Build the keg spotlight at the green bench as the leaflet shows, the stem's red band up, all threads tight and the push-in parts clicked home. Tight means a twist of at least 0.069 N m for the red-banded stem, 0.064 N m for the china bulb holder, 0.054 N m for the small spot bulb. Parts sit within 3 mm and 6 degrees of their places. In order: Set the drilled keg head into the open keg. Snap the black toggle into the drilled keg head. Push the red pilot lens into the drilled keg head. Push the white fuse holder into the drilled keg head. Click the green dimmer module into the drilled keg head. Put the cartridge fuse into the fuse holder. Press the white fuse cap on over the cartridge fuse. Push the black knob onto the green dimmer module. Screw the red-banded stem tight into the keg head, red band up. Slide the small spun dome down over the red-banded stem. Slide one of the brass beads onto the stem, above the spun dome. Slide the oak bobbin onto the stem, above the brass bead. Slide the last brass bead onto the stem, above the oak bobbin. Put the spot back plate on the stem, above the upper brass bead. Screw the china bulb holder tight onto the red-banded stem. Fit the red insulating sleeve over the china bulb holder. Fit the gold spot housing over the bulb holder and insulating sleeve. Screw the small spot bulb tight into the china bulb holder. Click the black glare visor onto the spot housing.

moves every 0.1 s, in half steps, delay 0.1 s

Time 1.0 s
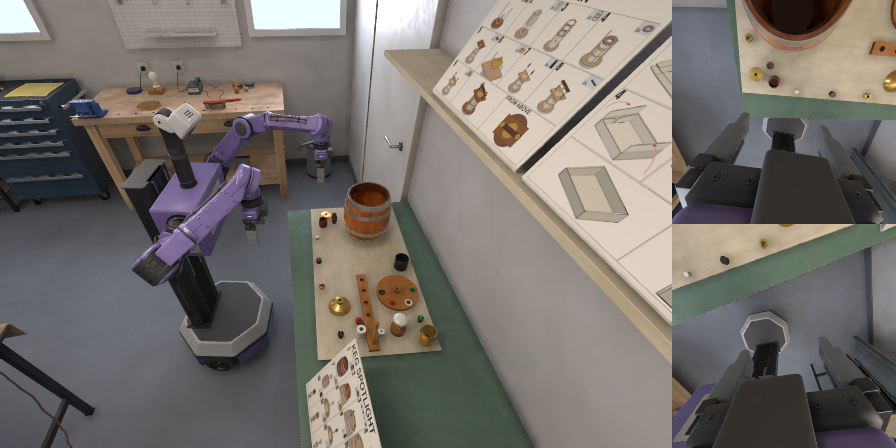C543 R440691445500600500498500400094e385669391 L491692536500600500498500400094e414651564

hold
E500490
E500465
E500432
E500406
E501397
E501410
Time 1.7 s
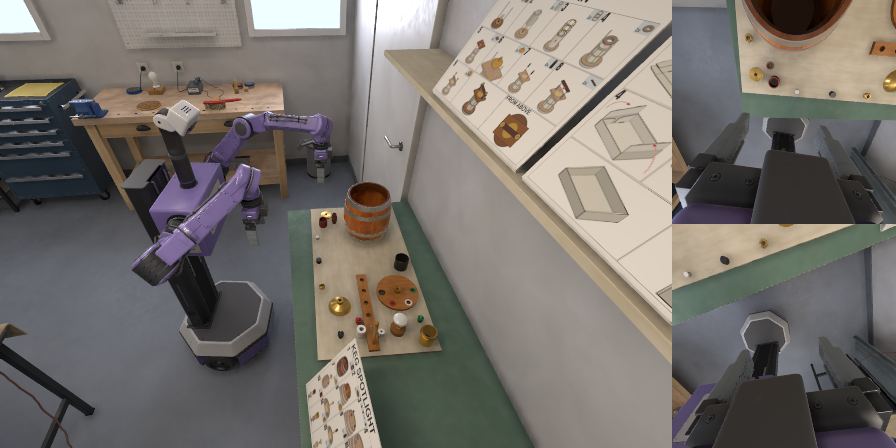C543 R440691445500600500498500400094e385669391 L491692536500600500498500400094e414651564

E500440
hold
hold
hold
hold
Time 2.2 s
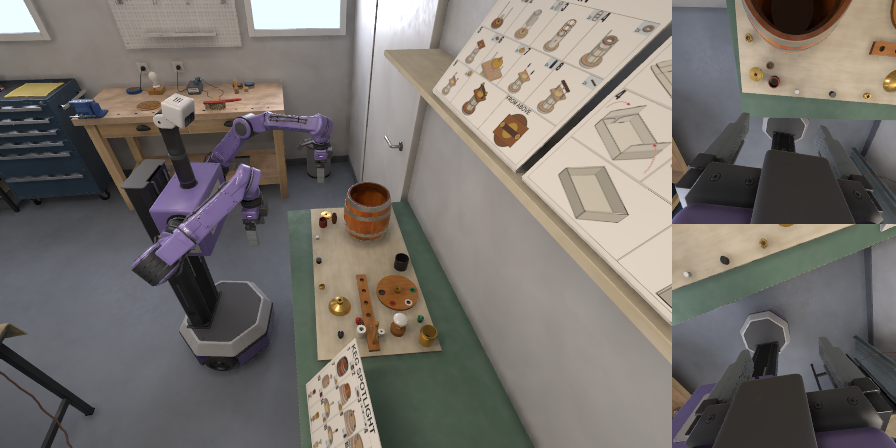C543 R440691445500600500498500400094e385669391 L491692536500600500498500400094e414651564

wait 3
R500494500e500494500 L500494500e500494500
R500482500e500482500 L500482500e500482500
R500468500e500468500 L500468500e500468500
R498452500e500454500 L500452500e500456500
R498440500e498442502 L498440500e502448500
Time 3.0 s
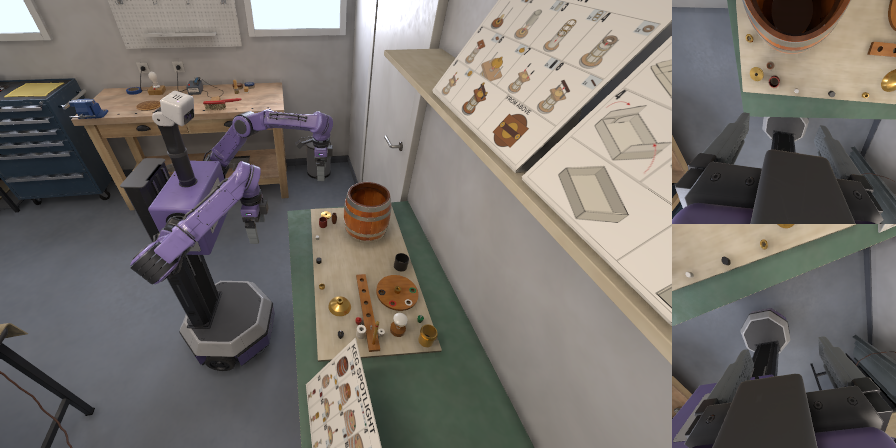C543 R440688445500600500498500400094e385666391 L491689536500600500498500400094e414649564

R498430500e499436504 L500430500e502446498
R500434500e499436504 L500434500e502444498
R500438500e500440502 L500438500e502444498
R500442500e500442500 L500442500e500444500
R500442500e500442500 L500442500e500444500
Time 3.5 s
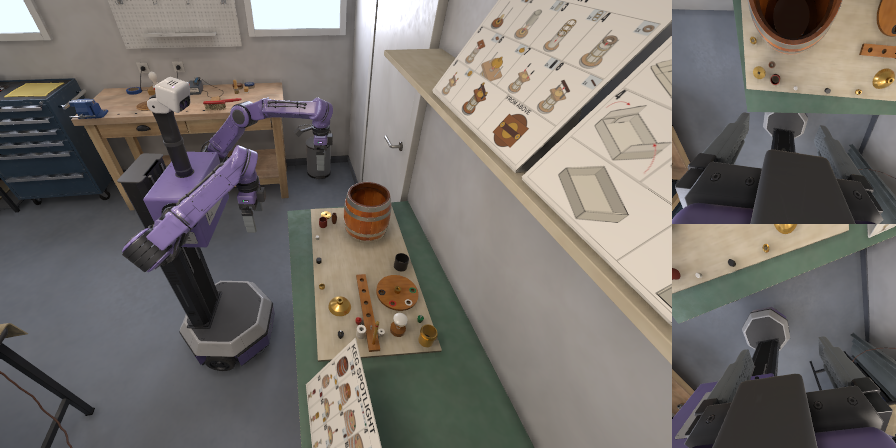C543 R440675445500600500498500400094e384654391 L491676536500600500498500400094e414639564

R500442500e500442500 L500442500e500444500
R500446500e500444500 L500446500e500442500
R500442502e500442500 L500444500e500442500
R500444500e500444500 L500444500e500442500
R500444500e500444500 L500444500e498442500
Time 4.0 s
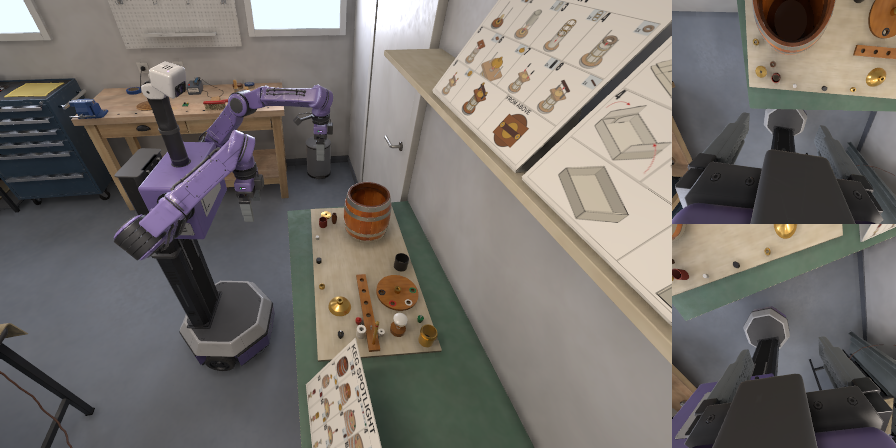C543 R440664445500600500498500400094e384643391 L491665536500600500498500400094e414627564

R500444500e500444500 L498444502e498442500
R500444500e500444500 L498444502e500444500
R500446500e500446500 L500444500e500444500
R500448500e502446498 L500448500e500444502
R500454500e501450496 L500454500e498442502
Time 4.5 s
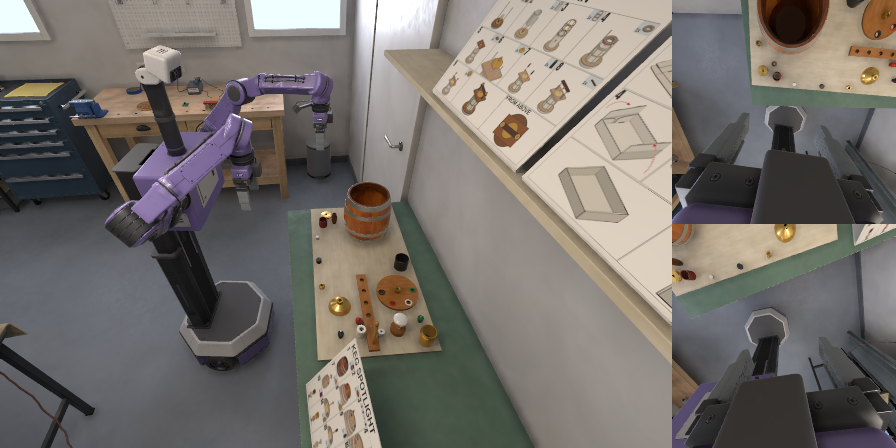C543 R440653445500600500498500400094e384632391 L491654536500600500498500400094e414616564

R500466500e501462496 L500466500e498452502
R500480500 Le498468500
hold
hold
hold
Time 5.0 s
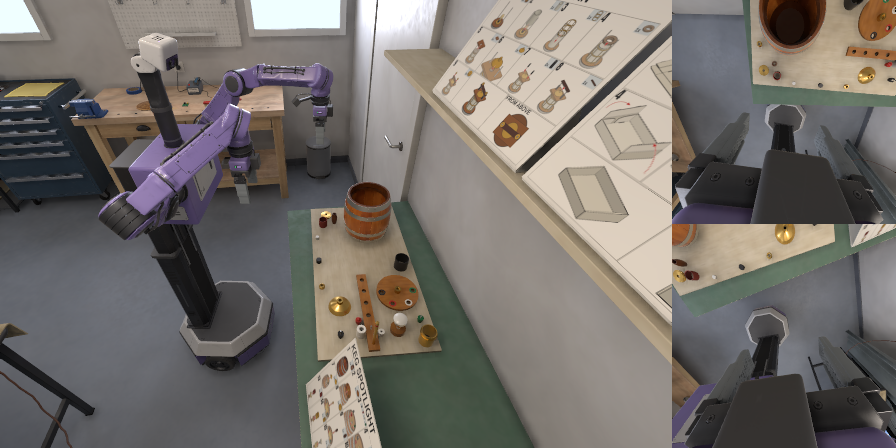C543 R440648445500600500498500400094e385625391 L491648536500600500498500400094e414608564

hold
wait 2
B500500496
B500500488
B500500478
R498500498 B500500469
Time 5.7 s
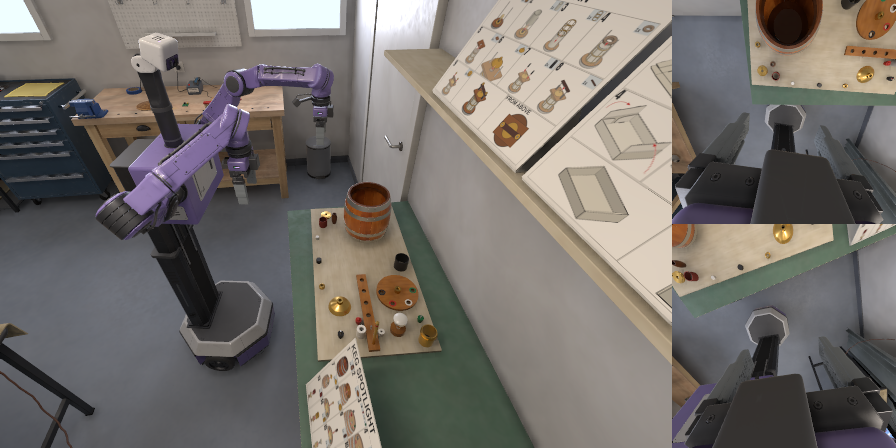C543 R439647443500600500496500400094e383625390 L492648533500600500496500400094e414607563

L499498496 B500500461
L499498496 B500500453
R498498499 B500500445
B500500439
L499500498 B500500433
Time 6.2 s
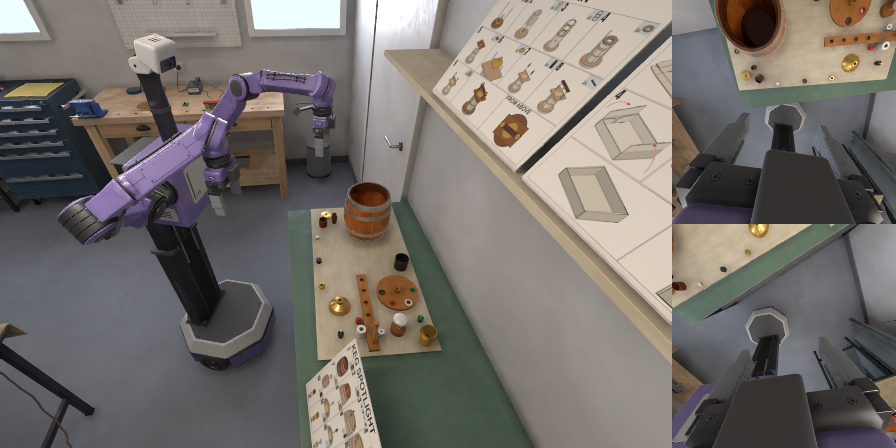C543 R426647430500600500480500402094e365625386 L494648509500600500480500402094e421608553

R497500499 B500500427
B500500422
L496498497 B500500419
R497500499 B500500416
B500500414
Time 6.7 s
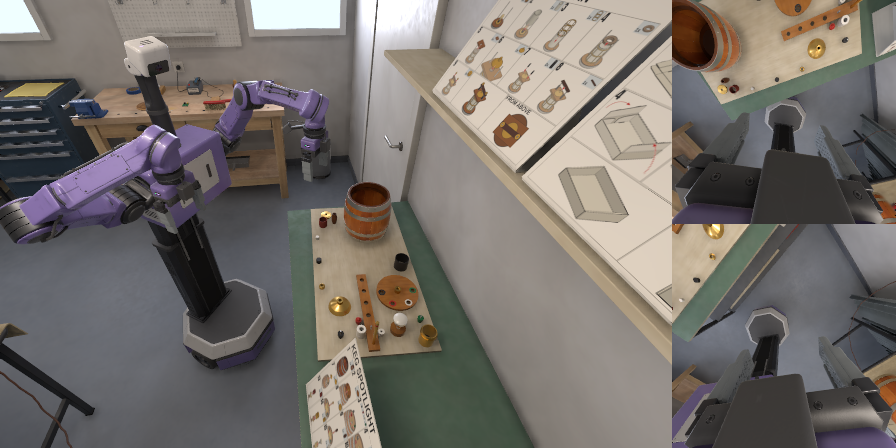C543 R401648411500600500454500411094e332625386 L488648470500600500454500411094e430608532

B500500413
B500500413
B500500414
B500500416
B500500419
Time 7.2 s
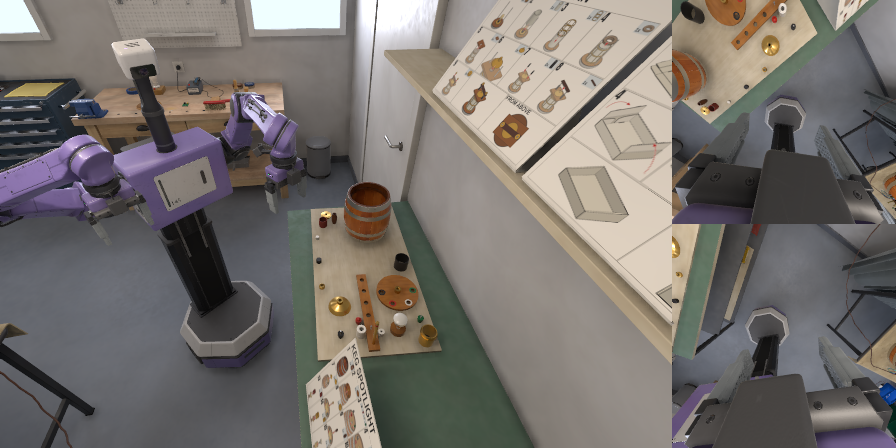C543 R368648400500600500429500429094e294625397 L468648429500600500429500429094e432608506

B500500422
B500500427
L502500501 B500500433
B500500440
L504500502 B500500446
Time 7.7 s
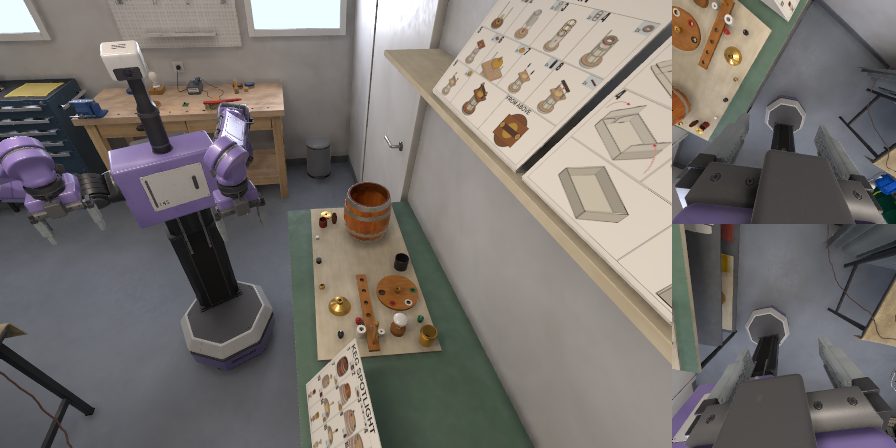C543 R338648398500600500413500450094e265625416 L442648401500600500413500450094e428608484

B500500454
R504498501 L503500503 B500500462
B500500471
B500500479
B500500488
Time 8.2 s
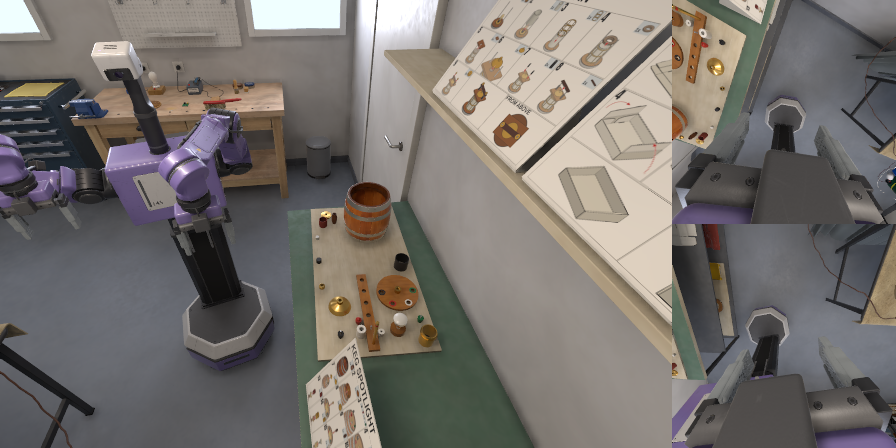C543 R322647401500600500407500463094e252625430 L426648389500600500407500463094e422608472

R504500499 L504500501 B502500496
B507500500
B516500501
B527500500
L504504493 B536500500
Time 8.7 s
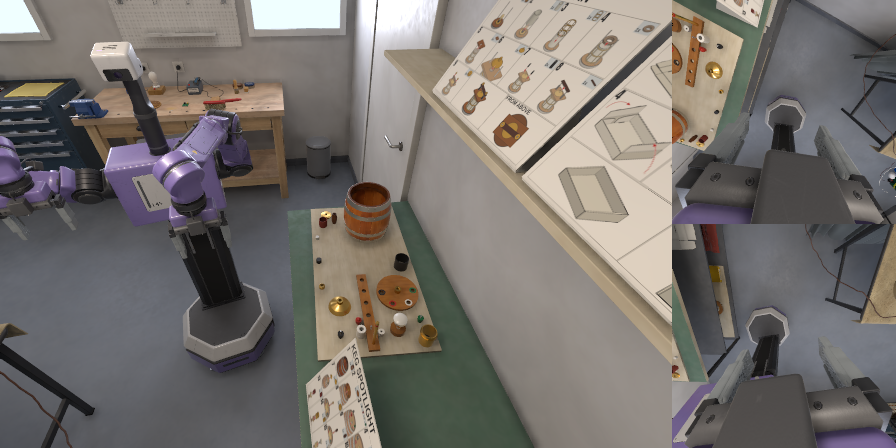C543 R323647399500600499407500464094e251625430 L426648385500600500406500465094e423607468

B544500500
B552500500
B559500499
B564500499
B568500499
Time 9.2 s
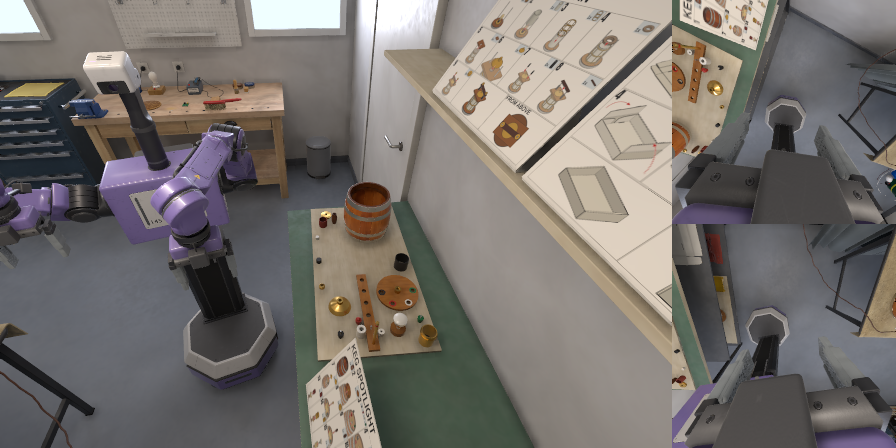C543 R332647374500600500407500465094e260625407 L435648360500600500406500465094e431607445

B571500499
B573500499
B573500499
B572500499
B570500499
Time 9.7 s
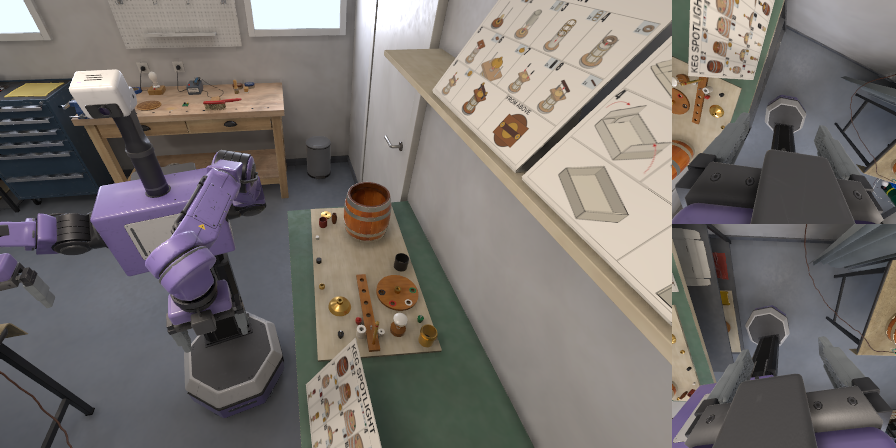C543 R345648339500600500406500465094e272625374 L448648325500600500406500465094e444607411

B567500499
B562500499
B555500499
B548500500
B540500500
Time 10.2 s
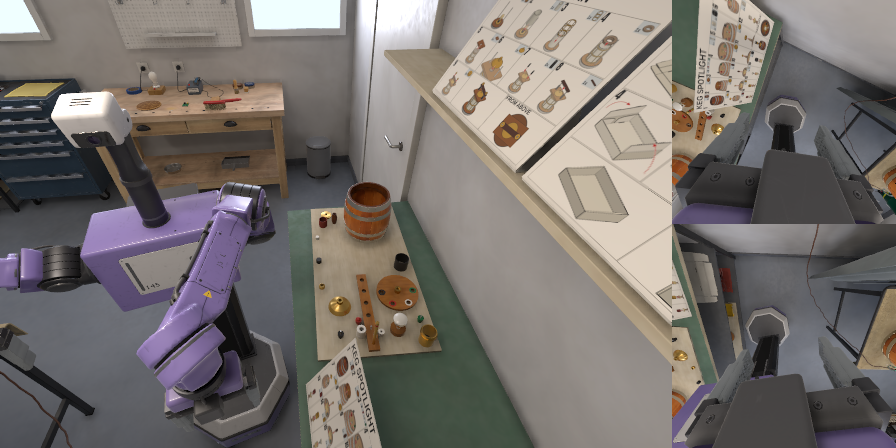C543 R356648308500600500406500465094e283625343 L459649294500600500406500465094e455607380

B532500500
B522500500
B513500500
B504500502
B500500511
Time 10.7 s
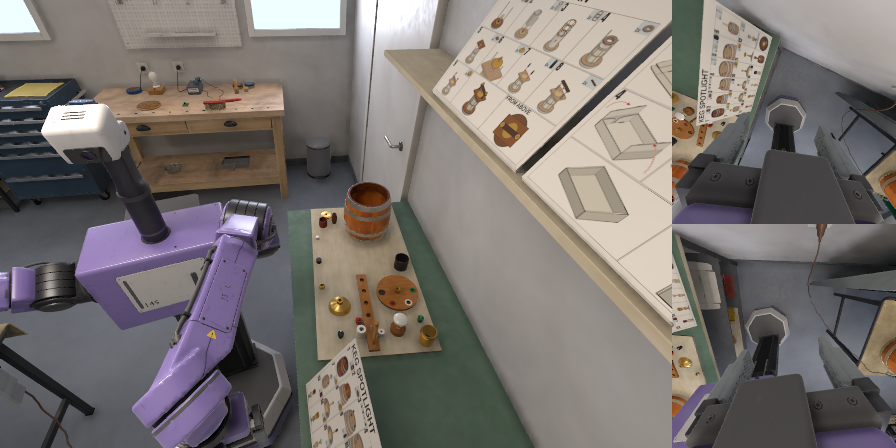C543 R360648296500600500406500465094e289625329 L463649282500600500406500465094e461607366

B499500525
B500500540
L509502498 B500500552
R509502496 B500500562
L506500502 B500500570
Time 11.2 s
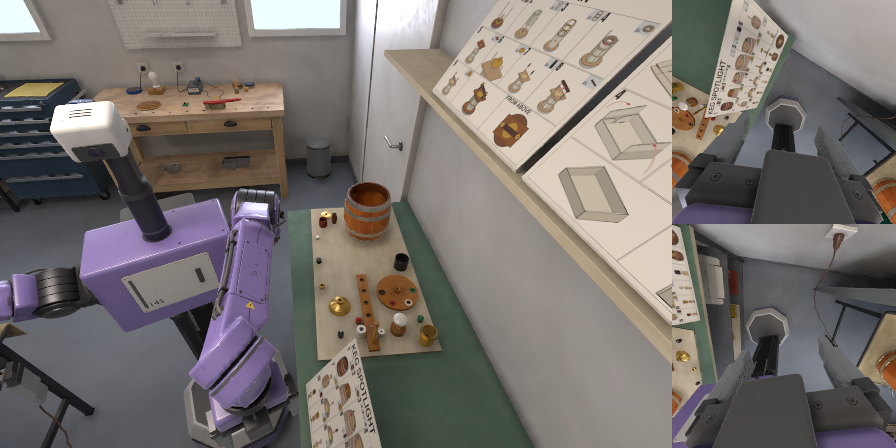C543 R373647295500600500411500454094e297625319 L478648293500600500411500454094e464607373

B500500576
L499498506 B500500579
B500500579
B500500577
B500500572
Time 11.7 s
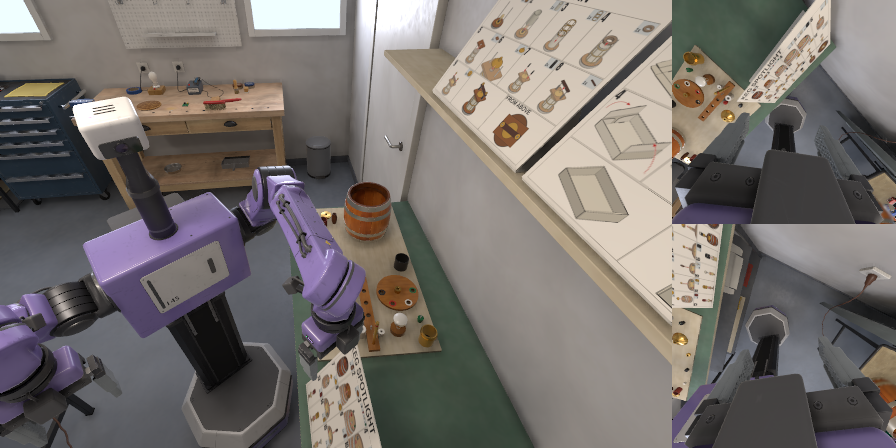C543 R405648295500600500427500432094e324624298 L505648322500600500427500432094e471607395

B500500565
B500500555
L496498499 B500500543
R496498499 B500500530
B500500516
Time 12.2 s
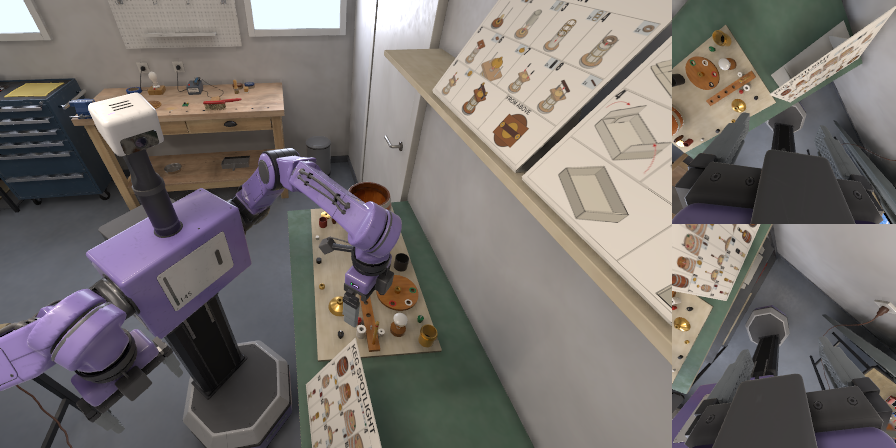C543 R427647301500600500442500418094e349624287 L520648348500600500442500418094e471607414

R496500496 L497500494
hold
hold
hold
hold
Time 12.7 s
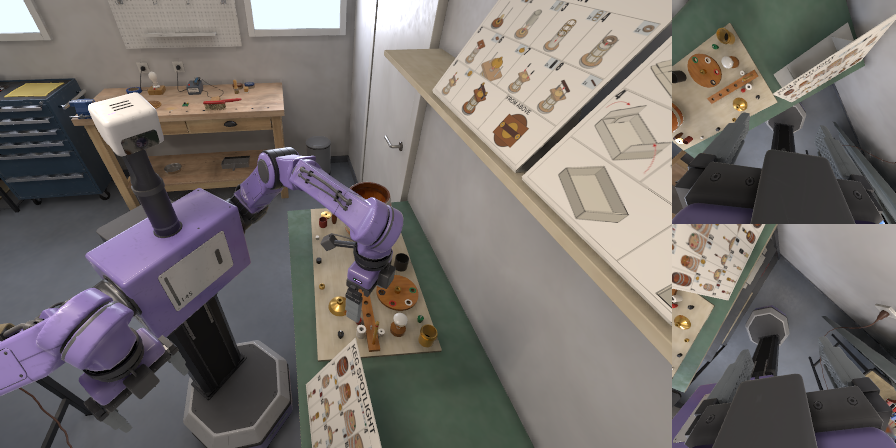C543 R428647301500600500444500417094e352625286 L521648349500600500444500417094e471607416

hold
E508503
E529510
E559521
E592533
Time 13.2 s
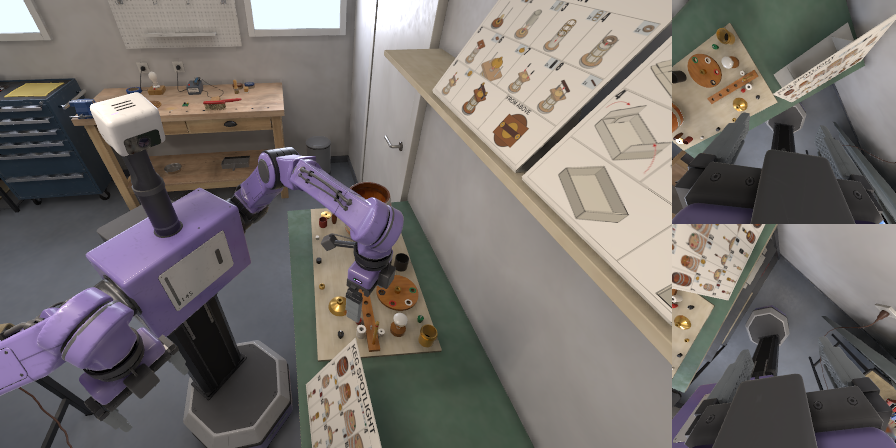C543 R428647301500600500444500417094e352625286 L521648349500600500444500417094e471607415

E622544
E644552
E657556
E659557
E651554
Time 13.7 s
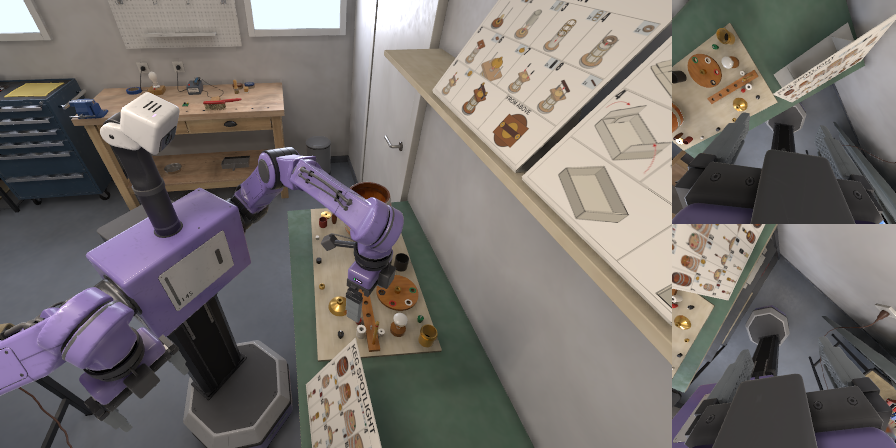C543 R428647301500600500444500417094e352625286 L521648349500600500444500417094e471607415

E633548
E606538
E572526
hold
hold
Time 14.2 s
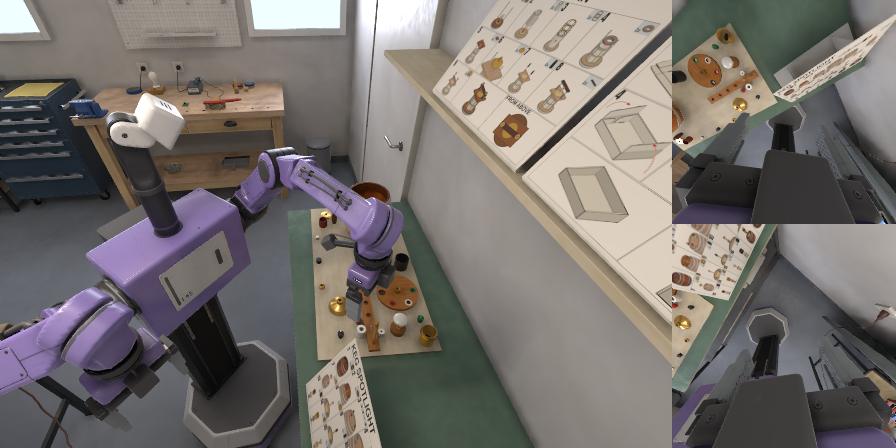C543 R428647301500600500444500417094e352625286 L521648349500600500444500417094e471607415

hold
hold
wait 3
L505516514500498500500
L515532528500496500500
L525558550500492500500
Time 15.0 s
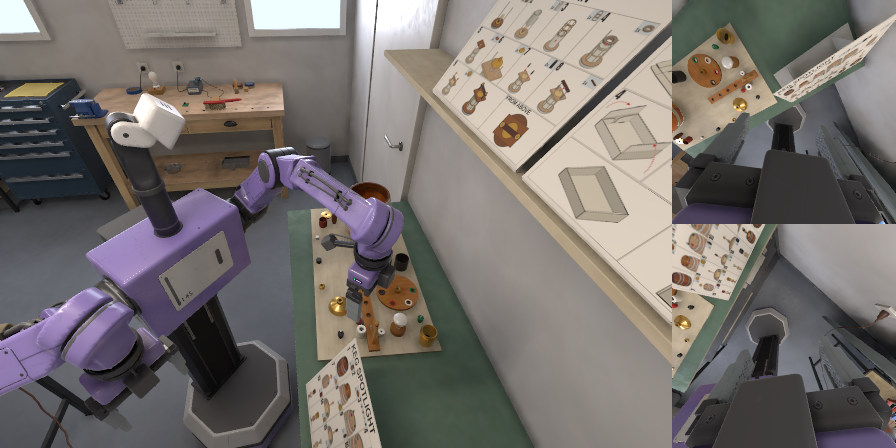C543 R428647301500600500444500417094e352625286 L521649350500600500444500417094e471607416

L535576567500488500460
L542592582500486500460
L546602590500484500460
L548606594500484500489
L548610594500484500500
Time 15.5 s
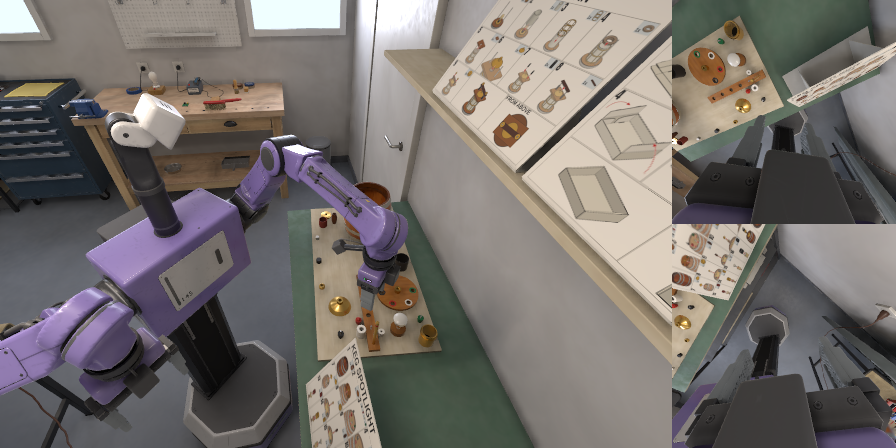C543 R428647301500600500444500417094e352625286 L528663362500600500450500413052e472604425

L548608594500484500500
L547610596500484500500
L549608597500482500500
L549610597501482498500
L549608597501484498500
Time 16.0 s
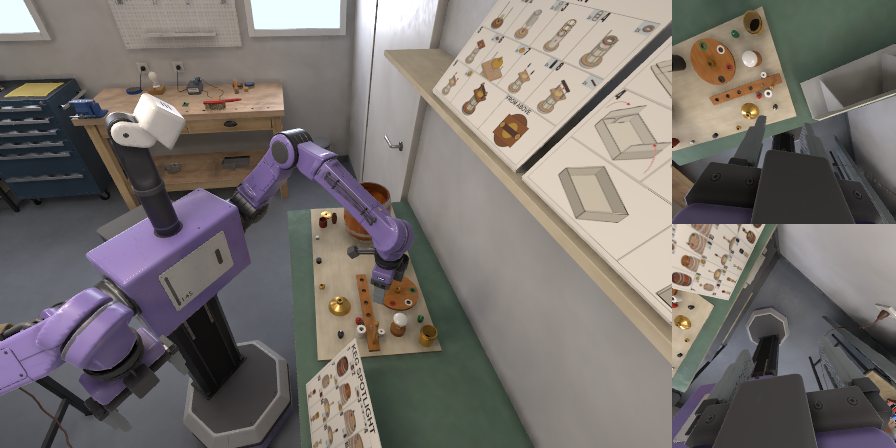C543 R428647301500600500444500417094e352625286 L537685381499600500460500408050e477604433

L549610597501484498500e545530533
L550608595500484500500
L549608597500484500500
L549608597500484500500
L549608597500484497500
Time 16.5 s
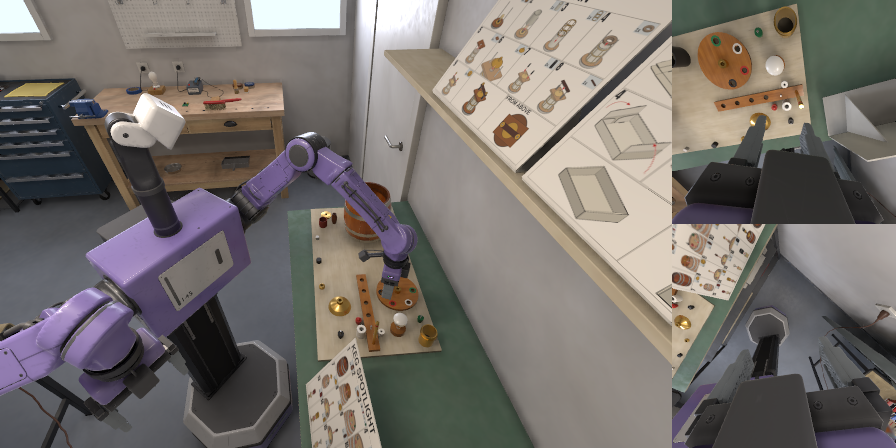C543 R428647301500600500444500417094e352625286 L547707400499600500471500404050e487611440

L550608595500482497500
L550606595501482498500
L550606598501484498500
L550606598500484500500
L550608598500484500500
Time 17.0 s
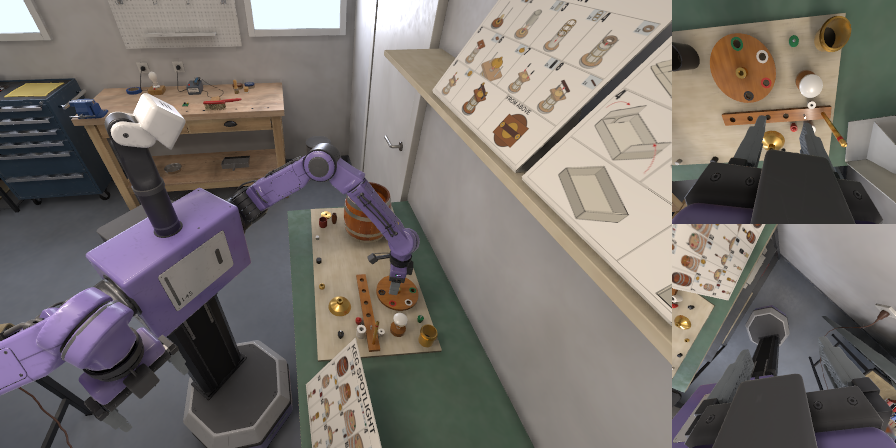C543 R428647301500600500444500417094e352625286 L557729419499600500482500402050e497622445

L550608595498484499500
L546606590500484497500
L544600583500484497500
L535584565501486498500
L525566548501490498500
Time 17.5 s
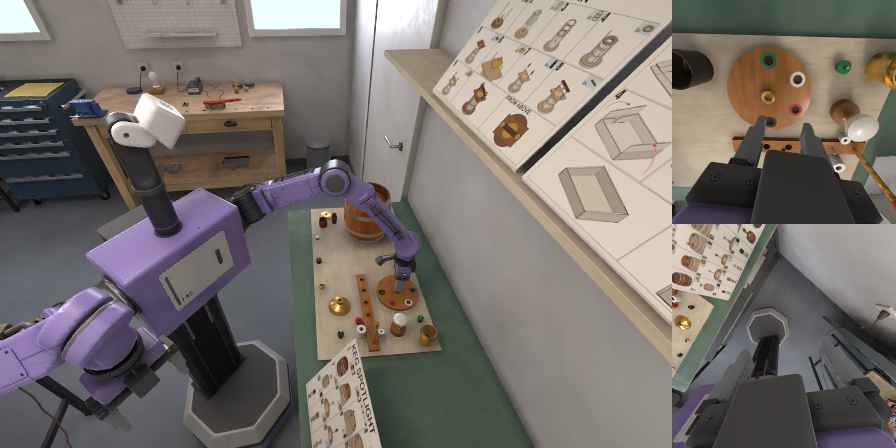C543 R428647301500600500444500417094e352625286 L567750438499600500493499400050e505640451

L516540526
hold
hold
hold
hold
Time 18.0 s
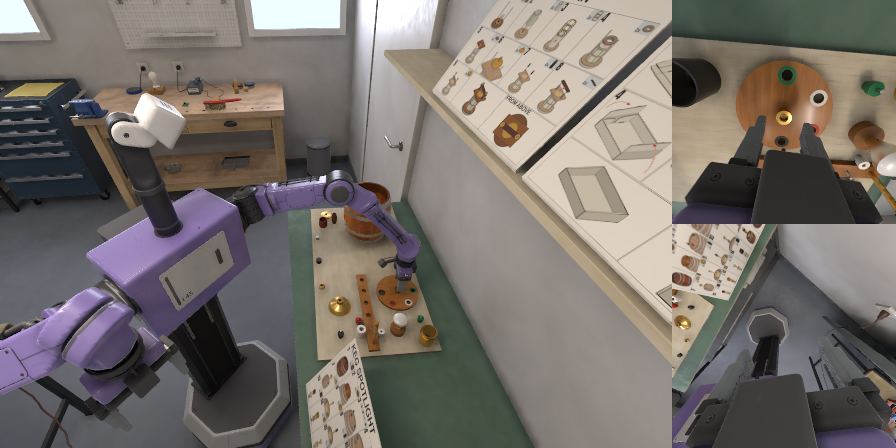C543 R428647301500600500444500417094e352625286 L570759444500600500497500400050e508648452

hold
L500522500
L500544500
L498556499
L500552500
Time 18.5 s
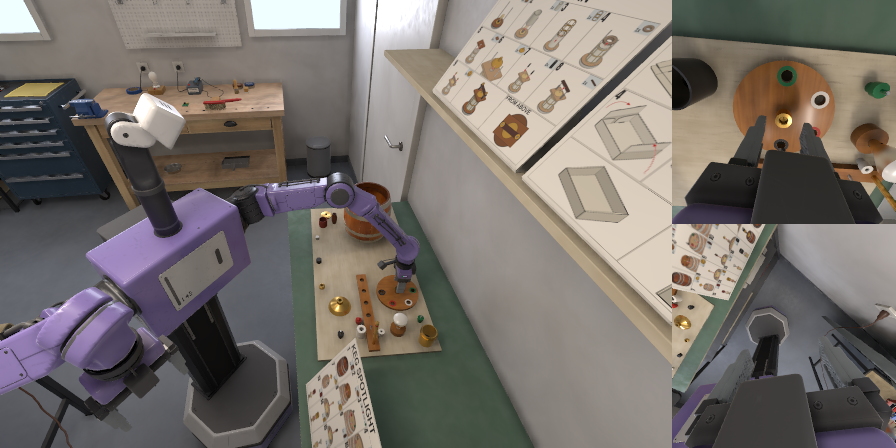C543 R428647301500600500444500417094e352625286 L570763444500600500498500400050e508650452

L500542500
L500530500
L500518500
hold
L500504500
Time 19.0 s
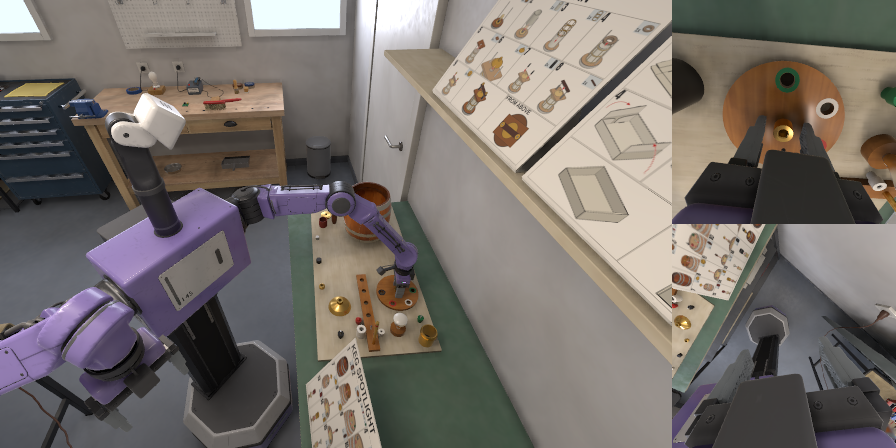C543 R428647301500600500444500417094e352625286 L570770444500600500497500400050e509657451

L500500500498498499460
L500500500500498500460
L500500500500500500460
L500500500500500500500
hold
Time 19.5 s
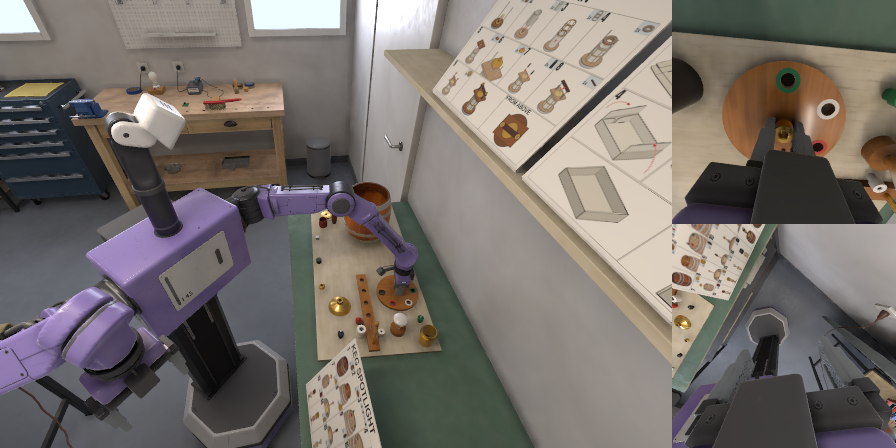C543 R428647301500600500444500417094e352625286 L570770444500600500498500400026e509658451

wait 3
L500486500
L500470500
L500440500
L498414503
L494388515e479410532
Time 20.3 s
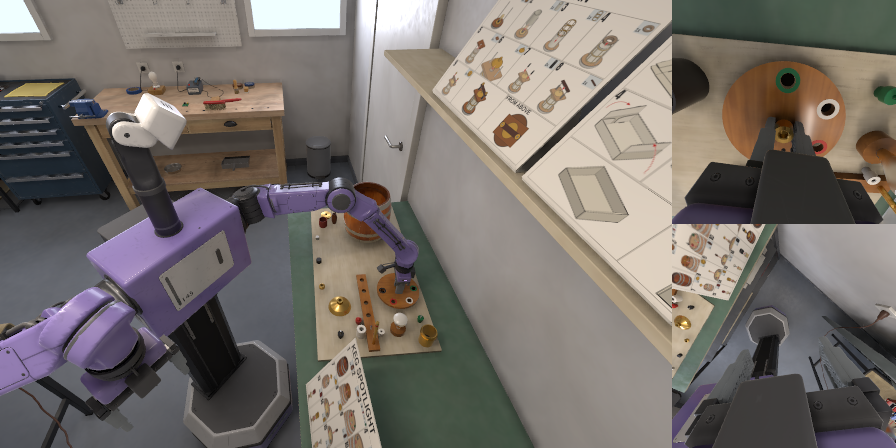C543 R429647301500600500444500417094e352625286 L570765444500600500498500400026e509655451

L489372532
L483370554
L478374575
L475380590
L472384598
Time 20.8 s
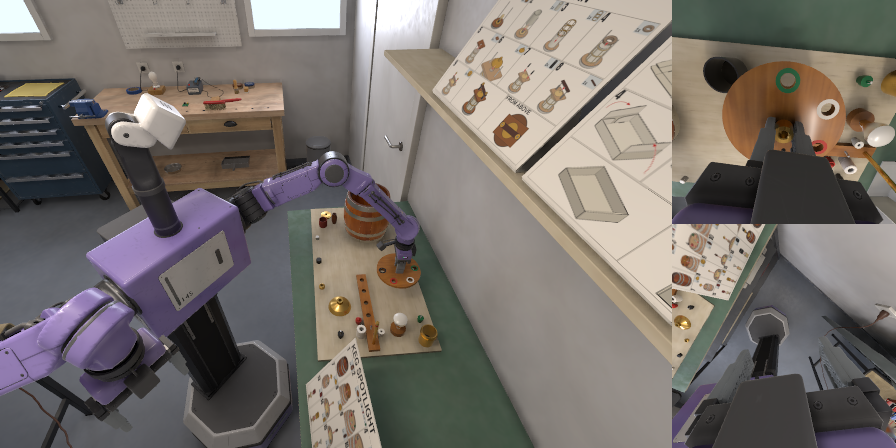C543 R428647301500600500444500417094e352625286 L568741453501600500498500400026e503636460

L471388602
L470390604
L469394608
L468400613
L465410620e446460537
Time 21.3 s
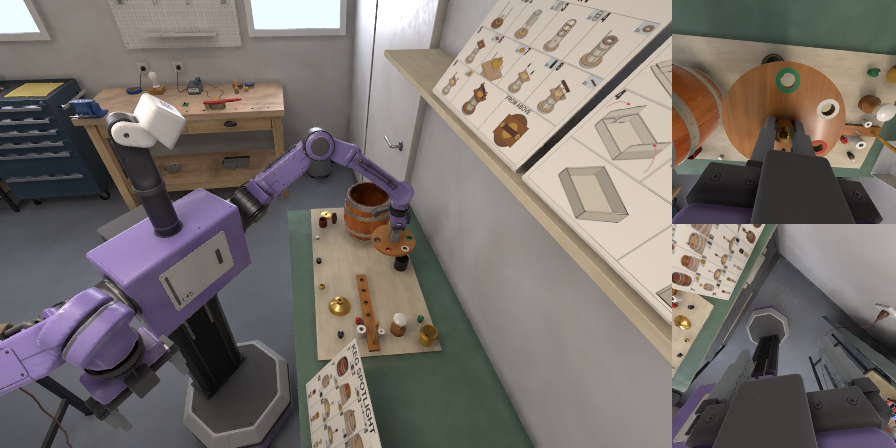C543 R428647301500600500444500417094e352625286 L562719473501600499498499400026e491622472

L465420628e457462516
L463432634e470468501
L462444638e482478494
L462462642e495492496
L462478645e506506502
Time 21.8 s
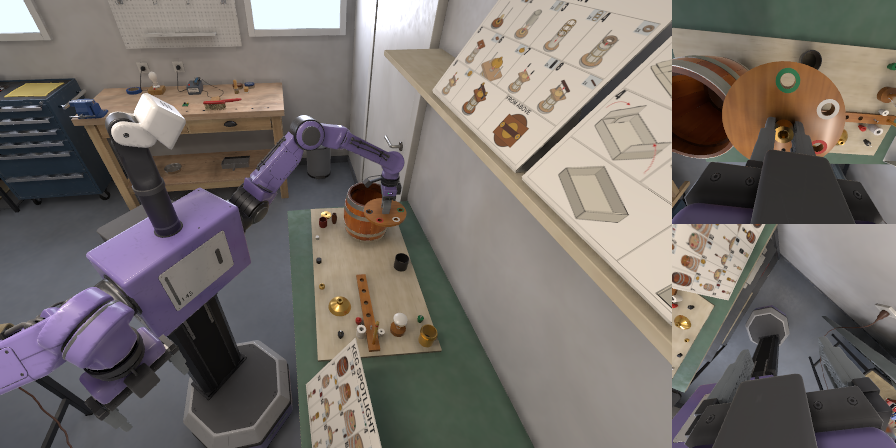C543 R428647301500600500444500417094e352625286 L555706498500600499498499400026e483615477

L461498647e517522507
L460512644e524534515
L462520638e528544520
L465524628e521550535
L472528603
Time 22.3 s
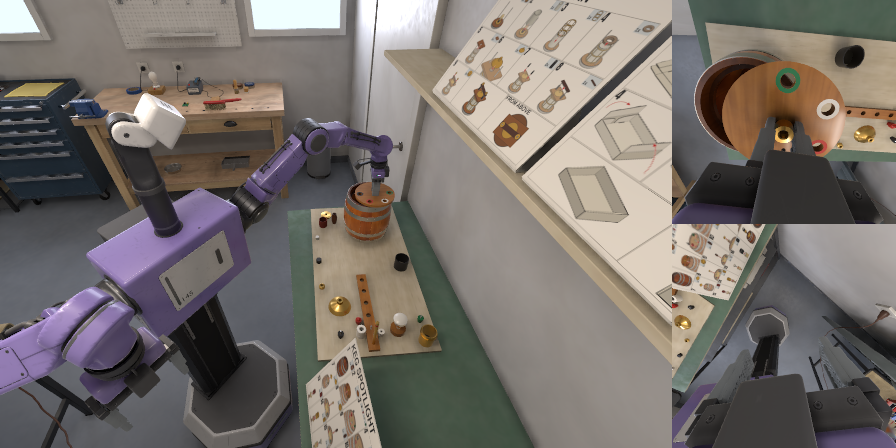C543 R428647302500600500444500417094e352625286 L548707527500600499498499400026e485619479

L478528575
L487520545
L493510520
hold
hold
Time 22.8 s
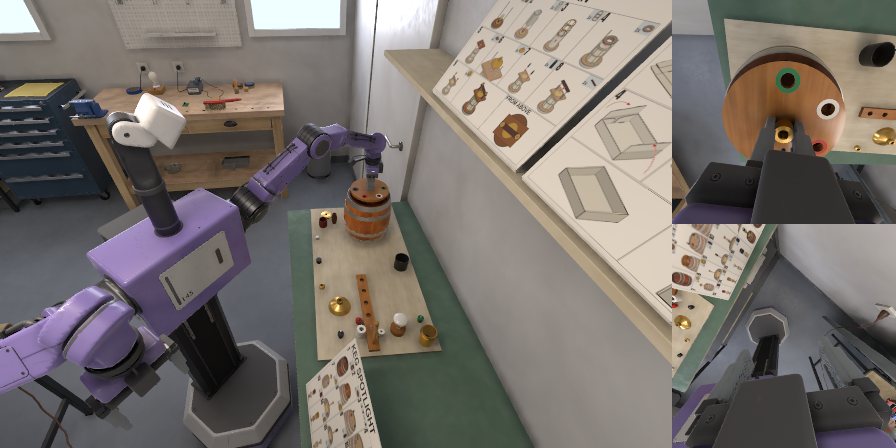C543 R428647302500600500444500417094e352625286 L545711539500600500498500400026e487626485

hold
hold
hold
L500510500
L501522498
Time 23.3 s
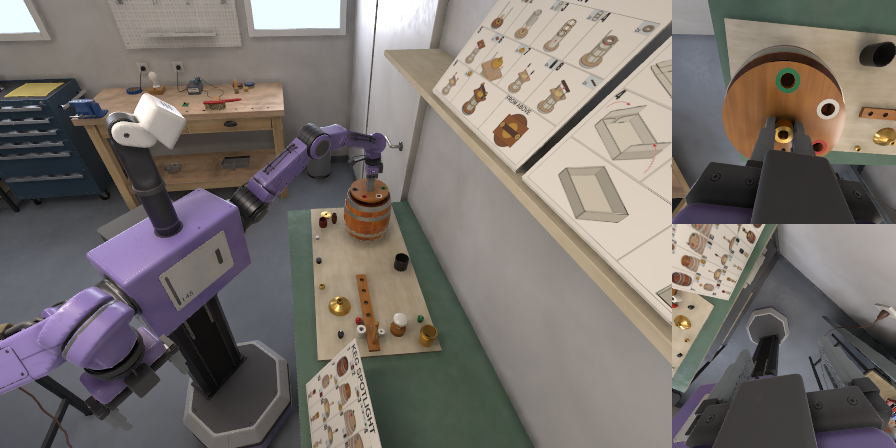C543 R428647302500600500444500417094e352625286 L544711539500600500498500400026e487626485

L500526500
L500524500
L500518500
L498514499
L498508499
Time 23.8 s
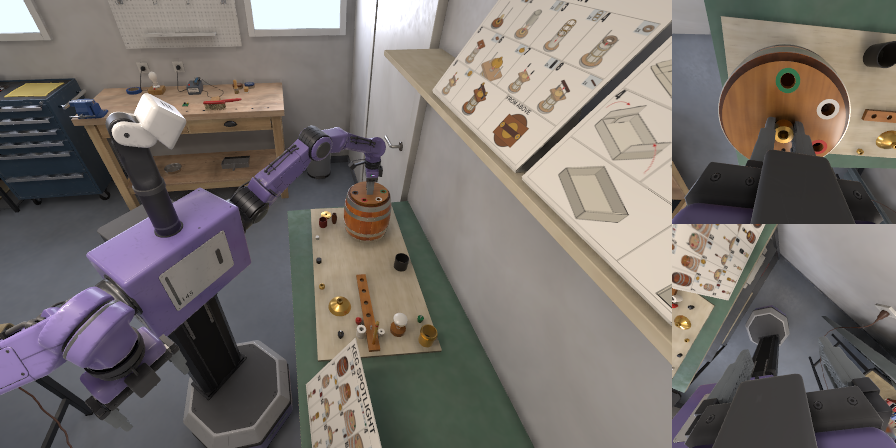C543 R428647302500600500444500417094e352625286 L545716539500600500498500400026e488629486

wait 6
L498496499
hold
hold
L498506499
L498516499
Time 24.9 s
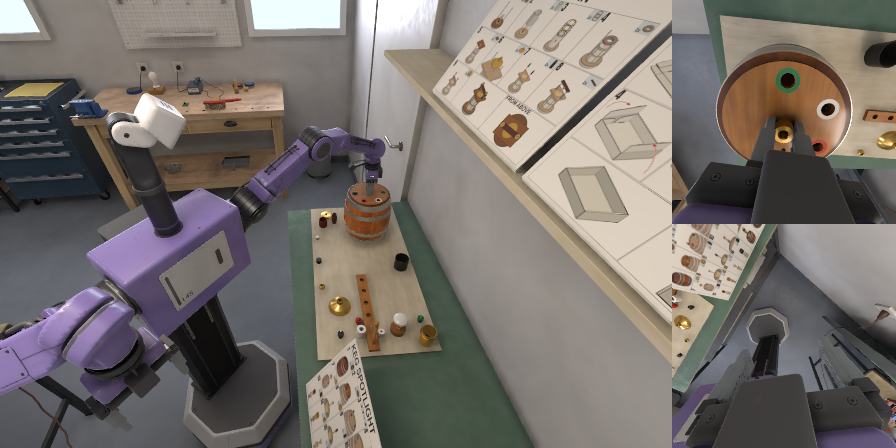C543 R428647302500600500444500417094e352625286 L544717539500600500498500400026e488629486

L498522499
L498522499500500500512
L498514499
hold
hold
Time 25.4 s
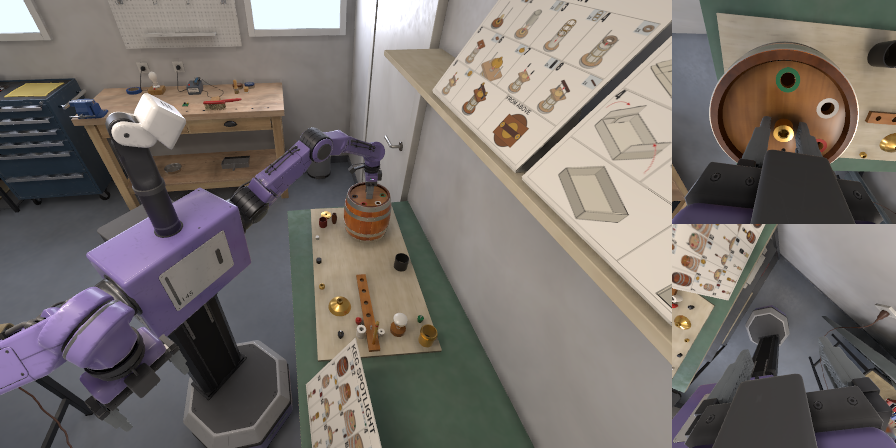C543 R428647301500600500444500417094e352625286 L544721539500600500498500400038e489630487

L500502500
hold
hold
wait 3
L500502500
L500508500
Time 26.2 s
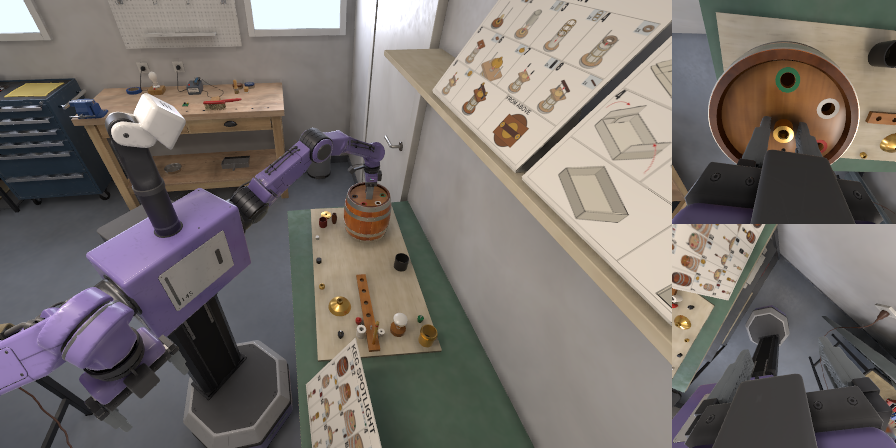C543 R428647301500600500444500417094e352625286 L544721539500600500498500400038e489631487

L500514500
L500520500
L500524500
L500526500
L500524500
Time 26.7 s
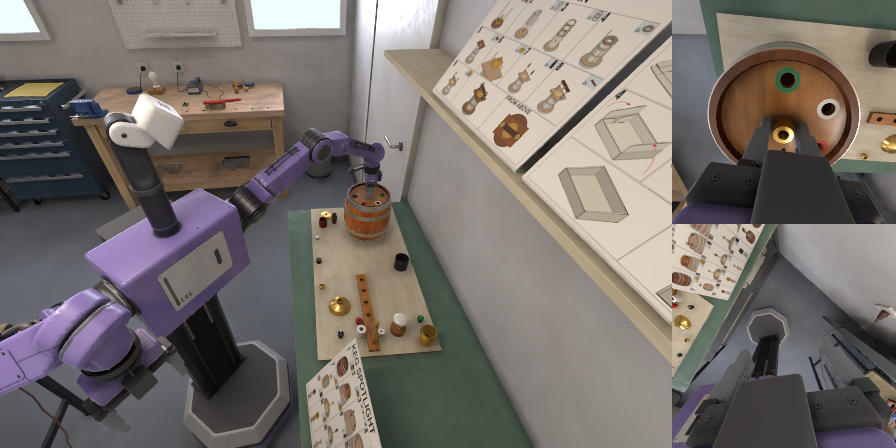C543 R428648301500600500444500417094e352625286 L544721539500600500498500400038e489632487

L500516500
L499506502
L499496502500500500500
L499488502
L499486502
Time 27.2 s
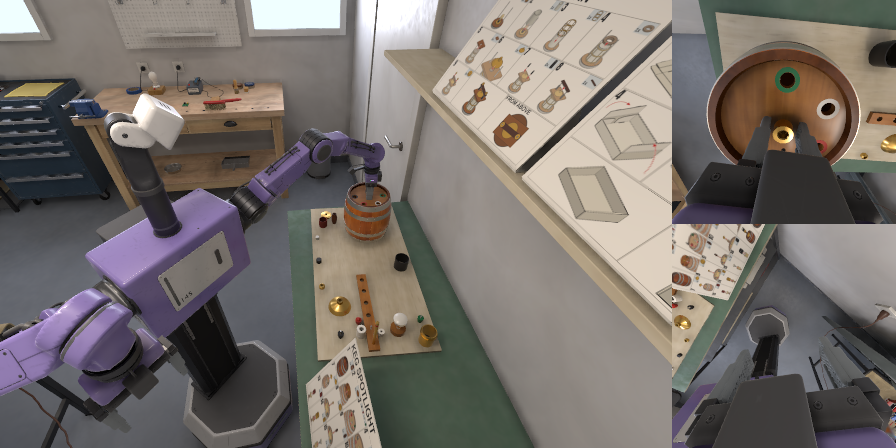C543 R428648301500600500444500417094e352625286 L544722539500600500498500400037e489631487

hold
hold
hold
hold
hold
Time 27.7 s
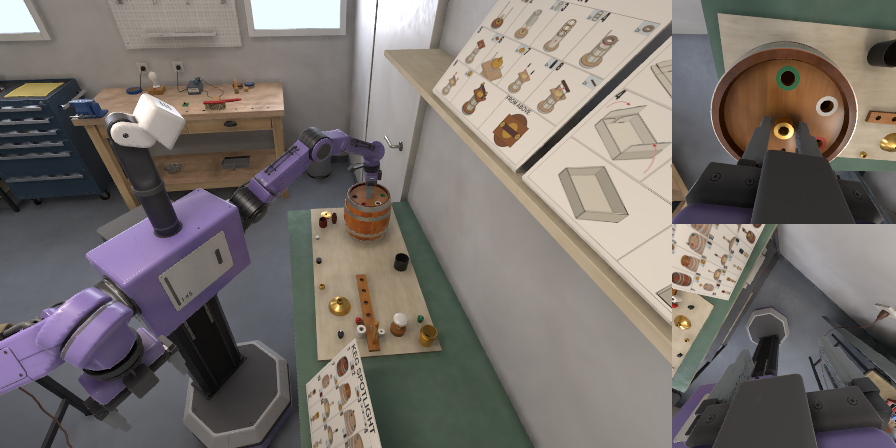C543 R428647301500600500444500417094e352625286 L544720539500600500498500400038e488630487

hold
hold
L500500500
hold
hold
L500480500
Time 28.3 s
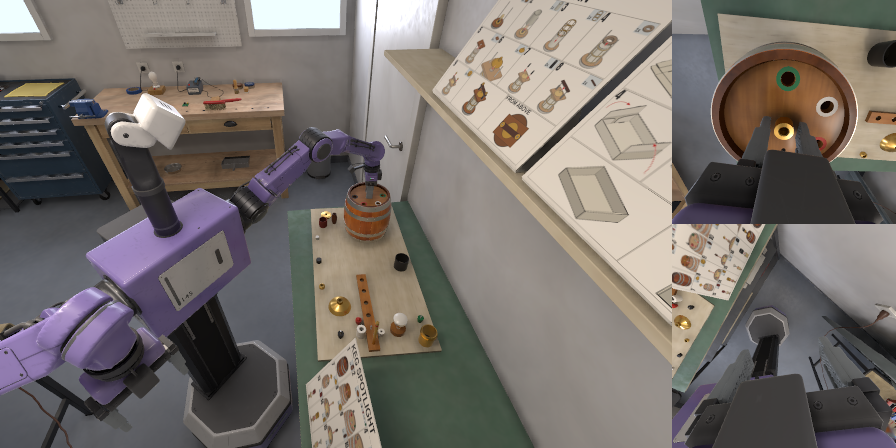C543 R428647301500600500444500417094e352625286 L544720539500600500498500400038e488630487

L501458498
L499426492
L495412479e490450466
L485430442e492434435
L476462404e492426415
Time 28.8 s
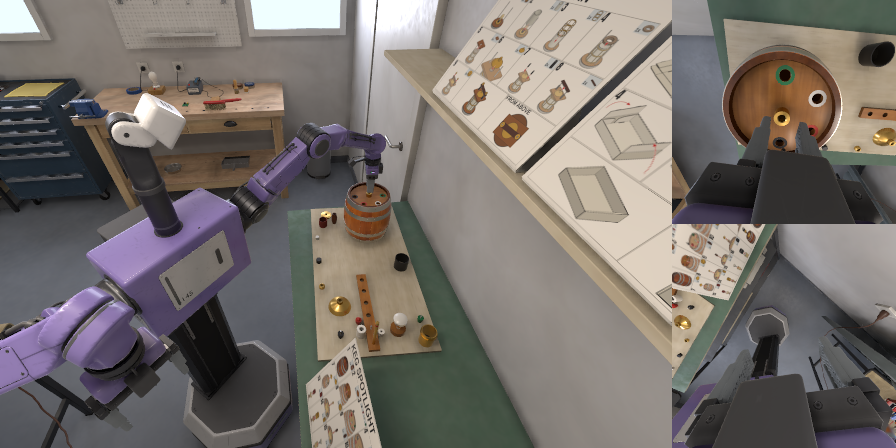C543 R428647302500600500444500417094e352625286 L544709538501600500498500400038e487625485

L470498375e489428406
L468518363499500502509
L466530359
L466538359
L466542359
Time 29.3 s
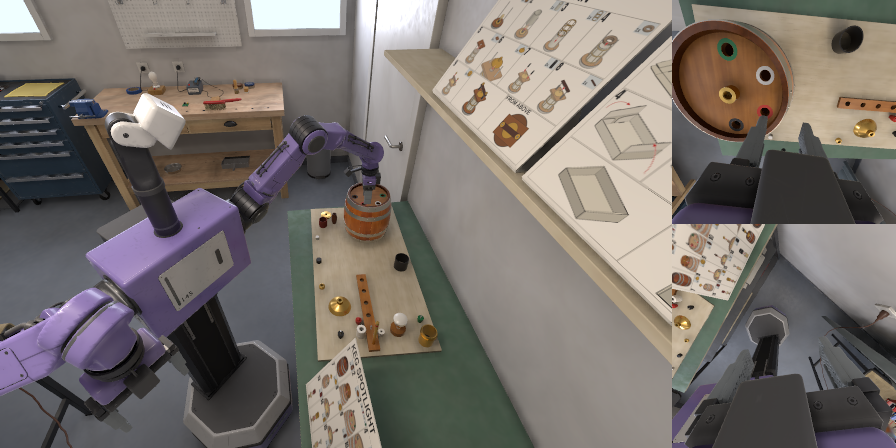C543 R428647301500600500444500417094e352625286 L539709513500600500498500400047e485612467

L467542361
L466544362
L466544362
L466546362
L468548363e493494428
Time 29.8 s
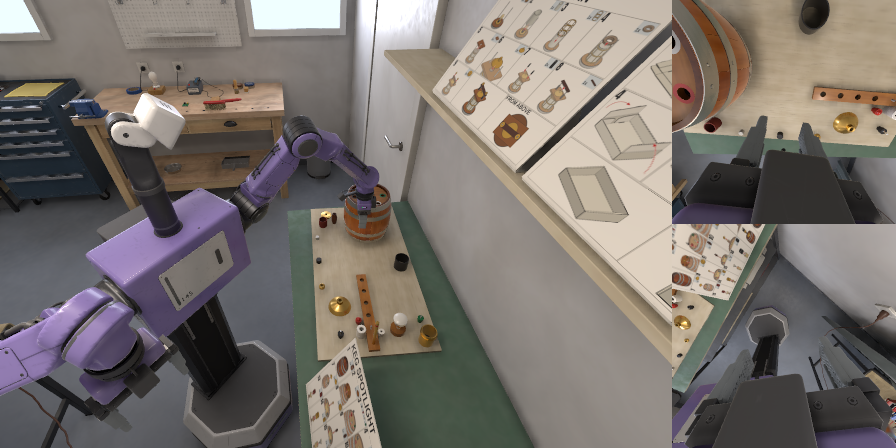C543 R428647301500600500444500417094e352625286 L532718486500600500498500400047e482606452

L468550366
L468550366
L468552366
L468552366
L467554368
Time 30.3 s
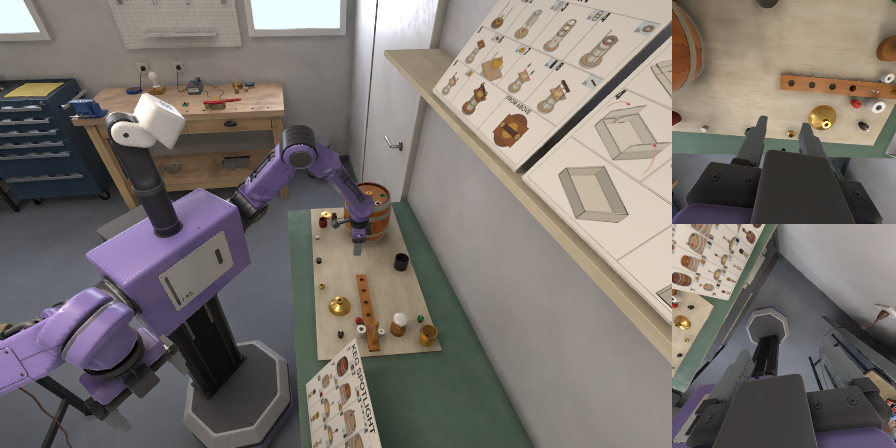C543 R428647301500600500444500417094e352625286 L526728459500600500498500400047e480606438

L467556368
L467558368
L470558367
L470558367e499536423
L470560367
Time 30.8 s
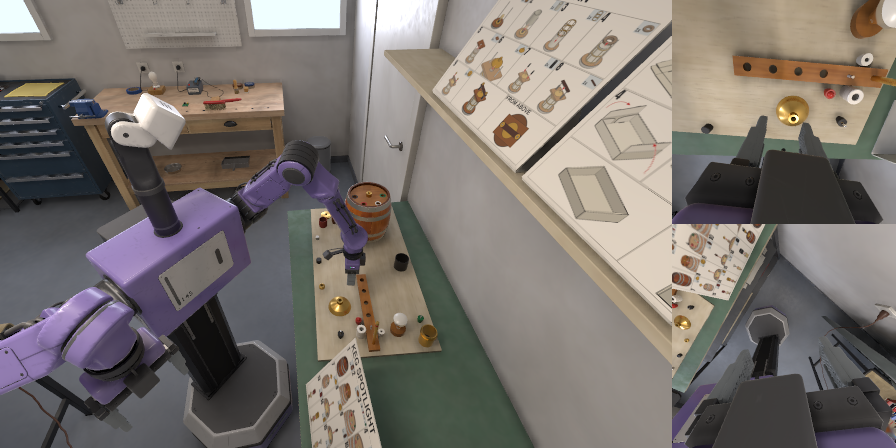C543 R428647301500600500444500417094e352625286 L520739432500600501498501400047e481610425

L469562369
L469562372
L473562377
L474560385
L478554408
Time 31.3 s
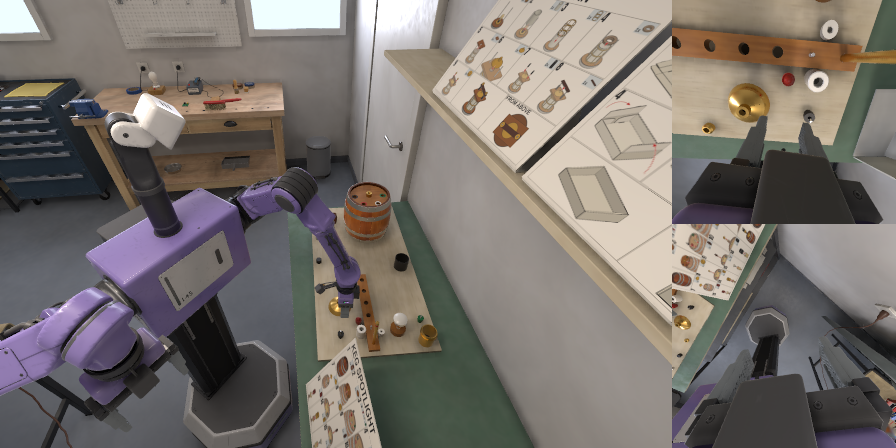C543 R428647301500600500444500417094e352625286 L514752407500600501498501400047e479619409

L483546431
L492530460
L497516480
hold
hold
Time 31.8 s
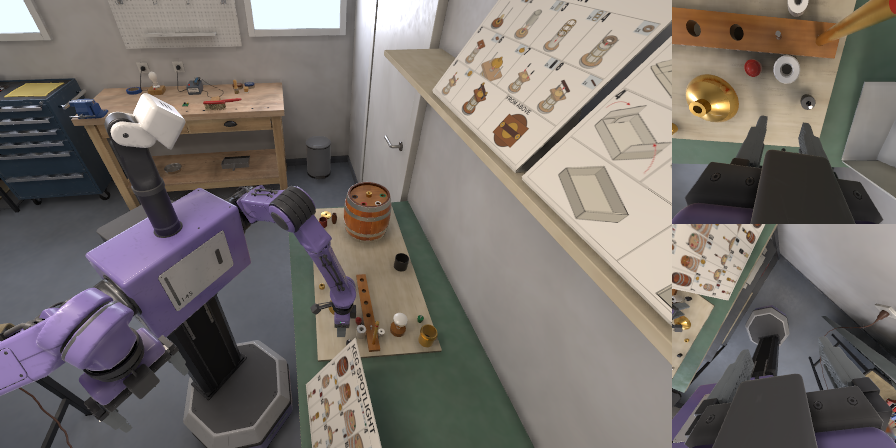C543 R428647301500600500444500417094e352625286 L511759396500600500498500400047e478627400

hold
hold
L507488493500496500500
L513476485500490500500e487490498
L523456475500480500500e480480500
L529450467500474500500e484476506
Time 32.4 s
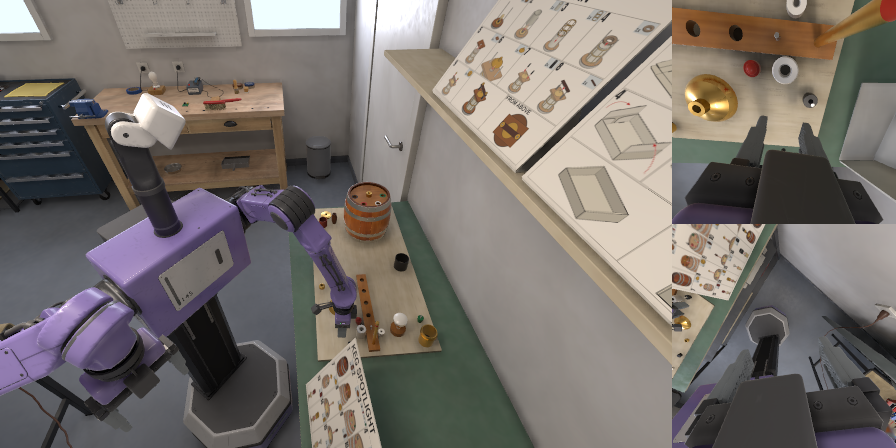C543 R428647301500600500444500417094e352625286 L512758395500600500500500400047e477626400

L535474461500470500500e500498503
L536512460500470500500e521526498
L532538466500474500500e529544491
L525544476500480500500e525544489
L514532488e516530492
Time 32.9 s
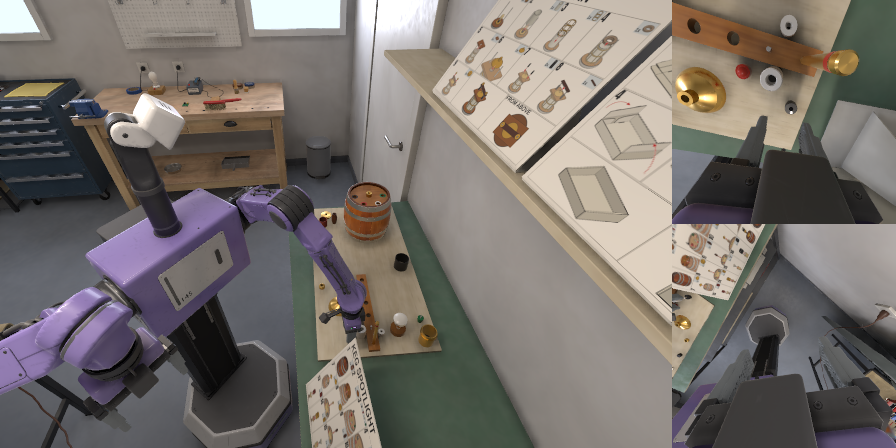C543 R428647301500600500444500417094e352625286 L518755388500600500518500402047e478627400

Le508516496
hold
hold
hold
L501500498
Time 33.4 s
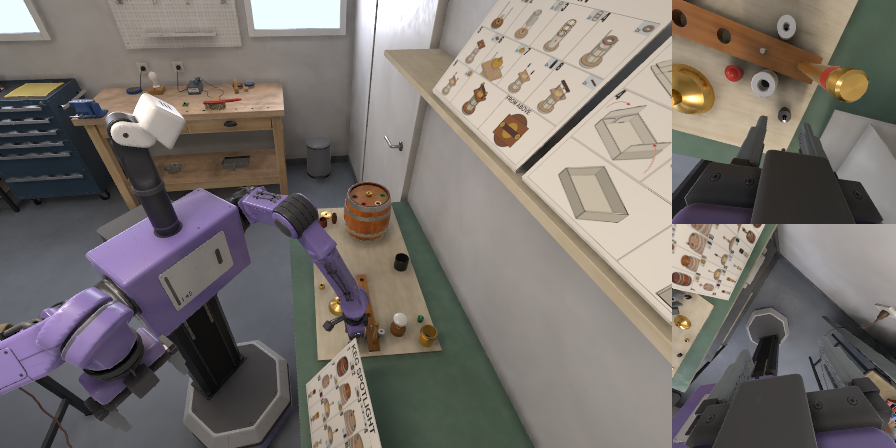C543 R428647301500600500444500417094e352625286 L520759386500600500523500403047e480631399

L501506498
L500518497500498500500
L498528499
L498536499
L500540500
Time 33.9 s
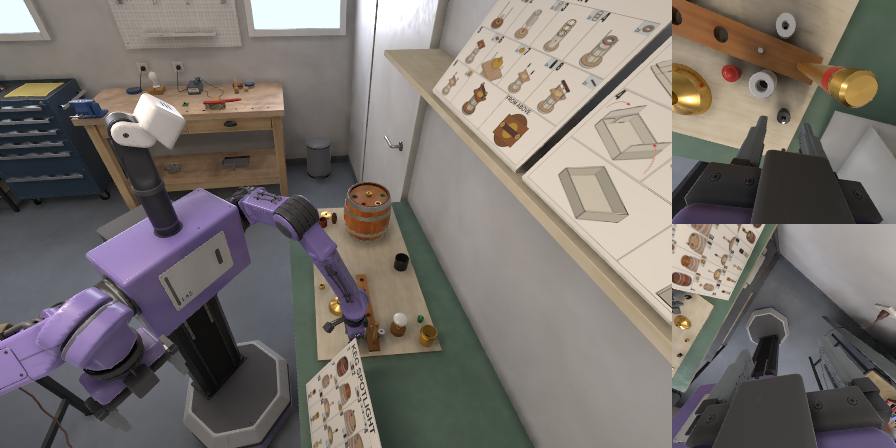C543 R428647301500600500444500417094e352625286 L520761386500600500524500403047e481633398

L500540500
L499538502
L499530502
L500522500
hold
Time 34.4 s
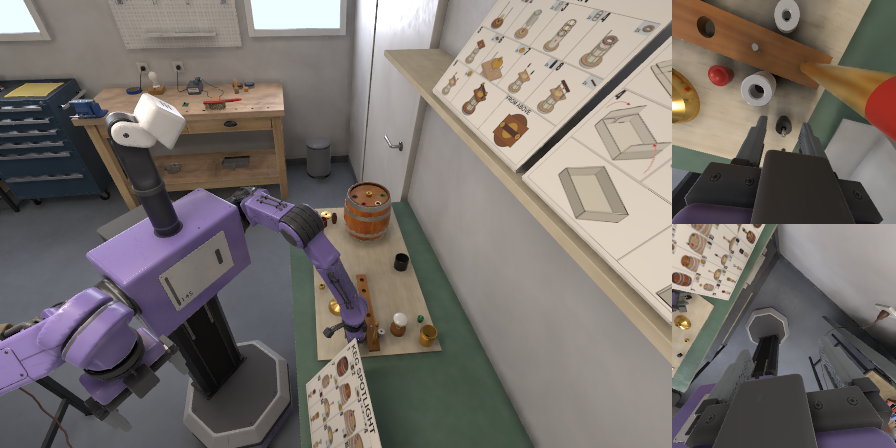C543 R428647301500600500444500417094e352625286 L520769386500600500524500403047e483639398

hold
hold
L500500500500500500460
L500500500500500500460
L500500500500500500465
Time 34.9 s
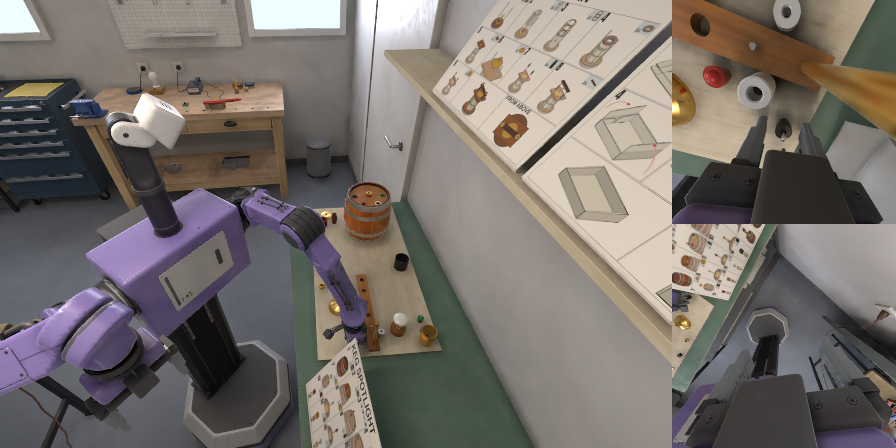C543 R428647301500600500444500417094e352625286 L520770386500600500524500403035e484640397

hold
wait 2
L500486500
L500470500
L499446504
L498428516500502500500
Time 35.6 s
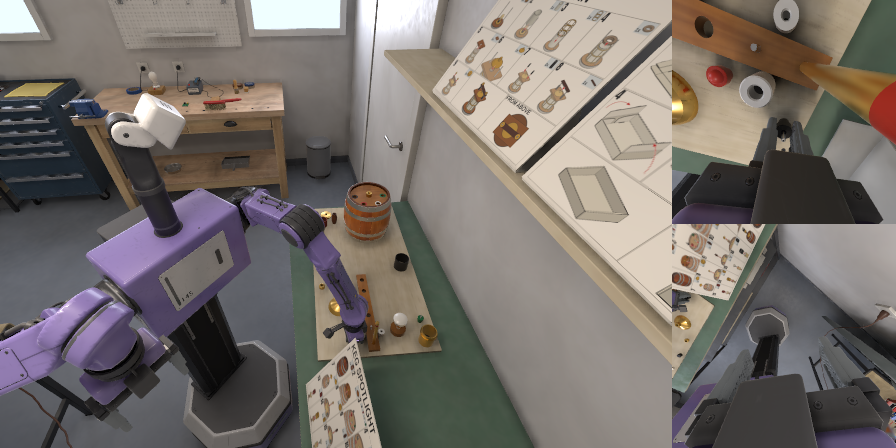C543 R428647301500600500444500417094e352625286 L520768386500600500524500403021e483639398

L502416546
L504414580
L507420606502504501500
L507428621
L506434628502504501500
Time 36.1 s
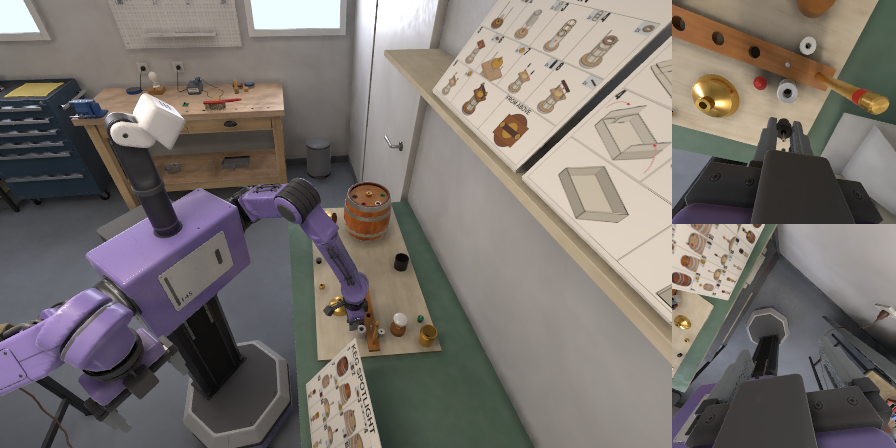C543 R428647301500600500444500417094e352625286 L521752398501600500522499403021e481624405

L505436630502504501500
L505438630500504500500
L507438631500504500500
L506440632502504501500
L506442635502504501500
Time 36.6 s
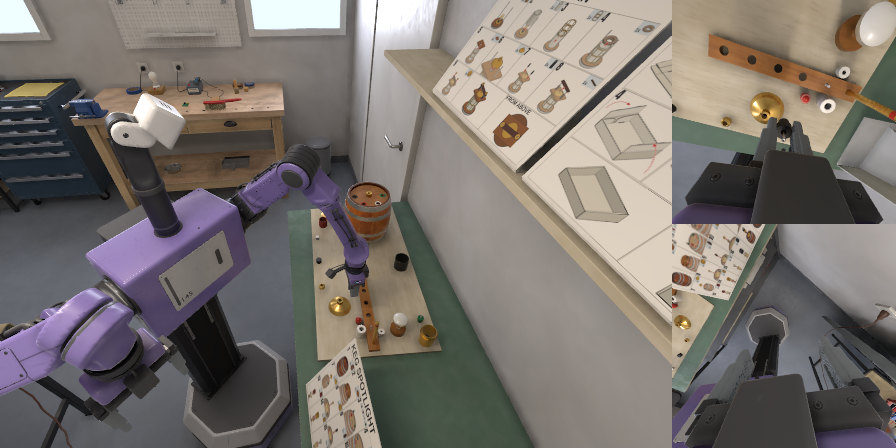C543 R428647301500600500444500417094e352625286 L522739423501600499520499402021e481611423

L506442635502504501500
L507442633
L506444635502504501500
L506444635
L508446636503504500500
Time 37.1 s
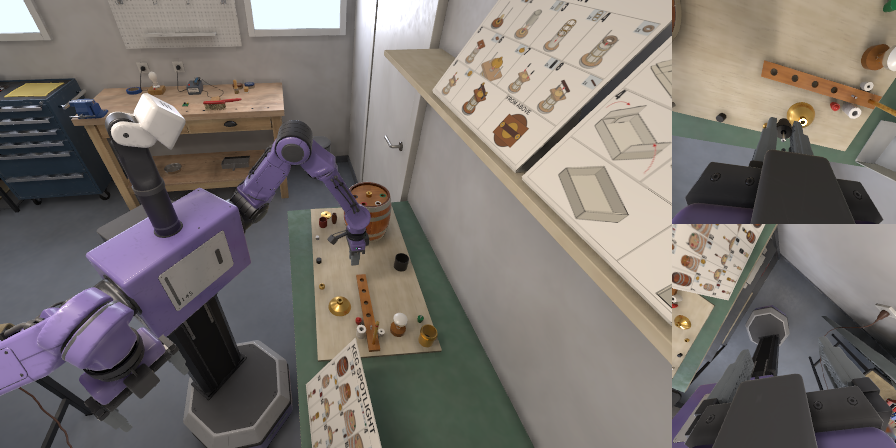C543 R428647301500600500444500417094e352625286 L523727450500600499517499401021e478603440

L508446636503504500500
L508448636e481490553
L507448638502504501500e491496536
L508450639502504501500e504504518
L508450639e516510509
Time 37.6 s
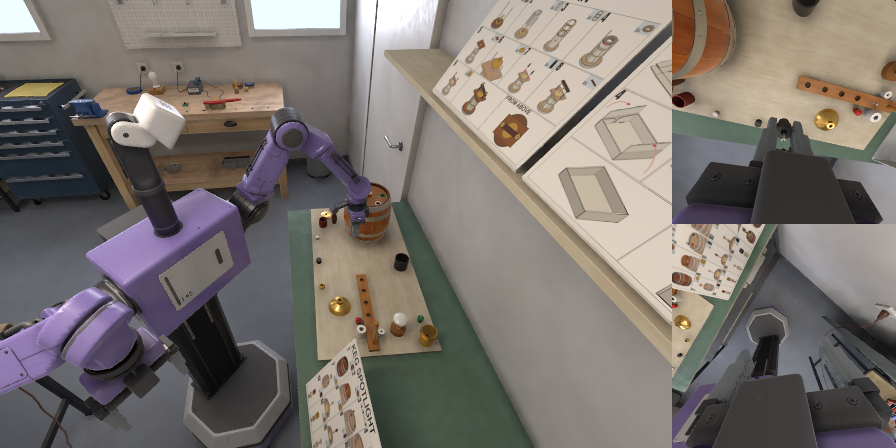C543 R428647301500600500444500417094e352625286 L525717476500600499515499401021e473600452

L508454639503504500500e523516512
L508458639e528520523
L509464642501504498500e535528530
L509470642500504500500e534532549
L508484643500504500500e531538567
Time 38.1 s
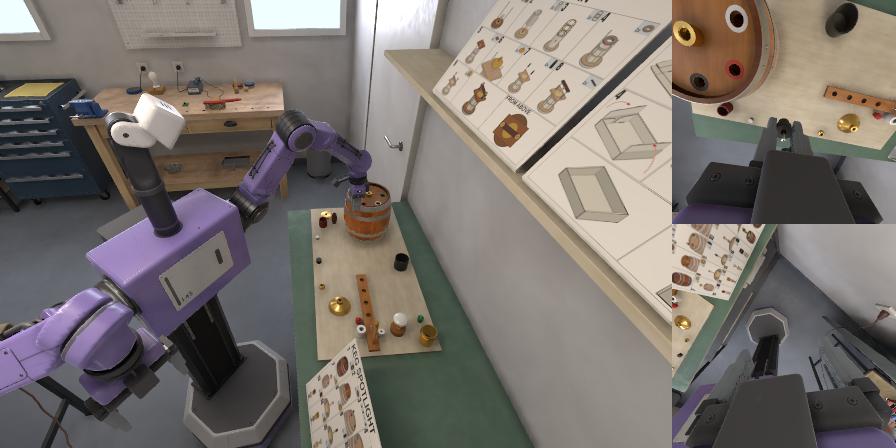C543 R428647301500600500444500417094e352625286 L527708504500600499512499401021e477603456

L509498642502504501500e532546575
L506518635503504500500e537556576
L506530625503504500500e533562573
L506538598
L504536570
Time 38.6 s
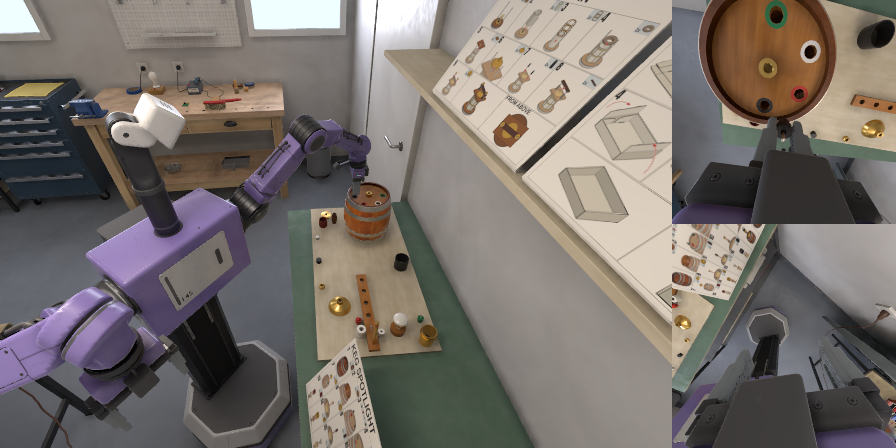C543 R428647301500600500444500417094e352625286 L528709531500600499509499400021e484613470

L502526538
L500514517
hold
hold
hold
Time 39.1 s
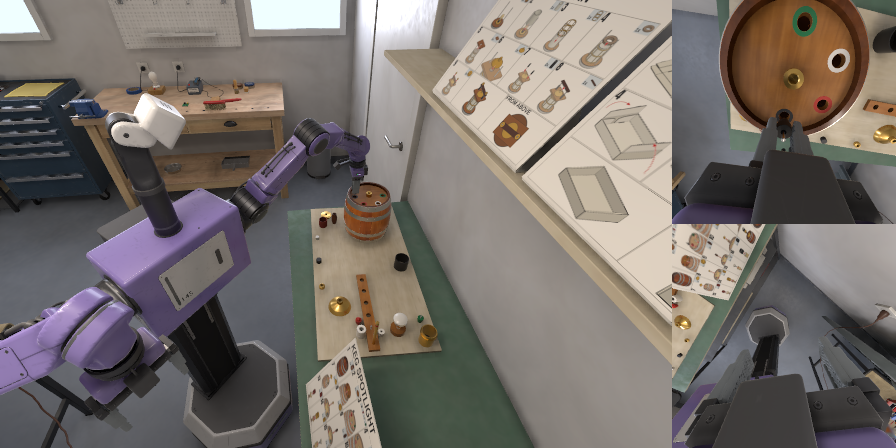C543 R428647301500600500444500417094e352625286 L528714538500600500509500400021e486619477

hold
L503514500
L501526498
L501532498
L500528500
L500520500
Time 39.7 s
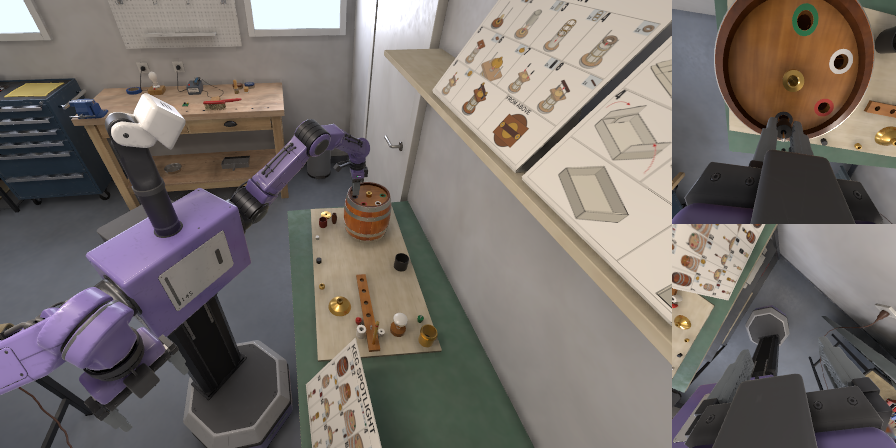C543 R428647301500600500444500417094e352625286 L529717538500600500509500400021e487620478

L500518500
L500522500
L500532500
L500532500
L500528500
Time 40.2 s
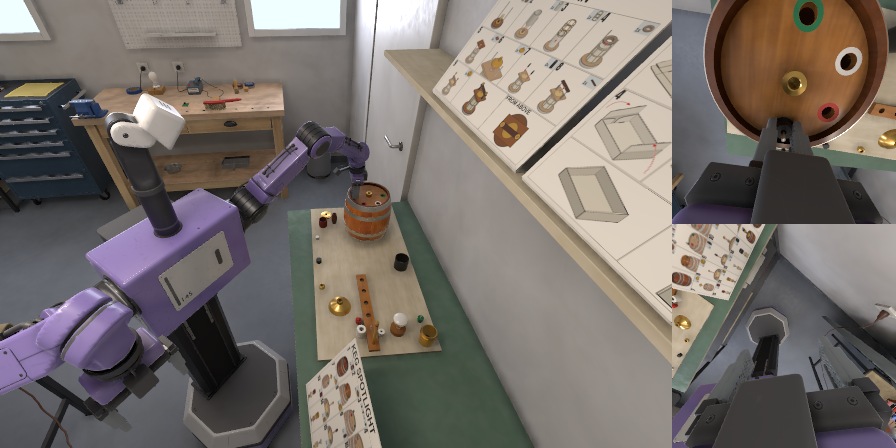C543 R428647301500600500444500417094e352625286 L529721538500600500509500400021e488622479

L500528500
L500526500
L500518500
L500510500
L500502500
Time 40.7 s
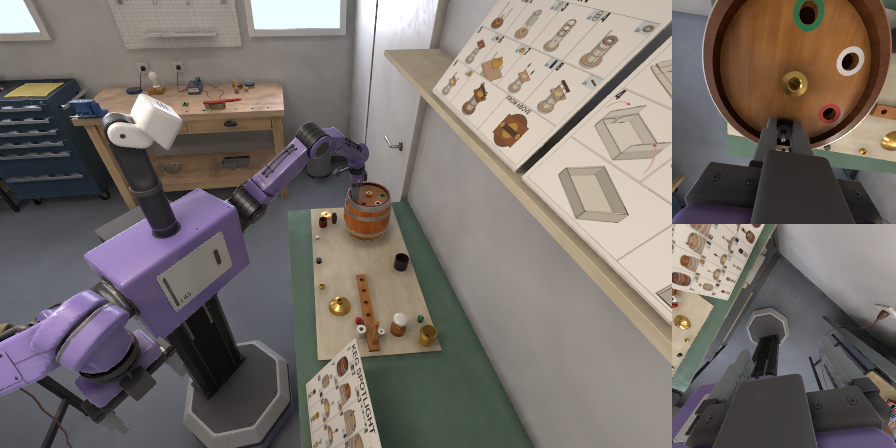C543 R427648301500600500444500417094e352625286 L529721538501600501509501400021e488623480

L500496500
hold
hold
hold
L501496498500500500510
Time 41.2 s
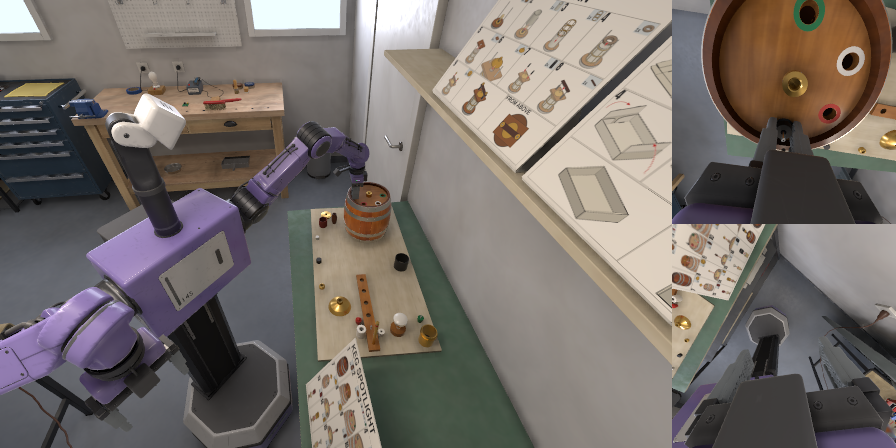C543 R428647301500600500444500417094e352625286 L529721538500600500509500400021e488622479

hold
L500494500
L500480500
L500458500
L500428497498502499500
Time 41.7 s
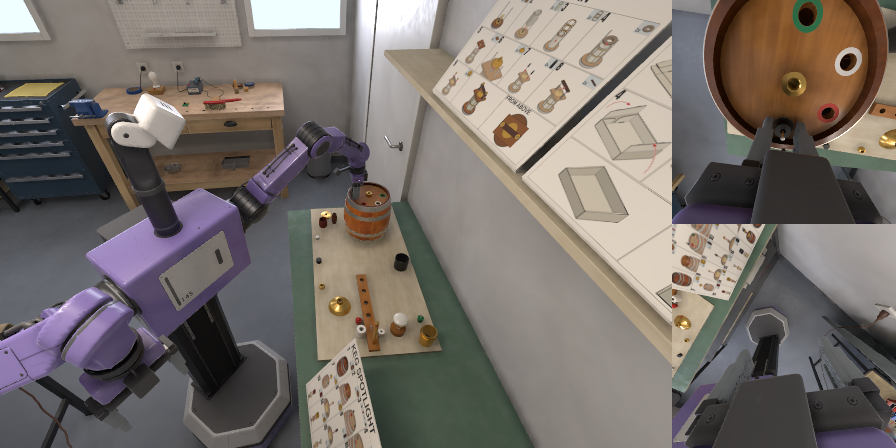C543 R428647301500600500444500417094e352625286 L529720538500600500509500400031e488621479

L498408489498504499500
L498420454500510497500
L498448414500518497500e477444432
L498488383500524497500
L500516367500526497506
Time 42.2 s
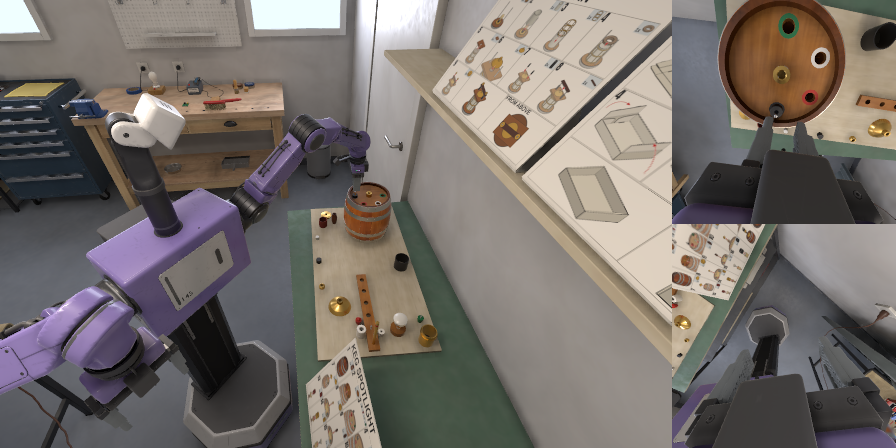C543 R428647302500600500444500417094e352625286 L529706532502600500504500400031e483613472

L501538362500526497500
L501548365499526494500
L499552368499526494500
L499554368499526494500
L499554368498526496500
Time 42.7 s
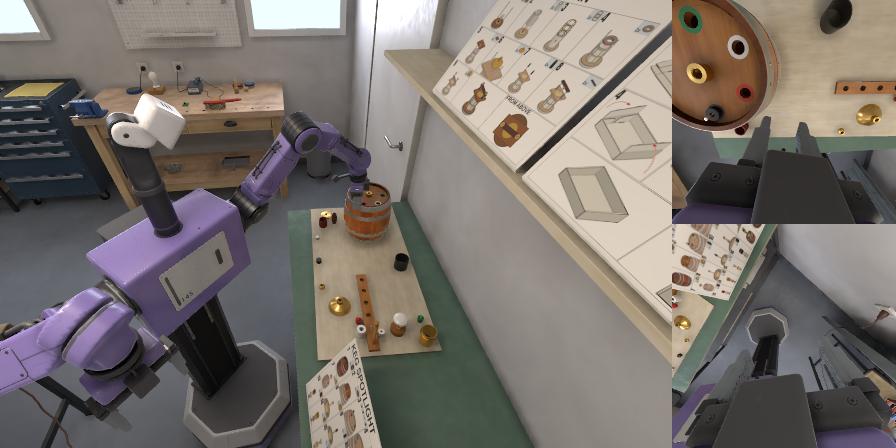C543 R428647301500600500444500417094e352625286 L529712506505600500486500401037e480606459

L499556368498526496500e500494458
L499556368498526496500
L499558368498526496500
L499558368496526495500
L499558368496526495500
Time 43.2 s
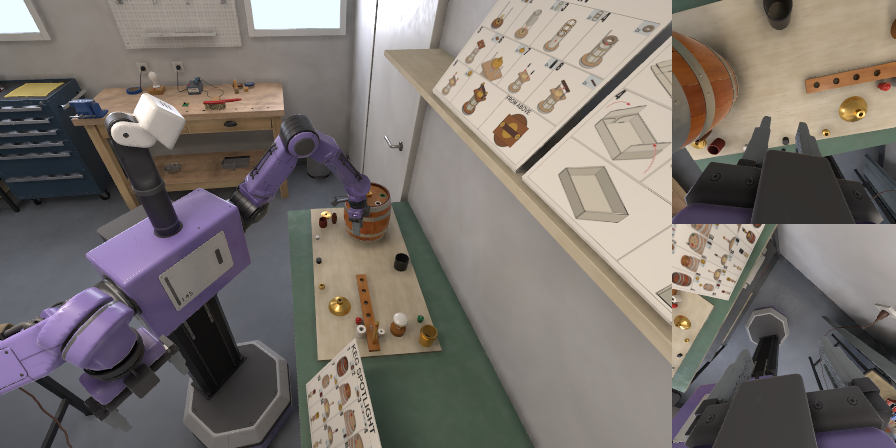C543 R428647301500600500444500417094e352625286 L529724480507600498469501405037e480605450

L499556368496526495500
L500558370496526495500
L499558368496526495500
L500558370496526495500
L499558368496524495500
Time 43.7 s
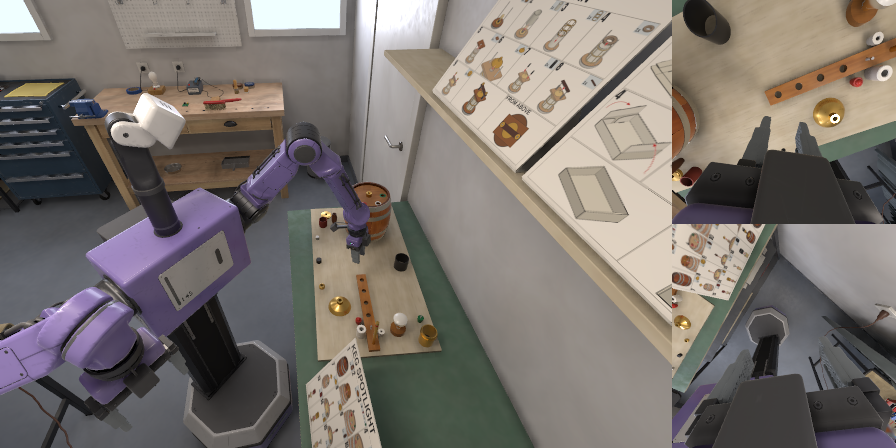C543 R428647301500600500444500417094e352625286 L529735454510599495452500412037e484608444

L500560370496524495500
L500562370495526496500
L499562371495526496500
L500560377495526496500
L500558387495522496500
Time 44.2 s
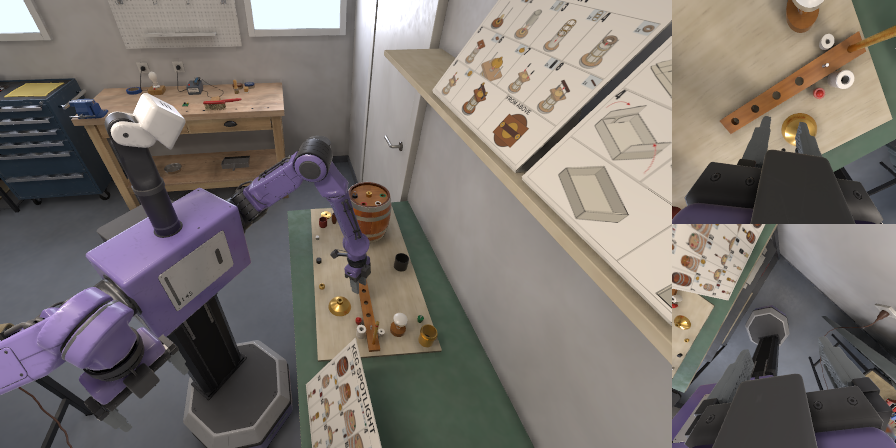C543 R428647301500600500444500417094e352625286 L529748428511599491437500422037e490616435

L501552407495518496500
L500544431497514498500
L500528458
hold
L502504494498502499500
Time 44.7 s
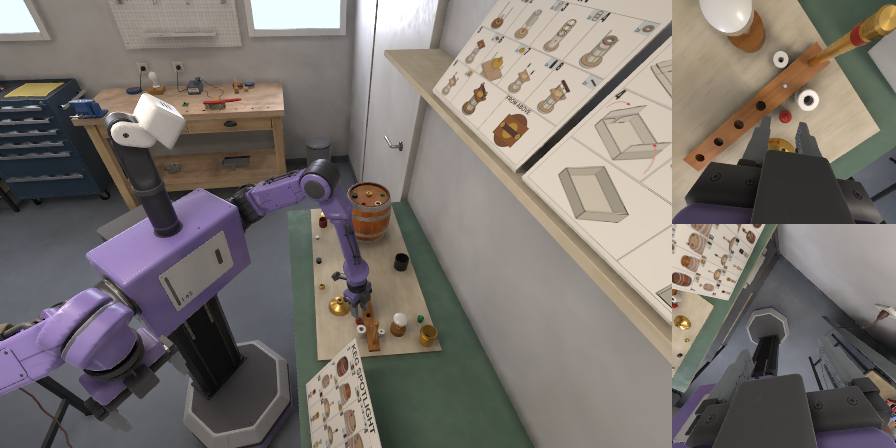C543 R428647301500600500444500417094e352625286 L528758410511599488428500430037e495625427

hold
L500500500
hold
L500510500
L499530502
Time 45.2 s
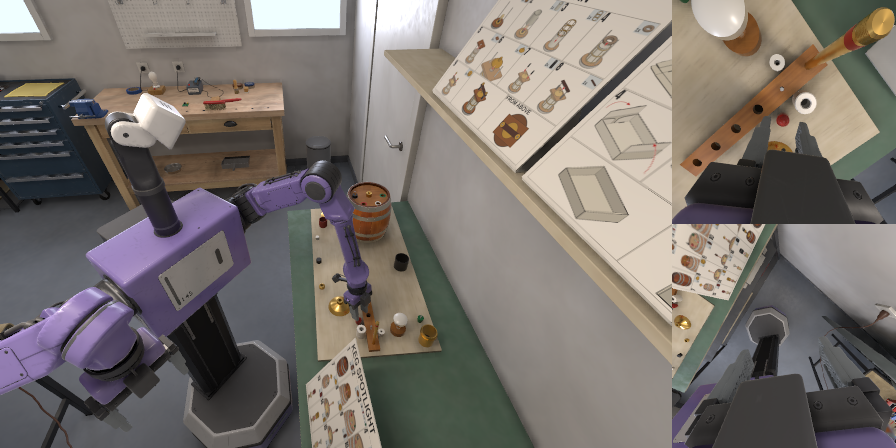C543 R428647301500600500444500417094e352625286 L529758409512598487428500431037e495625427

L499548502
L499554502
L502550501
L500538500
L500526500
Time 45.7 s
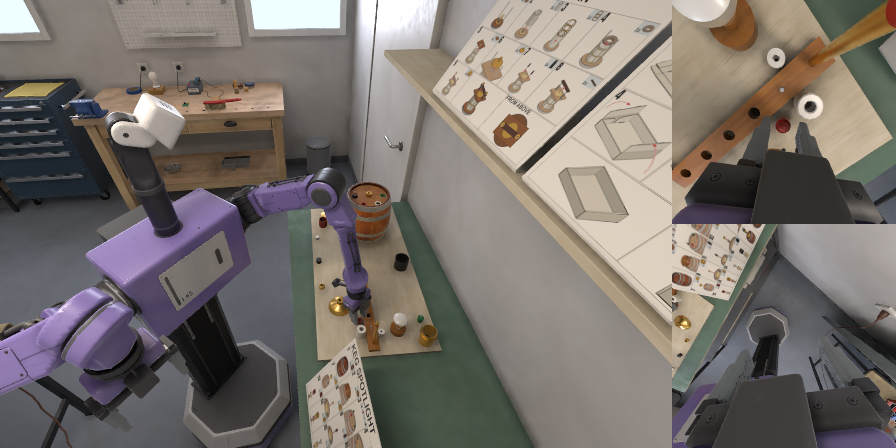C543 R428647301500600500444500417094e352625286 L528766409512599487428500431037e499632428

hold
L500506500
hold
L500500500500500500463
L500500500
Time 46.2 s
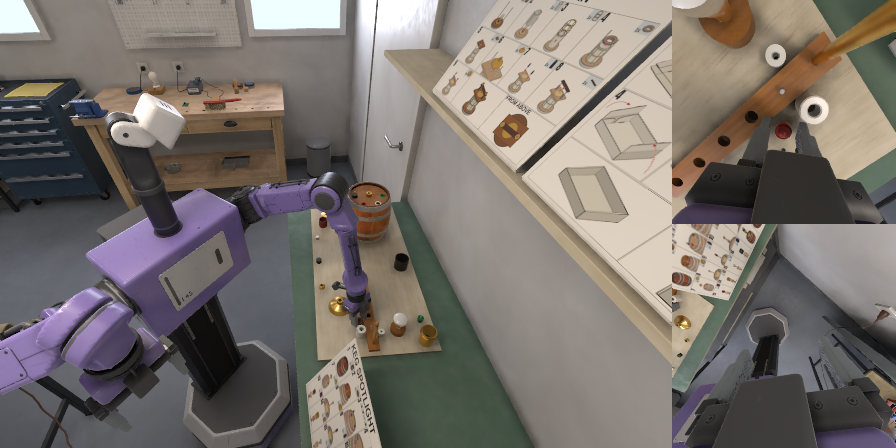C543 R428647301500600500444500417094e352625286 L528769409512598487428500431037e501635428

hold
hold
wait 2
L500486500
L499470502
L499446504500496500500
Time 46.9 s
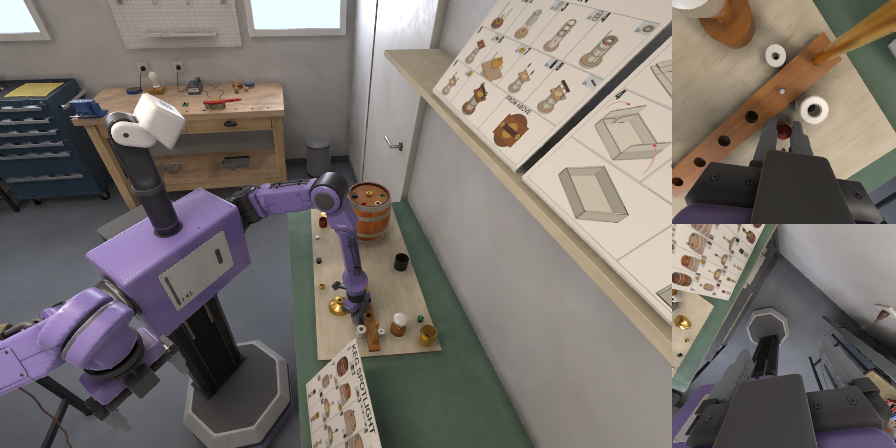C543 R428647301500600500444500417094e352625286 L528769409512598487428500431021e501635428

L501428513500490500500
L504418540500476500500
L506418566500464500500e458428517
L509426590500454500500e461434526
L510432603500450500500e463442530
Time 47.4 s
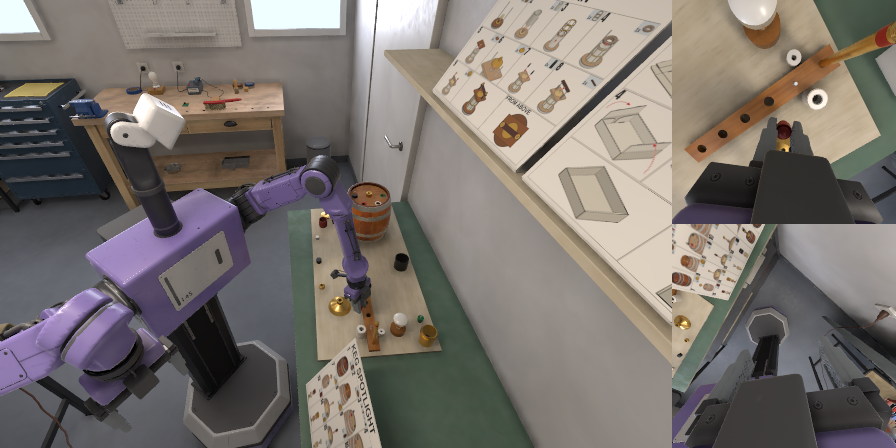C543 R428648301500600500444500417094e352625286 L529754416514598489437500422021e495623430

L511438609500448500500e467450533
L510442613502448501500e468456531
L510444613502448501500e468462524
L511446614502448501500e470466518
L510446616500448500500e472472512
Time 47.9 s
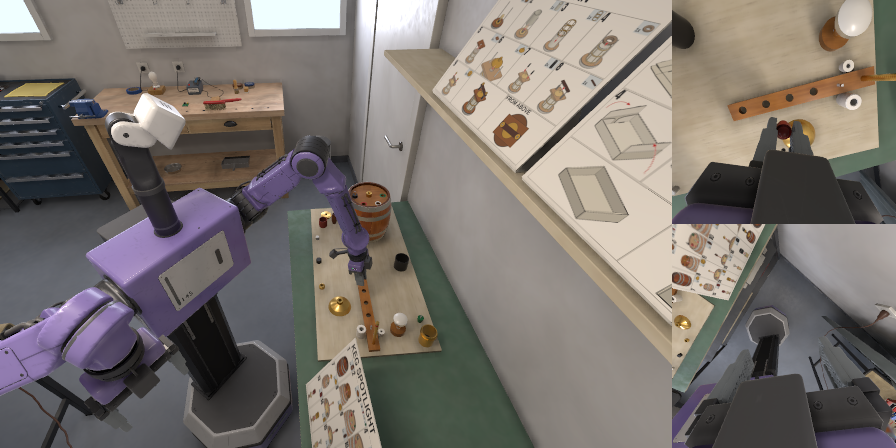C543 R428647301500600500444500417094e352625286 L531742437517598494468500405021e488612437

L510448616500448500500e477476508
L510448616500448500500e479480505
L510448616502448501500e483486503
L510448616502448501500e489490502
L510448616502448501500e493494500
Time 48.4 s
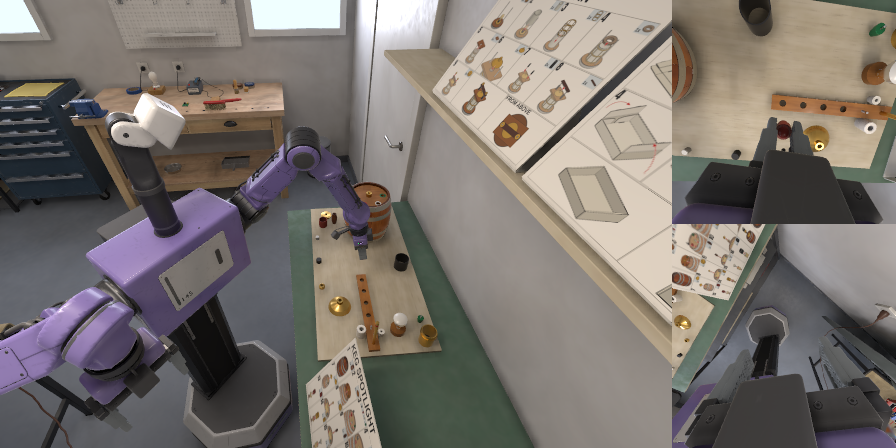C543 R428647301500600500444500417094e352625286 L533732460517598500504499400021e483607439

L510448616503448500500e498498499
L509448615501448498500e504502501
L509448615501448498500
L509448615500450500500
L509448615502450501500
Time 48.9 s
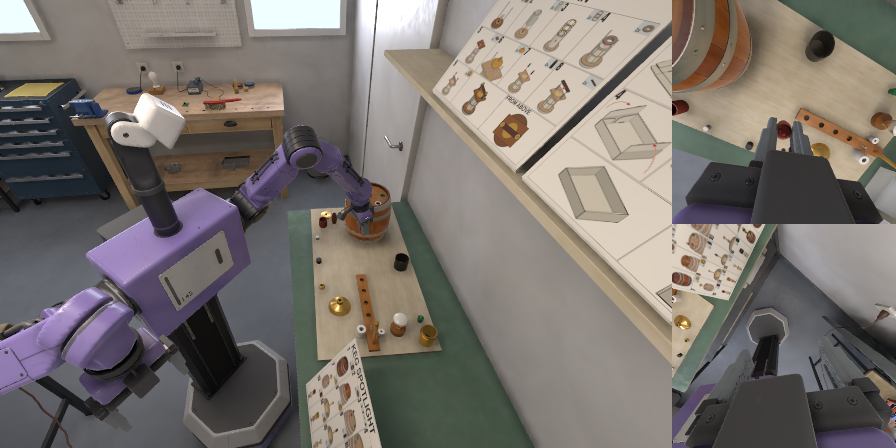C543 R428647301500600500444500417094e352625286 L535721483517598506539499408021e483607440

L509446615502448501500
L509446615502448501500
L507446616500448500500
L509446615500448500500
L507452613500450500500
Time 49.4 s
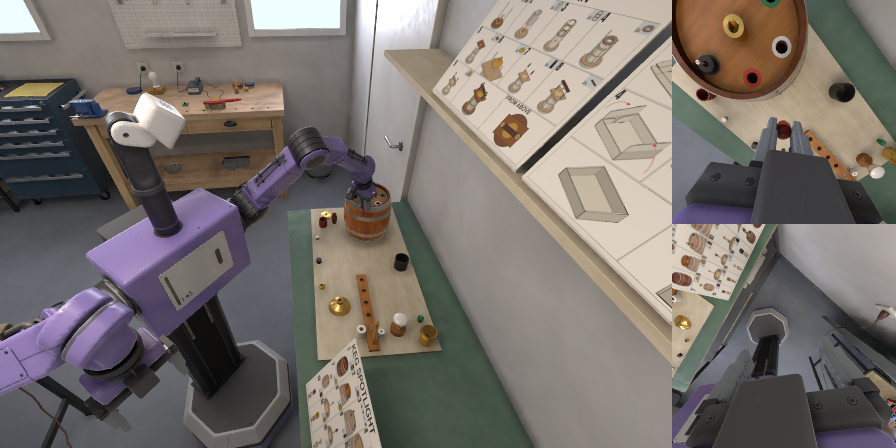C543 R428647301500600500444500417094e352625286 L537710506513599511569500427021e486610444

L507480603502452501500
L505512590503454500500e537546541
L503536561503462500500e535546530
L501544536501470498500e529538518
L501534516501482498500
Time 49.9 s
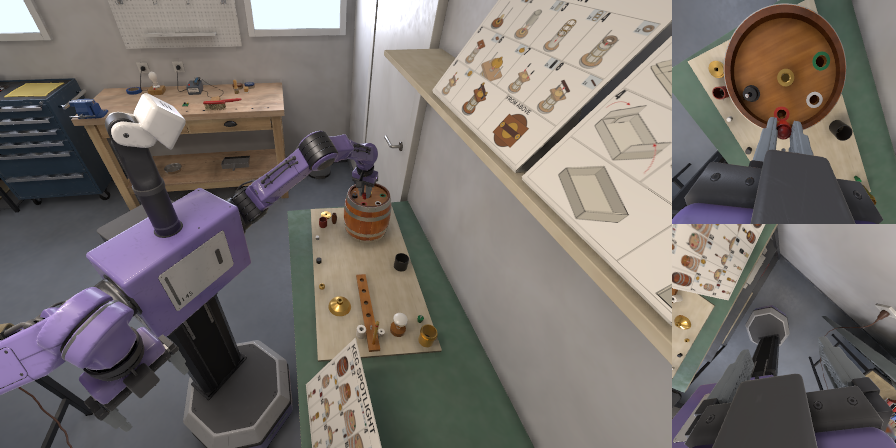C543 R428647302500600500444500417094e352625286 L538710524508599515588500452021e492617452

hold
hold
hold
hold
hold
L500514500
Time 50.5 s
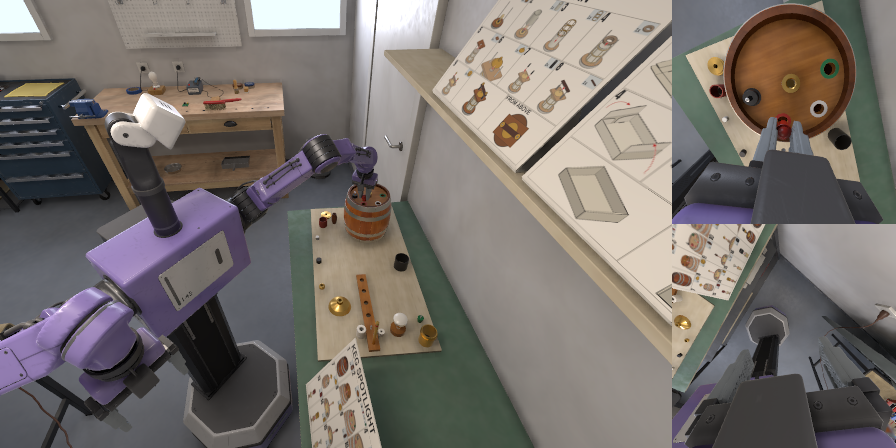C543 R428647301500600500444500417094e352625286 L538713525508598516591500457021e495620454

L498526499
L498530499
L498526499
L500520500
L500518500
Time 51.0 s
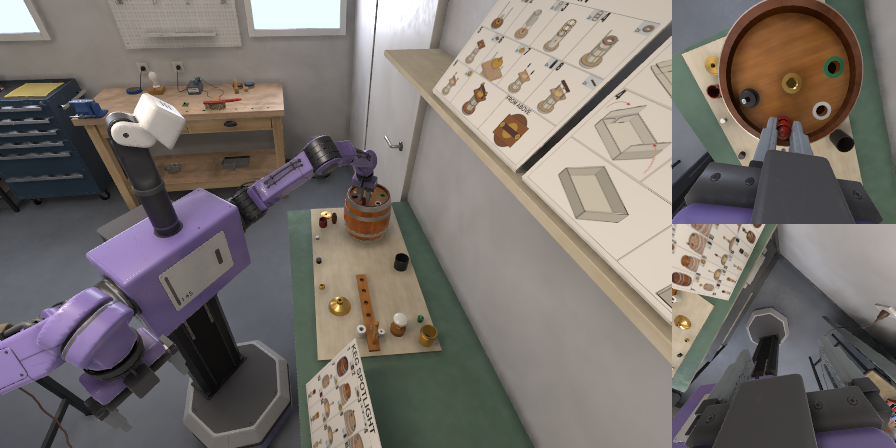C543 R428647301500600500444500417094e352625286 L538717525508598516590500457021e496621454

L500522500
L500528500
L500530500
L502528501
L502526501
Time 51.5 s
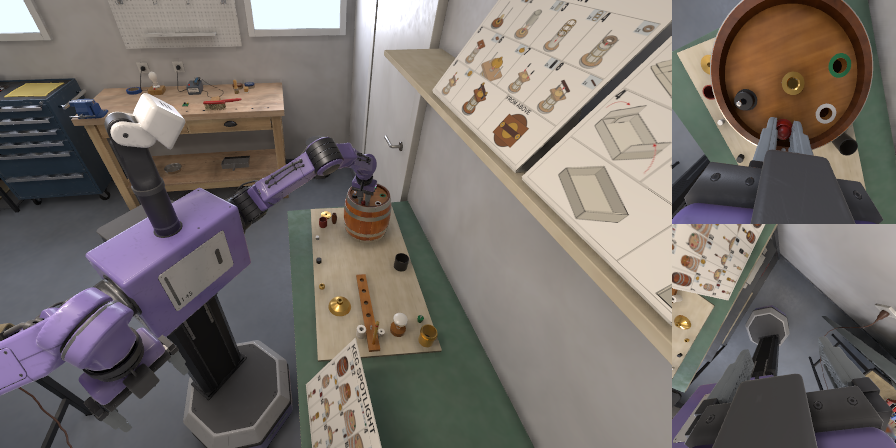C543 R428647301500600500444500417094e352625286 L538721525508598516590500457021e497623456

hold
L502518501
L500508500
L500502500
L500496500
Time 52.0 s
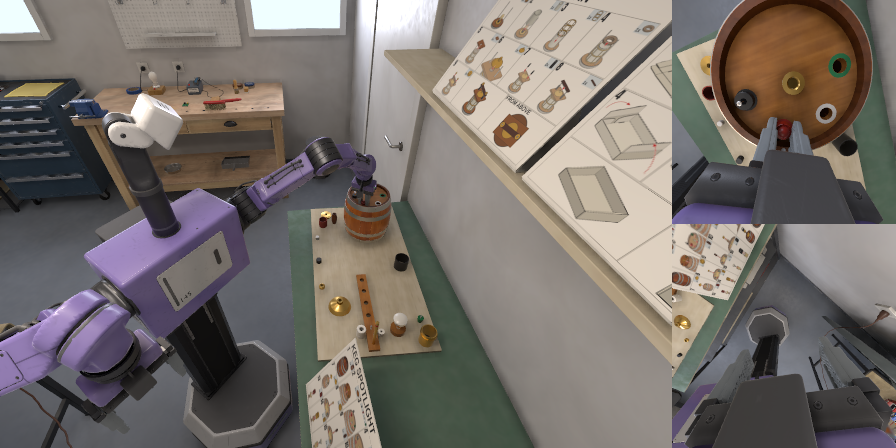C543 R428648301500600500444500417094e352625286 L538721525508598517590500457021e497623456

hold
L500494500
hold
hold
L498498499
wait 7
L498498499500500500510
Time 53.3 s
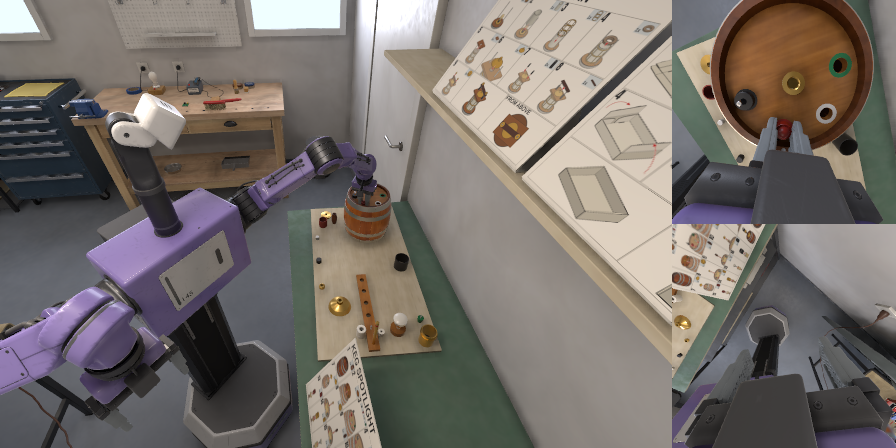C543 R428647301500600500444500417094e352625286 L538721525508598516590500457021e496622456

hold
hold
L500486500
L502466501
L502438501500502500500
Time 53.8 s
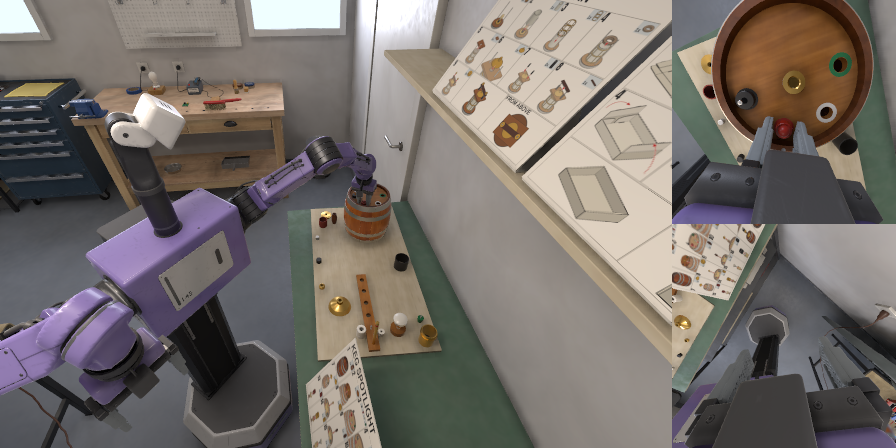C543 R428647301500600500444500417094e352625286 L538720525508598516590500457031e496622455

L500416497500506500500
L497420480500518500500
L495444462500530500500
L495472445499542502500
L495492435499548502500
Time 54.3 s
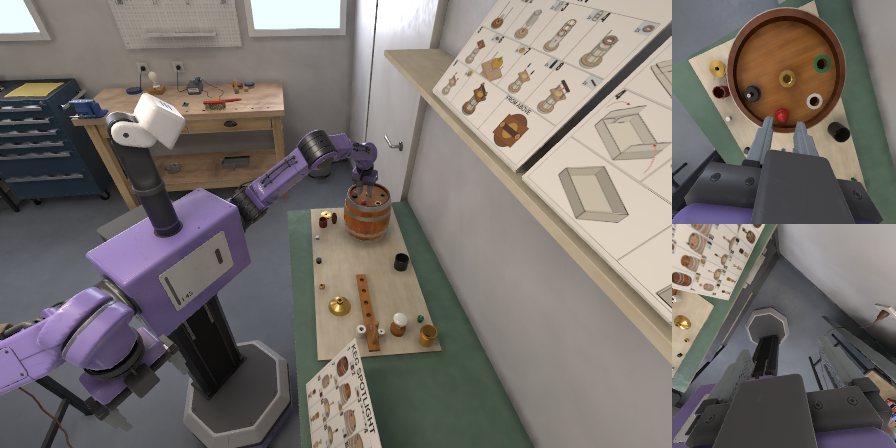C543 R428647301500600500444500417094e352625286 L538707523509598515587500450031e491615452

L495504432499550502500e471470472
L493508431500552500500e473474473
L493510431500552500500e472474477
L493510431500552500516
L493512431500550500500
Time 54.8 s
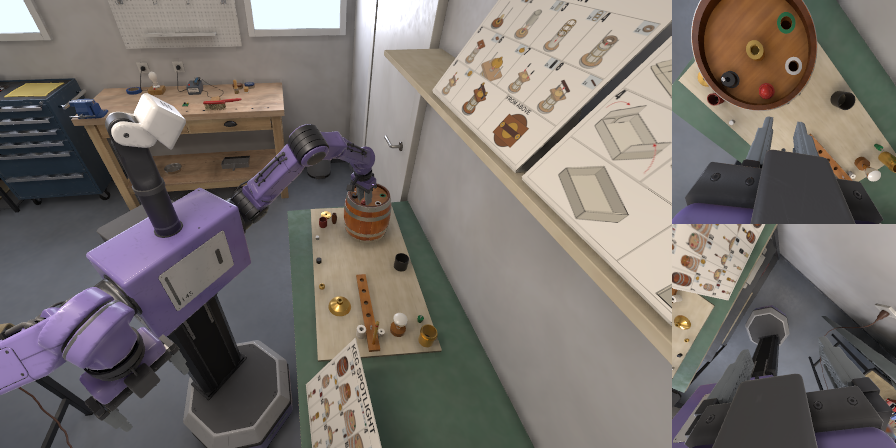C543 R428647301500600500444500417094e352625286 L537707510513598511565500424031e485609447

L493514431500550500500
L493516431500550500500
L492516433499552502500
L493516431499552502500
L493516431500552500500
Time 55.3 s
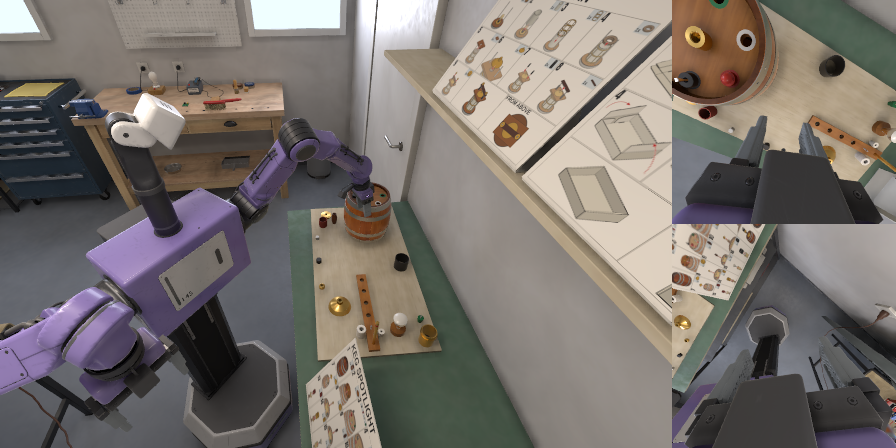C543 R428647301500600500444500417094e352625286 L535710496517598506535500406047e480604445

L491516430500550500500
L492516433500550500500
L492516433500550500500
L492516433500552500500e486492505
L493518431500552500500e489492505
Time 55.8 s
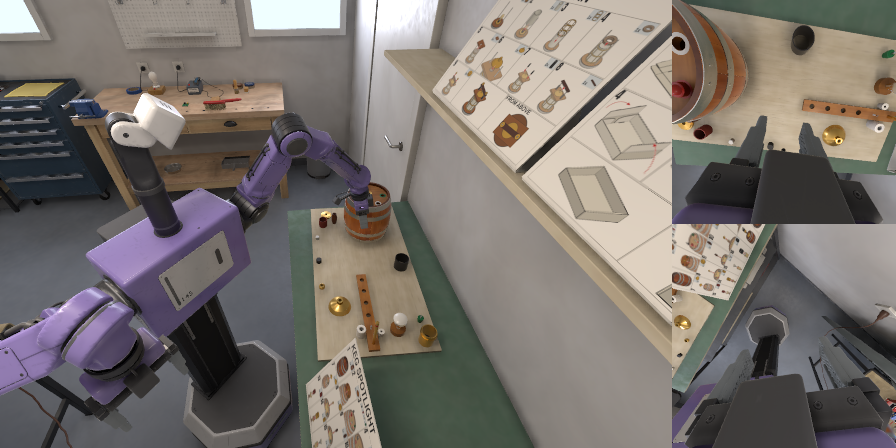C543 R428647301500600500444500417094e352625286 L534713482517598501500501400047e475601446

L493518431499552502500e491494506
L493518431497550500500e491496509
L492518433497550500500e493498510
L492518433498550499500e496498509
L492520433500552500500
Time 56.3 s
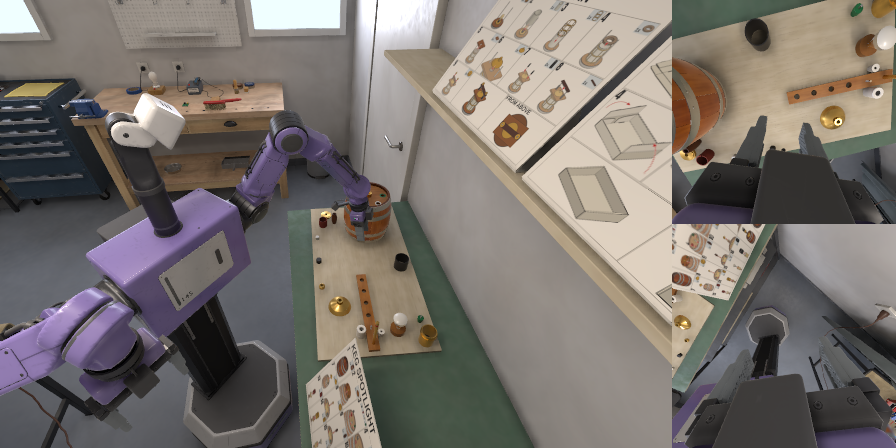C543 R428647301500600500444500417094e352625286 L532717469516598494465500406047e473600447

L492520433500552500500
L495520432500552500500
L496520433500550500500
L496522433500550500500
L496522433500550500500
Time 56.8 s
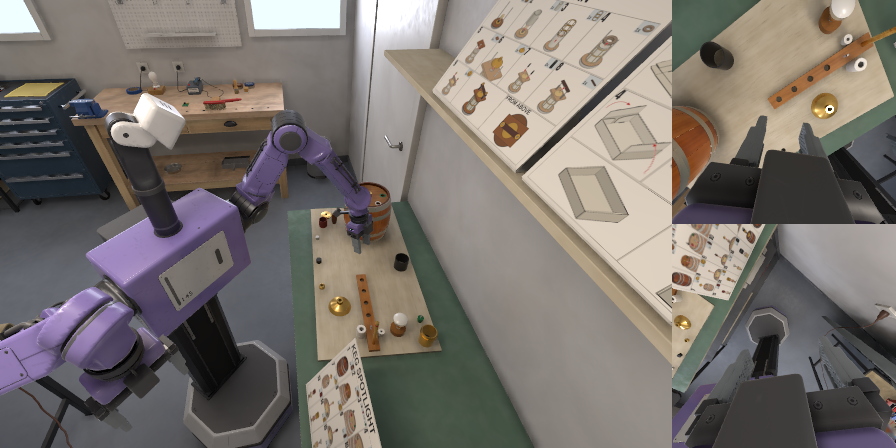C543 R428647301500600500444500417094e352625286 L531721455513598489434500424047e474600448

L496522433500552500500
L498522434498552499500
L500524436498552499500
L500526436500550500500
L502526435500550500500
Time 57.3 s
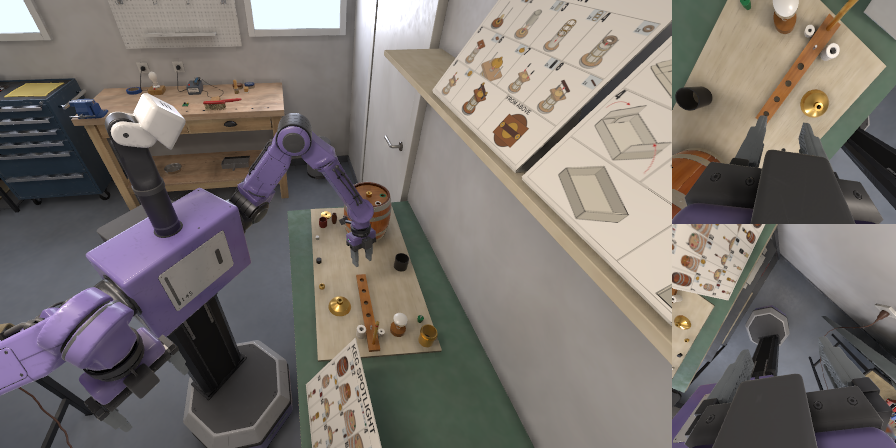C543 R428647301500600500444500417094e352625286 L531725442509598485412500452047e477603449

L502526435500550500500
L507526436499550502500
L506528437499552502500
L509528440498552499500
L510530441498550499500e534532480
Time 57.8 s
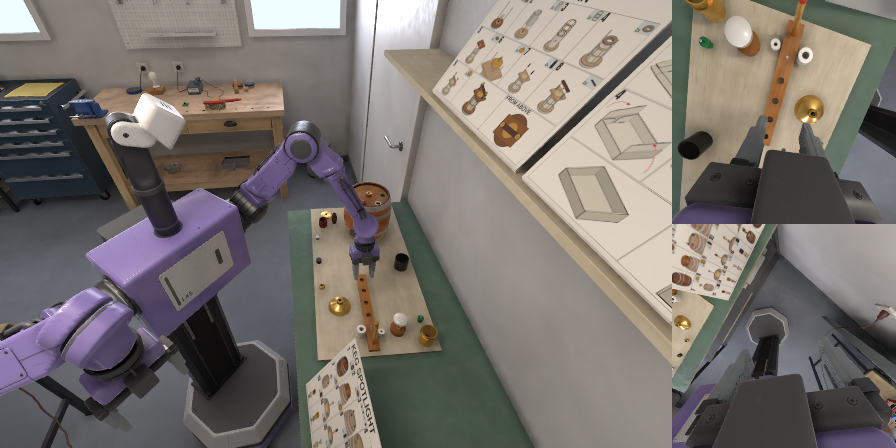C543 R428647301500600500444500417094e352625286 L531731429502599483401500485047e483607447

L512532442498550499500
L515534444500550500500
L520536445500552500500
L523536448500552500500
L525538452498550499500
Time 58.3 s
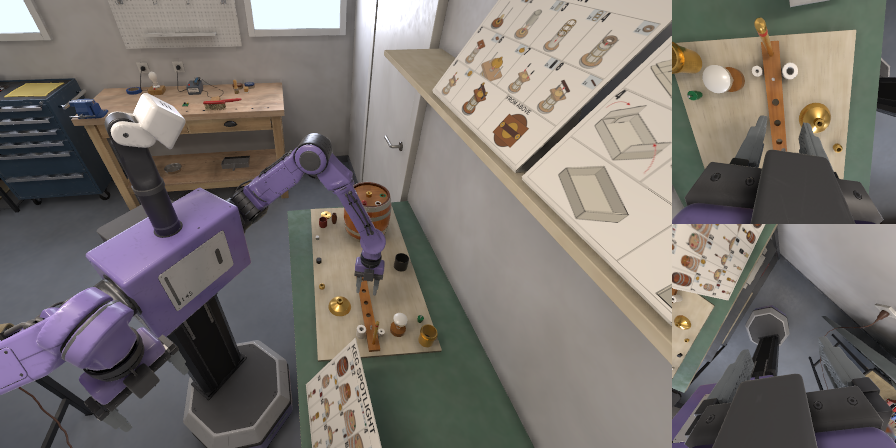C543 R428647301500600500444500417094e352625286 L534737418496599483402500521047e490614442

L528538454498550499500
L529540457498550499500
L532540456500550500500
L530542458500550500500
L530542458500552500500
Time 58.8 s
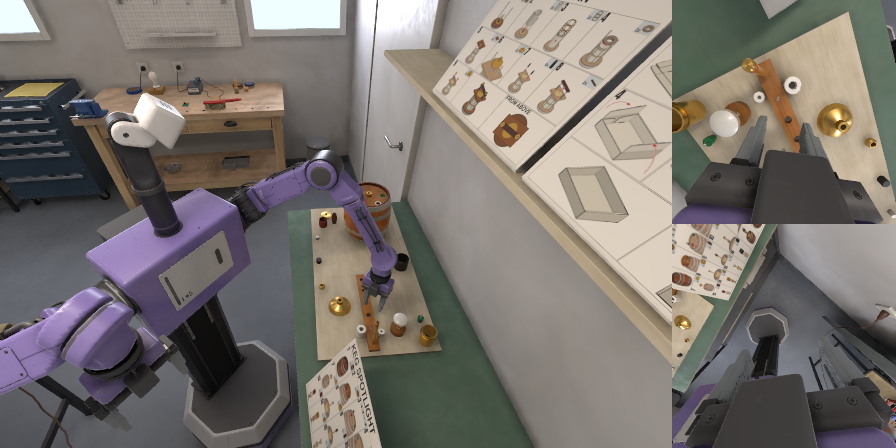C543 R428647301500600500444500417094e352625286 L539745408490598485416500553047e498625439

L529542459498550499500
L528542461498550499500
L527542465498546499500
L523538472498540499500
L517534480500532500500
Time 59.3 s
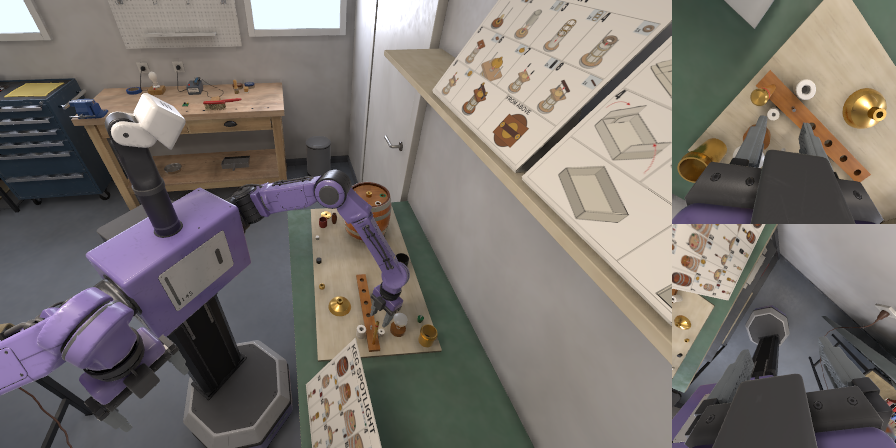C543 R428647301500600500444500417094e352625286 L545753400486598489439500579047e503638434

L509524487501522498500
hold
hold
hold
hold
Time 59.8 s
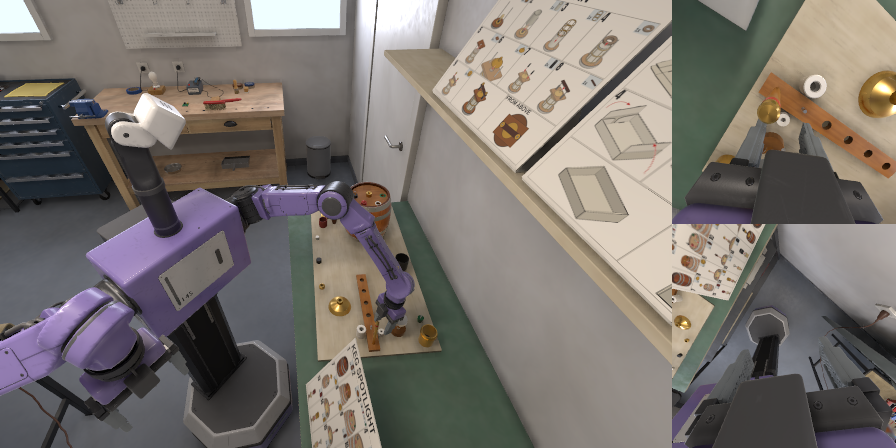C543 R428647301500600500444500417094e352625286 L548758397485599492452500588047e505644432

hold
L500524500
L500546500
L499558502
L500554500
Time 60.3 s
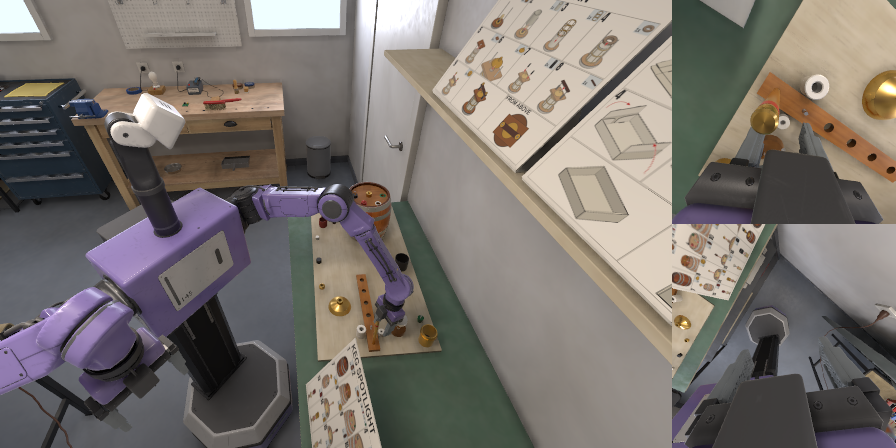C543 R428647301500600500444500417094e352625286 L547762397485599492452499588047e505646431

L500540500
L500528500
L500516500
hold
hold
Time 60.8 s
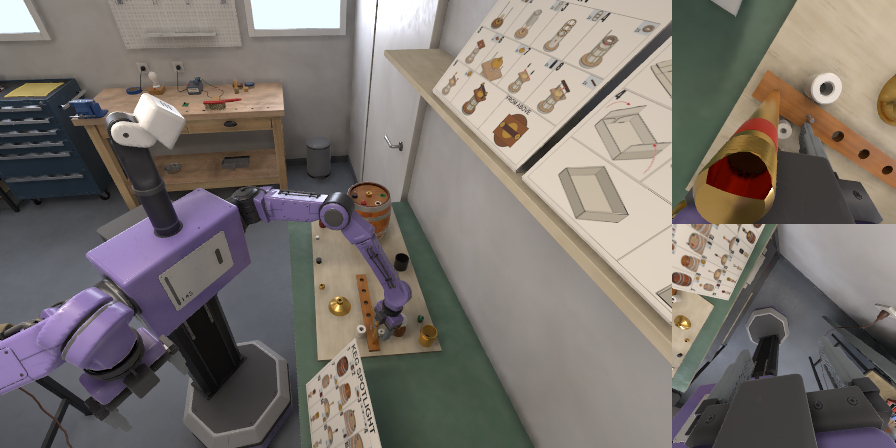C543 R428647301500600500444500417094e352625286 L548769397485599492452500588047e506653430

L500500500498500499460
L500500500500500500460e497498493
L500500500500500500460
L500500500500500500490
L500500500500500500490
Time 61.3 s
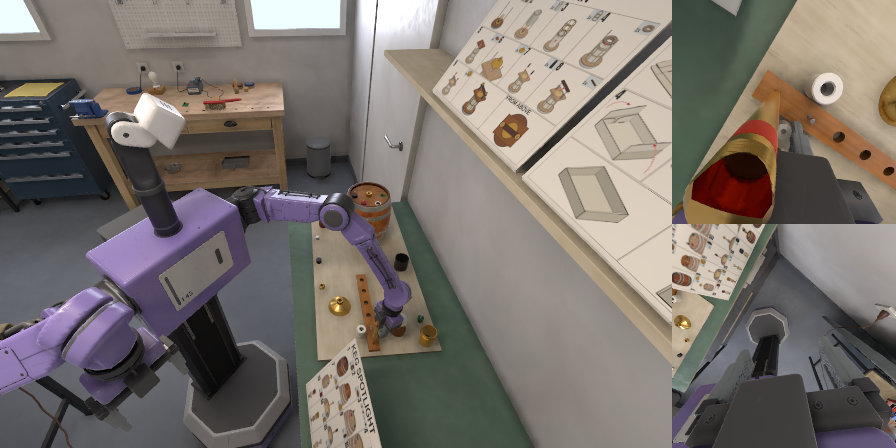C543 R428647301500600500444500417094e352625286 L548769397485599492452500588021e506653429

L500500500500500500490
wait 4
L500486500
L500470500
L500442500
L498418503
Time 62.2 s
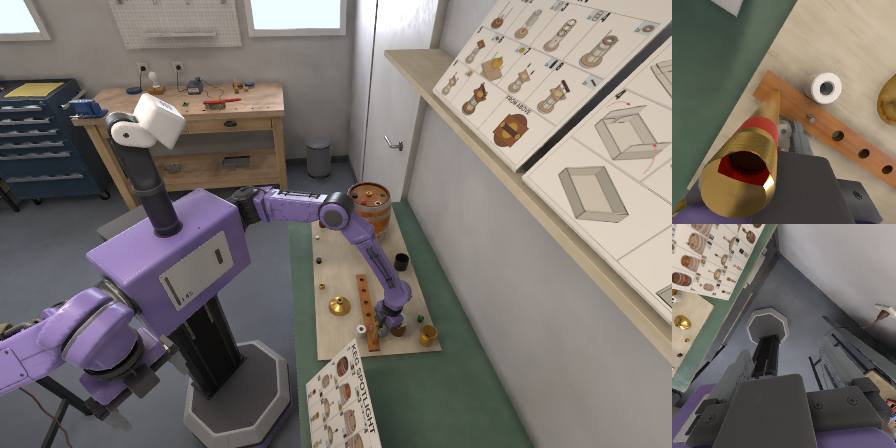C543 R428647301500600500444500417094e352625286 L548768397485599492452500588021e506652429

L499394514500494500500
L499382532499484502500
L503388564499470502500
L504402594500460503500
L504416618500454503500e469422574
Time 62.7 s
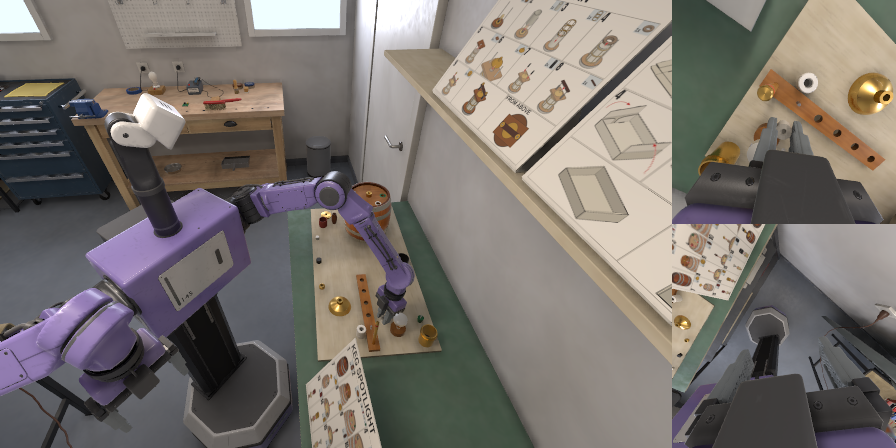C543 R428648301500600500444500417094e352625286 L548748401486599490446501584021e503636436

L504426631500450503500
L505432637502448501500
L505436637502448501500
L505438637502448501500
L506440640502448501500
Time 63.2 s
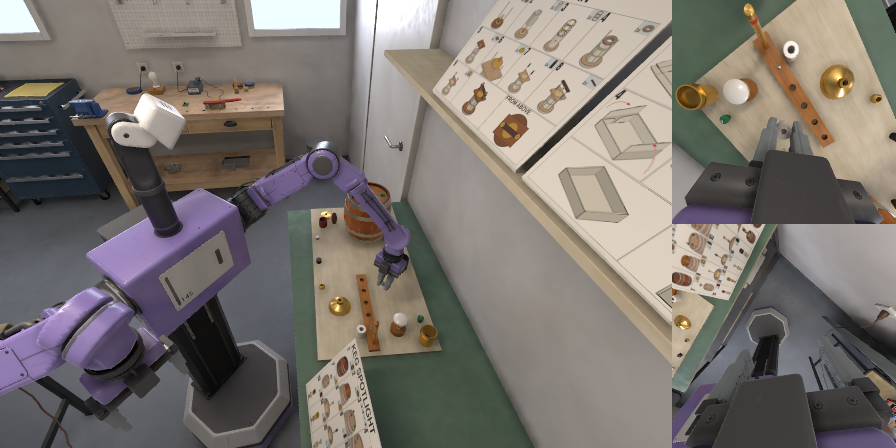C543 R428647301500600500444500417094e352625286 L549733426490599486421501562021e496621451

L506442640502448501500
L507442641502448501500
L506444642499448502500
L506444642500448500500e466480547
L506446642500448500500e471484541
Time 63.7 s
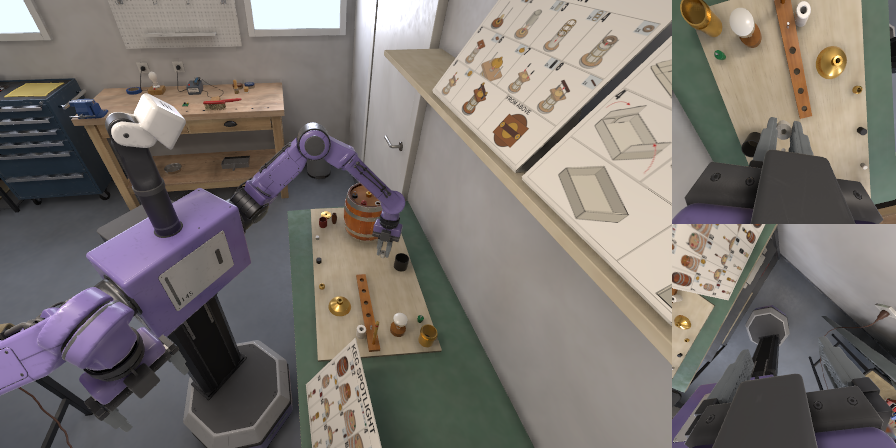C543 R428647301500600500444500417094e352625286 L551721453495598483405500530021e488614464

L508448643502448501500e477490532
L508450643502448501500e488496521
L506454645502448501500e499502509
L508458646502448501500e505508506
L508462646500448500500e509518521
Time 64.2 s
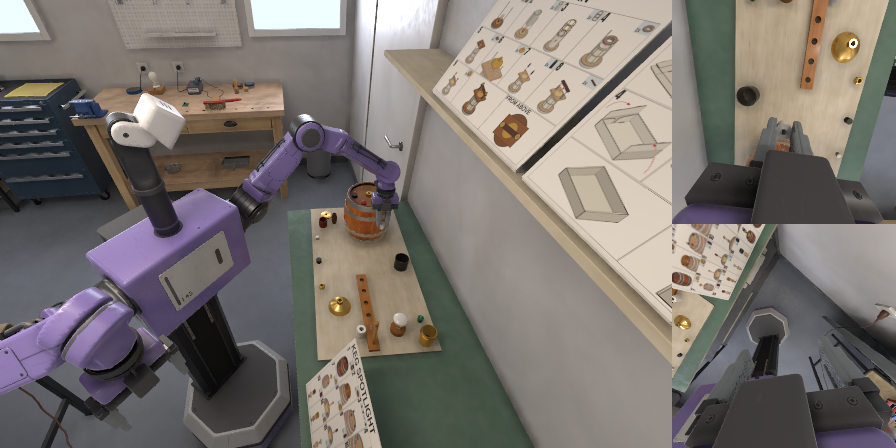C543 R428647301500600500444500417094e352625286 L552711482501598482400500495021e483612471

L508474649500448500500
L507488648500450500500
L506510642500452500500
L505528630503454500500
L505540602503462500500
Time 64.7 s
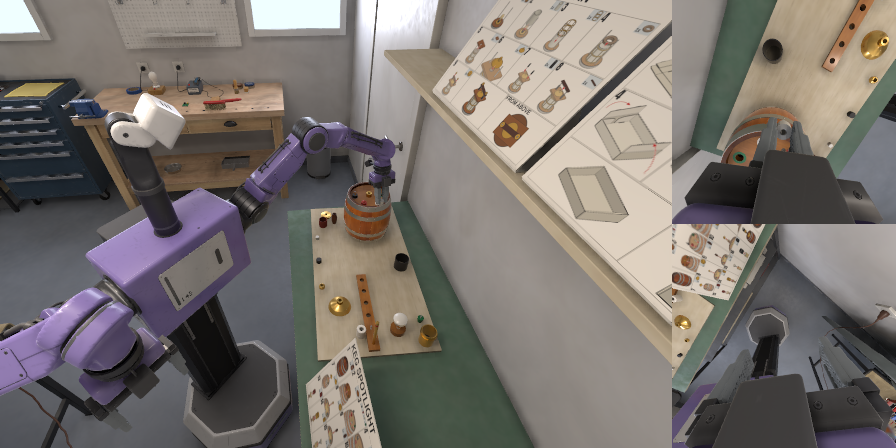C543 R428647301500600500444500417094e352625286 L554706511507598483408499460021e485618478

L505542572503470500500
L502530541
hold
hold
hold
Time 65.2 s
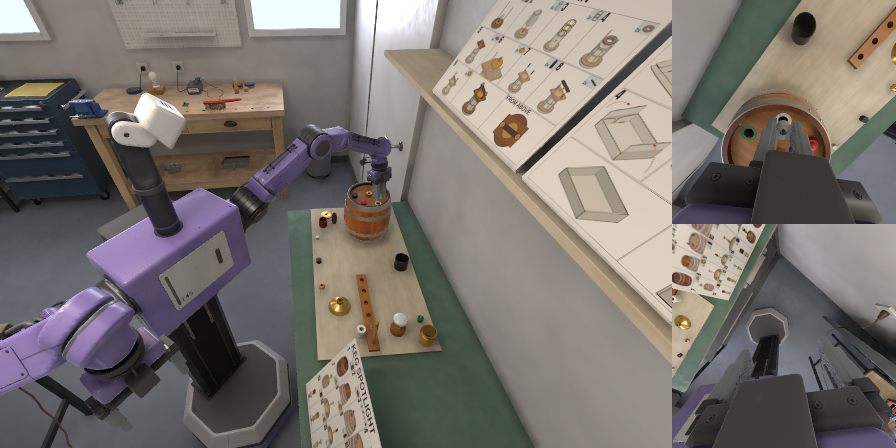C543 R428647302500600500444500417094e352625286 L554713526509598486417500444021e488627485

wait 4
L501500498
hold
hold
hold
L498514499
L498526499
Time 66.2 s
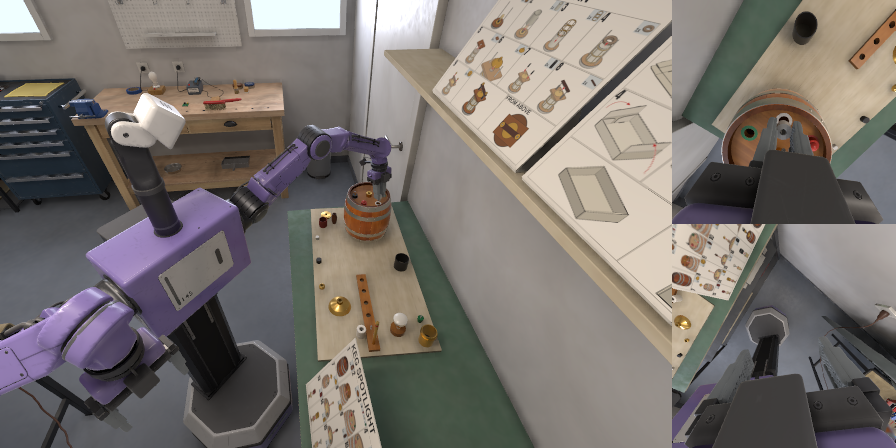C543 R428647301500600500444500417094e352625286 L554713526510599486418500443021e488627485

L498532499
L500526497
L500520500
L498518499
L498524499
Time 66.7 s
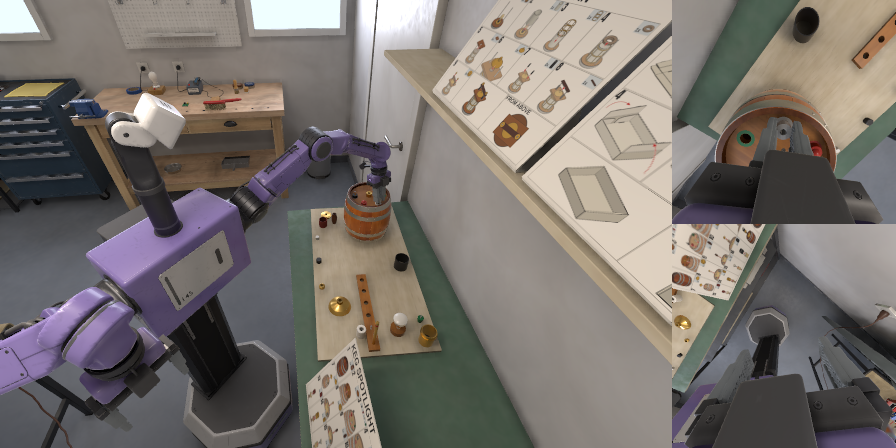C543 R428647301500600500444500417094e352625286 L554718525510599486418500443021e489629486

L498534499500498500500
L501542498
L503532500
hold
L501526498
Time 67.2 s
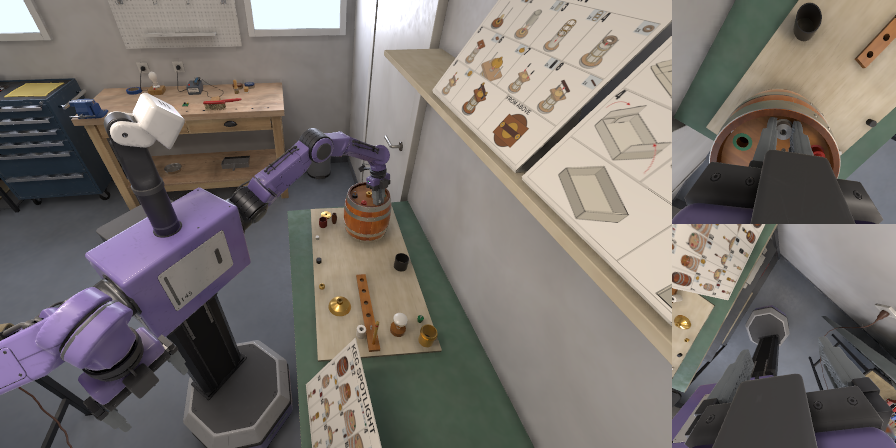C543 R428647301500600500444500417094e352624286 L554721525510599486418501443021e489631486

L501518498
L501508498
L500502500
L500496500
hold
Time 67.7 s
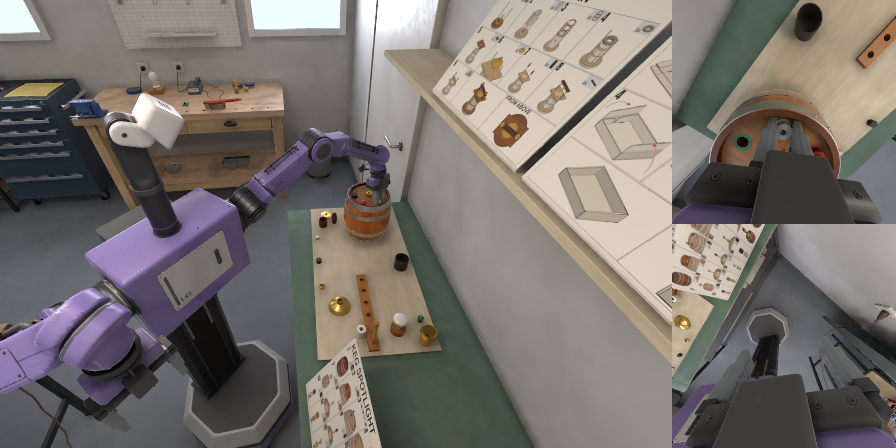C543 R428648301500600500444500417094e352625286 L554721525510599486418501443021e489631486

hold
L501494498
hold
hold
L498498499
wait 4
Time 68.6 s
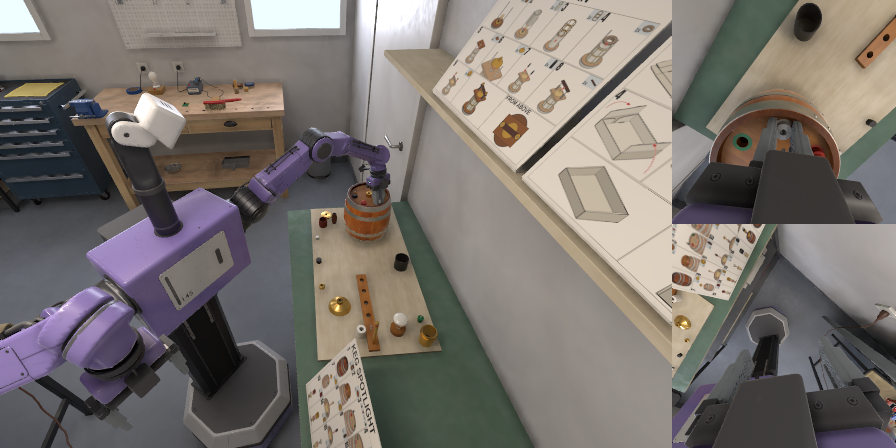C543 R428647302500600500444500417094e352624286 L554721525510599486418500443021e489630486

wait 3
L498498499500500500510
hold
hold
L500500500
L500496500
L502476501
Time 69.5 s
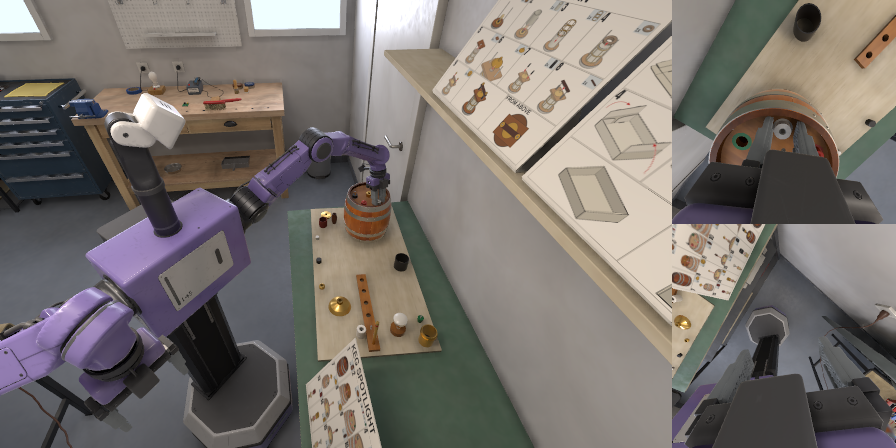C543 R428647301500600500444500417094e352625286 L554721525510599486418500443031e489630486

L504454495
L509436474497500498500
L514436446495498496500
L524464412494496495500
L534496384492496494516
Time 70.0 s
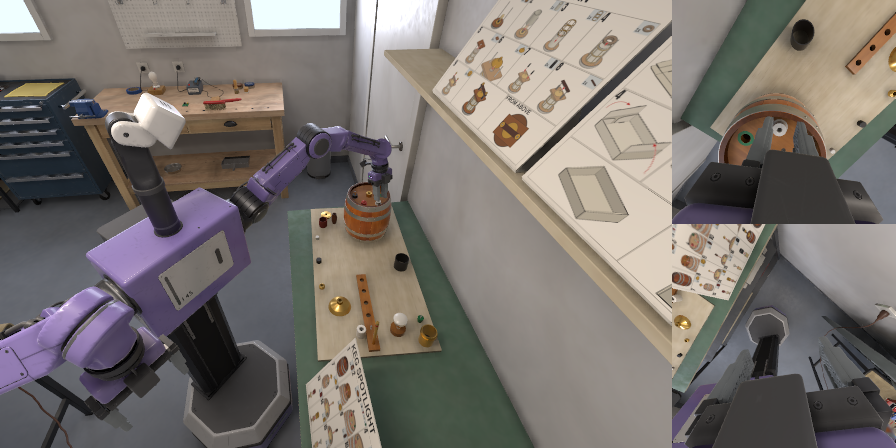C543 R428647302500600500444500417094e352625286 L555711521511598485418500442031e487625484

L539528368491496496500
L539544363489496495500
L539552363490494493500
L538554365490494493500e523502458
L538554365490494493500e527508455
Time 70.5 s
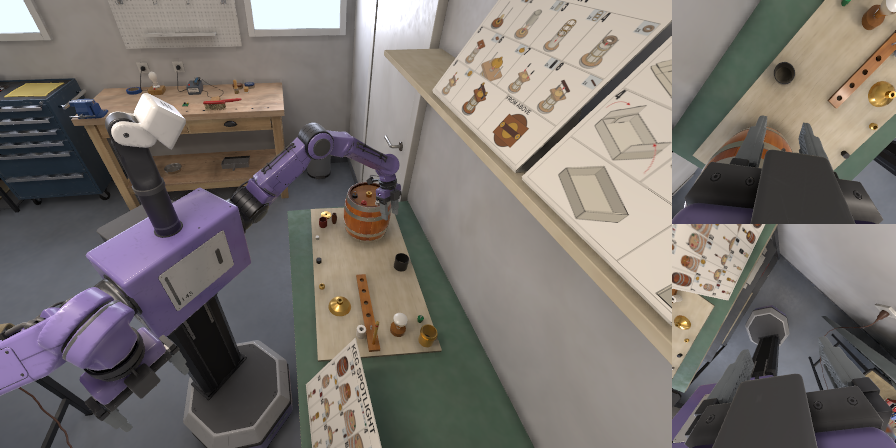C543 R428647301500600500444500417094e352625286 L563717495516597479420500440047e489621476

L538554365490496493500e529514457
L540556366490496493500e529520459
L539558368490496490500e529524459
L539558368490494490500e531530461
L539558368490494490500
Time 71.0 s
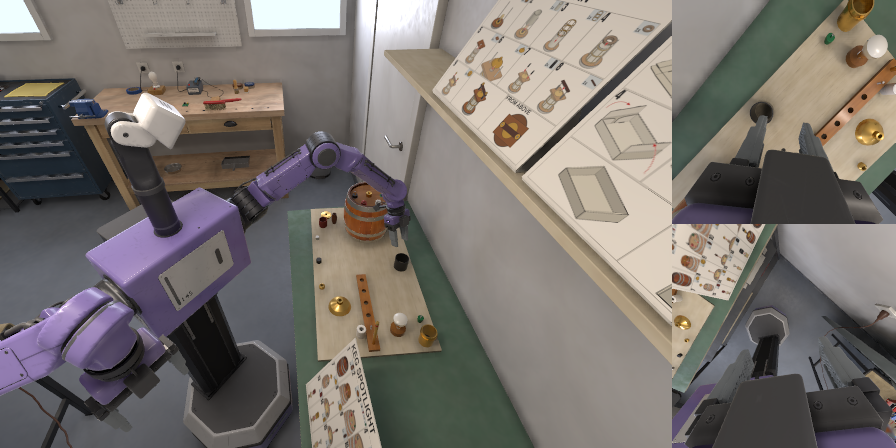C543 R428647301500600500444500417094e352624286 L571729468521594474422500437047e495624467

L539558368490494493500
L539558368490496493500
L539558368491496491500
L539560368491494491500
L540560369491494491500
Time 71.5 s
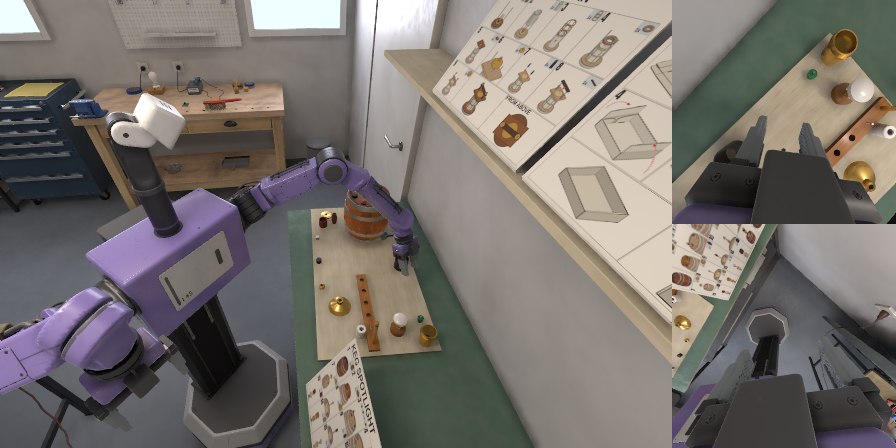C543 R428647301500600500444500417094e352625286 L579740442527591469424500434047e502632458

L539562370491494491500
L537560376491496491500
L533558389491496491500
L527550411493496493500
L520542435495496494500
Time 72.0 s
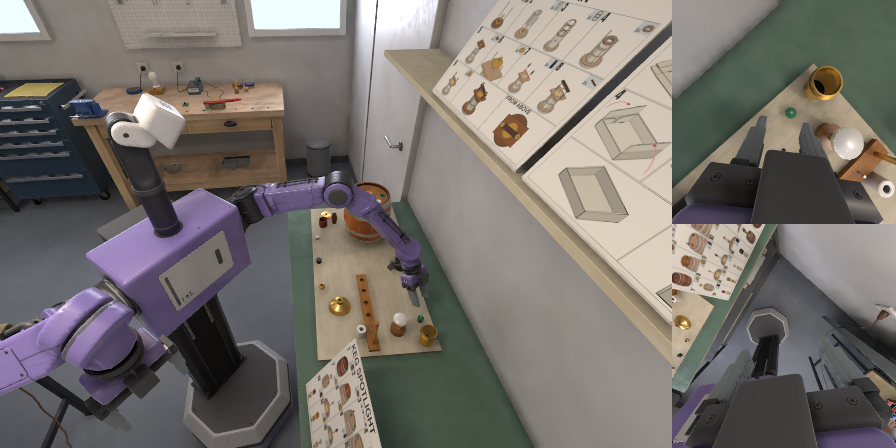C543 R428647301500600500444500417094e352625286 L586753417532588465427500432047e507645446

L512526462
hold
hold
L503500500498500499500
hold
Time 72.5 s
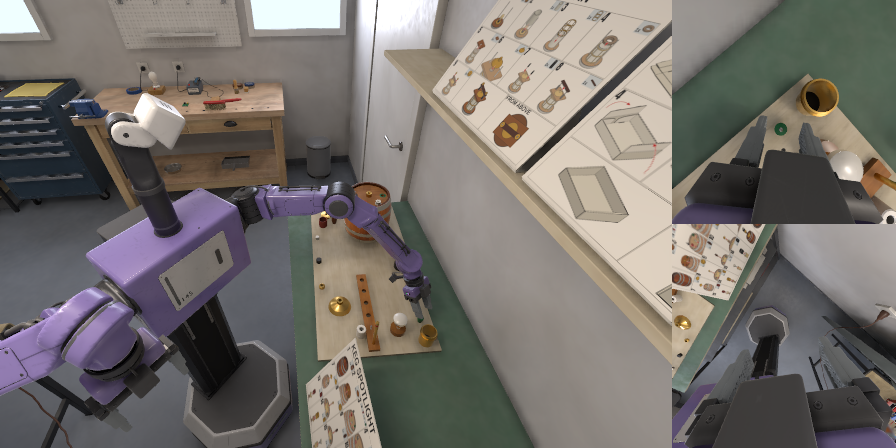C543 R428647301500600500444500417094e352625286 L588757411534587464428500431047e508652442

hold
L500502500
L500514500
L499530502
L499538502
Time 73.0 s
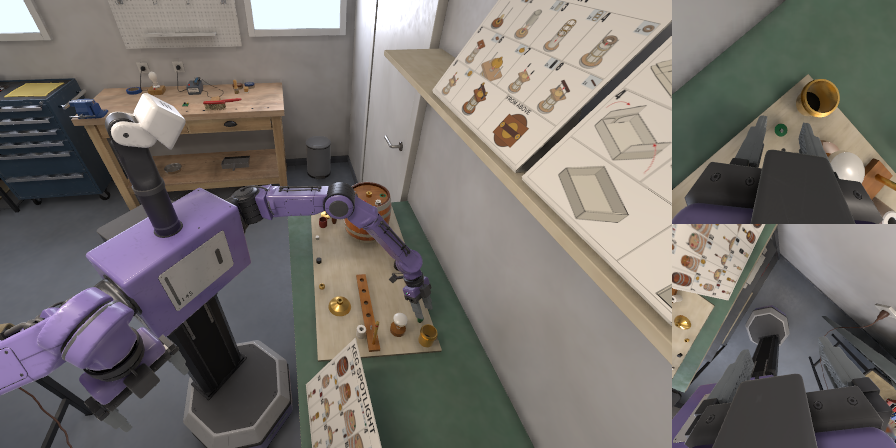C543 R428647301500600500444500417094e352625286 L588758411535587464428500431047e508653442

L499540502
L500536500
L500536500
L500530500
L500524500
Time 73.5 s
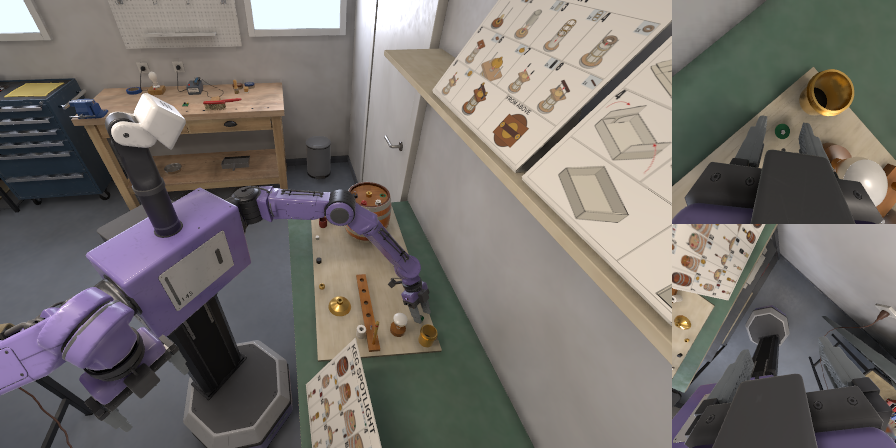C543 R428647301500600500444500417094e352625286 L588766411534587464428500431047e509660442

hold
hold
hold
L500500500500500500460
L500500500500500500460
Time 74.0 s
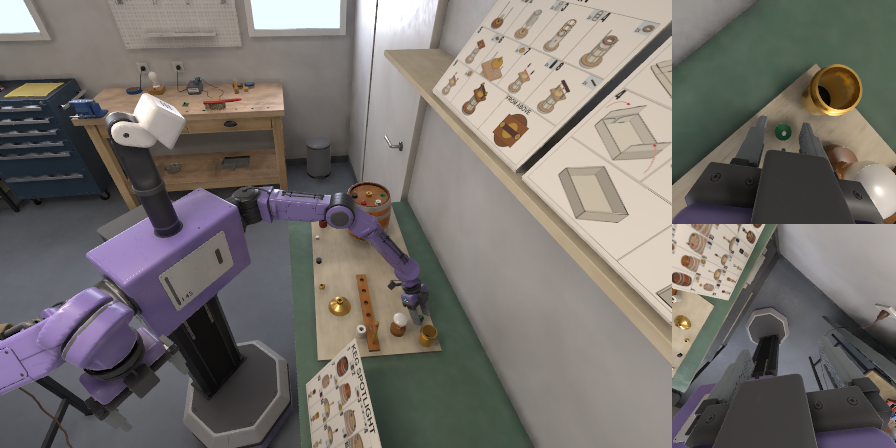C543 R428647301500600500444500417094e352625286 L588768411535587464428500431042e509663442

L500500500500500500474
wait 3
L500486500e500488493
L500470500
L499444504500498500500
L497426515500496500500
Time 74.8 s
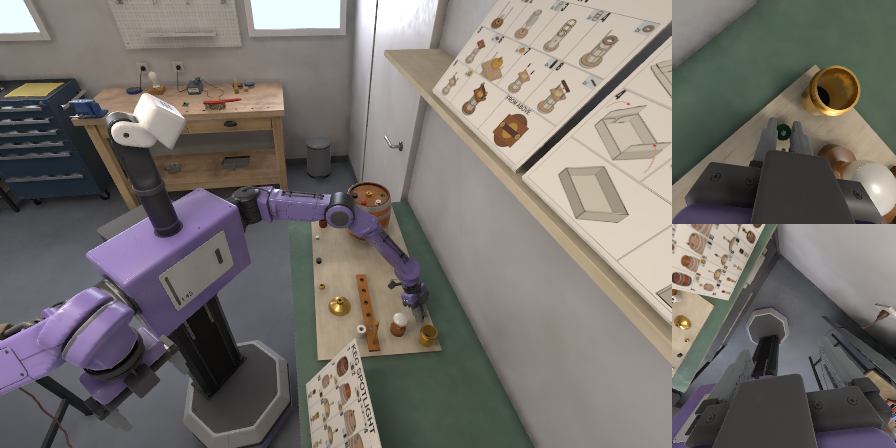C543 R428647301500600500444500417094e352624286 L588767411535587464428500431021e509661441

L490412545500490500500
L484410577500482500500
L478412605500478500500
L476418618502476501500
L476424626500474503500
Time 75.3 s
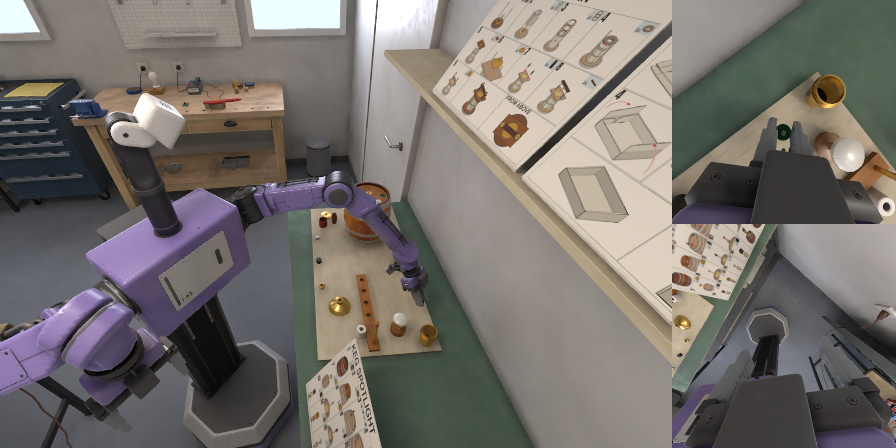C543 R428648301500600500444500417094e352625286 L586751420538586467434500425021e507644448

L474428629500474503500
L474430629499474502500
L473430631500474500500e456434547
L474432632500474500500e456440540
L473432633502474501500e455444534
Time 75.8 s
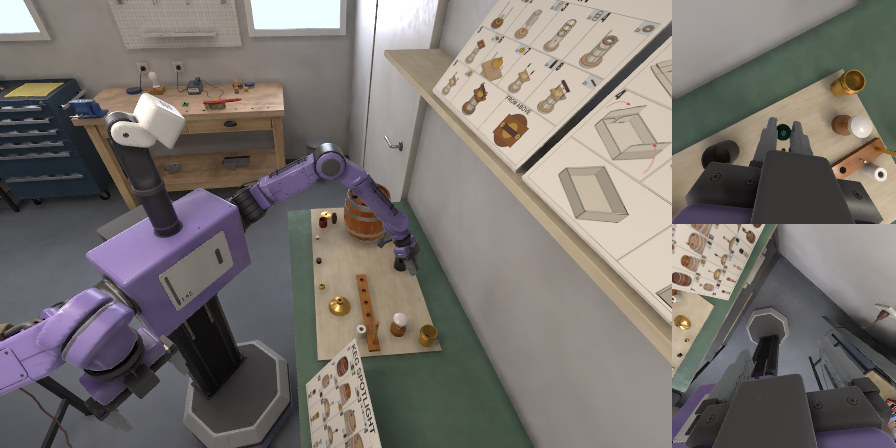C543 R428648301500600500444500417094e352625286 L581736445543586473447500415021e499628461

L475434635502474501500e457450533
L473434633502474501500
L473436633500472500500
L475436635500472500500
L473438636500474500500
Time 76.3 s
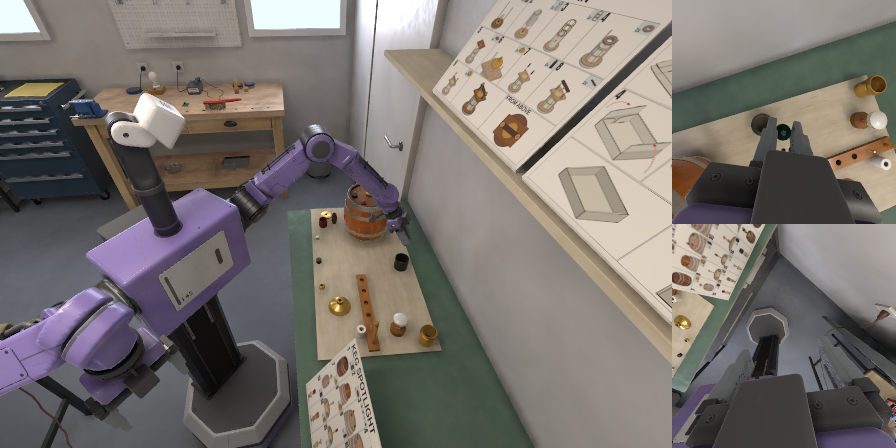C543 R428647301500600500444500417094e352624286 L576722471547586481463500407021e490618468

L472440638502474501500
L472444638502474501500
L472446638502474501500
L473450641500474500500e488496513
L472458642500474500500e497504510
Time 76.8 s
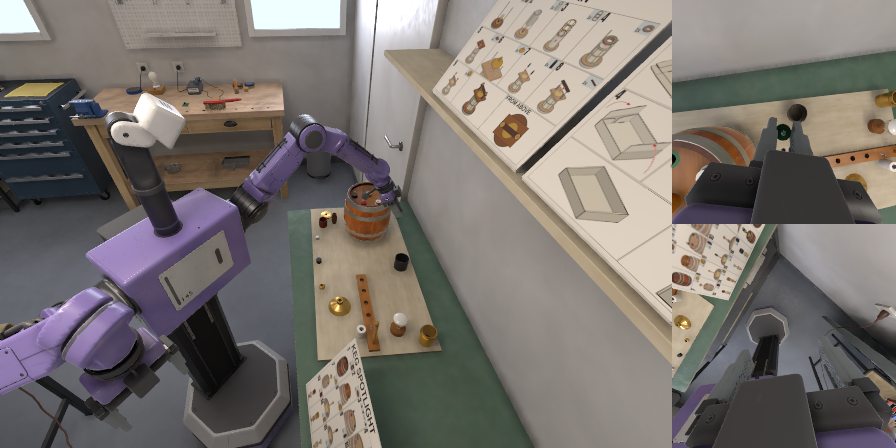C543 R428647301500600500444500417094e352625286 L571711498549586490481500402021e483613473

L470470644500474500500e509516511
L472484642502474501500e515526521
L473506636502474501500e515536533
L474526625502476501500e513544544
L479538598501480498500e511542543
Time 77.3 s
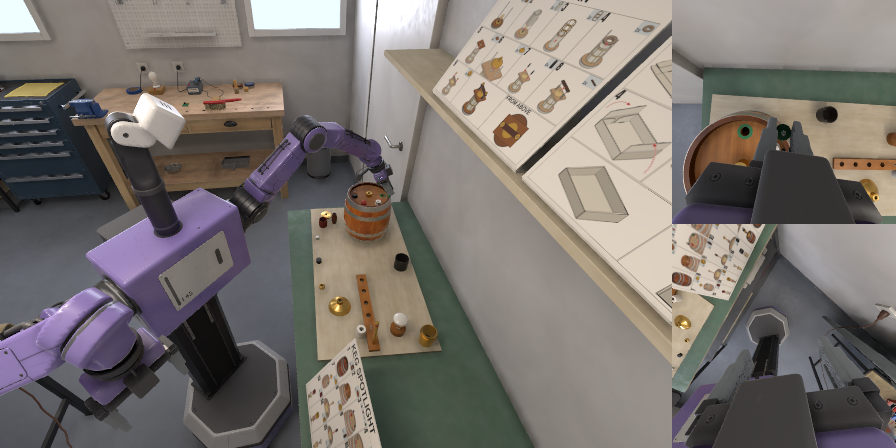C543 R428647301500600500444500417094e352625286 L565705526550587499498499400021e484616477

L484540570501484498500
L491528540
L494516518
hold
hold
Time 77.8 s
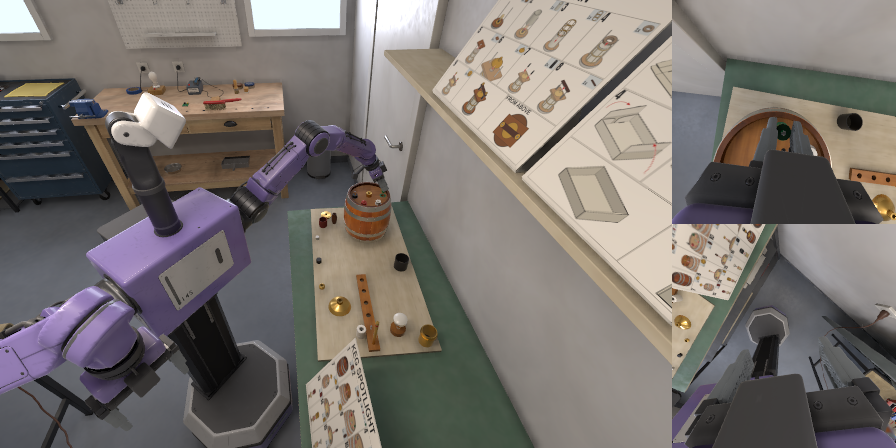C543 R428647302500600500444500417094e352624286 L562711541550587504508500400021e486623483

hold
hold
L500514500
L501526498
L501532498
L501526498
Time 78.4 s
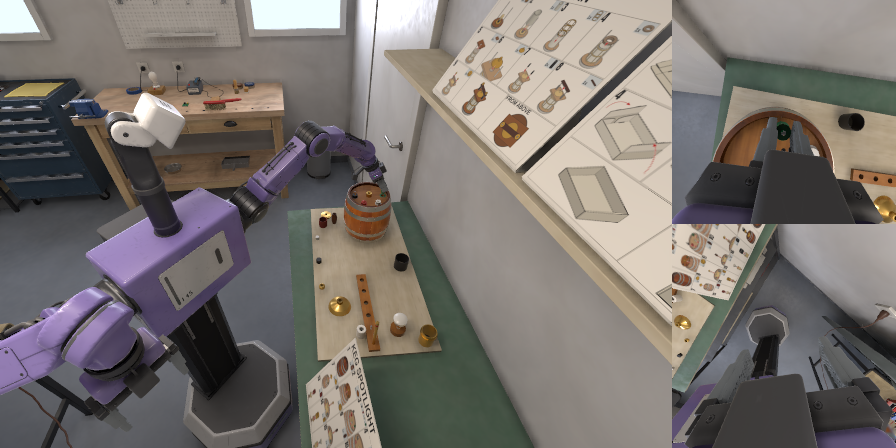C543 R428647301500600500444500417094e352625286 L562713541550587504509500400021e486624484

L500522500
L500518500
L500522500
L503530500
L504534501
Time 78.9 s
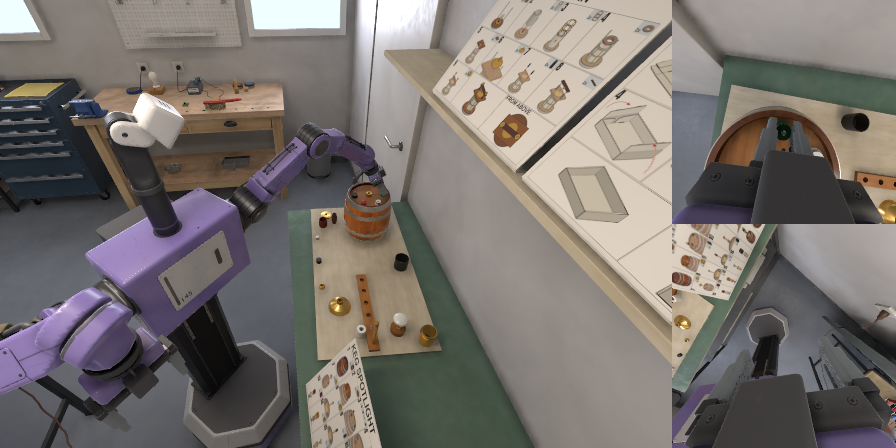C543 R428647301500600500444500417094e352624286 L562717541550586505509500400021e487626485

L506534499
L504532501
L504526501
L504514501
L502506501
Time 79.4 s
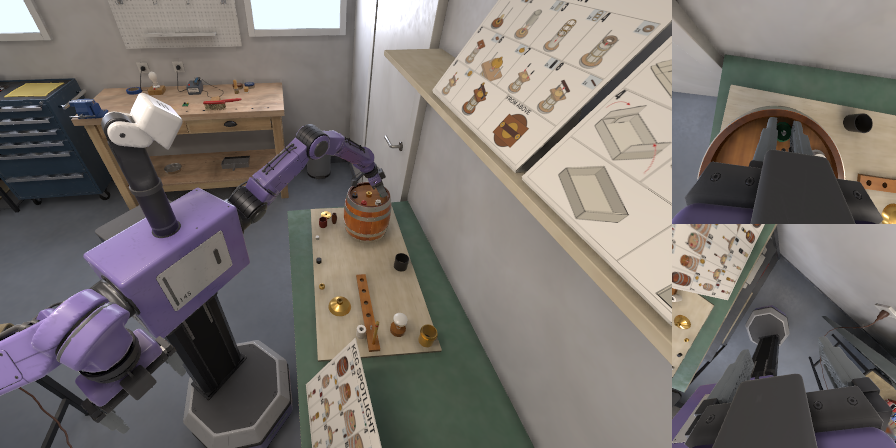C543 R427648301500600500444500417094e352625286 L562720541551586505509501400021e487628486

L500500500
L500496500
L500494500
hold
hold
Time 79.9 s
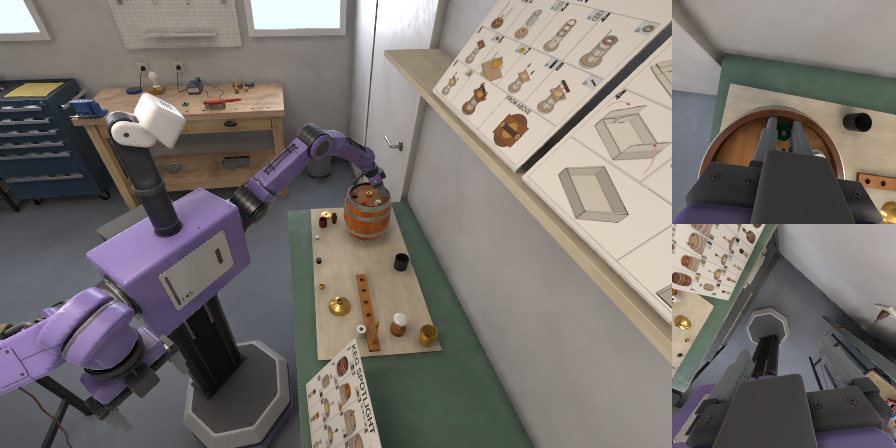C543 R428647302500600500444500417094e352625286 L562720541550587504509500400021e487627486

L500494500500500500510
hold
hold
hold
L500498500
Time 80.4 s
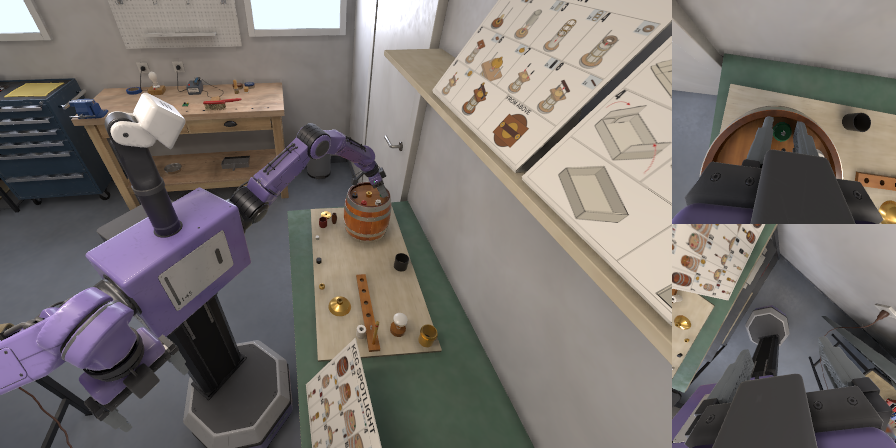C543 R428647301500600500444500417094e352624286 L562719541550587504509500400031e487626486

L500480500
L500456497
L497426490500498500500
L495412476500496503500
L489432440500492507500
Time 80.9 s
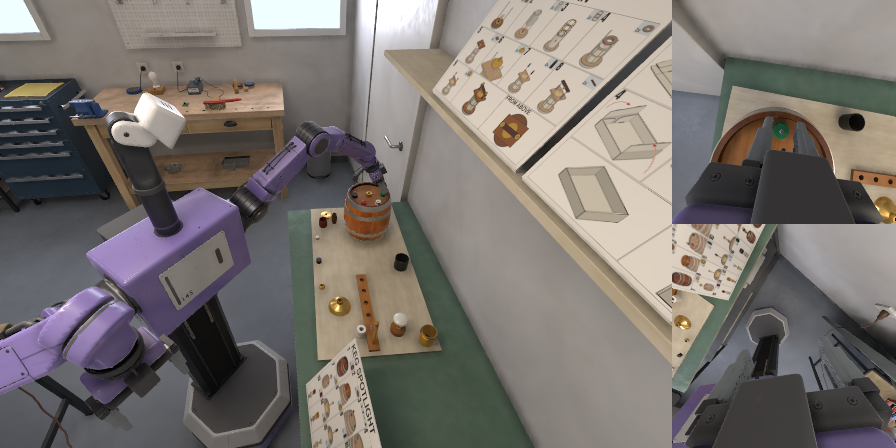C543 R428647302500600500444500417094e352624286 L562712540550587504509500400031e486624484

L484466399497486510500e503444404
L480502370498484513500
L477524358497482515500
L476538355498480516500
L474544355496480516500
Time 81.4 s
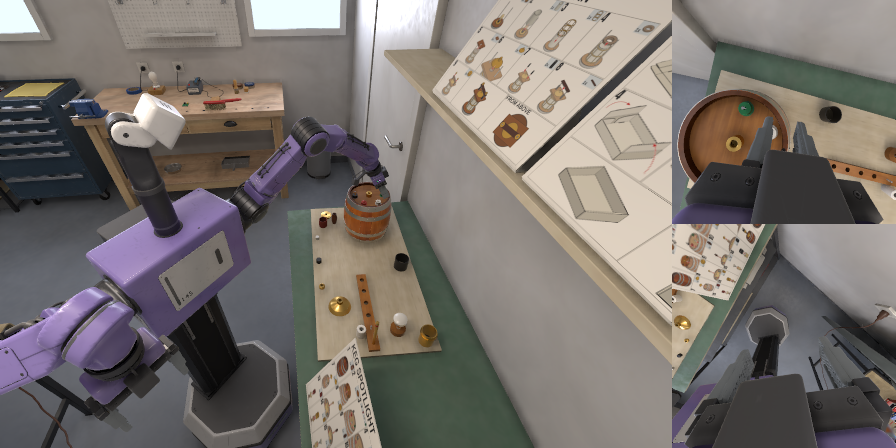C543 R428647301500600500444500417094e352625286 L559707519543590508519500402031e486613466

L472546357496480516500
L474548358496482516500e510504384
L474550358496482516500e508512383
L475552356494482515500e504518385
L475552356494480515500
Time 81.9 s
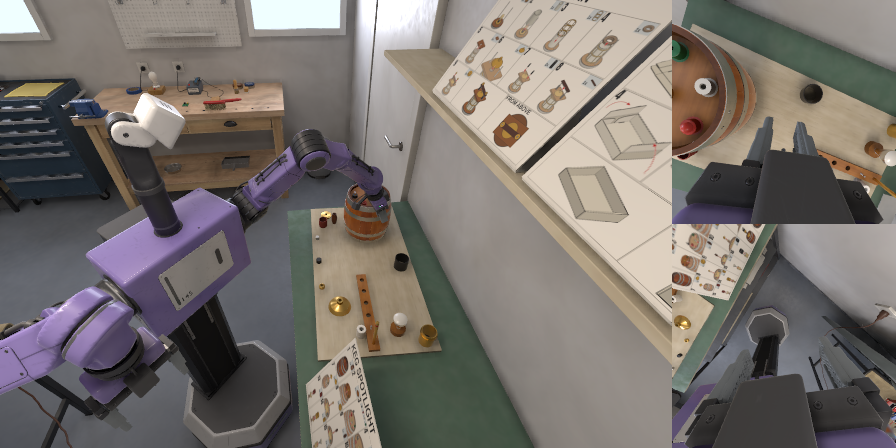C543 R428647301500600500444500417094e352625286 L554716491532594511532500405031e488611444

L476552359492480514500
L474554361492480514500
L474556361492482514500
L476556362492482514500e488540407
L477558360492482514500
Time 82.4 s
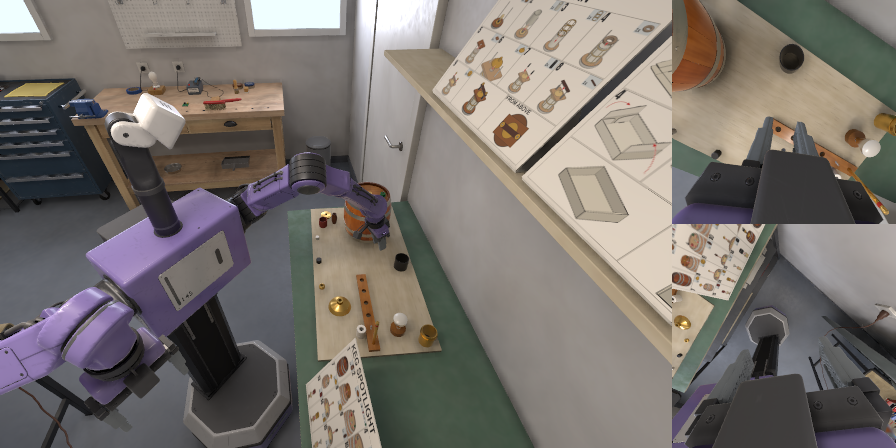C543 R428647301500600500444500417094e352625286 L549727463521597510545500410031e487616423

L477560360492482514500
L477562360492480514500
L476562362491480513500
L476562362491480513500
L476564362489482512500e492538463
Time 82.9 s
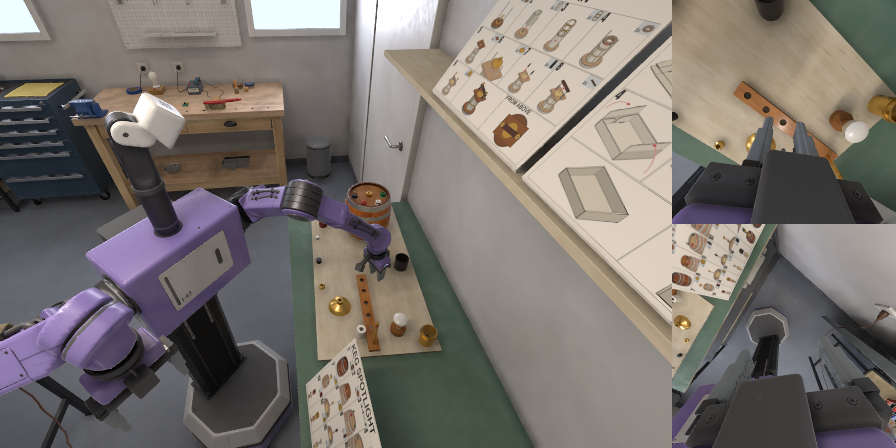C543 R428647301500600500444500417094e352624286 L545739435511599508556500417031e484625407

L476564362489482512500e500534476
L477564370490482510500e506534485
L480560380490482510500e511532491
L485556405491486509500e515534493
L490546429494490505500e514530495
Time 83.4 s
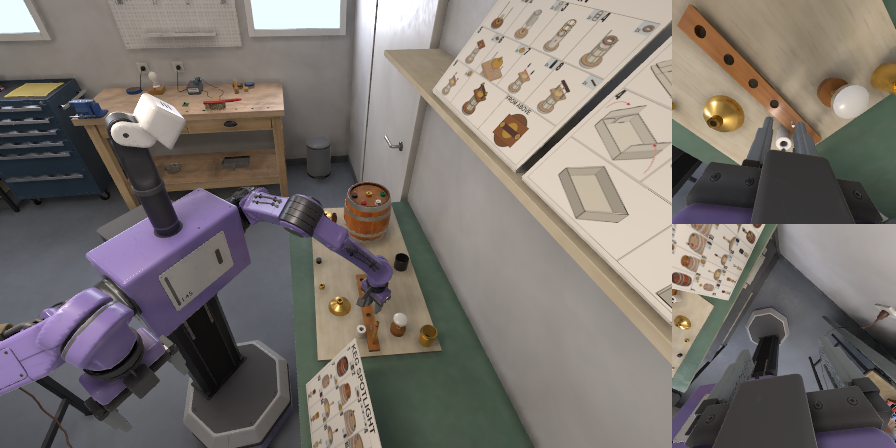C543 R428647301500600500444500417094e352625286 L540752409502600502566500425031e483633401

L493530458495494504500e508522496
Le504512498
hold
hold
hold
L499526502
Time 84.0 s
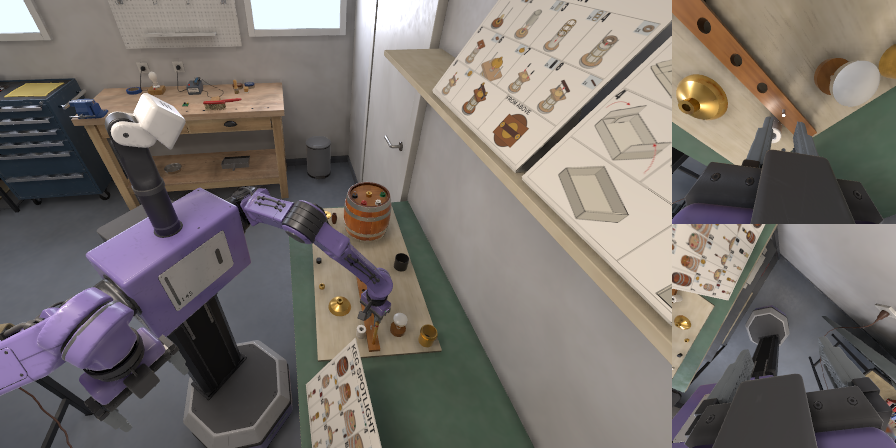C543 R428647301500600500444500417094e352625286 L539756402500600500569500428031e485637400

L499548502
L499560502
L502552501
L502540501
L500528500501500498500
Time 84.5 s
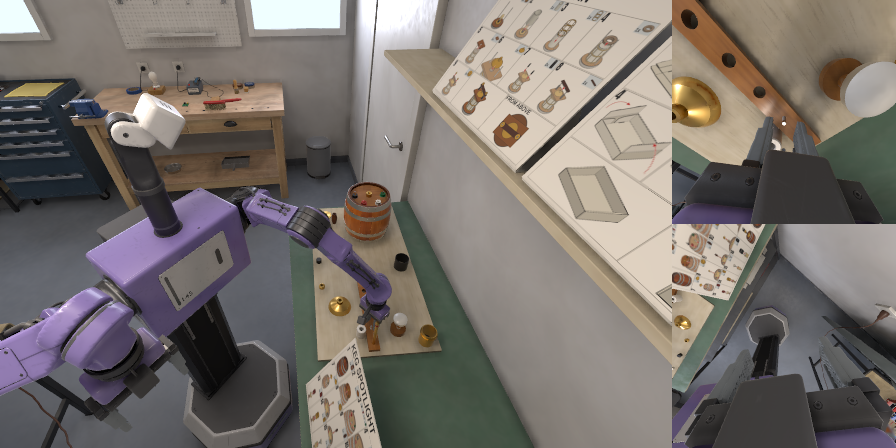C543 R428647301500600500444500417094e352625286 L539764402500600500569500428031e488643400

L500516500
L498508499
hold
L500502500500500500494
L500500500
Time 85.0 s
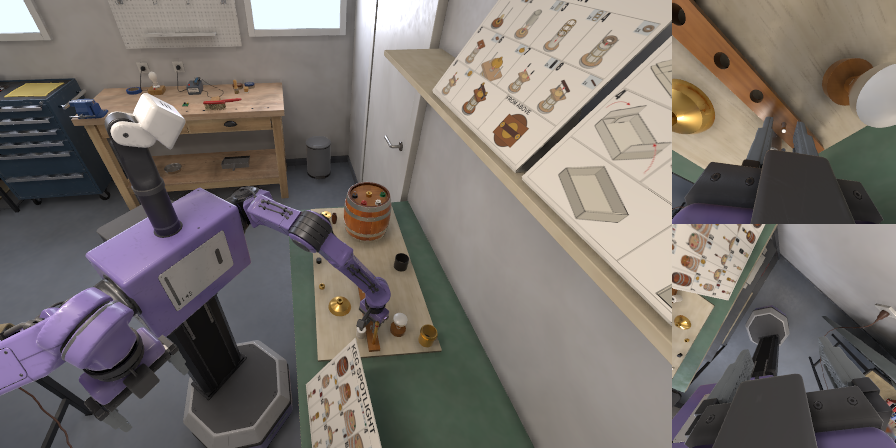C543 R428647301500600500444500417094e352625286 L539768402500600500569500428031e489646400

L500500500500500500494
L500500500500500500494
L500500500500500500494
L500500500500500500494
L500500500500500500494
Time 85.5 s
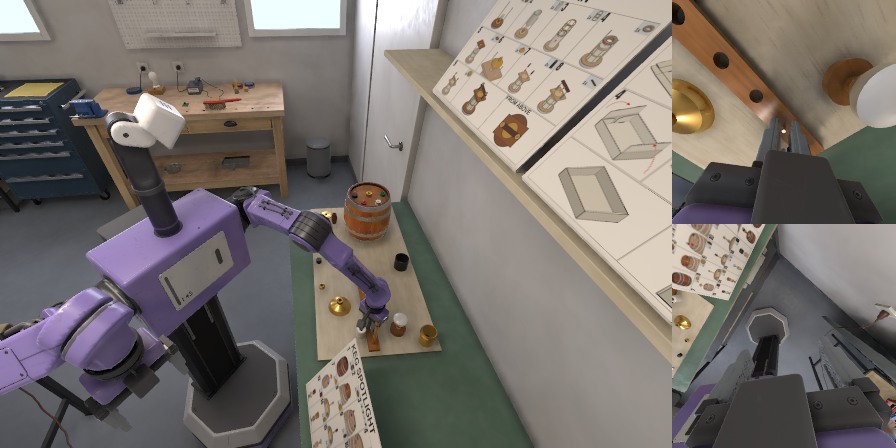C543 R428647301500600500444500417094e352625286 L539768402500600500569500428017e489646400

L500500500500500500495
hold
L500500500500500500497
hold
hold
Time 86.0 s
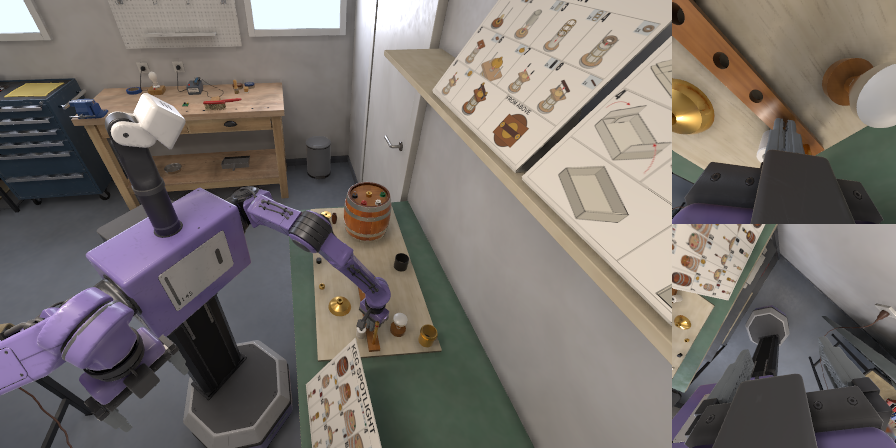C543 R428647301500600500444500417094e352625286 L539768402500600500569500428005e489646400

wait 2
L500486500500500500504
L500470500
L500444500
L499422502
L500398510
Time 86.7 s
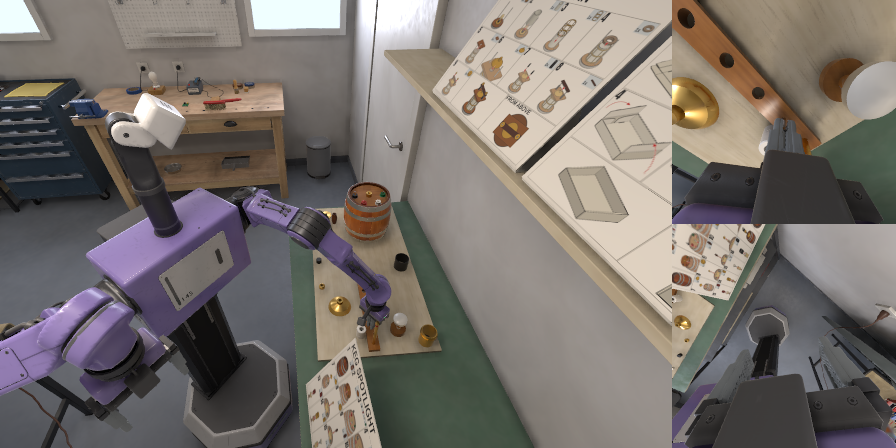C543 R428647301500600500444500417094e352625286 L539763402500600500569500428005e488643400

L501386526
L505392558499498502500e476422527
L509406590
L513424615500496503500
L516436628502496501500
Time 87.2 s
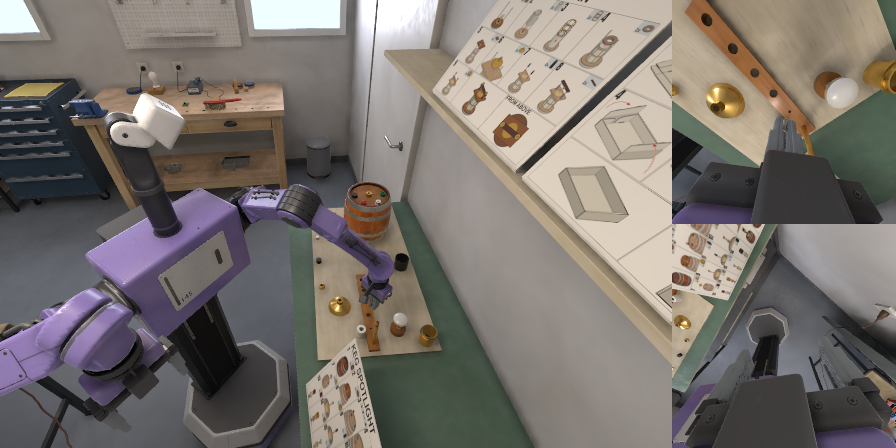C543 R428648301500600500444500417094e352625286 L540742411501600500570499428005e482628404

L516444632502496501500
L515446634500496500500
L515448634500496500500e516468563
L513450635
L515452637502496501500
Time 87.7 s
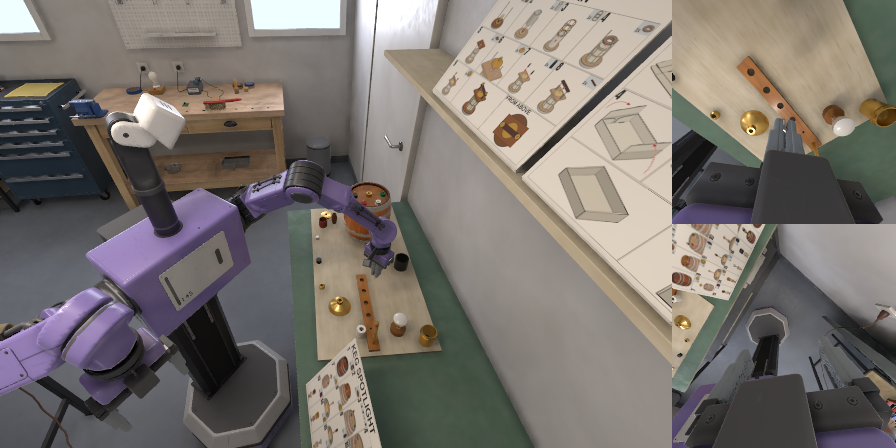C543 R428647301500600500444500417094e352625286 L543731437500600500571499430005e485619417

L515452637
L515452637502496501500
L515452637
L515454637501496498500e516496571
L515454637e516500571
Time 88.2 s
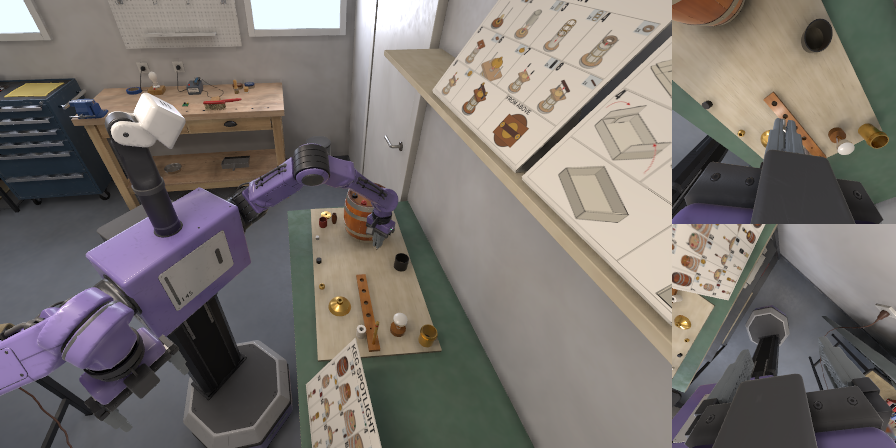C543 R428647301500600500444500417094e352625286 L547721464500600500573500432005e489615431

L517456638500496500500e517506572
L517456638
L516458639502496501500
L516460639
L516462639501496498500
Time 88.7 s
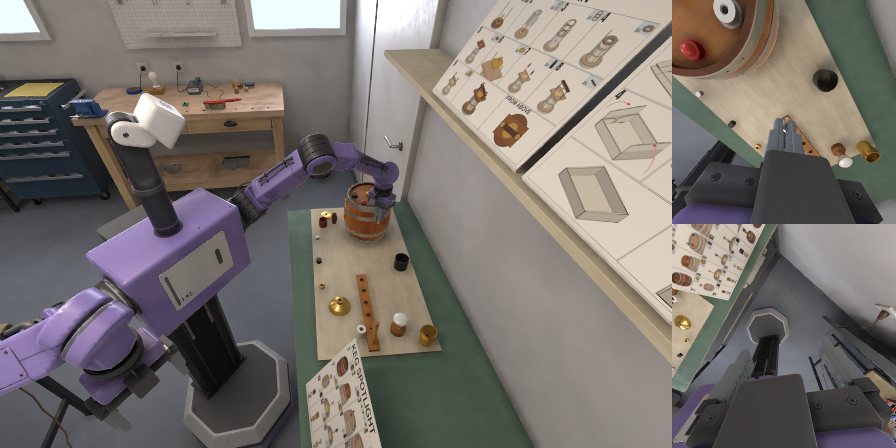C543 R428647301500600500444500417094e352625286 L550712492500600499574500433005e492615446

L516466639501496498500
L515474634
L513484625
L511500601503498500500
L508510577
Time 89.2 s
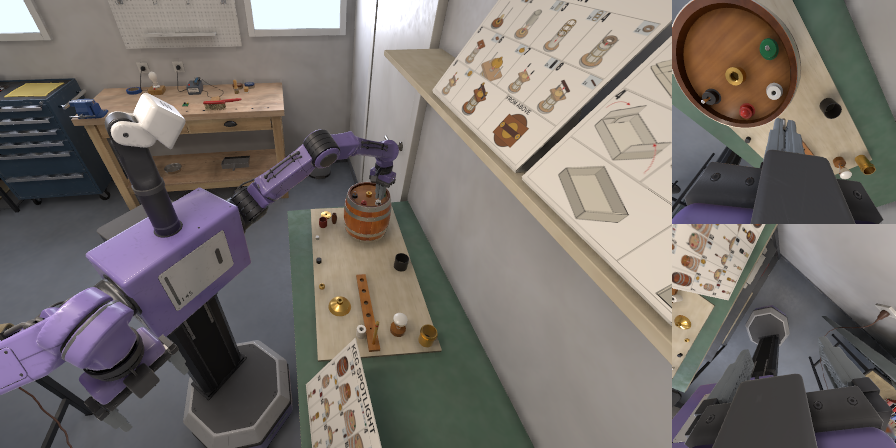C543 R428647301500600500444500417094e352625286 L553707519500600500576500435005e494622464

L504512545501498498500
hold
hold
L500500500
hold
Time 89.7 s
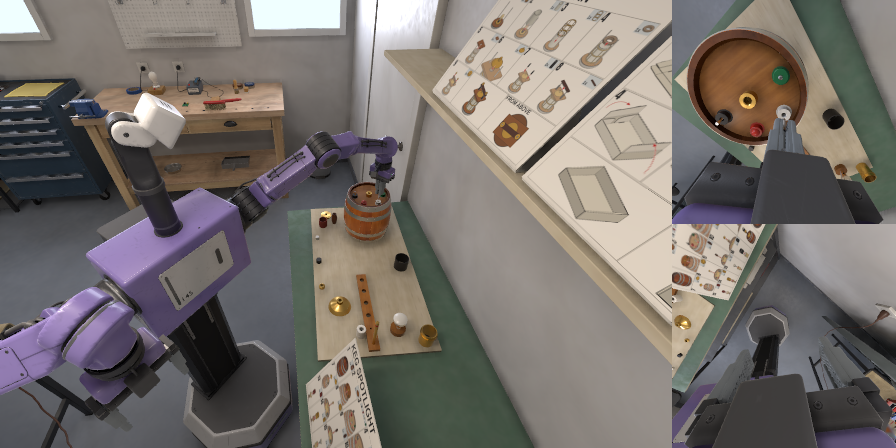C543 R428647301500600500444500417094e352625286 L554708526501600500576500435005e495627472

hold
L500514500
L500526500
L500532500
L500528500
L500522500
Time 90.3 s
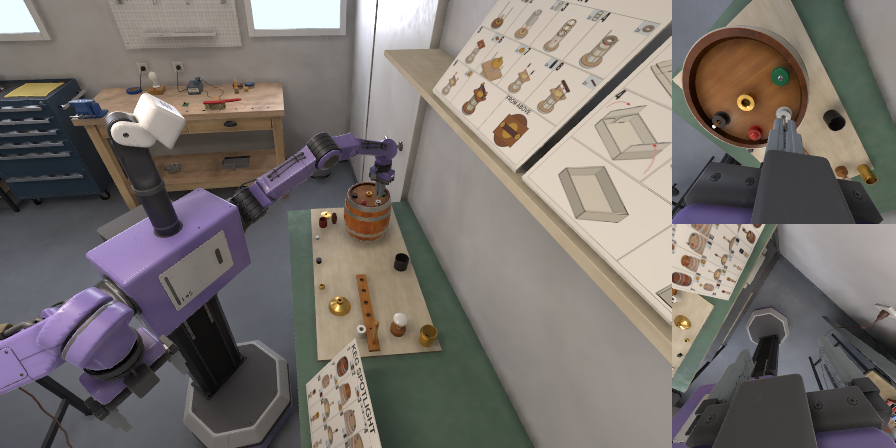C543 R428647301500600500444500417094e352625286 L554711526500600500576500435005e496628472

L500516500
hold
L500510500
hold
hold
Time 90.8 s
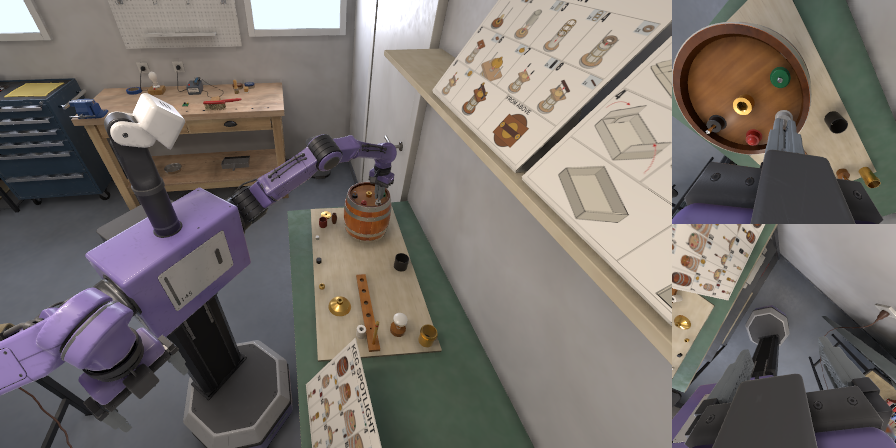C543 R428647301500600500444500417094e352625286 L554714526501600500576500435005e496629473

hold
L500510500
L500520500
L500526500
L500522500
Le508510496
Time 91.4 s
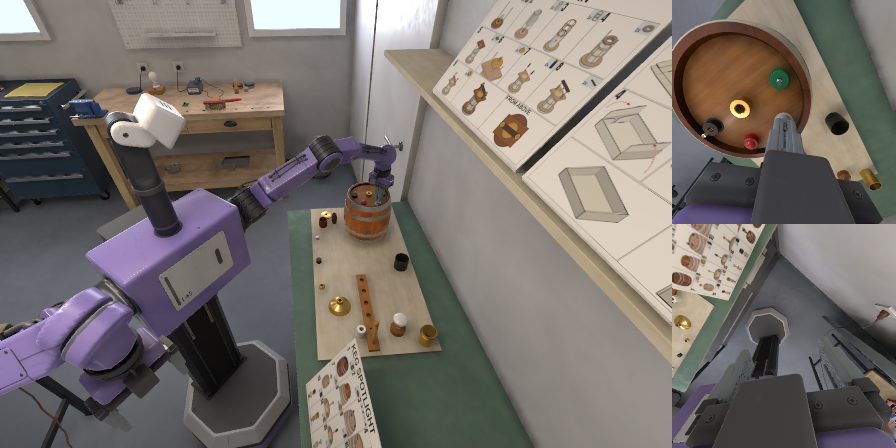C543 R428647301500600500444500417094e352625286 L554717526500600500576500435005e497631473

hold
hold
hold
hold
L500502500499500502515
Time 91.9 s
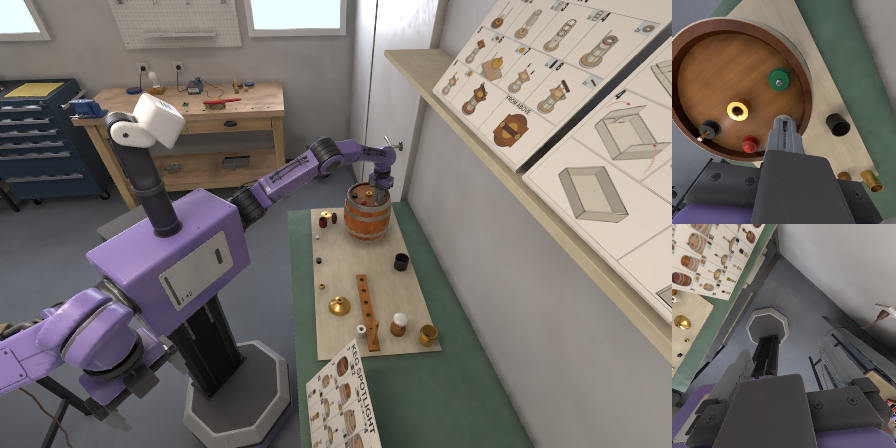C543 R428647301500600500444500417094e352625286 L554718526501600500576500435005e498632472

hold
hold
hold
L500498500
L500480500
L497460498
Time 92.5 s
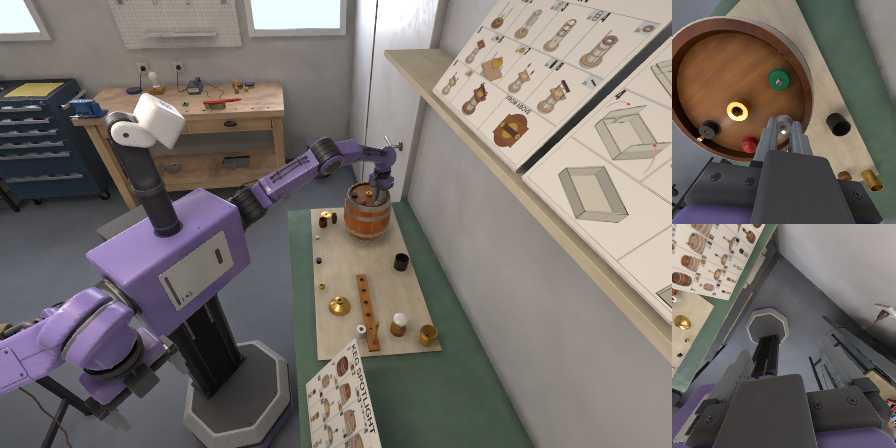C543 R428647301500600500444500417094e352625286 L554719526500600500576500435020e498632472

L482442487501498498500
L460436474
L429452454500496500500
L407474438500494500522
L390500431499494502500
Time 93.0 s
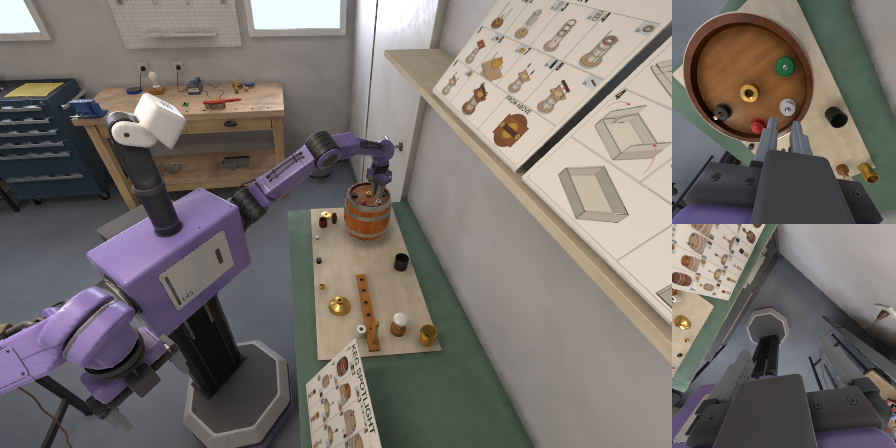C543 R428647302500600500444500417094e352624286 L549709523501600500577499436020e494623467

L381520432500494503500
L378542444500494503500
L380558458500494503500e473468466
L383574477499494502500e485484494
L389584494499494502500
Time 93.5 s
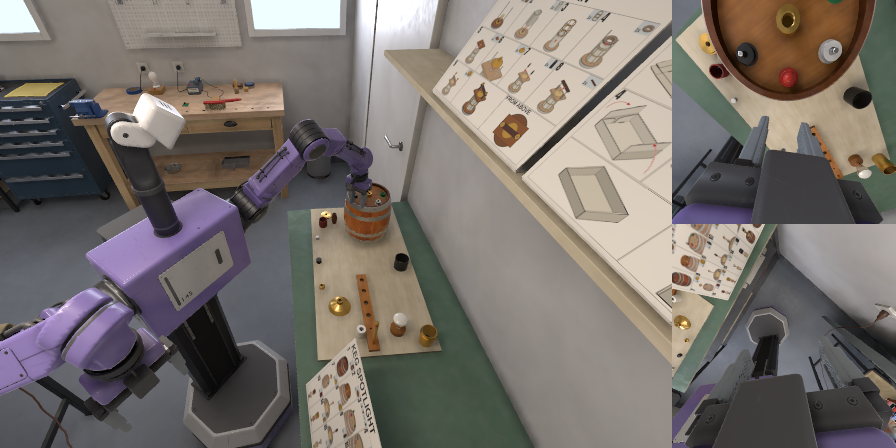C543 R428647301500600500444500417094e352624286 L527713511501600501580500439042e486610456

L397594510499492502500
L403600519
L409604528500494500500
L414606534500494500500
L417606536500494500500
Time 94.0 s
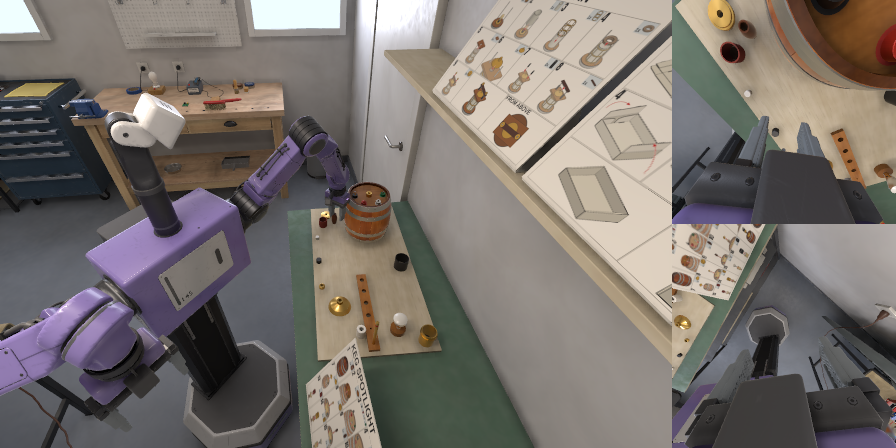C543 R428647301500600500444500417094e352625286 L506732512500600500582500443042e485611464

L420606539502494501500
L424604537502494501500e498564595
L431600534502494501500e504572580
L444584526e507564559
L459566520502496501500e508554540
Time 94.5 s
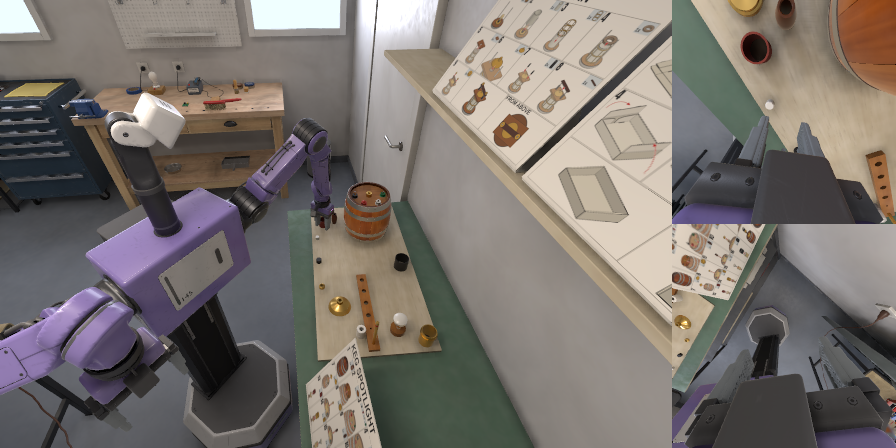C543 R428647301500600500444500417094e352625286 L491753520500600500585500447042e485622484

L477540511e505534524
Le503518512
hold
hold
hold
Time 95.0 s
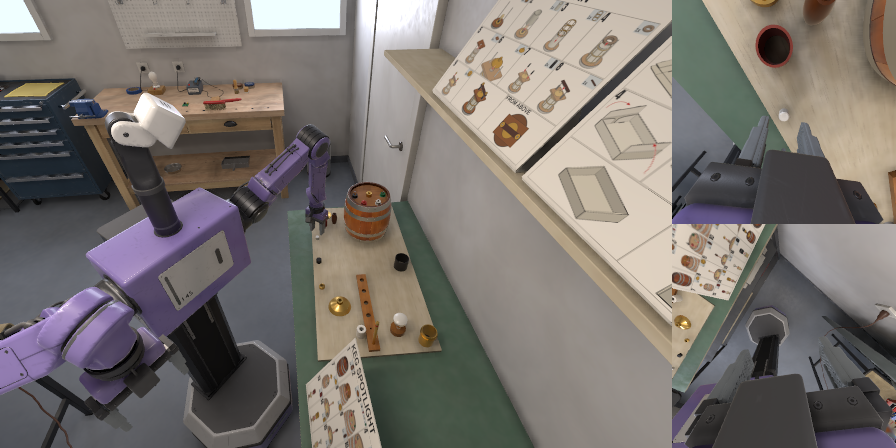C543 R428647301500600500444500417094e352624286 L486762522499600500585501448042e486629489

hold
L500524500
L500546500
L498558499
L500552500
L500540500
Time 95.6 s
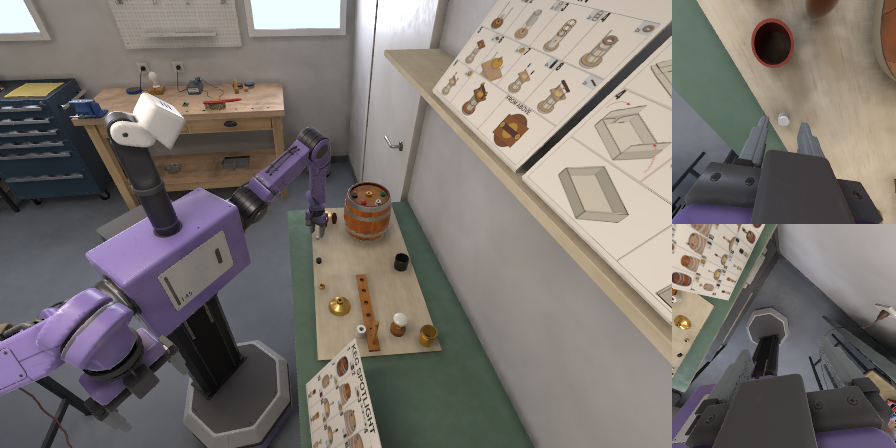C543 R428647301500600500444500417094e352624286 L486767522499600500585501448042e486633493

L501528498
L500516500
hold
hold
L500500500500500500460
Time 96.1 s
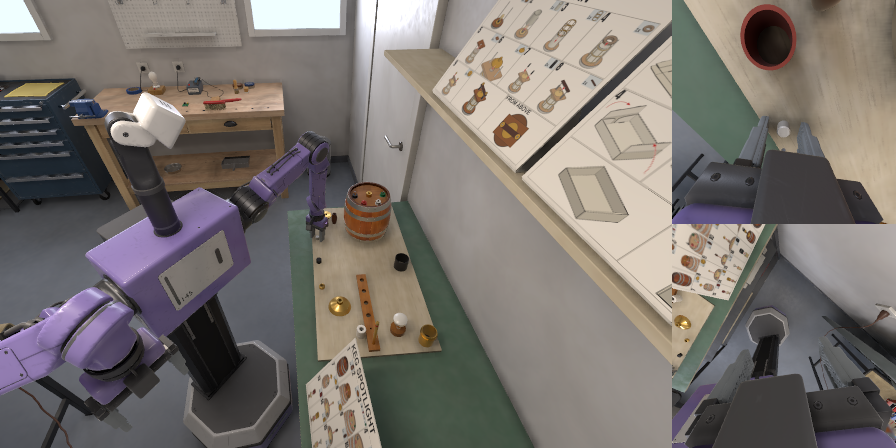C543 R428647301500600500444500417094e352624286 L486773522499600500585501448042e486638496

L500500500500500500460
L498500499500500500473
hold
hold
L500500500
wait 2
L500486500
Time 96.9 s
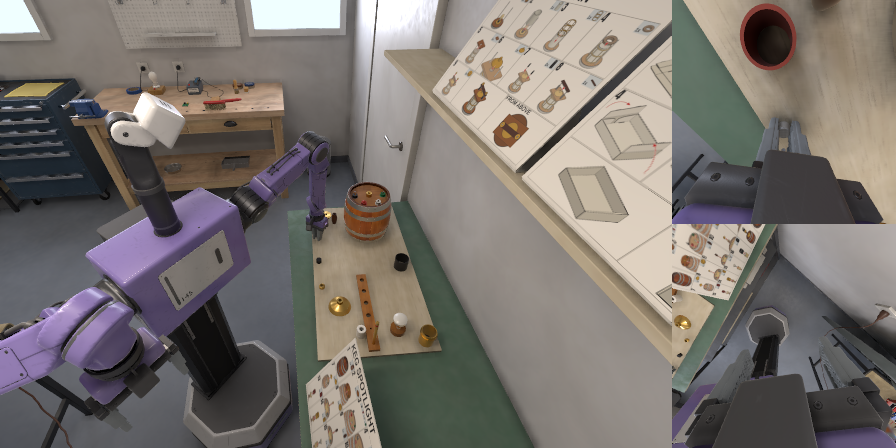C543 R428647301500600500444500417094e352624286 L486773522499600500585501448017e486638496

L500470500
L507444497
L516424492498498499500
L533402482
L550388472500496500500
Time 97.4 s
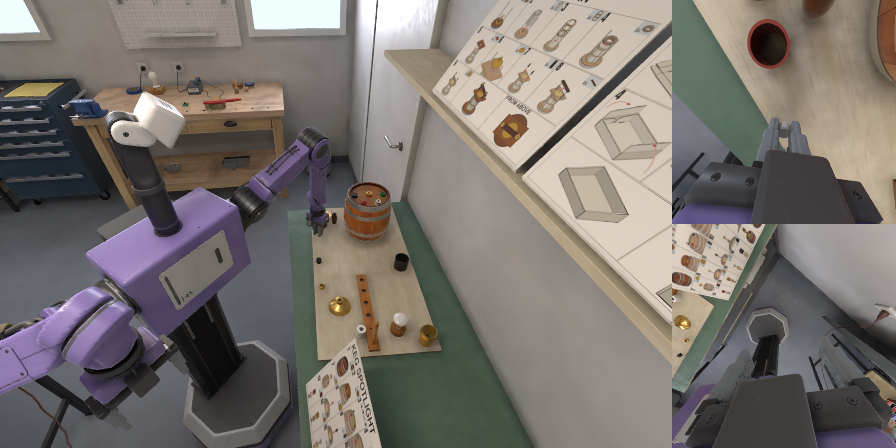C543 R428647302500600500444500417094e352624286 L487764522500600500586500448017e486632492

L565380465500496500500
L572380461e521434372
L576382459499496502500e512444373
L579384458499496502500e504454377
L584386462499494502500e497462392
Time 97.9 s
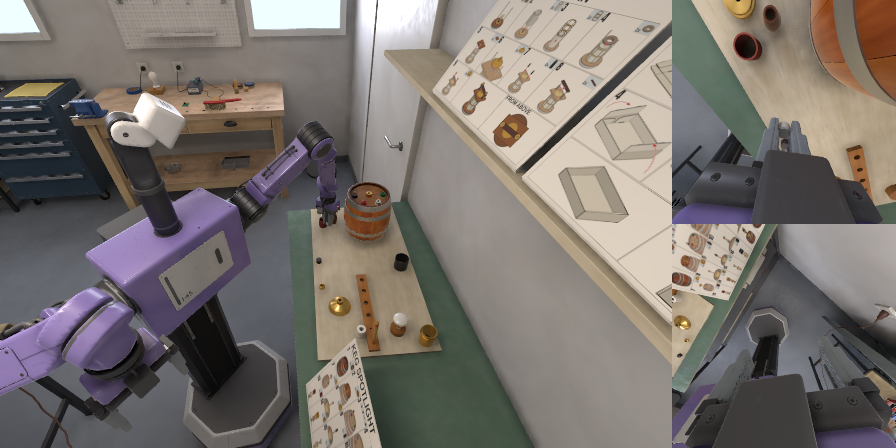C543 R428648301500600500444500417094e352624286 L500741515500600501587500451017e489618470

L591386467e493470404
L598390477497496500500e493480424
L604398486498496499500
L614410503500494500500
L621424520
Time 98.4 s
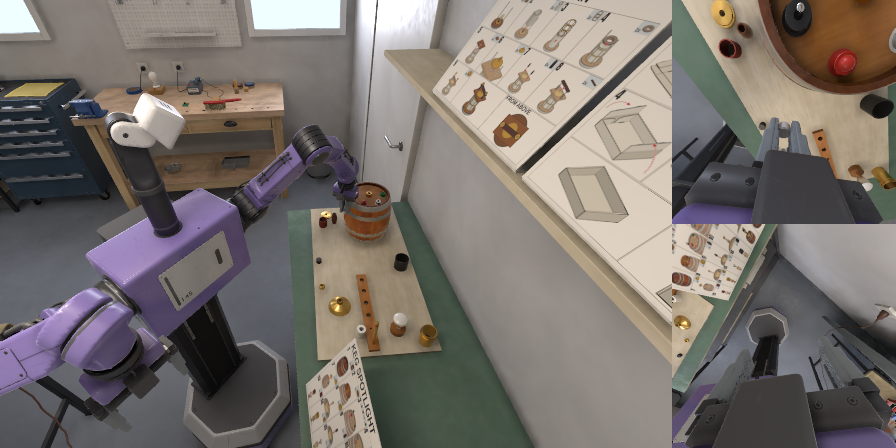C543 R428648301500600500444500417094e352625286 L519719510500600500589500453017e488612452

L624444543500496500500
L624462560498496499500
L619480568498496499500
L609494571501496498500
L588506559501496498500
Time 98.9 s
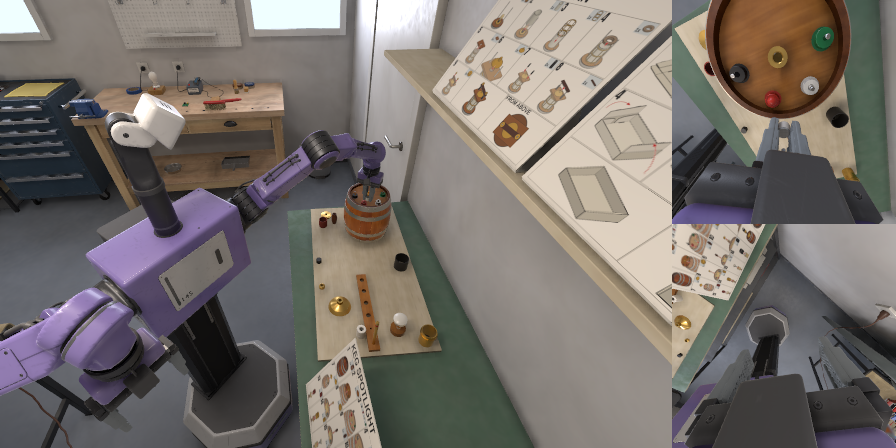C543 R428647301500600500444500417094e352625286 L543709519499600499590501456017e494619458

L566512545
L540512526
hold
hold
hold
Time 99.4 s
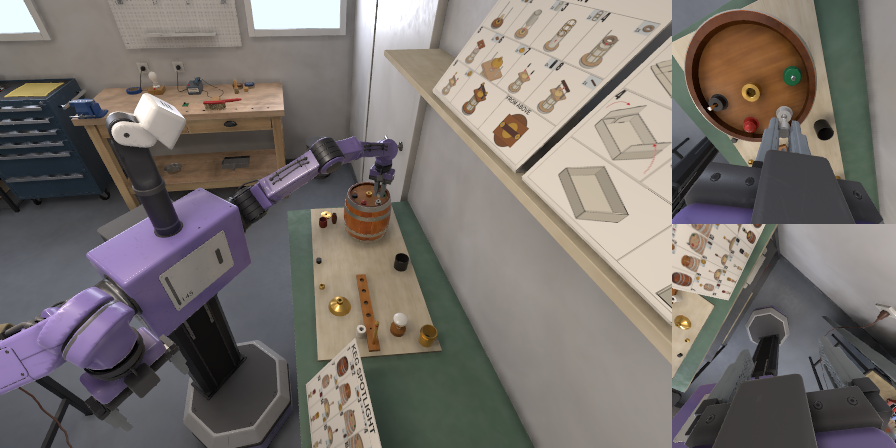C543 R428647301500600500444500417094e352625286 L554711526500600500591500458017e498630469

hold
hold
L500514500
L500526500
L499532502
L500528500e508516499
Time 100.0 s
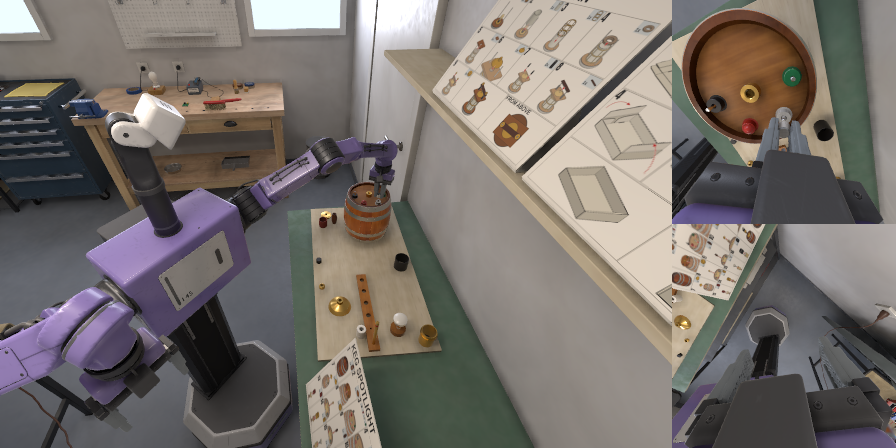C543 R428647301500600500444500417094e352625286 L554712526500600500591500458017e498630469

L500520500e507512497
L500516500e507510497
L500516500
L500518500
L500520500
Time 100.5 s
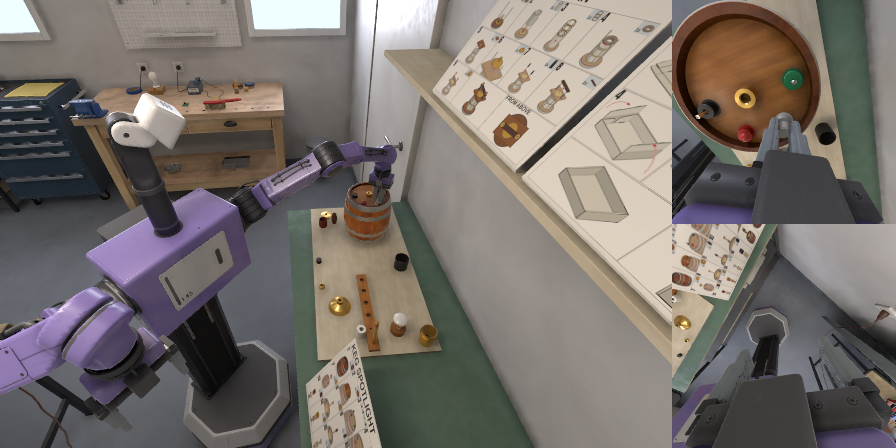C543 R428647301500600500444500417094e352625286 L554717526500600500591500458017e499633469

L500518500
L500520500
hold
L500512500
L500506500
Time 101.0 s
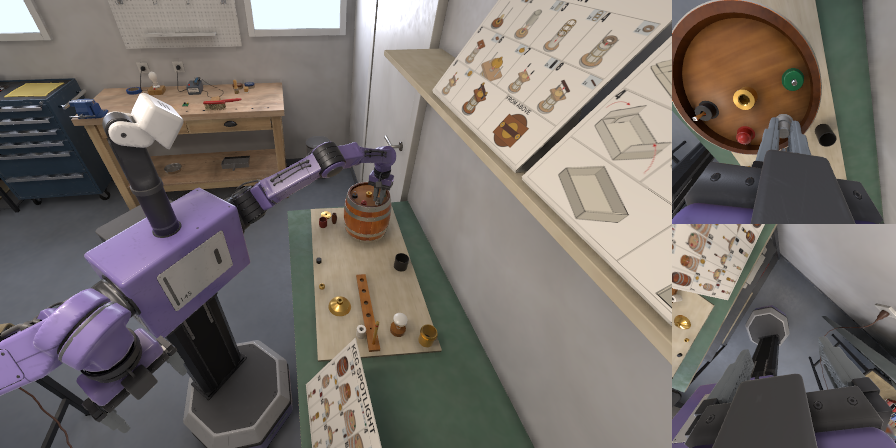C543 R428648301500600500444500417094e352625286 L554718526500600501591500457017e500634469

L500500500
L500496500
hold
hold
hold
L500496500500500500510
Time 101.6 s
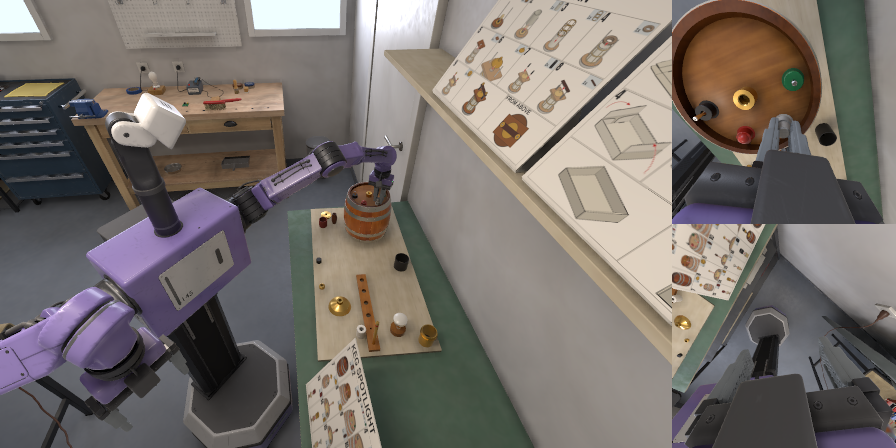C543 R428647301500600500444500417094e352625286 L554718526500600500591500458017e499633469

L500496500500500500509
hold
hold
L500496500
L500480500
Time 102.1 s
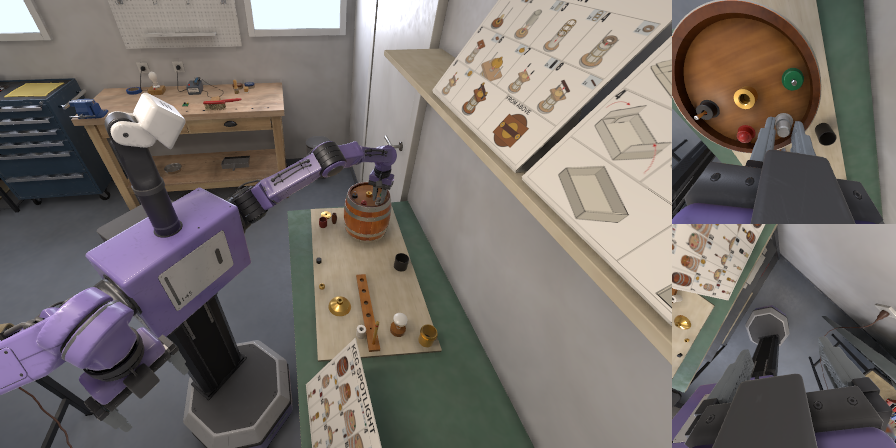C543 R428647301500600500444500417094e352624286 L554717526500600500591500458026e499633469

L497460498
L479442488500508500500
L455436473500516500500
L425452453500524500500
L401476439500530500522e461416425
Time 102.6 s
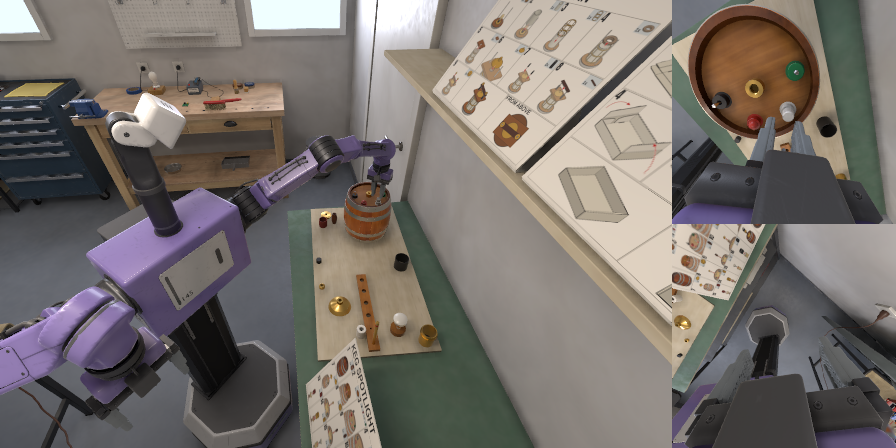C543 R428647302500600500444500417094e352624286 L550709524500600500588500453026e497627467

L387504431500534500500e457424422
L382524427499536502500
L384544429499536502500
L387560431499536502500
L393574433499536502500
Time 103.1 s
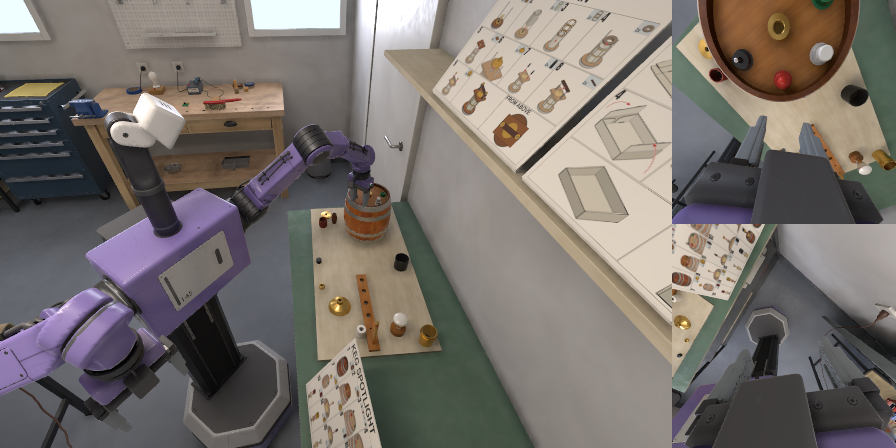C543 R428648301500600500444500417094e352624286 L529711511501600500575500434048e489612453

L398584436500536503500
L404592441500536503500
L412598444502536501500e495498524
L417604448500536500500e500506544
L420608450500536500500
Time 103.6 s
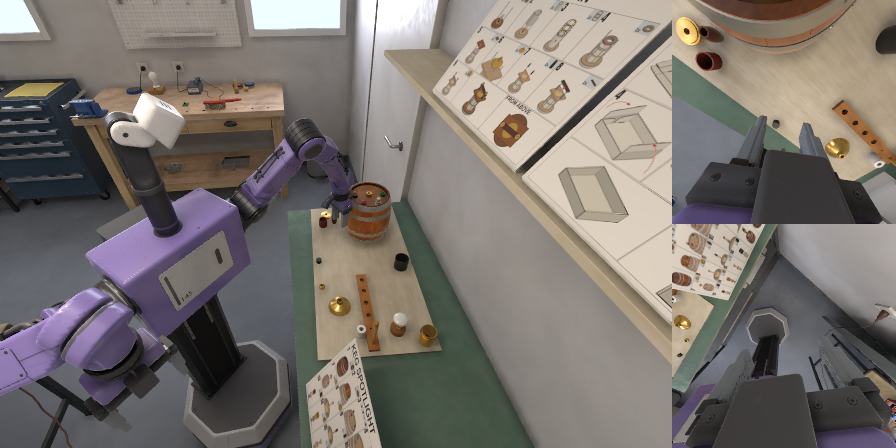C543 R428647301500600500444500417094e352624286 L510729498500600500557500418048e484608452

L422610451500536500500
L422610454500536500500
L428608456500534500500
L436602459500532500500
L450586467500528500500
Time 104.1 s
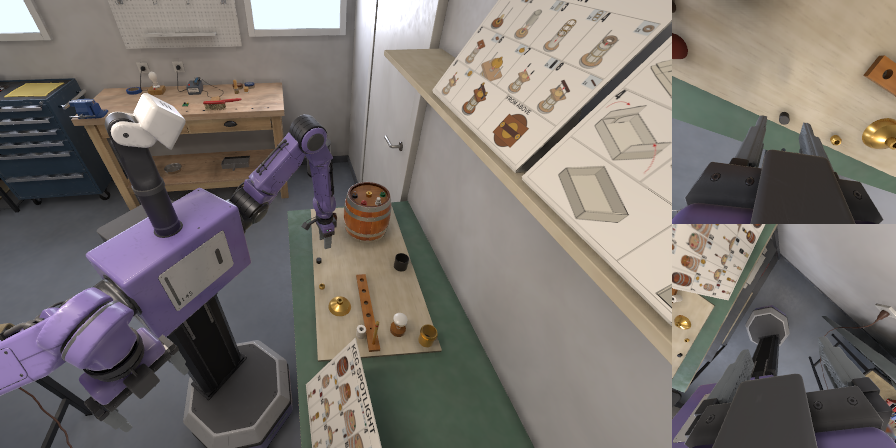C543 R428647301500600500444500417094e352625286 L494751489500600500535500406048e484613470

L464566474500522500500
L481540486
L490520493
hold
L498502499
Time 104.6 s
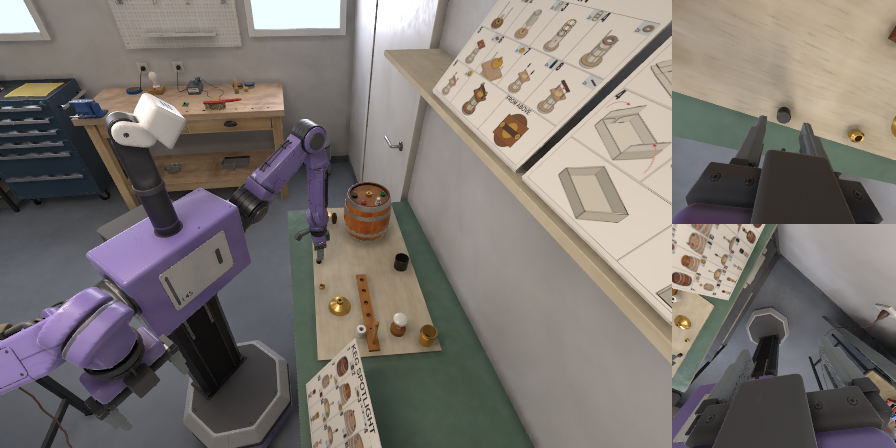C543 R428647301500600500444500417094e352625286 L489761485500600500524500403048e484622486

hold
hold
L500522500
L500544500
L500556500
L500552503
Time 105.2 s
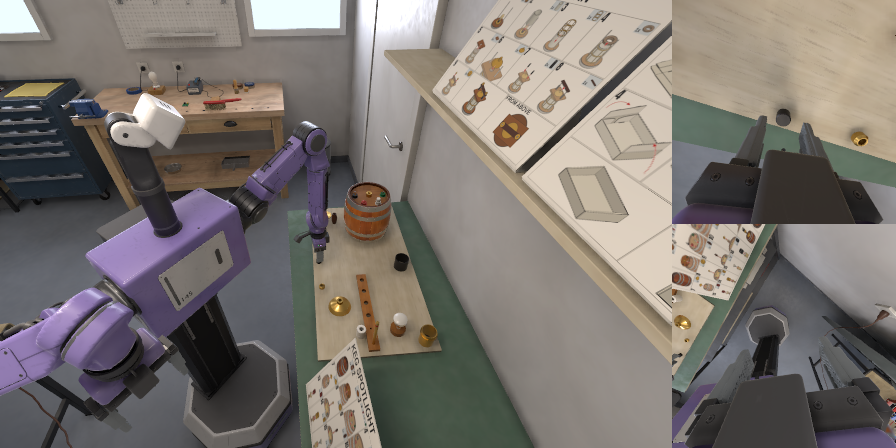C543 R428647301500600500444500417094e352625286 L489765485500600500524500403048e484625488

L500542503
L500530500
L500518500
hold
hold
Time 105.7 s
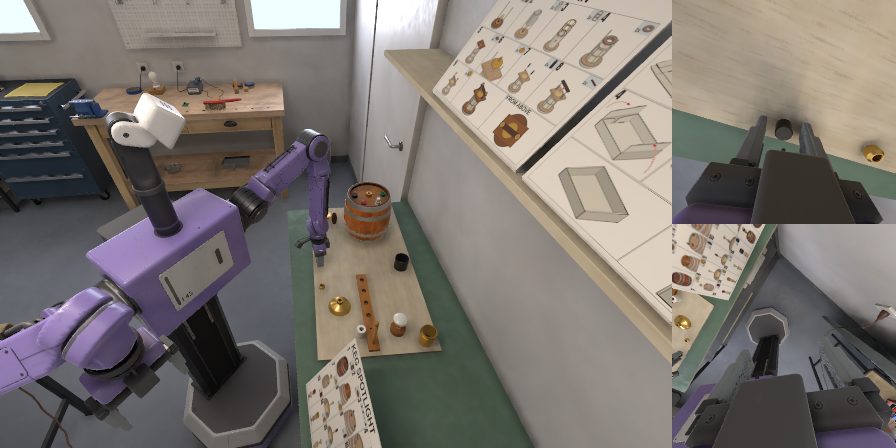C543 R428647301500600500444500417094e352625286 L489773485500600500524500403048e486634493

L500500500500500500460
L500500500500500500460
L500500500500500500461
hold
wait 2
L500488500
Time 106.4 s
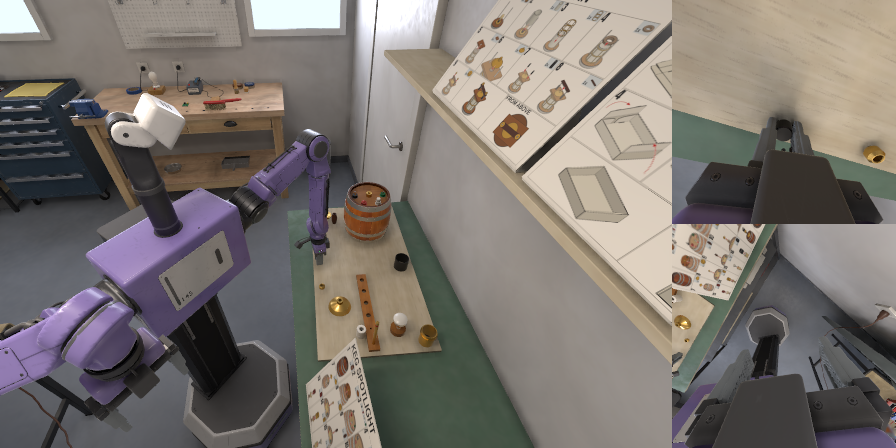C543 R428647301500600500444500417094e352625286 L489773485500600500524500403023e486634493

L500472500
L505446504
L513424509500502500500
L528402520500504500500
L541390532
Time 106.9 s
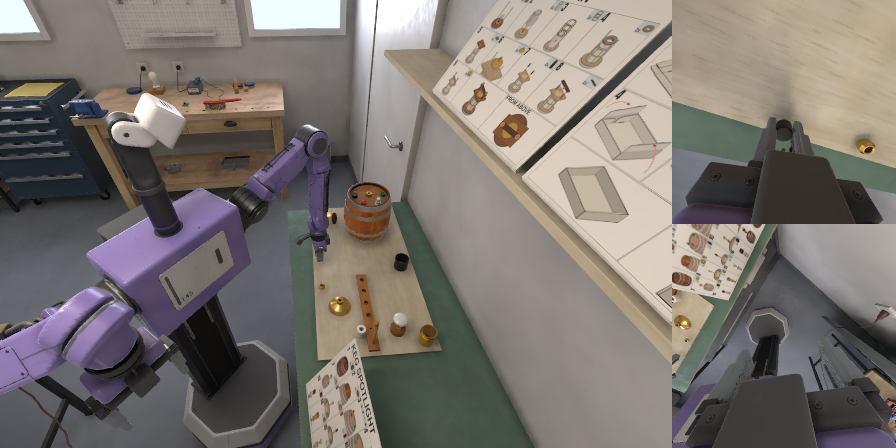C543 R428647302500600500444500417094e352625286 L489766486501600500524500403023e485627489

L554382539500506503500
L560380543e496428372
L565380547499506502500e493442384
L565382550500506500500
L567382554500506500500
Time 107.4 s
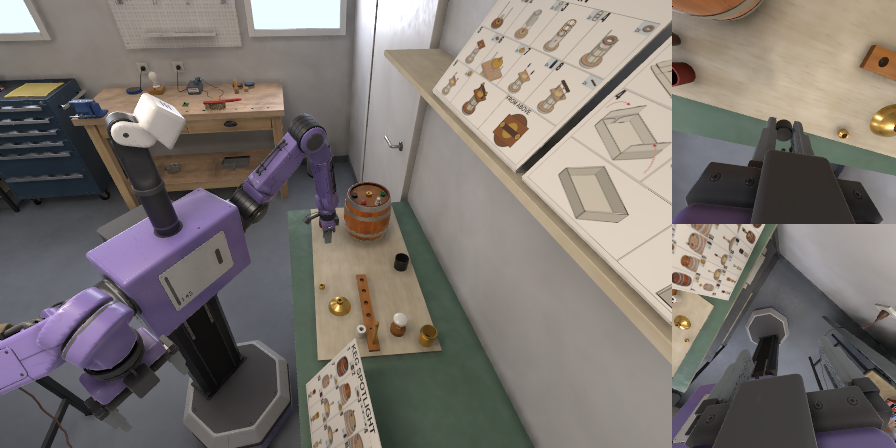C543 R428647301500600500444500417094e352625286 L499744493500600500521500402023e484610467

L569384555500506500500
L571388556
L576392559500504500500
L580398563500506500500
L587406568
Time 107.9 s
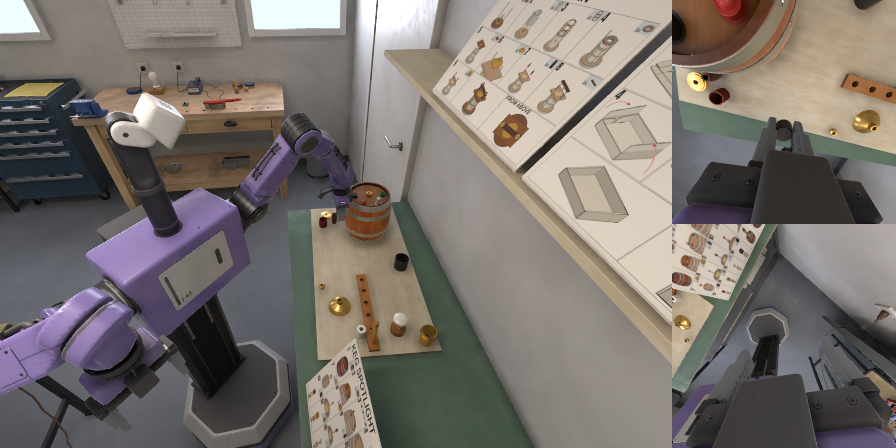C543 R428647301500600500444500417094e352625286 L513721504500600500517500402023e481605456

L593418572500506500500
L599432578e532536541
L605452583500506500500
L608472585
L613496586501506498500
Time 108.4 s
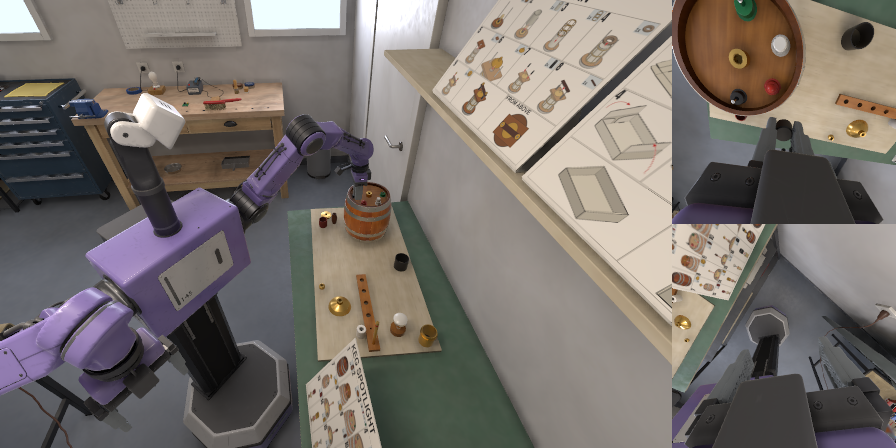C543 R428647301500600500444500417094e352625286 L531705518500600499514499401023e485610461

L613512586501506498500
L609526581
L599532574501504498500
L579534562
L555532547502502497500
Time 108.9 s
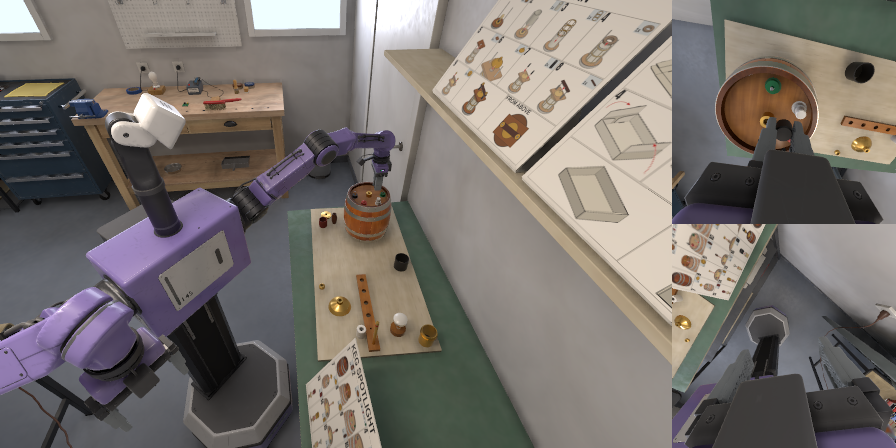C543 R428647301500600500444500417094e352625286 L553706534499600499510499400023e494631480

L529522531
hold
hold
L502500501
hold
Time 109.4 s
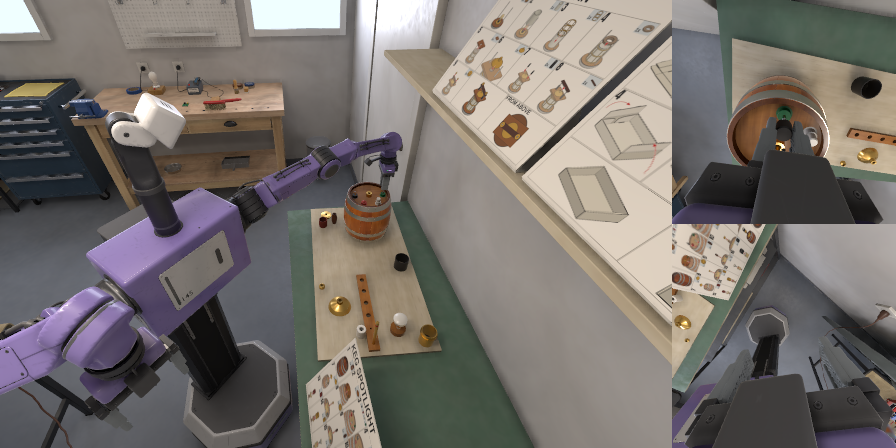C543 R428647302500600500444500417094e352625286 L560710541500600500509500400023e495647488

hold
hold
L500512500
L501524498
L501530498
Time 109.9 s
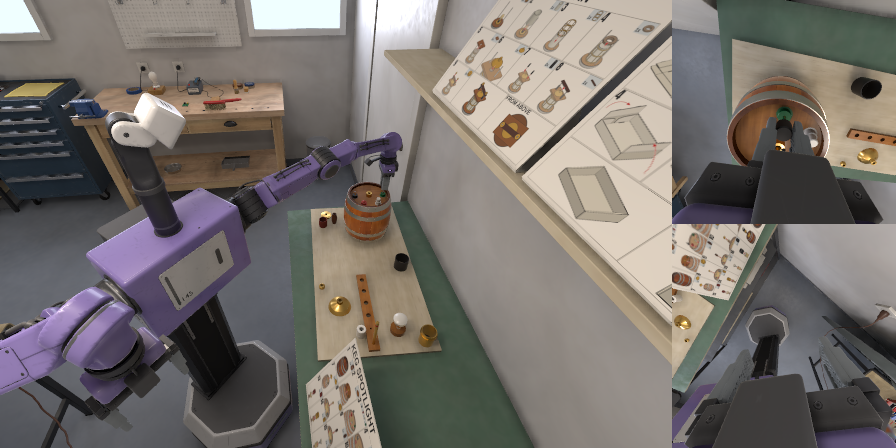C543 R428647302500600500444500417094e352625286 L561711541500600500509500400023e495648488

L500528500
L500522500
L500518500
L498520499
L500530500
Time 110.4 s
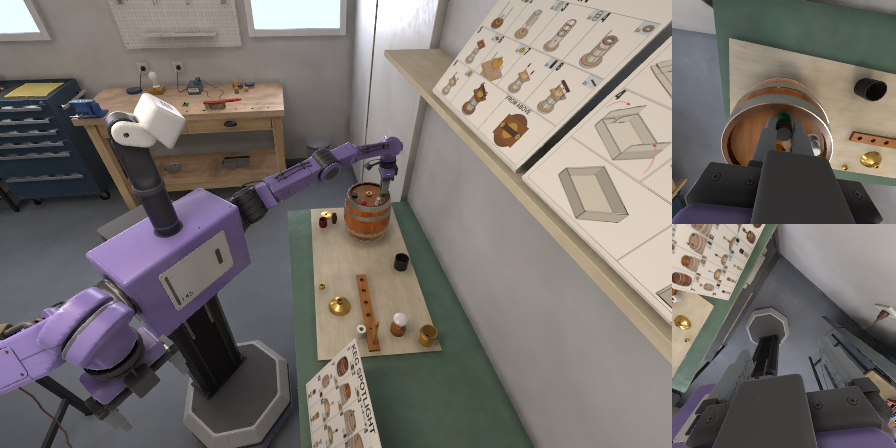C543 R428647301500600500444500417094e352625286 L561715540500600501509501400023e496650488

L502530501
L502524501
L500524500
L500522500
L502516501
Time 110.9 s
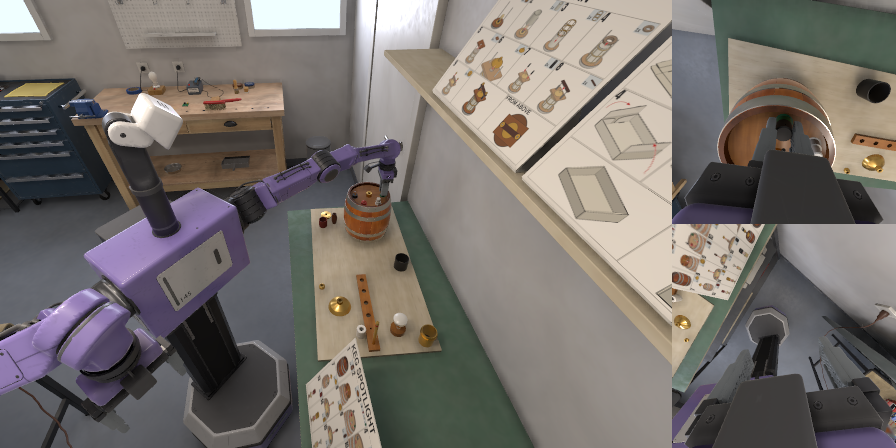C543 R427648301500600500444500417094e352625286 L560718540501600501509501400023e496652488

L502508501
L502502501
L502496501
hold
hold
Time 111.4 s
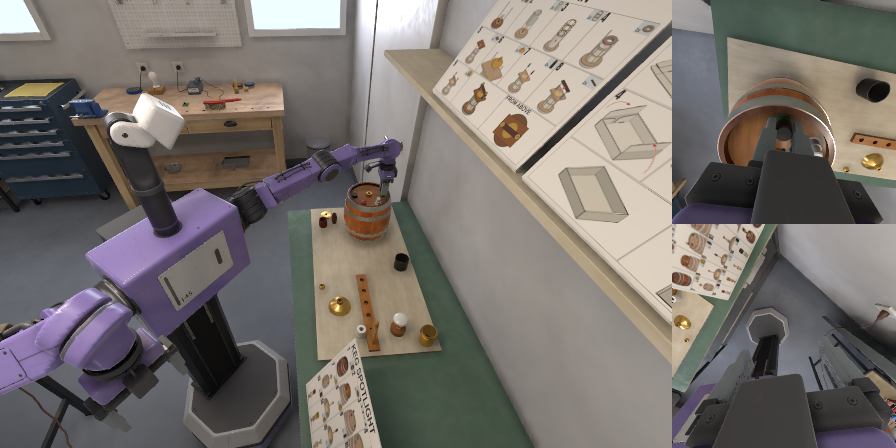C543 R428648301500600500444500417094e352625286 L560718540500600500509500400023e496651488

hold
L500496500500500500510
L500496500500500500509
L500494500
L500478500
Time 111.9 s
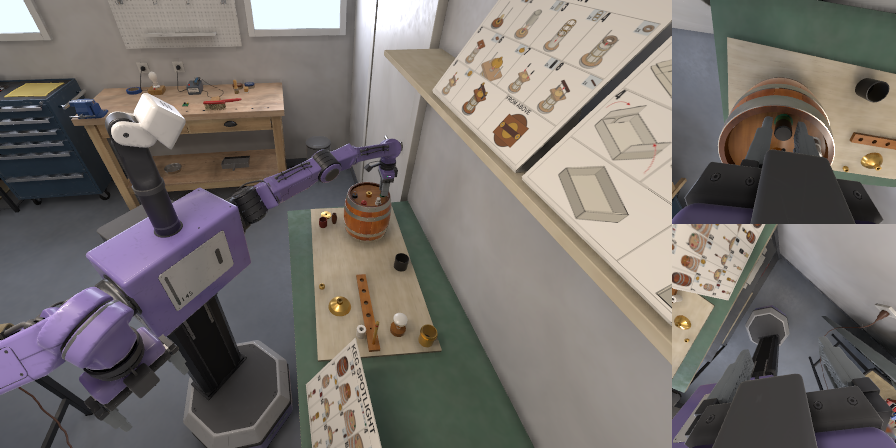C543 R428647301500600500444500417094e352625286 L561717540500600500509500400032e496651488

L501456498
L499428492
L497412480500498500500
L493428448500496500500e499402450
L488456417500494500500e500388421
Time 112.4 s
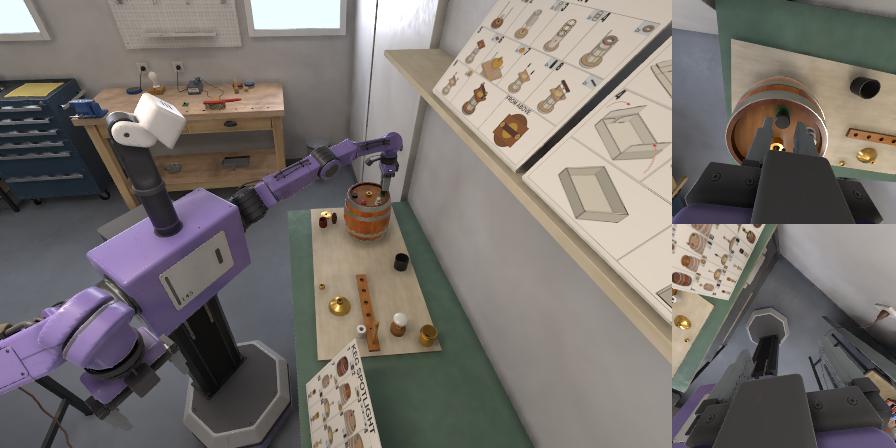C543 R428647302500600500444500417094e352625286 L561708540500600500509500400032e495646487

L483488390500492500500
L480506374500490500504
L477518365500488500500
L477526360499488502500
L477532358499488502500
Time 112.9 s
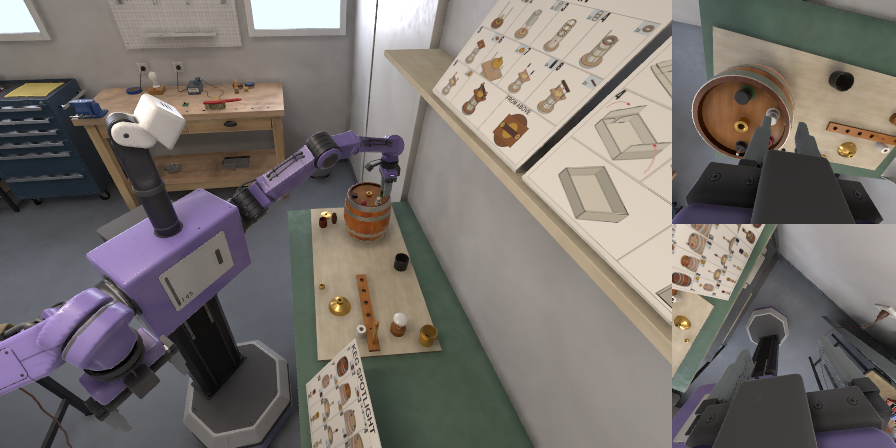C543 R428647301500600500444500417094e352625286 L558705519501600500514500401036e495625469

L480534357499488502500
L480534357499490502500e490468401
L480534357499490502500
L480532357499490502500
L478532359500488500500
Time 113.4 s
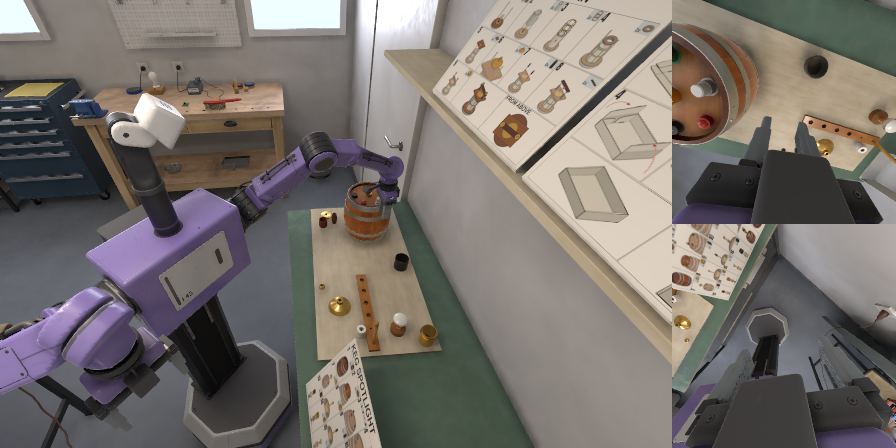C543 R428647301500600500444500417094e352624286 L554711491500600500522500402036e493616449

L478530359500488500500
L478528359500488500500
L480528357499490502500e475500415
L481526356499490502500e474504417
L481526356499490502500e472508419
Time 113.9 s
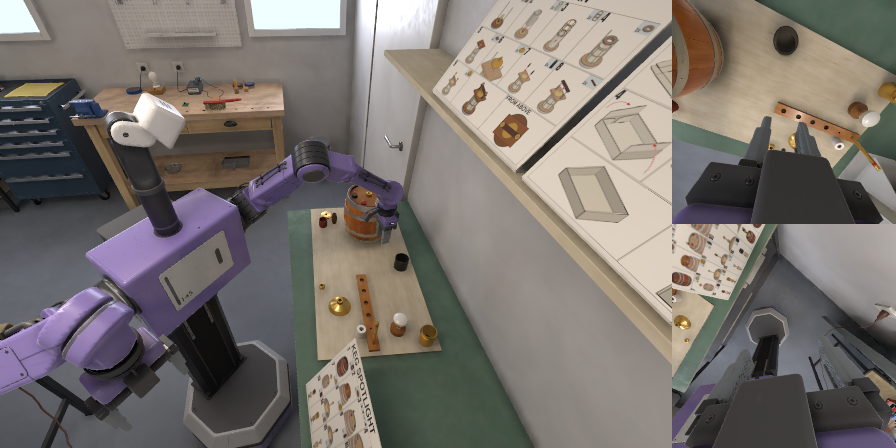C543 R428647301500600500444500417094e352624286 L550717463500600501530501405036e488614432

L481524356497490500500e470508422
L480522357498488499500
L481522358498490499500
L480520357500488500500
L480520357499490502500
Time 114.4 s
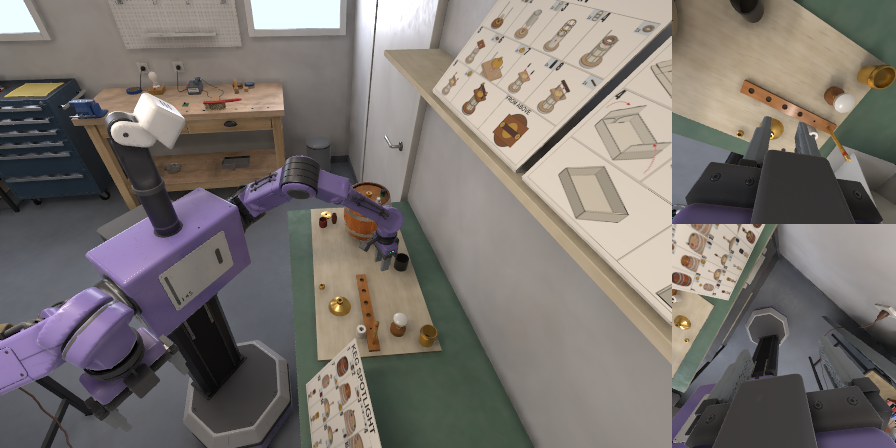C543 R428647301500600500444500417094e352624286 L547722434500600500537500407036e482616416

L480520357499490502500
L480524357499490502500e480514466
L482524361500490500500e491510481
L483524367498490499500e498510489
L486524386498490499500e504512491
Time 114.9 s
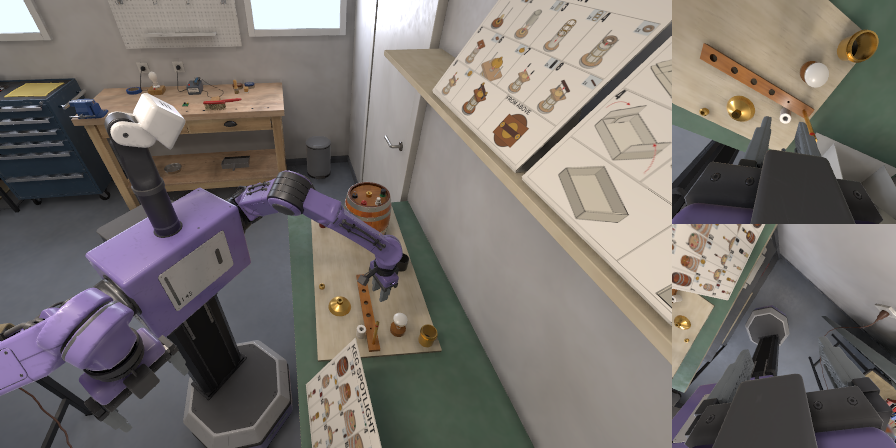C543 R428648301500600500444500417094e352625286 L543726405500600501544501410036e477619406

L487526412e505516489
L492522443
L497514470498498499500
hold
L500502497
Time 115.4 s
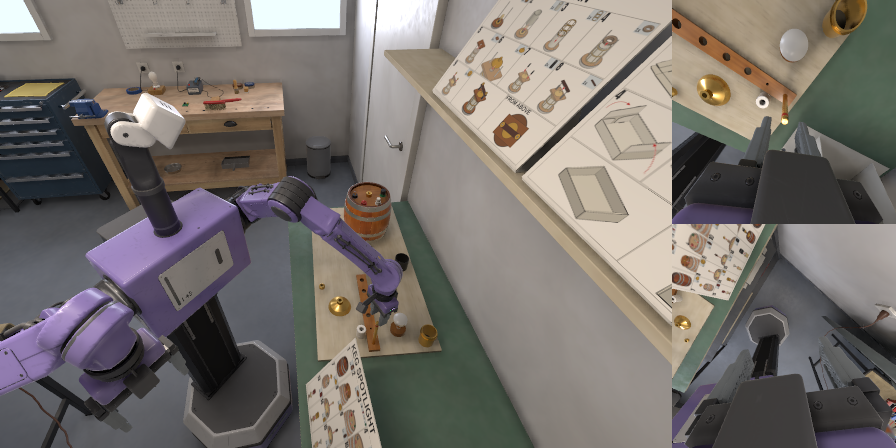C543 R428648301500600500444500417094e352624286 L541731388500600501548500412036e478622403

hold
hold
L500512500
L499524502
L499536502
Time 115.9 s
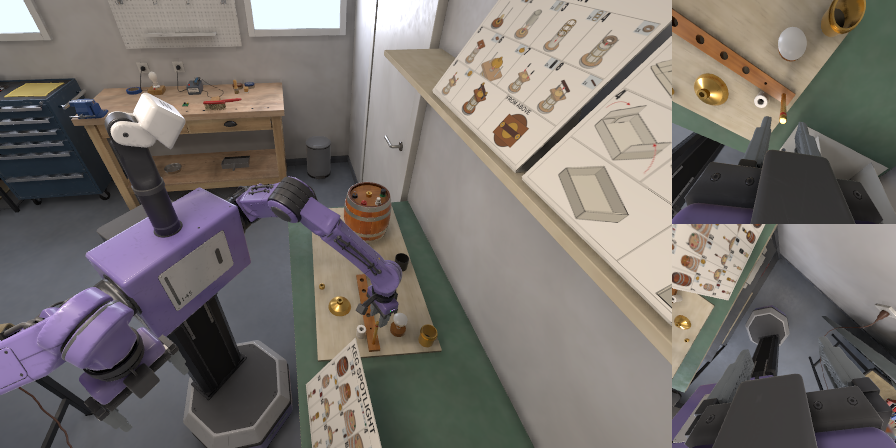C543 R428647301500600500444500417094e352624286 L541731388501600500548500412036e478622403

L499538502
L500540500
L500538500
L500534500
L500526500
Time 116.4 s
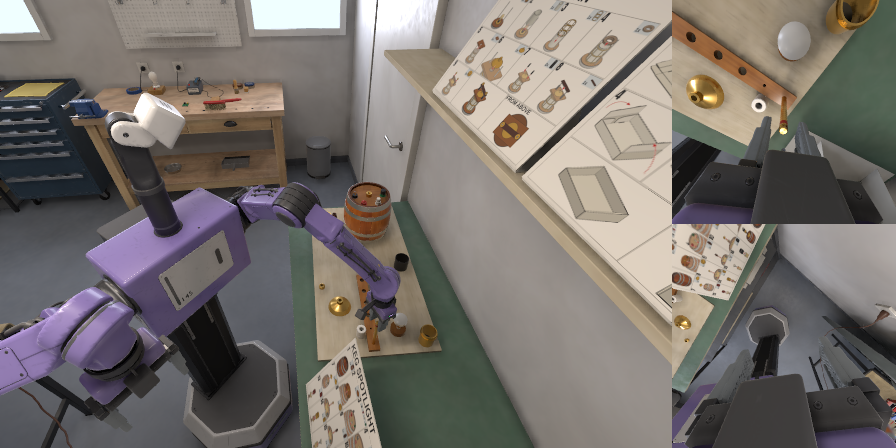C543 R428647301500600500444500417094e352625286 L540739388500600500548500412036e480626402

L500516500
hold
hold
L499500502500500500464
hold
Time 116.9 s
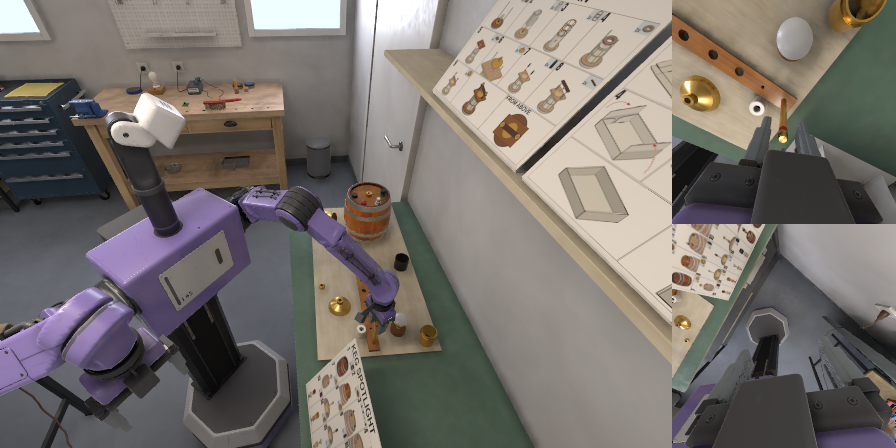C543 R428647301500600500444500417094e352625286 L540742388500600500548500412036e482628402

hold
hold
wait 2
L500486500
L500470500
L501444506500496500500
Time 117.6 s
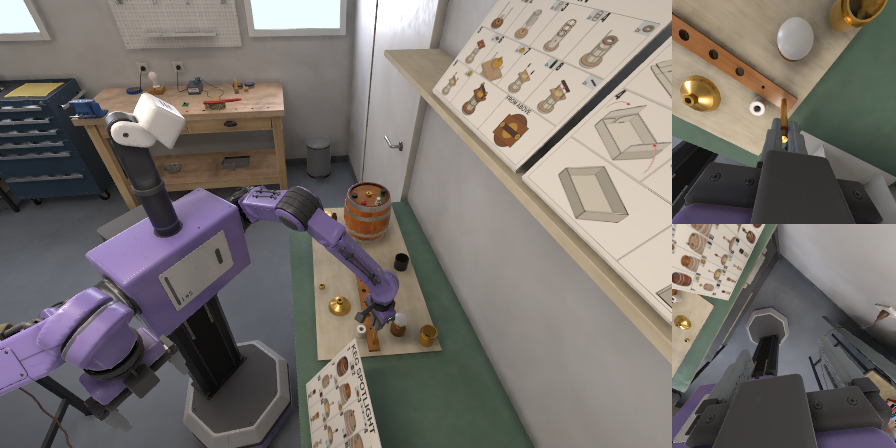C543 R428647301500600500444500417094e352625286 L540742388500600500548500412011e482628402

L500424517500490500500
L501414550500476500500
L501414587500464500500
L503422616499454502500
L504428631499450502500
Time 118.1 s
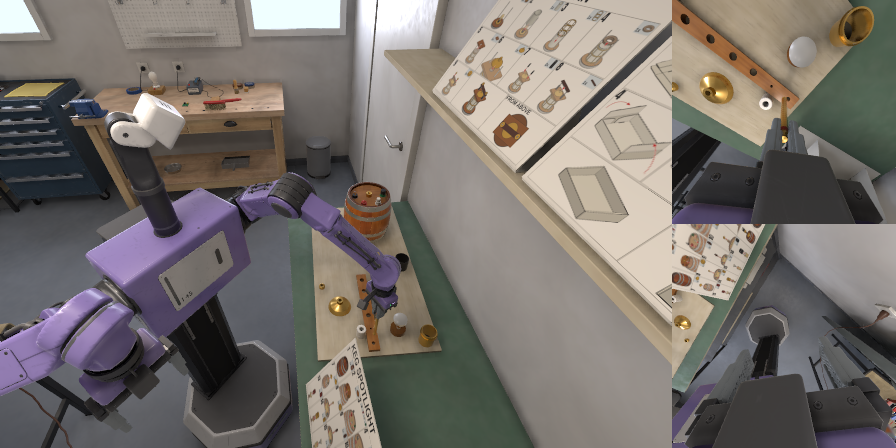C543 R428648301500600500444500417094e352624286 L540728394501600500556500417011e477619406

L502436637500448503500e486456544
L503438640502448501500
L503440640502448501500
L503442640502448501500
L503444640502448501500
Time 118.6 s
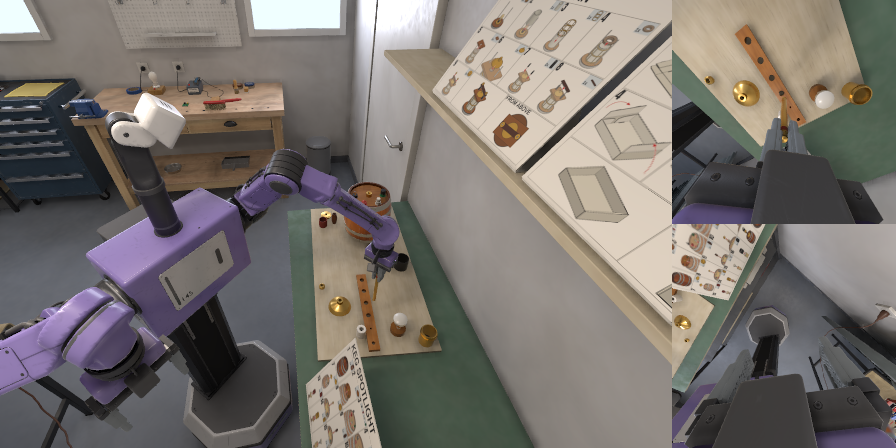C543 R428647301500600500444500417094e352625286 L541715421500600500581500442011e474609416

L503446643500448500500
L503446643500448500500
L503446643500448500500
L503446643503448500500
L503446643503448500500
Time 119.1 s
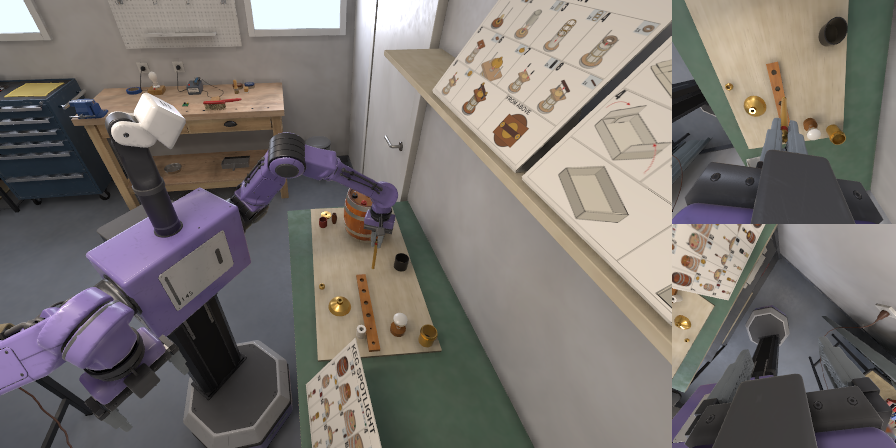C543 R428647301500600500444500417094e352625286 L542704449500600499597500474011e474604426

L503448643503448500500e519500546
L503448643502448501500e523504551
L503450643502448501500e525506555
L503450643500448500500e526508563
L504452646500448500500
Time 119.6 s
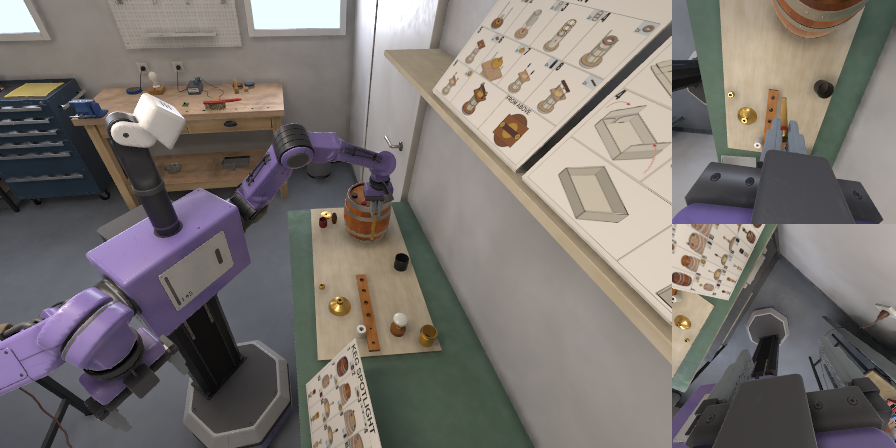C543 R428647301500600500444500417094e352625286 L543693477500600500599500510011e478604437

L504452646501450498500
L504454646503450500500
L502456644503450500500
L504460646502448501500
L504466646500448500500
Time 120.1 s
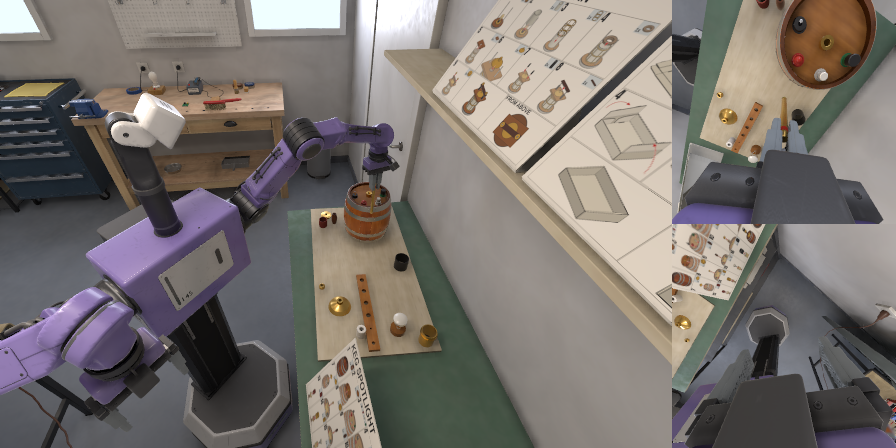C543 R428647301500600500444500417094e352625286 L544684506500600500590500544011e483607452

L503478643500450500500
L502488634501454498500
L501502609501462498500
L502512580503472500500
L502512546503482500500
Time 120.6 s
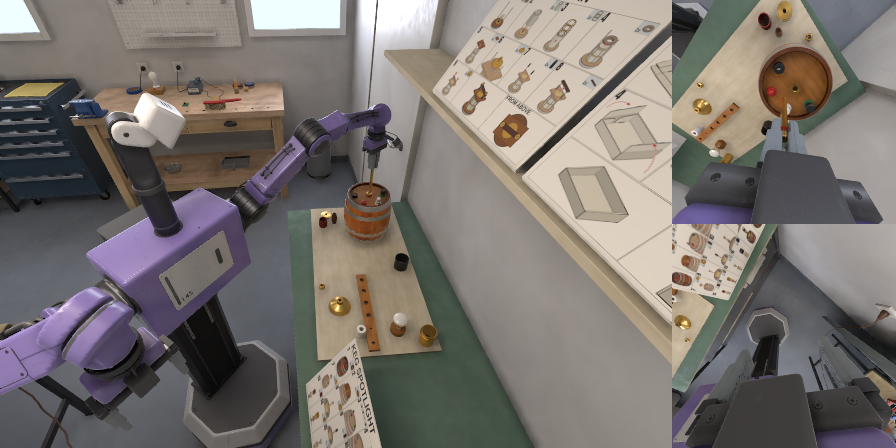C543 R428647302500600500444500417094e352625286 L544679533500600499570501571011e487617472

L502508521
hold
hold
hold
hold
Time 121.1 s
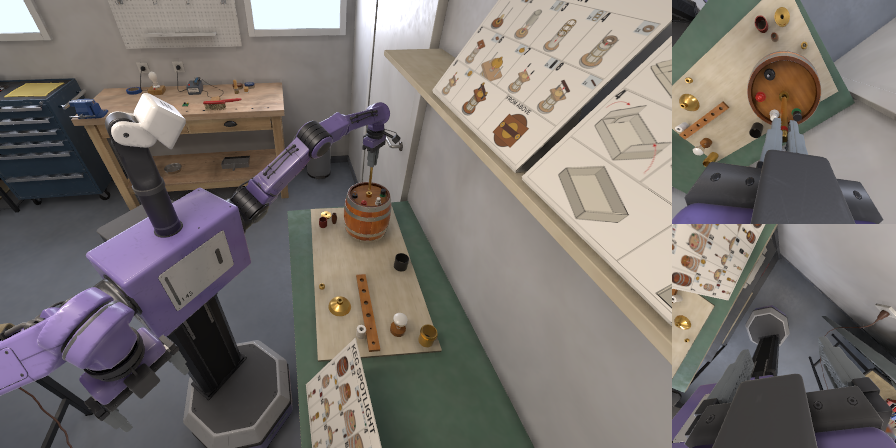C543 R428647301500600500444500417094e352625286 L544681539500600500564500577011e488620477

L501512498
L501524498
L500530497
L498526499
L500520500
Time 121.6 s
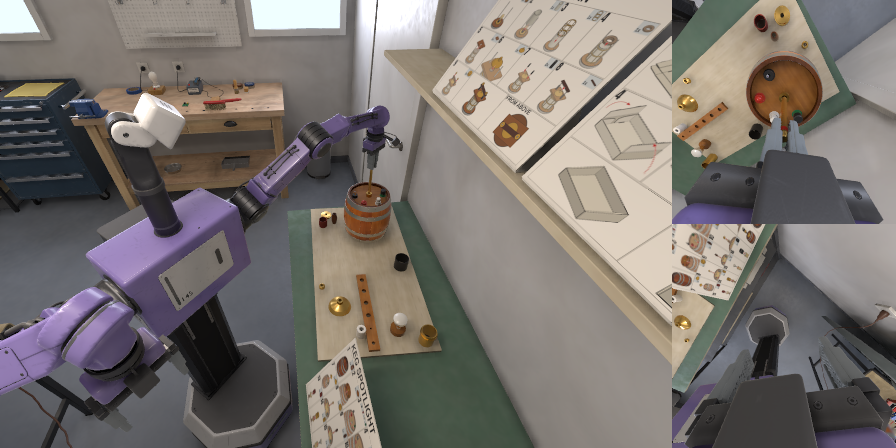C543 R428647301500600500444500417094e352625286 L544685539500600500564500577011e489621477

L500516500
hold
hold
hold
hold
hold
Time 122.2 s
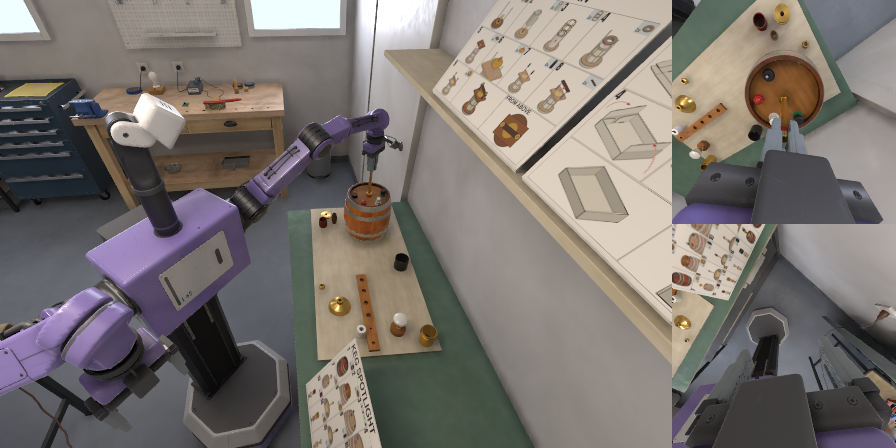C543 R428648301500600500444500417094e352625286 L544687539500600500564500577011e489622477

L499504502
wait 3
L499504502500544500500
L499504502500590500500e494496505
L499504502500626500500
L499504502500640500500
L500504500500644500500
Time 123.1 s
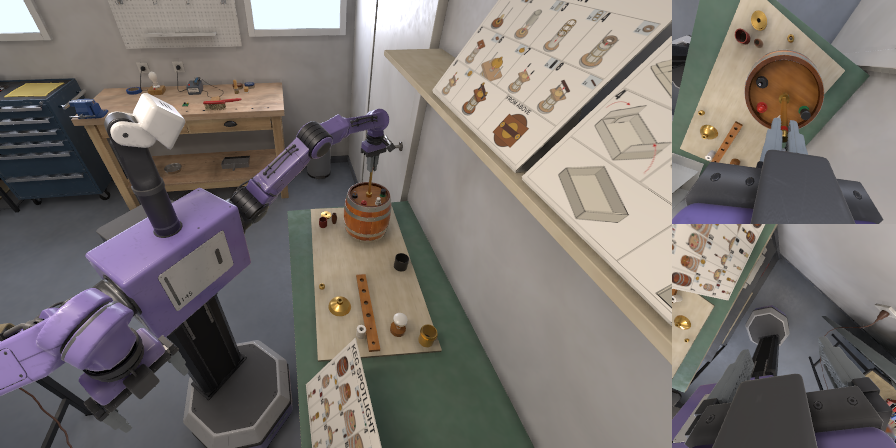C543 R428648301500600500444500417094e352625286 L544687539500600500591500541011e488621477

L500506500500646500500
L500506500500648500500e491498513
L500506500499648502500e494500508
L500506500499648502500e502502501
L500506500499646502500
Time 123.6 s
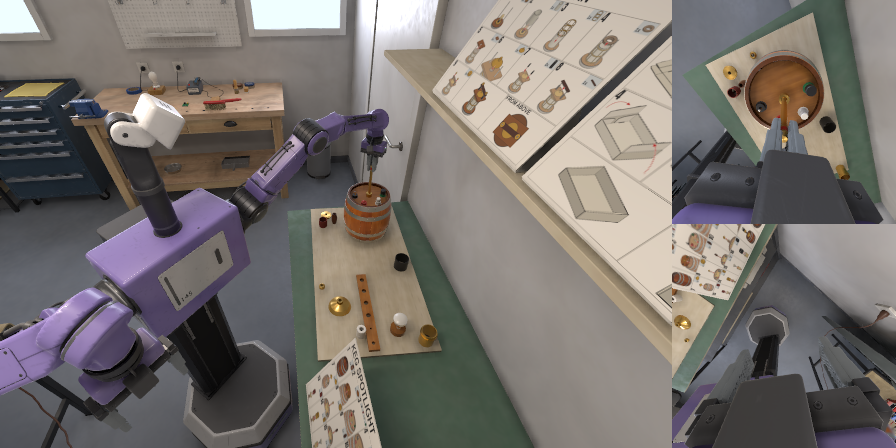C543 R428647301500600500444500417094e352625286 L544687539500600500583500445011e486620480

L500506500499646502500e500502500
L500506500499646502500e500504500
L500506500500646500500e502502497
L500506500502648501500e504502495
L500506500502648501500
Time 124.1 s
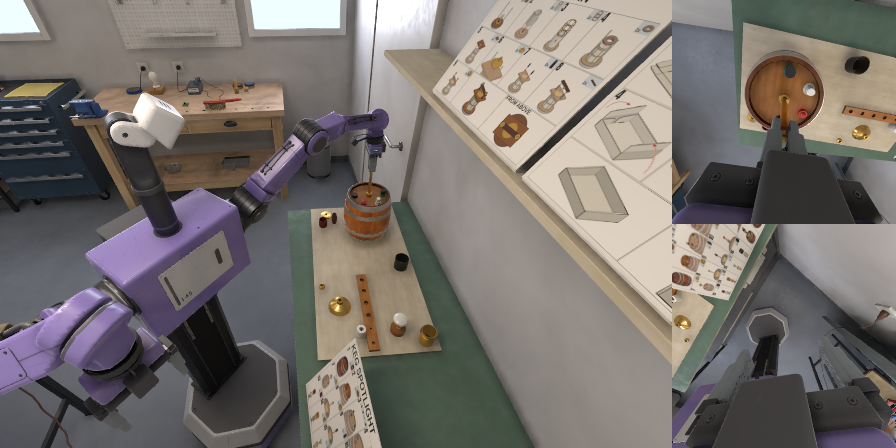C543 R428647301500600500444500417094e352625286 L544687539501600500499500400011e485620481

L500506500502648501500e501500498
L498506499502646501500e501498498
L498506499502646501500e508500496
L498506499502646501500e501498498
L498506499502646501500e501500498
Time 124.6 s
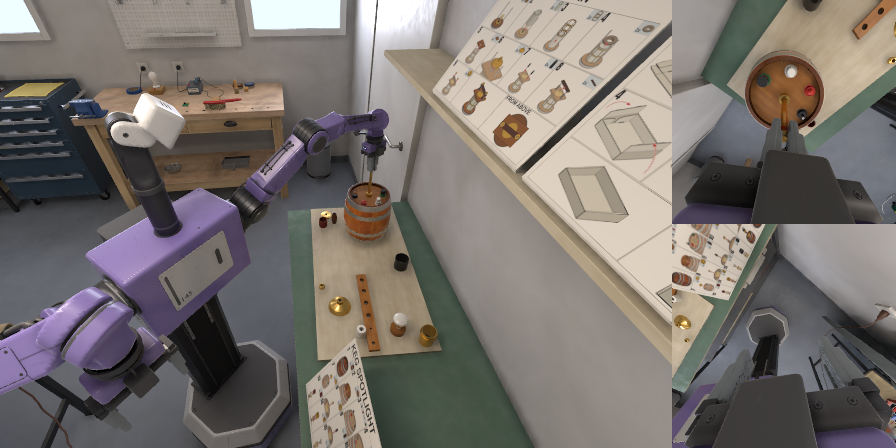C543 R428647301500600500444500417094e352625286 L544687539501600500415500447011e485620481

L498506499502648501500e502500497
L498506499500648500500e501500498
L497506500500648500500
L497506500500640500500
L498506499500602500500
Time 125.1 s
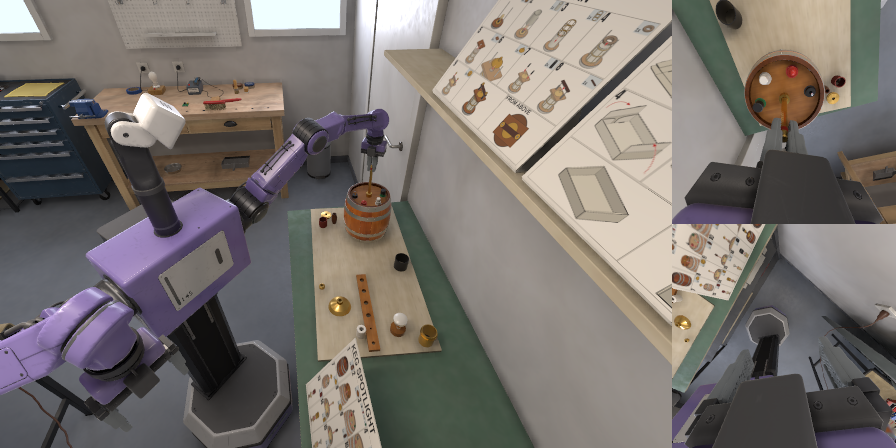C543 R428647301500600500444500417094e352625286 L544687539500600500410500544011e485620481

L498506499500558500500
hold
hold
hold
hold
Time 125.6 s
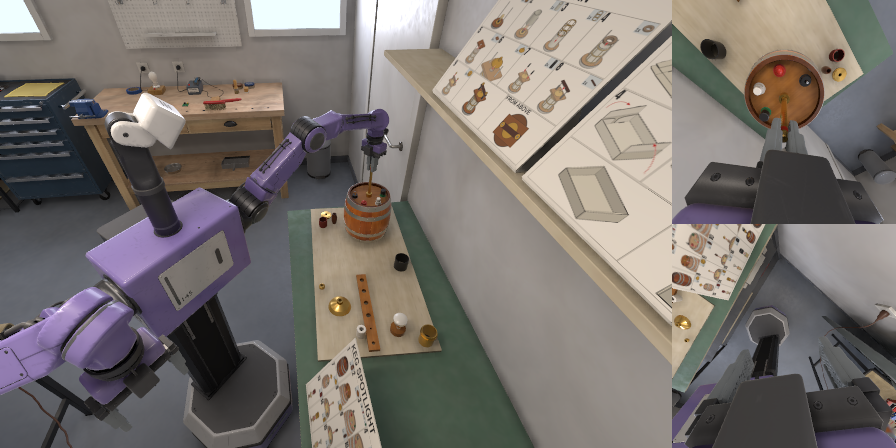C543 R428647301500600500444500417094e352625286 L544687539500600500430500572011e483619483

L500500500
hold
hold
hold
L500500500500500500510
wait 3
L500500500500484500500
L498504499500444500500
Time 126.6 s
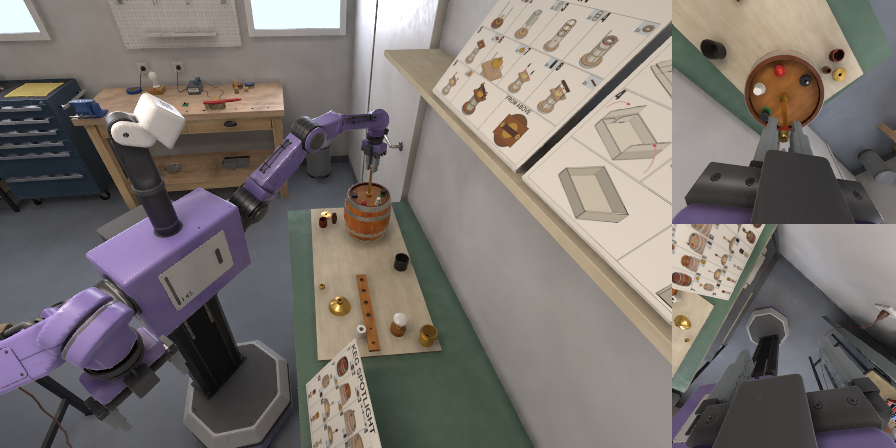C543 R428647301500600500444500417094e352624286 L545687539500600500430500572021e483619483

L498504499500402500500
L498504499500374500500
L500502500500362500500
L500500500500358500500e522508476
L500500500500358500500
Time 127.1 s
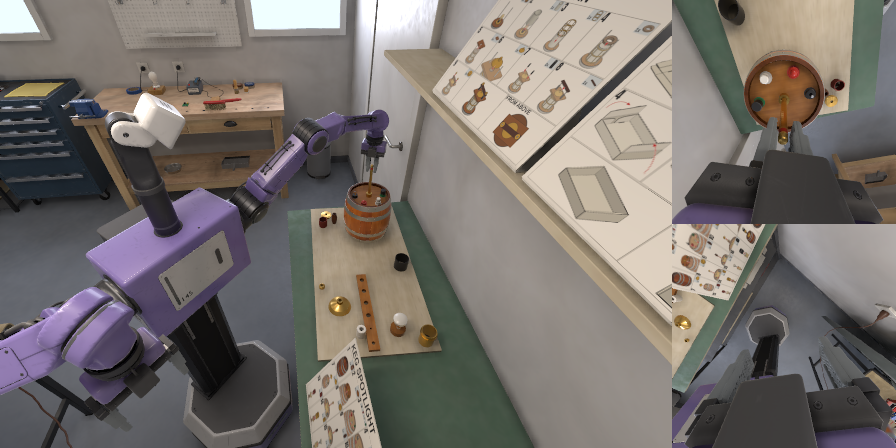C543 R428647301500600500444500417094e352624286 L544688539500600500402500519021e486620480

L500500500500358500500
L500500500500358500500
L500500500500356500500e517512483
L500500500500356500500
L500500500500356500500
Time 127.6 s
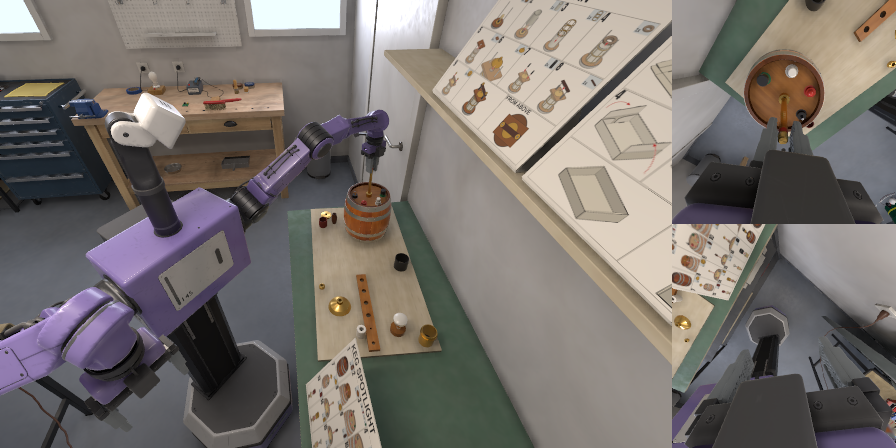C543 R428647301500600500444500417094e352625286 L544688539500600500430500429021e489622477

L502498501500358500500
L502500501500358500500e515512489
L500500500500358500500
L500500500500358500500
L500500500500356500500
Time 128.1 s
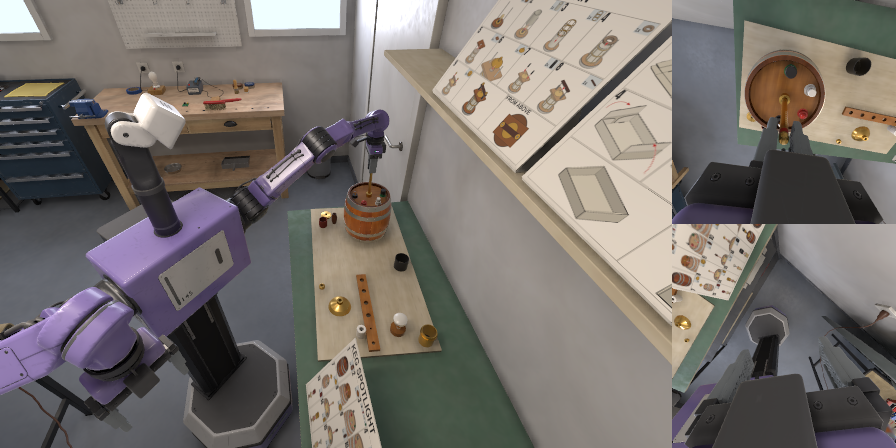C543 R428647301500600500444500417094e352624286 L544688539500600500520500402021e492624474

L499500502498356499500e511512491
L497500500498356499500
L497500500500358500500
L500500500500358500500
L500500500500358500500
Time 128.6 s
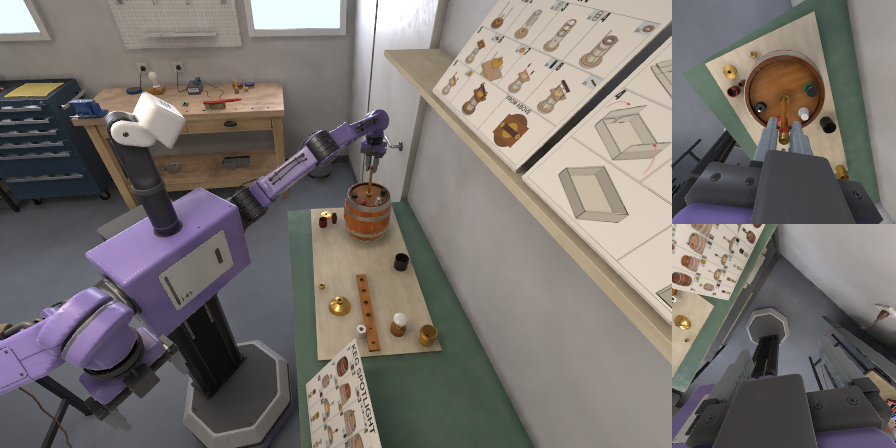C543 R428647301500600500444500417094e352624286 L544688539500600500593500463021e494626472

L500500500500356500500e509512491
L500500500500356500500
L500500500500356500500
L500500500500358500500
L498500499500374500500
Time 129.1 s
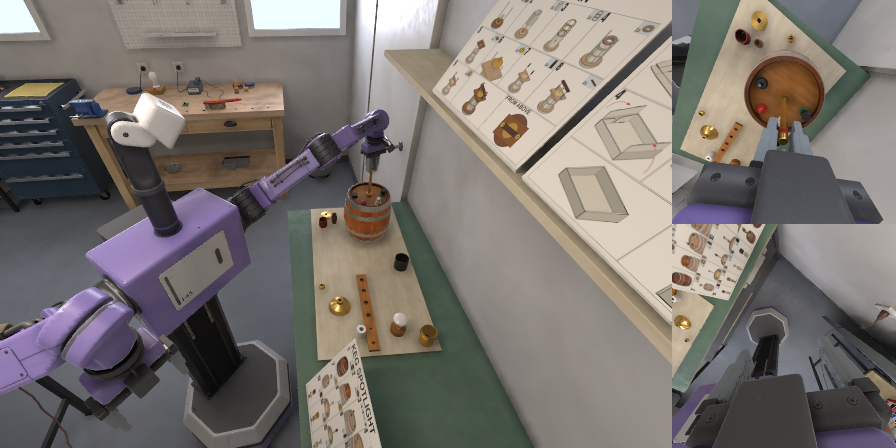C543 R428647301500600500444500417094e352625286 L544688539500600500582500557021e496627471

L497500500500414500500
Le505506494
L500498500
hold
hold
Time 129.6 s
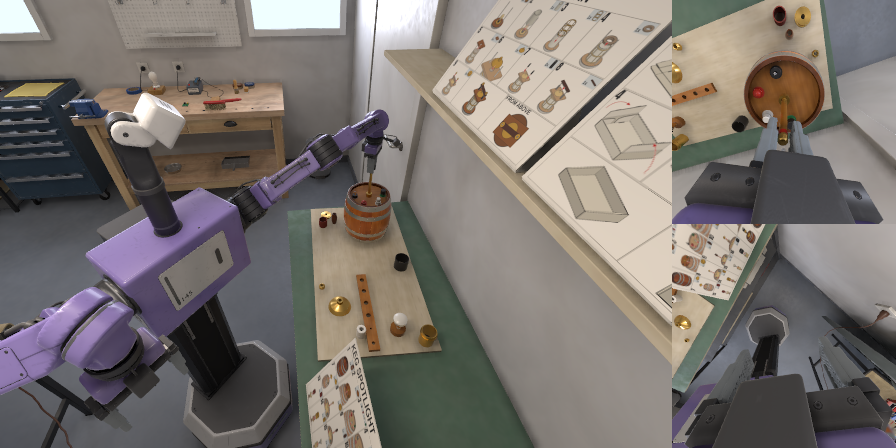C543 R428647301500600500444500417094e352625286 L544688539500600500538500593021e496628470

L500500500500500500479
hold
hold
hold
L500500500500516500500
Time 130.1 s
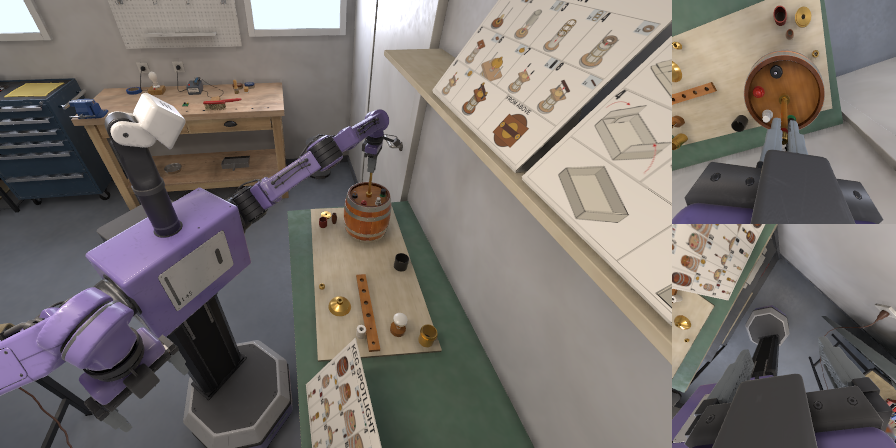C543 R428647301500600500444500417094e352625286 L544688539500600500537500593011e497628470

L500500500500556500500
L500500500500598500500
L500500500500626500500
L500500500500638500500e495494504
L500500500500642500500
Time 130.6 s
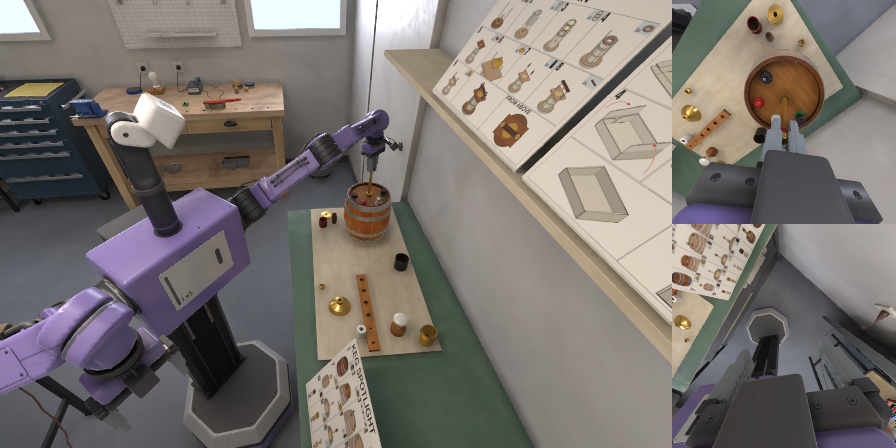C543 R428647301500600500444500417094e352625286 L544688539500600500578500563011e496627471

L500500500500644500500
L500500500500644500500e494494505
L500500500500642500500
L500500500500642500500
L498500499500642500500
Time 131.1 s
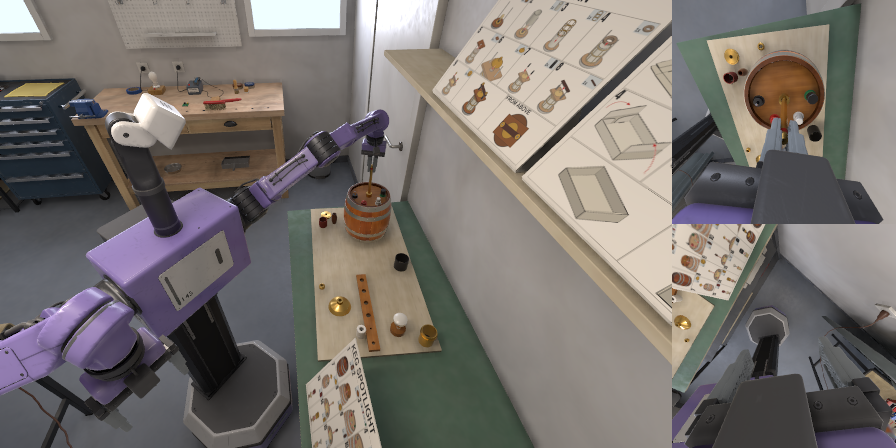C543 R428647301500600500444500417094e352625286 L544688539500600500595500470011e495626472

L498500499500644500500e493492507
L498500499500644500500
L498500499500644500500
L498500499500642500500
L498500499500642500500e490492510
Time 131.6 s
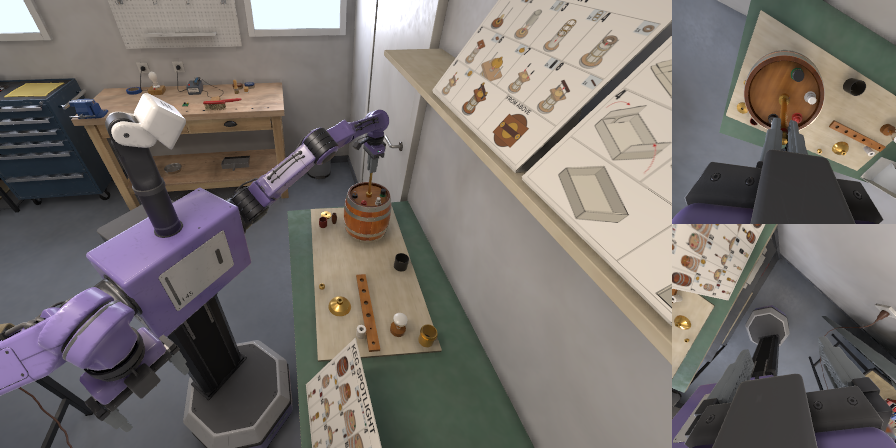C543 R428647301500600500444500417094e352625286 L545688539500600500527500404011e493624473

L497500500500644500500
L497500500500644500500
L497502500502644501500
L497502500502642501500e486490512
L497502500500642500500
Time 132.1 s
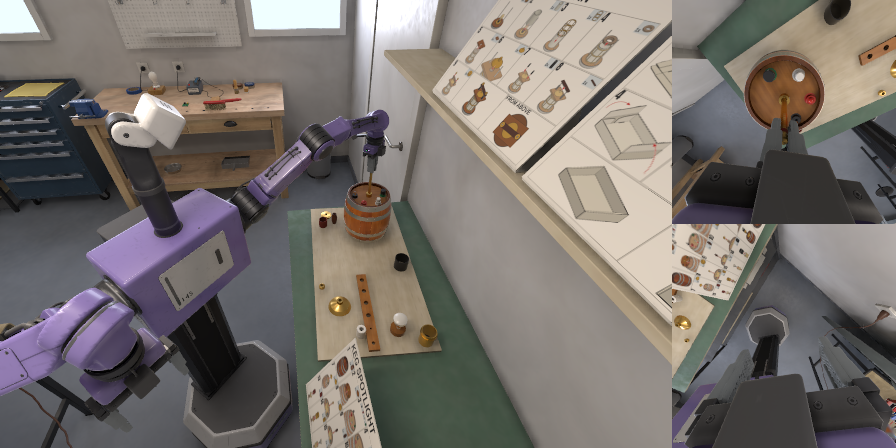C543 R428648301500600500444500417094e352625286 L545688539500600500435500424011e490622476

L497502500500642500500
L497502500500644500500e484492516
L497502500500644500500
L499502502500644500500
L499502502500642500500
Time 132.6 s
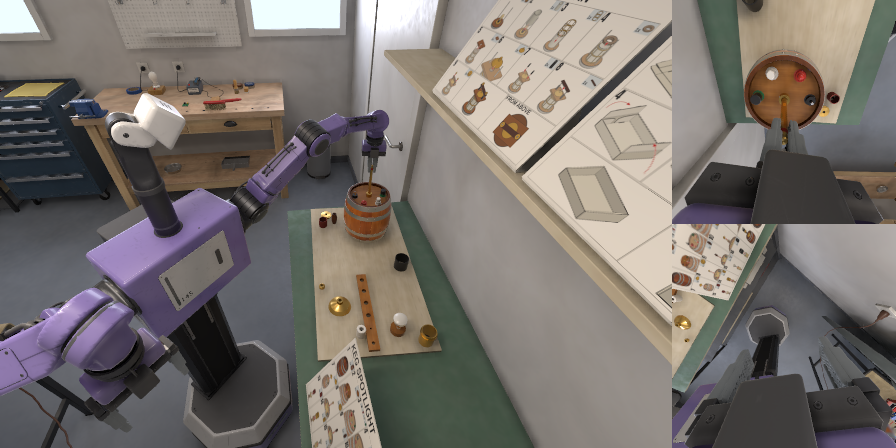C543 R428648301500600500444500417094e352625286 L544688539500600500401500513011e487620479

L499502502500626500500
L499502502500586500500e491498513
hold
hold
hold
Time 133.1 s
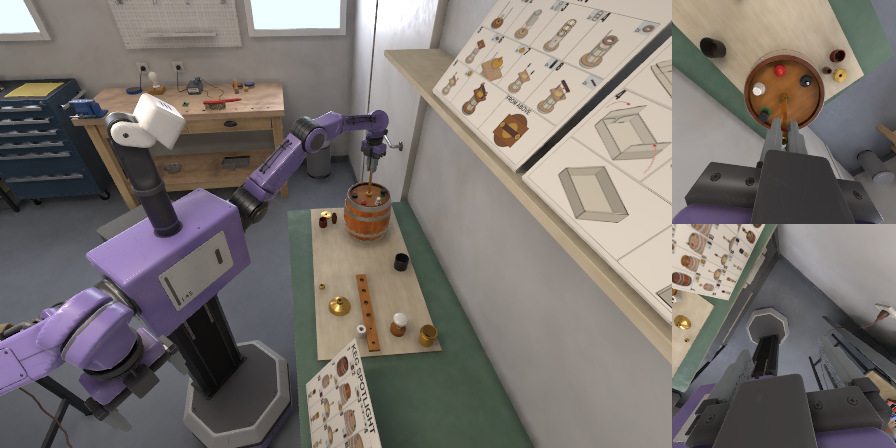C543 R428647301500600500444500417094e352625286 L544688539500600500430500571011e484619482

hold
L499502502499500502510
hold
hold
hold
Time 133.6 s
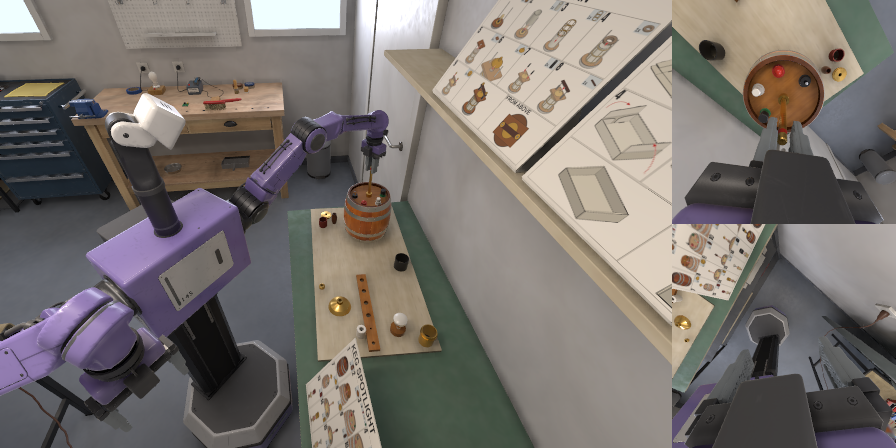C543 R428647301500600500444500417094e352625286 L544688539500600500431500572021e484620483

L501498498500496500500
L500498497500464500500
L500498497500422500500
L500500500500384500500
L500500500500366500500
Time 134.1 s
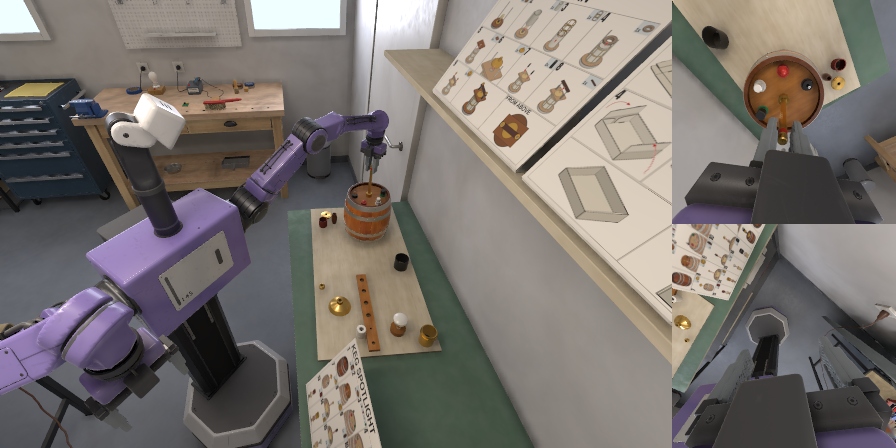C543 R428647301500600500444500417094e352625286 L544688539500600500416500554021e484620482

L502500501500360500500e522508476
L500498500500358500500
L500498500500356500500
L500500500500356500500
L500500500500356500500
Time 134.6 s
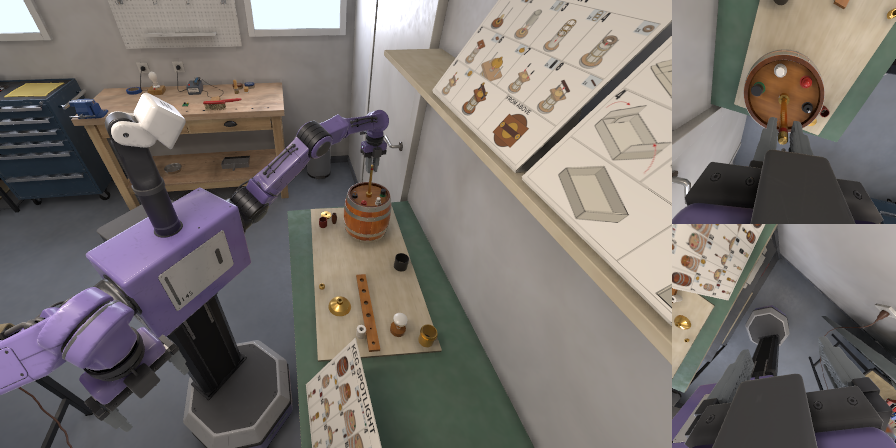C543 R428647301500600500444500417094e352625286 L544688539500600500408500461021e488621478

L500500500500358500500e518512481
L500500500500358500500
L500500500500358500500
L500500500500358500500
L500500500500356500500
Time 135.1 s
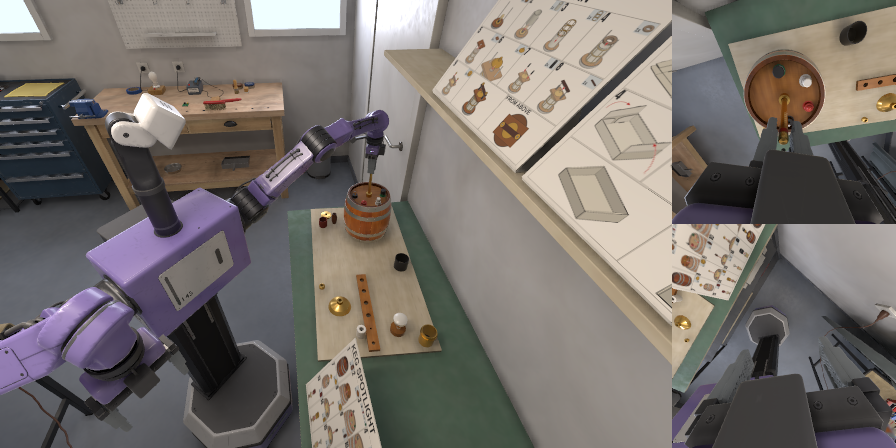C543 R428647301500600500444500417094e352625286 L544688539500600500481500402021e491623475

L500500500500356500500e514512491
L500500500500356500500
L499500502500358500500
L500500500498358499500
L499498502498358499500e510512493
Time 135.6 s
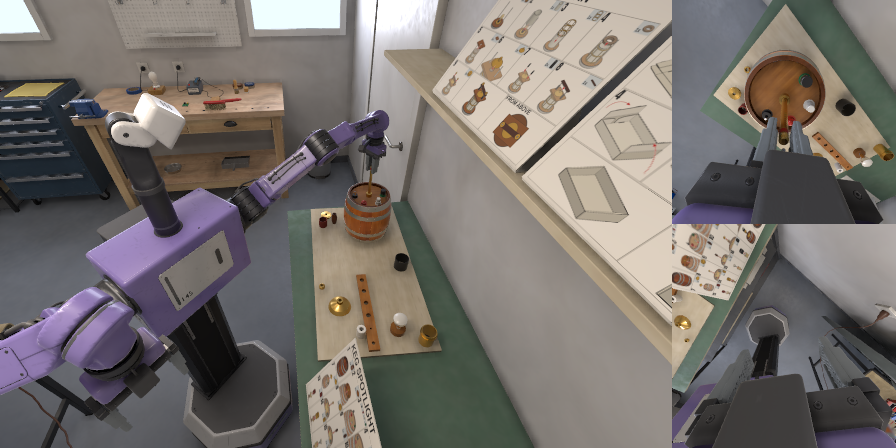C543 R428647301500600500444500417094e352625286 L544688539500600500572500430021e494625473

L499498502498356499500
L499500502500356500500
L500500500500356500500
L498500499500358500500
L498500499500358500500e507508493
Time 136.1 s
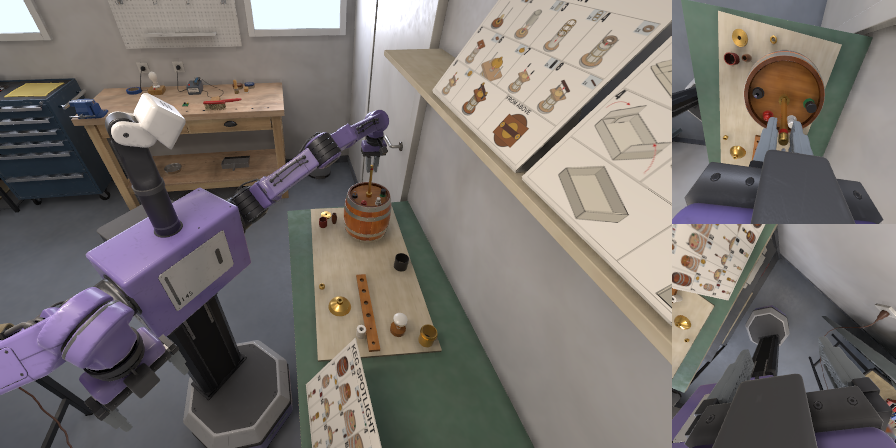C543 R428647301500600500444500417094e352625286 L544688539500600500598500522021e495627471

L498500499500358500500
L500500500500360500500
L500500500500392500500
L500500500500434500500
hold
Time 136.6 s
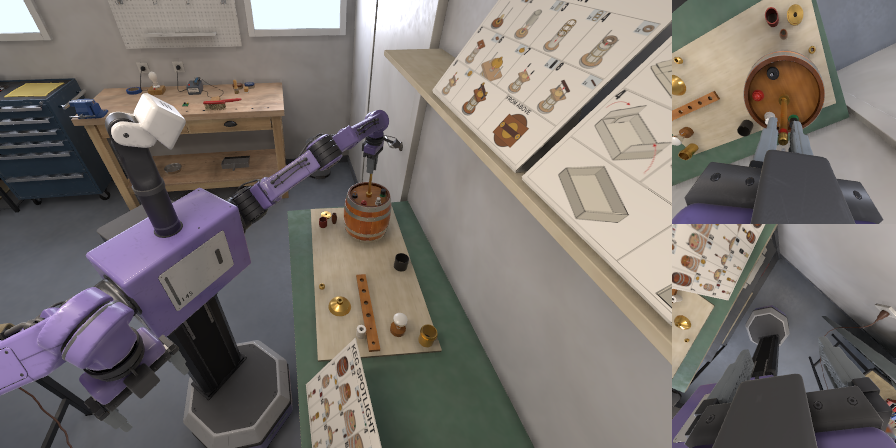C543 R428647301500600500444500417094e352625286 L544688539500600500544500590021e496628471

hold
hold
L500498500500500500479
hold
hold
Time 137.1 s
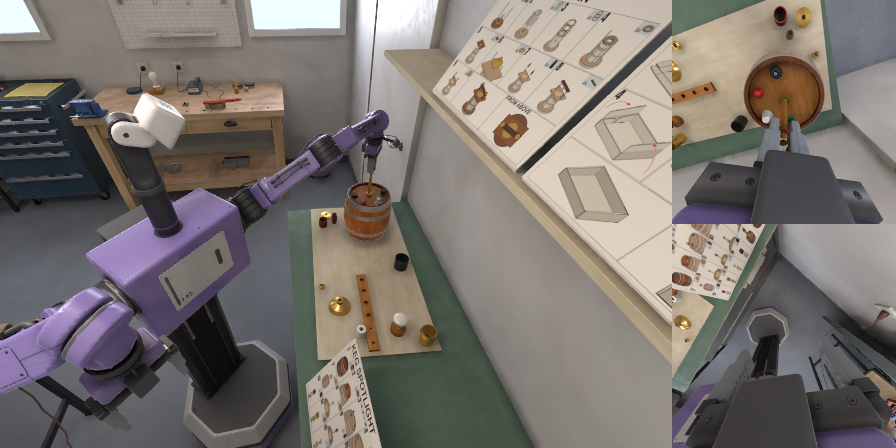C543 R428647301500600500444500417094e352625286 L544688539500600500537500593011e496628471

hold
L500500500500504500500
L500500500500536500500e502502497
L500500500500580500500
L500500500500616500500
L500500500500634500500e496496502
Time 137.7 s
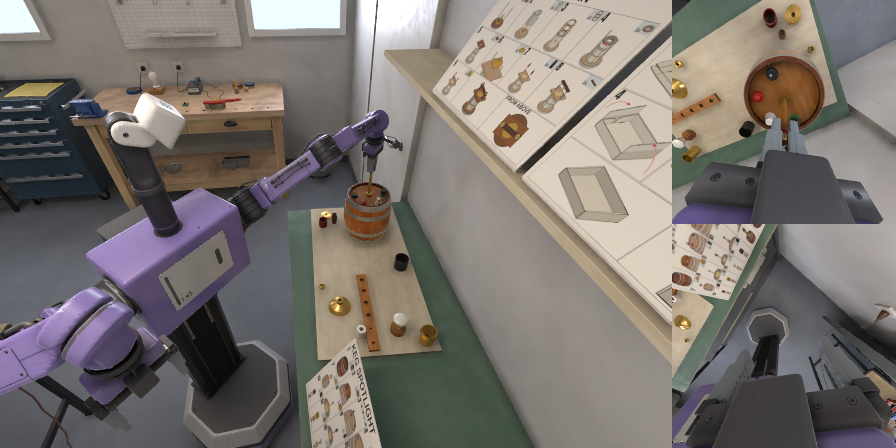C543 R428647301500600500444500417094e352625286 L544688539500600500558500582011e496628470

L500500500500640500500
L500500500500642500500
L501500498500642500500e494494505
L498500499500644500500
L498500499500644500500
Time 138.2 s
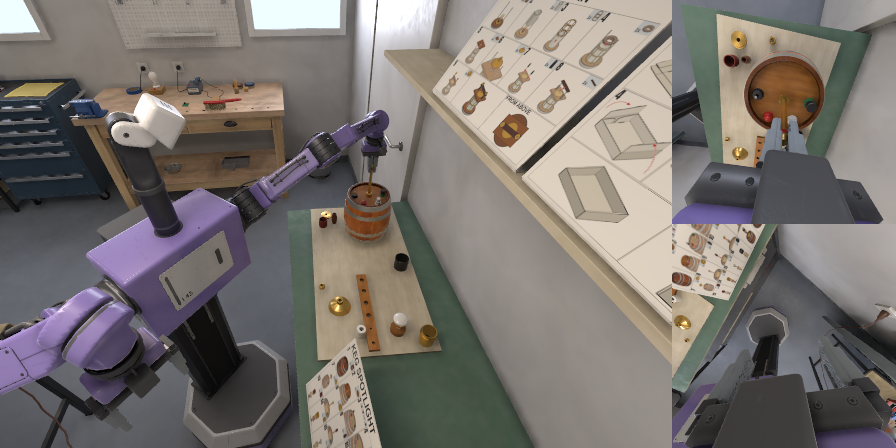C543 R428647301500600500444500417094e352625286 L544688539500600500600500499011e495627471

L498500499500644500500e493490507
L498500499500642500500
L498500499499642502500
L497500498499642502500e491492509
L497500498499644502500
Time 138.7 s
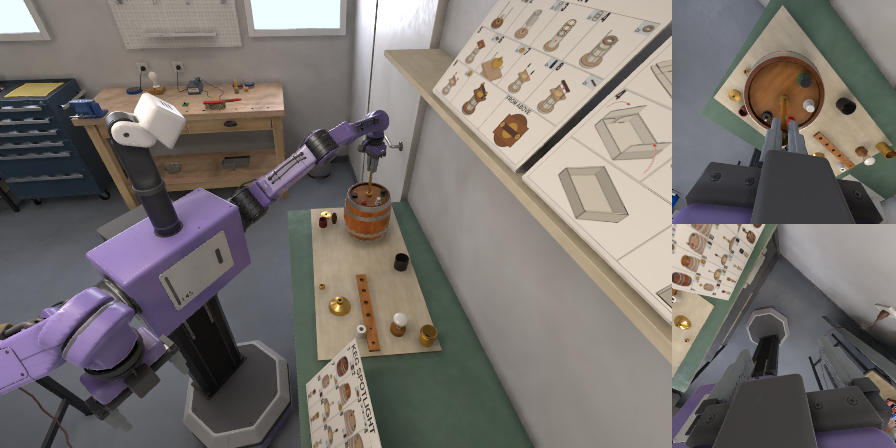C543 R428647301500600500444500417094e352624286 L545688539500600500554500416011e493625473

L496500499500644500500
L496500499500644500500e489492509
L496500499500642500500
L496500499500642500500
L497500500502642501500
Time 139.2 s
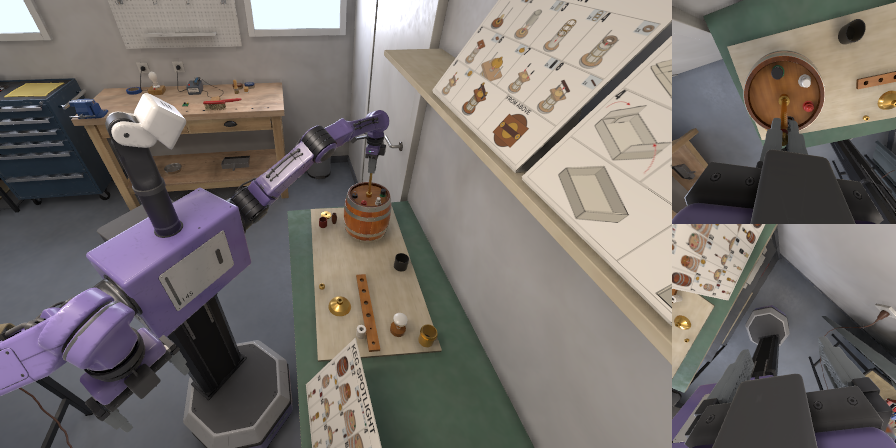C543 R428648301500600500444500417094e352625286 L545688539500600500460500408011e491623475

L496500502500644500500e485490514
L496500502500644500500
L496500502500644500500
L496500502500642500500
L498500503500642500500
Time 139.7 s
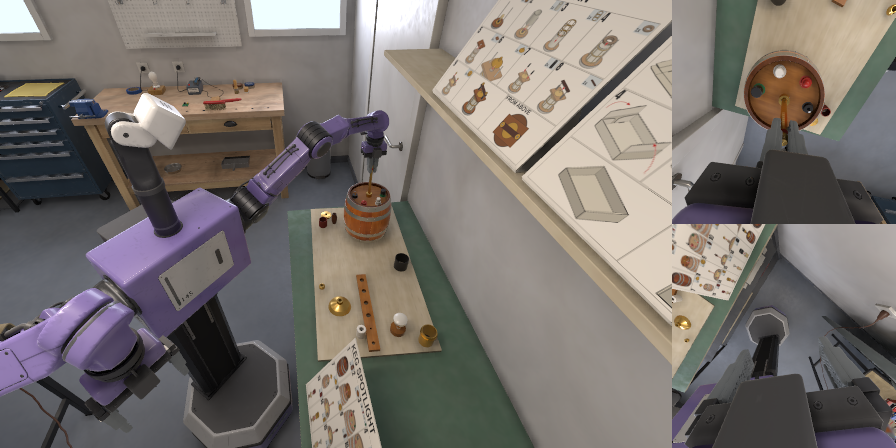C543 R428648301500600500444500417094e352624286 L544689539500600500401500483011e488621478

L498500503500642500500e482494519
L498500503500640500500
L498500503500608500500
L499500502500566500500
hold
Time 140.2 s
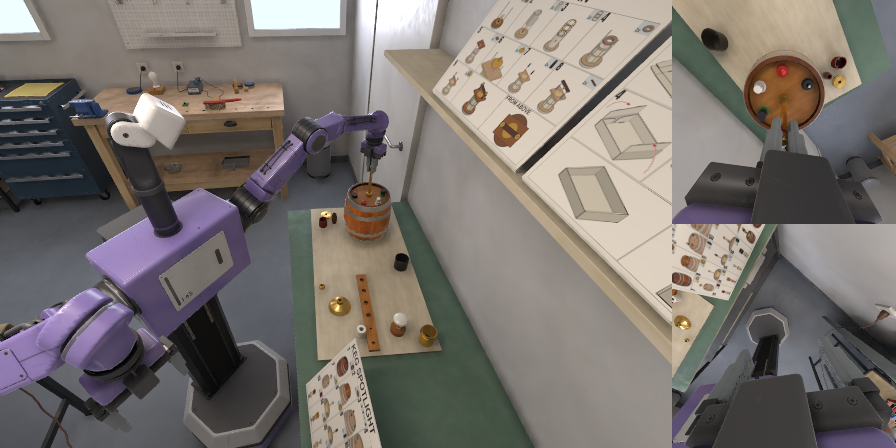C543 R428648301500600500444500417094e352625286 L544689539500600500426500567011e484620482

hold
hold
hold
L500500503500500500510
hold
hold
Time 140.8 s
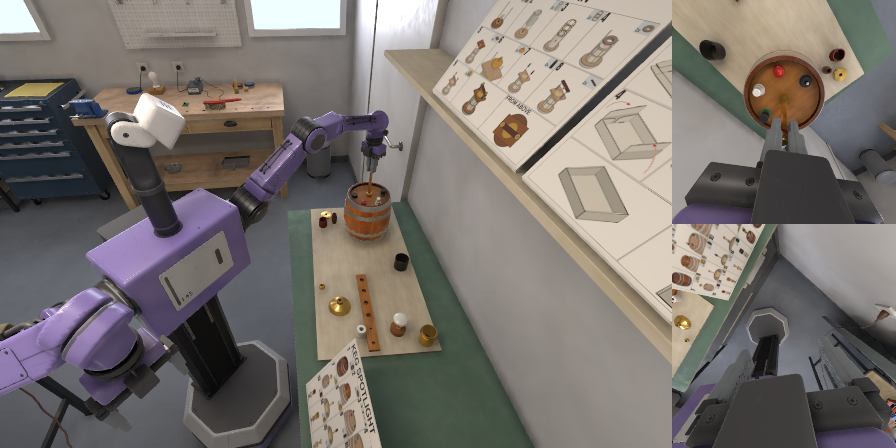C543 R428647301500600500444500417094e352625286 L544689539500600500431500572011e484619482

hold
L498500499500482500500
L498500499500442500500
L498500499500402500500
L500498500500374500500e521508478
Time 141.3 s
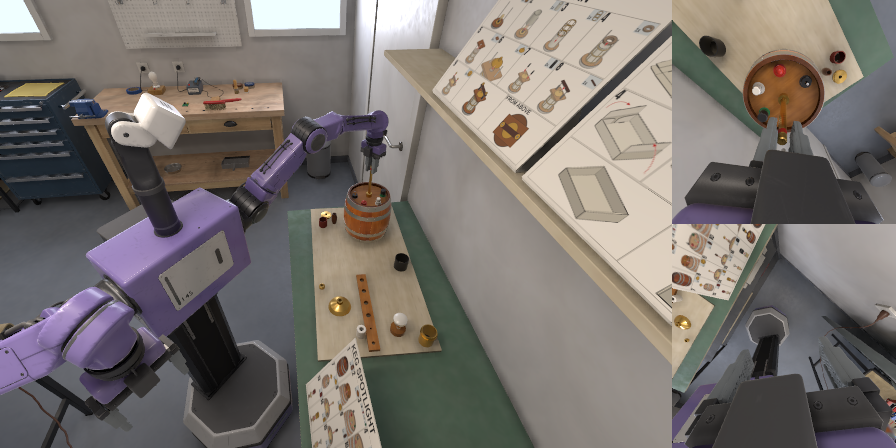C543 R428647301500600500444500417094e352625286 L544689539500600500425500566021e484620482

L500500500500362500500
L503498500500358500500
L501500498500356500500
L500500500500356500500
L500500500500358500500e520512482
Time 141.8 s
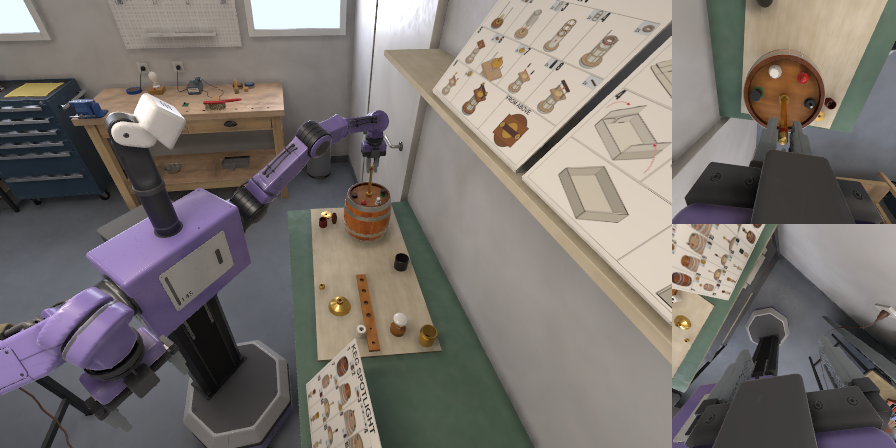C543 R428647301500600500444500417094e352625286 L544689539500600500402500480021e488621478

L499500502500358500500
L502498501500358500500
L500500500500356500500
L500500500498356499500e515512489
L500500500498356499500
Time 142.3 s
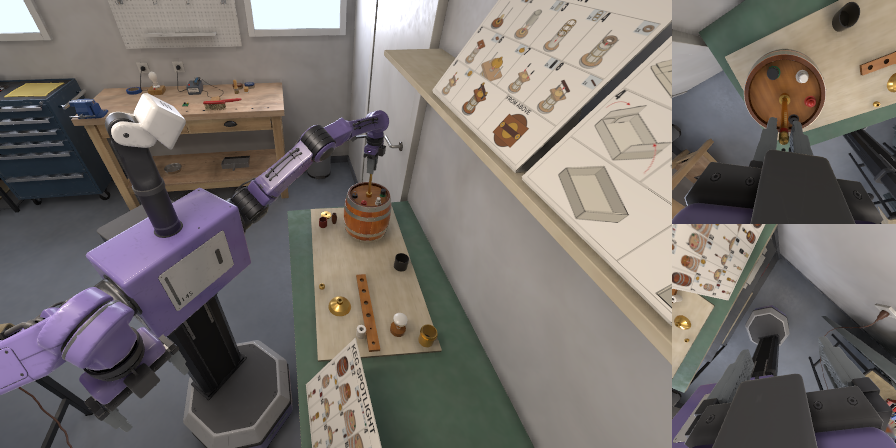C543 R428647301500600500444500417094e352625286 L544689539500600500462500407021e491623475

L500500500500358500500
L500500500500358500500
L500500500500358500500e511510491
L499500502500356500500
L499500502500356500500
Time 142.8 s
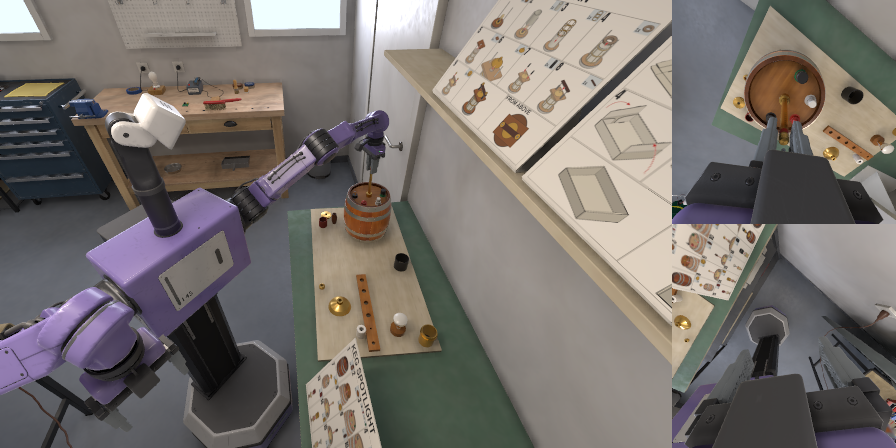C543 R428647301500600500444500417094e352625286 L544689539500600500557500418021e493625473

L499498502500356500500e510510493
L497500500498358499500
L500500500498358499500
L498500499500358500500
L500500500500356500500e507510493
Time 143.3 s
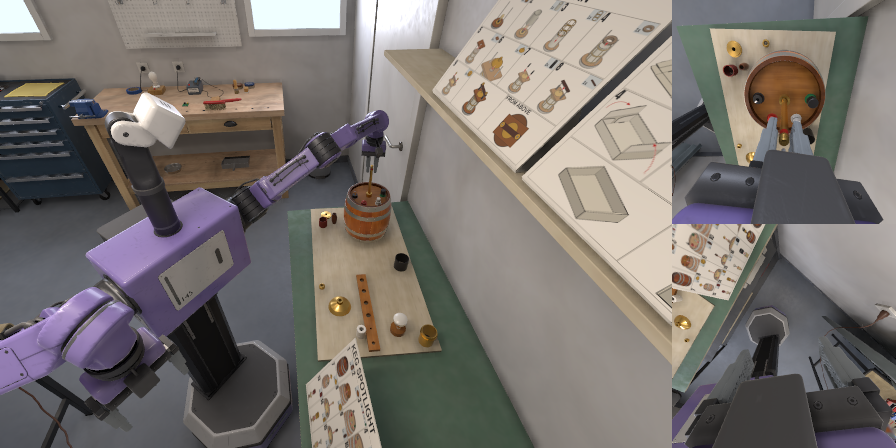C543 R428647301500600500444500417094e352624286 L544689539500600500600500502021e495627472

L498500499500356500500
L500500500500356500500
L500500500500374500500
L500498500500414500500
hold
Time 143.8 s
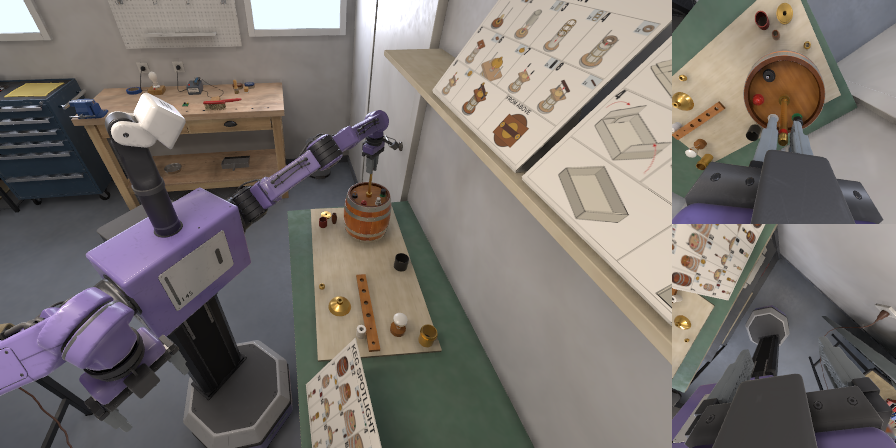C543 R428647301500600500444500417094e352625286 L544689539500600500555500584021e496628471

hold
hold
hold
L500500500500500500479
hold
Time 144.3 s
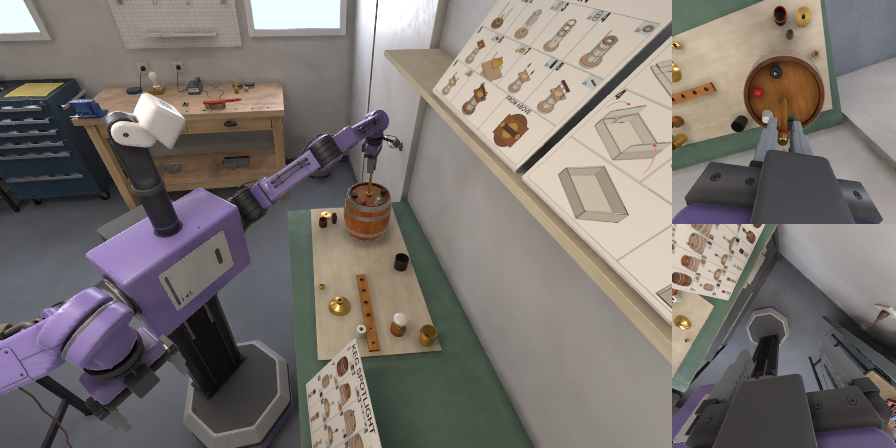C543 R428647301500600500444500417094e352625286 L544689539500600500537500593021e496628471

hold
hold
L500500500500516500500e504504495
L500500500500556500500
L500500500500598500500
L500500500500628500500e496496502
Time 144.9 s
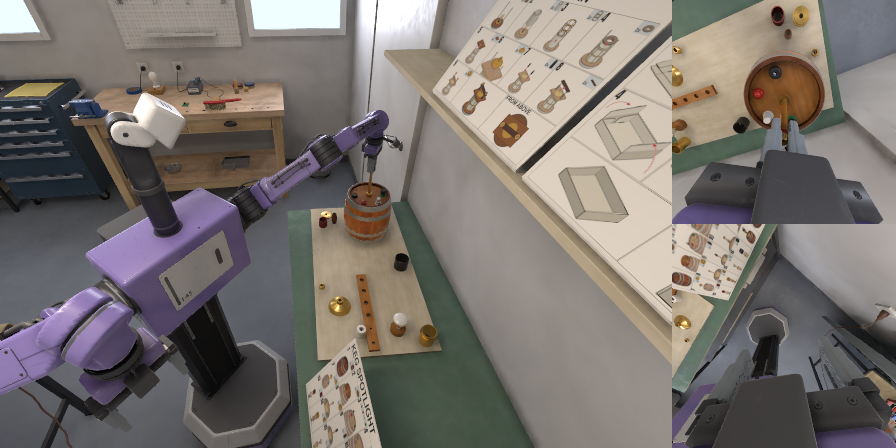C543 R428647301500600500444500417094e352624286 L544689539500600500545500589011e497628470

L500500500500638500500
L500500500500642500500
L500500500500642500500e494494505
L500500500500644500500
L498500499500644500500
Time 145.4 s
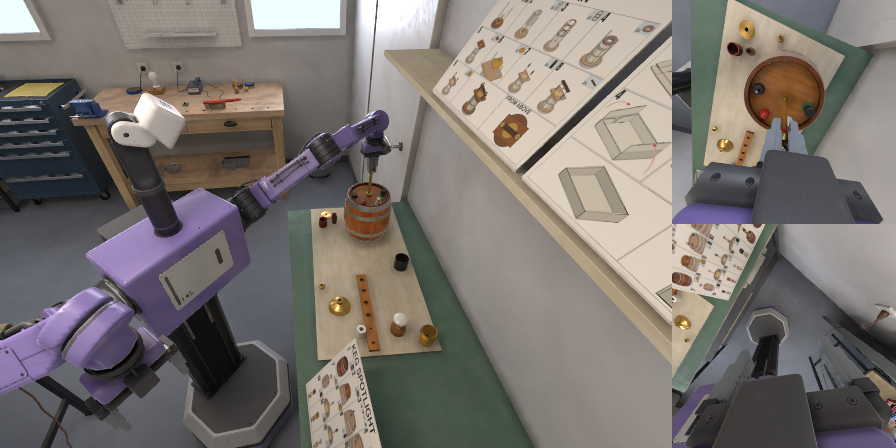C543 R428647301500600500444500417094e352625286 L544689539500600500598500519011e495627471

L498500499500644500500e494492505
L498500499500642500500
L498500499500642500500
L498502499500642500500
L497502498500644500500e491492509
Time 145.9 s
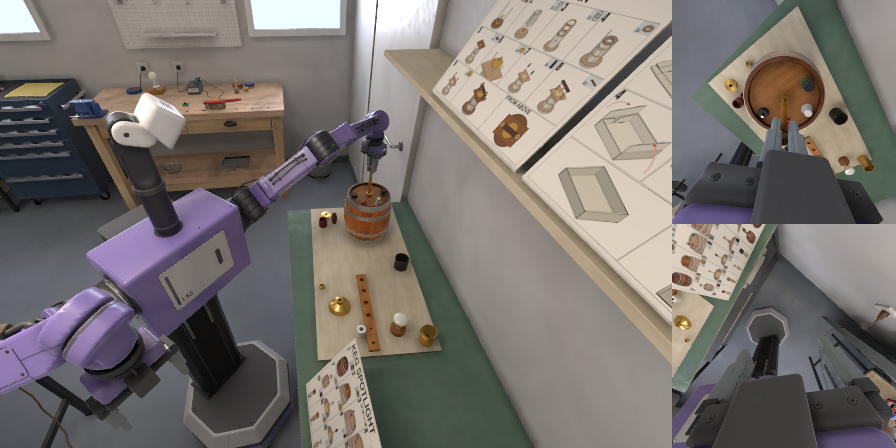C543 R428647301500600500444500417094e352625286 L545689539500600500570500428011e494625472

L496502499500644500500
L496502499500644500500
L496502499500642500500e490490510
L496502499500642500500
L496502502500642500500
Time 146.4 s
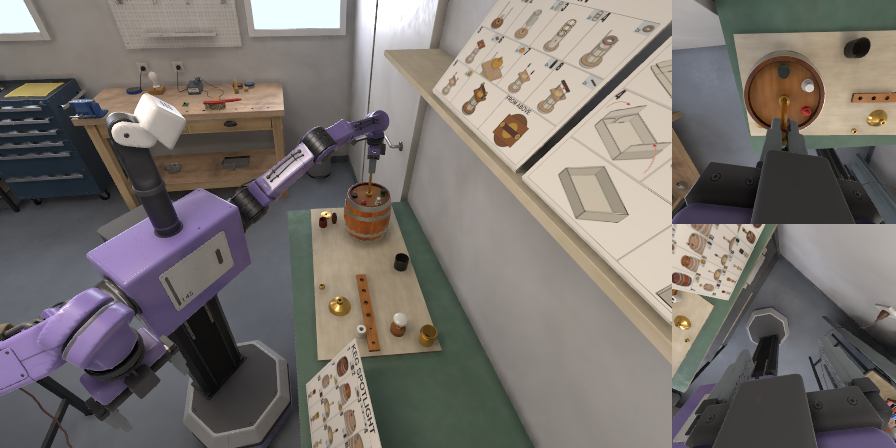C543 R428648301500600500444500417094e352625286 L545689539500600500478500402011e492623474

L496502502500644500500
L496502502502644501500e486492512
L496502502500644500500
L496502502500642500500
L498502503500642500500
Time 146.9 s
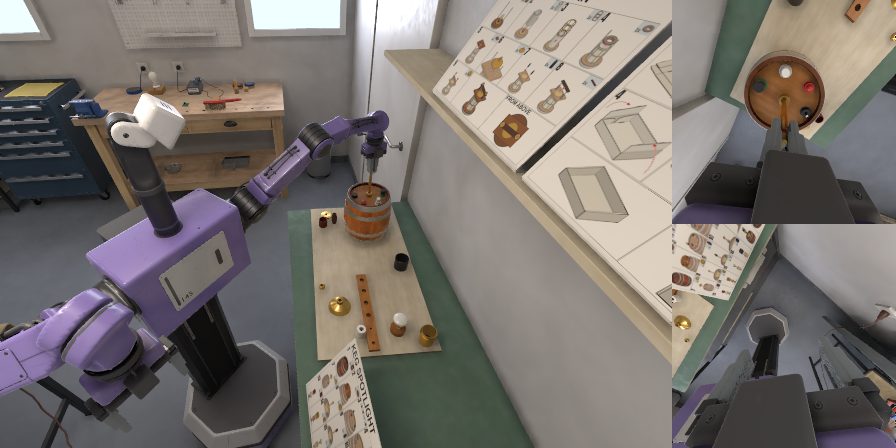C543 R428648301500600500444500417094e352625286 L545689539500600500407500464011e489622477

L498502503500642500500e484492518
L498502503500644500500
L498502503500628500500
L498502503500586500500
L498502503500544500500
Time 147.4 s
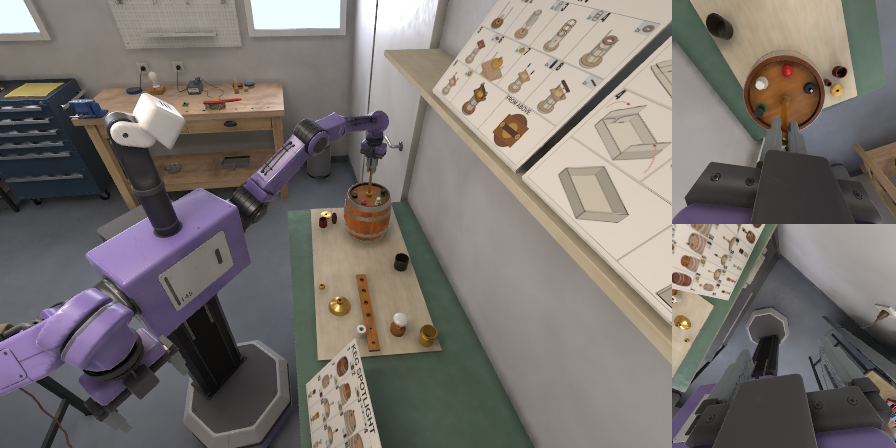C543 R428648301500600500444500417094e352624286 L544689539500600500418500557011e485620481

hold
hold
hold
L499502502500500500510
hold
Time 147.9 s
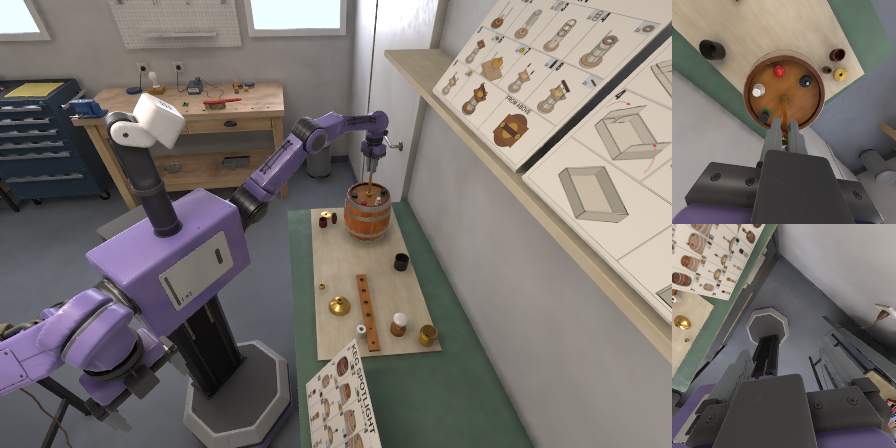C543 R428648301500600500444500417094e352624286 L544689539500600500431500572011e484619482

hold
hold
L500498500500496500500
L501498498500464500500
L500498500500422500500
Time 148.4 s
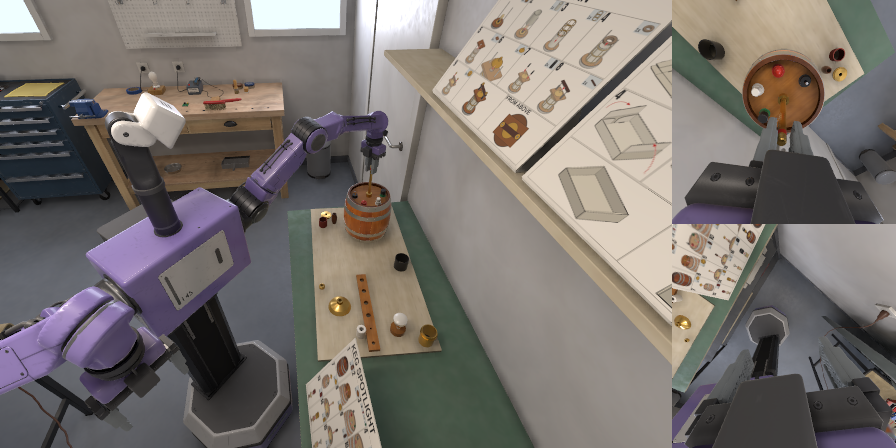C543 R428647301500600500444500417094e352624286 L544689539500600500430500572021e484619482

L500500500500384500500
L500500500500366500500e522508476
L500500500500360500500
L501500498500358500500
L500500500500356500500
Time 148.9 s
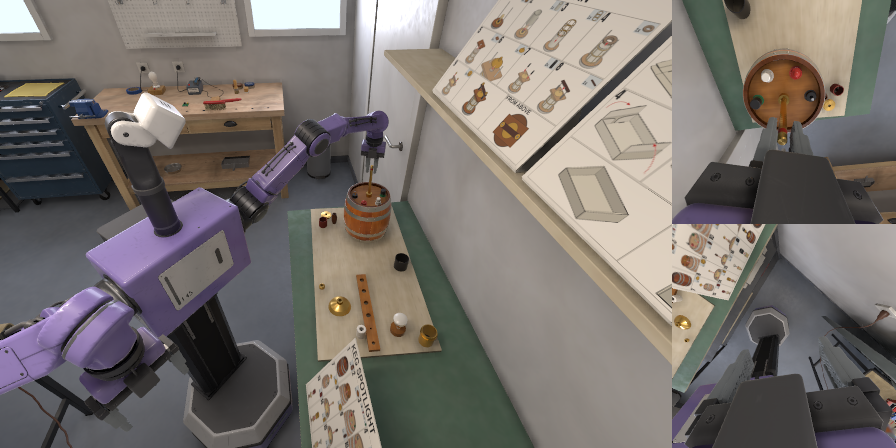C543 R428647301500600500444500417094e352625286 L544689539500600500400500510021e487620479

L500500500500356500500e519512484
L499500502500356500500
L502498501500358500500
L502498501498358499500e517514487
L500500500498358499500
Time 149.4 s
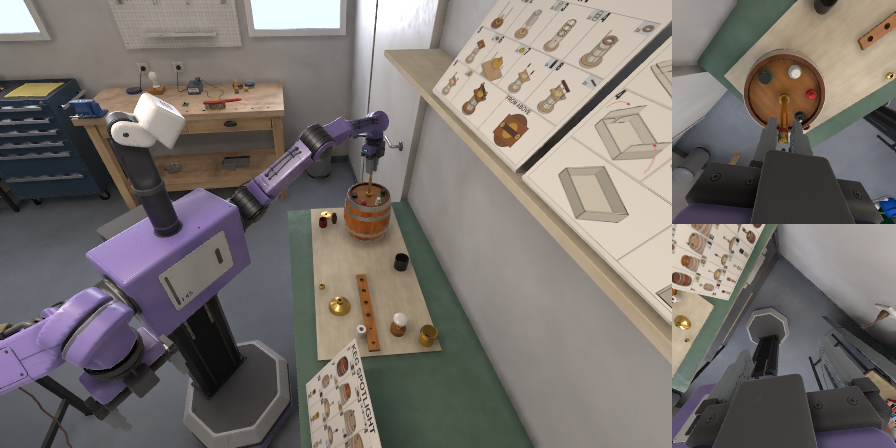C543 R428647301500600500444500417094e352625286 L544689539500600500437500422021e491623475

L500500500500358500500
L500500500500356500500
L500500500500356500500
L500500500500356500500e511512491
L499500502500358500500
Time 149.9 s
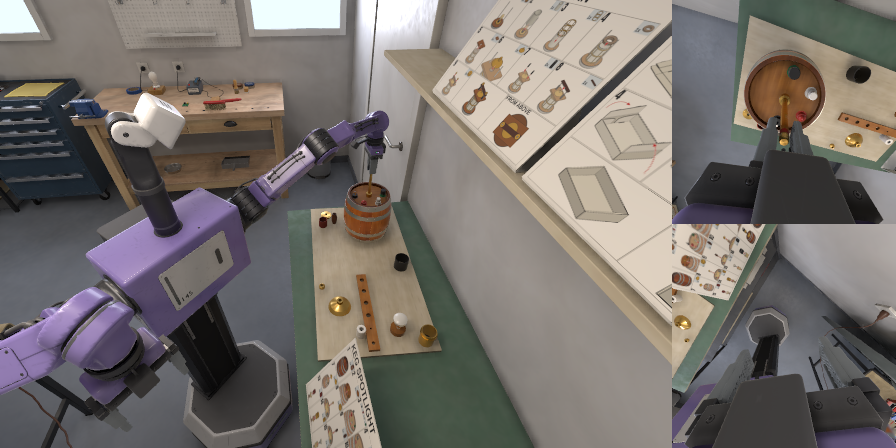C543 R428647301500600500444500417094e352624286 L544689539500600500530500405021e493625473

L500500500500358500500
L500500500498358499500
L498500499498356499500e510510493
L497500500500356500500
L497500500500356500500
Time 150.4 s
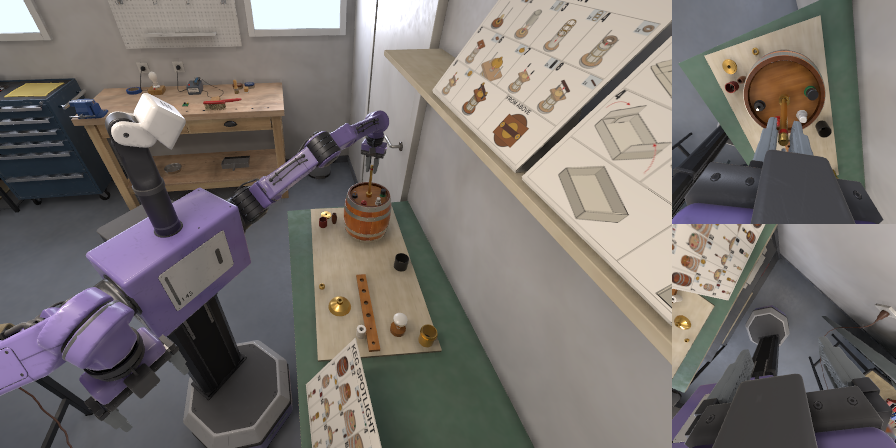C543 R428647301500600500444500417094e352625286 L544689539500600500596500472021e495626472

L500500500500358500500
L500500500500358500500e506508495
L500500500500358500500
L500498500500360500500
L500498500500392500500
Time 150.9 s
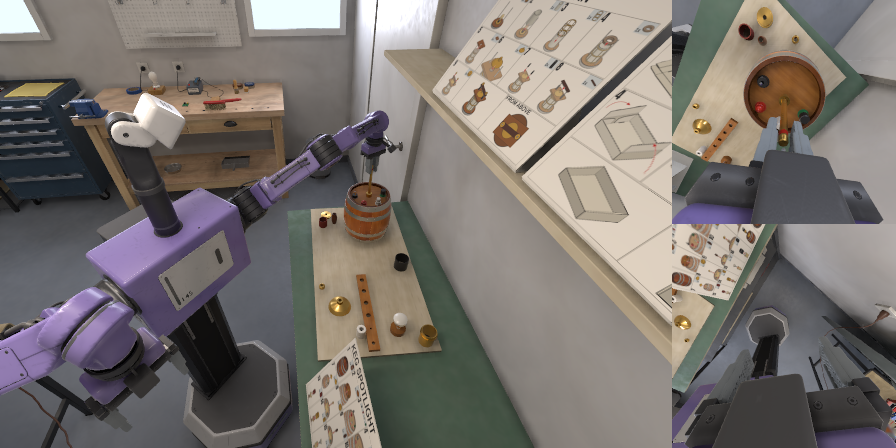C543 R428647301500600500444500417094e352625286 L544689539500600500576500565021e496628471

L500500500500434500500
hold
hold
hold
L500500500500500500479
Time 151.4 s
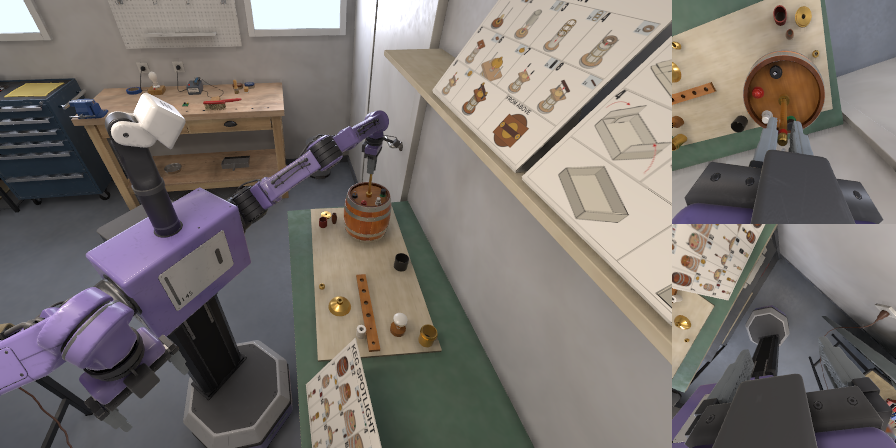C543 R428647301500600500444500417094e352625286 L544689539500600500537500593021e497628471

hold
hold
L499498502
L499498502501504498500
L499498502500538500500e502502497
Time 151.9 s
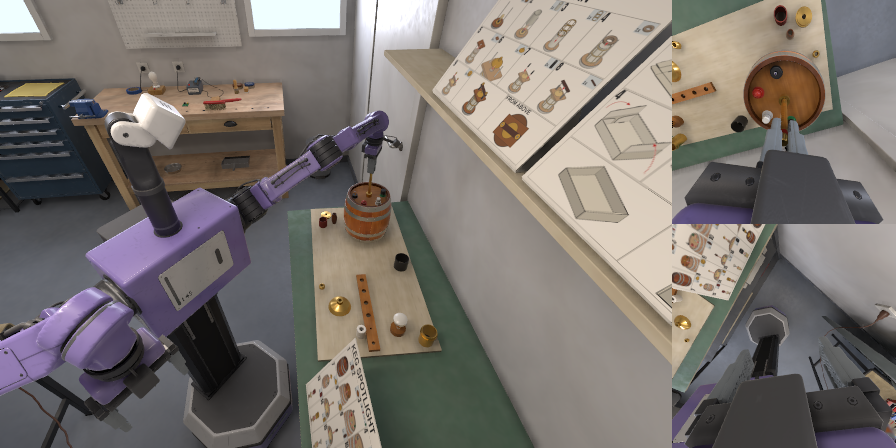C543 R428647301500600500444500417094e352625286 L544689539500600500537500593011e497628471

L500498500500584500500
L500498500500622500500
L500498500500642500500
L500500500500648500500e494494505
L500500500500650500500
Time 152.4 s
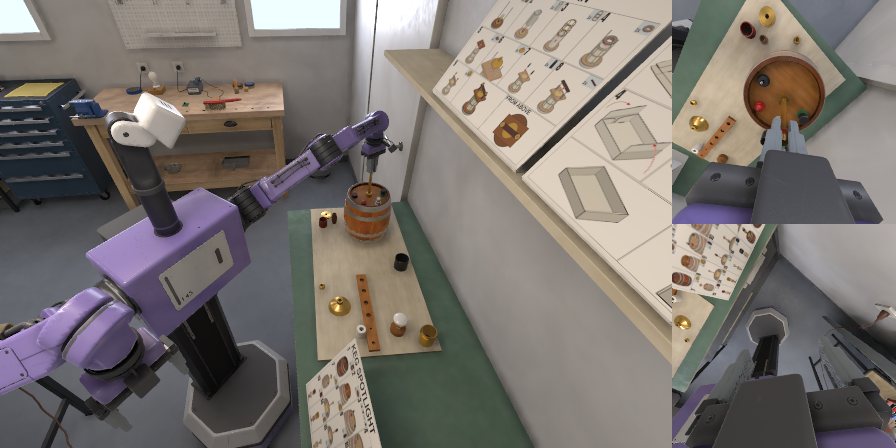C543 R428647301500600500444500417094e352624286 L544689539500600500585500552011e496628471

L500500500500650500500e495496504
L500500500500650500500
L500500500500650500500
L498500499500650500500e493492507
L498500499500650500500
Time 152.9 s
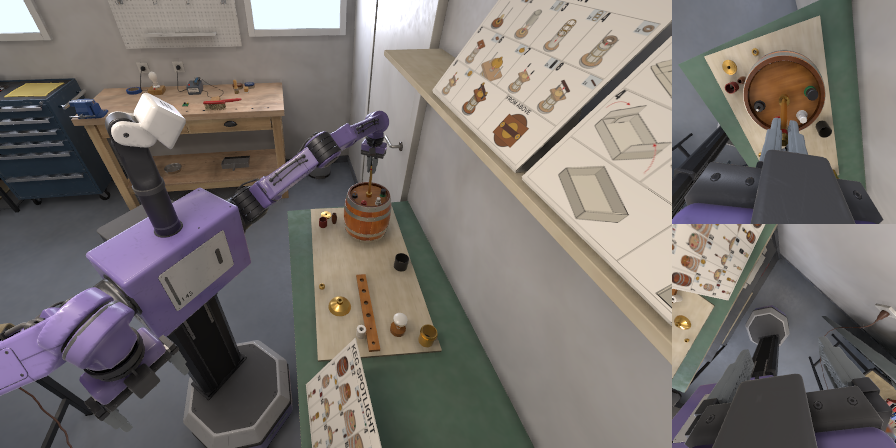C543 R428647301500600500444500417094e352625286 L545689539500600500588500453011e495626472

L498500499500652500500
L498500499500652500500e491492509
L497500500500652500500
L497500500500650500500
L497500500500650500500
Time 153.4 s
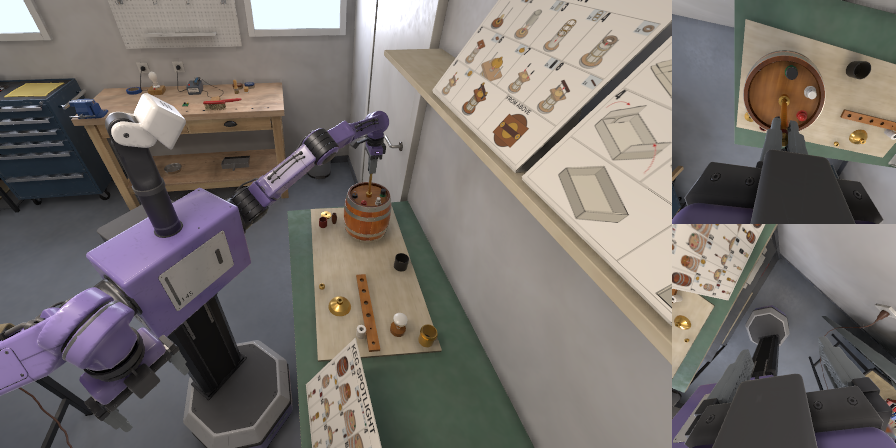C543 R428647301500600500444500417094e352625286 L545689539500600500504500400011e493625473

L497500500500650500500e487490511
L497500500500650500500
L497500500502650501500
L497500500502650501500
L496500502500652500500e484490516
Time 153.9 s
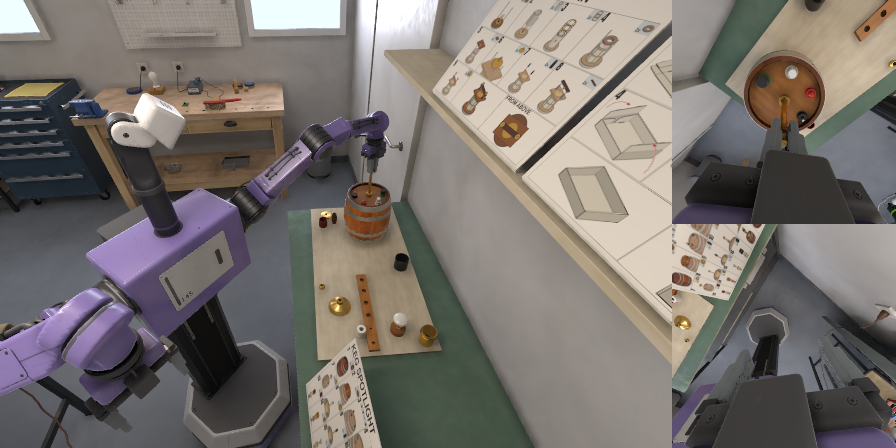C543 R428648301500600500444500417094e352625286 L545689539500600500416500446011e490622476

L496500502500650500500
L498500503500640500500
L498500503500622500500
L498500503500602500500
L498500503500582500500
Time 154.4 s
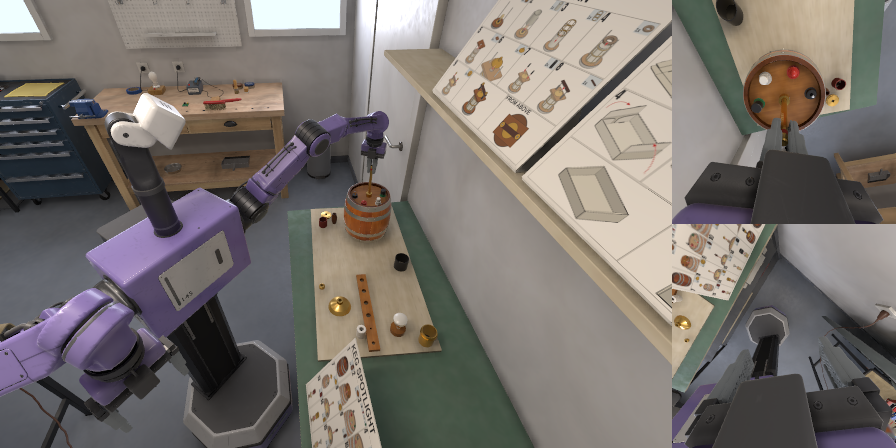C543 R428648301500600500444500417094e352625286 L544689539500600500407500537011e487620479

L499500502500566500500
L499500502500552500500e496500505
L499500502500534500500
hold
L497500500500508500500
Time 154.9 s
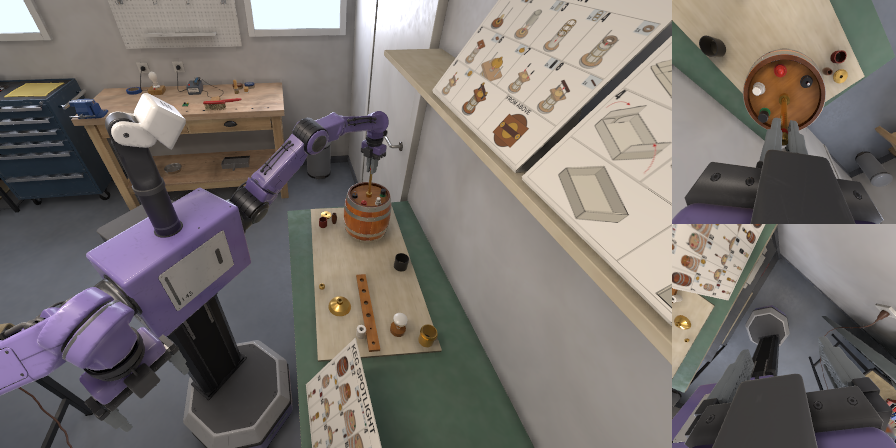C543 R428647301500600500444500417094e352625286 L544689539500600500429500570011e485620481

hold
hold
hold
L497500500500500500515
hold
hold
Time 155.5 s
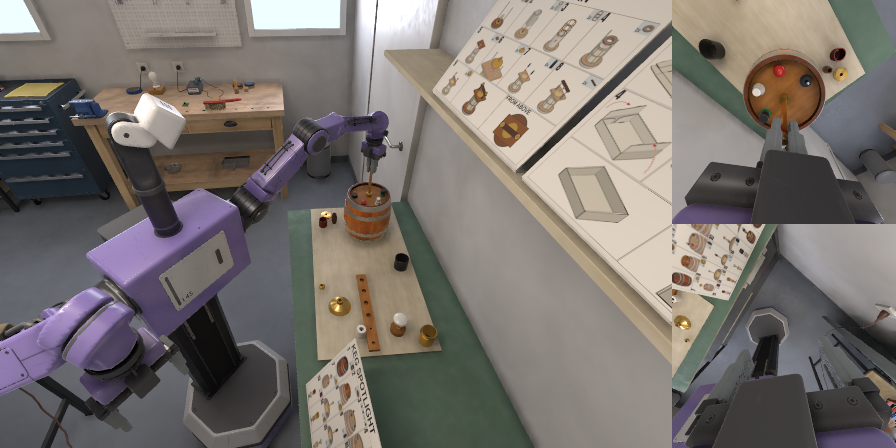C543 R428647301500600500444500417094e352625286 L544689539500600500431500572020e485620481

L500498500
L500492500
L500472500
L500446500
L500416500
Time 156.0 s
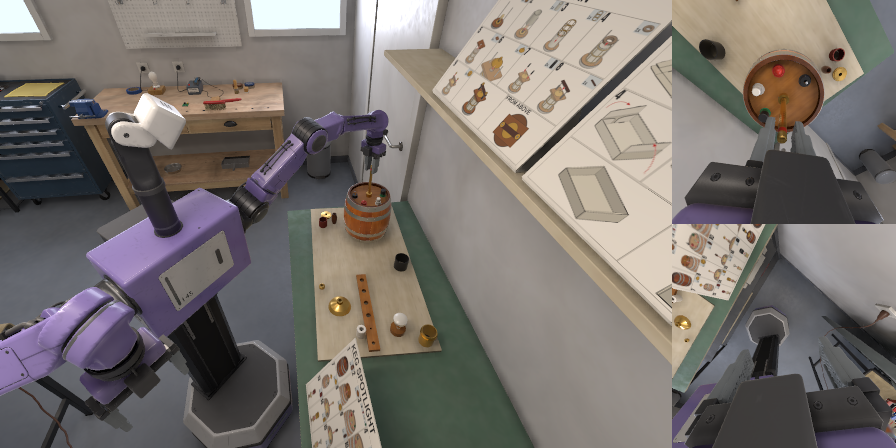C543 R428647301500600500444500417094e352625286 L544687539500600500431500572026e485620481

L494408484498500503500
L483434446493500507500
L471476407488500513500e483450448
L463516380486500517500e485446432
L460542368484500518522e487452429
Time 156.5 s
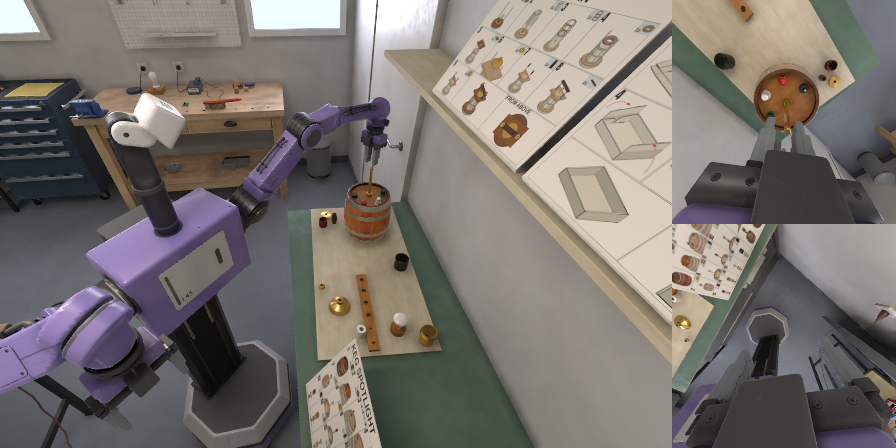C543 R428647302500600500444500417094e352625286 L541675531497600497431500572026e481614478

L460558368483500517500e489462433
L459566369483500517500
L459572372483500517500
L459576372483500517500
L459578372483500517500e503492458
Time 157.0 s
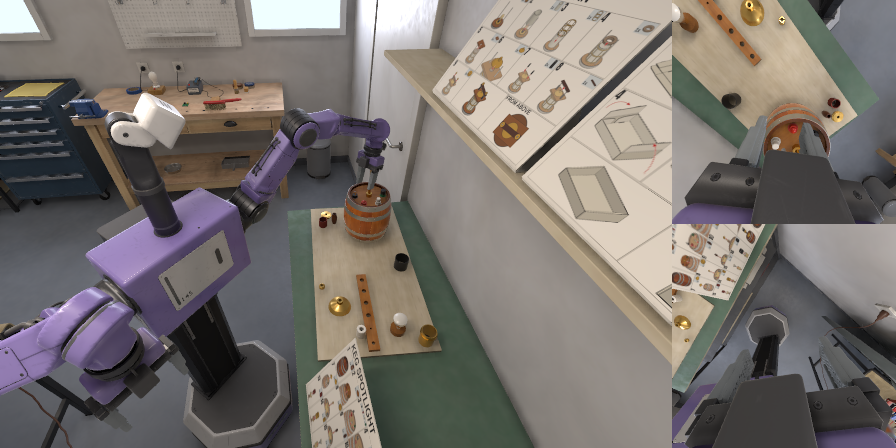C543 R428647301500600500444500417094e352624286 L534687505485598486431500572048e479606465

L460580375483500517500e507498463
L460582378482500519500e513504468
L462586382483500517500e518510476
L463588384483500517500e524514480
L464590385483500517500e527520483
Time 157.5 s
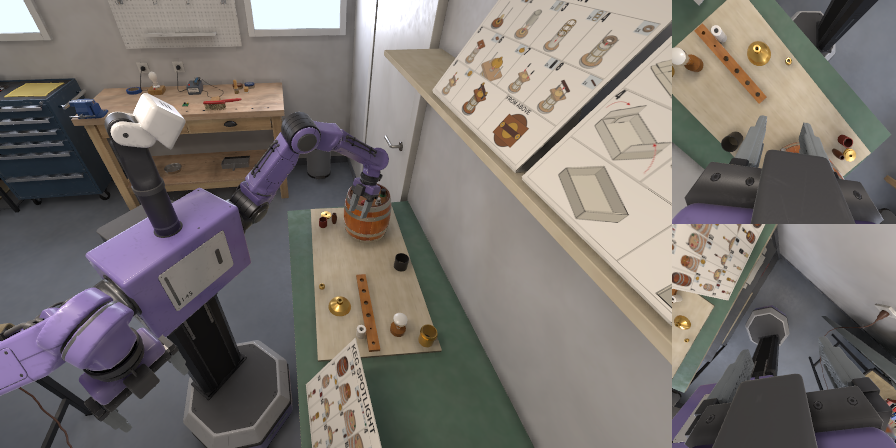C543 R428647301500600500444500417094e352625286 L526703481474593475431500572048e480605458

L463590387483500517500
L465592388483500517500
L465594391484500516500
L467594392484500516500e546546494
L466596394484500516500e551554495
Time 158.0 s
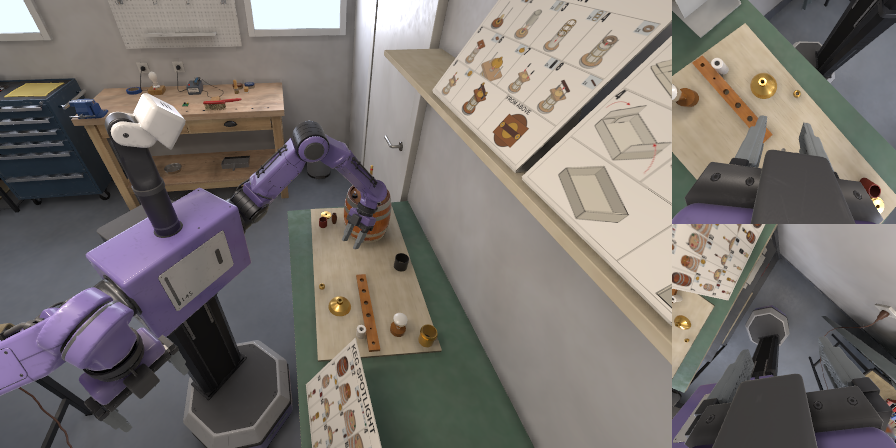C543 R428647301500600500444500417094e352625286 L519721458463586465431500572048e487611455

L467596395483498517500e553562494
L467598395483498517500
L469596399484498516500
L470594405485500514500
L474586417486500512500
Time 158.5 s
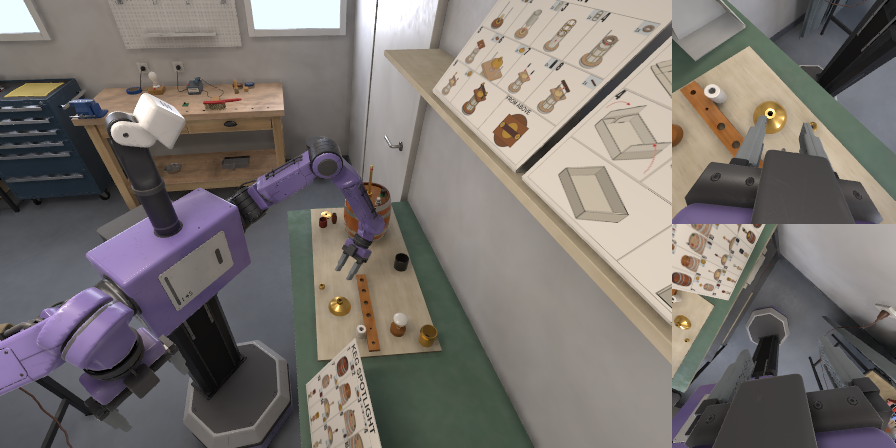C543 R428647301500600500444500417094e352625286 L513741437453577456431499572048e497623454

L480574436489500509500e536572491
L487554456493498507500
L495532476495498504500
L497514490
hold
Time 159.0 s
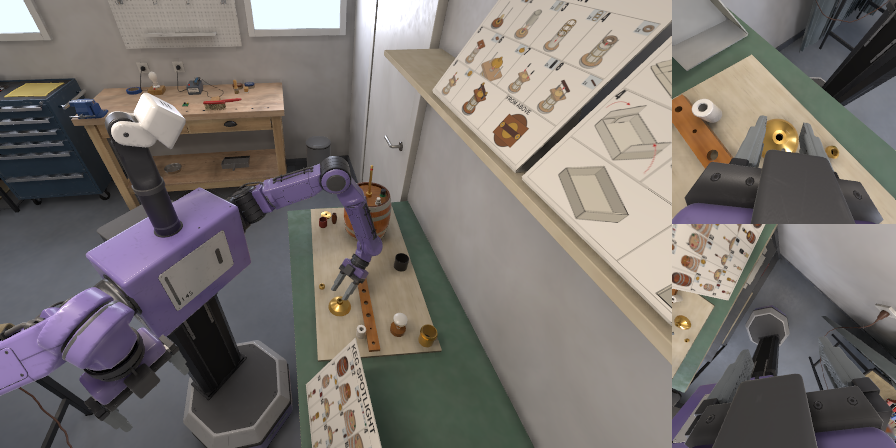C543 R428647301500600500444500417094e352624286 L509753426449571451431500572048e504637453

hold
L500524500
L500546500
L500558500
L500552500
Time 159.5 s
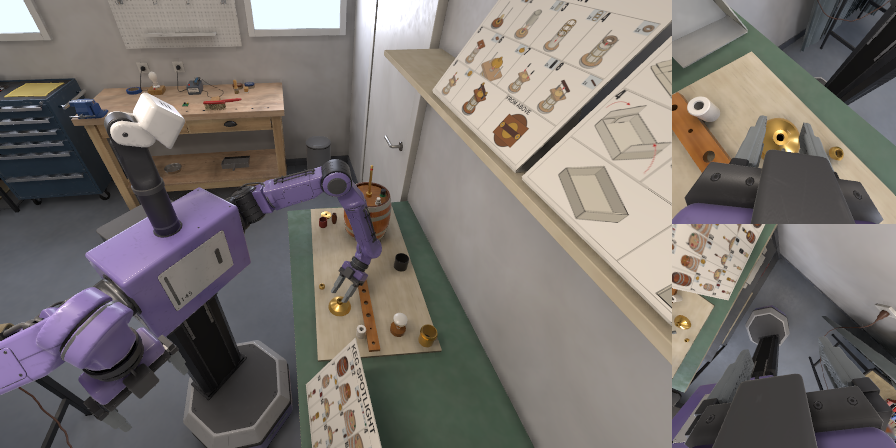C543 R428647301500600500444500417094e352624286 L509757426449570451431500572048e505640453

L500540500
L500530500
hold
hold
hold
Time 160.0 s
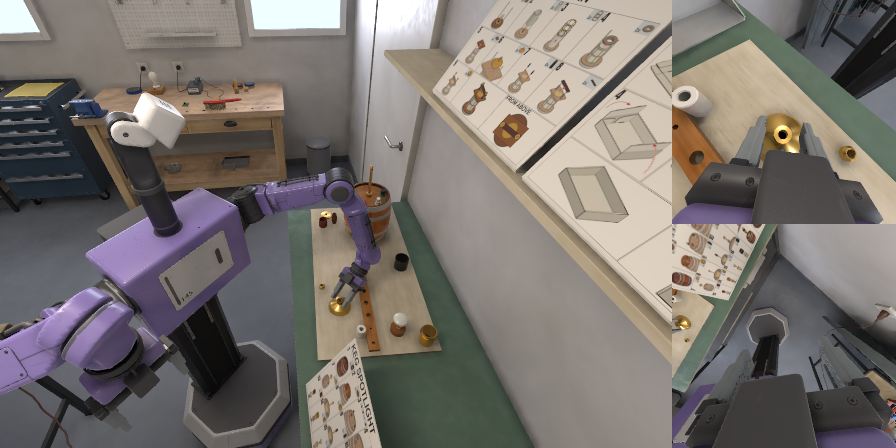C543 R428647301500600500444500417094e352624286 L509764426449570451431500572048e507647453

L500500500500500500460
L499500502500500500460
L499500502500500500464
hold
hold
hold
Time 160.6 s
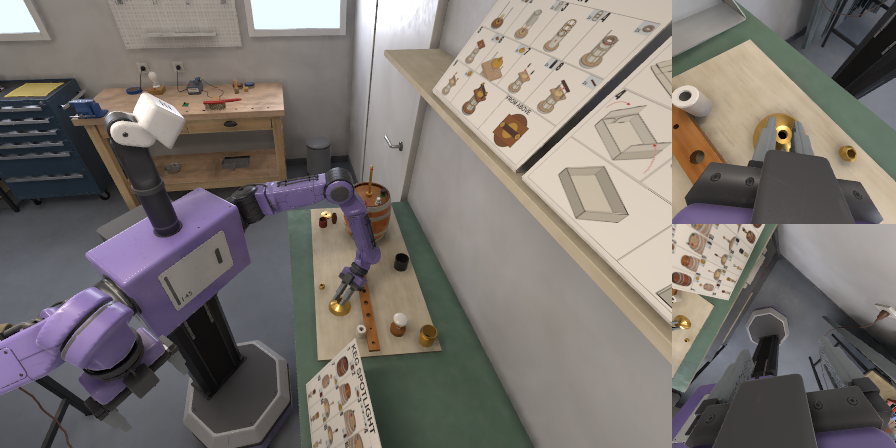C543 R428647301500600500444500417094e352624286 L509764426449570450431500572023e507647454

L498490499
L499474502e494474495
L503448510501494498500e486450505
L508424523500484500500e478432521
L516406543500472500500e466418544
L522394565499462502500e456414557
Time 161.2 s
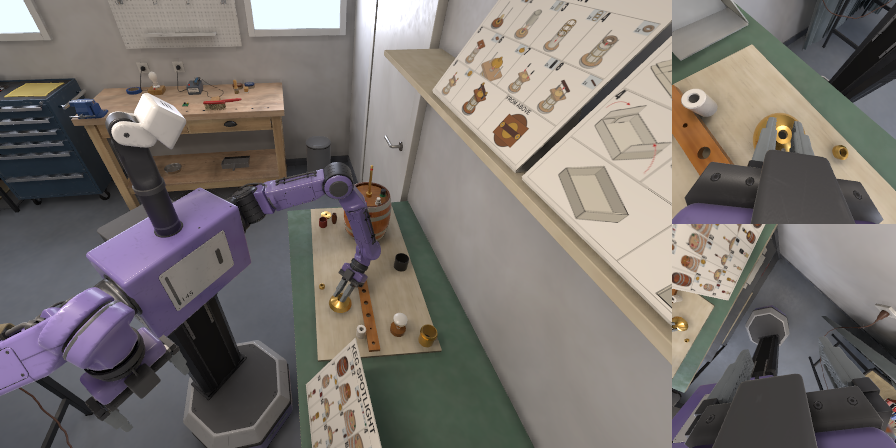C543 R428647301500600500444500417094e352624286 L510758428451571450429500570023e506641454

L529392583499458502500
L532392592499454502500
L531394597499454502500
L533394598499452502500e438432544
L532394599499454502500e440440536
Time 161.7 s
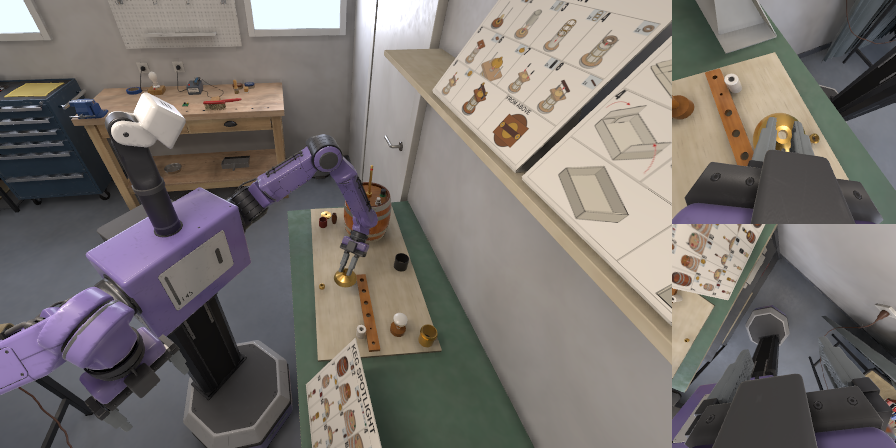C543 R428647302500600500444500417094e352624286 L515737443467571438412500547023e495624466

L535396602499452502500e444446526
L534398603499452502500e455454507
L536398605500452500500e469462488
L537398606500454500500e478472479
L537396606500454500500e488480476
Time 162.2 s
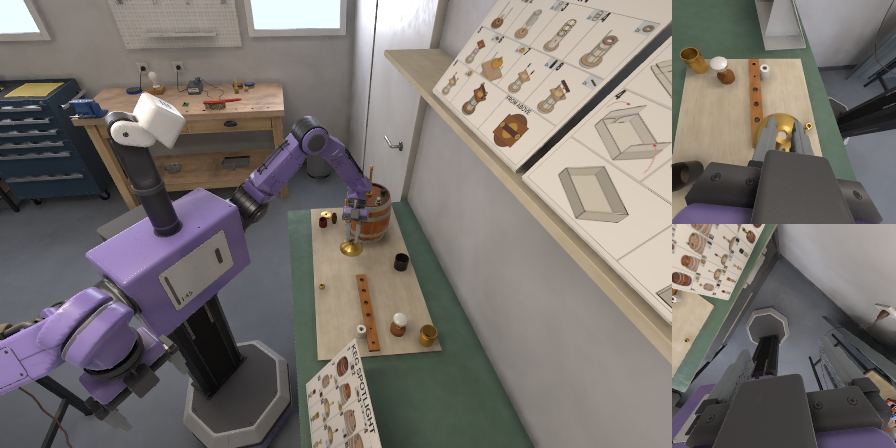C543 R428647302500600500444500417094e352624286 L522717463489571430401500515023e485613470

L539398607500454500500e492486484
L538398608500454500500e494492491
L538400611498454499500e490494507
L537400613498452499500e491498513
L537402613498452499500e493500520
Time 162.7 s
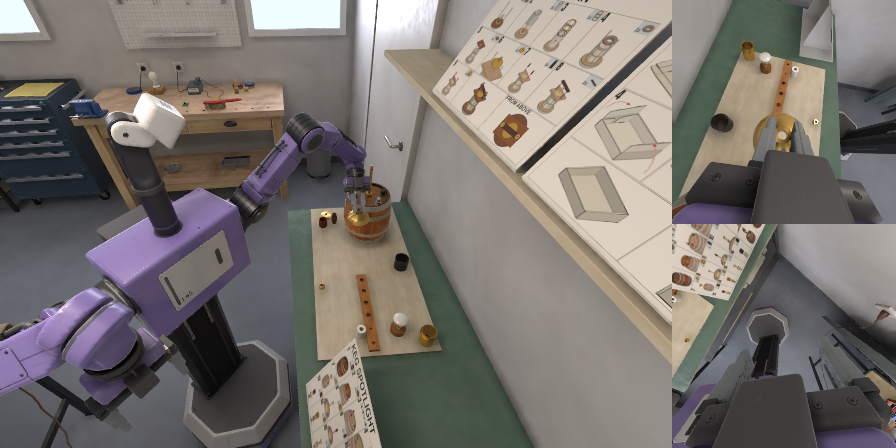C543 R428648301500600500444500417094e352625286 L529696484511571430401500483023e482610467

L537404616500452500500e494504523
L539406617500452500500e496508529
L540408620500454500500e495514538
L540414622500452500500e497520545
L539422627500454500500e500528552
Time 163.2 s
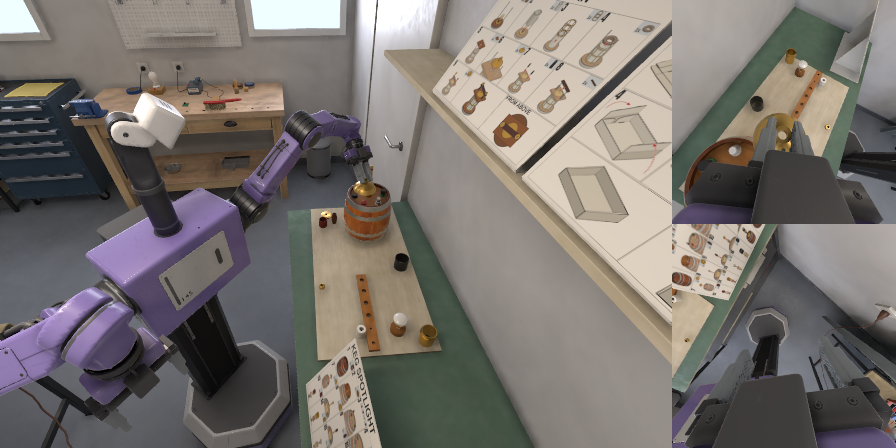C543 R428647301500600500444500417094e352624286 L537677507533571438412500452023e481610472

L539442627501454498500e505540558
L539464624501458498500e508550560
L531490604501464498500e509550553
L526506578501472498500
L516510546500482500500
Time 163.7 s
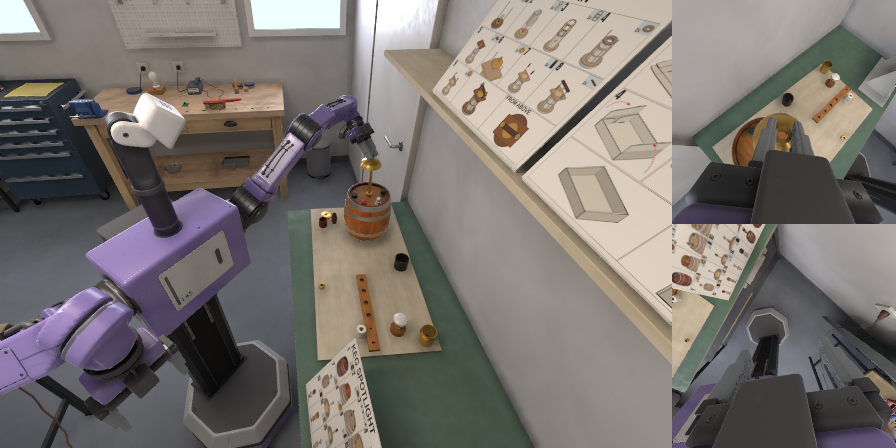C543 R428647301500600500444500417094e352625286 L544667532550571450430500429023e482618484

hold
hold
hold
hold
hold
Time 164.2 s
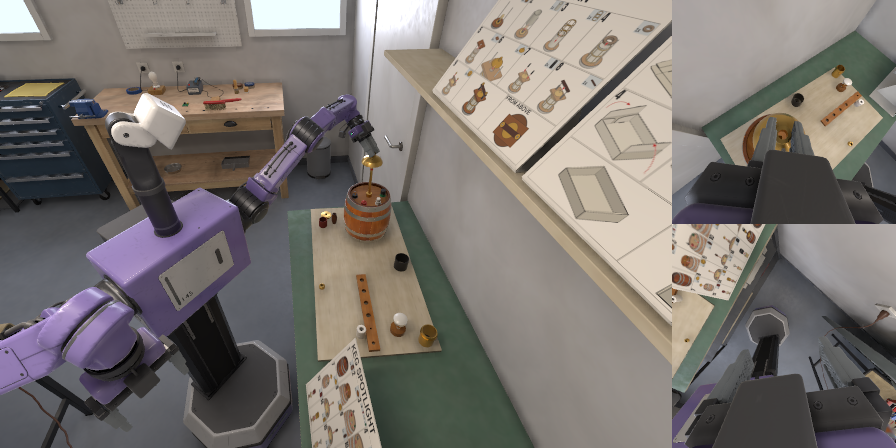C543 R428647301500600500444500417094e352625286 L546668538554571454436499423023e482621487

L500512500
L501526498
L501546498
L501554498
L500550500
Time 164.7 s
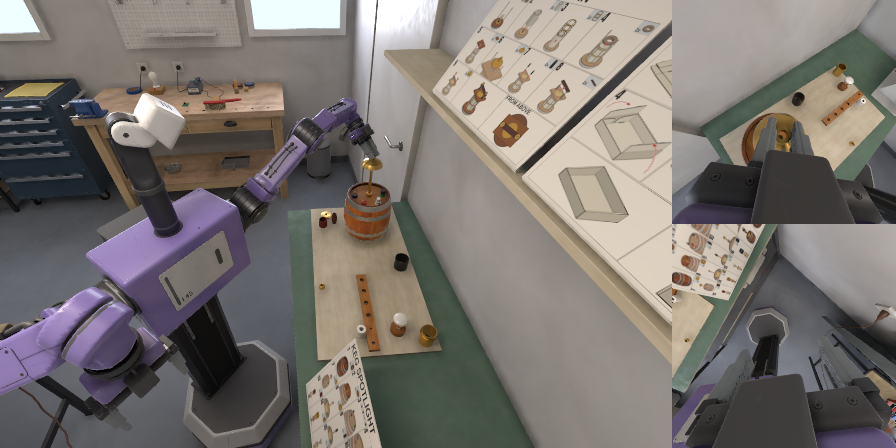C543 R428647301500600500444500417094e352625286 L546672538554571454435500424023e483622487

L498538499
L497528500
L498520499
L498516499
L500514500
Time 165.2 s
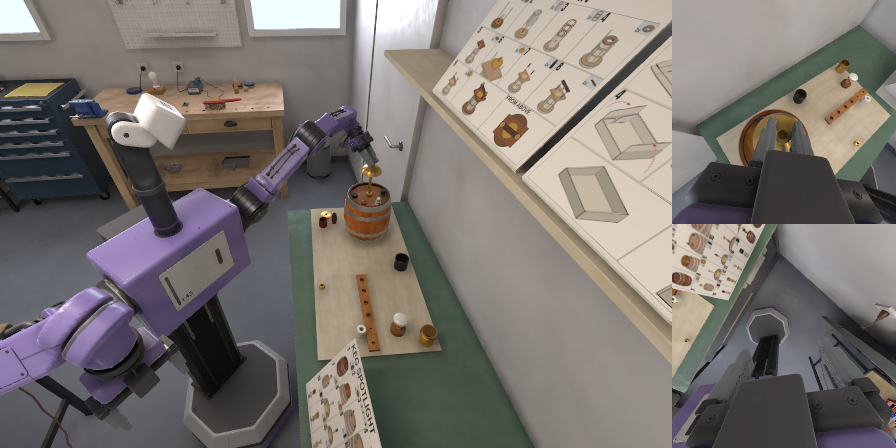C543 R428647301500600500444500417094e352625286 L546680538554571454435499424023e485624487

hold
hold
hold
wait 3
L498520499e511510495
L498544499
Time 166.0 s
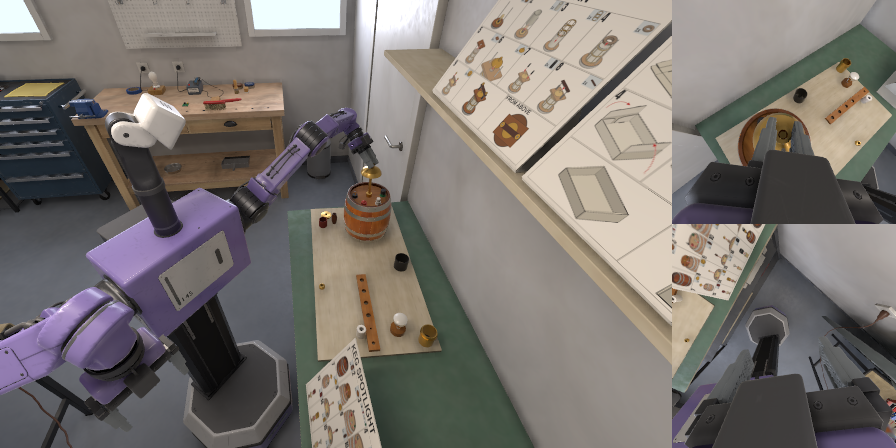C543 R428647301500600500444500417094e352625286 L546681538554571454436500424023e485625487

L498576499
L500596500
L500608500
L499610502
L499598502e517548510
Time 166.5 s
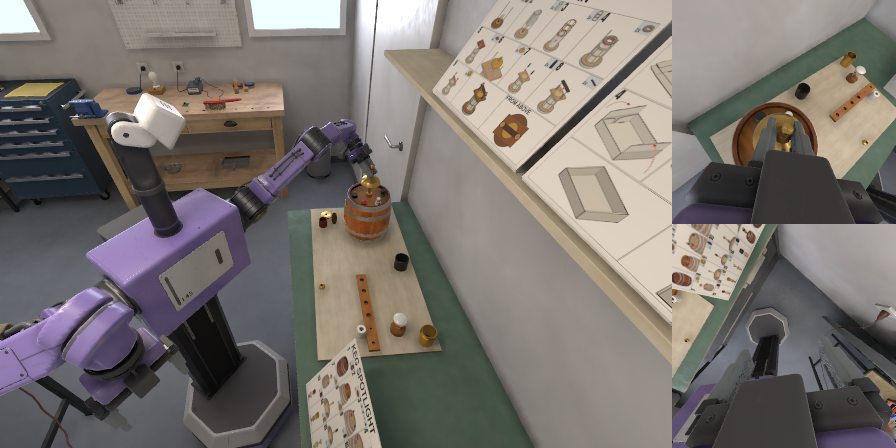C543 R428647301500600500444500417094e352625286 L546695537554571454435499424023e488631488

L499582502
L498560499
L498542499
L498524499
hold
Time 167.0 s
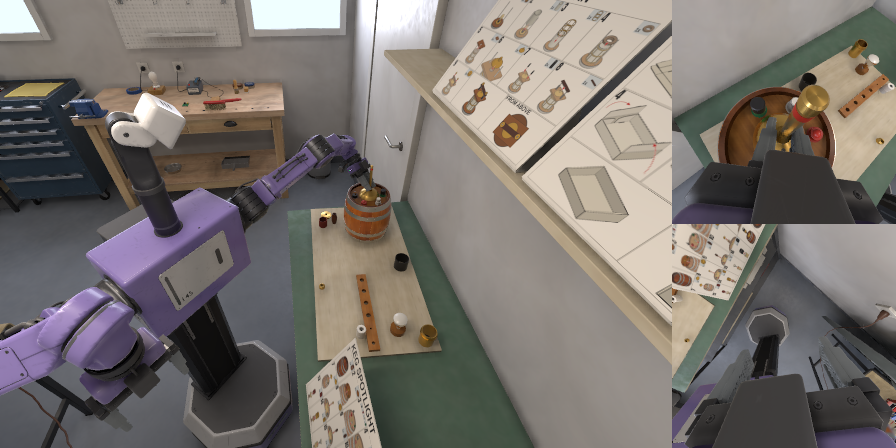C543 R428647301500600500444500417094e352625286 L546711537554571454435499424023e490639490

hold
hold
hold
L502500501500500500500
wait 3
L500500500500500500515
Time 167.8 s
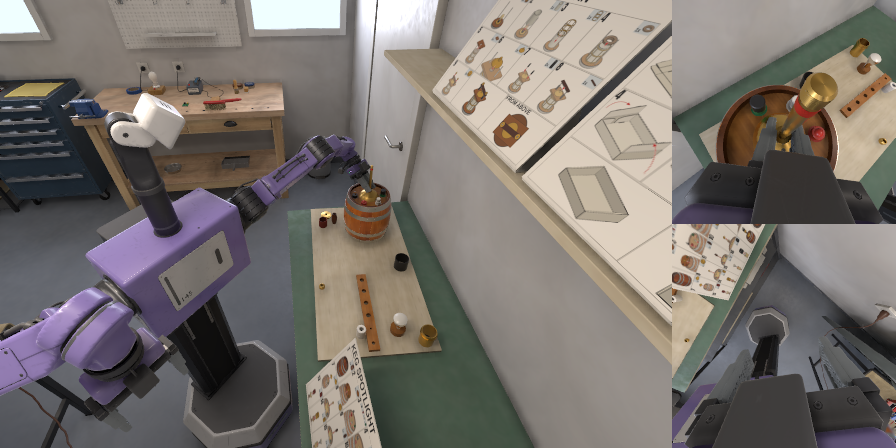C543 R428647301500600500444500417094e352625286 L546712538554570454436500424023e490639491

hold
hold
hold
hold
L491490506
L478476516
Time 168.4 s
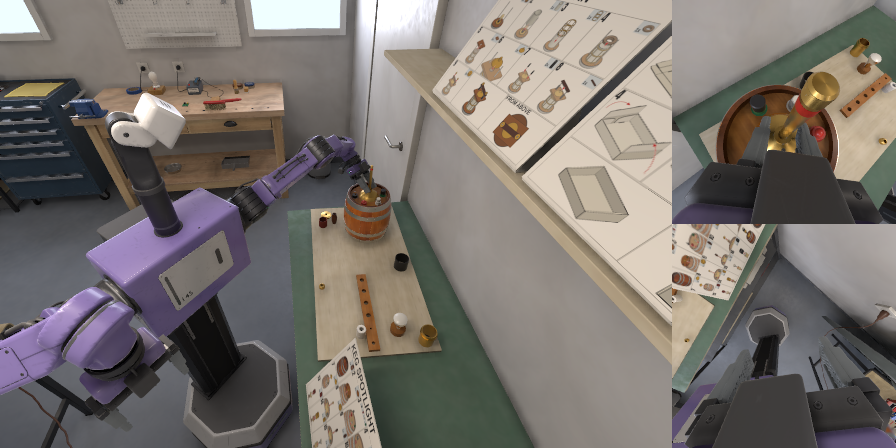C543 R428647301500600500444500417094e352625286 L546712538554570454436500424038e490639491

L461460536500496500500
L447452556500490500500
L437470578500482500500
L433500600500474500500
L435532611500468500500
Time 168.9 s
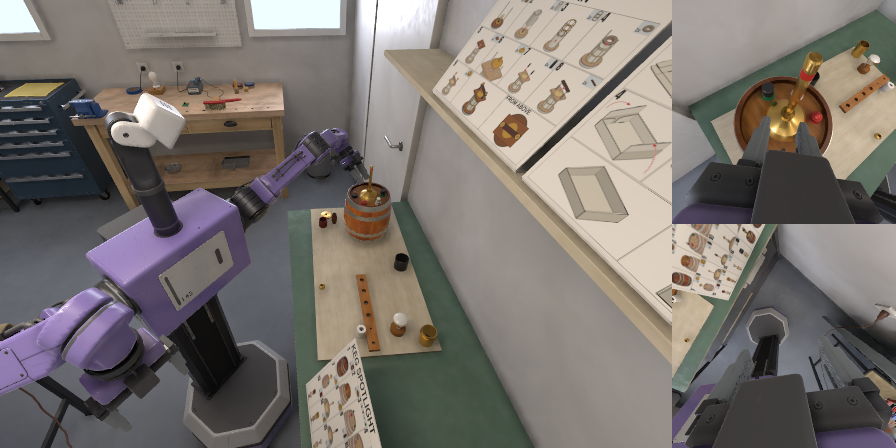C543 R428647301500600500444500417094e352625286 L538706547557571458440500420038e487637493

L440558617500464500500
L449578609500462500500
L454598598500462500500e474596546
L465614576500462500500
L475628556502462501500
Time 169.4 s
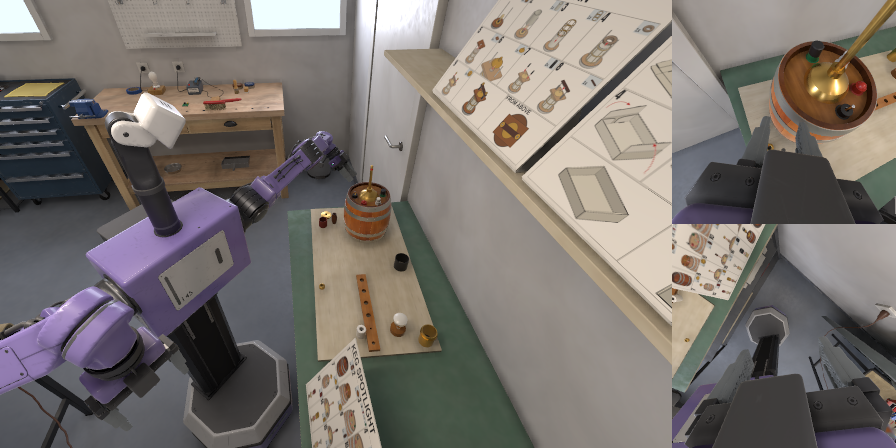C543 R428647302500600500444500417094e352625286 L527719568565571472461499408038e480650505

L489636532503462500500
L499640512503462500500
L507638497503464500500
L509632491502466501500
L507612490502472501500
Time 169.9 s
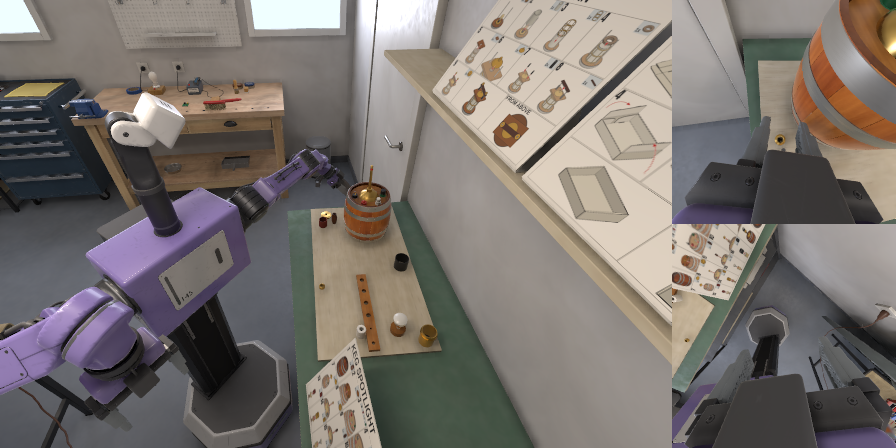C543 R428647301500600500444500417094e352624286 L526745573570570489485500401038e477662508

L505588494502476501500
L502556497
hold
hold
hold
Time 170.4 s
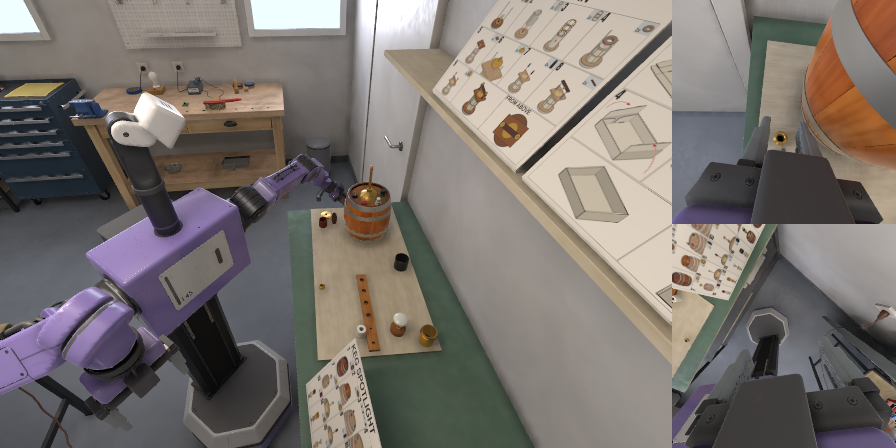C543 R428647301500600500444500417094e352624286 L526760572571571498497500400038e475668509

hold
L501522498
L500544497
L498556499
L499552502
L500542500
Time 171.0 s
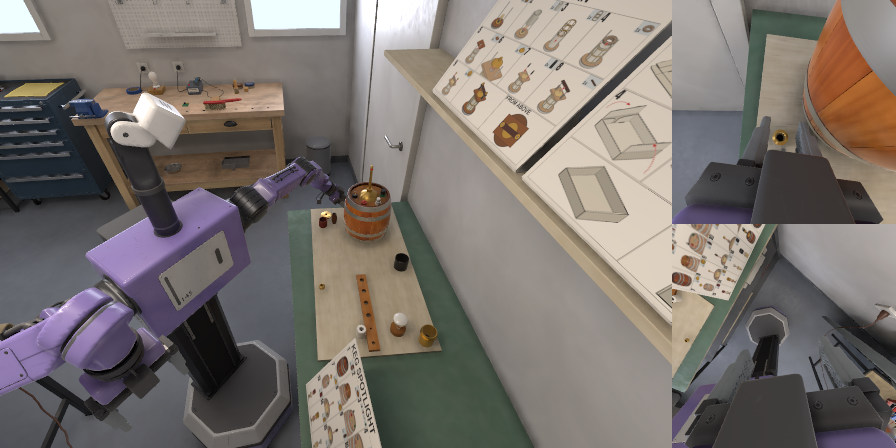C543 R428647301500600500444500417094e352624286 L527765572571571498497500400038e473672510

L500532500500498500500
hold
hold
hold
L498502499500500500462
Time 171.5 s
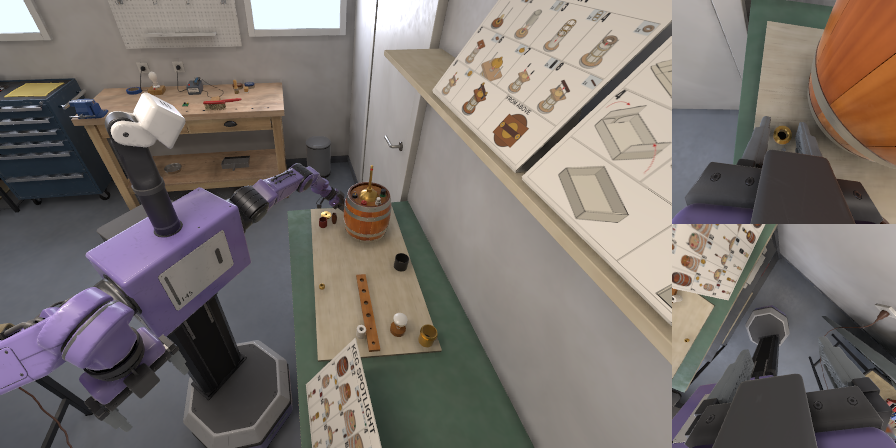C543 R428647301500600500444500417094e352624286 L527771572571571499498500400038e470678510

hold
hold
L500500500
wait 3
L500486500
L500470500
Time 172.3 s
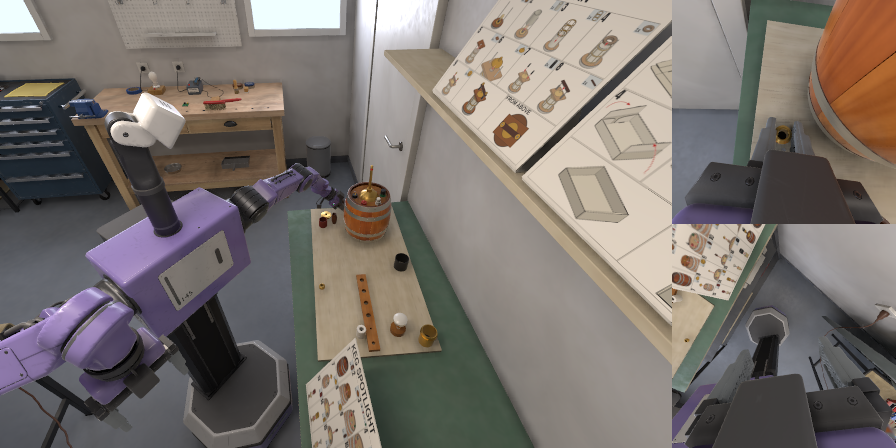C543 R428647301500600500444500417094e352624286 L527771572571571499498500400024e470679510

L500442500
L500418500
L499390502
L498370503500498500500
L494358508
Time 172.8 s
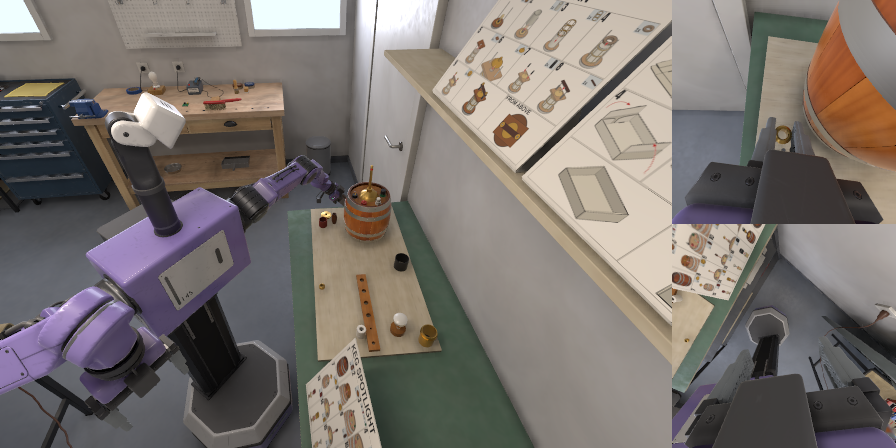C543 R428647302500600500444500417094e352624286 L526760572571571499498500400024e476667509

L495352511498496499500
L491352516
L491350516498496499500
L491350516
L495350511500496500500
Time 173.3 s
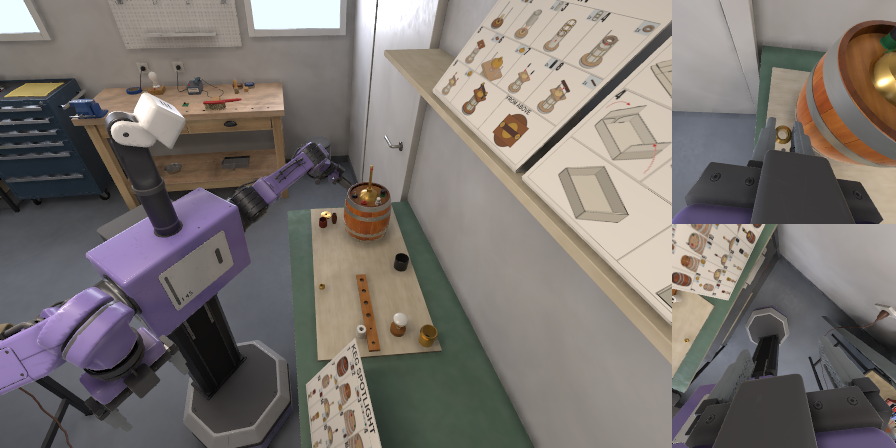C543 R428647301500600500444500417094e352624286 L525731574571571501501500400024e484650502

L503352500500496500500
L511354485500496500500
L523360465500496500500
L533370445
L547384425498496499500
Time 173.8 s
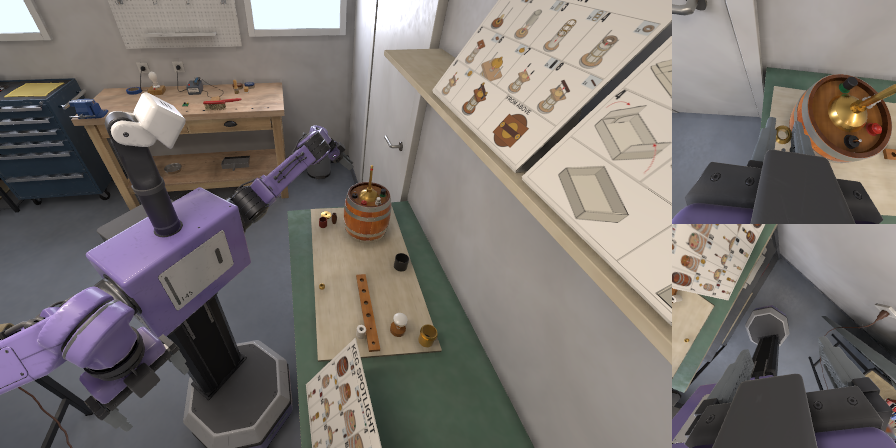C543 R428647302500600500444500417094e352624286 L526702574571571503504500400024e487635493

L554398411
L564414398500496500500e525444390
L566426392499496502500e525456383
L567438390e521466385
L565448396499498502500e514474395
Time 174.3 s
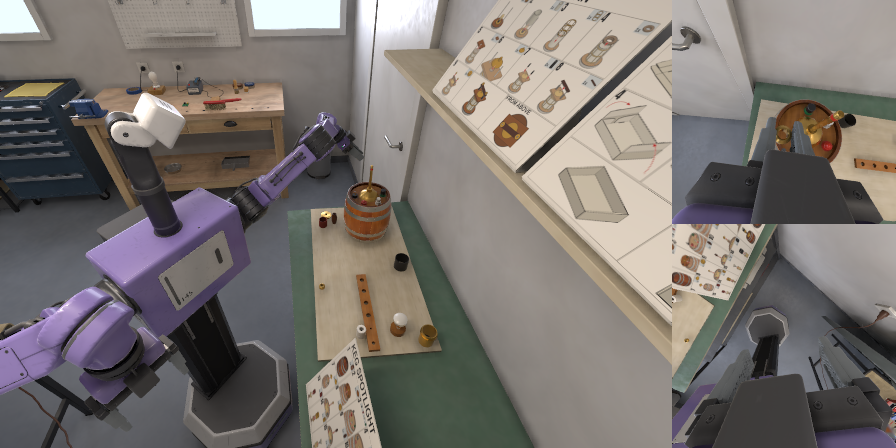C543 R428647301500600500444500417094e352625286 L536682557571570505507501400024e491622473

L553464413e510482414
L541480433500498500500
L525492459
hold
hold
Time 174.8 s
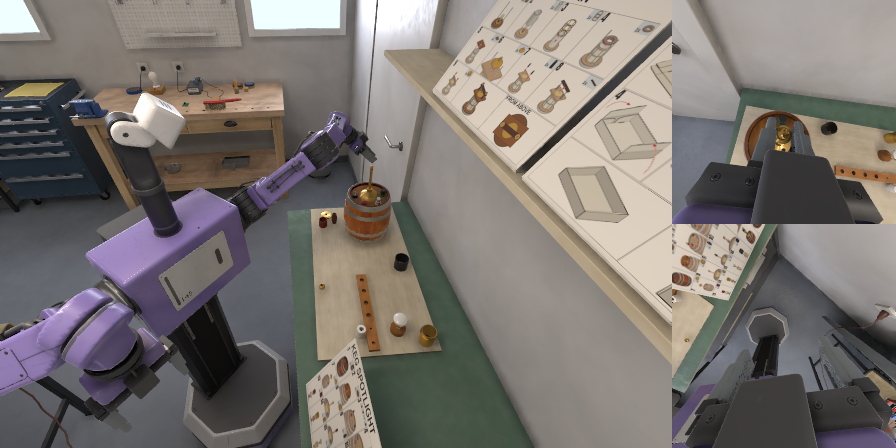C543 R428648301500600500444500417094e352624286 L546674540570571507509500400024e494618456

hold
hold
hold
L500512500
L500524500
L500530500
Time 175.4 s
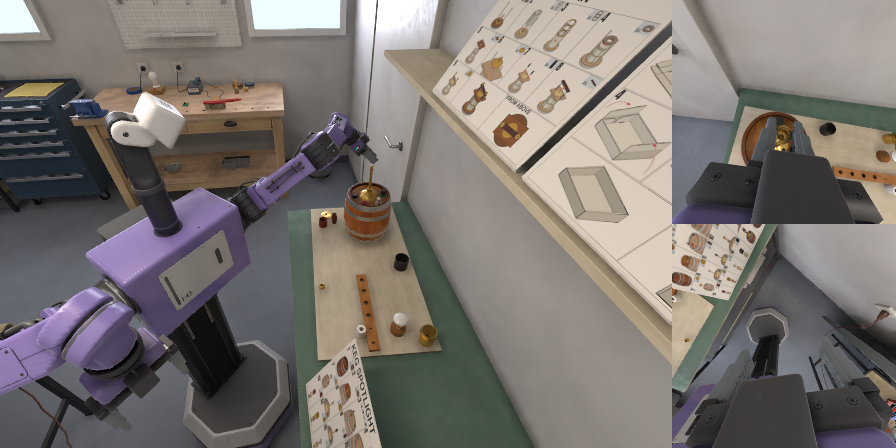C543 R428647301500600500444500417094e352624286 L547675539570571506509500400024e494618455

L500526500
L498522499
L498516499
L498510499
hold
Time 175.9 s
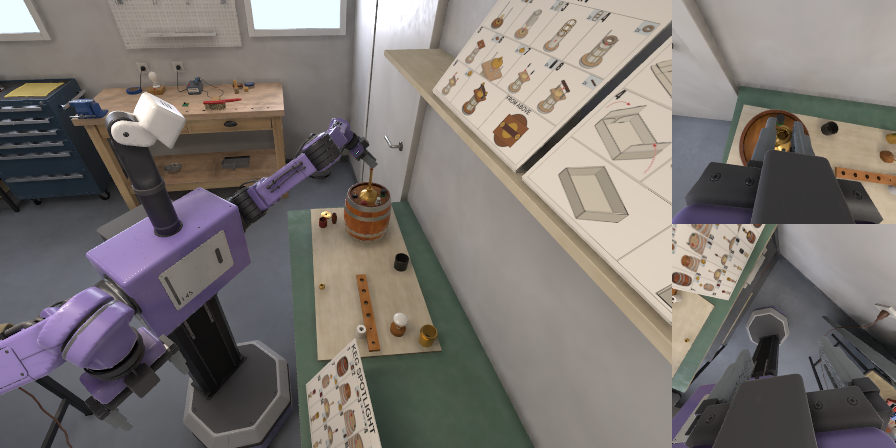C543 R428647301500600500444500417094e352624286 L547680539570571506509500400024e495619456

hold
hold
L500528500e508514506
L500556500e515524511
L500594500e522536518
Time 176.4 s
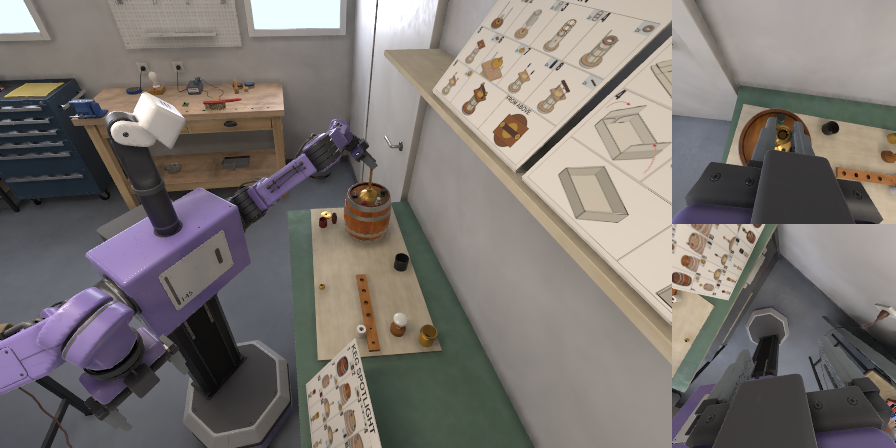C543 R428647301500600500444500417094e352624286 L547682539570571506509500400024e495620456

L500616500e524544525
L499618502e522544528
L497606500e519540526
L497578500e512530521
L498554499e509522514
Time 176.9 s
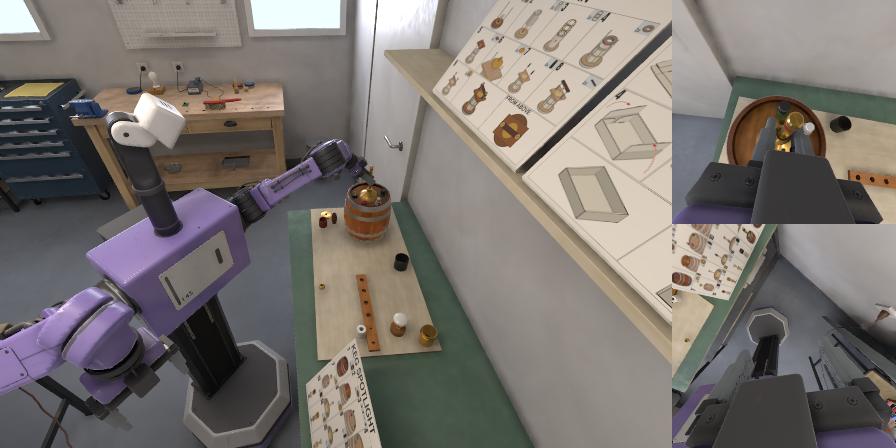C543 R428647301500600500444500417094e352625286 L547703539571571506509500400024e499628460

L498530499
L498514499
hold
hold
hold
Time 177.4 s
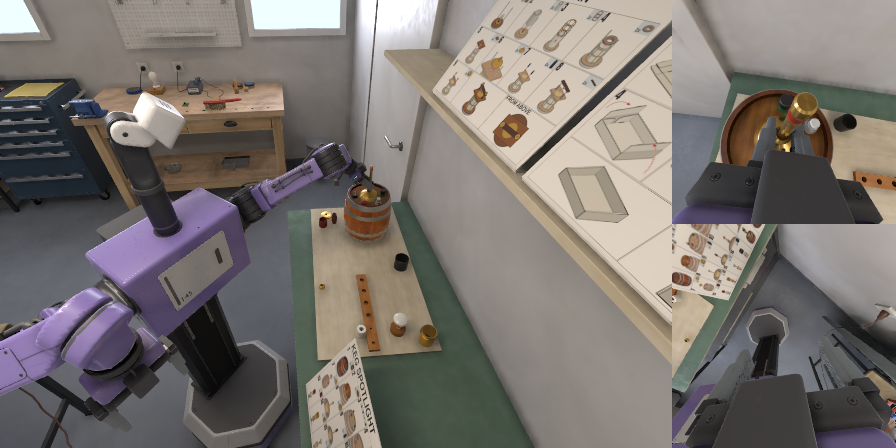C543 R428647301500600500444500417094e352624286 L547708539571570507509500400024e500630462

hold
L502500501500500500500
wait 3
L500500500500500500515
hold
hold
L500500500
L496496499
L481484499
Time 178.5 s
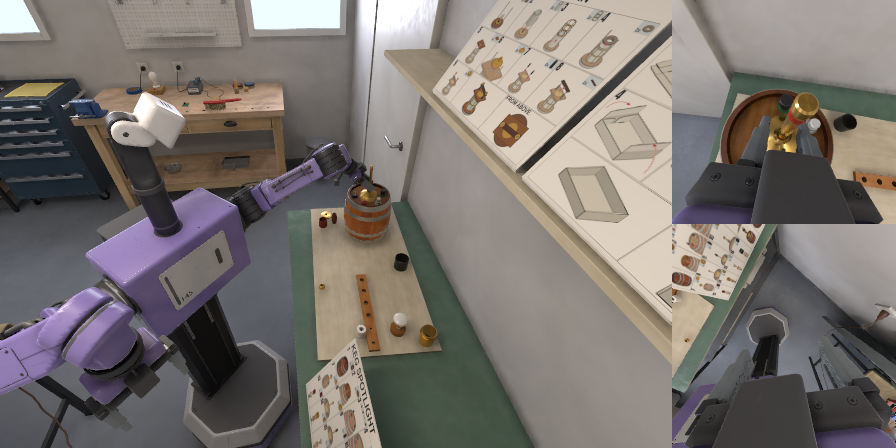C543 R428647301500600500444500417094e352624286 L547708539571571507509500400039e500630462

L462470498499502502500
L440456498498504506500
L419458503497506510500
L398484518499512519500e489490522
L388520533499516526500e494512545
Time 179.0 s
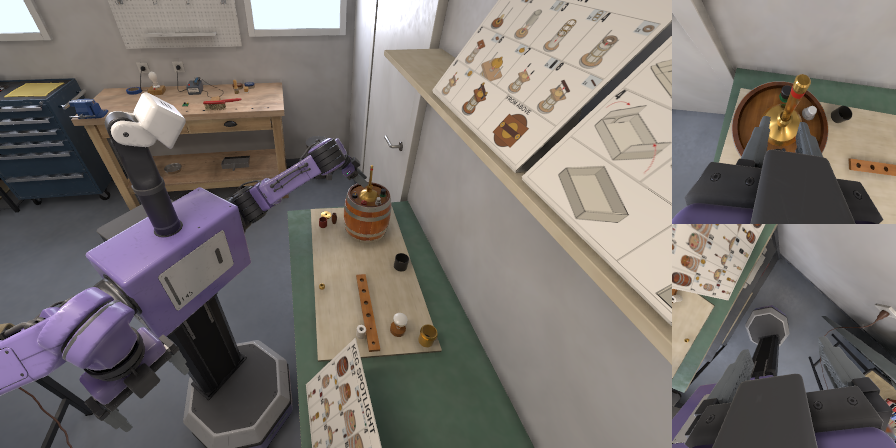C543 R428647301500600500444500417094e352624286 L537702539568573505507500400039e498626461

L387552544499518529500e500534564
L393574549499520532513
L403592546499520532500
L416606538501520533500
L434618526502520531500
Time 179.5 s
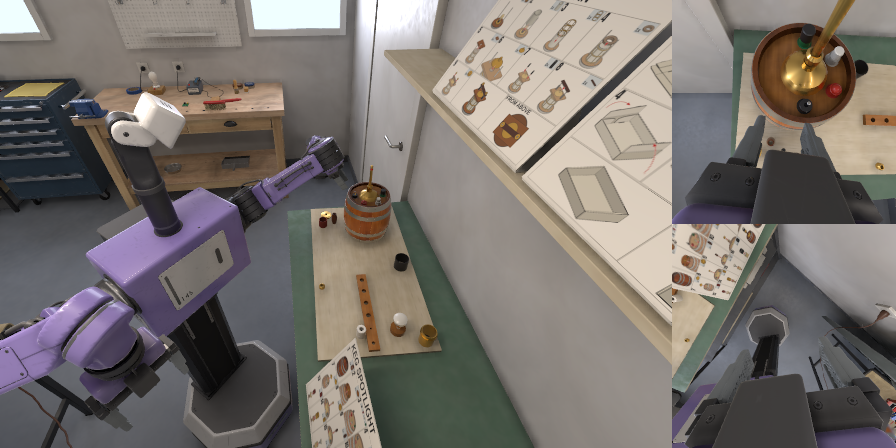C543 R428647302500600500444500417094e352624286 L516714548553585496494500400052e498631472

L456626517505520531500e512578538
L473632507505520531500
L485634504507520532500
L489630502508518530500
L492616501509516526500
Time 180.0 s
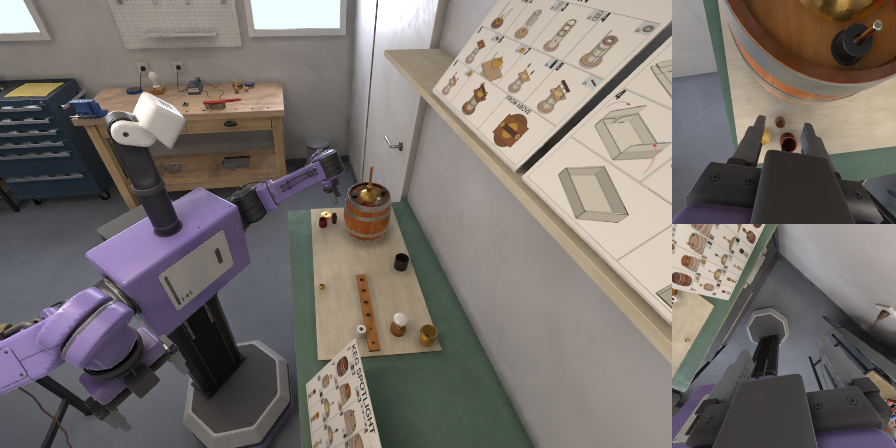C543 R428647301500600500444500417094e352624286 L508740551533594492480499402052e499646481

L493594500508512520500
L496566499504510515500
L497538500503506510500
hold
hold
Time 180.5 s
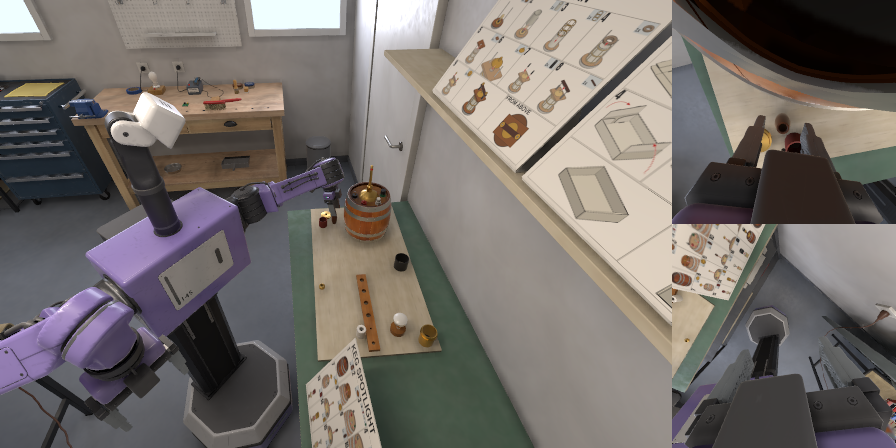C543 R428647301500600500444500417094e352624286 L507755551520598494472499404052e499655484

hold
hold
L498506499
L500512497
L500526497
L500536500e497522508
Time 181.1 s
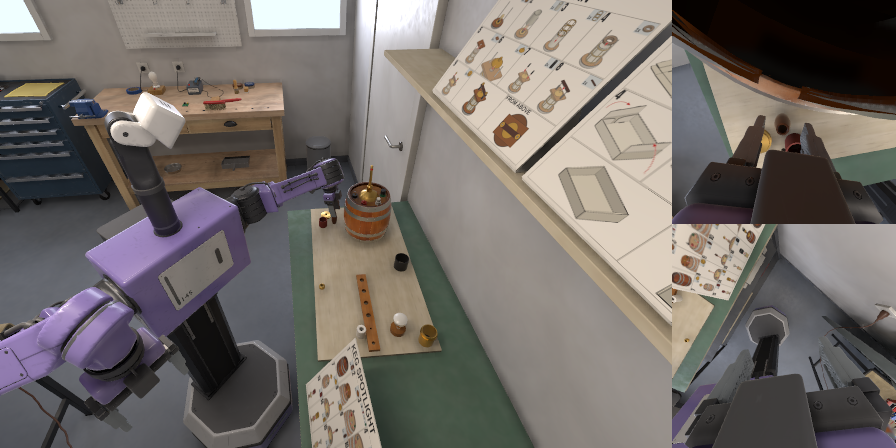C543 R428647301500600500444500417094e352624286 L507757551520598494472500404052e499656484

L500544500
L500546500
L500540500
L500530500
L500518500
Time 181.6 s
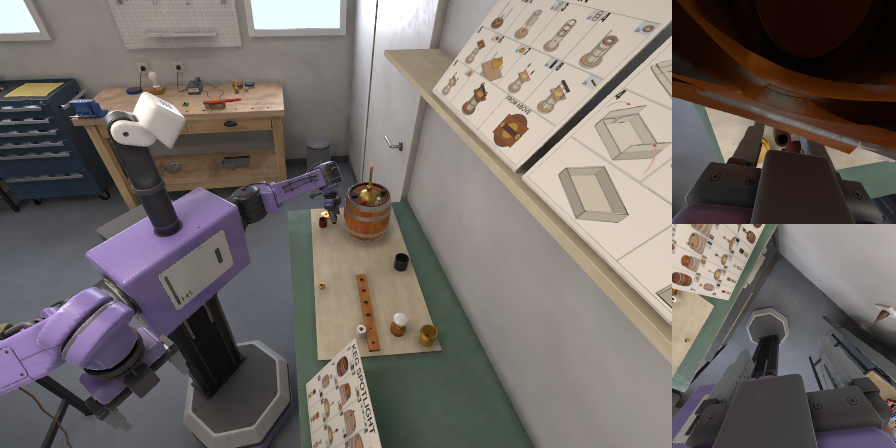C543 R428647301500600500444500417094e352624286 L507765551520598494472500404052e498660487

hold
hold
L500500500500500500460
L500500500500500500460
L500500500500500500460
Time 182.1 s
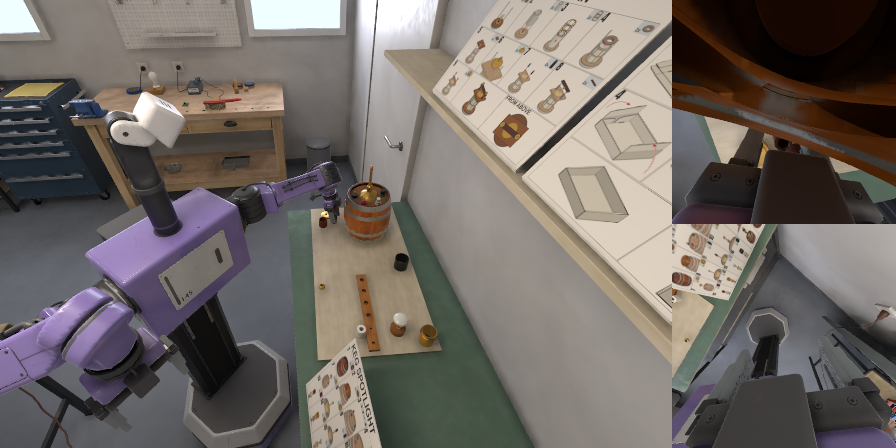C543 R428647301500600500444500417094e352624286 L507767551520598494472500404034e497661488

L500500500500500500490
L500500500500500500490
L500500500500500500490
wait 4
L500488500
L500472500
L500448500
L500424500
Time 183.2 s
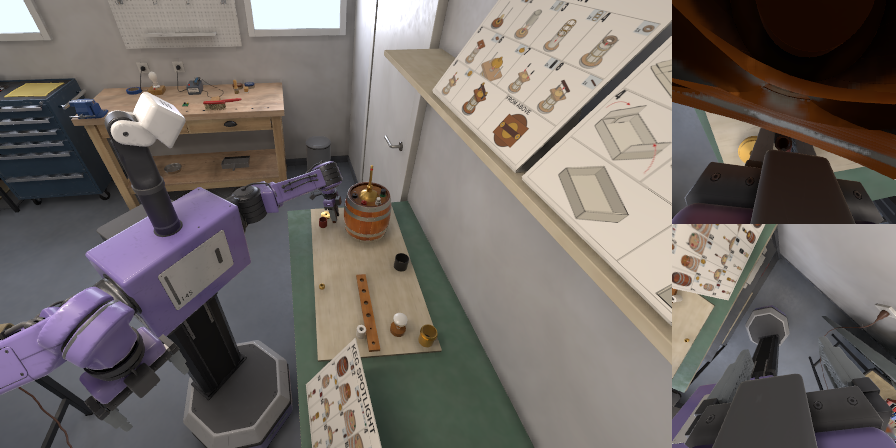C543 R428647302500600500444500417094e352624286 L507765551520598494472500404027e498661487

L501398498500498500500
L504380498
L510368497500496500500e516446454
L514364495e512446457
L518362496498496499500e507446456
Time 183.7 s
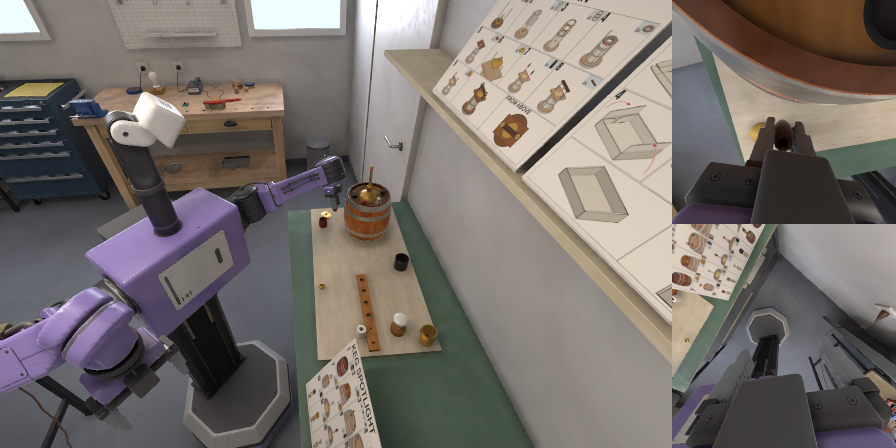C543 R428647301500600500444500417094e352624286 L508743550520598495473500404027e501651480

L519362494498496499500e502444460
L522362494e499444464
L523362492499496502500e495444467
L526362491499496502500e491444469
L530364489499496502500e488444472
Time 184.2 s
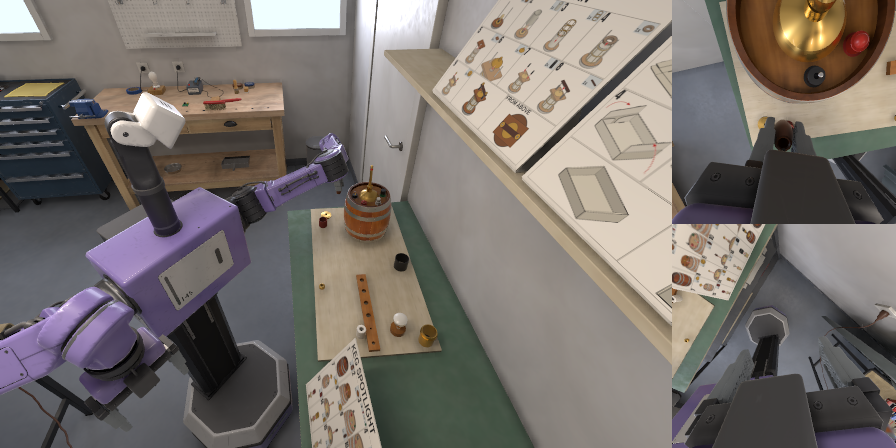C543 R428647301500600500444500417094e352624286 L512716549520598495476500403027e502640472

L538366488500496500500e486446475
L547370487500496500500e484448478
L556376484500496500500e481452482
L567382479500496500500e482458487
L579394476500496500500e483466490
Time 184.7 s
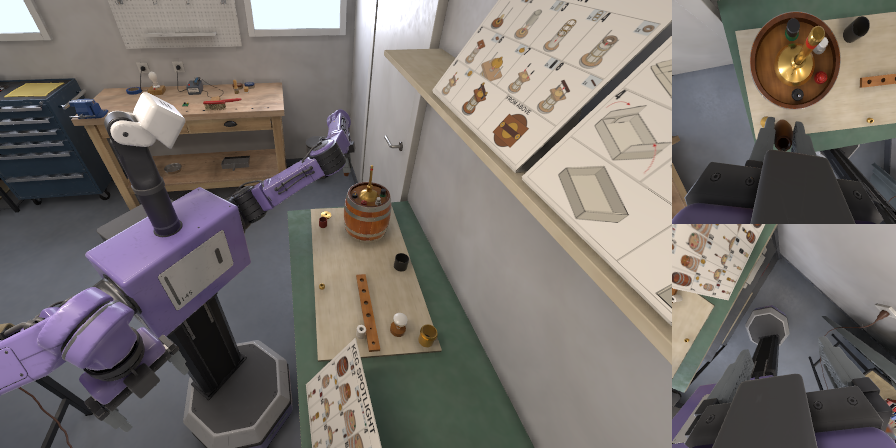C543 R428647301500600500444500417094e352624286 L521690547520598496479500402027e499630466

L591406472500494500500e485474497
L600420471e488482503
L600434471498496499500e490488510
L585454475e495498514
L566474481e497504510
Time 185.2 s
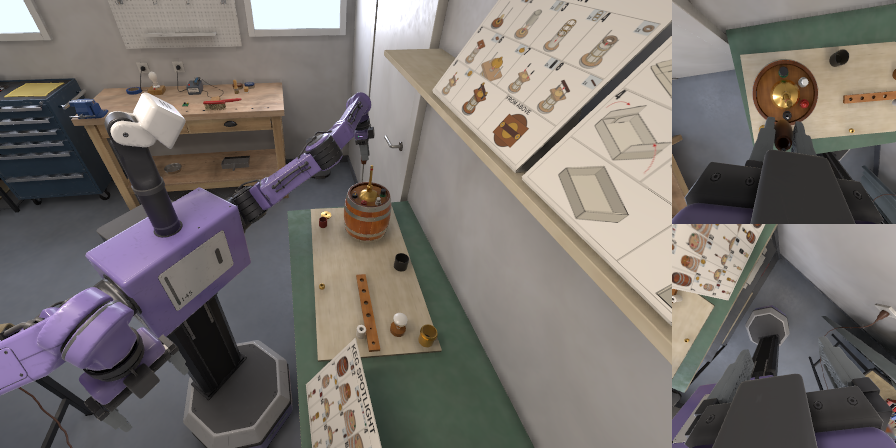C543 R428647301500600500444500417094e352624286 L539673541520598496482500402027e496625466

L539490486500498497500e501504506
hold
L507500497
L501498498500500500500
hold
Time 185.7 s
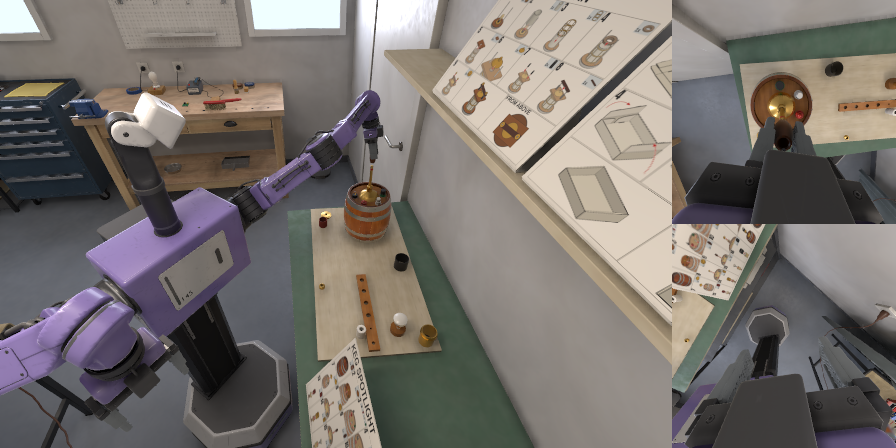C543 R428647301500600500444500417094e352624286 L546671539521598496483500401027e496625467

hold
hold
L499514502
L499526502
L500532500
L500528500
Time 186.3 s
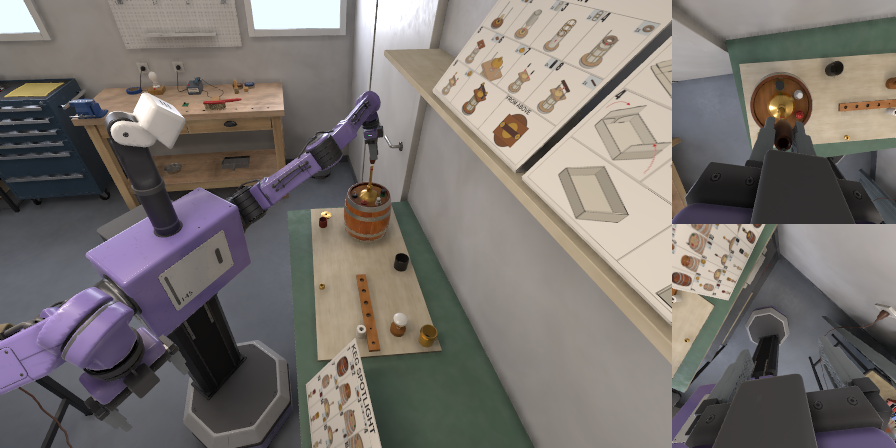C543 R428647301500600500444500417094e352624286 L546672539521598496483500402027e496626467

L501520498
L498516499
hold
hold
hold
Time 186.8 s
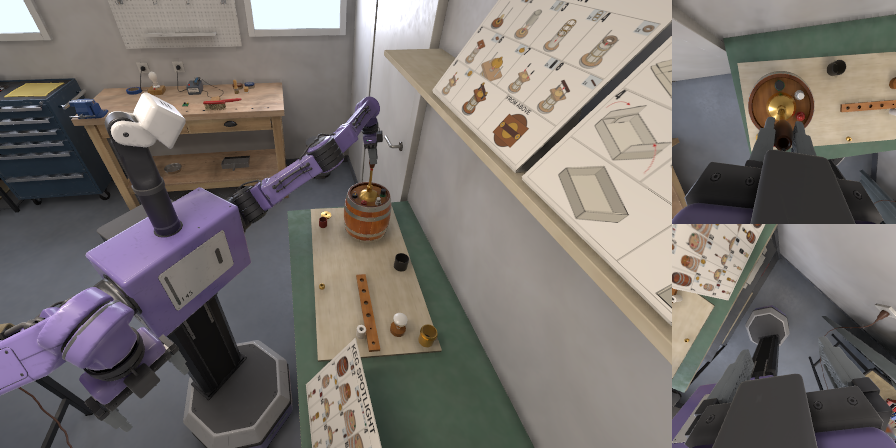C543 R428647301500600500444500417094e352624286 L546676539521598496483500402027e497627466

hold
L500522500
L500548500
L500580500e523536489
L500598500
L500598500
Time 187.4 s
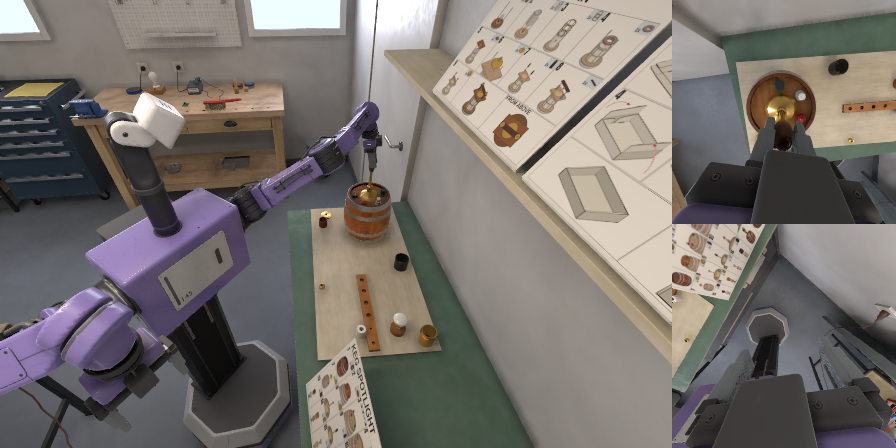C543 R428647301500600500444500417094e352624286 L546682539521598496483500402027e499629465

L499588502
L497566500
L498546499
L498526499
L500512500
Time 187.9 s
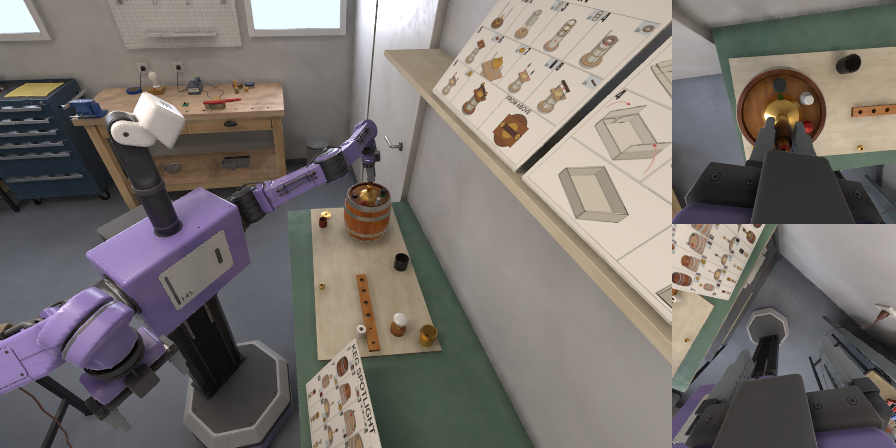C543 R428647301500600500444500417094e352624286 L546699539521598496483500402027e502636464

hold
hold
hold
L502502501500500500500
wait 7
L502502501500500500515
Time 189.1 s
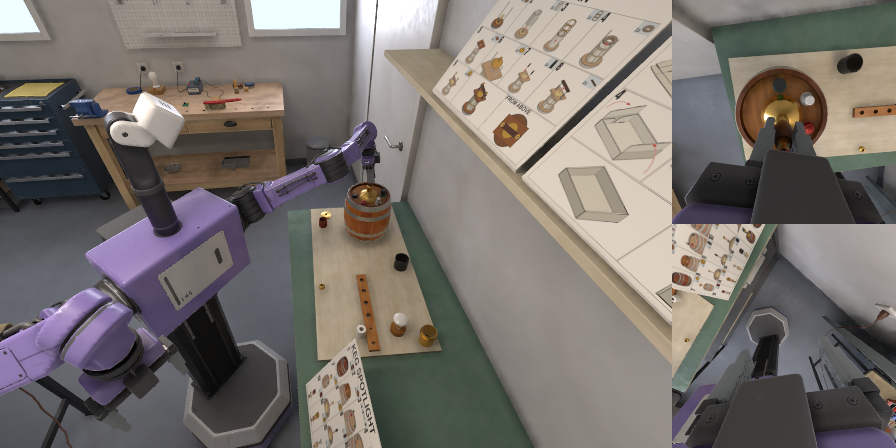C543 R428647301500600500444500417094e352624286 L546700539521598496483500402027e502636464

hold
hold
L500498500
L498494499
L498478499
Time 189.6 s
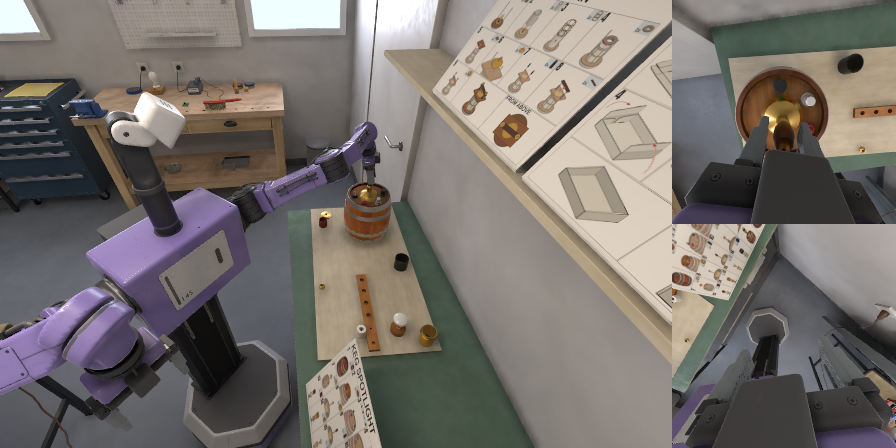C543 R428647302500600500444500417094e352624286 L546700539521598496483500402042e502636464

L498456499
L500426500
L500400500e479460505
L498378499e474454509
L493374490500500503500e473452503
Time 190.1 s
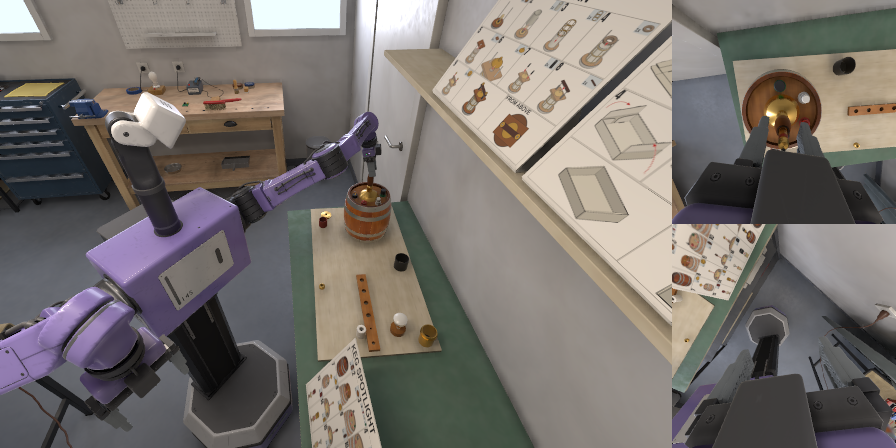C543 R428647301500600500444500417094e352624286 L546688539521598496483500402042e500632464

L476400461e481450464
L457442430501502506500e491458420
L443496405e501476385
L438538394500504507507e507496374
L438570394500504507500e508516375
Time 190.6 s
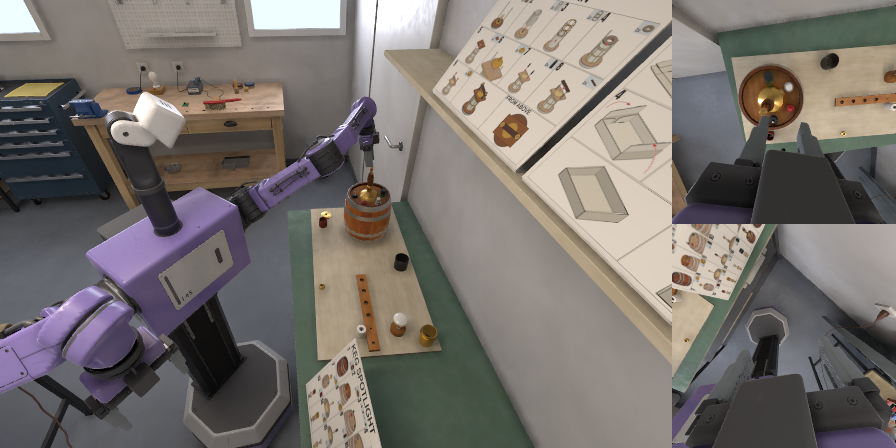C543 R428647302500600500444500417094e352624286 L540674529519598497482501402042e497623455

L439586400500504507500e507528384
L441596404500504507500e503536389
L442600406501504508500e500542397
L443602407501504508500e494542402
L442602409501504508500e489544409
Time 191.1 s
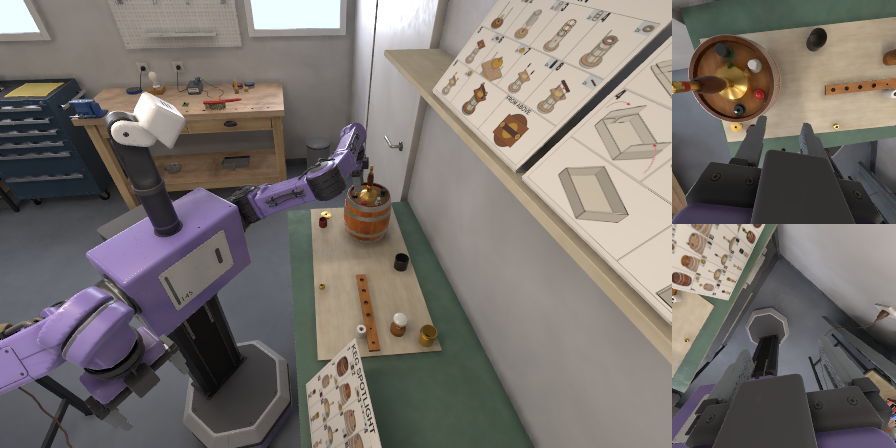C543 R428647302500600500444500417094e352624286 L529691509515599497479501402049e498628432

L442600409500502507500e484544412
L444600410500502507500e480546414
L445602411500502507500e477546419
L444602413501504508500e472546423
L444602413501504508500e466546424
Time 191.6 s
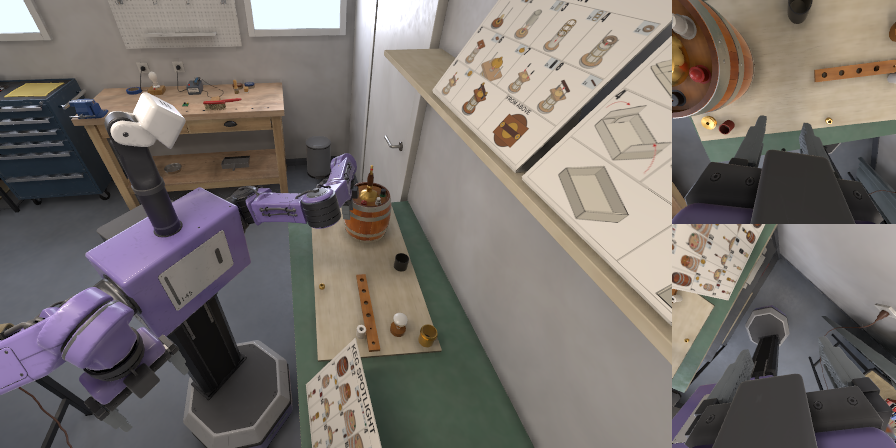C543 R428647301500600500444500417094e352624286 L518711491511599498478500403049e495637413

L446602414501504508500e463544429
L446602414e459544431
L446602414501504506500e456526441
L446602414501502506500e459500458
L448602415501504506500e466478475
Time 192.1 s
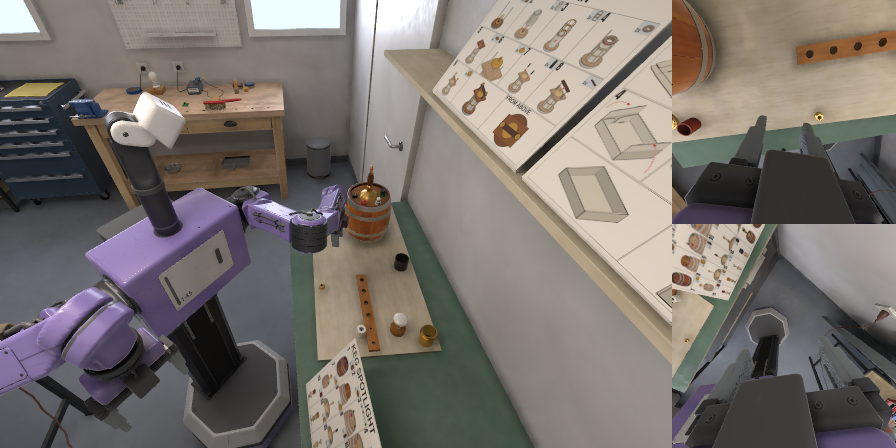C543 R428647301500600500444500417094e352624286 L507732473506600499475500403049e488646399

L448602415500504507500e479466492
L448602418500504507500e492466504
L451598421501504506500e502470514
L457592427501502506500e514476522
L463576442501502506500e520484524
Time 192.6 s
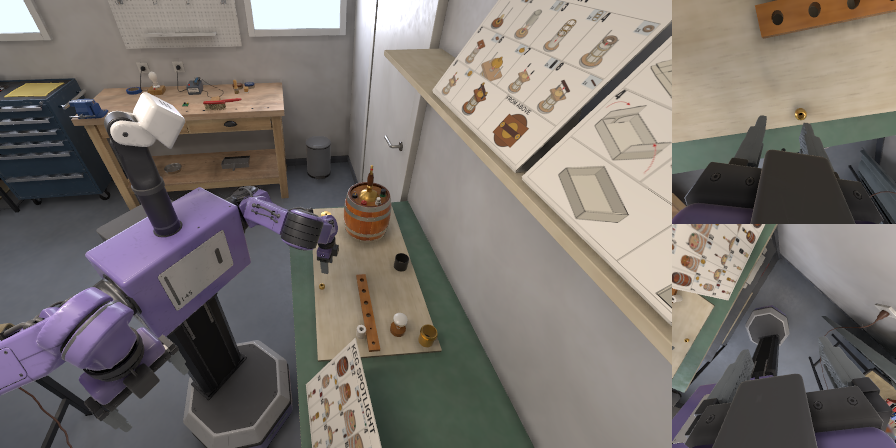C543 R428647301500600500444500417094e352624286 L497753457502600499473500404049e484641397

L474558457e523494526
L486536475e515498513
Le508500506
hold
L498500499
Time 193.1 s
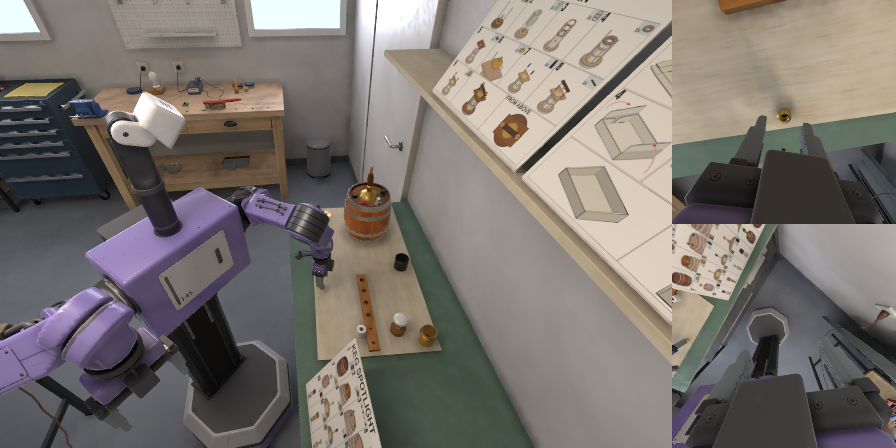C543 R428647301500600500444500417094e352624286 L493762450500600500472500404049e487640400

hold
hold
L499514502
L499534502
L499550502
L500554500
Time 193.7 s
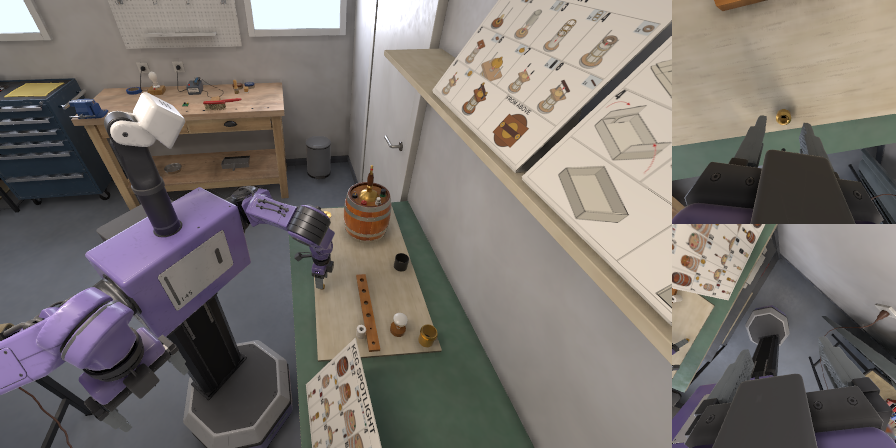C543 R428647301500600500444500417094e352624286 L493765450500600500472500404049e488641401

L500546500
L500536500
L500522500
hold
hold
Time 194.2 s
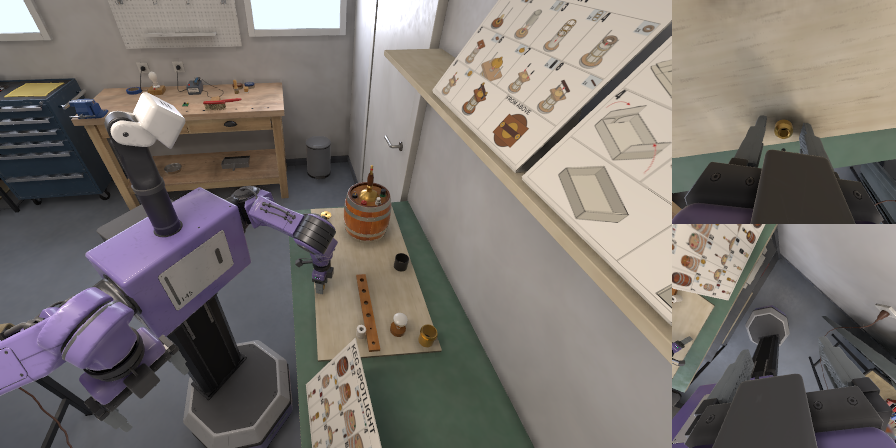C543 R428647301500600500444500417094e352624286 L493773450500600500472500404049e491649401

L500502500500500500460
L500500500500500500460
L500500500500500500460
L500500500500500500476
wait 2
L500486500
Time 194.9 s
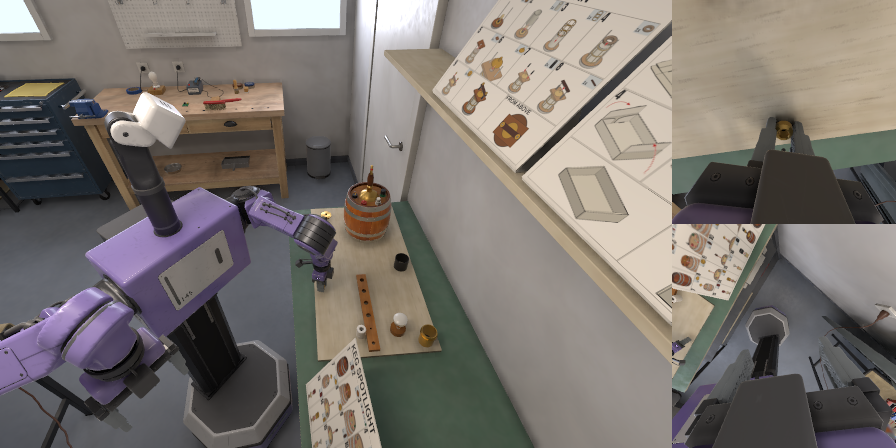C543 R428647301500600500444500417094e352624286 L493773450500600500472500404024e491650401

L500470503
L506444509
L512424521
L524404542500498500500
L534392562
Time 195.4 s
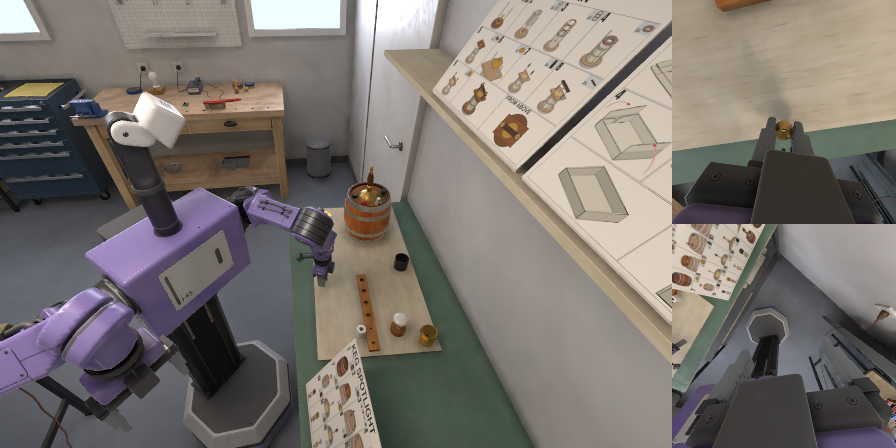C543 R428647301500600500444500417094e352624286 L494764452500600500472500404024e490644402

L543386578500496500500e491426536
L548386584e491438533
L549388587502496501500e492450531
L549388589502496501500e497458532
L551388591502496501500e500464534
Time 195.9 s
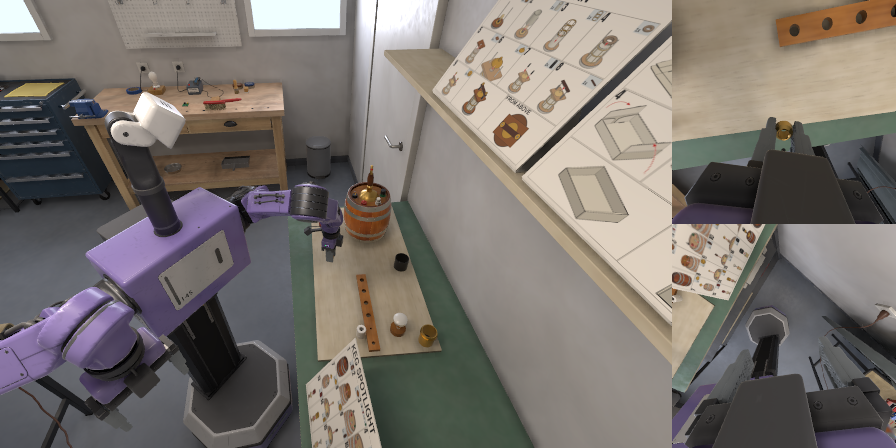C543 R428647301500600500444500417094e352624286 L503742467500600499474499403024e488629408

L552388592e505470538
L554390593502496501500e507472542
L554390596e511474547
L553390595502496501500e512476555
L554390596e514478559
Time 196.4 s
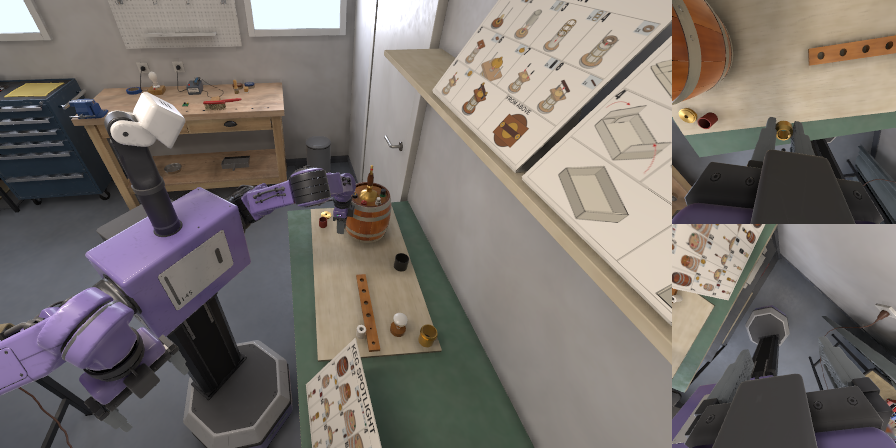C543 R428647301500600500444500417094e352624286 L513720485500600500477500403024e488622416

L554392596500496500500e513480564
L554392596e513482571
L554394596e511482577
L556396597503498500500e511482584
L556398600503496500500e511486591
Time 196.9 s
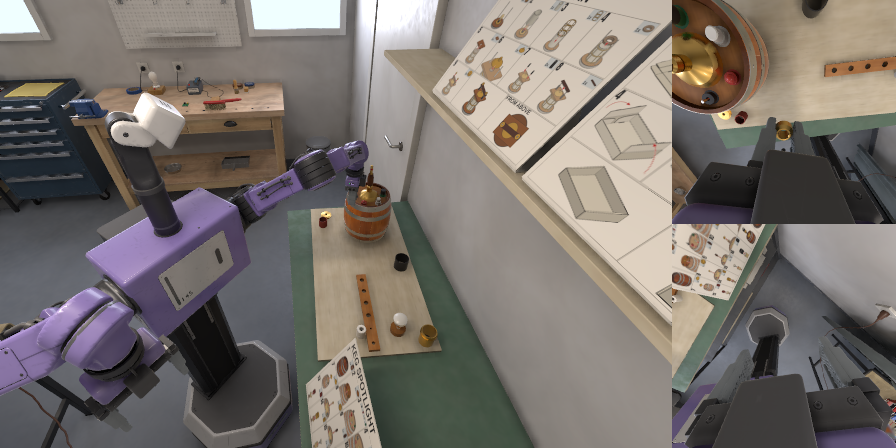C543 R428647301500600500444500417094e352625286 L524699503500600499479499402024e491618430

L558400601e509490600
L558404604500496500500e507498611
L560412605e504506621
L562432609501496498500e504522631
L561456608e503538633
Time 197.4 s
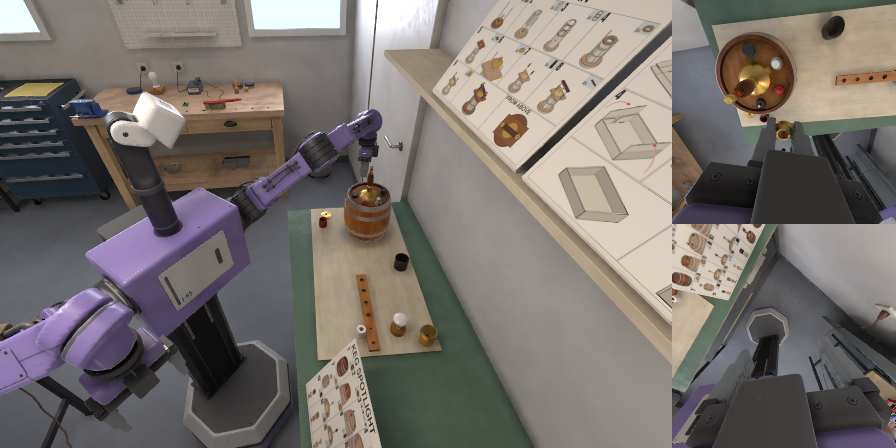C543 R428647301500600500444500417094e352624286 L536679524499600499481499402024e493616450

L551484591e506546615
L538504567501498498500
L525512538
L513508517
hold
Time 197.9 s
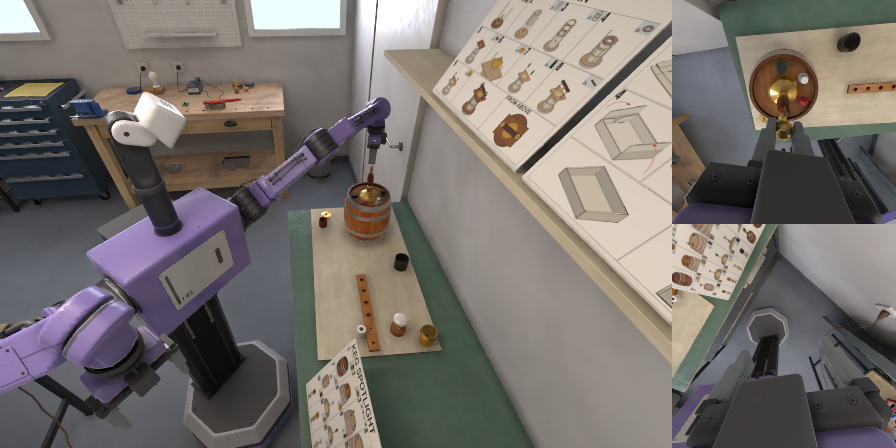C543 R428647302500600500444500417094e352624286 L544677539499600500483500402024e493624472

hold
hold
hold
hold
L500514500
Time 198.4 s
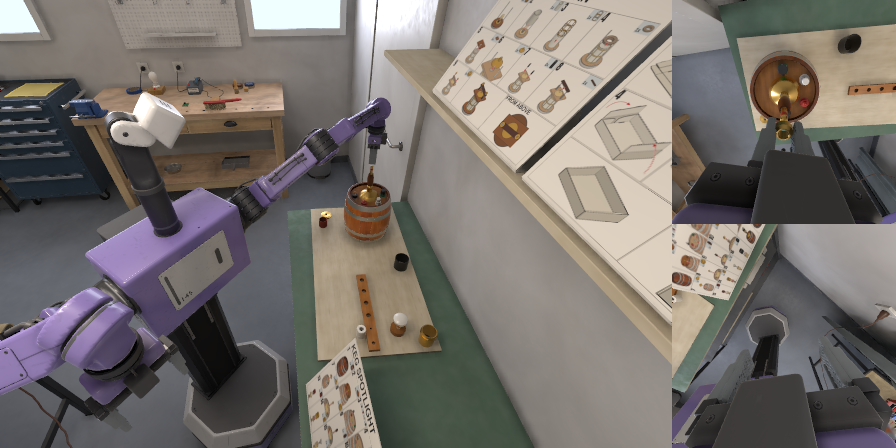C543 R428647301500600500444500417094e352624286 L544677539500600500483500402024e493624472

L500526500
L500530500
L500526500
L500522500
L498516499
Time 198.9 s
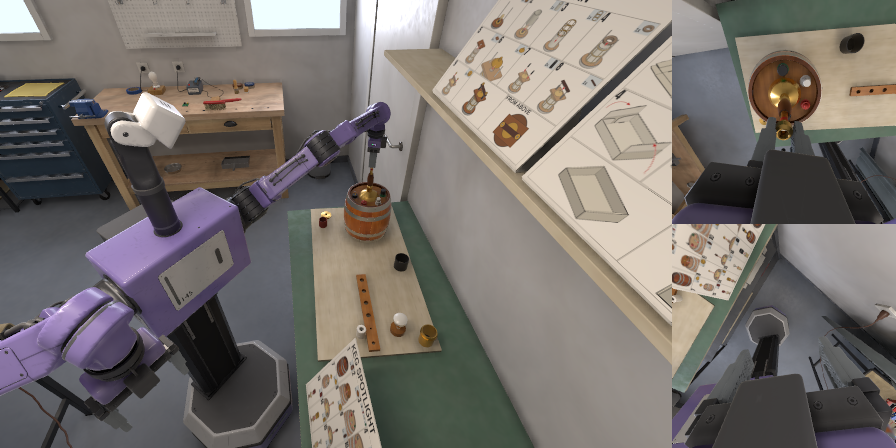C543 R428647301500600500444500417094e352624286 L545681539500600500483500402024e494625472

L500510500
hold
L500502500
hold
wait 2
L500522500
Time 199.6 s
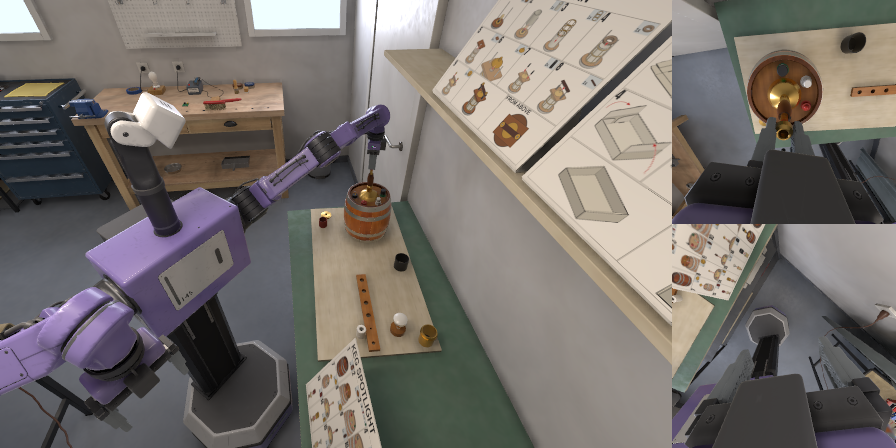C543 R428647301500600500444500417094e352624286 L545683539500600500483500402024e495626472

L500544500
L498554499
L500546500
L500528500
hold
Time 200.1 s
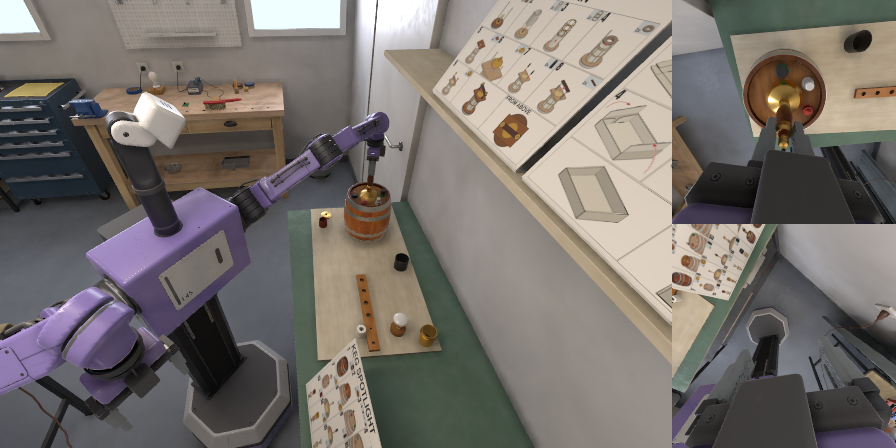C543 R428647301500600500444500417094e352624286 L545691539500600500483500402024e496628471

hold
hold
hold
L502502501500500500500
hold
hold
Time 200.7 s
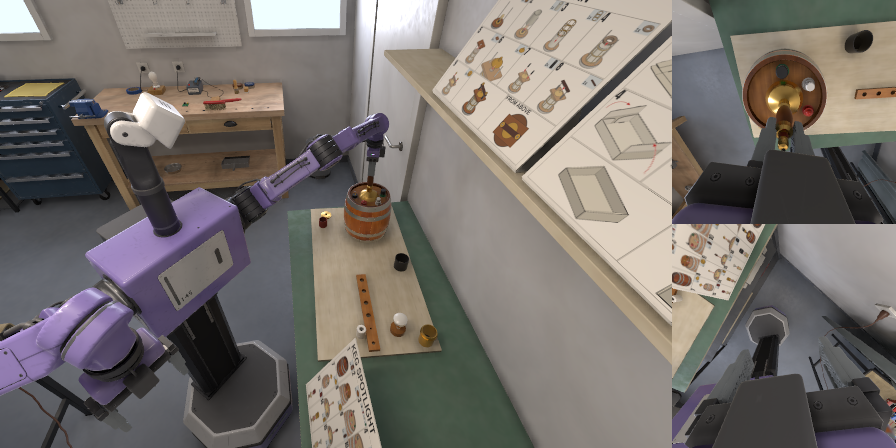C543 R428648301500600500444500417094e352624286 L545691539500600501483500402024e496628471

hold
L502500501
hold
hold
hold
L500500500
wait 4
L500500500500500500515
hold
hold
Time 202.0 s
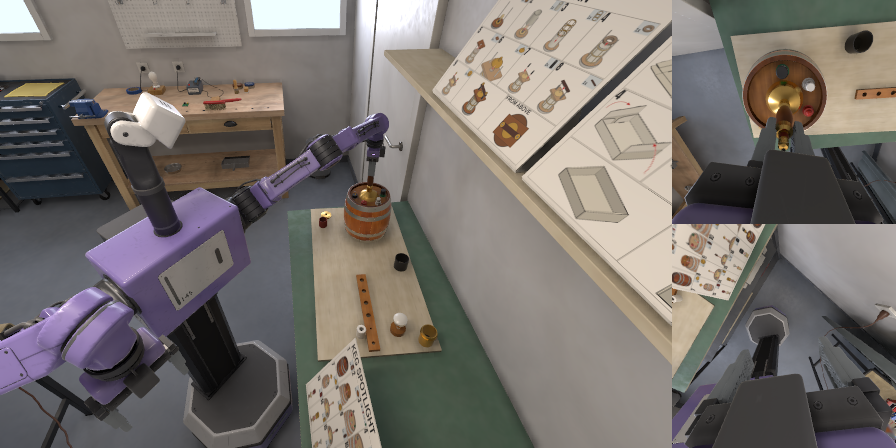C543 R428647301500600500444500417094e352624286 L545691539500600501483501402026e496628471

hold
L500492500
L498474499
L487462501500496500500
L463462500498490499500
L433484501500480500500
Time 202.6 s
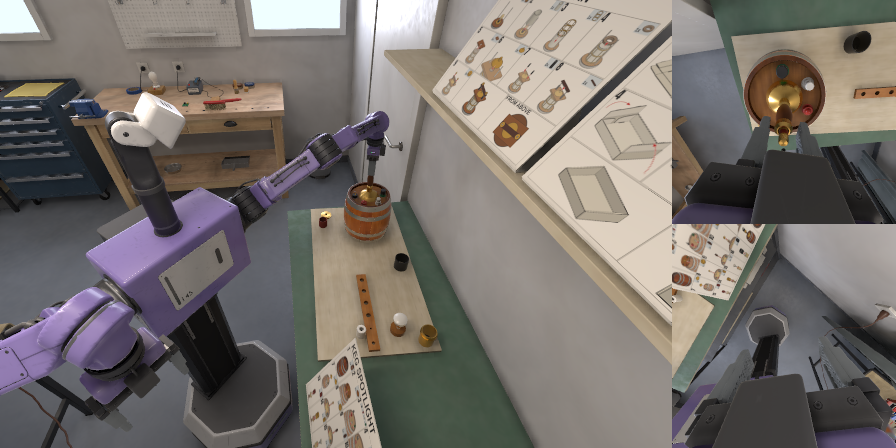C543 R428647301500600500444500417094e352624286 L544688539500600500483500401039e496627471

L406520501499472502500e495472459
L389556504499466502539e503486458
L382578503499464502500
L383592505500462500500
L387596510500462500500
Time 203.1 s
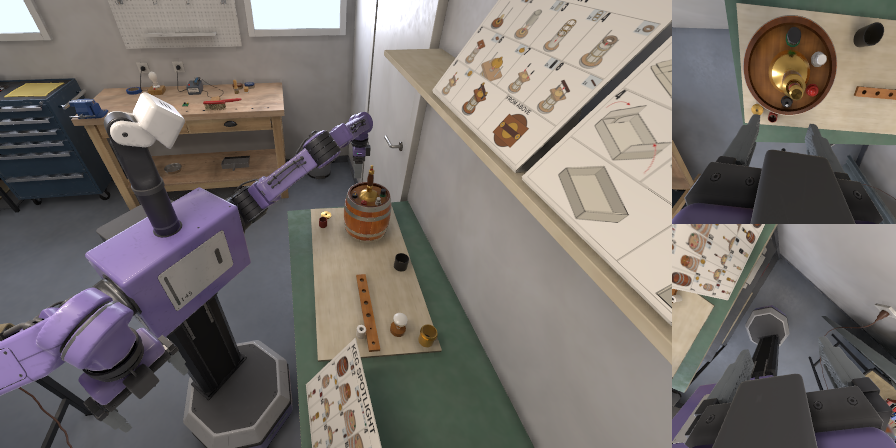C543 R428647301500600500444500417094e352624286 L527693540500600500501500400077e495622464

L392604513500462500500
L400608519500462503500e514532525
L411616527500462503500e515544541
L424620537500462503500e514554557
L439626547500462500500e506562571
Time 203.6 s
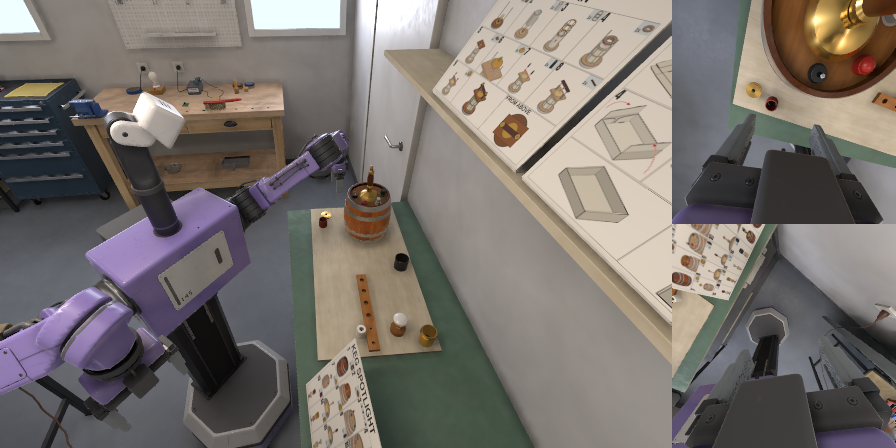C543 R428647301500600500444500417094e352624286 L506713542500600500527500404078e497626466

L453630555500462500500
L467630563501462498500
L479630566501462498500
L486628567503464500500
L490624565503466500500
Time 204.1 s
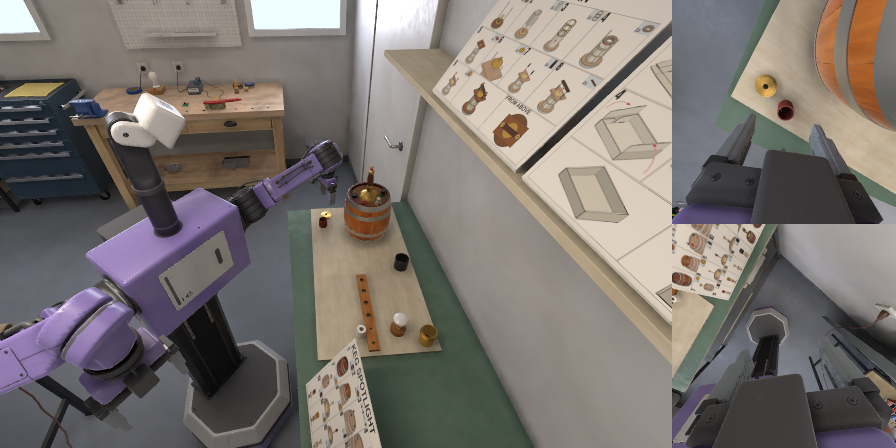C543 R428647301500600500444500417094e352625286 L497739553500600499551499414078e496640482

L494610557503468500500
L496590544501474498500
L499562529501482498500
L499534514501490498500
hold
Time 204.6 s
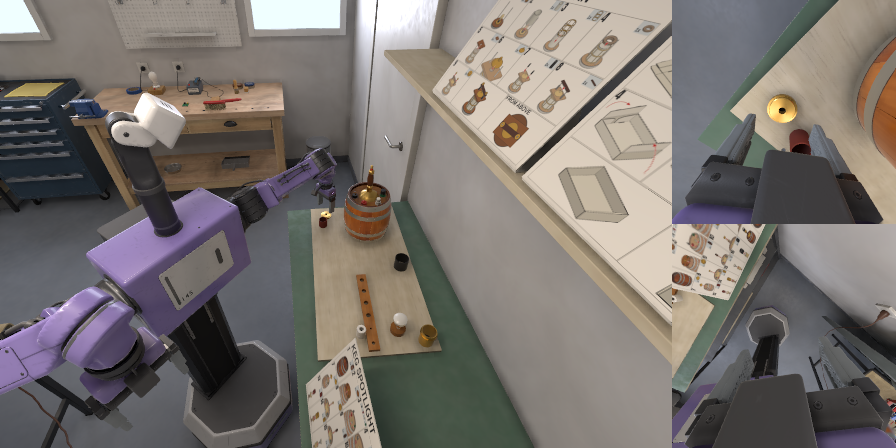C543 R428647302500600500444500417094e352625286 L495760564500600499568500426078e490655497

L502504501
hold
hold
L500524500
L500546500
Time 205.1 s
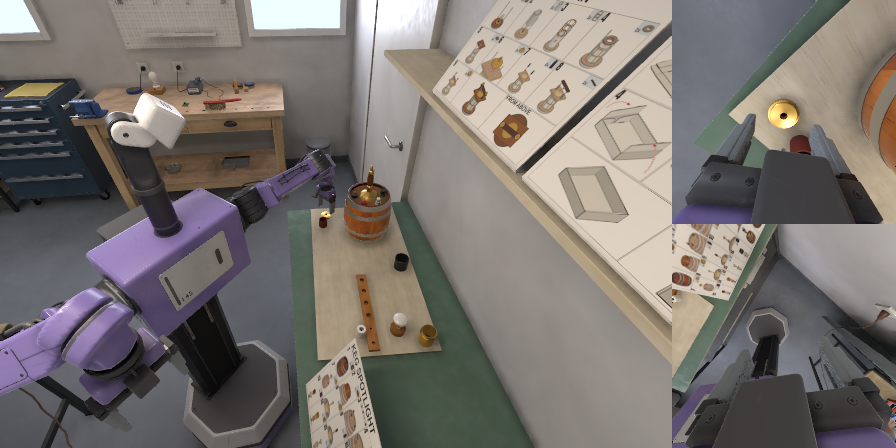C543 R428647301500600500444500417094e352625286 L495762564500600500569500428078e489656498

L500558500
L500552500
L500538503
L500528500
hold
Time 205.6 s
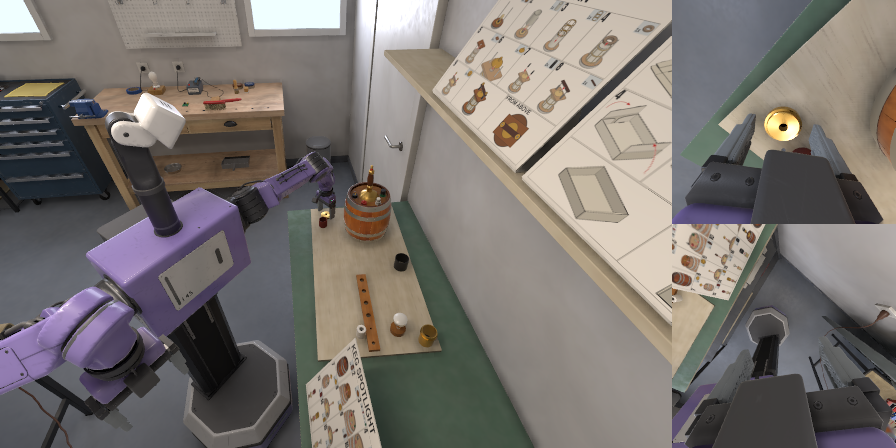C543 R428647302500600500444500417094e352625286 L495771564500600499569500428078e485661502

hold
hold
L502500501500500500460
L500500500500500500460
L500500500500500500460
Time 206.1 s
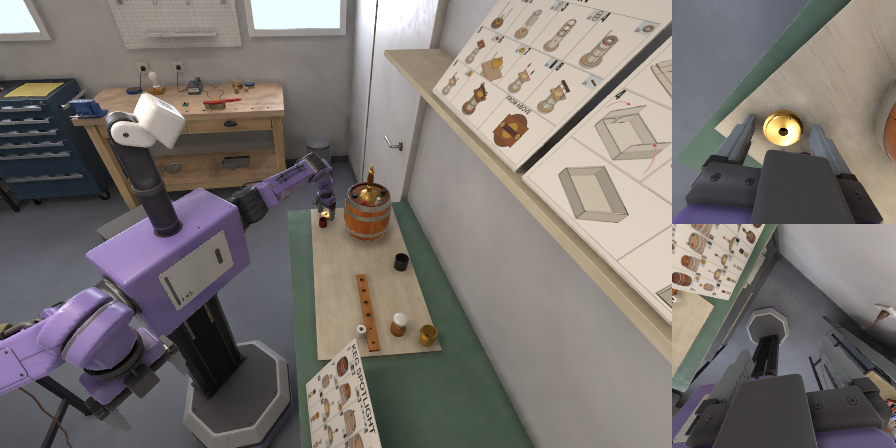C543 R428647301500600500444500417094e352625286 L495773564500600500569500428069e484662503

L500500500500500500490
L500500500500500500490
L500500500500500500490
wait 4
L500486500
L500470500
L500442500
L500416497
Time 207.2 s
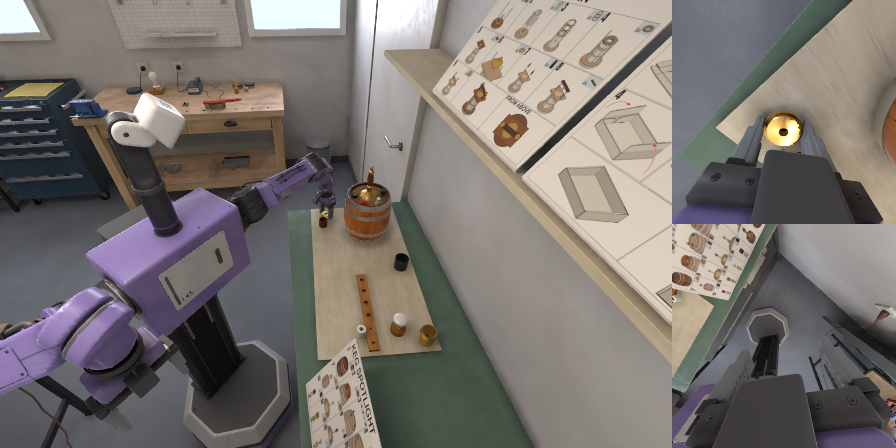C543 R428647302500600500444500417094e352625286 L495772565500600500569500428053e485662502

L506386495
L513366492500498500500
L524356488500496500500
L533352485e533434437
L540352479499496502500
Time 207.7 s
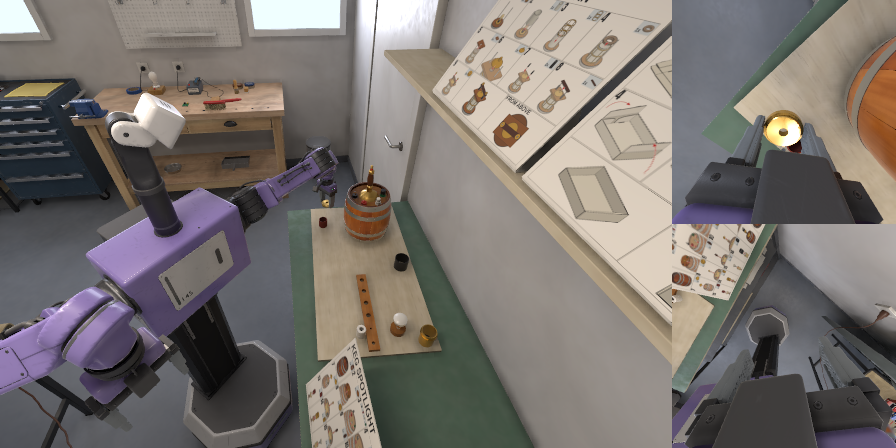C543 R428647301500600500444500417094e352625286 L497751564500600500570500428053e492650493

L542354479499496502500
L545354476499496502500
L545354476500494500500
L546354474e501442454
L549356473498496499500e496446458
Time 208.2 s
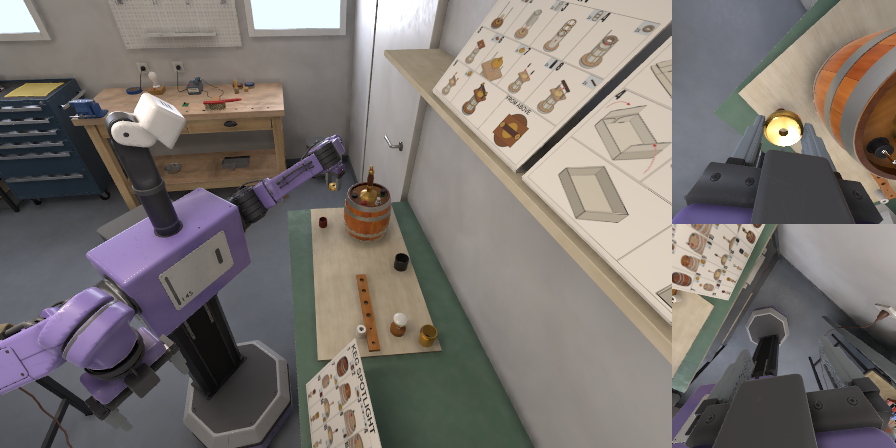C543 R428647301500600500444500417094e352624286 L506722559500600500572500430053e496637481

L553358471497496500500e493452465
L557362469499496502500
L563366467499496502500
L571372463499496502500
L585384458500496500500
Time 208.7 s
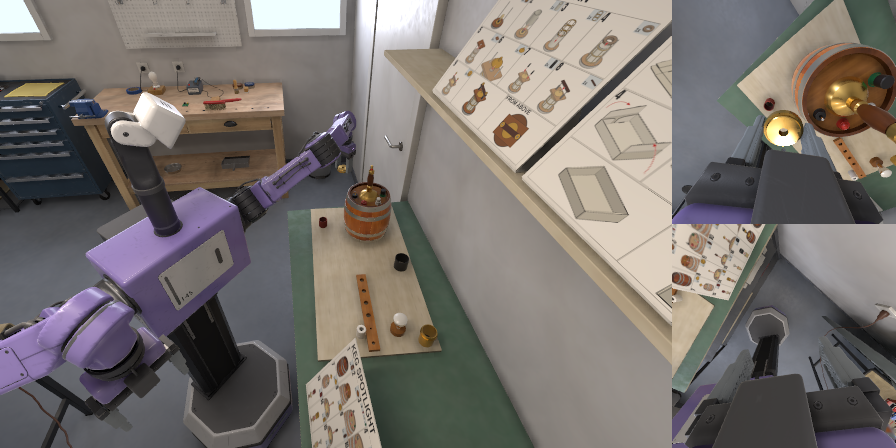C543 R428647301500600500444500417094e352624286 L516694554500600500574500432053e495627473

L597402451500496500500e493484490
L607432444500496500500
L611464442500496500500
L595492450
L571508463498496499500
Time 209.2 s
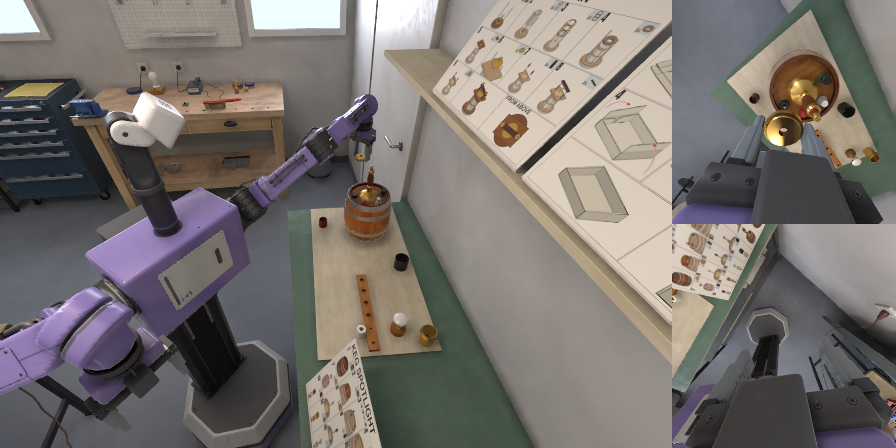C543 R428647301500600500444500417094e352624286 L535676544499600500576501434053e493624471

L542510479
hold
L505502496
hold
hold
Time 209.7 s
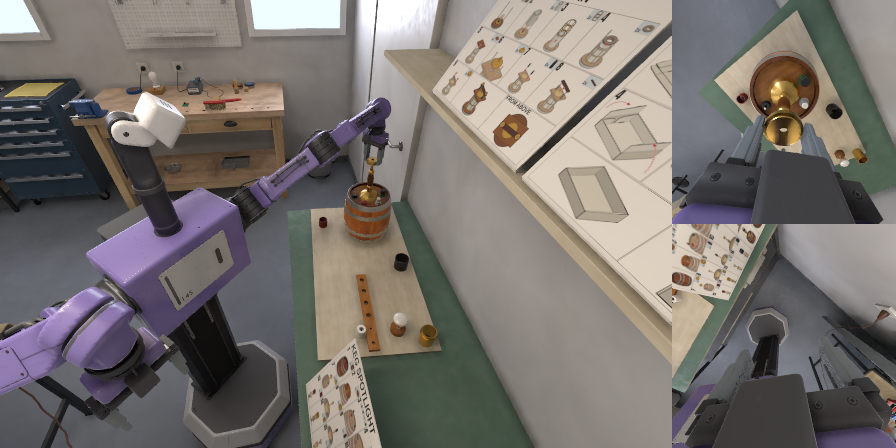C543 R428647302500600500444500417094e352624286 L545677539500600500577500436053e495626472

hold
L500512500
L498524499
L497530500
L498526499
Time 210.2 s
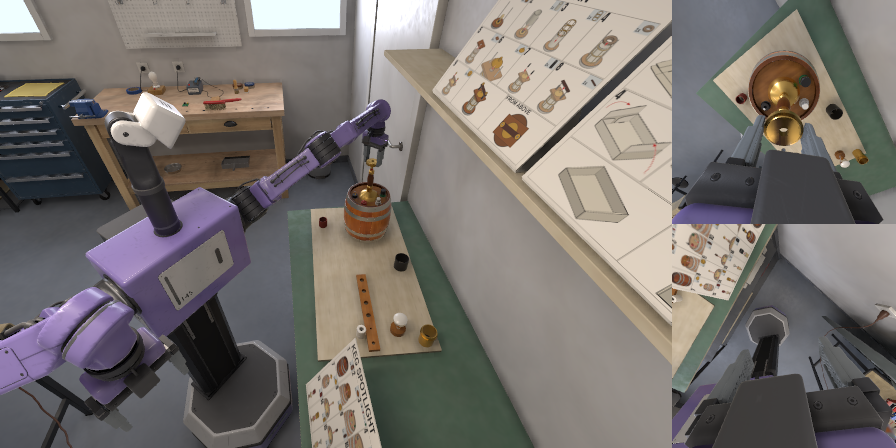C543 R428647301500600500444500417094e352624286 L545679539500600499577500436053e495626472

L500520500
L498516499e509510491
hold
hold
hold
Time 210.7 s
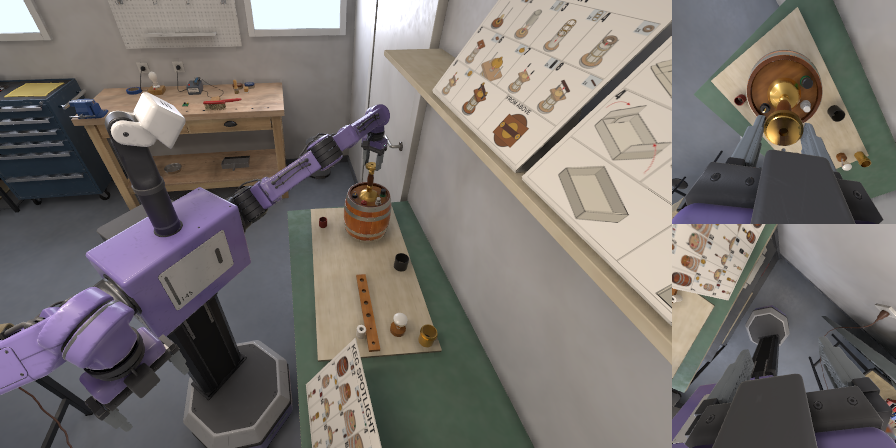C543 R428647301500600500444500417094e352624286 L544683539500600500577500436053e497628470

L500498500
hold
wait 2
L498510499
L498520499
L498524499
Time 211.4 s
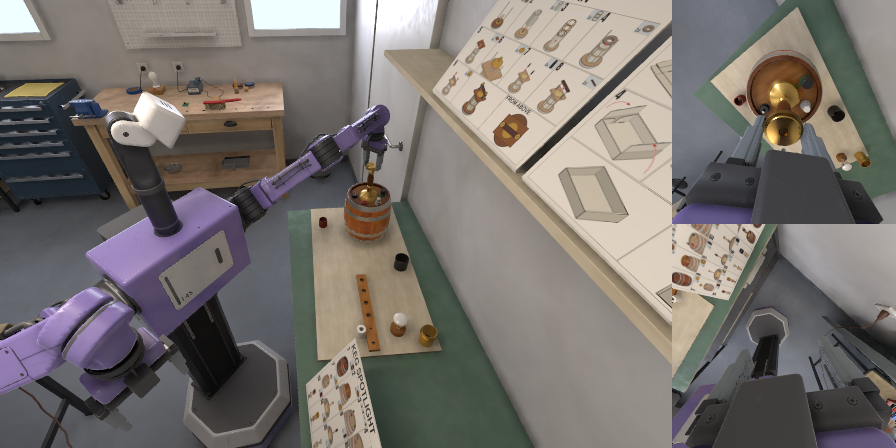C543 R428647301500600500444500417094e352624286 L544684539500600499577500436053e497628470

L500520500
L500512500
L500506500
hold
hold
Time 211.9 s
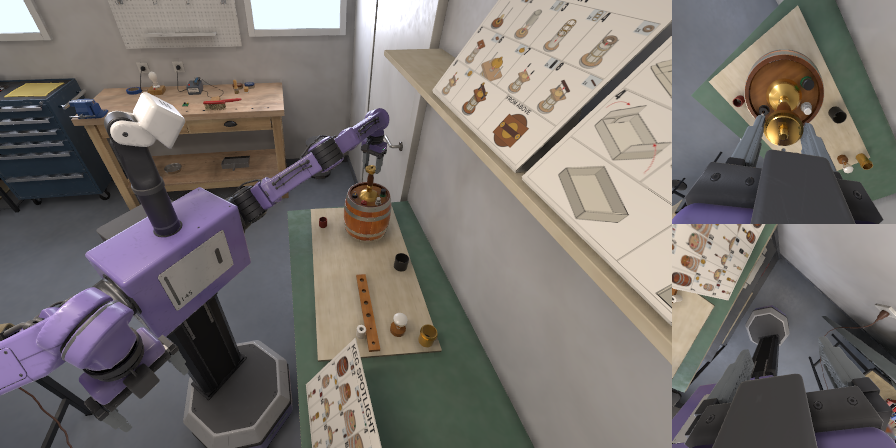C543 R428647301500600500444500417094e352624286 L544687539500600500577500436053e498629470

hold
L502500501500500500500
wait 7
L500500500500500500515
hold
hold
hold
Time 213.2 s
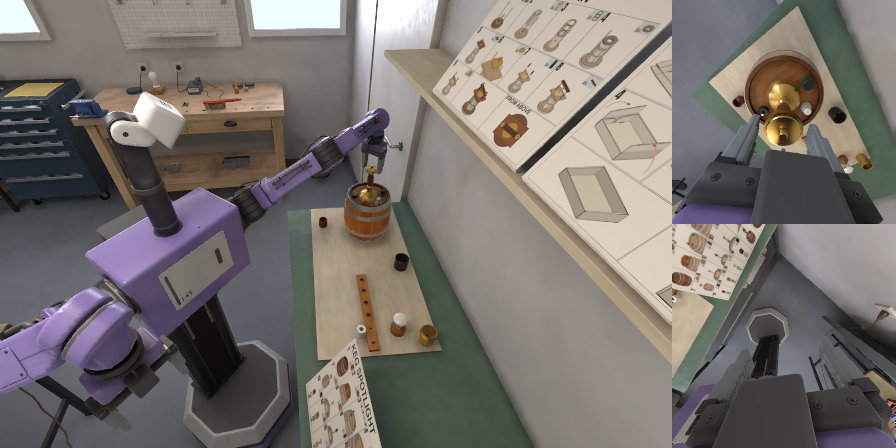C543 R428647301500600500444500417094e352624286 L545687539500600500577500436068e497629470

hold
L498488499
L498470499
L496448485
L495434462500496500500
L492446425500494500500
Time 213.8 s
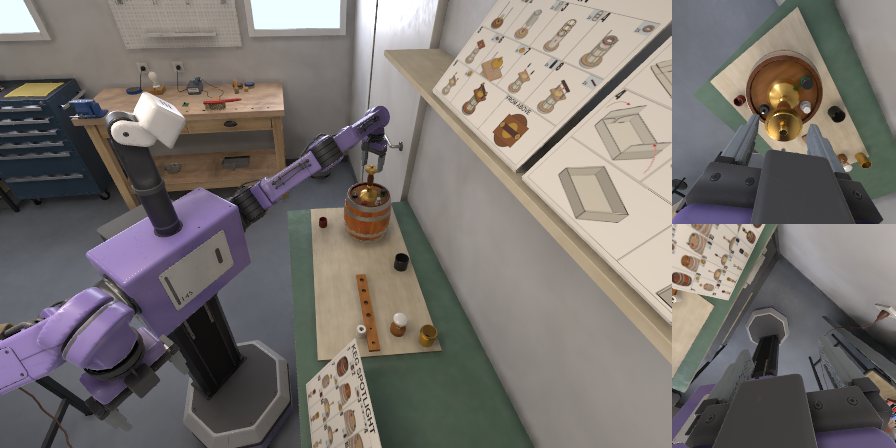C543 R428647301500600500444500417094e352624286 L544683539500600500577500436068e497628470

L488474393500492500490e500462387
L486508369500490500500
L484538361499490502500
L484558361499490502500
L485568363499490502500e491510368
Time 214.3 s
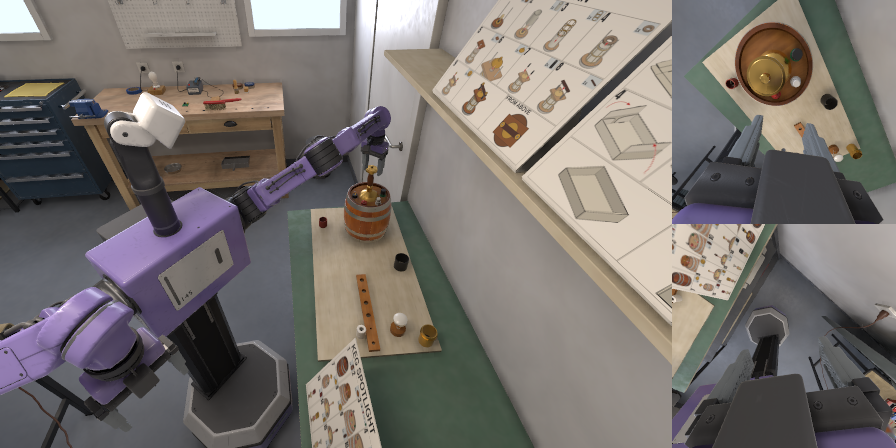C543 R428647301500600500444500417094e352624286 L543679519501600500580499440058e496620449

L484574368499490502500e488518373
L484576368499488502500e482524381
L484578368499488502500e476524389
L484580368499488502500e469526396
L485580371499490502500e464526403
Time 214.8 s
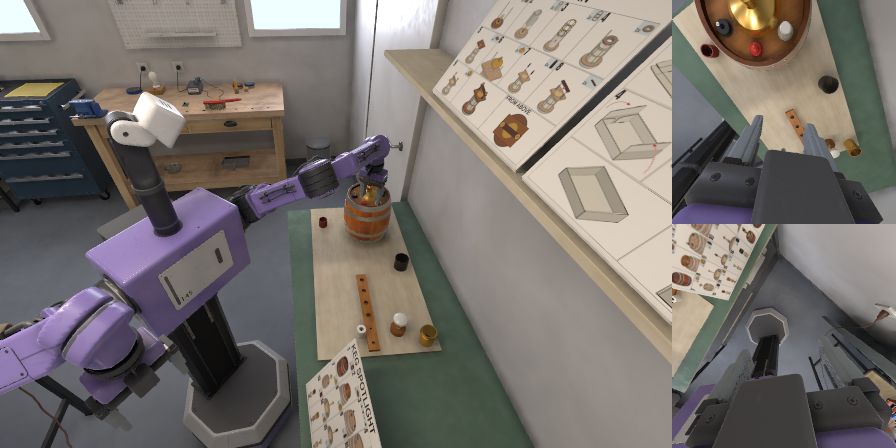C543 R428647301500600500444500417094e352624286 L540693493501600500584500446058e493623424

L484582372499490502500e462530409
L484582375499490502500e459532414
L484582375500490500500e457534420
L485582373500490500500e453526429
L485582373500490500500e453510446
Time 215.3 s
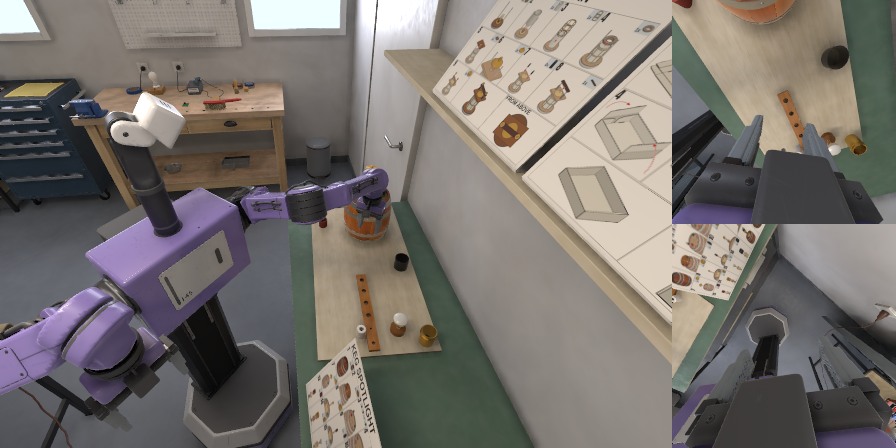C543 R428647301500600500444500417094e352624286 L537709467500600500588500452058e486629405

L484582375499488502500e456490466
L486582376497488500500e462480480
L486582376498490499500e470476491
L487584375498490499500e480478498
L487584375500490500500e489484502
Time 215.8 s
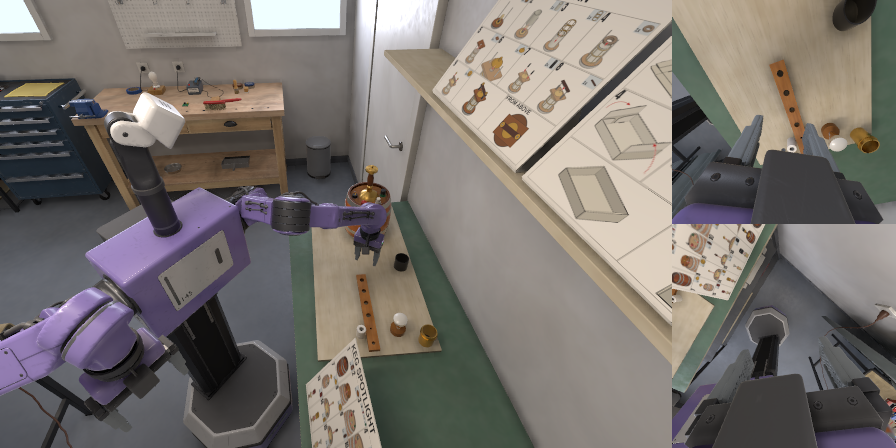C543 R428647301500600500444500417094e352624286 L534726442500600500591500460058e477629397

L487584375500490500500e499492504
L487584375498490499500e508500506
L486584376498490499500e515510506
L486584379498490499500e521520505
L489580386498490499500e525528503
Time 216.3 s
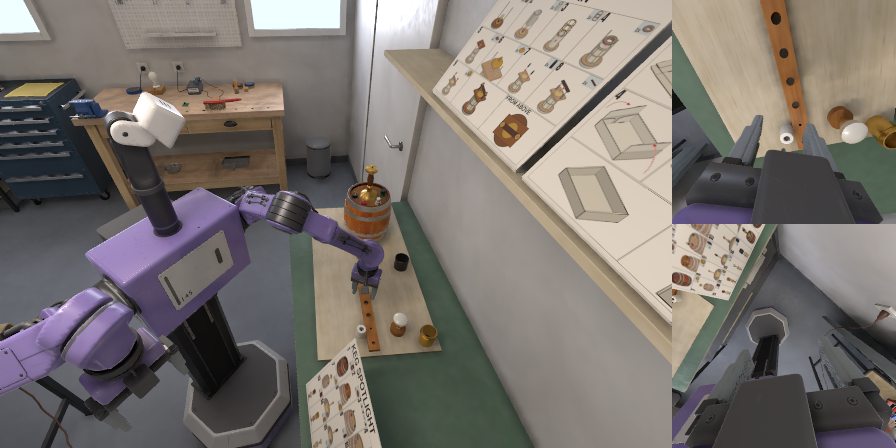C543 R428647301500600500444500417094e352624286 L531743417500600501594501466058e477628398

L491572403498492499500e525530503
L492560425498494499500e525530503
L493542451498496499500e518522503
L496524475
hold
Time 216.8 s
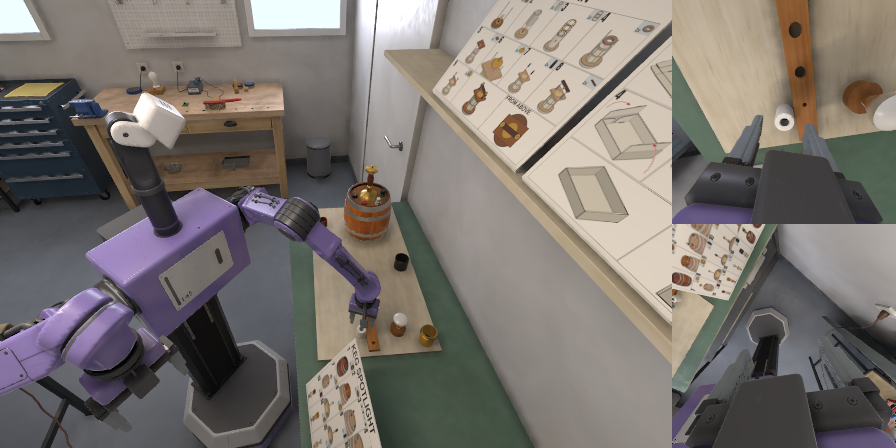C543 R428648301500600500444500417094e352624286 L530757399500600500596500471058e481634398

hold
hold
L502512501e513508507
L503524500e521512512
L502536501e525520513
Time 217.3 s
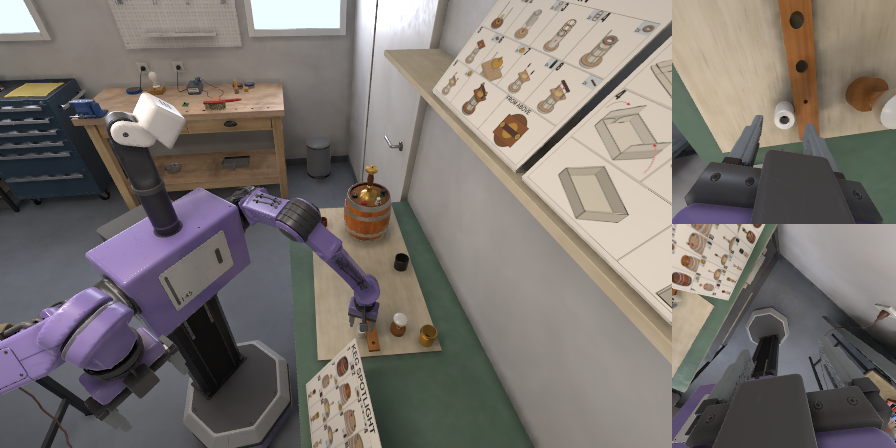C543 R428647301500600500444500417094e352624286 L529759398500600500596500472058e482634398

L500538500
L500540500
L500536500
L500532500
L500524500
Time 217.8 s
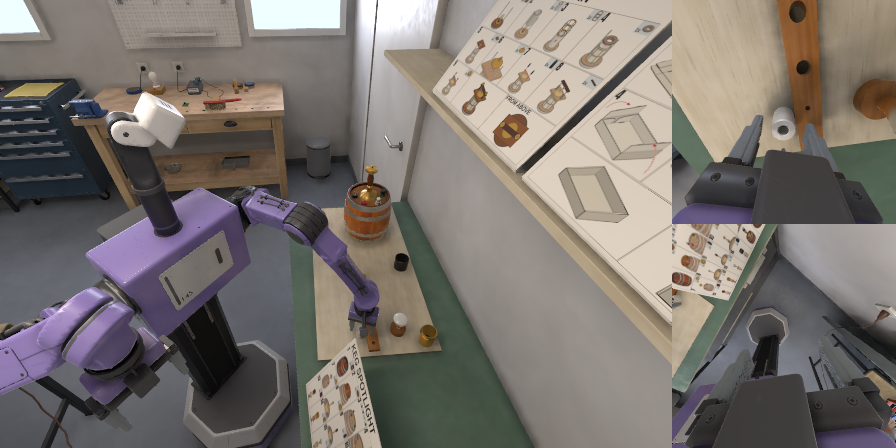C543 R428647301500600500444500417094e352624286 L530766398500600500596500472058e486639400

L500516500
hold
hold
L500500500500498500460
L500500500500498500460
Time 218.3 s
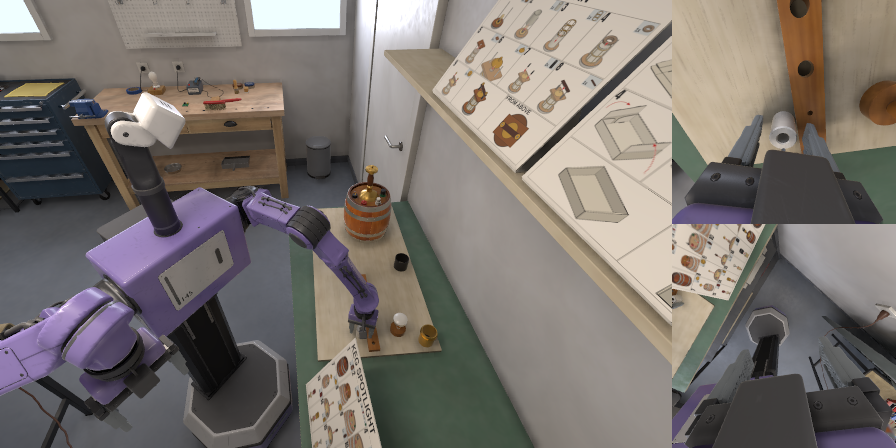C543 R428647301500600500444500417094e352624286 L530769398500600500596500472058e487642400

L500500500500500500460
L500500500500500500490
L500500500500500500490
L500500500500500500490
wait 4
L500486500
L500470500
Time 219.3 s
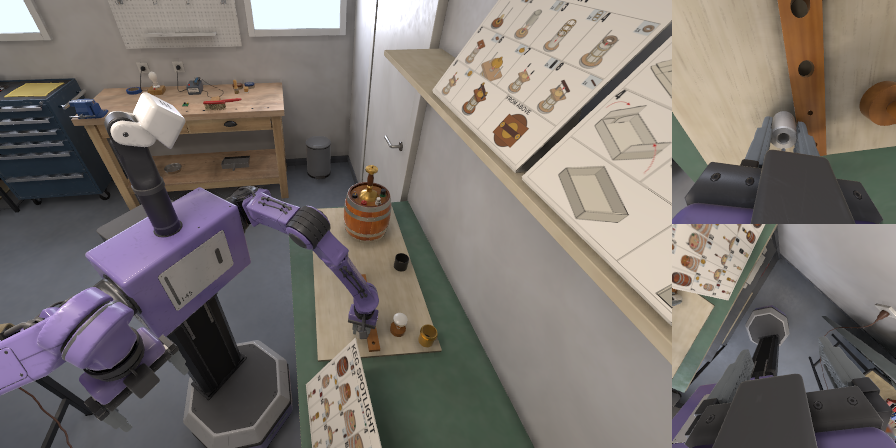C543 R428647301500600500444500417094e352624286 L530769398500600500596500472033e487642400

L500442500
L499418504500498500500
L502396521500490500500
L504386545500480500500
L508386575499470502500
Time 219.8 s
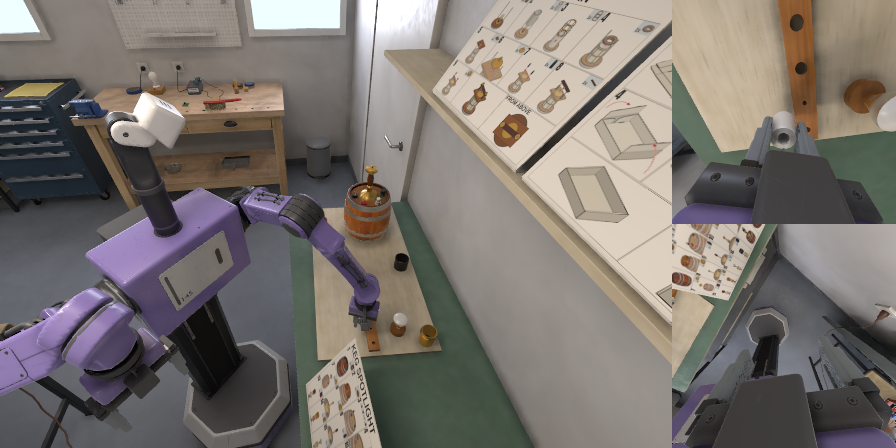C543 R428648301500600500444500417094e352624286 L530756399501600500597499474033e483633401

L509394597500462503500
L511402611500458503500
L511408619502456501500e480442542
L511410621500456500500e482448542
L512412624500456500500e482454542
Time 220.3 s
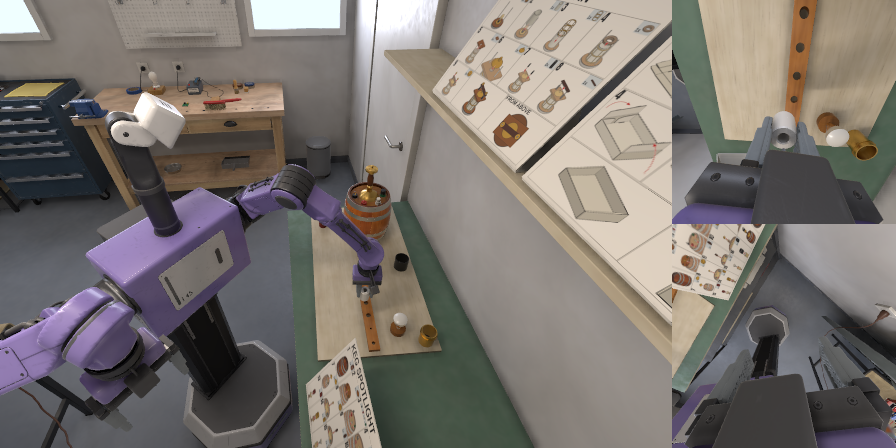C543 R428647301500600500444500417094e352624286 L532735418500600500600500500033e479617409

L512412624502456501500e487458545
L513414625502456501500e490464545
L513414625502456501500e493468544
L514416628502456501500e496474544
L514416628500456500500e498478543
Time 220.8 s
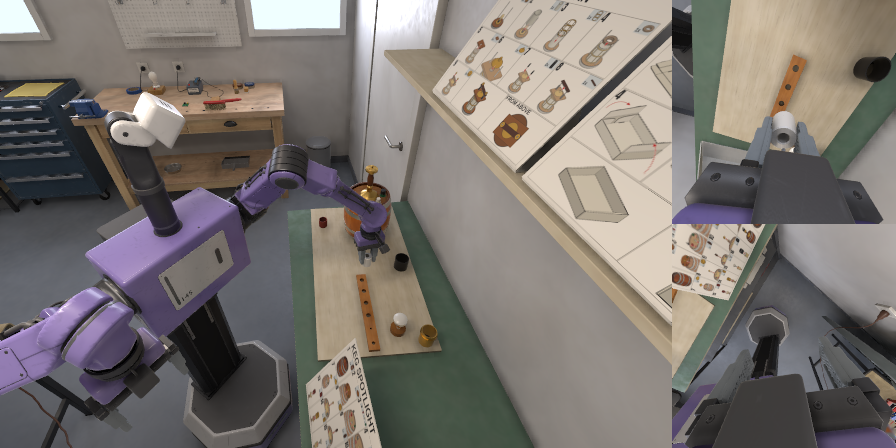C543 R428647301500600500444500417094e352624286 L535718443500600499595500530033e476609418

L512416627500456500500
L514416628500456500500
L512418627502458501500
L514420628502458501500
L514420628502458501500
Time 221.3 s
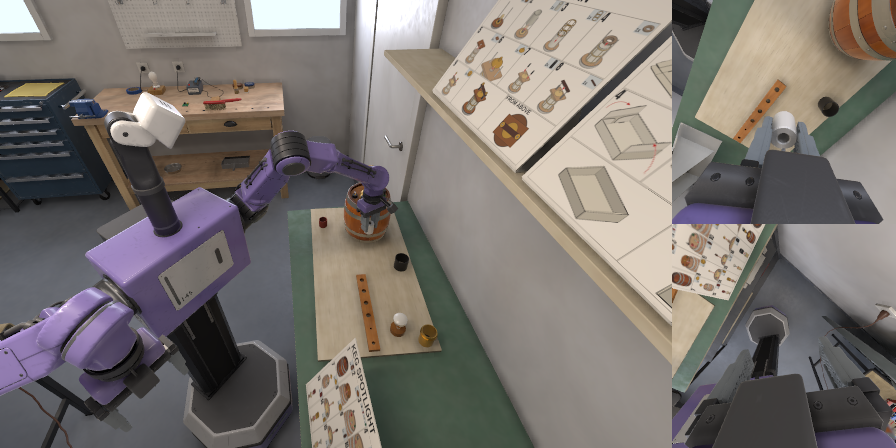C543 R428647301500600500444500417094e352624286 L537701468500600499582500557033e476605428

L513422630502456501500
L513422630502456501500
L513424630501456498500
L513424630501458498500
L513428633501458498500
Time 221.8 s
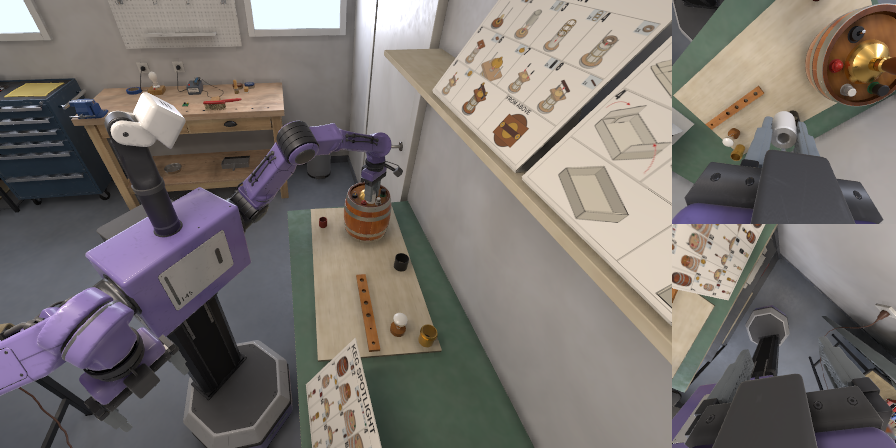C543 R428647301500600500444500417094e352624286 L540686494500600499562501579033e480604440

L513432635502458501500
L514438638502456501500
L513448640502456501500
L512464637501458498500
L513480630501462498500
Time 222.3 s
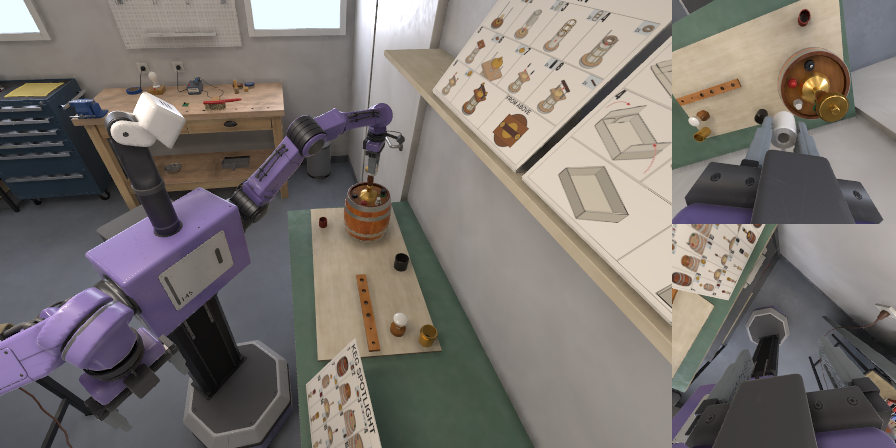C543 R428647301500600500444500417094e352624286 L543673521499600499536501593033e484609459

L510498606501468498500
L508510577501476498500
L506514546
hold
hold
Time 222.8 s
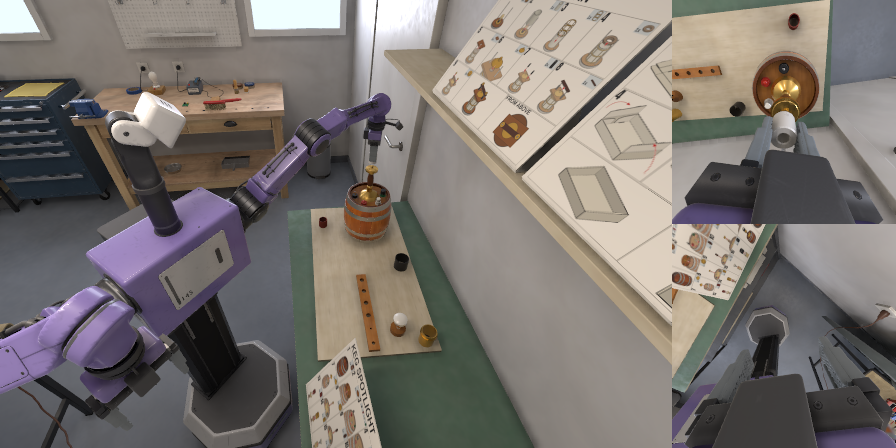C543 R428647302500600500444500417094e352624286 L545673539500600499518501598033e487619477

hold
hold
hold
L498512499
L498524499
L497528498
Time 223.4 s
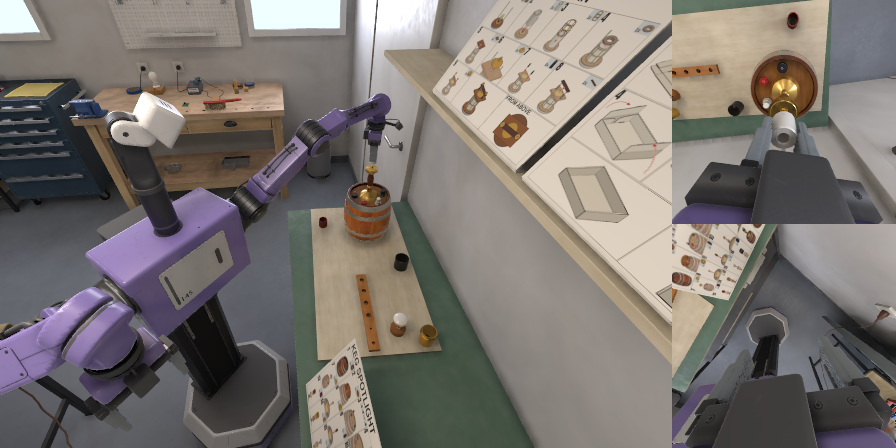C543 R428647301500600500444500417094e352624286 L545674539501600500518500598033e487620478

L500524497
L498518499
L500516500
hold
hold
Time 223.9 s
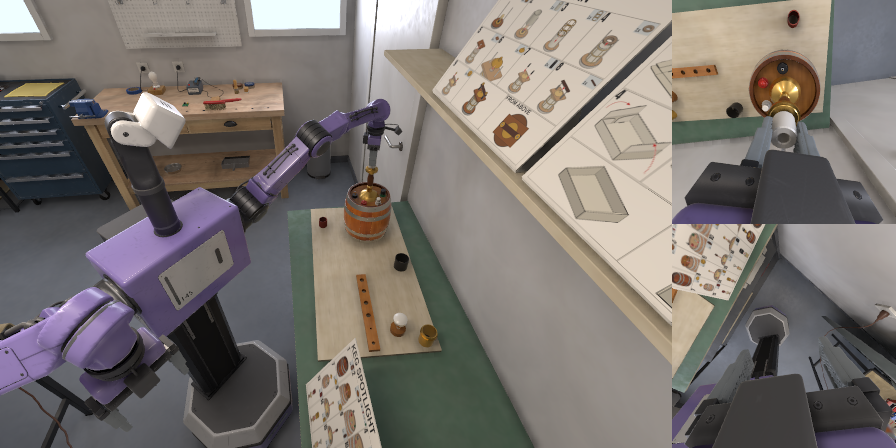C543 R428647301500600500444500417094e352624286 L545678539501600500518500598033e488620477

hold
L500504500
hold
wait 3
L500506500500544500500e503502500
L500506500500588500500
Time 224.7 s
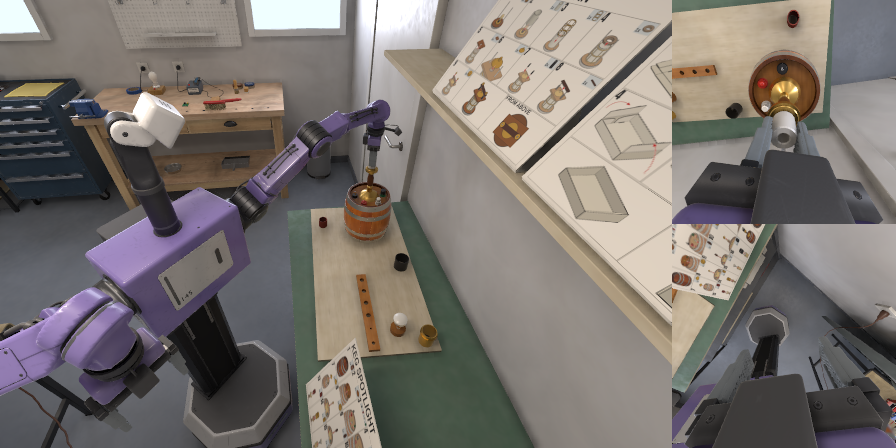C543 R428647301500600500444500417094e352624286 L545679539500600500518500598033e488620477

L500506500500626500500
L500506500499640502500
L500506500500646500500
L500506500500646500500
L500506500500648500500e490494510
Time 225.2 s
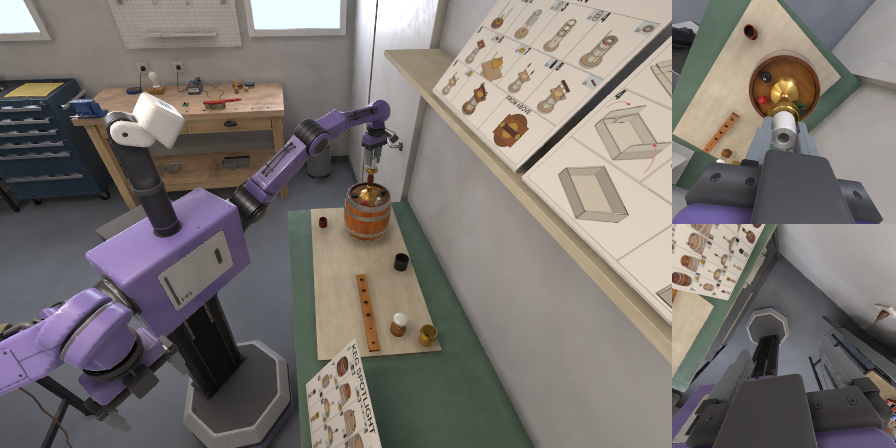C543 R428647301500600500444500417094e352624286 L544679539500600500586500551033e486619479

L500506500500648500500
L500506500500648500500e500500500
L500506500500646500500
L500506500500646500500e502502497
L500506500500648500500e501500498
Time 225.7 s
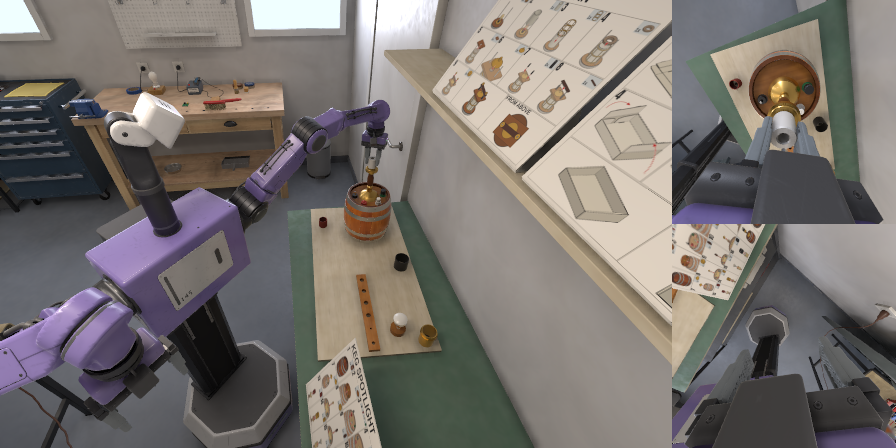C543 R428647301500600500444500417094e352624286 L544679539500600500589500455033e485619480

L500506500500648500500e505500494
L500506500500648500500
L500506500500646500500e502500497
L500506500500646500500
L500506500500648500500e504502495
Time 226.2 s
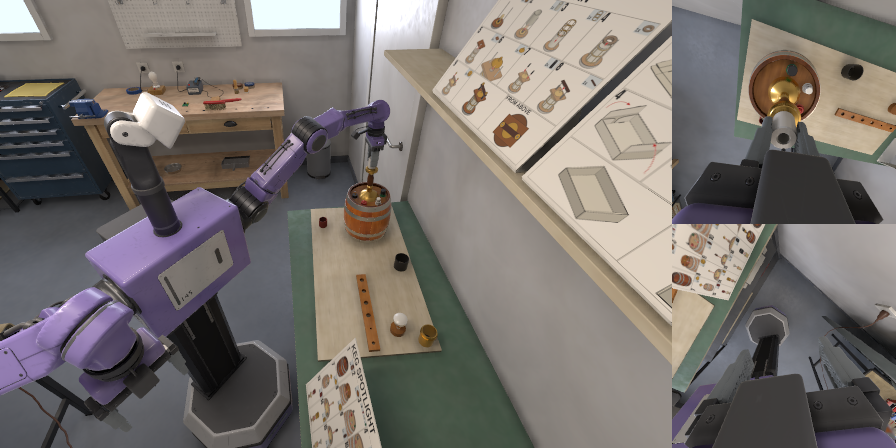C543 R428647301500600500444500417094e352624286 L544679539500600500510500400033e485618480

L500506500500648500500
L500506500500648500500e504502498
L500506500500648500500
L500506500500648500500e504500498
L500506500500648500500e503500500
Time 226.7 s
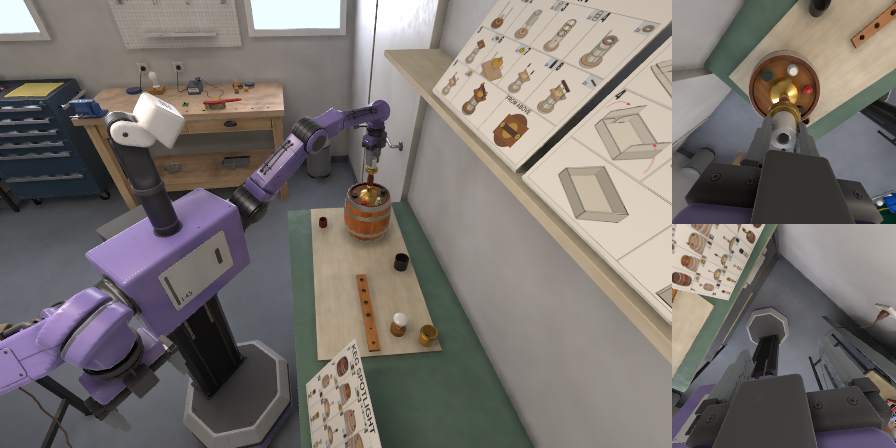C543 R428647301500600500444500417094e352625286 L544679539500600500421500439033e485619480

L500506500500646500500e506502495
L500506500500646500500
L500506500500646500500e503500500
L500506500500640500500
L500506500500602500500
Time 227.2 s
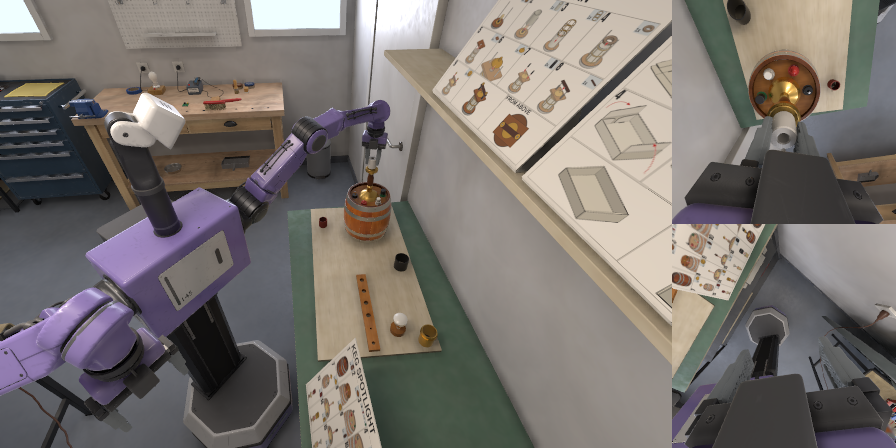C543 R428647301500600500444500417094e352625286 L544679539500600500406500534033e485619480

L500506500500560500500
hold
hold
hold
hold
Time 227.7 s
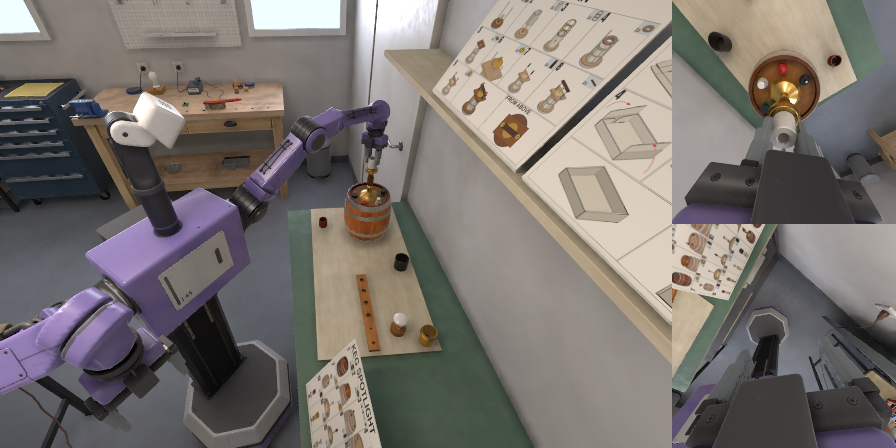C543 R428647301500600500444500417094e352624286 L544679539500600500423500564033e484618481

L500500500
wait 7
L500500500500500500510
hold
hold
hold
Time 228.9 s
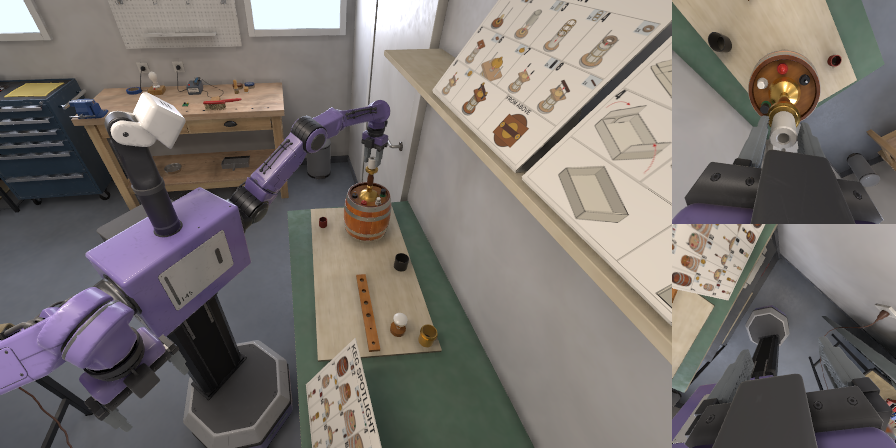C543 R428647301500600500444500417094e352624286 L544679539500600500424500564043e484618481

L500500500500490500500
L498504499500452500500
L498506499500412500500
L498506499500380500500
L500502500500366500500
L500500500500362500500e520510482
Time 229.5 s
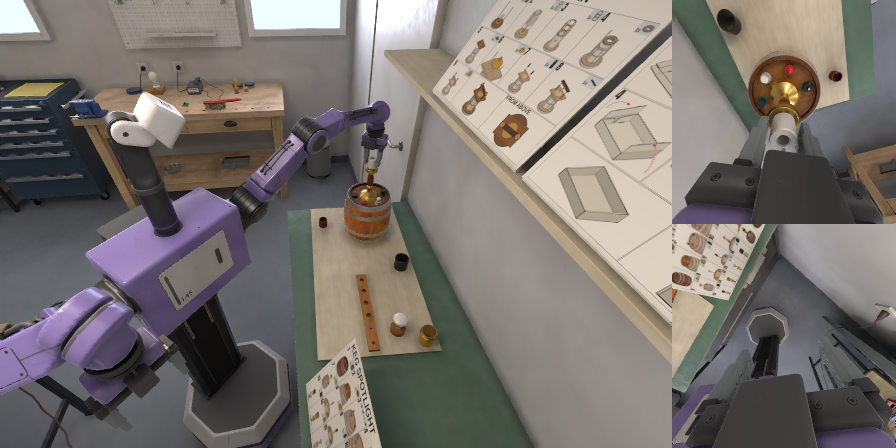C543 R428647301500600500444500417094e352624286 L544680539500600500405500532043e485619480

L500498500500360500500
L500500500500360500500
L498500499500360500500
L498500499500360500500
L498500499500360500500e515510486
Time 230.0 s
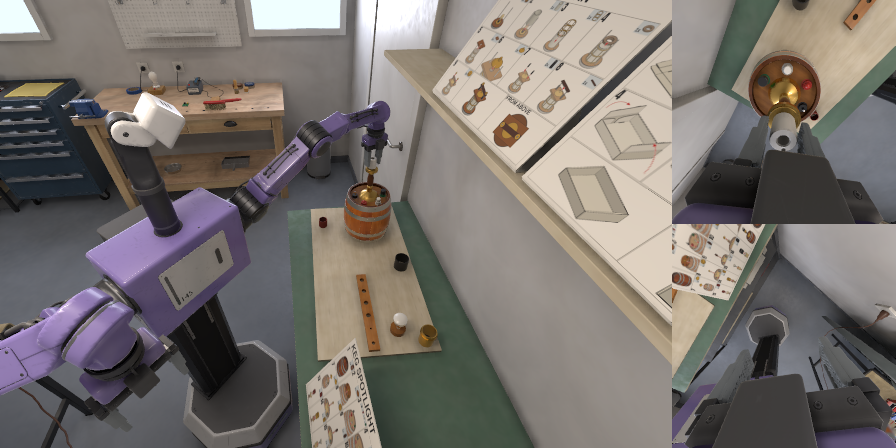C543 R428647301500600500444500417094e352624286 L544680539500600500419500441043e488620477

L500500500500360500500
L500500500500360500500
L500500500500360500500
L500500500500360500500e513508489
L500500500500360500500
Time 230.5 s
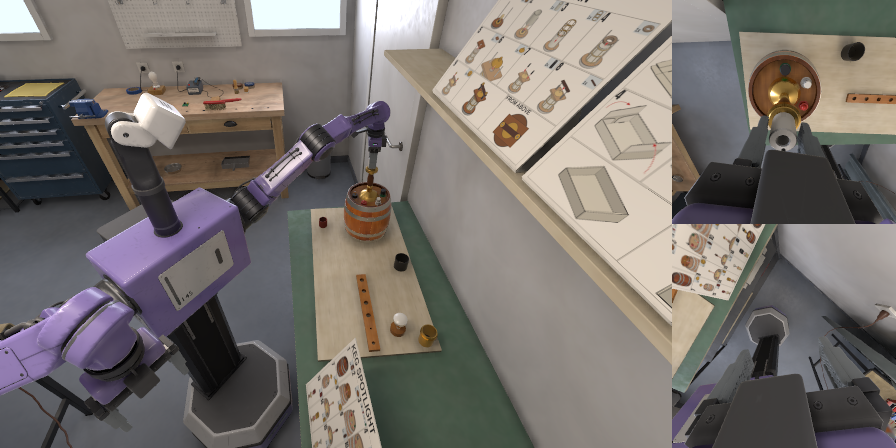C543 R428647301500600500444500417094e352625286 L544680539500600500503500400043e491622474

L500498500500360500500
L501500498500360500500
L500500500500360500500e509510491
L500500500500360500500
L500500500501360498500
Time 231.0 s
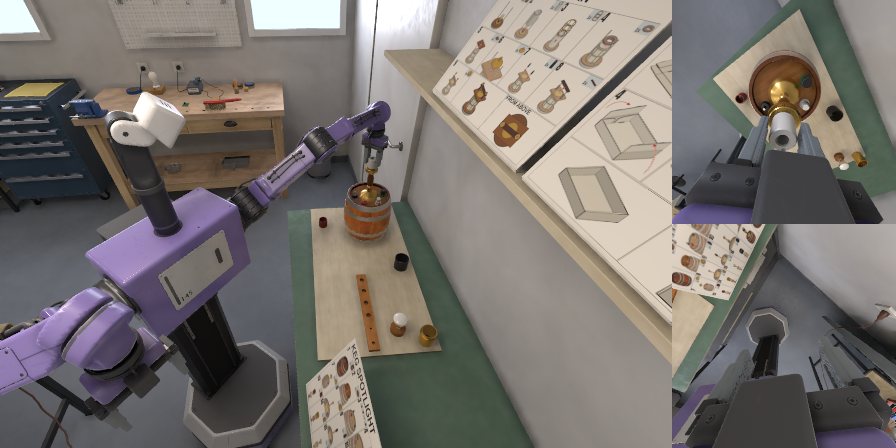C543 R428647301500600500444500417094e352624286 L544680539499600500584501445043e493623473

L501500498501362498500
L500500500500360500500e506510495
L500498500500360500500
L499498502500360500500
L500500500500360500500
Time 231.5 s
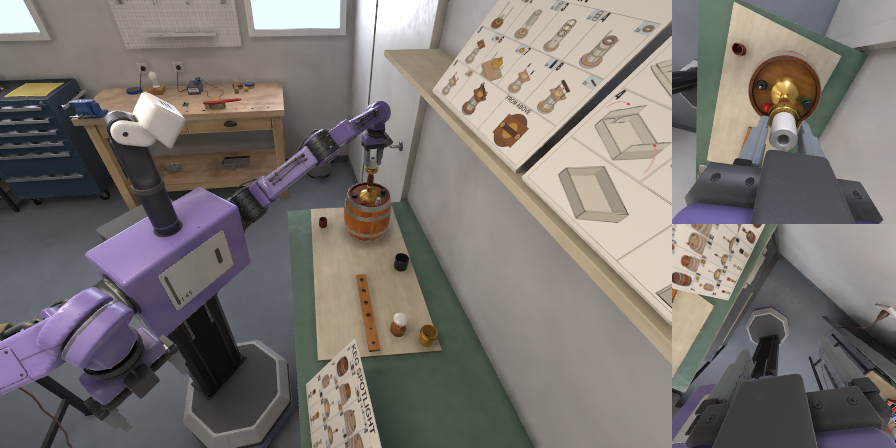C543 R428647301500600500444500417094e352624286 L544680539499600500593500538043e494625472

L500500500500370500500e505506496
L500500500500408500500
L500500500501448498500
hold
hold
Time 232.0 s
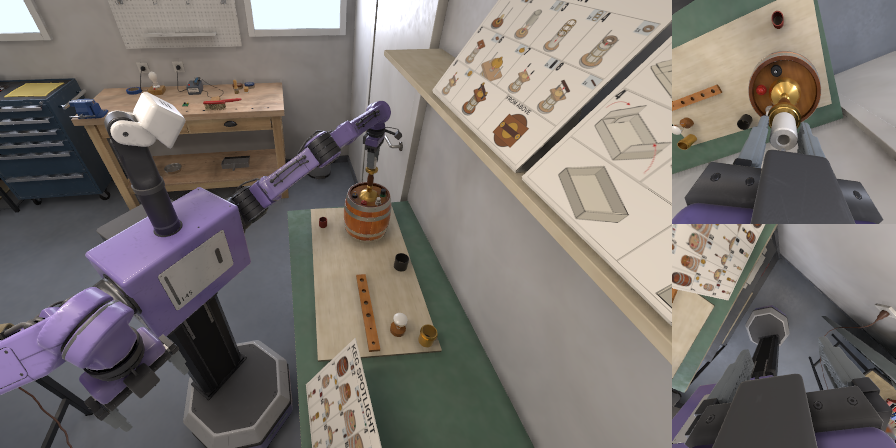C543 R428647301500600500444500417094e352624286 L545680539500600500540500592043e495626471

L500498500500500500500
L500498500500502500460
L500500500500502500460
L500500500500500500467
hold
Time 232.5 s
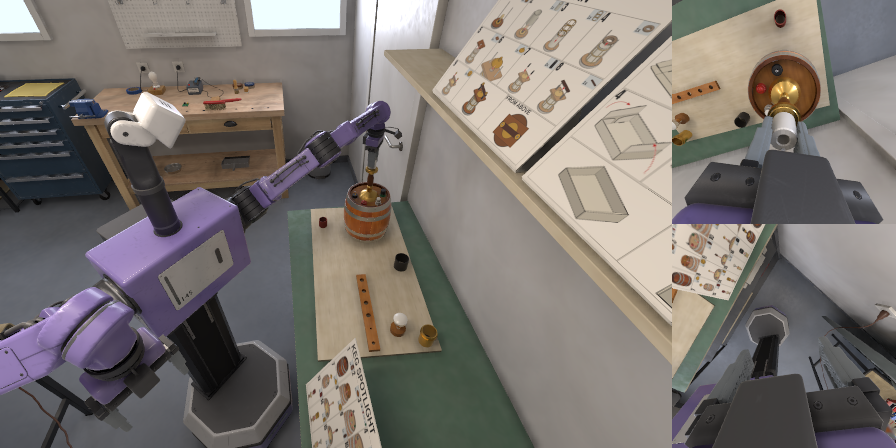C543 R428647301500600500444500417094e352624286 L545680539500600500538500593033e495626471

L500500500500510500500
L500500500500548500500
L500500500500588500500
L498500499500620500500e499498502
L498500499500634500500
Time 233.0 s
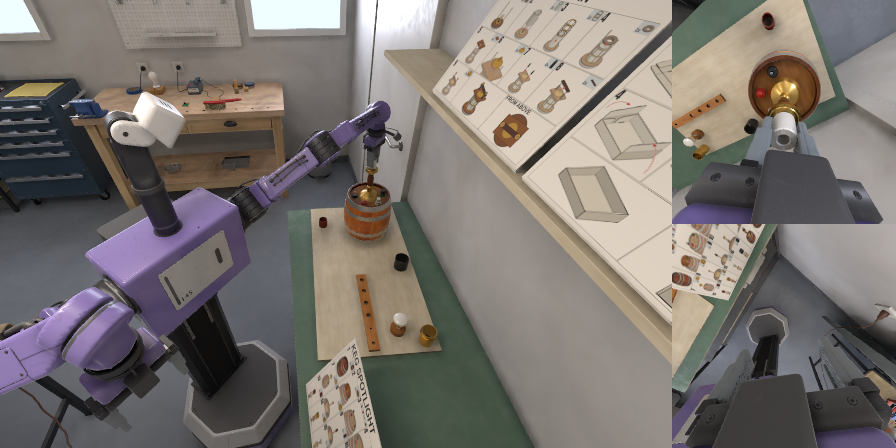C543 R428647301500600500444500417094e352624286 L545680539500600500562500578033e495625471

L498500499500638500500
L500500500500640500500
L500500500500640500500e494496505
L500500500500640500500
L500500500500640500500
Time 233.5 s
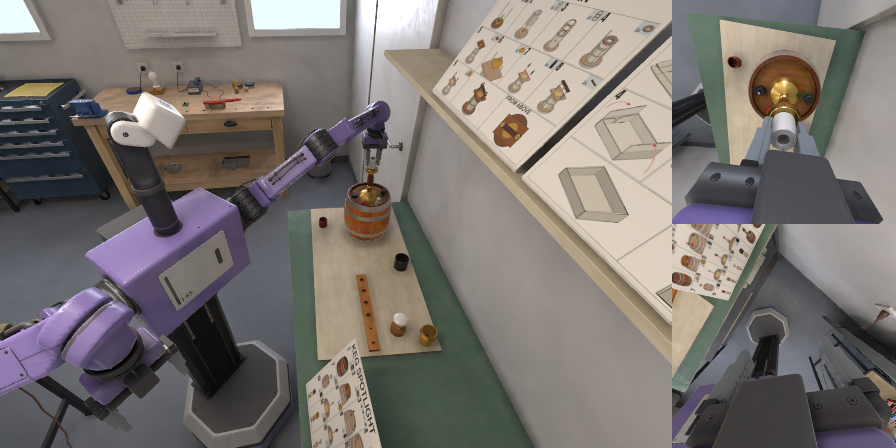C543 R428647301500600500444500417094e352624286 L544680539500600500600500495033e493624472

L500500500500640500500
L500500500500640500500e495494504
L500502500500640500500
L500502500500640500500
L500502500500640500500
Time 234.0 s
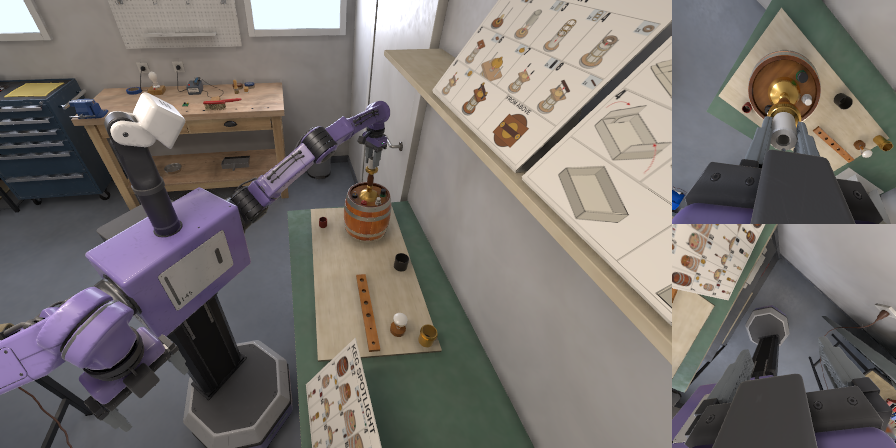C543 R428647301500600500444500417094e352624286 L544680539500600500553500415033e492623473

L500502500500640500500e491492509
L500502500500640500500
L500502500500640500500
L500502500500640500500e490494510
L500502500500640500500
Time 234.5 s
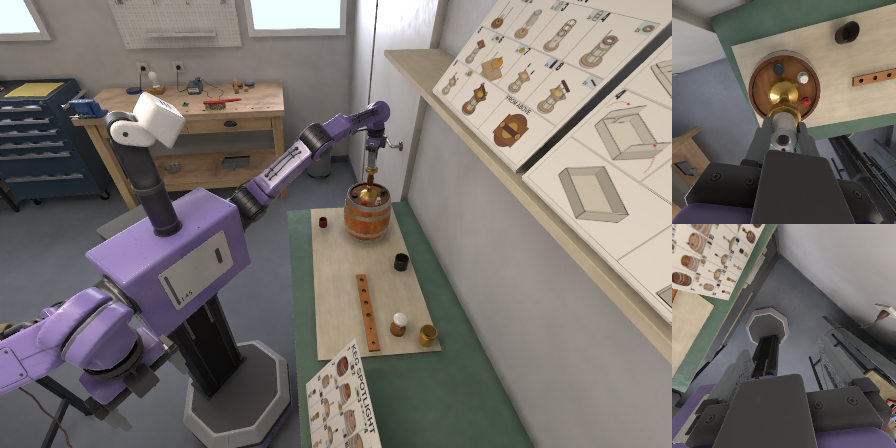C543 R428647301500600500444500417094e352624286 L544680539500600500460500408033e490621475

L500502500500640500500
L500502500500640500500
L500502500500640500500e488494513
L500502500500640500500
L500502500500640500500
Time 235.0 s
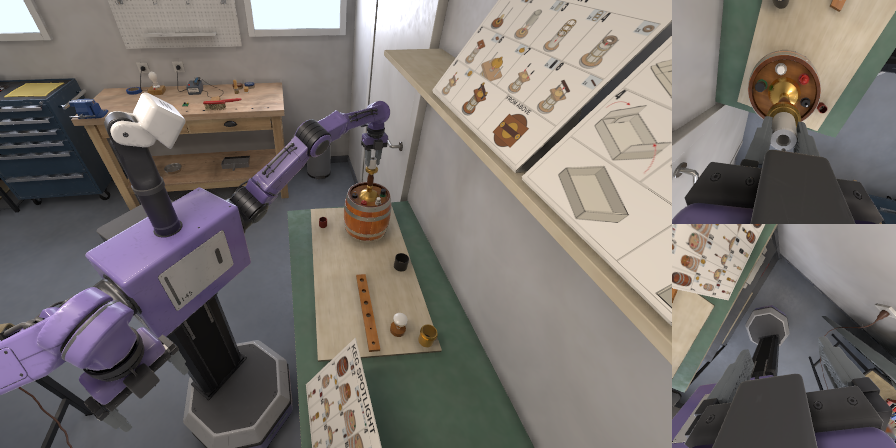C543 R428647301500600500444500417094e352625286 L544680539500600500402500481033e487620478

L500502500500640500500
L500502500500630500500e487494515
L500502500500592500500
L500502500500552500500
hold
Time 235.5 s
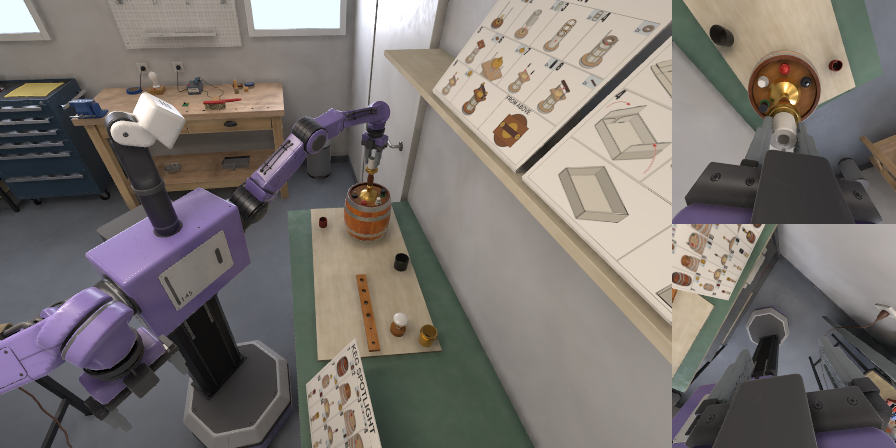C543 R428647301500600500444500417094e352624286 L544680539500600500421500561033e485619481

hold
hold
L500502500500498500510
hold
hold
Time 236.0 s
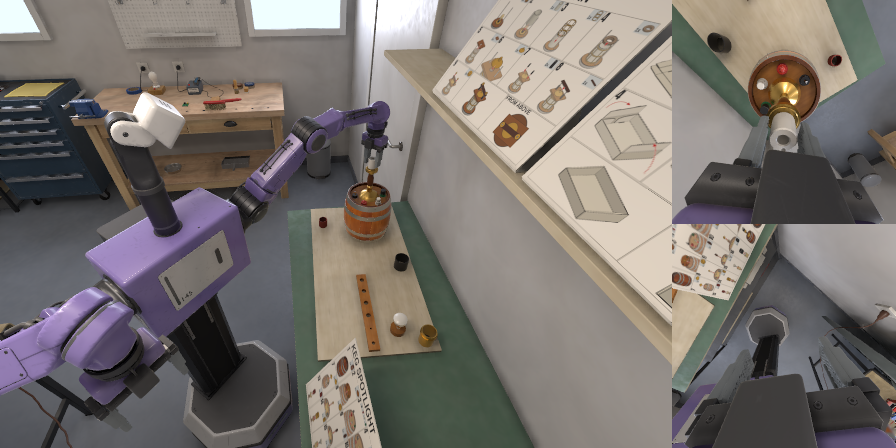C543 R428647301500600500444500417094e352624286 L544680539500600500424500565043e484619481

L500498500500472500500
L498498499500432500500
L498498499500394500500
L498500499500372500500
L500500500500362500500e518508481
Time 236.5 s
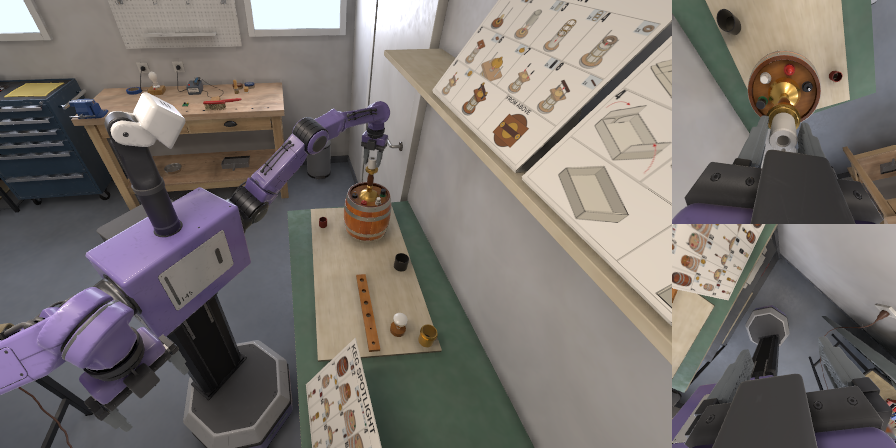C543 R428647301500600500444500417094e352624286 L544680539500600500405500533043e485619480

L500500500500360500500
L500498500500360500500
L500498500500360500500
L498498499500360500500e515508486
L498500499500360500500
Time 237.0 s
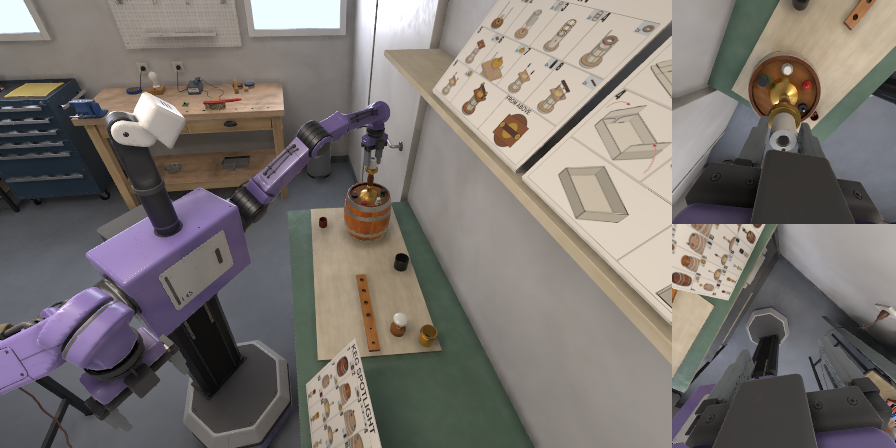C543 R428647301500600500444500417094e352624286 L544680539500600500419500441043e488620477

L498500499500360500500
L500502500500360500500
L500500500500360500500e514512491
L500500500500360500500
L500500500500360500500
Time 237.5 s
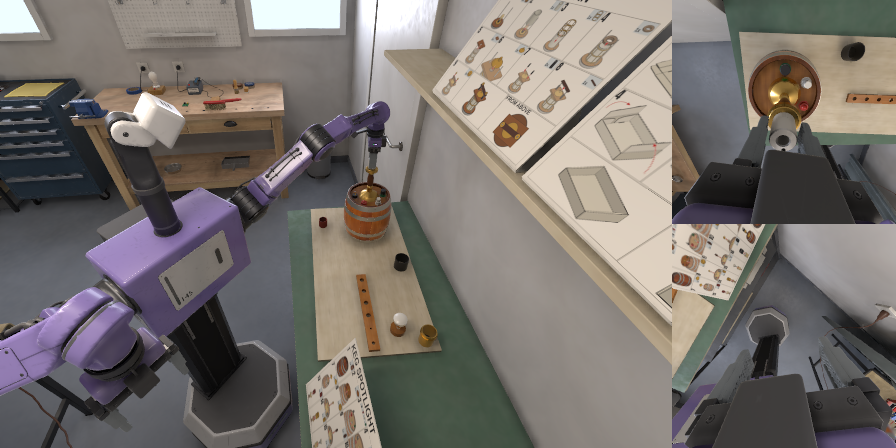C543 R428647301500600500444500417094e352624286 L544680539500600500503500400043e491622474

L501500498500360500500
L501500498500360500500e510510493
L500500500500360500500
L500498500500360500500
L500498500500360500500
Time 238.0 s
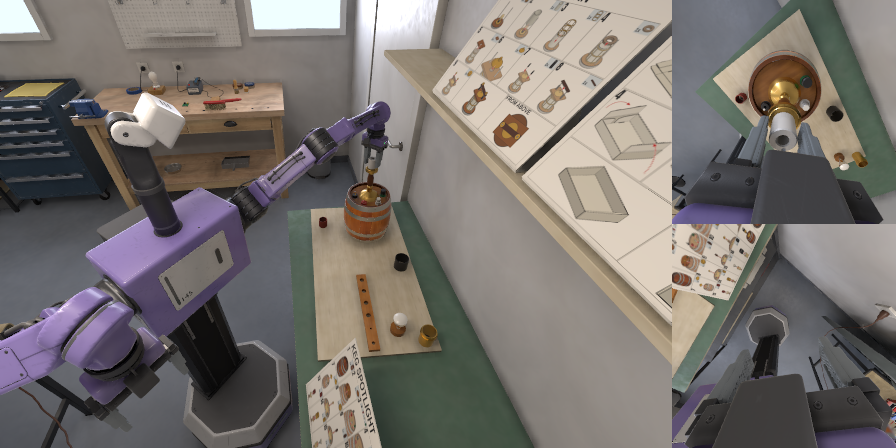C543 R428647301500600500444500417094e352624286 L544680539500600500584501445043e493624473

L500500500498360499500e509510494
L500500500500360500500
L500500500500360500500
L502500501500360500500
L500500500501360498500
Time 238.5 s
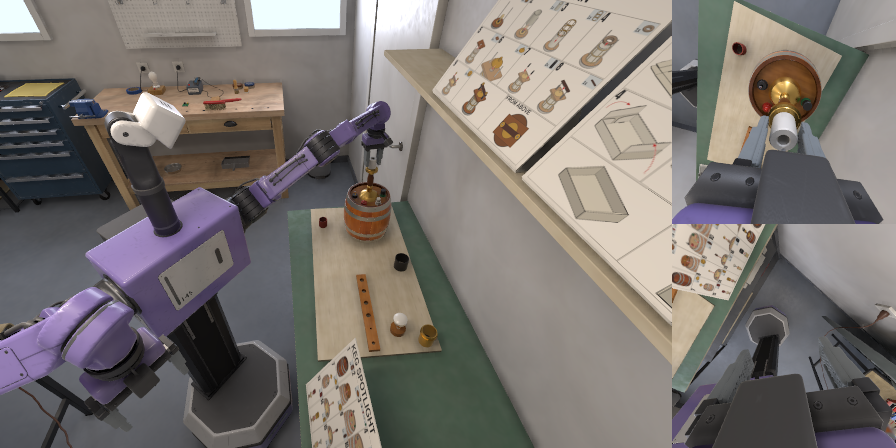C543 R428647301500600500444500417094e352624286 L545680539499600500593501538043e494625472

L500500500501362498500e506504495
L500500500500388500500
L500500500500428500500
hold
hold
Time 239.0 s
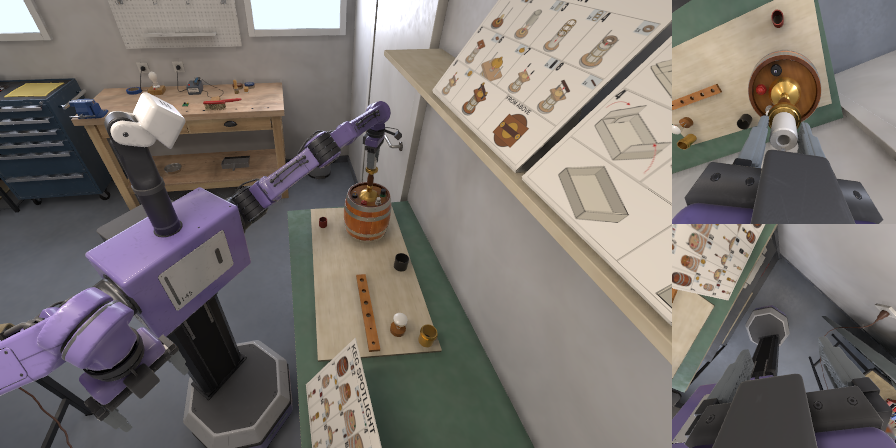C543 R428647301500600500444500417094e352624286 L545680539500600500540500592043e495626471

hold
L500498500500500500460
L500498500500502500460
L500498500500502500460
hold
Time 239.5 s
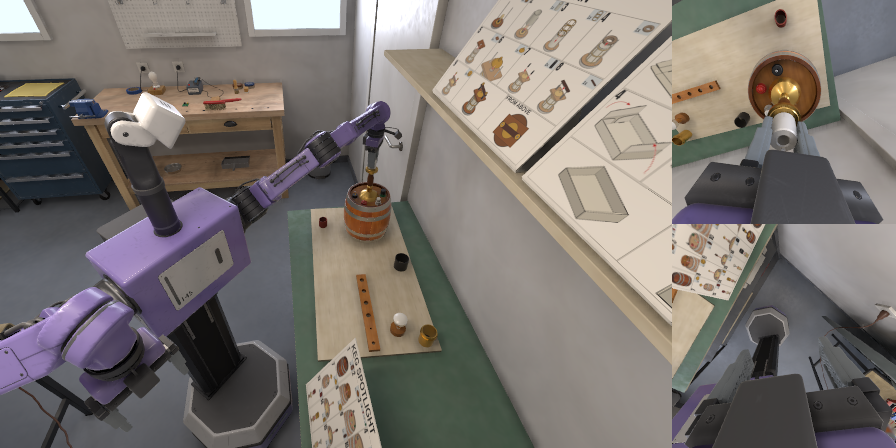C543 R428647301500600500444500417094e352624286 L545680539500600500538500593033e495626471

hold
L500500500500526500500
L500500500500568500500e501502498
L498500499500606500500
L498500499500628500500
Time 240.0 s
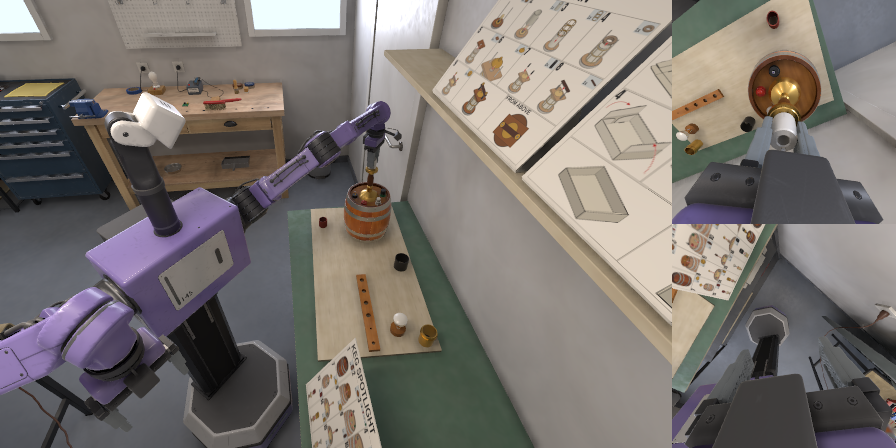C543 R428647301500600500444500417094e352624286 L545680539500600500555500583033e495626472

L498500499500636500500
L500500500500640500500e495494504
L500500500500640500500
L500500500500640500500
L500500500500640500500e495494504
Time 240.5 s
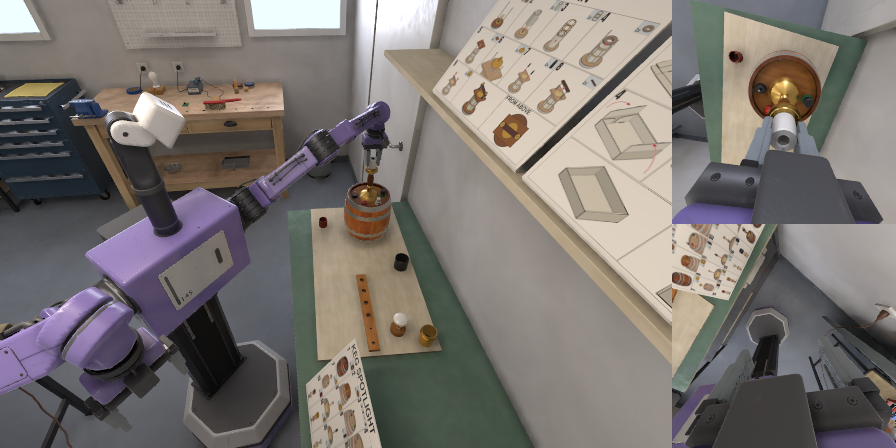C543 R428647301500600500444500417094e352624286 L544680539500600500600500505033e494625472

L500500500500640500500
L500500500500640500500
L500500500500640500500
L500500500500640500500e492494504
L500500500500640500500
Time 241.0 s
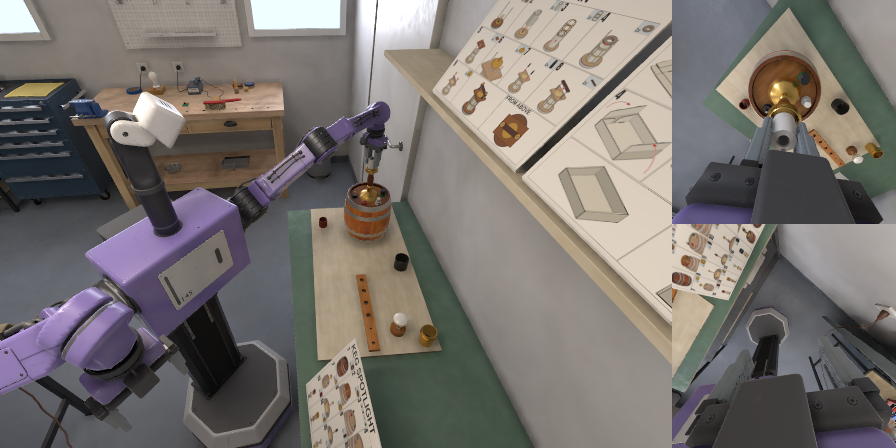C543 R428647301500600500444500417094e352624286 L544680539500600500561500421033e492623473

L500500500500640500500
L500500500500640500500
L500500500500640500500e491494509
L500500500500640500500
L500500500500640500500
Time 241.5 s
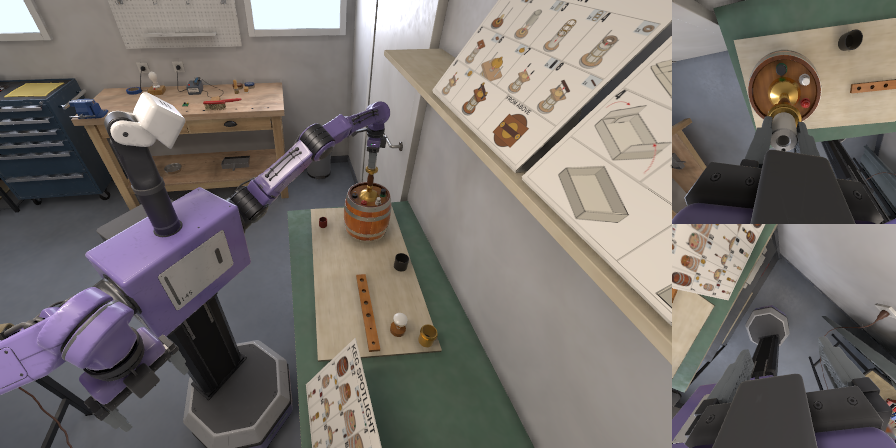C543 R428647301500600500444500417094e352624286 L544680539500600500469500405033e490622475

L500500500500640500500
L500500500500640500500e489494512
L500500500500640500500
L500500500500640500500
L500500500500640500500
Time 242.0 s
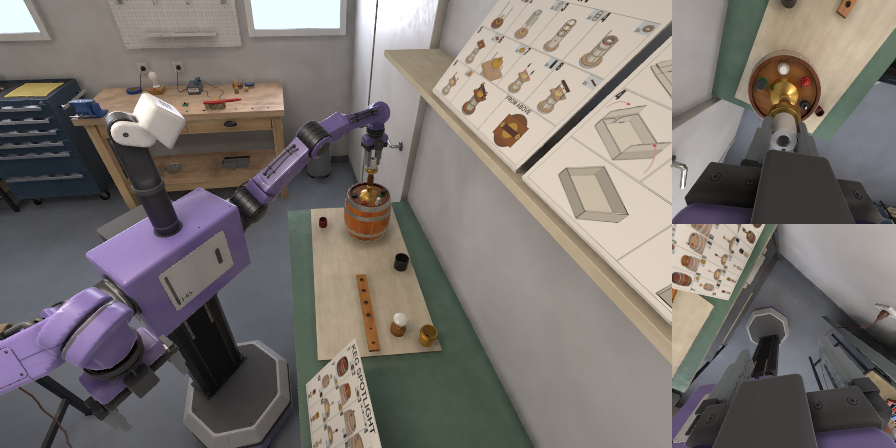C543 R428647301500600500444500417094e352625286 L544680539500600500404500471033e488620477

L500500500500640500500e487494515
L500500500500640500500
L500500500500614500500
L500500500500572500500
hold
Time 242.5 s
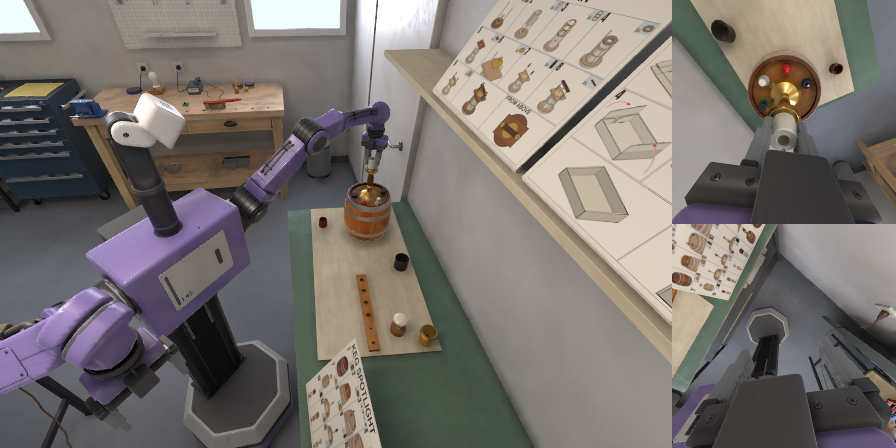C543 R428647301500600500444500417094e352625286 L545680539500600500418500558033e485619480

hold
hold
hold
L500500500500500500510
hold
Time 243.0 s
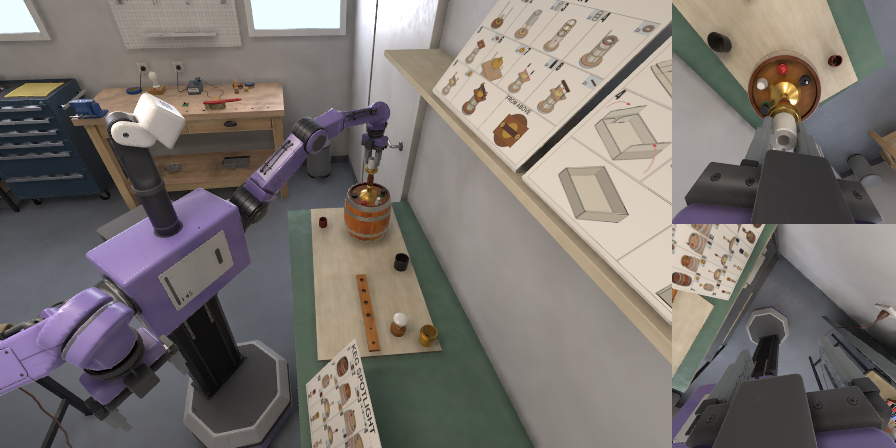C543 R428647301500600500444500417094e352625286 L545680539500600500424500565036e484619481

hold
hold
L498500499500490500500
L498500499500452500500
L498500499500412500500
L500500500500380500500e518506481
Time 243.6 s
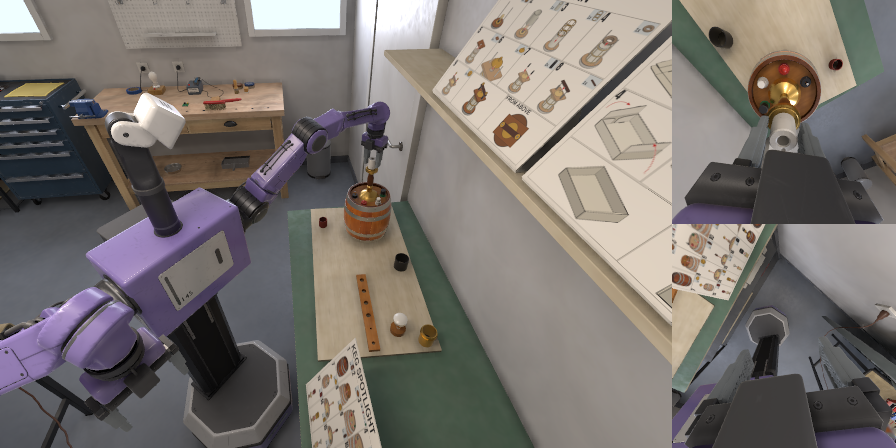C543 R428647301500600500444500417094e352625286 L544681539500600500416500555043e485619481

L500500500500366500500
L500500500500362500500
L500498500500360500500
L498498499500360500500
L498498499500360500500e516510484
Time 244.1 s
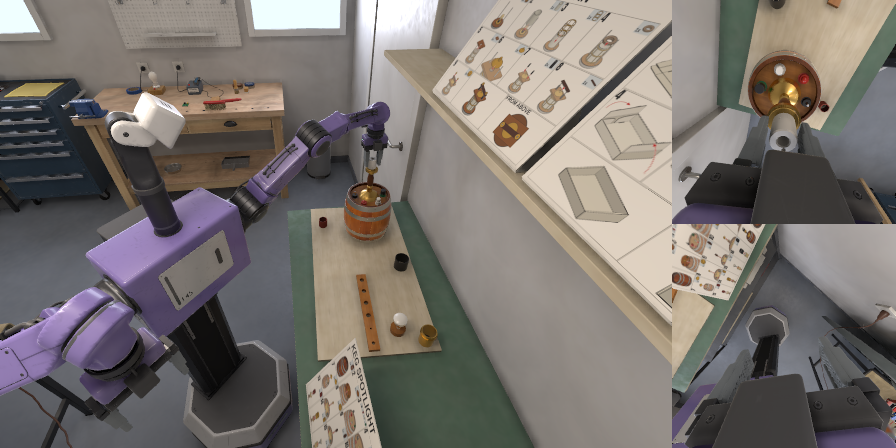C543 R428647301500600500444500417094e352624286 L544681539500600500406500467043e488620477

L498500499500360500500
L500500500500360500500
L501500498500360500500
L500500500500360500500e514510491
L500500500500360500500
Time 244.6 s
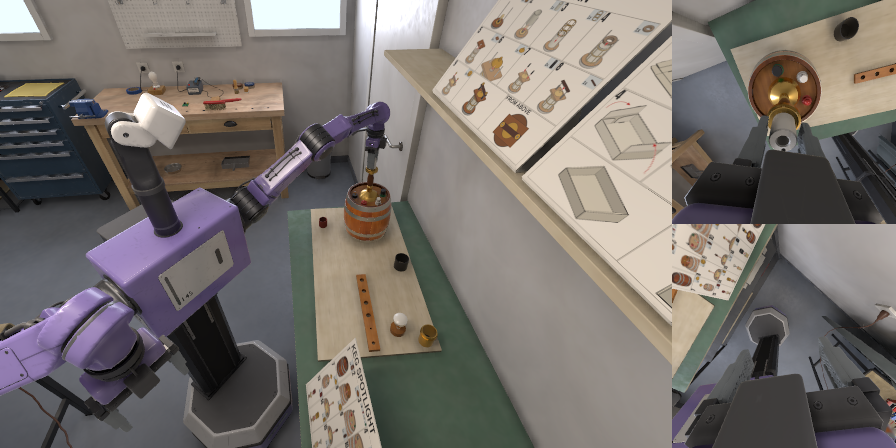C543 R428647301500600500444500417094e352625286 L544680539500600500474500403043e490622475

L498500499500360500500
L500500500500360500500
L501500498498360499500e510510493
L500500500498360499500
L500500500500360500500
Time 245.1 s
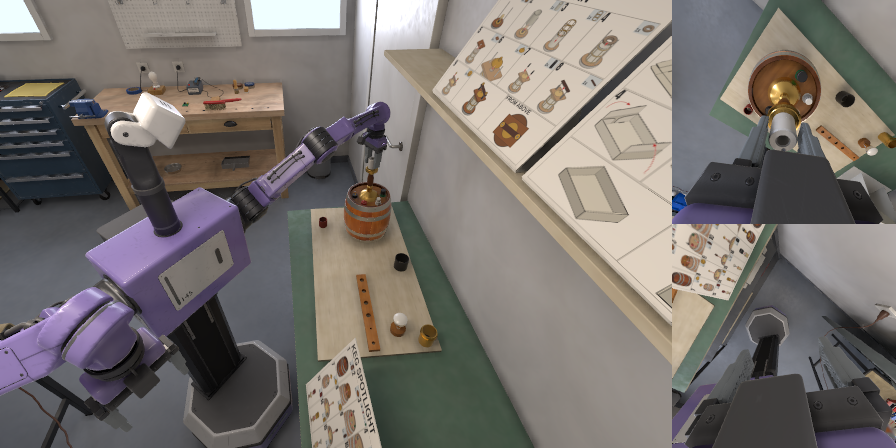C543 R428647301500600500444500417094e352624286 L544681539500600500565500424043e492623473

L500500500500360500500
L500500500500360500500e507508493
L500498500500360500500
L500498500500360500500
L500498500500360500500
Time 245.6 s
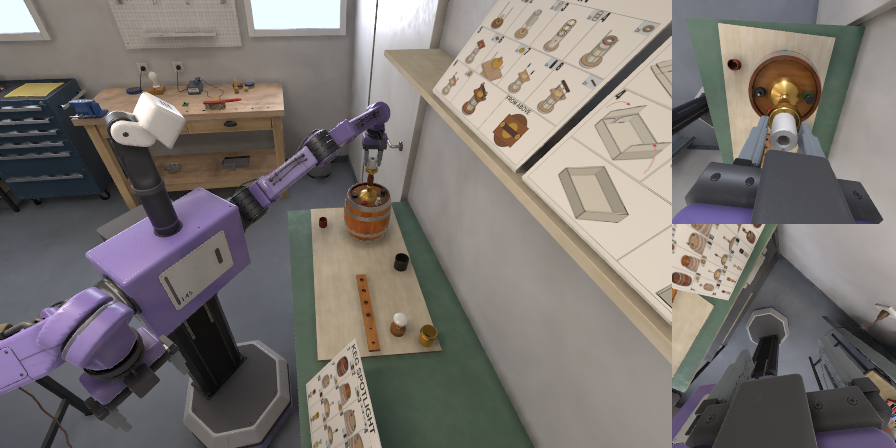C543 R428647301500600500444500417094e352624286 L544681539500600500600500510043e494625472

L500500500500360500500e506508495
L500500500500360500500
L502500501500370500500
L502500501500408500500
L500500500
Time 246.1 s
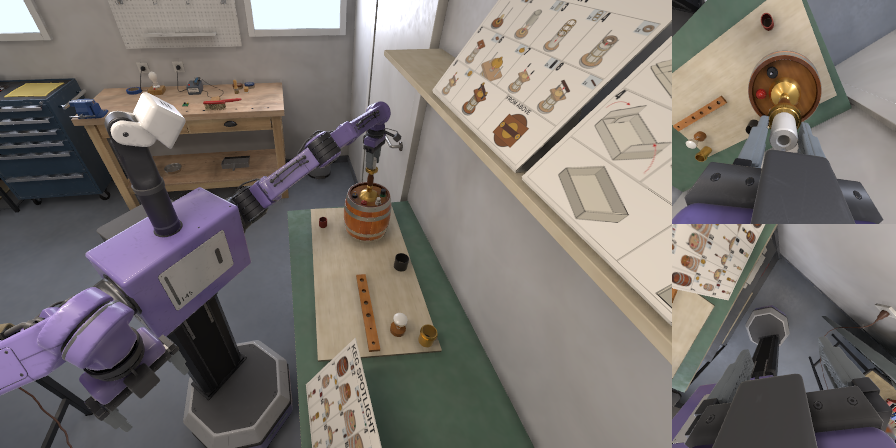C543 R428647301500600500444500417094e352624286 L545680539500600500551500586043e495626471

L498500499500480500500
hold
hold
L500500500500500500460
L500500500500502500460
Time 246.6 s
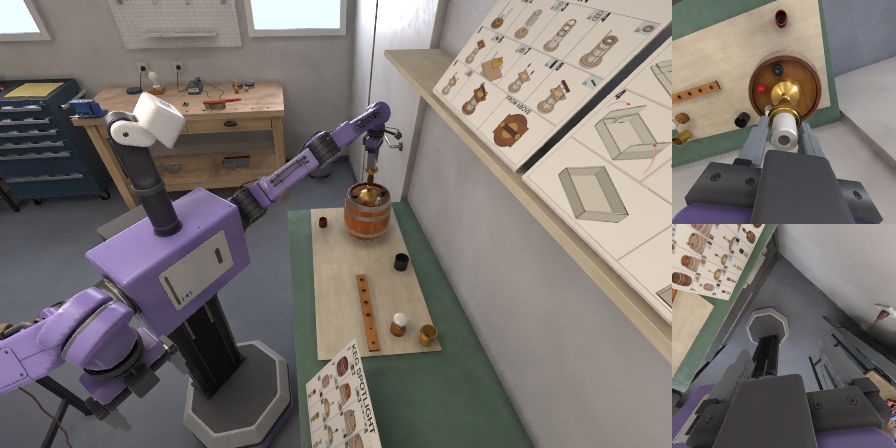C543 R428647301500600500444500417094e352624286 L545680539500600500537500593041e495626471

L500500500500502500467
hold
L500500500500510500500
L500500500500546500500e502502497
L500500500500588500500
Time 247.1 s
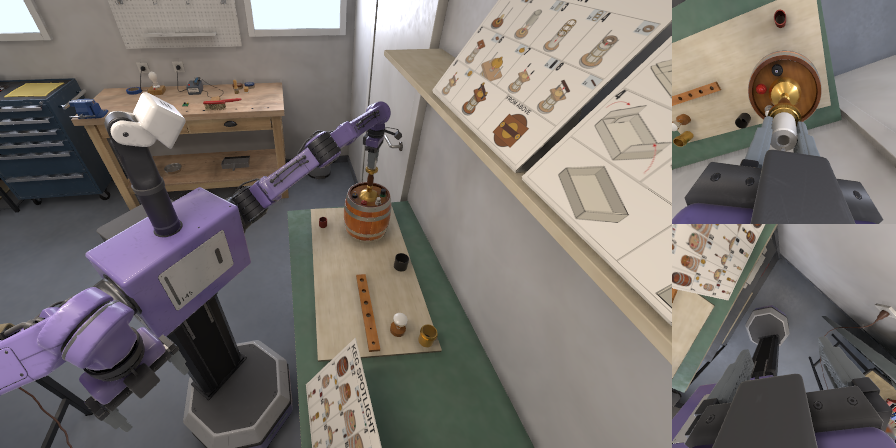C543 R428647301500600500444500417094e352624286 L545680539500600500540500592033e495626472

L500500500501620498500
L500500500500634500500
L500500500500638500500e494494501
L500500500500640500500
L500500500500640500500
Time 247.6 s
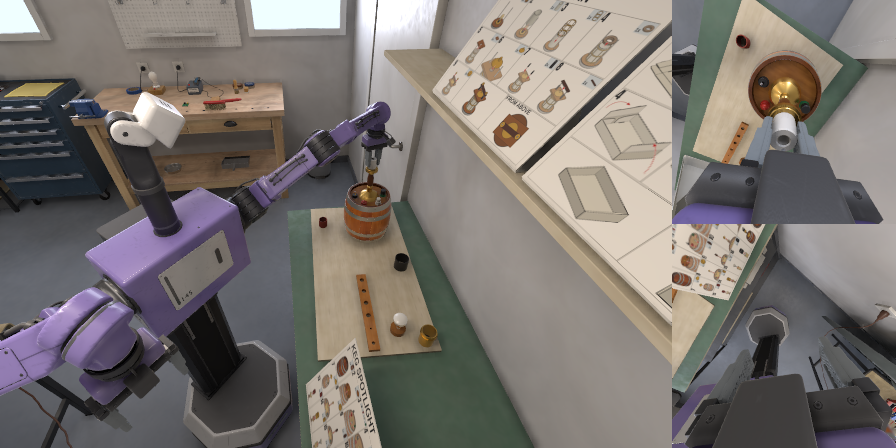C543 R428647301500600500444500417094e352624286 L544681539499600500594501533033e494625472

L500500500500640500500e494494501
L500500500498640499500
L500500500498640499500
L500500500498640499500e493496503
L500500500500640500500
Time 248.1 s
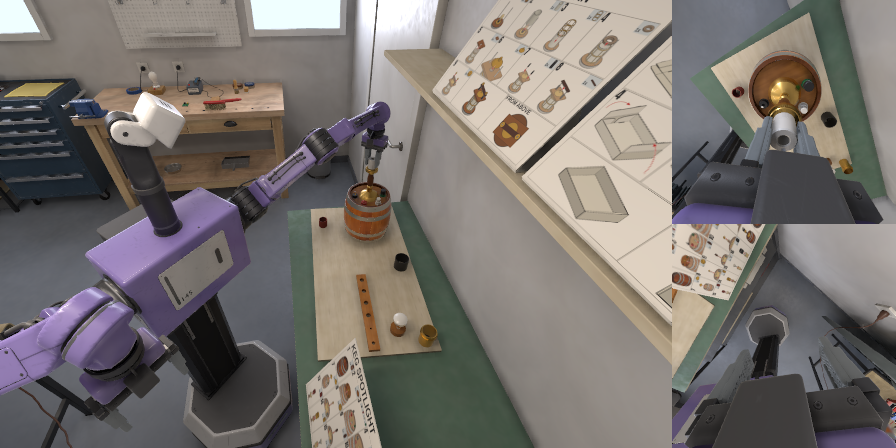C543 R428647301500600500444500417094e352624286 L544681539500600500581500441033e493624473

L500500500500640500500
L500500500500640500500
L500500500500640500500
L500500500500640500500e491494509
L500500500500640500500
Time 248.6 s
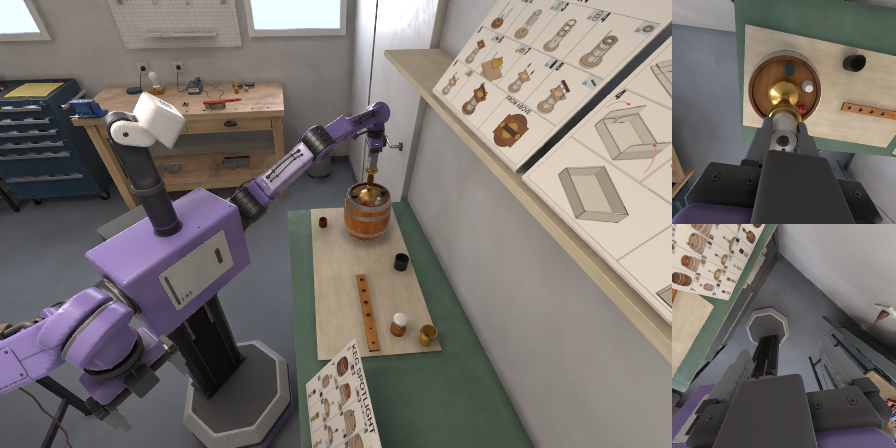C543 R428647301500600500444500417094e352624286 L544681539500600500498500400033e491622474

L500500500500640500500
L500500500500640500500
L500500500500640500500e491492513
L500502500499640502500
L500502500500640500500
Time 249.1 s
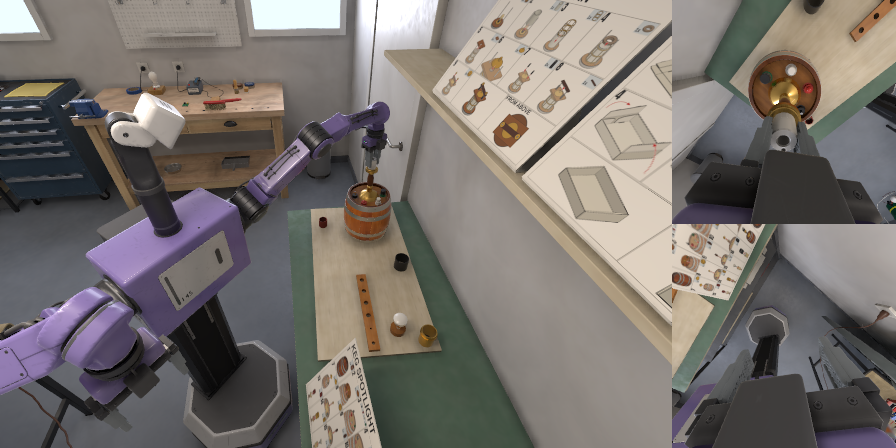C543 R428647301500600500444500417094e352625286 L544681539500600500416500445033e489621476

L500502500500640500500
L500502500500640500500e488494513
L500502500500640500500
L501502498500630500500
L501502498500594500500
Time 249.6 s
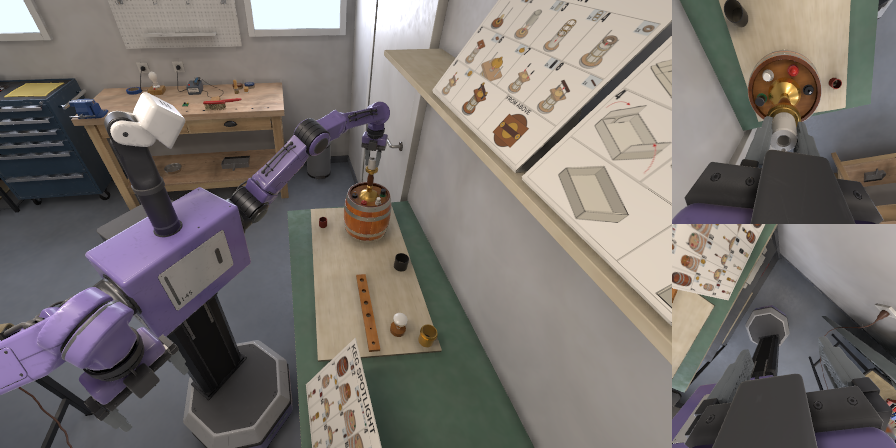C543 R428647301500600500444500417094e352624286 L544681539500600500407500538033e486619479

hold
hold
hold
hold
L500500500500500500510
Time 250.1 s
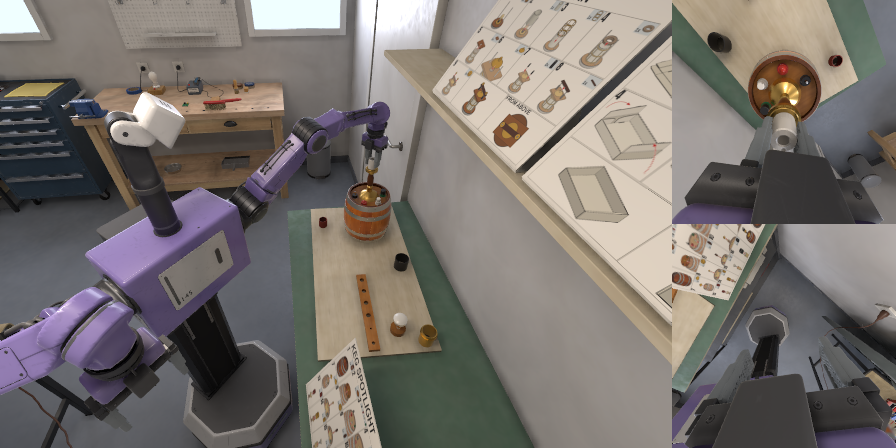C543 R428647301500600500444500417094e352624286 L545681539500600500424500565033e485619480

hold
hold
hold
hold
L498500499500472500500
L498500499500430500500
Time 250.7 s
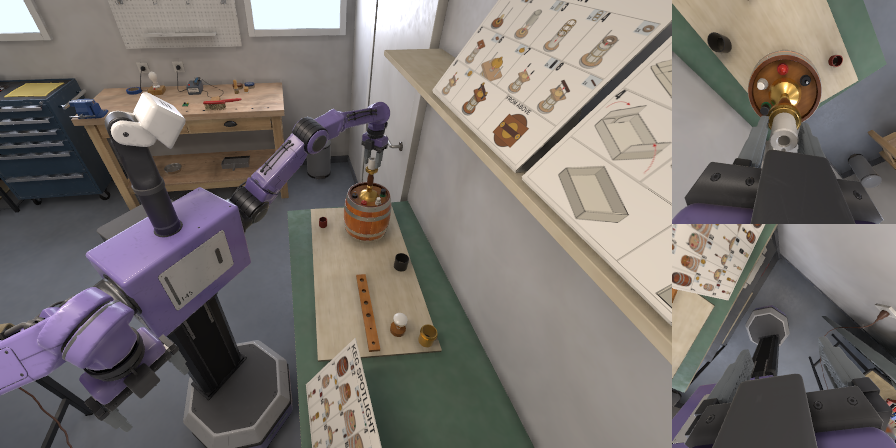C543 R428647301500600500444500417094e352624286 L545681539500600500424500565043e485619480

L498500499500392500500e516506484
L500500500500370500500
L500500500500364500500
L500500500500362500500
L500500500500360500500e516508484
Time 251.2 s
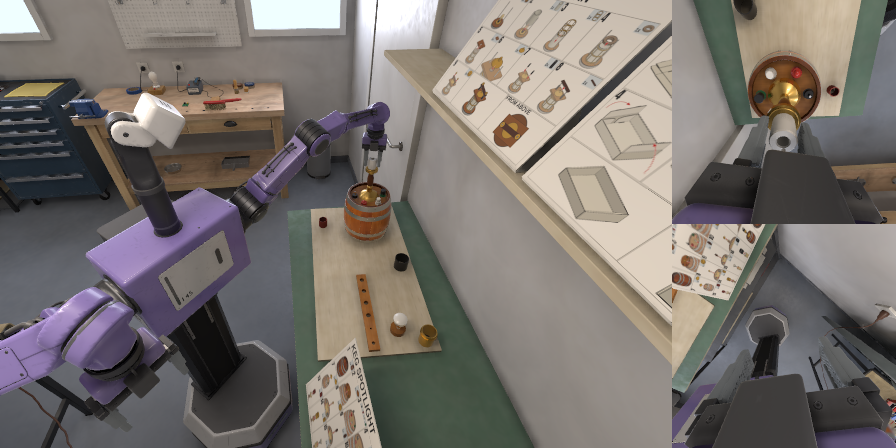C543 R428647301500600500444500417094e352625286 L544681539500600500400500505043e487620478

L497500500500360500500
L498500499500360500500
L498500499500360500500
L501500498499360502500e514514488
L500500500499360502500
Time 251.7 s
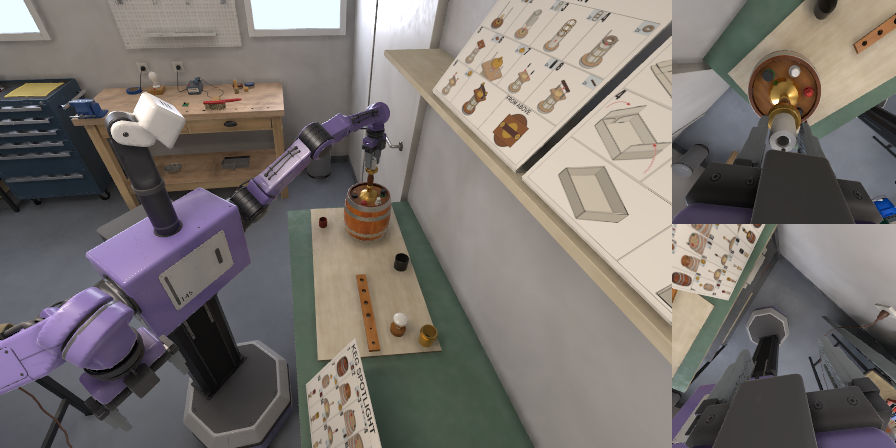C543 R428647301500600500444500417094e352624286 L544681539500600500439500421043e490621475

L500500500500360500500
L500500500500360500500
L500498500500360500500e510508490
L498498499500360500500
L500500500500360500500
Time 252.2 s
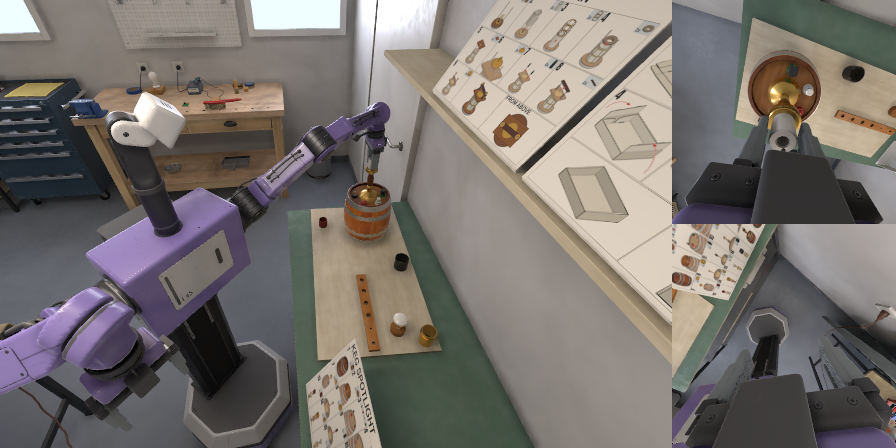C543 R428647301500600500444500417094e352624286 L544681539500600500531500405043e492623473

L500500500500360500500
L500500500500360500500e507510493
L500500500500360500500
L501500498501360498500
L501500498501360498500
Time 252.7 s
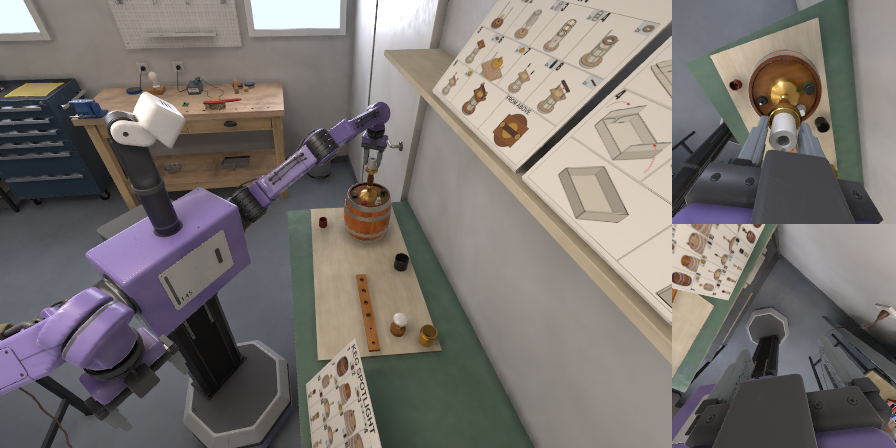C543 R428647301500600500444500417094e352624286 L544681539500600500596500472043e494625472

L500500500500360500500e506508495
L500498500500360500500
L500500503500360500500
L502500501500362500500
L502500501500388500500e504508498
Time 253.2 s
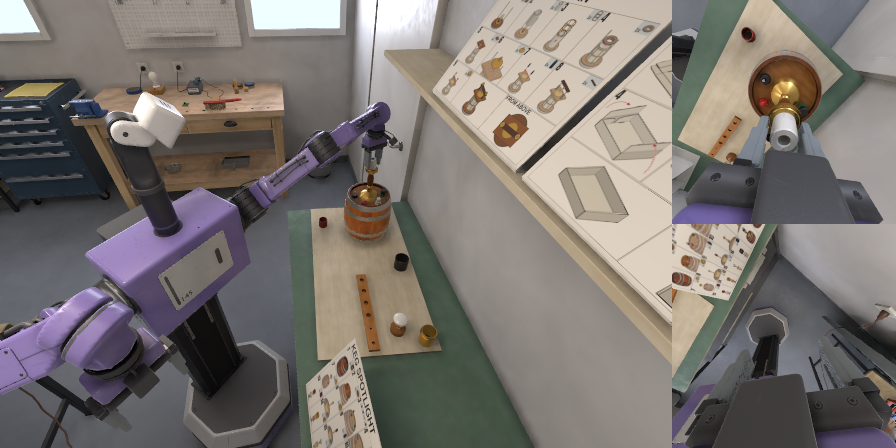C543 R428647301500600500444500417094e352624286 L544681539500600500578500563043e495626471

L500498500500428500500
hold
hold
hold
L500500500500500500488
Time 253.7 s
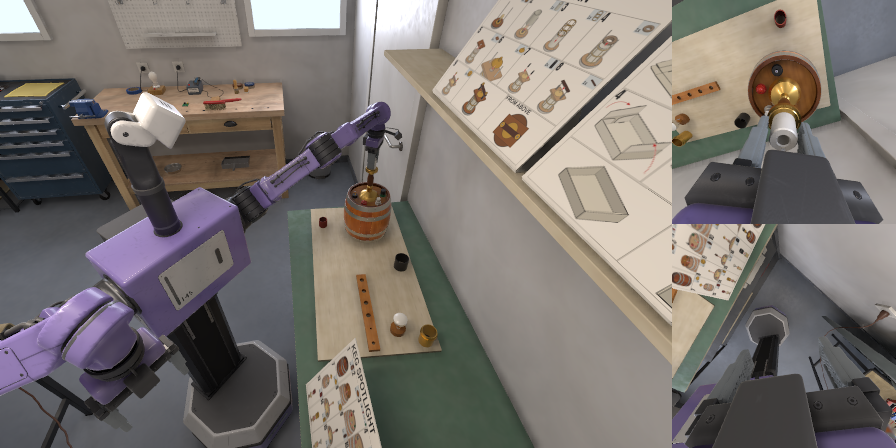C543 R428647301500600500444500417094e352624286 L545681539500600500538500593043e496627471

hold
hold
L500500500500528500500
L500500500500572500497
L498502499500614500506
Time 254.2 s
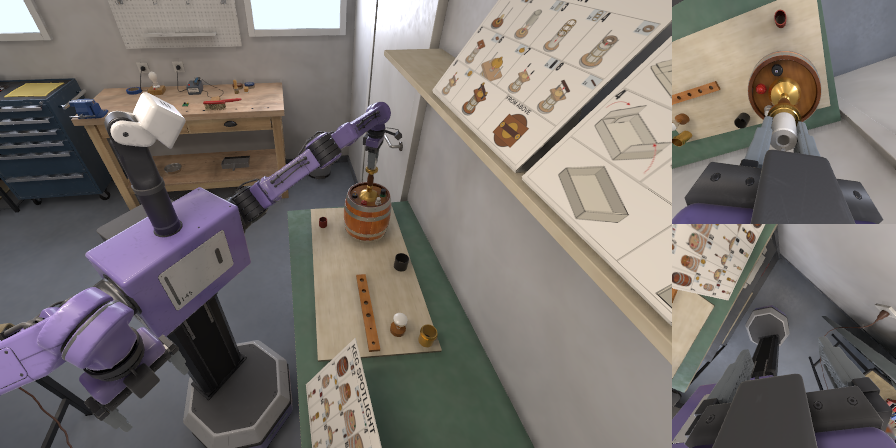C543 R428647301500600500444500417094e352624286 L545681539500600500540500592034e496627471

L498502499500636500500e496494499
L500502500498644499500
L500502500500646500500e497496500
L500502500500646500500
L500502500500646500500
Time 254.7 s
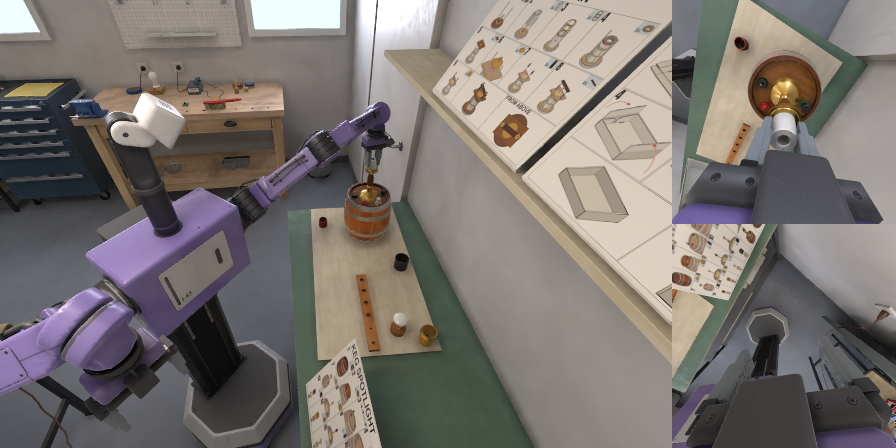C543 R428647301500600500444500417094e352625286 L544681539500600500596500529034e494625472

L500502500500648500500e495494504
L500502500500648500500
L500502500500648500500
L500502500500648500500e493492507
L500502500499646502500
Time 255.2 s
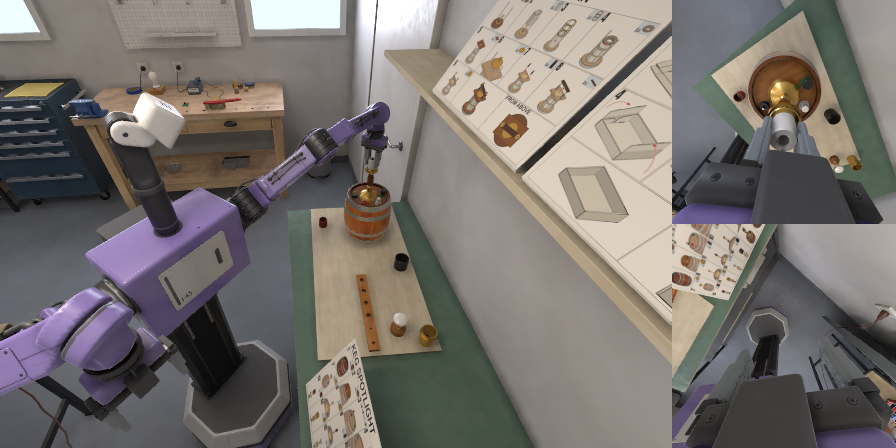C543 R428647301500600500444500417094e352625286 L544681539500600500575500434034e493624472

L500502500499646502500
L500502500500646500500e493494510
L500502500500648500500
L500502500500648500500
L500502500500648500500e490492510
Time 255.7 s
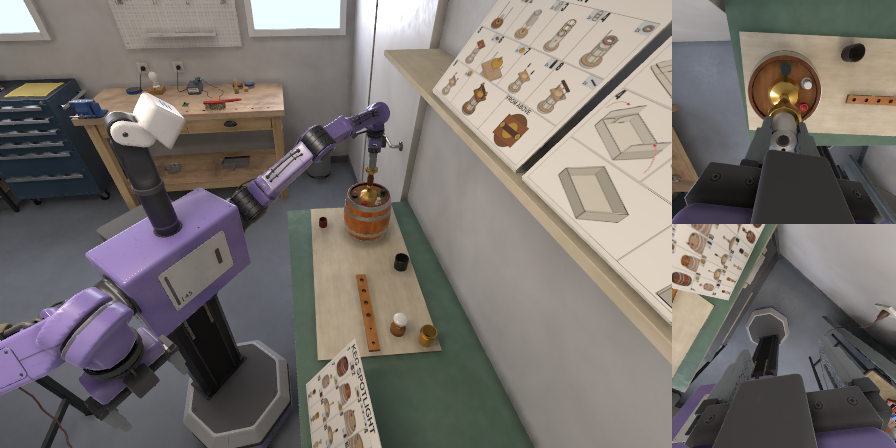C543 R428647301500600500444500417094e352625286 L544681539500600500484500401034e491622474

L500502500500648500500
L500502500500646500500
L500502500500646500500
L501502498500646500500e488494513
L501502498500638500500
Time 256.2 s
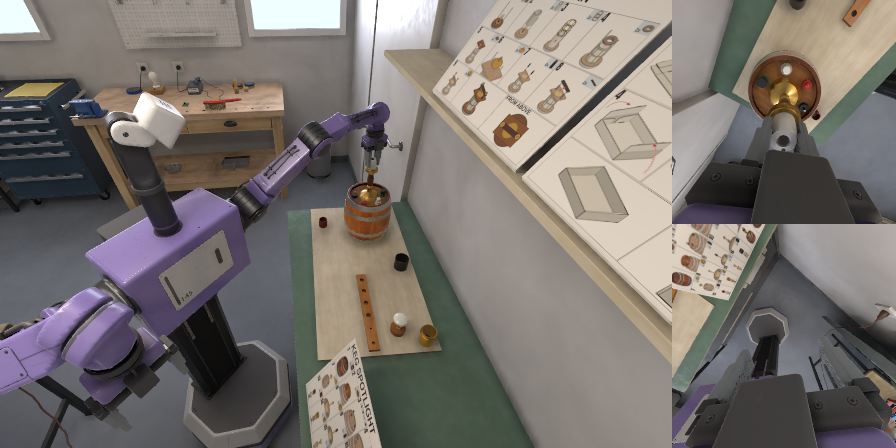C543 R428647301500600500444500417094e352624286 L544681539500600500408500462034e488620477

L501502498500626500500
L501502498500606500500
L500502500500586500500
L500502500500568500500
L500502500500554500500e498498503
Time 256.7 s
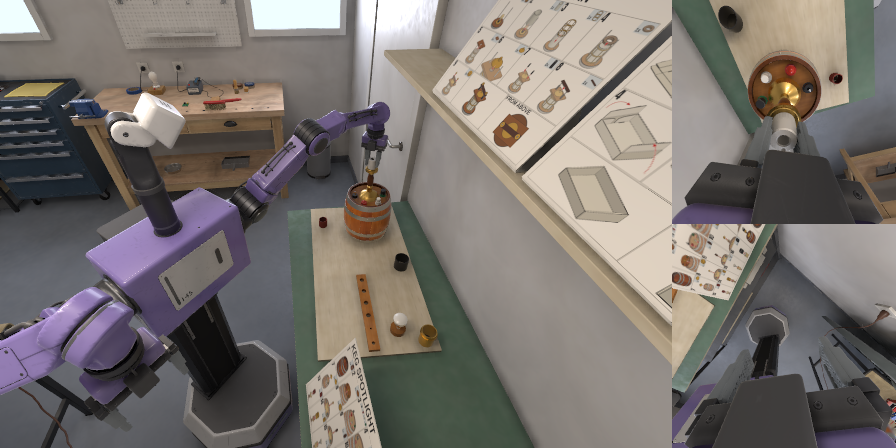C543 R428647301500600500444500417094e352625286 L544681539500600500409500543034e486620479

L500502500500540500500
hold
hold
hold
hold
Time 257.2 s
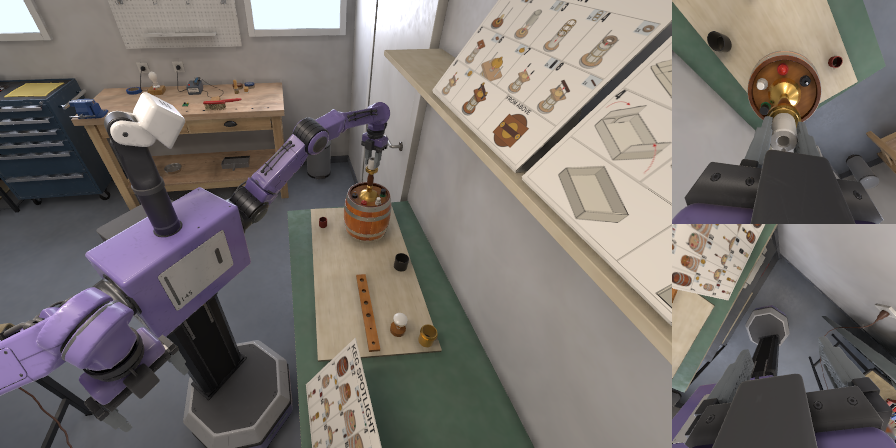C543 R428647301500600500444500417094e352624286 L544681539500600500423500564034e486619480

L500500500500502500515
hold
hold
hold
hold
L500486500
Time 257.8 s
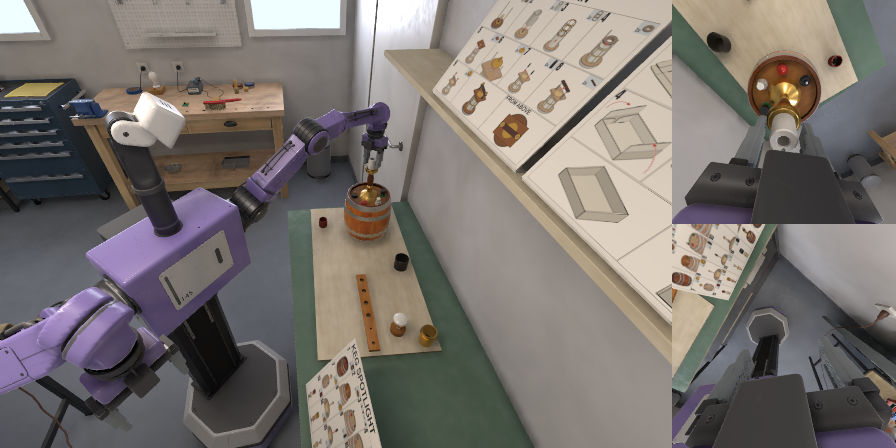C543 R428647301500600500444500417094e352624286 L544681539500600500424500565049e485619480

L500468500
L500440500500498500500
L496412499500494500500
L468412504500486500500e481476492
L427436509500476500500e475454467
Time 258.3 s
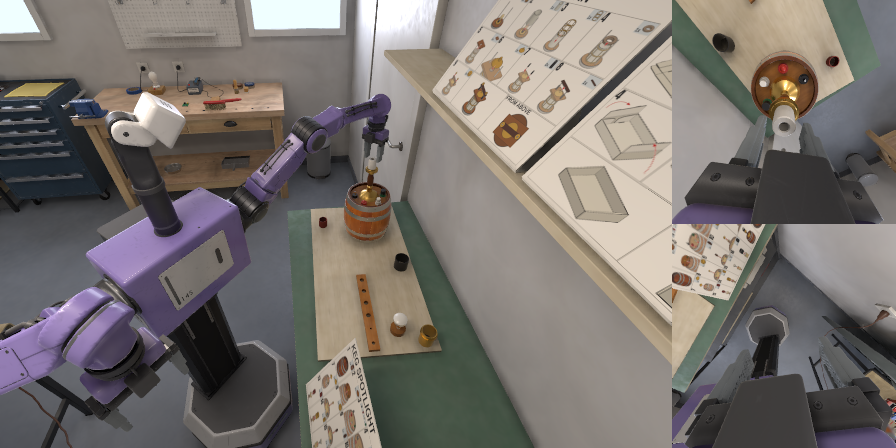C543 R428647301500600500444500417094e352624286 L544671539500600500423500563049e484618481

L395480513500466500500e478446442
L378520516500462500516e480448439
L382556516500460500500e489464447
L396586514500458500500
L412608513499458502500
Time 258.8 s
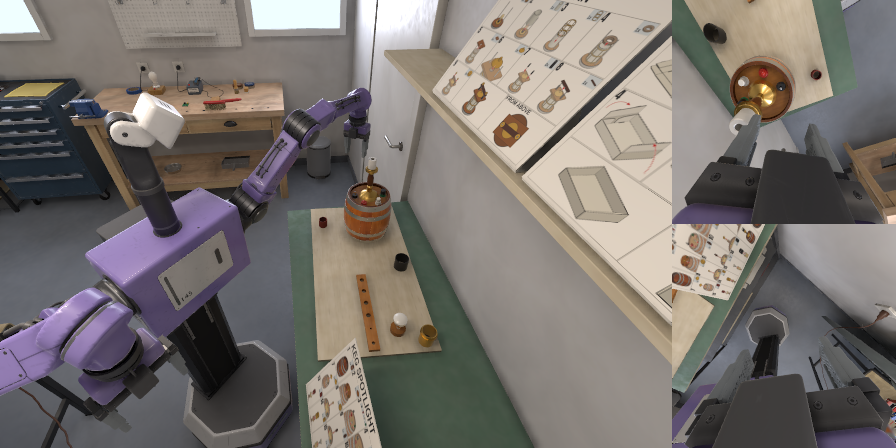C543 R428647301500600500444500417094e352624286 L524671542501600500410501544065e480609472

L423620511500458503500
L431626510500458503500e521518498
L438630507502458501500e526526504
L444630506502458501500e529532514
L448632504502460501500e528536523
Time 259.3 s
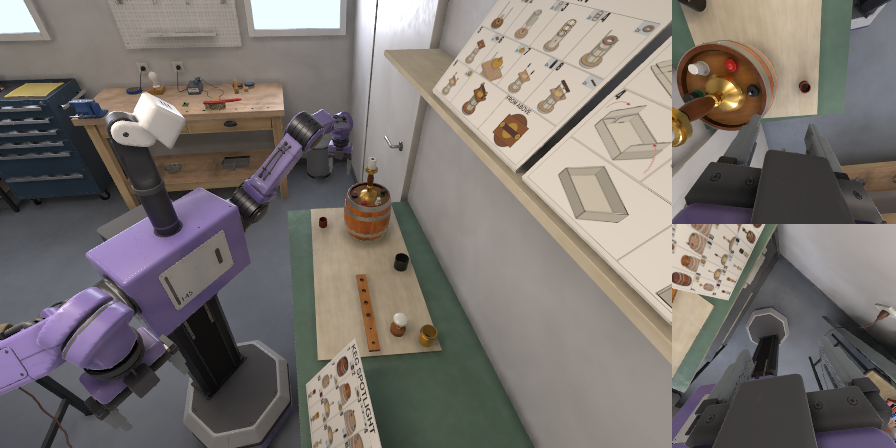C543 R428647301500600500444500417094e352624286 L510695544500600500401500516065e482610470

L451634507500460500500e525540530
L452636505500460500500e525546538
L454636506500458500500e520552544
L457636506500458500500e518556547
L458636504502458501500
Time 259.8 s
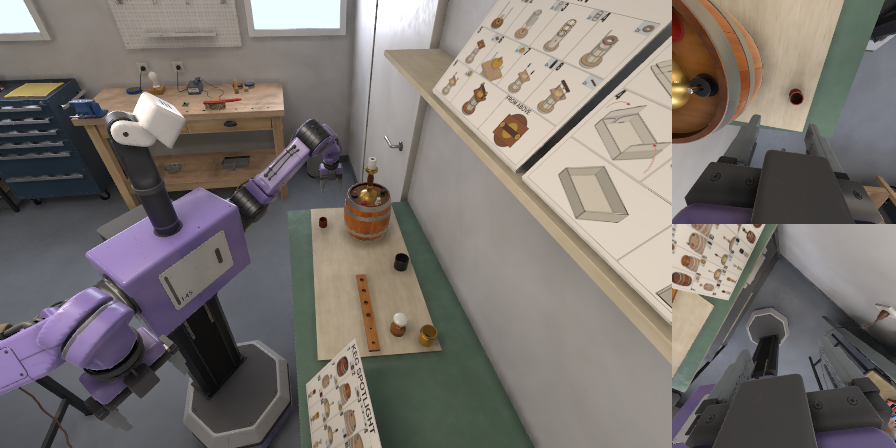C543 R428647301500600500444500417094e352624286 L500722545500600499401500488065e487619476

L462636505502460501500
L465634504502460501500
L470630503501462498500
L479612502501466498500
L484590501501474498500
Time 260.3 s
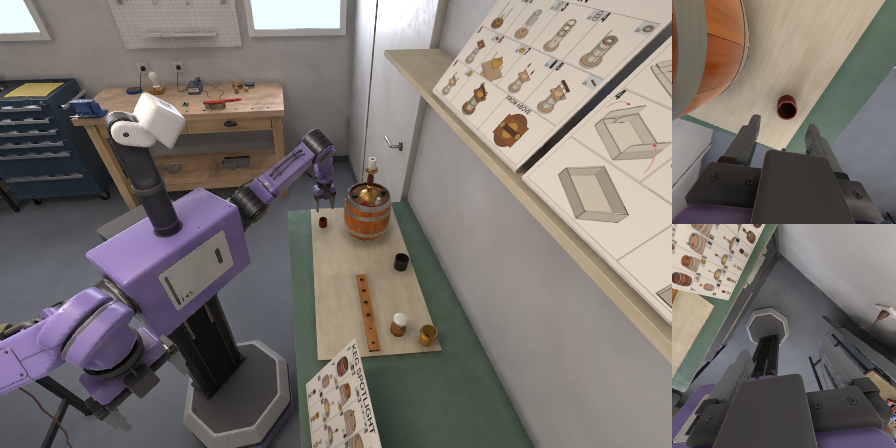C543 R428647301500600500444500417094e352625286 L493749546500600499408499461065e489632487

L492558501501482498500
L496532499
L500512500
hold
hold
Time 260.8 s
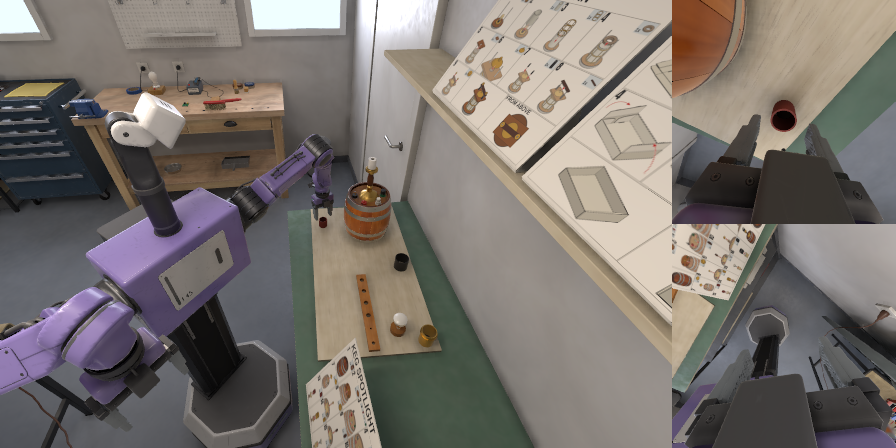C543 R428647301500600500444500417094e352625286 L492759546500600500412500452065e489639493

L500502500
L500512500
L500524500
L500534500
L500538500
L500540500
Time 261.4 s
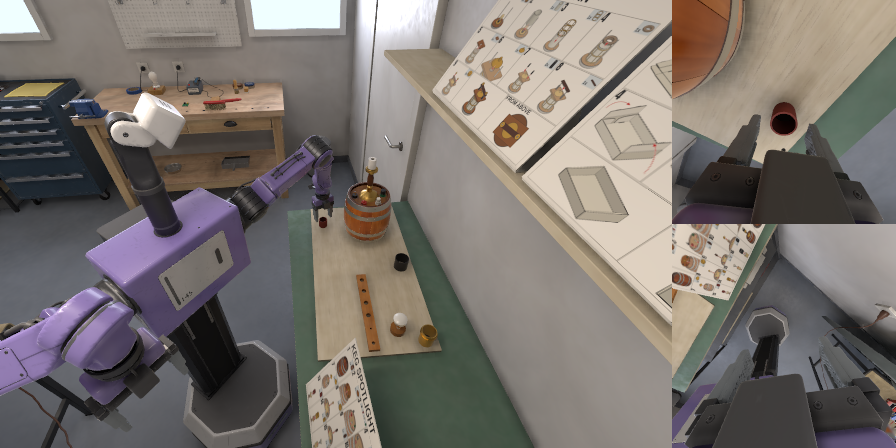C543 R428647301500600500444500417094e352624286 L492762546500600500412500452065e488641494

L500538500
L498532499502500501500
L500524500
L500516500
hold
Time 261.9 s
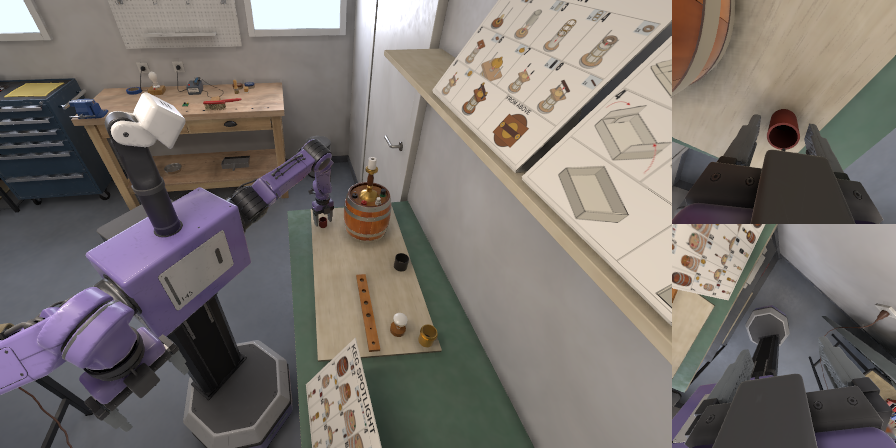C543 R428647301500600500444500417094e352624286 L492769546500600500412500452065e488646497

hold
L500500500500500500460
L500500500500500500460
L500500500500500500460
L500500500500500500490
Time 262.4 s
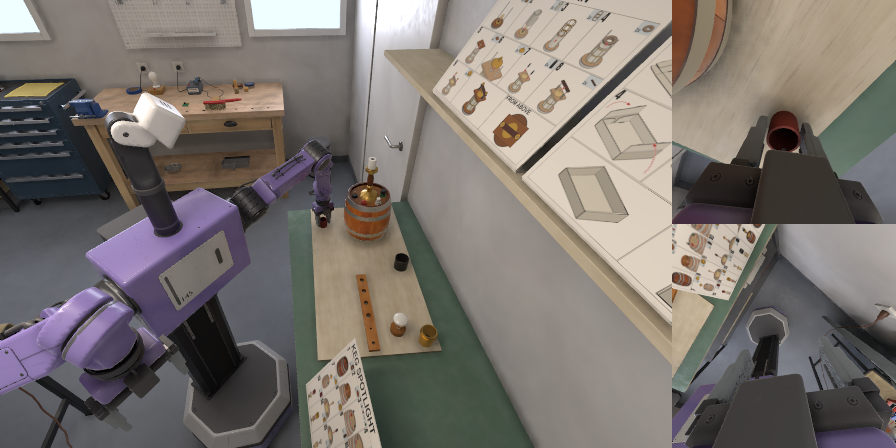C543 R428647301500600500444500417094e352624286 L492770546500600500412500452040e488647497

L500500500500500500490
L500500500500500500490
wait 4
L500486500
L500470500
L500444500e511464474
L501420498e514450463
L504394498
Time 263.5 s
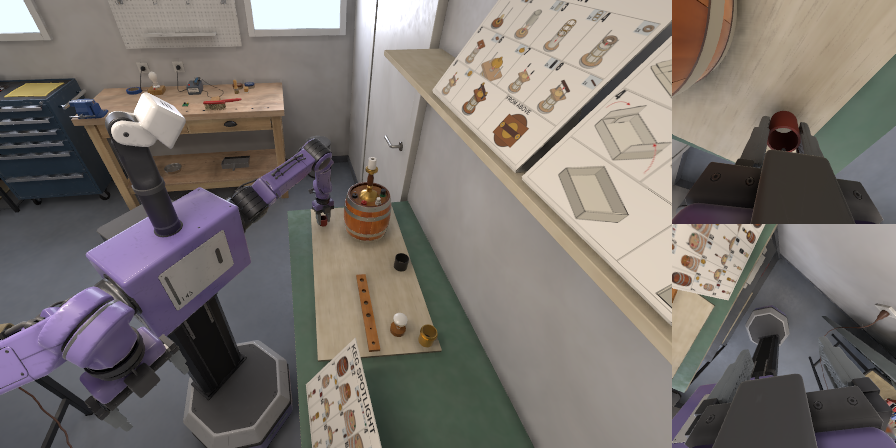C543 R428647302500600500444500417094e352624286 L492767546500600500412500452040e488644496

L511374498
L521362495497498500500
L530358497497496500500
L536358494
L539360494500496500500e501440434
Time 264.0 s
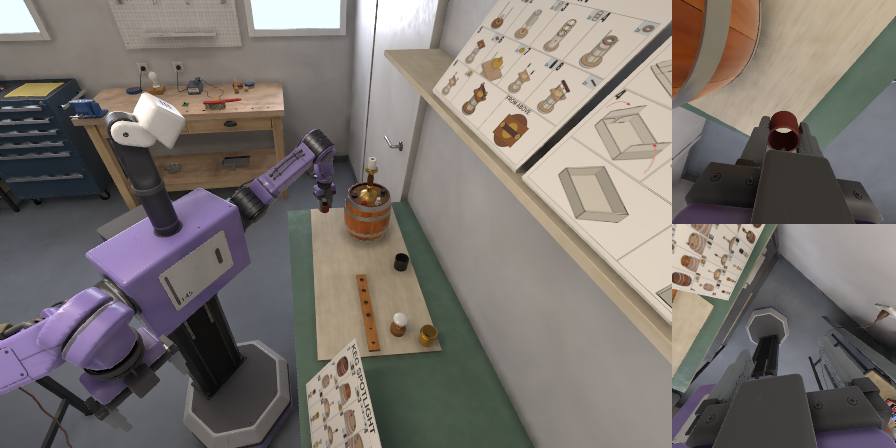C543 R428647301500600500444500417094e352624286 L495743546500600500413500451040e490630485

L541360495500496500500
L541360495499496502500
L543360494499496502500
L545360493499496502500e486460455
L546360494500496500500e485464459
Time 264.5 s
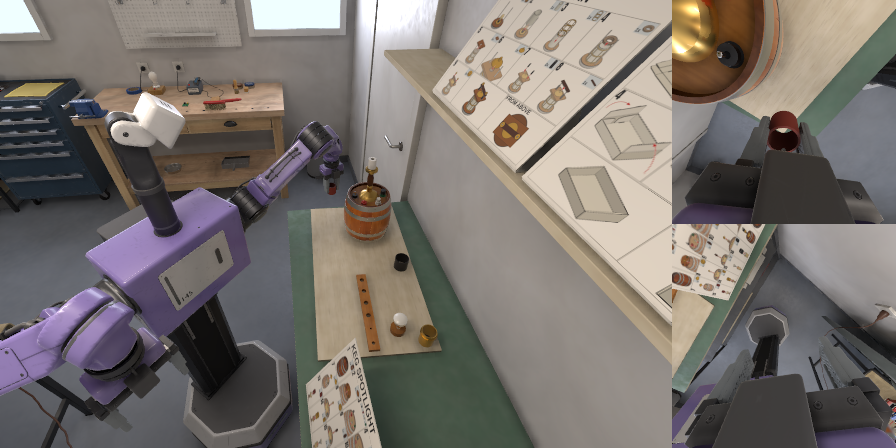C543 R428647301500600500444500417094e352624286 L503715545500600500414500449040e489618473

L549362493500496500500e483468468
L552364493500496500500e482472477
L555366493499496502500e481476489
L562370493499496502500e484484498
L571374490500496500500e486488509
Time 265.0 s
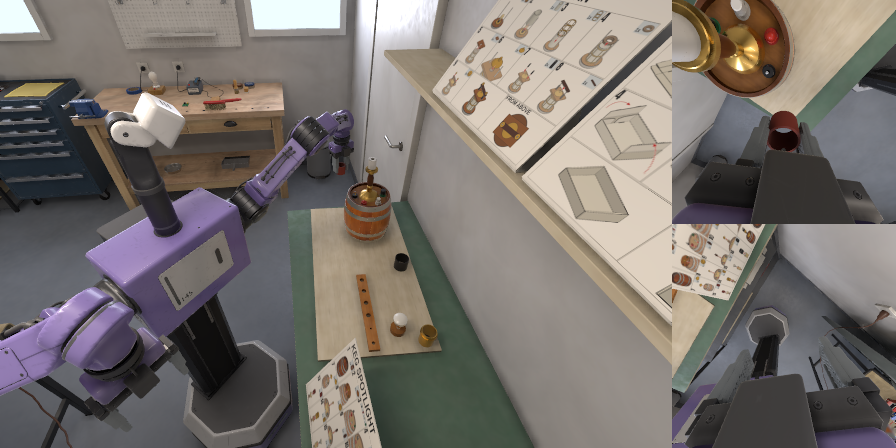C543 R428647301500600500444500417094e352624286 L513688543500600501416500446040e486612466

L587388489500496500500e494502523
L601406486498496499500e503516534
L612436485498496499500
L617466485
L600494488
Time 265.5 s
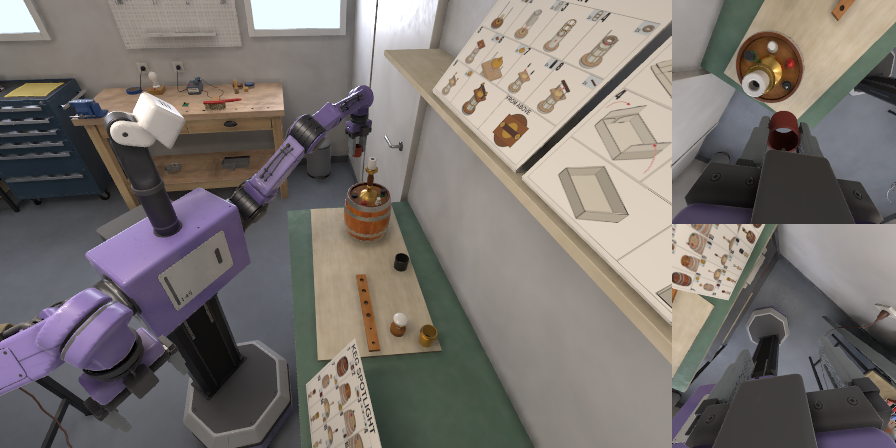C543 R428647301500600500444500417094e352624286 L530666541499600500417500444040e485613470

L577510492498498499500
L545514496
hold
L507504497501498498500
L501500498
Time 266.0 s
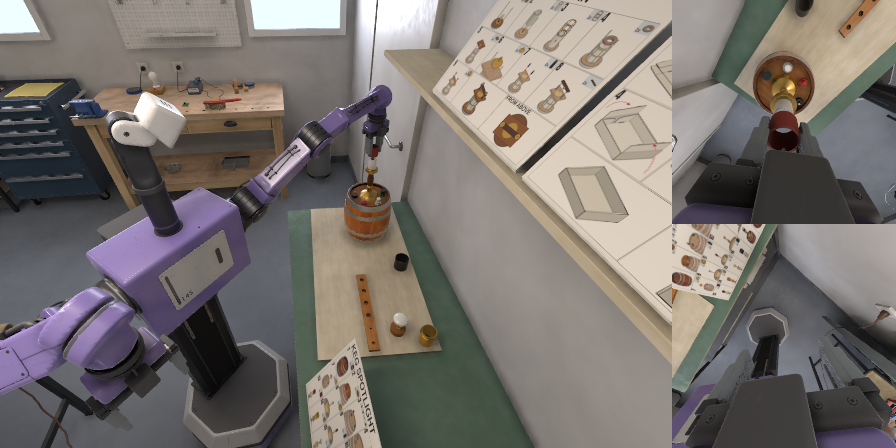C543 R428647302500600500444500417094e352624286 L544666539499600500418499443040e488621478

hold
hold
L500512500
L500524500
L498530499
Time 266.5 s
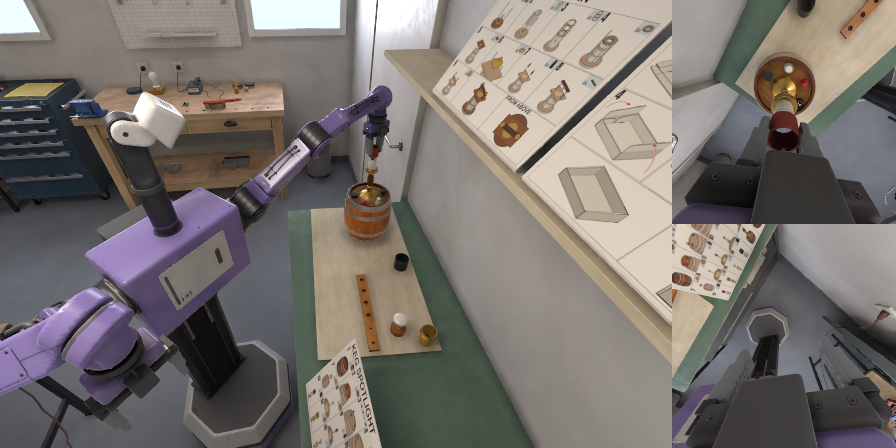C543 R428647301500600500444500417094e352624286 L545666539500600500418500443040e489621477

L498526499
L498520499
L500516500
hold
L500506500
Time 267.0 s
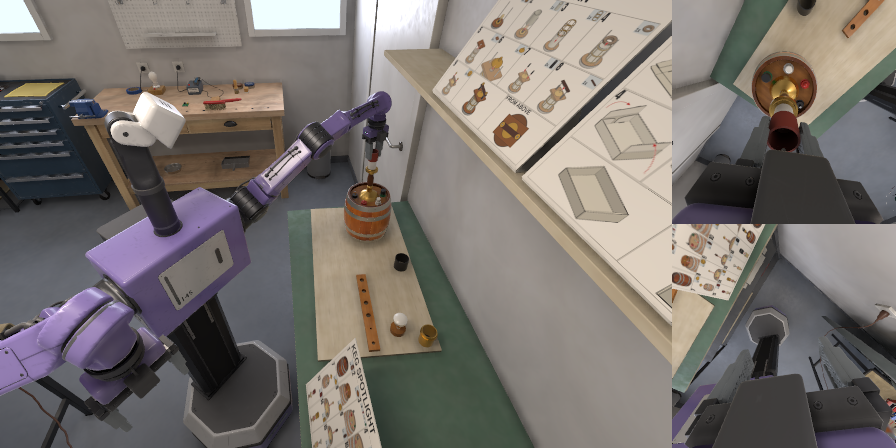C543 R428647301500600500444500417094e352624286 L544671539500600500418500443040e489621476

hold
hold
hold
L500524500
L500548500e514512488
L499558502
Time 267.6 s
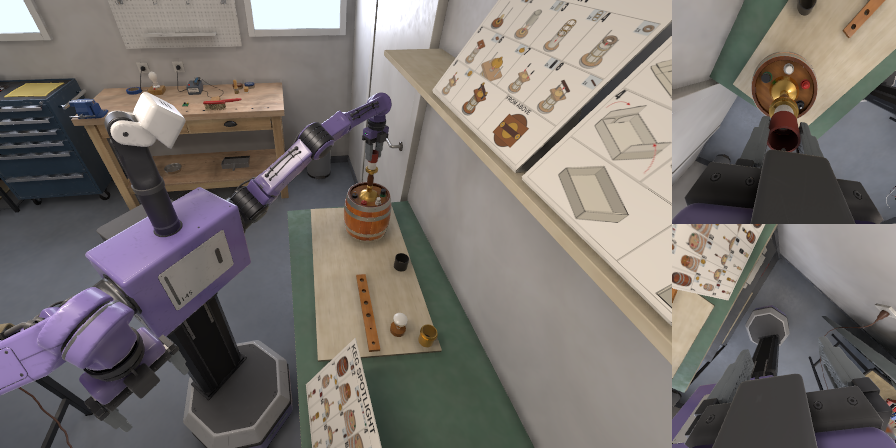C543 R428647301500600500444500417094e352624286 L545673539500600500418500443040e490621475

L500550500
L500530500
hold
hold
hold
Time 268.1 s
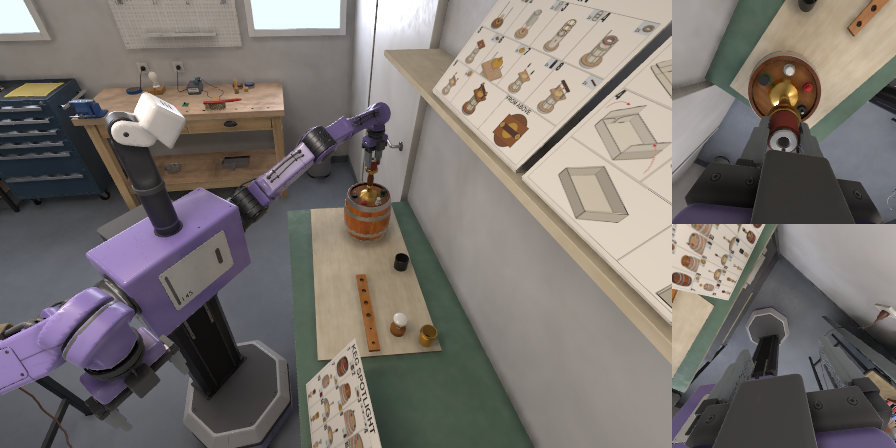C543 R428647301500600500444500417094e352624286 L545681539500600500418500443040e492623473

hold
L502502501500500500500
hold
hold
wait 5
L500500500500500500515
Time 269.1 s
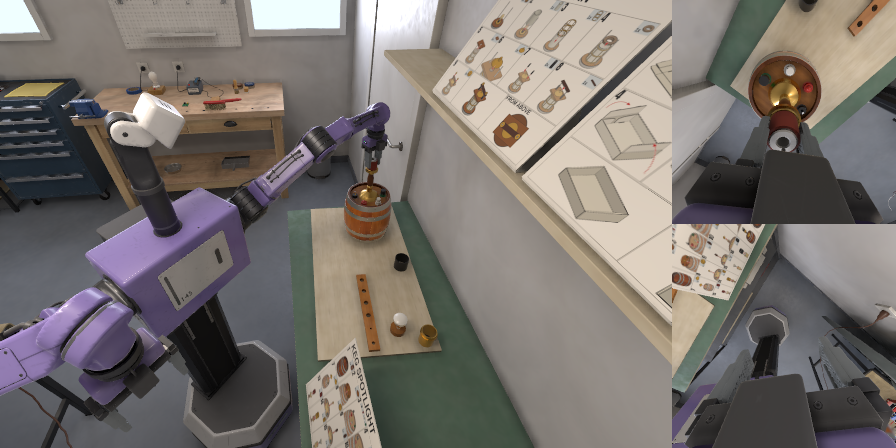C543 R428647301500600500444500417094e352624286 L545681539500600501418501443040e492623473

hold
hold
L500488500
L497470500
L498440499
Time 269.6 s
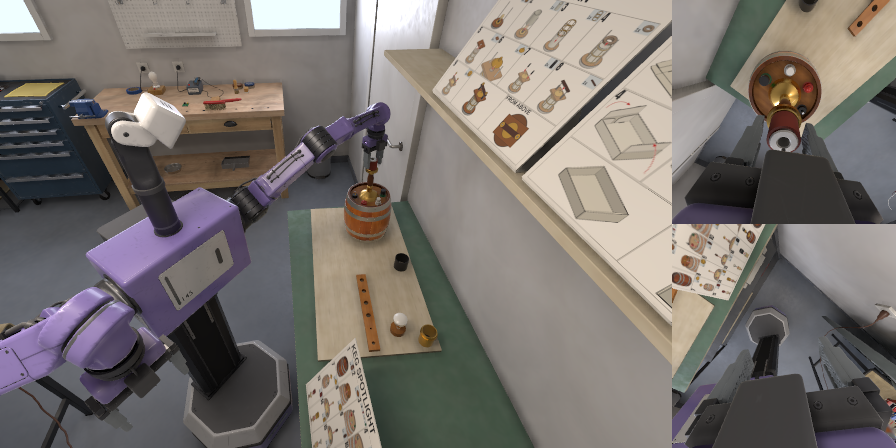C543 R428647301500600500444500417094e352624286 L545681539500600500418500443055e492623473

L499412494497498500500
L509412467496496499500
L521434429495490496500
L533472393494488495500e502464425
L539504370494486495523e507466404
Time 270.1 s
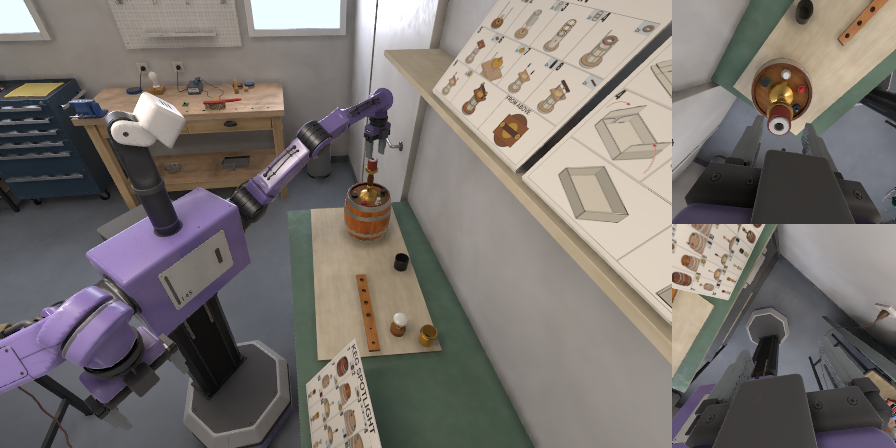C543 R428647302500600500444500417094e352624286 L546667533501600499420500440055e489619474

L541528364492484494500e509476398
L540546366492484494500e509484403
L538556372492484494500e508490407
L536562375492484494500e506496413
L537566376492484494500e505502417
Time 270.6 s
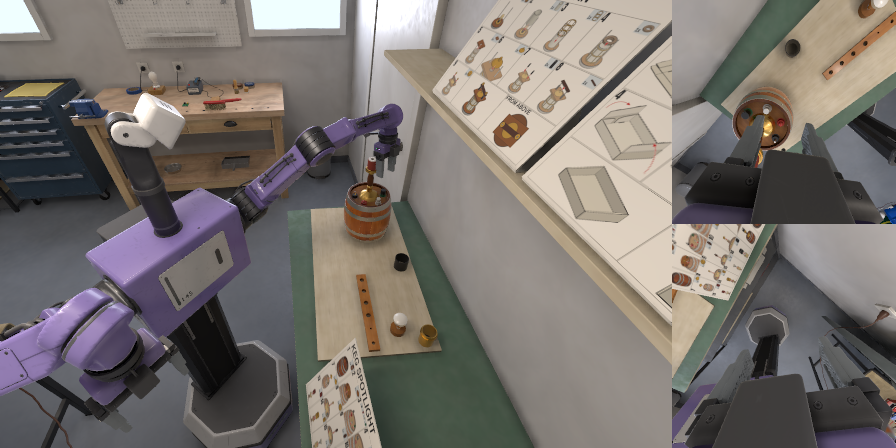C543 R428647301500600500444500417094e352624286 L554673507506600494427500432056e490614454

L537568376492484494500e504508422
L537568376493486493500e504512426
L538570379493486493500e503516428
L537570381493484493500e501520430
L536572381493484493500e502522432
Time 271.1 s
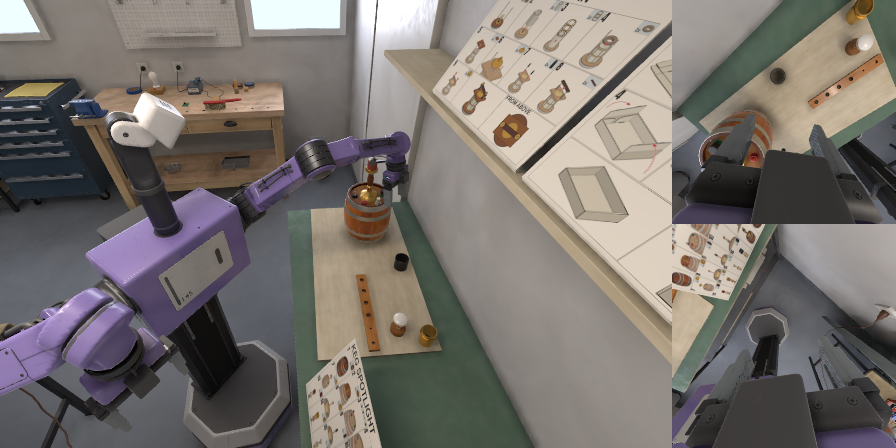C543 R428648301500600500444500417094e352624286 L562687482511599491434500425078e491615438

L536572381491484491500e502526435
L536574381493484493500
L536574381493484493500
L536574381494484491500
L536574381494484491500
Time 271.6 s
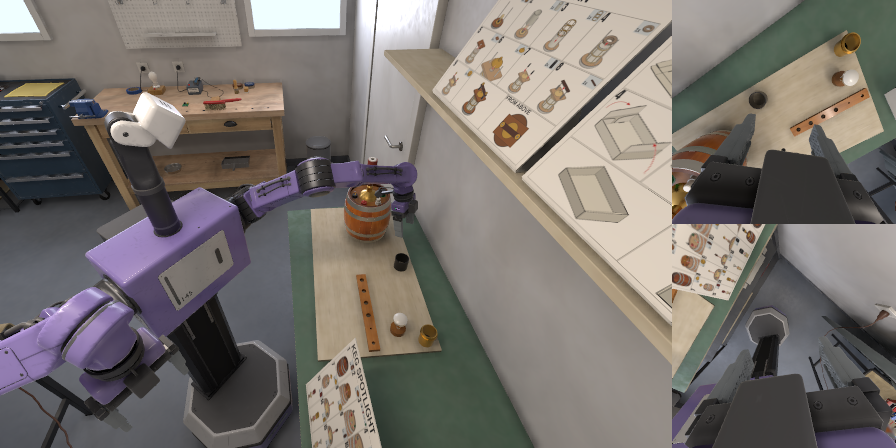C543 R428647301500600500444500417094e352624286 L570701459518598488443500418078e492621425

L535574382494486491500e501544444
L535574382494486491500
L537574384494486491500
L538576382494484491500
L537576384494484491500
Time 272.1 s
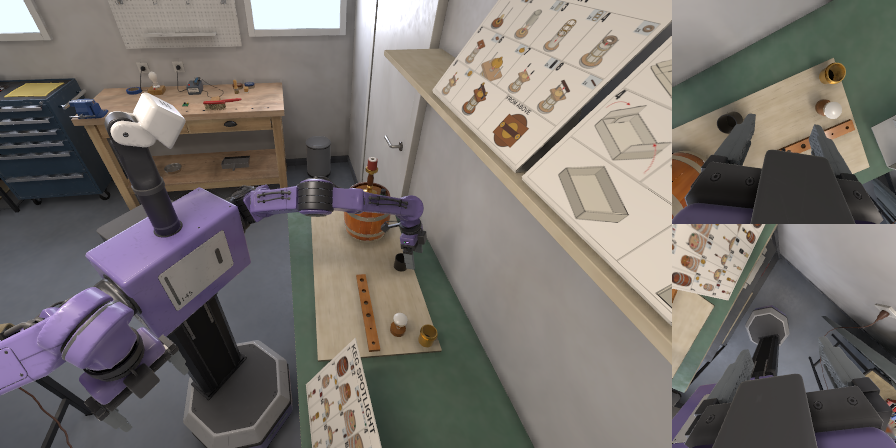C543 R428647301500600500444500417094e352624286 L577716435525596487452500412078e492629414

L537576384495484489500e501566454
L537576384495484489500e500572456
L537576384497484490500e499580457
L537576384497484490500
L536576388497486490500
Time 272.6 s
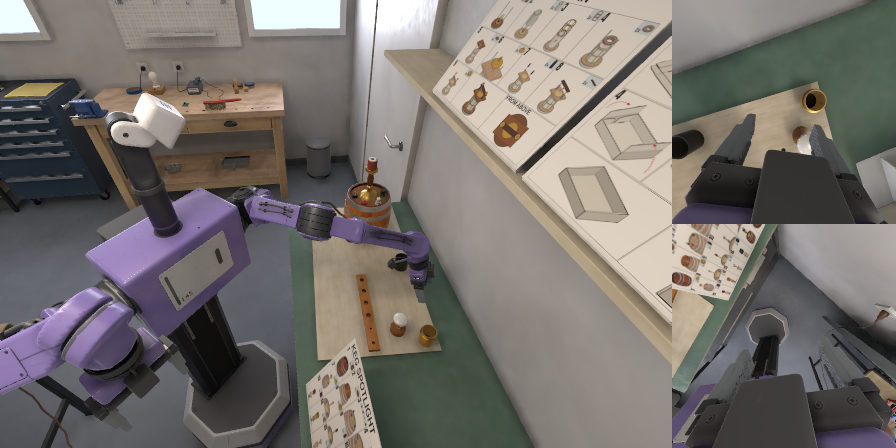C543 R428647301500600500444500417094e352625286 L584732412532594487463500407078e492642406

L533574396495486489500
L529566412497488490500
L523554430496490492500
L516538454
hold
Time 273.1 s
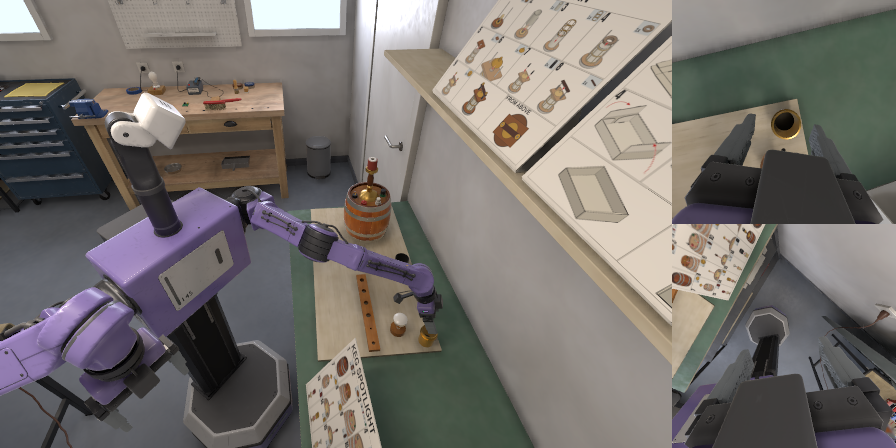C543 R428647301500600500444500417094e352625286 L590746393538592489471500404078e493658402

L504508491
hold
hold
hold
L502524501
L500546503
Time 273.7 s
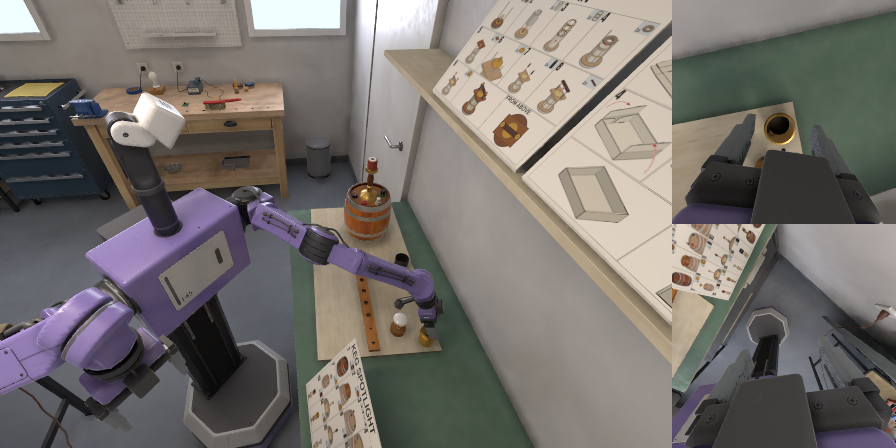C543 R428647301500600500444500417094e352625286 L591747391539591488472500404078e494662403

L500558503
L502552501
L500540500
L500528500
hold
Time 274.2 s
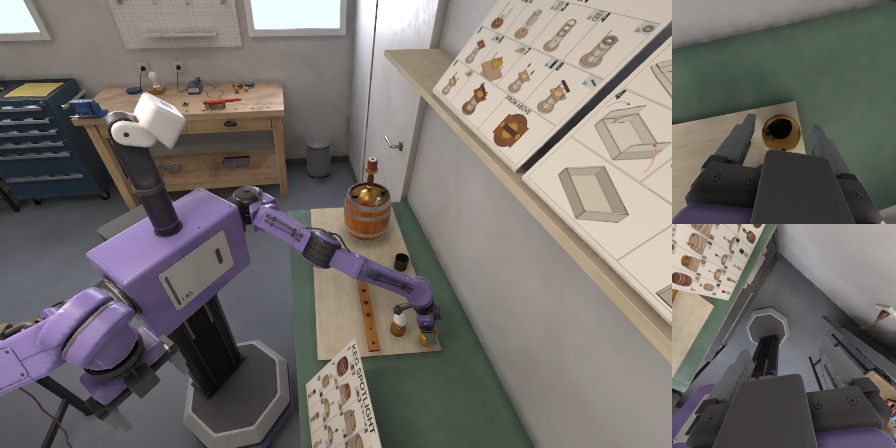C543 R428647301500600500444500417094e352625286 L591757391539592488472500404078e495668405

hold
L500502500
L500502500500500500460
L500500500500500500460
L500500500501500498460
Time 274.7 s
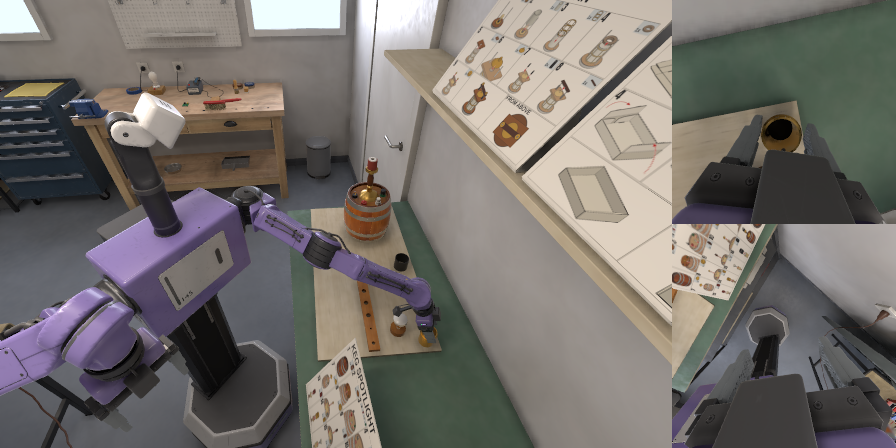C543 R428647301500600500444500417094e352625286 L591758392539591488472500404053e496670406

L500500500500500500490
L500500500500500500490
L500500500500500500490
hold
hold
hold
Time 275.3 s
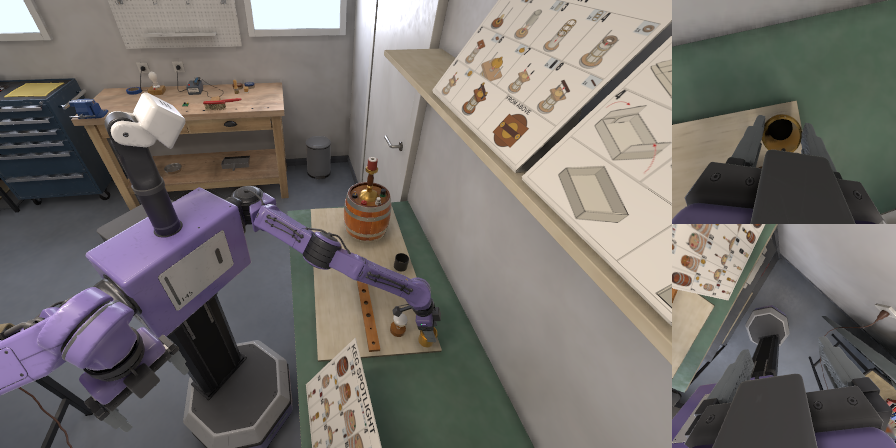C543 R428647301500600500444500417094e352624286 L591758392539591488472500404053e495670406

hold
L500486500
L499472502e492482487
L496446512
L491428530500498500500
L483408554
L476402578
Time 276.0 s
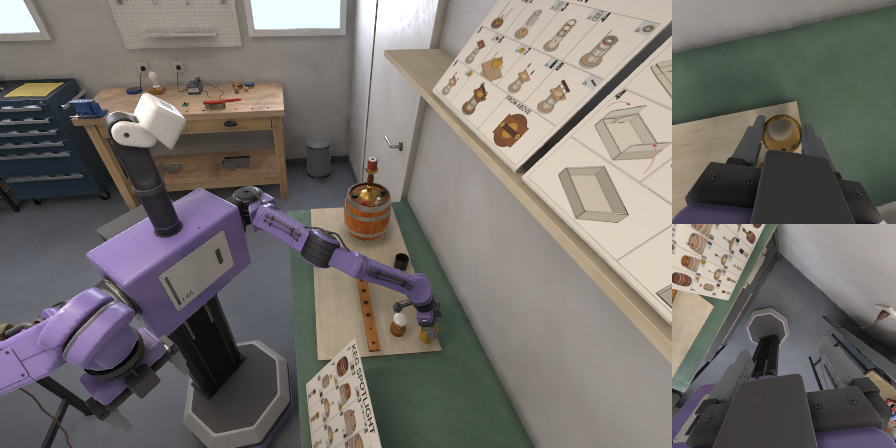C543 R428647301500600500444500417094e352625286 L591752393539591488472500404053e494664403

L470398597502498501500e481394496
L466402606e480402503
L465402610502496501500e480406510
L465404613e482412519
L465404613e484418526
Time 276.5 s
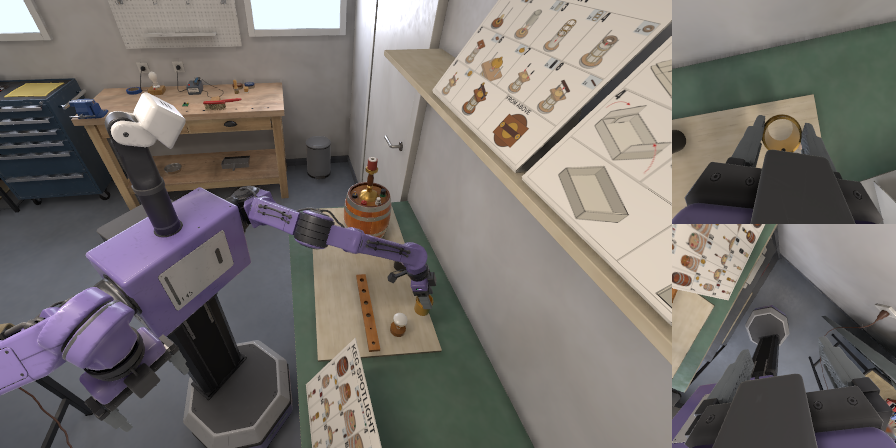C543 R428647301500600500444500417094e352624286 L585733411540591489473500404053e490644402

L465406613499498502500e485422531
L466408616e485428534
L464408615499496502500
L466408616
L466408616
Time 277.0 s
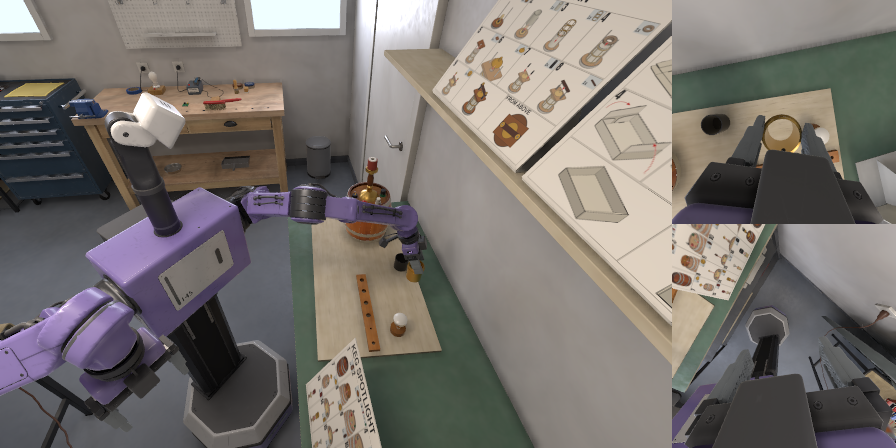C543 R428647301500600500444500417094e352624286 L579714433540591489475500403053e487628408

L464410615502498501500
L465410618e486448547
L465410618500496500500e488454548
L465410618
L465410618500496500500
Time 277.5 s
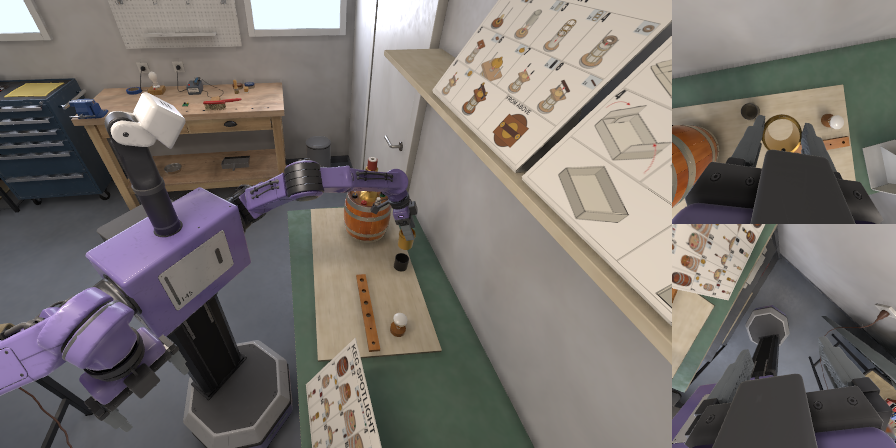C543 R428647301500600500444500417094e352624286 L572696456540591490476500403053e484617418

L465412618
L465412618e490466562
L464414619502498501500e492470563
L464414619e492474566
L464416619500496500500e491474570
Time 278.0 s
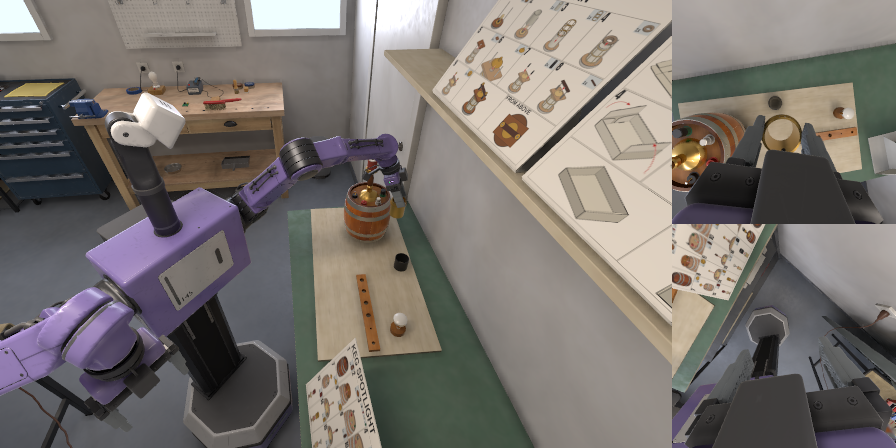C543 R428647301500600500444500417094e352625286 L565678479540591491478500402053e482609430

L464418619e491478577
L462422621500496500500
L463424624
L463428626
L461436630500498500500
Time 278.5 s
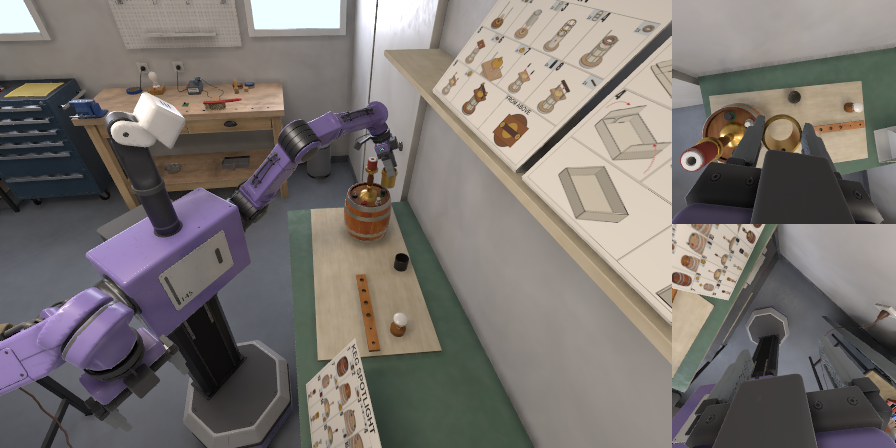C543 R428647301500600500444500417094e352625286 L558662503540591491480499402053e480604445

L460448631501496498500e493508599
L460466631e496516598
L463482624e498524592
L469500601
L478510575500498500500
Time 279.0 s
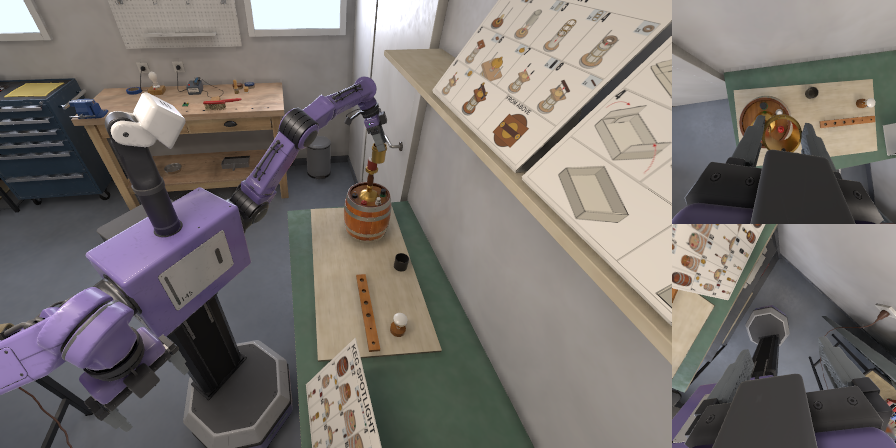C543 R428647301500600500444500417094e352625286 L550652529540591492482500402053e479606466

L486512544e506518529
Le507510510
hold
hold
hold
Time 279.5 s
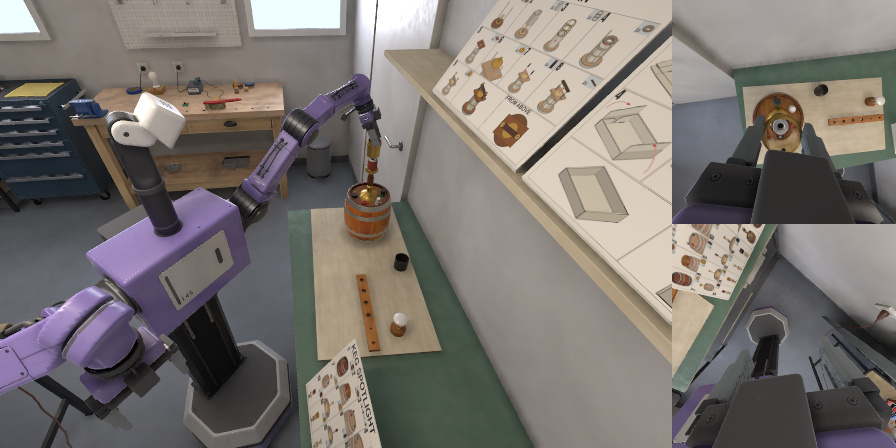C543 R428647302500600500444500417094e352624286 L547654539540591492482500402053e479609473

hold
hold
L500512500
L501526498
L500546497
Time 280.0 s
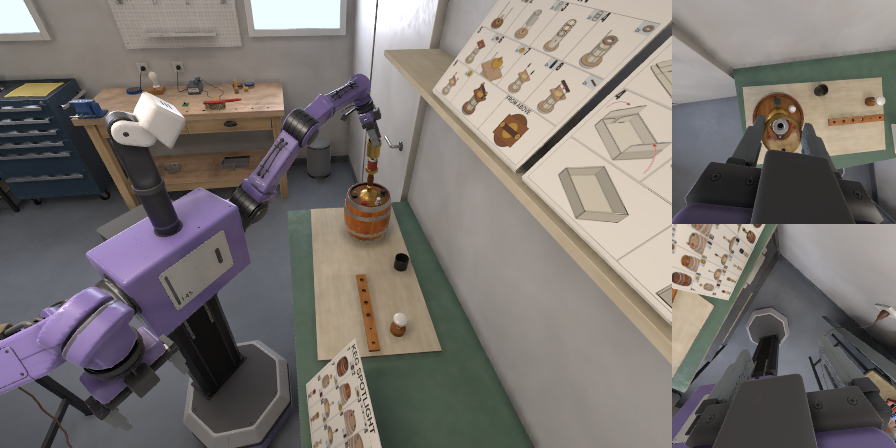C543 R428647302500600500444500417094e352624286 L547654539540591492482500402053e479609473

L500558497
L498560499
L500554500
L499540502
L498528499
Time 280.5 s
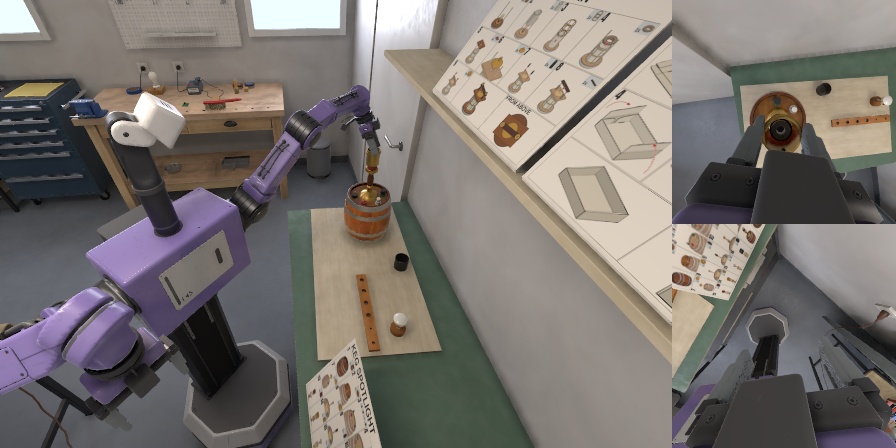C543 R428647301500600500444500417094e352624286 L547665539540591492482499402053e481610471

L498518499
L498512499
L498510499
L498510499
hold
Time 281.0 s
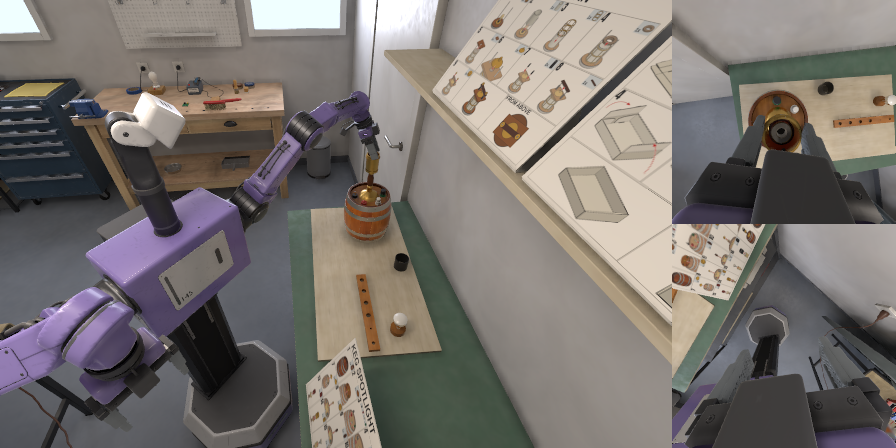C543 R428647301500600500444500417094e352624286 L547669539540591492482500402053e482611471

hold
L500502500
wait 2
L502508501
L502514501
L503522500e511508495
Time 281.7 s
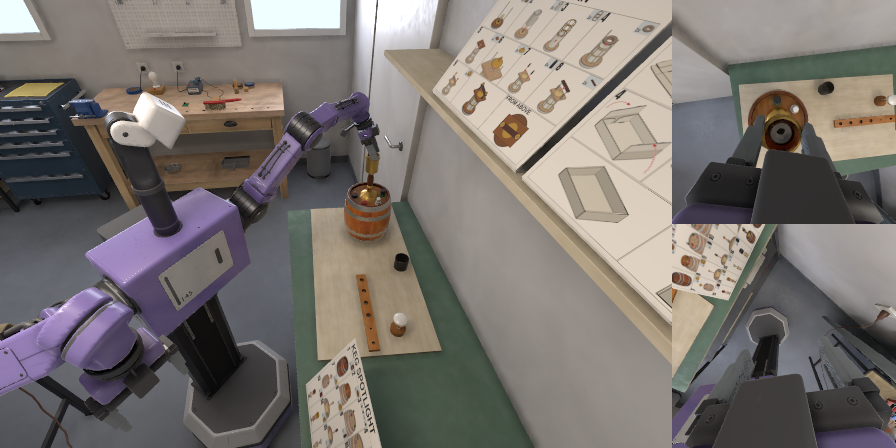C543 R428647301500600500444500417094e352624286 L547670538540591493482500402053e482611471

L504526501
L504528501
hold
L503518502498500503500
L500508503
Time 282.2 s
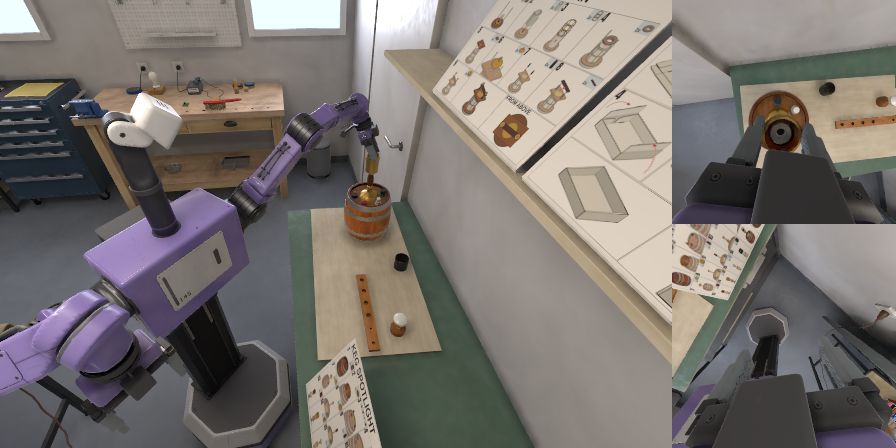C543 R427648301500600500444500417094e352624286 L547670538541591494482501402053e483611470

L500502503
L499496502
L499494502
hold
hold
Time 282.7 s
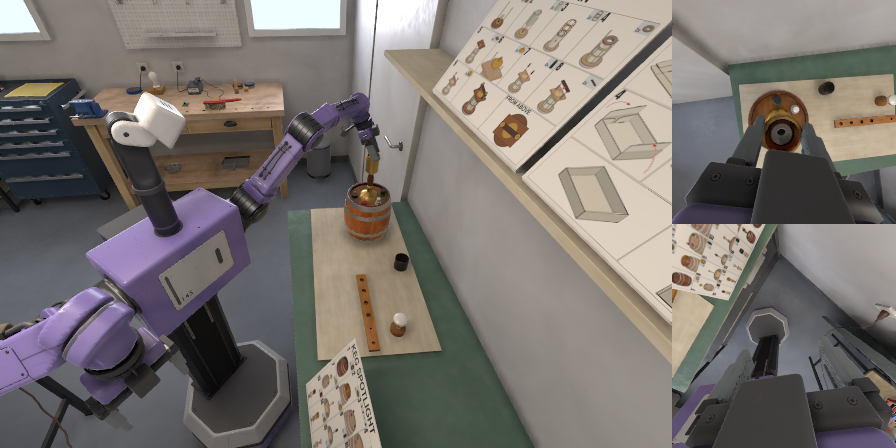C543 R428647302500600500444500417094e352624286 L547670539540591493482500402053e483611471

hold
hold
L498496499500500500515
hold
hold
hold
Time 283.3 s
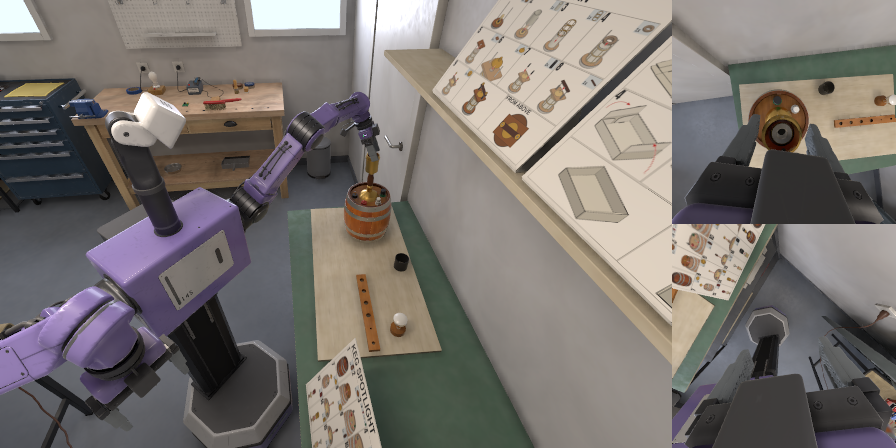C543 R428647302500600500444500417094e352624286 L547669539540591493482500402068e483611471

L500490500
L500470500
L502450487
L504434464502498501500
L509446430500498503500e494474439
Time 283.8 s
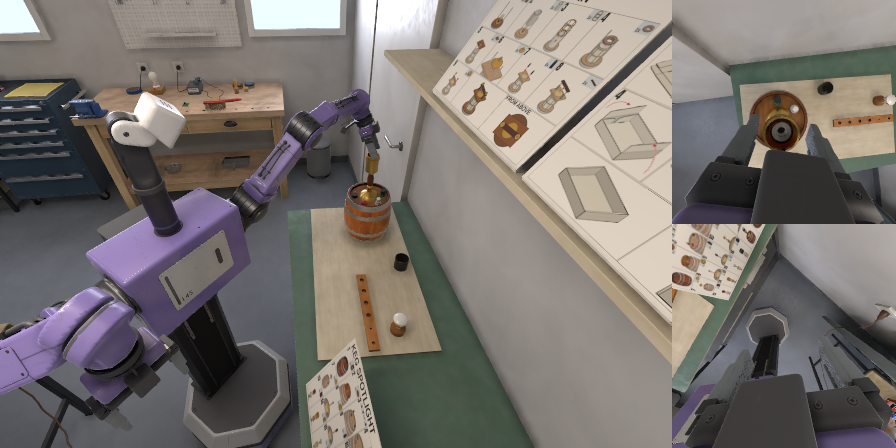C543 R428647302500600500444500417094e352624286 L547666538540591493483500402068e481610471

L514474395502496504500e501474407
L518512372501496506506e506480389
L519542364501496506500e507490381
L518560365500496507500e509498385
L516572371e507508391
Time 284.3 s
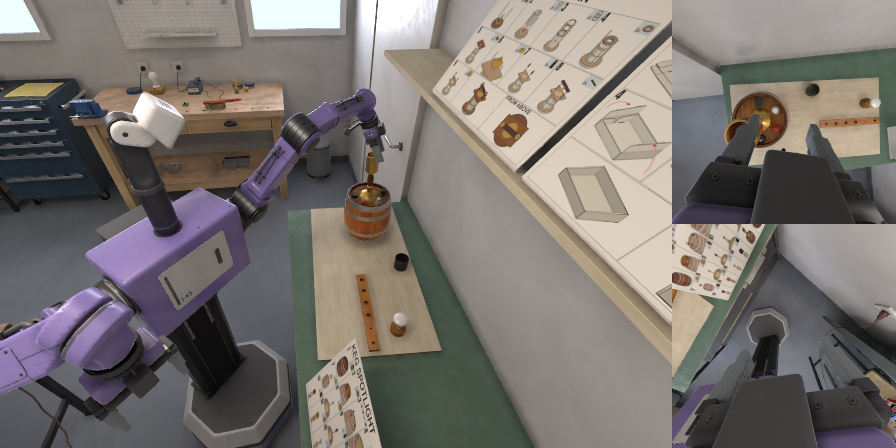C543 R428647301500600500444500417094e352624286 L550662519538592495485501401068e481605454

L514576375500498507500
L516580376501498506500
L516582376500496507500
L516584376e500528411
L516584376498496506500
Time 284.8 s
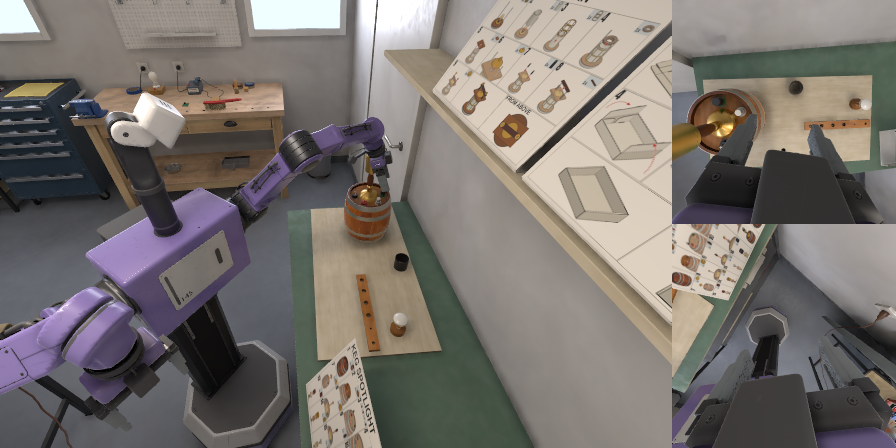C543 R428647301500600500444500417094e352624286 L553677494534594496487501401074e482608433

L514586377501496506500
L516586378501496506500
L515586380501496506500e495540428
L515586380498496506500e497544432
L515588380498496506500
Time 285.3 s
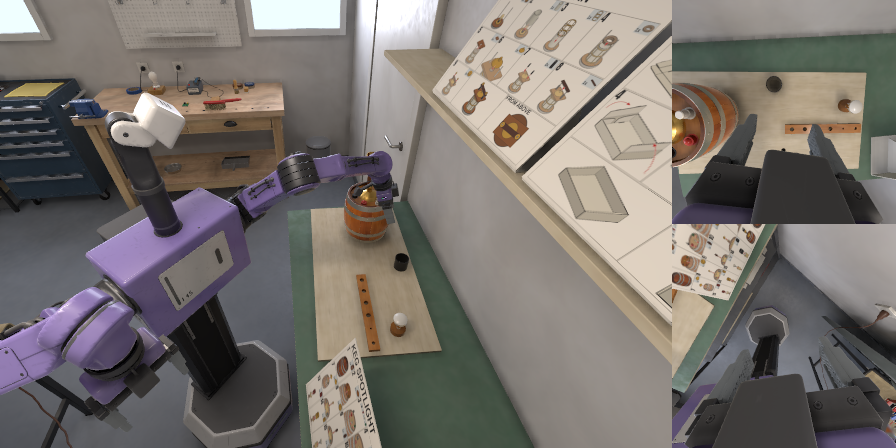C543 R428647301500600500444500417094e352624286 L557694469531595498490501400074e481615417

L515590380499496504500
L515590380501498506500
L515590380501498506500e495536462
L514588382501498506500e501522481
L515588380499496504500e507516493
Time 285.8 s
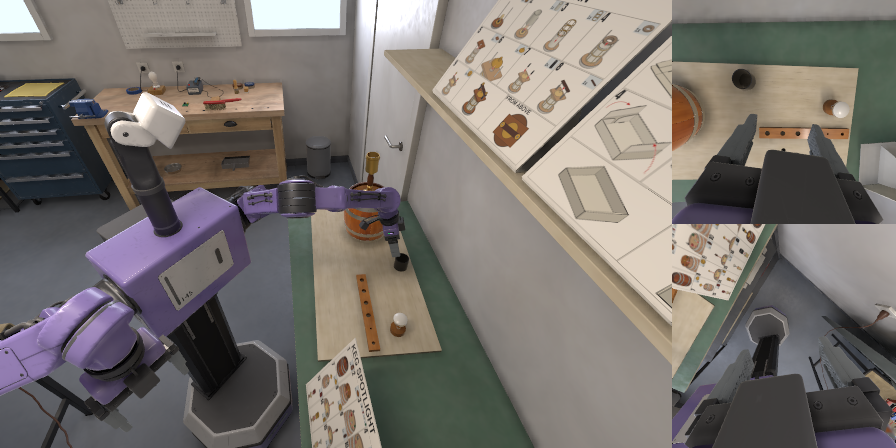C543 R428647301500600500444500417094e352624286 L560712445527596499493501400074e481624405

L515588380499496504500e514522495
L516590381499496504500e515536489
L515590383499496504500e519546487
L514588385499496504500e520556482
L513586389499496504500
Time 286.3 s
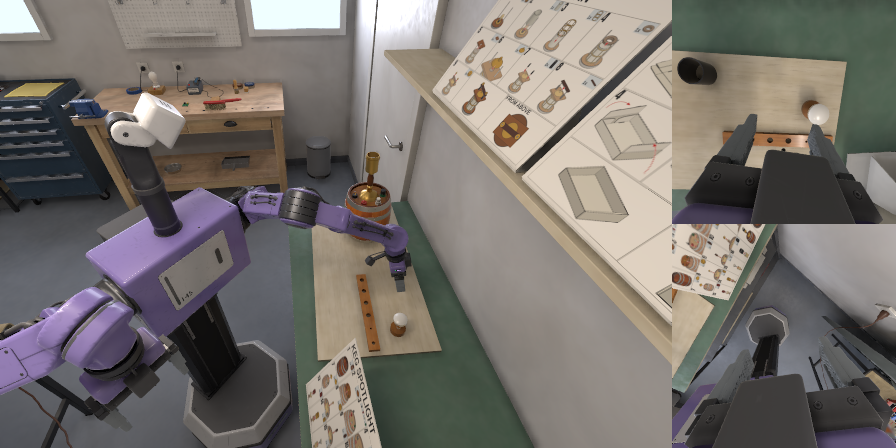C543 R428647301500600500444500417094e352625286 L563730422524597500496501400074e483630403

L512578405
L508566427498498503500
L505546452
L503526475
hold
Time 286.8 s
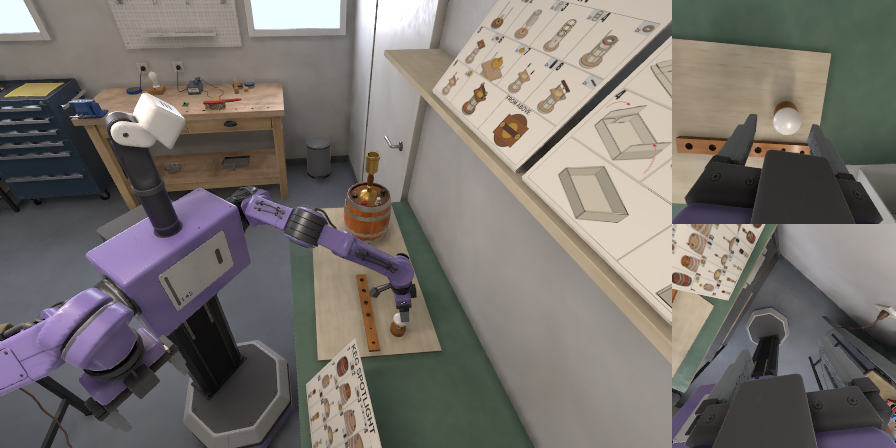C543 R428647301500600500444500417094e352625286 L565745404521598500498500400074e486642399

hold
hold
L499516502
L499532502
L497542500
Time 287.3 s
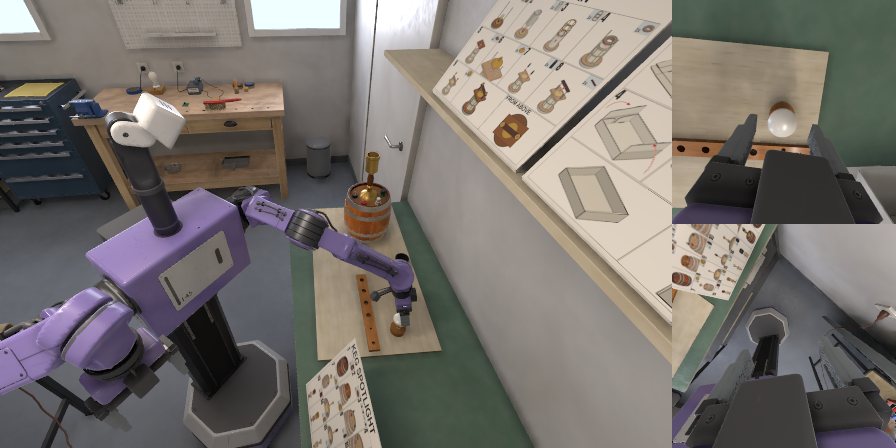C543 R428647301500600500444500417094e352625286 L566747403521598499498500400074e487643399

L500542500
L500536500
L500534500
L500528500
L498524499
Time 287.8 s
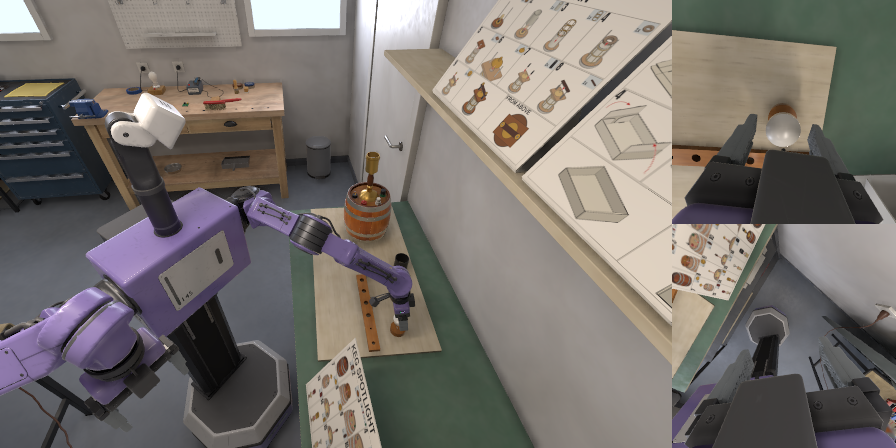C543 R428647301500600500444500417094e352625286 L566755403521598499498500400074e489648399

hold
L500508500
hold
L500500500500500500473
hold
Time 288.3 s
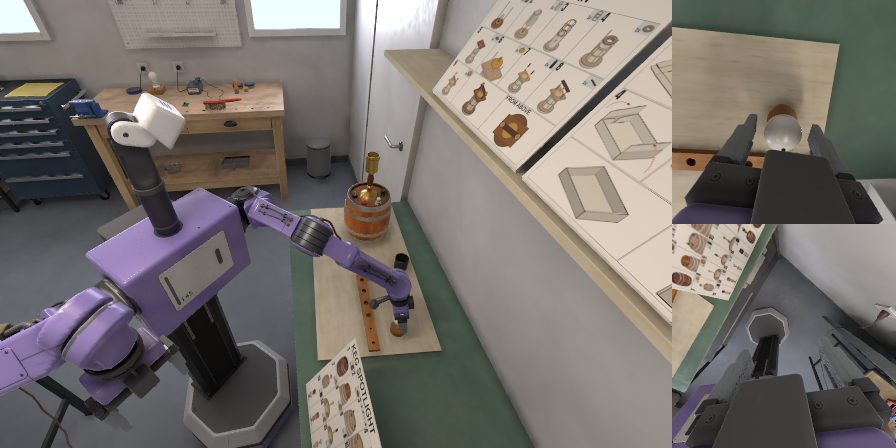C543 R428647301500600500444500417094e352625286 L565757403521598499498500400071e490650400

hold
L500500500500500500496
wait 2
L499486502
L499470502e489484492
L500442503
L500418507500498500500
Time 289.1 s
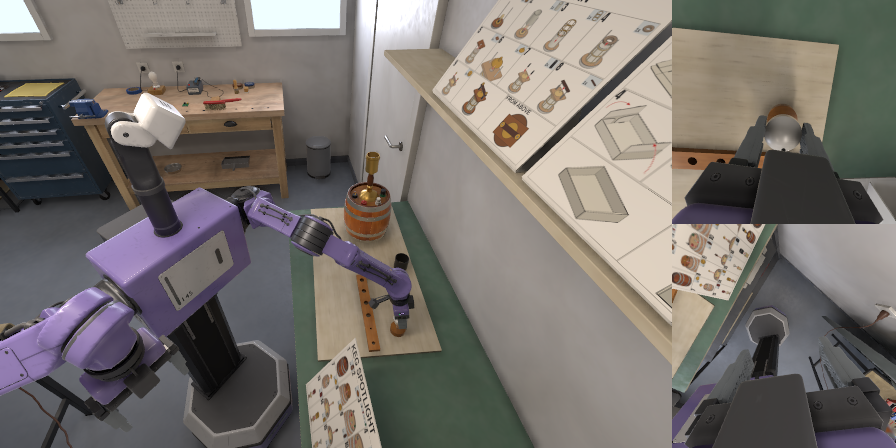C543 R428647301500600500444500417094e352624286 L565756403521598499498500400049e489649399

L495398534500494500500e481420513
L490388562502490501500e481408526
L486388588502486501500e483406534
L485390603502484501500e480414535
L485394610500484500500e479420536
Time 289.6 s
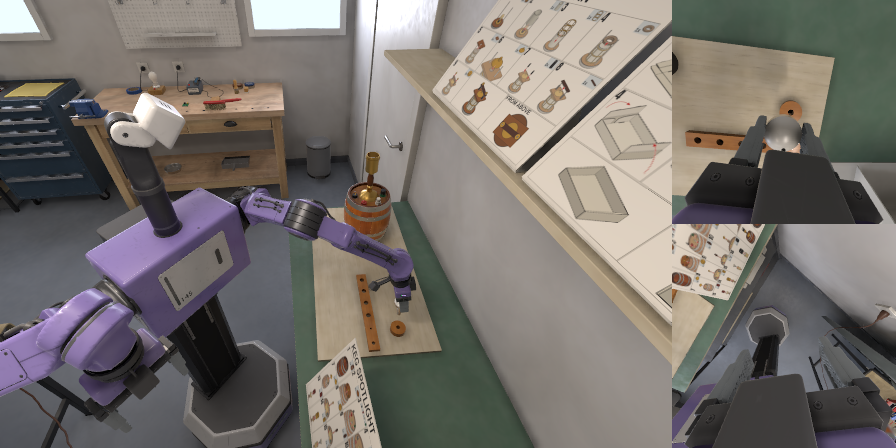C543 R428648301500600500444500417094e352625286 L564737410521598500502500400049e485634402

L483396613500484500500e479428539
L483398613500484500500e479434539
L481398615500484503500
L482398618500484503500
L482400618502484501500
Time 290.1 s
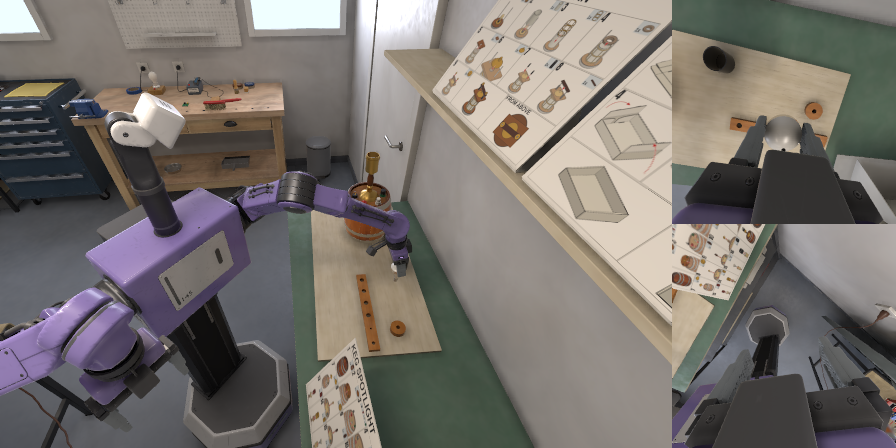C543 R428647301500600500444500417094e352624286 L561716432521598502513500401049e481619409

L484402619502484501500
L484402619500484500500e484460543
L484402619500484500500
L482402618500484500500
L482402618502484501500
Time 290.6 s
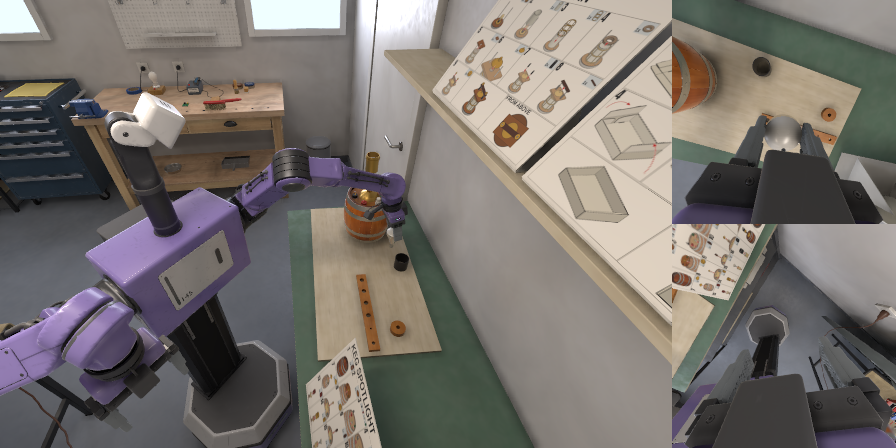C543 R428647301500600500444500417094e352624286 L558696455521598505523500403049e477610419

L481404619502484501500e495474551
L482404620502484501500e501482547
L482404620500482500500e503484551
L482406620500484500500e505486558
L482406620500484500500
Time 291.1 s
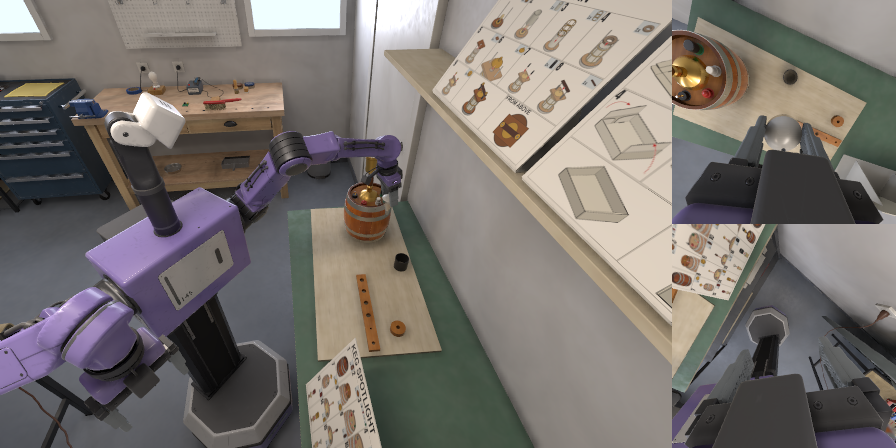C543 R428647301500600500444500417094e352625286 L555677479520598507534500406049e476605429

L481410622502484501500
L483410623502484501500
L482414625500484500500
L481418629501484498500
L481426632501484498500
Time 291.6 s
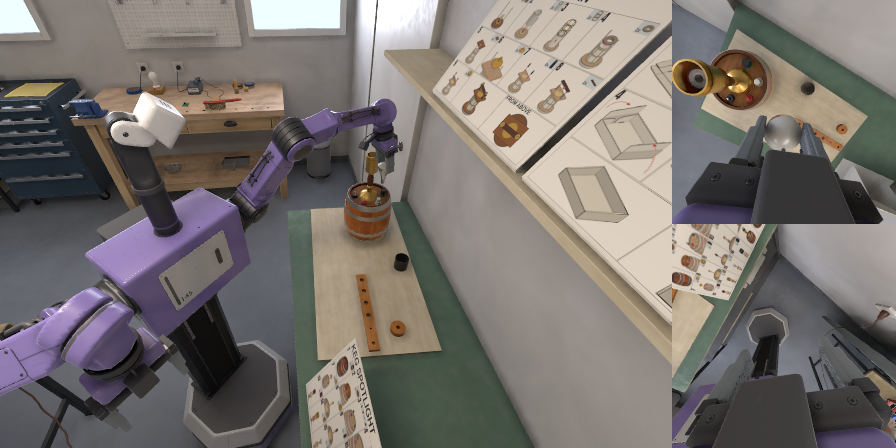C543 R428647301500600500444500417094e352625286 L551658503518598509544500410049e477602444

L479436635501484498500
L479454635502484501500
L480474631502486501500
L486496608502488501500
L490510582501492498500
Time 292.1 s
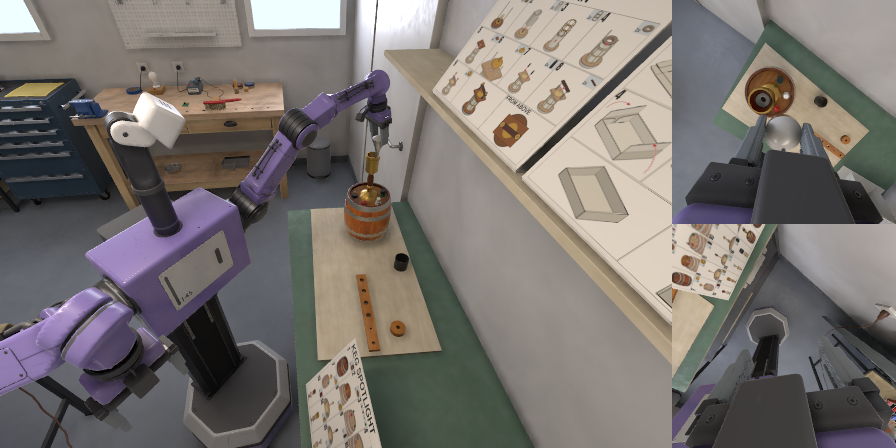C543 R428647301500600500444500417094e352625286 L547646529517598511554500416049e479606465

L494514545501494498500
L498508520
hold
hold
hold
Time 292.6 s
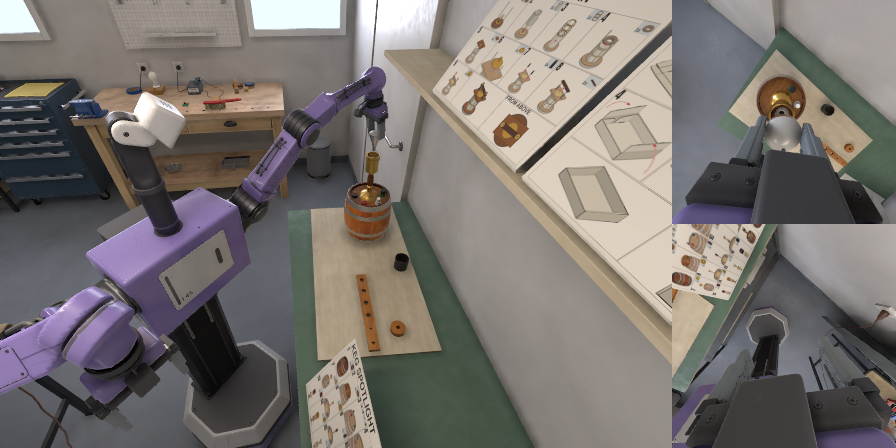C543 R428647301500600500444500417094e352624286 L546648540517598512557500418049e480610473

hold
hold
L498514499e507502490
L498526499e508500486
L498538499
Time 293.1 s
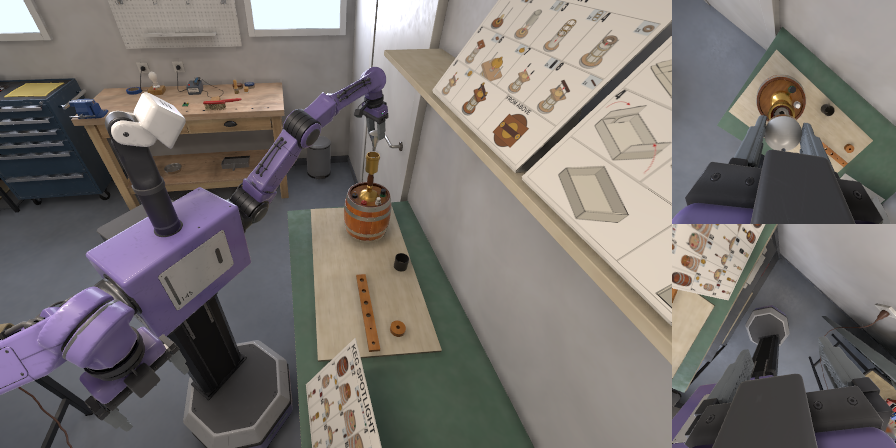C543 R428647302500600500444500417094e352624286 L546648540517598512557500418049e480610473

L500540500
L500536500
L500528500
L498520499
L498516499
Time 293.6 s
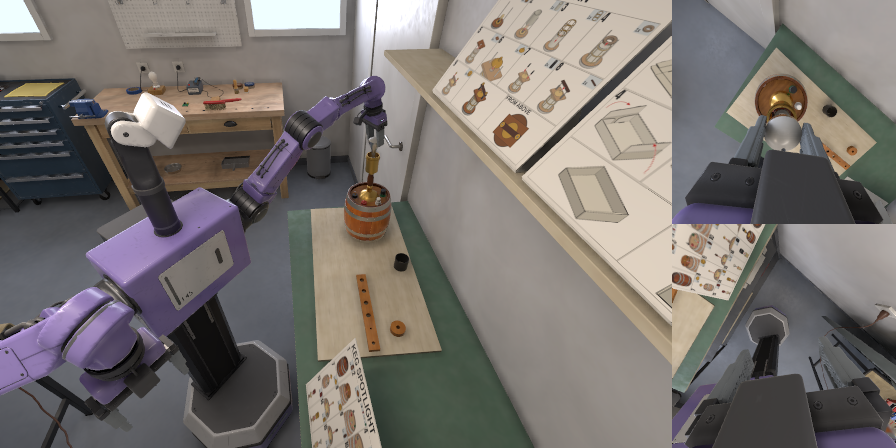C543 R428647301500600500444500417094e352624286 L546656540517598512557500418049e481610470

L498514499
L500512500
L500510500
hold
hold
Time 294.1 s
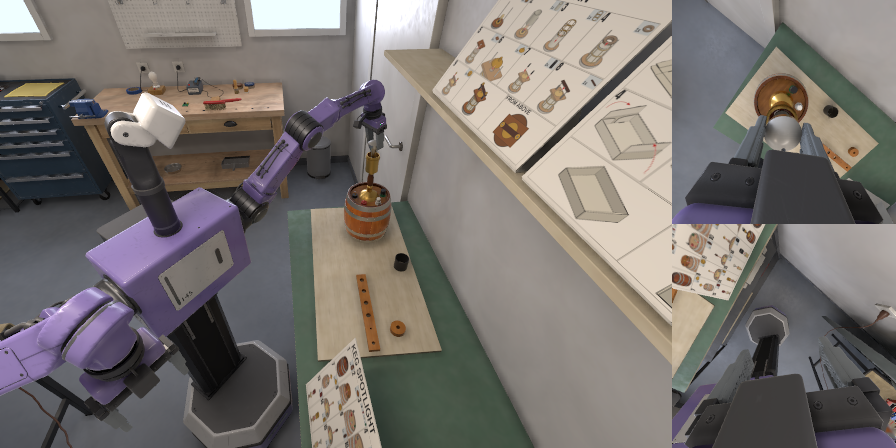C543 R428647301500600500444500417094e352624286 L546659540517598512557500418049e482610470

hold
hold
L500506500
L500512500
L500516500
L500514500
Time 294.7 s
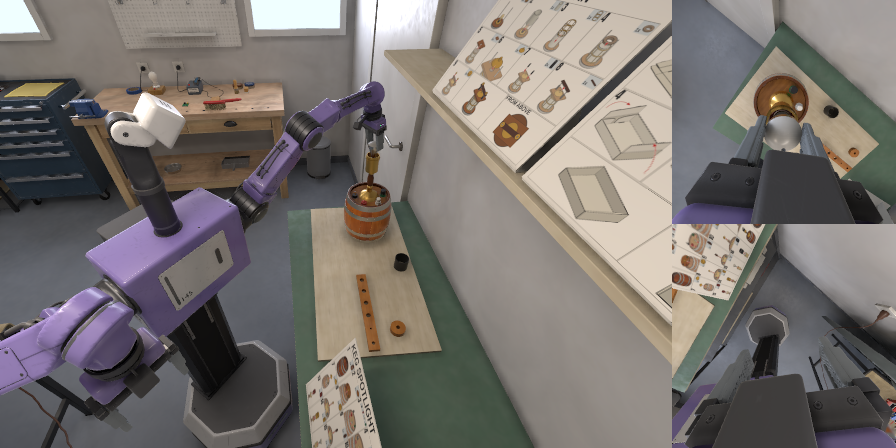C543 R428647301500600500444500417094e352624286 L546660540517598512557500418049e482610470

hold
hold
hold
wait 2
L500504500500500500510
hold
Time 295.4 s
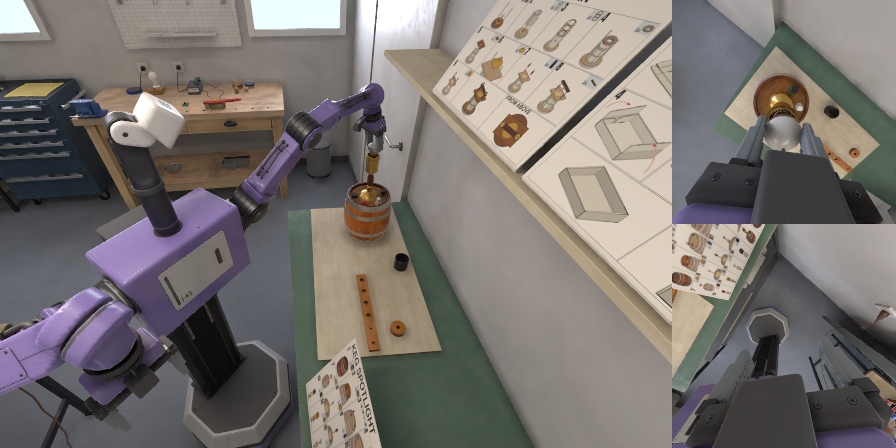C543 R428647301500600500444500417094e352624286 L546661540517598512557500418049e482610469

hold
hold
L498498499498500503500
L497498498492500511500
L495500496485500521500
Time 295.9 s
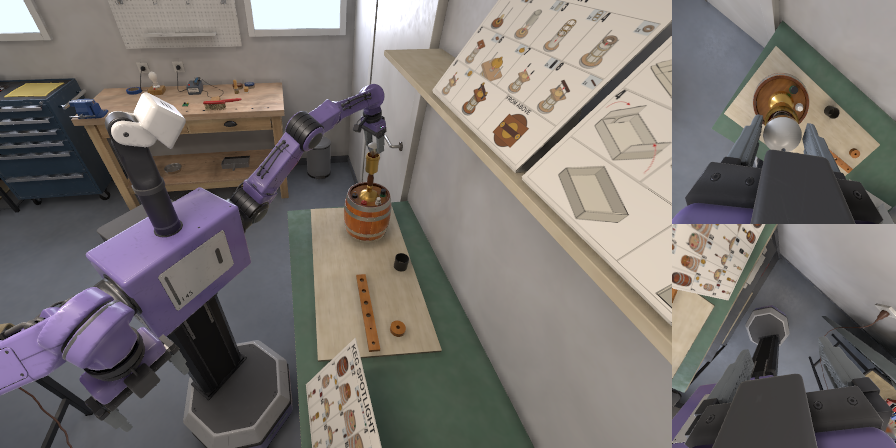C543 R428647301500600500444500417094e352624286 L546662540517598512557500418059e482610469

L495504496480500528500
L493504500480500528500
hold
L494500501493500510500
hold
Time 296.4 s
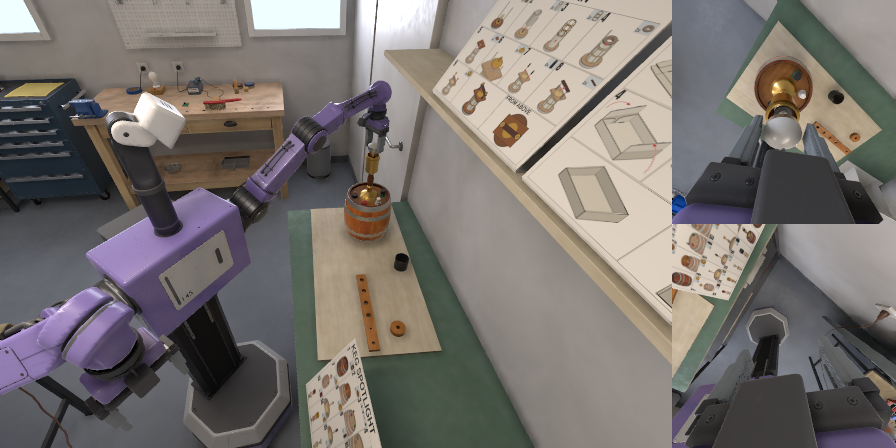C543 R428647302500600500444500417094e352625286 L545662539502600501557500418059e485619480

L497498498
hold
L502500501500500500488
L502502501
L502502501500500500496
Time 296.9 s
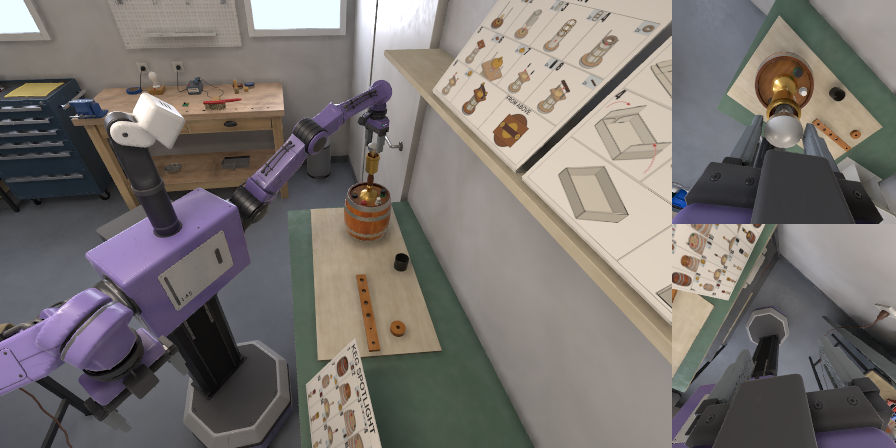C543 R428647301500600500444500417094e352624286 L544662539500600500557500418049e485620481

hold
hold
hold
L500504500
hold
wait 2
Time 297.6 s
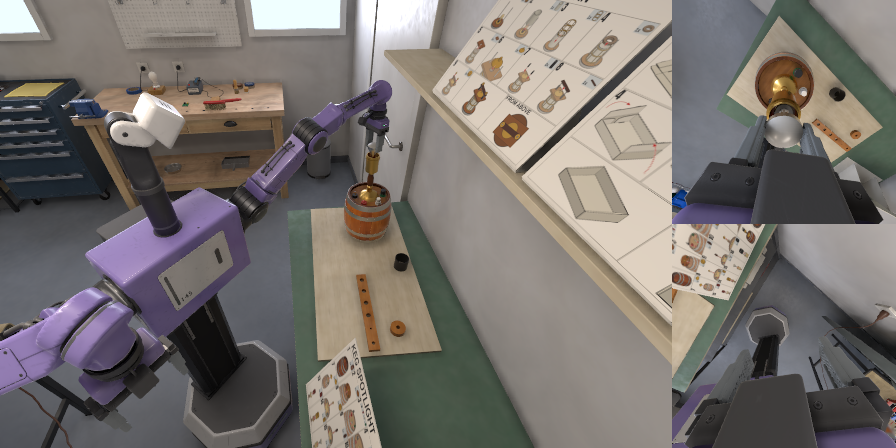C543 R428647301500600500444500417094e352624286 L544662539500600500557500418049e485620481

L502504501500544500500
L502504501500588500500
L502504501500624500500
L502504501500636500500e495500506
L502504501500642500500
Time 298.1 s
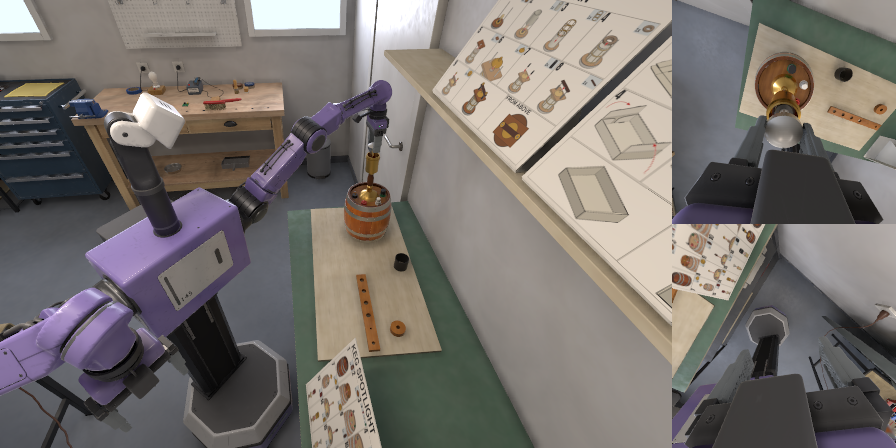C543 R428647301500600500444500417094e352624286 L544662539500600500516500401049e484619482

L502504501500642500500
L502504501500644500500e499498502
L502504501500644500500
L500504500500644500500e504500495
L500504500500644500500
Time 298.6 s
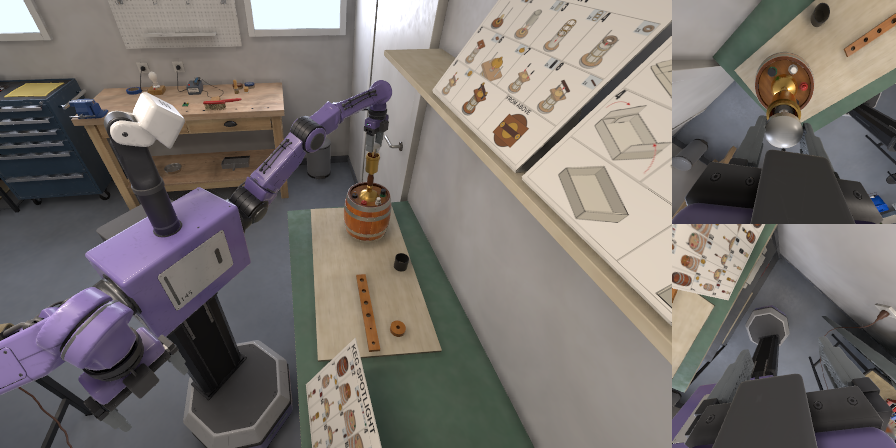C543 R428647301500600500444500417094e352624286 L544662539500600500427500431049e483619483

L500504500500644500500e498500499
L500504500500644500500e501500498
L500504500500642500500
L500504500500642500500e502500497
L500504500500642500500
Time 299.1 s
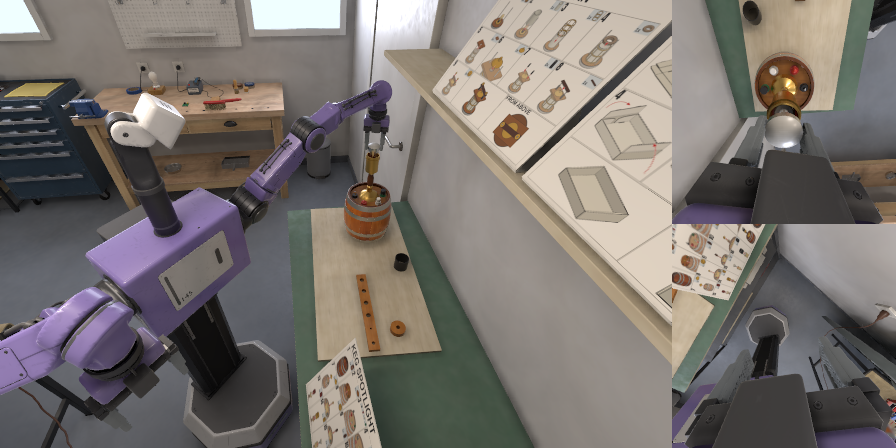C543 R428647301500600500444500417094e352625286 L544662539500600500403500522049e483619483

L500504500500636500500
L500504500500600500500
L500504500500558500500
hold
hold
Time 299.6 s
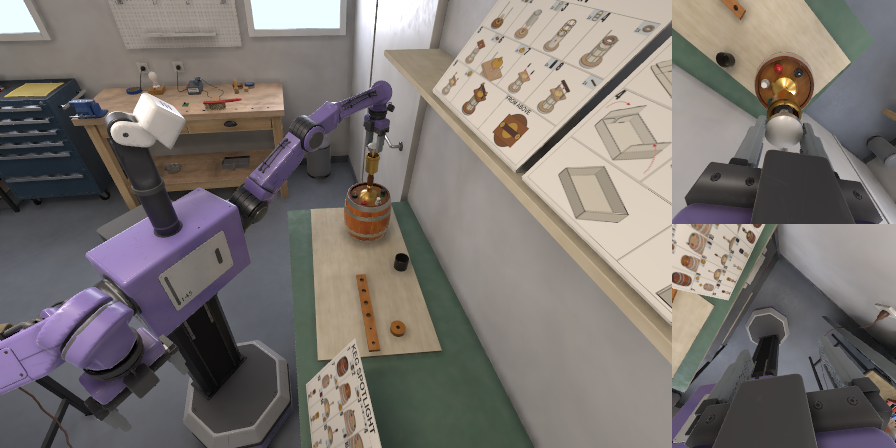C543 R428647301500600500444500417094e352625286 L544662539500600500441500581049e482619484

hold
hold
L500500500
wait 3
L500500500500500500510
hold
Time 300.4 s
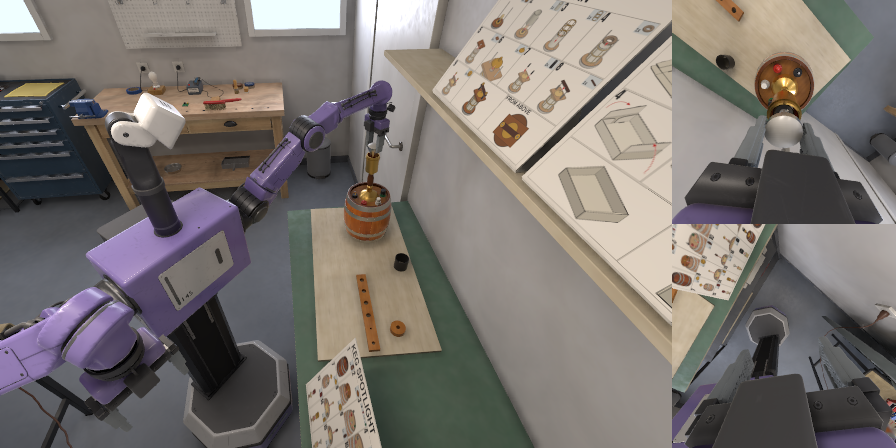C543 R428647301500600500444500417094e352625286 L544662539500600500443500582049e482619484

hold
hold
L500500500500484500500
L500502500500444500500
L500504500500400500500
L500502500500372500500
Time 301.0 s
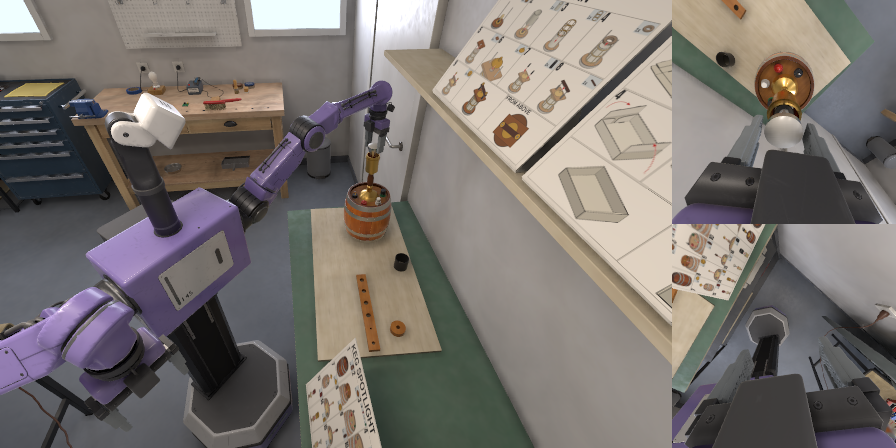C543 R428647301500600500444500417094e352625286 L545662539500600500436500577059e483619484

L497502500500360500500
L498500499500356500500
L498500499500354500500e512504487
L500500500500354500500
L500500500500354500500
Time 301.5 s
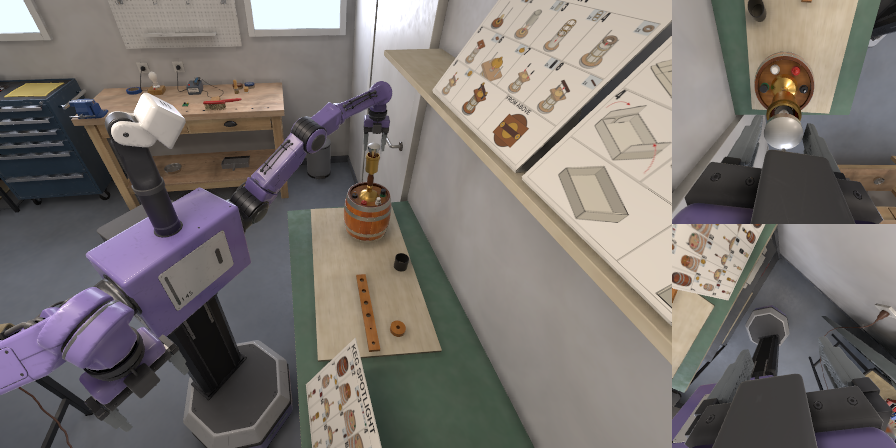C543 R428647301500600500444500417094e352625286 L544663539500600500400500494059e484619482

L500500500500356500500
L500500500500356500500
L499500502500356500500e511504491
L500498500500354500500
L500498500500354500500
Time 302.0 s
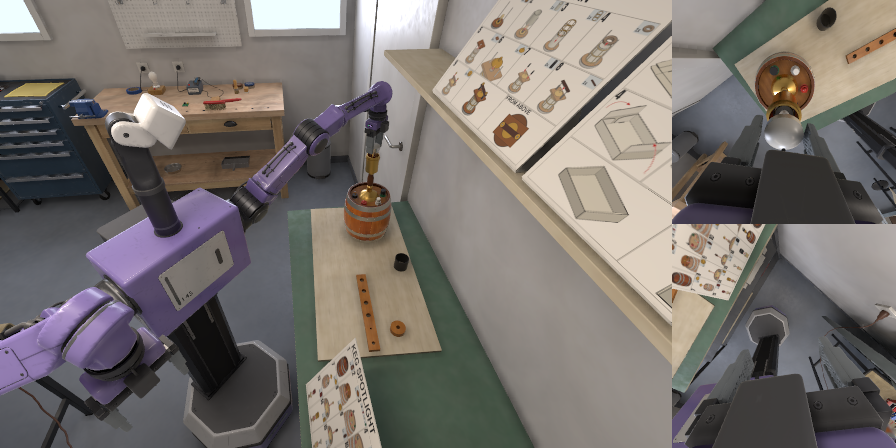C543 R428647301500600500444500417094e352625286 L544663539500600500451500413059e486620480

L500500500500354500500
L500500500500354500500
L498500499500354500500e509506494
L498500499500354500500
L498500499500356500500
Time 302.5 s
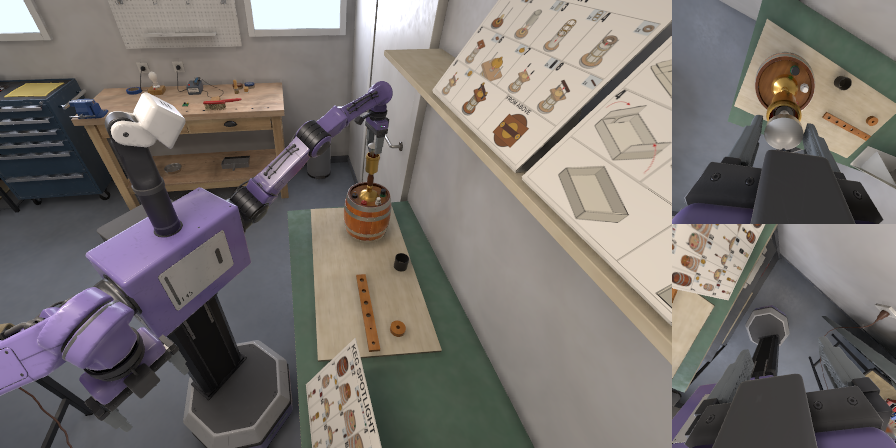C543 R428647301500600500444500417094e352625286 L545663539500600500548500412059e488621479

L500500500500356500500
L500500500500356500500
L499500502500354500500e508506496
L500500500500354500500
L500500500500354500500
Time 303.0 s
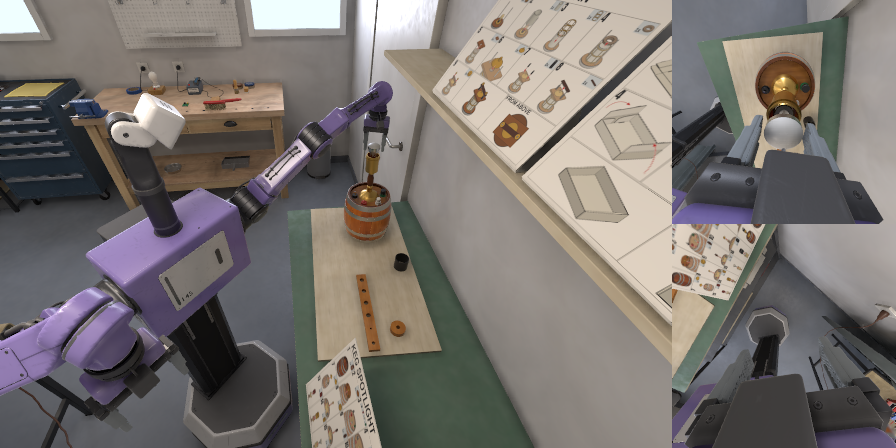C543 R428647301500600500444500417094e352625286 L544663539500600500600500492059e489622478

L500500500501372498500
L500500500501412498500
hold
hold
hold
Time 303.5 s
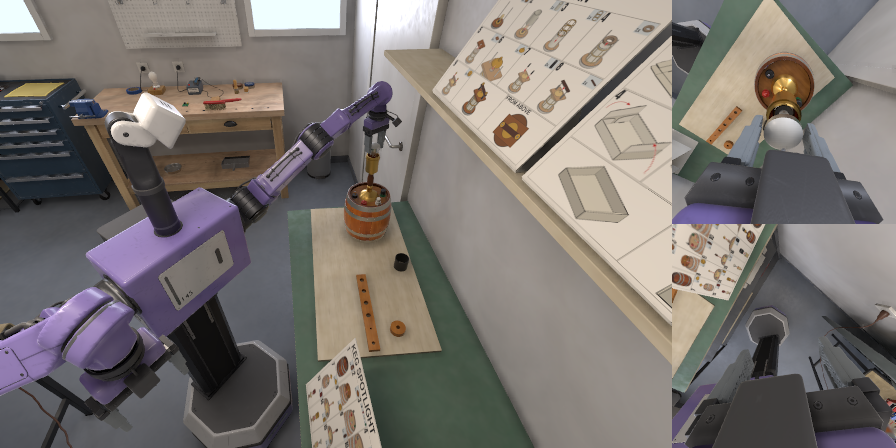C543 R428647301500600500444500417094e352624286 L544663539500600500577500564059e489622477

hold
L500500500500500500488
hold
hold
L500498500500500500496
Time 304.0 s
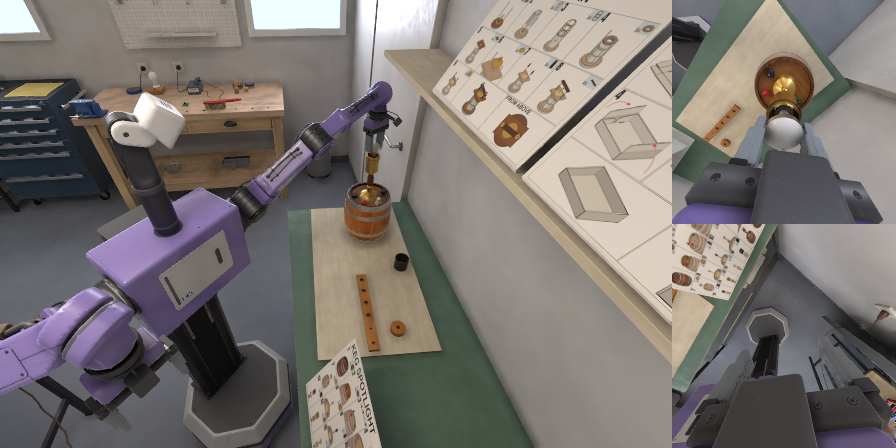C543 R428647301500600500444500417094e352624286 L544663539500600500576500566049e489622477

L500498500500516500500
L500498500500558500500
L500500500500600500500e500502503
L500500500500630500500
L500500500500640500500
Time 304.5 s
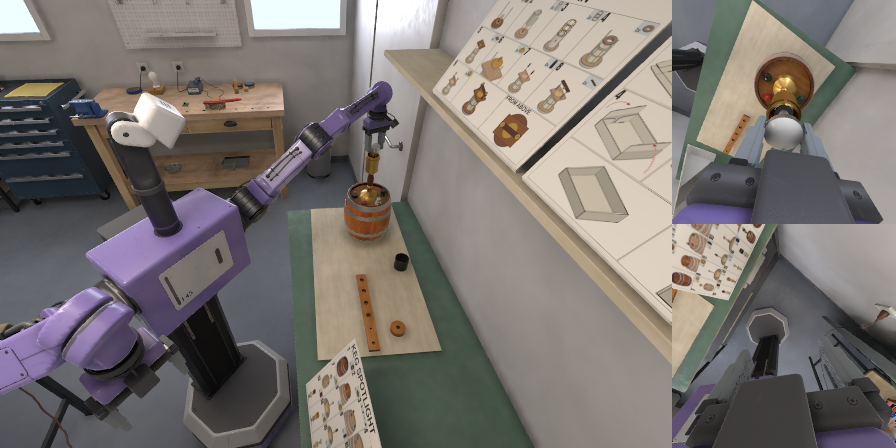C543 R428647301500600500444500417094e352625286 L544663539500600500593500538049e489622478

L500500500500644500500
L500500500500644500500e498498503
L498500499500646500500
L498500499500646500500
L500500500500646500500
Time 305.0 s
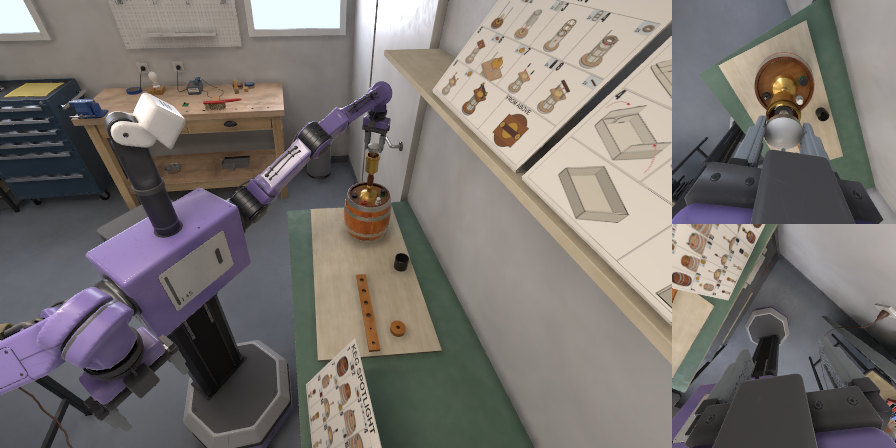C543 R428647301500600500444500417094e352625286 L545663539500600500582500443049e488622478

L500500500500644500500
L500500500500644500500e496500505
L499500502500644500500
L500500500502646501500
L500500500502646501500
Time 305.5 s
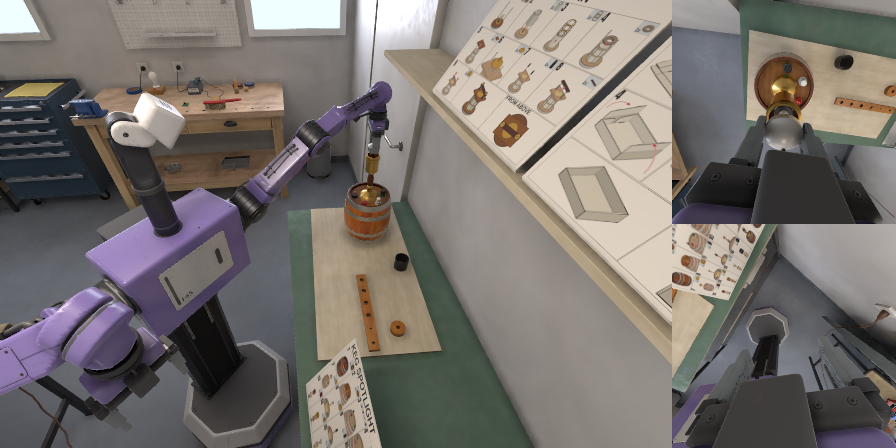C543 R428647301500600500444500417094e352625286 L545663539500600499496499400049e487621479

L500500500500646500500
L499500502500646500500e492496501
L499500502501646498500
L500500500501646498500
L500500500501644498500
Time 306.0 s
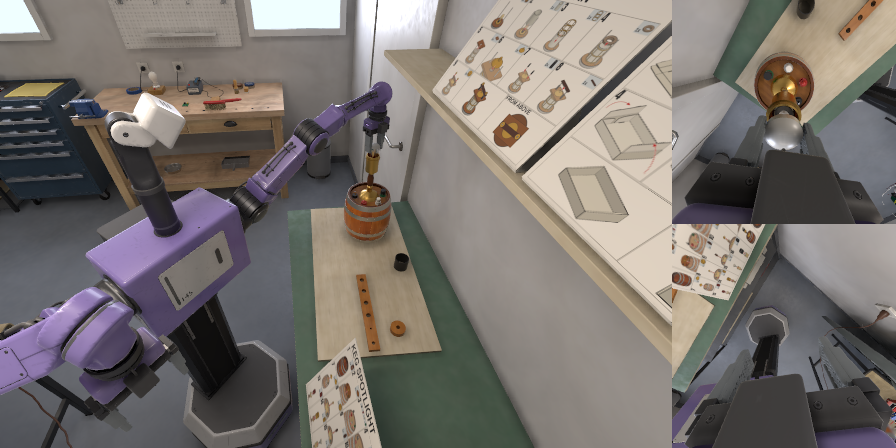C543 R428647301500600500444500417094e352625286 L544663539500600500414500450049e486620481

L500500500500644500500
L500500500500644500500e491498509
L500500500500646500500
L500500500500646500500
L500500500500630500500
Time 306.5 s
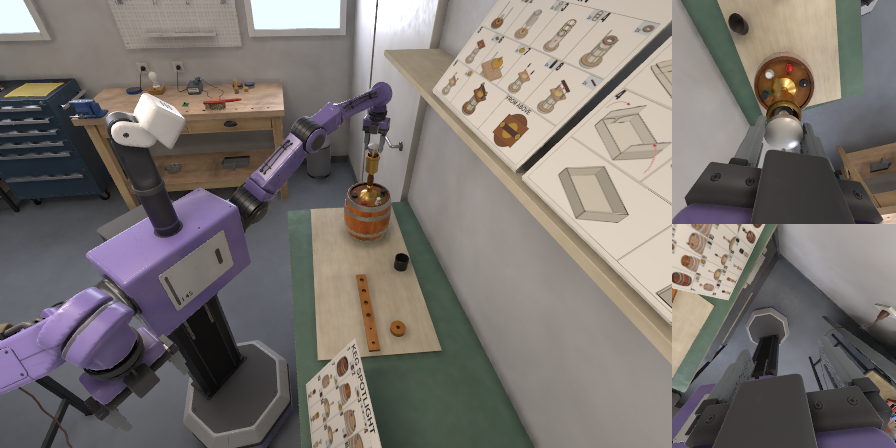C543 R428647301500600500444500417094e352625286 L544663539500600500411500546049e484619482

L500500500498588499500
hold
hold
hold
hold
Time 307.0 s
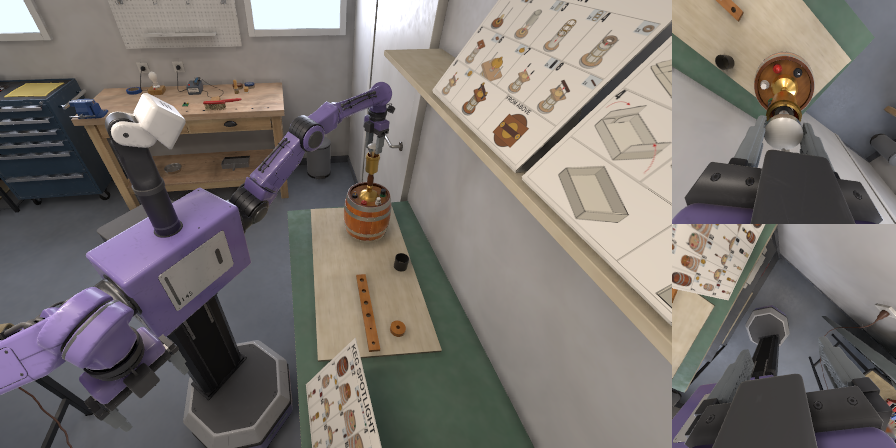C543 R428647301500600500444500417094e352625286 L544663539500600500443500582049e482619484

L500500500500500500510
hold
L500500500500498500500
L500500500500464500500
L500498500500420500500e510500490
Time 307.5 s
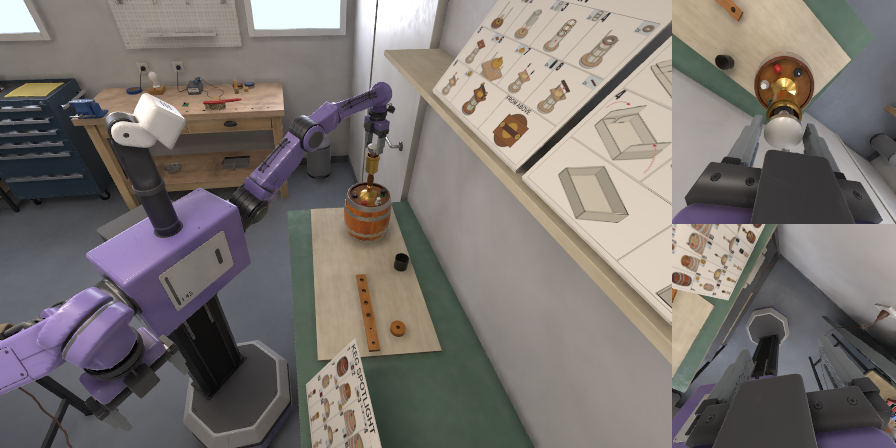C543 R428647301500600500444500417094e352625286 L545663539500600500442500582059e482619484

L500498500500382500500
L500498500500364500500
L500500500500358500500
L500500500500356500500
L500500500500354500500e511506485
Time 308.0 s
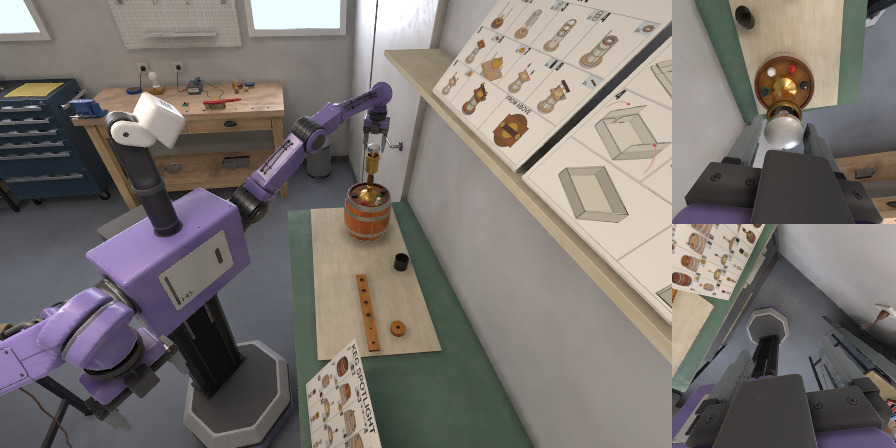C543 R428647301500600500444500417094e352624286 L545663539500600500401500514059e484619482

L498500499500354500500
L498500499500354500500
L500500500500356500500
L500500500500356500500
L499500502500356500500e511506491
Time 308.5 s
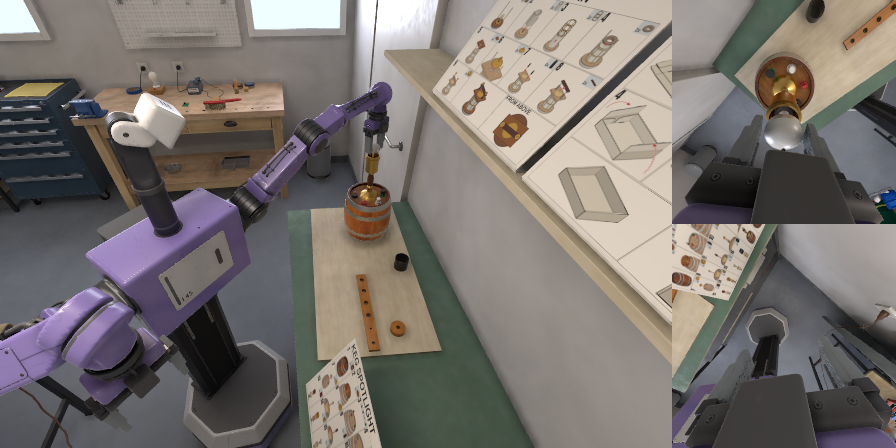C543 R428647301500600500444500417094e352625286 L545663539500600500435500424059e486620480

L500500500500354500500
L500498500500354500500
L500500500500354500500
L500500500500354500500
L498500499500354500500e509506494
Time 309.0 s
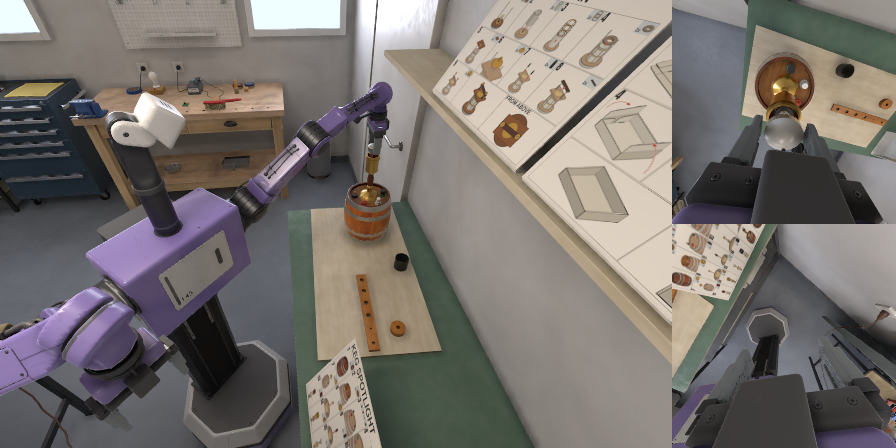C543 R428647301500600500444500417094e352624286 L545663539500600500529500404059e488621479

L498500499500354500500
L500500500500356500500
L500500500500356500500
L500500500500356500500
L500500500500354500500e506504495
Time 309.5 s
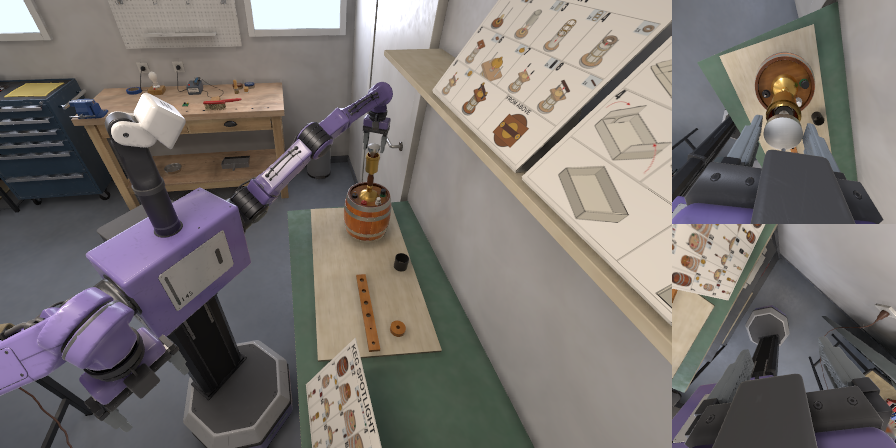C543 R428647301500600500444500417094e352625286 L545663539500600500596500473059e489622478

L500500500500354500500
L500498500500356500500
L500500500500390500500
L500500500501434498500
hold
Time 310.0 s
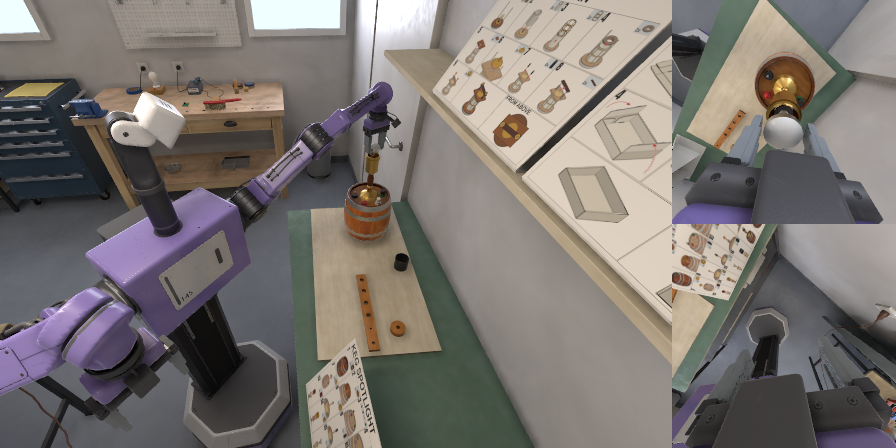C543 R428647301500600500444500417094e352624286 L545663539500600500580501560059e490622478

hold
L500498500
L500498500500500500489
hold
hold
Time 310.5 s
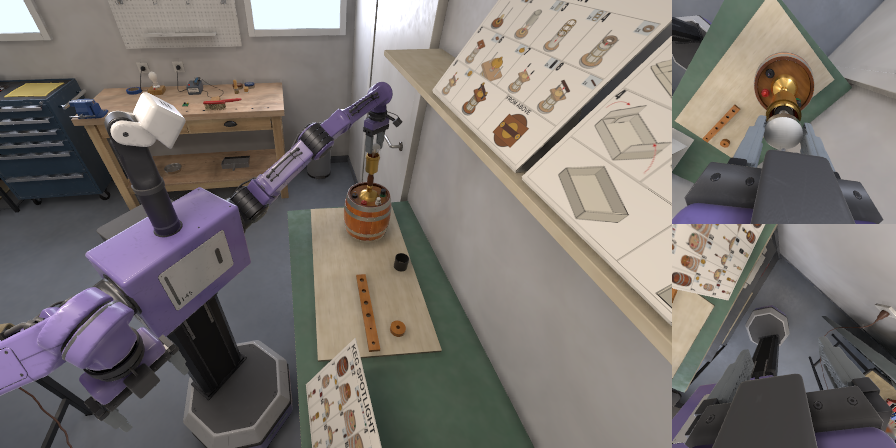C543 R428647301500600500444500417094e352624286 L544663539500600500575500566049e490622477

hold
L500500500500504500500
L500500500500536500500e502504501
L500500500500578500500
L500500500500614500500
L500500500500630500500
L500500500500636500500e498498503
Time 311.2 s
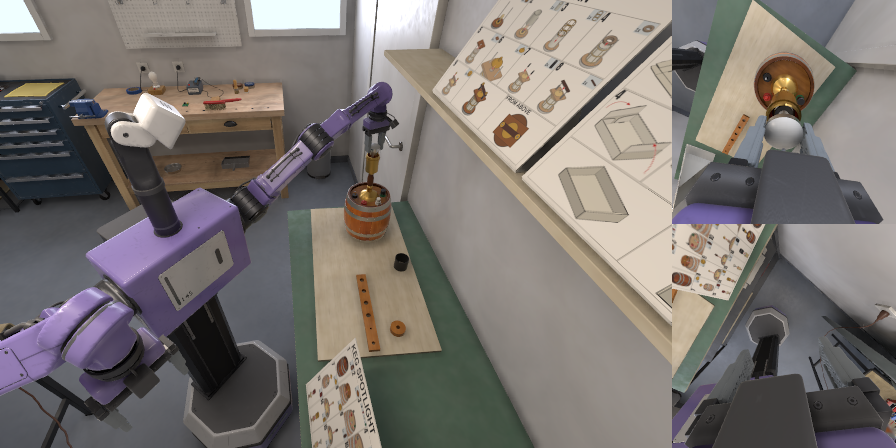C543 R428647301500600500444500417094e352625286 L545663539500600500592500538049e489622477

L500500500500640500500
L500500500500640500500
L500500500500640500500
L500500500500640500500e498498503
L499500502500640500500
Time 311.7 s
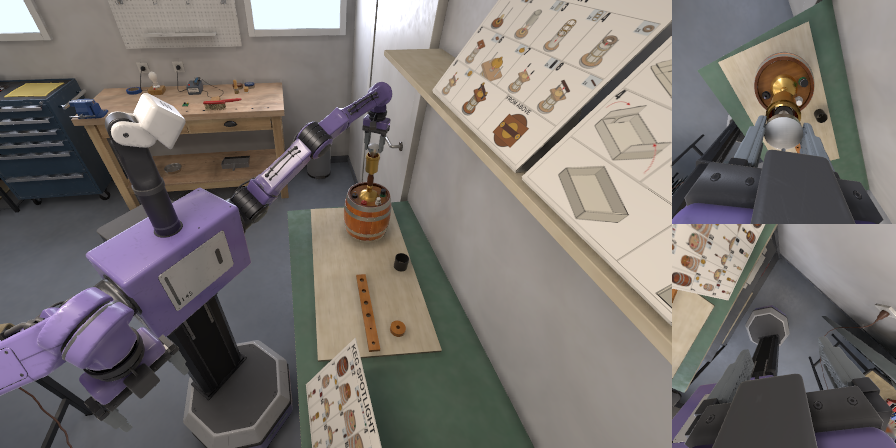C543 R428647301500600500444500417094e352625286 L545663539500600500585500447049e488621478

L500500500500640500500
L500500500502640501500
L500500500502640501500
L500500500500640500500e495498504
L500500500500640500500
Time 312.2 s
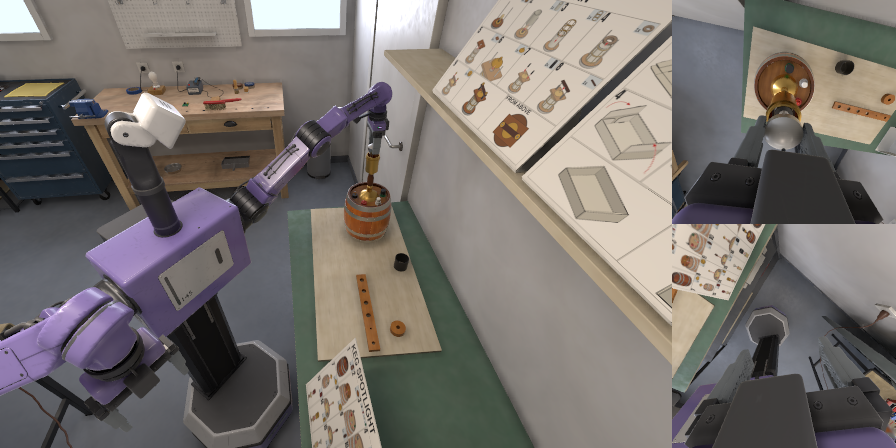C543 R428647301500600500444500417094e352625286 L544663539500600500505500400049e487621479

L500502500500640500500
L500502500500640500500
L500502500500640500500
L499502502500640500500e494496505
L500502500500640500500
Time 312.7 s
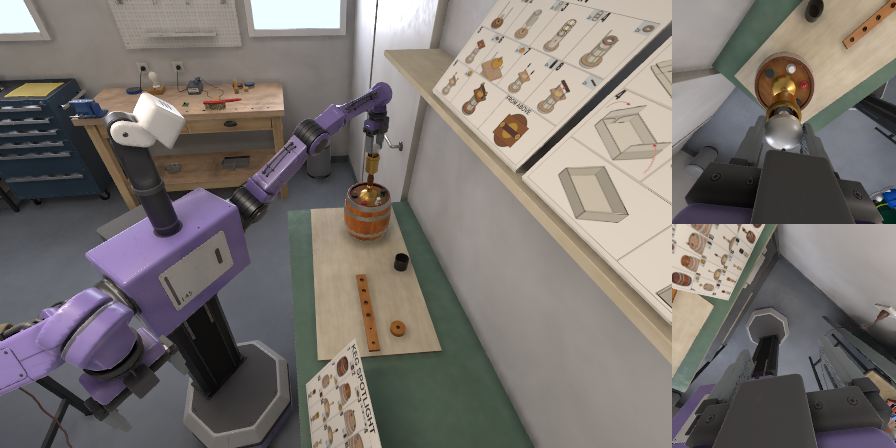C543 R428647301500600500444500417094e352624286 L544664539500600500420500439049e486620481

L500502500500640500500
L500502500500640500500
L500502500500632500500
L500500500500618500500
L500500500500600500500e494500505
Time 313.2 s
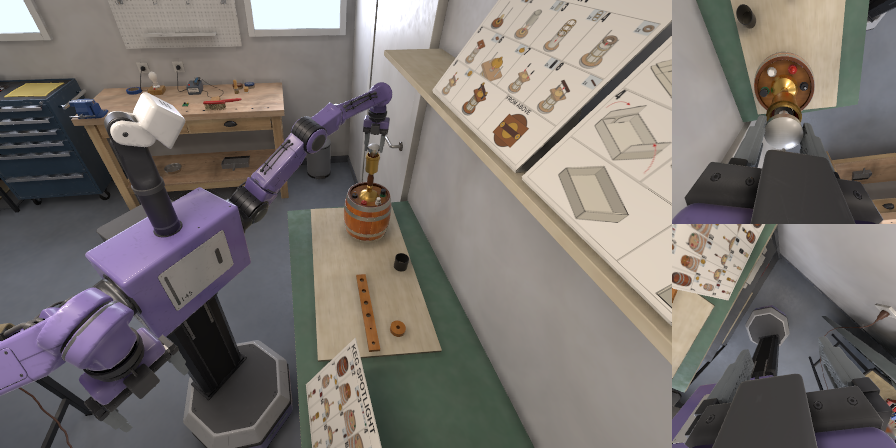C543 R428647301500600500444500417094e352624286 L544664539500600500405500530049e484619482

L500500500500582500500
L500500500500564500500
L500500500500550500500
L500500500500534500500
hold
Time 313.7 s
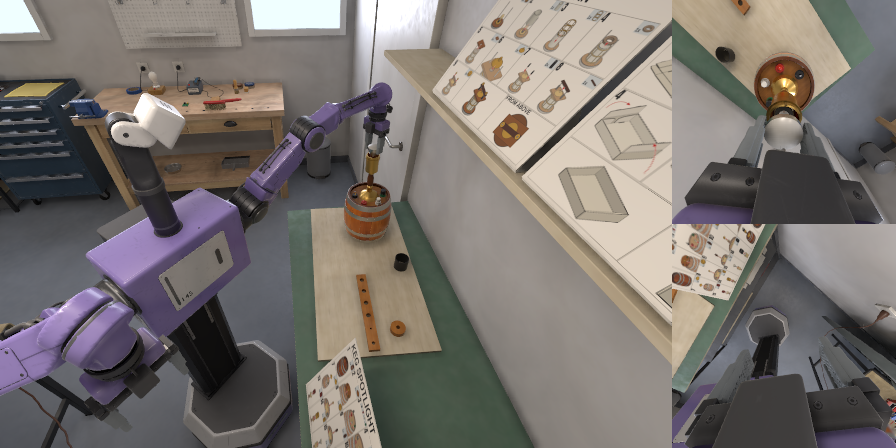C543 R428647301500600500444500417094e352625286 L544664539500600500436500577050e483619483

hold
hold
hold
L500500500500502500515
hold
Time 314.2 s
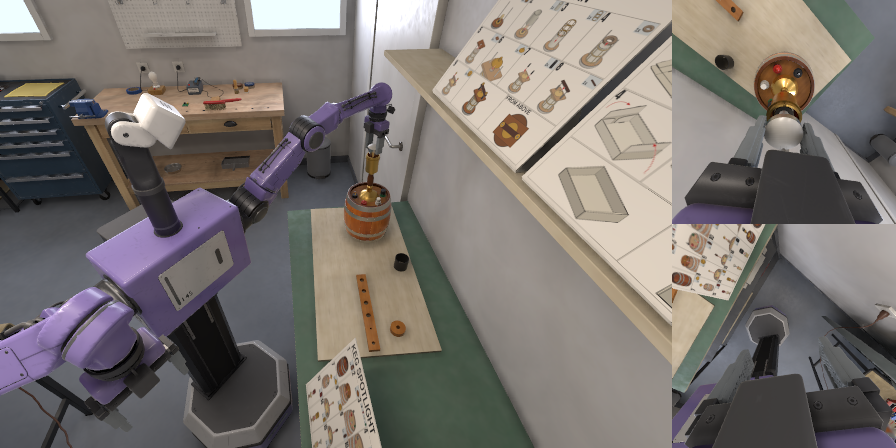C543 R428647301500600500444500417094e352625286 L544664539500600500442500582049e482619484

hold
L499484502
L497462500
L486444485500490500500
L469436465499480502500e479452465
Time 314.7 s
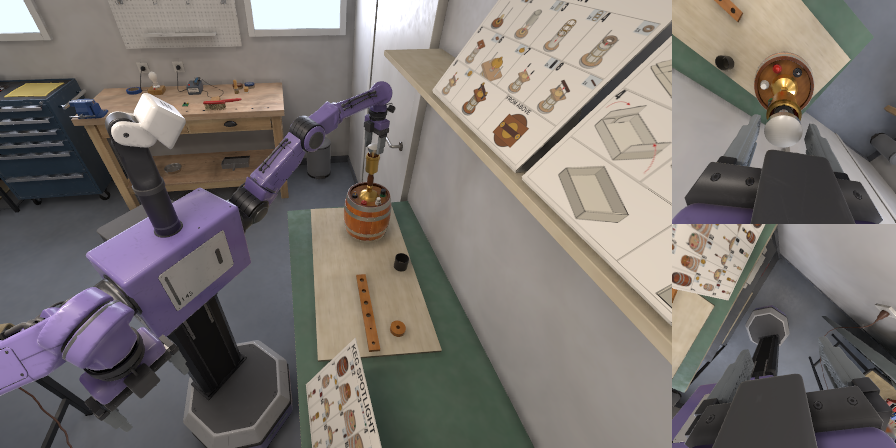C543 R428647301500600500444500417094e352625286 L544662539500600500443500582064e482619484

L444448435498468503500e470418415
L421468411495460504520e465404374
L409496393495454504500e460410353
L410520389495452504500e456428355
L432550389495452504500e467454371
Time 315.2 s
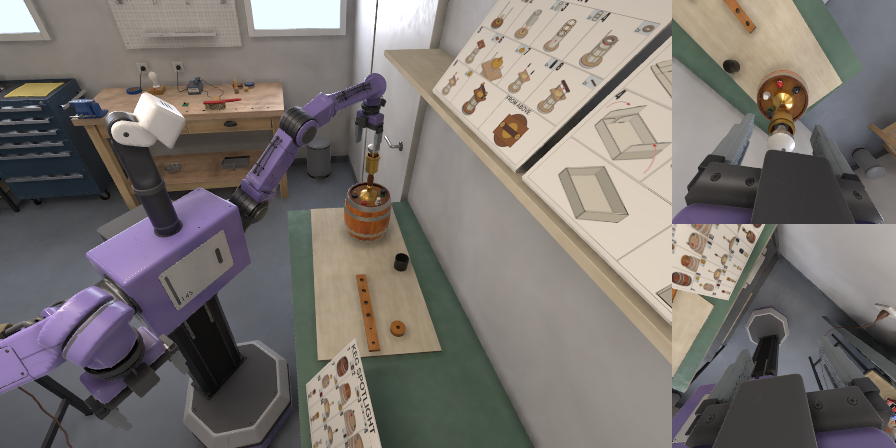C543 R428647301500600500444500417094e352624286 L534653527498600498428500569084e477605468

L460578395495452504500e487478392
L493600407494452505500e511502417
L520616418494452505500e530518438
L541622429492452504500e546530459
L553624437493452503500e554538473
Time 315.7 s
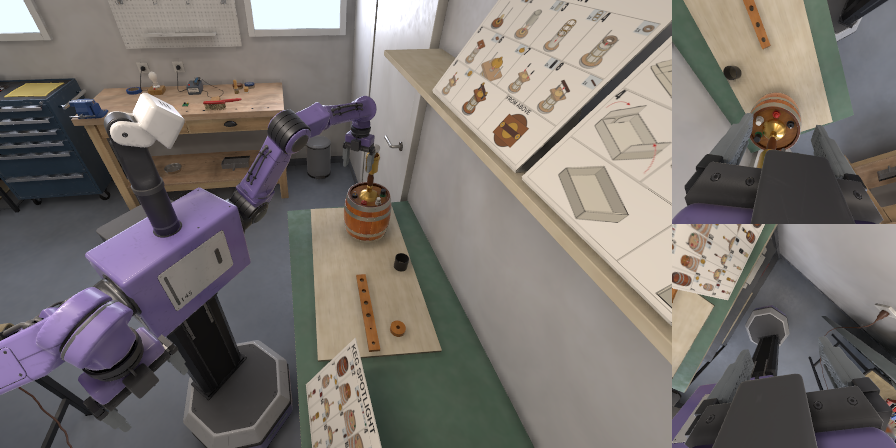C543 R428647301500600500444500417094e352625286 L527668507498600494409500542084e475601447

L561622446494452501500e558546485
L567622452494452501500e559552493
L573620457494452501500e562556500
L575620461493452500500e563562506
L578620463494452498500
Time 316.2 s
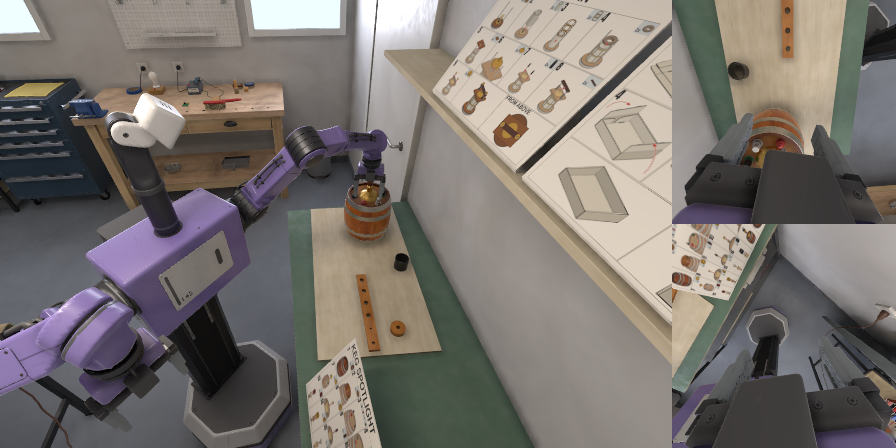C543 R428647301500600500444500417094e352625286 L539692496498599490400500510084e486610443

L582620465494452498500
L583620466494452498500
L583620466495452496500e555582513
L582620468495452496500e552588510
L583620466495452496500e547594509
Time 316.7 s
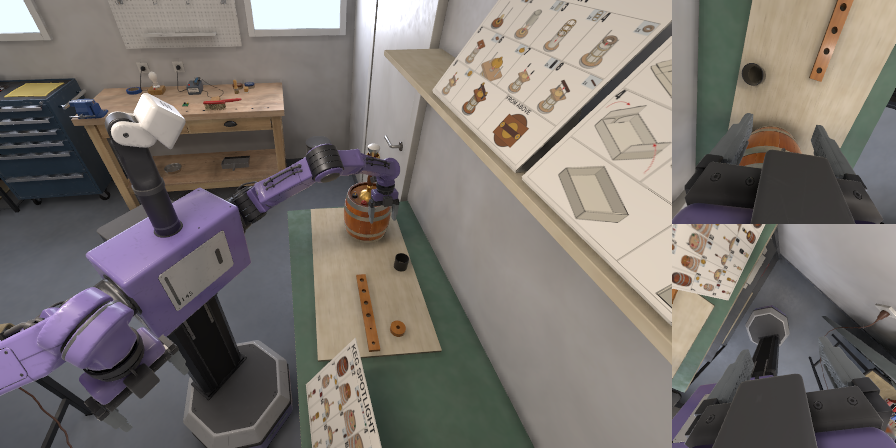C543 R428647301500600500444500417094e352625286 L555717489502599485403499477084e498624446

L582620468495452496500e541598512
L582620468494452495500e536604516
L578616470496454495500
L574610472496456495500
L559594476496464495500
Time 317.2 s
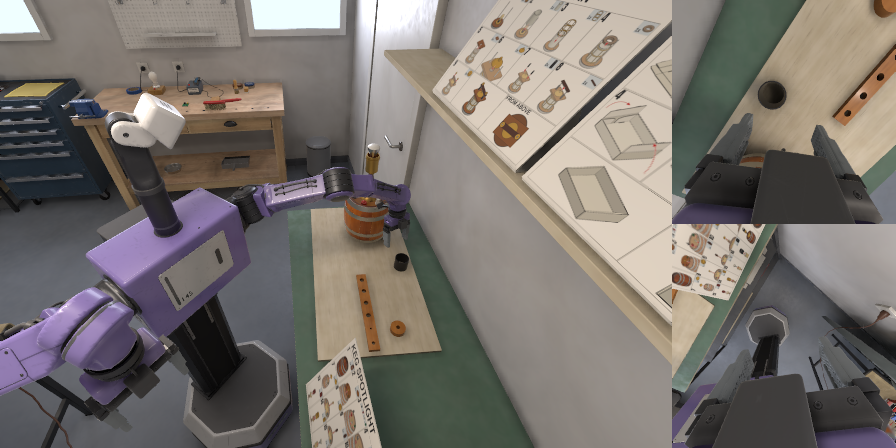C543 R428647301500600500444500417094e352625286 L571741482509598484416499446084e507644448

L544574483496470495500
L530546489
L516524494
hold
L503502500501498498500
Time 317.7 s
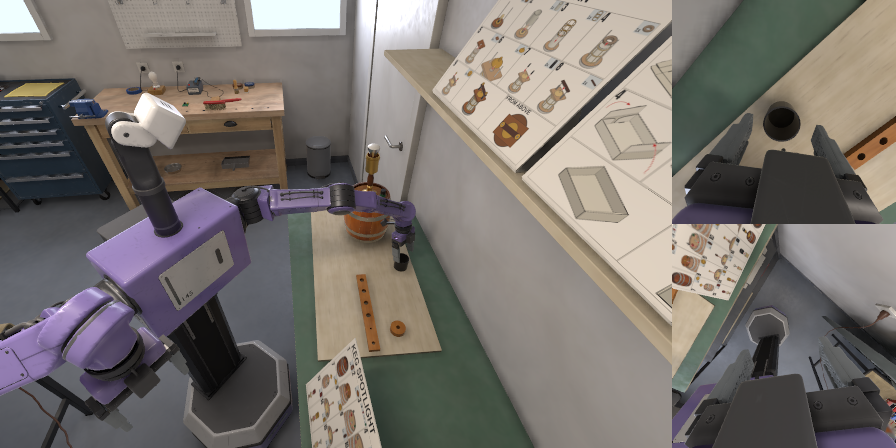C543 R428647301500600500444500417094e352625286 L580755479513598484427499431084e509659451

hold
hold
hold
L500508500
L500520500
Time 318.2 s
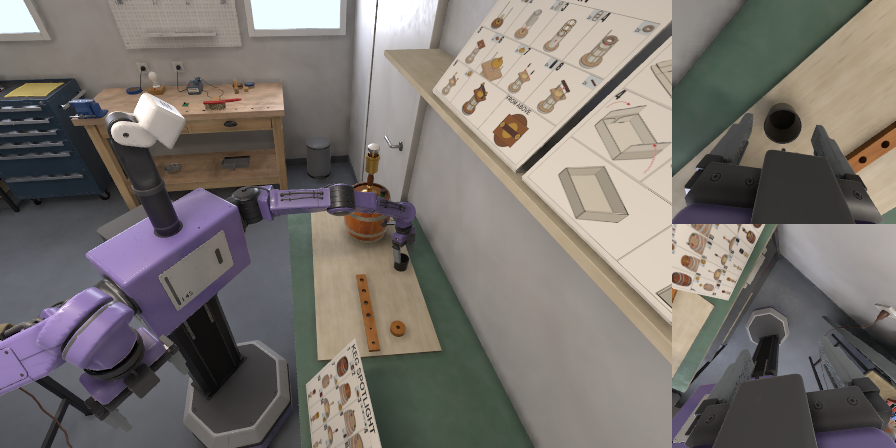C543 R428647301500600500444500417094e352625286 L580755478514598485428500431084e509659451

L500532500
L500538500
L500542500
L500540500
L500534500
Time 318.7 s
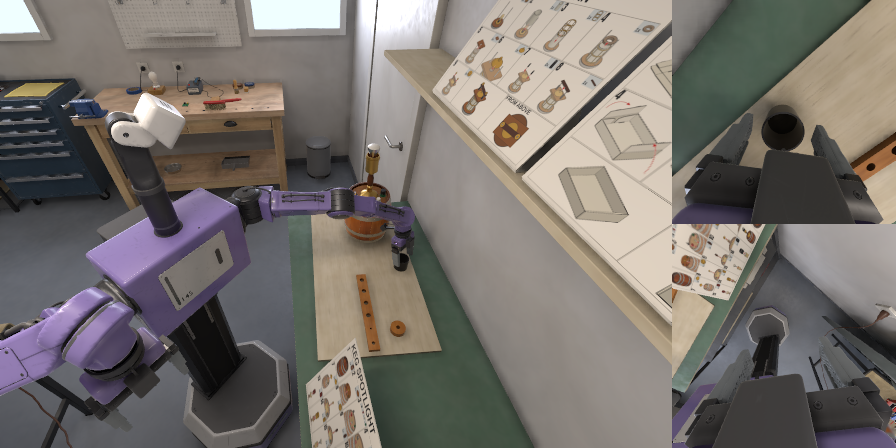C543 R428647301500600500444500417094e352625286 L580762478514598485428500431084e509664452

L499528502
hold
L500508500
hold
L500500500500500500460
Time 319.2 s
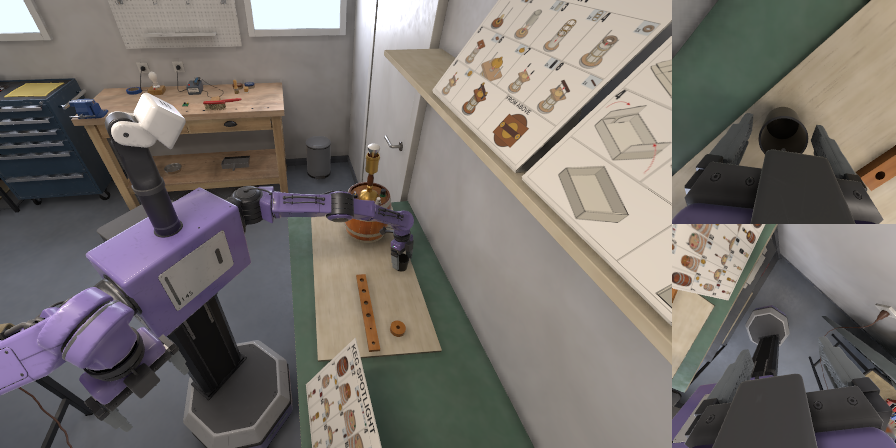C543 R428647301500600500444500417094e352625286 L580766479514598485428500431084e509668454

L500500500500500500460
L500500500500500500460
L500500500500500500490
L500500500500500500490
L500500500500500500490
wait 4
L498488499
L498472499e502476487
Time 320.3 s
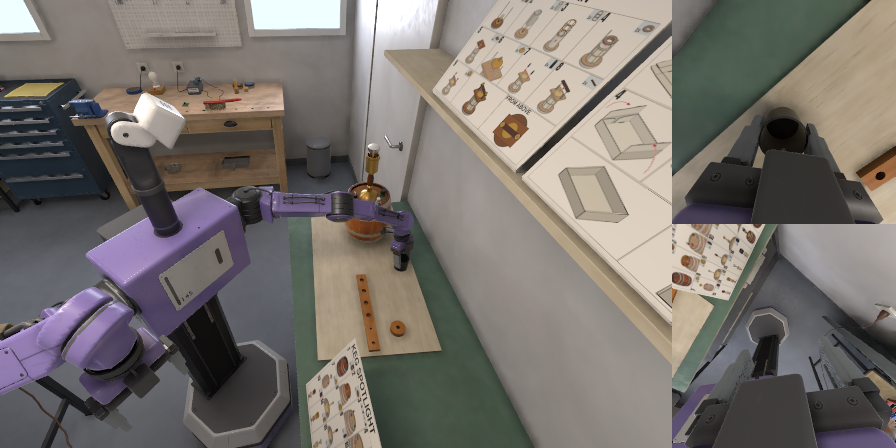C543 R428647301500600500444500417094e352625286 L580766478514598485428500431059e509669454

L500444500e504454481
L499418502e501434481
L493392507500496500500e498412476
L482376514500488500500
L470368525500482500500
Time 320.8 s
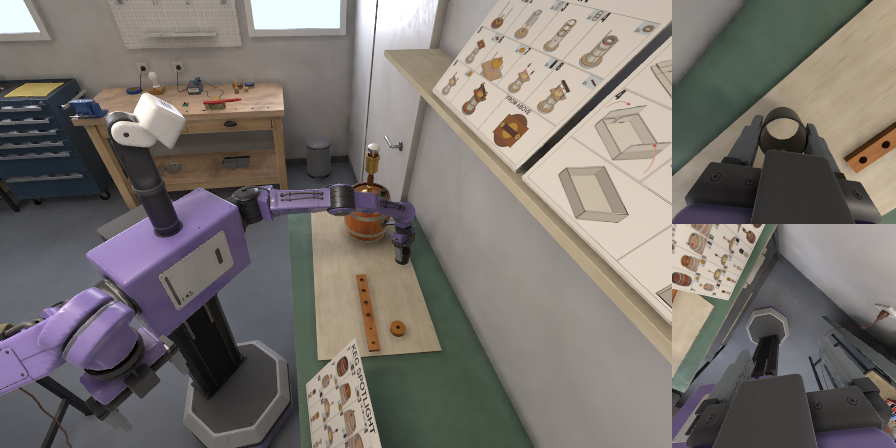C543 R428647301500600500444500417094e352625286 L580753479515598485429500430059e509659451

L460366535500476500500
L452368542499474502500
L447370546499474502500e464400484
L444372546500474503500
L444372546500474503500
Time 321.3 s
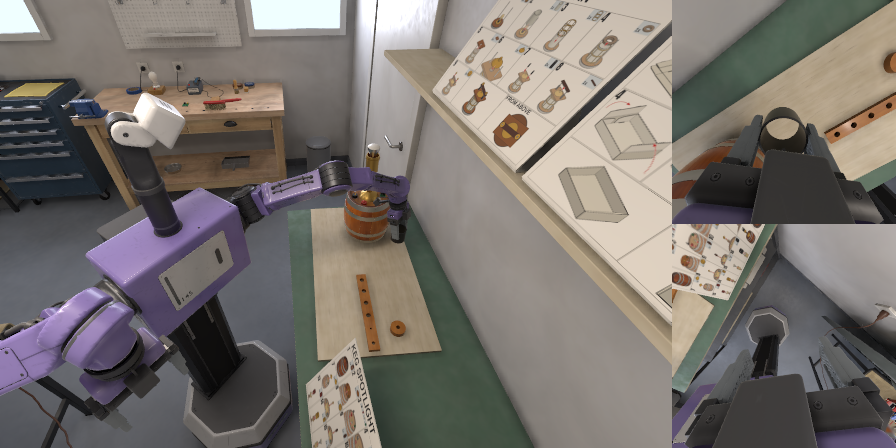C543 R428647301500600500444500417094e352624286 L571727486518598487441500420059e504636447

L443372548500472503500
L443372548499472502500e454426492
L442372550500472500500e453432493
L444372551500474500500e453440493
L444372551500474500500e452444498
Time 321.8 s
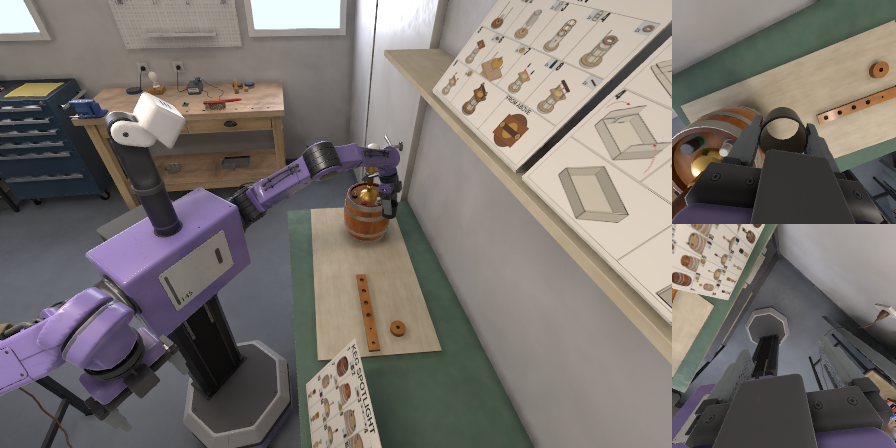C543 R428647301500600500444500417094e352624286 L560701496519598491457500410059e496620445

L444374551499474502500e453448503
L444374553499472502500e455452507
L446374555500472503500e456458513
L448374559500472503500e459462520
L451374561502472501500e461468526
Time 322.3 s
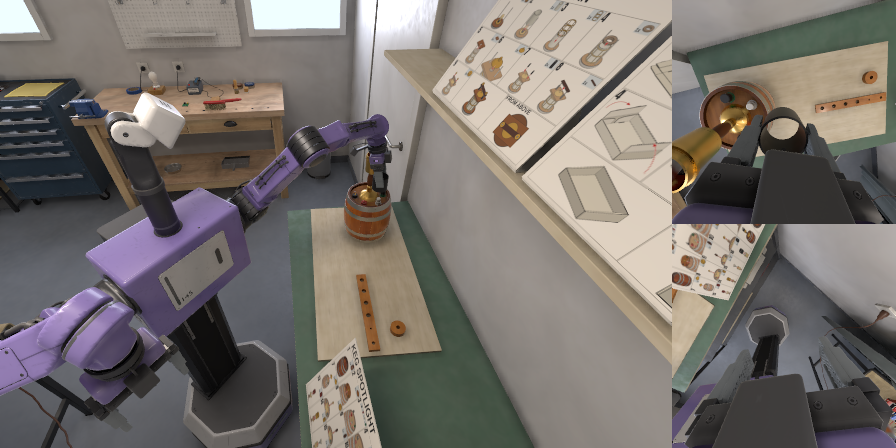C543 R428647301500600500444500417094e352624286 L549676506521598494474500403059e486609445

L453376565500472500500e465472534
L459380571500474500500e469478547
L468386583500474500500e479488566
L481398595500474500500
L504426604500474500500
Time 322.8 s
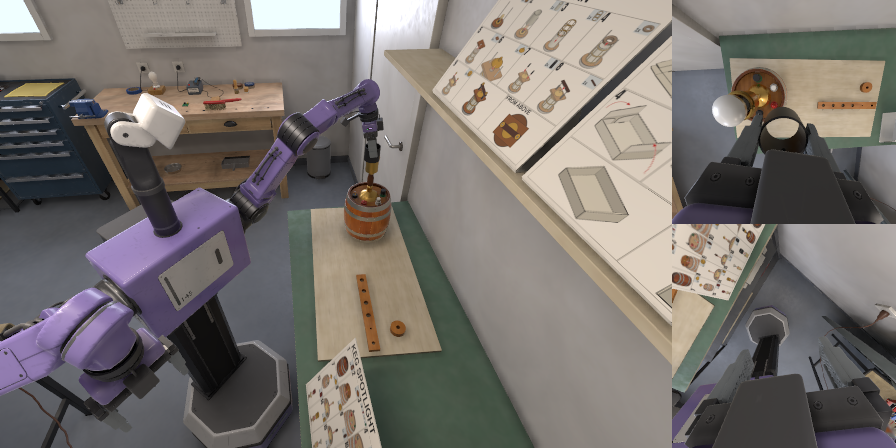C543 R428647301500600500444500417094e352625286 L541652520521598498492500400059e479604453

L524458606500476500500
L534490593500480500500
L533510571500484500500
L521514542
hold
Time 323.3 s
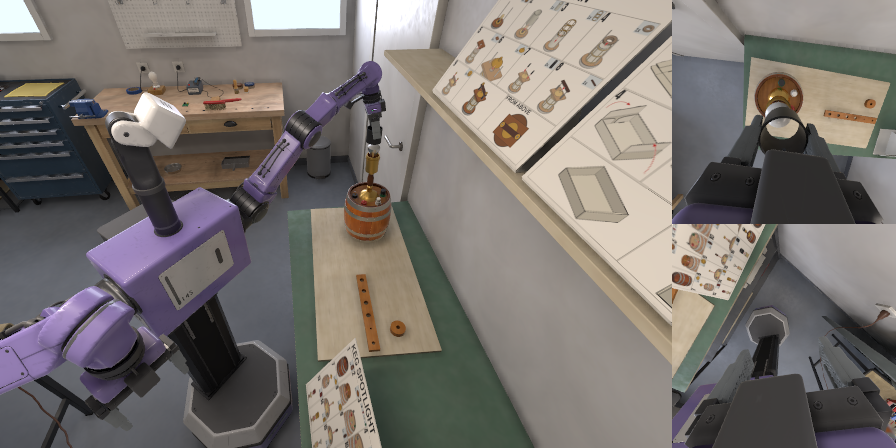C543 R428647302500600500444500417094e352625286 L545646538520598500507499400059e481611474

hold
hold
hold
hold
hold
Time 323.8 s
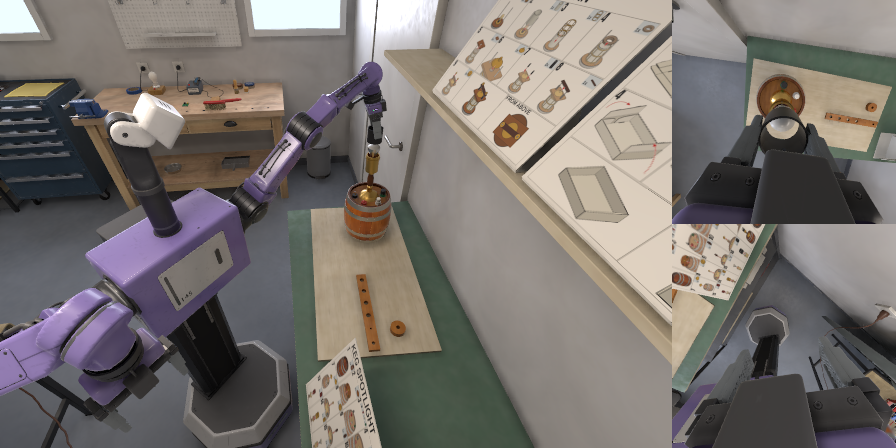C543 R428647301500600500444500417094e352625286 L546646539521598501508499400059e481613477

hold
L500500500
hold
hold
hold
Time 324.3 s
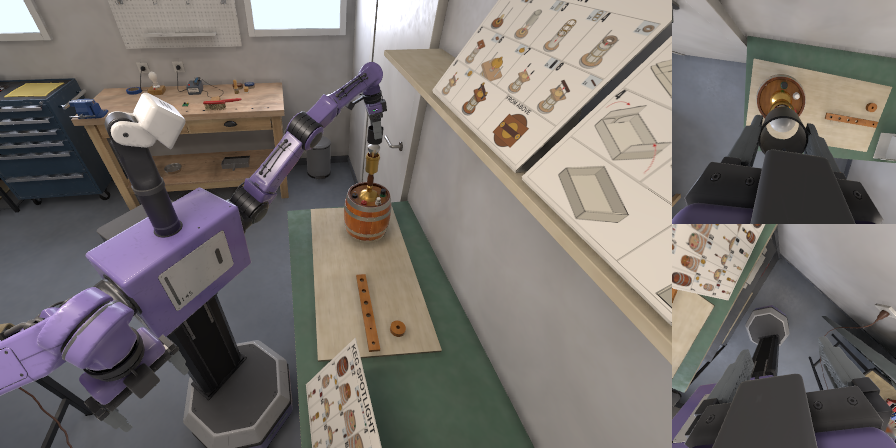C543 R428647301500600500444500417094e352625286 L546646540521598501508499400059e482614477

L500512500
L500526500
L498544499
L498556499503500500500e516498467
L498558499e517498463
L498554499504500498500
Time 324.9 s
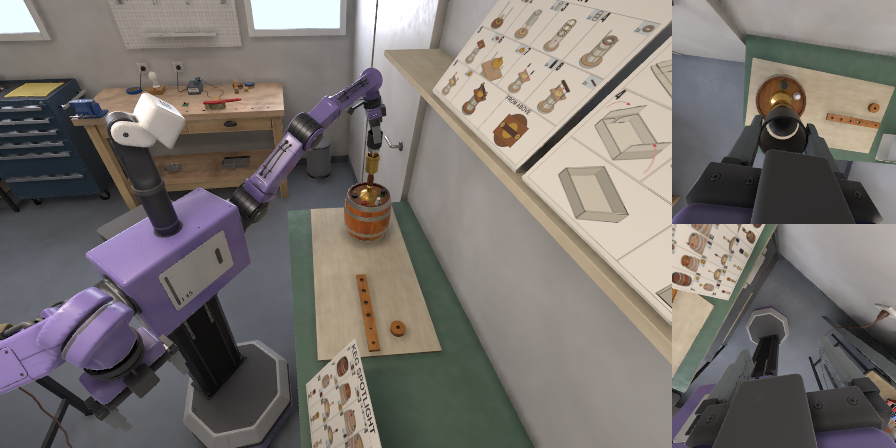C543 R428647301500600500444500417094e352625286 L546652540521598501508499400059e483613475

L500544497504500495500
L497532498504500495500
L497522498
L497512498
hold
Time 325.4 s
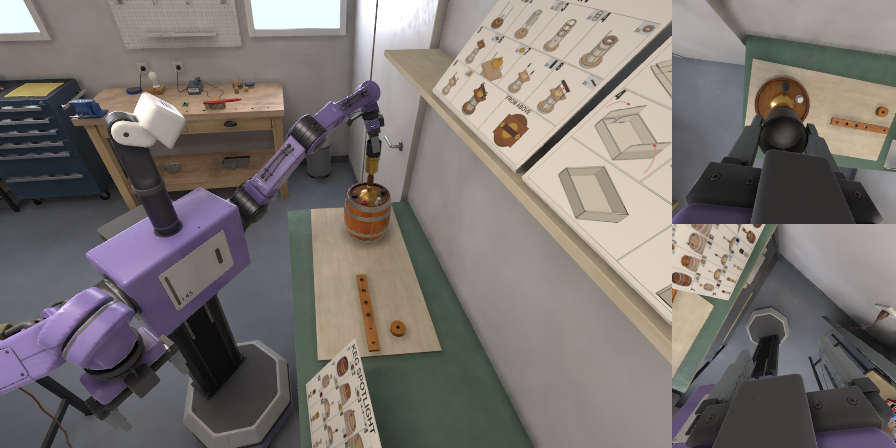C543 R428647301500600500444500417094e352624286 L546661539523597503508502400059e485612469

L500504500501500498500
L502502501504500495500
L502500501507500493500
L500500500
L500500500
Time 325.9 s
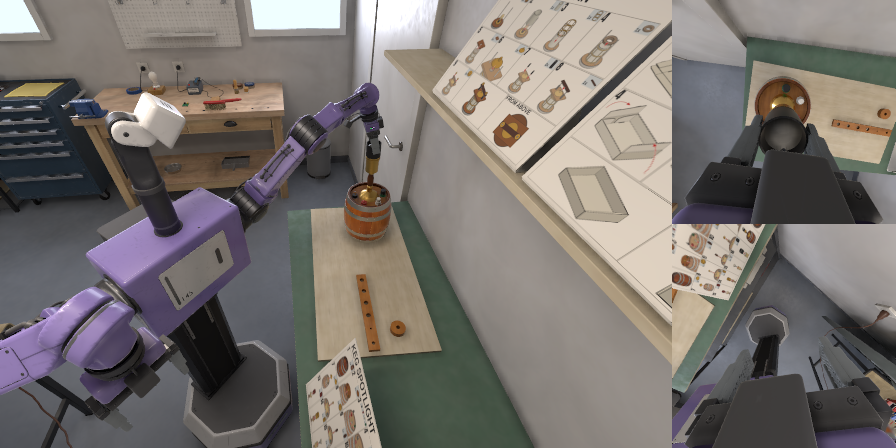C543 R428647302500600500444500417094e352624286 L546662539525597505508503400059e485612467

L500504500498500503500
L500508503493500507500
L500510503491500509500
L500510503491500509500
hold
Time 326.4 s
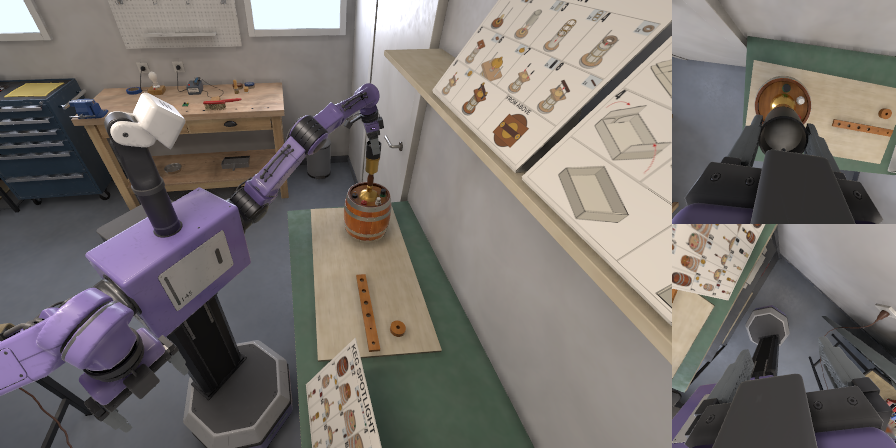C543 R428647301500600500444500417094e352625286 L546663539523597504508502400059e485612468

hold
hold
hold
hold
hold
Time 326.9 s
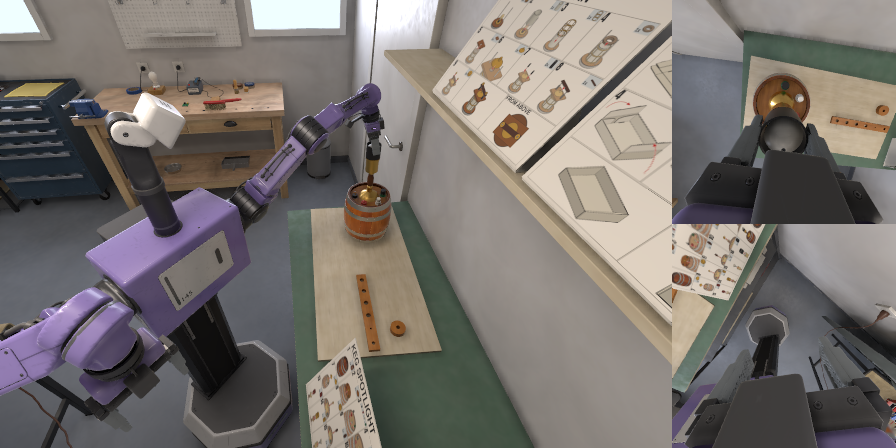C543 R428647301500600500444500417094e352625286 L546663539521598502508500400059e485613470

L500508500
L502516501
L503522500
L503526500
L503528502
hold
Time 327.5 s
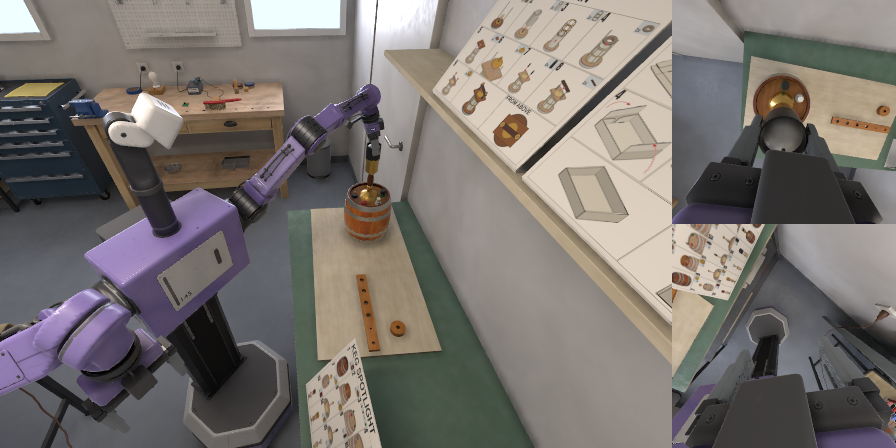C543 R427648301500600500444500417094e352624286 L546664539522598503508501400059e486614470

L504518505
L504510505
L502502504
L502496504
hold
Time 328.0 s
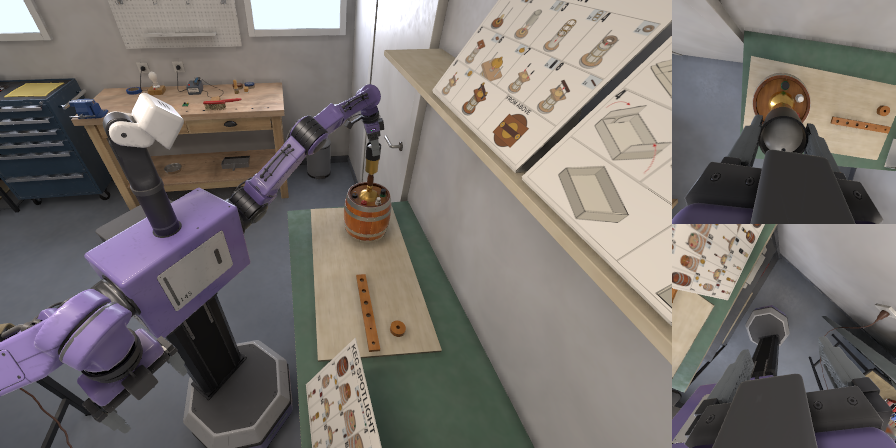C543 R428648301500600500444500417094e352625286 L546664539521598502508500400059e485614470

hold
hold
L500496500500500500515
hold
hold
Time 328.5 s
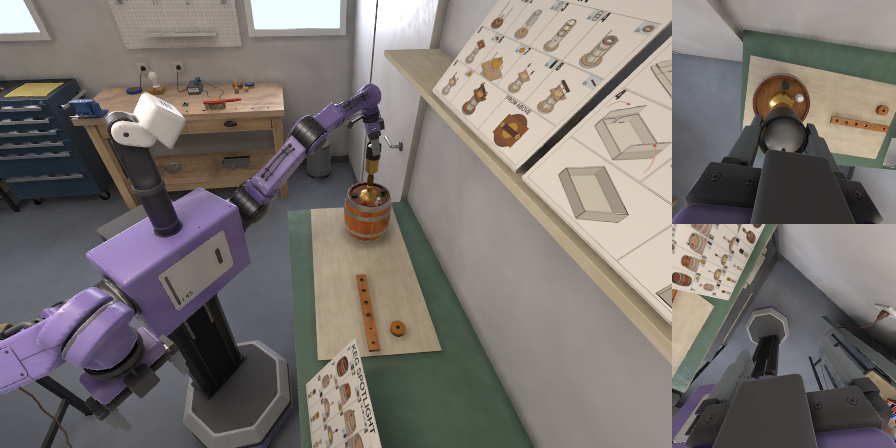C543 R428647301500600500444500417094e352624286 L546664539521598501508500400068e485614471

L500500500
L500496500
L500480500
L498458499
L498430499e489496515
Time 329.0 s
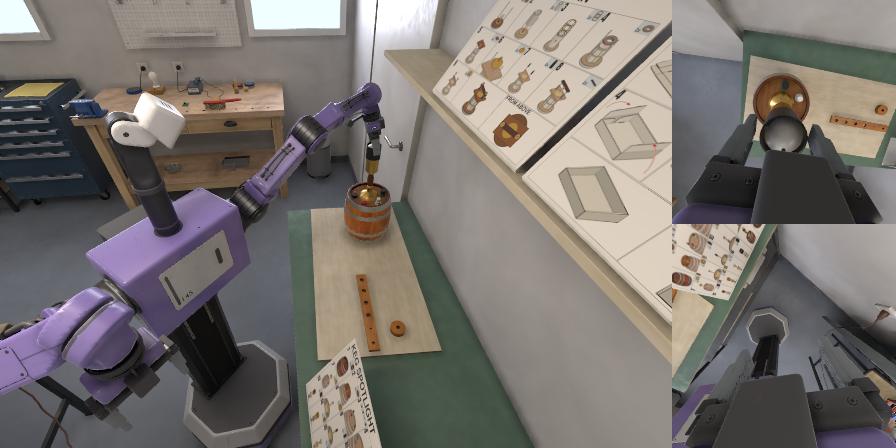C543 R428647301500600500444500417094e352624286 L546662540521598501508500400074e485614471

L493410500e483496520
L466418503
L435442505
L403482509
L383512509500500500516e464452447
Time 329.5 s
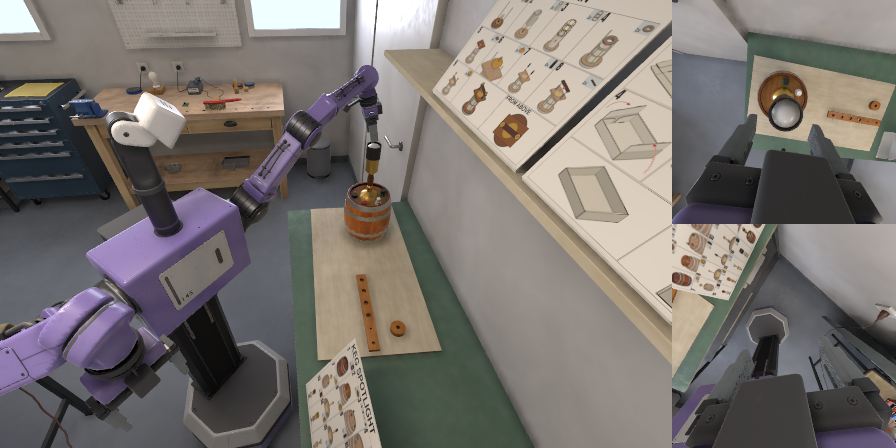C543 R428647301500600500444500417094e352624286 L540648540521598501508500400074e481611473

L370528510e479464440
L367530510e483472446
L371524511e482476457
L380520510e486484468
L403520509e498494476
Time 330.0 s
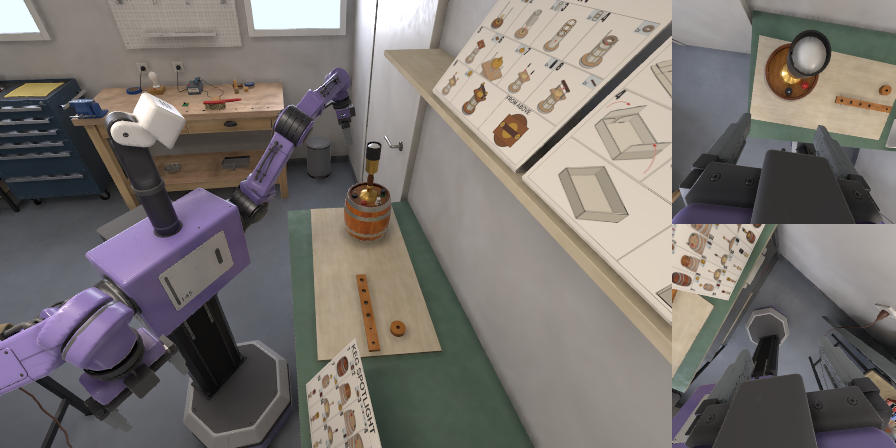C543 R428647301500600500444500417094e352624286 L515653542521598502508500400090e475603463

L428522505e507502483
L459518502e507504490
L482512502
hold
hold
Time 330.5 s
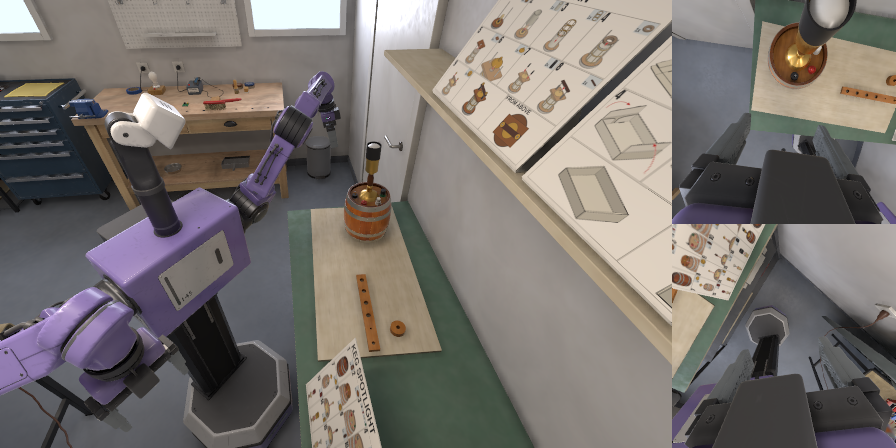C543 R428647301500600500444500417094e352625286 L504656543521598502508500400090e475602460

hold
hold
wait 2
L498500499
hold
hold
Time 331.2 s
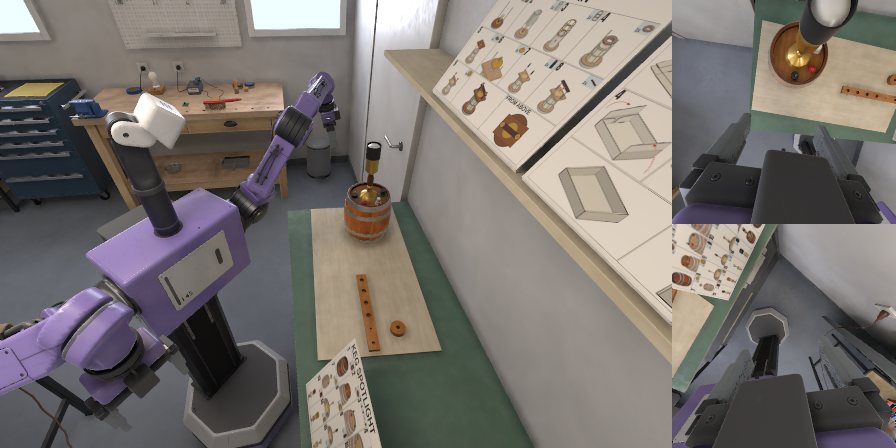C543 R428647301500600500444500417094e352625286 L504656543521598501508500400090e475602460

hold
hold
hold
hold
hold
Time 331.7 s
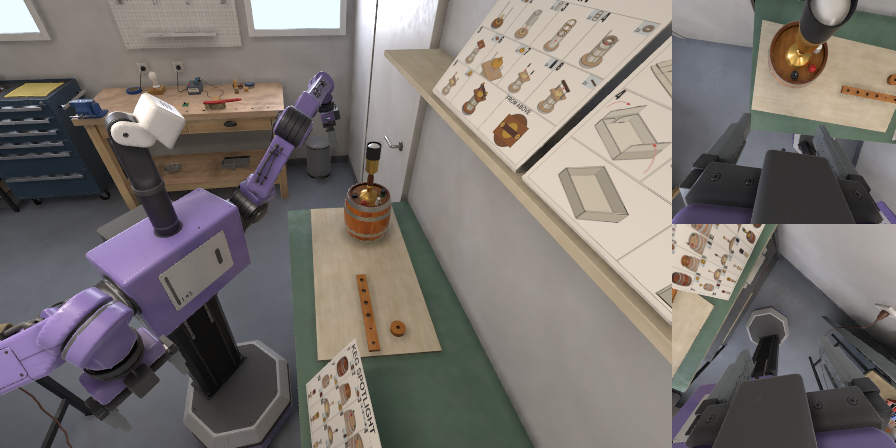C543 R428647301500600500444500417094e352625286 L503656543521598501508500400090e475602460

hold
hold
hold
hold
hold
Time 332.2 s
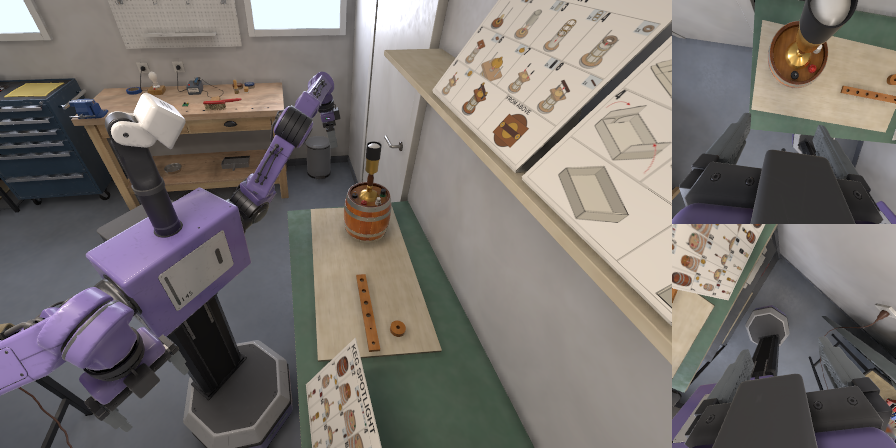C543 R428647301500600500444500417094e352625286 L503656543521598501508500400090e475602460

done
